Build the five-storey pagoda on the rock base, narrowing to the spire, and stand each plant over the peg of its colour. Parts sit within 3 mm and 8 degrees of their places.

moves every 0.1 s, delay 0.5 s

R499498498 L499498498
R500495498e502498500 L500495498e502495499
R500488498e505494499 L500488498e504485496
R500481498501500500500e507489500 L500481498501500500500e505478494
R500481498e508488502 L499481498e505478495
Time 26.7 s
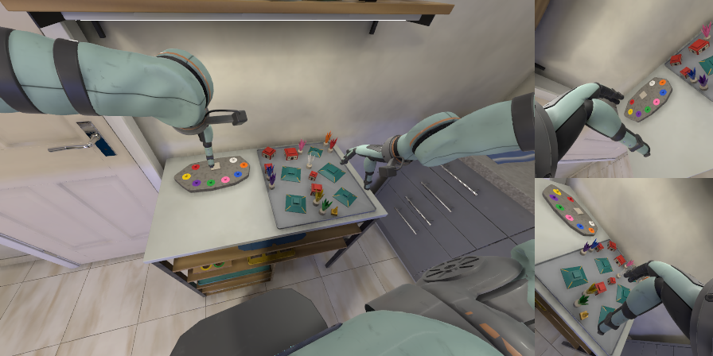C549 R561590334500600500466500594081t513490603i518589604m503590605e600496267 L465570332500600500534500406081t513510603i518411604m503411605e410511272 E480544

R500487499500500500500e508493504 L499488498500500500500e504484497
Re505500504 L499497499e503494500
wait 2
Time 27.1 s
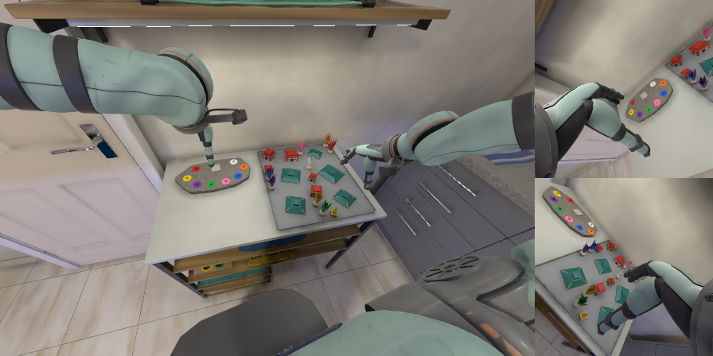C548 R561589334500600500466500594081t513490603i518589604m503590605e600497267 L465570333500600500534500406081t513510603i518411604m503411605e411510272 E480544

hold
hold
R499498497
L501500497499501500500
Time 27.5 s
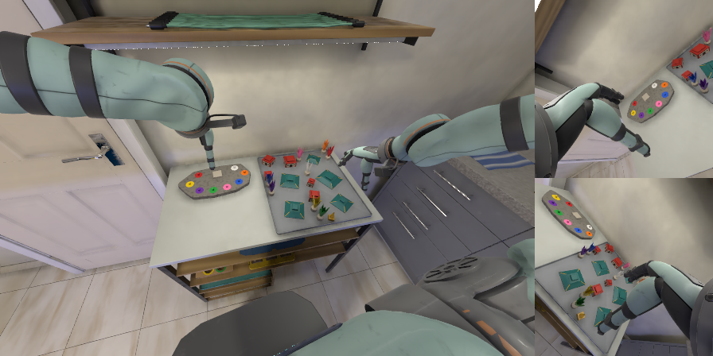C547 R560591337500600500466500594081t513490603i518589604m503590605e602499271 L464571336500600500534500406081t513510603i518411604m503411605e411509273 E480544

L504506495498504500500e497510505
L507513492496508500500e493519508
L510519489495511499500e490527510
L512522486495514499500e488535511
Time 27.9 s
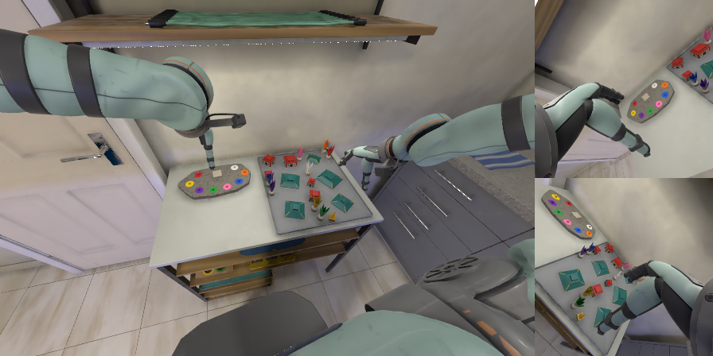C547 R560591337500600500466500594081t513490603i518589604m503590605e602499270 L464571335500600500534500406081t513510603i518411604m503411605e412508272 E480544

L514522482494516498500e486543511
L515522480495518496500e484553508
L513520481497519495500e483559505
L508517482499518494500e484565500
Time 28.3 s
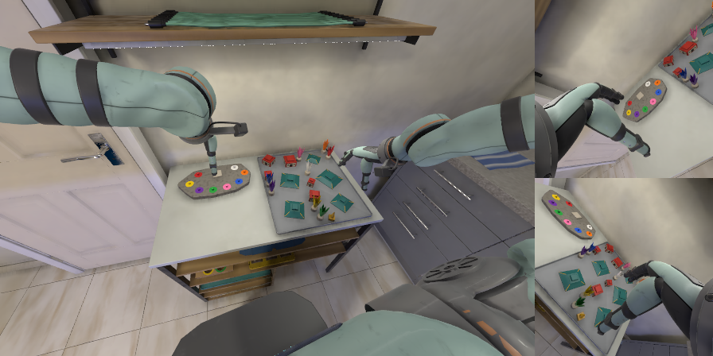C547 R560591337500600500466500594081t513490603i518589604m503590605e602499270 L468577332500600495524495403081t513510603i518411604m503411605e409516275 E480544

L502513484501516492500e485569493
L495511486503513492500e485572485
L486510489505510492500e488572477
L476510492506506493500e491571469
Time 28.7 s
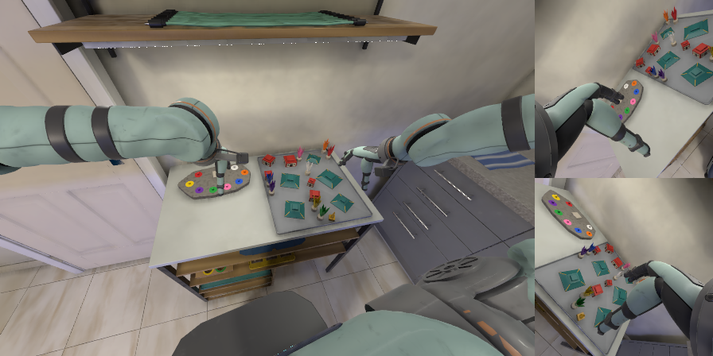C547 R560591337500600500466500594081t513490603i518589604m503590605e602499270 L474587324502599487496487401081t513510603i518411604m503411605e402538279 E480544

L466511493506501495500e494568462
L458514492506497498500e498562457
L452517490506494500500e501555453
L448519487505492502500e503547451
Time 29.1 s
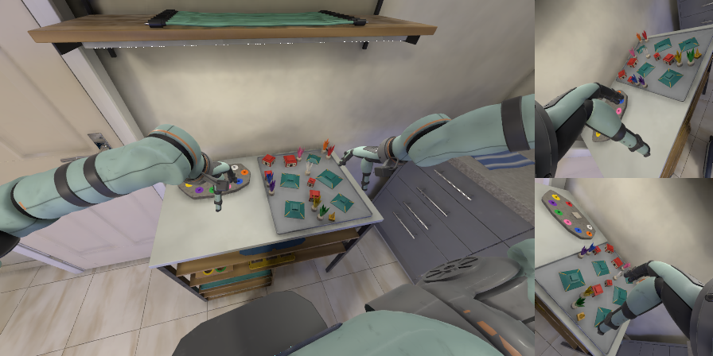C547 R560591337500600500466500594081t513490603i518589604m503590605e602499270 L473593319511599490475494404081t513510603i518411604m503411605e395569273 E480544

L448521483503491504500e505539453
L450521480501491506500e506531456
L455519479499491507500e507523461
L463516480499492506500e507516467
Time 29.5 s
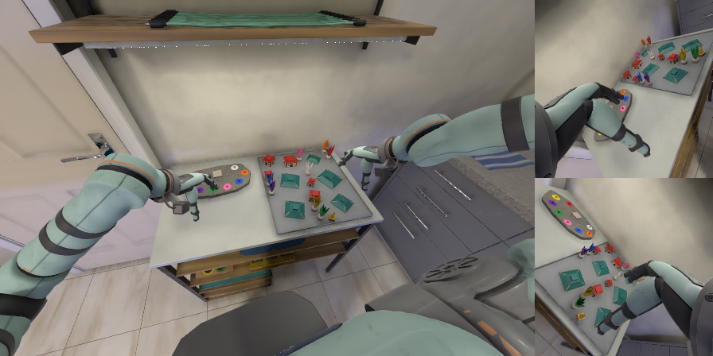C547 R560591337500600500466500594081t513490603i518589604m503590605e603499270 L458598317516599499476503403081t513510603i518411604m503411605e394591259 E480544

L471512483498494505500e505511475
L481508487498496504500e503507484
L491503493e502503493
L498500498500499501500e500501499
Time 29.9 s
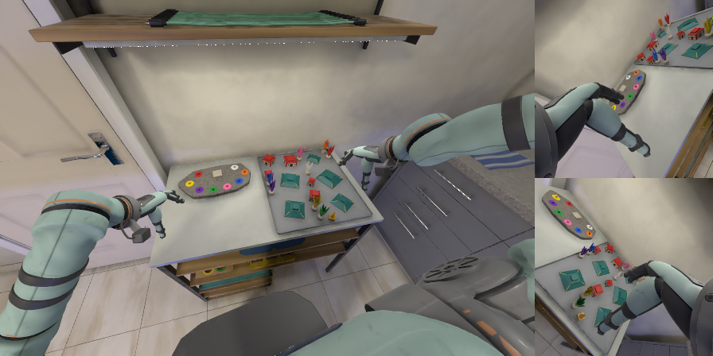C547 R560591337500600500466500594081t513490603i518589604m503590605e603499270 L433608309509599504490505401081t513510603i518411604m503411605e397611234 E480544

Le500499501
L500498499
hold
R500498499
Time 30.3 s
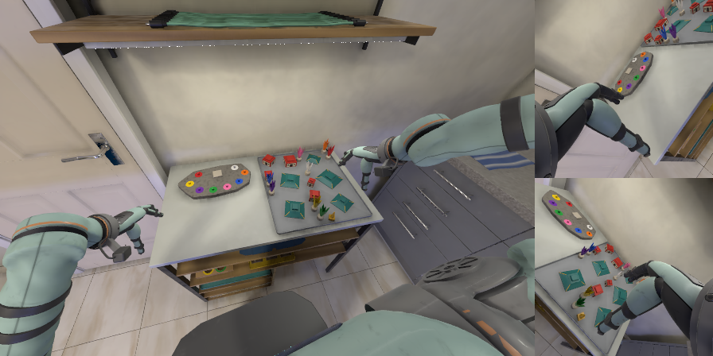C547 R560591337500600500466500594081t513490603i518589604m503590605e603499271 L423613303504600503496503400081t513510603i518411604m503411605e398615225 E480544

R499496504502499500500
R499492515505497499500e508509505
R498488528509496498500e514517509
R498482540513496498500e519526513
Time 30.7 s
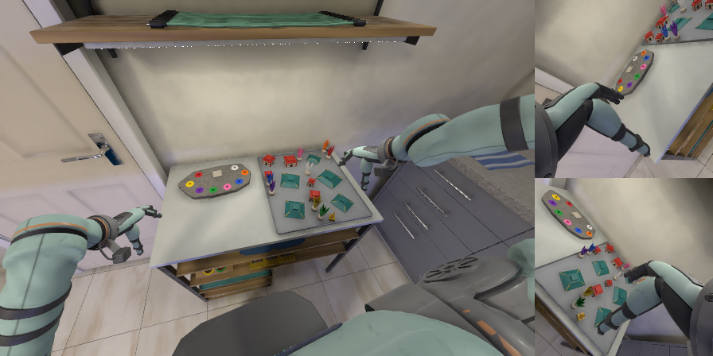C547 R560591337500600500466500594081t513490603i518589604m503590605e603499271 L423613303503600503497503400081t513510603i518411604m503411605e398615225 E480544

R500474551516496498500e523534516
R505467558518498497500e524542519
R511463562520501498500e523552521
R521462563520506499500e520560523
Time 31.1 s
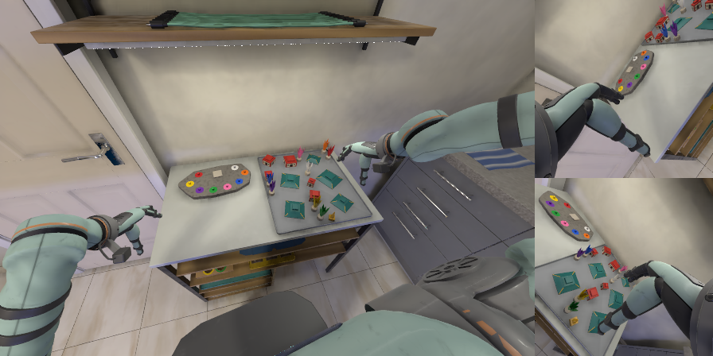C547 R560588344501600507462494592081t513490603i518589604m503590605e606503273 L423613303503600503497503400081t513510603i518411604m503411605e398615226 E480544

R534465561517511500500e514564524 L500499499
R547476555512515501500e507568524
R557494545506517502500e498572523
R562515534499519504500e491571521
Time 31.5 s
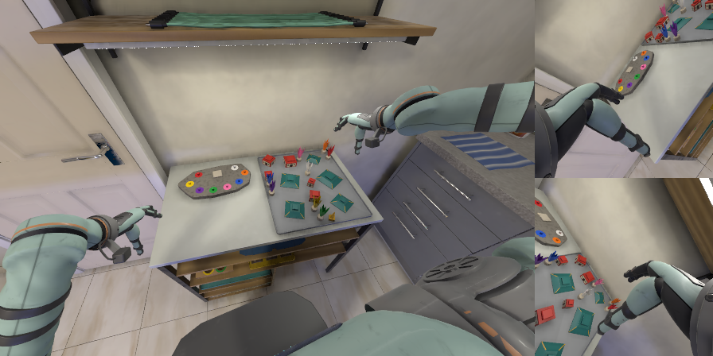C547 R561577367504596529458475588081t513490603i518589604m503590605e613515279 L423613303503600503497503400081t513510603i518411604m503411605e398615225 E480544

R560538523492518505500e484568518
R551556511487515506500e479560515
R538570500483512507500e475556512
R524574493482509507500e473548510
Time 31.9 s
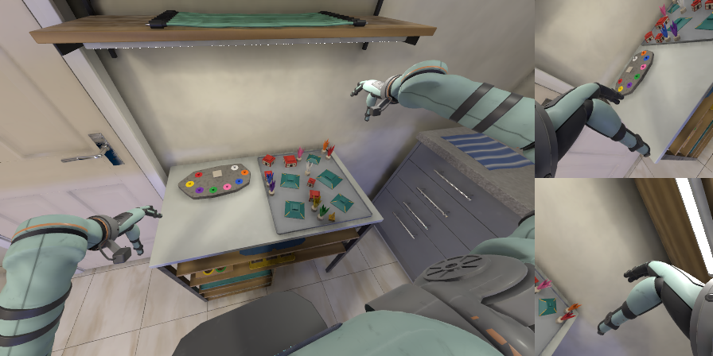C547 R582565395510588546477457587081t513490603i518589604m503590605e619549291 L424612303503600503497503400081t513510603i518411604m503411605e398615225 E480544

R511570488482505506500e475538507
R502557487484503505500e478528505
R498542488488501504500e483519504
R497523492494500502500e490511502
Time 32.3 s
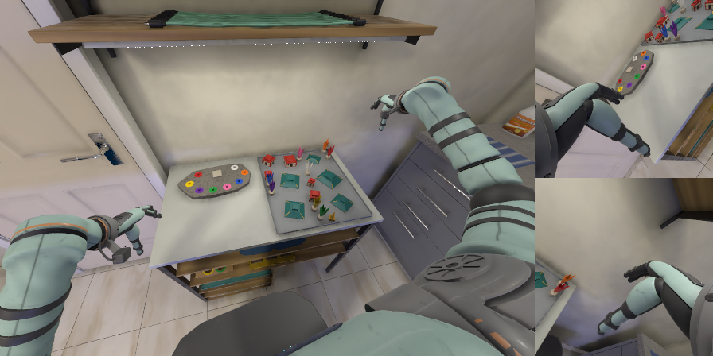C547 R604589400509596526501474597081t513490603i518589604m503590605e610576298 L423613303503600503497503400081t513510603i518411604m503411605e398615225 E480544

R498507496
hold
R500498498500500500500
hold
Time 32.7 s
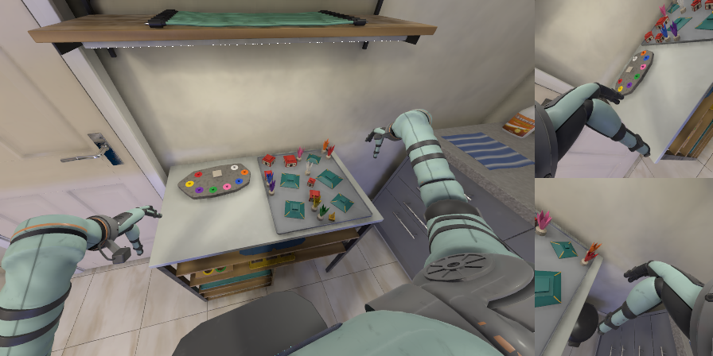C547 R607616395500600502507498600081t513490603i518589604m503590605e601589300 L423613303503600503497503400081t513510603i518411604m503411605e398615225 E480544

B501501501
R499497499 B506506509
B516517524
B526528539
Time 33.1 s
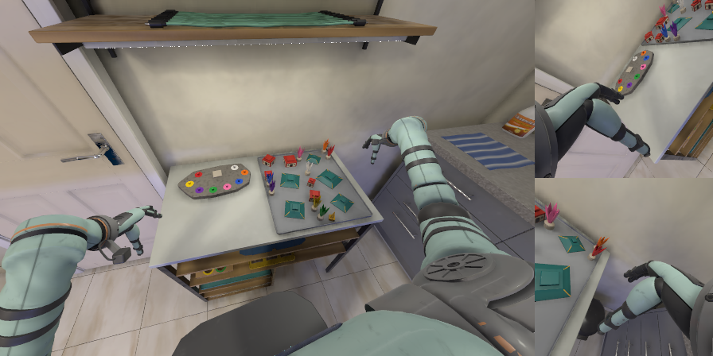C547 R606618394500600500507500600081t513490603i518589604m503590605e600591300 L423613303503600503497503400081t513510603i518411604m503411605e398615225 E480544

B532535549
B535538553
B534536551
B528530543
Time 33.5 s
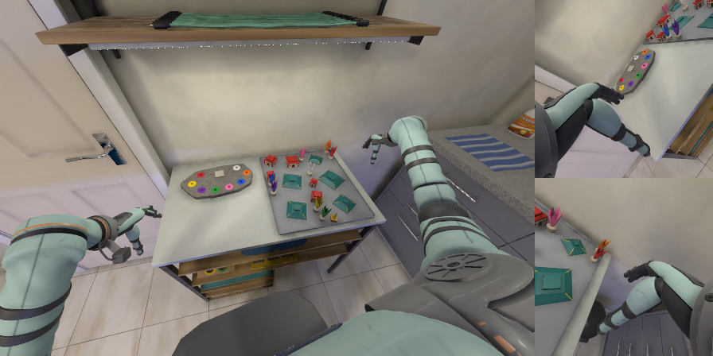C547 R605619395499600501507499600081t513490603i518589604m503590605e597591301 L422612304502600504497504400081t513510603i518411604m503411605e395615226 E480544

B518520529
B507508512
hold
R506501498500500501500
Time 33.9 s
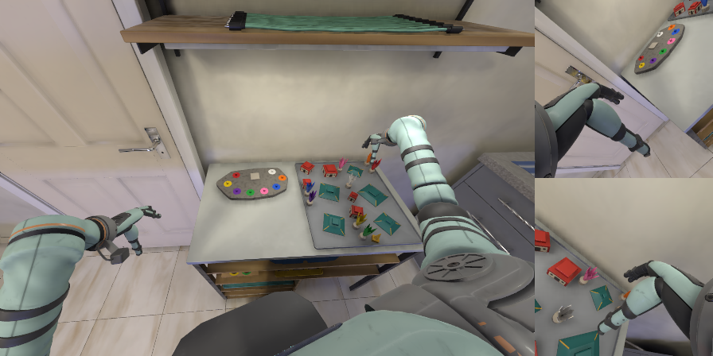C547 R606618394501600500507500600081t513490603i518589604m503590605e605590295 L423613303504600503497503400081t513510603i518411604m503411605e402615224 E480544

hold
hold
hold
hold
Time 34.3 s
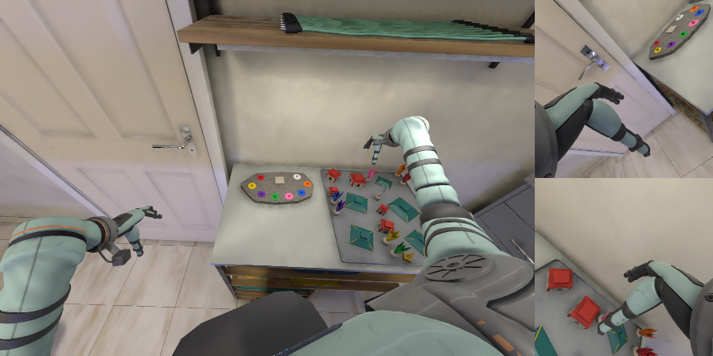C547 R608618393500600500507500600081t513490603i518589604m503590605e603591299 L425613302504600503497504400081t513510603i518411604m503411605e400615225 E480544

hold
hold
hold
E498500
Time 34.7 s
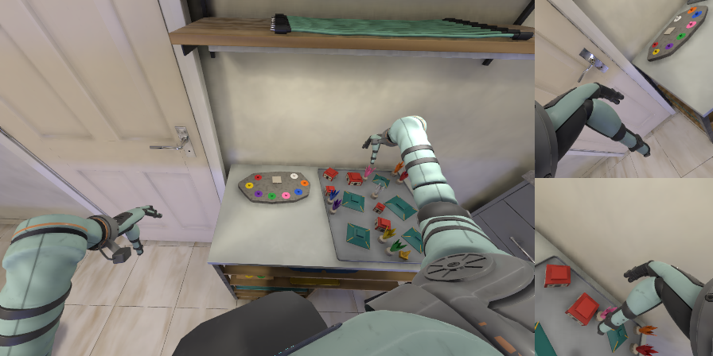C547 R606619394500600500507500600081t513490603i518589604m503590605e600590300 L423613303504600503497503400081t513510603i518411604m503411605e398615225 E480544

E481498
E454496
E428494
E419493
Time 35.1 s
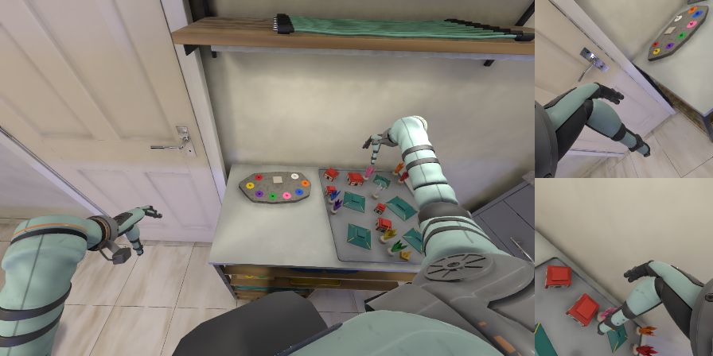C547 R606618394500600500507500600081t513490603i518589604m503590605e600590300 L423613303503600503497503400081t513510603i518411604m503411605e398615225 E480544

E433494
hold
hold
hold
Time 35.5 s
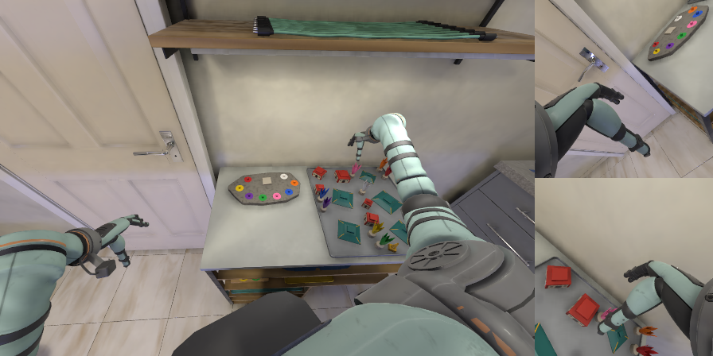C547 R587619405500600500496500600081t513490603i518589604m503590605e592591311 L416613294503600503508503400081t513510603i518411604m503411605e400615214 E474544

hold
hold
hold
hold
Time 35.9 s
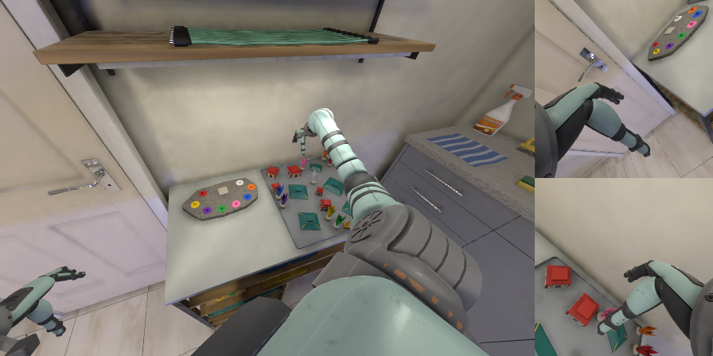C545 R537619422500600500470500595081t513490603i518589604m503590605e567591332 L402614269502600504534503406081t513510603i518411604m503411605e407616188 E458542

R500505498t500505501i500495501m500495500
R500514498
R499527499t500504501i500495501m500495500
R499537499t500505500i500496500m500495500
R499543498t500506501i500497501m500499500
R500541498t500516501i500491501m500496500
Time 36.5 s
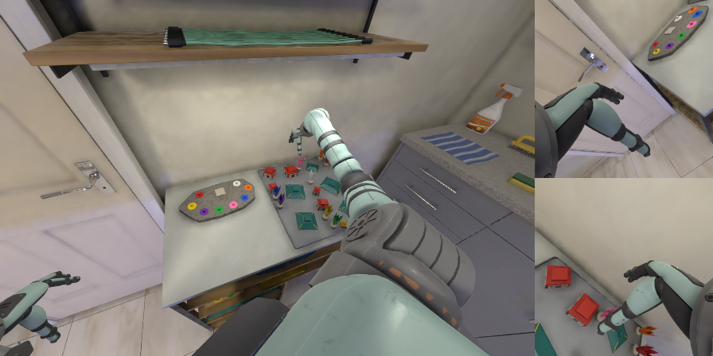C545 R535621423500600500469500595081t513490604i518588605m503589605e566592333 L401614268502600504535503406081t513510603i518411604m503411605e408616187 E458542

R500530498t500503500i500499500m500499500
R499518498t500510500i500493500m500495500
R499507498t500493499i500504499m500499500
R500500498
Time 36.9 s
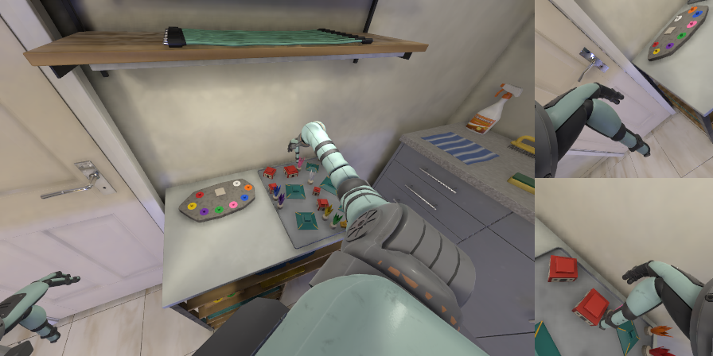C545 R535634423500600500468500595074t513496605i518582606m503583605e564595331 L401614268502600504535503406081t513510603i518411604m503411605e408616187 E458542

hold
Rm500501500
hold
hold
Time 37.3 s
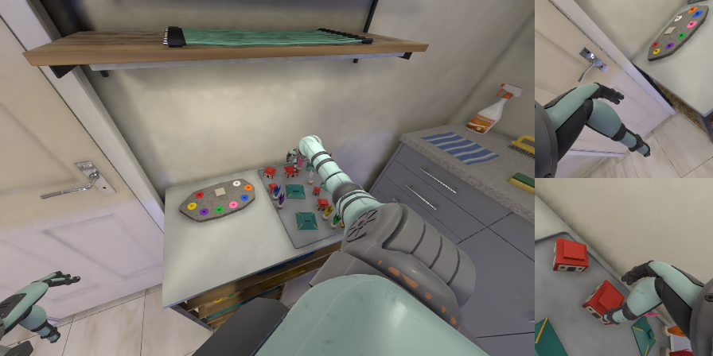C545 R535647422500600500468500595060t513506605i518576606m504580605e561599330 L401614268502600504535503406081t513510603i518411604m503411605e408616187 E458542

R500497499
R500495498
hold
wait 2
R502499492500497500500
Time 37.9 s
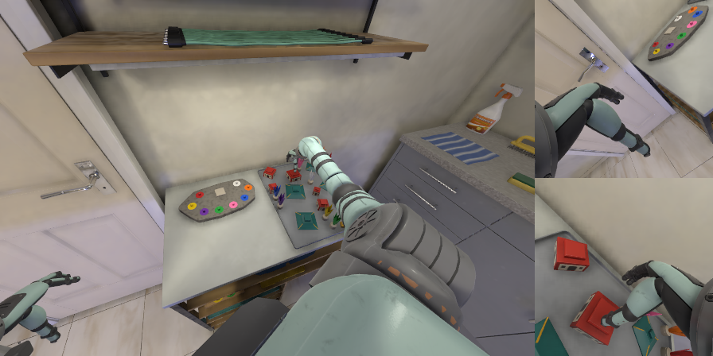C545 R535647422500600500468500595070t513498604i518581605m504581605e561599330 L401614268502600504535503406081t513510603i518411604m503411605e408616187 E458542

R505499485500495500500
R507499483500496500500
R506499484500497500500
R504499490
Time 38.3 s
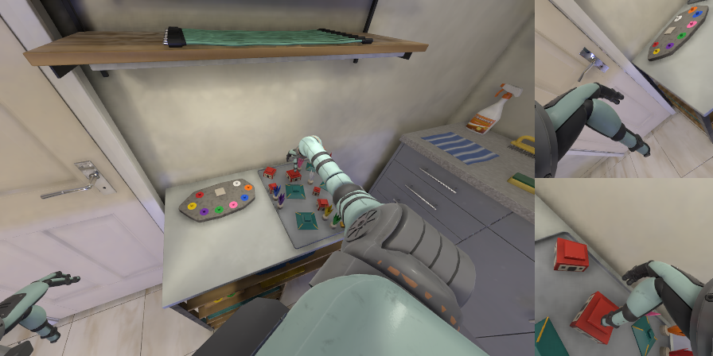C545 R535646422500600500468500595070t513498604i518581605m504581605e561599329 L401614268502600504535503406081t513510603i518411604m503411605e408616187 E458542

hold
hold
hold
R500502499
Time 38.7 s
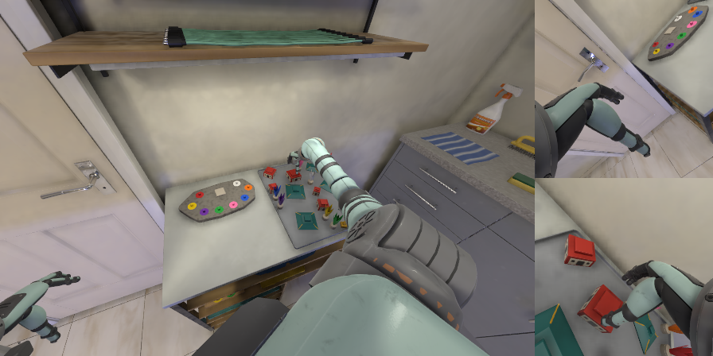C545 R537647416500600500463500593070t513498604i518581605m504581605e568602324 L401614268502600504535503406081t513510603i518411604m503411605e408616187 E458542

R500507499
R500514499
R500519499
R500515499
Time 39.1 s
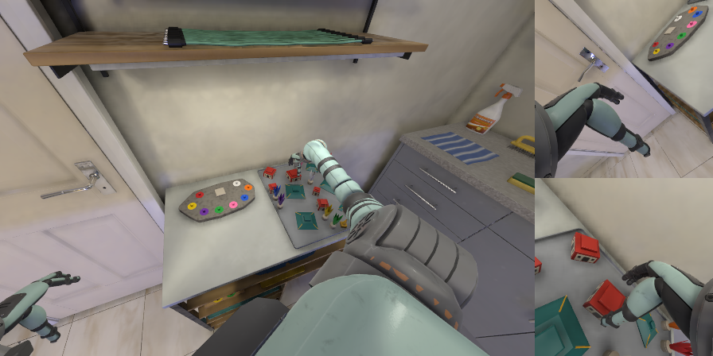C545 R538647415500600500462500593070t513498604i518581605m504581605e568602324 L401614268502600504535503406081t513510603i518411604m503411605e408616187 E458542

R500509499
R500503498
hold
hold
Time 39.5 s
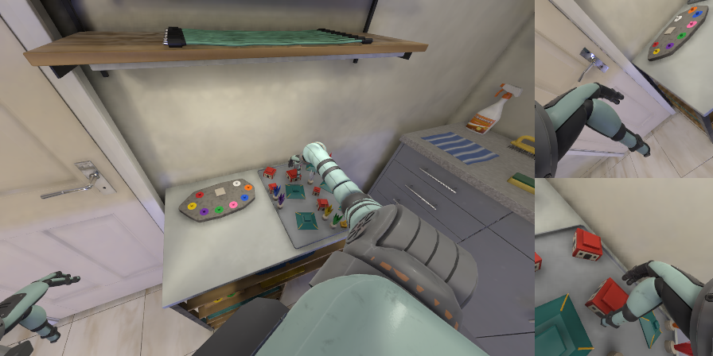C545 R538652415500600500462500593070t513498604i518581605m504581605e566603324 L401614268502600504535503406081t513510603i518411604m503411605e408616187 E458542

hold
R500499499t500505500i500495500m500495500
hold
Rt500505500m500495500
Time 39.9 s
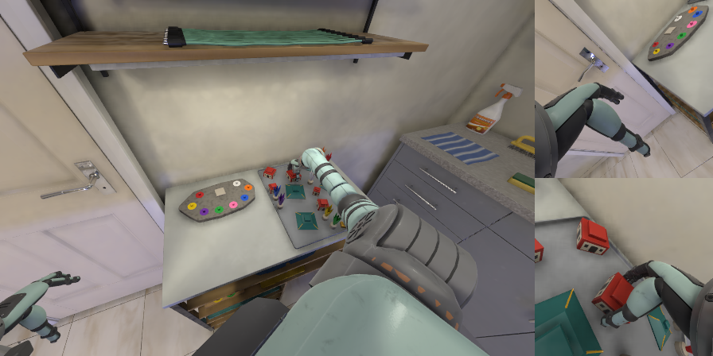C545 R538657415500600500462500593070t513498604i518581605m504581605e565604324 L401614268502600504535503406081t513510603i518411604m503411605e408616187 E458542

Rt500505500i500495500m500495500
Rt500505500i500495500m500495500
Rt500505500m500495500
Rt500501500i501500500m500499500
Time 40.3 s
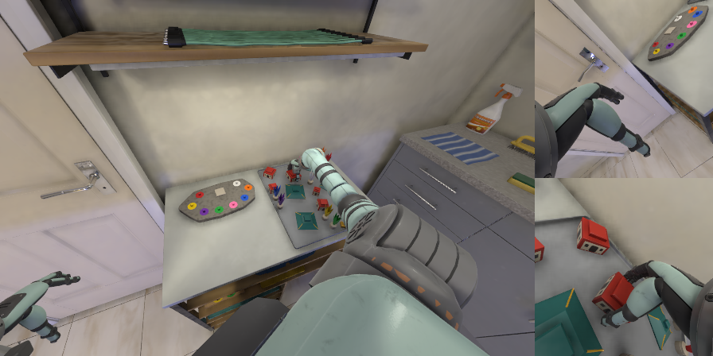C545 R538657415500600500462500593063t513501605i518577605m504577605e565604324 L401614268502600504535503406081t513510603i518411604m503411605e408616187 E458542

Rt500511500i500494500m500497500
Rt501522498i500487499m500494499
Rt502529495i499482498m500491498
R500495499m500490498
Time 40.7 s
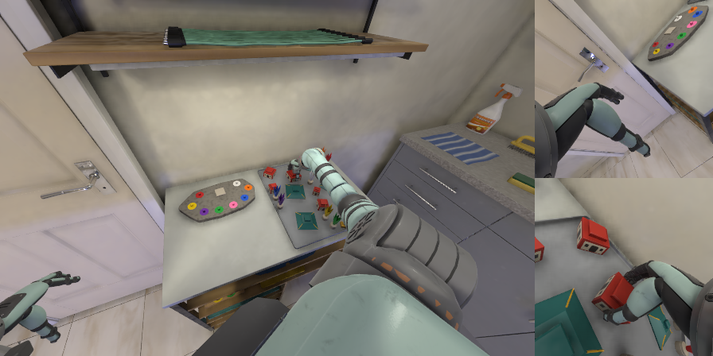C545 R538657415500600500462500593056t513505604i518573605m504573605e565604324 L401614268502600504535503406081t513510603i518411604m503411605e408616187 E458542

R500491499t502528495i499481498m500489499
R498484498
R494474496
R484469493m500489498
R470471488500499500500
R459477483
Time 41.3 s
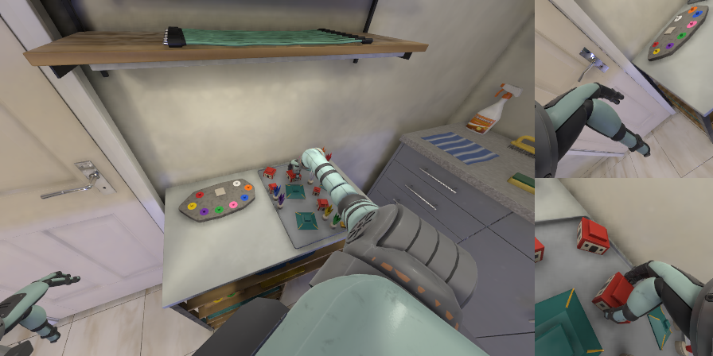C545 R538656415500600500462500593052t513508605i518572605m503573605e565604324 L401614268502600504535503406081t513510603i518411604m503411605e408616187 E458542

R453483481500499501500
R451489481500498501500
R451493481
R451496481500499500500e473511499
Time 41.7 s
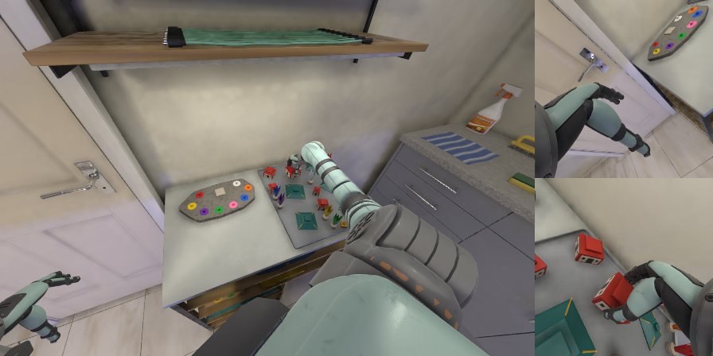C545 R534647414500600500462500593052t513508605i517572605m503572606e567603323 L401614268502600504535503406081t513510603i518411604m503411605e407616187 E458542

R451497480500498500500
R450497480
R450498481500499501500
R451498481500498501500
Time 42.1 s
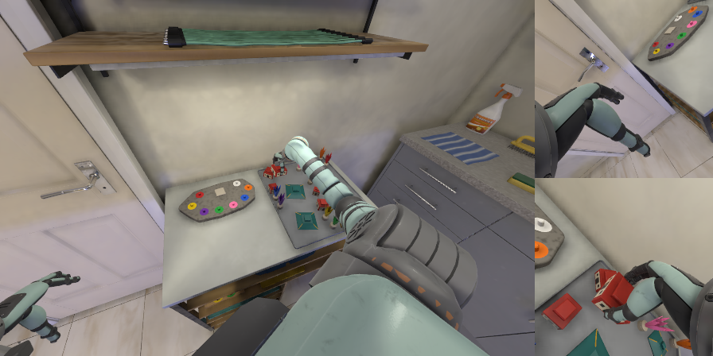C545 R512640405500600500460500592052t513507605i517572605m503572605e560607323 L401614268502600504535503406081t513510603i518411604m503411605e408616187 E458542

R452499480
R451500480500499500500t500528494
R451502480500498500500
R454504481
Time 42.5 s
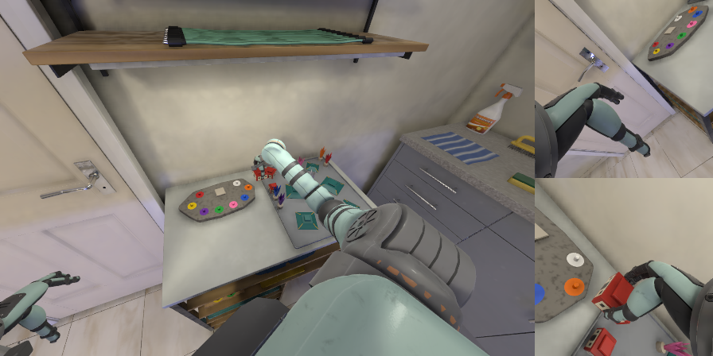C545 R493639398500600500459500591052t513507605i517572605m503572605e550610323 L401614268502600504535503406081t513510603i518411604m503411605e408616187 E458542

R458508483
R469510487
R484511493
R495508497
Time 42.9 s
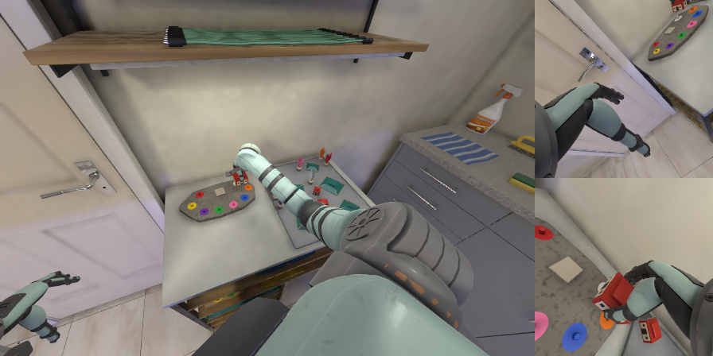C545 R468640389500600500457500590052t513507605i517572605m503572605e532611322 L401614268502600504535503406081t513510603i518411604m503411605e408616187 E458542

hold
hold
hold
hold
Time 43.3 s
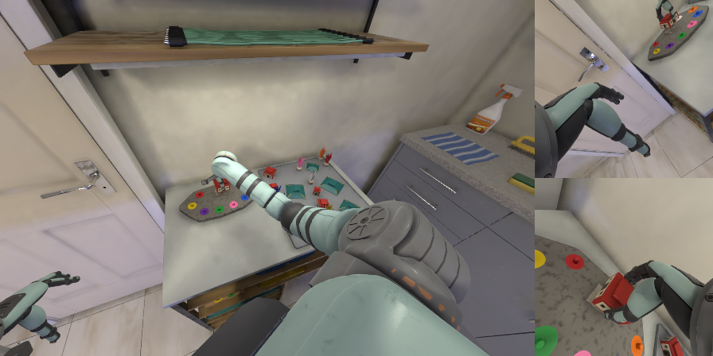C545 R452644383500600500456500590052t512507604i517572605m503572605e523611320 L401614268502600504535503406081t513510603i518411604m503411605e408616187 E458542

Rt503528495
hold
R502499500
hold
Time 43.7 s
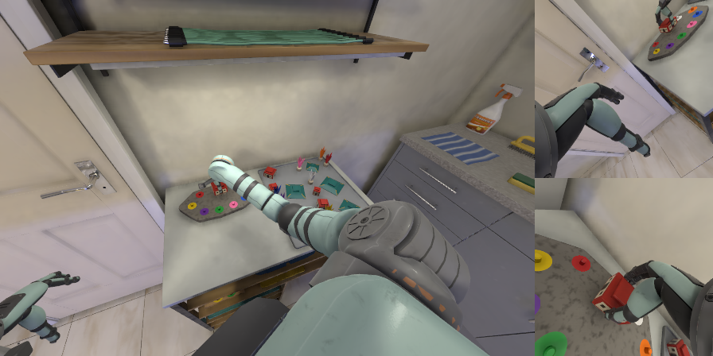C545 R451646382500600500456500590052t512507604i517572605m503572605e522611319 L401614268502600504535503406081t513510603i518411604m503411605e408616187 E458542

hold
hold
R500502499
R500506499500499499500
R500507499
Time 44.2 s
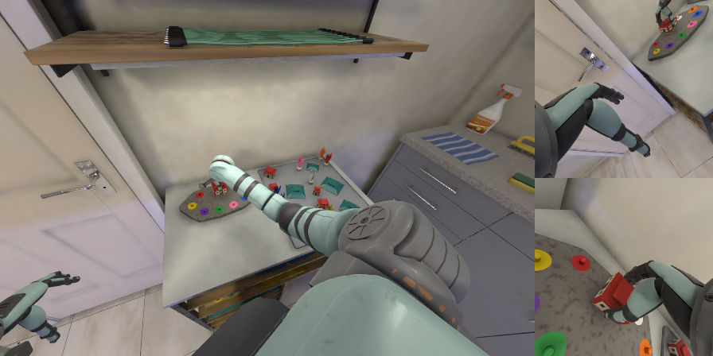C545 R451647383500600500456500590052t513507604i517572605m503572605e523611320 L401614268502600504535503406081t513510603i518411604m503411605e408616187 E458542

R500507499
R501507499
R501505499
hold
hold
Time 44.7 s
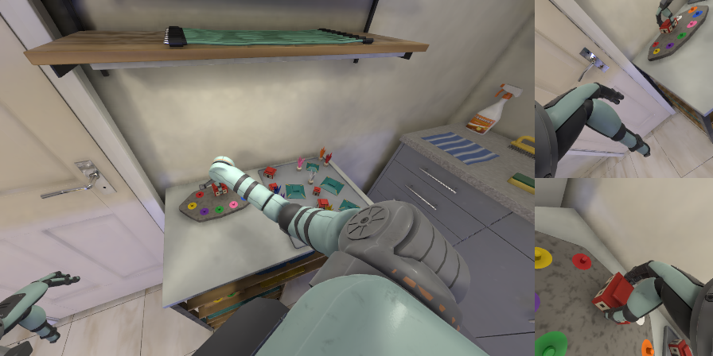C545 R451649383500600500455500590052t513507604i517572605m503572605e522611319 L401614268502600504535503406081t513510603i518411604m503411605e408616187 E458542

R501499500t501522497i500486499m501492499
Rt500507500i500495500m500497500
Rt500499500i500501500m500501500
Rt500499500i500501500m500501500
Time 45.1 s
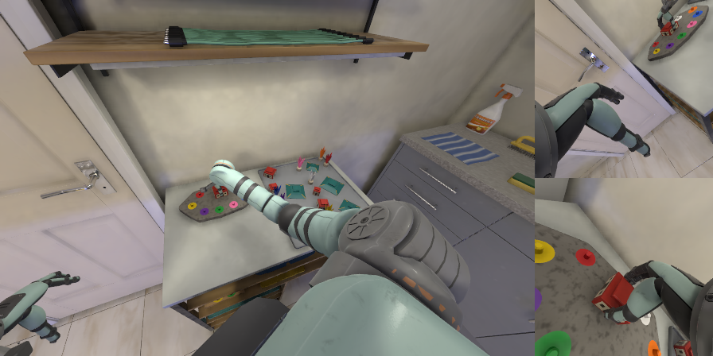C545 R451652383501600500455500589052t513507604i517572605m503572605e522611319 L401614268502600504535503406081t513510603i518411604m503411605e408616187 E458542

Rt500499500i500502500m500502500
Rt500499500i500502500m500503500
Rt500494500i500506500m500506500
Rt500491500i500509500m500508500
Rt500493500i500506500m500505500
Rt500497500i500502500
R501497499t500501500
R501493499
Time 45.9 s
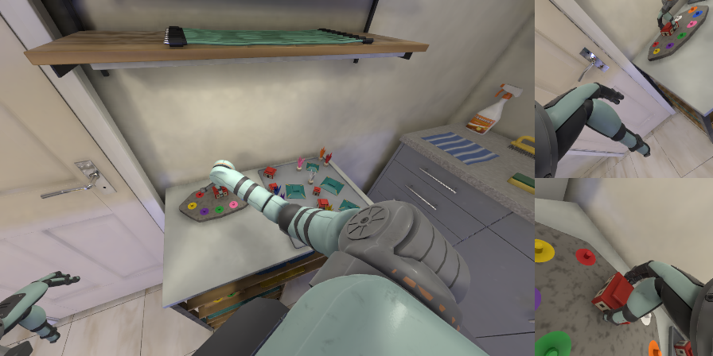C545 R451652383501600500455500589058t513504604i518575605m503575605e522611319 L401614268502600504535503406081t513510603i518411604m503411605e408616187 E458542

R500488499
R500479499
R501473499
R501477499
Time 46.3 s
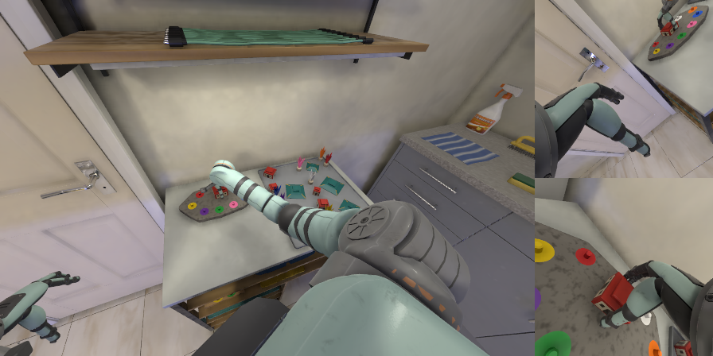C545 R451652383501600500455500589072t513496604i518581605m503581605e522611319 L401614268502600504535503406081t513510603i518411604m503411605e408616187 E458542

R500484499
R500491500
R501496500
hold
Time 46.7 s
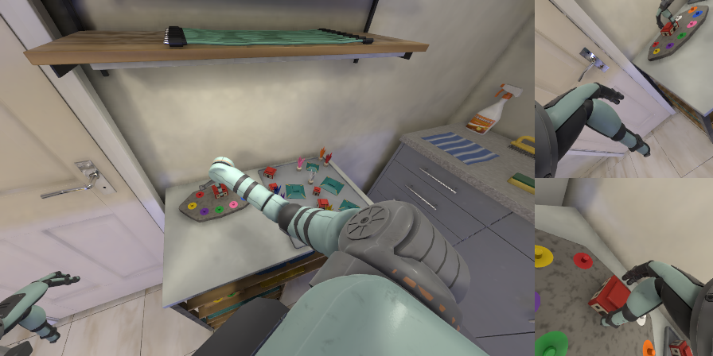C545 R451646383500600500455500589071t513498605i518581605m503581605e522611320 L401614268502600504535503406081t513510603i518411604m503411605e408616187 E458542

hold
R504493498t500503500i500498500m500498500
R509487497t500508500i500492500m500492500
R523484493500502502500t500512500i500489500m500488500
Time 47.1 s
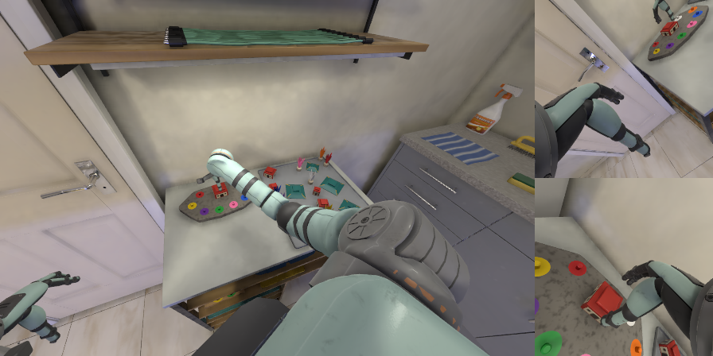C545 R451640383501600500455500589071t513498605i518581605m503581605e521610320 L401614268502600504535503406081t513510603i518411604m503411605e408616187 E458542

R537485488500504503500t500512500i500489500m500488500e529514491
R546488486499505505500t500501500i500500499m500499500
R551492485499506506500t500508500i500496500m500498500
R553495485499507507500t499501500i500498500m500497500
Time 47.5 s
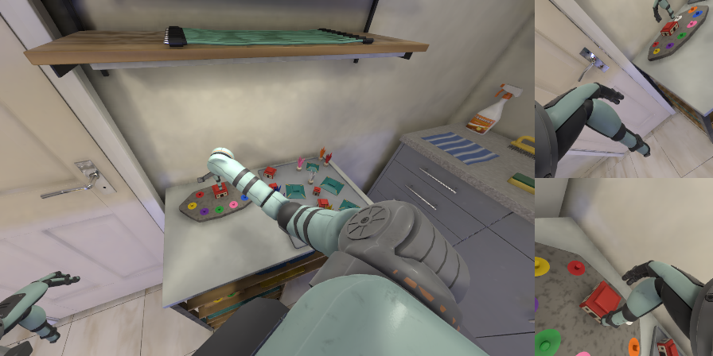C545 R453638382500600500455500589066t513501605i518579606m503579605e523611320 L401614268502600504535503406081t513510603i518411604m503411605e408616187 E458542

R553497485498508507500t500504500i500495500m500495500
R553499484498508507500t500504500i500496500m500498500
R553499484499507507500t501515498i500490499m500495499
R553499484499507507500t500502500i500498500m500498500
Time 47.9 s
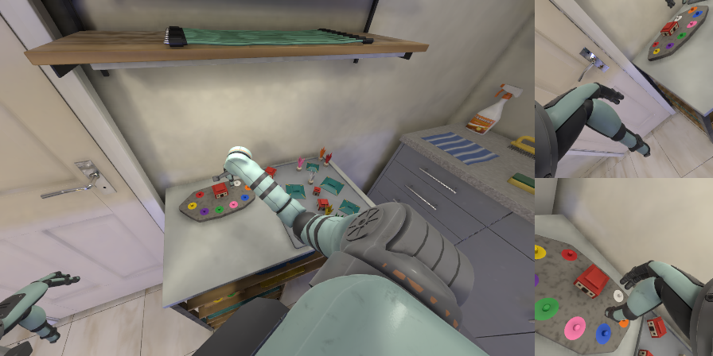C545 R468633377494600500461498592049t513509605i518571605m503570606e533616316 L401614268502600504535503406081t513510603i518411604m503411605e408616187 E458542

R553500484498507507500t500498500m500499500
R553500484498508507500
R553499484499508507500
R552499484499507507500i500501500
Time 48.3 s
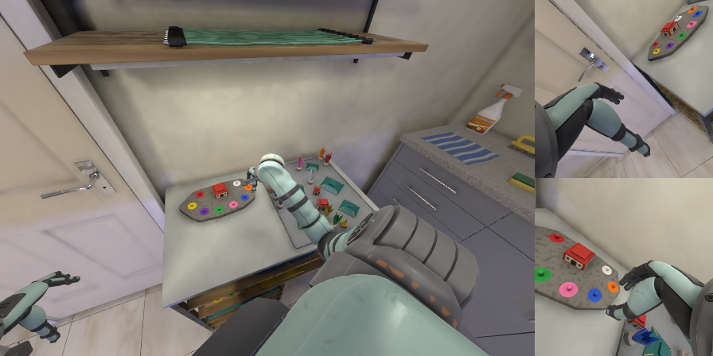C545 R494632370481598500473495596037t513516605i518565605m503566605e556623301 L401614268502600504535503406081t513510603i518411604m503411605e408616187 E458542

R552500484499507507500
R552500484499507507500
R552499484498507507500
R551499484498508507500
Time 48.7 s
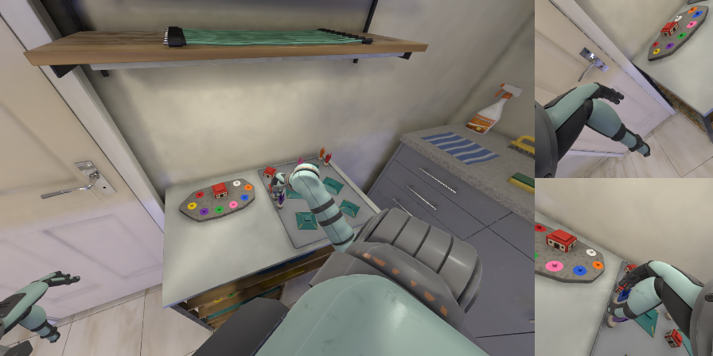C545 R514632364471596500484495599037t513515605i518564605m503565605e568624289 L401614269502600504535503406081t513510603i518411604m503411605e408616187 E458542

R551499485499508507500e514486463
R552500484499507507500e511485466
R552500484499507507500e511484469
R551501484499507507500e510484473
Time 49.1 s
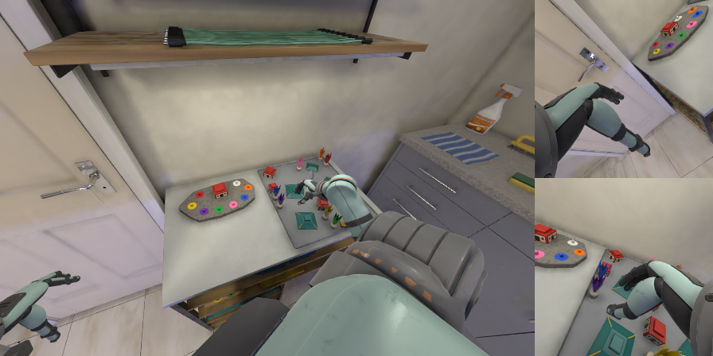C545 R539632357460591502496496600038t513514605i518565605m503565605e585617268 L401614269502600504535503406081t513510603i518411604m503411605e407616187 E458542

R551502484499507507500e508485477
R548503485499505505500e507487483
R541504487500503503500
R527505491
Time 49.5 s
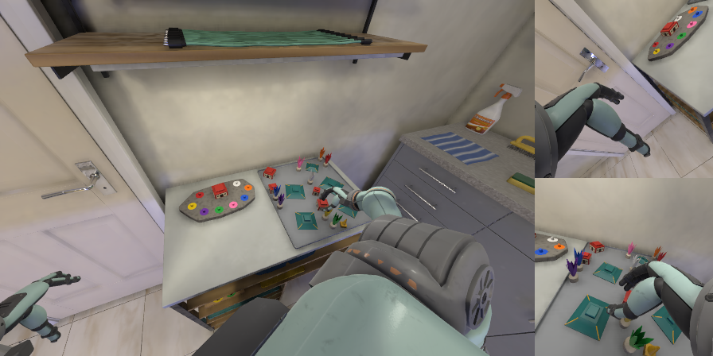C544 R559633351451587506507497600039t513514605i518565605m503565605e590612256 L401614269502600504535503406081t513510603i518411604m503411605e408616187 E458542

R514506495
R505504498
hold
hold
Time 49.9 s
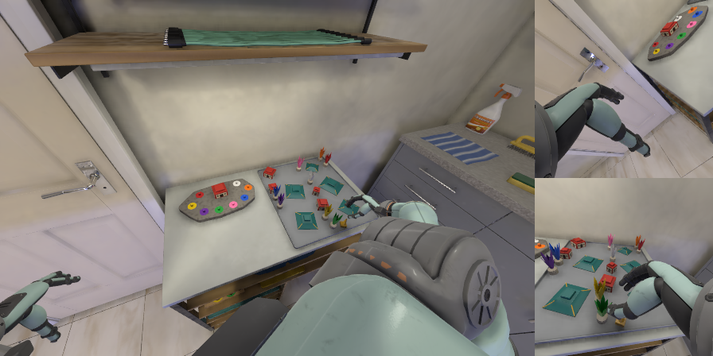C544 R581634345444582509515499599039t513514605i518565605m503565605e594606246 L401614269502600504535503406081t513510603i518411604m503411605e407616187 E458542

hold
hold
hold
hold
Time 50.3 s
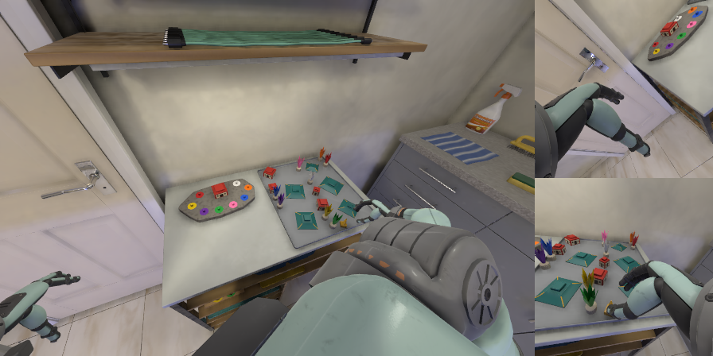C544 R587636343443582510516499599039t513514605i518565605m503565605e594604244 L401614269502600504535503406081t513510603i518411604m503411605e407616187 E458542

R499499500
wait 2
R495504501
R490512502499500500500
R483523502
R476532504e483516503
R474535504e487512503
R476532503e495505503
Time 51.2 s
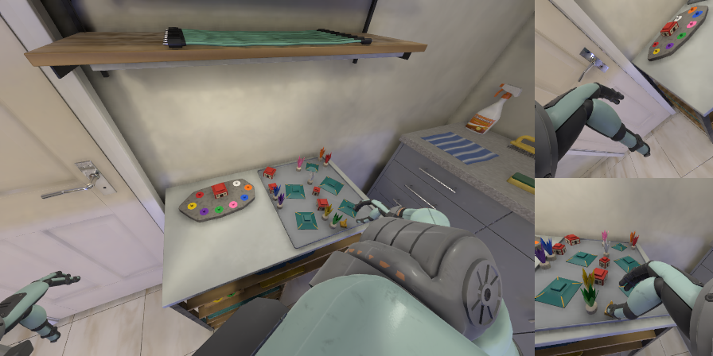C544 R586637343444582510516499599039t513514605i518565605m503565605e593605244 L401614269502600504535503406081t513510603i518411604m503411605e407616187 E458542

R483523502e497503503
R490513501
R496505500
hold
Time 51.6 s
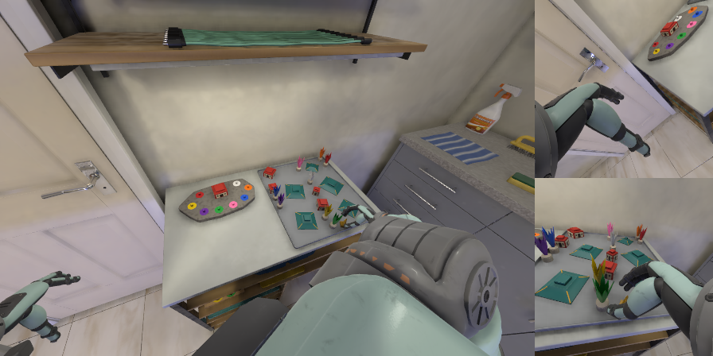C544 R577651345443582509516500599039t513514605i518565605m503565605e588611246 L401614269502600504535503406081t513510603i518411604m503411605e407616187 E458542

hold
hold
hold
hold
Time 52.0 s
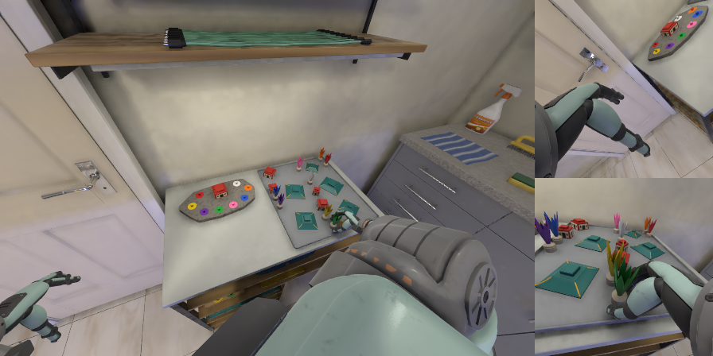C544 R571658345443582509516500599039t513514605i518565605m503565605e586612247 L401614269502600504535503407081t513510603i518411604m503411605e407616187 E458542

R501499500
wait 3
Rt500505500i500495500m500495500
hold
Rt500505500m500495500
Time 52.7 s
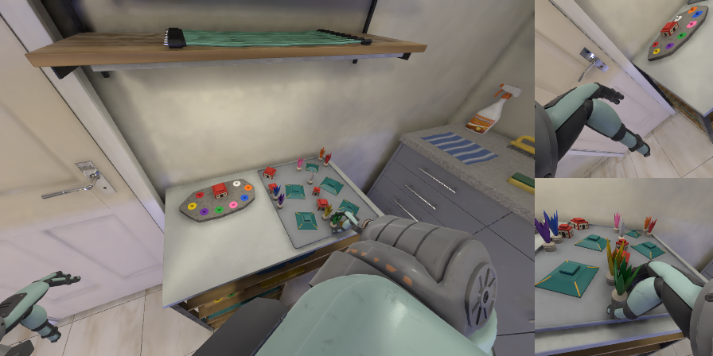C544 R572658345443582509516500599039t513514605i518565605m503565605e586612247 L401614269502600504535503406081t513510603i518411604m503411605e408616187 E458542

Rt500505500i500495500m500495500
Rt500504500i500496500m500495500
Rt500504500i500495500m500495500
Rt500505500i500495500m500494500
Rt499500500i500495500m500494500
Rt500504499i500499499m500499499
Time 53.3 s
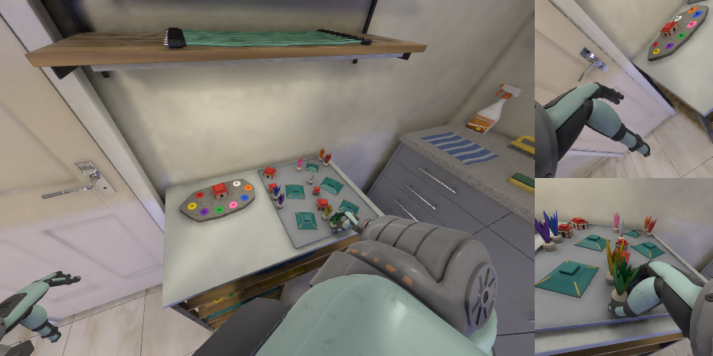C544 R572658345443582509516500599028t513519605i518560605m503560605e586612247 L401614269502600504535503406081t513510603i518411604m503411605e408616187 E458542

Rt500509498i500497499m500498499
Rt501514496i500495498m500498498
hold
R500496499t500509498i500495499m500496499
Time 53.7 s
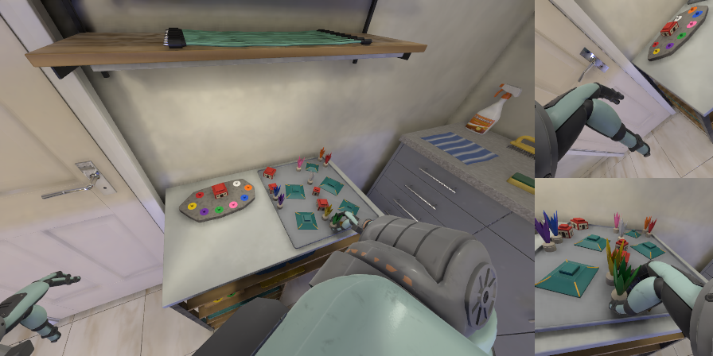C544 R572658346443582509516500599022t513521605i518555606m503555606e586612247 L401614269502600504535503406081t513510603i518411604m503411605e408616187 E458542

R500492498
R501483498t500507499
R502472497
R502462495500499500500
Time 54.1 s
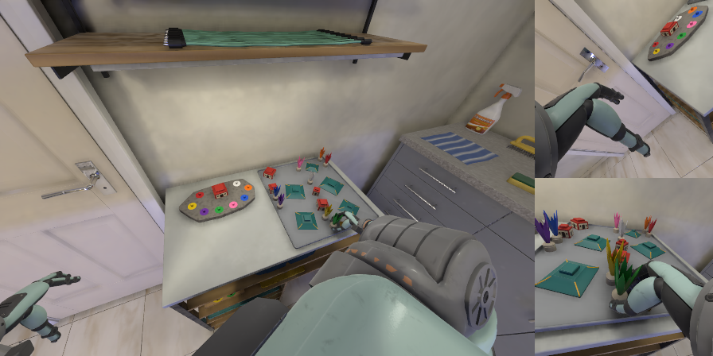C544 R572658345443582509516500599020t513523604i518556605m503556605e586612247 L401614269502600504535503406081t513510603i518411604m503411605e408616187 E458542

R503454494500496500500t501510497i499494498e521479496
R497457496500494501500t501511497
R487469499500494501500t501513496i499493498m500495498
R474481503500493500500t501512497
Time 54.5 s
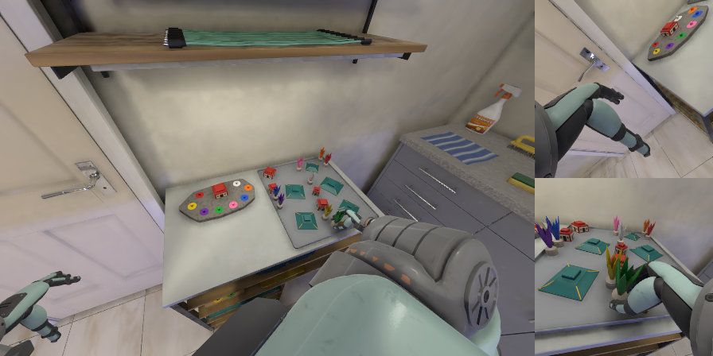C544 R572651344444582509516500599020t513522605i518555605m503555606e589609245 L401614269502600504535503406081t513510603i518411604m503411605e408616187 E458542

R460491506500492500500
R450497508500491501500e495514522
R447499509500490501500e492518527
R447499509500490500500e492517530
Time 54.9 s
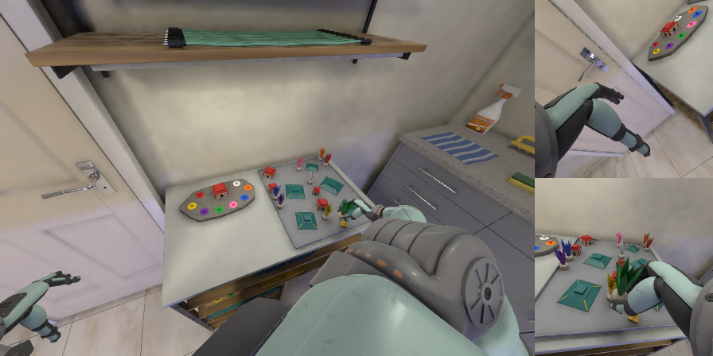C544 R570634343443582505509500600020t513523604i517555605m503555606e597601245 L401614269502600504535503406081t513510603i518411604m503411605e407616187 E458542

R447498508500490500500e490516533
R447498508500490500500e487516534
R446498508500490500500
R446498508500490501500
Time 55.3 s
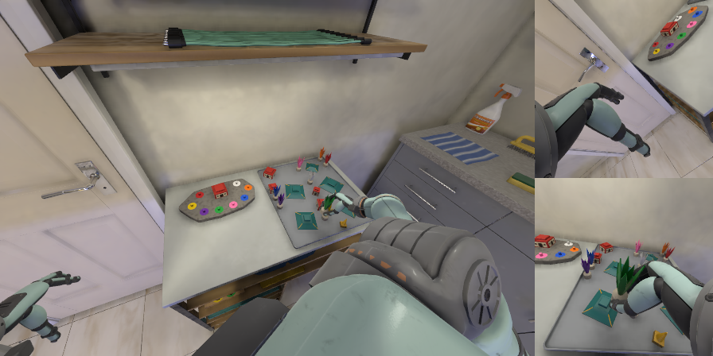C544 R553633345443582498498501600020t513523604i517555605m503555606e597604251 L401614269502600504535503407081t513510603i518411604m503411605e407616187 E458542

R447498508500490501500
R448498508500490500500e474514538
R448498508501490500500
R447498508500491500500
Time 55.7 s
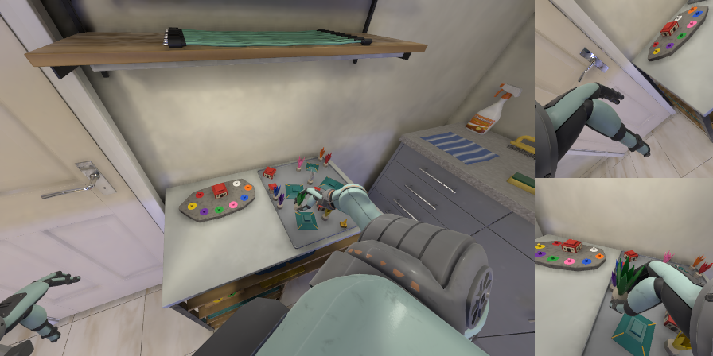C544 R526633349444582488480501598020t513523604i517555605m503555606e591613269 L401614269502600504535503407081t513510603i518411604m503411605e407616187 E458542

R447498508500491500500
R447498508500490501500
R447497508500490501500e460503530
R447497508501490500500e457501528
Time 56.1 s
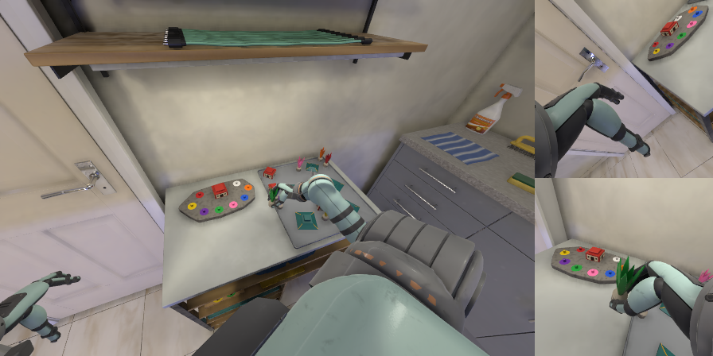C545 R502633353447582480465501594020t513523604i517555605m503555606e580619286 L401614269502600504535503406081t513510603i518411604m503411605e408616187 E458542

R447498507501490500500e457498527
R453501506500492501500
R462506506500494501500
R474516504500495500500
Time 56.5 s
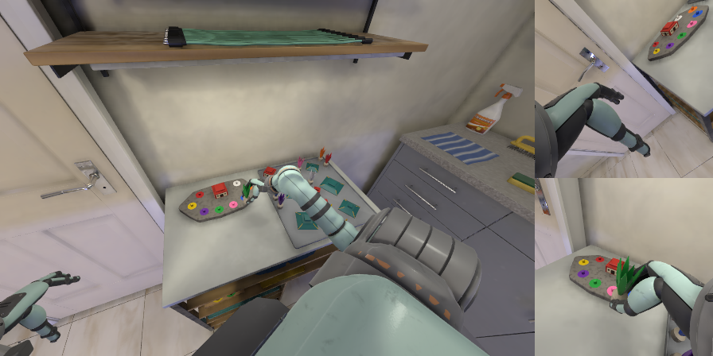C545 R479633356450582471452501588020t513523604i517555605m503555606e564620302 L401614269502600504535503407081t513510603i518411604m503411605e408616187 E458542

R488529501500497500500
R498531499501499501500
R501523499
R501513499500500500500t500510497i500494498
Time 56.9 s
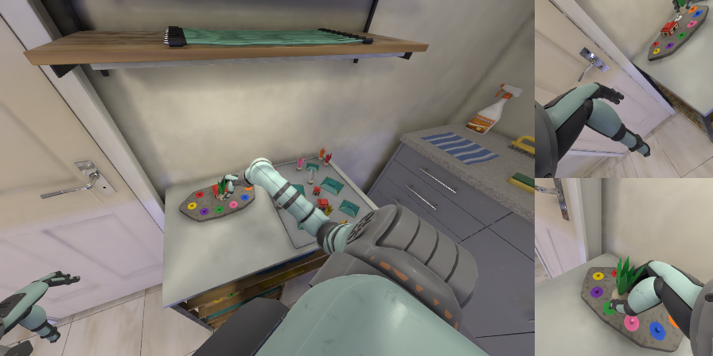C545 R458634359455582465441501580020t513523604i517555605m503555606e547619312 L401614268502600504535503406081t513510603i518411604m503411605e408616187 E458542

R501505499t499508498i500495499m501496498
hold
hold
Rt500508498
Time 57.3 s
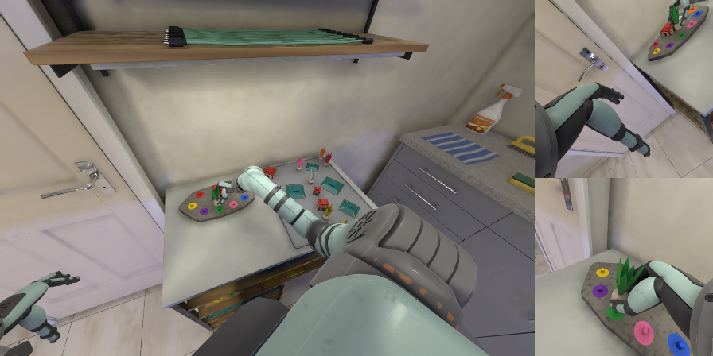C545 R455646360455582464438500578020t513523604i517555605m503555606e544620310 L401614268502600504535503406081t513510603i518411604m503411605e408616187 E458542

R500500499501500499500
R500505499502500498500
R500508499503500498500
R500508499503500498500
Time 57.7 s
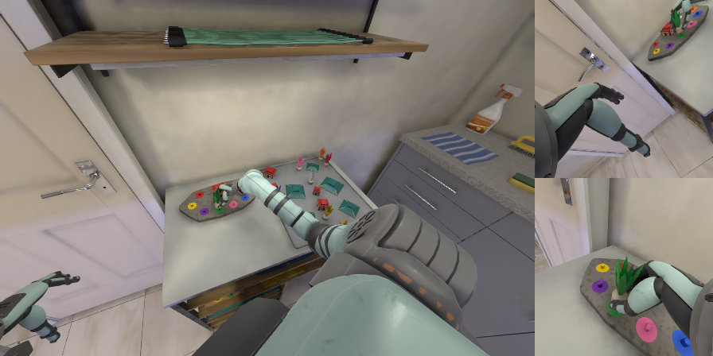C545 R455648360456582464438501578020t512523604i518555605m504555605e544620309 L401614268502600504535503406081t513510603i518411604m503411605e408616187 E458542

R500507499502500498500
R500507499
R500504499
hold
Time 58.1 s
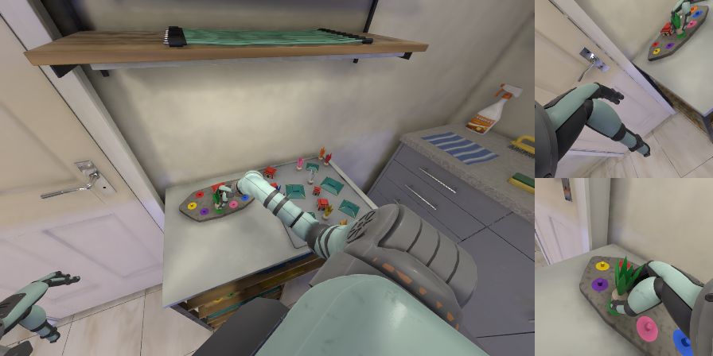C545 R454650360457584466438500578020t512522604i518555605m504555605e544621309 L401614268502600504535503406081t513510603i518411604m503411605e408616187 E458542

Rt502509498m500496499
hold
hold
Rt500504499i500498499m500498499
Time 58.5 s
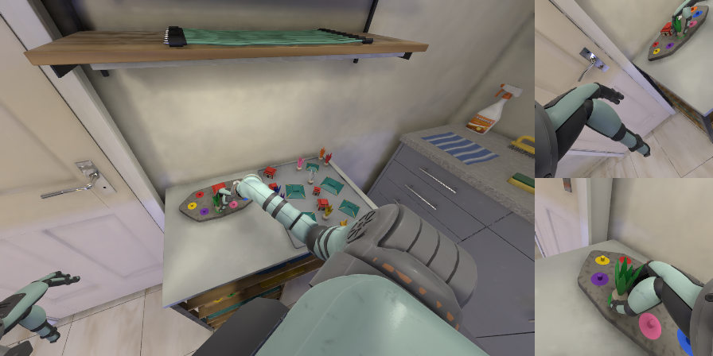C545 R454654360459585468438500578020t512522604i518555605m504555605e543621308 L401614268502600504535503406081t513510603i518411604m503411605e408616187 E458542

Rt499500500i500499500m500501500
Rt499499500i500501500
Rt499499500i500502500m500502500
Rt500498500i500503500m500503500
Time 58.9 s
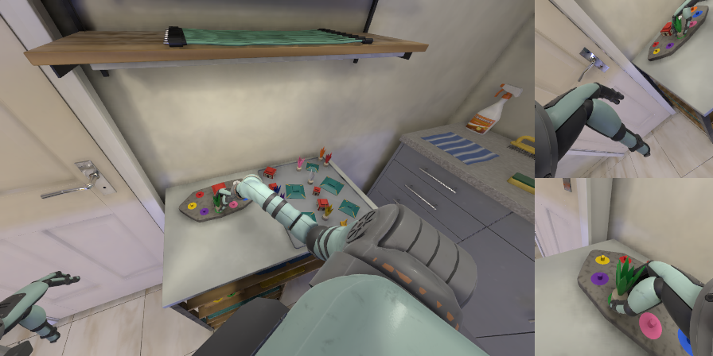C545 R454654360459585468438500578020t513522604i518555605m504555605e543621308 L401614268502600504535503406081t513510603i518411604m503411605e408616187 E458542

Rt500497500i500503500m500503500
Rt500492500i500508500m500509500
Rt500494500m500510500
Rm500510500
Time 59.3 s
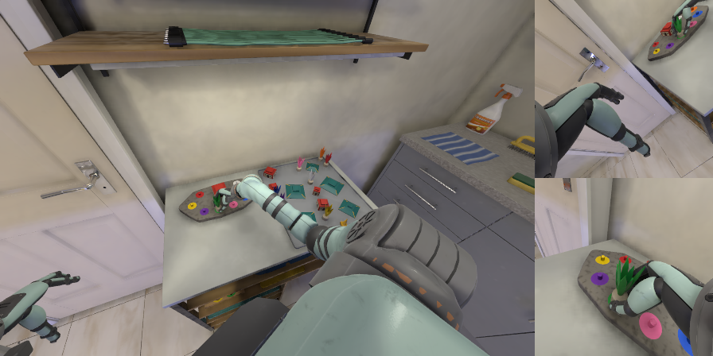C545 R454654360459585468438500578023t513521605i518556605m503556605e543621308 L401614268502600504535503406081t513510603i518411604m503411605e408616187 E458542

Rm500507500
hold
Rm500502500
R502497500m500499500
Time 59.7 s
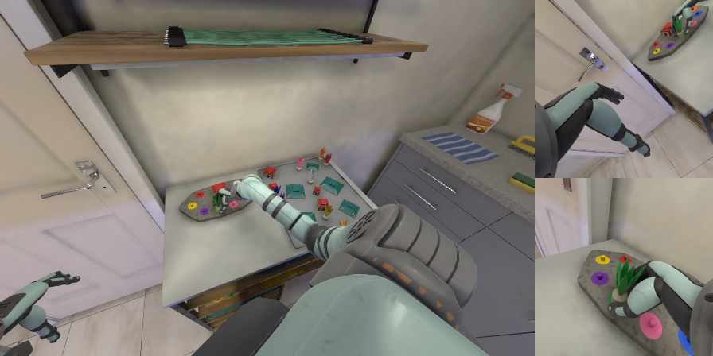C545 R454654360459585468438500578035t513515605i518563605m503563605e543621308 L401614268502600504535503406081t513510603i518411604m503411605e408616187 E458542

R503493502m500498500
R506487504m500496500
R509480506
R512476508e506495507
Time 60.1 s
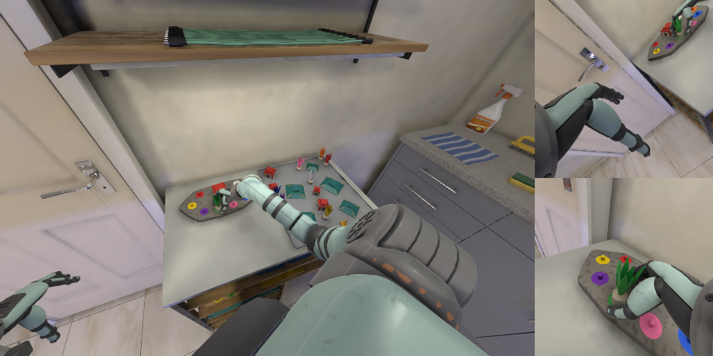C545 R454654360459585468438500578041t512514605i518565605m504570605e543621308 L401614268502600504535503406081t513510603i518411604m503411605e408616187 E458542

R513473509
R511476508m500499500
R508484505
R504491502
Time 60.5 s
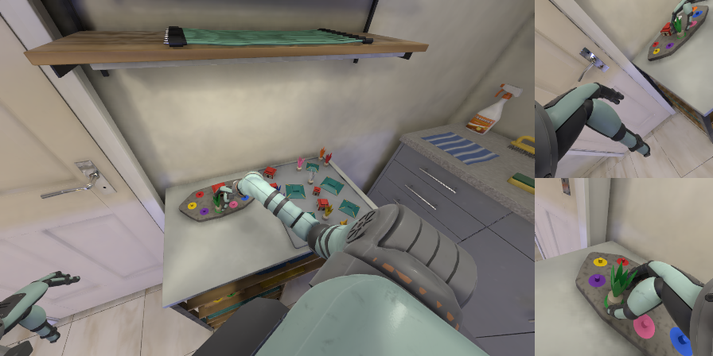C545 R457649362459585468438500578040t513513605i518565605m504567605e545620310 L401614268502600504535503406081t513510603i518411604m503411605e408616187 E458542

R502496500
hold
hold
hold
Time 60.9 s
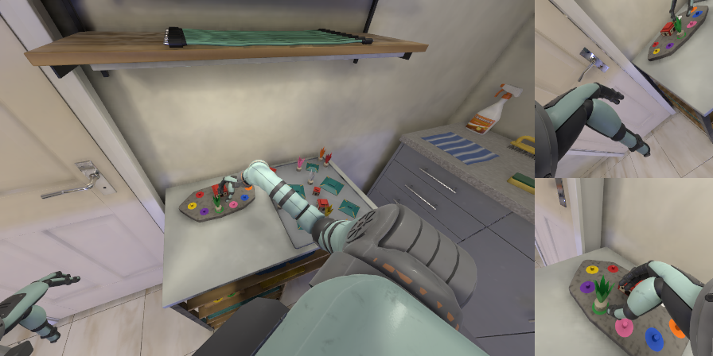C545 R461640365459585468438500578039t513513605i518565605m504565605e548618313 L401614268502600504535503406081t513510603i518411604m503411605e408616187 E458542

Rt500497500i499504501m500496499
Rt500490501i498512501m500483490
Rt500482500i496518500m501473473
R500498499t500479499i496517499m501477464
Rt500484498i497514498m501487471
hold
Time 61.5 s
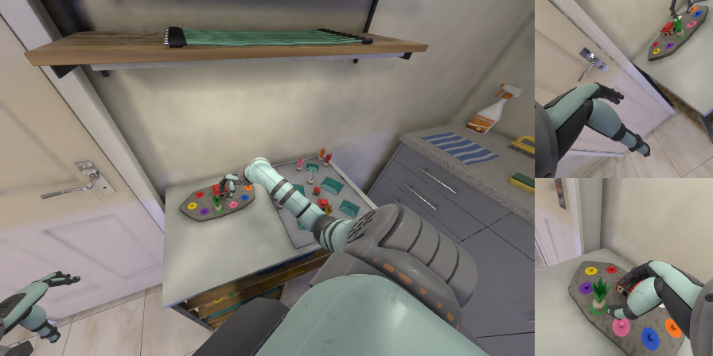C545 R462639366459585468438500578039t513513605i518565605m504565605e548617314 L401614268502600504535503406081t513510603i518411604m503411605e408616187 E458542

Rm501498494
Rm501500495
hold
hold
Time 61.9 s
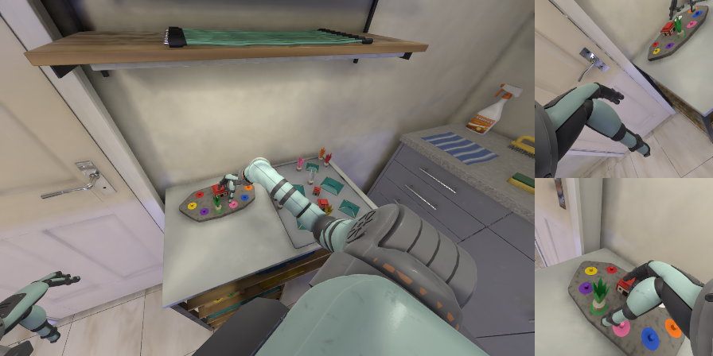C545 R461639366459585468438500578057t512492604i513586605m505537571e548617314 L401614268502600504535503406081t513510603i518411604m503411605e408616187 E458542

hold
hold
R504494500t500507501i499497501
R510489502500501500500t501511498i500492498
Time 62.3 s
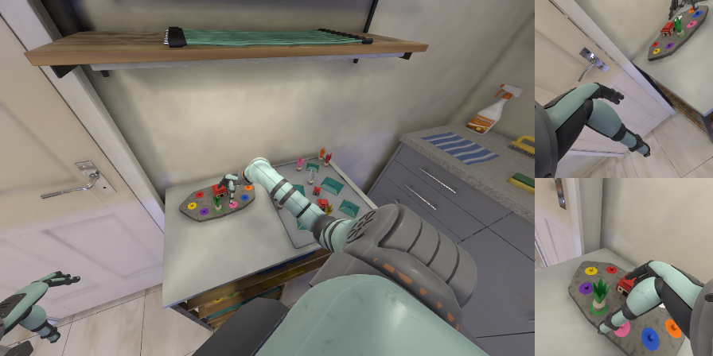C545 R461639366459585468438500578060t512490603i513587604m505536564e548617314 L401614268502600504535503406081t513510603i518411604m503411605e408616187 E458542

R523486506500504499500t501514493i500488493
R536487510500507497500t500513488i500488489
R545490511500510495500t500511488i500490487
R548492513500514494500t499502498i500499499e527496494
R549495513500515493500t500504499i501496499m500500498e524496493
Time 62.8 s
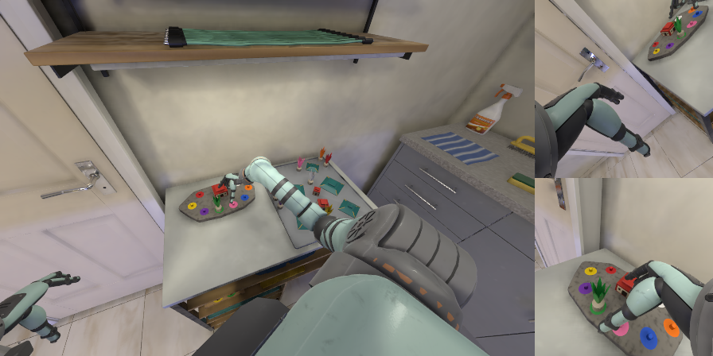C545 R464637366459585468438500579053t513495604i513584605m506537563e550617314 L401614268502600504535503406081t513510603i518411604m503411605e408616187 E458542

R549497513500515492500t500502498i500498498m499500500e525495494
R549498513500516492500t500502498i500497497e524494494
R550498514500516493500t500503498i500497498m500500498e522493493
R550498514500516493500t500500499i500502500m500500501e520493494
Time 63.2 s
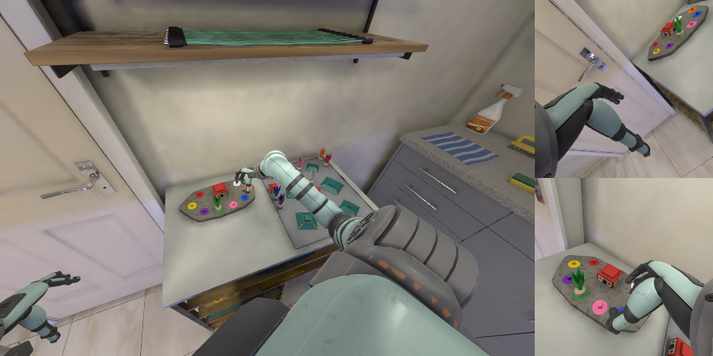C545 R482633372460588474452504588032t513509593i513570594m506537563e562615313 L401614268502600504535503406081t513510603i518411604m503411605e408616187 E458542

R549498513500516492500i500500499m501500500e519493494
R549498513500516492500i500501499m500500501
R549498513500515492500t500500499
R549499513500515493500
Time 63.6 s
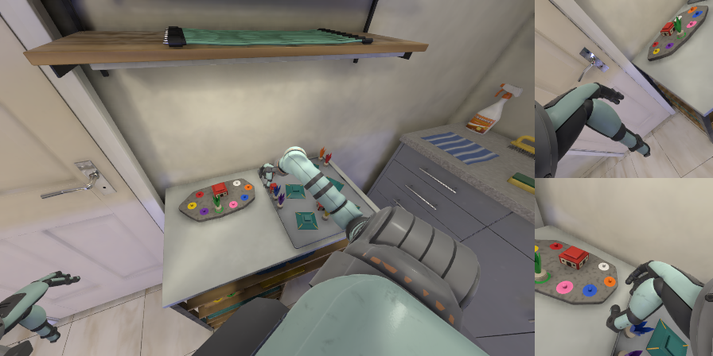C545 R504633378465592483475508596029t513511592i513568593m505537562e573612310 L401614269502600504535503406081t513510603i518411604m503411605e408616187 E458542

R549499513500516493500
R549498513500516492500
R548498513501516492500
R548499514501516492500
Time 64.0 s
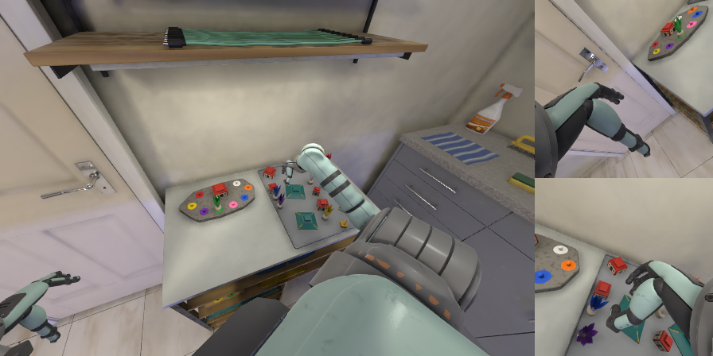C545 R523633384471595490497510599029t513511591i513568592m505536562e579610308 L401614269502600504535503406081t513510603i518411604m503411605e408616187 E458542

R549501514500516492500
R548504513500515492500
R548507513500515492500
R545514512500515492500
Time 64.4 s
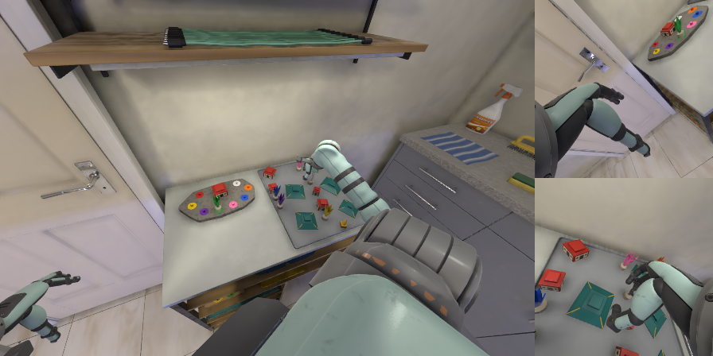C545 R546633391480598495521509597028t513511590i513568592m505536562e585606307 L401614269502600504535503406081t513510603i518411604m503411605e408616187 E458542

R541521511501514493500
R532528509501511495500
R522531506500507496500
R511525502
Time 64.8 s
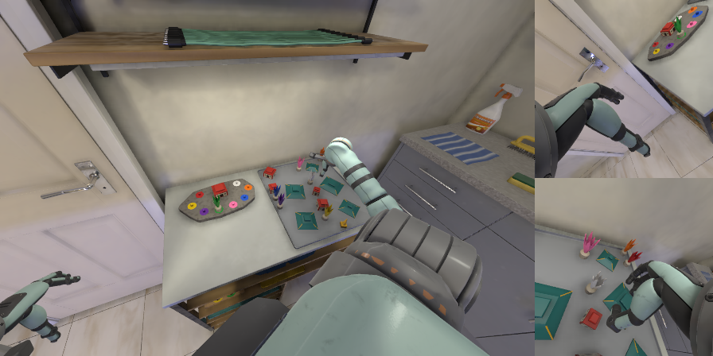C545 R570635398492600499547505588028t513511590i513568592m505536562e588602308 L401614269502600504535503406081t513510603i518411604m503411605e408616187 E458542

R504517499
R500508499
hold
hold
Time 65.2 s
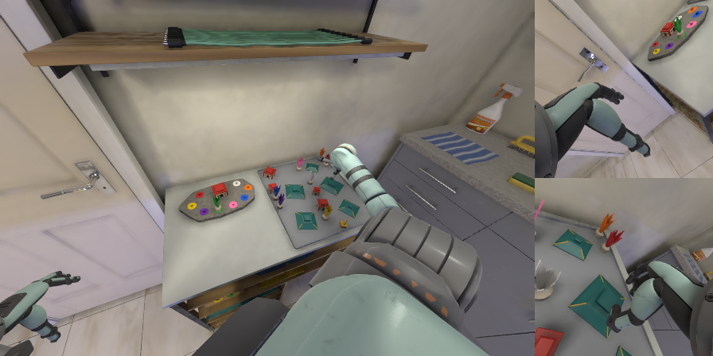C545 R585647403499600500562501579028t513511590i513568592m505536562e585602311 L401614269502600504535503406081t513510603i518411604m503411605e407616187 E458542

hold
hold
hold
R499497498
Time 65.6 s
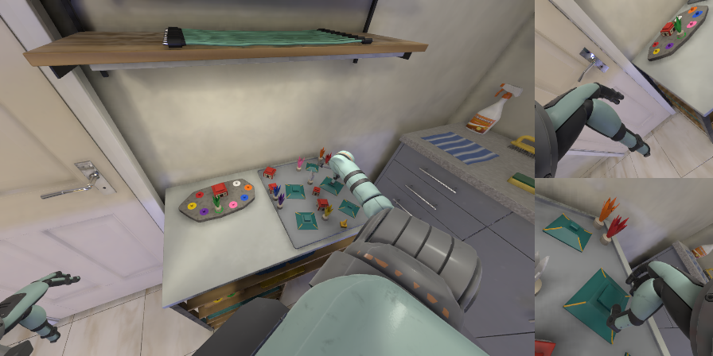C545 R586652403500600500562500579028t513511590i513568592m505536562e584603311 L401614269502600504535503406081t513510603i518411604m503411605e407616187 E458542

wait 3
R500505498
R500512498501500500500
R500513499
R500512498
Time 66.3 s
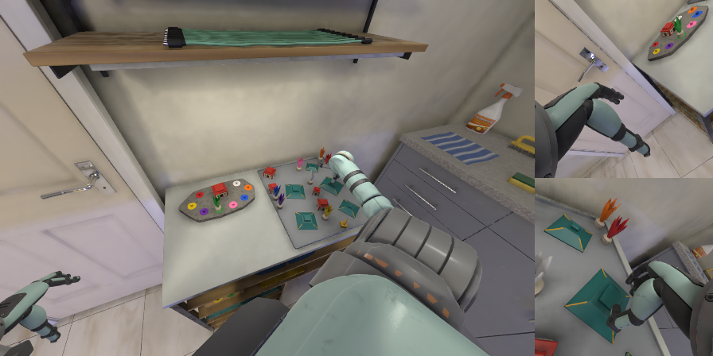C545 R586652403500600500562500579028t513511590i513568592m505536562e584603311 L401614269502600504535503406081t513510603i518411604m503411605e407616187 E458542

R500506498
hold
hold
Rt500502500i500497500
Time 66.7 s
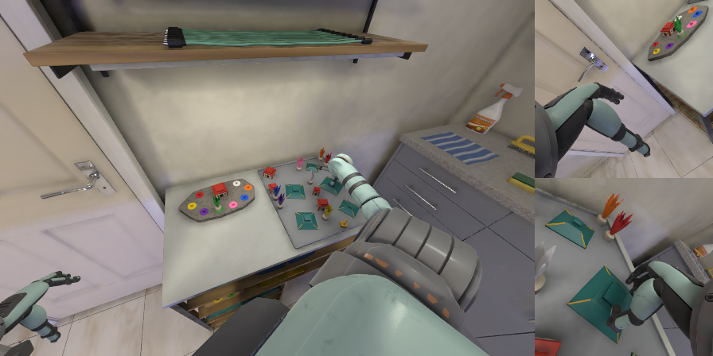C545 R586657403500600500562500579028t513511590i513568592m505536562e583604310 L401614269502600504535503406081t513510603i518411604m503411605e407616187 E458542

Rt500505500i500495500
hold
Ri500495500
Ri501495500
Rt500497500i501495500
Rt500499500i500498499
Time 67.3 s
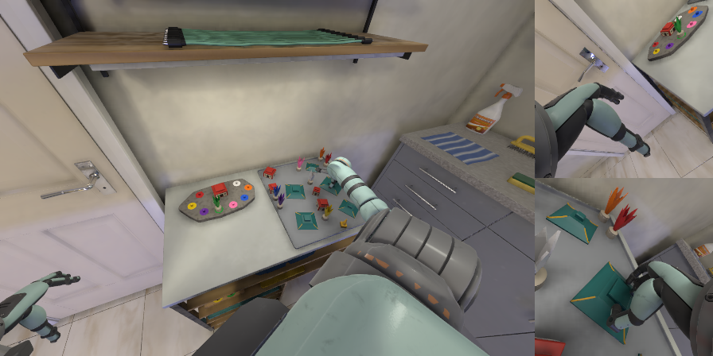C545 R586659402500600501562500579028t513512590i513568592m505536562e583605310 L401614269502600504535503406081t513510603i518411604m503411605e407616187 E458542

Rt500504499i500496498m500500498
Rt501509498i501493497m500500497
Rt501509498
Rt501510498i502491497m500500497
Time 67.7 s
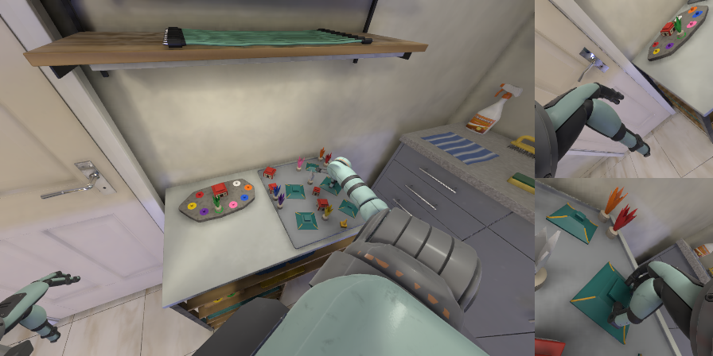C545 R586659402500600501562500579021t513516591i514562592m505536562e583605310 L401614269502600504535503406081t513510603i518411604m503411605e407616187 E458542

Rm500500497
Ri501490497
R500499499m500500497
hold
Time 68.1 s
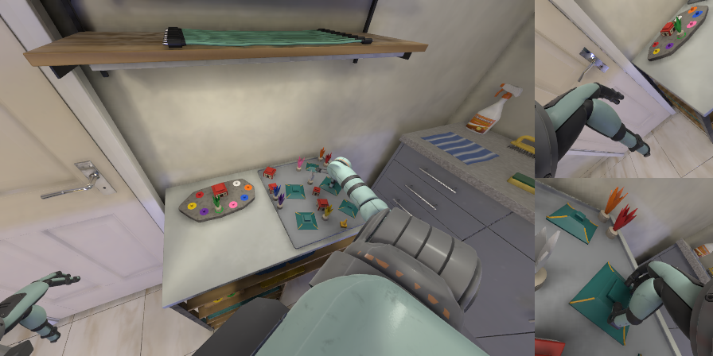C545 R586659402500600501562500579020t513516590i514560591m505537560e583605310 L401614269502600504535503406081t513510603i518411604m503411605e408616187 E458542

R500498499
R500495499m500500498
R500489499
R500476498
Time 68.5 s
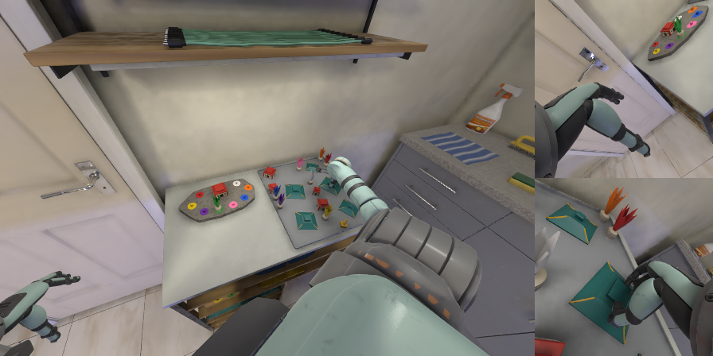C545 R586659403500600501562500579020t514516591i514560592m505537557e583605310 L401614269502600504535503406081t513510603i518411604m503411605e408616187 E458542

R500465498500499500500m500501499
R497455498500496500500
R492449498500494500500
R480454497500491500500e508490503
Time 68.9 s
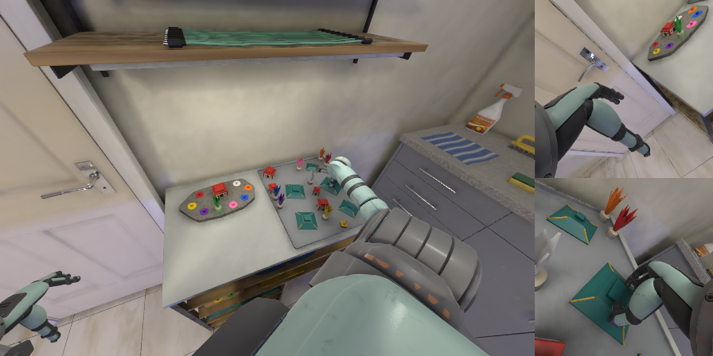C545 R586658402500600500562500579020t514516591i514560592m505537554e583605310 L401614269502600504535503406081t513510603i518411604m503411605e407616187 E458542

R467465495500489500500e503494503
R456480493500488500500e496501504
R449491492500488500500
R446497491499487500500
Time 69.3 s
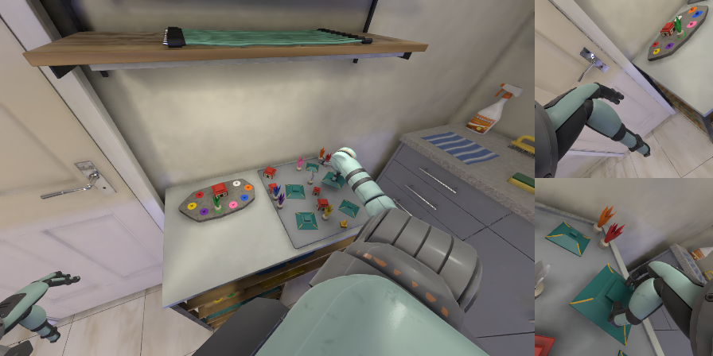C545 R585642402500600501559500581020t514516591i514560592m505537553e587601310 L401614268502600504535503406081t513510603i518411604m503411605e407616187 E458542

R445498491499487501500
R446498491500487501500
R446498491500487501500
R446498491500488501500
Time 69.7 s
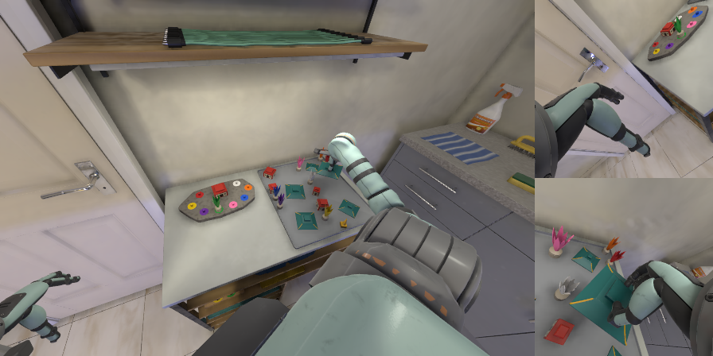C545 R569630400501600501544499590020t514516591i514560592m505538553e586601311 L401614269502600504535503406081t513510603i518411604m503411605e407616187 E458542

R446498492500488500500
R446498492500487500500
R447498491500487501500
R447498491500488501500
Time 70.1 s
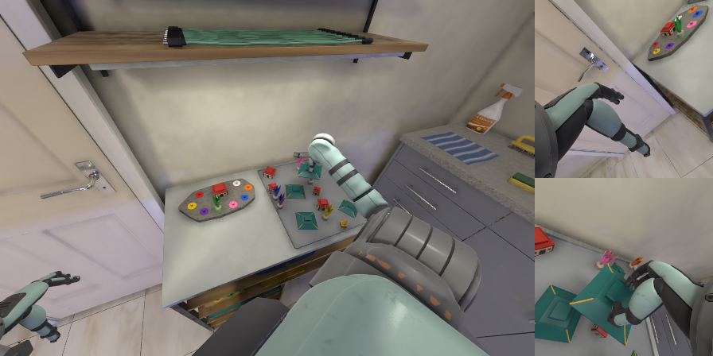C545 R549630397500600501529499596020t514516591i514560592m505538553e581604313 L401614268502600504535503406081t513510603i518411604m503411605e407616187 E458542

R447497491500488501500
R447498491500487501500
R447498492500487501500
R447498492500488501500e470496512
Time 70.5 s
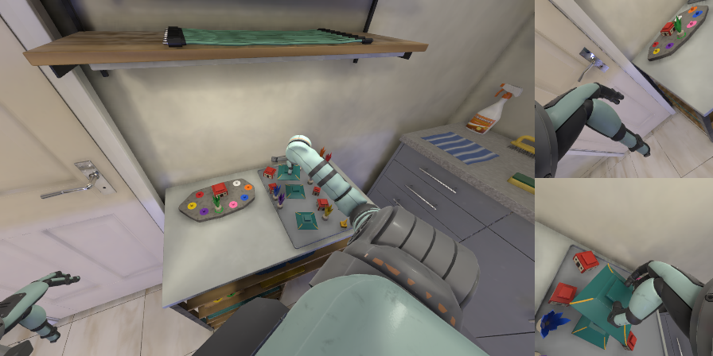C545 R525630394501600501510499600020t514516591i514560592m505538553e571606318 L401614268502600504535503406081t513510603i518411604m503411605e408616187 E458542

R448498491500488500500
R448497491500487500500
R447498491500487501500
R447501492500489501500
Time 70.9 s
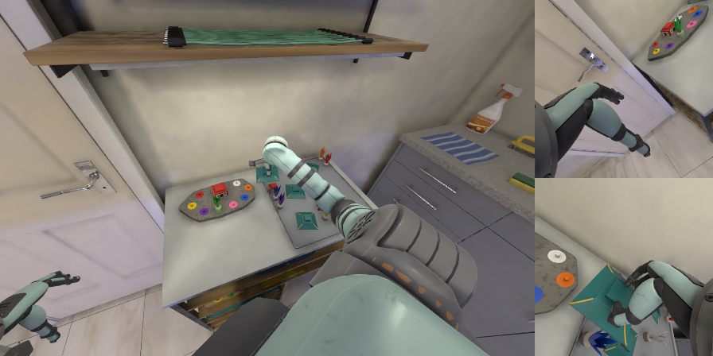C545 R498630390500600500488500599020t514516591i514560592m505538553e555608324 L401614268502600504535503406081t513510603i518411604m503411605e408616187 E458542

R450505492500490501500t500510496
R460515493500493501500
R472523495500496501500
R486522497
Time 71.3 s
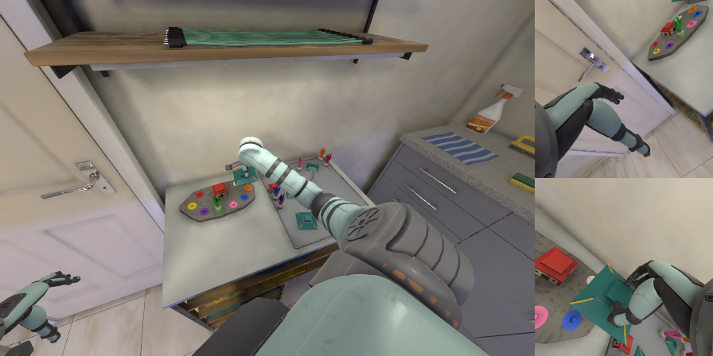C545 R474630387500600500469500595020t514516591i514560592m505538553e541606328 L401614268502600504535503407081t513510603i518411604m503411605e408616187 E458542

R497517499
R501509499
hold
hold
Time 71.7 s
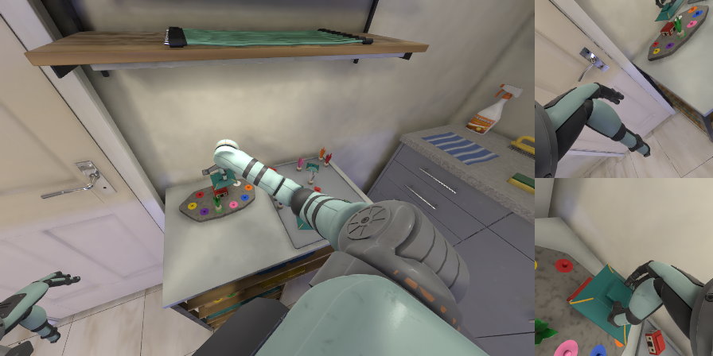C545 R454635384500600500457500590020t514516591i514560592m505538553e528604328 L401614268502600504535503406081t513510603i518411604m503411605e408616187 E458542

hold
hold
hold
R502498500
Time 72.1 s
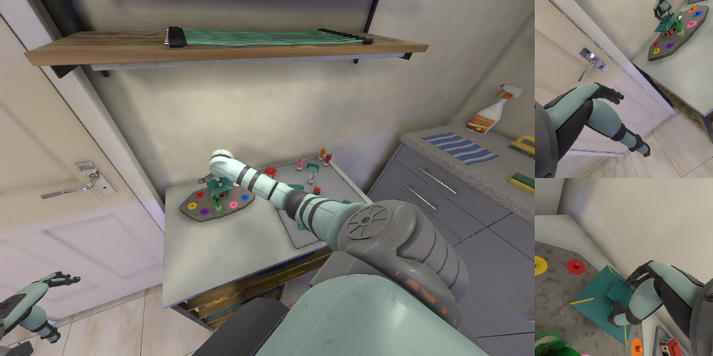C545 R451642383500600500456500590020t514517591i514560592m505538553e527605327 L401614268502600504535503406081t513510603i518411604m503411605e408616187 E458542

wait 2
R501498499
hold
R501499499500499501500
R501501499498499503500
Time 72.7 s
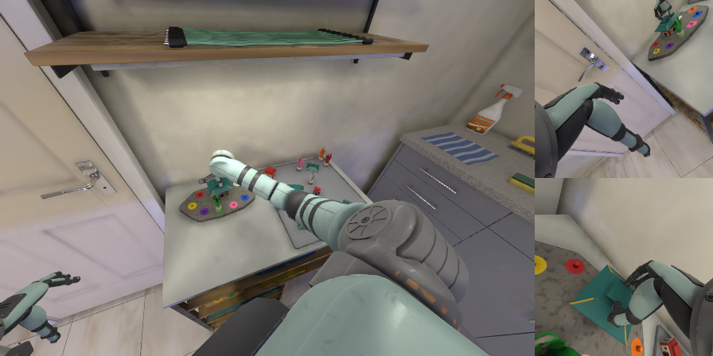C545 R452642384499600500457500590020t514517591i514560592m505538553e528605327 L401614268502600504535503406081t513510603i518411604m503411605e408616187 E458542

R501504500496499505500
R501506500495499507500
R501506500495500507500
R501505499
R501504499
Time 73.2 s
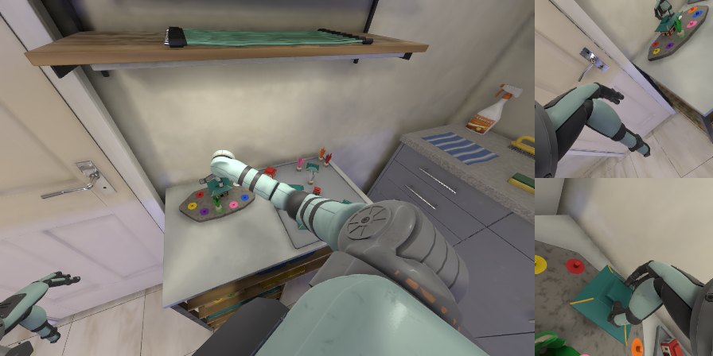C545 R452642384498600499456500590020t514517591i514560592m505538553e529606327 L401614268502600504535503406081t513510603i518411604m503411605e408616187 E458542

R501502499
hold
hold
Rt500505498i501495498
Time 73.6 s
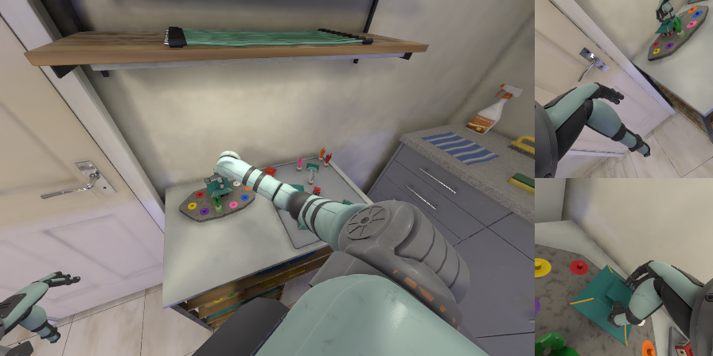C545 R452645384489599492455502589020t514517591i514560592m505538553e530606327 L401614268502600504535503406081t513510603i518411604m503411605e408616187 E458542

Rt500500501i500499500
Rt500499500i500501500
Rt500498500i500502500
Rt500497500i500503500
Rt499496500i499503500
Rt499494500i499506500m500499503
Rt499497499m500499506
Rm500498506
Ri500501499m500500505
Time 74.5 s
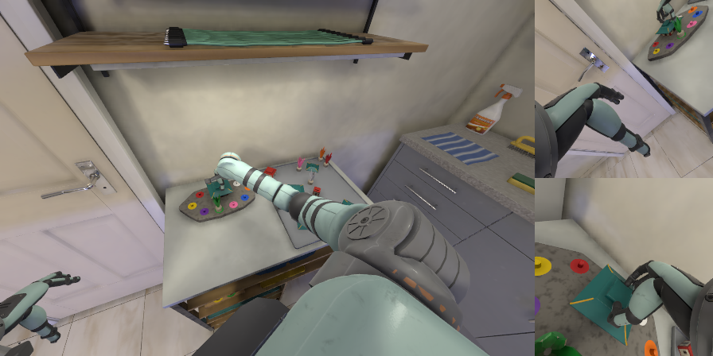C545 R452647384489599492455502589022t514515591i514562592m505538553e530606326 L401614268502600504535503406081t513510603i518411604m503411605e408616187 E458542

R500496499m500500504
R501492500
R502485500
R503478500
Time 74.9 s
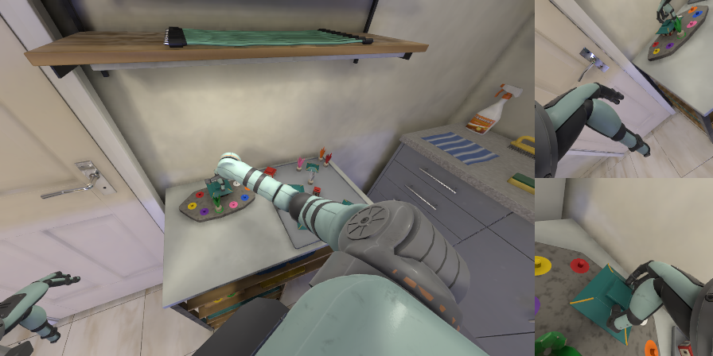C545 R452647384489599492455502589029t513510591i513567592m505536557e530607326 L401614268502600504535503406081t513510603i518411604m503411605e408616187 E458542

R503478501
R503483501
R502488500
Rm500500501
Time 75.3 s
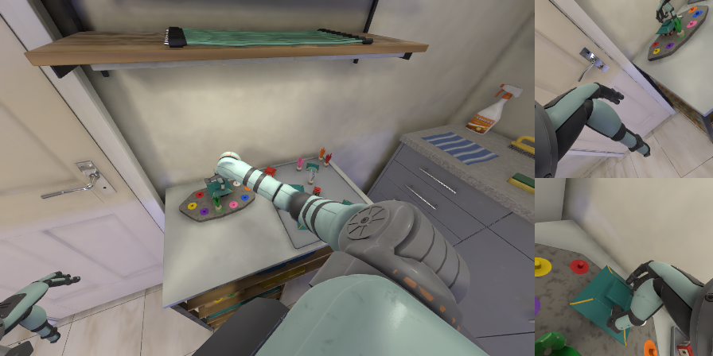C545 R452645384489599492455502589029t513511590i513568591m505536561e530606327 L401614268502600504535503406081t513510603i518411604m503411605e408616187 E458542

hold
hold
hold
hold
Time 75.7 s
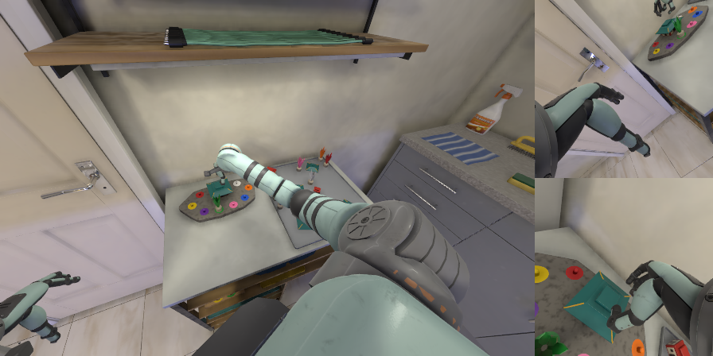C545 R453637384489599492455502589029t513511590i513568591m505536562e531605328 L401614268502600504535503406081t513510603i518411604m503411605e408616187 E458542

Rt501499503i500502504m500500503
Rt503493509i501509511m499501517
Rt500486513i502517513m498524537
Rt499482510i503516509m498546538
Rt499485505i505512503m499546526
Rm500534508
Rt500496500m500518501
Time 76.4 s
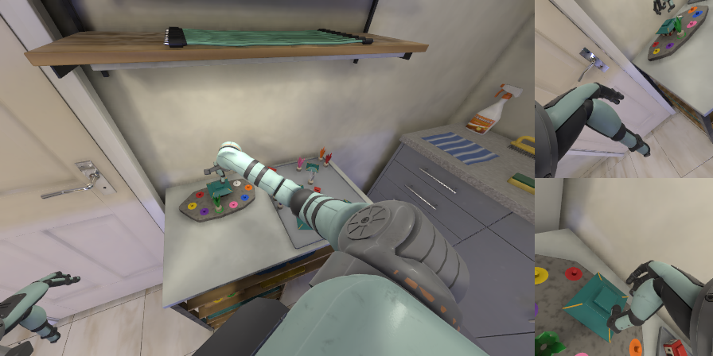C545 R453636384489599492455502589029t513511591i513568592m505536563e531604328 L401614268502600504535503406081t513510603i518411604m503411605e408616187 E458542

hold
Ri500501500
R501498500t499503501i500497501m500498500
R505497503t499509501i500491500m500491499
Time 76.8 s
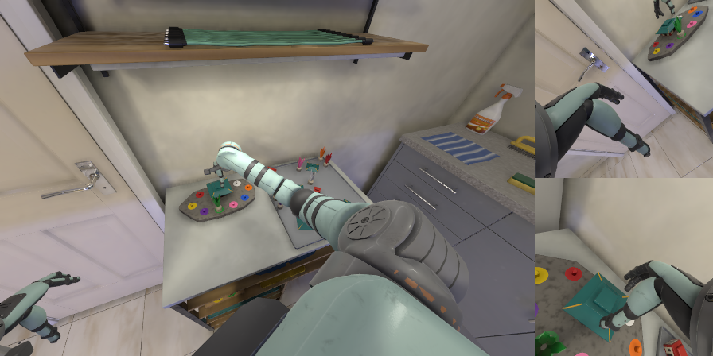C545 R453636384489599492455502589079t513491604i517589604m503577606e531605328 L401614268502600504535503406081t513510603i518411604m503411605e408616187 E458542

R511496506500502500500t500511501i500493501m500488499
R520498511500508499500t500507501i500496500
R529500517501513498500t500504500i500497500e512498503
R532503519501515498500t500502500m500499500
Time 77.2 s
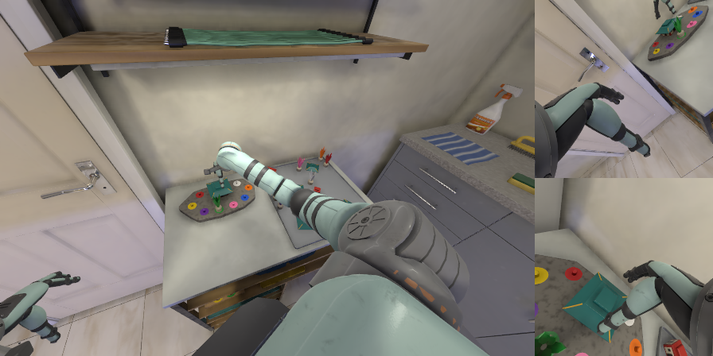C545 R453636384489599492455502589081t513489603i518588604m503590606e531604328 L401614268502600504535503406081t513510603i518411604m503411605e408616187 E458542

R532504519500517498500t500508501i500493501m500498501
R532505519500517497500t499500500i499500500m500499500
R533506519501517497500t500505500i500497500m500497500
R532506519501517497500t500497499i500502499m500501500
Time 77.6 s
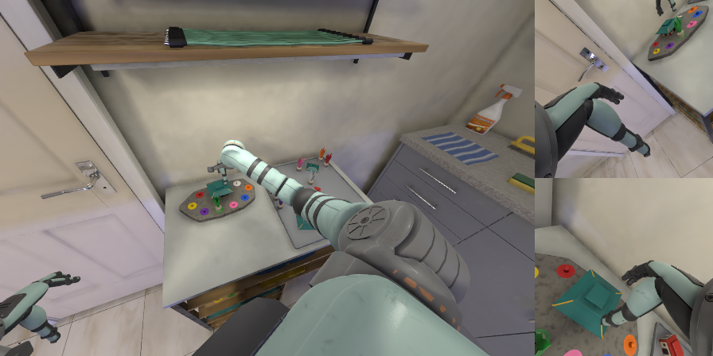C545 R459636389490599493463502593068t513499605i518581605m503578605e535604329 L401614268502600504535503406081t513510603i518411604m503411605e408616187 E458542

R532506519501517497500t500502500i500499500m500499500
R532506519501517497500t500497499i500502499m500502500
R532506519501517497500t500498500i500501500m500501500
R532506519501517497500
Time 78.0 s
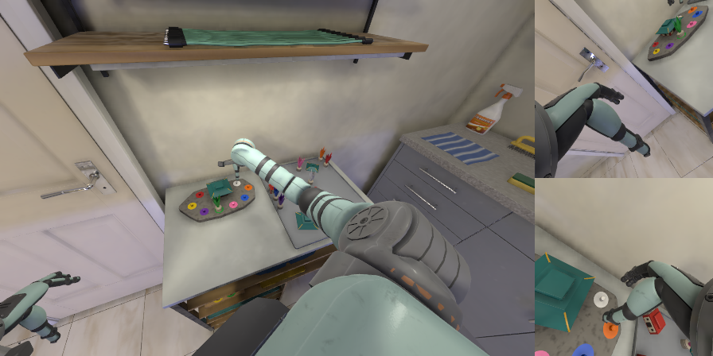C545 R474639398492600496487503599061t513503605i518576606m503577605e538604329 L401614268502600504535503406081t513510603i518411604m503411605e408616187 E458542

R532506519501517497500
R531506519501515497500
R529505518501512498500
R523503513501507499500
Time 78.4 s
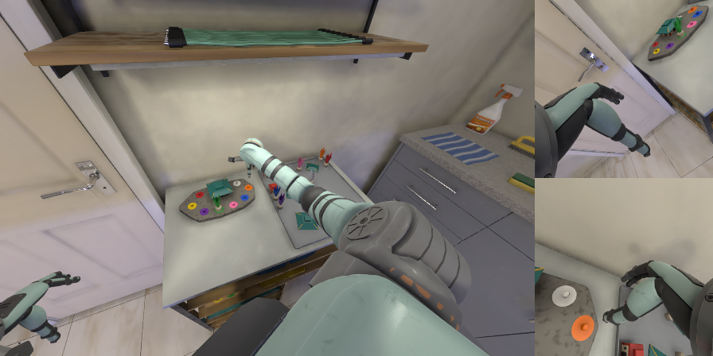C545 R488642407495600498514502599061t513503605i518577605m503577605e539603330 L401614268502600504535503406081t513510603i518411604m503411605e408616187 E458542

R515501508
R508500503
hold
hold
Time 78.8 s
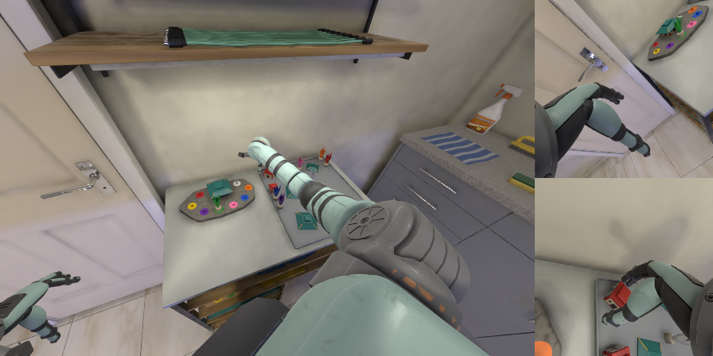C545 R502646416499600500537501593064t512501605i518578605m503577605e538599333 L401614268502600504535503406081t513510603i518411604m503411605e408616187 E458542

hold
hold
hold
R499498498
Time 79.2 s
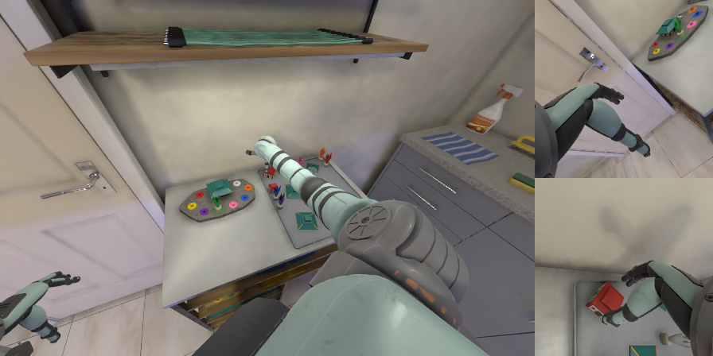C545 R508647419499600500541500591064t512501605i518578605m503577605e538598334 L401614268502600504535503406081t513510603i518411604m503411605e408616186 E458542

hold
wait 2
R501502499
R501508499500501499500
R501514498
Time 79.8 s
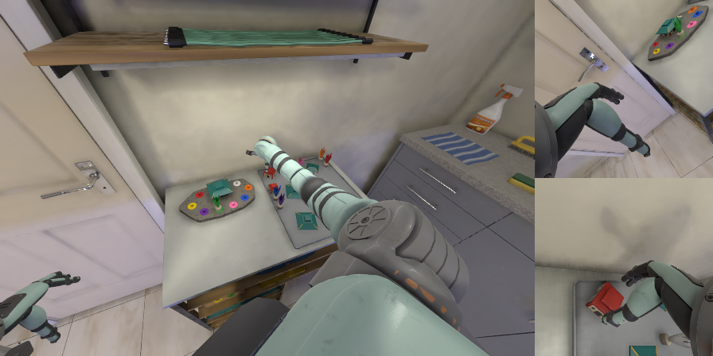C545 R507647419499600500541500591064t512501605i518578605m503577605e538598334 L401614268502600504535503406081t513510603i518411604m503411605e408616187 E458542

R500517498
R500514499499500500500
R500508499
R500503499
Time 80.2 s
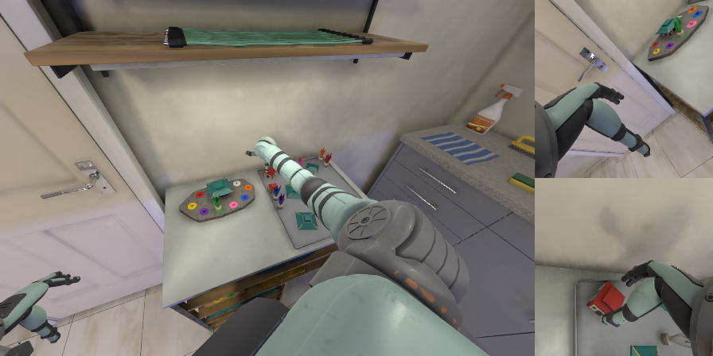C545 R508649419500600500541500591064t512501605i518578605m503577605e537598334 L401614268502600504535503406081t513510603i518411604m503411605e408616187 E458542

hold
hold
hold
Rt500504500i500495500m500495500
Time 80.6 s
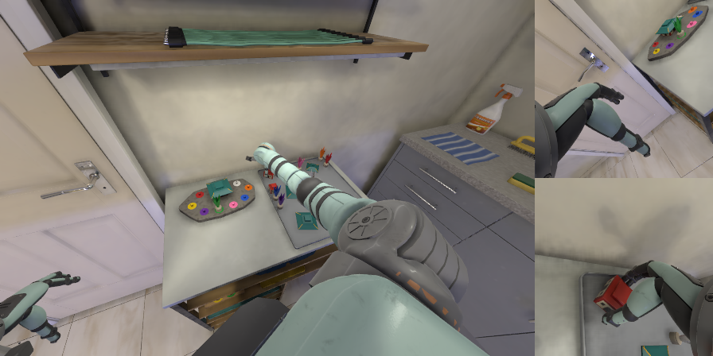C545 R508656419500600499542501591064t512501605i518578605m503577605e535598334 L401614268502600504535503406081t513510603i518411604m503411605e408616187 E458542

hold
Rt500504500m500495500
Rt500504500i500495500m500495500
Rt500504500i500495500m500495500
Rt500504500i500495500m500495500
Rt500504500i500495500m500495500
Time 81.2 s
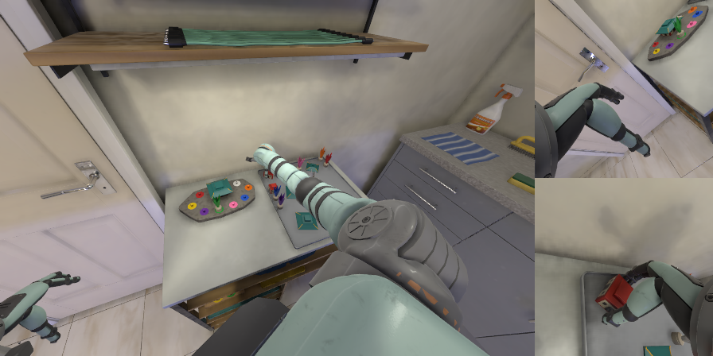C545 R508656419500600499542501591060t513503605i518575605m503575605e535598334 L401614268502600504535503406081t513510603i518411604m503411605e408616187 E458542

Rt500499500i500499500m500499500
Rt500510499i500494499m500497499
Rt501521497i500488498m500494498
Rt502529494i500483497m500491498
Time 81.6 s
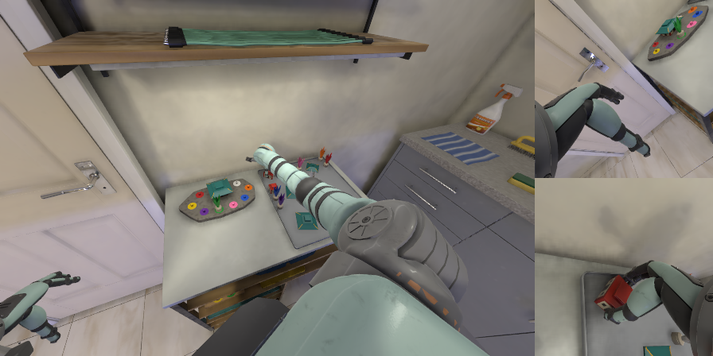C545 R508657419500600499542501591049t513507605i518569605m503569605e535598334 L401614268502600504535503406081t513510603i518411604m503411605e408616187 E458542

hold
R501496498t502529494i499481497m500489498
R501492498t502528494
R497486497i499481496e505499501
R491480494501499500500e505500500
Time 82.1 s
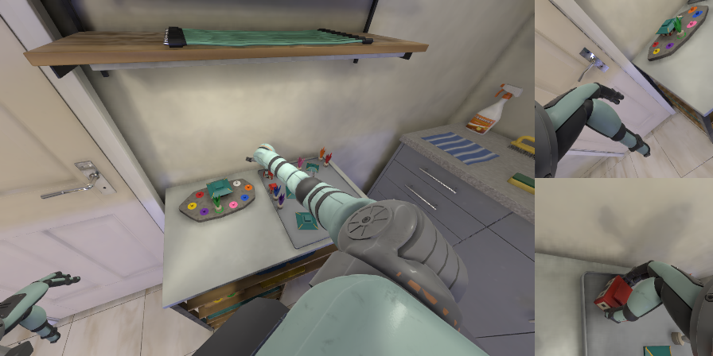C545 R508657419500600499542501591046t513509604i518567605m503568605e535598334 L401614268502600504535503406081t513510603i518411604m503411605e408616187 E458542

R483478488501495500500
R474479481500489500500
R469481478499485500500
R467483477499483500500
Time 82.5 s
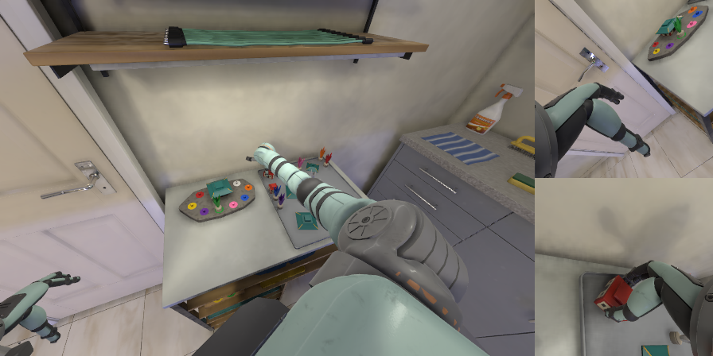C545 R507654419500600499542501591045t513509605i517567605m503567605e536598334 L401614268502600504535503406081t513510603i518411604m503411605e408616186 E458542

R466486477500482500500
R466487477500482500500
R467488478500483500500e497501499
R467488478500483501500
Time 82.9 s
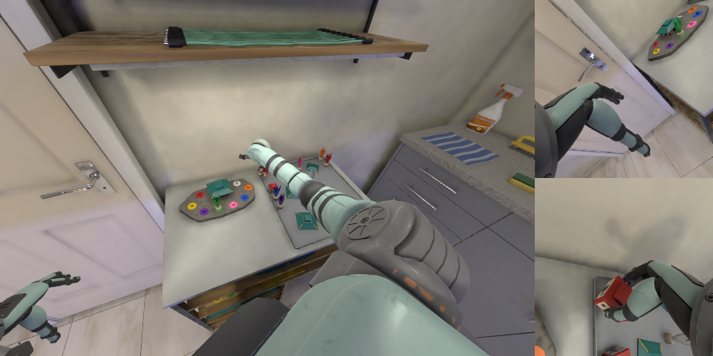C545 R497645412501600500528500596045t513509605i517567605m503567605e538602331 L401614268502600504535503406081t513510603i518411604m503411605e408616187 E458542

R466488477499482501500
R466489477499482500500
R466489477500483500500
R466489477500483500500
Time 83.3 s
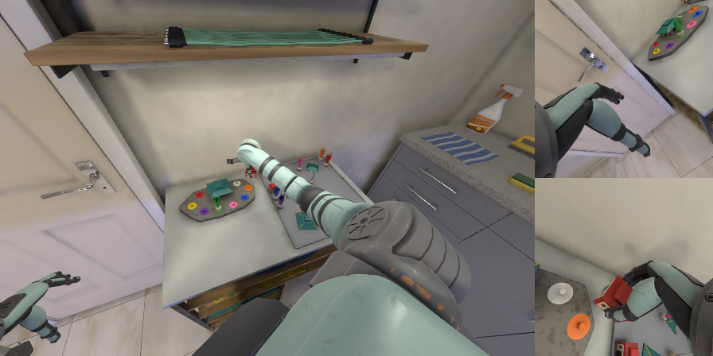C545 R483641403501600500504500600045t513509605i517567605m503567605e538604330 L401614268502600504535503406081t513510603i518411604m503411605e408616187 E458542

R467491478500485501500
R468493478499488501500
R475496483500492500500
R486502489500497500500
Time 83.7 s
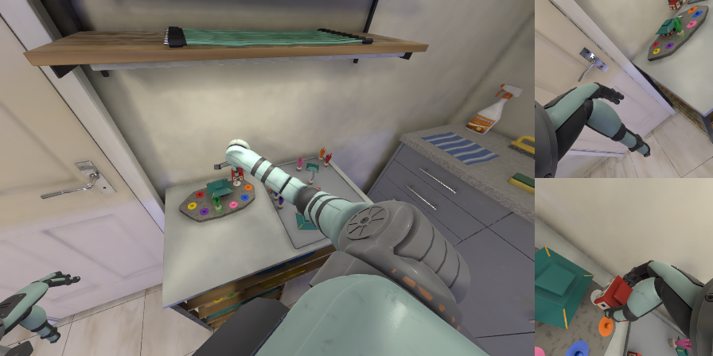C545 R468636393501600500477500597045t513509605i517567605m503567605e535604329 L401614268502600504535503406081t513510603i518411604m503411605e408616187 E458542

R495503495
R499501498
hold
hold
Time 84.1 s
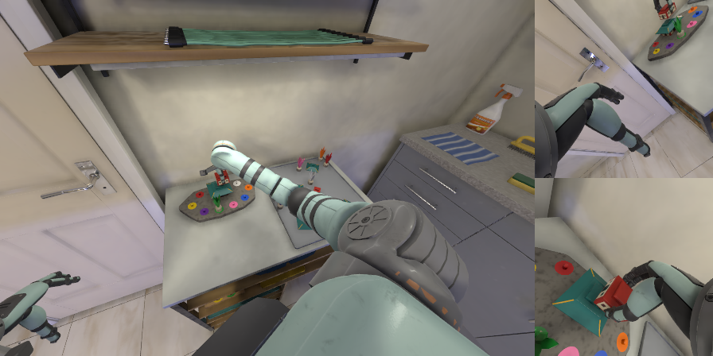C545 R453634383501600500456500590045t513509605i517567605m503567605e528604329 L401614268502600504535503406081t513510603i518411604m503411605e408616187 E458542

hold
hold
hold
R501499500
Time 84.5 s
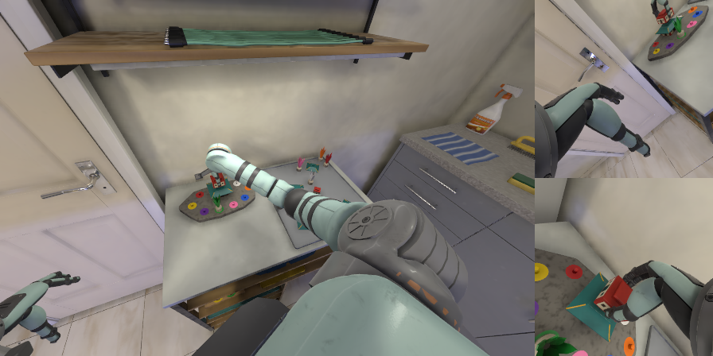C545 R451635382501600500456500590045t513509605i517567605m503567605e526604328 L401614268502600504535503406081t513510603i518411604m503411605e408616187 E458542

hold
hold
R501498499
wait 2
R500501500
R500505501500499500500
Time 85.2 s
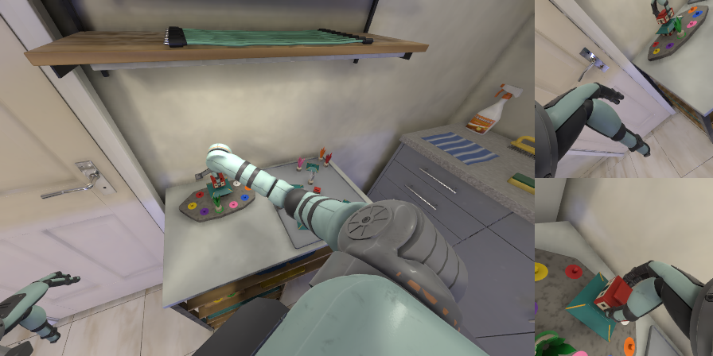C545 R451635383501600500456500590045t513509605i517567605m503567605e527604328 L401614268502600504535503406081t513510603i518411604m503411605e408616187 E458542

R500507501
R500507500500499500500t501529494m501490498
R500506499
R501504499
R501501499
hold
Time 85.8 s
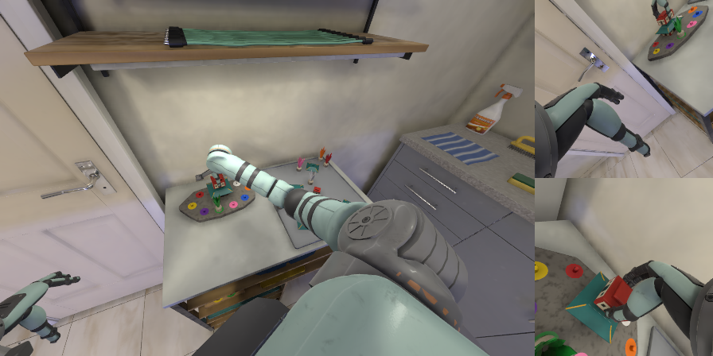C545 R451638383501600500456500590045t513509605i517567605m503567605e527604328 L401614268502600504535503406081t513510603i518411604m503411605e408616187 E458542

hold
Rt501522496i500486498m500492498
Rt500508500i500495500m500497500
Rt500499500i500501500m500501500
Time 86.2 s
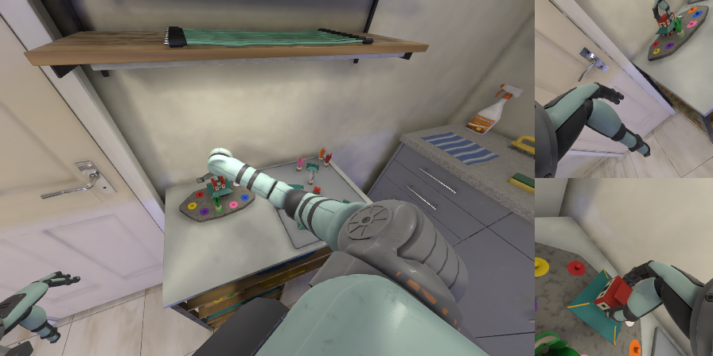C545 R451640383501600500455500589045t512509605i518567605m504567605e527605327 L401614268502600504535503406081t513510603i518411604m503411605e408616187 E458542

Rt500499500i500501500m500501500
Rt500499500i500502500m500502500
Rt500498500i500502500m500502500
Rt500495500i500506500m500506500
Rt501493500i500508500m500508500
Rt501495500
Rt501498500
hold
R501494499
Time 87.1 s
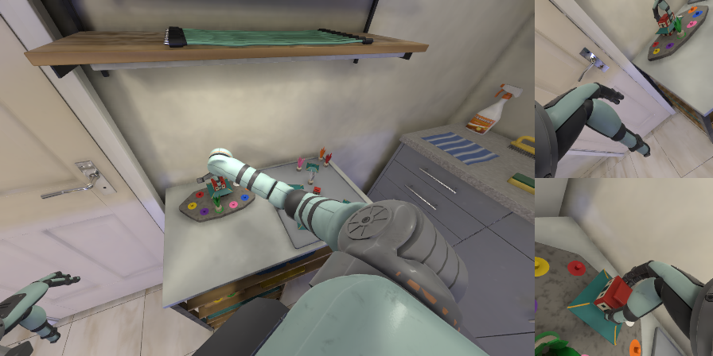C545 R451640383501600500455500589053t512505605i518570605m504571605e527605327 L401614268502600504535503406081t513510603i518411604m503411605e408616187 E458542

R501488499e500495505
R500479500
R500473499
R501476499
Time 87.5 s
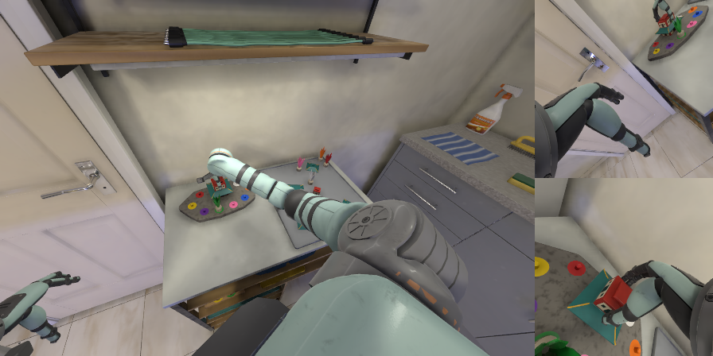C545 R451640383501600500455500589064t513501605i518577605m504577605e527605327 L401614268502600504535503406081t513510603i518411604m503411605e408616187 E458542

R501483499
hold
hold
R500498500
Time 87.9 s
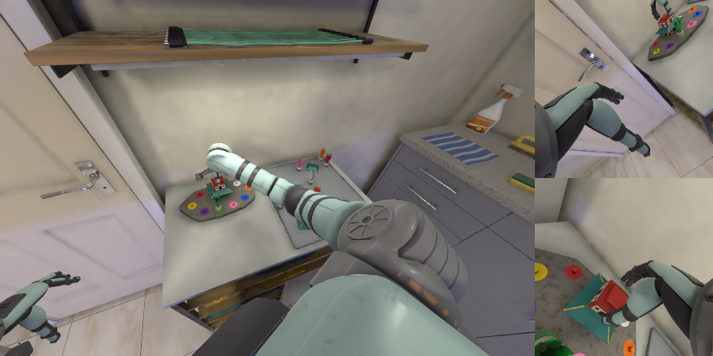C545 R451633383501600500455500589064t513501605i518577605m504577605e527602329 L401614268502600504535503406081t513510603i518411604m503411605e408616187 E458542

hold
R501498499
Rt500499500i499502500m500495499
Rt500496500i498506500m500481493
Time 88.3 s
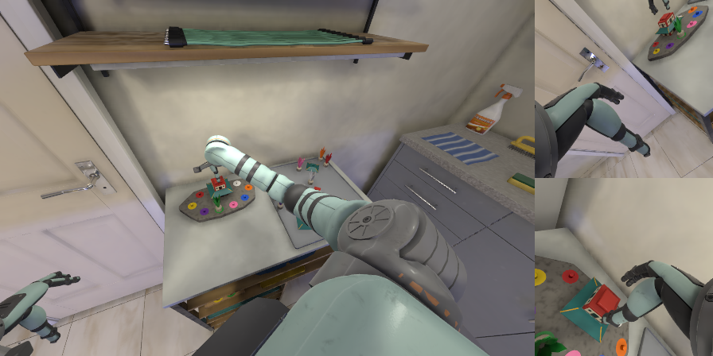C545 R451629383501600500455500589064t513501605i518577605m504577605e526602330 L401614268502600504535503406081t513510603i518411604m503411605e408616187 E458542

Rt500492499i496510499m501463475
Rt500490499i496510499m501465462
Rm502478468
hold
Rm500498494
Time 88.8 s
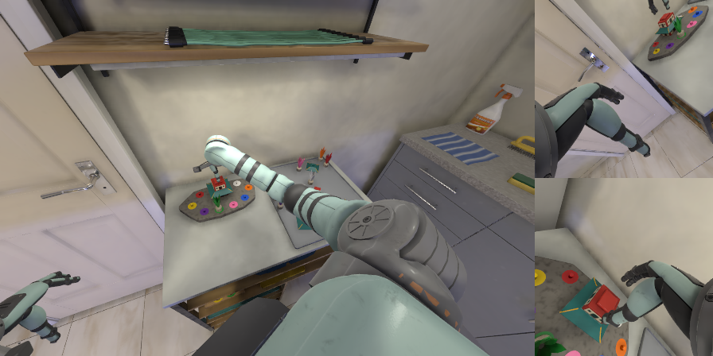C545 R451628383501600500455500589064t513500605i518578606m504575605e526601330 L401614268502600504535503406081t513510603i518411604m503411605e408616187 E458542

Rm500500495
hold
hold
hold
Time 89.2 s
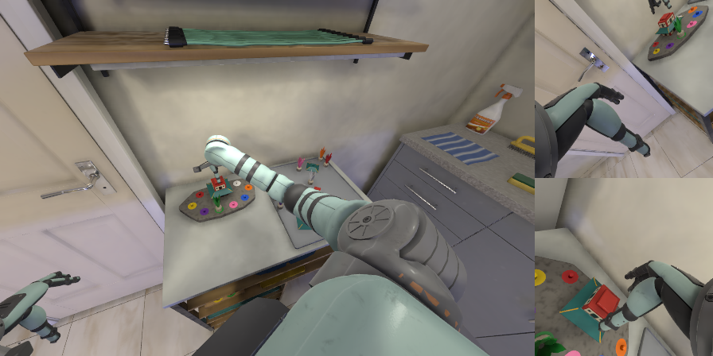C545 R451628383501600500455500589060t513490603i514588604m505537569e526601330 L401614268502600504535503406081t513510603i518411604m503411605e408616187 E458542

hold
R507497500t500508501i499495501
R515495500500501500500t500512497i499490496
R527497501500503500500t500515491i500488492
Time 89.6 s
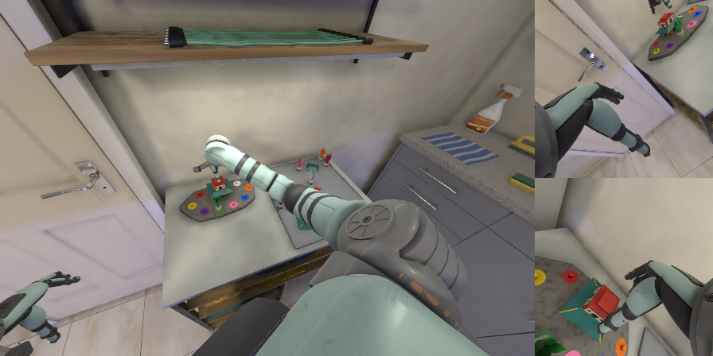C545 R451628383501600500455500589060t513490603i513588604m505537563e526601330 L401614268502600504535503406081t513510603i518411604m503411605e408616187 E458542

R539500503500505500500t500512487i500491489
R548502504500507500500t500510489i500491488
R552504504500508500500t500504497i500495497
R552506504500508500500t500504500i501496500m500500499
R551507504499508500500t500501498i500500498m500499500
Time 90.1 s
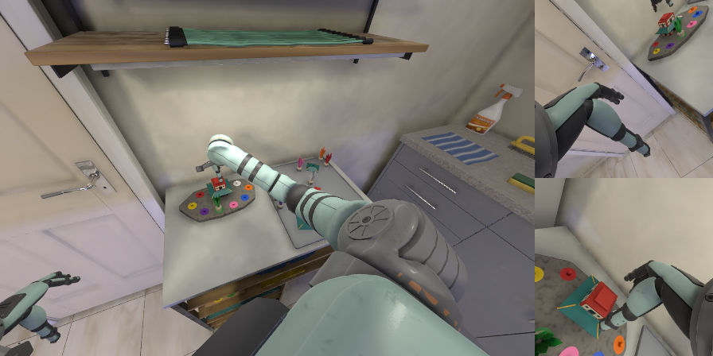C545 R455628383501600500456500590047t513499603i512579605m505537562e532603330 L401614268502600504535503406081t513510603i518411604m503411605e408616187 E458542

R551506504499508500500t500503498i500499497m500499500
R551506504500509500500t500502498i500499497m500500501e537499490
R551507504500509499500t500502499i500497499
R552508505500508499500t500503499i500496499m500501500
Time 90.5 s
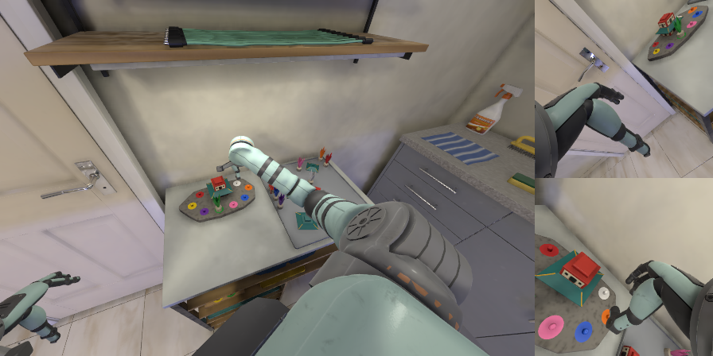C545 R476630385500600500466500594031t513510593i513569594m505537562e548607327 L401614268502600504535503406081t513510603i518411604m503411605e408616187 E458542

R551509504500508500500t500509498i501491497m500500498
R550510504500509500500t500502500i500498500m500500499
R549513504501509500500t500499500i500501501
R547517503501508499500m500500501
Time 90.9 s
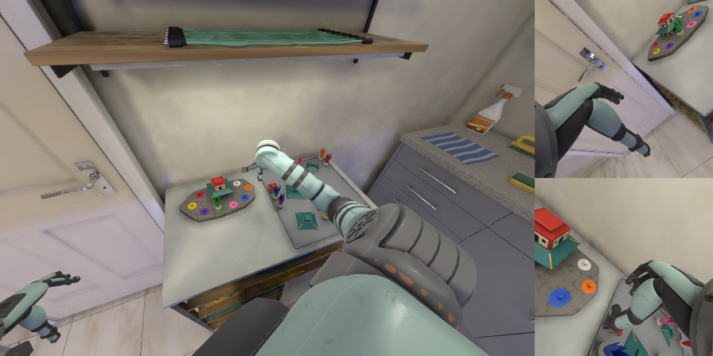C545 R496633387499600499477500597027t513512591i513568592m505536562e561607323 L401614268502600504535503406081t513510603i518411604m503411605e408616187 E458542

R541522503500507499500
R532525502500505500500i500501500
R519522501t500499500
R508515500
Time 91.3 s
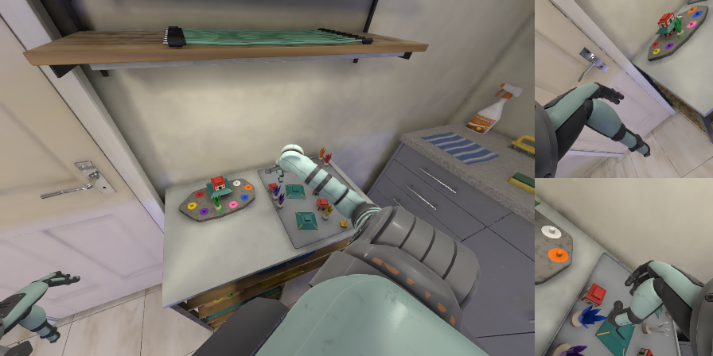C545 R521638390499600499491501600019t513517590i514562590m505537562e578605314 L401614268502600504535503406081t513510603i518411604m503411605e408616187 E458542

R502507499
hold
hold
hold
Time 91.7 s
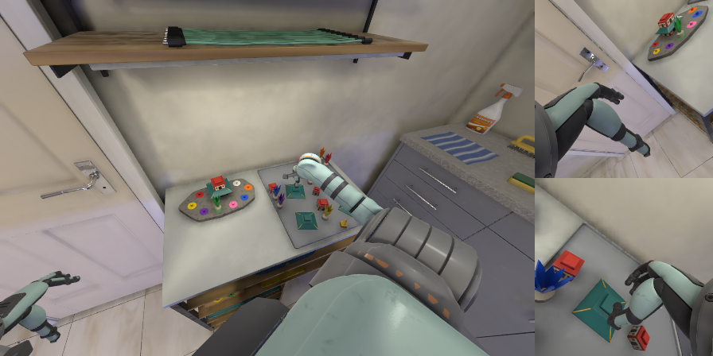C545 R537647392499600499500501600024t513514590i514564592m505537562e583606309 L401614269502600504535503406081t513510603i518411604m503411605e407616187 E458542

hold
hold
R499498498
hold
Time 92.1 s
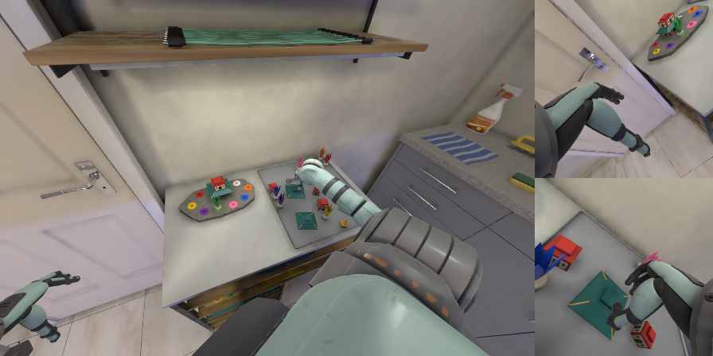C545 R539652392500600500500500600024t513514590i513565592m505537562e583606308 L401614269502600504535503406081t513510603i518411604m503411605e407616187 E458542

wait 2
R500506499
R501513499500501499500
R500514499
R500512500501500500500
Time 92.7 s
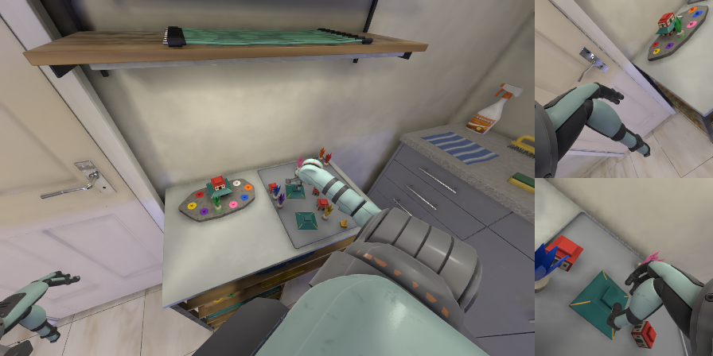C545 R539652392500600500500500600024t513514590i513565592m505537562e583606308 L401614269502600504535503406081t513510603i518411604m503411605e408616187 E458542

R500506499
hold
hold
hold
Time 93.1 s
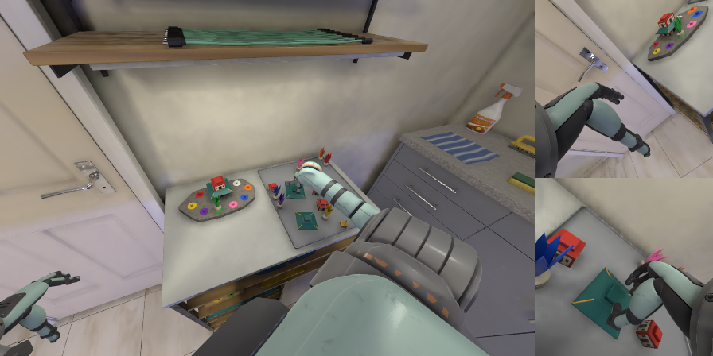C545 R539657392501600499501501600024t513514590i513565592m505537562e581608308 L401614269502600504535503406081t513510603i518411604m503411605e407616187 E458542

Rt501504500i501495500
hold
Ri499500500
Rt500503500i499503500
Rt500501500i499503500
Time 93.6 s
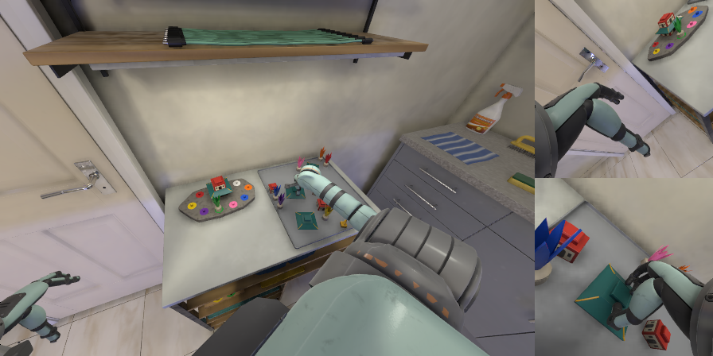C545 R539659392500600500501500600024t513514590i513565592m505537562e581609307 L401614269502600504535503406081t513510603i518411604m503411605e407616187 E458542

Ri501495499m500500499
Rt500502499i502491498m500500497
Rt500506498i502488497
Rt500507498m500500497
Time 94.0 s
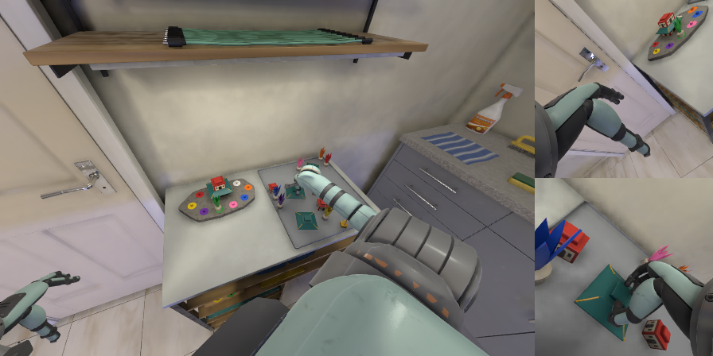C545 R539659392500600500501500600020t514517590i513563592m505537562e581609307 L401614269502600504535503406081t513510603i518411604m503411605e408616187 E458542

Rt501508498i501492498m500500497
hold
Rt501508498m500500497
Ri501491497
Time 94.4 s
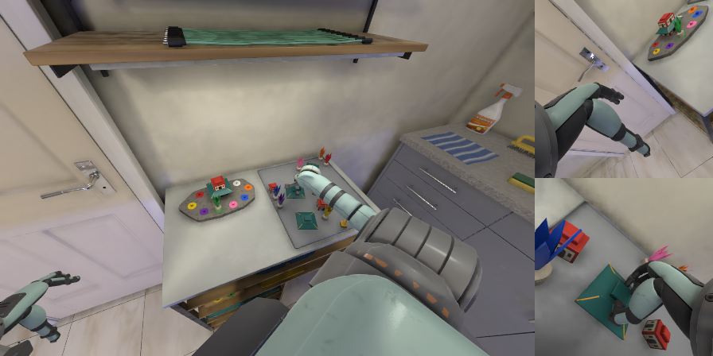C545 R539659392500600500501500600016t514518590i515558590m505537560e581609307 L401614269502600504535503406081t513510603i518411604m503411605e408616187 E458542

Rm500500497
hold
R500497499
R500493499t500508497m500501498
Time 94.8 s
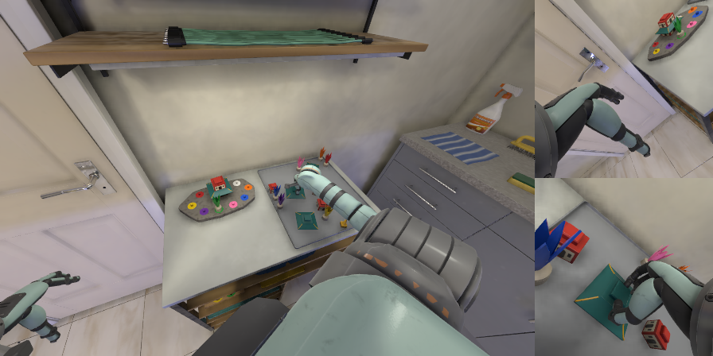C545 R539659392500600500501500600016t514519591i515558591m505537557e581608307 L401614269502600504535503406081t513510603i518411604m503411605e408616187 E458542

R500484499
R499472499
R496461499500498500500
R491453498500496500500
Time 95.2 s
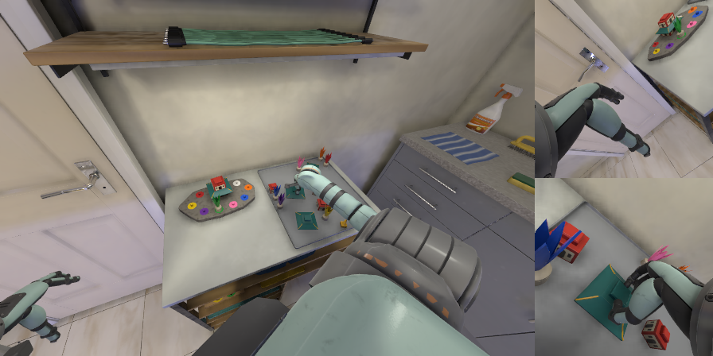C545 R539659392500600500501500600016t514519591i514558591m505537554e581608307 L401614269502600504535503406081t513510603i518411604m503411605e408616187 E458542

R484450497500495500500
R476452497500493500500
R467458497500493500500
R460465496500493500500e483490524
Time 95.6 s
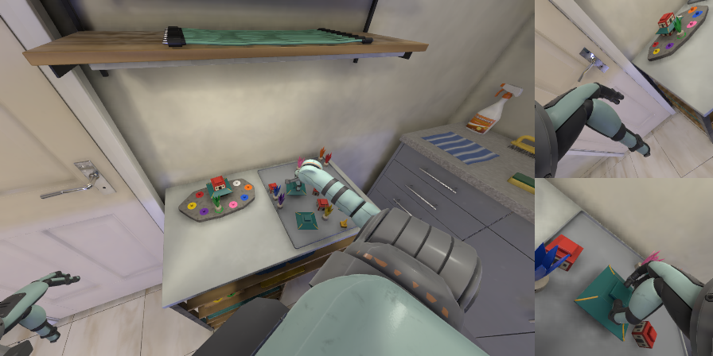C545 R538648392500600500500500600016t514519591i514558592m505538553e583606309 L401614268502600504535503406081t513510603i518411604m503411605e407616187 E458542

R455473495500492500500
R451481494500492500500
R449488494500493501500
R448493494500493501500
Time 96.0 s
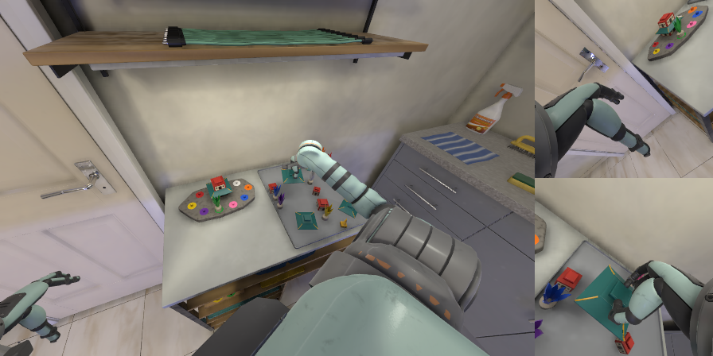C545 R527628391500600500490500600016t514519591i514558592m505538553e581601316 L401614269502600504535503406081t513510603i518411604m503411605e407616187 E458542

R447496494500493500500
R447498494500493500500
R448498494500493501500
R448499493500492501500
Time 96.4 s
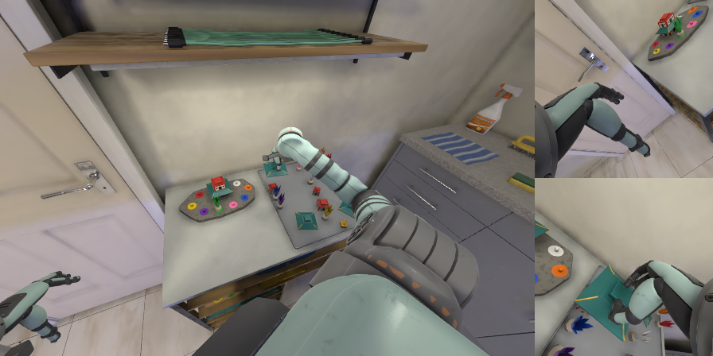C545 R506620389500600500479500598016t514519591i514558592m505538553e570599326 L401614269502600504535503407081t513510603i518411604m503411605e408616187 E458542

R448502494500492501500
R448505494500493501500
R452509494500494501500
R458515495500496501500
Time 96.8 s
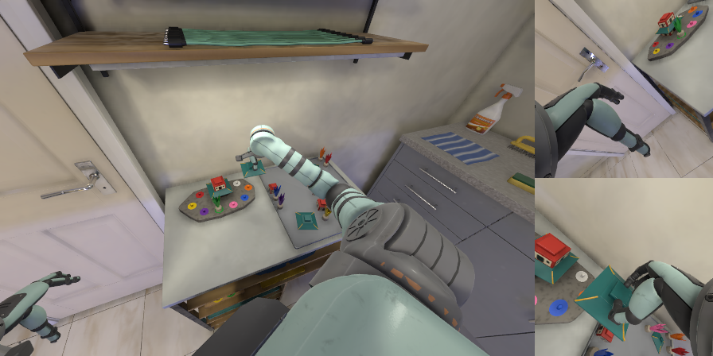C545 R483620387501600500469500595016t514519591i514558592m505538553e552600331 L401614268502600504535503406081t513510603i518411604m503411605e408616187 E458542

R470518496501497501500
R487517498
R498511499
R501504499
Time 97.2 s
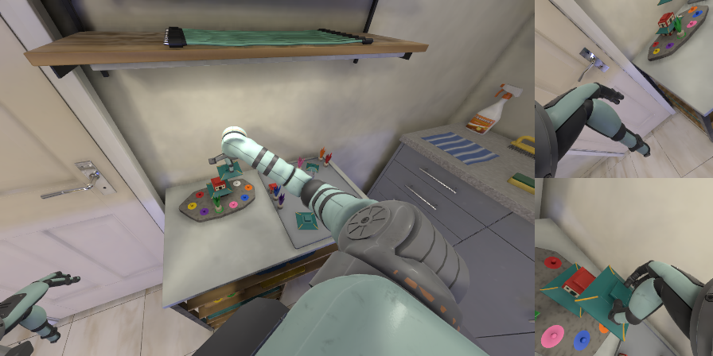C545 R460623384501600500459501591016t514519591i514558592m505538553e535599333 L401614268502600504535503407081t513510603i518411604m503411605e408616187 E458542

hold
hold
hold
R501502499499499502500
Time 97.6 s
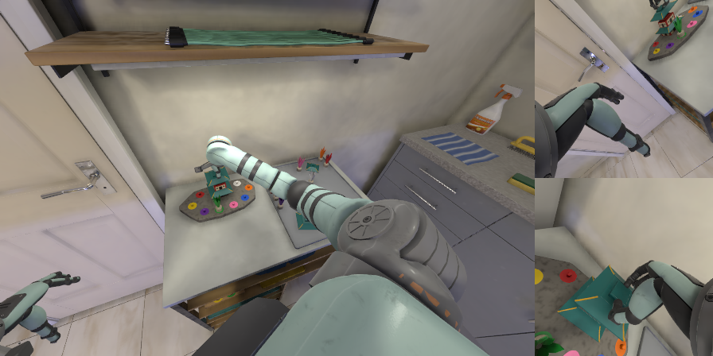C545 R452630384500600500456500590016t514519591i514558592m505538553e529600332 L401614268502600504535503406081t513510603i518411604m503411605e408616187 E458542

R502506499498498503500
R502507500498498503500
R502507500498498503500
R501506499
R501504499
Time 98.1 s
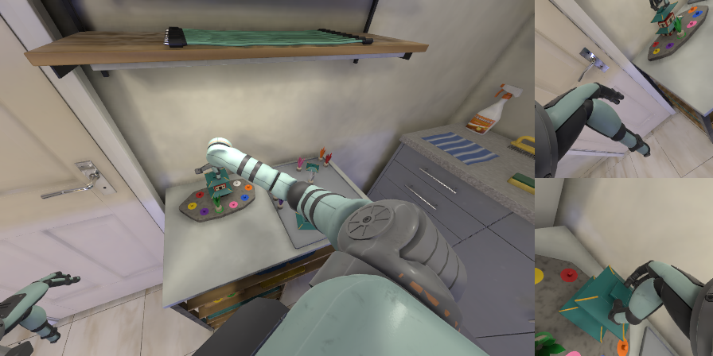C545 R451631384499600500456500590016t514519591i514558592m505538553e529600331 L401614268502600504535503406081t513510603i518411604m503411605e408616187 E458542

R500502499
hold
hold
hold
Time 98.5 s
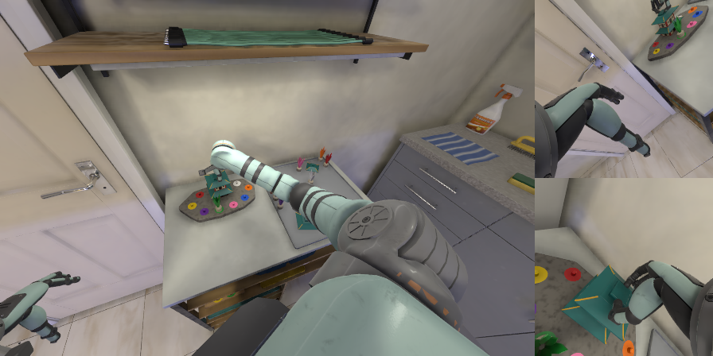C545 R452634384496600497453501588016t514519591i514558592m505538553e531601331 L401614268502600504535503406081t513510603i518411604m503411605e408616187 E458542

R501499500
hold
hold
hold
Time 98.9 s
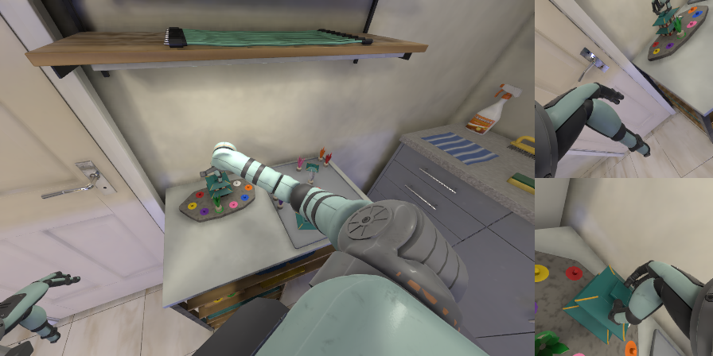C544 R451635384495600497453500588016t514519591i514558592m505538553e531602331 L401614268502600504535503406081t513510603i518411604m503411605e408616187 E458542

R501498499t499507497
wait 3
Rt499505498i501493497
R500499499t500502499i500498499
R500500499t500499500i500501500
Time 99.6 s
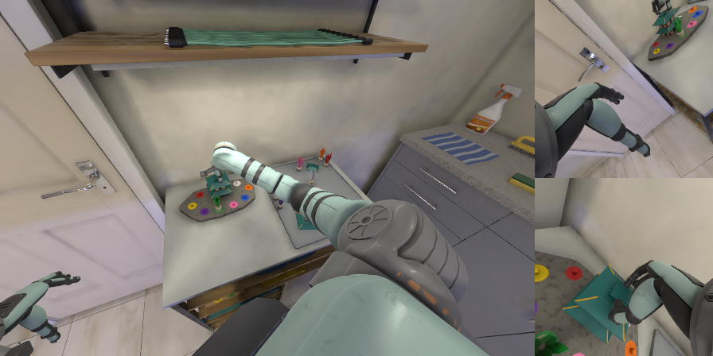C545 R452635384495600497453500588016t514519591i514558592m505538553e531602331 L401614268502600504535503406081t513510603i518411604m503411605e408616187 E458542

Rt500498500
Rt500497500i500502500
Rt500497500i500503500
Rt499494501i499506500m500499502
Rt499496500m500500505
Rt500498500i499505500m500498506
Rt500500499i500502500m500499506
R501498499m500500505
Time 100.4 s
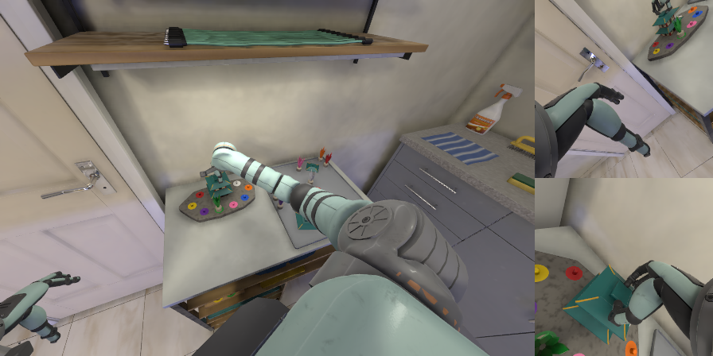C545 R451636384495600497453501588019t514517591i514560592m505538553e531602331 L401614268502600504535503406081t513510603i518411604m503411605e408616187 E458542

R501494499i500499500
R501488500
R501481500m500500501
R502477500
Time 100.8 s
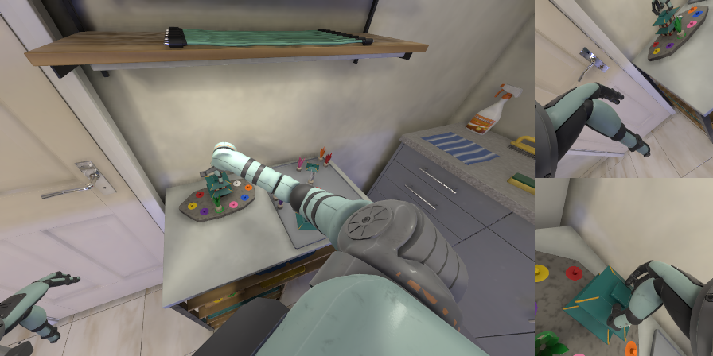C545 R451636384495600497453501588025t513513591i513565592m505536558e531602331 L401614268502600504535503406081t513510603i518411604m503411605e408616187 E458542

R502480499
R501485499
hold
hold
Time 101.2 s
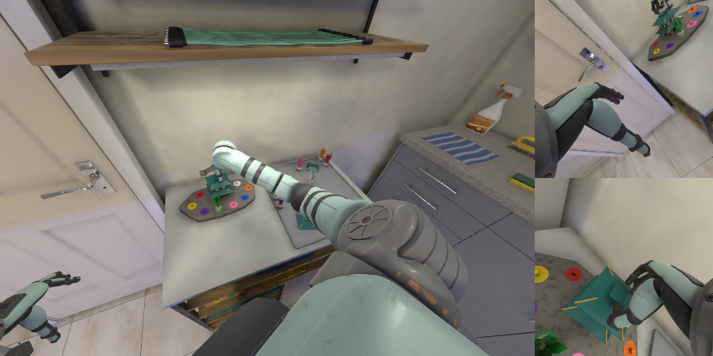C545 R452633384495600497453501588025t513513590i513565592m505537562e531601331 L401614268502600504535503406081t513510603i518411604m503411605e408616187 E458542

hold
hold
R501498499
hold
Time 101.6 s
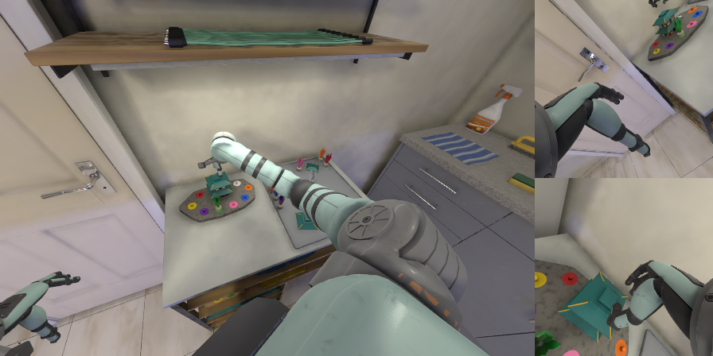C545 R452625384495600497453500588025t513514590i513565592m505536562e530599333 L401614268502600504535503406081t513510603i518411604m503411605e408616187 E458542

hold
R501499499
Rt500500501i500501502m500500501
Rt501496508i500507509m500501512
Rt502488513i502516513m499510529
Rt500480512i502521510m498535540
Rt499481506i504516504m499547531
Rt499487501i504508500m500541516
Rt499494499m500525503
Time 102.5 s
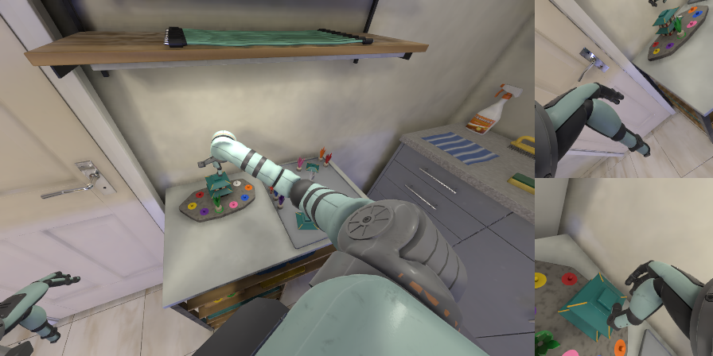C545 R452626384495600497453501588026t513513592i513567595m505536565e531599333 L401614268502600504535503406081t513510603i518411604m503411605e408616187 E458542

Rm500512500
Rt499498500
hold
hold
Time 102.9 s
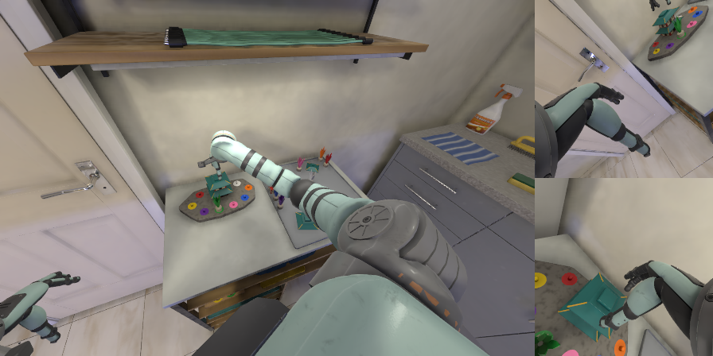C545 R452626384495600497453501588078t513492604i516588605m504577605e531599333 L401614268502600504535503406081t513510603i518411604m503411605e408616187 E458542

R502498499t500501500i500499500
R507496499t500506502i500494501m500494500
R514495498500499500500t500512502i500488501m500489500
R527497496500496500500t500513501m500489500
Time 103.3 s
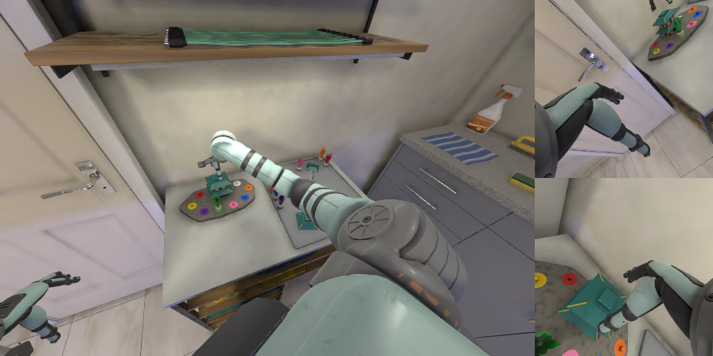C545 R452626384495600497453501588081t512489603i518588605m504589605e531599333 L401614268502600504535503406081t513510603i518411604m503411605e408616187 E458542

R540500494500492500500t500511500m500490500
R548502493501488500500t500501499i500502499m500495500
R552504493501486500500t500502500i500499500m500496500
R552505493500485499500t500503500i500498500
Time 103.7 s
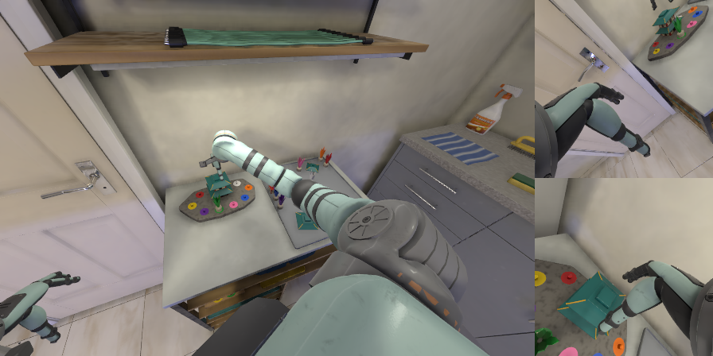C545 R454625384495600497453500588080t513492604i518582606m504586605e532599333 L401614268502600504535503406081t513510603i518411604m503411605e408616187 E458542

R551505493500484499500t500502500i500500499
R552506493500484499500i500502500
R552506492500484499500t500507500i500497500m500497500
R552506492500484500500t500500499i500498500m499500500
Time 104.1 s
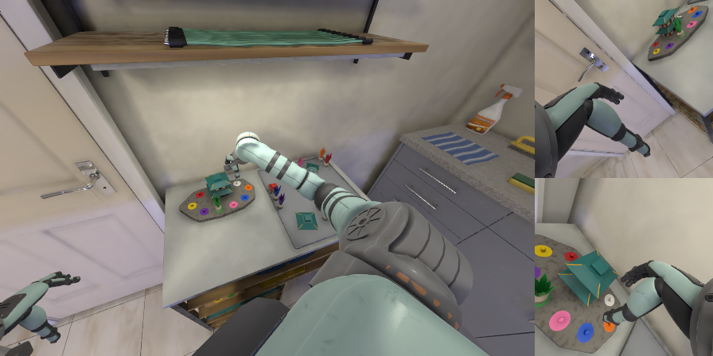C545 R475626381496600498439499579061t513502605i518577606m504575605e555601330 L401614268502600504535503406081t513510603i518411604m503411605e408616187 E458542

R552507493501485500500t500499500m500501500e536492478
R551507493501485499500e530493478
R551506492500485499500m500501500e527492479
R551506492500485499500e523493480
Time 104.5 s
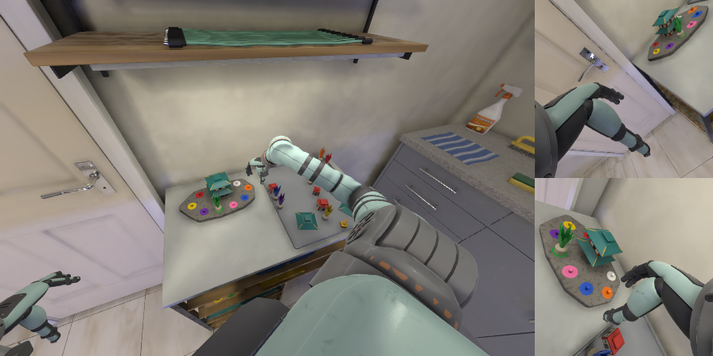C545 R497629378497600498421499562057t513505605i518576606m504573605e577597324 L401614268502600504535503406081t513510603i518411604m503411605e408616187 E458542

R552507493501484499500e519494481
R551507493501484499500e515495484
R551508492500485499500e512496486
R551510492500485499500
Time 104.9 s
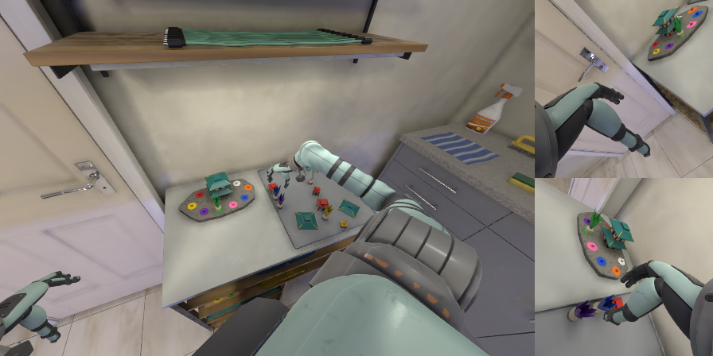C545 R517632376498600498410499544057t513505605i518574605m504574605e588594316 L401614269502600504535503406081t513510603i518411604m503411605e408616187 E458542

R549512492500485499500
R545515493500488499500
R539517494500492499500
R525516495
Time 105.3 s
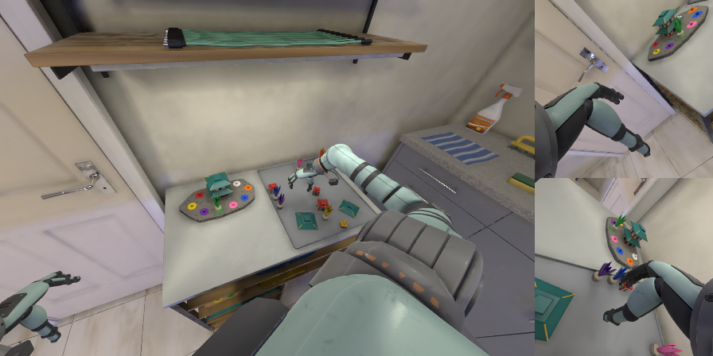C545 R540636373499600500402499522057t512504605i518574605m503574605e597591307 L401614269502600504535503406081t513510603i518411604m503411605e408616187 E458542

R512512497
R504506498
hold
hold
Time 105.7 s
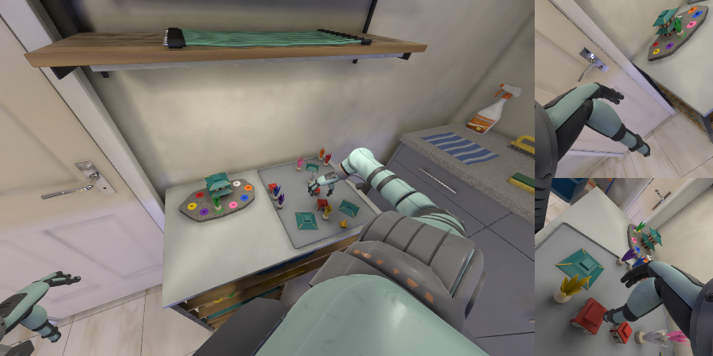C545 R563644370499600500400499501057t513504605i518574605m503574605e600591302 L401614269502600504535503406081t513510603i518411604m503411605e408616187 E458542

hold
hold
hold
hold
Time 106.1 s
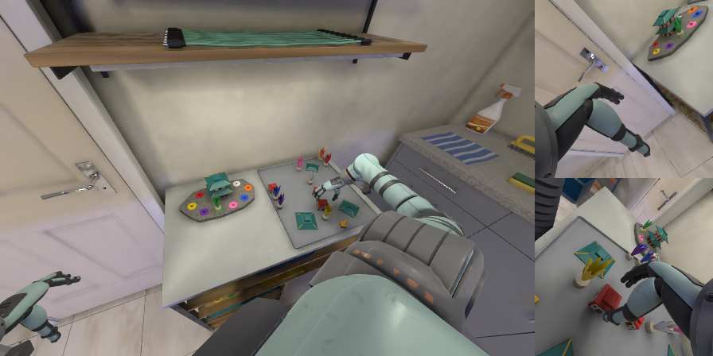C545 R566647369499600500400499501057t513504605i518574605m503574605e600592302 L401614269502600504535503406081t513510603i518411604m503411605e407616187 E458542

R499497499
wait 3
R500503498
R500509498501499499500
R499514498
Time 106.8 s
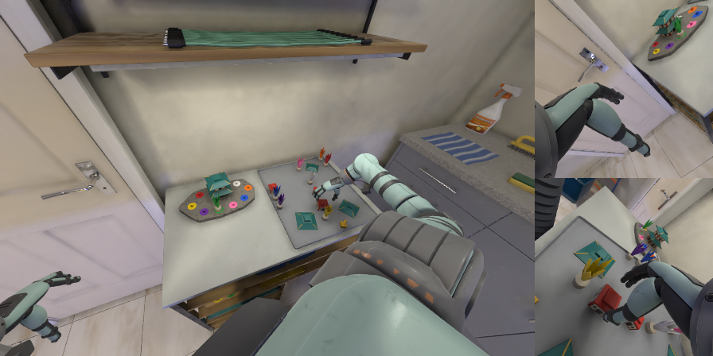C545 R566647369500600500400500501057t513504605i518574605m503574605e600592302 L401614269502600504535503406081t513510603i518411604m503411605e408616187 E458542

R499517498
R500515499
R500509499
R500503499
hold
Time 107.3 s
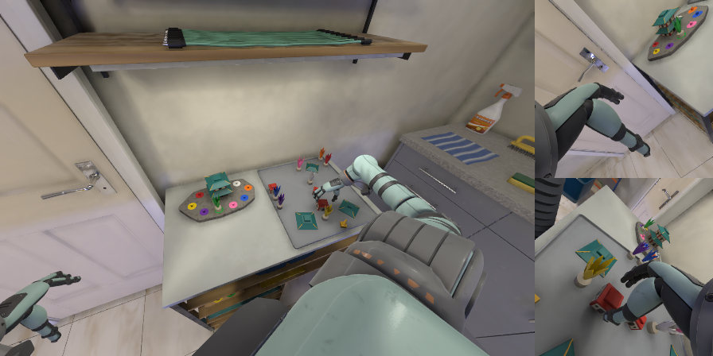C545 R566650369500600500400500500057t512504605i518574605m503574605e598594302 L401614269502600504535503406081t513510603i518411604m503411605e408616187 E458542

hold
hold
Rt500504500i500495500m500495500
hold
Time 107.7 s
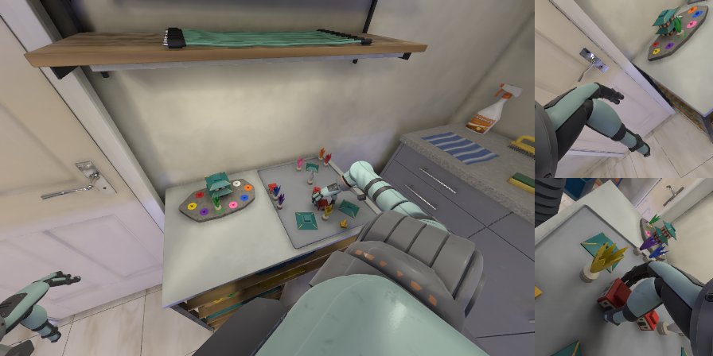C545 R566657369500600500400500500057t513504605i518574605m503574605e596597302 L401614269502600504535503406081t513510603i518411604m503411605e408616187 E458542

Rt500504500m500495500
Rt500504500i500495500m500495500
Rt500504500i500495500m500495500
Rt500504500i500495500m500495500
Rt500504500i500495500m500494500
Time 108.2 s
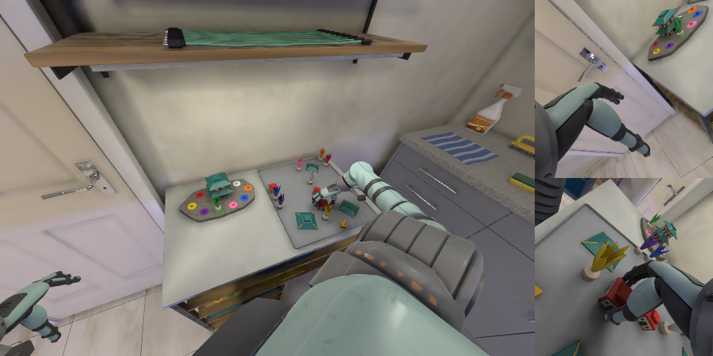C545 R566657369500600500400500500054t513506605i518572605m503572606e596597302 L401614269502600504535503406081t513510603i518411604m503411605e408616187 E458542

Rt500499500i500499500m500497500
Rt501510499i500494499m500497499
Rt501521496i500488497m500495498
Rt502529493i499483496m500492497
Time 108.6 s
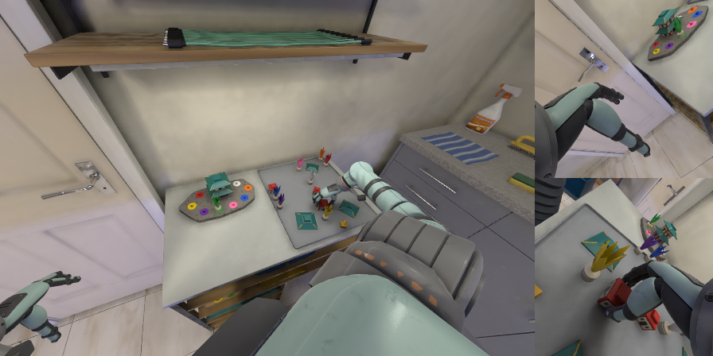C545 R566657369500600500400500500043t513510605i518566605m503566606e596597302 L401614269502600504535503406081t513510603i518411604m503411605e408616187 E458542

hold
R499495499t502528492i499482495m500489497
R499491499t502528493
R498483499i500481495m501489497
R496472499
R487465500500499500500
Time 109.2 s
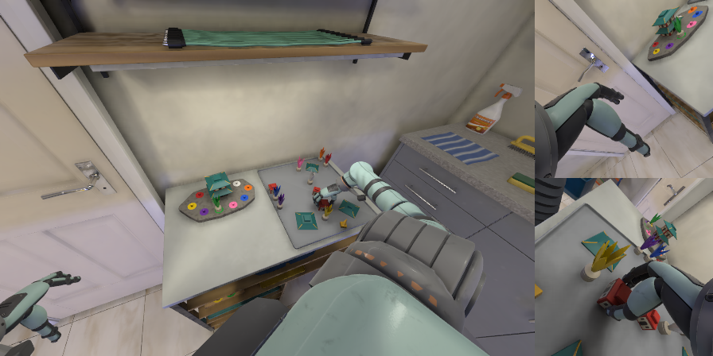C545 R566657369500600500400500500039t513513604i518563605m503564605e596597302 L401614269502600504535503406081t513510603i518411604m503411605e408616187 E458542

R474463502500497500500
R462466503500495500500
R455472504500494501500
R451479505500493501500
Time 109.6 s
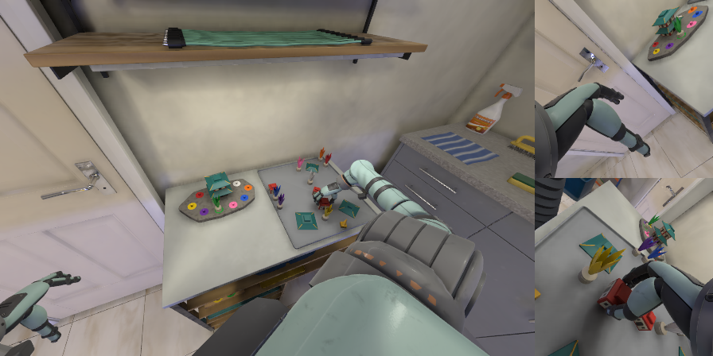C545 R565652369501600500400501500038t513512604i518563605m503563605e599594302 L401614269502600504535503406081t513510603i518411604m503411605e408616187 E458542

R449483505500493500500
R448486505500494500500e476504526
R448489505500494501500
R447489505500493501500
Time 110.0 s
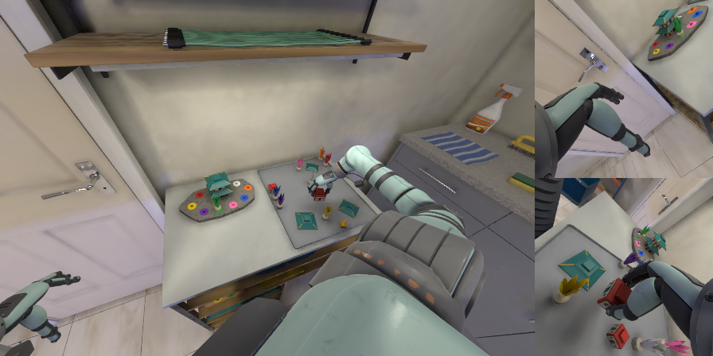C544 R552637371501600501400501494038t513512604i518563605m504563605e599588308 L401614269502600504535503406081t513510603i518411604m503411605e407616187 E458542

R447490505501493501500
R447491505501494501500
R447491505500494501500
R447491505500494501500
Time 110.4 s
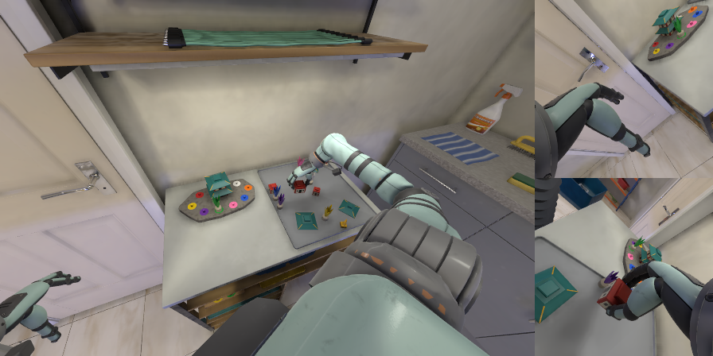C545 R530631373501600500401501484038t513512604i518563605m504563605e588588320 L401614269502600504535503406081t513510603i518411604m503411605e408616187 E458542

R447490505501493501500
R447490505501493500500
R447491505500494500500
R447492505500494501500
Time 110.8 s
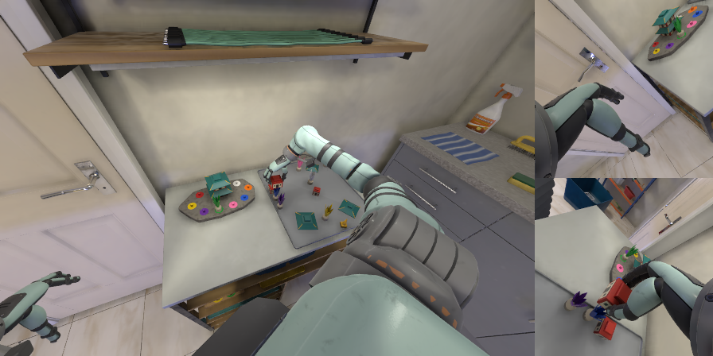C545 R506627376501600500403501474038t513512604i518563605m504563605e572589331 L401614268502600504535503406081t513510603i518411604m503411605e408616187 E458542

R446492505501494501500
R449494504501495500500
R454496503501497500500
R465500502501498501500
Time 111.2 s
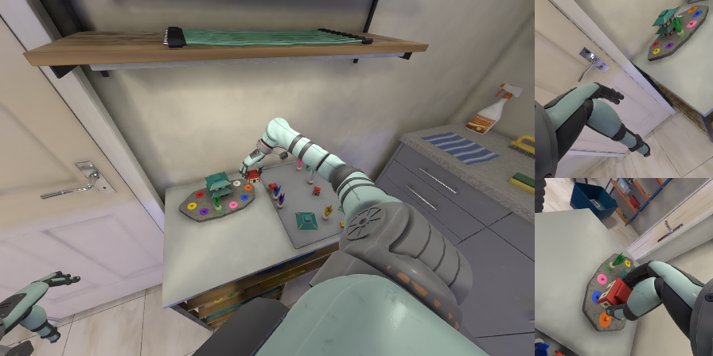C545 R483624379501600500407501464038t513512604i518563605m504563605e551588339 L401614268502600504535503406081t513510603i518411604m503411605e408616187 E458542

R480504501
R492504500
R499502499
hold
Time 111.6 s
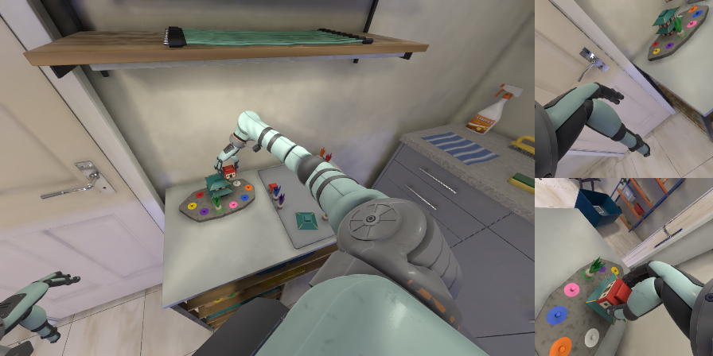C545 R460622382501600500410501457038t513512604i518563605m504563605e526582342 L401614268502600504535503407081t513510603i518411604m503411605e408616186 E458542

R501498499
hold
R500500498
R499504498500500499500
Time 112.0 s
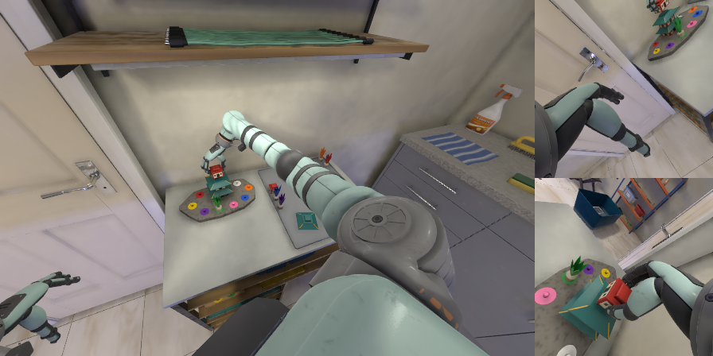C545 R452624383500600500411500455038t513512604i518563605m504563605e519580341 L401614268502600504535503406081t513510603i518411604m503411605e408616186 E458542

R500506498
R500507498
R500507499501500499500
R501505499
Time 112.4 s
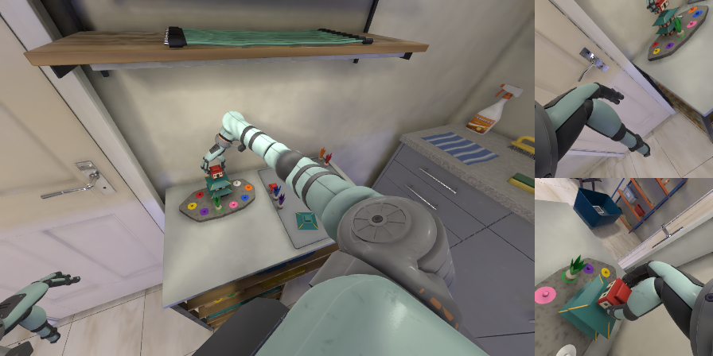C545 R452624382500600501410500455038t513512604i518563605m504563605e519580341 L401614268502600504535503406081t513510603i518411604m503411605e408616186 E458542

R501503498
hold
hold
Rt502522495i499486497m500492498
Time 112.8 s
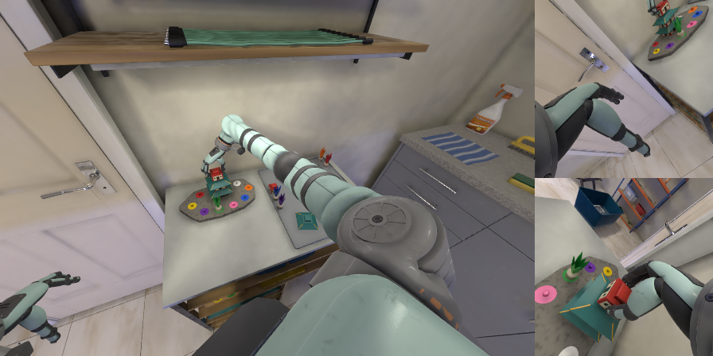C545 R451628382502600501410502455038t513512604i518563605m504563605e517581340 L401614268502600504535503406081t513510603i518411604m503411605e408616186 E458542

Rt501508499i500495499m500497499
R501498499t500499500i500501500m500501500
Rt500499500
Rt500499500i500502500m500502500
Rt500498500i500502500m500503500
Rt500495500i500506500m500506500
Rt500493500i500509500m500508500
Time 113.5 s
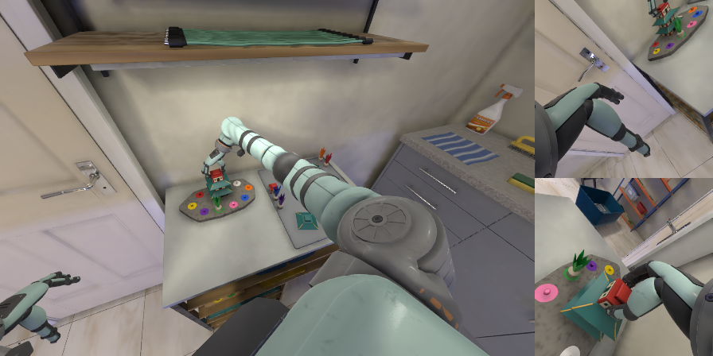C545 R451629382502600501410502455040t513512604i518563605m504564605e517581340 L401614268502600504535503406081t513510603i518411604m503411605e408616187 E458542

Rt500495500i500507500
Rt500498500
hold
R501493499
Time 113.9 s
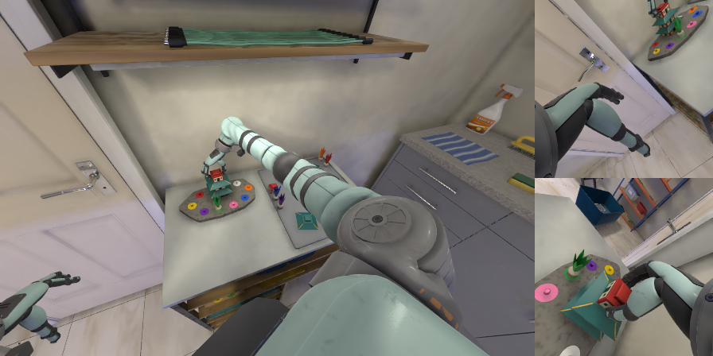C545 R451629382502600501410502455046t513508605i518567605m504567605e517581340 L401614268502600504535503406081t513510603i518411604m503411605e408616186 E458542

R501487499t500501500
R500479498
R500474498
R501477498
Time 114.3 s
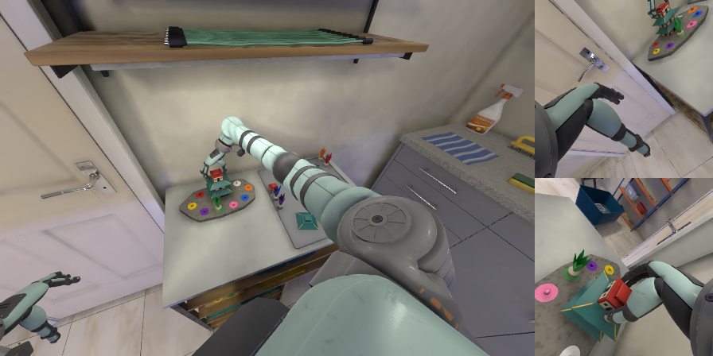C545 R451629382502600501410502455057t513504605i518573605m504574605e517581340 L401614268502600504535503406081t513510603i518411604m503411605e408616186 E458542

R501483498
R500491498
hold
hold
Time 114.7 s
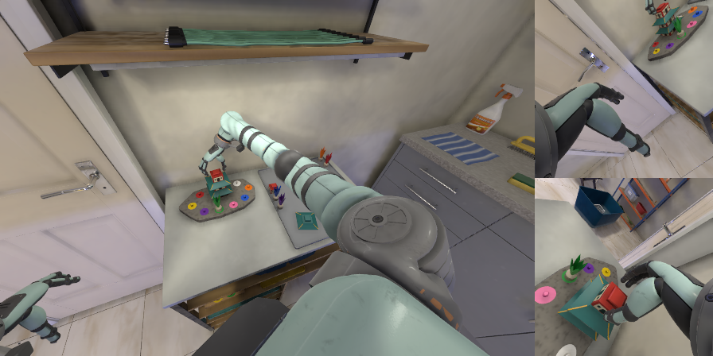C545 R451621382502600501410502455056t512505605i518573605m504574605e519579341 L401614268502600504535503406081t513510603i518411604m503411605e408616186 E458542

hold
hold
hold
R502498499
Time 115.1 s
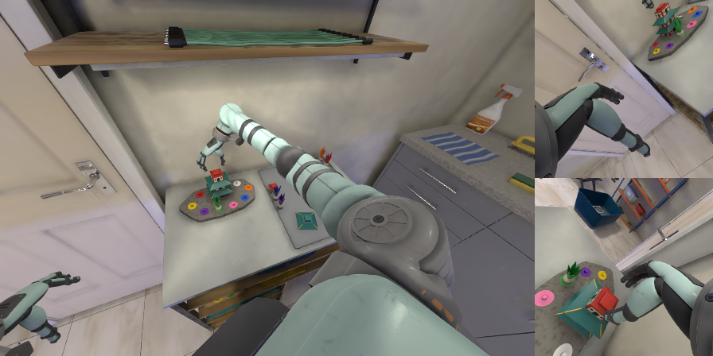C545 R451617382502600501410502455056t512505605i518573605m504574605e519578342 L401614268502600504535503406081t513510603i518411604m503411605e408616186 E458542

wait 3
Rt500499500i499501500m500499500
Rt500496501i498505501m500491498
Rt500491500i497510500m500471483
Rt500487499i496513499m501466468
Rt500489498i496510498m502473464
hold
Ri499502499
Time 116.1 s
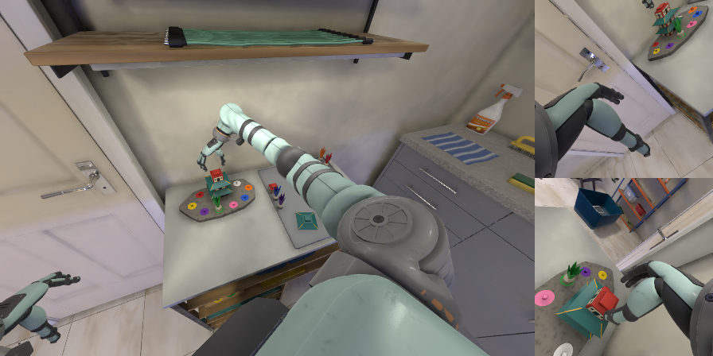C545 R451617382502600501410502455057t512504605i518574605m504573605e519578342 L401614268502600504535503406081t513510603i518411604m503411605e408616186 E458542

Rm500499494
Rm500500496
hold
hold
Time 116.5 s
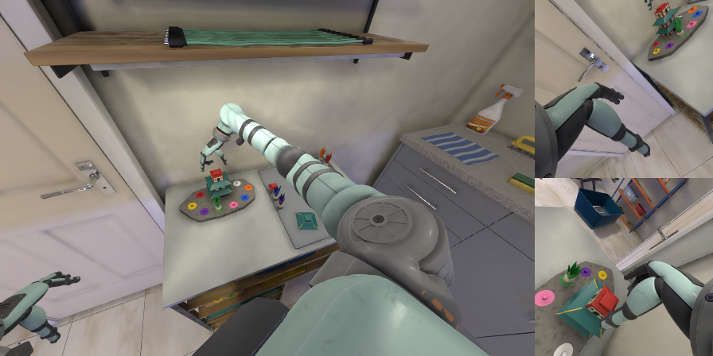C545 R451617382502600501410502455059t512492604i513588604m505538572e519578342 L401614268502600504535503406081t513510603i518411604m503411605e408616187 E458542

hold
R507498496t500505501i500498500
R514497494500499500500t501510499i500493499
R527500490499494501500t500513494i500488491
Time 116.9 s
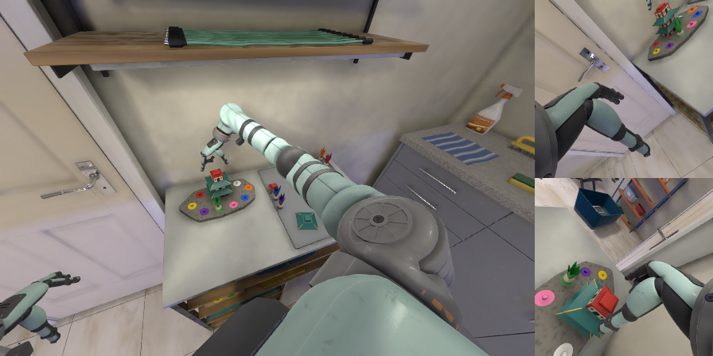C545 R451617382502600501410502455059t512490603i513586605m505536564e519578342 L401614268502600504535503406081t513510603i518411604m503411605e408616187 E458542

R539505486499490501500t500514488i500490490
R546508485500486500500t500511488i500491487
R548510484499483500500t501511491i501491492
R548512483499482500500t500505498i500498499
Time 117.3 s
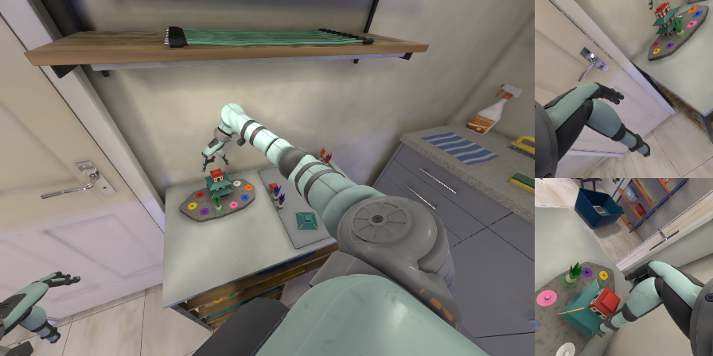C545 R454617381502600501411502455053t513494604i513583606m505536563e524580342 L401614268502600504535503406081t513510603i518411604m503411605e408616187 E458542

R548512483499482500500t500503499i500497500m500500498
R548512483499481499500t500503499i500497499m500500499
R549513483499481499500t500504499i500498498
R549513483499482500500i500499498m500500501
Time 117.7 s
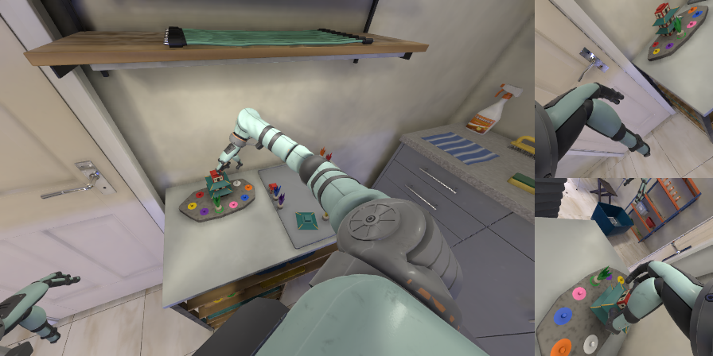C545 R472621375501600501421501438030t513510592i513569593m505536563e540586341 L401614268502600504535503406081t513510603i518411604m503411605e408616186 E458542

R548513483499482500500t500500499i500498499e530503489
R548513483499481500500t500505499i501491498m500500499
R548513483499481499500t501510497i502486496m500500497
R548514483499482499500t500499500i500499500m500501500
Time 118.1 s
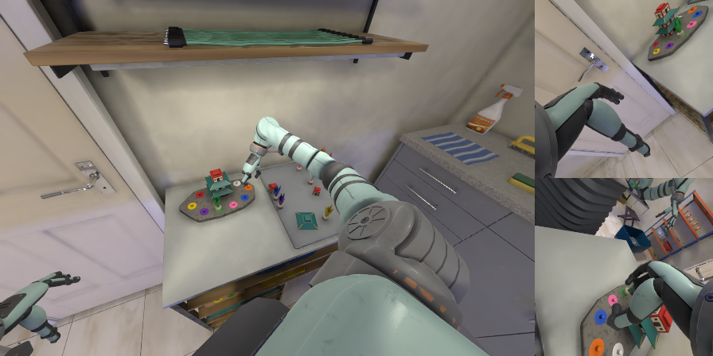C545 R494627368501600501442501419024t513514591i513565592m505536562e557588338 L401614268502600504535503406081t513510603i518411604m503411605e408616187 E458542

R547515483499482500500t500497501i499504502m500500501
R547518483499482500500
R545520484500482499500
R540523486500486499500i500501500
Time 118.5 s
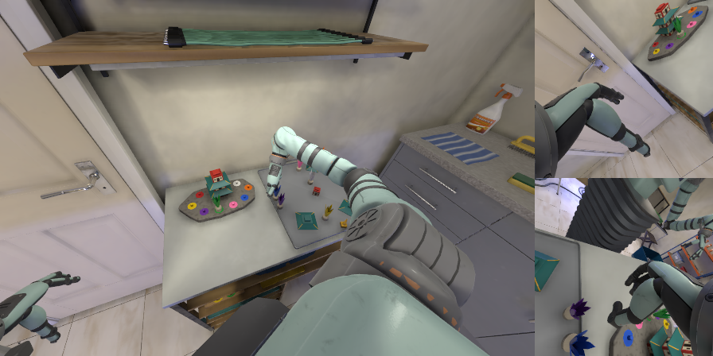C545 R515633361500600501466501406016t513519590i514558590m505536561e571588333 L401614268502600504535503406081t513510603i518411604m503411605e408616187 E458542

R533525488499490500500
R520522492
R509515496500498499500
R503507498
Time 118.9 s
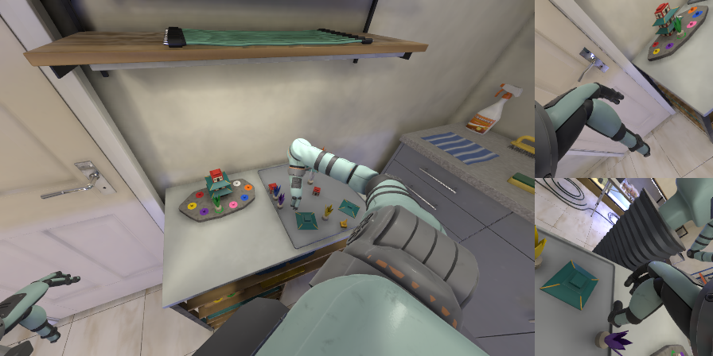C545 R535642354500600500492500400020t513517591i514562592m505537562e582588326 L401614268502600504535503406081t513510603i518411604m503411605e408616187 E458542

hold
hold
hold
R500505499501500500500
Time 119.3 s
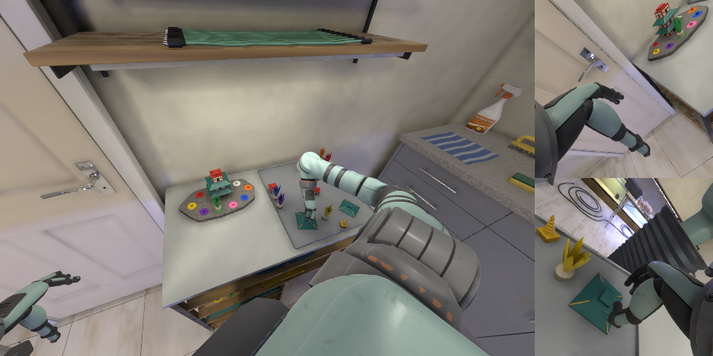C545 R545651351500600499502499400020t513516591i514562592m505537562e585592320 L401614269502600504535503406081t513510603i518411604m503411605e407616187 E458542

R500513499
R500514499501500500500
R499512499
R500506499
hold
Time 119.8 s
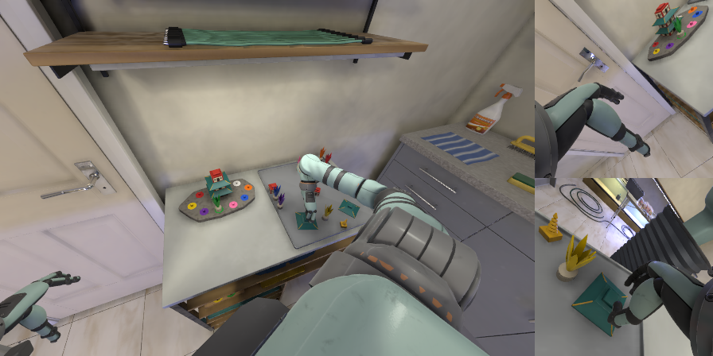C545 R545652351500600499502499400020t513516591i514562591m505537562e585594320 L401614269502600504535503406081t513510603i518411604m503411605e408616187 E458542

hold
hold
hold
hold
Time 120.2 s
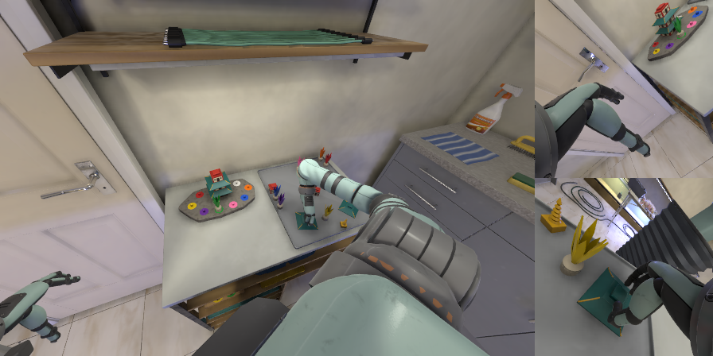C545 R545659351500600500502500400020t513516591i514562591m505537562e583597318 L401614269502600504535503406081t513510603i518411604m503411605e408616187 E458542

R499498500
hold
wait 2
Rt501505500i501495500
hold
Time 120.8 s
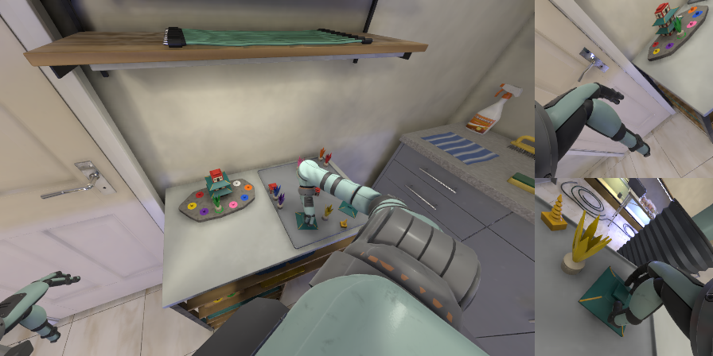C545 R545659351500600500502500400020t513516591i514562591m505537562e582598318 L401614269502600504535503406081t513510603i518411604m503411605e408616187 E458542

hold
Rt500503500i500495500
Ri500495500
Ri500499500
Rt500500499i500498499
Rt501503498i501496498m500500498
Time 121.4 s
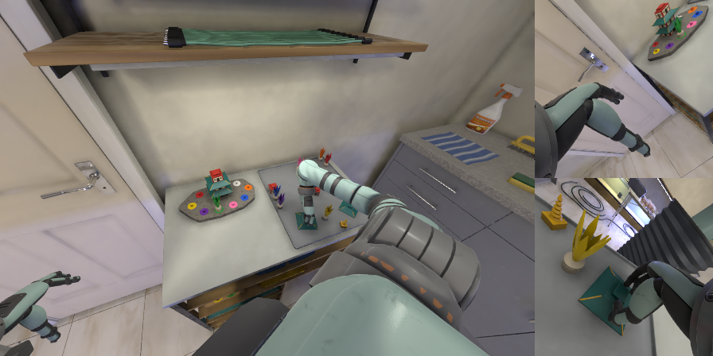C545 R545659351500600500502500400015t514520591i515558592m505537562e582597318 L401614269502600504535503406081t513510603i518411604m503411605e408616187 E458542

Rt501505498i501493497m500500497
Ri501494497
Rt500507498i501492497m500500497
Rm500500497
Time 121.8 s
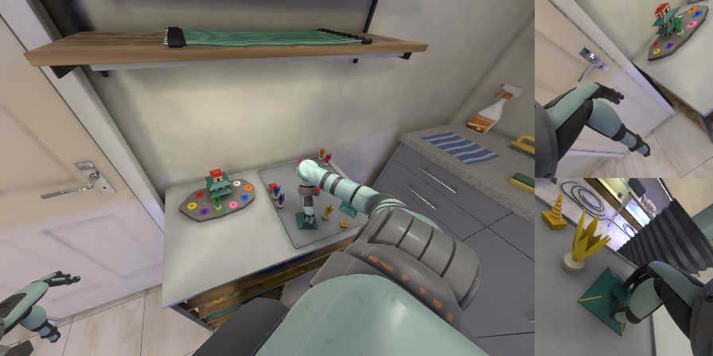C545 R545659351500600500502500400012t514521591i514555592m505536562e582597318 L401614269502600504535503406081t513510603i518411604m503411605e408616187 E458542

hold
Rm500500497
hold
R500497499
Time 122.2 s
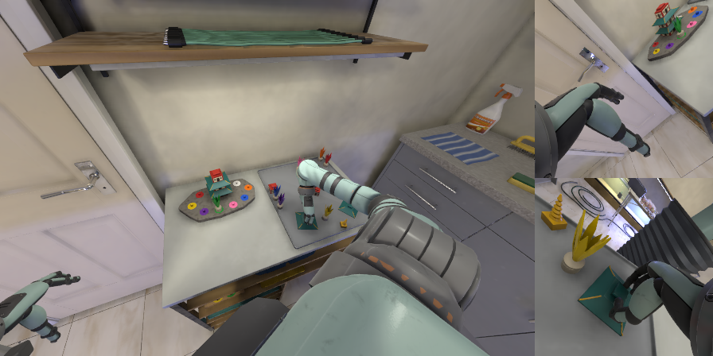C545 R545659351500600500502500400012t514522590i514555591m505537560e582597318 L401614269502600504535503406081t513510603i518411604m503411605e408616187 E458542

R500492499m500500498
R499483499
R498471499500501500500
R492461501500505500500m500501499
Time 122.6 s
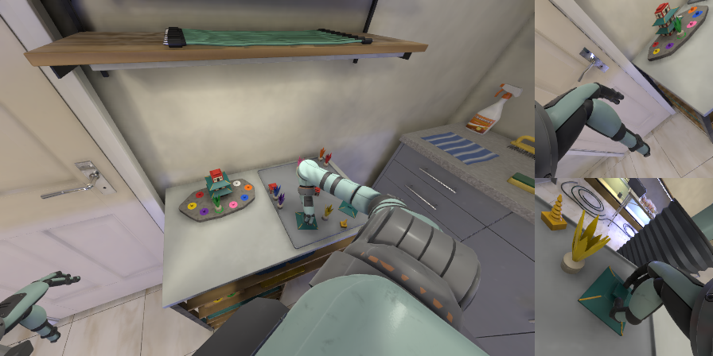C545 R545659351500600500502500400012t514522591i514555592m505537556e582597318 L401614269502600504535503406081t513510603i518411604m503411605e408616187 E458542

R483455504500510500500
R474455508500514500500
R465460511500517501500
R458467514500518501500
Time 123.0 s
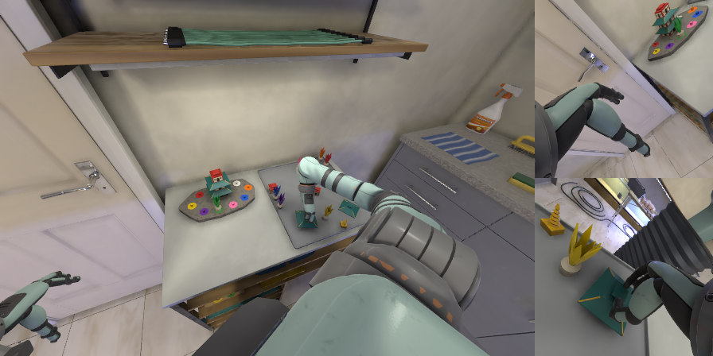C545 R544652351500600501502501400011t514522591i514555592m505537554e585592320 L401614268502600504535503406081t513510603i518411604m503411605e408616187 E458542

R454474515499518500500
R451480516499519500500e470505517
R449484516500519501500e467510515
R448487516501518501500
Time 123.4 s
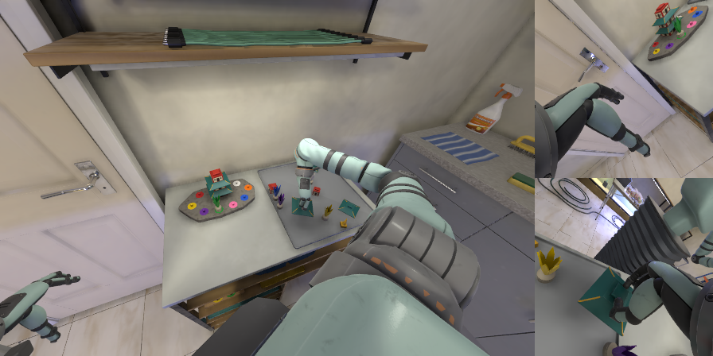C545 R535635354501600501485501401012t514522591i514555592m505538553e586583326 L401614269502600504535503406081t513510603i518411604m503411605e407616187 E458542

R448489517501518501500
R448490517501518501500
R448490516501518501500
R448490516501519500500
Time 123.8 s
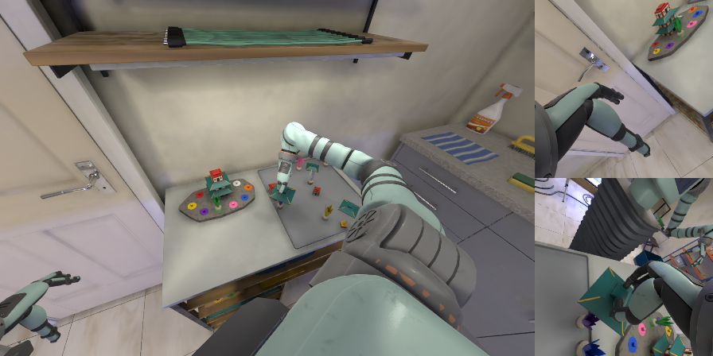C545 R512625362501600500456500410012t514522591i514555592m505538553e572581335 L401614268502600504535503406081t513510603i518411604m503411605e408616187 E458542

R448490516501519500500
R448491517501518501500
R448492517501518501500
R450493515501515501500
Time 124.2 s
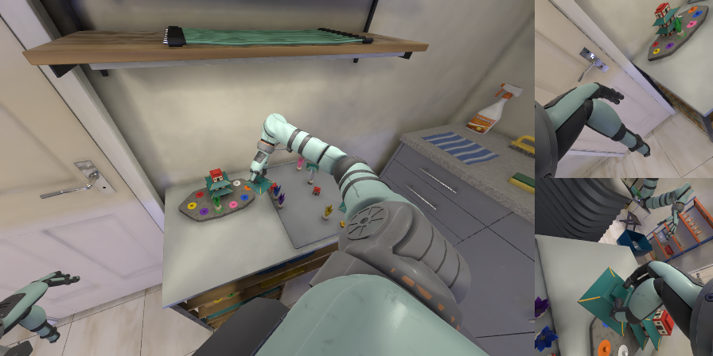C545 R490621370501600500433500426012t514522591i514555592m505538553e556583341 L401614268502600504535503406081t513510603i518411604m503411605e408616187 E458542

R453495514501510501500
R464499511502506500500
R479503505502503500500
R491504501
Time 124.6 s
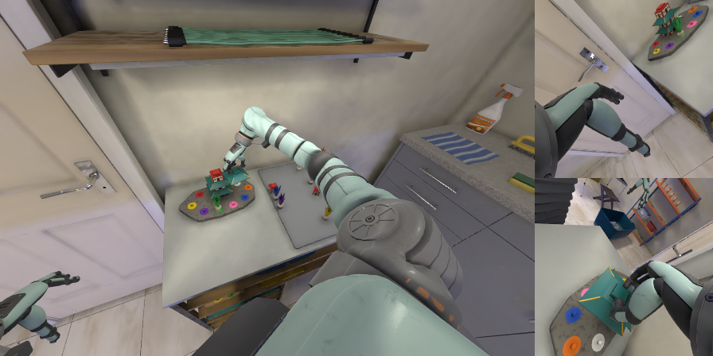C545 R467618378501600499415500447012t514522591i514555592m505538553e537581343 L401614268502600504535503406081t513510603i518411604m503411605e408616187 E458542

hold
R501500499
R501499499
hold
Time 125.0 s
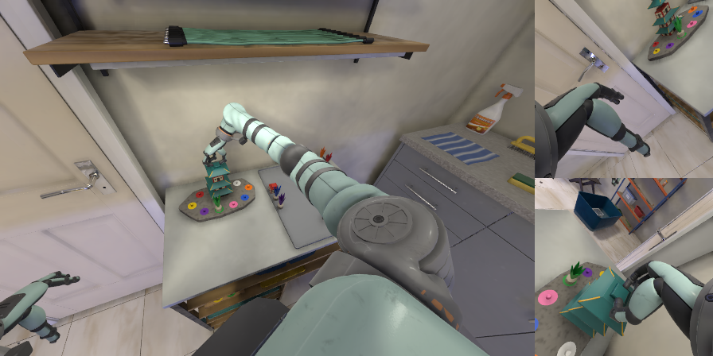C545 R452617383501600500410501456012t514522591i514555592m505538553e522577343 L402614268502600504535503406081t513510603i518411604m503411605e408616186 E458542

R500500499499500499500
R500504500498500496500
R500506500497500495500
R499507499497500495500
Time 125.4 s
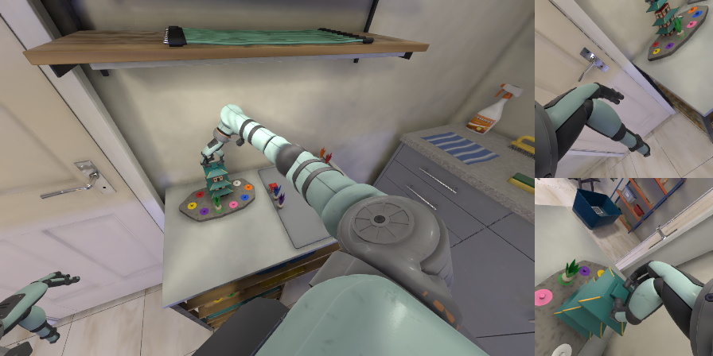C545 R451619383500600500410501456012t514522591i514555592m505538553e519576342 L401614268502600504535503406081t513510603i518411604m503411605e408616186 E458542

R500506498498500497500
R501504498499500499500
R501502498
hold
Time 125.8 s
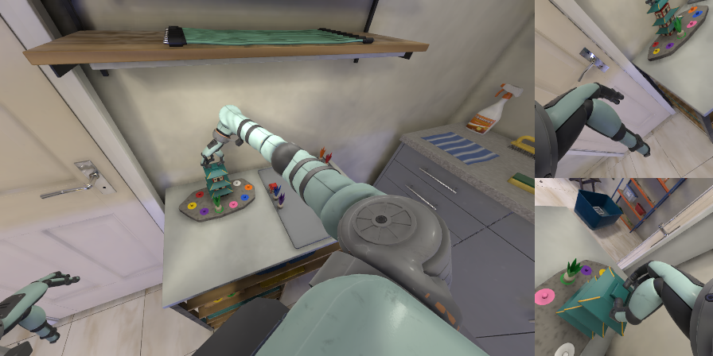C545 R451621384505600497410503456012t514522591i514555592m505538553e514574341 L401614268502600504535503406081t513510603i518411604m503411605e408616186 E458542

R502500498
hold
hold
R501498498
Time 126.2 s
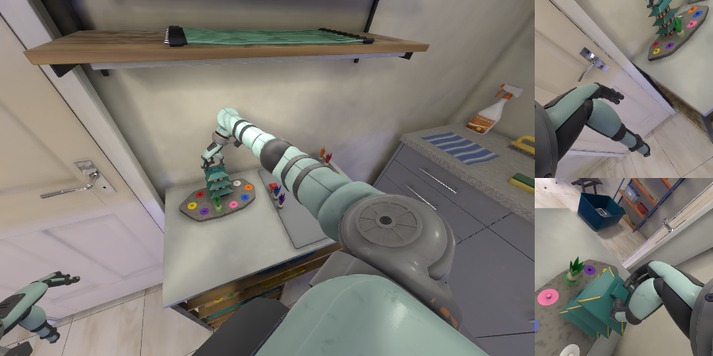C545 R450623384508600495410505456012t514522591i514555592m505538553e508571340 L401614268502600504535503406081t513510603i518411604m503411605e408616187 E458542

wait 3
R502499498t500504498i501495498
R502500498t500501500i500499500
Rt500499500i500501500
Rt500498500i500502500
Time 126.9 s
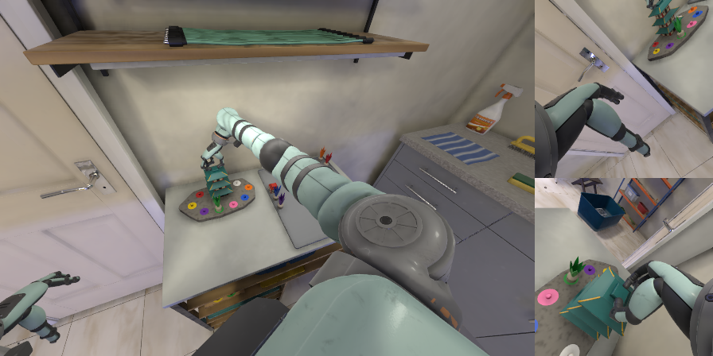C545 R450623384508600495410505456012t514522591i514555592m505538553e508571340 L401614268502600504535503406081t513510603i518411604m503411605e408616187 E458542

Rt500497500i500502500
Rt500496501i500503500
Rt499495500i499506500m500499503
Rt500497500i499506500m500500505
Ri499506500m500500505
Rm500500505
R501497498m500500504
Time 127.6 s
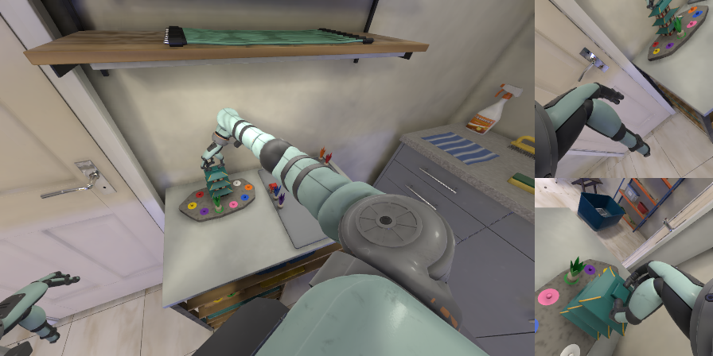C545 R451624384508600495410505456015t514520591i514557592m505538553e508571340 L401614268502600504535503406081t513510603i518411604m503411605e408616187 E458542

R501493499i500499500m500499504
R500487499
R500479499i500498500
R500476499
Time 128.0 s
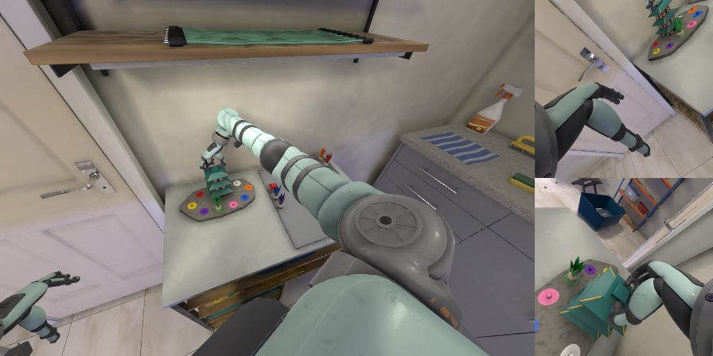C545 R451624384508600495410505456022t514516591i514563592m505537558e508571340 L401614268502600504535503406081t513510603i518411604m503411605e408616187 E458542

R500481498
R500487498
hold
hold
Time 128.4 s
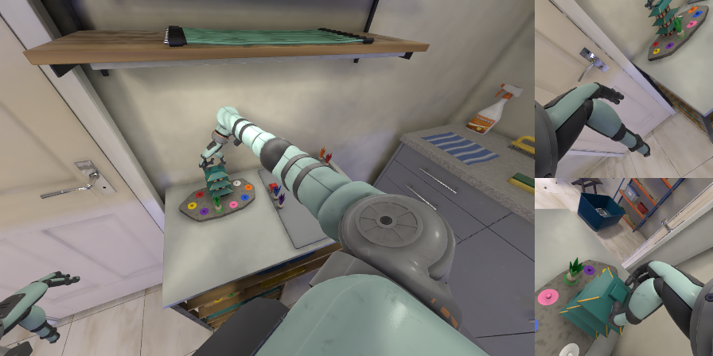C545 R450620384508600495410505456021t514516591i513563592m505536562e509570341 L401614268502600504535503406081t513510603i518411604m503411605e408616186 E458542

hold
hold
hold
R502498498
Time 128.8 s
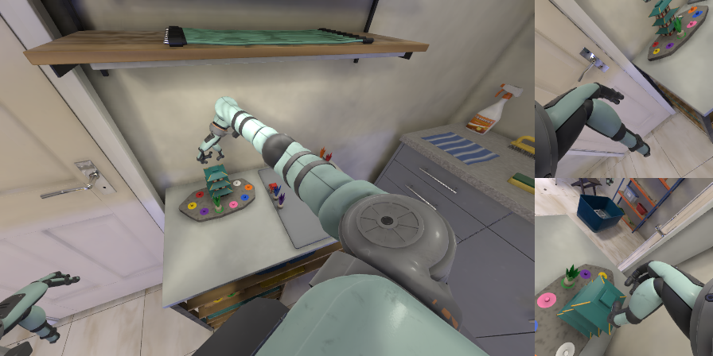C545 R450613384508600495410505456021t514516591i514562592m505536562e510568341 L401614268502600504535503406081t513510603i518411604m503411605e408616187 E458542

R503498497
hold
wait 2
R500503498501500501500
R501509497502500503500
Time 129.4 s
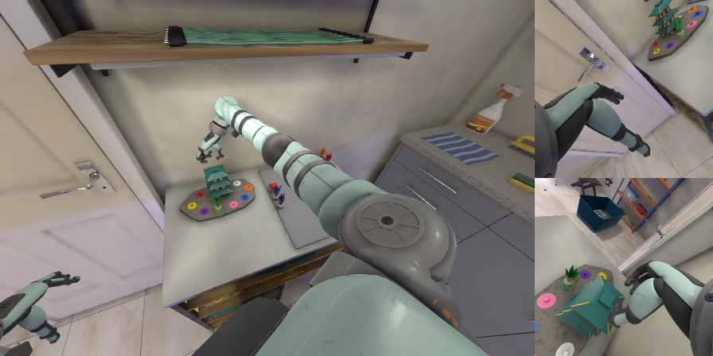C545 R450614384508600495410505456021t514516591i514562592m505536562e510568341 L401614268502600504535503406081t513510603i518411604m503411605e408616186 E458542

R502516497503499505500
R502520497504499506500
R502516498
R502510499
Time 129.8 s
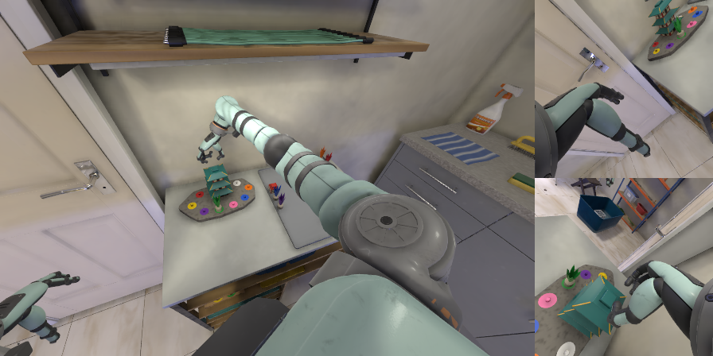C545 R450614384508600495410505456021t514516591i514562592m505536562e511569342 L401614268502600504535503406081t513510603i518411604m503411605e408616186 E458542

R500504498
hold
hold
hold
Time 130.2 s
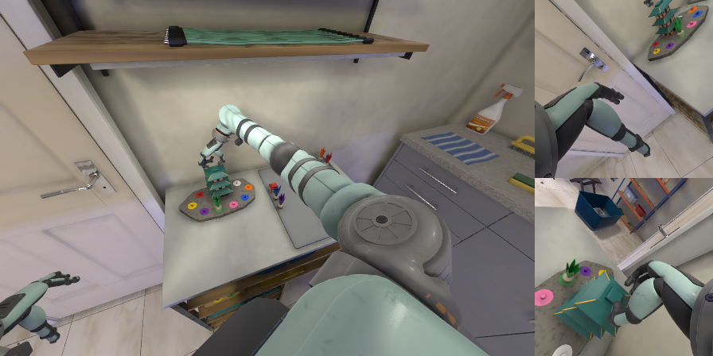C545 R450621383502600499411501455021t514516591i514562592m505536562e516576341 L401614268502600504535503406081t513510603i518411604m503411605e408616187 E458542

hold
hold
R501498499
hold
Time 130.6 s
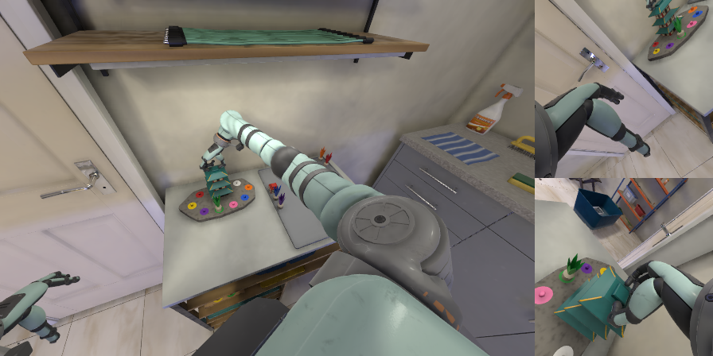C545 R450624383501600500411501455021t514516591i514562592m505536562e516577341 L401614268502600504535503406081t513510603i518411604m503411605e408616187 E458542

R500498499
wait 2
Rt500503499i501497500
Rt500505499i501495500
hold
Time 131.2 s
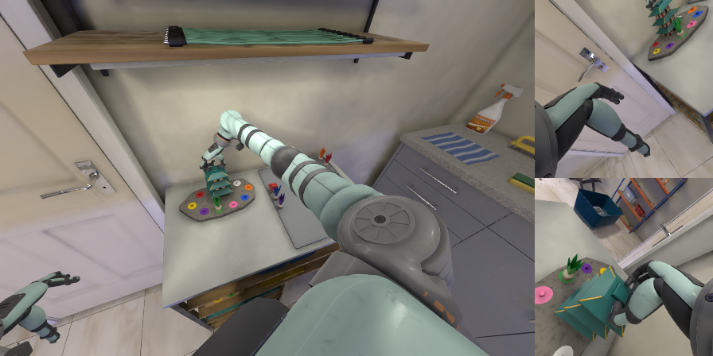C545 R450624384501600500411501455021t514516591i514562592m505536562e515577341 L401614268502600504535503406081t513510603i518411604m503411605e408616187 E458542

Ri500495500
Rt499498500i500495500
Ri500495500
Rt500497500i501495500
Rt500502500i500499499
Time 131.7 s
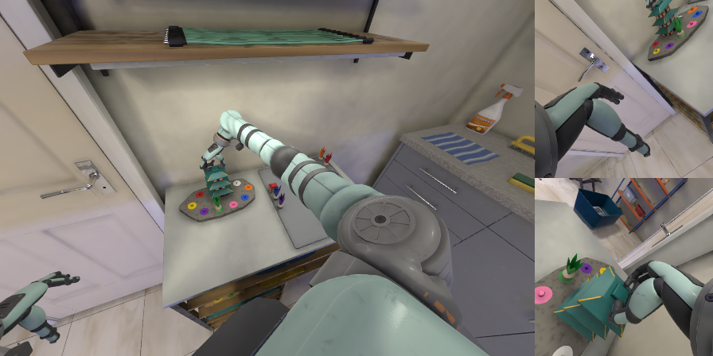C545 R450624384501600500411501455015t514519590i514558592m505536562e515577341 L401614268502600504535503406081t513510603i518411604m503411605e408616187 E458542

Rt501505499i501497498m500500498
Rt501509498i501495497m500500497
hold
Rt500507498i501492497m500500497
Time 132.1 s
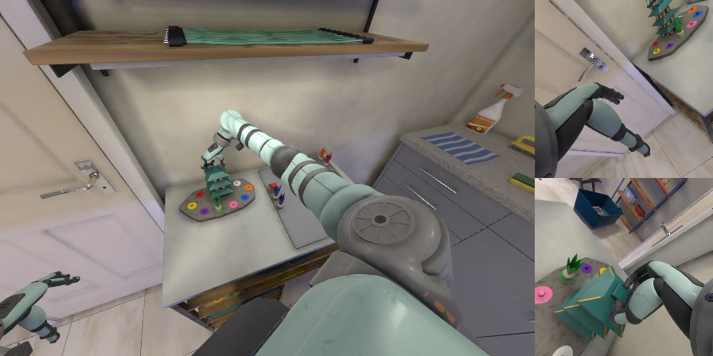C545 R450624384501600500411501455015t514518590i515554592m505536562e515577341 L401614268502600504535503406081t513510603i518411604m503411605e408616187 E458542

Rm500500497
hold
Rm500500497
R501499498500500501500
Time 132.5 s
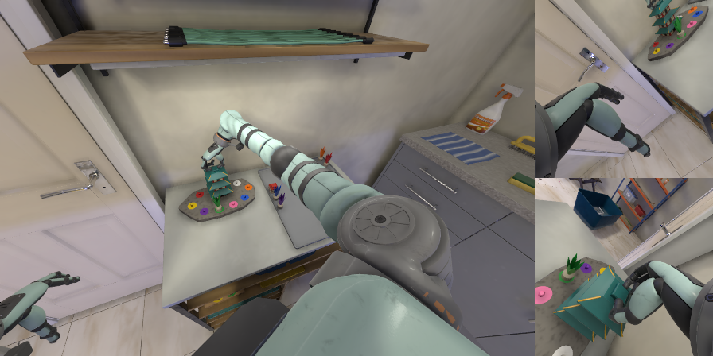C545 R450624384501600500411501455012t514521591i515554592m505536560e515577341 L401614268502600504535503406081t513510603i518411604m503411605e408616187 E458542

R501498498
Rm500500498
R502498498
hold
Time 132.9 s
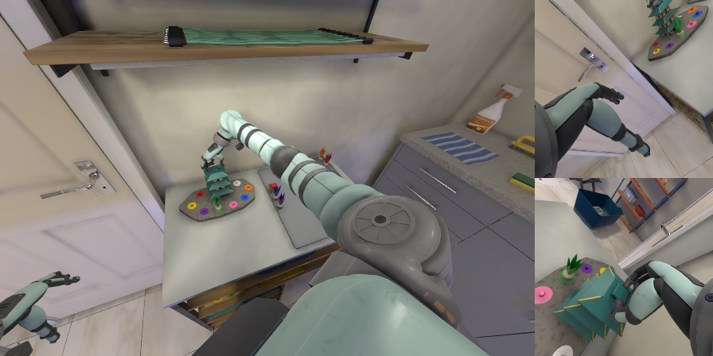C545 R450624384501600500411501455012t514521591i515554592m505536557e515577341 L401614268502600504535503406081t513510603i518411604m503411605e408616187 E458542

R502499498m500501499
hold
R501499499
hold
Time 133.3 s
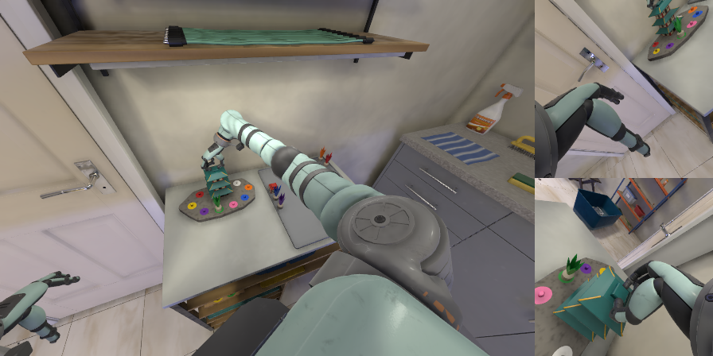C545 R450624383500600500411500455012t514521591i514555592m505536555e516577341 L401614268502600504535503406081t513510603i518411604m503411605e408616186 E458542

hold
Rt500505498i501493497
Rt500502499i500498499
Rt500499500i500501500
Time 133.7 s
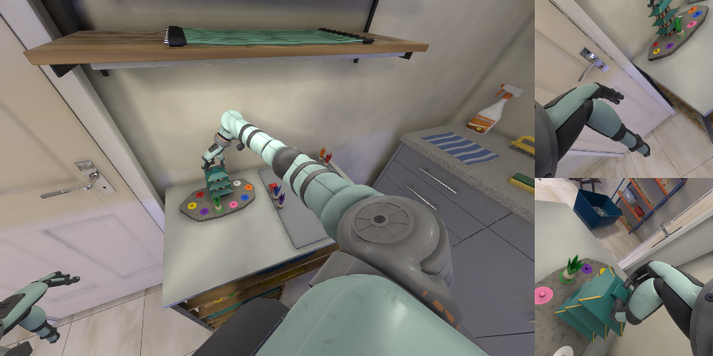C545 R450624383500600500411500455012t514521591i514555592m505537553e517578341 L401614268502600504535503406081t513510603i518411604m503411605e408616187 E458542

Rt500498500
Rt500497500i500502500
Rt500497500i500502500
Rt499494500i499507499m500500501
Rt499496500m500499505
Rt499499500m500499506
Rt500501500m500499506
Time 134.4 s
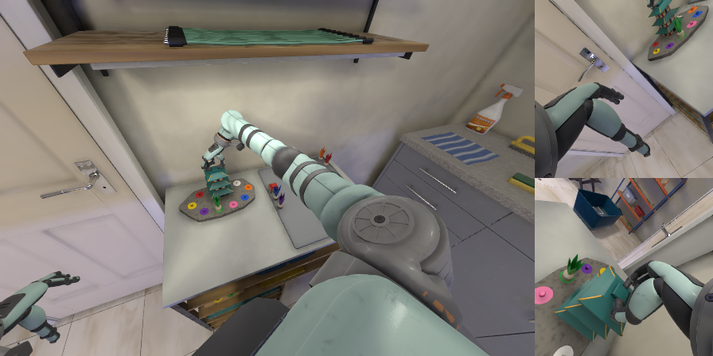C545 R450624383500600500411500455014t514520591i514556592m505537553e516578341 L401614268502600504535503406081t513510603i518411604m503411605e408616187 E458542

R501497499i500499500m500500505
R501494499i500499500
R501489498
R501482498
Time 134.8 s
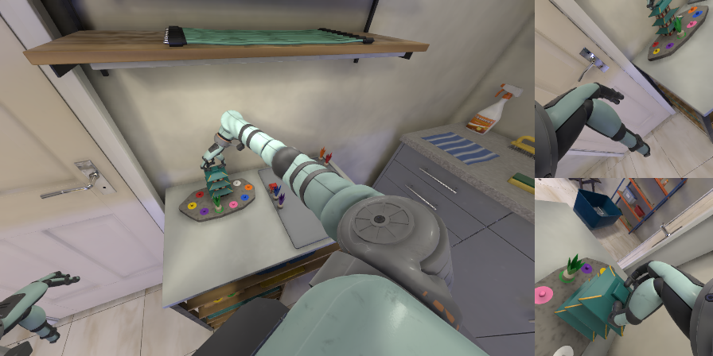C545 R450624383500600500411500455021t513515591i514561592m505537555e516578341 L401614268502600504535503406081t513510603i518411604m503411605e408616187 E458542

R501477499
R501479499
R501484498
hold
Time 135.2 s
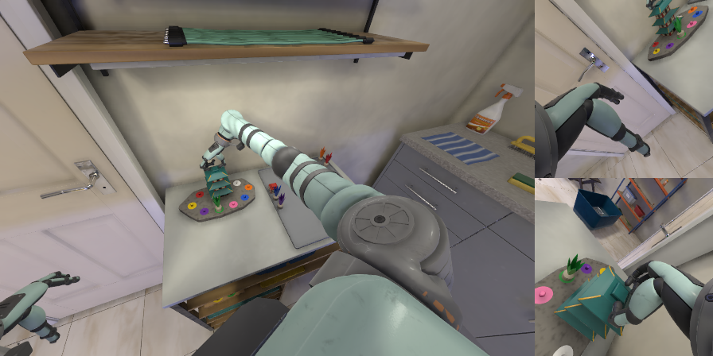C545 R450623383500600500411500455020t513516591i514562591m505536561e517577341 L401614268502600504535503406081t513510603i518411604m503411605e408616187 E458542

R501497499
hold
hold
hold
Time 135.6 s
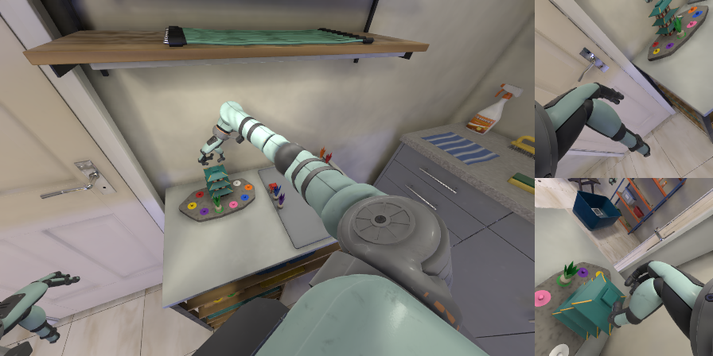C545 R450614383500600500411500455020t513516591i514562591m505536562e518575343 L401614268502600504535503406081t513510603i518411604m503411605e408616187 E458542

Rt500498503i500503505m500500504
Rt501492510i500511512m499503518
Rt501482513i501521513m498520536
Rt500476509i503523507m498547538
Rt500481504i504515502m499546526
Rt499490500m500534509
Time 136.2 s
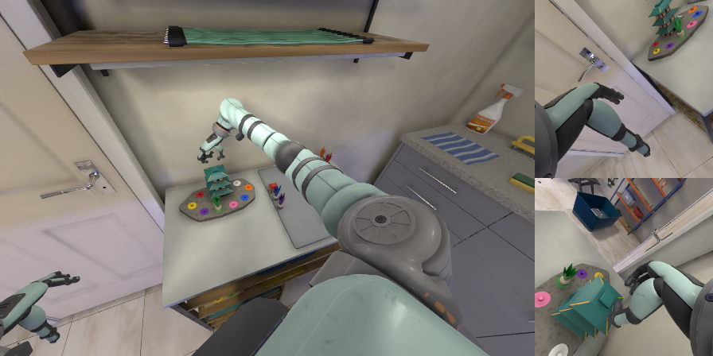C545 R451613383500600500411500455020t513516591i514562591m505536562e518574343 L401614268502600504535503406081t513510603i518411604m503411605e408616187 E458542

Rt499496499i502502500m500518500
hold
Rm500505500
hold
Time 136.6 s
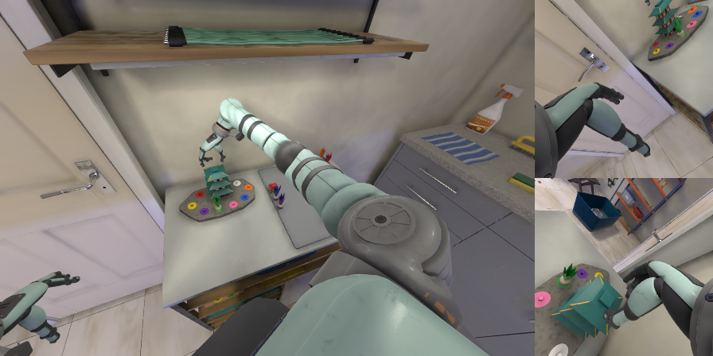C545 R451613383500600500411500455065t514497604i515585605m503563602e518574343 L401614268502600504535503406081t513510603i518411604m503411605e408616187 E458542

hold
R507497500t500508501i500496501m500496500
R515497501t500514501i500491501m500490500
R528502502500502500500t500516501i500488501m500488500
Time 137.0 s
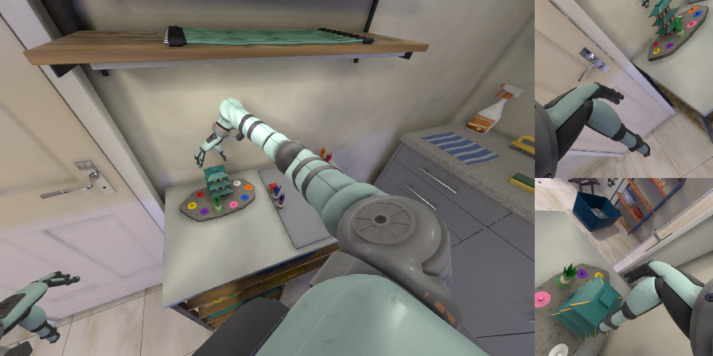C545 R451613383500600500411500455081t513490603i518589604m503589605e518574343 L401614268502600504535503406081t513510603i518411604m503411605e408616187 E458542

R541507504500503500500t500512500i500488500m500488500
R548511505500503500500t500506500i500490500m500489500
R550514505500503500500t500505500i500499500m500499500
R550516506500503500500t500509500i500496500m500497500
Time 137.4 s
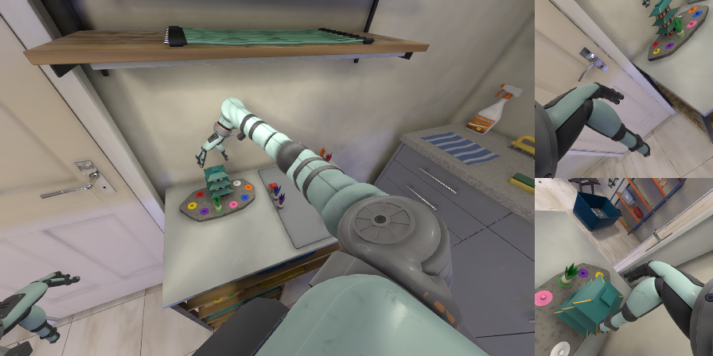C545 R453613384500600500411500455081t513493604i518587605m503588605e520575343 L402614268502600504535503406081t513510603i518411604m503411605e408616187 E458542

R550517506500504500500t500501500i501500500m500499500
R549518505500504500500t500504500i500496500m500497500
R548520505500503499500t500496500i500498500m500497500
R546524505500503499500
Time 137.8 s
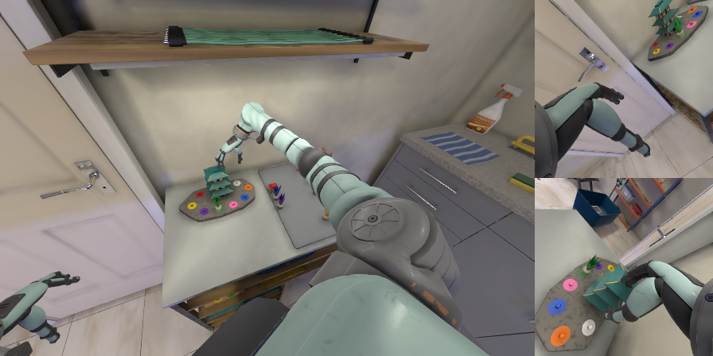C545 R473618386500600500409500460053t513508604i517573605m503573605e540582343 L401614268502600504535503406081t513510603i518411604m503411605e408616186 E458542

R543528504500504500500
R535532503500503500500
R526533503500502499500
R514526501
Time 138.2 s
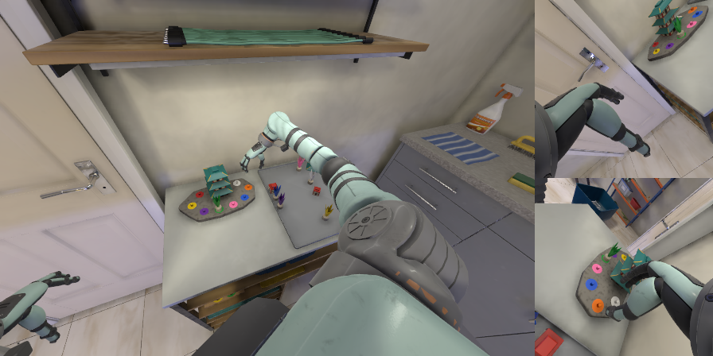C545 R495627389500600501406500465047t513512604i518571605m503572605e555585340 L401614268502600504535503406081t513510603i518411604m503411605e408616187 E458542

R505517499
R501507499
R500500498
hold
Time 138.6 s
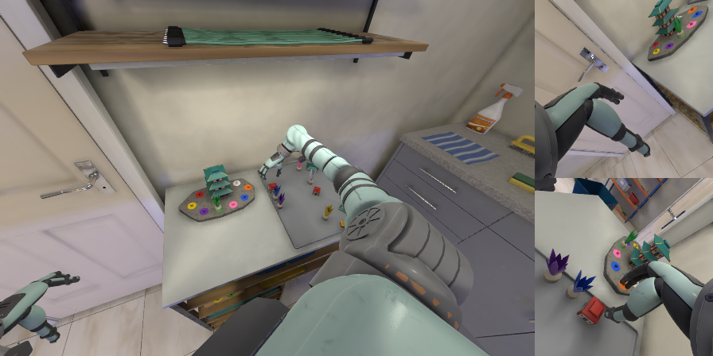C545 R511642392500600500405500469050t513508604i518570605m503571605e560590336 L401613268502600504535503406081t513510603i518411604m503411605e407616187 E458542

hold
hold
hold
R499498499
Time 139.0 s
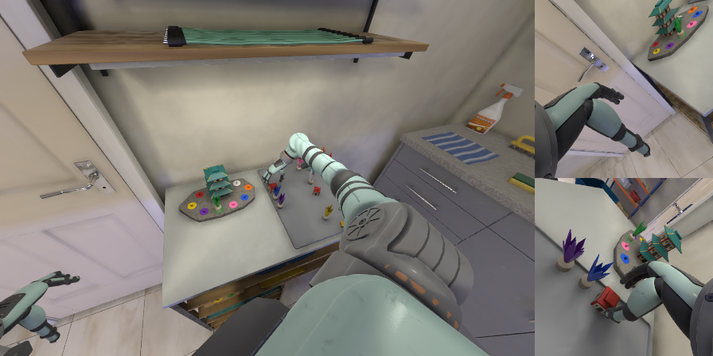C545 R512647392500600500405500469050t513508604i518570605m503571605e559592335 L401614268502600504535503406081t513510603i518411604m503411605e408616187 E458542

R498498499
R499498499
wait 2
R501503499
R501508498
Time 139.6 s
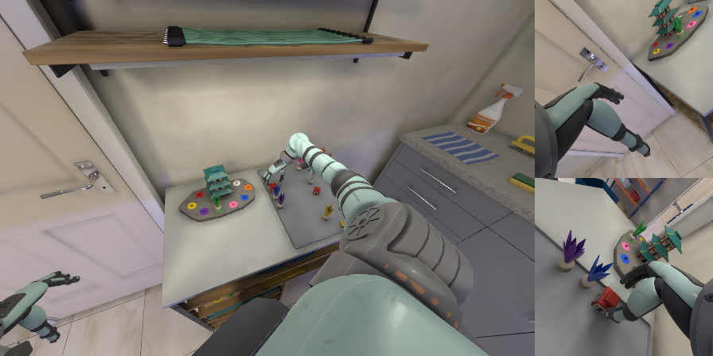C545 R512647392500600500405500469050t513508604i518570605m503571605e559592335 L401614268502600504535503406081t513510603i518411604m503411605e408616187 E458542

R501514498500501501500
R501518499
R500515499
R499508499
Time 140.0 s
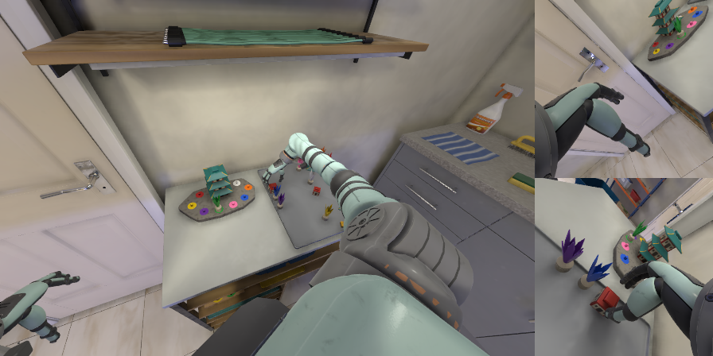C545 R512648392500600500405500469050t513508604i518570605m503571605e559592335 L401614268502600504535503406081t513510603i518411604m503411605e408616187 E458542

R500503498
hold
hold
hold
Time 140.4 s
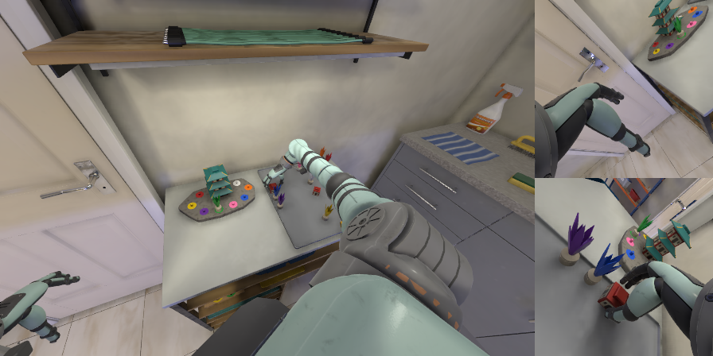C545 R512655392499600500405499470050t513508604i518570605m503571605e555594335 L401614268502600504535503406081t513510603i518411604m503411605e408616187 E458542

hold
Rt500503500i500497500m500497500
Rt500505500i500495500m500495500
Rm500495500
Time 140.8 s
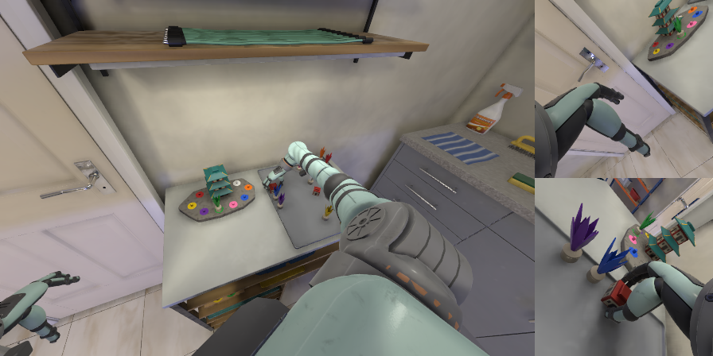C545 R512656392499600500405499470050t513508604i518570605m503571605e555594335 L401614268502600504535503406081t513510603i518411604m503411605e408616187 E458542

Rt500505500i500495500m500495500
Rt500504500i500495500m500495500
Rt500504500i500495500m500495500
Rt500504500i500494500m500495500
Rt499500500i500499500m500499500
Rt500510499i500494499m500497499
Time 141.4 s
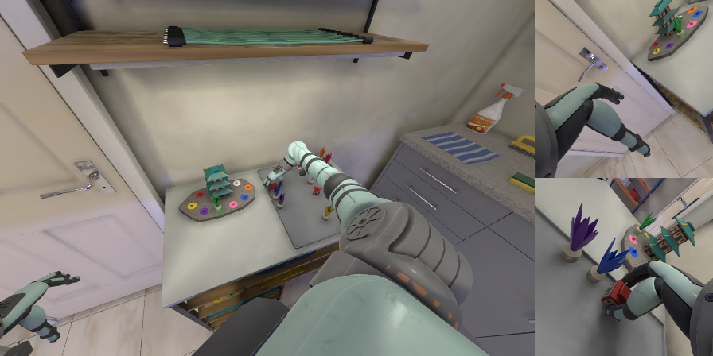C545 R512656392499600500405500470041t513512604i518566605m503566605e555594335 L401614268502600504535503406081t513510603i518411604m503411605e408616187 E458542

Rt501521495i500488497m500494498
Rt503528492i499483495m500491497
R500494499
R499489499t503527491i499481494m500489496
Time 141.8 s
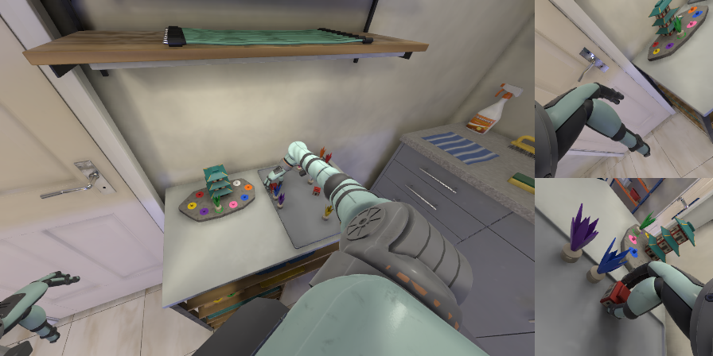C545 R512656392499600500405500470035t513514605i518561606m503562606e555594335 L401614268502600504535503406081t513510603i518411604m503411605e408616187 E458542

R495482498
R489475497m501489497
R479469495500499500500e503490505
R469465494500497500500
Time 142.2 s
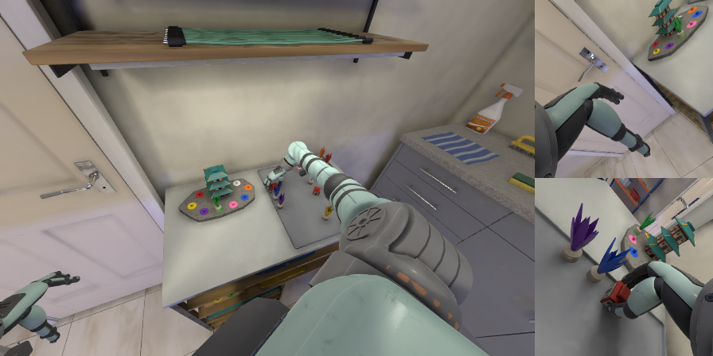C545 R512656392500600500405500470031t513517604i517561605m503561605e555594335 L401614268502600504535503406081t513510603i518411604m503411605e408616187 E458542

R464464494500497500500
R463466493500497500500
R462467492500497500500
R461467492500497501500
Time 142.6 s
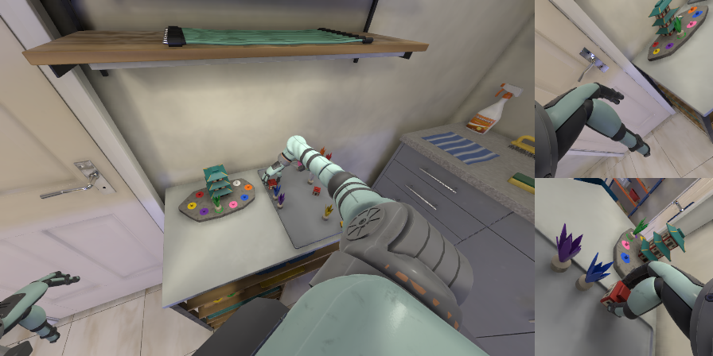C545 R507646391500600500405500469031t514517604i517560605m503561605e558592336 L401614268502600504535503406081t513510603i518411604m503411605e407616187 E458542

R462468493500497501500
R461468493500497501500
R461469492500497500500
R460470492500497500500
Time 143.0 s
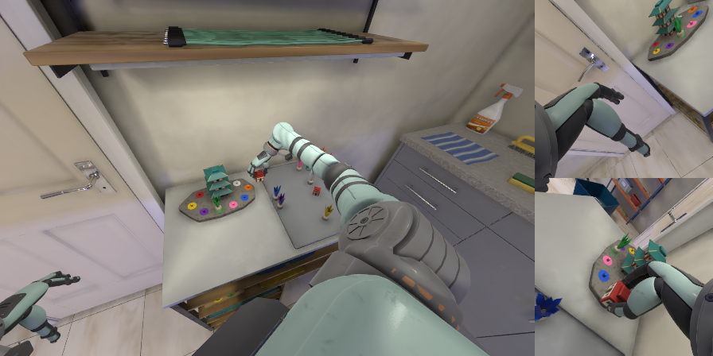C545 R493633389500600501406501465031t514517604i517560605m504561605e554588339 L401614268502600504535503406081t513510603i518411604m503411605e408616187 E458542

R459472493500497501500t501527492
R460476493500497501500
R466486493
R474496494
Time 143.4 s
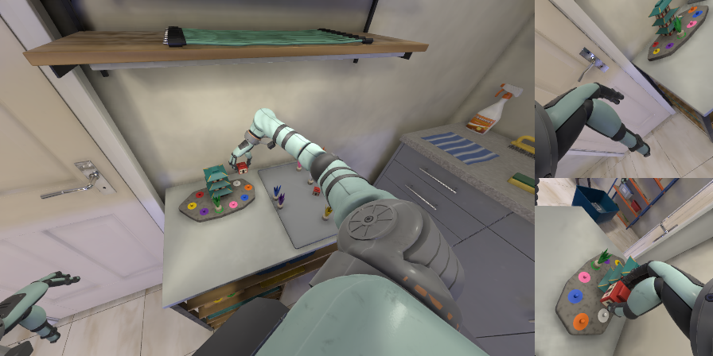C545 R473618386500600500408500460031t514517604i517560605m504561605e541581343 L401614268502600504535503406081t513510603i518411604m503411605e408616187 E458542

R485504496
R495508498
R500506499
hold
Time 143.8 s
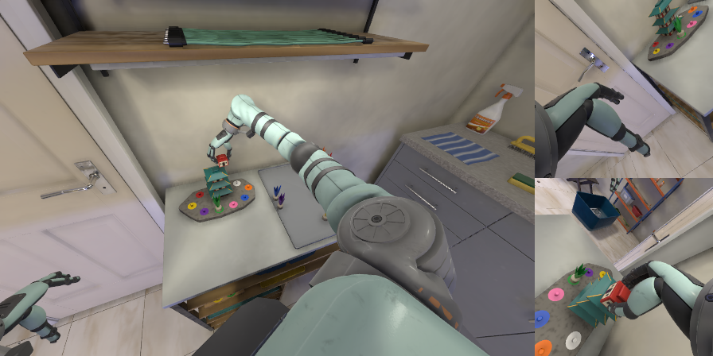C545 R456609383500600500410500457031t513517604i517560605m504561605e526575344 L401614268502600504535503406081t513510603i518411604m503411605e408616187 E458542

hold
hold
hold
hold
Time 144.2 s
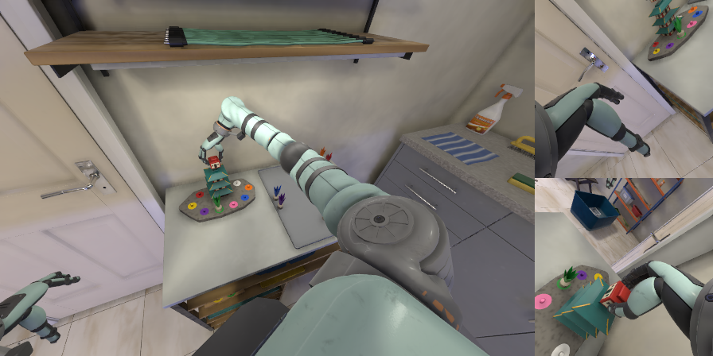C545 R452612382499600500410500457031t513517604i517560605m504561605e522575343 L401614268502600504535503406081t513510603i518411604m503411605e408616186 E458542

R502498499
hold
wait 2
R500502498500499499500
R499506497
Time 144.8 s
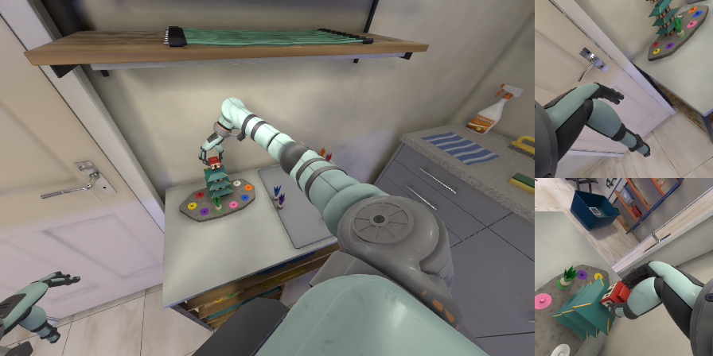C545 R452612383499600500410499457031t513517604i517560605m504561605e522576343 L401614268502600504535503406081t513510603i518411604m503411605e408616187 E458542

R499507497501500500500
R500508498
R501506499
R501504499
R501502498
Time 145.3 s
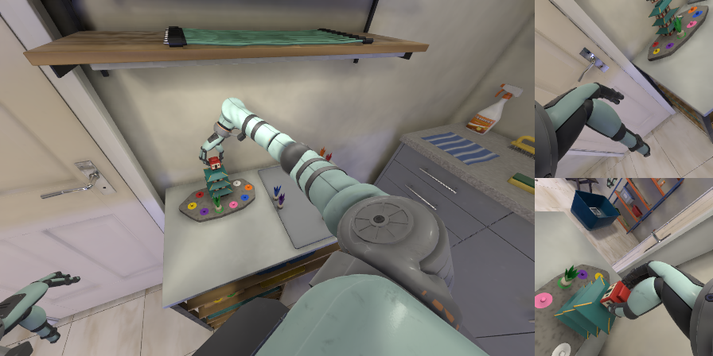C545 R452613382500600500410500456031t513517604i517560605m504561605e521576343 L401614268502600504535503406081t513510603i518411604m503411605e408616186 E458542

hold
hold
R501499499500500499500
hold
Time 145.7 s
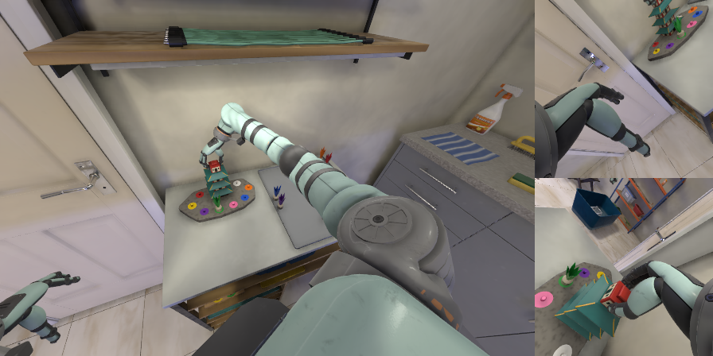C545 R451617382500600501410500456031t513517604i517560605m504561605e521578342 L401614268502600504535503406081t513510603i518411604m503411605e408616186 E458542

hold
Rt502522495i500487497m500492498
Rt501507499i500495499m500497499
Rt500499500i500501500m500501500
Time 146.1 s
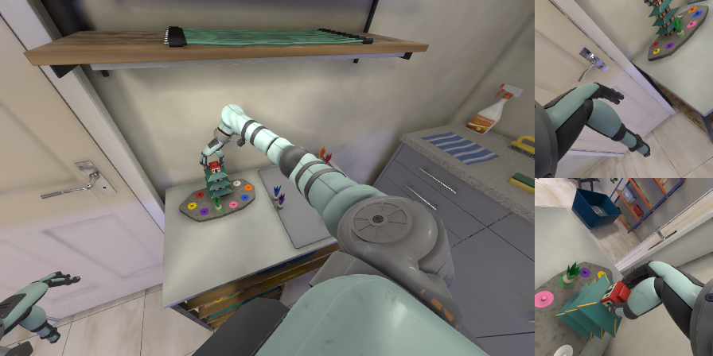C545 R451618382500600501410501456031t513517604i517560605m504561605e521578342 L401614268502600504535503406081t513510603i518411604m503411605e408616187 E458542

Rt500499500
Rt500499500i500502500m500502500
Rt500498500i500502500m500503500
R500498499t500495500i500506500m500506500
Rt500492500i500509500m500508500
Rt500495500i500507500m500506500
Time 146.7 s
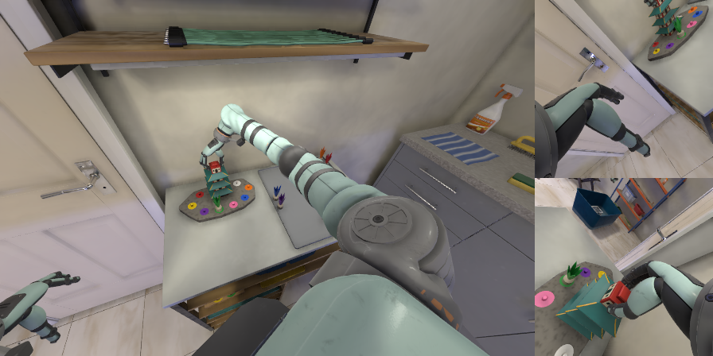C545 R452618382501600501410501456036t513514605i517562605m504562605e521578342 L401614268502600504535503406081t513510603i518411604m503411605e408616187 E458542

R501498498
R501497498
R501493499
R501488499
R501480499
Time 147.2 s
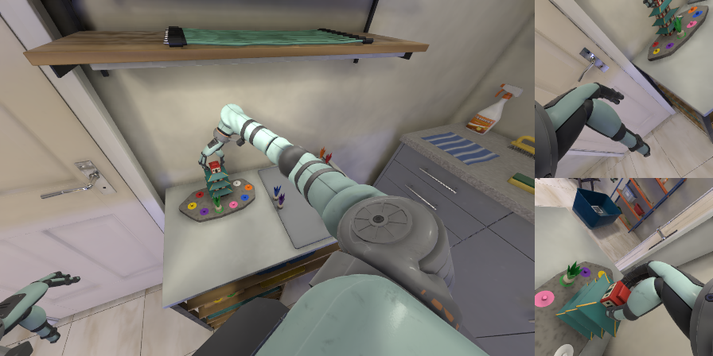C545 R451618382501600501410501456049t513508605i517570605m504570605e521578342 L401614268502600504535503406081t513510603i518411604m503411605e408616186 E458542

R500473499
R500476498
R501484498
R501490499
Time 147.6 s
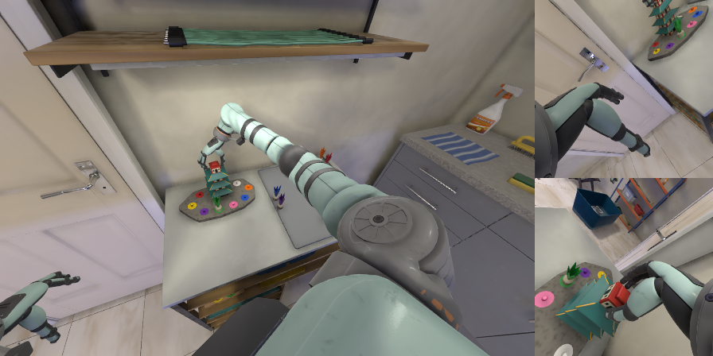C545 R451615382501600501410501456050t513508605i517571605m504570605e521577343 L401614268502600504535503406081t513510603i518411604m503411605e408616186 E458542

hold
hold
hold
Ri500501500m500499500
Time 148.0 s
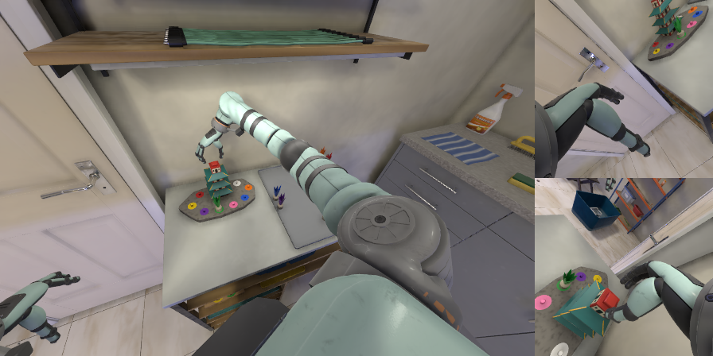C545 R451606382501600501410501456050t513508605i517571605m504570605e522573344 L401614268502600504535503406081t513510603i518411604m503411605e408616187 E458542

Rt500496500i499505501m500490496
Rt500489500i497512500m500475483
Rt500484499i496515499m501469468
Rt500485498i496513498m502476465
hold
Ri499503499
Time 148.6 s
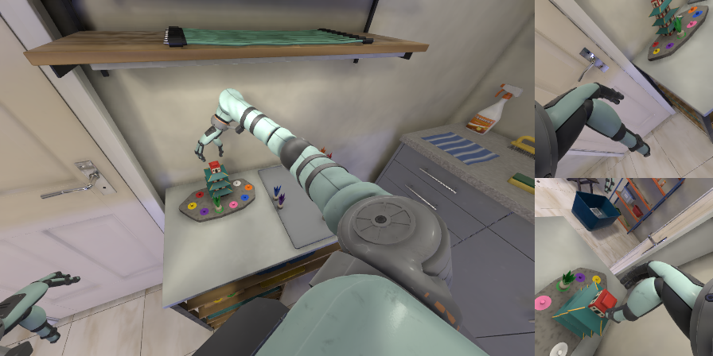C545 R451606382501600501410501456050t513508605i517571605m504570605e522573344 L401614268502600504535503406081t513510603i518411604m503411605e408616186 E458542

Rm500499495
Rm500500496
R504498498t500509500i500495501
R510497498t500513496i500490499
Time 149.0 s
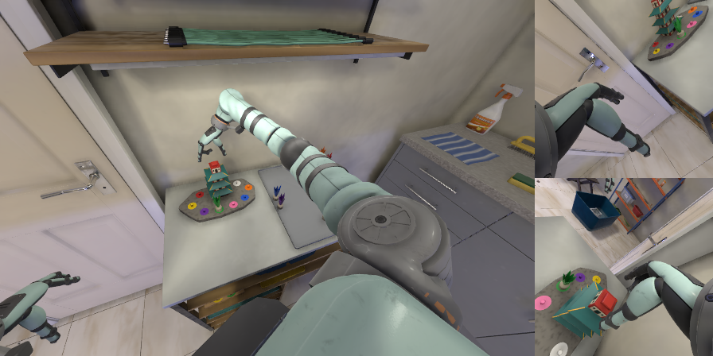C545 R451606382501600501410501456059t512491604i513588604m505537569e522573344 L401614268502600504535503406081t513510603i518411604m503411605e408616186 E458542

R520499497500502500500t500516489i500489496
R533505496500504500500t500513488i500488489
R543509495500506501500t500511491i500489488
R548511494500509501500t501511495i500490491
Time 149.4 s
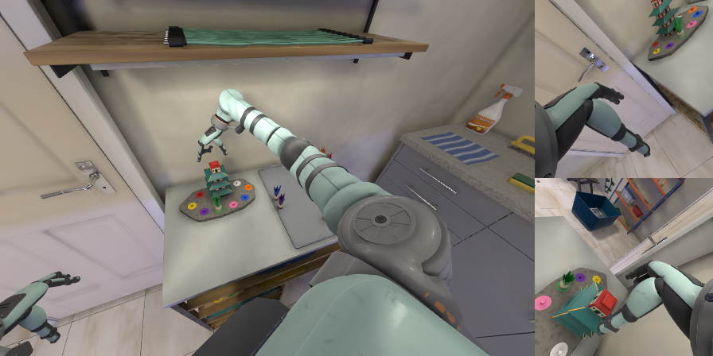C545 R452606382501600501410501456059t513491603i513588604m505536563e523573344 L401614268502600504535503406081t513510603i518411604m503411605e408616187 E458542

R550513494499511500500t501510498i501490496
R550515495499512500500i501491499
R549516495499512500500t501503500i501495500
R549515494499512500500i500497500
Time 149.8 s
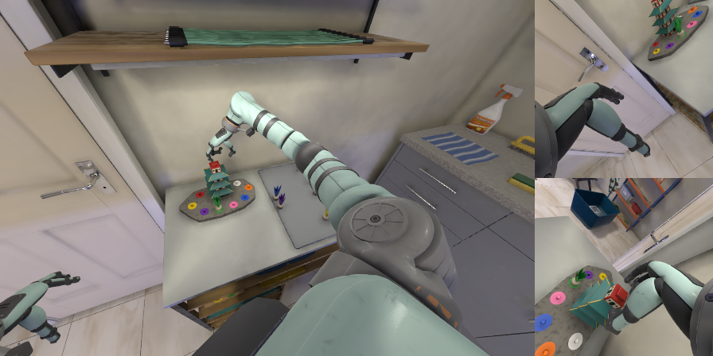C545 R465608381500600501408501462032t513509593i513571596m505536563e539578344 L401614268502600504535503406081t513510603i518411604m503411605e408616186 E458542

R549515494500512500500t500499500i500499500
R549515494500512499500t500500499
R549515495499512499500t499499499i500497499m500500499
R549515495499512500500t500503499i501495498m500500498
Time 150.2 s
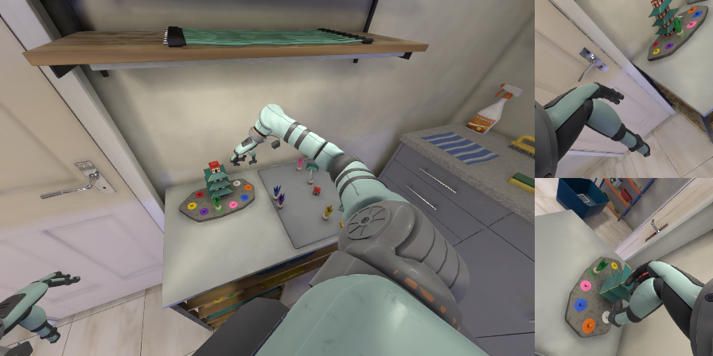C545 R487615379500600501402500479018t514518591i514561592m505536563e563583339 L401614268502600504535503406081t513510603i518411604m503411605e408616187 E458542

R549515494500512500500t500501500i500500499m500501500
R548516494500512500500i500502501
R548516494500512499500m500500501
R549515494500512499500i500501501e523505469
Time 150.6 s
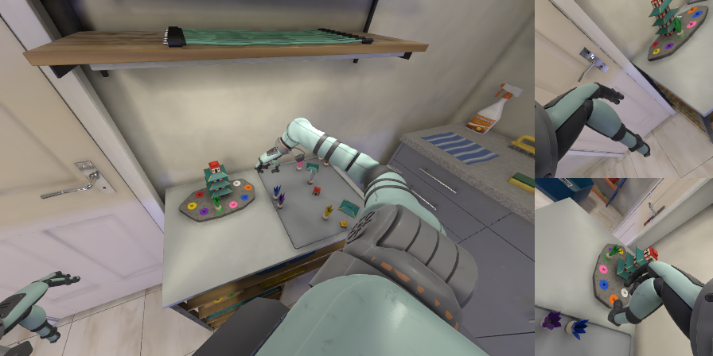C545 R509622377500600501400500498017t514518590i514560592m505536563e583583328 L401614268502600504535503406081t513510603i518411604m503411605e408616187 E458542

R549515494500512499500
R548516494500513500500
R548515494500513500500
R549514494500512499500
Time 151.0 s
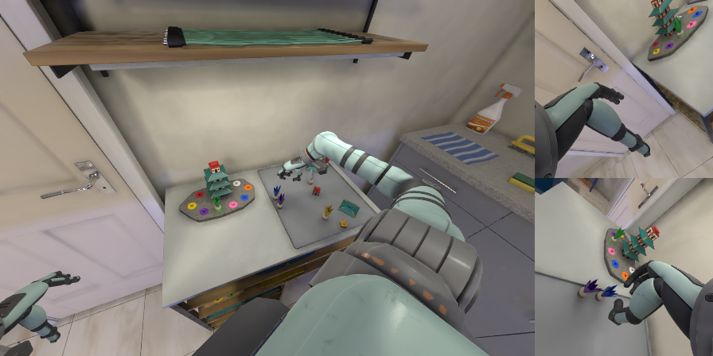C545 R530630375500600501401500517016t514520590i514559592m505537562e597583315 L401614268502600504535503406081t513510603i518411604m503411605e407616187 E458542

R549515494500512499500
R548515495500512500500
R548515495500512500500
R548515494500511499500
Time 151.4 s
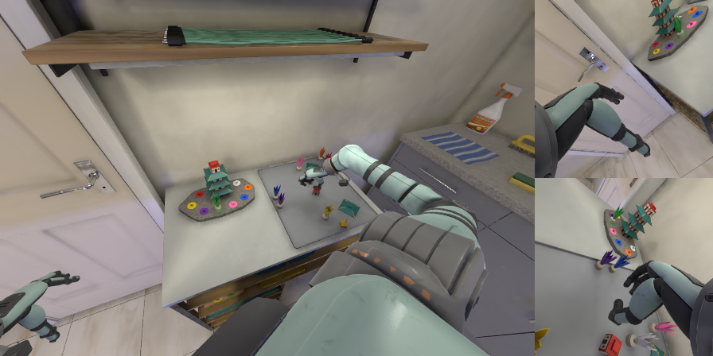C545 R550636373499600500406499533016t514519590i514560592m505537562e603585304 L401613269502600504535503406081t513510603i518411604m503411605e407616187 E458542

R546515494500509499500
R543513495500506499500
R535510496500504499500
R523506497
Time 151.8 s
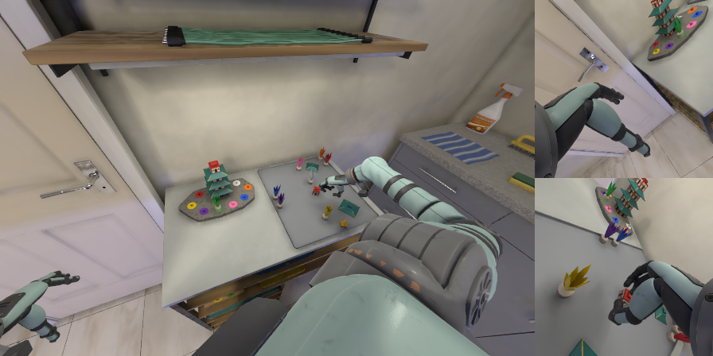C545 R571643371499600500414499550016t514519590i514560592m505537562e607587293 L401613269502600504535503406081t513510603i518411604m503411605e407616187 E458542

R511502499
R503500499
hold
hold
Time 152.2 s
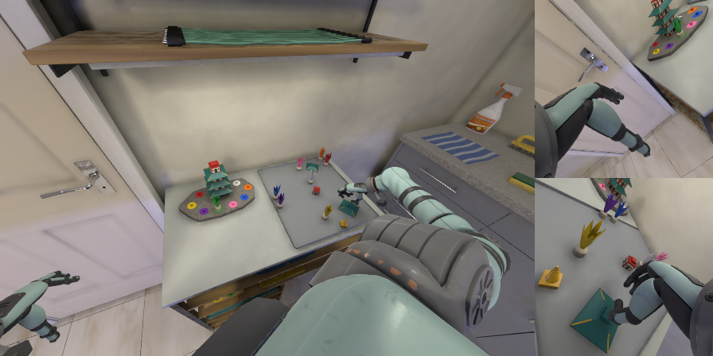C545 R593651369500600500421500561016t514519590i514559592m505536562e607590287 L401613269502600504535503406081t513510603i518411604m503411605e407616187 E458542

hold
hold
hold
R499498500
hold
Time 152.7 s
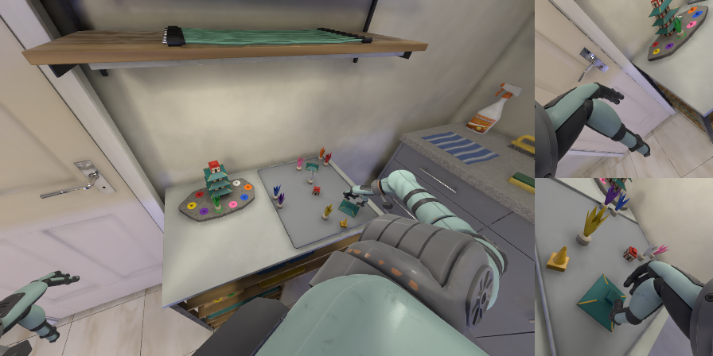C545 R596652369500600500421500561016t514519590i514559592m505536562e607590287 L401613269502600504535503406081t513510603i518411604m503411605e407616187 E458542

hold
R499498499
hold
R500499499
R500505499
R499511500
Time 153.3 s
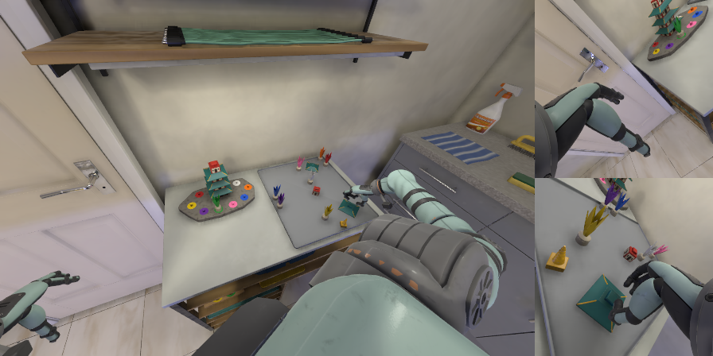C545 R596652369500600500421500561016t514519590i514559592m505536562e607590287 L401613269502600504535503406081t513510603i518411604m503411605e407616187 E458542

R499513500
R499512499
R499506499
R500500499
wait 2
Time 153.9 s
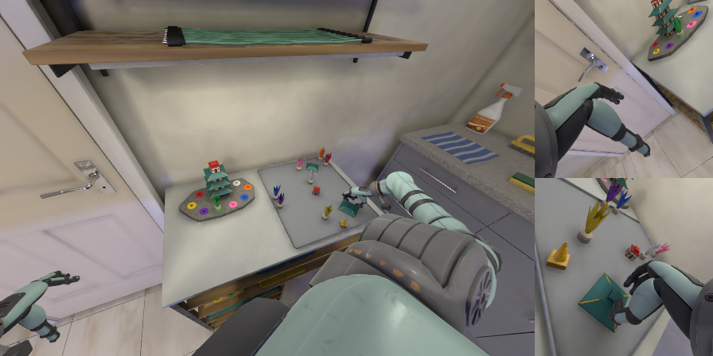C545 R596656369500600500421500561016t514519590i514559592m505536562e605593289 L401613269502600504535503406081t513510603i518411604m503411605e407616187 E458542

Rt500502501i500497500
Rt501505500i501495500
hold
R499498499i501495500
Rt500502500i500495500
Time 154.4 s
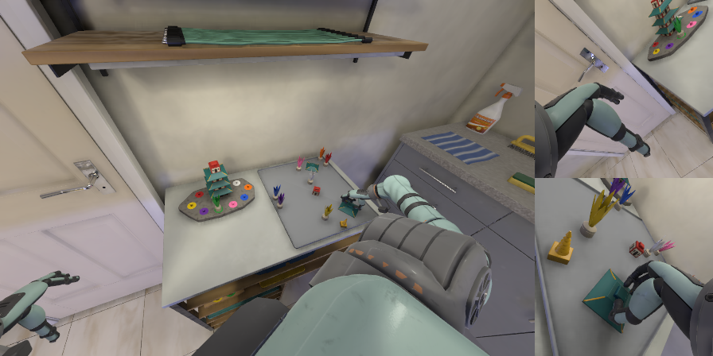C545 R596659369500600500421500561016t514519590i514559592m505537562e604594289 L401613269502600504535503406081t513510603i518411604m503411605e407616187 E458542

Ri500495500
Rt500499500i500499499
Rt500502499i500497498m500500498
Rt500505498i501496497m500500497
hold
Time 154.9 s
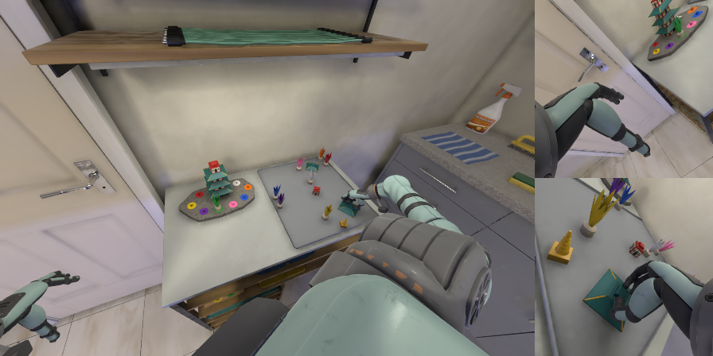C545 R596659369500600500421500561009t515524590i515555592m505536562e604594289 L401613269502600504535503406081t513510603i518411604m503411605e407616187 E458542

Rt501506498i501494498m500500497
Rm500500497
Ri501493498
Rm500500497
hold
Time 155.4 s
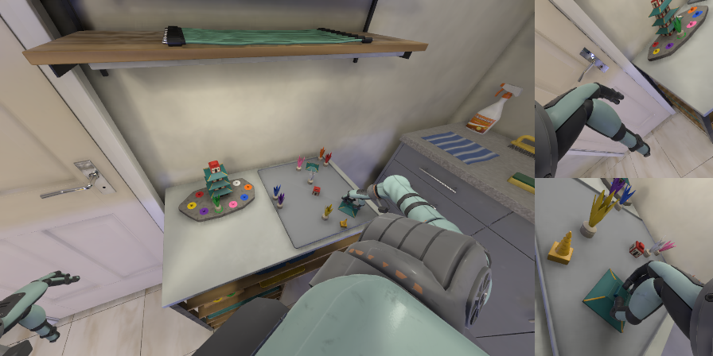C545 R596659369500600500421500561008t514524590i515552591m505536560e604594289 L401613269502600504535503406081t513510603i518411604m503411605e407616187 E458542

R500498499
R500495499m500500498
R499489499
R496478500
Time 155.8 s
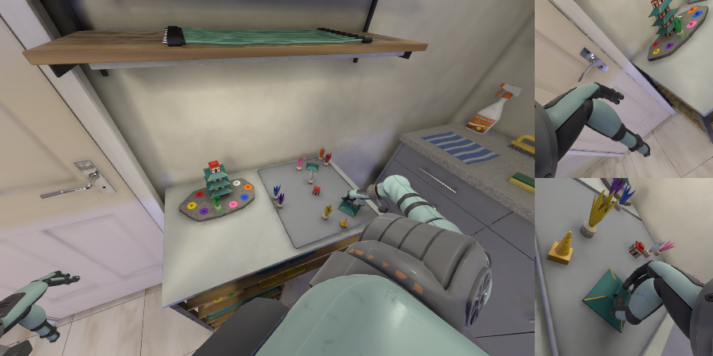C545 R596659369500600500421500561008t515524591i515552592m505537557e604594289 L401613269502600504535503406081t513510603i518411604m503411605e407616187 E458542

R492468500m500501498
R480463501500501501500
R468462502500502501500
R459467503500504500500
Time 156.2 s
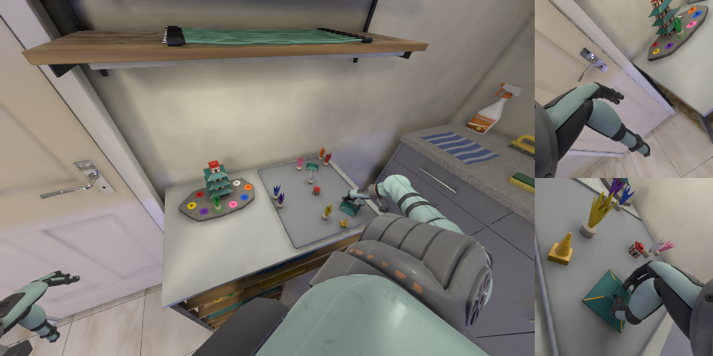C545 R596657369500600500421500561008t515524591i515552592m505537554e605593288 L401613268502600504535503406081t513510603i518411604m503411605e407616187 E458542

R454473504500505500500
R452477504500505501500
R450480504500505501500
R449483504500505501500
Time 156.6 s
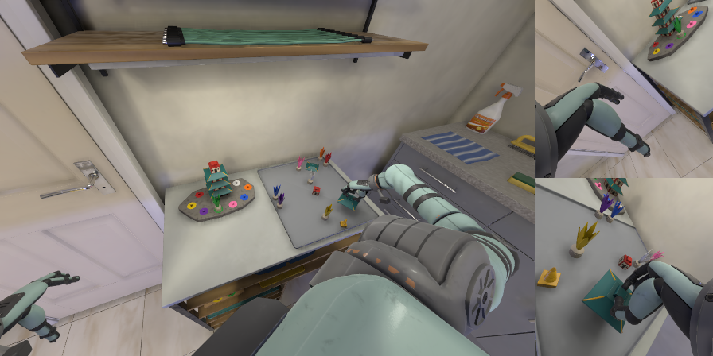C545 R588642370500600500422500562008t515524591i515552592m505538553e610585286 L401613269502600504535503406081t513510603i518411604m503411605e407616187 E458542

R449484504500505501500e493494523
R449485504500505501500
R449485505501505500500
R449485504501505500500
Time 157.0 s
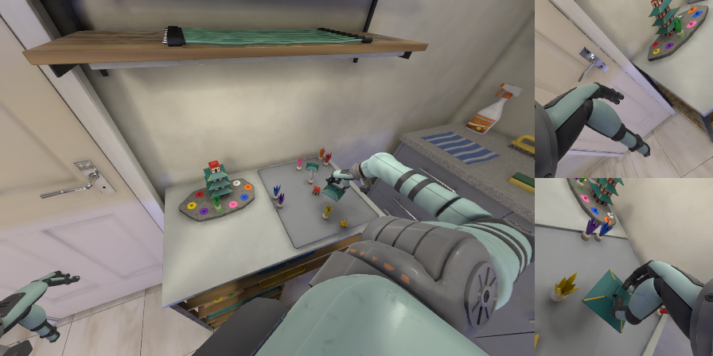C545 R567632372501600500427500568008t515524591i515552592m505538553e612577291 L401613269502600504535503406081t513510603i518411604m503411605e407616187 E458542

R449485504500505501500
R449485504500505501500e477500534
R449484504500505501500e473503534
R449484504500505501500e469505533
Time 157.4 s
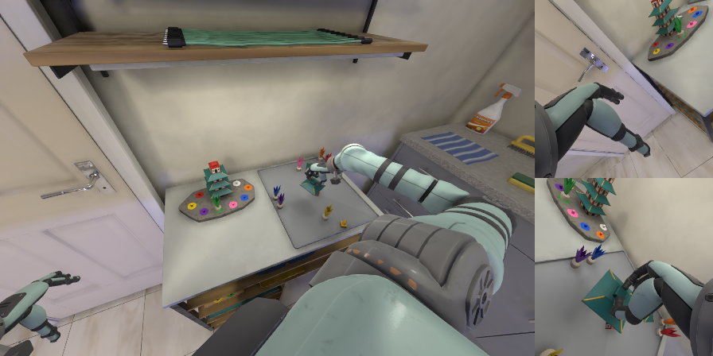C545 R547627374500600500432500573008t515524591i515552592m505538553e609575300 L401614269502600504535503407081t513510603i518411604m503411605e407616187 E458542

R449484504500505501500e464509532
R449485503500505501500
R449485503500505501500
R448484504500505501500t499507497
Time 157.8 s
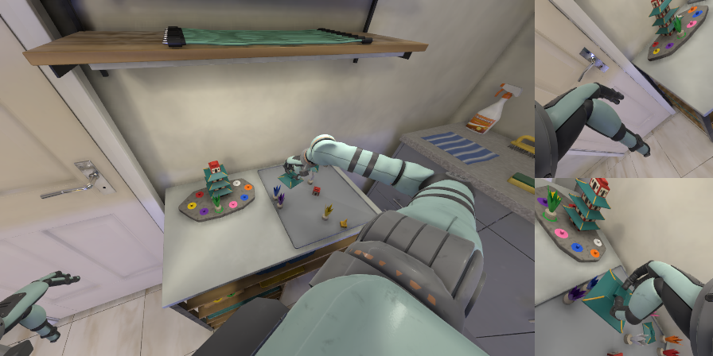C545 R524622376501600500438500578008t515524591i515552592m505538553e601573315 L401614269502600504535503406081t513510603i518411604m503411605e407616187 E458542

R448484504501505501500
R449484503501505500500
R449485503500505500500
R448486504500504501500
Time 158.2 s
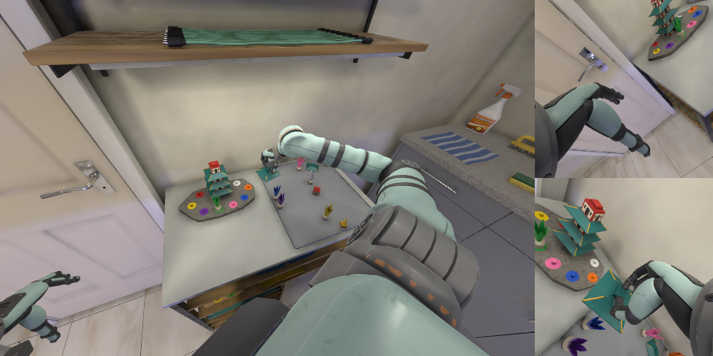C545 R499615379500600500445500584008t515524591i515552592m505538553e580578332 L401614268502600504535503407081t513510603i518411604m503411605e407616187 E458542

R450487504501504501500
R454489503
R460493502501501501500
R474499501
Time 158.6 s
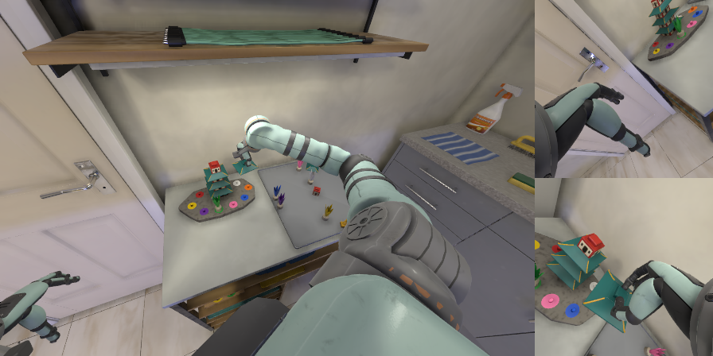C545 R476609381501600500452501588008t514524591i515552592m505538553e557581341 L401614268502600504535503407081t513510603i518411604m503411605e408616187 E458542

R488503500
R497503500
hold
hold
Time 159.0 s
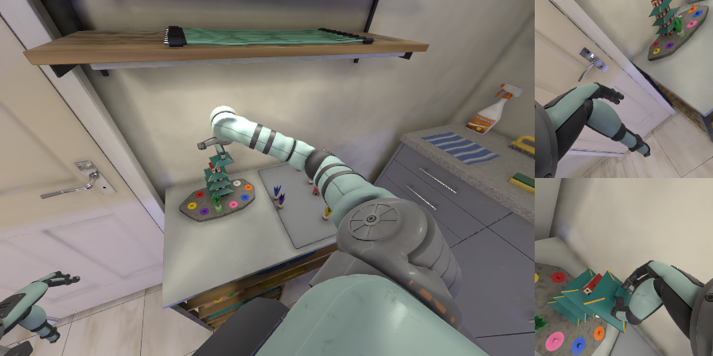C545 R457606383501600500455500590008t514524591i515552592m505538553e540581343 L401614268502600504535503406081t513510603i518411604m503411605e408616187 E458542

hold
hold
hold
R502498499
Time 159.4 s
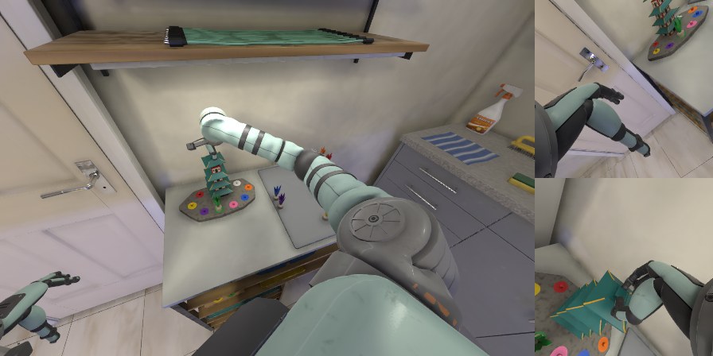C545 R451607383500600500456500590008t514524591i515552592m505538553e532581343 L401614268502600504535503406081t513510603i518411604m503411605e408616187 E458542

Rt502506497
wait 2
R501502498499502501500
R501505498498504503500
R500506499498505504500
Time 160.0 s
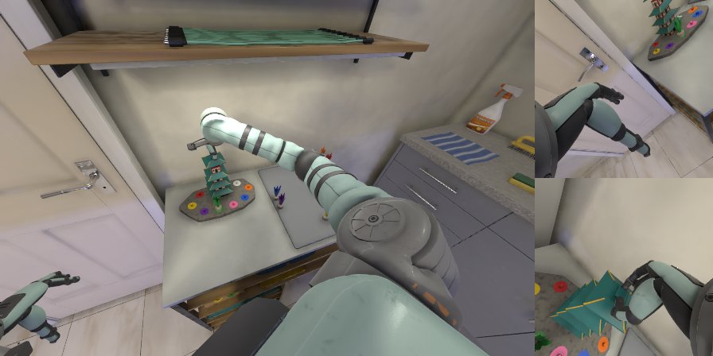C545 R452607383500600500456499590008t514524591i515552592m505538553e533581343 L401614268502600504535503406081t513510603i518411604m503411605e408616187 E458542

R501506499499504503500
R501505499
R501504499
R501502499
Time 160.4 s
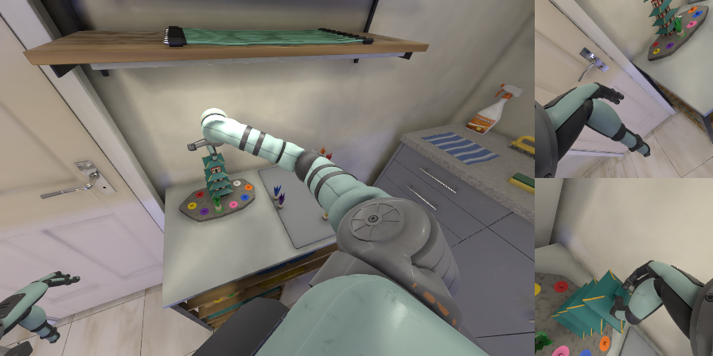C545 R452608383499600499457500590008t515524591i515552592m505538553e533582343 L401614268502600504535503406081t513510603i518411604m503411605e408616187 E458542

hold
hold
Rt500503499i501497498
Rt500500501i500499500
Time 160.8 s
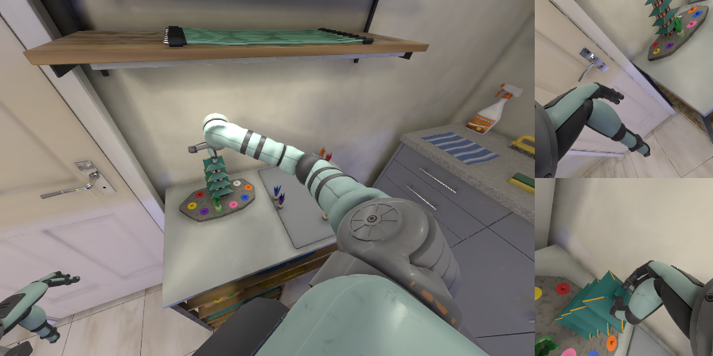C545 R452612383495600498461500592008t515524591i515552592m505538553e533584342 L401614268502600504535503406081t513510603i518411604m503411605e408616187 E458542

Rt500499500i500501500
Rt500498500i500502500
Rt500497501i500503500
Rt500496500i500503500
Rt499495500i499506499m500499504
Rt499498499m500500505
Rm500500506
Rm500500505
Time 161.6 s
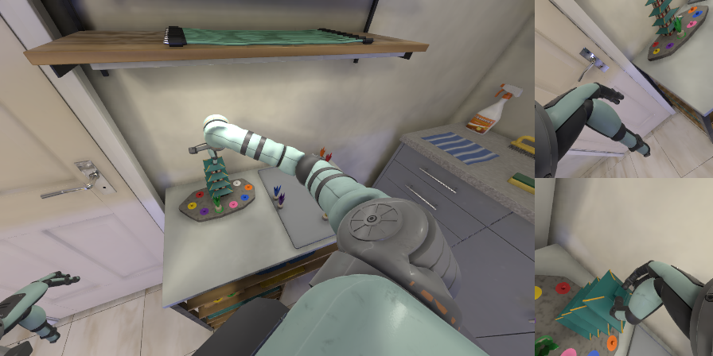C545 R452612383495600498461500592010t515523591i515554593m505538553e533584342 L401614268502600504535503406081t513510603i518411604m503411605e408616187 E458542

R500496499m500500505
R501492499
R501485499m500500502
R502478499
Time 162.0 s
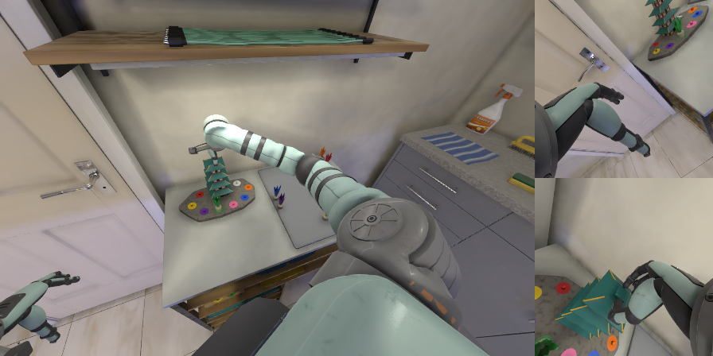C545 R452612383495600498461500592017t514519591i514559592m505537556e533584342 L401614268502600504535503406081t513510603i518411604m503411605e408616187 E458542

R502477499
R501482499
R501489499
hold
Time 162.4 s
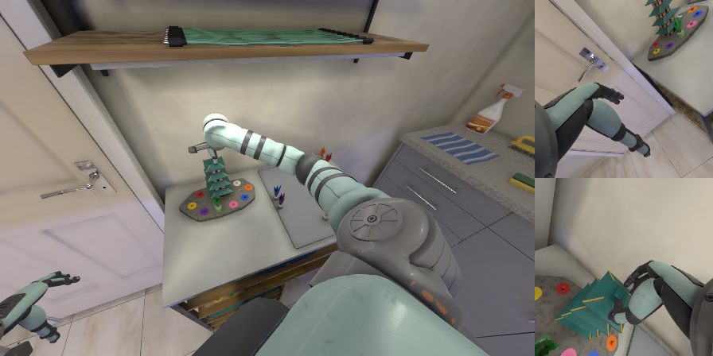C545 R452610383495600498461500592017t514519590i514560592m505537562e533583342 L401614268502600504535503406081t513510603i518411604m503411605e408616187 E458542

R500497499
hold
hold
R501499499t500499501i500501502m500500501
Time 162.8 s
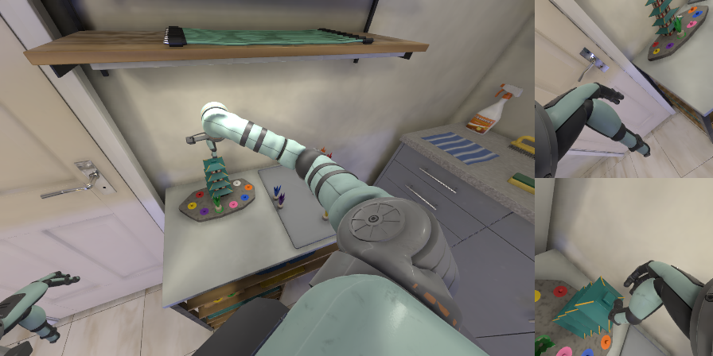C545 R452603383495600498461500592017t514519590i514560592m505537562e533580344 L401614268502600504535503406081t513510603i518411604m503411605e408616187 E458542

Rt500495507i499507508m499500510
Rt500485513i501518513m499508527
Rt500477513i502523511m498532540
Rt501475507i503520505m499551533
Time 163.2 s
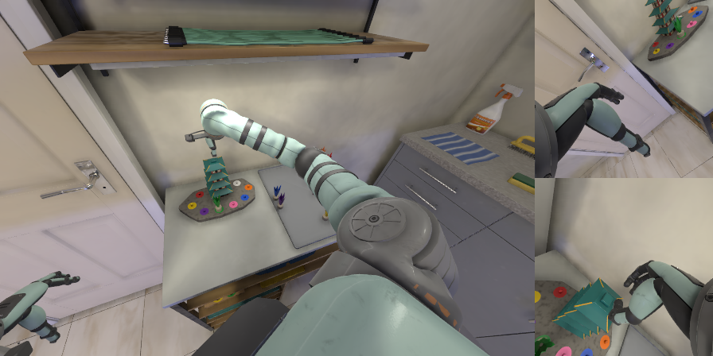C545 R452602383495600498461500592017t514519590i514560592m505537562e533579344 L401614268502600504535503406081t513510603i518411604m503411605e408616187 E458542

Rt499483501i502510501m499546518
Ri502505499m500525503
Rm500511499
hold
Rm500503500
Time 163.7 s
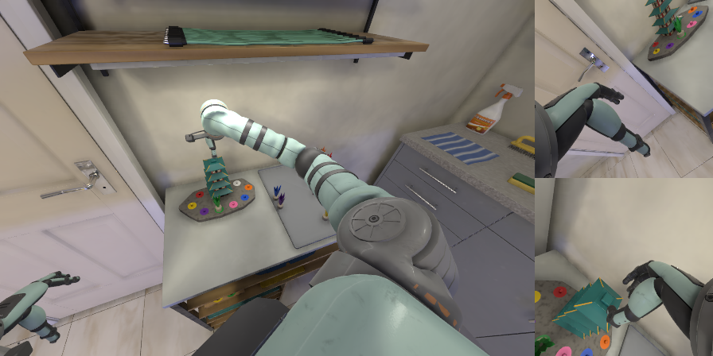C545 R452602383495600498461500592041t514507603i514577604m504543588e533580344 L401614268502600504535503406081t513510603i518411604m503411605e408616187 E458542

R504498499t499509501i501495501m500493500
R510498500t499515501i500489501m500488500
R520501500500499500500t500515501i500488501m500488500
R533507500500496500500t500512500i500488500m500488500
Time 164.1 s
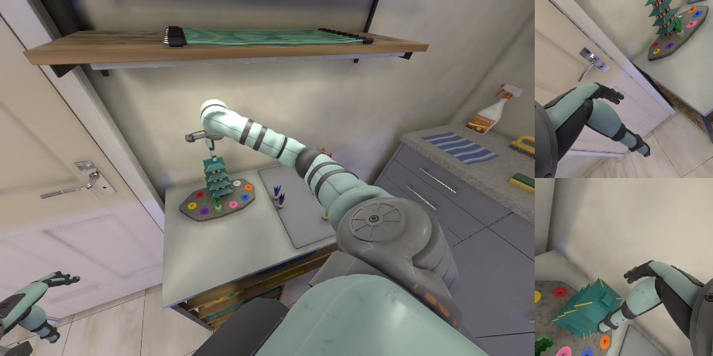C545 R452602383495600498461500592081t513490603i517589604m503588605e533580344 L401614268502600504535503406081t513510603i518411604m503411605e408616187 E458542

R543512501500493500500t500505500i500489500m500488500
R548516502500490500500t500506500i500491500m500495500
R549518502500488499500t500505500i500496500m500495500
R549518501500488499500t500502500i501500500m500499500e547503485
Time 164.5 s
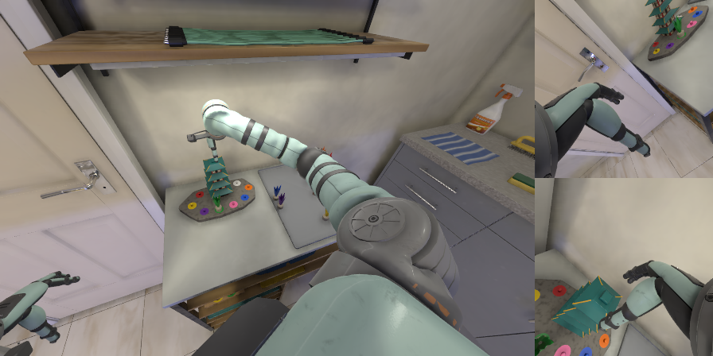C545 R454602384495600498461500592074t513497605i518584605m503583605e535580344 L401614268502600504535503406081t513510603i518411604m503411605e408616187 E458542

R548519501501489499500t500506500i500498500m500497500
R548520501501489499500t500499500i500499500m500499500
R548519501500488499500t500504500i500496500m500498500
R548519502500488499500t500499500i500499500
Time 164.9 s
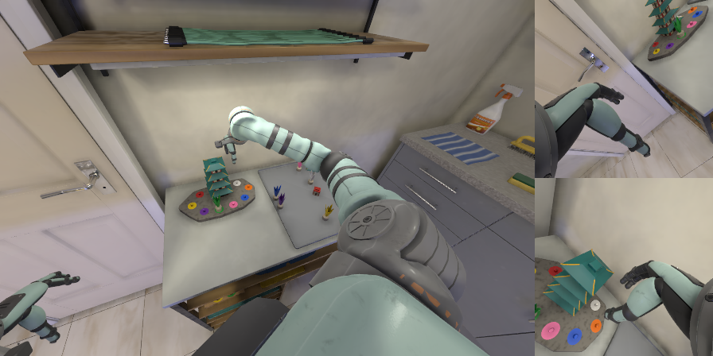C545 R474608384495600498450499587048t513509605i517569606m503570605e559582340 L401614268502600504535503406081t513510603i518411604m503411605e408616187 E458542

R548519501500488499500
R548519501501489499500e526500479
R548519501501489499500e521504479
R548520501501488499500
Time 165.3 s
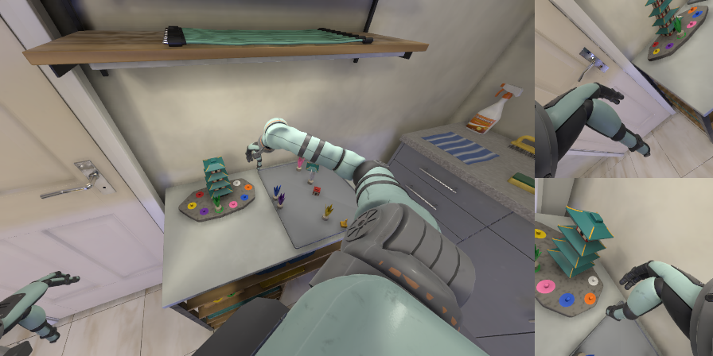C545 R495617385497600498435499576043t513512605i518568606m504568605e579581332 L401614268502600504535503406081t513510603i518411604m503411605e408616187 E458542

R548520501501488499500
R548520501501488499500
R547519501501488498500
R547519501501488498500
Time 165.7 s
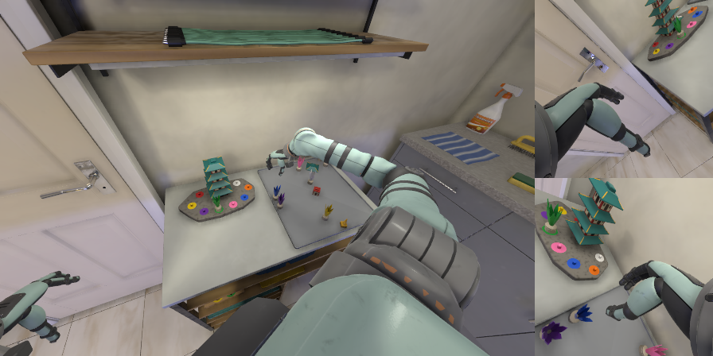C545 R517627386498600499423499564042t513512605i518566606m504567605e591580322 L401614268502600504535503406081t513510603i518411604m503411605e408616187 E458542

R546518501500490499500
R543517501500493499500
R534513500501496499500
R523508499501498499500
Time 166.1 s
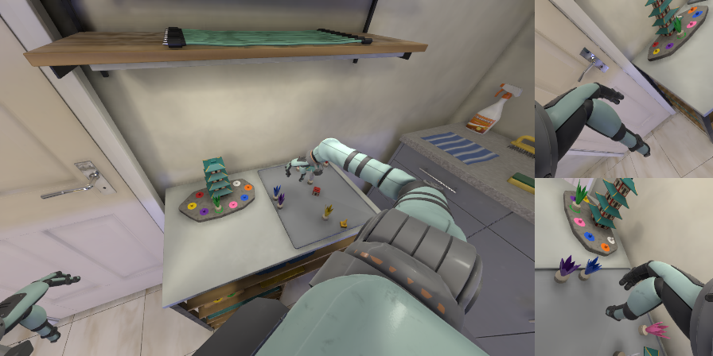C545 R538636388498600499413499549043t513512605i518567606m504567605e596584315 L401614269502600504535503406081t513510603i518411604m503411605e407616187 E458542

R513504499
hold
R500498499500500499500
hold
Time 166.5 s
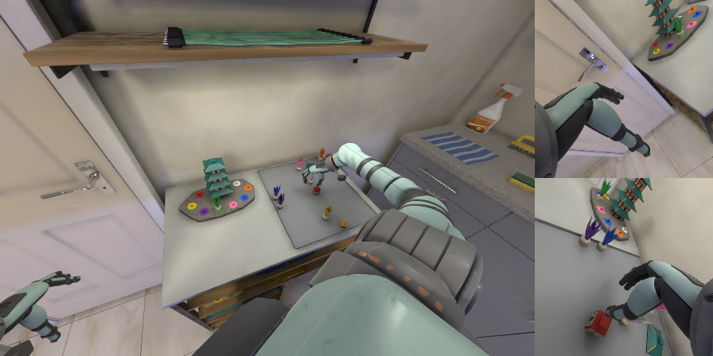C545 R558645389499600499407499537043t513512605i518567606m504567605e595588313 L401614269502600504535503406081t513510603i518411604m503411605e407616187 E458542

hold
hold
hold
R499497499
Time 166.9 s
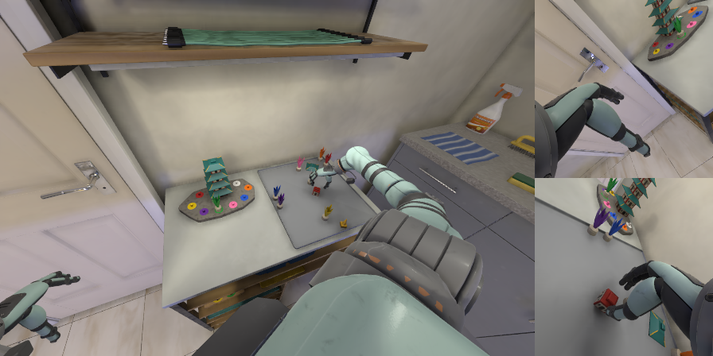C545 R563647389499600500407499536043t513512605i518567606m504567605e595588313 L401614269502600504535503406081t513510603i518411604m503411605e407616187 E458542

hold
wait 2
R500503498
R500508498
R499514499
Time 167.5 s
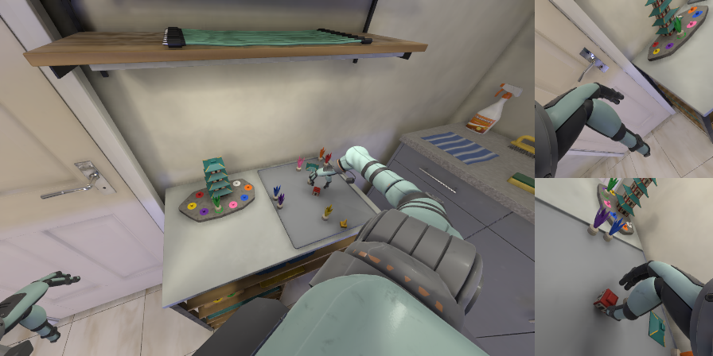C545 R563647389500600500407500536043t513512605i518567606m504567605e595588313 L401614269502600504535503406081t513510603i518411604m503411605e407616187 E458542

R500519499501499500500
R500516498
R500509499
R500503499
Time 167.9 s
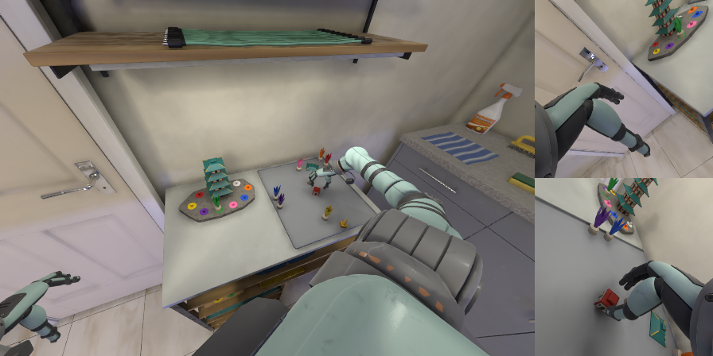C545 R563649389500600500407500536043t513512605i518567606m504567605e594589313 L401614269502600504535503406081t513510603i518411604m503411605e407616187 E458542

hold
hold
Rt500503500i500497500m500497500
Rt500505500i500495500m500495500
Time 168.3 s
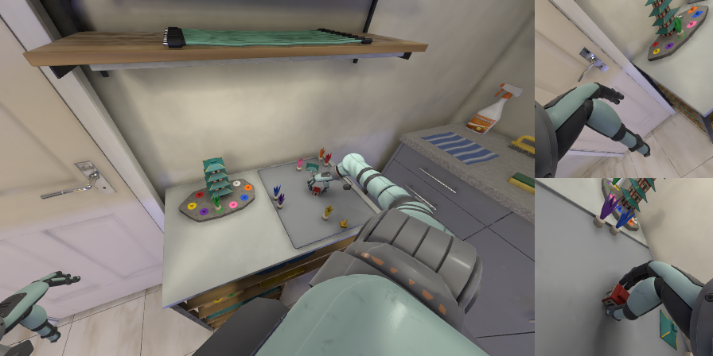C545 R563656389500600500406500535043t513512605i518567606m504567605e591593313 L401614269502600504535503406081t513510603i518411604m503411605e407616187 E458542

Ri500495500m500495500
Rt500505500i500494500m500495500
Rt500504500i500494500m500495500
Rt500504500i500494500m500495500
Rt500505500i500494500m500495500
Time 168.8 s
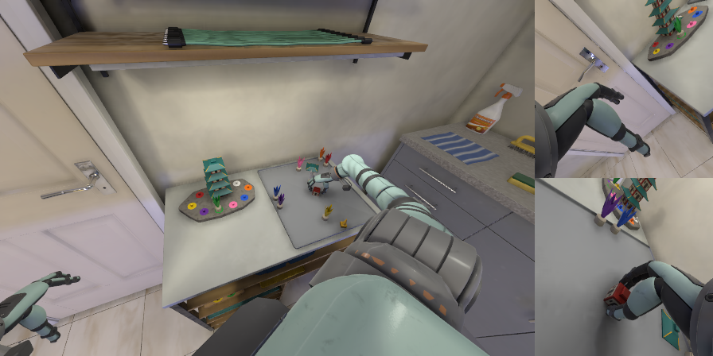C545 R563657389500600500406500535040t513513605i518565606m504566605e591593314 L401614269502600504535503406081t513510603i518411604m503411605e407616187 E458542

Rt500500499i500499500m500497500
Rt501511498i500493498m500497499
Rt502521494i499487496m500495498
Rt502529490i499482493m500492496
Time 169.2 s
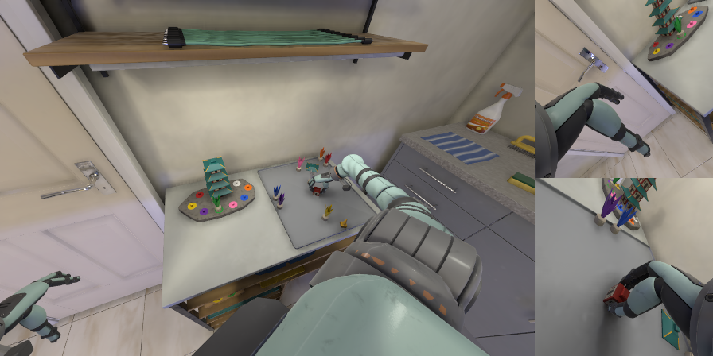C545 R563657389500600500406500535028t513518605i518558606m504559605e591593314 L401614269502600504535503406081t513510603i518411604m503411605e407616187 E458542

R500494498
R498488498t502528490i500481493m500491496
R491480498m500491497
R483475498500501500500
R470471497500504500500
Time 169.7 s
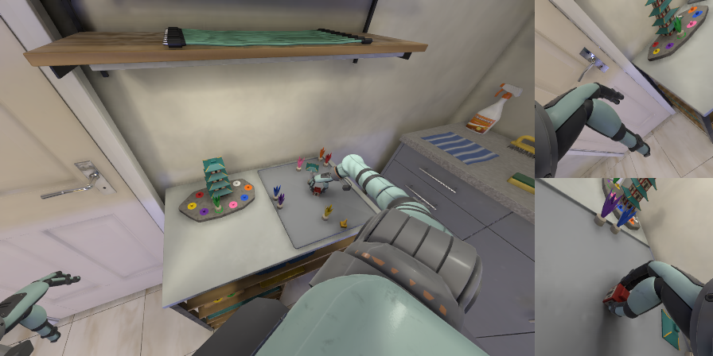C545 R563657389500600500406500535025t513519604i518556606m504557605e591593314 L401614269502600504535503406081t513510603i518411604m503411605e407616187 E458542

R459471496500507500500
R454472496500509500500
R452473497500510501500
R452474496500511501500
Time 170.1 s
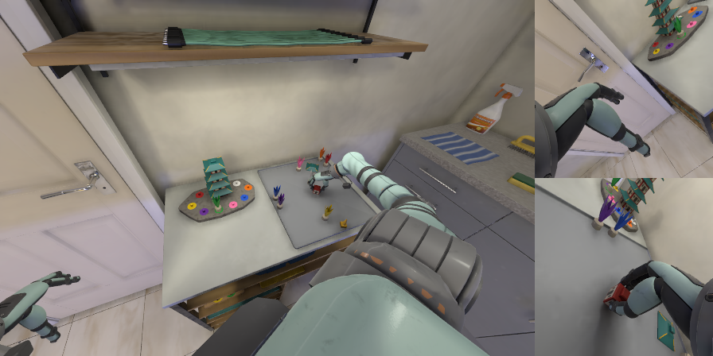C545 R560651388500600500406500535024t512520604i519556605m503557605e594590313 L401614269502600504535503406081t513510603i518411604m503411605e407616187 E458542

R451475496500511501500e492490515
R451475496500511501500e487493518
R451475496500511501500t504527490e483495520
R451475496500511501500e478498521
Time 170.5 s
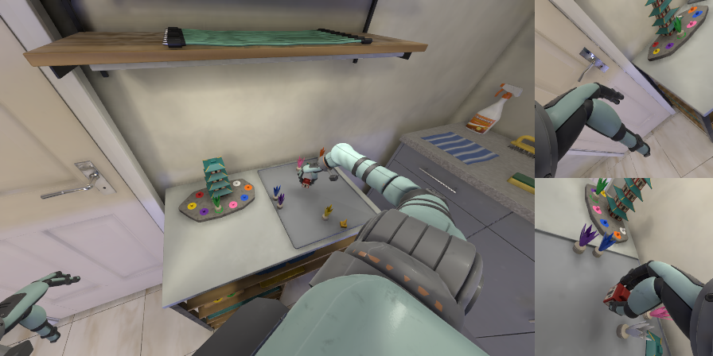C545 R542639388501600500411501546024t512520604i519556605m503557605e595583316 L401614269502600504535503406081t513510603i518411604m503411605e407616187 E458542

R452476496500511501500e473501522
R452476496500511501500e469503522
R451476496500511500500e464504522
R451475496500511500500e459504522
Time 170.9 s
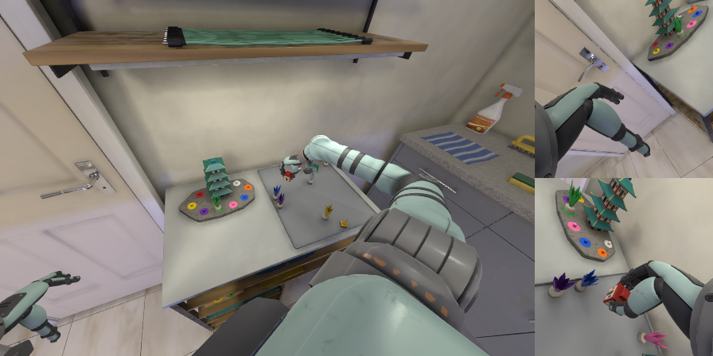C545 R520629386501600500420500560024t512520604i519556605m503557605e590579324 L401614268502600504535503406081t513510603i518411604m503411605e407616187 E458542

R451475496500511501500
R451476495500511501500
R452476496500510500500
R451477496500510500500
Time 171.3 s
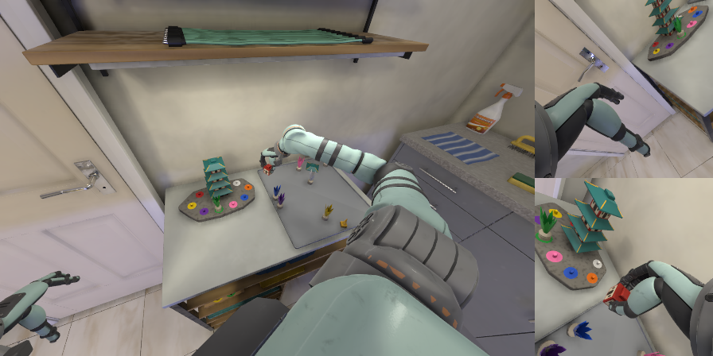C545 R499619385500600500431500573024t513520604i519556605m503557605e576580333 L401614268502600504535503406081t513510603i518411604m503411605e408616187 E458542

R451478495500510501500
R455480496501507501500
R462485496501504500500
R475494497
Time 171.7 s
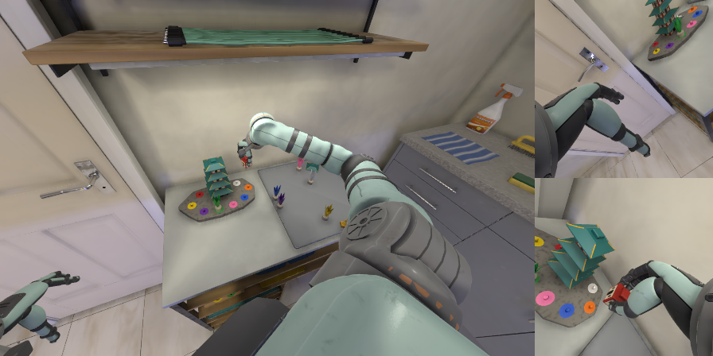C545 R477609384501600500444500583024t513520604i519556605m503557605e556580342 L401614268502600504535503406081t513510603i518411604m503411605e408616187 E458542

R488501498
hold
Rt505527490m501490497
R501499499500500501500
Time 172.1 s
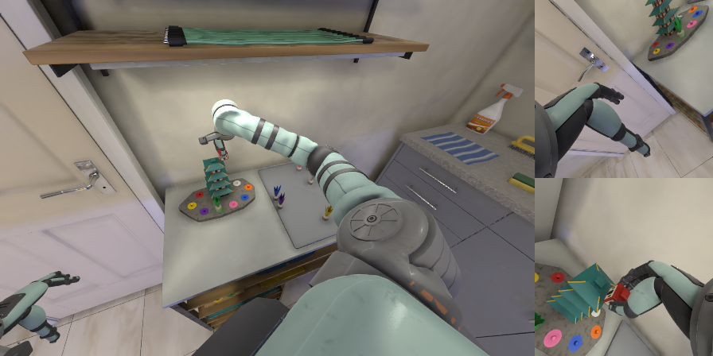C545 R456600383501600500455500589024t513520604i519556605m503557605e534577345 L401614268502600504535503406081t513510603i518411604m503411605e408616187 E458542

hold
R500499499
R501502500500503500500
R501506501501505501500
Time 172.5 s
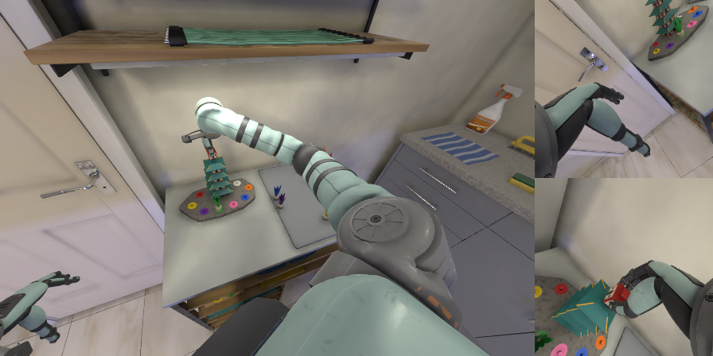C545 R451600382501600500456500590024t513520604i519556605m503557605e531577344 L402614268502600504535503406081t513510603i518411604m503411605e408616187 E458542

R500508500501505501500
R500509500500505501500
R501507500
R501505499
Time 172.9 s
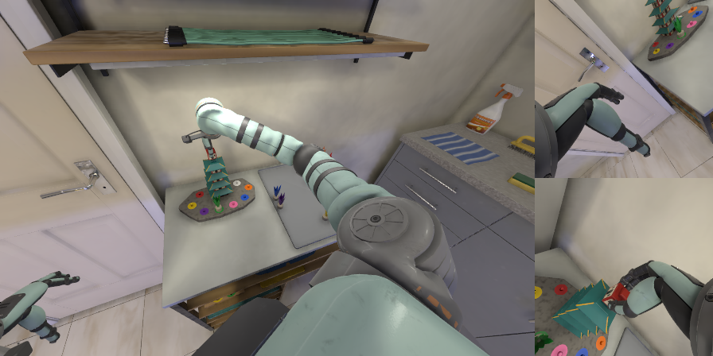C545 R451601382500600500457500590024t515520604i519556605m504557605e531578344 L401614268502600504535503406081t513510603i518411604m503411605e408616187 E458542

R501504499t501527490i497481493m500492497
hold
hold
hold
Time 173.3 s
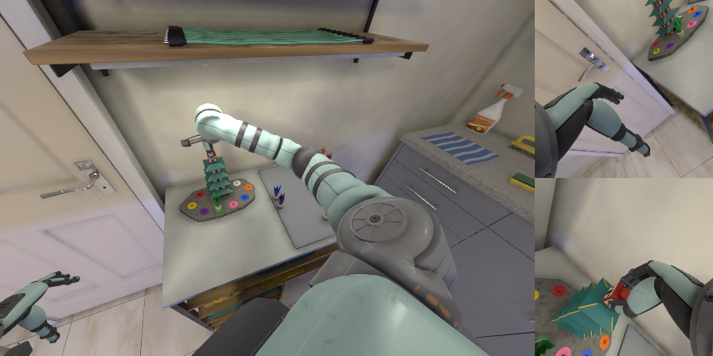C545 R450604383499600501463499593024t515520604i519556605m504557605e530579344 L401614268502600504535503406081t513510603i518411604m503411605e408616187 E458542

Rt501525492i500483494
Rt500511497i500492498m500497499
R501499500500501500500t500499500i501500500m500501500
Rt500499500i500501500
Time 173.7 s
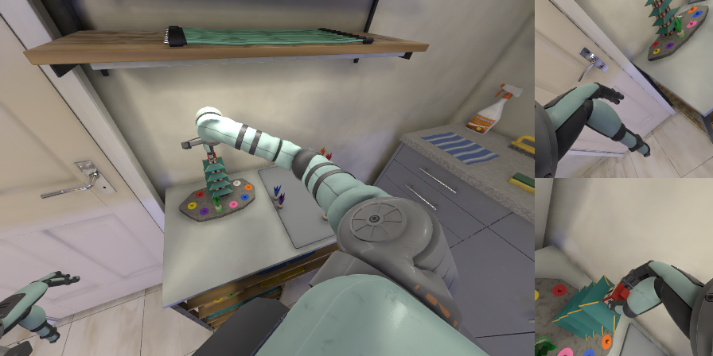C545 R450606383499600500464499593024t515520604i517556605m504556605e530580343 L401614268502600504535503406081t513510603i518411604m503411605e408616187 E458542

R501499499t500499500i500502500m500502500
Rt500499500i499502500m500502500
Rt500497500i500504500m500504500
Rt499492500i500509500m500509500
Rt498494500i501507500m500507500
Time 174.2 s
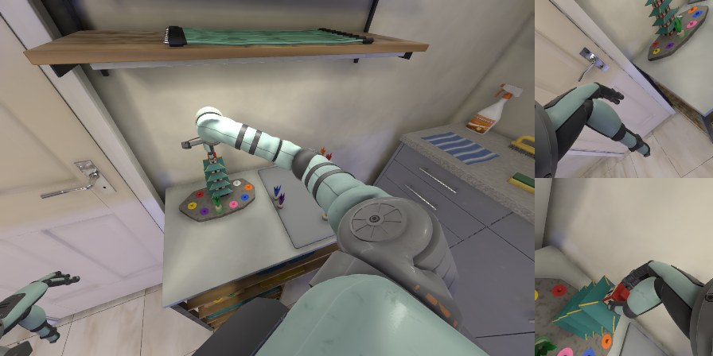C545 R451606383499600500464499593028t515517604i517558605m504558605e530580343 L401614268502600504535503406081t513510603i518411604m503411605e408616187 E458542

Rm500505500
Rt499499500
Rt499500500
Ri501500500
R501495499
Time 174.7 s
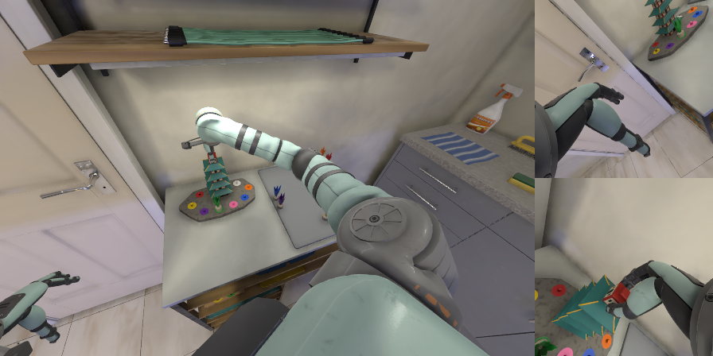C545 R451606383499600500464499593041t514512605i516566606m504565605e530580343 L401614268502600504535503406081t513510603i518411604m503411605e408616187 E458542

R501490499t500501500
R501482499
R501474499
R501475499
R500481498
R500488499
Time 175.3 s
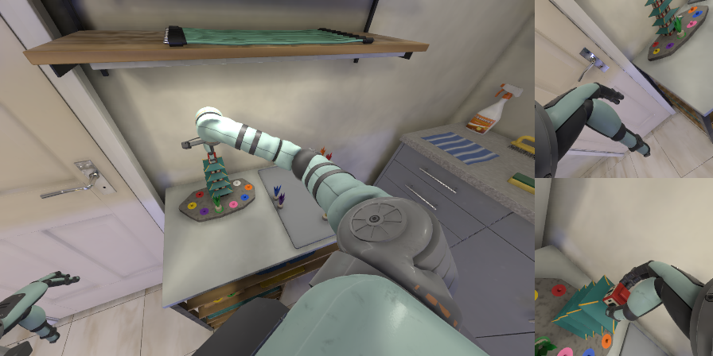C545 R451605383499600500464499593043t513511604i518567606m504567605e530580343 L401614268502600504535503406081t513510603i518411604m503411605e408616187 E458542

hold
R501498499
hold
hold
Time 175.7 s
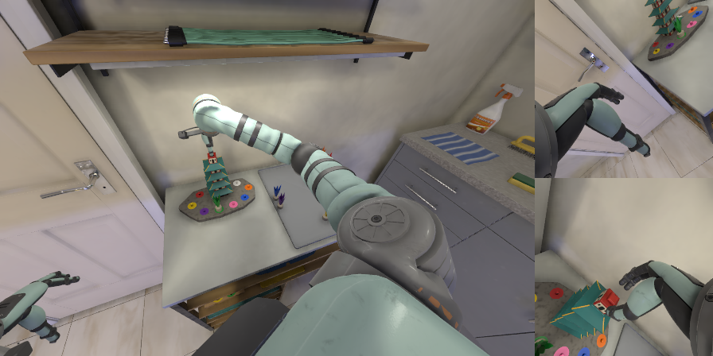C545 R451596383499600500464499593043t513512605i518567606m504567605e529575345 L401614268502600504535503406081t513510603i518411604m503411605e408616187 E458542

hold
hold
hold
R501499499
hold
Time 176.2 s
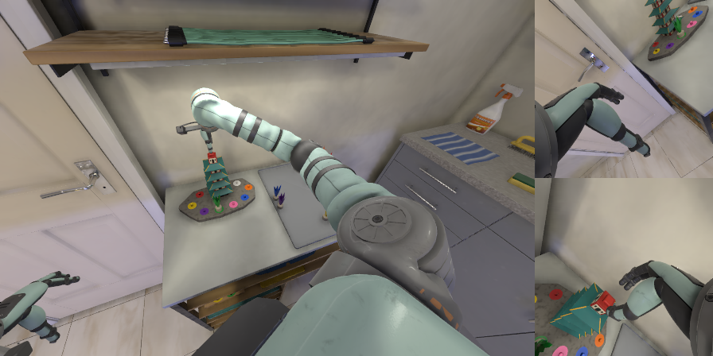C545 R451594383499600500464499593043t513512605i518567606m504567605e529575345 L401614268502600504535503406081t513510603i518411604m503411605e408616187 E458542

R501498499
hold
R501497499 Le497498499
L500502499e485491491
Re498505502 L500507499e475486486
Re497508504 L500511499e472487486
R500497499e497509505 L500514499e474489489
Re496510506 L500515499e476492491
Re496510506 L500515499e478493493
Re496510506 L501515499e480494495
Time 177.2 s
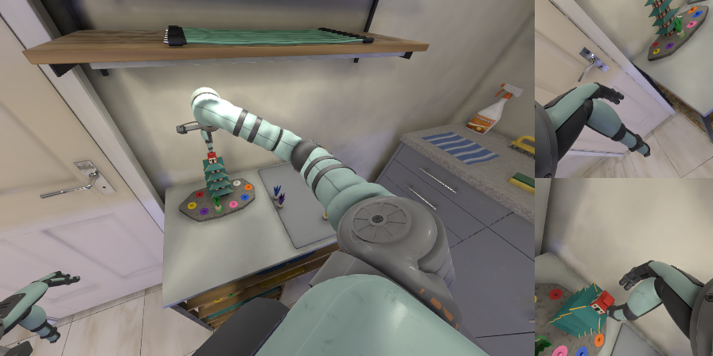C545 R451593383499600500464499593043t513512605i518567606m504567605e529575345 L401614268502600504535503407081t513510603i518411604m503411605e402611183 E458542

R501498499e496508505 L501513499e482493497
Re497507504 L501510499e485492498
L501506499e488489498
R501499498 Le490486499
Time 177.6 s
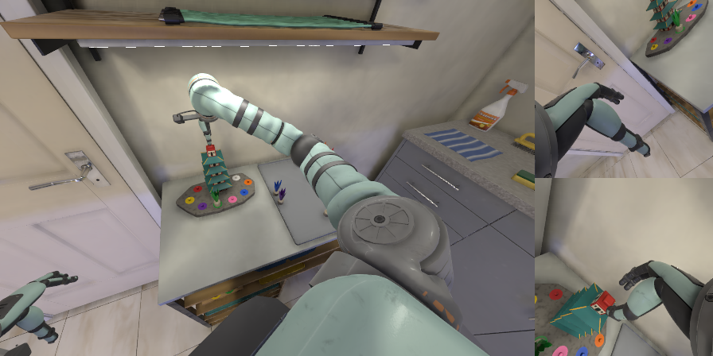C546 R453586380499600500464499593043t513512605i518567606m504567605e530572345 L404614266502600504535503406081t513510603i518411604m503411605e394600176 E458542

hold
hold
hold
R501499500
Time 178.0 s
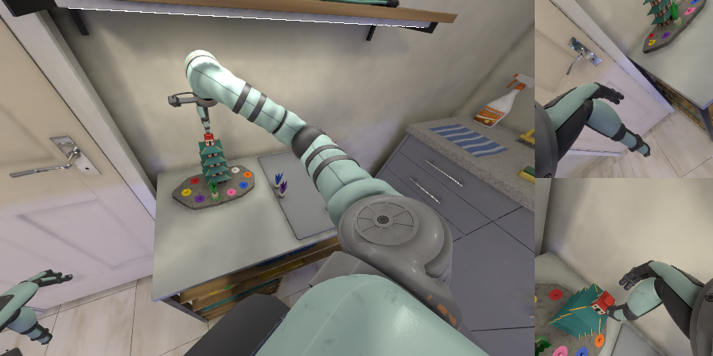C547 R456578378499600500465499593043t513512605i518567606m504567605e532567345 L406612263502600504535503406081t513510603i518411604m503411605e389589172 E458542

Rt500499500i500502500m500499500
Rt500494501i499508501m500490496
Rt500486500i497516500m500476481
Rt500481499i495519498m501472465
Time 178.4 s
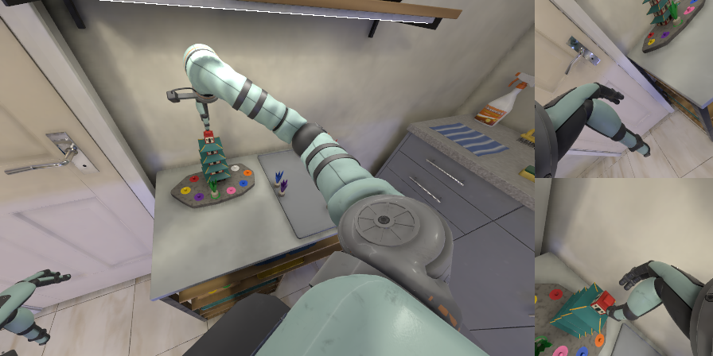C547 R456578378499600500465499594043t513512605i518567606m504567605e532567345 L406612263502600504535503406081t513510603i518411604m503411605e388586171 E458542

Rt500483498i496515497m501482465
Rm501492477
Rm500499490
Rm501499495
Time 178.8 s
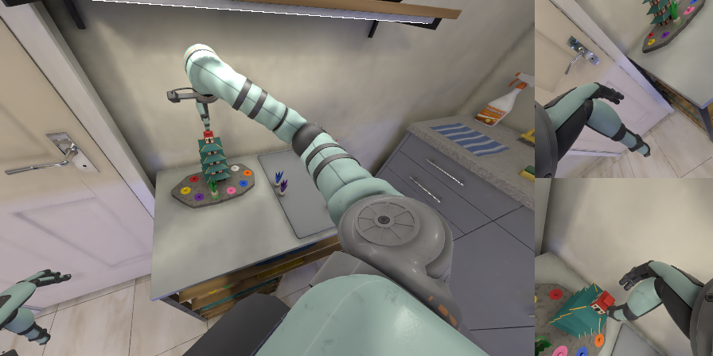C547 R456578378499600500465499593045t513509605i518571606m504561603e532567345 L406612263502600504535503406081t513510603i518411604m503411605e388586171 E458542

hold
hold
hold
hold
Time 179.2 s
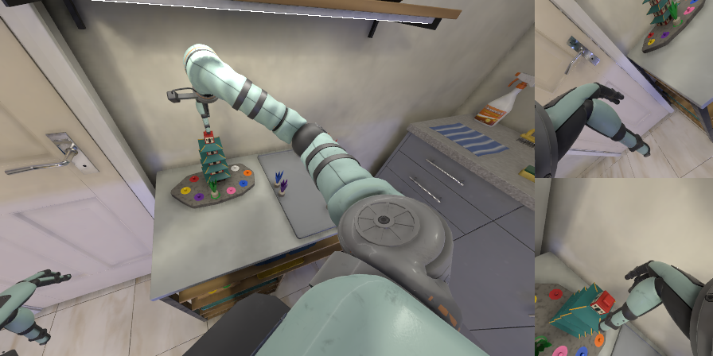C547 R456578378499600500465499593060t513490603i513588604m505537566e532567345 L406612263502600504535503406081t513510603i518411604m503411605e388586171 E458542

hold
R507498501t500504501i499492501
R514498505t500508501i499485493
R525503510500502500500t500511497i500483488
R536509515500503500500t500513491i501487488
R543513518500505500500t500512487i501490492
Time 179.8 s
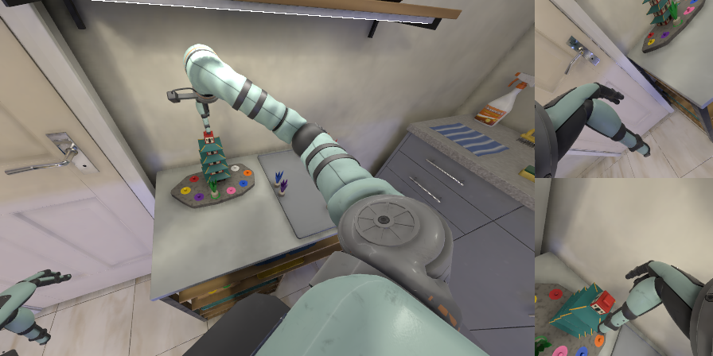C547 R456578378499600500465499593061t513489603i513589604m506537563e532567345 L406612263502600504535503406081t513510603i518411604m503411605e388586171 E458542

R546516519500507500500t500510489i501490498
R546517520500508500500t501511493i501490499
R545517520500508500500t501510497i501495500
R545517519500508499500t501508499i501495500e529507491
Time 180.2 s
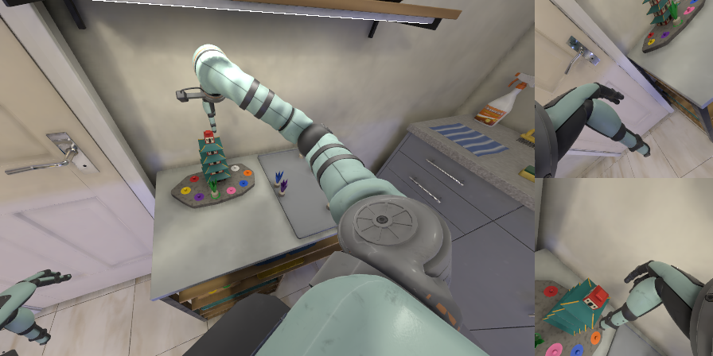C547 R464579381499600501466499594043t513499603i513572596m506537563e541568345 L406612263502600504535503406081t513510603i518411604m503411605e388586171 E458542

R545517518500508499500t500503500i500497500
R545517519500508500500
R544518519500508500500t500501500
R545518519500508499500t500503500
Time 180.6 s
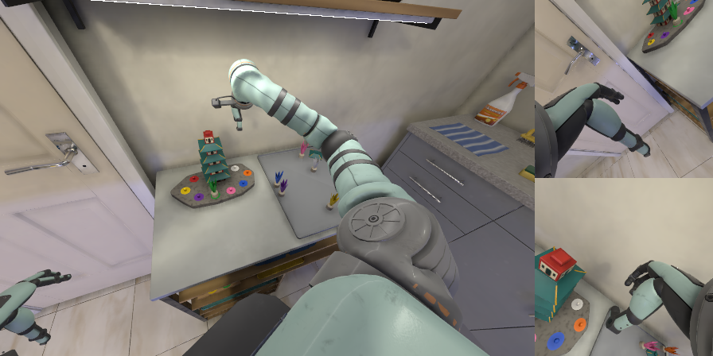C547 R481586389498600501475499597026t513511592i514562592m506537563e554570343 L406612263502600504535503406081t513510603i518411604m503411605e388586171 E458542

R545517519500508499500t500504500
R544517519500508499500t500502499i500497499m500500499
R544518519501508500500t500502500i500501500
R545517519501508500500t500502499i500498499
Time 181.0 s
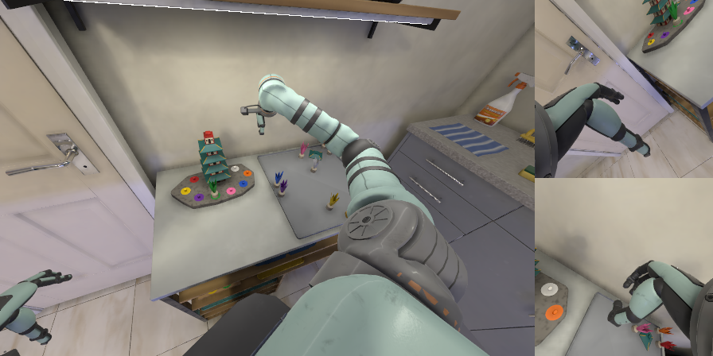C547 R504596400498600500488500599017t514517591i514557591m506537563e570572338 L406612263502600504535503406081t513510603i518411604m503411605e388586171 E458542

R545517518500508499500i500501500
R544518518500508499500m500500501
R543517519501508500500i500501501
R543518518501507500500t500499501
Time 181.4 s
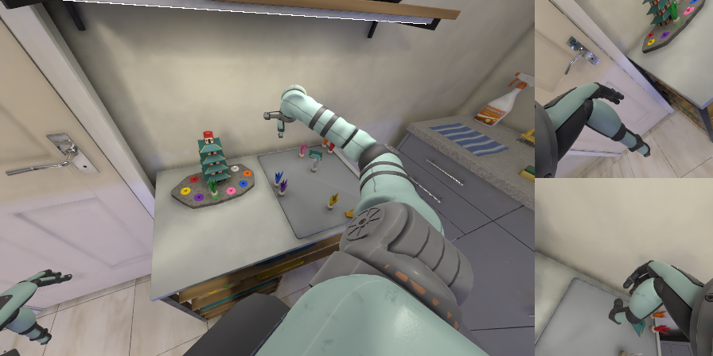C547 R523604409499600500500500600013t514521591i514556591m506537562e578573334 L406612263502600504535503406081t513510603i518411604m503411605e388586171 E458542

R543520518500507499500
R542522518500508499500
R540524517501507499500
R535527515501505499500
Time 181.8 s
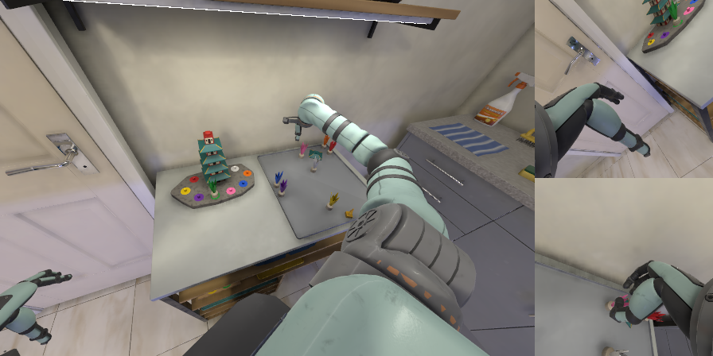C547 R543613418499600500512500599011t514523590i514556591m506537562e582574331 L406612263502600504535503406081t513510603i518411604m503411605e388586171 E458542

R528528512501504499500
R516522507
R506514502
R501506499500500500500
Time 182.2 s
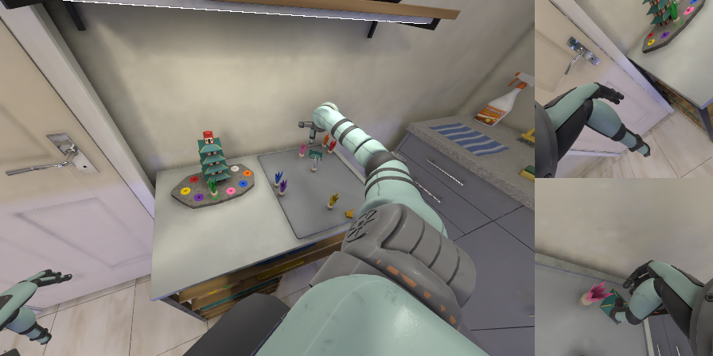C547 R563623426499600499523501597012t514522591i514557592m506537563e578576332 L406612263502600504535503406081t513510603i518411604m503411605e388586171 E458542

hold
hold
R499498499
hold
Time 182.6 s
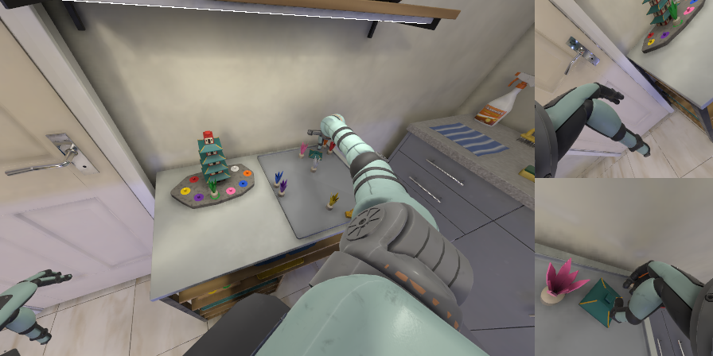C547 R573634431500600500528500596012t514522591i514557592m506537563e571579335 L406612263502600504535503406081t513510603i518411604m503411605e388586171 E458542

R499502499
R499508499501500500500
R499512499
R499513498
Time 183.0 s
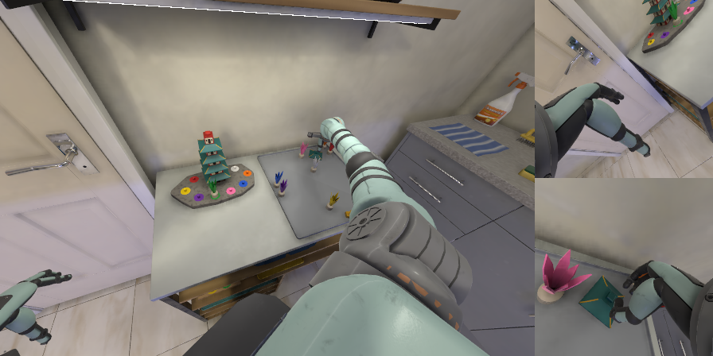C547 R574636431500600500528500596012t514522591i514557592m506537563e570579336 L406612263502600504535503406081t513510603i518411604m503411605e388586171 E458542

R499509498
hold
hold
hold
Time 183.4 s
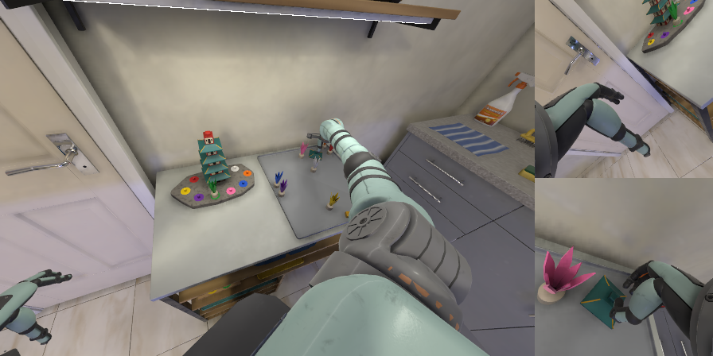C547 R573639431500600500528500596012t514522591i514557592m506537563e567580336 L406612263502600504535503406081t513510603i518411604m503411605e388586171 E458542

hold
hold
hold
hold
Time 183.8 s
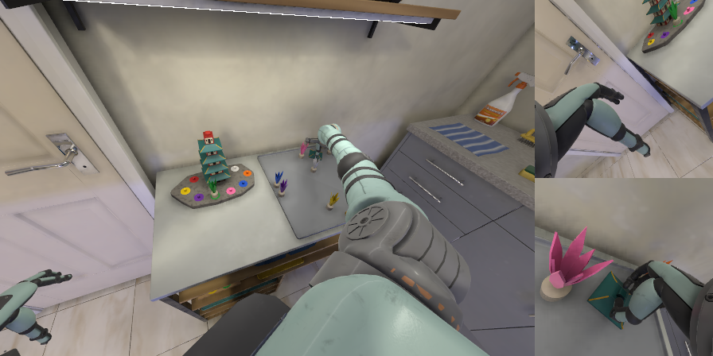C547 R573643431500600500528500596012t514522591i514557592m506537563e565581337 L406612263502600504535503406081t513510603i518411604m503411605e388586171 E458542

Rt501505500i501495500
hold
Ri500495500
Ri500495500
Ri500495500
Rt499497499i500499499
Rt500500498i501498498m500500499
Rt500503497i501497497m500500497
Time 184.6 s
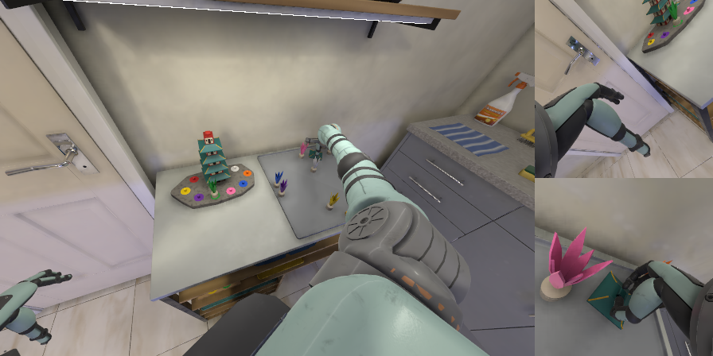C547 R573643431500600500528500596007t515526591i515553592m506537563e565581337 L406612263502600504535503406081t513510603i518411604m503411605e388586171 E458542

Rt501505498i501495497
Rm500500497
Rt501505499i501494498m500500497
Rt500505499
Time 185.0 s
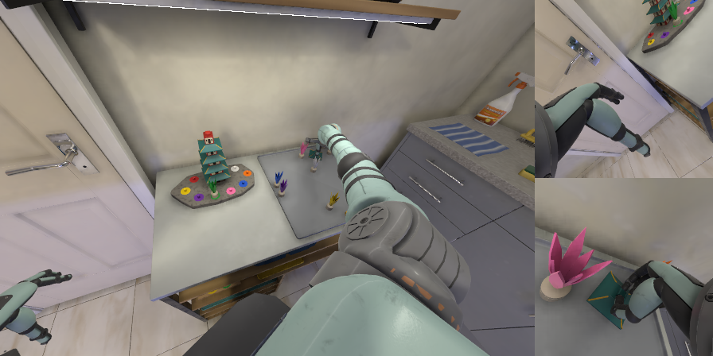C547 R573643431500600500528500596006t515525591i515550592m506537563e565581337 L406612263502600504535503406081t513510603i518411604m503411605e388586171 E458542

Rm500500497
Rt500506498
R500498498i501494497m500500497
hold
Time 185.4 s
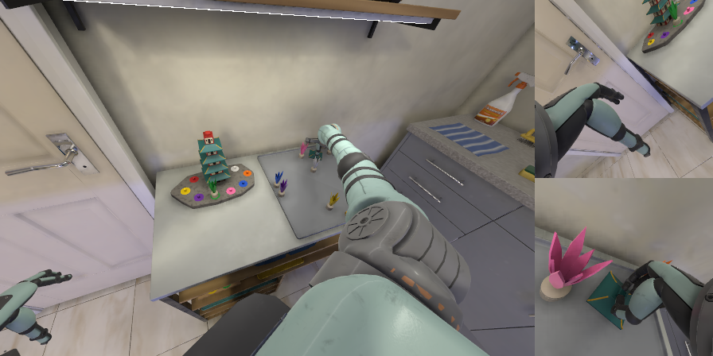C547 R573643431500600500528500596004t515526590i515549591m506537560e565581337 L406612263502600504535503406081t513510603i518411604m503411605e388586171 E458542

hold
R500494498m500500498
R500488498
R500477499
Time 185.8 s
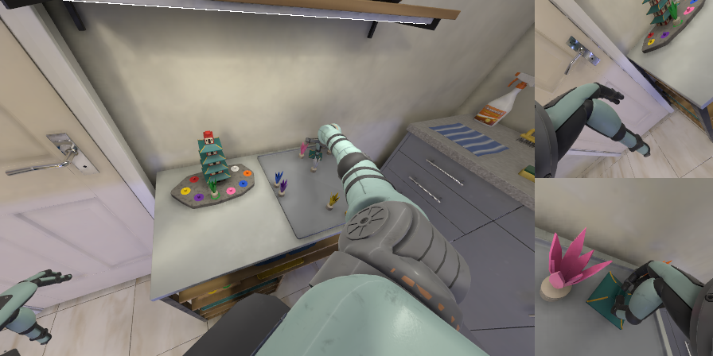C547 R573642431500600501528500596004t515526590i516548591m506537557e565581337 L406612263502600504535503406081t513510603i518411604m503411605e388586171 E458542

R500466498500499500500
R499455498500497500500
R498449497500496500500
R491448494500494500500
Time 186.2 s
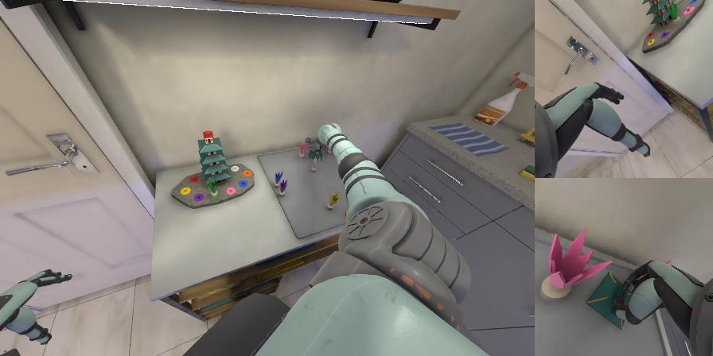C547 R573641431500600500528500596004t515526590i516548591m506537554e567581336 L406612263502600504535503406081t513510603i518411604m503411605e388586171 E458542

R481451490500492500500
R470461485500492500500
R461471481500492501500
R457478479499492501500
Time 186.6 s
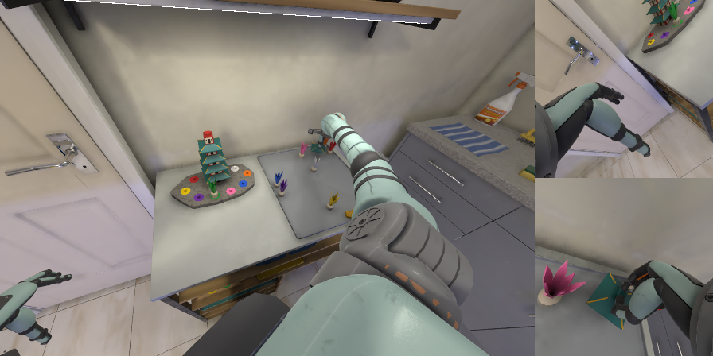C547 R573626431500600501525499597004t515526590i516548591m506537553e576575334 L406612263502600504535503406081t513510603i518411604m503411605e388586171 E458542

R454483478499492501500
R453485478500491500500
R453485478500491500500
R452484478499492501500
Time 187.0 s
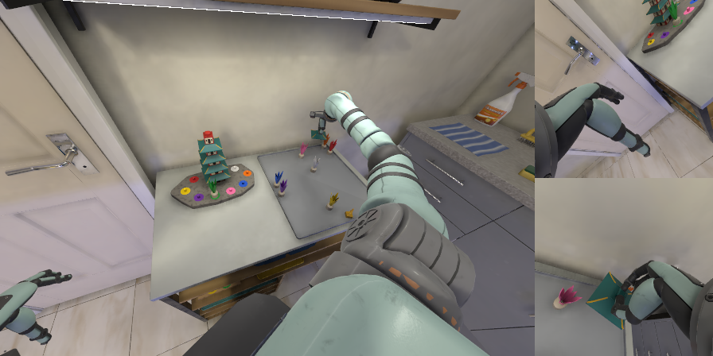C547 R563607426501600501514499599004t515526590i516548591m506537553e582570332 L406612263502600504535503406081t513510603i518411604m503411605e388586171 E458542

R452484477499492501500
R453484477500491501500
R453485478500491501500
R453485478499492501500
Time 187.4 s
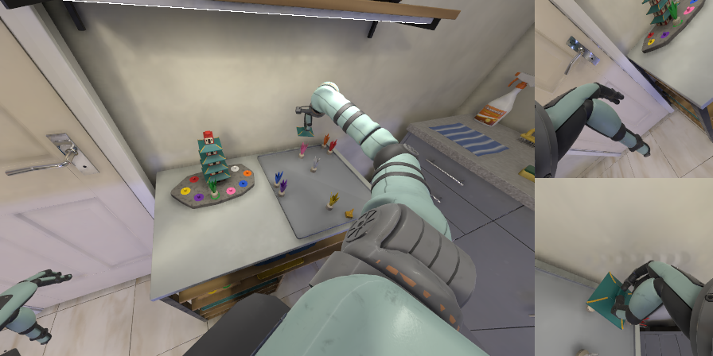C547 R543600417501600501502499600004t515526590i516548591m506537553e582568332 L406612263502600504535503406081t513510603i518411604m503411605e388586171 E458542

R452485478499492501500
R453484478500491501500
R454484477500491501500
R454484478500492500500
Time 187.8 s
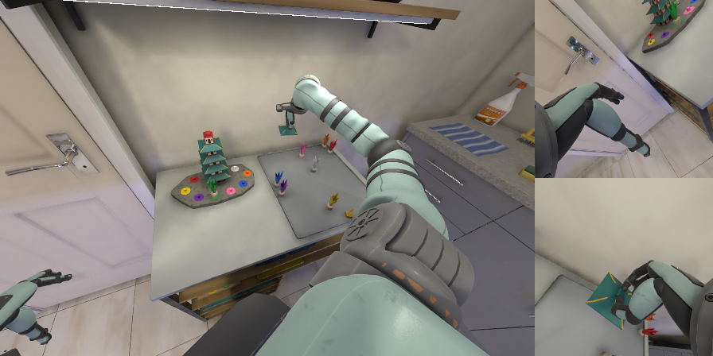C547 R522594408501600501489499599004t515526590i516548591m506537553e577568336 L406612263502600504535503406081t513510603i518411604m503411605e388586171 E458542

R454485478500492500500
R454485478500492501500
R454485478499492501500
R454485478499492500500
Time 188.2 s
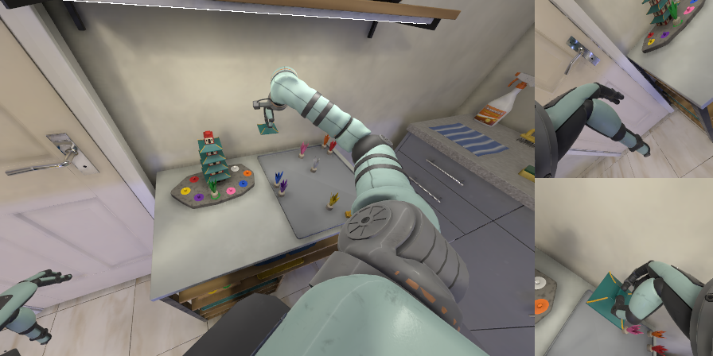C547 R503589399500600501478499598004t515526590i516548591m506537553e569568339 L406612263502600504535503406081t513510603i518411604m503411605e388586171 E458542

R455485478500493500500
R459488480500496501500
R466493482500497501500
R479500488e479506498
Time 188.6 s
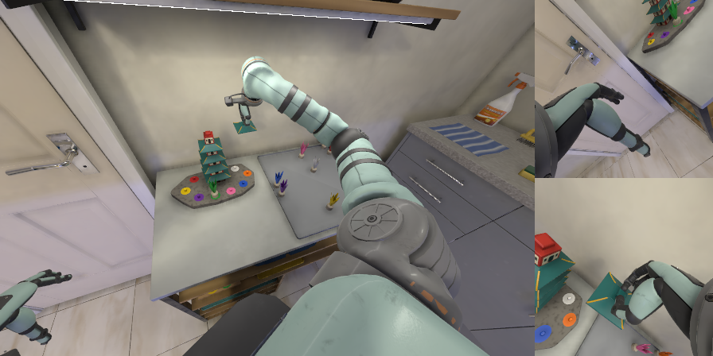C547 R480582389500600501465500594004t515526590i516548591m506537553e552567344 L406612263502600504535503406081t513510603i518411604m503411605e388586171 E458542

R491505494e489508498
R498504498
hold
hold
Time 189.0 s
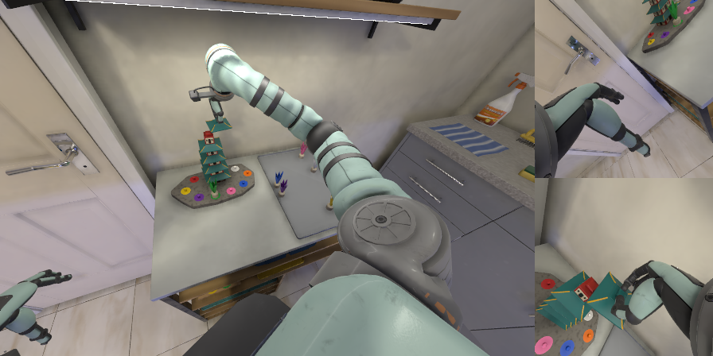C547 R461577380500600500457500590004t515526590i516548591m506537553e536564346 L406612263502600504535503406081t513510603i518411604m503411605e388586171 E458542

hold
hold
hold
R501499500
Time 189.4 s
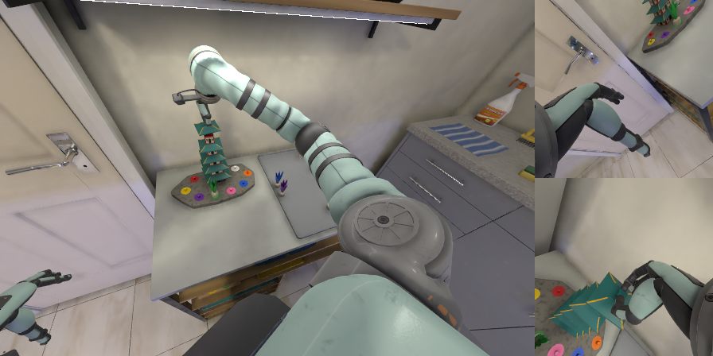C547 R456579378500600500456500590004t515526590i516548591m506537553e534566345 L406612263502600504535503406081t513510603i518411604m503411605e388586171 E458542

R502500500
hold
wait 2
R501502500499503501500
R501505500498506502500
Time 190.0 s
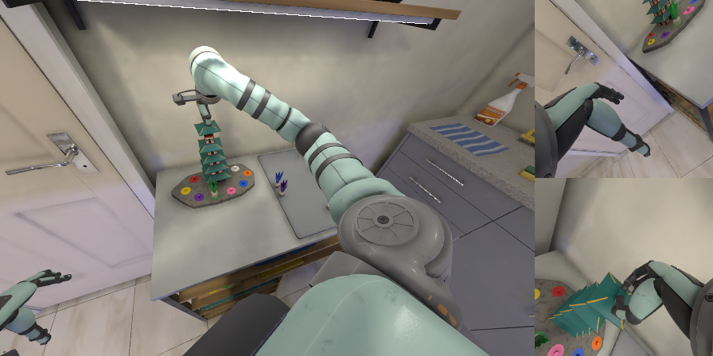C547 R456579378500600500456500590004t515526590i516548591m506537553e534566345 L406612263502600504535503406081t513510603i518411604m503411605e388586171 E458542

R500507500498507502500t502506497m500501499
R501508500498506501500
R501506499
R501504499
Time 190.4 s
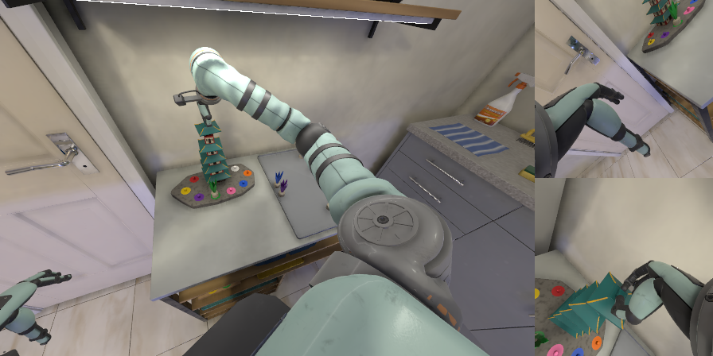C547 R457580378499600499458500591004t515526590i516548591m506537553e534567345 L406612263502600504535503406081t513510603i518411604m503411605e388586171 E458542

R501502499500501501500
hold
R501499499500500500500
hold
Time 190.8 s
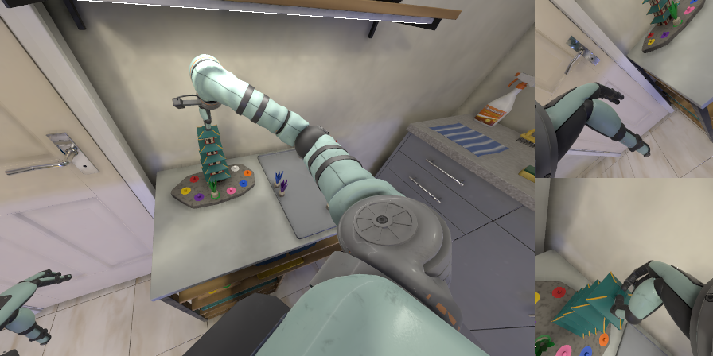C547 R457584378497600497465502594005t516526590i516548591m506538552e534568345 L406612263502600504535503406081t513510603i518411604m503411605e388586171 E458542

Rt500505498i500496498
Rt500502499i500498499
Rt500499500i500501500
Rt500498500i500501500
Rt500497500i500502500
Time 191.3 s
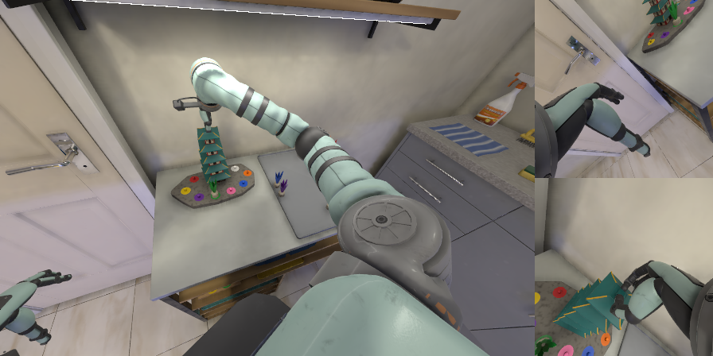C547 R456584378497600497465502594005t516526590i516548591m506538552e534569345 L406612263502600504535503406081t513510603i518411604m503411605e388586171 E458542

Rt500497500i500503500
Rt500495500i500507500m500500502
Rt499498500i499506500m500499505
hold
Rm500500505
Rm499500505
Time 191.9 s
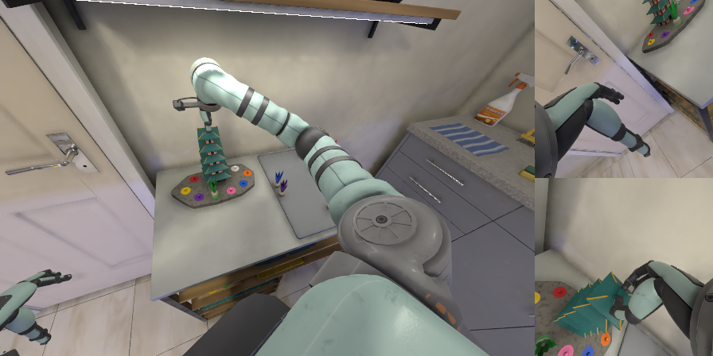C547 R457585378497600497465502594008t516523590i516551591m506538552e534569344 L406612263502600504535503406081t513510603i518411604m503411605e388586171 E458542

R501494499m499500505
R501488500
R501481500
R502477499
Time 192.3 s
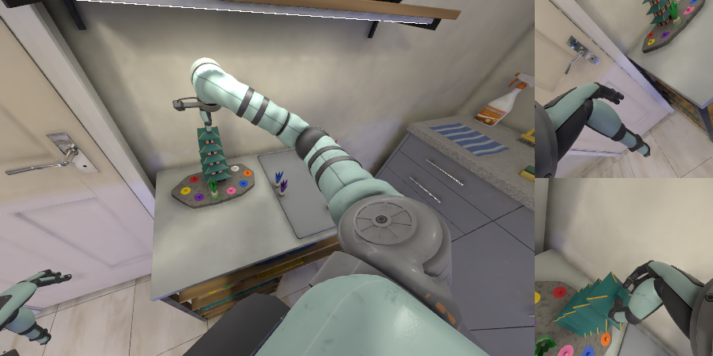C547 R457584378497600497465502594013t515521590i515556591m506537557e534569345 L406612263502600504535503406081t513510603i518411604m503411605e388586171 E458542

R502480499
R501486500
R501491500
hold
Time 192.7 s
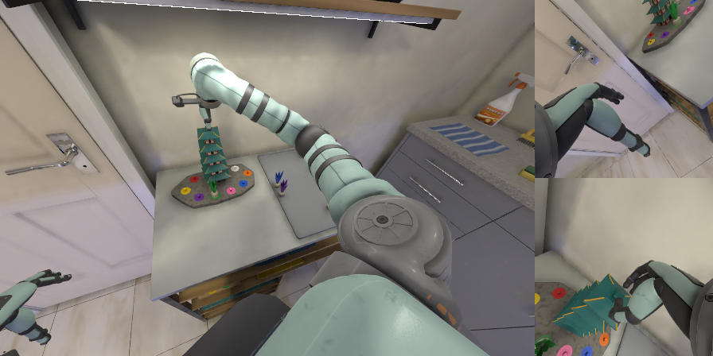C547 R457580379497600497465502594013t515521590i515557591m505537562e533566345 L406612263502600504535503406081t513510603i518411604m503411605e388586171 E458542

hold
hold
R500504498501501499500
R500510497501502499500
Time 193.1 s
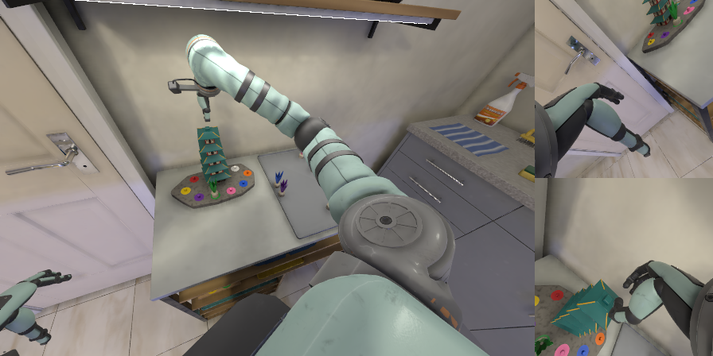C547 R457574379497600497465502594013t515521590i515557591m505537562e533563346 L406612263502600504535503406081t513510603i518411604m503411605e388586171 E458542

R500516497502503498500
R500521497502503498500
R501517498
R501511499
R501504499501500500500
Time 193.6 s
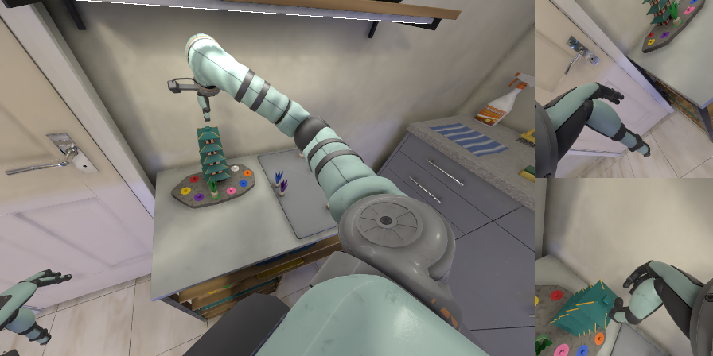C547 R457575379498600497466502594013t515521590i515557591m505537562e532563345 L406612263502600504535503406081t513510603i518411604m503411605e388586171 E458542

hold
hold
Rt500505500i500495500
hold
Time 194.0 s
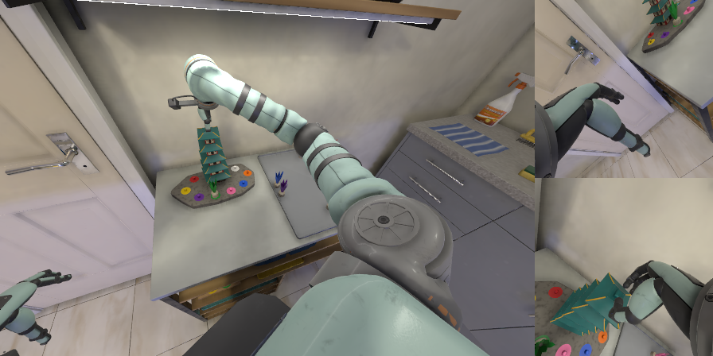C547 R457584378500600499470501595013t515521590i515557591m505537562e533567345 L406612263502600504535503406081t513510603i518411604m503411605e388586171 E458542

hold
Ri501495500
Rt500502500i501495500
Ri501495500
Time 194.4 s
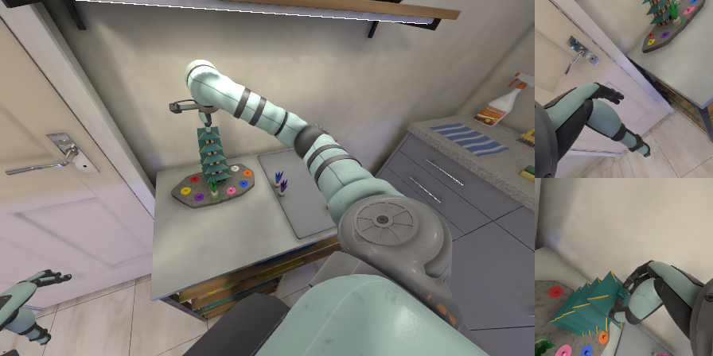C547 R457585378500600500469500595012t515522590i515556591m505537562e533568345 L406612263502600504535503406081t513510603i518411604m503411605e388586171 E458542

Rt500498500i500499499
Rt500501499i500498498m500500499
Rt500504498i500496497m500500497
Rt501506498
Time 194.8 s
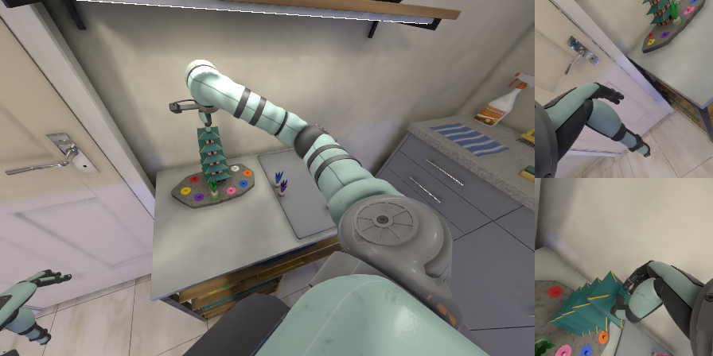C547 R457585378500600500469500595006t515526590i515551592m505537562e533568345 L406612263502600504535503406081t513510603i518411604m503411605e388586171 E458542

Ri501495498
Rt501506498i501494498m500500497
hold
Rt500506498
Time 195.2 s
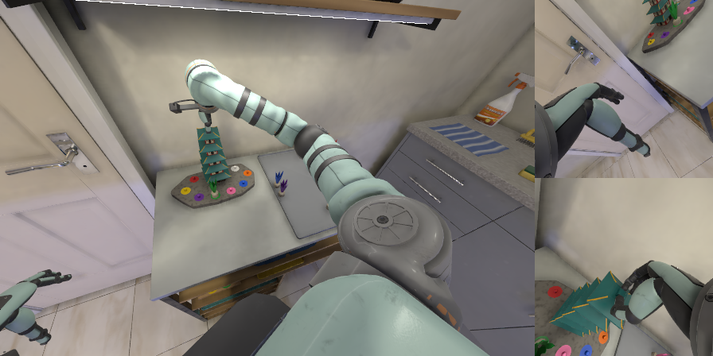C547 R457585378500600500470500595005t515526590i515549591m505537561e533568345 L406612263502600504535503406081t513510603i518411604m503411605e388586171 E458542

Rm500500498
R501499499500499500500
R501498499500497500500m500500498
R501498500500494500500
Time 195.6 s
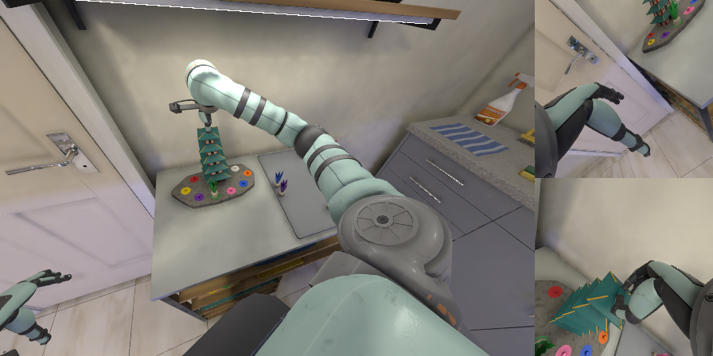C547 R457584378500600500469500595004t515526590i515549592m505537557e533568345 L406612263502600504535503406081t513510603i518411604m503411605e388586171 E458542

R501498500500492500500m500500498
R501498499500492500500
R501498499500494500500
R501499499500497500500m500501499
hold
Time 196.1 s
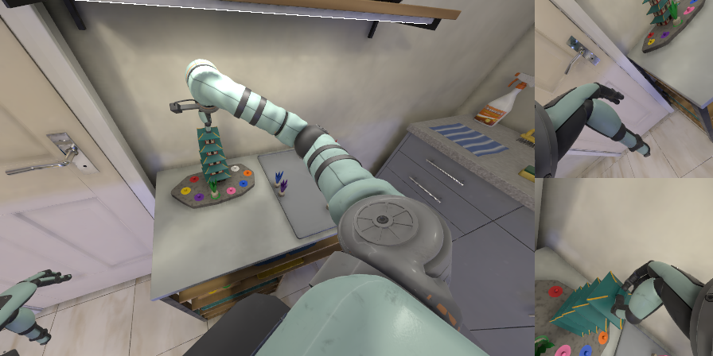C547 R457584378500600500468500595004t515526590i515549592m505537556e534568345 L406612263502600504535503406081t513510603i518411604m503411605e388586171 E458542

hold
hold
Rt500503499i500497499
Rt500500501i500499500
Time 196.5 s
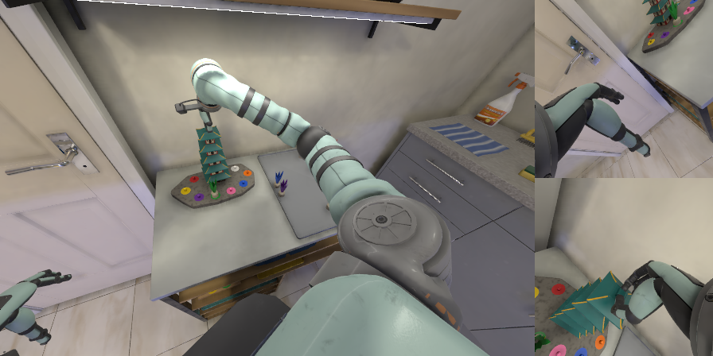C547 R457584378500600500457500590004t515526590i515549592m505537554e535568345 L406612263502600504535503406081t513510603i518411604m503411605e388586171 E458542

Rt500499500i500501500
Rt500498500i500502500
Rt500497500i500503500
Rt500497500i500503500
Rt499495500i499507499m500499503
Rt500498500i499507499m500499506
Ri499505500m500498506
Rt500501500i500501500m500499506
R501496499m500500504
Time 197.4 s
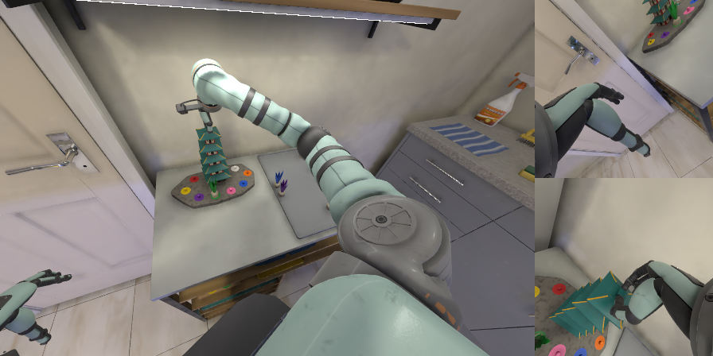C547 R457584378500600500457500590009t515523591i515552592m505538553e535569345 L406612263502600504535503406081t513510603i518411604m503411605e388586171 E458542

R501492499
R501485499
R501478499m500500501
R501478499
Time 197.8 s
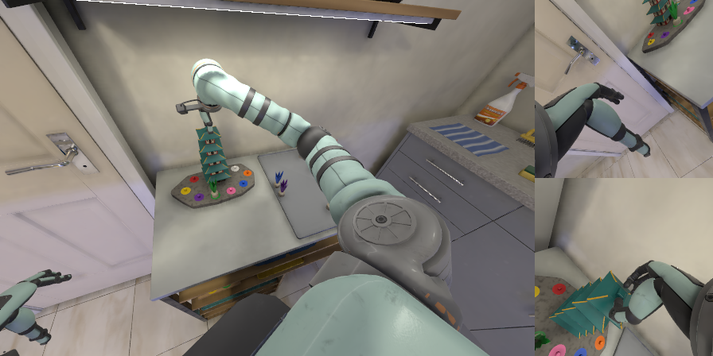C547 R457585378500600500457500590013t515522591i514558591m505536559e535569345 L406612263502600504535503406081t513510603i518411604m503411605e388586171 E458542

R501482499
R501488499
hold
hold
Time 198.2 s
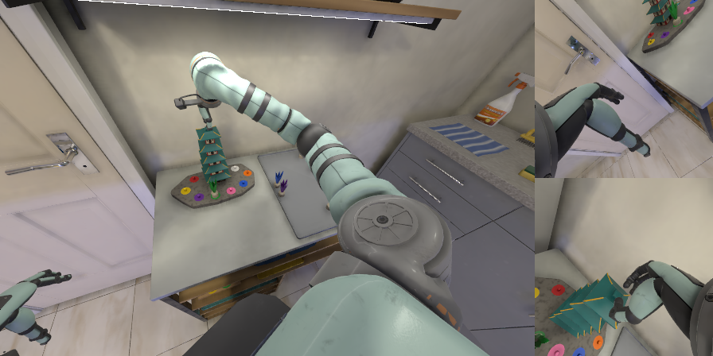C547 R457580378500600500457500590013t514522591i514557591m505537562e535567345 L406612263502600504535503406081t513510603i518411604m503411605e388586171 E458542

hold
Rt500499501i500501502
Rt500494507i498507509
Rt500483513i498519513
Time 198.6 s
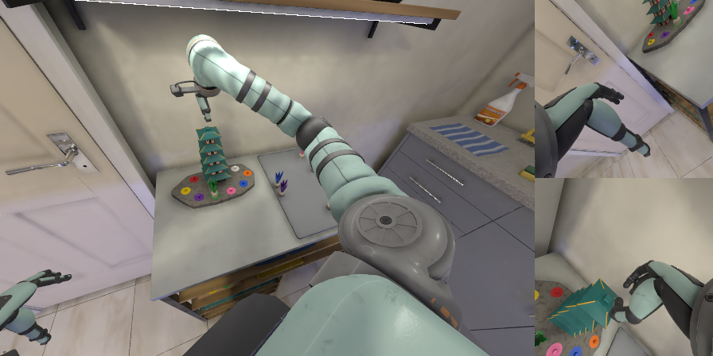C547 R457574378500600500457500590012t514522591i514557591m505536562e534562346 L406612263502600504535503406081t513510603i518411604m503411605e388586171 E458542

Rt500475513i499526511
Rt500473506i500522504
Rt499482501
Rt498491498i500505498
Ri500504499
hold
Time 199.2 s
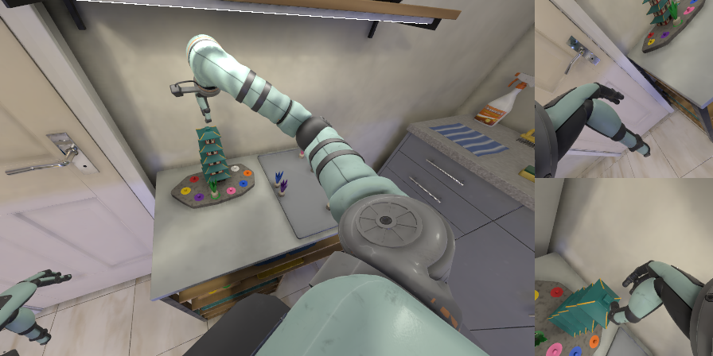C547 R457574378500600500457500590035t515508603i512575605m505536562e534562346 L406612263502600504535503406081t513510603i518411604m503411605e388586171 E458542

hold
Rt500499500
hold
R504498499500499500500t500510501i500495501
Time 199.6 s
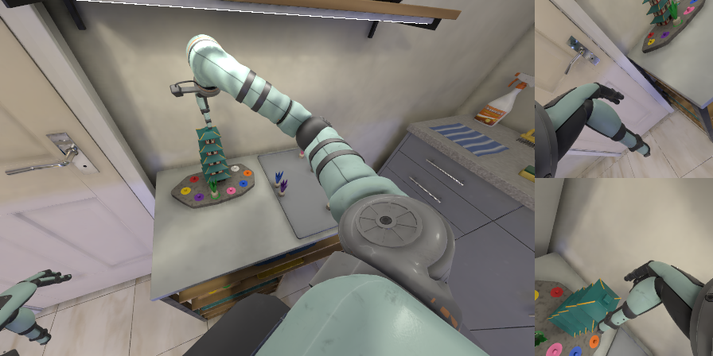C547 R457574378500600500457500590058t513490603i513585605m505536562e534562346 L406612263502600504535503406081t513510603i518411604m503411605e388586171 E458542

R510497498t500516501i500489501
R520498495500499501500t500512501i500487501
R534502493499497501500t500511500i500487500
R544506492498494501500t500512500i500487500e545510496
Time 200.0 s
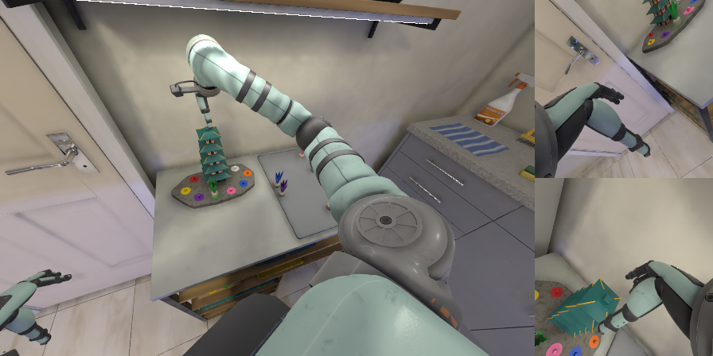C547 R457574378500600500457500590061t513489603i513589604m505536562e534562346 L406612263502600504535503406081t513510603i518411604m503411605e388586171 E458542

R549509491497491502500t500513500i500487500e551512492
R551511491496489502500t500504500i500497500e555510487
R551512490496489502500t501506500i501494500m500500498e554509482
R550512490496489502500t500501500i500497500m501500500e552509478
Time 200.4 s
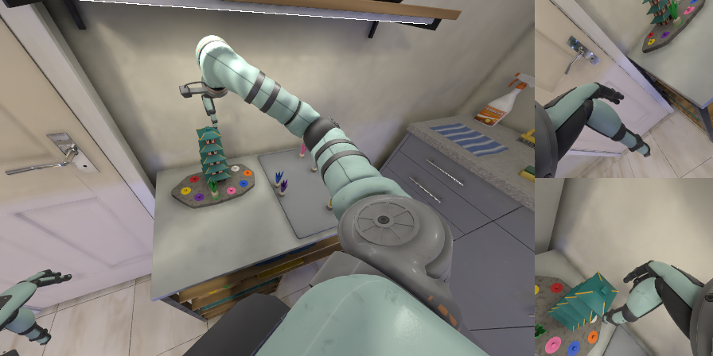C547 R466575377499600500454500589040t513504605i513575605m505536562e544563346 L406612263502600504535503406081t513510603i518411604m503411605e388586171 E458542

R550513490496488501500t500502500i500496500m500500501e547512475
R550513490496488501500m500500501e542515472
R551513491496489502500t500506499i500494499m500500499e536519470
R551513491496489502500t500501500i500499500m500501500e530522469
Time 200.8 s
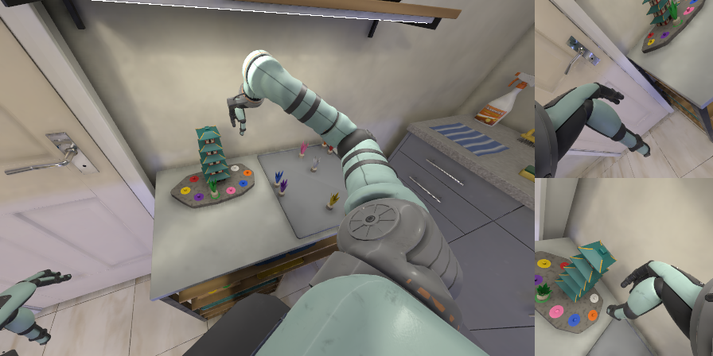C547 R487580373496600495441502581025t513513605i513566605m505536562e568568340 L406612263502600504535503406081t513510603i518411604m503411605e388586171 E458542

R550513490496489502500t500506499i500495499m500500499e524522470
R550514490496489501500t500499500i500502500m500500501e522519470
R550514491496488501500e519515472
R550513491496488502500i500503501e516512474
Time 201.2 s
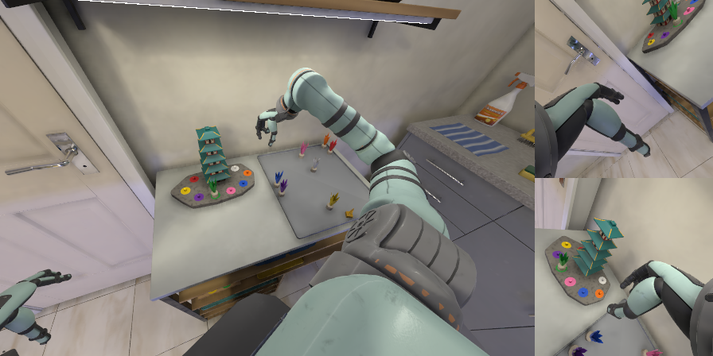C547 R509586369494599489428503569020t513516605i513561605m505536562e587575327 L406612263502600504535503406081t513510603i518411604m503411605e388586171 E458542

R551513490496489502500e515509475 Le498497500
R551513490497489501500e514504477
R550514490497488501500e512500481
R549515490496488502500e511498483
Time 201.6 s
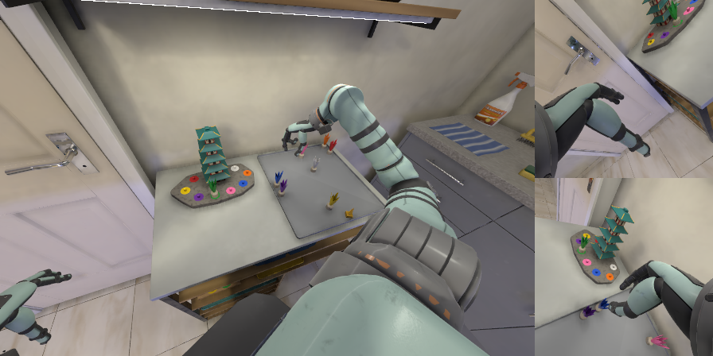C547 R531592365493598483417504555017t513518604i513560605m505536562e597584314 L406612263502600504535503406081t513510603i518411604m503411605e388586172 E458542

R549516490496489502500e511496485
R548518488496489501500e510495487
R546522487496488501500e508496489
R542526486497488502500e505499491
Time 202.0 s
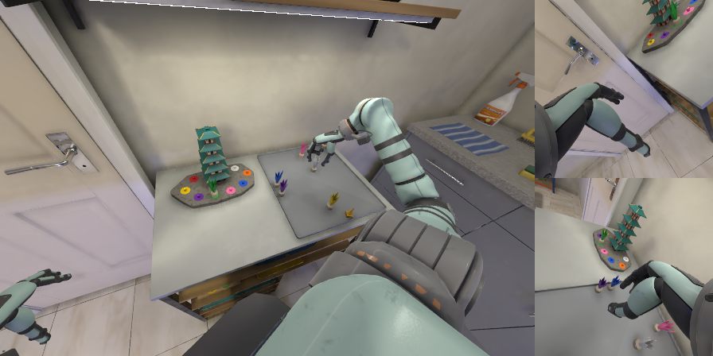C547 R553599361493597477408503540019t513517604i513562606m505536562e603587303 L406612263502600504535503406081t513510603i518411604m503411605e387585172 E458542

R538531484497489502500
R531535483497491501500e503501491
R522537483498494500500e500508490
R513532486499497500500e496514491
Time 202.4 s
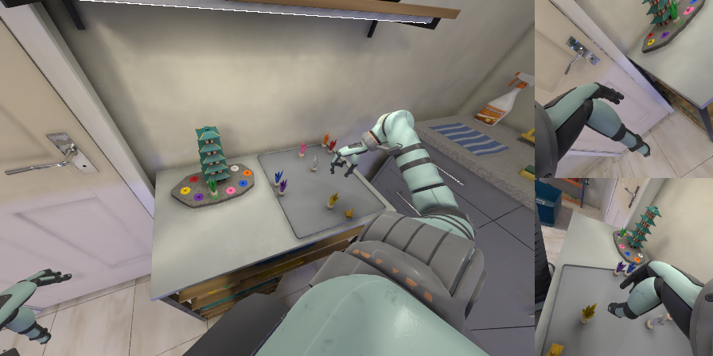C547 R574607356494595470403502523019t513517604i513562606m505536562e607585297 L406612263502600504535503406081t513510603i518411604m503411605e387585172 E458542

R505522490
R501511494
hold
hold
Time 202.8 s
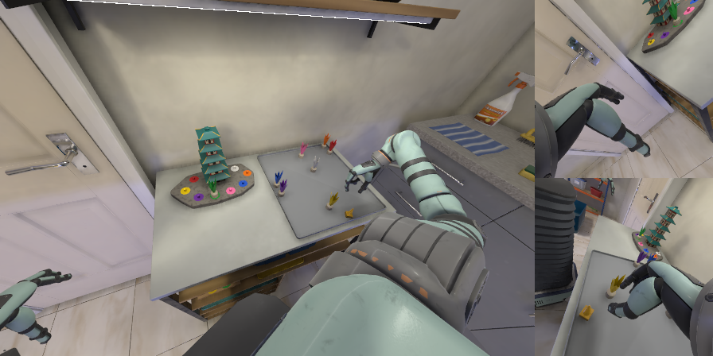C547 R586621350496594466401499511019t513517604i513562606m505536562e608586294 L406612264502600504535503406081t513510603i518411604m503411605e387586172 E458542

hold
hold
hold
R499498499
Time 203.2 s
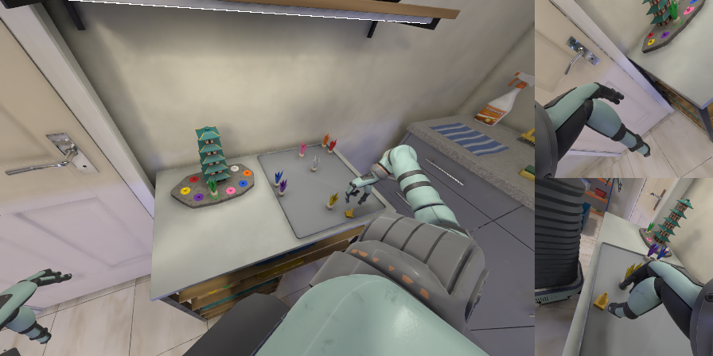C547 R588630347496594465400499509019t513517604i513562606m505536562e606591291 L406612264502600504535503406081t513510603i518411604m503411605e387586172 E458542

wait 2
R500498498
hold
R500499498
R500504496
R500511494
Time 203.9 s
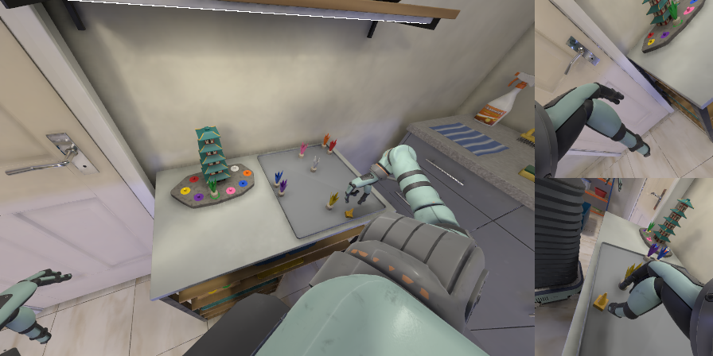C547 R588630347496594465400500509019t513517604i513562606m505536562e606591291 L406612264502600504535503406081t513510603i518411604m503411605e387586172 E458542

R500521491501499499500
R499526488
R499521490
R499513494
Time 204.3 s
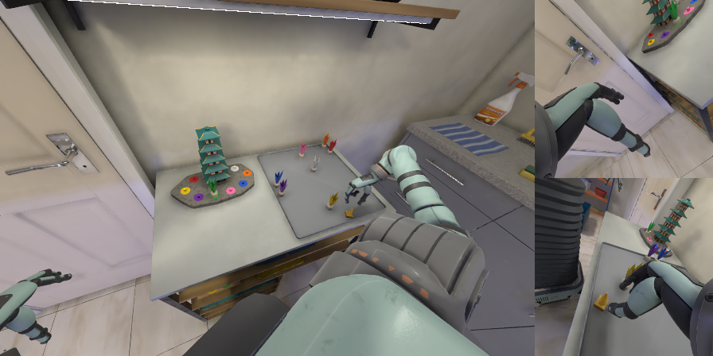C547 R588631346496594465400499509019t513517604i513562606m505536562e606592290 L406612264502600504535503406081t513510603i518411604m503411605e387586172 E458542

R499505496
R500500498
hold
hold
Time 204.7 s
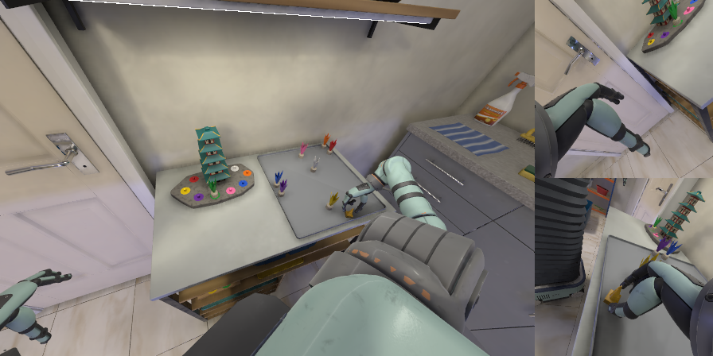C547 R588641342497594466400500509019t513517604i513562606m505536562e603599287 L406612264502600504535503406081t513510603i518411604m503411605e387586172 E458542

Rt500503500i500497500
Rt500505500i500494500
hold
Rt500504500i500494500
Rt500504500i500494500
Ri500494500
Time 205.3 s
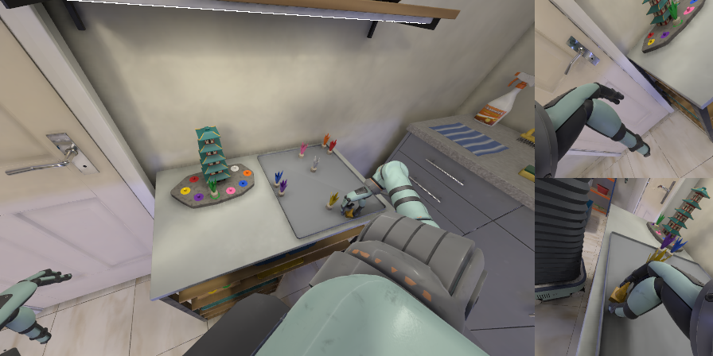C547 R588643342497594466400500509019t513517604i513561606m505536562e602600286 L406612264502600504535503406081t513510603i518411604m503411605e387586172 E458542

Rt500503499i500495498
Rt501511497i502488496m500500498
Rt501518494i503482493m500500497
Rt502520493i503482493
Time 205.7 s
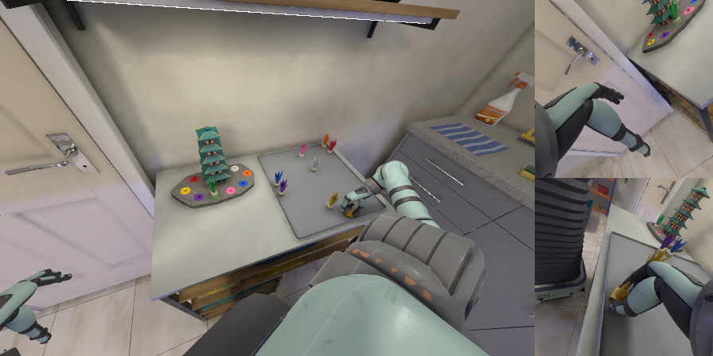C547 R588643342497594466400500508011t513522604i513555606m505536562e602600286 L406612264502600504535503406081t513510603i518411604m503411605e387586172 E458542

Rt502521493i503481492m500500497
Ri503481493m500500497
hold
Rm500500497
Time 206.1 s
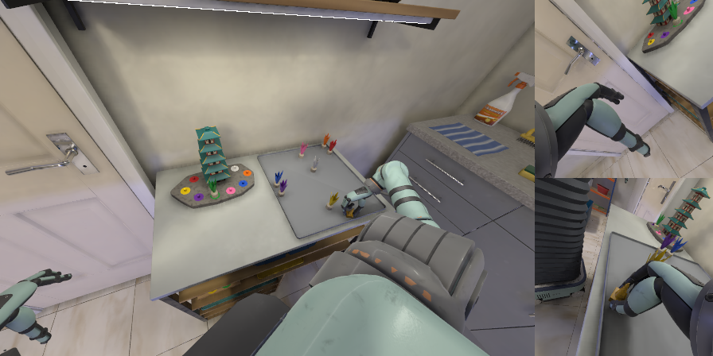C547 R588643342497594466400500508010t513522604i513553605m505537562e602600286 L406612264502600504535503406081t513510603i518411604m503411605e387586172 E458542

hold
hold
R500494499m500500498
R500487499
R500476499500501500500e508490498
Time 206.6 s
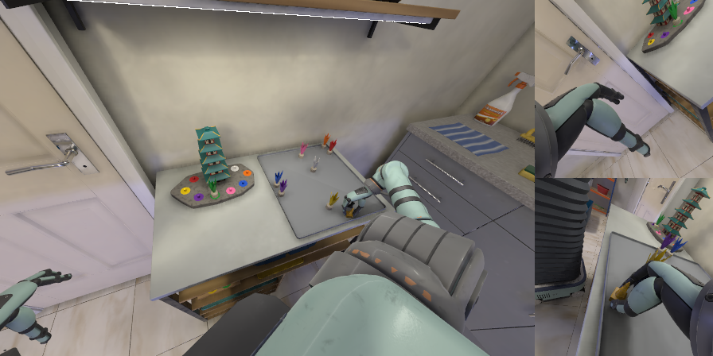C547 R588643342497594466400500509009t513524604i513553605m506537557e602600286 L406612264502600504535503406081t513510603i518411604m503411605e387586172 E458542

R500465499500502500500m500501498e513483497
R498455499500504500500e517476496
R494448500500506501500e517473497
R483450504500508501500e512478500
R471457507500510500500e506486504
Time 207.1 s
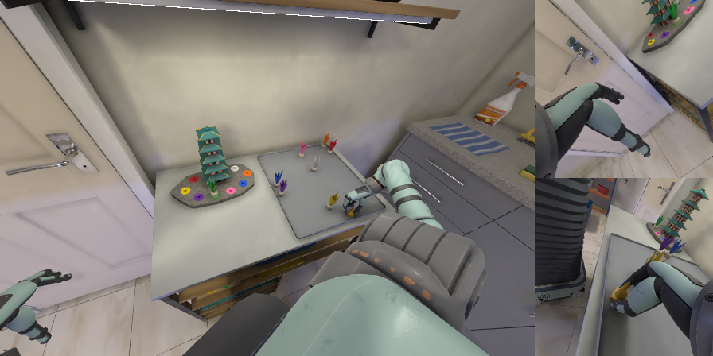C547 R588639342498594466400500509009t513524604i513553605m506537554e604597286 L406612264502600504535503406081t513510603i518411604m503411605e387586172 E458542

R460467510500512501500e500496508
R453476512500512501500e495503512
R451480513500511501500e492505517
R450482513500512501500e490506519
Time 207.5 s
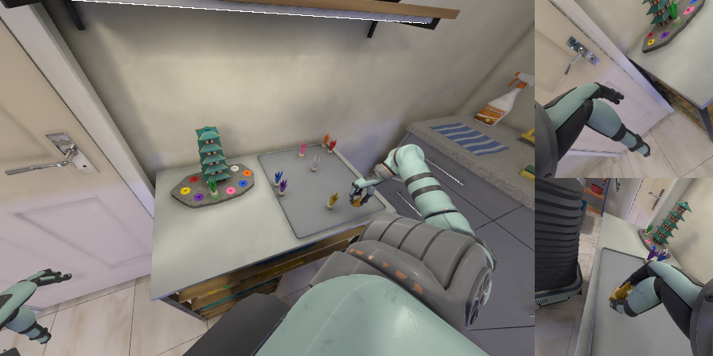C547 R585619342495594467401500516009t513524604i513553605m506538553e611587285 L406612264502600504535503406081t513510603i518411604m503411605e387586172 E458542

R450483513500512501500e489505521
R449483513500512501500e488502524
R449483513501512501500e487500526
R449482513501512501500e486497528
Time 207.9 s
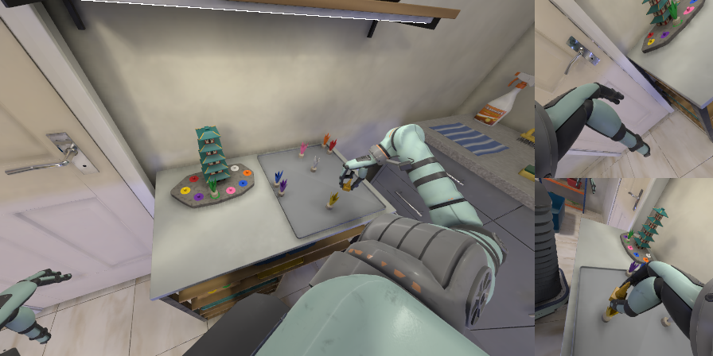C547 R567606347490594468405501532009t513524604i513553605m506538553e610586290 L406612264502600504535503406081t513510603i518411604m503411605e387585172 E458542

R449482513501512501500e484494530
R450482513501512501500e483490531
R450482514501512501500e481487533
R450482514501511501500
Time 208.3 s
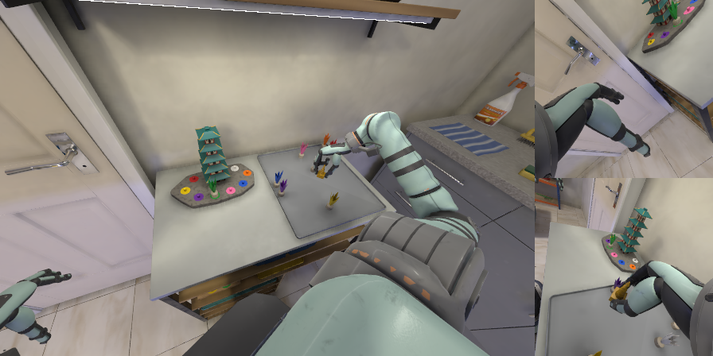C547 R545599353485594469412502548009t513524604i513553605m506538553e605586301 L406612264502600504535503406081t513510603i518411604m503411605e387586172 E458542

R449482513501511501500
R449482513501512501500e472480533
R449482513501512502500e467483532
R449482513501512502500e462485531
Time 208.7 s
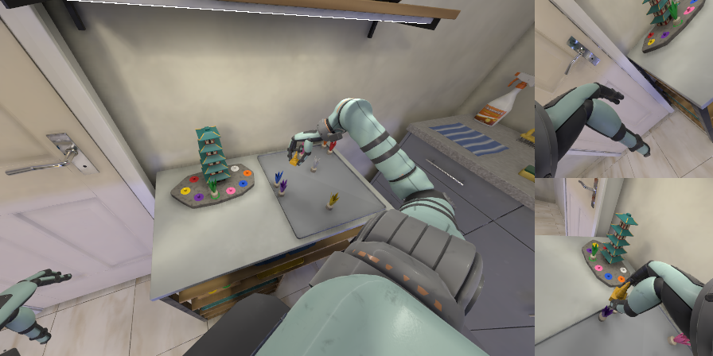C547 R522592360480594473422502563009t513524604i513553605m506538553e597581315 L406612263502600504535503406081t513510603i518411604m503411605e387586172 E458542

R449481514501512501500e457489529
R449481514501512501500e450493527
R449482513501511501500e447495523
R450482513501510501500e444495519
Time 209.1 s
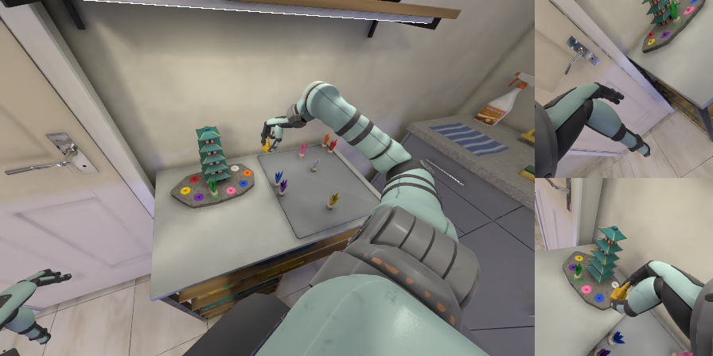C547 R503586365476594476432502574009t513524604i513553605m506538553e589573326 L406612263502600504535503406081t513510603i518411604m503411605e387585171 E458542

R454485512501507501500e447497513
R460490509
R474498506502502500500
R488504503
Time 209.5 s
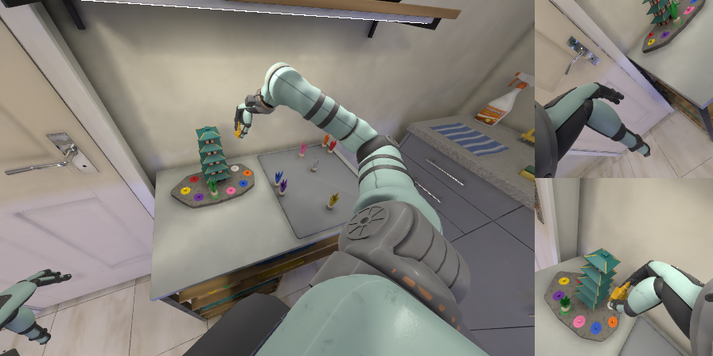C547 R477578372472594481448501585009t513524604i513553605m506538553e565566341 L406612263502600504535503406081t513510603i518411604m503411605e387585171 E458542

R496503500
hold
hold
R500499500
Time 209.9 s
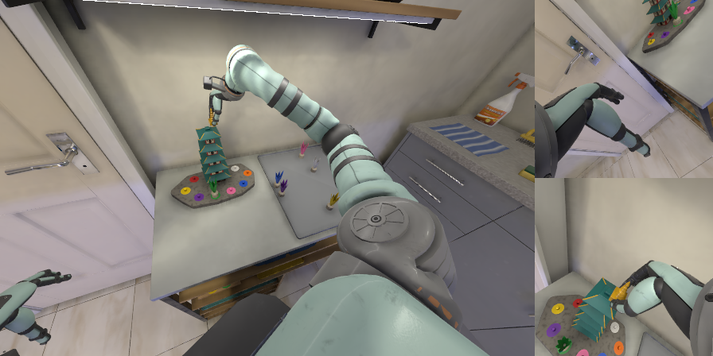C547 R460574377470594483455501589009t513524604i513553605m506538553e549565345 L406612263502600504535503406081t513510603i518411604m503411605e388585171 E458542

hold
hold
R501502499500499501500
R500506499501499501500
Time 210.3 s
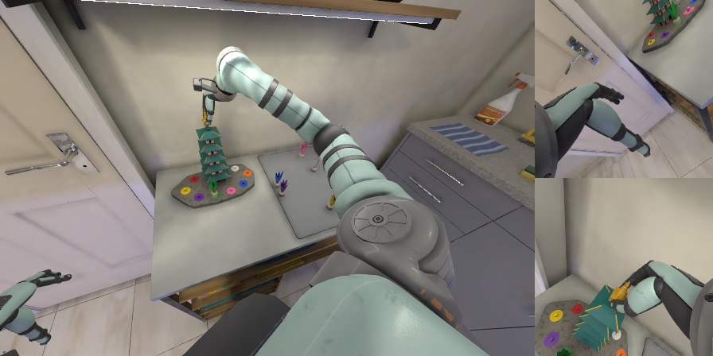C547 R457575378470594485456500590009t513524604i513553605m506538553e546566345 L406612263502600504535503406081t513510603i518411604m503411605e388585171 E458542

R500507499502499500500
R500507499501499500500t501519493
R501507499
R501505499
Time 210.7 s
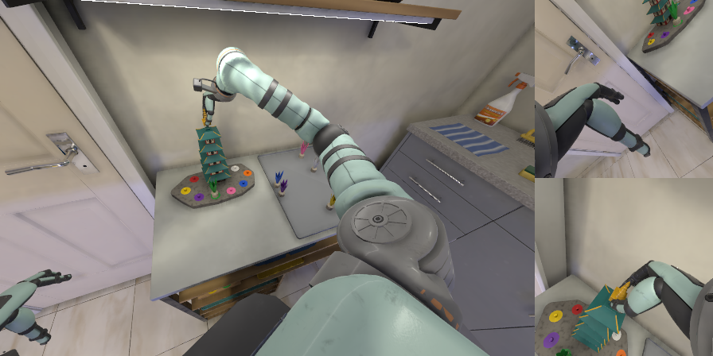C547 R457576378470594485456500590009t513524604i513553605m506538553e546567345 L406612263502600504535503406081t513510603i518411604m503411605e388585171 E458542

hold
hold
hold
hold
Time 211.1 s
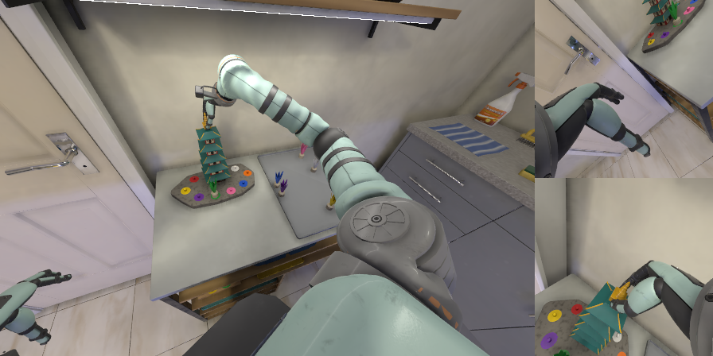C547 R456580378469594486454498589009t513524604i513553605m506538553e547569344 L406612263502600504535503406081t513510603i518411604m503411605e388585171 E458542

R501500499
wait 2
Rt501514496i503485495
Rt500505499i501495499
Rt500499500i500501500
Rt500499500i499501500
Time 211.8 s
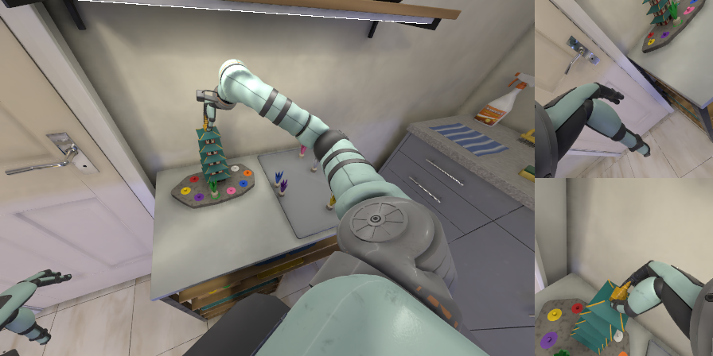C547 R456581378469594486454498589009t512524604i513554605m506538553e547570344 L406612263502600504535503406081t513510603i518411604m503411605e388585171 E458542

Rt500498500i500502500
Rt500498500i500502500
Rt500494500i500506500m500500501
Rm500499505
Rt500497501m500498506
Rm500499506
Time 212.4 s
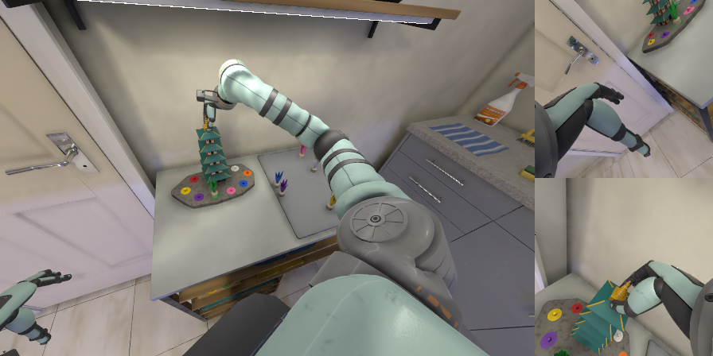C547 R456581378469594486454498589012t512522604i513556606m506538553e547570344 L406612263502600504535503406081t513510603i518411604m503411605e388585171 E458542

R501497500m500500505
R503492500
R505486501m500500503
R507477502
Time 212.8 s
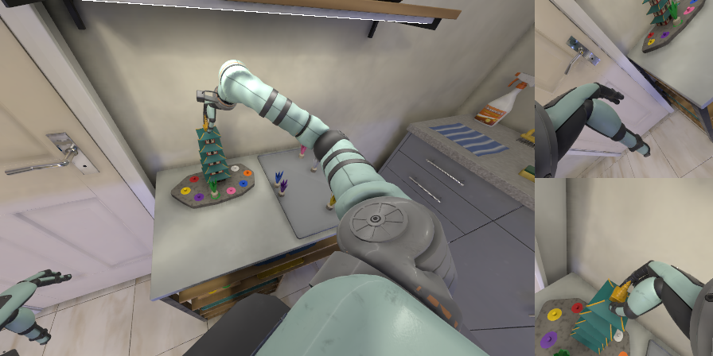C547 R456581378469594486454498589019t512517604i513561606m506537555e547570344 L406612263502600504535503406081t513510603i518411604m503411605e388585171 E458542

R510470503
R509473503
R506481502
R503490500
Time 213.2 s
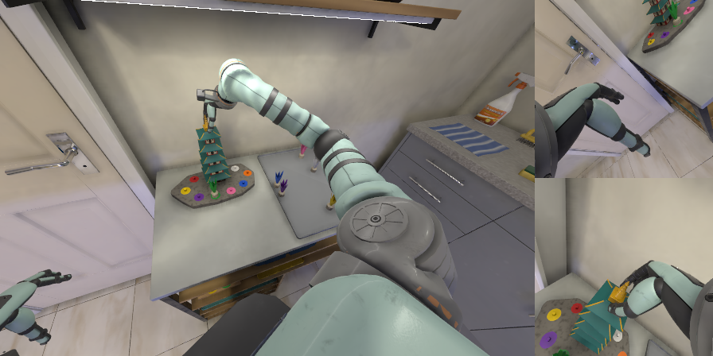C547 R457579378469594486454498589020t512517605i513562606m506536561e547568344 L406612263502600504535503406081t513510603i518411604m503411605e388585171 E458542

R501496499
hold
hold
hold
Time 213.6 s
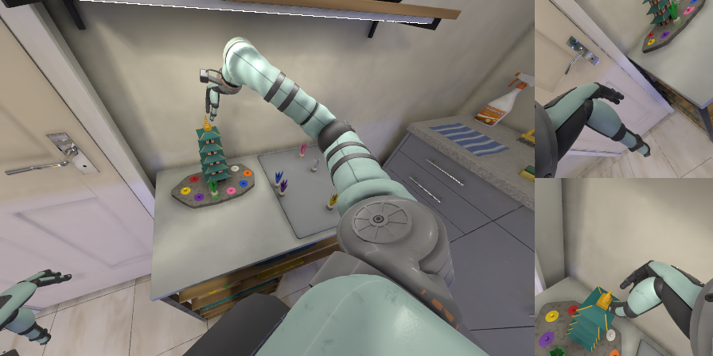C547 R460569380469594486455498589019t512517605i513562606m506536562e548562346 L406612263502600504535503406081t513510603i518411604m503411605e388585171 E458542

Rt500497500i500504500m499500503
Rt500489501i501513501m499504518
Rt500479500i502518500m498523536
Rt501476499i503522499m497544539
Rt501481498i505516498m499545526
hold
Rt500496499m501518500
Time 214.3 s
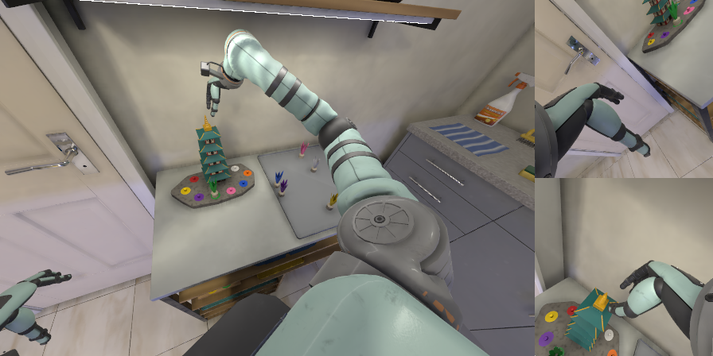C547 R461568380469594486454498589020t512517605i513563606m505536563e548562346 L406612263502600504535503406081t513510603i518411604m503411605e388585171 E458542

hold
R502498499t500503501i500498501m500498500
R507498499t500509501i500492501m500489500
R514499500t500511501i500488501m500488500
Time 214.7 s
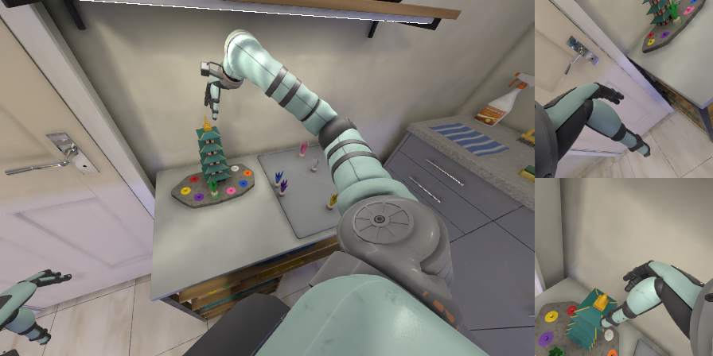C547 R461568380469594486454498589078t513492604i516587605m503577606e548562346 L406612263502600504535503406081t513510603i518411604m503411605e388585171 E458542

R527504502500502501500t500512500i500488500m500489499
R538511504500505502500t500511500i500489500m500488500e535508492
R545516505500508503500t500511500i500489500m500489500e541508488
R548518505500510503500t500506500i500495500m500495500e544506484
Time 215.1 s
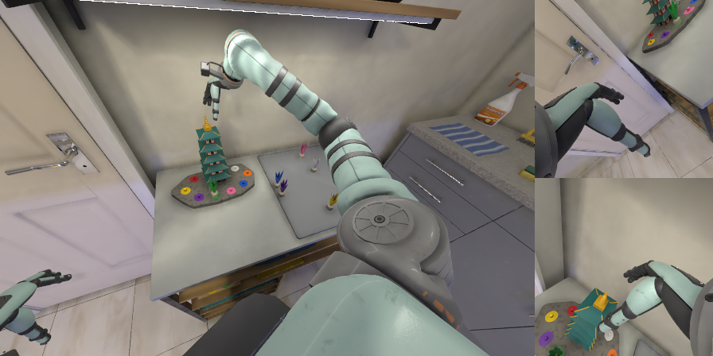C547 R461568380469594486454498589081t513491604i518588605m503586606e549562345 L406612263502600504535503406081t513510603i518411604m503411605e388585171 E458542

R548519504499511503500t500505500i500496500m500497500e545504480
R547520504499511503500t500504500i500497500e542503478
R547520504499511503500t499500500i500499500e539505476
R547521504499511503500t500506499i500496499m500497499e536508474
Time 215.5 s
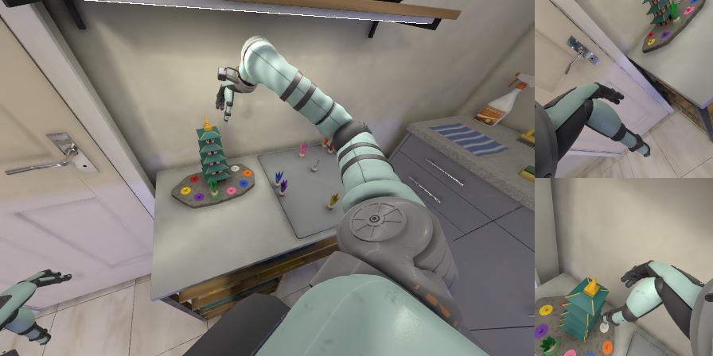C547 R474571382466593488459497591054t513505605i518573606m504570605e565564342 L406612263502600504535503406081t513510603i518411604m503411605e388585171 E458542

R547521504500511503500t500501500i500498500m500499500e531513473
R548521504500511503500t500506500i500496500m500498500e526519472
R548522504499511503500t500500501i500500501m500501500e522522472
R548522504499512503500i500501500m500501500e519523471
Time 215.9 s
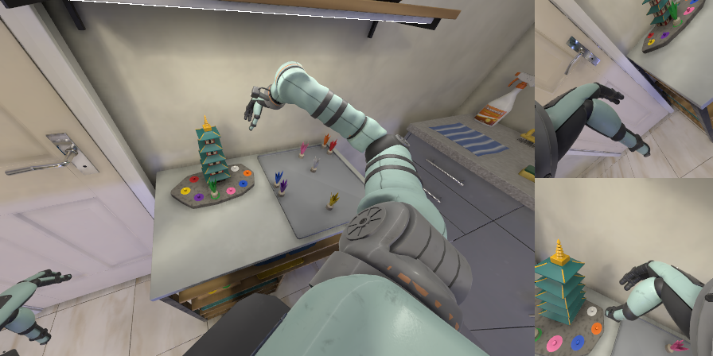C547 R495580385460591494475496597043t513511605i518567606m504566605e584566332 L406612263502600504535503406081t513510603i518411604m503411605e387586171 E458542

R547522504500512503500t500498500
R547521504500511503500
R547522504499511503500
R547522504499512503500
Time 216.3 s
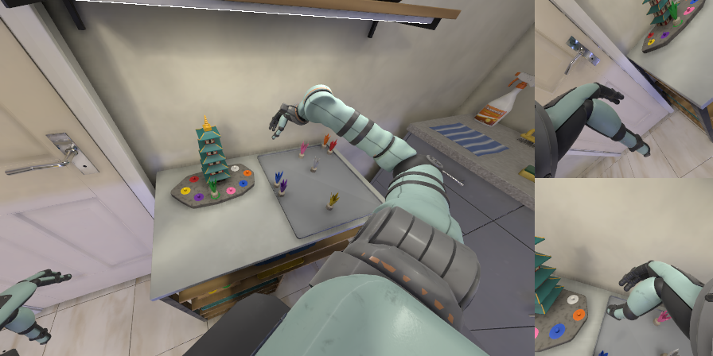C547 R516590387454589500492496600037t513515604i518564605m504564605e597574319 L406612263502600504535503406081t513510603i518411604m503411605e387586171 E458542

R547521504500512503500
R547521504500511503500
R546521504499511503500
R546521504499510503500
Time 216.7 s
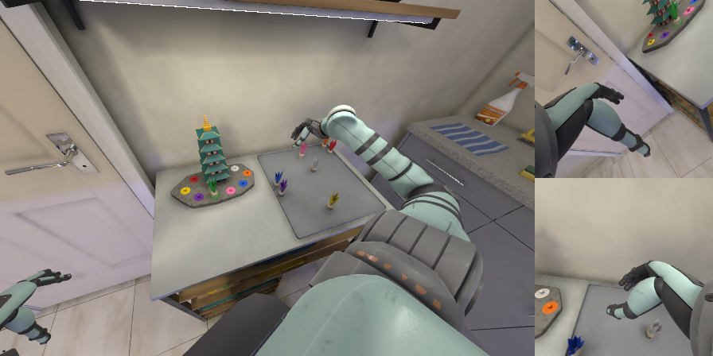C547 R537599390450586508509496600039t513513605i518565605m504565605e603583306 L406612263502600504535503406081t513510603i518411604m503411605e387585171 E458542

R543519503500508502500
R538516503500505501500e499508491
R528512502500503500500
R517507501
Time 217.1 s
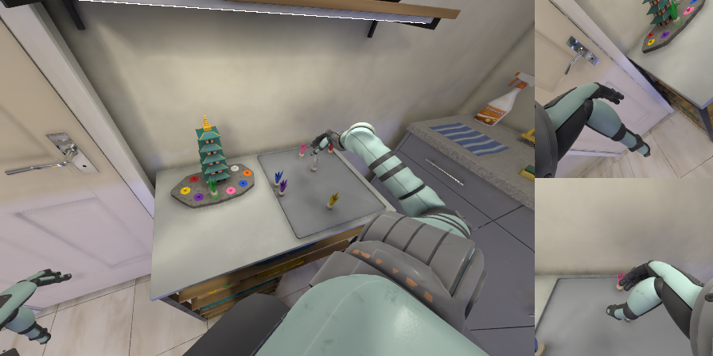C547 R558610392447583516526498596040t513513605i518565605m504565605e606589295 L406612263502600504535503406081t513510603i518411604m503411605e387585172 E458542

R508502500
hold
hold
hold
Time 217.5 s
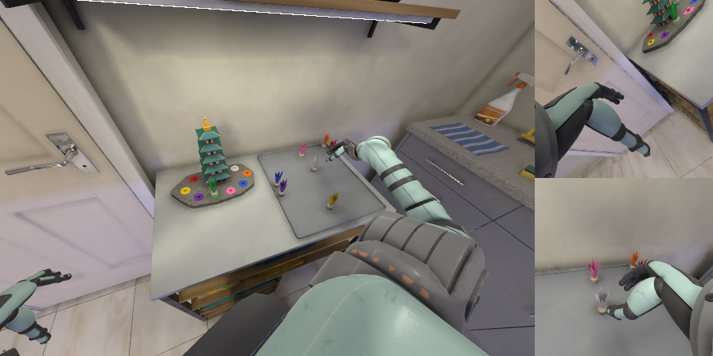C547 R576618394446582520536500593040t513513605i518565605m504565605e606592291 L406612263502600504535503406081t513510603i518411604m503411605e387585172 E458542

hold
hold
R499497498
hold
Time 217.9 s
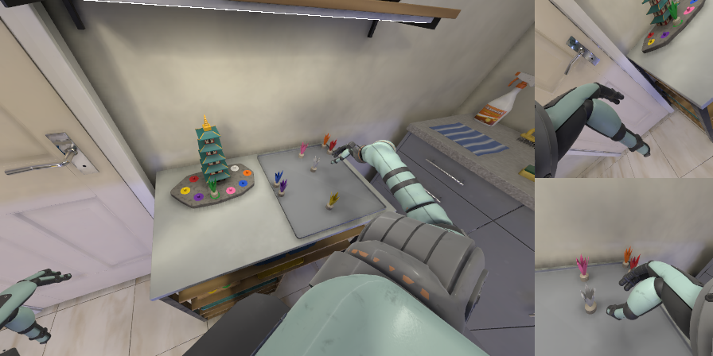C547 R579619395447582521537500593040t513513605i518565605m504565605e606592291 L406612263502600504535503406081t513510603i518411604m503411605e387585172 E458542

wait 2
R496504501
R491512503
R484523506
R478533507
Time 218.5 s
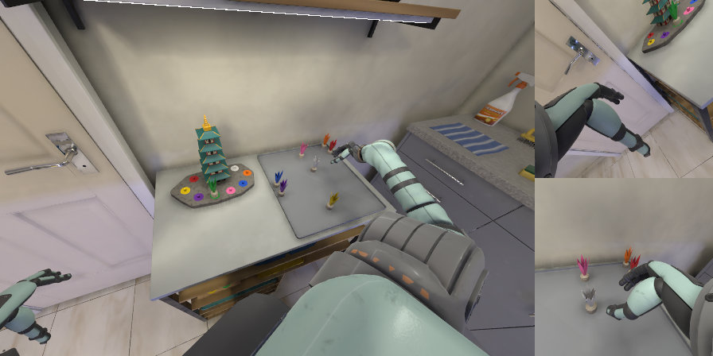C547 R578619395447582521537500593040t513513605i518565605m504565605e606592291 L406612263502600504535503406081t513510603i518411604m503411605e387585172 E458542

R476535508
R478532508
R484522505
R490512502
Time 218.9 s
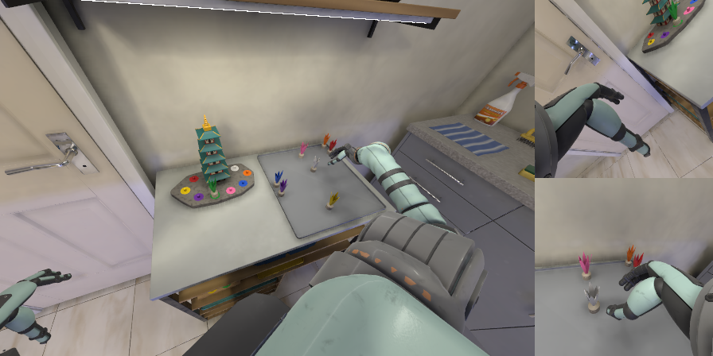C547 R574626396447582521537500593040t513513605i518565605m504565605e603596293 L406612264502600504535503406081t513510603i518411604m503411605e387585172 E458542

R496504500
R499500499
hold
hold
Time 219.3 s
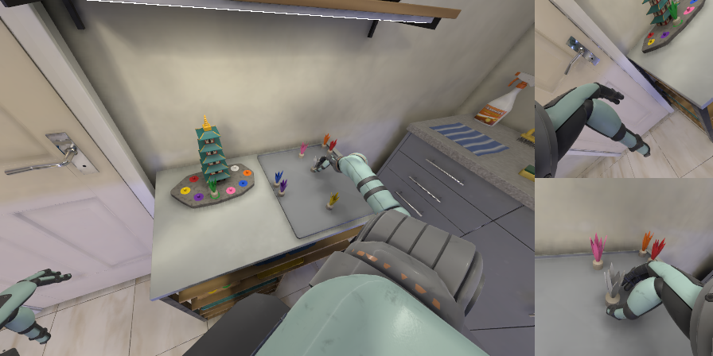C547 R565640400447582521537500593040t513513605i518565605m504565605e595603296 L406612263502600504535503406081t513510603i518411604m503411605e387585171 E458542

hold
hold
R501498499
hold
R501498499
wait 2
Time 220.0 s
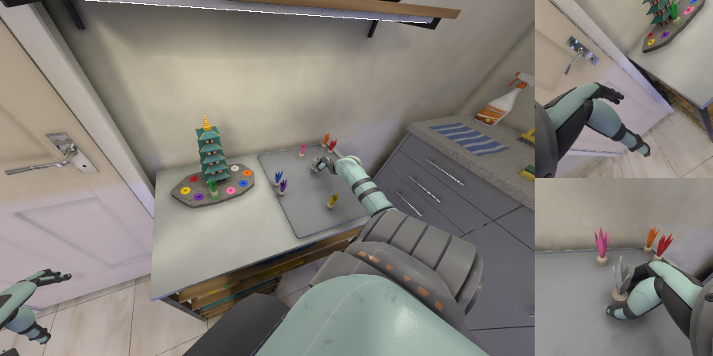C547 R564641400447582521537500593040t513513605i518565605m504565605e593604296 L406612263502600504535503406081t513510603i518411604m503411605e387585172 E458542

Rt500504500i500497500m500498500
Rt500506500i500495500m500495500
Ri500495500
Rt500505500i500495500m500495500
Rt500505500i500495500m500495500
Ri500495500
Rt500505500i500495500m500496500
Rt500503500i500495500m500495500
Rt500500499i500500499
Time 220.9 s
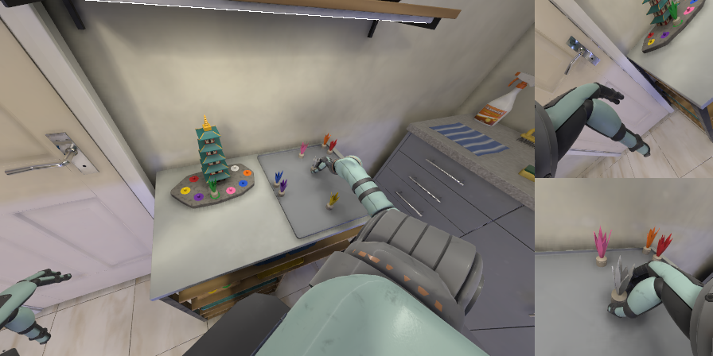C547 R564641400447582521537500593030t513518605i518561605m504561605e593604296 L406612263502600504535503406081t513510603i518411604m503411605e387585172 E458542

Rt500505499i500497499m500500499
Rt501511497i499495498m500500499
Rt501515496i499492498m500499498
Rt501513497m500497499
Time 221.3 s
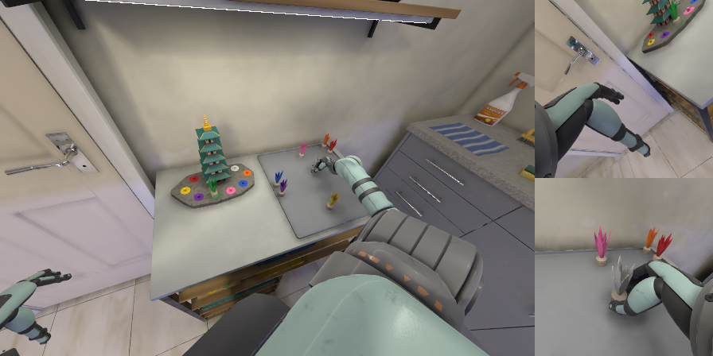C547 R564641400447582521537500593023t513521605i518556606m504557605e593604296 L406612263502600504535503406081t513510603i518411604m503411605e387585172 E458542

R500494499t501511497
R499490499
R494486498m500496499
R486482498500499500500
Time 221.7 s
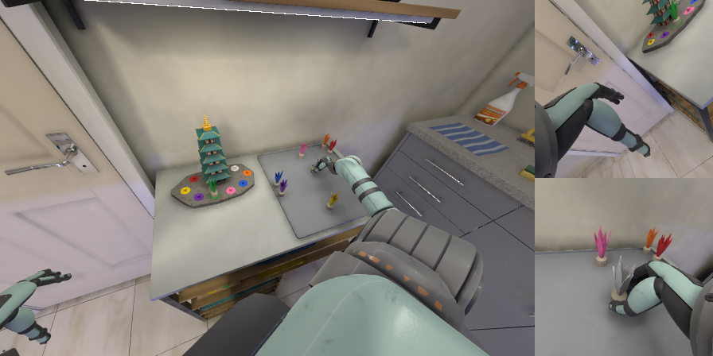C547 R564641400447582521537500593021t513523604i518556605m504556605e593604296 L406612263502600504535503406081t513510603i518411604m503411605e387585172 E458542

R472483497500495500500
R460486496500490500500
R453488496500487500500
R451490496500485501500
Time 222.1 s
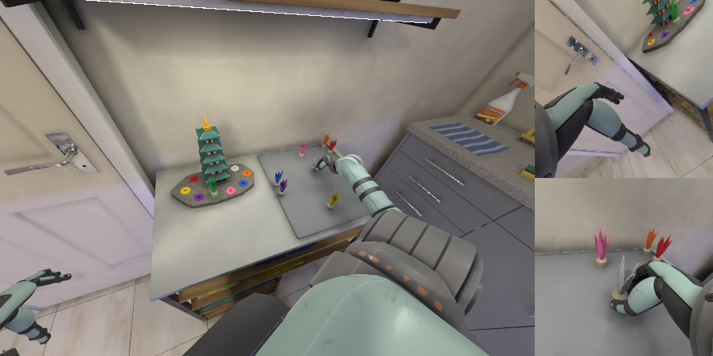C547 R564639400447582521537500593020t513524604i517556605m503556605e594603297 L406612263502600504535503406081t513510603i518411604m503411605e387585172 E458542

R451492496500485501500e485502517
R451494496500485500500
R450494496500484500500
R450494496500484501500
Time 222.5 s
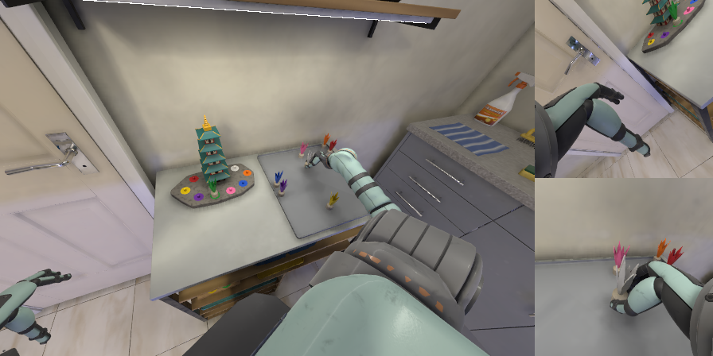C547 R550633399445582516527500596020t513523604i517556605m503556605e592603301 L406612263502600504535503406081t513510603i518411604m503411605e387585172 E458542

R450495496500485501500
R450495496500485500500
R450495496500484500500
R450495496500484501500
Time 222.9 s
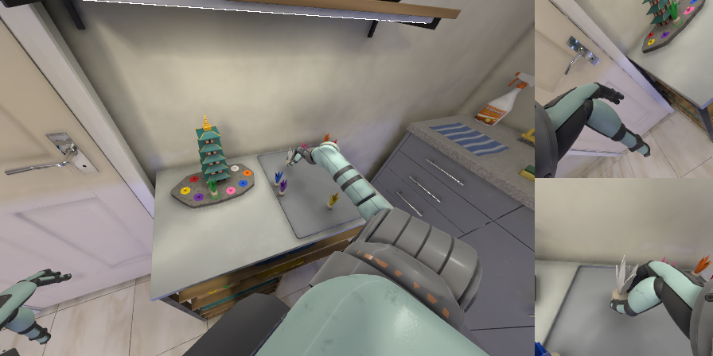C547 R530631398443582504507500600020t513523604i517556605m503556605e587603306 L406612263502600504535503406081t513510603i518411604m503411605e387585172 E458542

R450495496500485501500
R451497496500486500500
R456498496501489500500
R462500496501494500500
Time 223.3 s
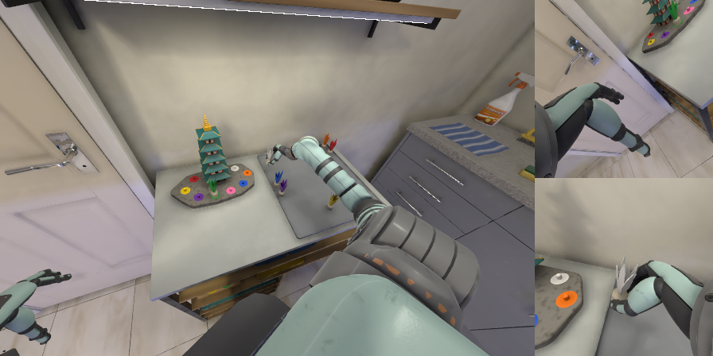C547 R508630396444582491484500599020t513523604i517556605m503556605e578603316 L406612263502600504535503406081t513510603i518411604m503411605e387585171 E458542

R476503497500497500500
R489505497
R497503498
R500500499
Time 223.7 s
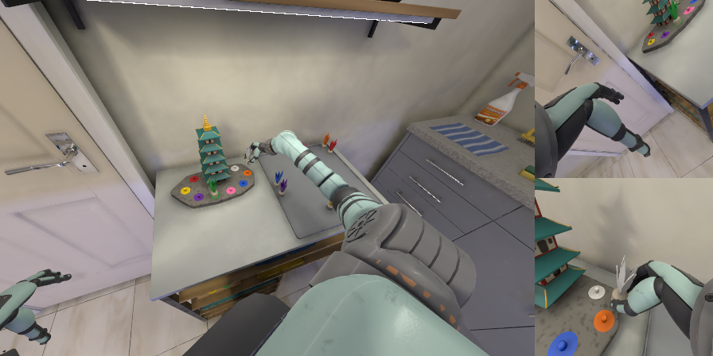C547 R483629394448582476459500591020t513523604i517556605m503556605e560601326 L406612263502600504535503406081t513510603i518411604m503411605e387585171 E458542

hold
hold
R500503499502501498500
R500508499504500496500
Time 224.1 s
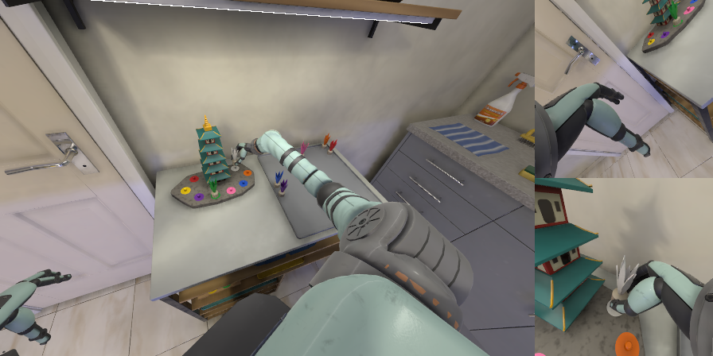C547 R474631393449582474455500589020t513523604i517556605m503556605e554602327 L406612263502600504535503406081t513510603i518411604m503411605e388585171 E458542

R500509499503500496500e494505497
R500508499502500497500
R500507499
R501505499501500500500
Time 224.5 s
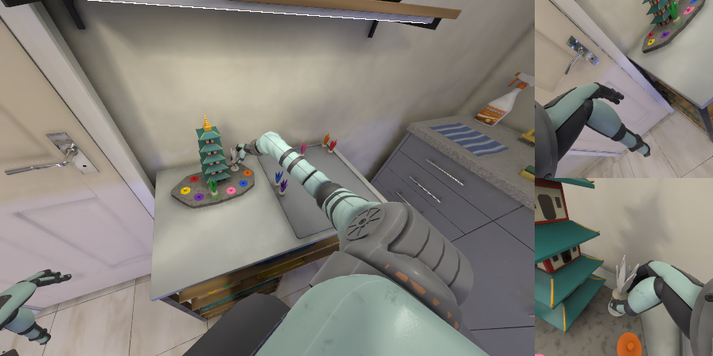C547 R474631393449582475455500589020t513523604i517556605m503556605e554602327 L406612263502600504535503406081t513510603i518411604m503411605e388585171 E458542

R501502499
hold
hold
hold
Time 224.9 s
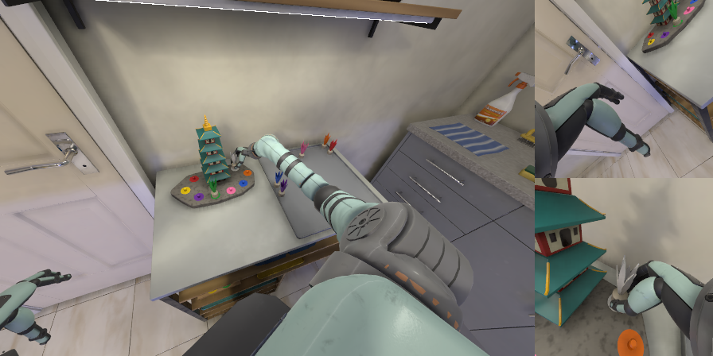C547 R474636393454586478455499589020t513523604i517556605m503556605e553604326 L406612263502600504535503406081t513510603i518411604m503411605e388585171 E458542

Rt500505499i500496499m500498499
Rt500501500i500500501m500500501
Rt500499500i500501500m500501500
Rt500498500i500502500m500502500
Rt500498500i500502500m500503500
Rt500498500i500503500m500504500
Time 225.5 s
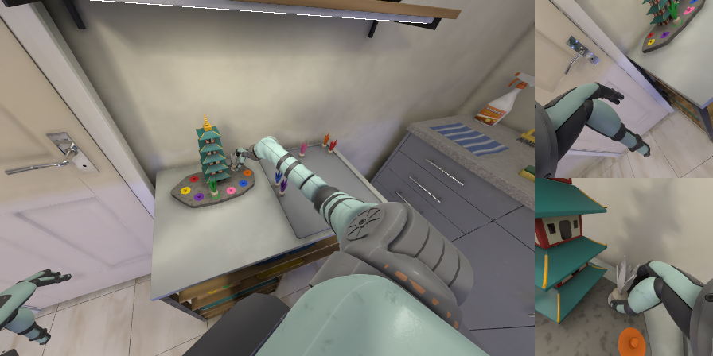C547 R474637393453586479455498589020t513523604i518556605m503556605e553604325 L406612263502600504535503406081t513510603i518411604m503411605e388585171 E458542

Rt500493500i500507500m500510501
Rm500511501
Rm500511501
Rm500508500
Ri500501500m500506500
hold
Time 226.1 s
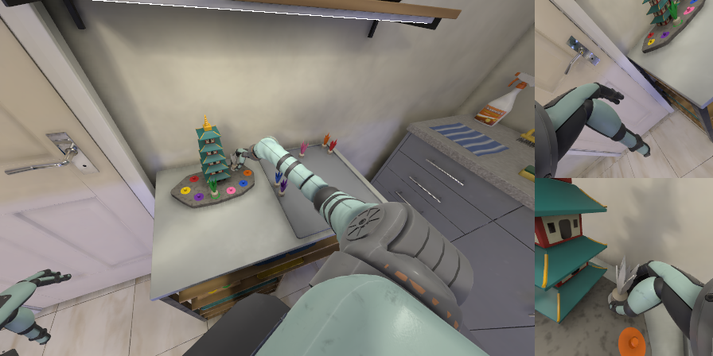C547 R474637393454586479455498589026t512520604i518559606m503558604e553604325 L406612263502600504535503406081t513510603i518411604m503411605e388585171 E458542

R501496500m500502501
R503493501m500500501
R507487502m500496500
R511480503m500495500
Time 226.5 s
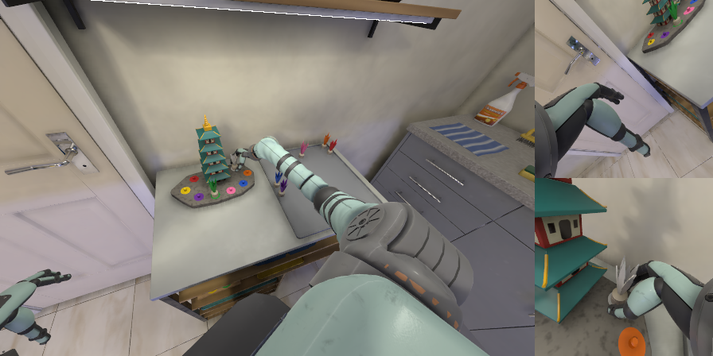C547 R474637393454586479455498589040t512514604i518565606m503568605e553604325 L406612263502600504535503406081t513510603i518411604m503411605e388585171 E458542

R513475504m500495500
R514473506
R512476505
R508483503
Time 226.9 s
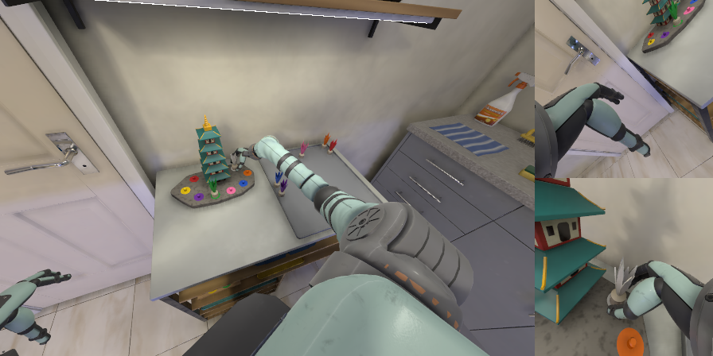C547 R474636393454586479455498589042t512514604i518565606m503571606e553604326 L406612263502600504535503406081t513510603i518411604m503411605e388585171 E458542

R505490501
hold
hold
hold
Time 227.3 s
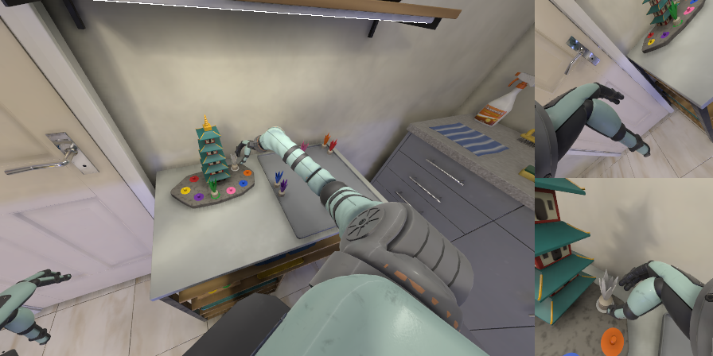C547 R480625396454586479455498589039t512514604i518565606m503565606e558599329 L406612263502600504535503406081t513510603i518411604m503411605e387585171 E458542

R505495499
R511491498
R523489496500501500500
R534489494
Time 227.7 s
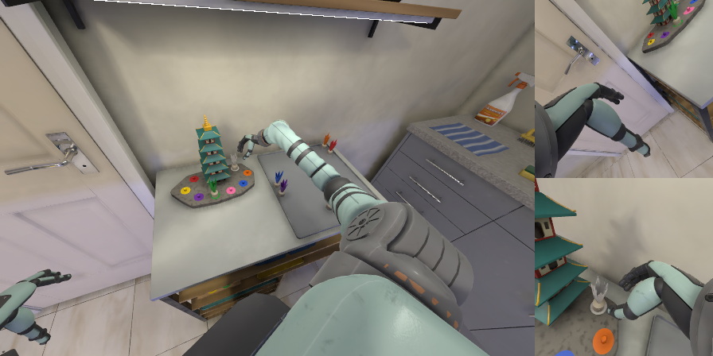C547 R482622396454586479455498589039t512514604i518565606m503565606e559598329 L406612263502600504535503406081t513510603i518411604m503411605e388585171 E458542

R542488494499501500500
R547488494
R548489494499501500500
R548490494e529494484
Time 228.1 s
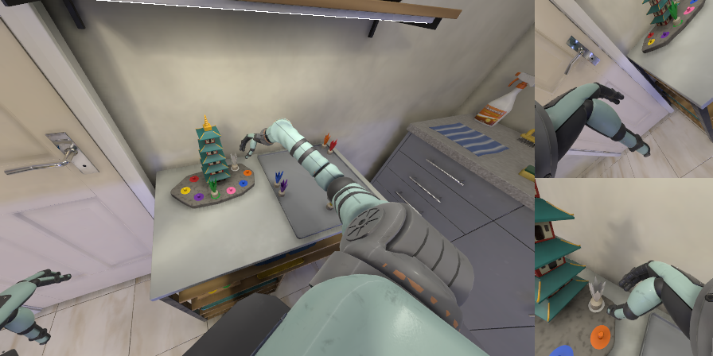C547 R487620396454586479456498590039t512514604i518565606m503565606e564597328 L406612263502600504535503406081t513510603i518411604m503411605e388585171 E458542

R548491493500501499500
R548491493500501499500
R548491493499501500500
R547491493499501500500
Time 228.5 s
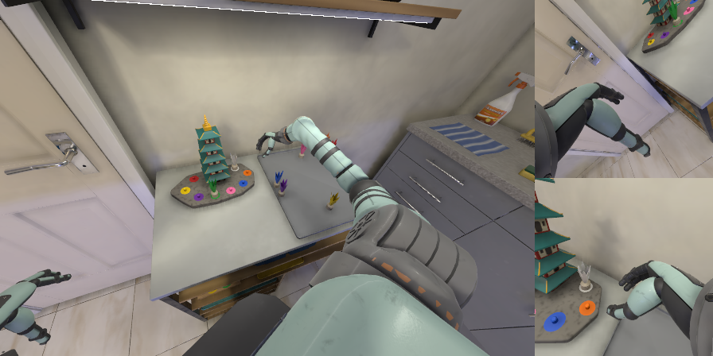C547 R507615394453586479457499590039t512514604i518565606m503565606e579593323 L406612263502600504535503406081t513510603i518411604m503411605e387585171 E458542

R544492494
R538493495500501499500
R528494496
R517496497
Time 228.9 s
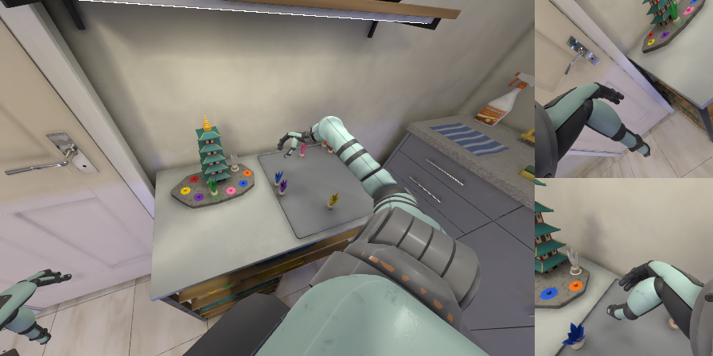C547 R528612391453586480459499591039t512514604i518565606m503565606e592590315 L406612263502600504535503406081t513510603i518411604m503411605e387585171 E458542

R507497498
R502498498
hold
hold
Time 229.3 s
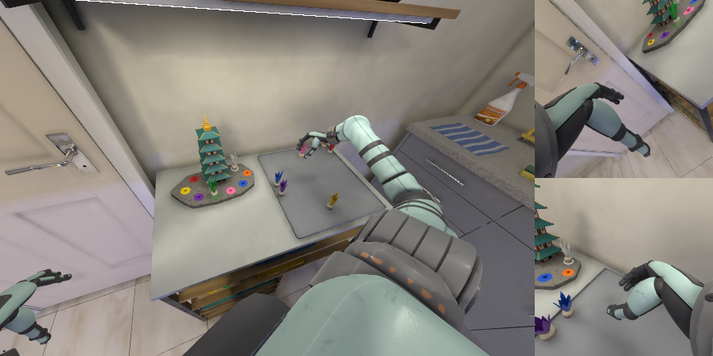C547 R545609389453586480460499592039t512514604i518565605m503565606e598587309 L406612263502600504535503406081t513510603i518411604m503411605e387585172 E458542

hold
hold
hold
R499499499
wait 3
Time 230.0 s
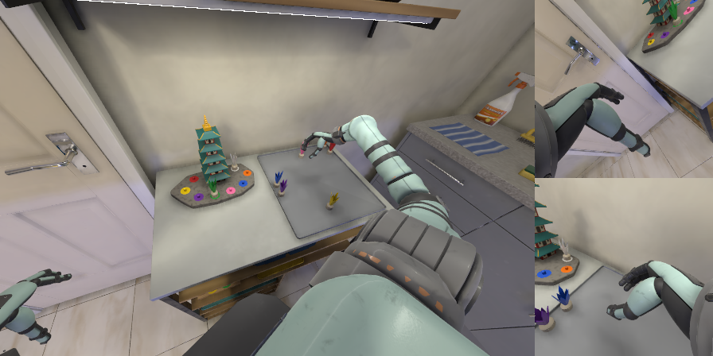C547 R547609389453586480460500592039t512514604i518565606m503565606e599587309 L406612263502600504535503406081t513510603i518411604m503411605e387585172 E458542

hold
R498498498e497504501 B499498500
R496498497 B499497500
R496498497 B498495500
R495498497 B497494500
R493498496 B497492500
R491499495 B497491500
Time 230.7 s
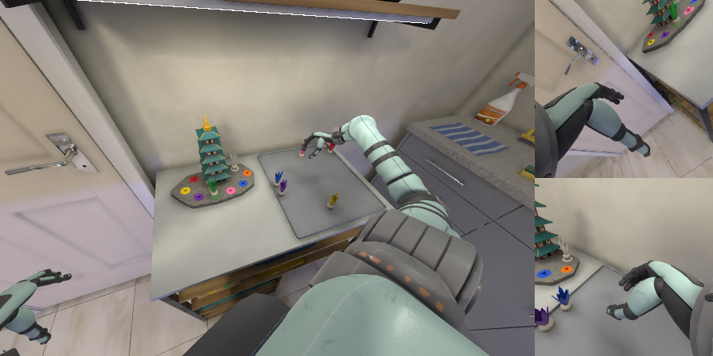C547 R547609389453586480460500592039t512514604i518565605m503565606e599587309 L406612263502600504535503406081t513510603i518411604m503411605e387585171 E458542

R490499495 B496489500
R489498495 B495488500
R488498494 B495487500
R487498494 B495487500
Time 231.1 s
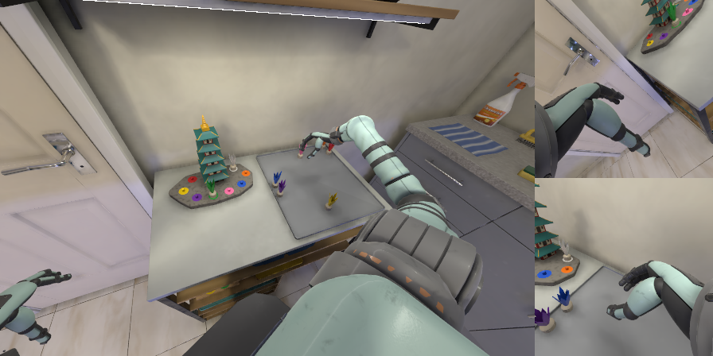C547 R544609388453586480460500592039t512514604i518565606m503565606e599588309 L406612263502600504535503406081t513510603i518411604m503411605e388585172 E458542

R486499494 B494486500
R486498494 B494486500
R486498493 B494486500
R485498493 B494485500
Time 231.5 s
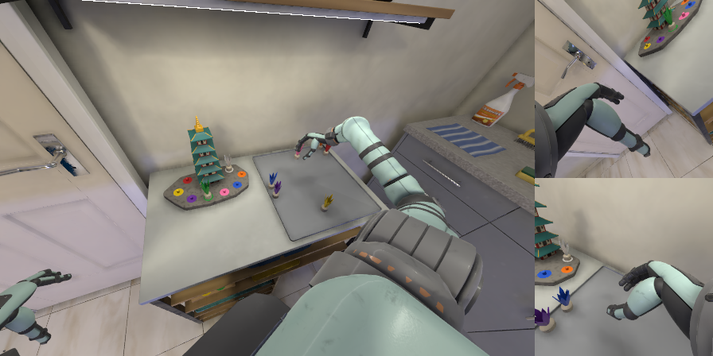C547 R539609386454586480460500592039t512514604i518565606m503565606e599588309 L406612263502600504535503406081t513510603i518411604m503411605e388585172 E458542

R485498493 B494485500
R487499494 B495486500
R487498494 B495486500
R486498494 B495486500
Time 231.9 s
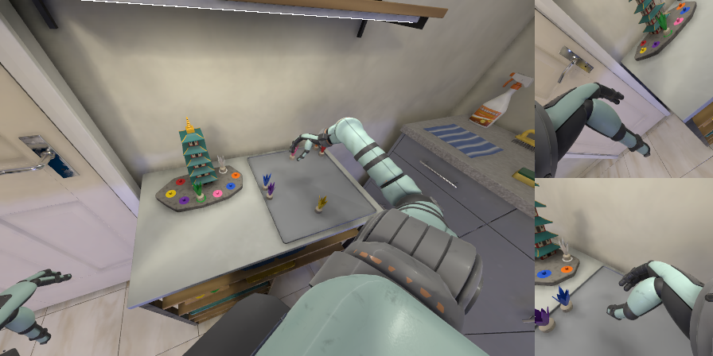C547 R533609384454586480460500592039t512514604i518565606m503565606e598589309 L406612263502600504535503406081t513510603i518411604m503411605e388585172 E458542

R488498494 B495488500
R489498494 B495489500
R490498494 B496490500
R491497495e495504502 B496491500
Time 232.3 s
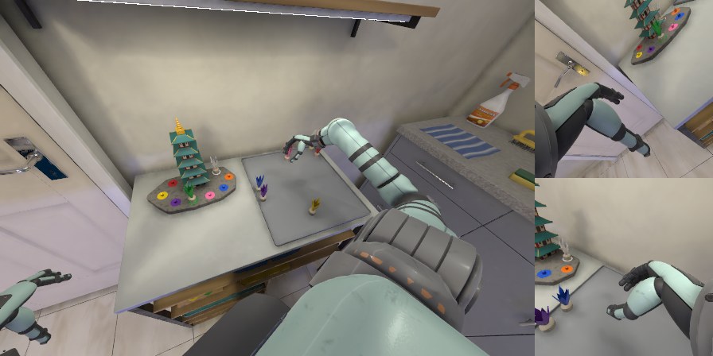C547 R527609382453586480460500592039t512514604i518565606m503565606e597589310 L406612263502600504535503406081t513510603i518411604m503411605e387585171 E458542

R492498496 B497492500
R494499496 B498494500
R495499497 B498496500
B499497500
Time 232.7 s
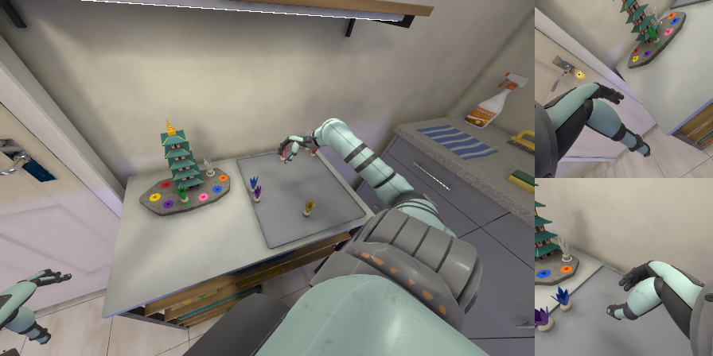C547 R521609379453586480460500592039t512514604i518565606m503565606e596589311 L406612263502600504535503406081t513510603i518411604m503411605e388585172 E458542

hold
hold
R499498499
hold
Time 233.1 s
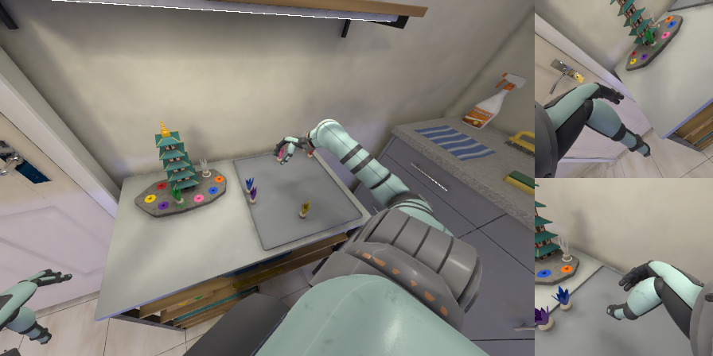C547 R518610378453586480460500592039t512514604i518565606m503565606e594590311 L406612263502600504535503406081t513510603i518411604m503411605e387586171 E458542

hold
hold
R504497503502499498500
R509496507503498495500
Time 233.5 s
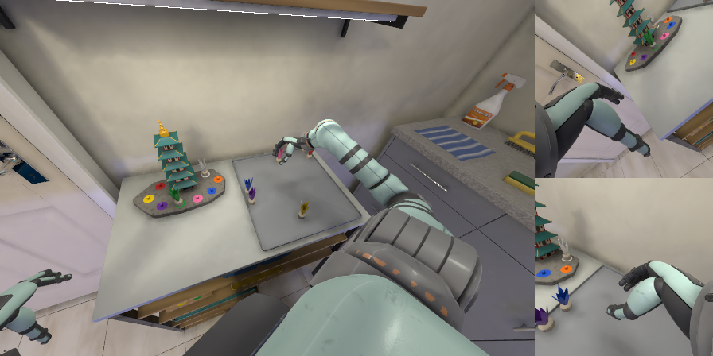C547 R517610378453586480460500592039t512514604i518565605m503565606e594590312 L406612263502600504535503406081t513510603i518411604m503411605e387586171 E458542

R512498510506497492500
R513500512509495489500
R513501512510494487500
R514502512510495486500
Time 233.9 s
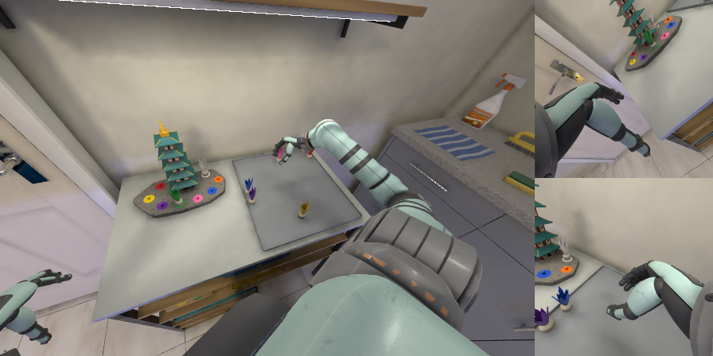C547 R518609379455587481460499591039t512514604i518565605m503565606e594590312 L406612263502600504535503406081t513510603i518411604m503411605e387586172 E458542

R514503511510495486500
R513503511510494486500
R513503511510494487500
R513503511511494487500e497502502
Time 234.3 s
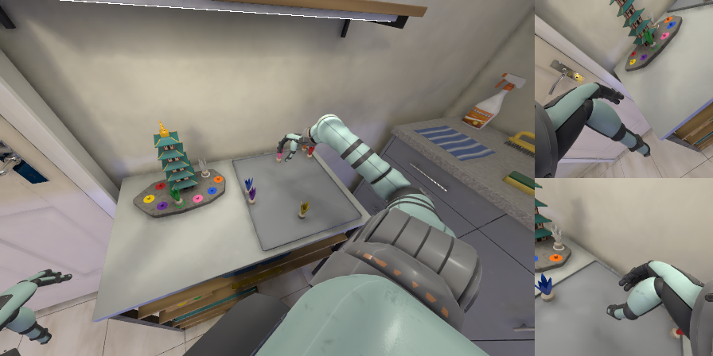C547 R524610385470595489453496588039t512514604i518565606m503565606e595586314 L406612263502600504535503406081t513510603i518411604m503411605e387586171 E458542

R512504511511494487500
R512504511510495487500
R513504511510495486500
R514504511510495486500
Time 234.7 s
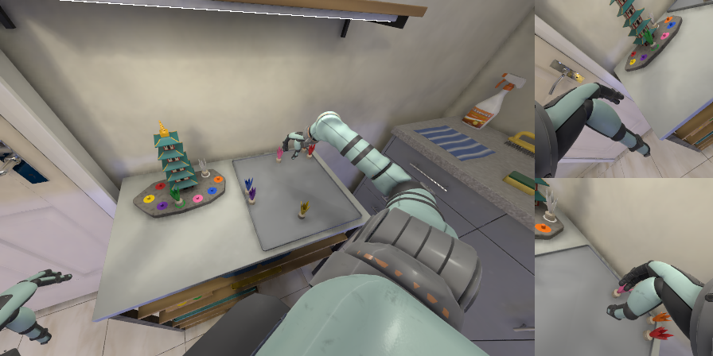C547 R530612390489599500445494583039t512514604i518565606m503565606e595584316 L406612263502600504535503406081t513510603i518411604m503411605e387586172 E458542

R513505510510494487500
R513505510510494487500
R513505511510495487500
R513505511510495487500
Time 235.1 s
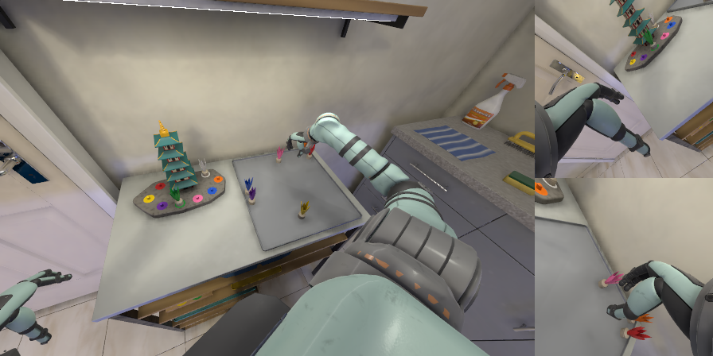C547 R537615397511598518436493576039t512514604i518565606m503565606e594585316 L406612263502600504535503406081t513510603i518411604m503411605e387586171 E458542

R515506512510494487500
R516506513509495488500
R514505511506497493500
R510503509503499497500
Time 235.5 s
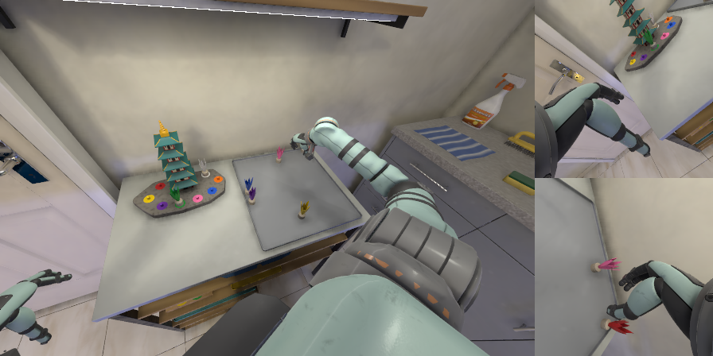C547 R543618403528590534428496570039t512514604i518565606m503565606e594585316 L406612263502600504535503406081t513510603i518411604m503411605e387586171 E458542

R506500504
R502498500
R500498499
hold
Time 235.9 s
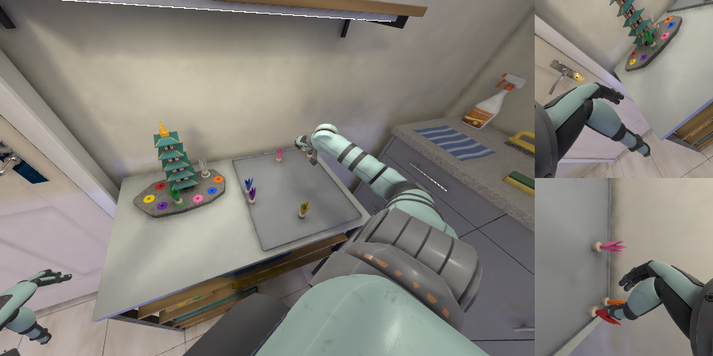C547 R550621409538580547423500564039t512514604i518565606m503565606e594586315 L406612263502600504535503406081t513510603i518411604m503411605e387586171 E458542

R500499499
R503504502
R506511506
R511522513
R515531520
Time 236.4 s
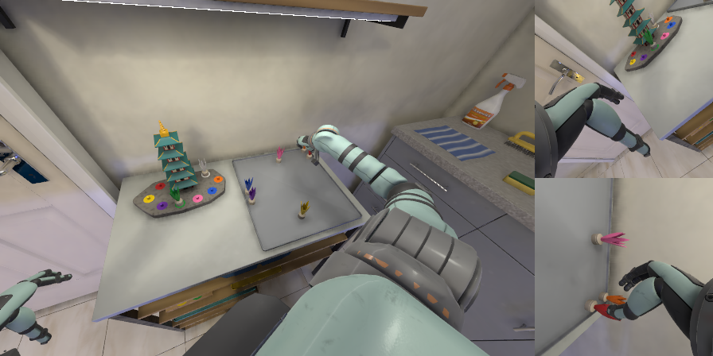C547 R552621410539579547423500564039t512514604i518565606m503565606e594585316 L406612263502600504535503406081t513510603i518411604m503411605e387586171 E458542

R516533521
R516531518
R512521513
R508511507
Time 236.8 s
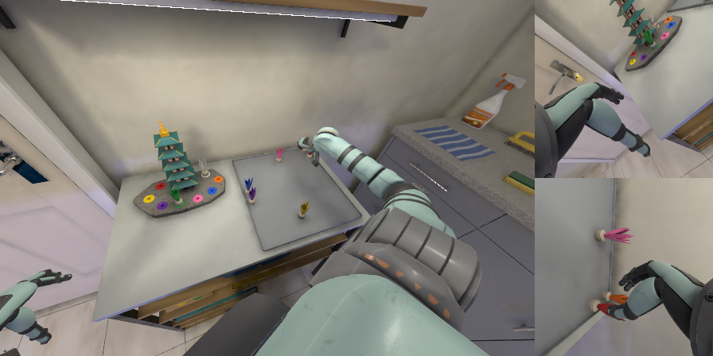C547 R554627414539579547423500564039t512514604i518565605m503565606e592587317 L406612263502600504535503406081t513510603i518411604m503411605e387586172 E458542

R504504502
hold
hold
hold
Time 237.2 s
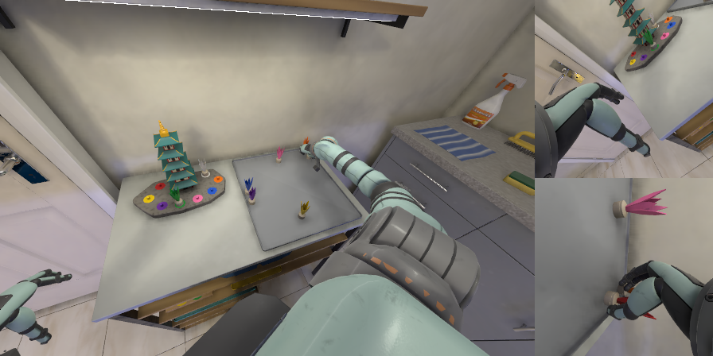C547 R560640422539579547423500564039t512514604i518565606m503565606e587590319 L406612263502600504535503406081t513510603i518411604m503411605e387586171 E458542

Rt500505500i500495500m500494500
hold
Ri500495500m500494500
Rt500504500i500494500m500494500
Rt500504500i500494500m500494500
Rt500504500i500494500m500494500
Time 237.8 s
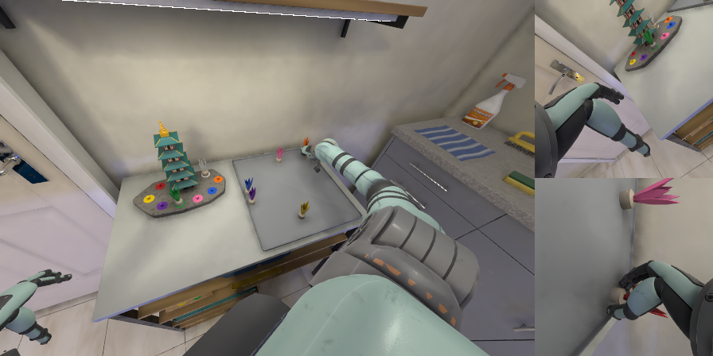C547 R562642423539579547423500564039t512514604i518565606m503565606e585590321 L406612263502600504535503406081t513510603i518411604m503411605e387586171 E458542

Rt500504500i500494500m500494500
Rt500499500m500499500
Rt500506499i500496499m500498499
Rt501512497i500494498m500497498
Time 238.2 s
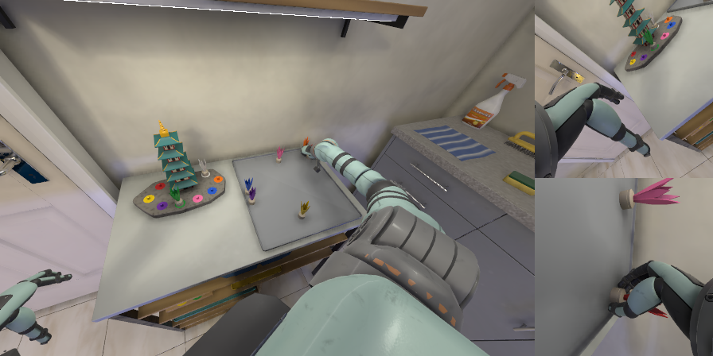C547 R562642423539579547423500564026t513519605i518558606m503557606e585590321 L406612263502600504535503406081t513510603i518411604m503411605e387586171 E458542

Rt502517496i500493497m500495498
Ri499492497m500495498
R500496499t501516496i499491497m500493498
R499491498
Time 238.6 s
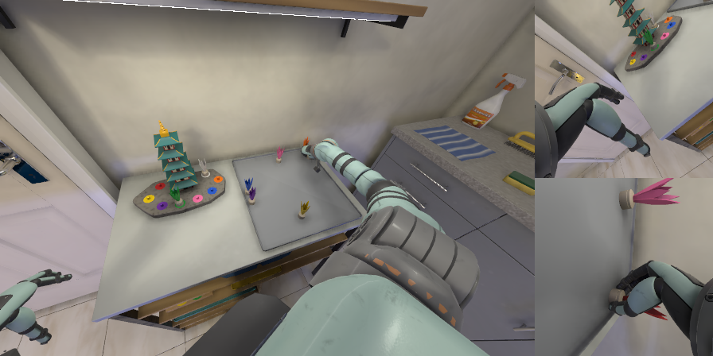C547 R562642423539579547423500564022t513519605i518554606m503553606e585590321 L406612263502600504535503406081t513510603i518411604m503411605e387586171 E458542

R498482497i500490497
R498470495500499500500
R497459493e513486497
R494451491
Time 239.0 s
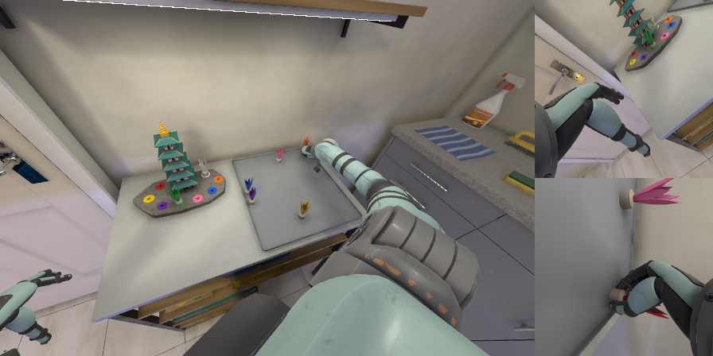C547 R562642423539579547423500564019t513522605i518553605m503553606e585590321 L406612263502600504535503406081t513510603i518411604m503411605e387586171 E458542

R489447487500499500500
R485448483500498500500
R480453479500497500500
R474458474500497500500
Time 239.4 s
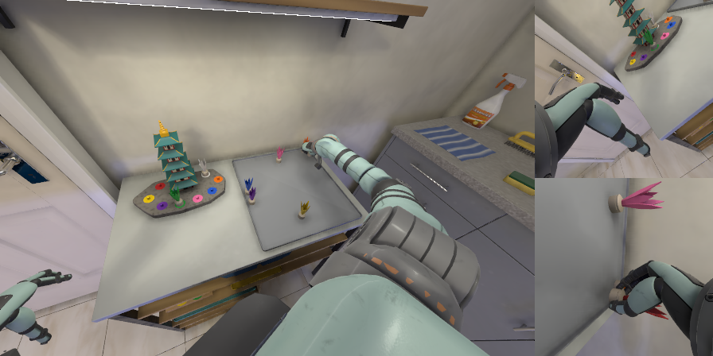C547 R561633422539579547423500563019t513521605i518553605m503553606e589586320 L406612263502600504535503406081t513510603i518411604m503411605e387586171 E458542

R469465470500497500500
R465473467500497500500
R461480465500497501500
R460488464499497501500
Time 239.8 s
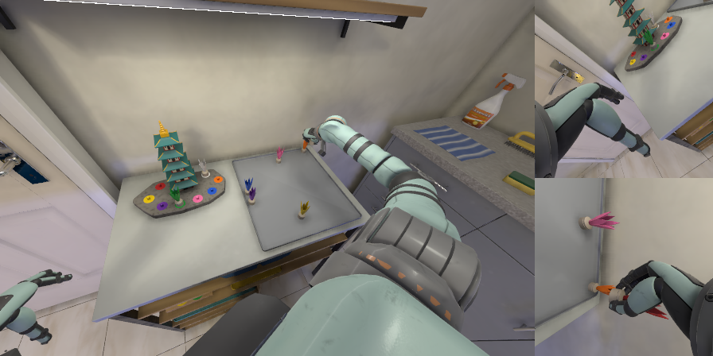C547 R555611416538579549421500562019t513521605i518553605m503553606e596576319 L406612263502600504535503406081t513510603i518411604m503411605e387586171 E458542

R459493463499497500500e492498509
R458496463500497500500e489501511
R458498463500496500500e486501513
R458499463499496501500e481502516
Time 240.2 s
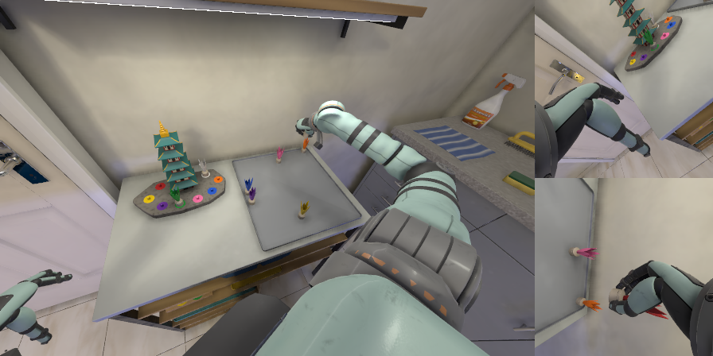C547 R543599405536578550419500558019t513521605i518553605m503553606e598570319 L406612263502600504535503406081t513510603i518411604m503411605e387586172 E458542

R458499462499497501500e476507518
R458499462500497500500e472513519
R458498463500497500500
R458498464499496501500
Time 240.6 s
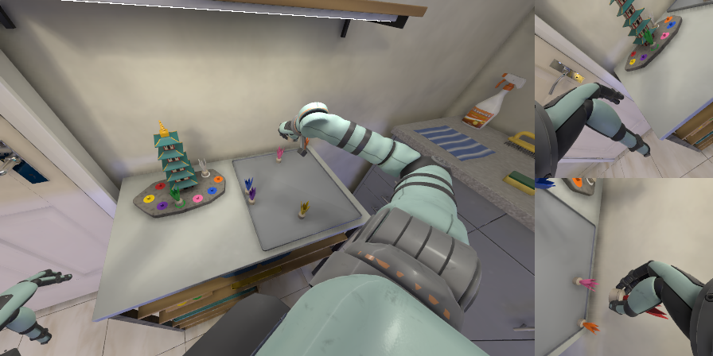C547 R523595387534578552416500554019t513521605i518553605m503553606e593569324 L406612263502600504535503406081t513510603i518411604m503411605e387586172 E458542

R458498463499496501500
R459499463500497500500
R459499463500497500500
R459498463499497500500
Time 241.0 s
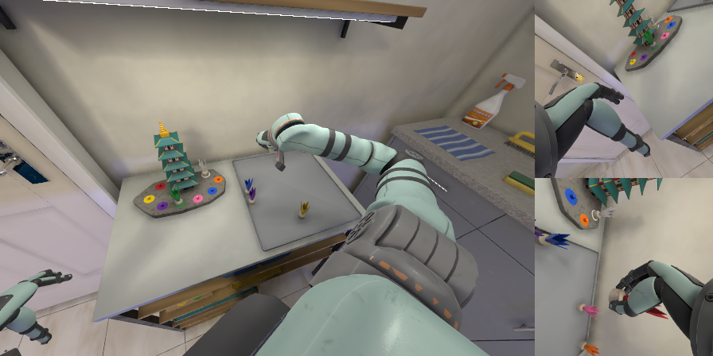C547 R504596371531578554414500550019t513521605i518553605m503553606e581574332 L406612263502600504535503406081t513510603i518411604m503411605e387586172 E458542

R459498463499497500500
R459498463500496501500e443515497
R459498465500496501500e444510494
R458498467500497500500e447491498
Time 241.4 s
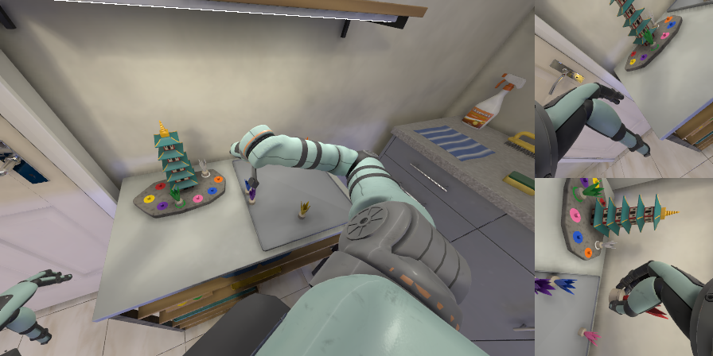C547 R488596357529578555412500547019t513521605i518553605m503553606e565580337 L406612263502600504535503406081t513510603i518411604m503411605e388586171 E458542

R455498474500497500500e451476501
R451498483500497501500e455481496
R450499496499497501500
R451499510499497501500
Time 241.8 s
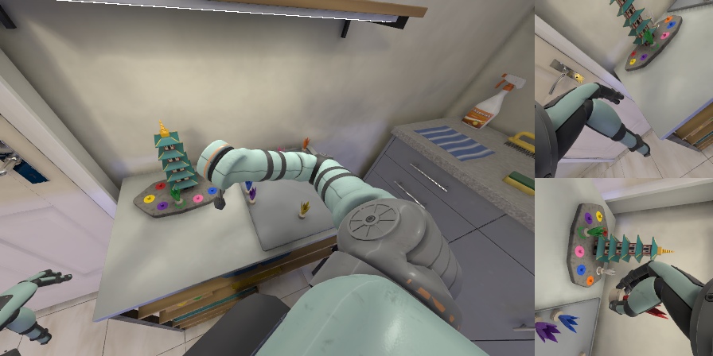C547 R467596339525579556409500541019t513521605i518553605m503553606e534587338 L406612263502600504535503406081t513510603i518411604m503411605e388586171 E458542

R454499523499496501500
R459499533500496501500
R463501538500496501500
R465506540500496501500t500516496m501493497
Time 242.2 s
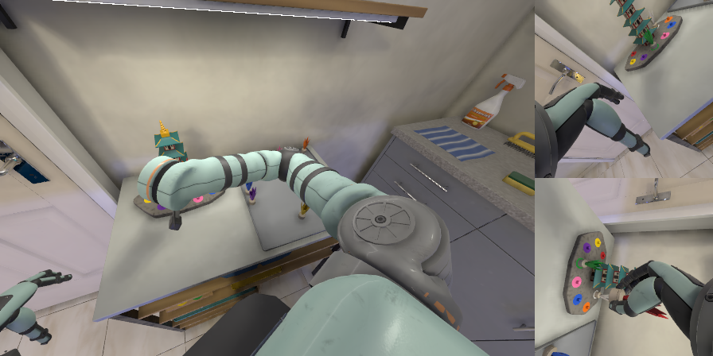C547 R445596330523578558407500538019t513521605i518553605m503553606e513580336 L406612263502600504535503406081t513510603i518411604m503411605e388586172 E458542

R467515539500496502500
R471526535500496502500
R477535530501496502500
R484543524501497501500
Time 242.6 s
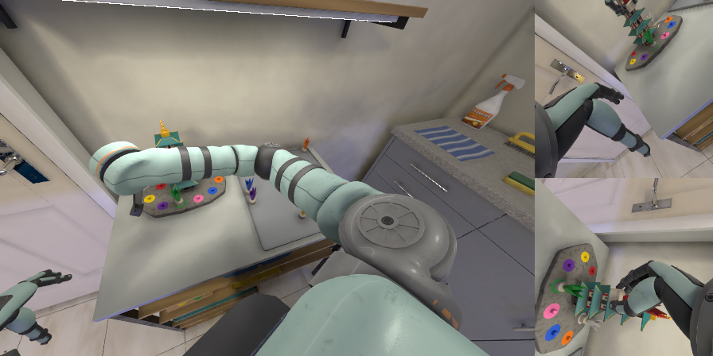C547 R427596338522579558406501534019t513521605i518553605m503553606e506575334 L406612263502600504535503406081t513510603i518411604m503411605e388586172 E458542

R490547517500498501500
R496548511
R500540506
R502527504501499501500
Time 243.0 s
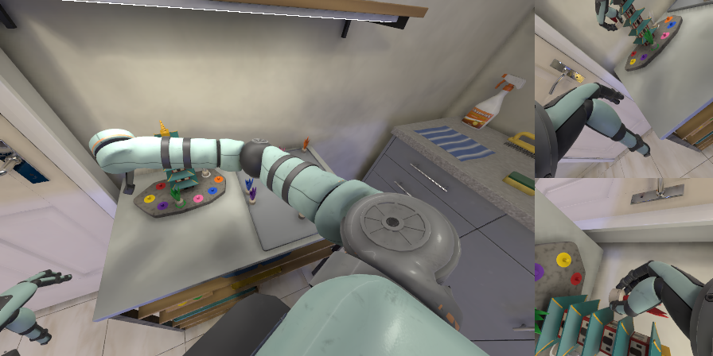C547 R411603354519579558405501530019t512521605i518552605m503553606e499572331 L406612263502600504535503406081t513510603i518411604m503411605e388586171 E458542

R502515502
hold
hold
hold
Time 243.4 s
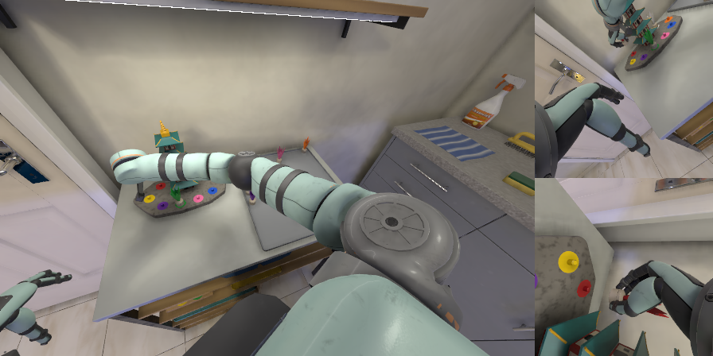C547 R405626361518579559404501528019t512521605i518552605m503553606e492579323 L406612263502600504535503406081t513510603i518411604m503411605e388586171 E458542

hold
Rt502516496i499492498
R504499501
hold
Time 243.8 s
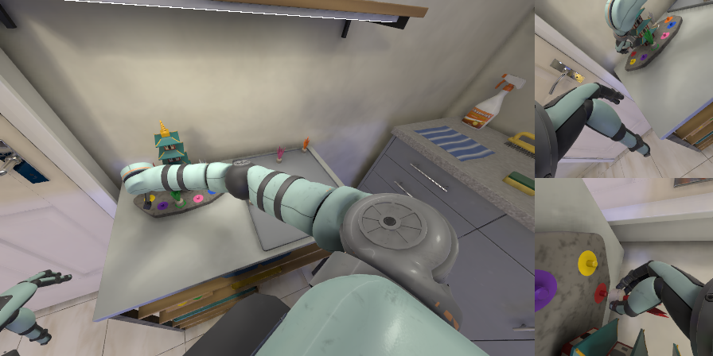C547 R405632362517579560404500527019t512521605i518552605m503553606e492581321 L406612263502600504535503406081t513510603i518411604m503411605e388586171 E458542

R503498501
R502498500
hold
hold
R501501499498500501500
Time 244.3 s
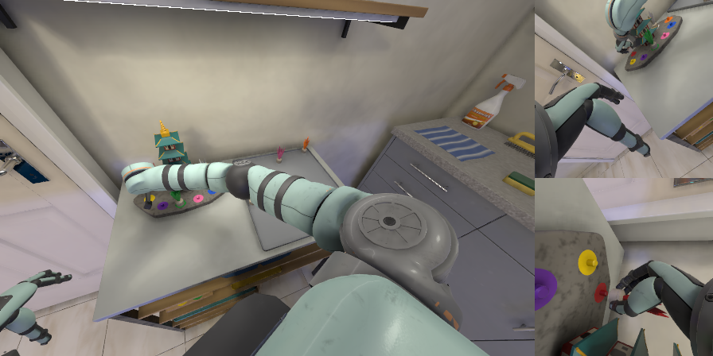C547 R405632362516579560404500527019t513521605i518553606m503553606e493581322 L406612263502600504535503406081t513510603i518411604m503411605e388586171 E458542

R500505499495500502500
R500507499494500502500
R501507500495499501500
R502507500
R502506500499500500500
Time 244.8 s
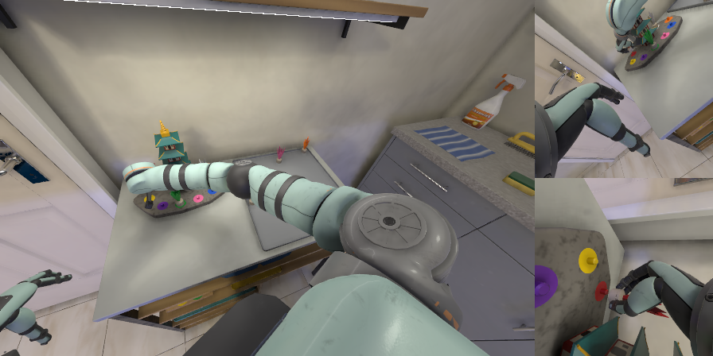C547 R405632362516579559404500527019t513521605i518553606m503553606e493581322 L406612263502600504535503406081t513510603i518411604m503411605e388586171 E458542

R502503500
hold
hold
hold
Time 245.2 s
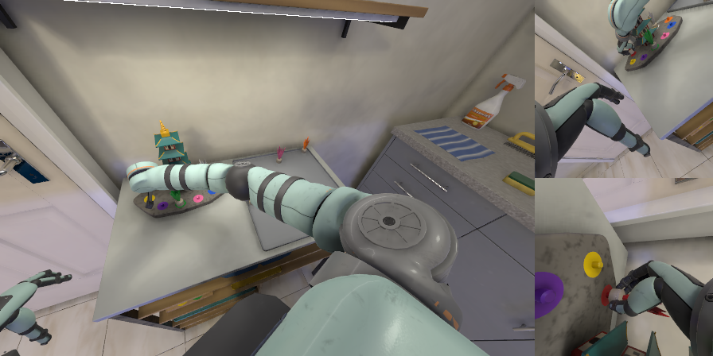C547 R405636362514583553403500526019t513521605i518553606m503553606e492582321 L406612263502600504535503406081t513510603i518411604m503411605e388586171 E458542

Rt500510497i499494498m501495498
Rt500502500i500499500m500499500
Rt500499500i500501500m500501500
R502498499t500499500i500502500m500502500
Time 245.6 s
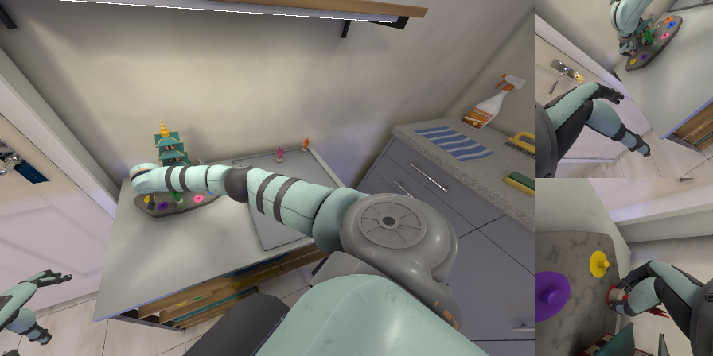C547 R405638362515584553404500526021t513520605i518554606m503554606e491582320 L406612263502600504535503406081t513510603i518411604m503411605e388586171 E458542

Rt500498500i500502500m500502500
Rt500498500i500503500m500502500
Rt500494499i500508499m500508499
Rt500493500i500513499m500510499
Rt500495499i500510499
Rt500498500i500504500
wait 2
R501497499i500499500
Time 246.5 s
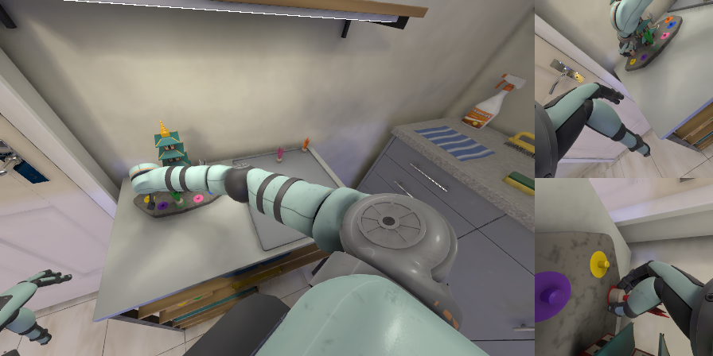C547 R405638362515584553404500526030t513517605i518559605m503559606e492582320 L406612263502600504535503406081t513510603i518411604m503411605e388586171 E458542

R500492496
R500485491
R499474484e503492507
R500465478500502500500e503490509
R506460473500504500500e505493508
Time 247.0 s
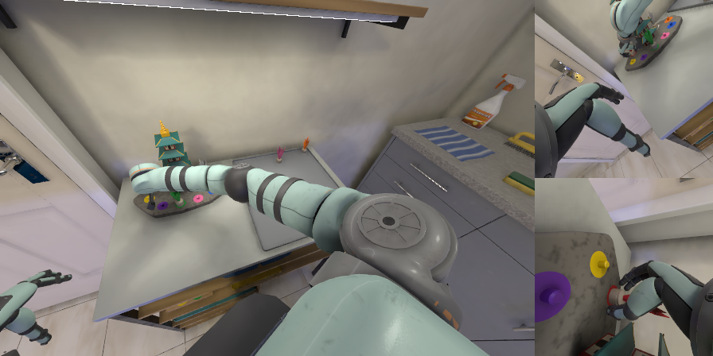C547 R405638362515584553404500526040t513513604i518566605m503566605e491582320 L406612263502600504535503406081t513510603i518411604m503411605e388586171 E458542

R514460472500506500500e509498508
R527467473500507500500e515503510
R538477477500507500500e522510512
R546486484500508500500e527514512
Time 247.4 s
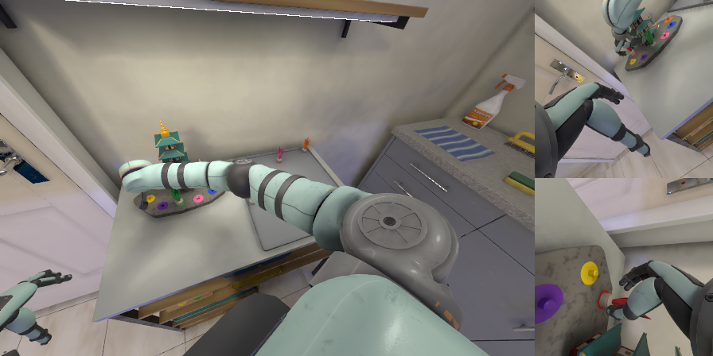C547 R404627355515584553404500527040t513513604i518565605m503566605e493579323 L406612263502600504535503406081t513510603i518411604m503411605e388585171 E458542

R551493491500508499500
R553496497500508499500
R553497502499508499500
R552497508499508499500
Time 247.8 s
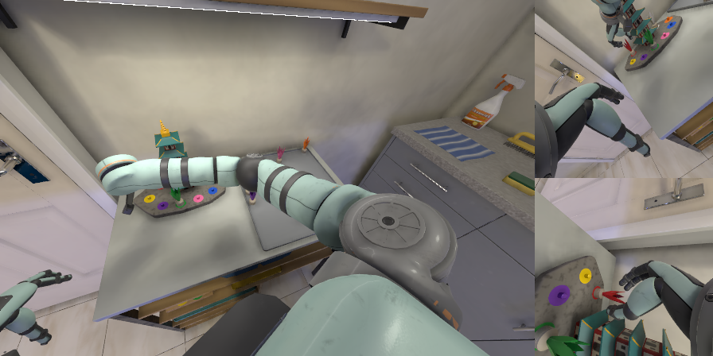C547 R412615345518584552406499535040t513513604i518565605m503566605e498580327 L406612263502600504535503406081t513510603i518411604m503411605e388586172 E458542

R552497514500509499500
R550498519500509499500e540501509
R549498522500508499500
R548497524500508499500
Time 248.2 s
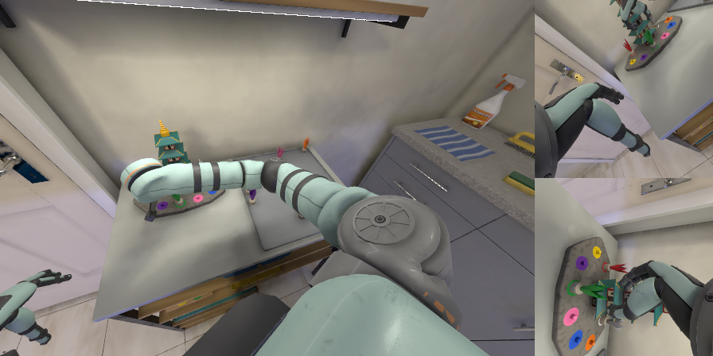C547 R437611341524584548411499546040t513513604i518565605m503566605e516588333 L406612263502600504535503406081t513510603i518411604m503411605e388585171 E458542

R547497526500508499500
R546497526500508499500
R545497525500507500500
R543497524500506500500
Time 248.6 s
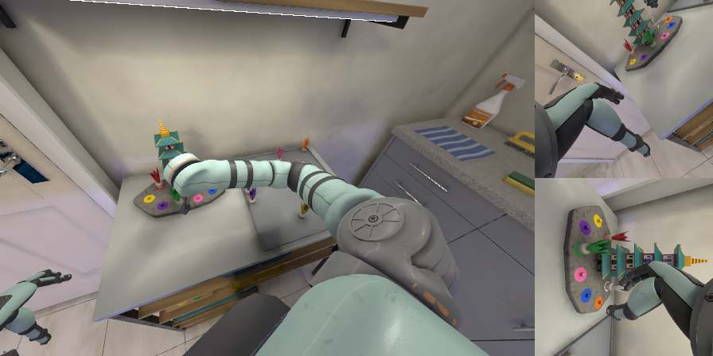C547 R458611349530584545417499556040t513513604i518565605m503566605e534589337 L406612263502600504535503406081t513510603i518411604m503411605e388586171 E458542

R537497520500504499500
R526497514
R515498508e514489499
R506498503
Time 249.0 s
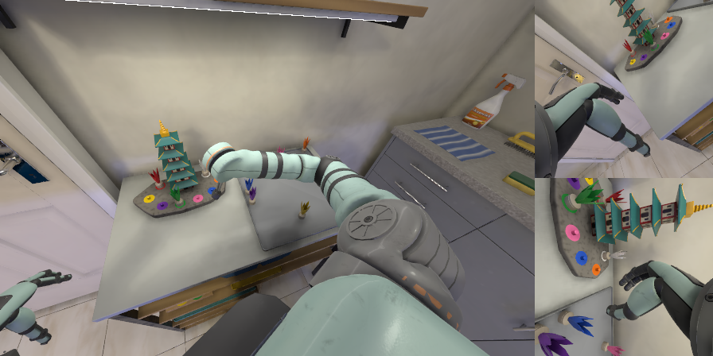C547 R479610360535584541424499565040t513513604i518565605m503566605e554585338 L406612263502600504535503406081t513510603i518411604m503411605e388586171 E458542

hold
hold
hold
hold
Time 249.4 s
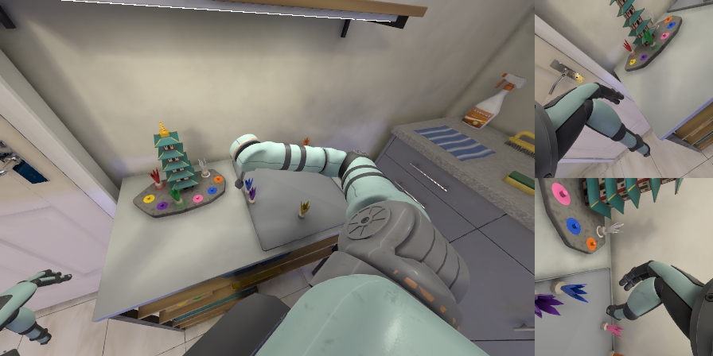C547 R490609367537584540426500567040t513513604i518565605m503566605e564580337 L406612263502600504535503406081t513510603i518411604m503411605e387586171 E458542

hold
R500499499
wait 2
R500498498
hold
R499499499 B500499500
R498499499 B499498500
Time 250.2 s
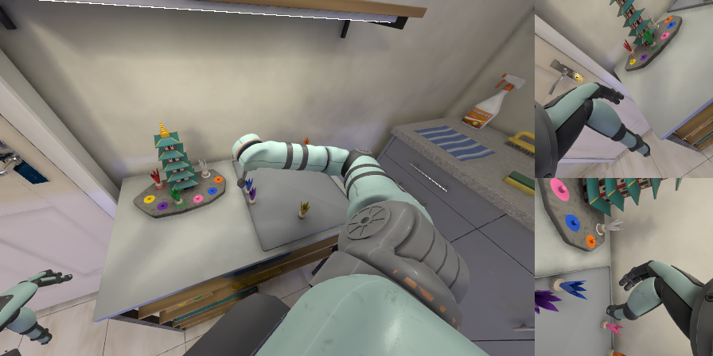C547 R491610367537584540426500567040t513513604i518565605m503566605e566579338 L406613263502600504535503406081t513510603i518411604m503411605e388586171 E458542

R498498498 B498497500
R497498498 B498496500
R496498497 B498495500
R495499497 B498495500
R494499498 B498494500
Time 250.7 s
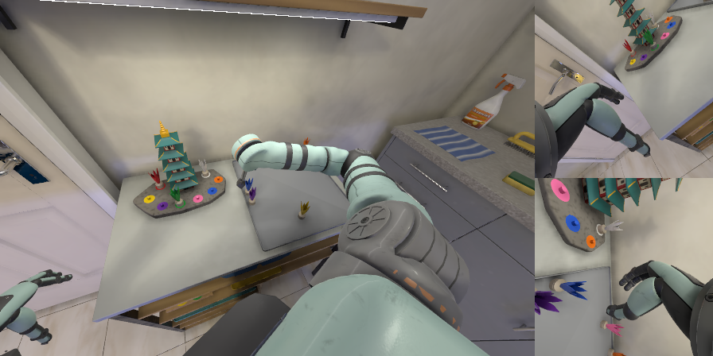C547 R490610367537584540426500567040t513513604i518565605m503566605e565579338 L406613263502600504535503406081t513510603i518411604m503411605e388586172 E458542

R493498497 B497493500
R493498496 B496492500
R493499496 B496491500
R492499495 B496490500
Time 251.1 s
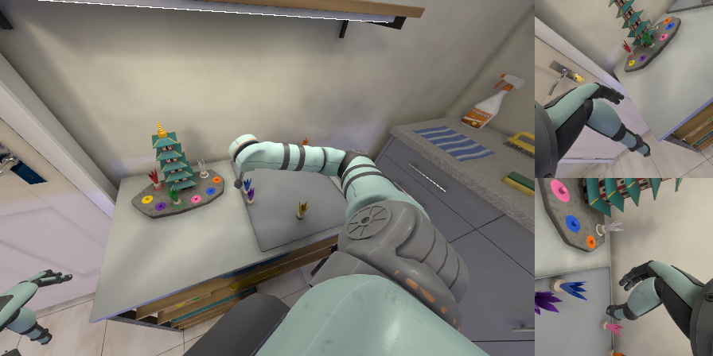C547 R488610366537584540426500567040t513513604i518565605m503566605e563580338 L406613263502600504535503406081t513510603i518411604m503411605e388586172 E458542

R490499496 B496490500
R489498496 B496489500
R489498495 B495489500
R489499495 B495488500
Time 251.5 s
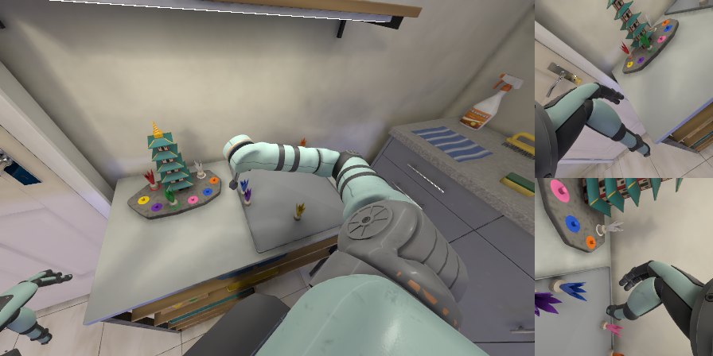C547 R485610365537584540426500567040t513513604i518565605m503566605e560581338 L406613263502600504535503406081t513510603i518411604m503411605e388586171 E458542

R488498494 B495487500
R488498494 B495487500
R487499495 B494487500
R486499494 B494486500
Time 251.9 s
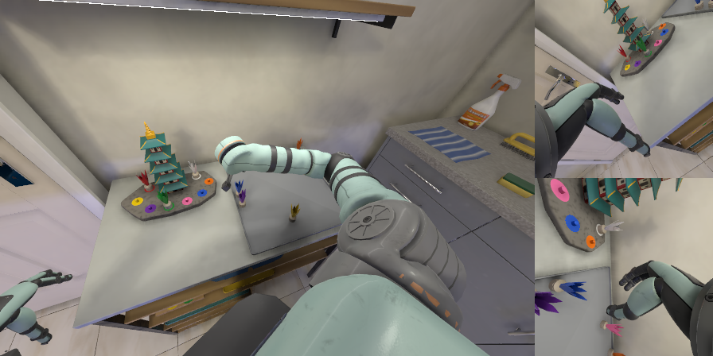C547 R480610364537584540426500567040t513513604i518565605m503566605e554584339 L406613263502600504535503406081t513510603i518411604m503411605e389586172 E458542

R486498493 B494485500
R486498494 B494485500
R486499495 B494485500
R486498494 B494485500
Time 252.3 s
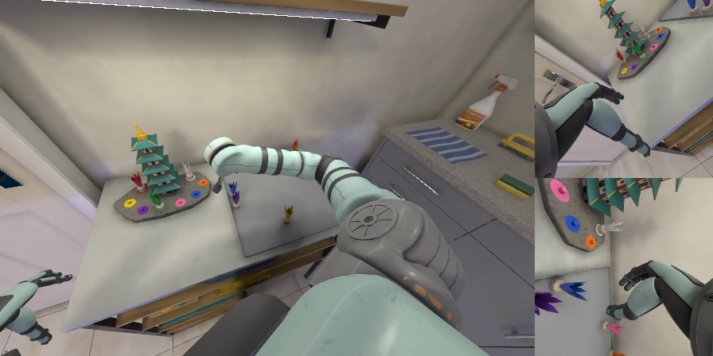C547 R474610361537584540426500567040t513513604i518565605m503566605e547586339 L406613263502600504535503406081t513510603i518411604m503411605e388586172 E458542

R485499493 B493485500
R485498493 B493485500
R485498493 B493484500
R485499494 B494484500
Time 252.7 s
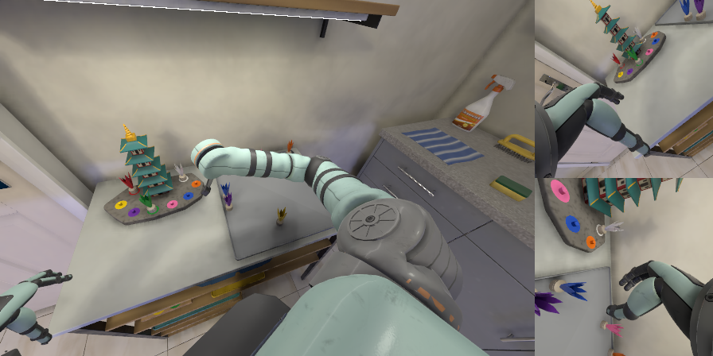C547 R467610359537584540426500567040t513513604i518565605m503566605e540588338 L406613263502600504535503406081t513510603i518411604m503411605e389586172 E458542

R486499495 B494485501
R486499494 B494485501
R484498493 B493485500
R485498493e484497499 B493485500
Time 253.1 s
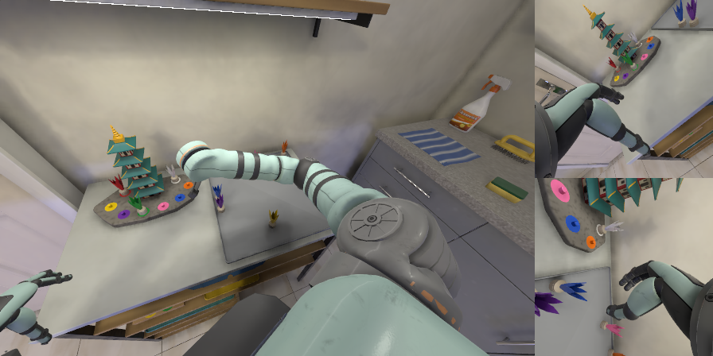C547 R460610356537584540426500567040t513513604i518565605m503566605e533589337 L406613263502600504535503406081t513510603i518411604m503411605e389586172 E458542

R487498493 B494485500
R487498494 B494485500
R487498496 B494486500
R487499495 B494486500
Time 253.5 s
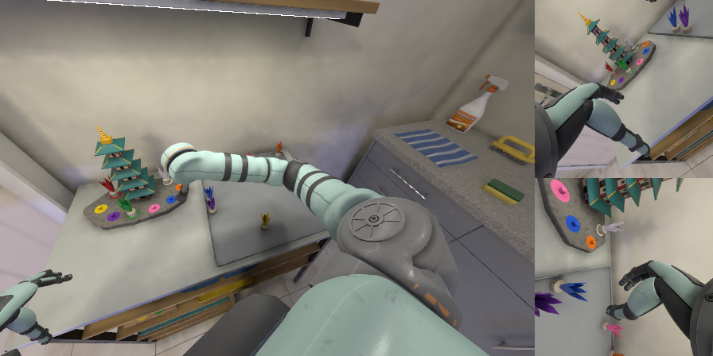C547 R453610354537584540426500567040t513513604i518565605m503566605e525589335 L406613263502600504535503406081t513510603i518411604m503411605e389586172 E458542

R487498494 B494487500
R488498494 B495487500
R489498494 B495487500
R489499495 B495488500
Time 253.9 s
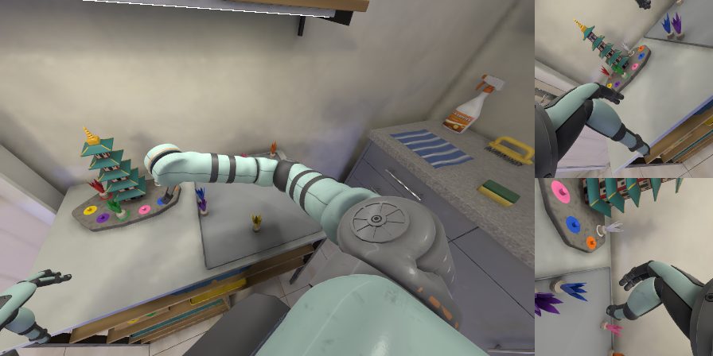C547 R448609352537584540426500568040t513513604i518565605m503566605e519588334 L406612263502600504535503406081t513510603i518411604m503411605e388585171 E458542

R490499496 B495489500
R491498495 B496490500
R491498496 B496490500
R491498496 B496491500
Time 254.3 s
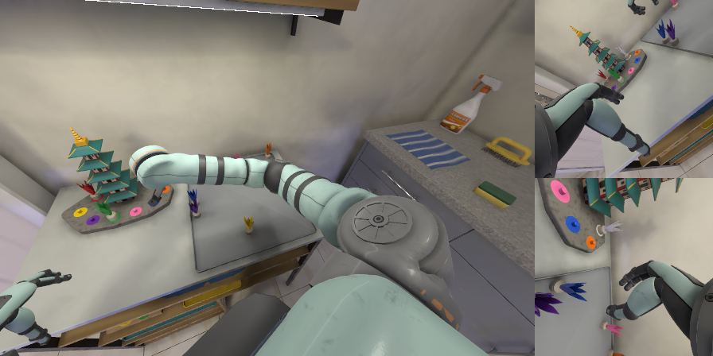C547 R441609349537584540426500567040t513513604i518565605m503566605e513587332 L406612263502600504535503406081t513510603i518411604m503411605e389585172 E458542

R493498497 B496492500
R494499497 B497493500
R494499496 B498493500
R495498497 B498494500
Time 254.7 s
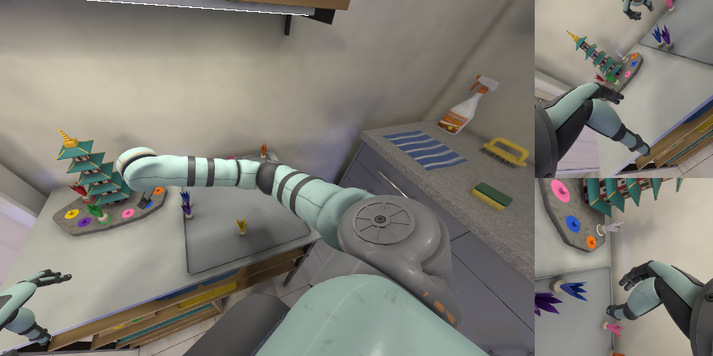C547 R436609347537584540426500567040t513513604i518565605m503566605e508586330 L406612263502600504535503406081t513510603i518411604m503411605e388585172 E458542

R496498499 B498495500
R497498498 B498496500
R498498497 B498496500
hold
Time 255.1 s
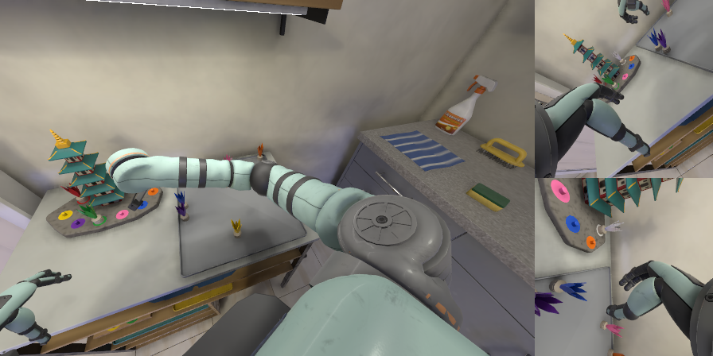C547 R432609346537584540426500567040t513513604i518565605m503566605e505586329 L406612263502600504535503406081t513510603i518411604m503411605e388585172 E458542

R501499500 B499499500
R500499500
hold
hold
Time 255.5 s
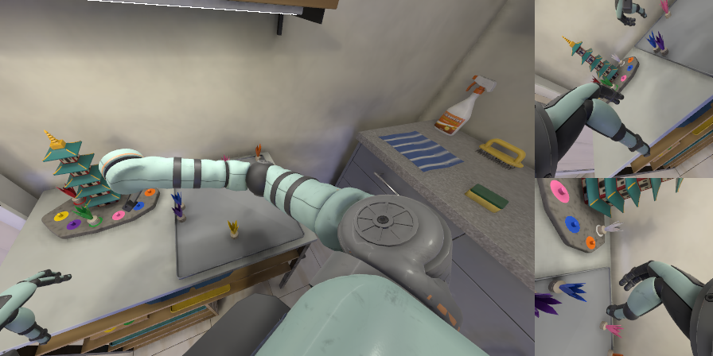C547 R430609345537584540426500567040t513513604i518565605m503566605e503585327 L406612263502600504535503406081t513510603i518411604m503411605e388585171 E458542

hold
hold
R506497503
R512495508500499500500
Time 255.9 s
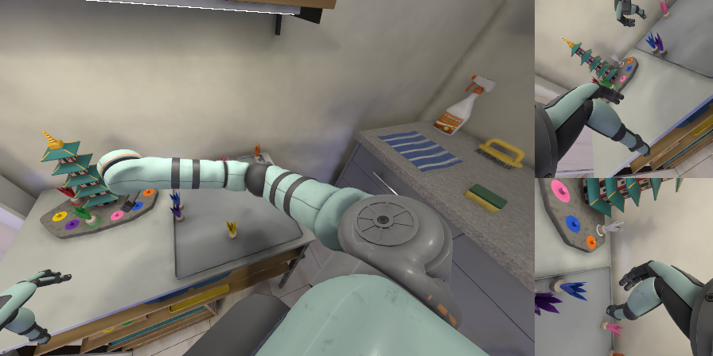C547 R429609345537584540426500567040t513513604i518565605m503566605e502585327 L406612263502600504535503406081t513510603i518411604m503411605e388585171 E458542

R522497517501497500500
R532501524501494500500
R538504529501492499500
R541505531501491499500
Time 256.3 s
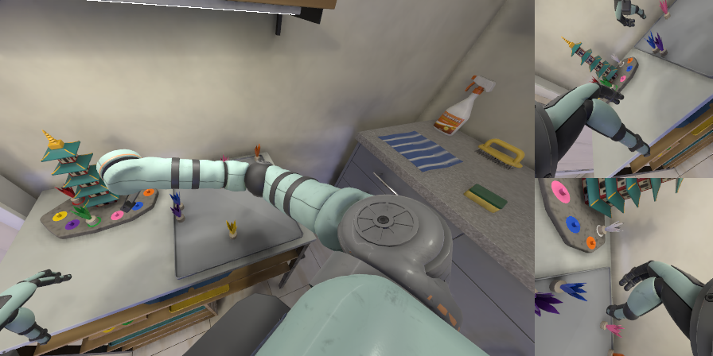C547 R430609346537584540426500567040t513513604i518565605m503566605e503585328 L406612263502600504535503406081t513510603i518411604m503411605e388585171 E458542

R541506531501491499500e553490518
R541507531501491499500e552487514
R541507532502491499500e552487508
R541507531502491499500e550486504
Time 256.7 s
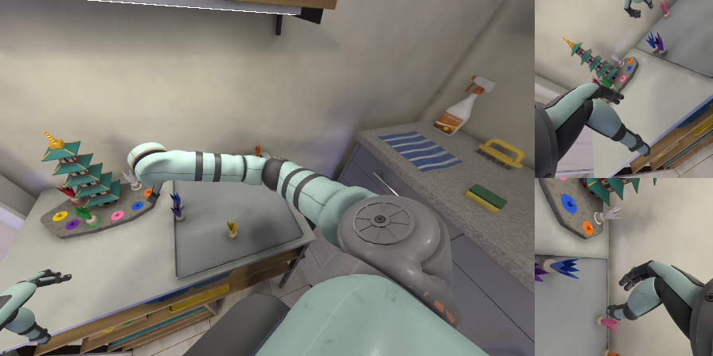C547 R442610356534583545421500561040t513513604i518565605m503566605e519585335 L406612263502600504535503406081t513510603i518411604m503411605e388585171 E458542

R540508531501491499500
R540508531501491500500
R540507531501491500500
R539508530501491499500
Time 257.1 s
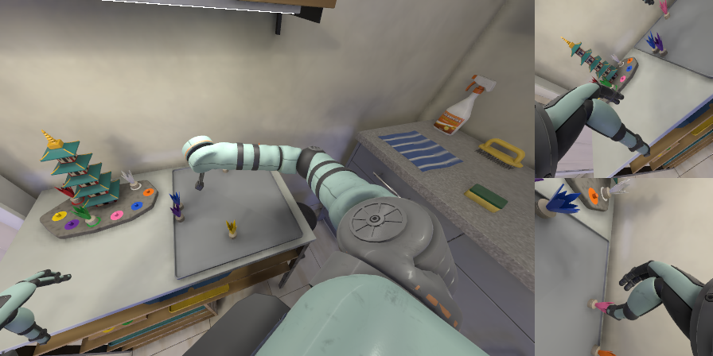C547 R460613370528581551413500549040t513513604i518565605m503566605e542580341 L406612263502600504535503406081t513510603i518411604m503411605e388585171 E458542

R537507529501493499500
R533506525501495500500
R524504518501497500500
R515502511
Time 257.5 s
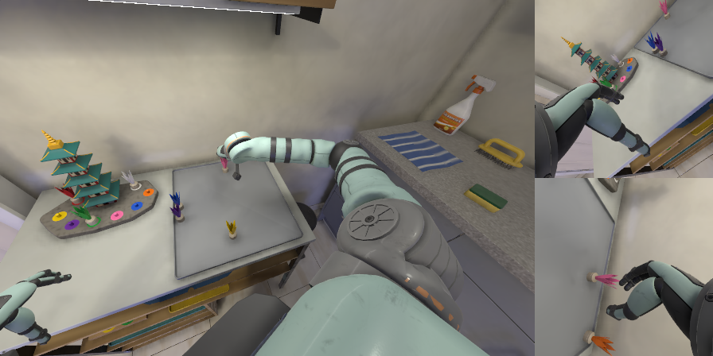C547 R475617383522580556407500537040t513513604i518565605m503566605e558575341 L406612263502600504535503406081t513510603i518411604m503411605e388585171 E458542

R507500504
hold
hold
R500498499
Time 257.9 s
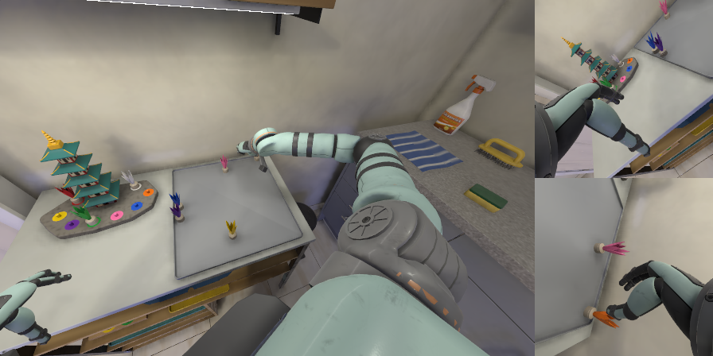C547 R491621396517579559404500528040t513513604i518565605m503566605e572567338 L406612263502600504535503406081t513510603i518411604m503411605e387585171 E458542

hold
R500501501
R501507505
R503516512
R504527521500499501500
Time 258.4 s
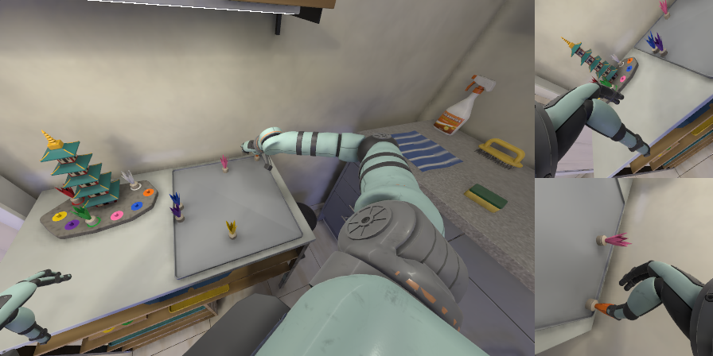C547 R493621397517579559404500528040t513513604i518565605m503566605e573567338 L406612263502600504535503406081t513510603i518411604m503411605e388585171 E458542

R505533526
R507533525500500500500
R506526520
R504516513
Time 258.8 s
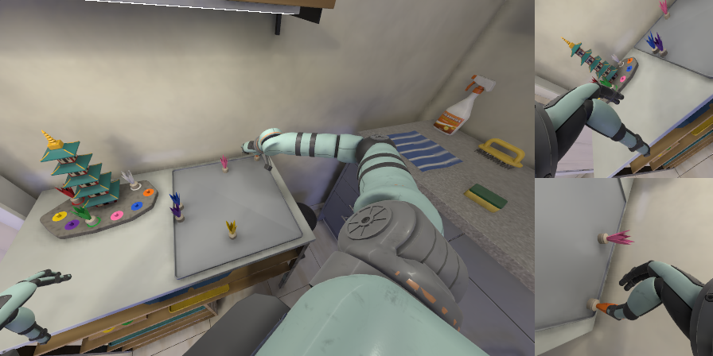C547 R493624400517579559404500528040t513513604i518565605m503566605e573568338 L406612263502600504535503406081t513510603i518411604m503411605e387585171 E458542

R502507506
R501501501
hold
hold
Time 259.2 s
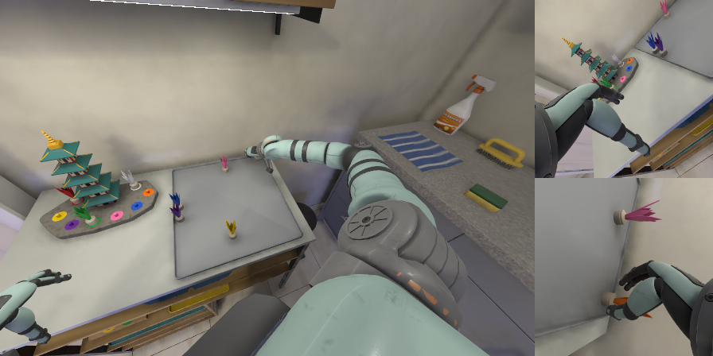C547 R496640411516579559404500527040t513513604i518565605m503566605e565576338 L406612263502600504535503406081t513510603i518411604m503411605e388585171 E458542

hold
Rt500505500i500495500m500495500
hold
Rt500505500m500495500
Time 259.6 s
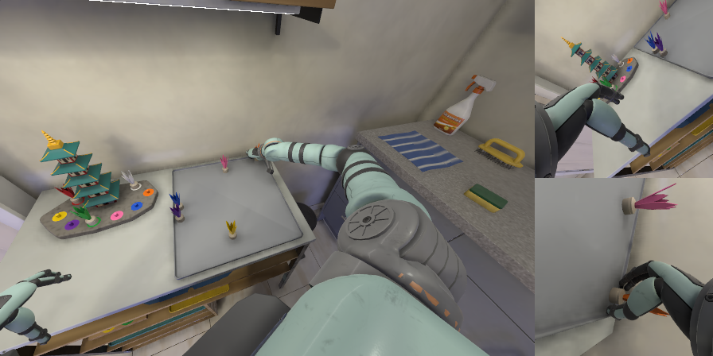C547 R497642413516579559404500527040t513513604i518565605m503566605e563577339 L406612263502600504535503406081t513510603i518411604m503411605e388585171 E458542

Rt500504500i500496500m500495500
Rt500504500i500496500m500495500
Rt500504500i500496500m500495500
Rt500504500i500496500m500495500
Rt500504500i500496500m500495500
Rt500499500i500496500m500500499
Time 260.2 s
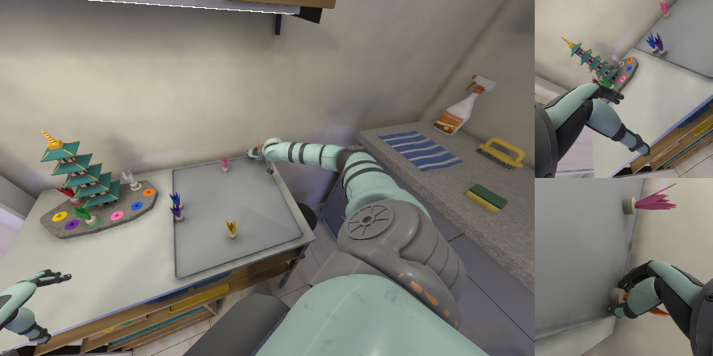C547 R497642413516579559404500527030t513518604i518561605m503561605e563577339 L406612263502600504535503406081t513510603i518411604m503411605e388585171 E458542

Ri500495500m500501500
Rt500505499i500499500m500498499
Rt501512497i500497499m500495499
Rt501514497i500496498
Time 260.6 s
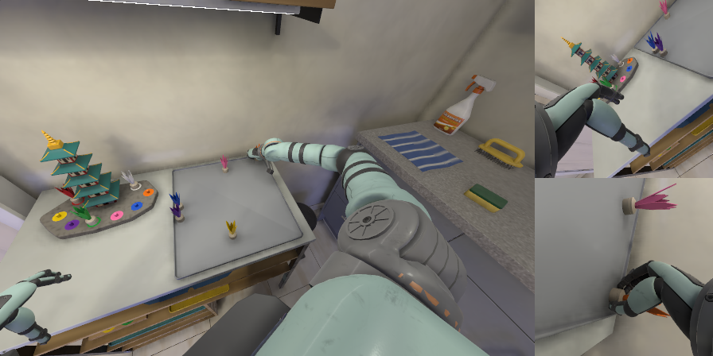C547 R497642413516579559404500527022t513521605i518556605m503556606e563577339 L406612263502600504535503406081t513510603i518411604m503411605e388585171 E458542

Rt501510498
R500496499t500510497i499495498m500495498
R500492499
R500484498t500510498
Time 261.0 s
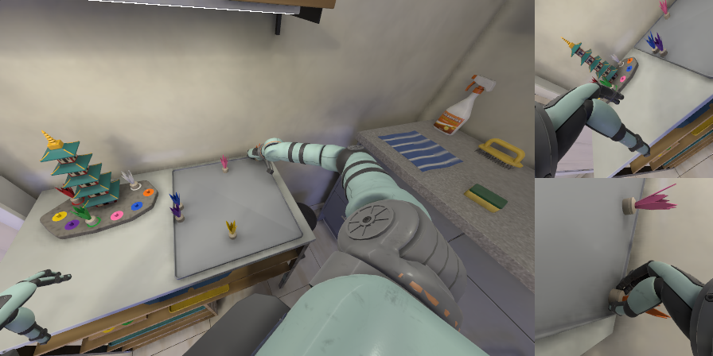C547 R497642413516579559404500527022t513520605i518554606m503555605e563577339 L406612263502600504535503406081t513510603i518411604m503411605e388585171 E458542

R499474498
R493465494500499500500
R484460489
R474462483500498500500e494484506
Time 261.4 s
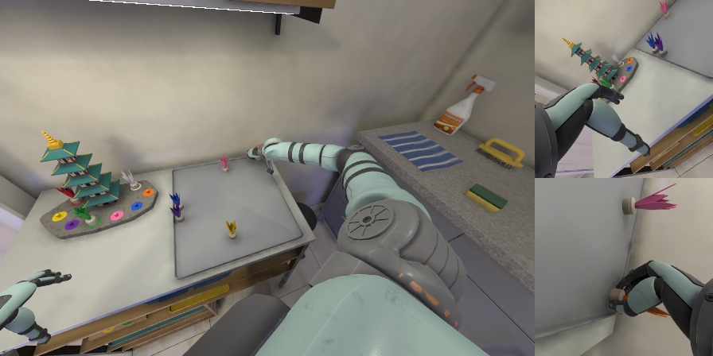C547 R497642413516579559404500527020t513522604i518554605m503555606e564577339 L406612263502600504535503406081t513510603i518411604m503411605e388585171 E458542

R466468478500497500500
R461476476500498500500
R458484473500498500500
R457490472500497500500
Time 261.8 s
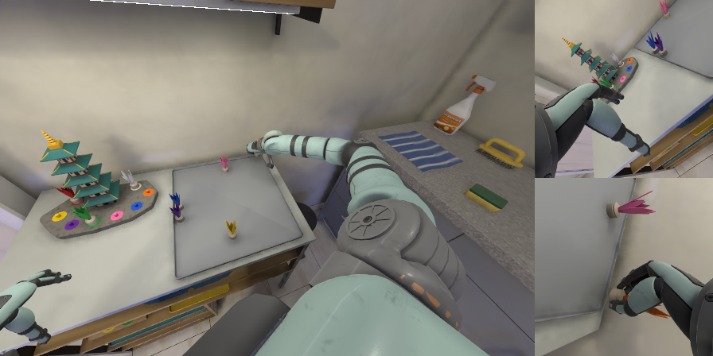C547 R494629412516579559404500526020t513522605i517554605m503555605e566570340 L406612263502600504535503406081t513510603i518411604m503411605e387585171 E458542

R456494472500497500500
R456497472500497500500
R457498472500497501500
R457498472500497501500
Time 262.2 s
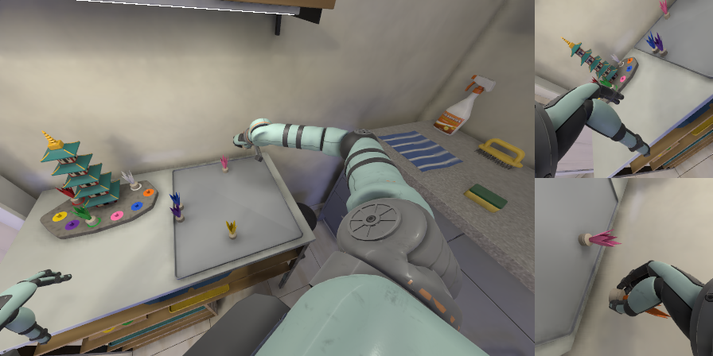C547 R478618402514579559403500523020t513522605i517554605m503555605e559568343 L406612263502600504535503406081t513510603i518411604m503411605e388586171 E458542

R456499472500497500500
R456498472500497500500
R457498472500497500500e460504494
R457498471500497501500e460503492
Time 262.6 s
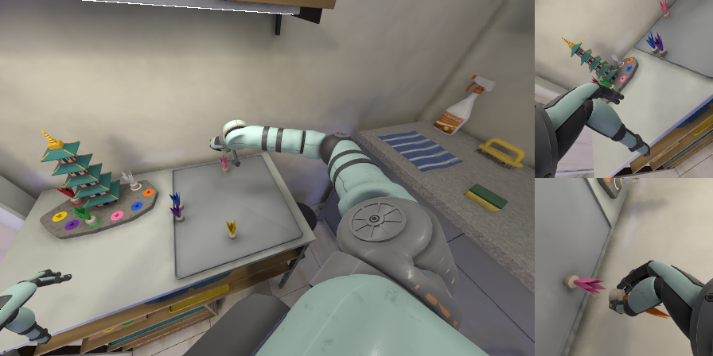C547 R459616390512579560402500519020t513522605i517554605m503555605e546573343 L406612263502600504535503406081t513510603i518411604m503411605e388585171 E458542

R457499471501497501500t499511497e459504489
R458501472501497500500
R457503472500497500500t500512497i500494499
R458506473500497501500t500513496i500493498m501494498
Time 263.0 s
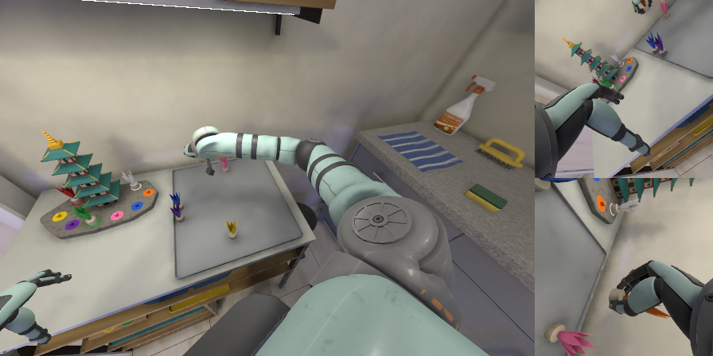C547 R439616378509579560401500515020t513522605i517554605m503555605e529577342 L406612263502600504535503406081t513510603i518411604m503411605e388585171 E458542

R459510473500497501500t501514496i500492498
R464517477m501493498
R472525482500498500500
R483525488
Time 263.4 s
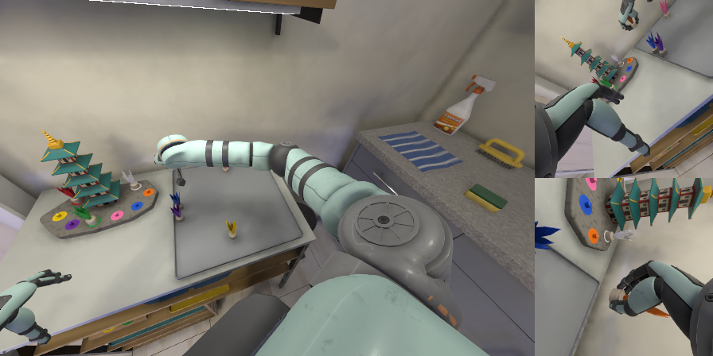C547 R422616367507579561401500511020t512522605i517554605m503555605e515578337 L406612263502600504535503406081t513510603i518411604m503411605e388585171 E458542

R494519495
R501512499
R503504500500500501500
hold
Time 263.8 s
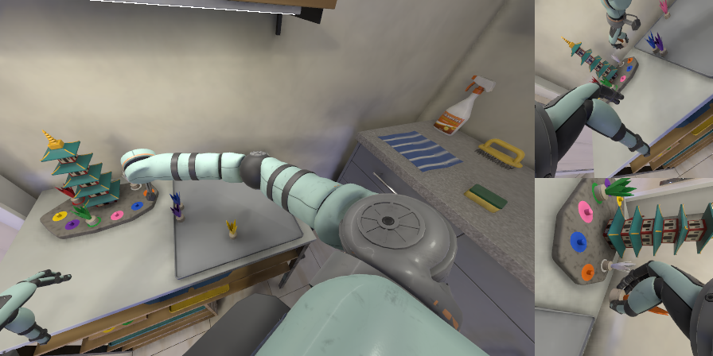C547 R402624355505579561400500507019t512523604i518554605m503555605e495580324 L406612263502600504535503406081t513510603i518411604m503411605e388585171 E458542

hold
hold
hold
hold
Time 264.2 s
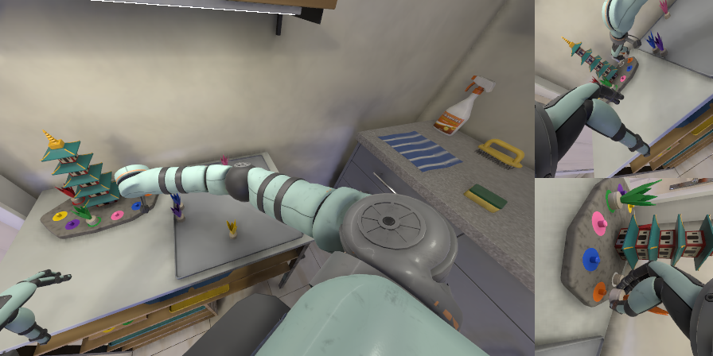C547 R398632353504579561400500507019t512523604i518554605m504555606e492582321 L406612263502600504535503406081t513510603i518411604m503411605e388585171 E458542

R503498501
hold
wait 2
R500502499498500500500
R499507498497500501500
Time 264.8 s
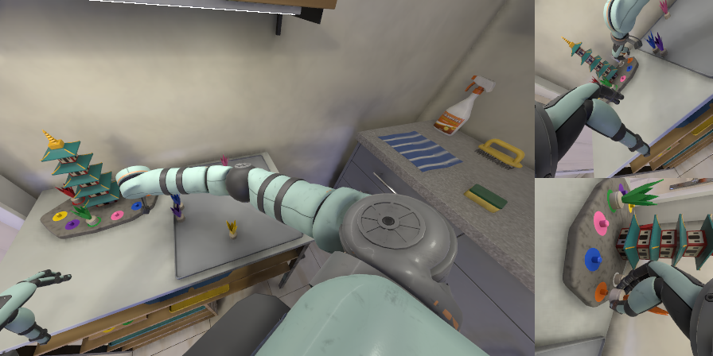C547 R398632353504579561400500507019t512523604i518554605m504555606e492582321 L406612263502600504535503406081t513510603i518411604m503411605e388585171 E458542

R500508498497500501500
R501508499497500501500
R502507500t502514496m500493497
R502506500
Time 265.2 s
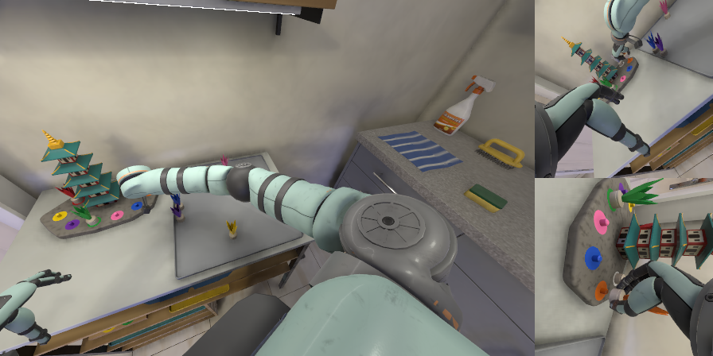C547 R399632353504579561400500507019t512523604i518554605m504555606e493582321 L406612263502600504535503406081t513510603i518411604m503411605e388585171 E458542

hold
hold
hold
hold
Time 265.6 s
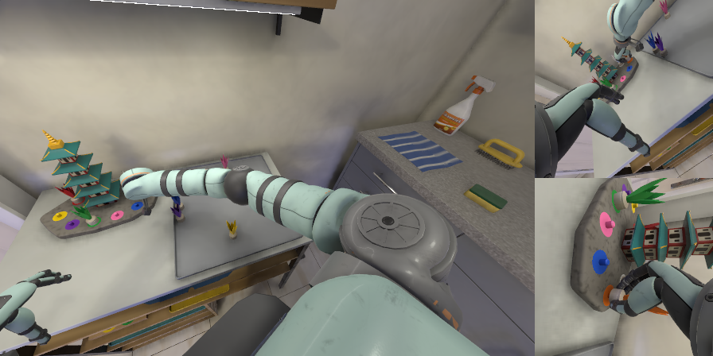C547 R398636353503582557400499507019t512523604i518554605m504555606e491583319 L406612263502600504535503406081t513510603i518411604m503411605e388585171 E458542

hold
Rt501507498i500496499m500497499
Rt500499500i500499500m500499500
Ri500501500m500501500
Rt500499500i500502500m500502500
Rt500499500i500503500m500503500
Rt500498500i500503500m500503500
Rt500492500i500509500m500508500
Rt500493500
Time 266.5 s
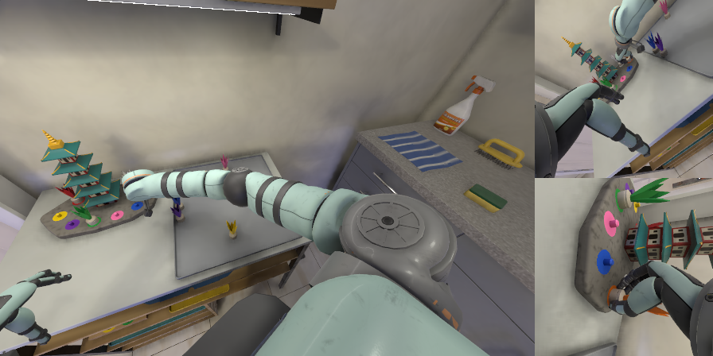C547 R398638353503582557400499507023t513520605i518555605m503556605e491584318 L406612263502600504535503406081t513510603i518411604m503411605e388585171 E458542

Rt500495500
hold
Ri500501500
hold
R502496498
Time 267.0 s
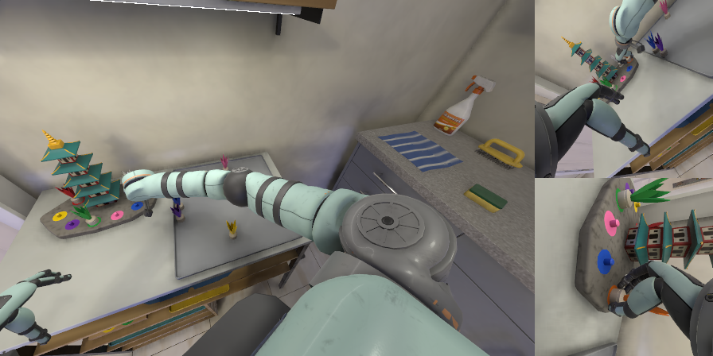C547 R398638353503582557400499507035t513515605i518562605m503563605e491584318 L406612263502600504535503406081t513510603i518411604m503411605e388585171 E458542

R501491494
R501482488499500500500
R501470481e503492508
R502462477496502501500e504490510
R505459477492504503500e505491510
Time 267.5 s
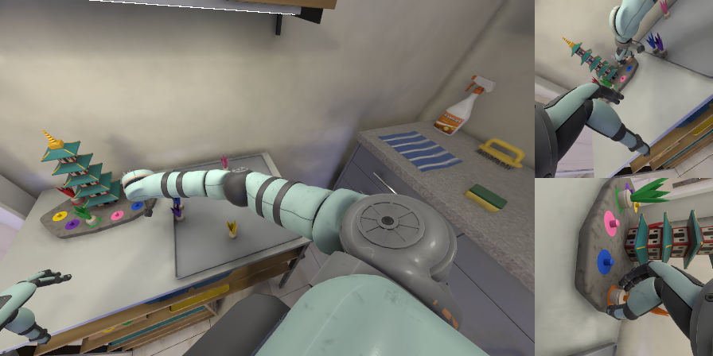C547 R398637353503582557400499507039t513513605i518565605m503565605e491584319 L406612263502600504535503406081t513510603i518411604m503411605e388585171 E458542

R511462486489505505500
R521469501488506505500
R530480516487507505500
R536490527486507505500
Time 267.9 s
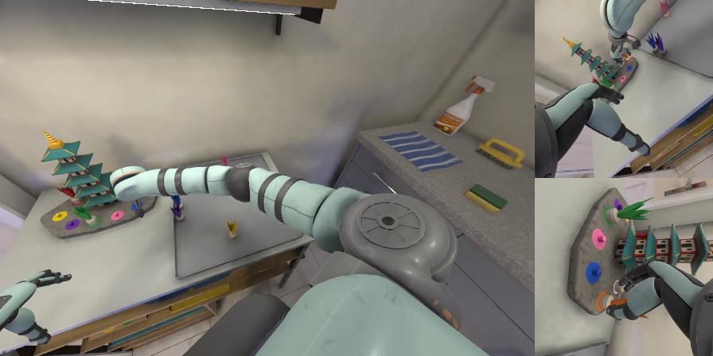C547 R398628346503583556400499507039t513513605i518565605m503565605e493582321 L406612263502600504535503406081t513510603i518411604m503411605e388585171 E458542

R538495533485507506500
R538497534484507506500
R538498534485507506500
R538498534485507506500
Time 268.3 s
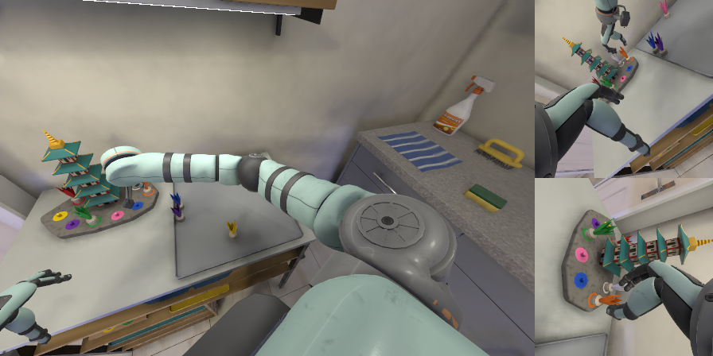C547 R406614344500592539402493517039t513513605i518565605m503565605e502580330 L406612263502600504535503406081t513510603i518411604m503411605e388585172 E458542

R538499534485507505500
R538499534485507505500
R538498534485507506500
R538499534485508506500
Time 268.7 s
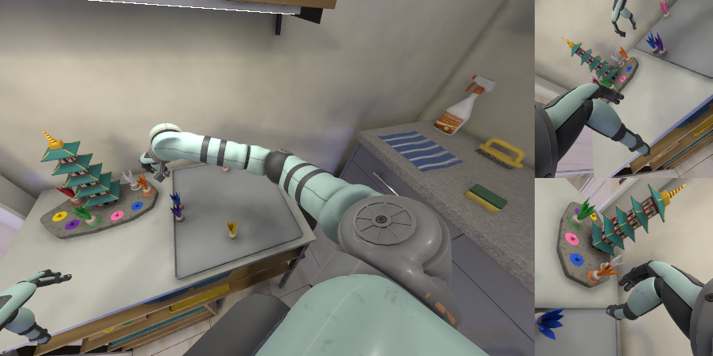C547 R422613358494598517405490529039t513513605i518565605m503565605e519582337 L406612263502600504535503406081t513510603i518411604m503411605e388585171 E458542

R538499534485508506500
R538499533485507506500
R537499533485507506500
R537500533485507506500
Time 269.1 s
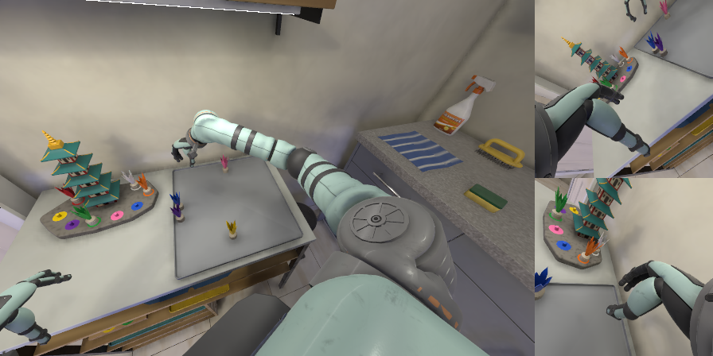C547 R438613373486599494410490542039t513513605i518565605m503565605e533582340 L406612263502600504535503406081t513510603i518411604m503411605e388585171 E458542

R538500532486507505500
R538500533486507505500
R534503529489506504500
R526509521493503502500
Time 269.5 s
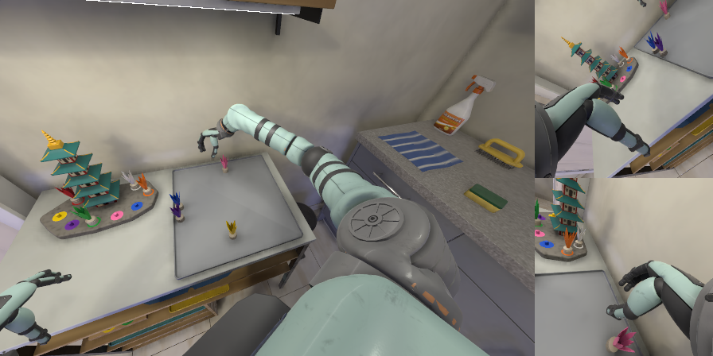C547 R454613387475593473416493554039t513513605i518565605m503565605e541581341 L406612263502600504535503406081t513510603i518411604m503411605e388585171 E458542

R516512510497501501500
R505513500
R500509496
R500503497
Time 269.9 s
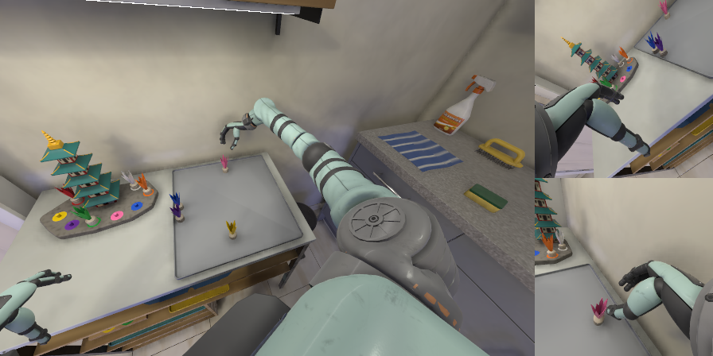C547 R469613400465584459422498562039t513513605i518565605m503565605e540579342 L406612263502600504535503406081t513510603i518411604m503411605e388585171 E458542

hold
R500498498500501500500
hold
hold
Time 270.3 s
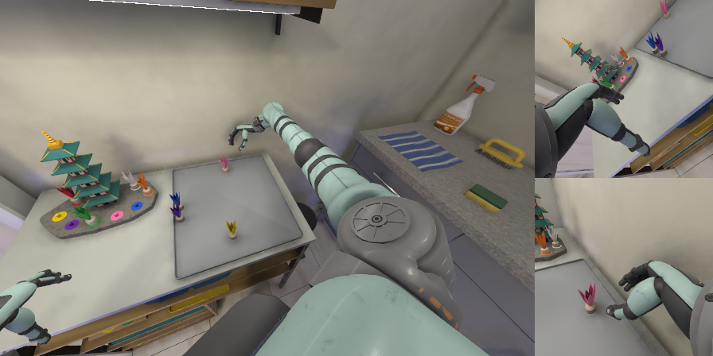C547 R474619404463582456423500563039t513513605i518565605m503565605e535576342 L406612263502600504535503406081t513510603i518411604m503411605e388585171 E458542

hold
hold
hold
R499497497
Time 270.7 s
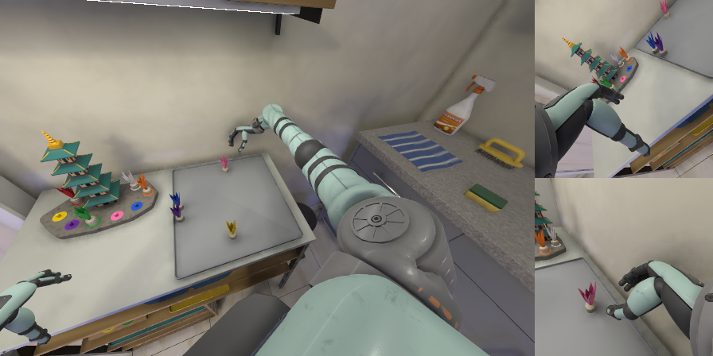C547 R474620404463582456423500564039t513513605i518565605m503565605e535577342 L406612263502600504535503406081t513510603i518411604m503411605e388585171 E458542

R499497496
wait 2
R498504495
R494512491
R489523486
R485532481
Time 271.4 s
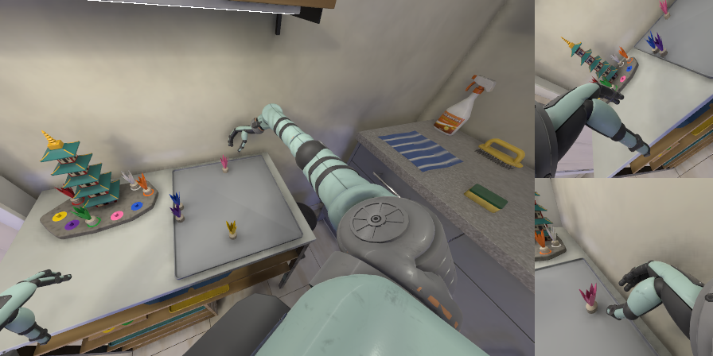C547 R473619403463582456423500564039t513513605i518565605m503565605e536577342 L406612263502600504535503406081t513510603i518411604m503411605e388585171 E458542

R483535479
R485531481
R490522486
R494512491
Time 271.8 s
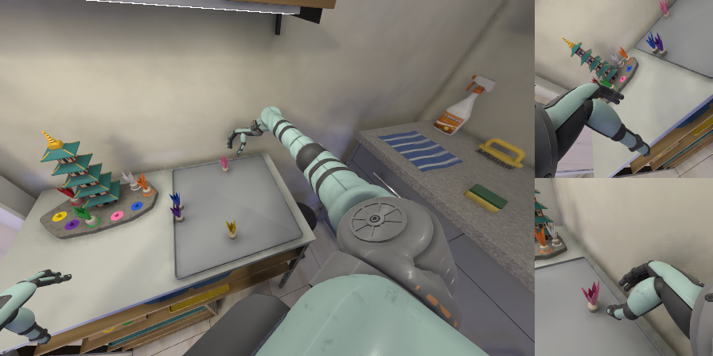C547 R471624401463582456423500564039t513513605i518565605m503565605e536582340 L406612263502600504535503406081t513510603i518411604m503411605e388585171 E458542

R498505494
hold
R501498499
hold
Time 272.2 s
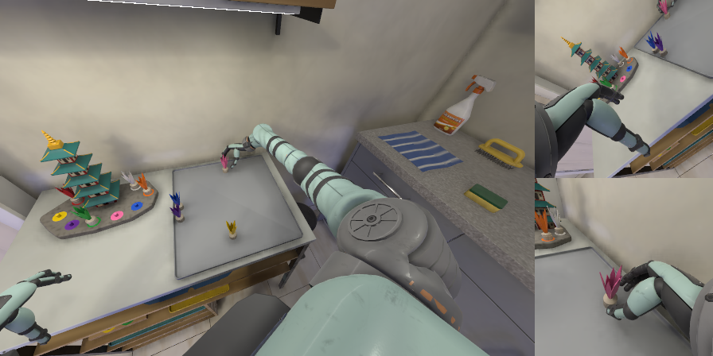C547 R465639393463582456423500564039t513513605i518565605m503565605e534589336 L406612263502600504535503406081t513510603i518411604m503411605e388585171 E458542

hold
Rt500503500i500498500m501497500
Rt500506500i500495500m501495500
Rm500495500
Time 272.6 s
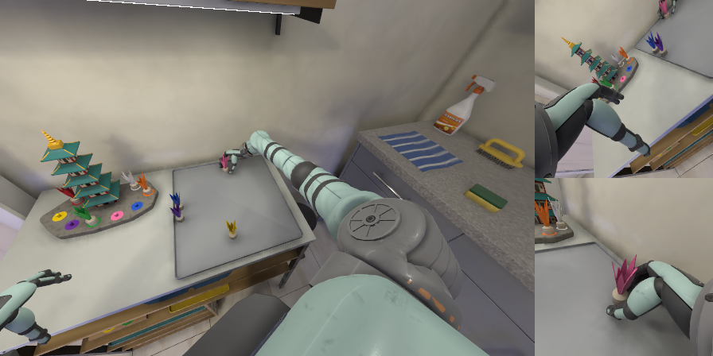C547 R463642392463582456423500564039t513513605i518565605m503565605e534591336 L406612263502600504535503406081t513510603i518411604m503411605e388585171 E458542

Rt500505500i500495500m500495500
Rt500504500i500495500m500495500
Rt500504500i500495500m500495500
Rt500504500i500495500m500495500
Rt500505500i500495500m500495500
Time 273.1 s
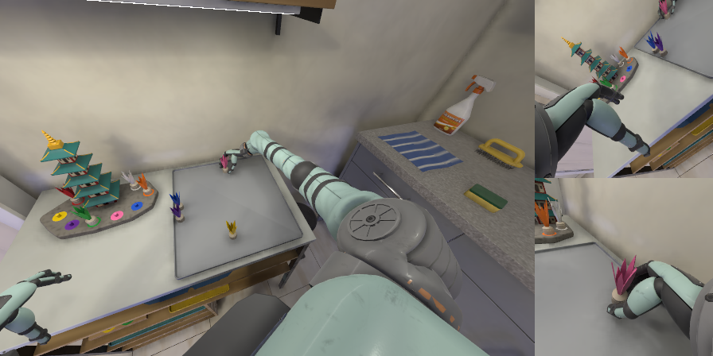C547 R463641392463582456423500564031t513517605i518561605m504561605e534590336 L406612263502600504535503406081t513510603i518411604m503411605e388585171 E458542

Rt500503499i500499499m500499499
Rt500507498i500497499m500499499
Rt501512496i499495498m500497498
Rt501512497i499494499
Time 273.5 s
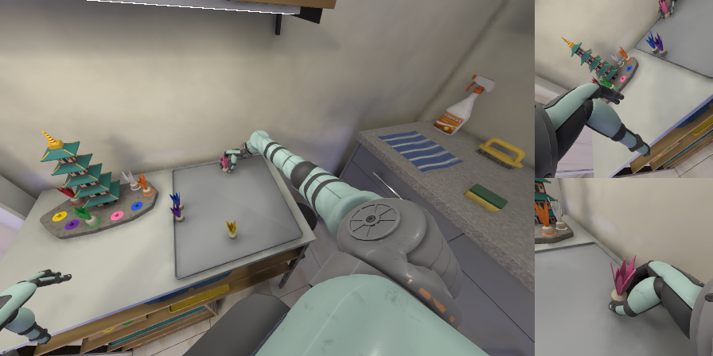C547 R463641392463582456423500564023t513521605i518556605m503556606e534590336 L406612263502600504535503406081t513510603i518411604m503411605e388585171 E458542

Ri499493498m500495498
R501494499i500492498
R500488498t500510498
R499476498
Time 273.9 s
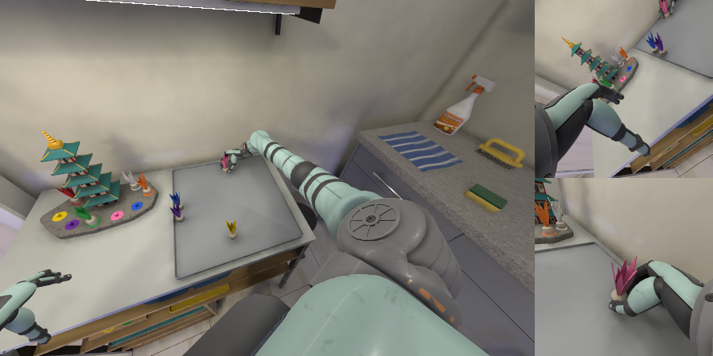C547 R463641392463582456423500564021t513522604i518555605m503556605e534590336 L406612263502600504535503406081t513510603i518411604m503411605e388585171 E458542

R498465497500501500500
R493457492500504500500e522488507
R486453486500508500500
R477457478500510500500
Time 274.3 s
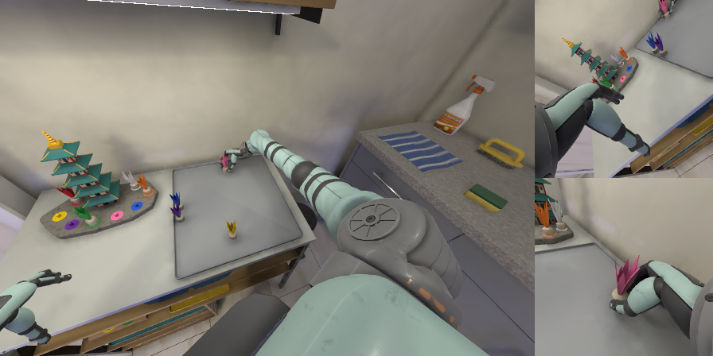C547 R463639392463582456423500564020t513523604i518555605m503555605e535590336 L406612263502600504535503406081t513510603i518411604m503411605e388585171 E458542

R470464473499511501500
R464473469499511501500
R461481467500511500500
R459488465500512500500
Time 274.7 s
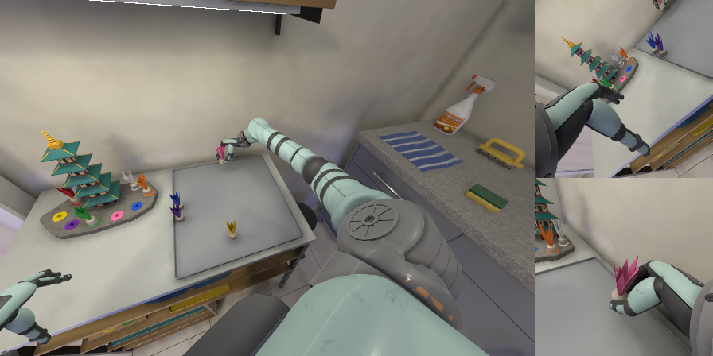C547 R459622389461582459428500569020t513522604i518555605m503555605e545586339 L406612263502600504535503406081t513510603i518411604m503411605e388585171 E458542

R459493465499512501500e472509496
R459496465499512501500
R459498465500512501500
R459499464500512500500
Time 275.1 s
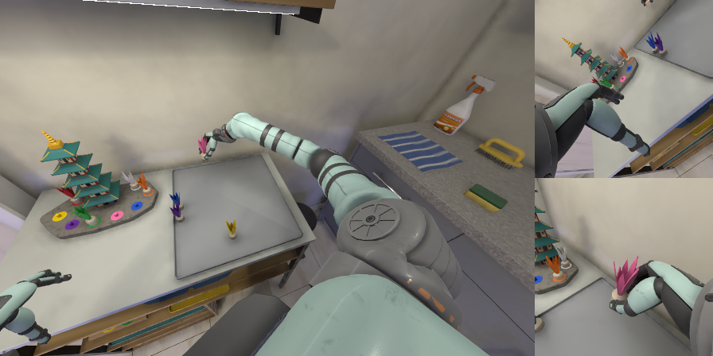C547 R444610376454582466440500580020t513522604i518555605m503555605e545582341 L406612263502600504535503406081t513510603i518411604m503411605e388585171 E458542

R459498464500512500500
R459499465500512501500
R459501465500512500500
R459505465500512500500
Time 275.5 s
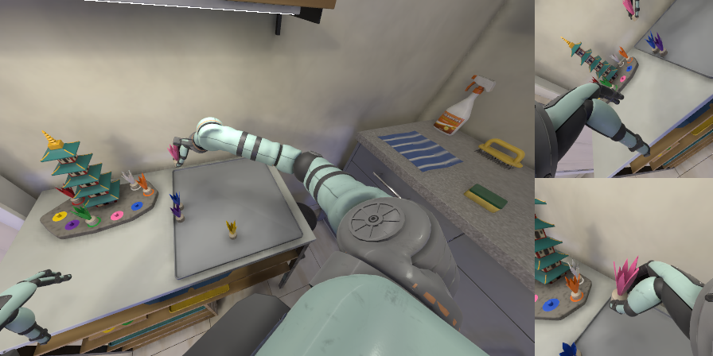C547 R427609363449582473454500589020t513522604i518554605m503555605e535584339 L406612263502600504535503406081t513510603i518411604m503411605e388585171 E458542

R460509465500512500500e452499469
R463517467500512500500e456497467
R467524471501511501500e460497464
R476531479501508501500e470498467
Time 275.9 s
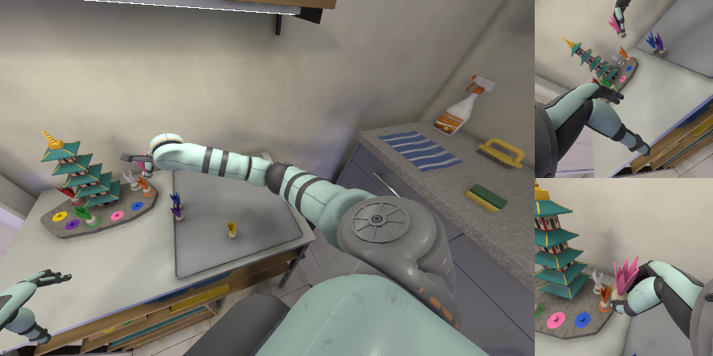C547 R409609348445582483471500596020t513522604i518554605m503555605e516589332 L406612263502600504535503406081t513510603i518411604m503411605e388585171 E458542

R485536486500505500500e479499473
R494530494500503500500
R500519499
R502508500
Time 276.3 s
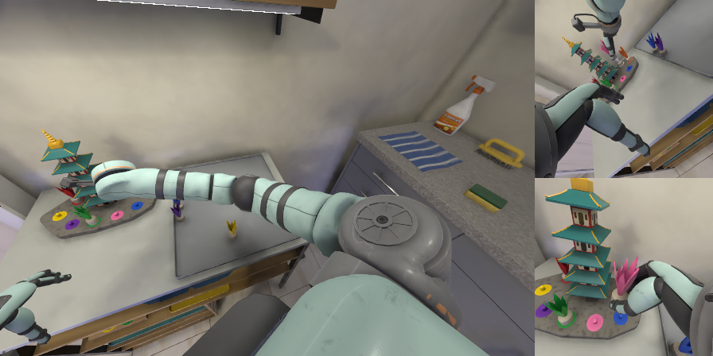C547 R389617332443582495491500600020t513522604i518554605m503555605e491589315 L406612263502600504535503406081t513510603i518411604m503411605e388585172 E458542

R503502500
hold
R502498500
hold
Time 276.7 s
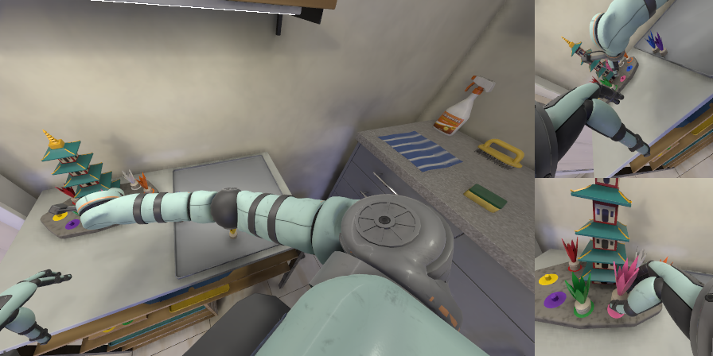C547 R384630329443582498496499600020t513522604i518554605m503555605e485589306 L406612263502600504535503406081t513510603i518411604m503411605e388585172 E458542

hold
R502498501
R503498502
hold
hold
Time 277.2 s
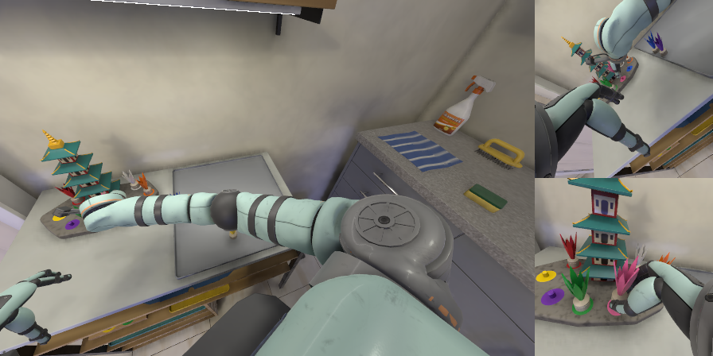C547 R384631329443582498496500600020t513522604i518554605m503555605e485590306 L406612263502600504535503406081t513510603i518411604m503411605e388585172 E458542

hold
R500503499499500498500
R499508499499500497500
R499508499500500497500
R501507500500500498500
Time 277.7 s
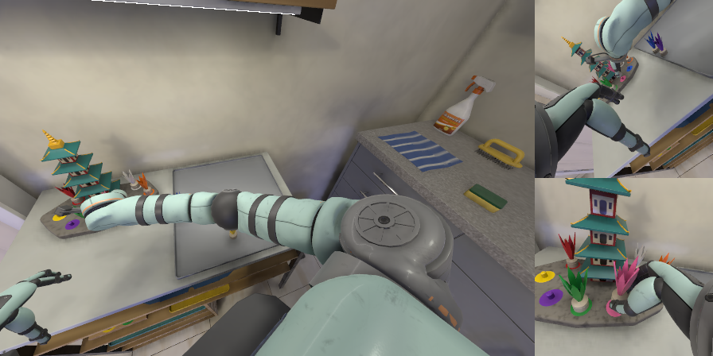C547 R385631329443582498496500600020t513522604i518554605m503555605e486590307 L406612263502600504535503406081t513510603i518411604m503411605e388585172 E458542

R502506500t500512497m501497499
R502505500e496496498
R502502500e497495499
Re498497499
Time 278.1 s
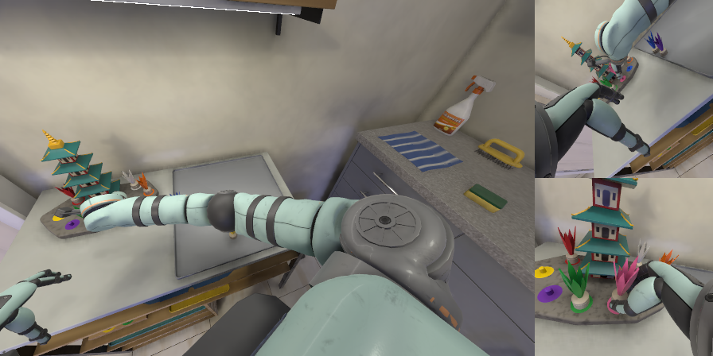C547 R384634329446584497496500600020t513522604i518554605m503555605e483588304 L406612263502600504535503406081t513510603i518411604m503411605e388585172 E458542

R502499500
hold
Rt501509498i499495499
Rt500503500i500498500m500499500
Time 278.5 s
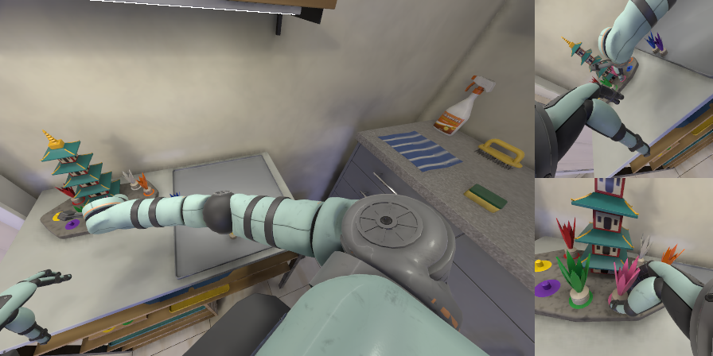C547 R384637329446584497496501600020t512522604i518554605m504555605e482588303 L406612263502600504535503406081t513510603i518411604m503411605e388585172 E458542

Rt500499500i500501500m500501500
Rt500499500i500501500m500502500
Rt500498500i500502500m500502500
Rt500498500i500503500m500503500
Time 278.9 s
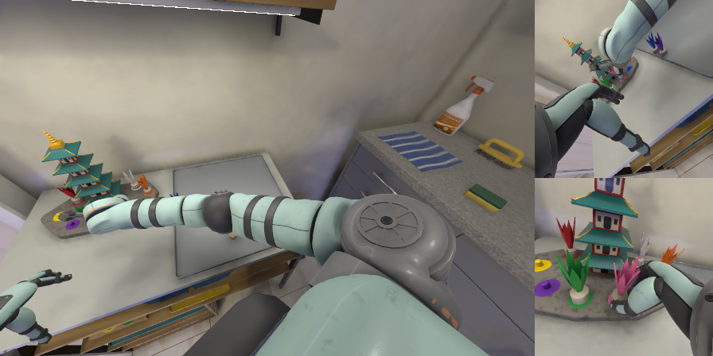C547 R384637329446584497496501600020t512522604i518554605m504555605e482587304 L406612263502600504535503406081t513510603i518411604m503411605e388586172 E458542

Rt500495500i500506500m500507501
Rt500493500i500508500m500511501
Rt500495500m499511501
Rm499510500
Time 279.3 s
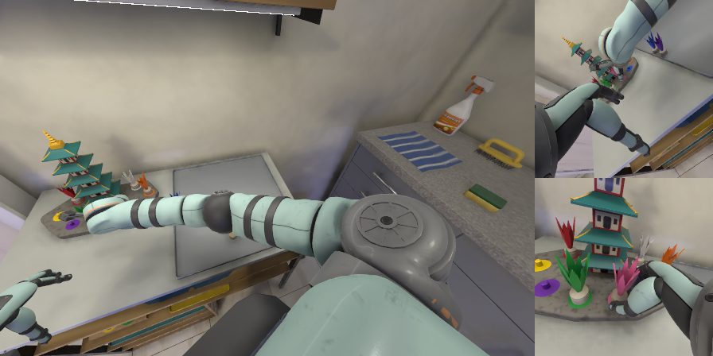C547 R384637329446584497496501600023t512520605i518556605m504556605e482587303 L406612263502600504535503406081t513510603i518411604m503411605e388586172 E458542

Rm499507500
Rm499506500
R502498500m499504500
R504495500m499503501
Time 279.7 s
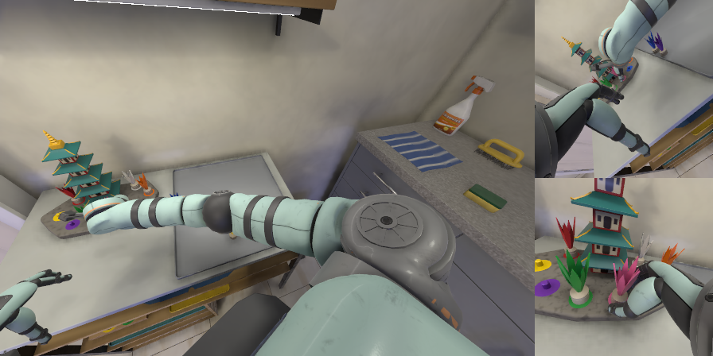C547 R384637329446584497496501600036t512514605i518563605m504563605e482587304 L406612263502600504535503406081t513510603i518411604m503411605e388586172 E458542

R507491500m500501501
R511484500m501496501
R515478500m501495500
R517474500
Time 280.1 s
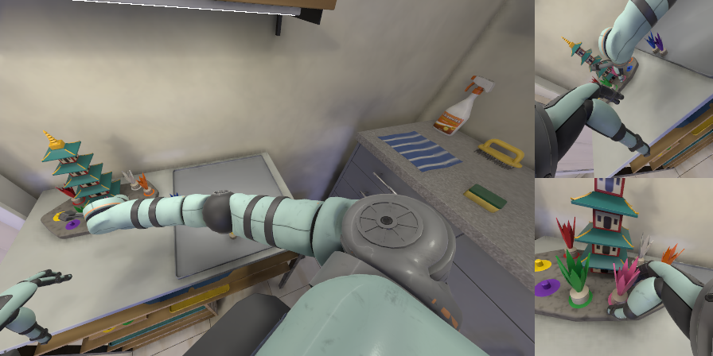C547 R384637329446584497496501600041t512514605i518565605m503569605e482587304 L406612263502600504535503406081t513510603i518411604m503411605e388586172 E458542

R517474501
R513480500m500499500
R508487500
R504494500
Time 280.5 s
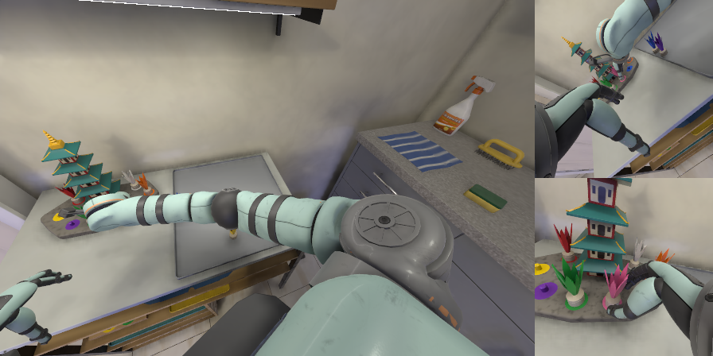C547 R388631329446584497496501600040t512514605i518565605m503568606e488590309 L406612263502600504535503406081t513510603i518411604m503411605e388586172 E458542

hold
hold
R506494502500499500500e503498507
R512491504500497500500e510499512
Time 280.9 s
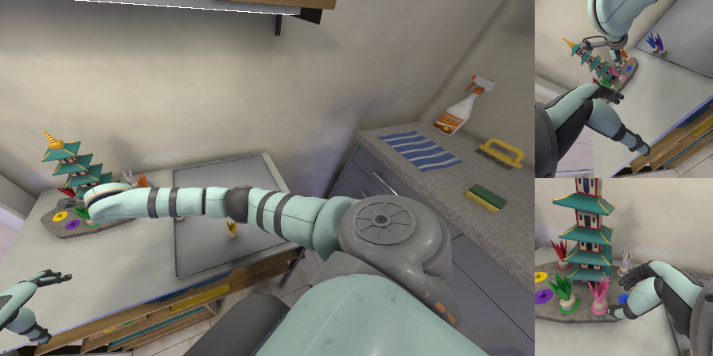C547 R393623329446584497496501600039t512514605i518565605m504566605e492592313 L406612263502600504535503406081t513510603i518411604m503411605e388586171 E458542

R523491510500493501500e524504520
R533491516500488501500
R540493519499484501500
R543494519499483501500
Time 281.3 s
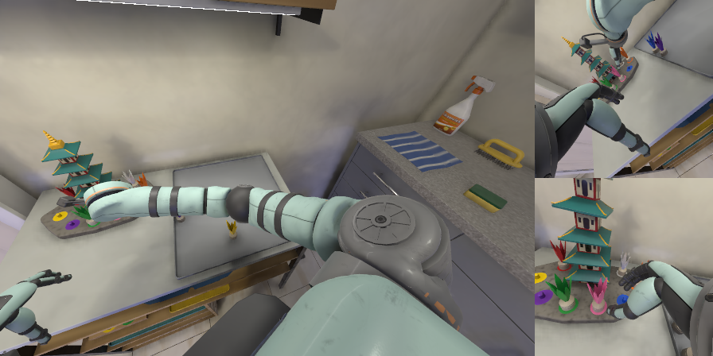C547 R394622330446584497495501600039t512514605i518565605m504565606e494592314 L406612263502600504535503406081t513510603i518411604m503411605e388585172 E458542

R544496520500483501500e554494528
R544497520500482501500
R544497520499482501500
R543498520499483501500
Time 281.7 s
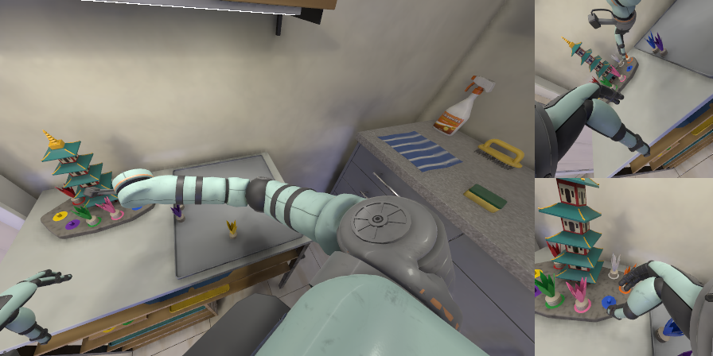C547 R405619335447584490482500598039t512514605i518565605m504565606e504594322 L406612263502600504535503406081t513510603i518411604m503411605e388586172 E458542

R541499519499485501500
R537500517499487501500
R527502512
R516503506500498500500
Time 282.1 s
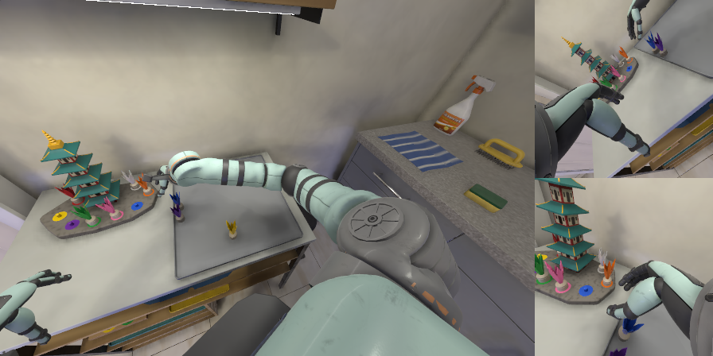C547 R423618343450583476457500590039t512514605i518565605m504565606e527592334 L406612263502600504535503406081t513510603i518411604m503411605e388585171 E458542

R507501501500499500500
hold
R500499499
hold
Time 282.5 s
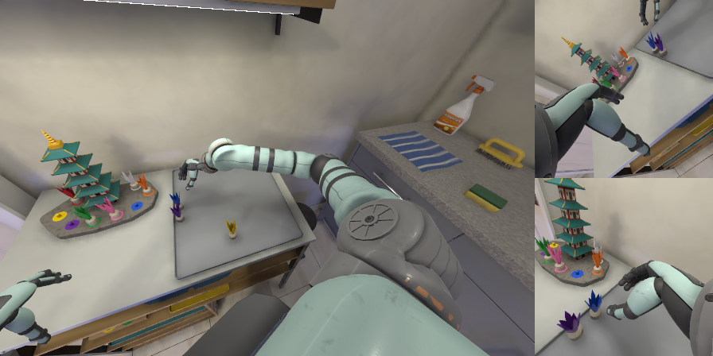C547 R441619351455582465439500579039t512514605i518565605m504565606e549585339 L406612263502600504535503406081t513510603i518411604m503411605e388585171 E458542

hold
hold
R500498499
hold
R500499499
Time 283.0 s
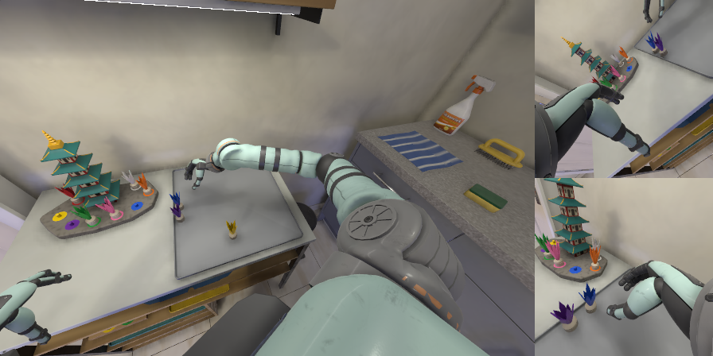C547 R443619351455582465438500579039t512514605i518565605m504565606e551584339 L406612263502600504535503406081t513510603i518411604m503411605e388585171 E458542

R500499499
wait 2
R497504496
R493512493
R487523489
R481533484
R480535483
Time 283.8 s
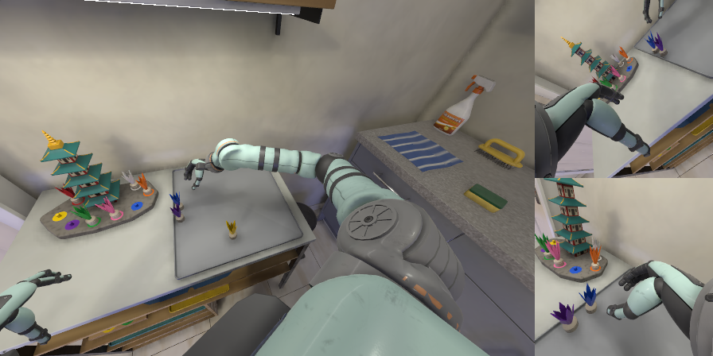C547 R442619351455582465438500579039t512514605i518565605m504565606e551584339 L406612263502600504535503406081t513510603i518411604m503411605e388585171 E458542

R482532484
R487523488
R493513493
R498505497
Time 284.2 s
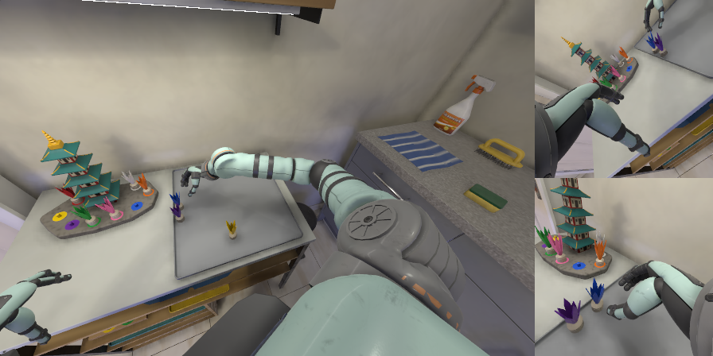C547 R436630347455582464438500578039t512514605i518565605m504565606e545592335 L406612263502600504535503406081t513510603i518411604m503411605e388585171 E458542

hold
hold
hold
hold
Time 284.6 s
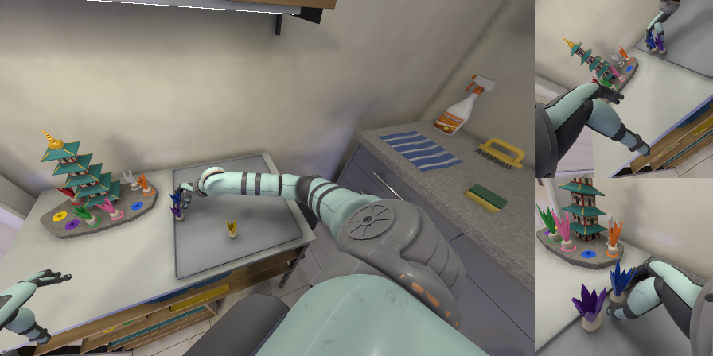C547 R430641342455582464438500579039t512514605i518565605m504565606e539599331 L406612263502600504535503406081t513510603i518411604m503411605e388585171 E458542

Rt500505500i500495500m500495500
hold
Rt500505500i500495500m500494500
Rt500505500i500495500m500494500
Rt500505500i500495500m500494500
Rt500505500i500495500m500494500
Rt500505500i500495500m500494500
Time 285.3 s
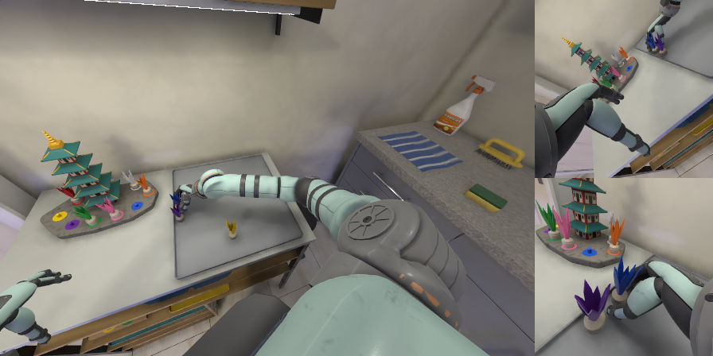C547 R430641341455582465438500579035t512515605i518563605m504563606e538599330 L406612263502600504535503406081t513510603i518411604m503411605e388585171 E458542

Rt500500499m500499500
Rt500506498m500498499
Rt501511497i499496498m500497498
Rt501515497i499494498m500496498
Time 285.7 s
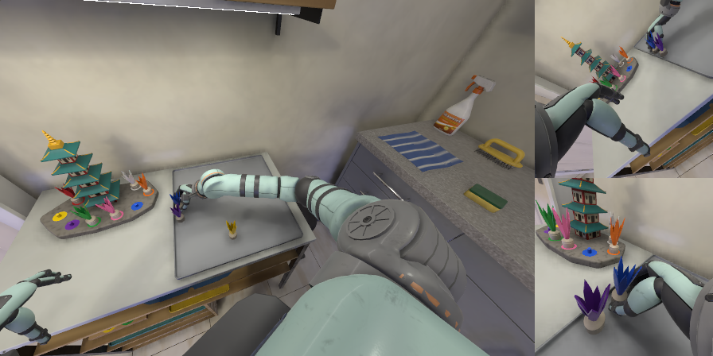C547 R430641342455582465438500579023t513521605i518557605m504557606e538599330 L406612263502600504535503406081t513510603i518411604m503411605e388585171 E458542

Rt501513497
R501496499i500493498m500495498
R501492500i500492498
R501485501
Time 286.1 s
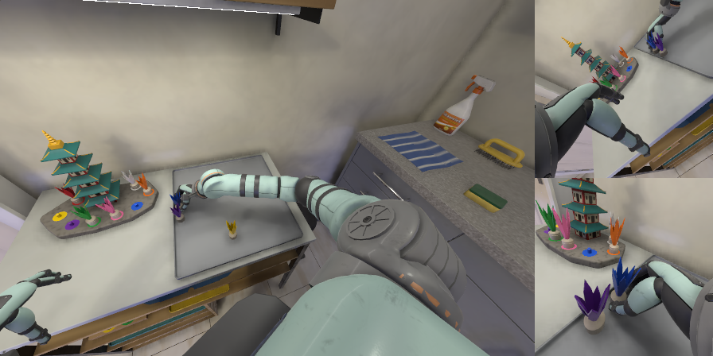C547 R430641342455582465438500579022t512520605i518554606m504555606e538599330 L406612263502600504535503406081t513510603i518411604m503411605e388585171 E458542

R502475502
R503465504e503482513
R503458504e503478515
R497462503e496481511
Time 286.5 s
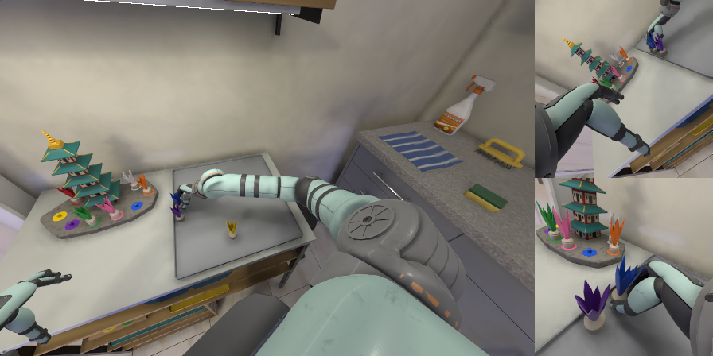C547 R430641341455582465438500579020t513523604i518555605m503555605e539599331 L406612263502600504535503406081t513510603i518411604m503411605e388585171 E458542

R487473500
R481485497500504500500
R480494496500511500500
R481497496500515500500
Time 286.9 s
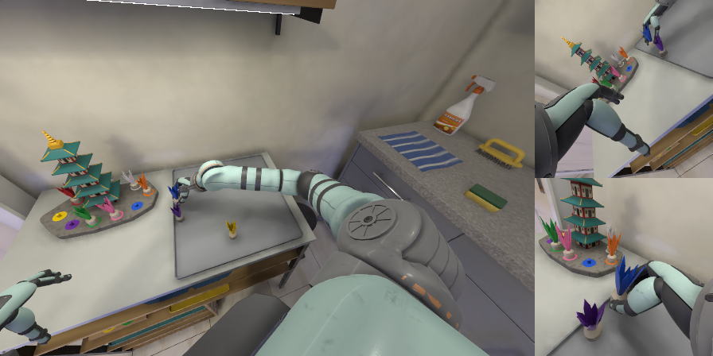C547 R431629343455582465438500579020t513523604i518555605m503555605e540592336 L406612263502600504535503406081t513510603i518411604m503411605e388585171 E458542

R484498496500517500500
R485498495501518501500
R485498495501518501500
R485499496501518500500
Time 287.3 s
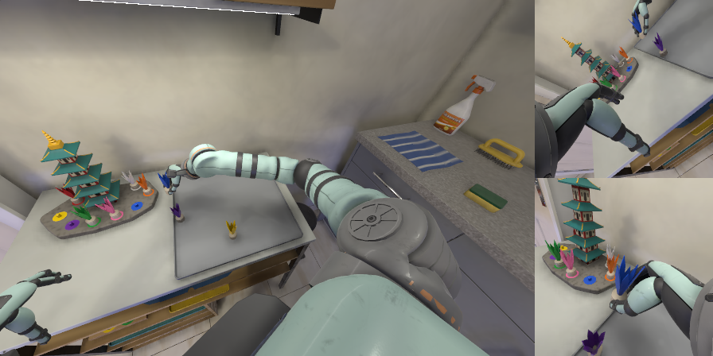C547 R425619343454582467442500582020t513523604i518555605m503555605e532590336 L406612263502600504535503406081t513510603i518411604m503411605e388585171 E458542

R485499496500518500500
R485499495500518500500
R485498496501517500500e469501482
R484498496501517500500e469497482
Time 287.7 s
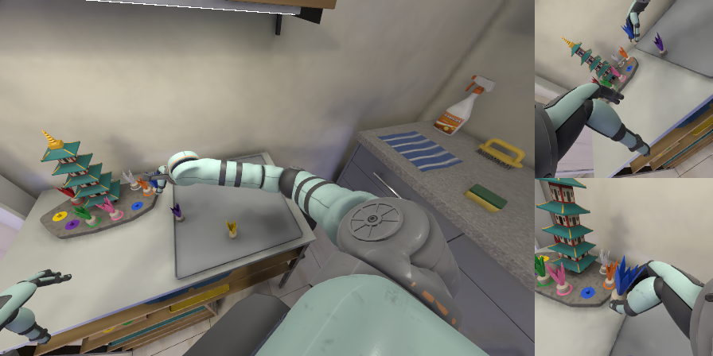C547 R417619342446582480465500594020t513523604i518555605m503555605e521595330 L406612263502600504535503406081t513510603i518411604m503411605e388585171 E458542

R484499495500518500500
R482500495500515500500
R477502495501509500500
R479510496
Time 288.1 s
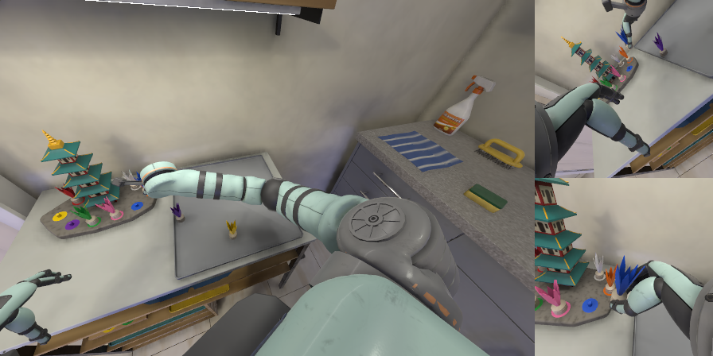C547 R411619341443582493489500599020t513523604i518555605m503555605e512598324 L406612263502600504535503406081t513510603i518411604m503411605e388585171 E458542

R488521497500501500500
R496524499
R500519500
R501511500
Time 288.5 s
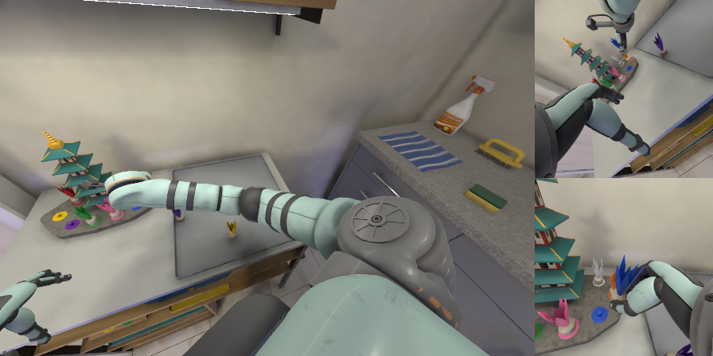C547 R401620340444582509515500599020t513523604i518555605m503555605e495595313 L406612263502600504535503406081t513510603i518411604m503411605e388585172 E458542

hold
hold
R502499500
R502499500
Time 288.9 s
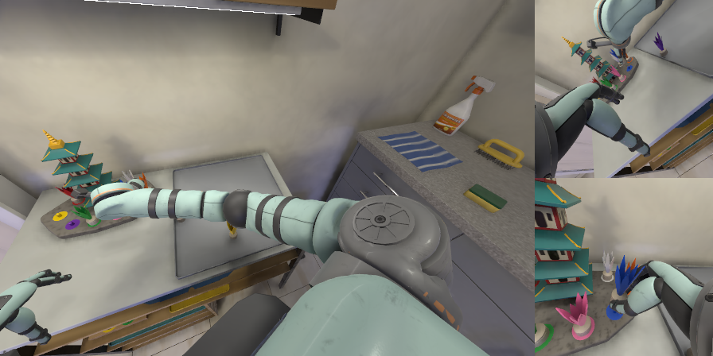C547 R396629339444582510518500598020t513523604i518555605m503555605e491594309 L406612263502600504535503406081t513510603i518411604m503411605e388585172 E458542

hold
hold
R502498500
Rt499511497
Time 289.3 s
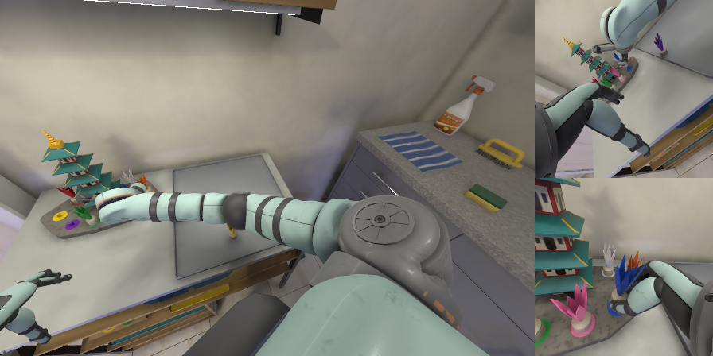C547 R395631339444582510517500598020t513523604i518555605m503555605e491594309 L406612263502600504535503406081t513510603i518411604m503411605e388585172 E458542

R502498500
hold
R502498500
R502499500
R501503500500500499500
R500506500499500497500t502512497
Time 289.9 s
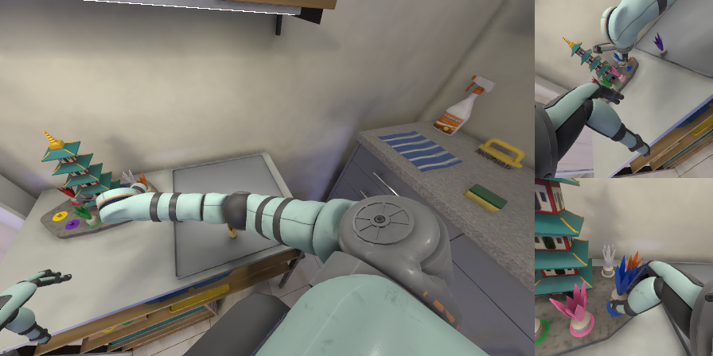C547 R396631339444582510517500598020t512522604i518554605m503555605e491594309 L406612263502600504535503406081t513510603i518411604m503411605e388585172 E458542

R500507500499500497500
R501507500500500498500e495494499
R501507500500500499500e496496500
R502506500e497499498
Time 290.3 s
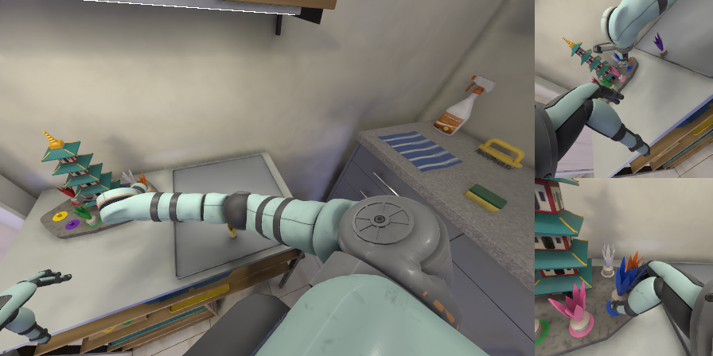C547 R396631339444582510517500598020t511522604i518554605m503555605e491595309 L406612263502600504535503406081t513510603i518411604m503411605e388585172 E458542

hold
hold
hold
Rt501506499i499496499m500498499
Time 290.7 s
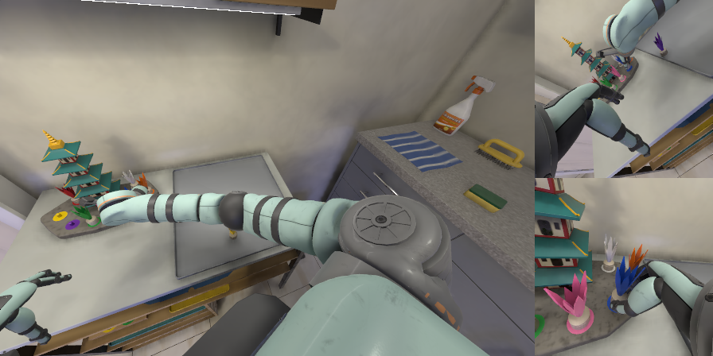C547 R395636339448585510517500598020t512522604i518554605m503555605e489593308 L406612263502600504535503406081t513510603i518411604m503411605e388585172 E458542

Rt499500500i500499500m500499500
Rt500499500i500501500m500501500
Rt500499500i500502500m500502500
Rt500498500i500503500m500503500
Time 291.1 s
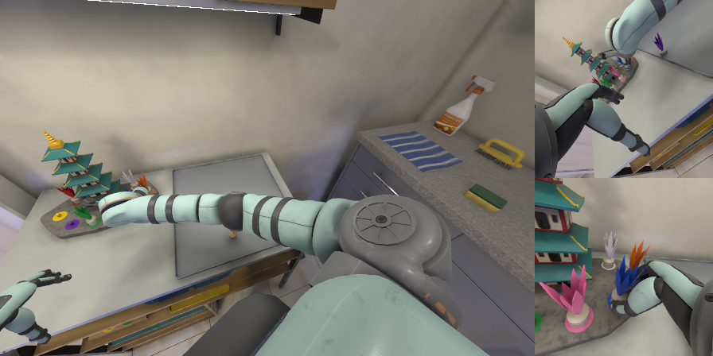C547 R395637339448585509517500598020t512522604i518554605m503555605e489593308 L406612263502600504535503406081t513510603i518411604m503411605e388585172 E458542

Rt500498500i500503500m500503500
Rt501492500i500509500m500508500
Rt501494500
hold
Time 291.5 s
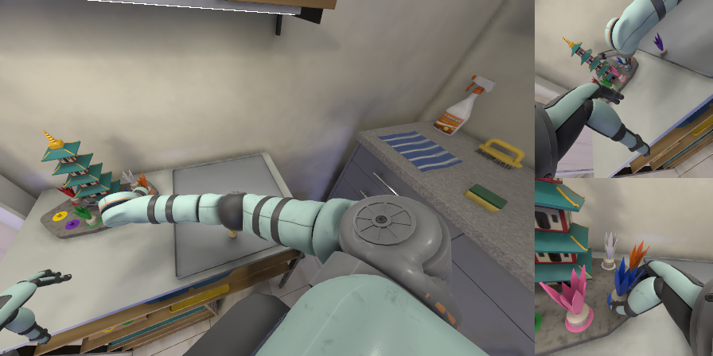C547 R395637339448585509517500598024t512520605i518556606m503556605e489593308 L406612263502600504535503406081t513510603i518411604m503411605e388585172 E458542

hold
hold
hold
R502496500
R505493499
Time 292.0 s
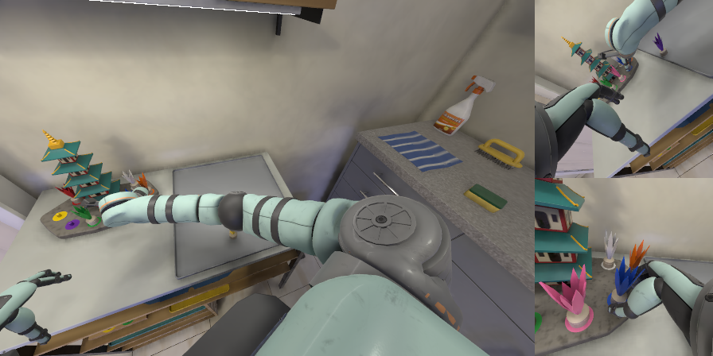C547 R395637339448585509517500598035t512515605i518563606m503563605e489593308 L406612263502600504535503406081t513510603i518411604m503411605e388585172 E458542

R509488498
R512481498
R515475498
R517473497
R516477498
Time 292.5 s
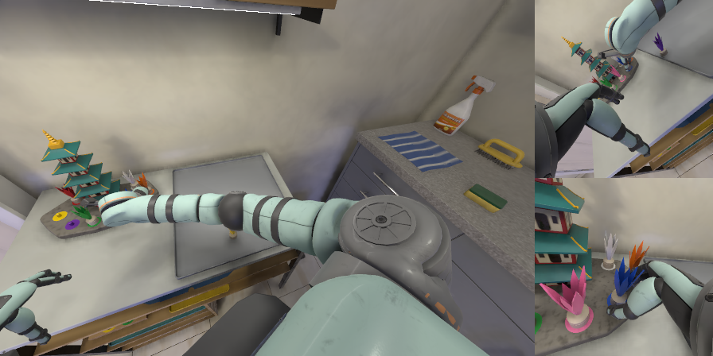C547 R396636339448585509517500598039t512513605i518565606m503565605e490593308 L406612263502600504535503406081t513510603i518411604m503411605e388585172 E458542

R511484498
R506491499e502498504
hold
hold
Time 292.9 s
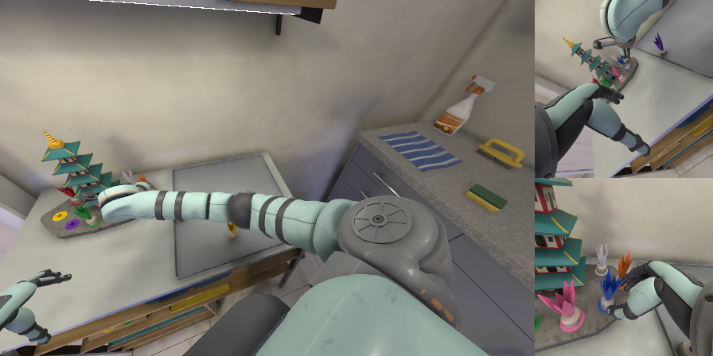C547 R402626338447585509517500598039t512513605i518565606m503565605e496597312 L406612263502600504535503406081t513510603i518411604m503411605e388585171 E458542

hold
hold
R505496497502496498500
R508494494504493496500
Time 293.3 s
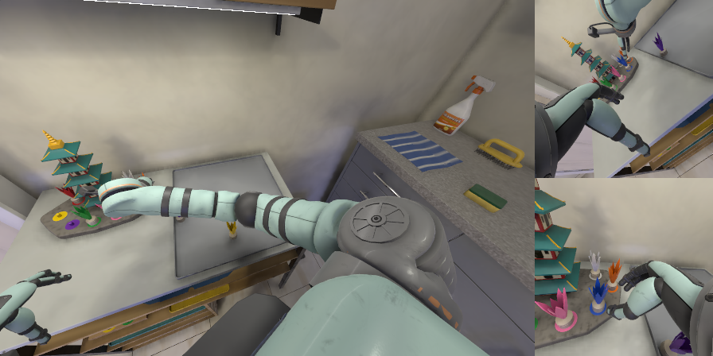C547 R405622338448585509517500598039t512513605i518565606m503565605e497598313 L406612263502600504535503406081t513510603i518411604m503411605e388585172 E458542

R509494493506490494500
R509495493508487492500
R509497493508486491500
R509498494507487492500
R509498494508487492500
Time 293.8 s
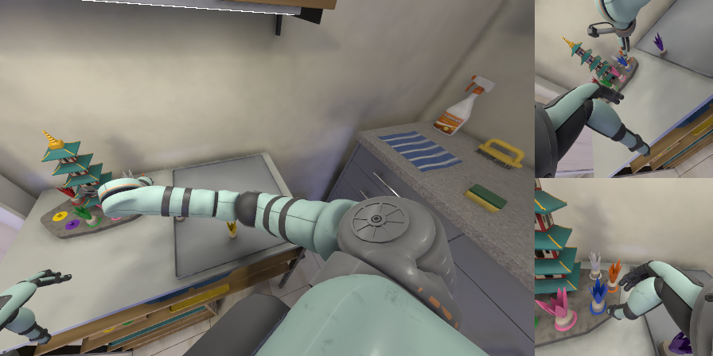C547 R406622337449586509513497599039t512513605i518565606m503565605e499598314 L406612263502600504535503406081t513510603i518411604m503411605e388585172 E458542

R509497493508487492500
R509497493508487492500e507493512
R509498493507487492500
R509498494507487491500
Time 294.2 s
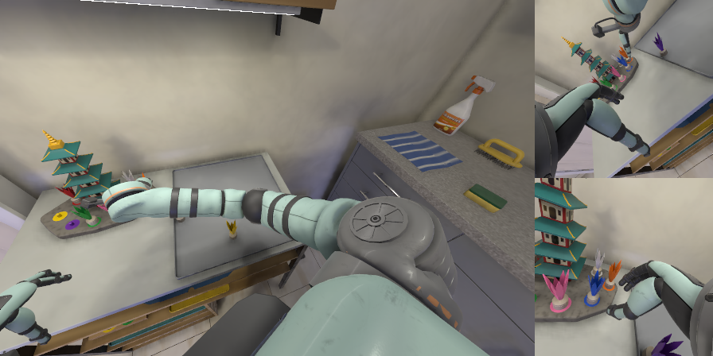C547 R409621334458590510493485599039t512513605i518565606m503565605e503599317 L406612263502600504535503406081t513510603i518411604m503411605e388585172 E458542

R508498494508487491500
R508498494508487492500
R509498493507487492500
R509498493507487492500
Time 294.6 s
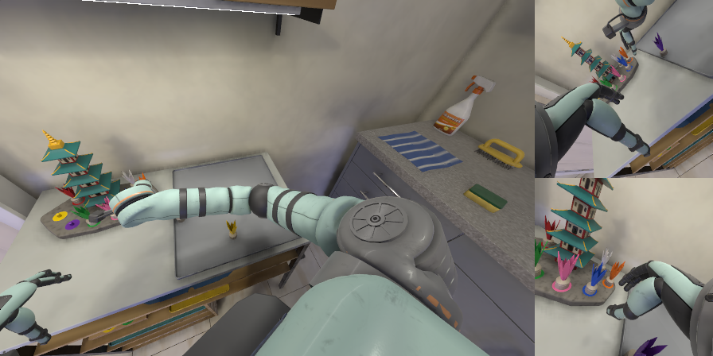C547 R413620331467593515472475593039t512513605i518565606m503565605e507597322 L406612263502600504535503406081t513510603i518411604m503411605e388585171 E458542

R509498493508487492500e505489511
R509499493508486492500
R508499493507487492500
R509498493507487492500
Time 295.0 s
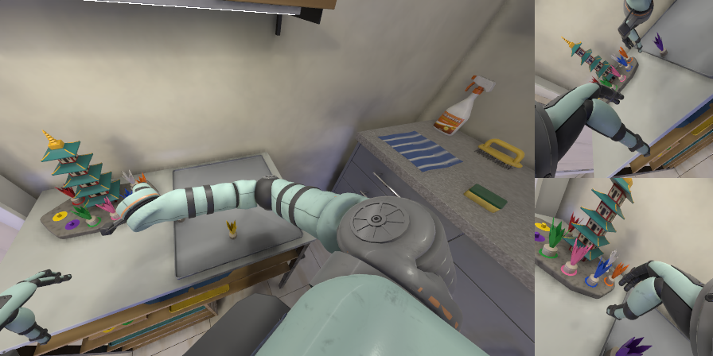C547 R417620328476595520450470581039t512513605i518565606m503565605e510594326 L406612263502600504535503406081t513510603i518411604m503411605e388585171 E458542

R509498493508487492500
R509499493508487491500
R508499493507487491500
R509499493507487492500
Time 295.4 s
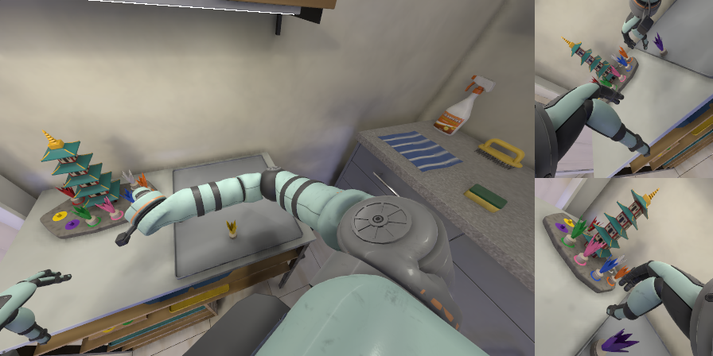C547 R420620325483594528431468565039t512513605i518565606m503565605e513590330 L406612263502600504535503406081t513510603i518411604m503411605e388585171 E458542

R509499493508487492500e502487508
R509499493508487492500
R509499493508487492500
R509499493508487492500
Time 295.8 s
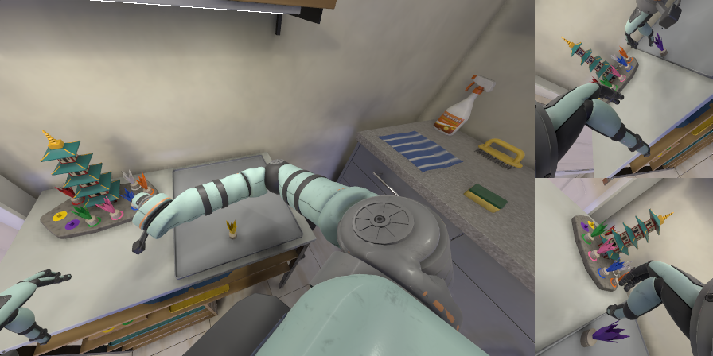C547 R423620323488593535417471548039t512513605i518565606m503565605e514587333 L406612263502600504535503406081t513510603i518411604m503411605e388585171 E458542

R509499492507487491500
R509499493507487491500
R510499493508487492500
R511499492508487492500
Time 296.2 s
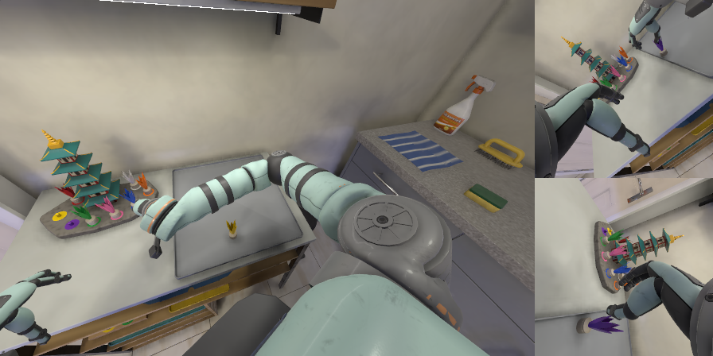C547 R428620320491588546405478524039t512513605i518565606m503565605e516581336 L406612263502600504535503406081t513510603i518411604m503411605e388585171 E458542

R513500490507488492500
R513499490504492495500e501492503
R511499491502496497500
R507499495
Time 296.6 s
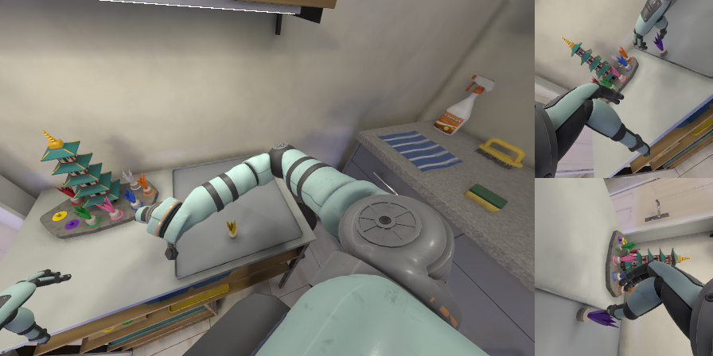C547 R431620317492583555401490502039t512513605i518565606m503565605e516577338 L406612263502600504535503406081t513510603i518411604m503411605e388585171 E458542

hold
hold
hold
hold
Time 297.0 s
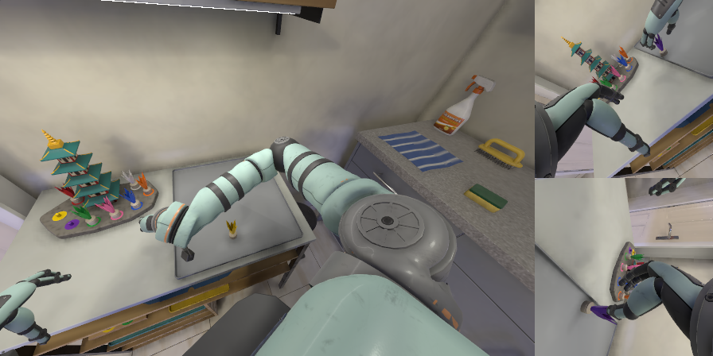C547 R436620313491579561401499486039t512513605i518565606m503565605e517574340 L406612263502600504535503406081t513510603i518411604m503411605e388585171 E458542

hold
R501499499
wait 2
R500505504
R500512510
R499522518500500501500
R497531525
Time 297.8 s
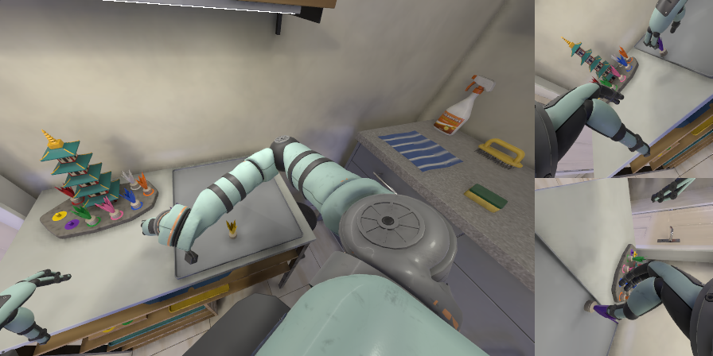C547 R437621312492579561401500486039t512513605i518565606m503565605e517574340 L406612263502600504535503406081t513510603i518411604m503411605e388585171 E458542

R497534527
R497531525e505506498
R499523518e502504499
R500512510e501503499
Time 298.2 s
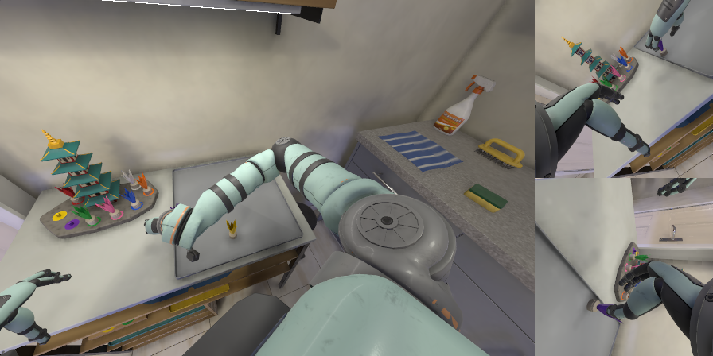C547 R436627317492579561401500486039t512513605i518565606m503565605e519576340 L406612263502600504535503406081t513510603i518411604m503411605e388585172 E458542

R501505504
hold
R501499500i500497500
hold
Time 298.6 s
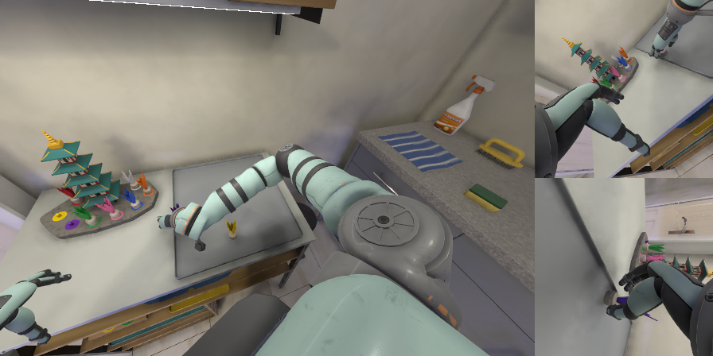C547 R435641327491579561401500486039t512513605i518565606m503565605e522580339 L406612263502600504535503406081t513510603i518411604m503411605e388585171 E458542

Rt500504500i499499500m500497500
Rt500506500m500495500
hold
Rt500505500m500495500
Rt500505500m500495500
Ri500499500m500495500
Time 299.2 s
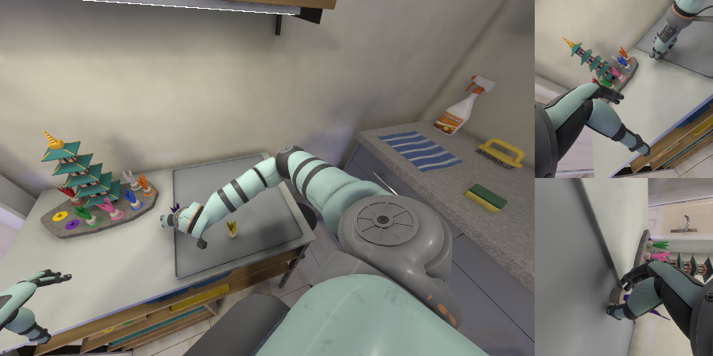C547 R434642329491579561401500486040t512513605i518567606m503565605e522580339 L406612263502600504535503406081t513510603i518411604m503411605e388585172 E458542

Rt500505500m500495500
Rt500501500m500499500
Rt500506498i500495499m501498499
Rt501511497i500492499m501497498
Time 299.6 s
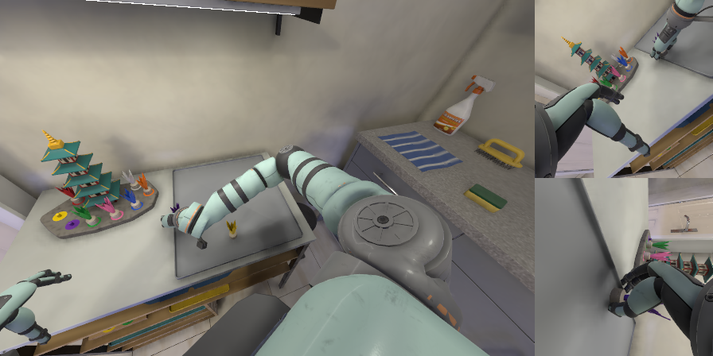C547 R435642329491579561401500486031t513519605i517567606m503559605e522580339 L406612263502600504535503406081t513510603i518411604m503411605e388585171 E458542

R501498500t501514496i500490499m501495498
R502495500i500490499m500494498
R502490500t500510497m500491497
R500482501501502501500
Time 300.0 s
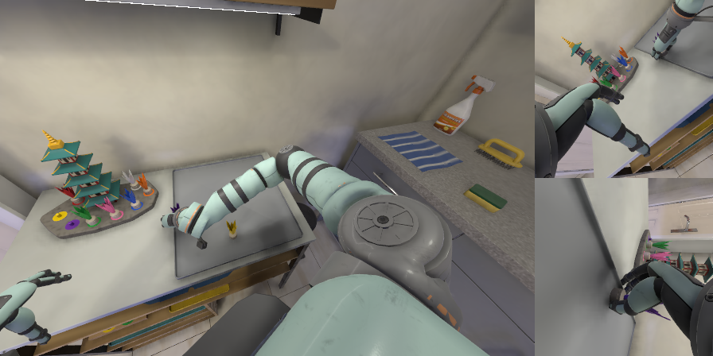C547 R435642329491579561401500486028t513522605i517567606m503557606e522580339 L406612263502600504535503406081t513510603i518411604m503411605e388585171 E458542

R497476501500505500500t499510497m500488496
R494475502500510500500t499511497i500498499
R492477502500514500500e482496496
R490478503500516500500e479497494
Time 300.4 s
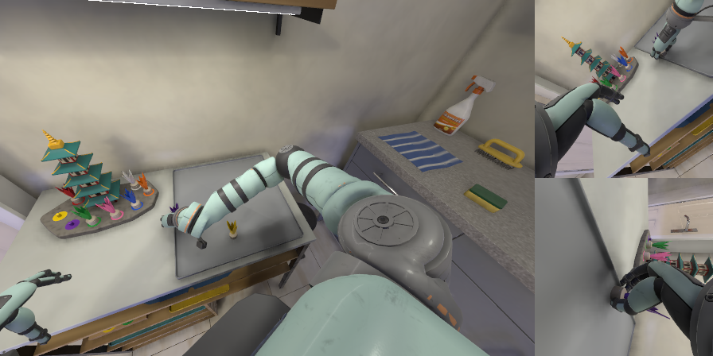C547 R435641329491579561401500486021t514527604i518563605m503559606e523579339 L406612263502600504535503406081t513510603i518411604m503411605e388585171 E458542

R490478503500517500500e478499492
R491478503501517500500
R491478503501516500500
R490478504500516500500
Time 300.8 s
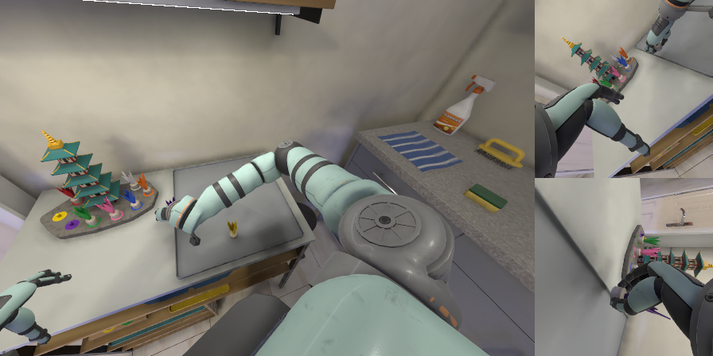C547 R432632330498579561400500497020t514526604i518559605m502557606e518577339 L406612263502600504535503406081t513510603i518411604m503411605e388585171 E458542

R490478504500517500500t498512496
R490478504501517500500
R490478504501515500500
R492481502500509501500
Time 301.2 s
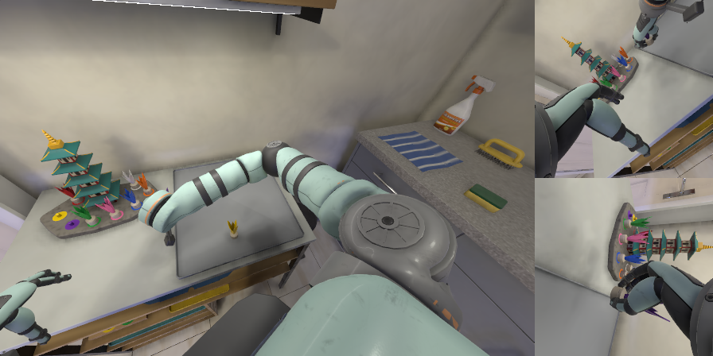C547 R429624331512579560402500519020t514526604i518559604m502557606e511576336 L406612263502600504535503406081t513510603i518411604m503411605e388585171 E458542

R495485502
R499491502
R501496500501500500500
Rt497511496m502489496
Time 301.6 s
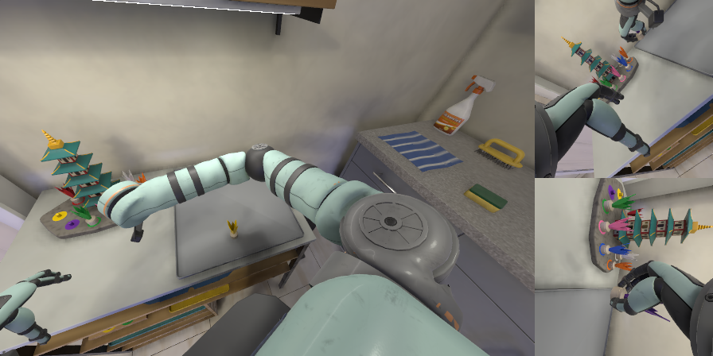C547 R425615333527579555410500544020t514526604i518559604m502557606e501575331 L406612263502600504535503406081t513510603i518411604m503411605e388585171 E458542

hold
R502499500
hold
R503499500 B500501500
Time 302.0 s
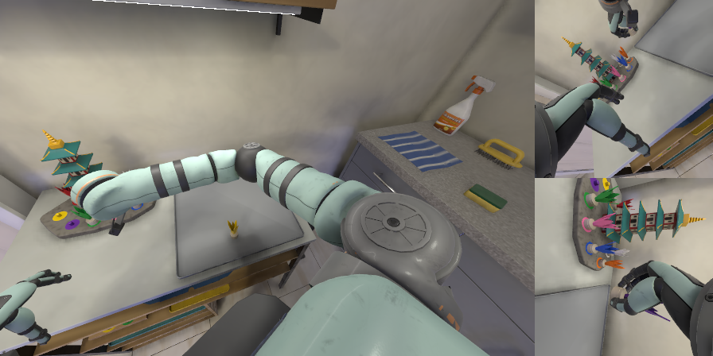C547 R422609334531579553414500551020t514526604i518559604m502557606e496573329 L406612263502600504535503406081t513510603i518411604m503411605e388585171 E458542

R504498501 B501502500
R505498501 B502503500
R505499501i500500501 B502504500
R506499502e503497504 B502505500
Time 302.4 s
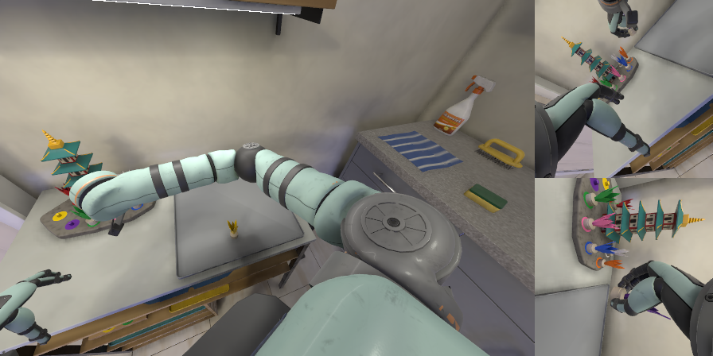C547 R422609334531578554414499551020t513525604i518558604m504557606e497573329 L406612263502600504535503406081t513510603i518411604m503411605e388585171 E458542

R507498502 B502506500
R508498502t499511497i500496499m500490496 B503507500
R509498502 B503508500
R510499503 B503508500
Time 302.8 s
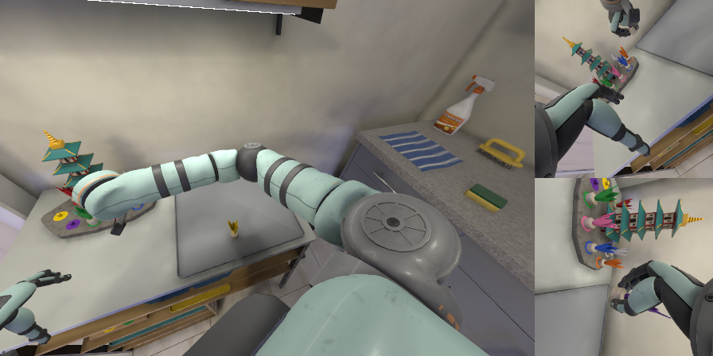C547 R423609334531579554414499551020t512525604i518558604m504557606e497574329 L406612263502600504535503406081t513510603i518411604m503411605e388585171 E458542

R510499503 B503509500
R511498503 B504510500
R512498503 B505510500
R512499504 B505511500
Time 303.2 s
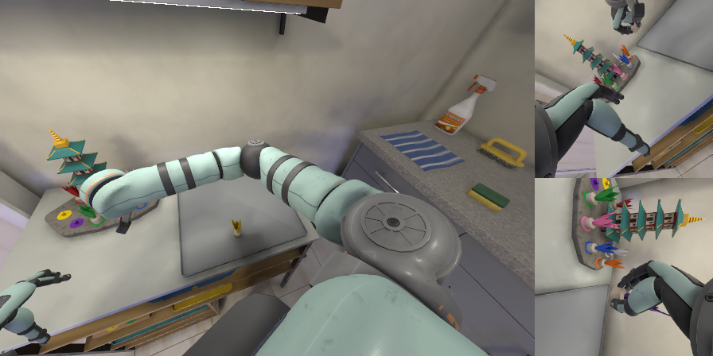C547 R426609335531578554414499551020t513525604i518558605m504557606e500573331 L406612263502600504535503406081t513510603i518411604m503411605e387585171 E458542

R513499505 B505512500
R514498505 B505512500
R514498504 B505513500
R515498504 B505514500
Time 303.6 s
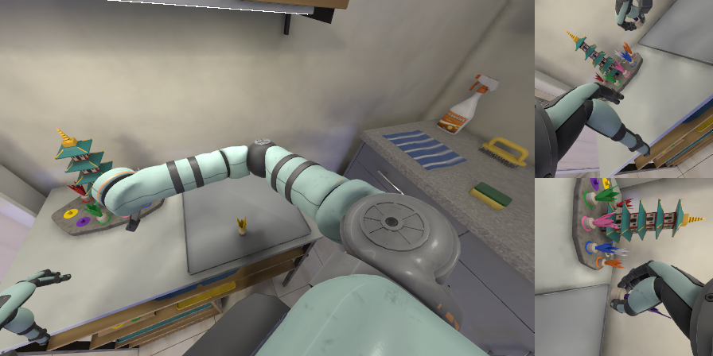C547 R430609337531579554414499551020t512525604i518557604m504557605e504573334 L406612263502600504535503406081t513510603i518411604m503411605e387585171 E458542

R515498504 B505514500
R515499505t500513496i500498499m500490496 B506514500
R516499506 B506514500
R516499506 B506514500
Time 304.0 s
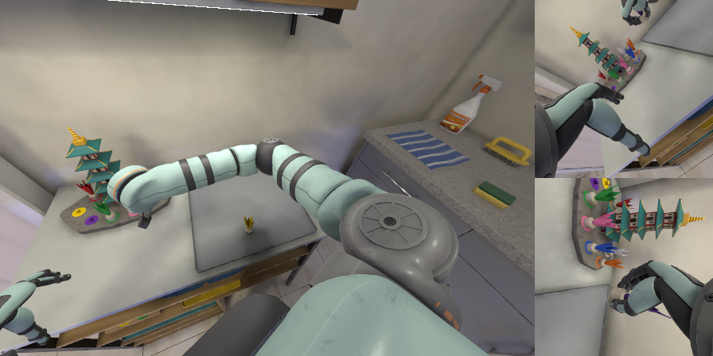C547 R435609339531579554414499551020t512525604i518557604m504557605e508574336 L406612263502600504535503406081t513510603i518411604m503411605e388585171 E458542

R517498505 B506515501
R517498505 B506516501
R517499505 B506516500
R516499505t500510497i499500500e515495505 B507515500
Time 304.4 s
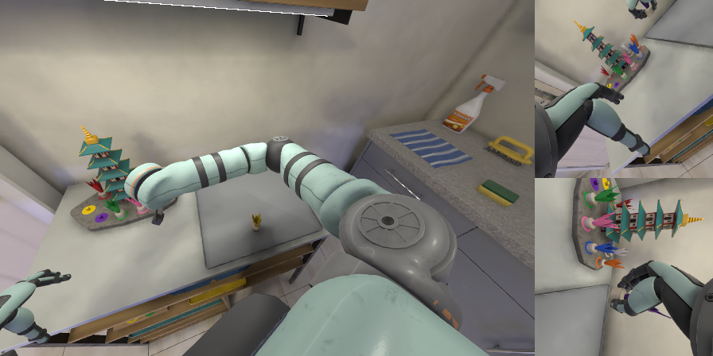C547 R442609341531578554414499551020t512525604i518557604m503557605e515574339 L406612263502600504535503406081t513510603i518411604m503411605e387585171 E458542

R516498506t500508498i500501501m501492497 B507515500
R517498506 B506516500
R517499506 B506516500
R517498505t499508498m500492497 B506515500
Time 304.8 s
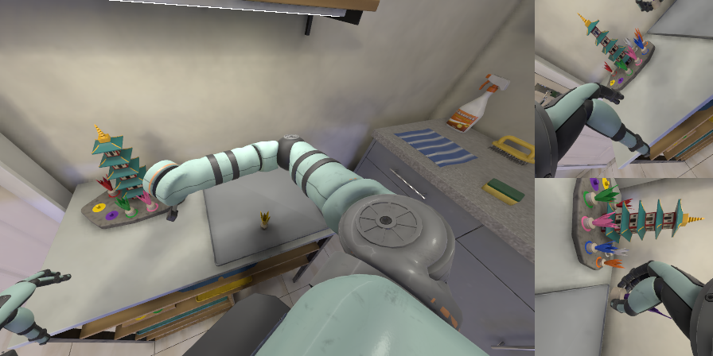C547 R449609344531579553414499551020t513525604i518557604m503556605e522573341 L406612263502600504535503406081t513510603i518411604m503411605e387585171 E458542

R516498505t499504499i500502500m500494498 B506515500
R516499505 B506515500
R516499505 B506515500
R515498505 B506514500
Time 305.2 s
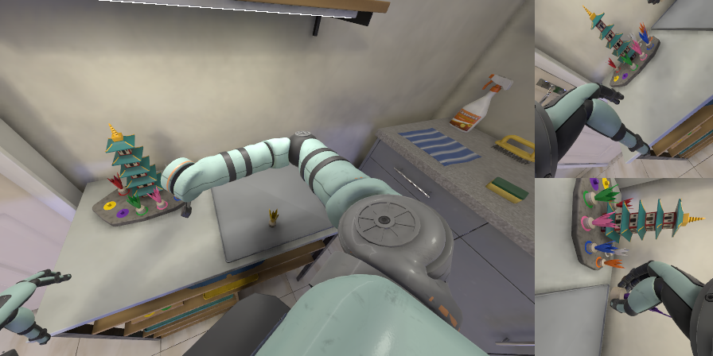C547 R455609346531579553414499551021t513525604i518559605m504556605e529572343 L406612263502600504535503406081t513510603i518411604m503411605e388585171 E458542

R516498505 B506514500
R516499505 B506514500
R514499504 B506513500
R513498504 B505513500
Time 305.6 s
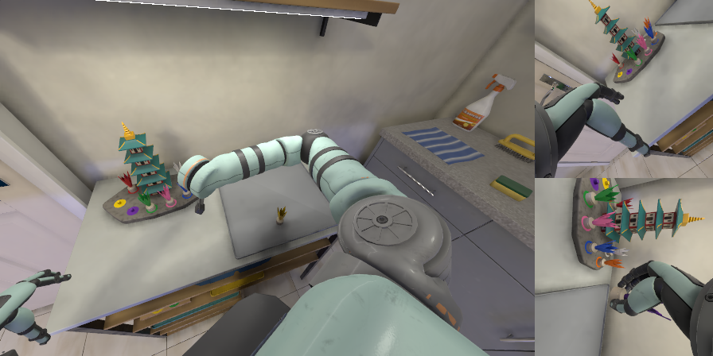C547 R463609349531579554414499551022t513524604i518560605m503556605e537570344 L406612263502600504535503406081t513510603i518411604m503411605e387585171 E458542

R513499504 B505512500
R513498503 B505511500
R512498504 B504511500
R511499504 B504511500
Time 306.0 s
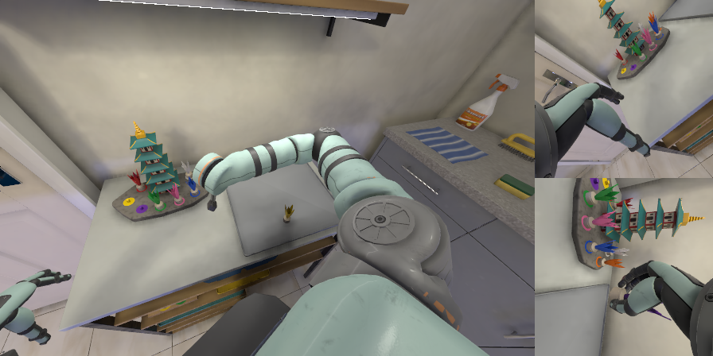C547 R469609351531579554414499551022t513524604i518561605m503556605e544568345 L406612263502600504535503406081t513510603i518411604m503411605e387585171 E458542

R510499502 B504510500
R509498503 B504508500
R509498503 B503508500
R509499503 B503507500
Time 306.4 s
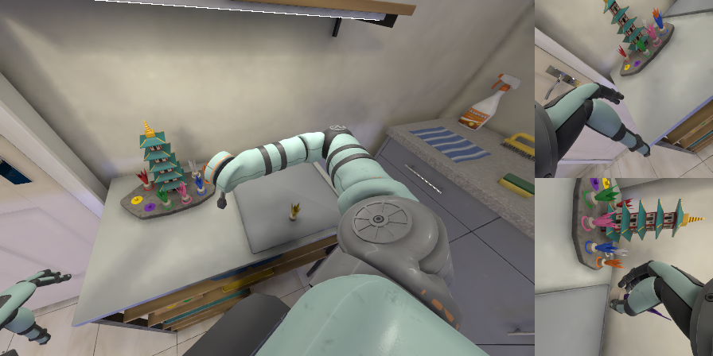C547 R474609353531579554414499551022t513524604i518561605m503556605e551567344 L406612263502600504535503406081t513510603i518411604m503411605e387585171 E458542

R508499501 B503506500
R507499501 B502506500
R505498501 B501505500
R504498500 B501504500
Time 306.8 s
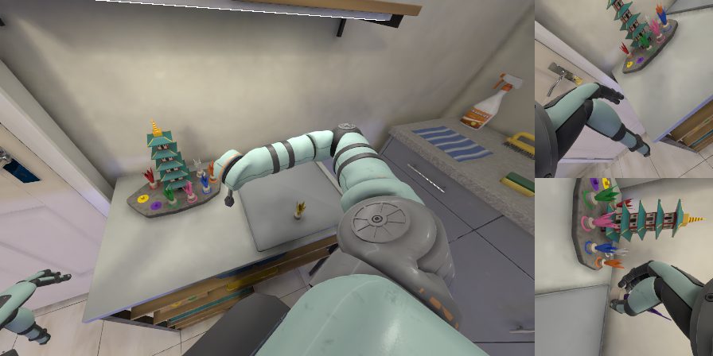C547 R479609355531578554414499551022t513524604i518561605m503556605e555565344 L406612263502600504535503406081t513510603i518411604m503411605e387585171 E458542

R504498501 B502503500
R503499501
hold
hold
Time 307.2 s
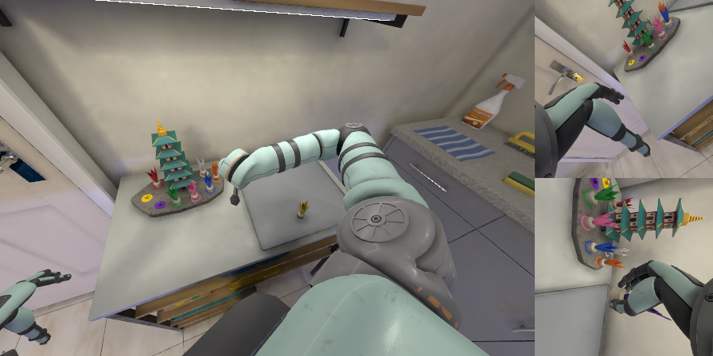C547 R481609356531579553414500551022t513524604i518561605m503556605e558564343 L406612263502600504535503406081t513510603i518411604m503411605e388585171 E458542

R502498499
hold
hold
hold
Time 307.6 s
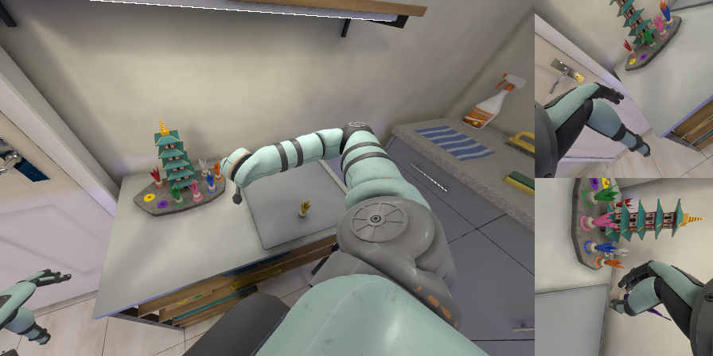C547 R482609357531579553414500551022t513524604i518561605m503556605e559563344 L406612263502600504535503406081t513510603i518411604m503411605e388585171 E458542

hold
hold
R497499494500499500500
R492501486500498500500
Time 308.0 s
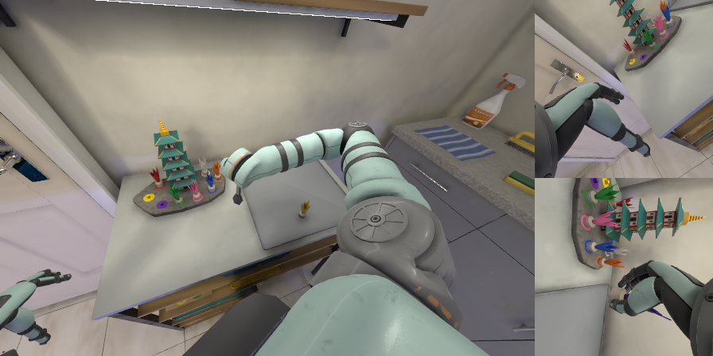C547 R482609357531579553414499551022t513524604i518561605m503556605e559563344 L406612263502600504535503406081t513510603i518411604m503411605e387585171 E458542

R484503476500495500500
R477505466500492500500
R473507460500490500500
R472507458500488500500
R471507457500488500500e464519496
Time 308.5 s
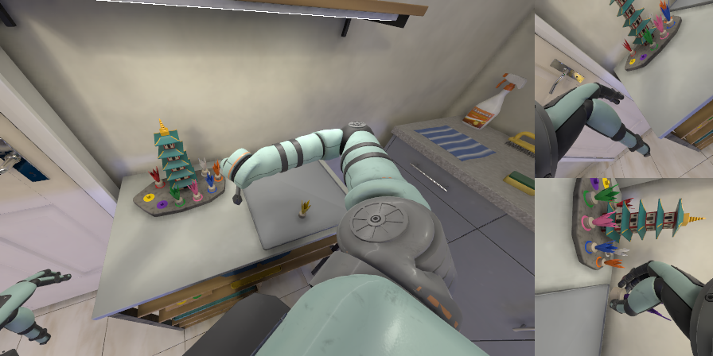C547 R481609355531579554414500550022t513524604i518561605m503556605e557565344 L406612263502600504535503406081t513510603i518411604m503411605e387585171 E458542

R470507458500488500500e462517493
R466508462499488500500e462515491
R462508468499488500500t500507499i500499500e463511490
R458508480500488501500t500508498i500498499m500493498e466503492
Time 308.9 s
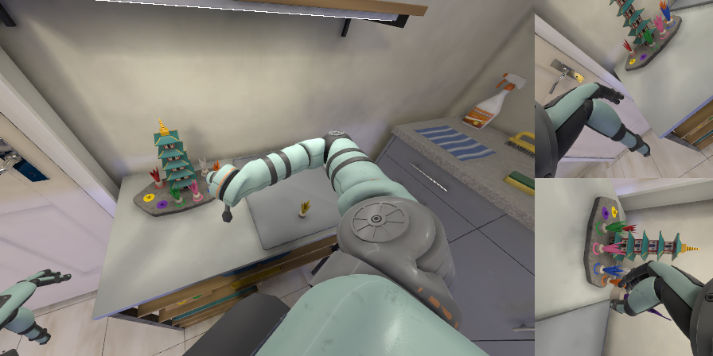C547 R470612340524578557408500539022t513524604i518561605m503556605e544574343 L406612263502600504535503406081t513510603i518411604m503411605e388585171 E458542

R455508494499488501500t500510498i500497500
R455507511499488501500t500511497i500496499
R458505525499487501500t500512497m500492497
R462505533500487501500i499496499m501491496
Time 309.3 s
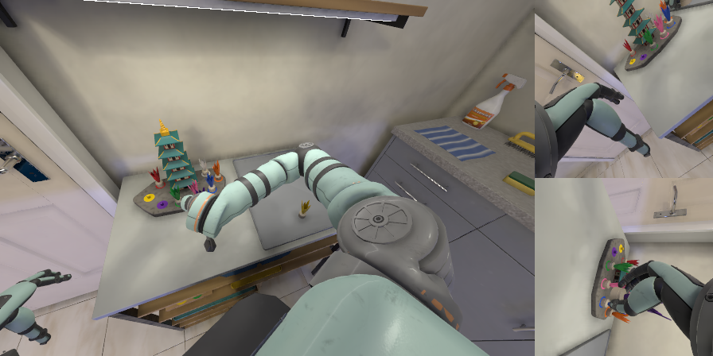C547 R455617323513579560402500521022t513524604i518561605m503556605e526581339 L406612263502600504535503406081t513510603i518411604m503411605e388585172 E458542

R465507536500488501500t500513496m501490496e492486502
R469513533499491501500e490492499
R474517528499494501500e489500495
R485517517500496501500e492505495
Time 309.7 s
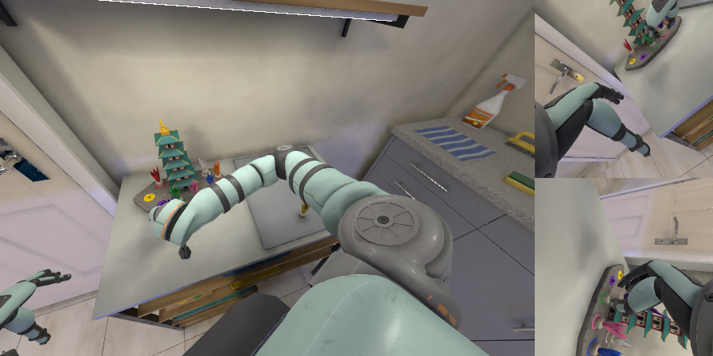C547 R437620321504579562400500506020t513525604i518558605m503557606e518579338 L406612263502600504535503406081t513510603i518411604m503411605e388585172 E458542

R495513508
R501507503
Rt498512497
hold
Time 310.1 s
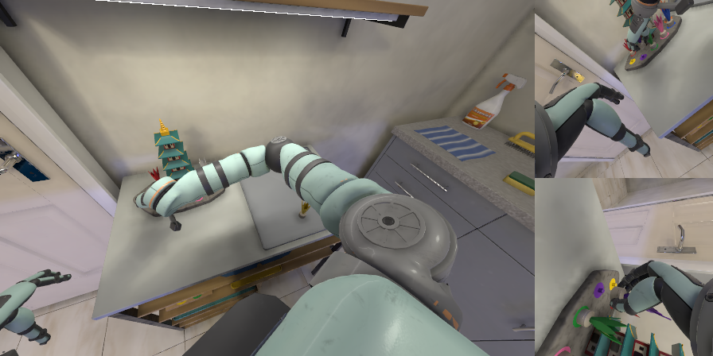C547 R419626336493579561401501488019t514525604i517558604m503556605e512574337 L406612263502600504535503406081t513510603i518411604m503411605e388585171 E458542

hold
R500502503497500499500
R499507504493500497500
R500508503493500496500
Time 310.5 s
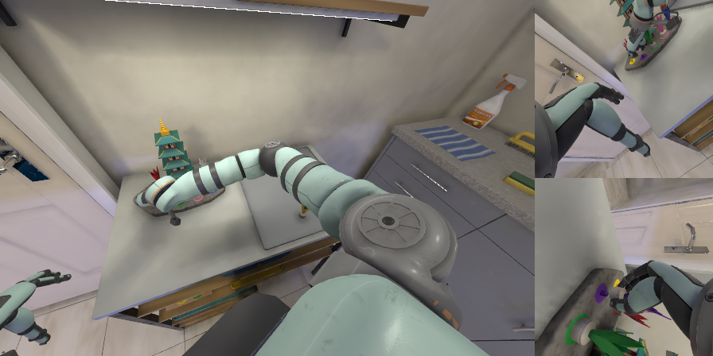C547 R416632339491579561401500486019t514525604i517558604m503556605e511576336 L406612263502600504535503406081t513510603i518411604m503411605e388585171 E458542

R501508501495500497500
R501508500
R501507500499500500500t501514496i501498500
hold
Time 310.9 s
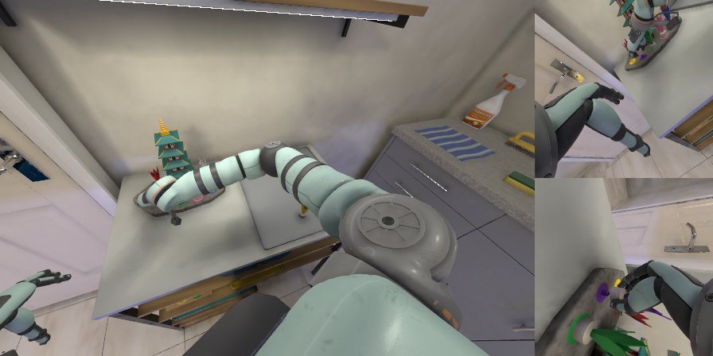C547 R416632340492580559401500486020t513525605i517557604m503556605e511576337 L406612263502600504535503406081t513510603i518411604m503411605e388585171 E458542

R501500501
hold
hold
R501499500
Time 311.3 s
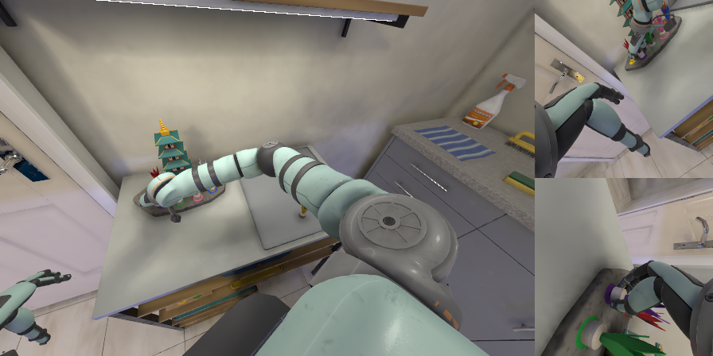C547 R416637341495585553401504485020t512524605i517557604m504556605e509576336 L406612263502600504535503406081t513510603i518411604m503411605e388585172 E458542

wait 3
Rt500508498i500499500m500494499
Rt500501500m500499500
R501500501t500499500i500501500m500501500
Rt500499500i500502500m500502500
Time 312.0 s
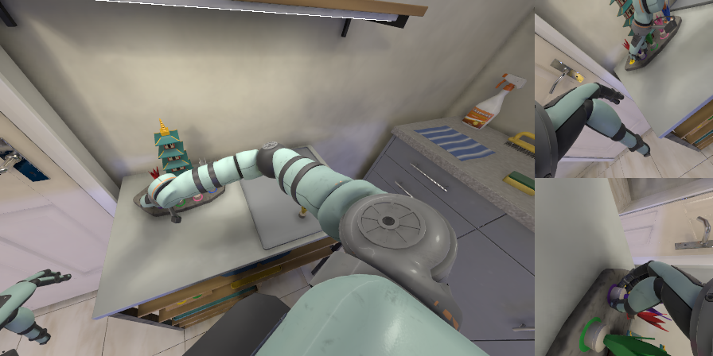C547 R416638341495585552401503485020t513524605i518557604m504556605e510576336 L406612263502600504535503406081t513510603i518411604m503411605e388585172 E458542

Rt500498499i500503500
Rt500498500i500504501m500503500
Rt500491500i500511501m500507500
Rt500491500i500514501
Rt500493500i500516501
Ri500516501
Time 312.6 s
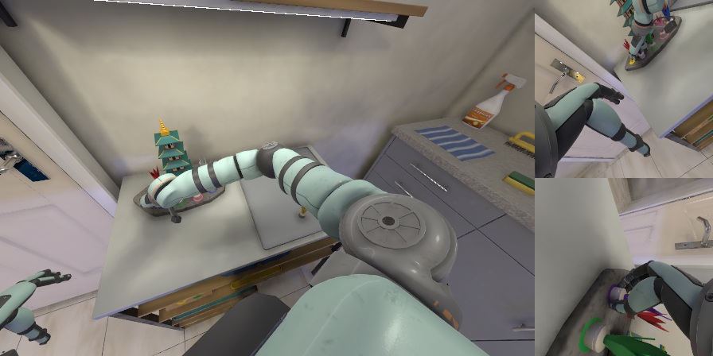C547 R416638341495585552401503485023t513522605i518557604m503558605e509577336 L406612263502600504535503406081t513510603i518411604m503411605e388585172 E458542

Ri501514500
Ri501512500
R500499499t500501500
R501495497i502507500
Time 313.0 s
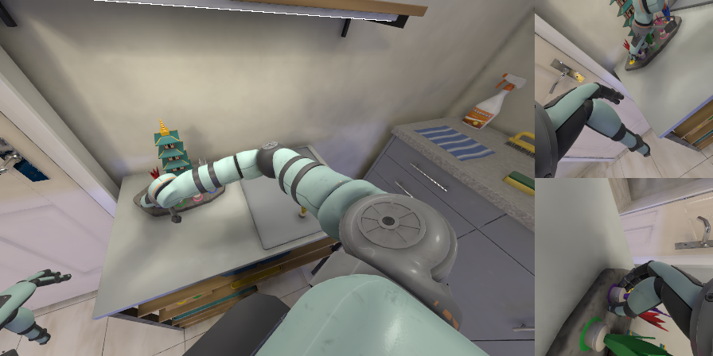C547 R416638341495585552401503485036t513515605i517563605m503564605e509576336 L406612263502600504535503406081t513510603i518411604m503411605e388585172 E458542

R501489493i502504500
R502481489i500494500
R503476485i499490500
R503474484i499489500
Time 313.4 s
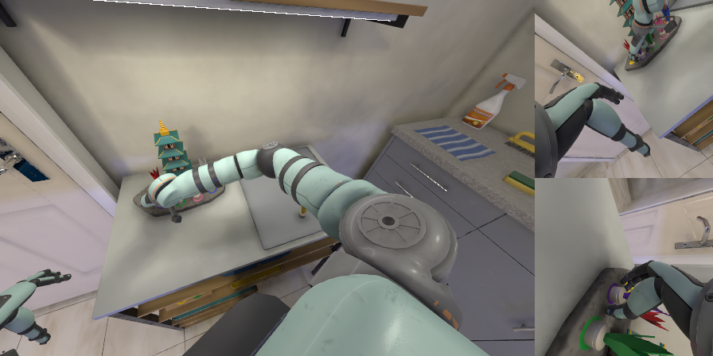C547 R416638341495585553401503486043t513513605i517573605m503565605e509576336 L406612263502600504535503406081t513510603i518411604m503411605e388585172 E458542

R502475486i500492500
R502482490
R502490494
R501495497
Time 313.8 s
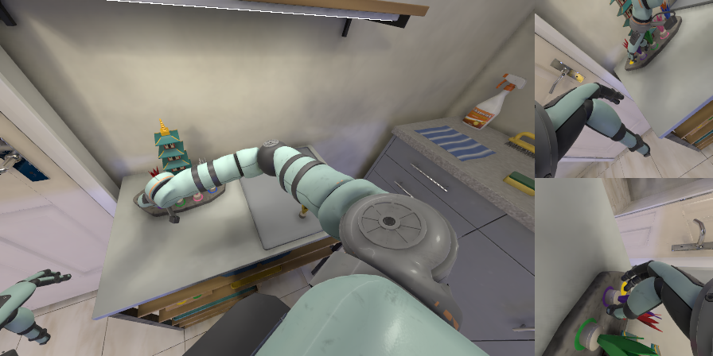C547 R416632337495585553401503485044t513514605i518575605m503565605e510574337 L406612263502600504535503406081t513510603i518411604m503411605e388585171 E458542

hold
hold
hold
L501497500
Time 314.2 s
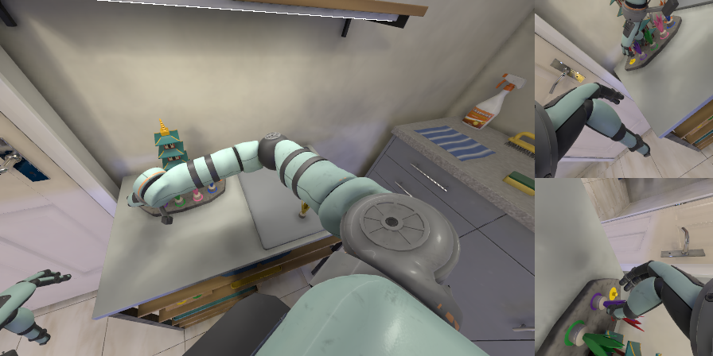C547 R417624332495585553401503485039t513514605i518566605m503565605e510570338 L406612263502600504535503406081t513510603i518411604m503411605e388585171 E458542

R501500500e498496498 L501494500e498490500
Re498494496 L501491499e497483499
Re499495494 L502488499e499481499
Re500495493 L502486499e500481499
Re499492492 L501483499e500478499
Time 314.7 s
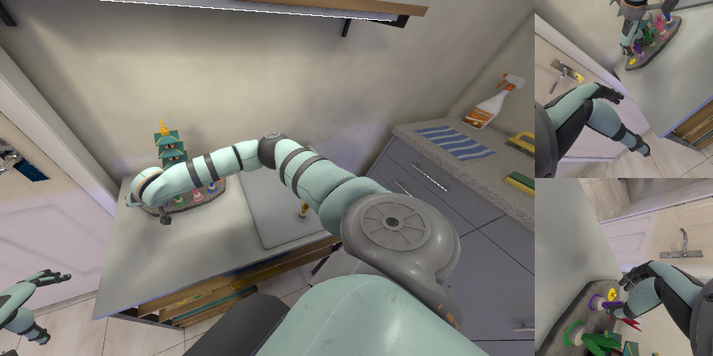C547 R417623332495585553401504485039t513514605i518565605m503565605e510570338 L406612263502600504535503406081t513510603i518411604m503411605e388585171 E458542

Re499492491 L501482500e501477499
Re499491489 L501481500e501476500
Re499490489 L502480500e502476499
R502500499e498490489 L502479500e502476500
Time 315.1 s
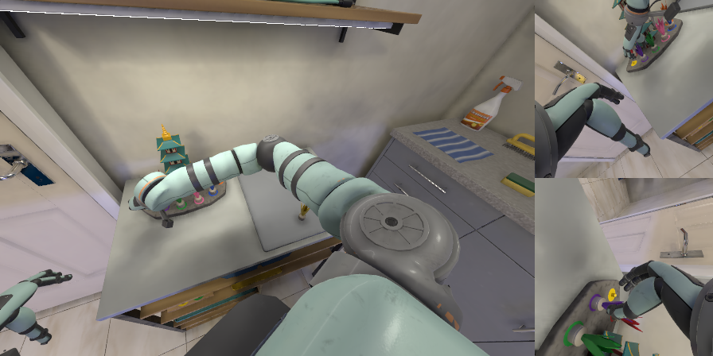C546 R415628333495585553401504485039t513514605i518565605m503565605e508572337 L405612265502600504535503406081t513510603i518411604m503411605e386582172 E458542

Re498490489 L501478500e501475500
Re498490489 L501479500e501476500
R501499500e497490488 L501480500e501477500
Re497490489 L501482500e501478499
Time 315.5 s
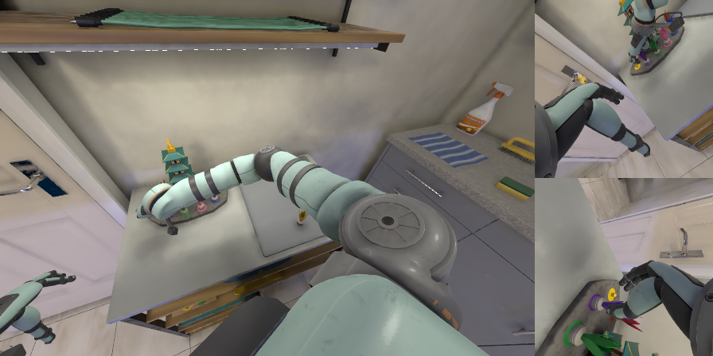C545 R412637336495585553401504485039t513514605i518565605m503565605e505577336 L402613267502600504535503406081t513510603i518411604m503411605e383580174 E458542

R501498499500500500500e497491490 L501483500e501481500
Re498493491 L501484500e501483500
Re498494493 L502487500e500486500
Re498495495 L502490500e500488500
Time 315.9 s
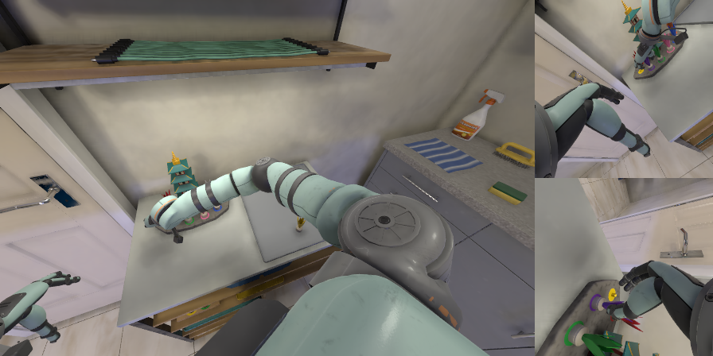C544 R410647339495585553401504485039t513514605i518565605m503565605e502582334 L400613270502600504535503407081t513510603i518411604m503411605e381578177 E458542

R502498500 L501493500e499491500
Le499495500
hold
hold
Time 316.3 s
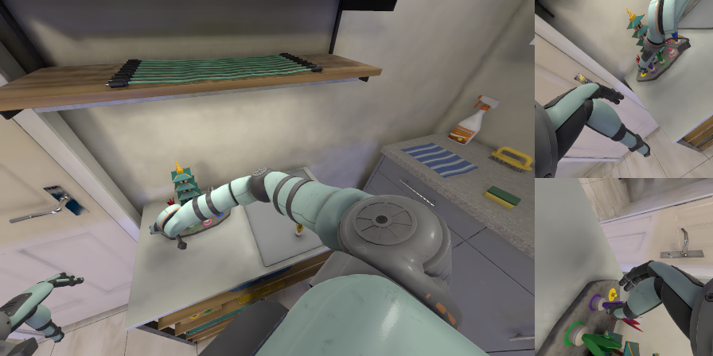C543 R409654340496585553401504485039t513514605i518565605m503565605e500586332 L398614271502600504535503407081t513510603i518411604m503411605e381578178 E458542

hold
R506494498500501500500
R512491495500502500500
R524491490501505500500
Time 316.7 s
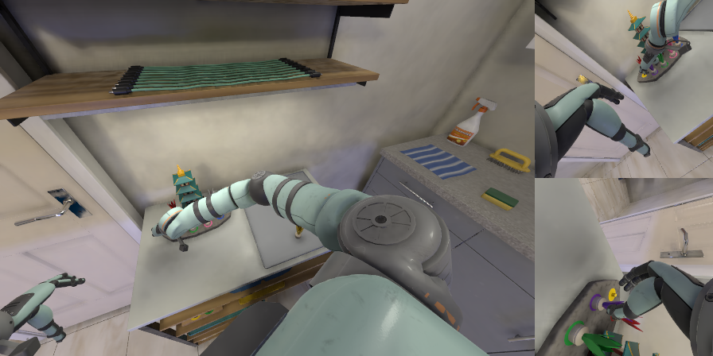C543 R408656340496585552401504485039t513514605i518565605m503565605e500586331 L398615272502600504535503407081t513510603i518411604m503411605e380577178 E458542

R536493486501510500500
R543496485501514500500
R546497486502517500500
R547498489502518500500e526516499
R547499492502518499500
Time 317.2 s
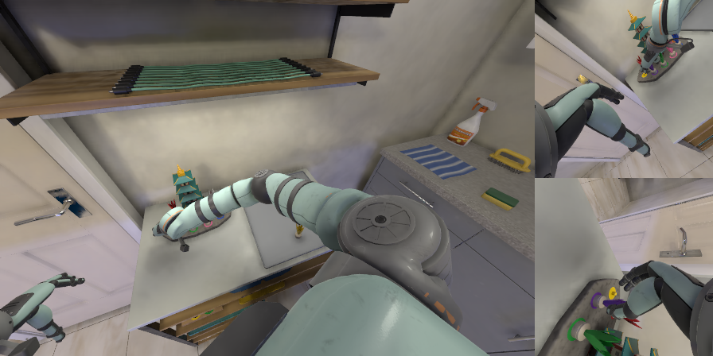C543 R411654339496585553401504487039t513514605i518565605m503565605e502586333 L398615272502600504535503407081t513510603i518411604m503411605e380576178 E458542

R548499496502518499500
R549500500502518499500
R548500502502518499500
R548499504502518499500e530515492
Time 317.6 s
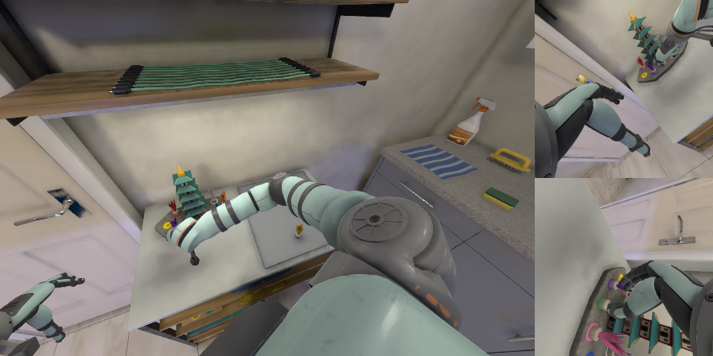C543 R431653332508584554401504510039t513514605i518565605m503565605e518594335 L398615272502600504535503407081t513510603i518411604m503411605e380576178 E458542

R549499505502519499500e531513491
R549500505502519499500e532513489
R548499506502518499500e533511487
R548500507502518499500e533511485
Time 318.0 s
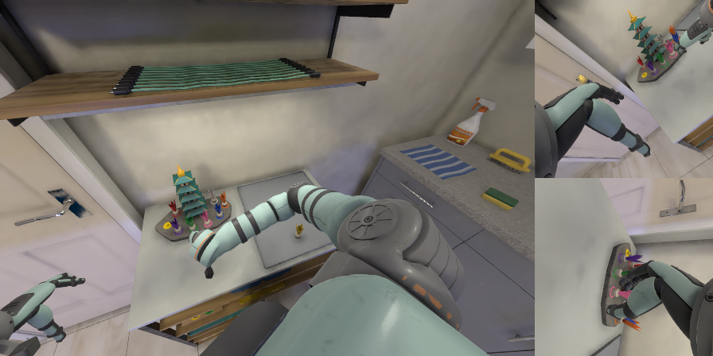C543 R452653331523583552407504536039t513514605i518565605m503565605e532602333 L398615272502600504535503407081t513510603i518411604m503411605e380577178 E458542

R548500506503518499500e533509484
R549500506503518499500e533507483
R549499507502519499500e533505482
R549500507502518499500
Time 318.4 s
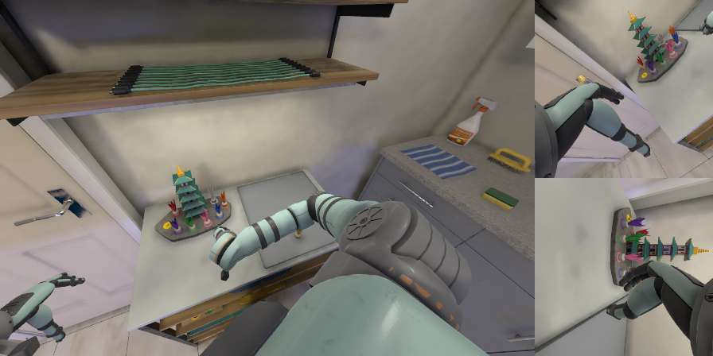C543 R474653333537581545420503560039t513514605i518565605m503565605e546607328 L398615272502600504535503407081t513510603i518411604m503411605e380576178 E458542

R547500506502514499500
R543499505501510499500
R533499504501505499500e524486499
R520499502501502500500e515487503
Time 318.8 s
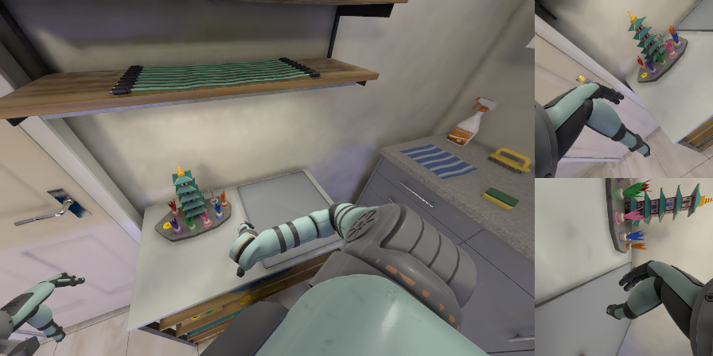C543 R495653336548580536439501579039t513514605i518565605m503565605e561609322 L398615272502600504535503407081t513510603i518411604m503411605e380576178 E458542

R509499501
R503499499
hold
hold
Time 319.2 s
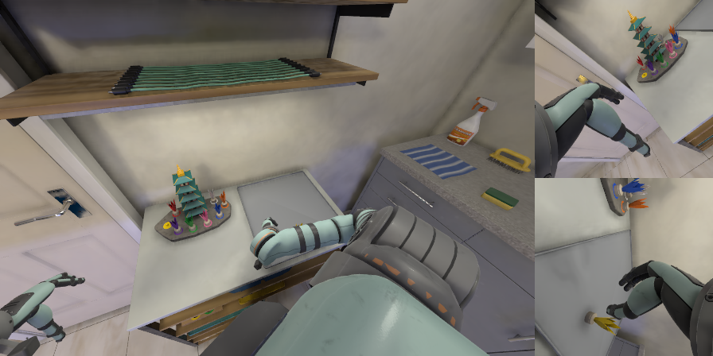C543 R514653339555579528455500589039t513514605i518565605m503565605e575605318 L398615272502600504535503407081t513510603i518411604m503411605e379577178 E458542

hold
hold
R504504502
R509512504
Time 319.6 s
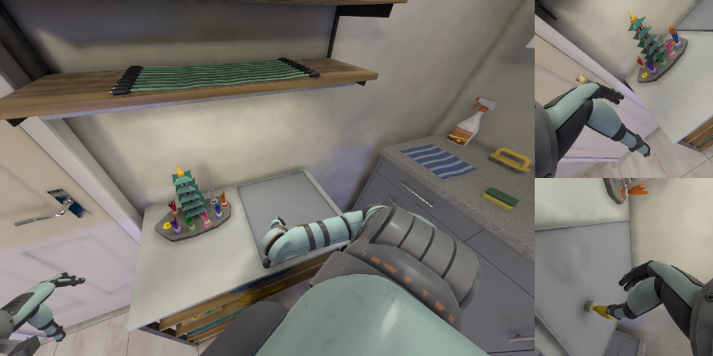C543 R518653339555579528456500590039t513514605i518565605m503565605e577604318 L398615272502600504535503407081t513510603i518411604m503411605e379577178 E458542

R517523508
R524531511499500499500
R526533512e506487507
R524531511e503490506
R517522508
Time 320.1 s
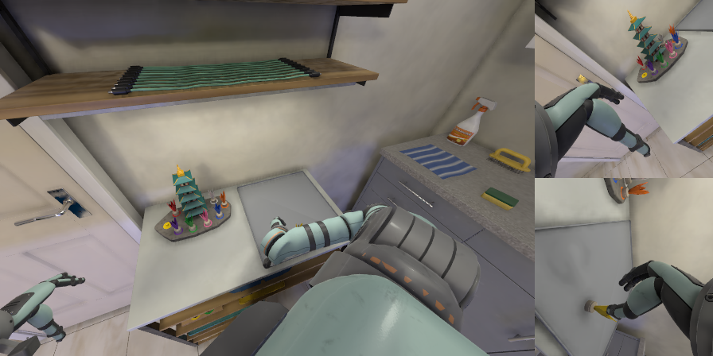C543 R519655340555579528456500590039t513514605i518565605m503565605e577602319 L398615272502600504535503407081t513510603i518411604m503411605e380577178 E458542

R510512504
R505504501
hold
hold
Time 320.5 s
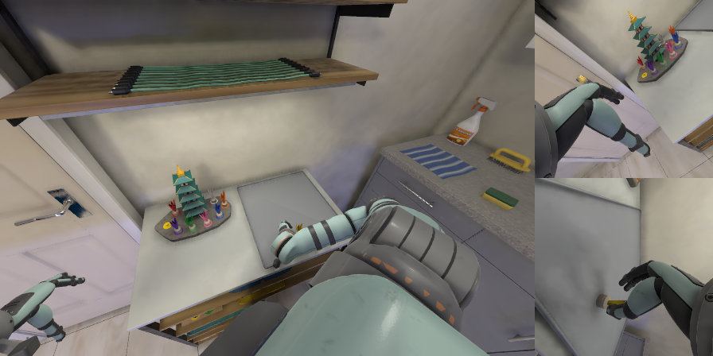C543 R529669345556578527456501590039t513514605i518565605m503565605e580597322 L398615272502600504535503407081t513510603i518411604m503411605e379577178 E458542

hold
hold
hold
R500499499
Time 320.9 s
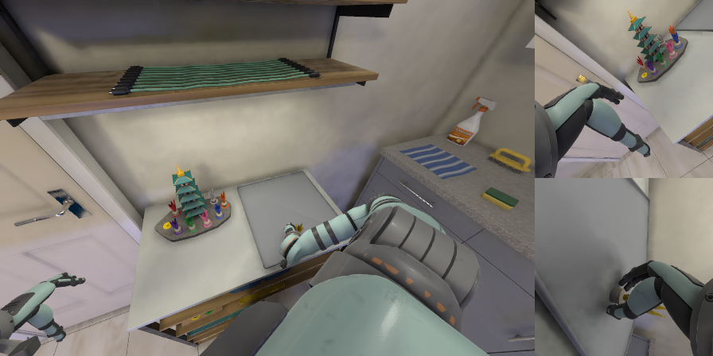C543 R533675347556578527456501590039t513514605i518565605m503565605e580597322 L398615272502600504535503407081t513510603i518411604m503411605e379577178 E458542

R499499499
hold
R500498499
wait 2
Rt500505500i500495500m500495500
hold
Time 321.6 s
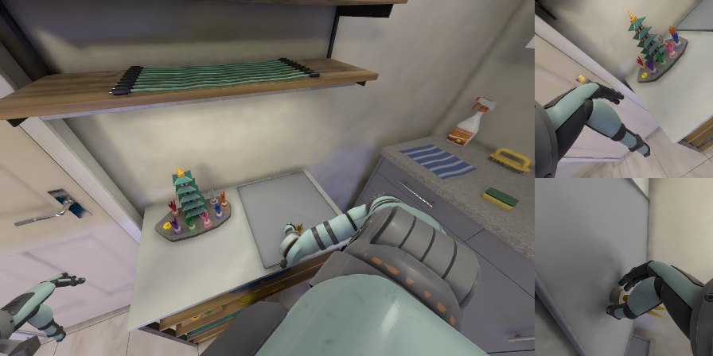C543 R532675347556579527456501590039t513514605i518565605m503565605e580597322 L398615272502600504535503407081t513510603i518411604m503411605e379577178 E458542

Ri500495500m500494500
Rt500505500i500495500m500494500
Rt500505500i500495500m500494500
Rt500505500i500495500m500494500
Rt500506500i500495500m500497500
Rt500500499i500495500m500500499
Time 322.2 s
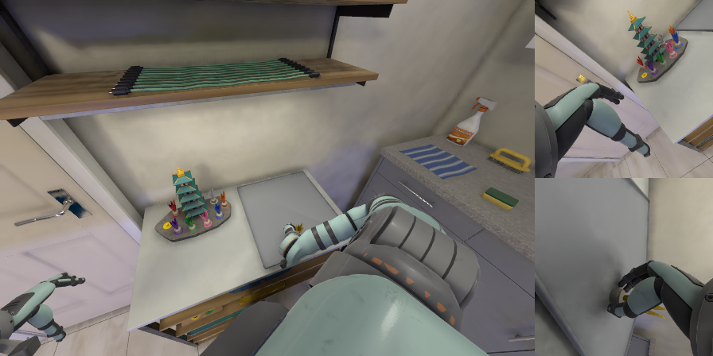C543 R532675347556579527456501590030t513518605i518561605m503560605e580597322 L398615272502600504535503407081t513510603i518411604m503411605e379577178 E458542

Ri500495500
Rt500507498i500498499m500496498
Rt501514497i499496498m500494499
Rt501517496i499494498m500494499
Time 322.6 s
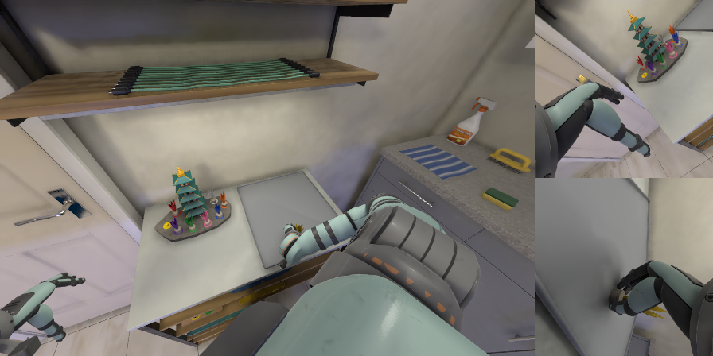C543 R532675347556579527456501590022t513521605i518555605m503556606e580597322 L398615272502600504535503407081t513510603i518411604m503411605e379577178 E458542

R501495499
R501490499i500492498m501493498
R500481499m501492497
R500470499i500491497
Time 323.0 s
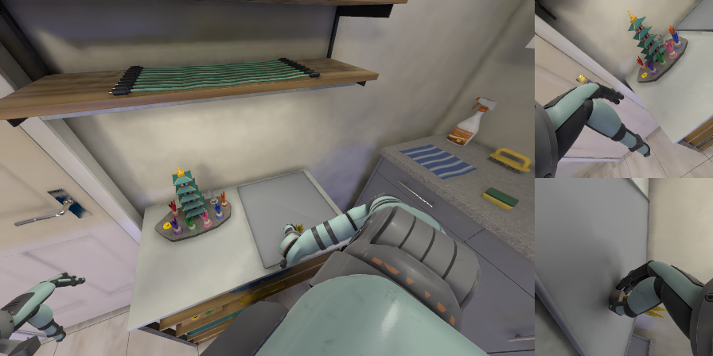C543 R532675347556579527456501590021t513521604i518553606m503555605e580597322 L398615272502600504535503407081t513510603i518411604m503411605e379577178 E458542

R501467499t500515496e508484505
R501475499
R501485500
R501493500
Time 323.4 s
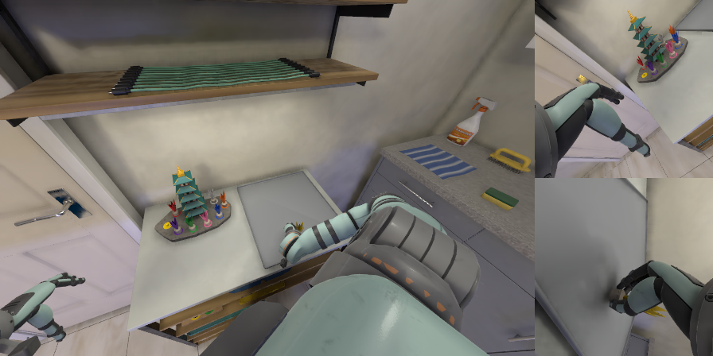C543 R532670347556579527456501590019t513523604i518554606m504556606e581595322 L398615272502600504535503407081t513510603i518411604m503411605e379577178 E458542

hold
R500498499
hold
L501499499
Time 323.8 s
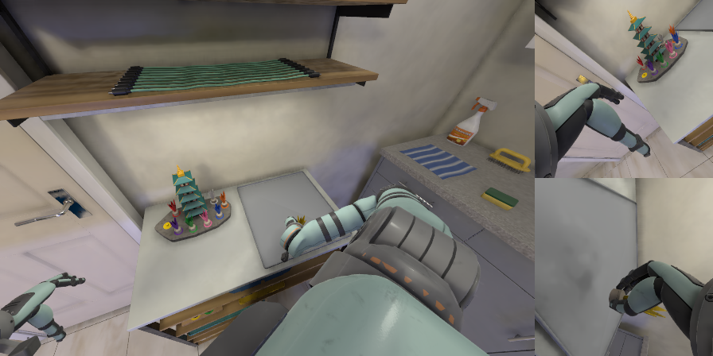C543 R532660347555579527455501590019t513523605i518553605m504555606e584591324 L398615272502600504535503407081t513510603i518411604m503411605e379577178 E458542

R500498499e501502502 L501503499e498502500
Re502504503 L500508499e497505500
Re504506503 L500512499e497509501
Re504507503 L500513499e497512501
Re504508503 L500515499e497514501
Re504508504 L500515499e497515501
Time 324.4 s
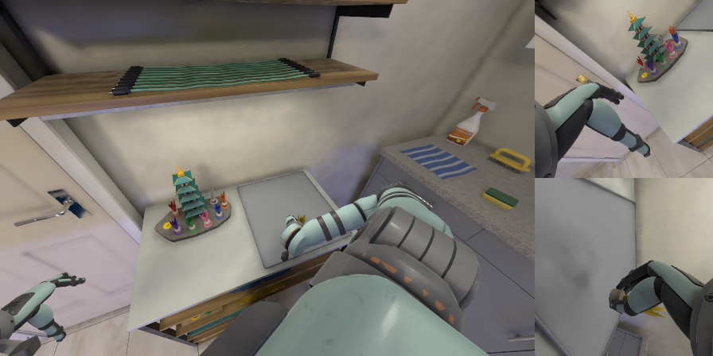C543 R532659347556579527456501590019t513523605i518553605m504555606e584590324 L398615272502600504535503407081t513510603i518411604m503411605e379577179 E458542

Re503507504 L501514499e497514501
Re502507503 L501512499e497512501
R501498499e502505503 L501509499e497509501
R501499499e501504502 L501506499e498506501
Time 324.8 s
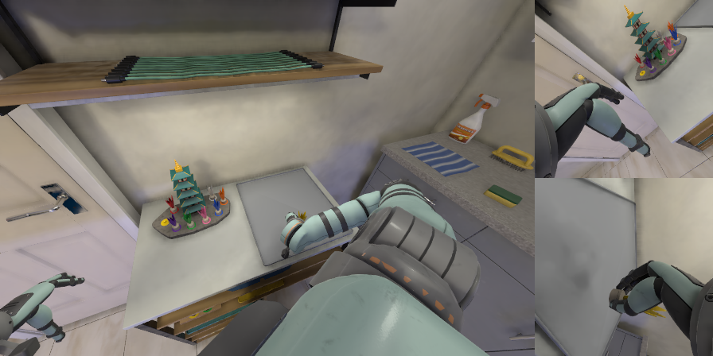C544 R533653345556579527456501590019t513523605i518553605m504555606e587587324 L399615271502600504535503407081t513510603i518411604m503411605e379575177 E458542

hold
Rt501515496m500491497
hold
hold
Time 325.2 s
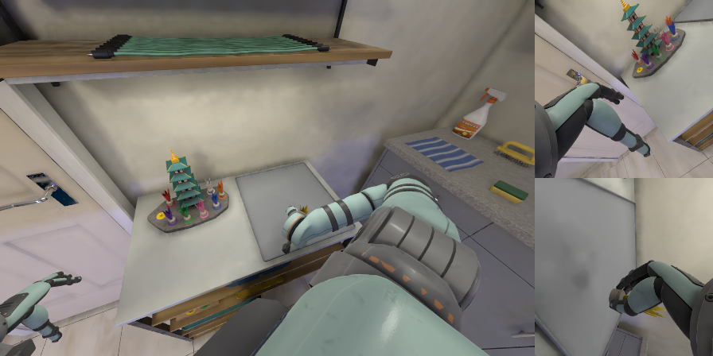C544 R535645344556579527456501590019t513523605i518553605m504555606e590582324 L401614269502600504535503406081t513510603i518411604m503411605e380573176 E458542

L500499499
hold
R500493499
R500485499
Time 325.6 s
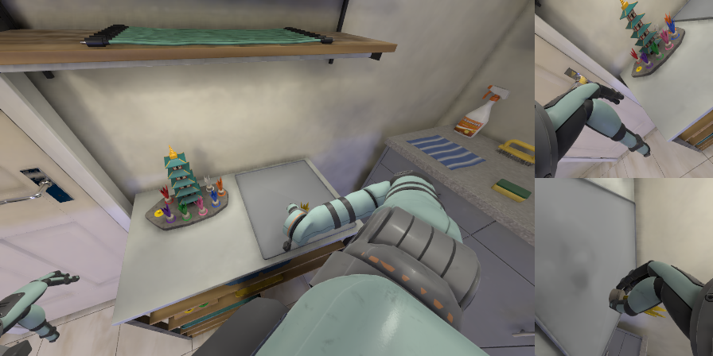C545 R536643343556579527456501590019t513523605i518553605m503555606e590580323 L401613269502600504535503407081t513510603i518411604m503411605e380572176 E458542

R497473502
R491463506
R480466513e487497512
R468475519e477511516
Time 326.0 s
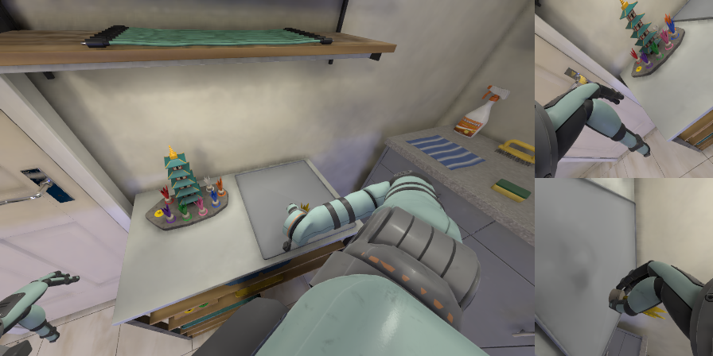C545 R536643343556579527456501590019t514523605i518553605m503555606e590580323 L401614269502600504535503406081t513510603i518411604m503411605e380572176 E458542

R459485523500498500500
R455494522500495500500
R452498514501493500500
R450499505501491501500
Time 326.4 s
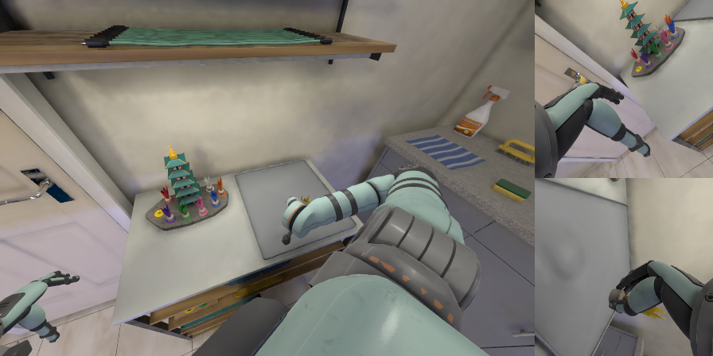C545 R532631345556579527456501590019t514523605i518553605m503555606e588576327 L401613269502600504535503407081t513510603i518411604m503411605e380572176 E458542

R450499494501489501500
R450499484501489501500e458519504
R453499476500489500500
R456499471500489500500
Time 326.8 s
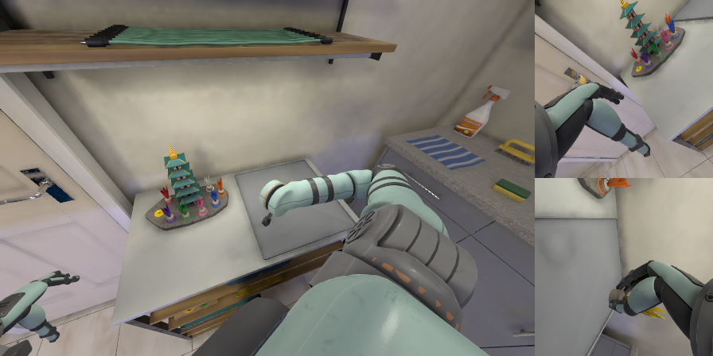C545 R514625355555579529452501588019t514523605i518553605m503555606e573586333 L401613268502600504535503407081t513510603i518411604m503411605e380572175 E458542

R458499468500490501500
R459499466500490501500e460517490
R460499465500489500500t500515496i499493498m500491496e460511491
R461499466500490500500e460508490
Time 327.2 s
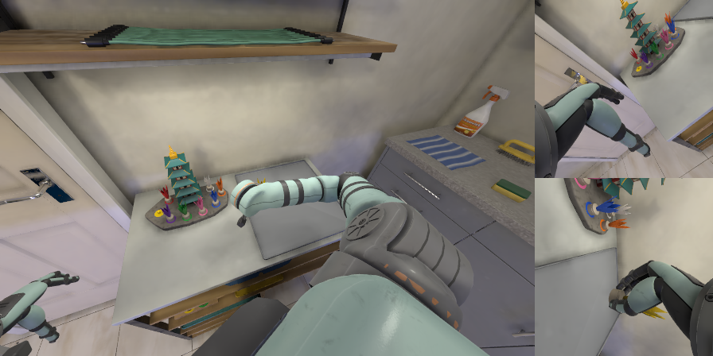C545 R491626352549578538439500579019t514523605i518553605m503555606e554596334 L401613268502600504535503407081t513510603i518411604m503411605e380572176 E458542

R459498469500490501500
R457498472499490501500
R454499480499490501500
R452499489500489501500e459471509
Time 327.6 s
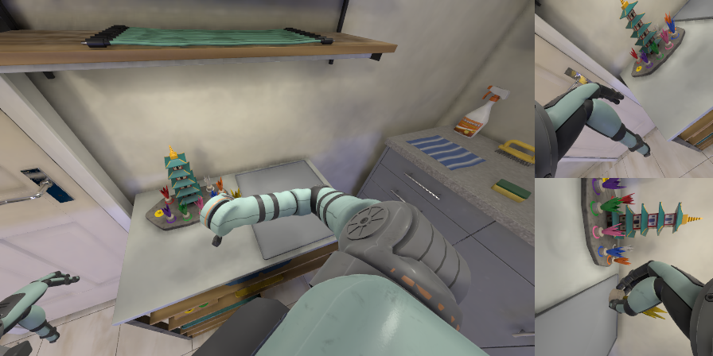C545 R474626340544578544429500570019t514523605i518553605m503555606e540603330 L401614268502600504535503407081t513510603i518411604m503411605e380572176 E458542

R451498500500489501500e463464512
R451498509499490501500e468464510
R454498519499490501500t499515496m501492496e475466508
R457498526499489501500e481469507
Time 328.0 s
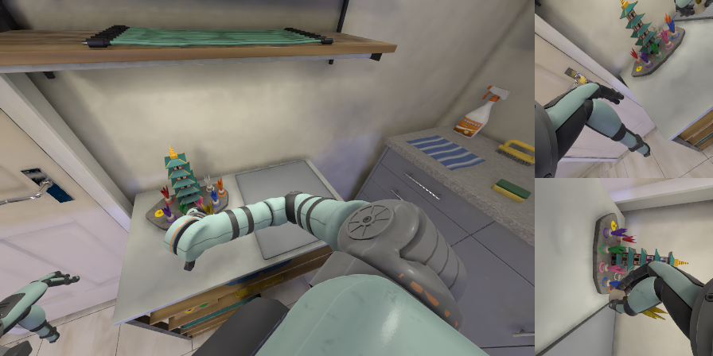C545 R455626326537578550419501558019t514523605i517553605m502554605e522605326 L401614268502600504535503407081t513510603i518411604m503411605e380572176 E458542

R459497531499489501500e484473504
R460498534499490501500e483478500
R461500535500493502500e479482493
R461503534500496502500
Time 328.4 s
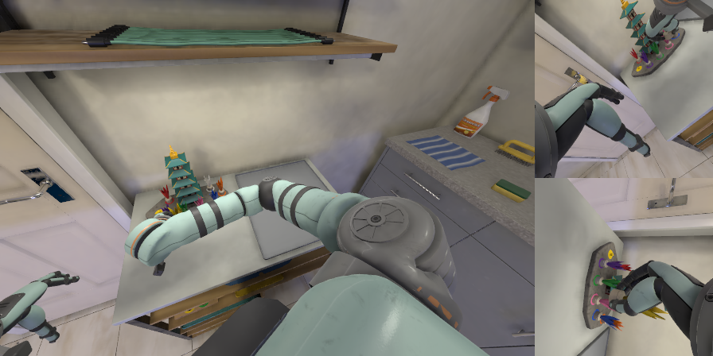C545 R430626326528578556410501543018t514523605i517553605m502554605e503588329 L401614268502600504535503407081t513510603i518411604m503411605e381572176 E458542

R467514529
R474528523
R485536515
R495539507500499501500
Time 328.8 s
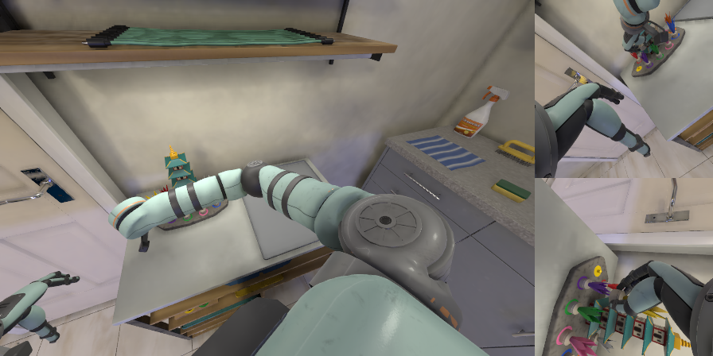C545 R411626340520578559405502530019t513522605i517553605m503554605e493578328 L401614268502600504535503407081t513510603i518411604m503411605e380572175 E458542

R501531503t498515496
R503520502
R503509501
R503501500e500502499
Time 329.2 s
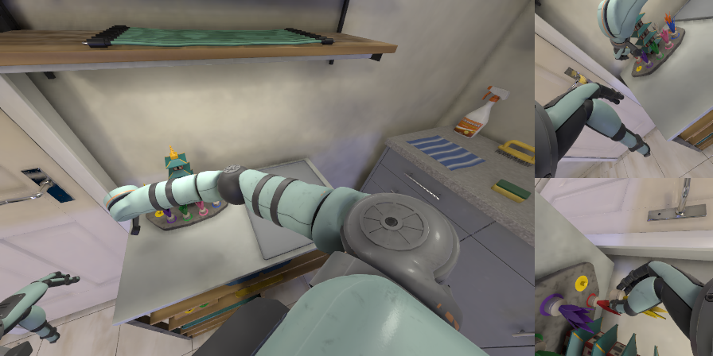C545 R397636351519578559404502528019t513522605i517553605m503554605e481579314 L401614268502600504535503407081t513510603i518411604m503411605e381572175 E458542

Re504502507
hold
hold
hold
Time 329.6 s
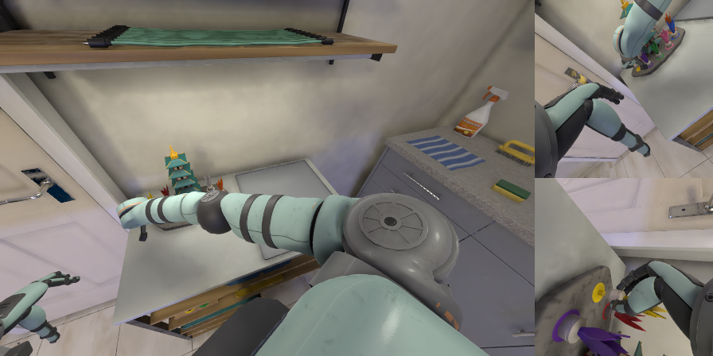C545 R396648352518579559404501527019t512522605i517553605m503554605e475583301 L402614268502600504535503407081t513510603i518411604m503411605e381572176 E458542

hold
R503502498497500501500e495499489
R503505498495500502500e492499480
Re494499486
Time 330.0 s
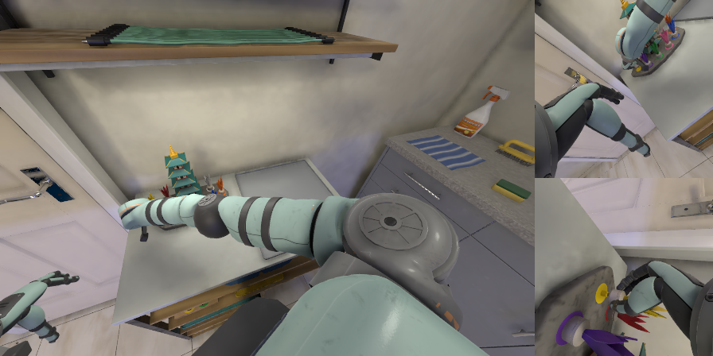C545 R396648352518579559404501527019t512522605i517552605m503554605e476583303 L402613268502600504535503407081t513510603i518411604m503411605e381572176 E458542

hold
hold
R504498500
hold
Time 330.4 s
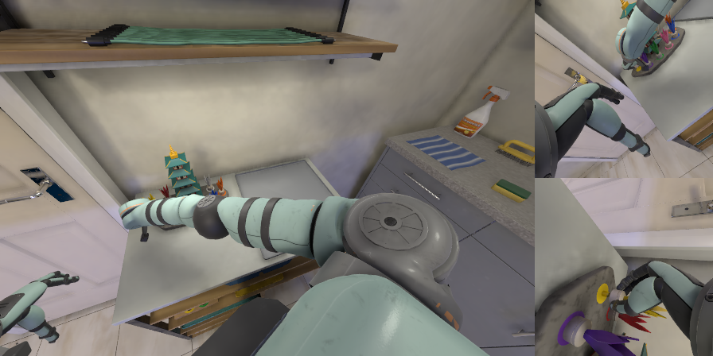C545 R396650352517581557404501527019t512522605i517552605m503554605e474583298 L402613268502600504535503407081t513510603i518411604m503411605e381572176 E458542

hold
hold
hold
R503497499t501516496
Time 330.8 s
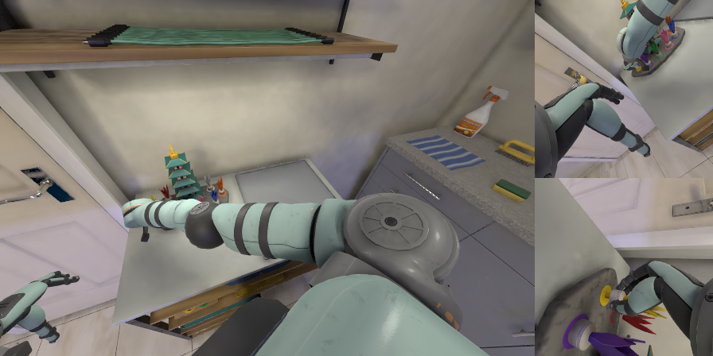C545 R396650351516581556404501527019t512522605i517552605m503554605e474582297 L402613268502600504535503407081t513510603i518411604m503411605e381572176 E458542

Re496500490 L502500500
R502498499e496502492 L502502500
Re498502498 L501502500
Re499501501 L501500500
hold
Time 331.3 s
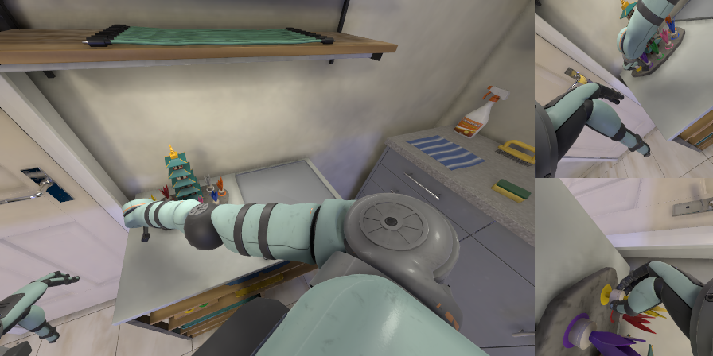C545 R396650351516581556404501527019t512522605i517552605m503554605e473582296 L402613268502600504535503407081t513510603i518411604m503411605e381572176 E458542

hold
R503500500498500500500e505502513
R503503500497500500500e509504522
R504502500e507503516
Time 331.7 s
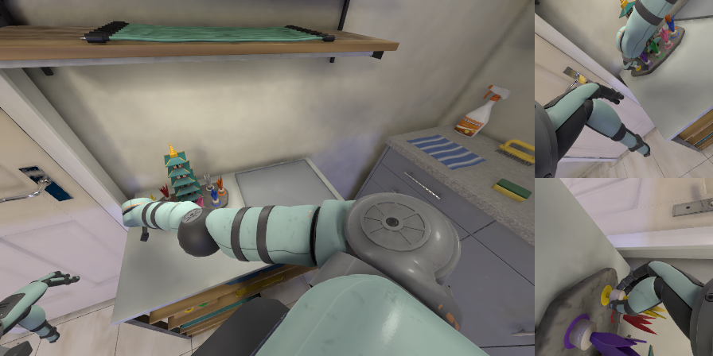C545 R396649351516581556404501527019t512522605i517553605m503554605e472582293 L402614268502600504535503407081t513510603i518411604m503411605e381572175 E458542

R504499500499500500500e503501506
Re500500501
hold
hold
R503498499
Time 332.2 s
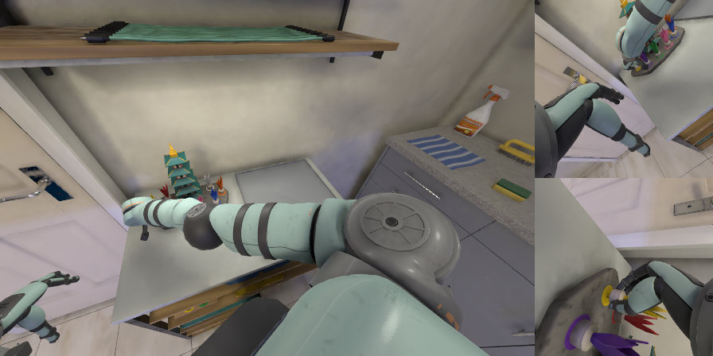C545 R396651351517583554404501527019t512523605i517553605m503554605e474582299 L402614268502600504535503407081t513510603i518411604m503411605e381572176 E458542

hold
R503500499e496501495 L502501500e499501501
R503504499e491500489 L502505500e498503501
R503505499e491497492 L501504499e498503501
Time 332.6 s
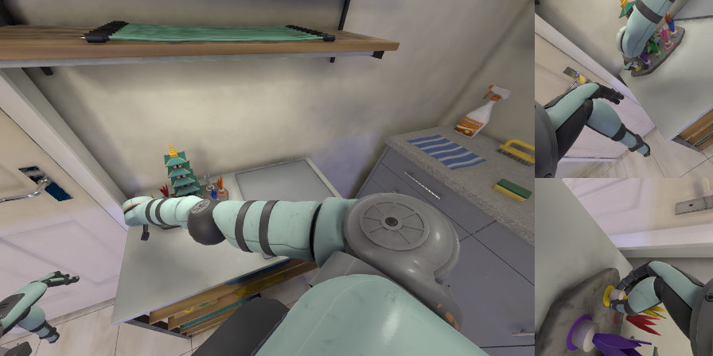C545 R396651351517583553404502527019t513523605i517553605m503555605e475582299 L402614268502600504535503407081t513510603i518411604m503411605e381572175 E458542

R503501499e495495498
Re499497501
L502498501
hold
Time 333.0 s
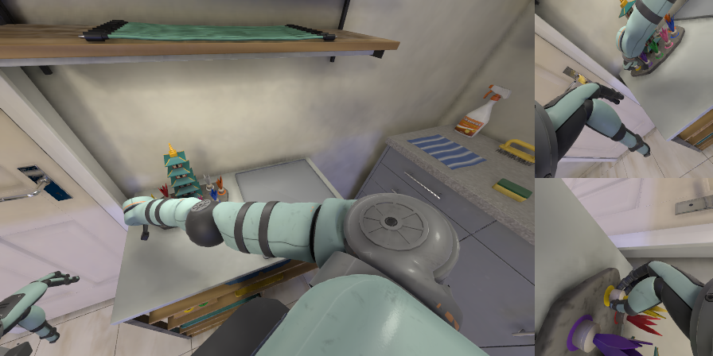C545 R396651351516583553404501527019t513523605i517553605m503555605e473581296 L402614268502600504535503406081t513510603i518411604m503411605e381571175 E458542

hold
Rt500508498i500496499m501495498
Rt500501500i500499500m500499500
Rt500499500i500501500m500501500
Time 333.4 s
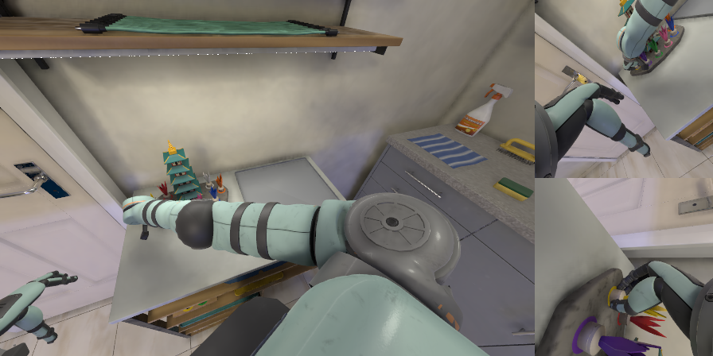C545 R397651351516583553404502527019t512523605i517553605m503555605e472579295 L402613267502600504535503406081t513510603i518411604m503411605e381570175 E458542

R503497499t500498500i500502500m500501500
Rt500498500i500502500m500502500
Rt500497500i500502500m500502500
Rt500493500i500508500m500508500
Rt500493500i500509500m500509500
Rm501506500
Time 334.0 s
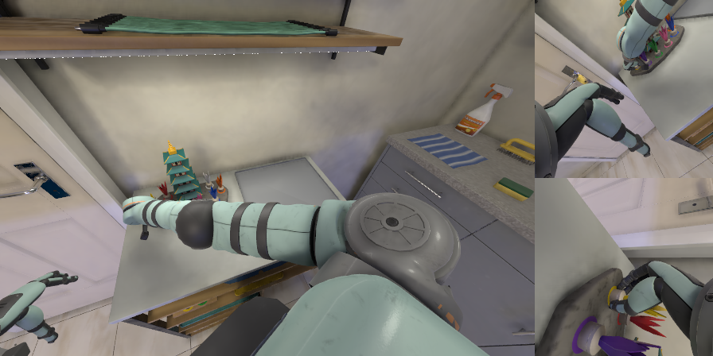C545 R397650350517583553404502527022t512521605i517555606m503557605e472578295 L402613267502600504535503406081t513510603i518411604m503411605e381570175 E458542

hold
hold
hold
hold
hold
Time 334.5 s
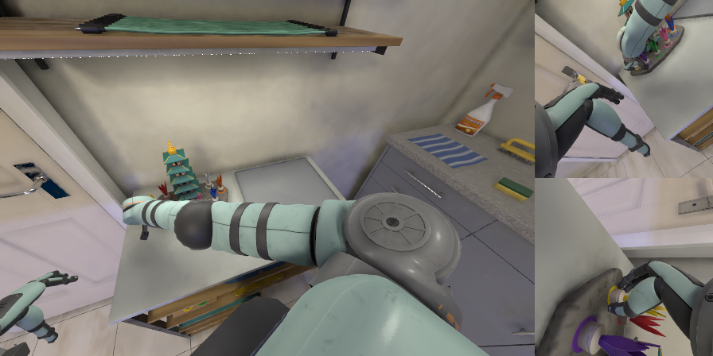C545 R397650350517583553404502527036t512515605i517563606m503565605e471578295 L402613267502600504535503406081t513510603i518411604m503411605e381570175 E458542

R502498500
R501499501e513516516
R501497499e518521521
R503493497
R503489493
R501485490
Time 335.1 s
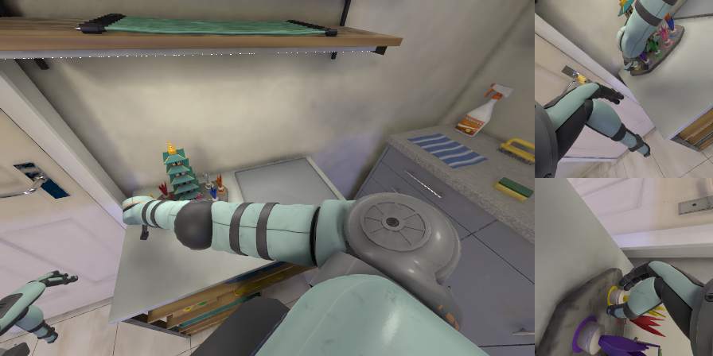C545 R397650351517583553404502527039t512513605i517565606m504566605e472579295 L402613267502600504535503406081t513510603i518411604m503411605e381570175 E458542

R499481487
R498478486e504500506
R497477486
R498478487
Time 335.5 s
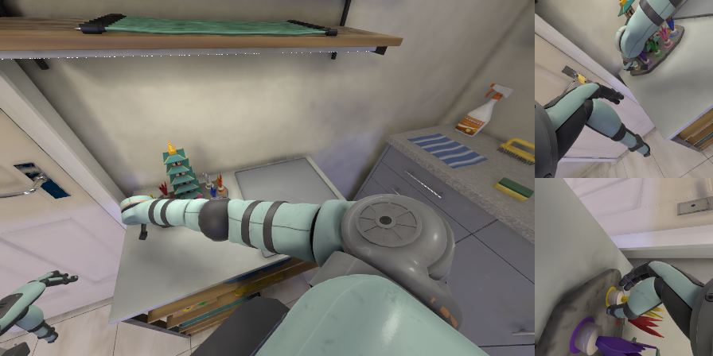C545 R396648349517583553404502528039t512513605i517565606m504566605e480588304 L402613267502600504535503406081t513510603i518411604m503411605e381570175 E458542

R499483490
R500491496
R501496499
hold
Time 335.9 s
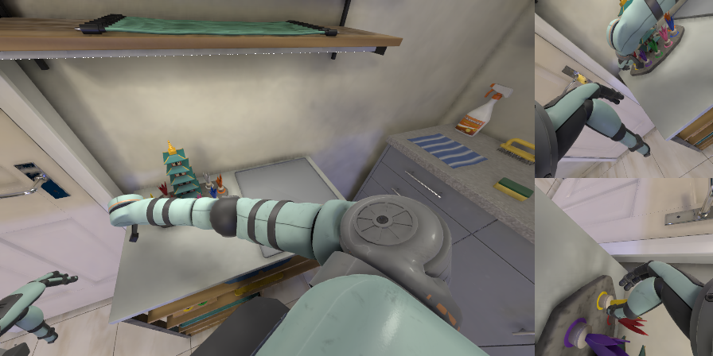C545 R395640344517583553404502527039t512513605i517565606m504566605e483589307 L402613267502600504535503406081t513510603i518411604m503411605e381571175 E458542

hold
hold
hold
R503499500
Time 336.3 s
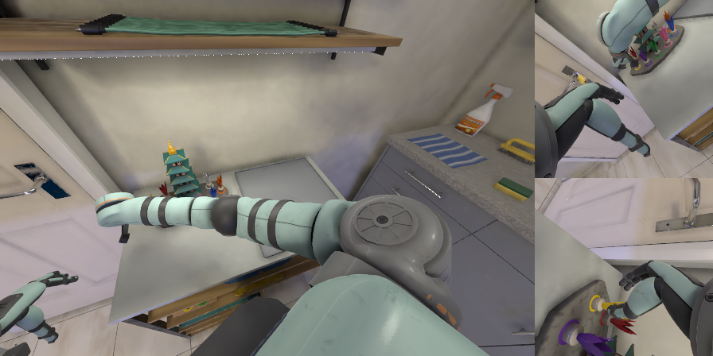C545 R394636341517583553404502527039t512513605i517565606m504566605e483589307 L402613267502600504535503406081t513510603i518411604m503411605e381571175 E458542

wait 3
R503492496t501497500i500503500m500503500
R506486492t501492500i500509500m500508500
R518481489499501500500t500489500i500511500m500511500
R533479488498503501500
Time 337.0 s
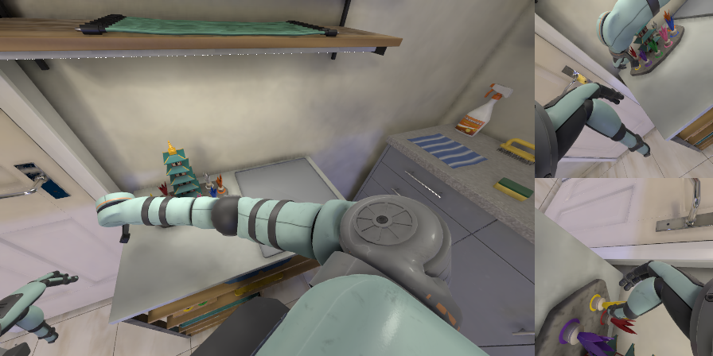C545 R394636341517583553404502527039t512513605i517565606m504566605e483590307 L402613267502600504535503406081t513510603i518411604m503411605e381571175 E458542

R544481492497504502500e534529511
R551485496497505502500e538522517
R554489498496505501500e540517518
R554490500496505501500e539518510
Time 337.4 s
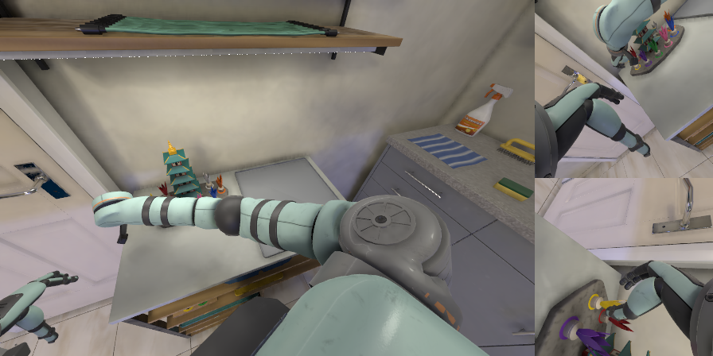C545 R398631338517583553404502528052t513507605i517572606m504572605e487593309 L402614267502600504535503406081t513510603i518411604m503411605e381571175 E458542

R553491504496505501500e538520504
R553491509496506501500e537517502
R552491513496506501500
R551490516496505501500
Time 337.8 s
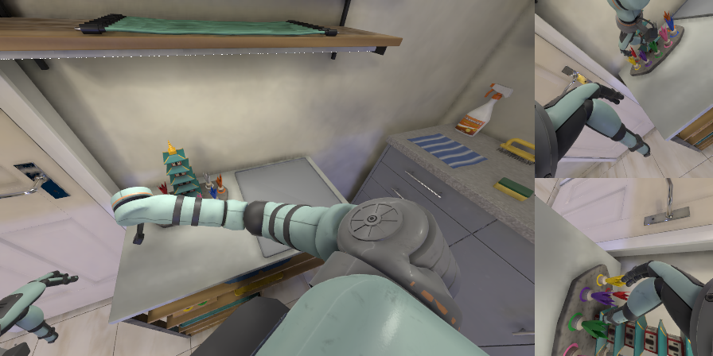C545 R418625335516587547406500533062t512502605i517576606m504577605e504604316 L402613267502600504535503406081t513510603i518411604m503411605e381571175 E458542

R551490520496505501500
R550491523497506501500
R548491525497506501500
R547491525496505501500e537496507
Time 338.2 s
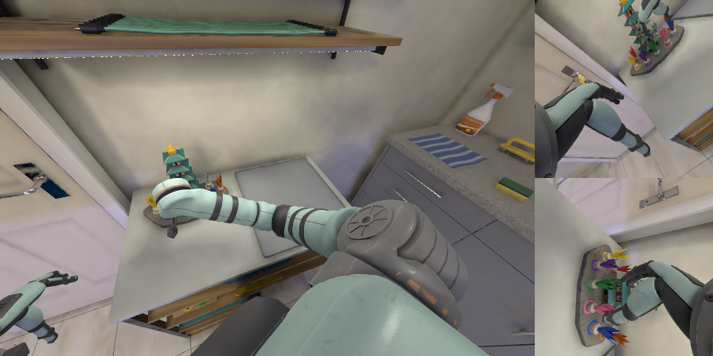C545 R441621339517590541409499540062t512502605i517576606m504577605e522612317 L402613267502600504535503406081t513510603i518411604m503411605e380570175 E458542

R547491526496505501500
R547492526496505502500
R547495526496505502500
R546498526497505501500
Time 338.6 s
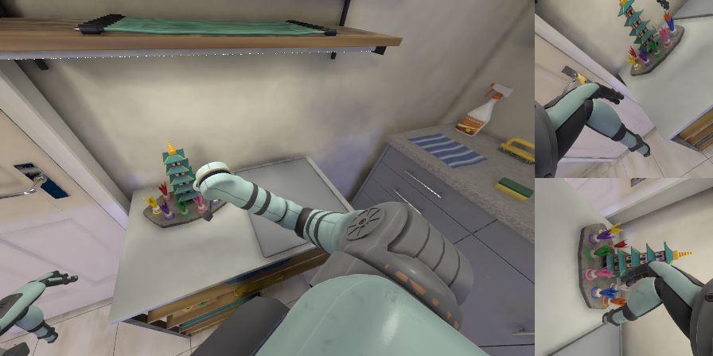C545 R462617348517592534412499547062t512502605i517576606m504577605e538614318 L402613267502600504535503406081t513510603i518411604m503411605e380571175 E458542

R543504523498504501500
R537509520e528499489
R524512513499501500500e516502489
R510512505
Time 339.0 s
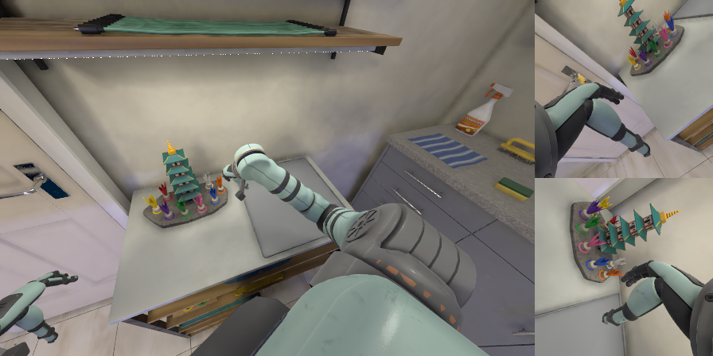C545 R483615359516595527415499553062t512502605i517576606m504577605e556611320 L402613267502600504535503406081t513510603i518411604m503411605e380570175 E458542

R503506501
R501501499
hold
hold
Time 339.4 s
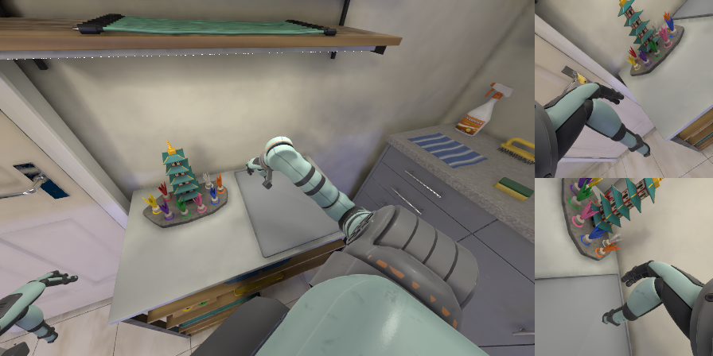C545 R498618368516596524417500556062t512502605i517576606m504577605e568610316 L402613267502600504535503406081t513510603i518411604m503411605e380570175 E458542

hold
hold
R500499499
R499499499
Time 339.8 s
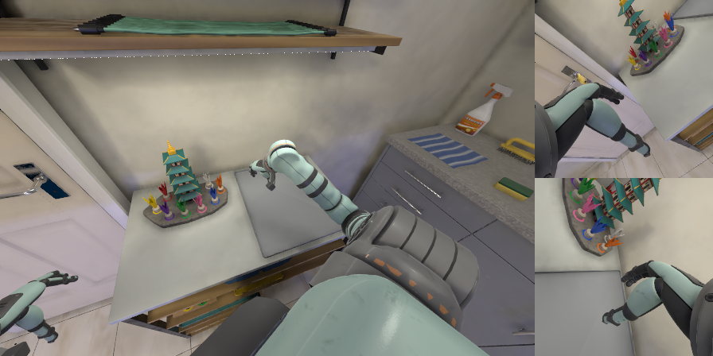C545 R499621369516596523417500556062t512502605i517576606m504577605e569611314 L402613268502600504535503406081t513510603i518411604m503411605e380571175 E458542

hold
R500498499
hold
hold
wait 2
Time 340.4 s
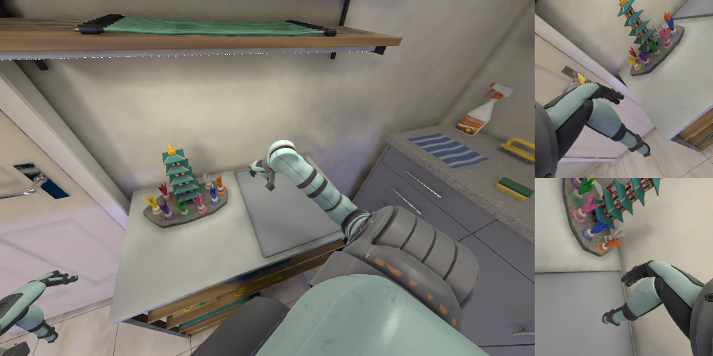C545 R499621369516596524418500557062t512502605i517576606m504577605e568611315 L402613268502600504535503406081t513510603i518411604m503411605e380571175 E458542

hold
hold
hold
hold
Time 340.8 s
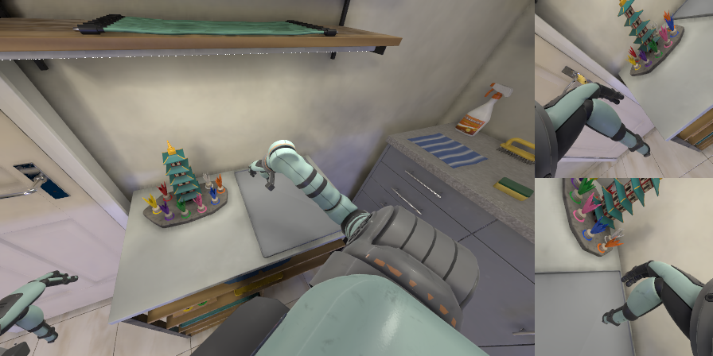C545 R499621369516596524418500557062t512502605i517576606m504577605e568611315 L402613268502600504535503406081t513510603i518411604m503411605e380571175 E458542

hold
hold
hold
hold
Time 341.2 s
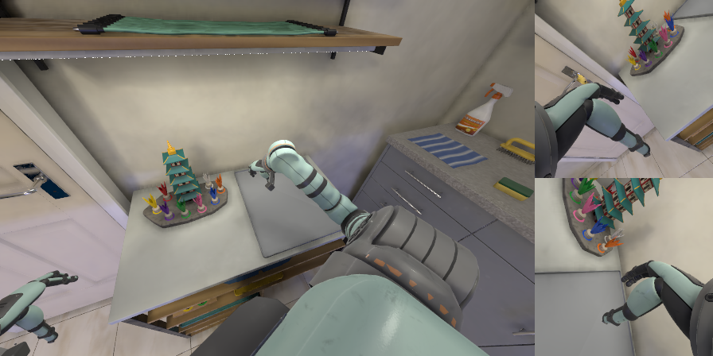C545 R499621369516596524418500557062t512502605i517576606m504577605e568611315 L402613268502600504535503406081t513510603i518411604m503411605e380571175 E458542

done
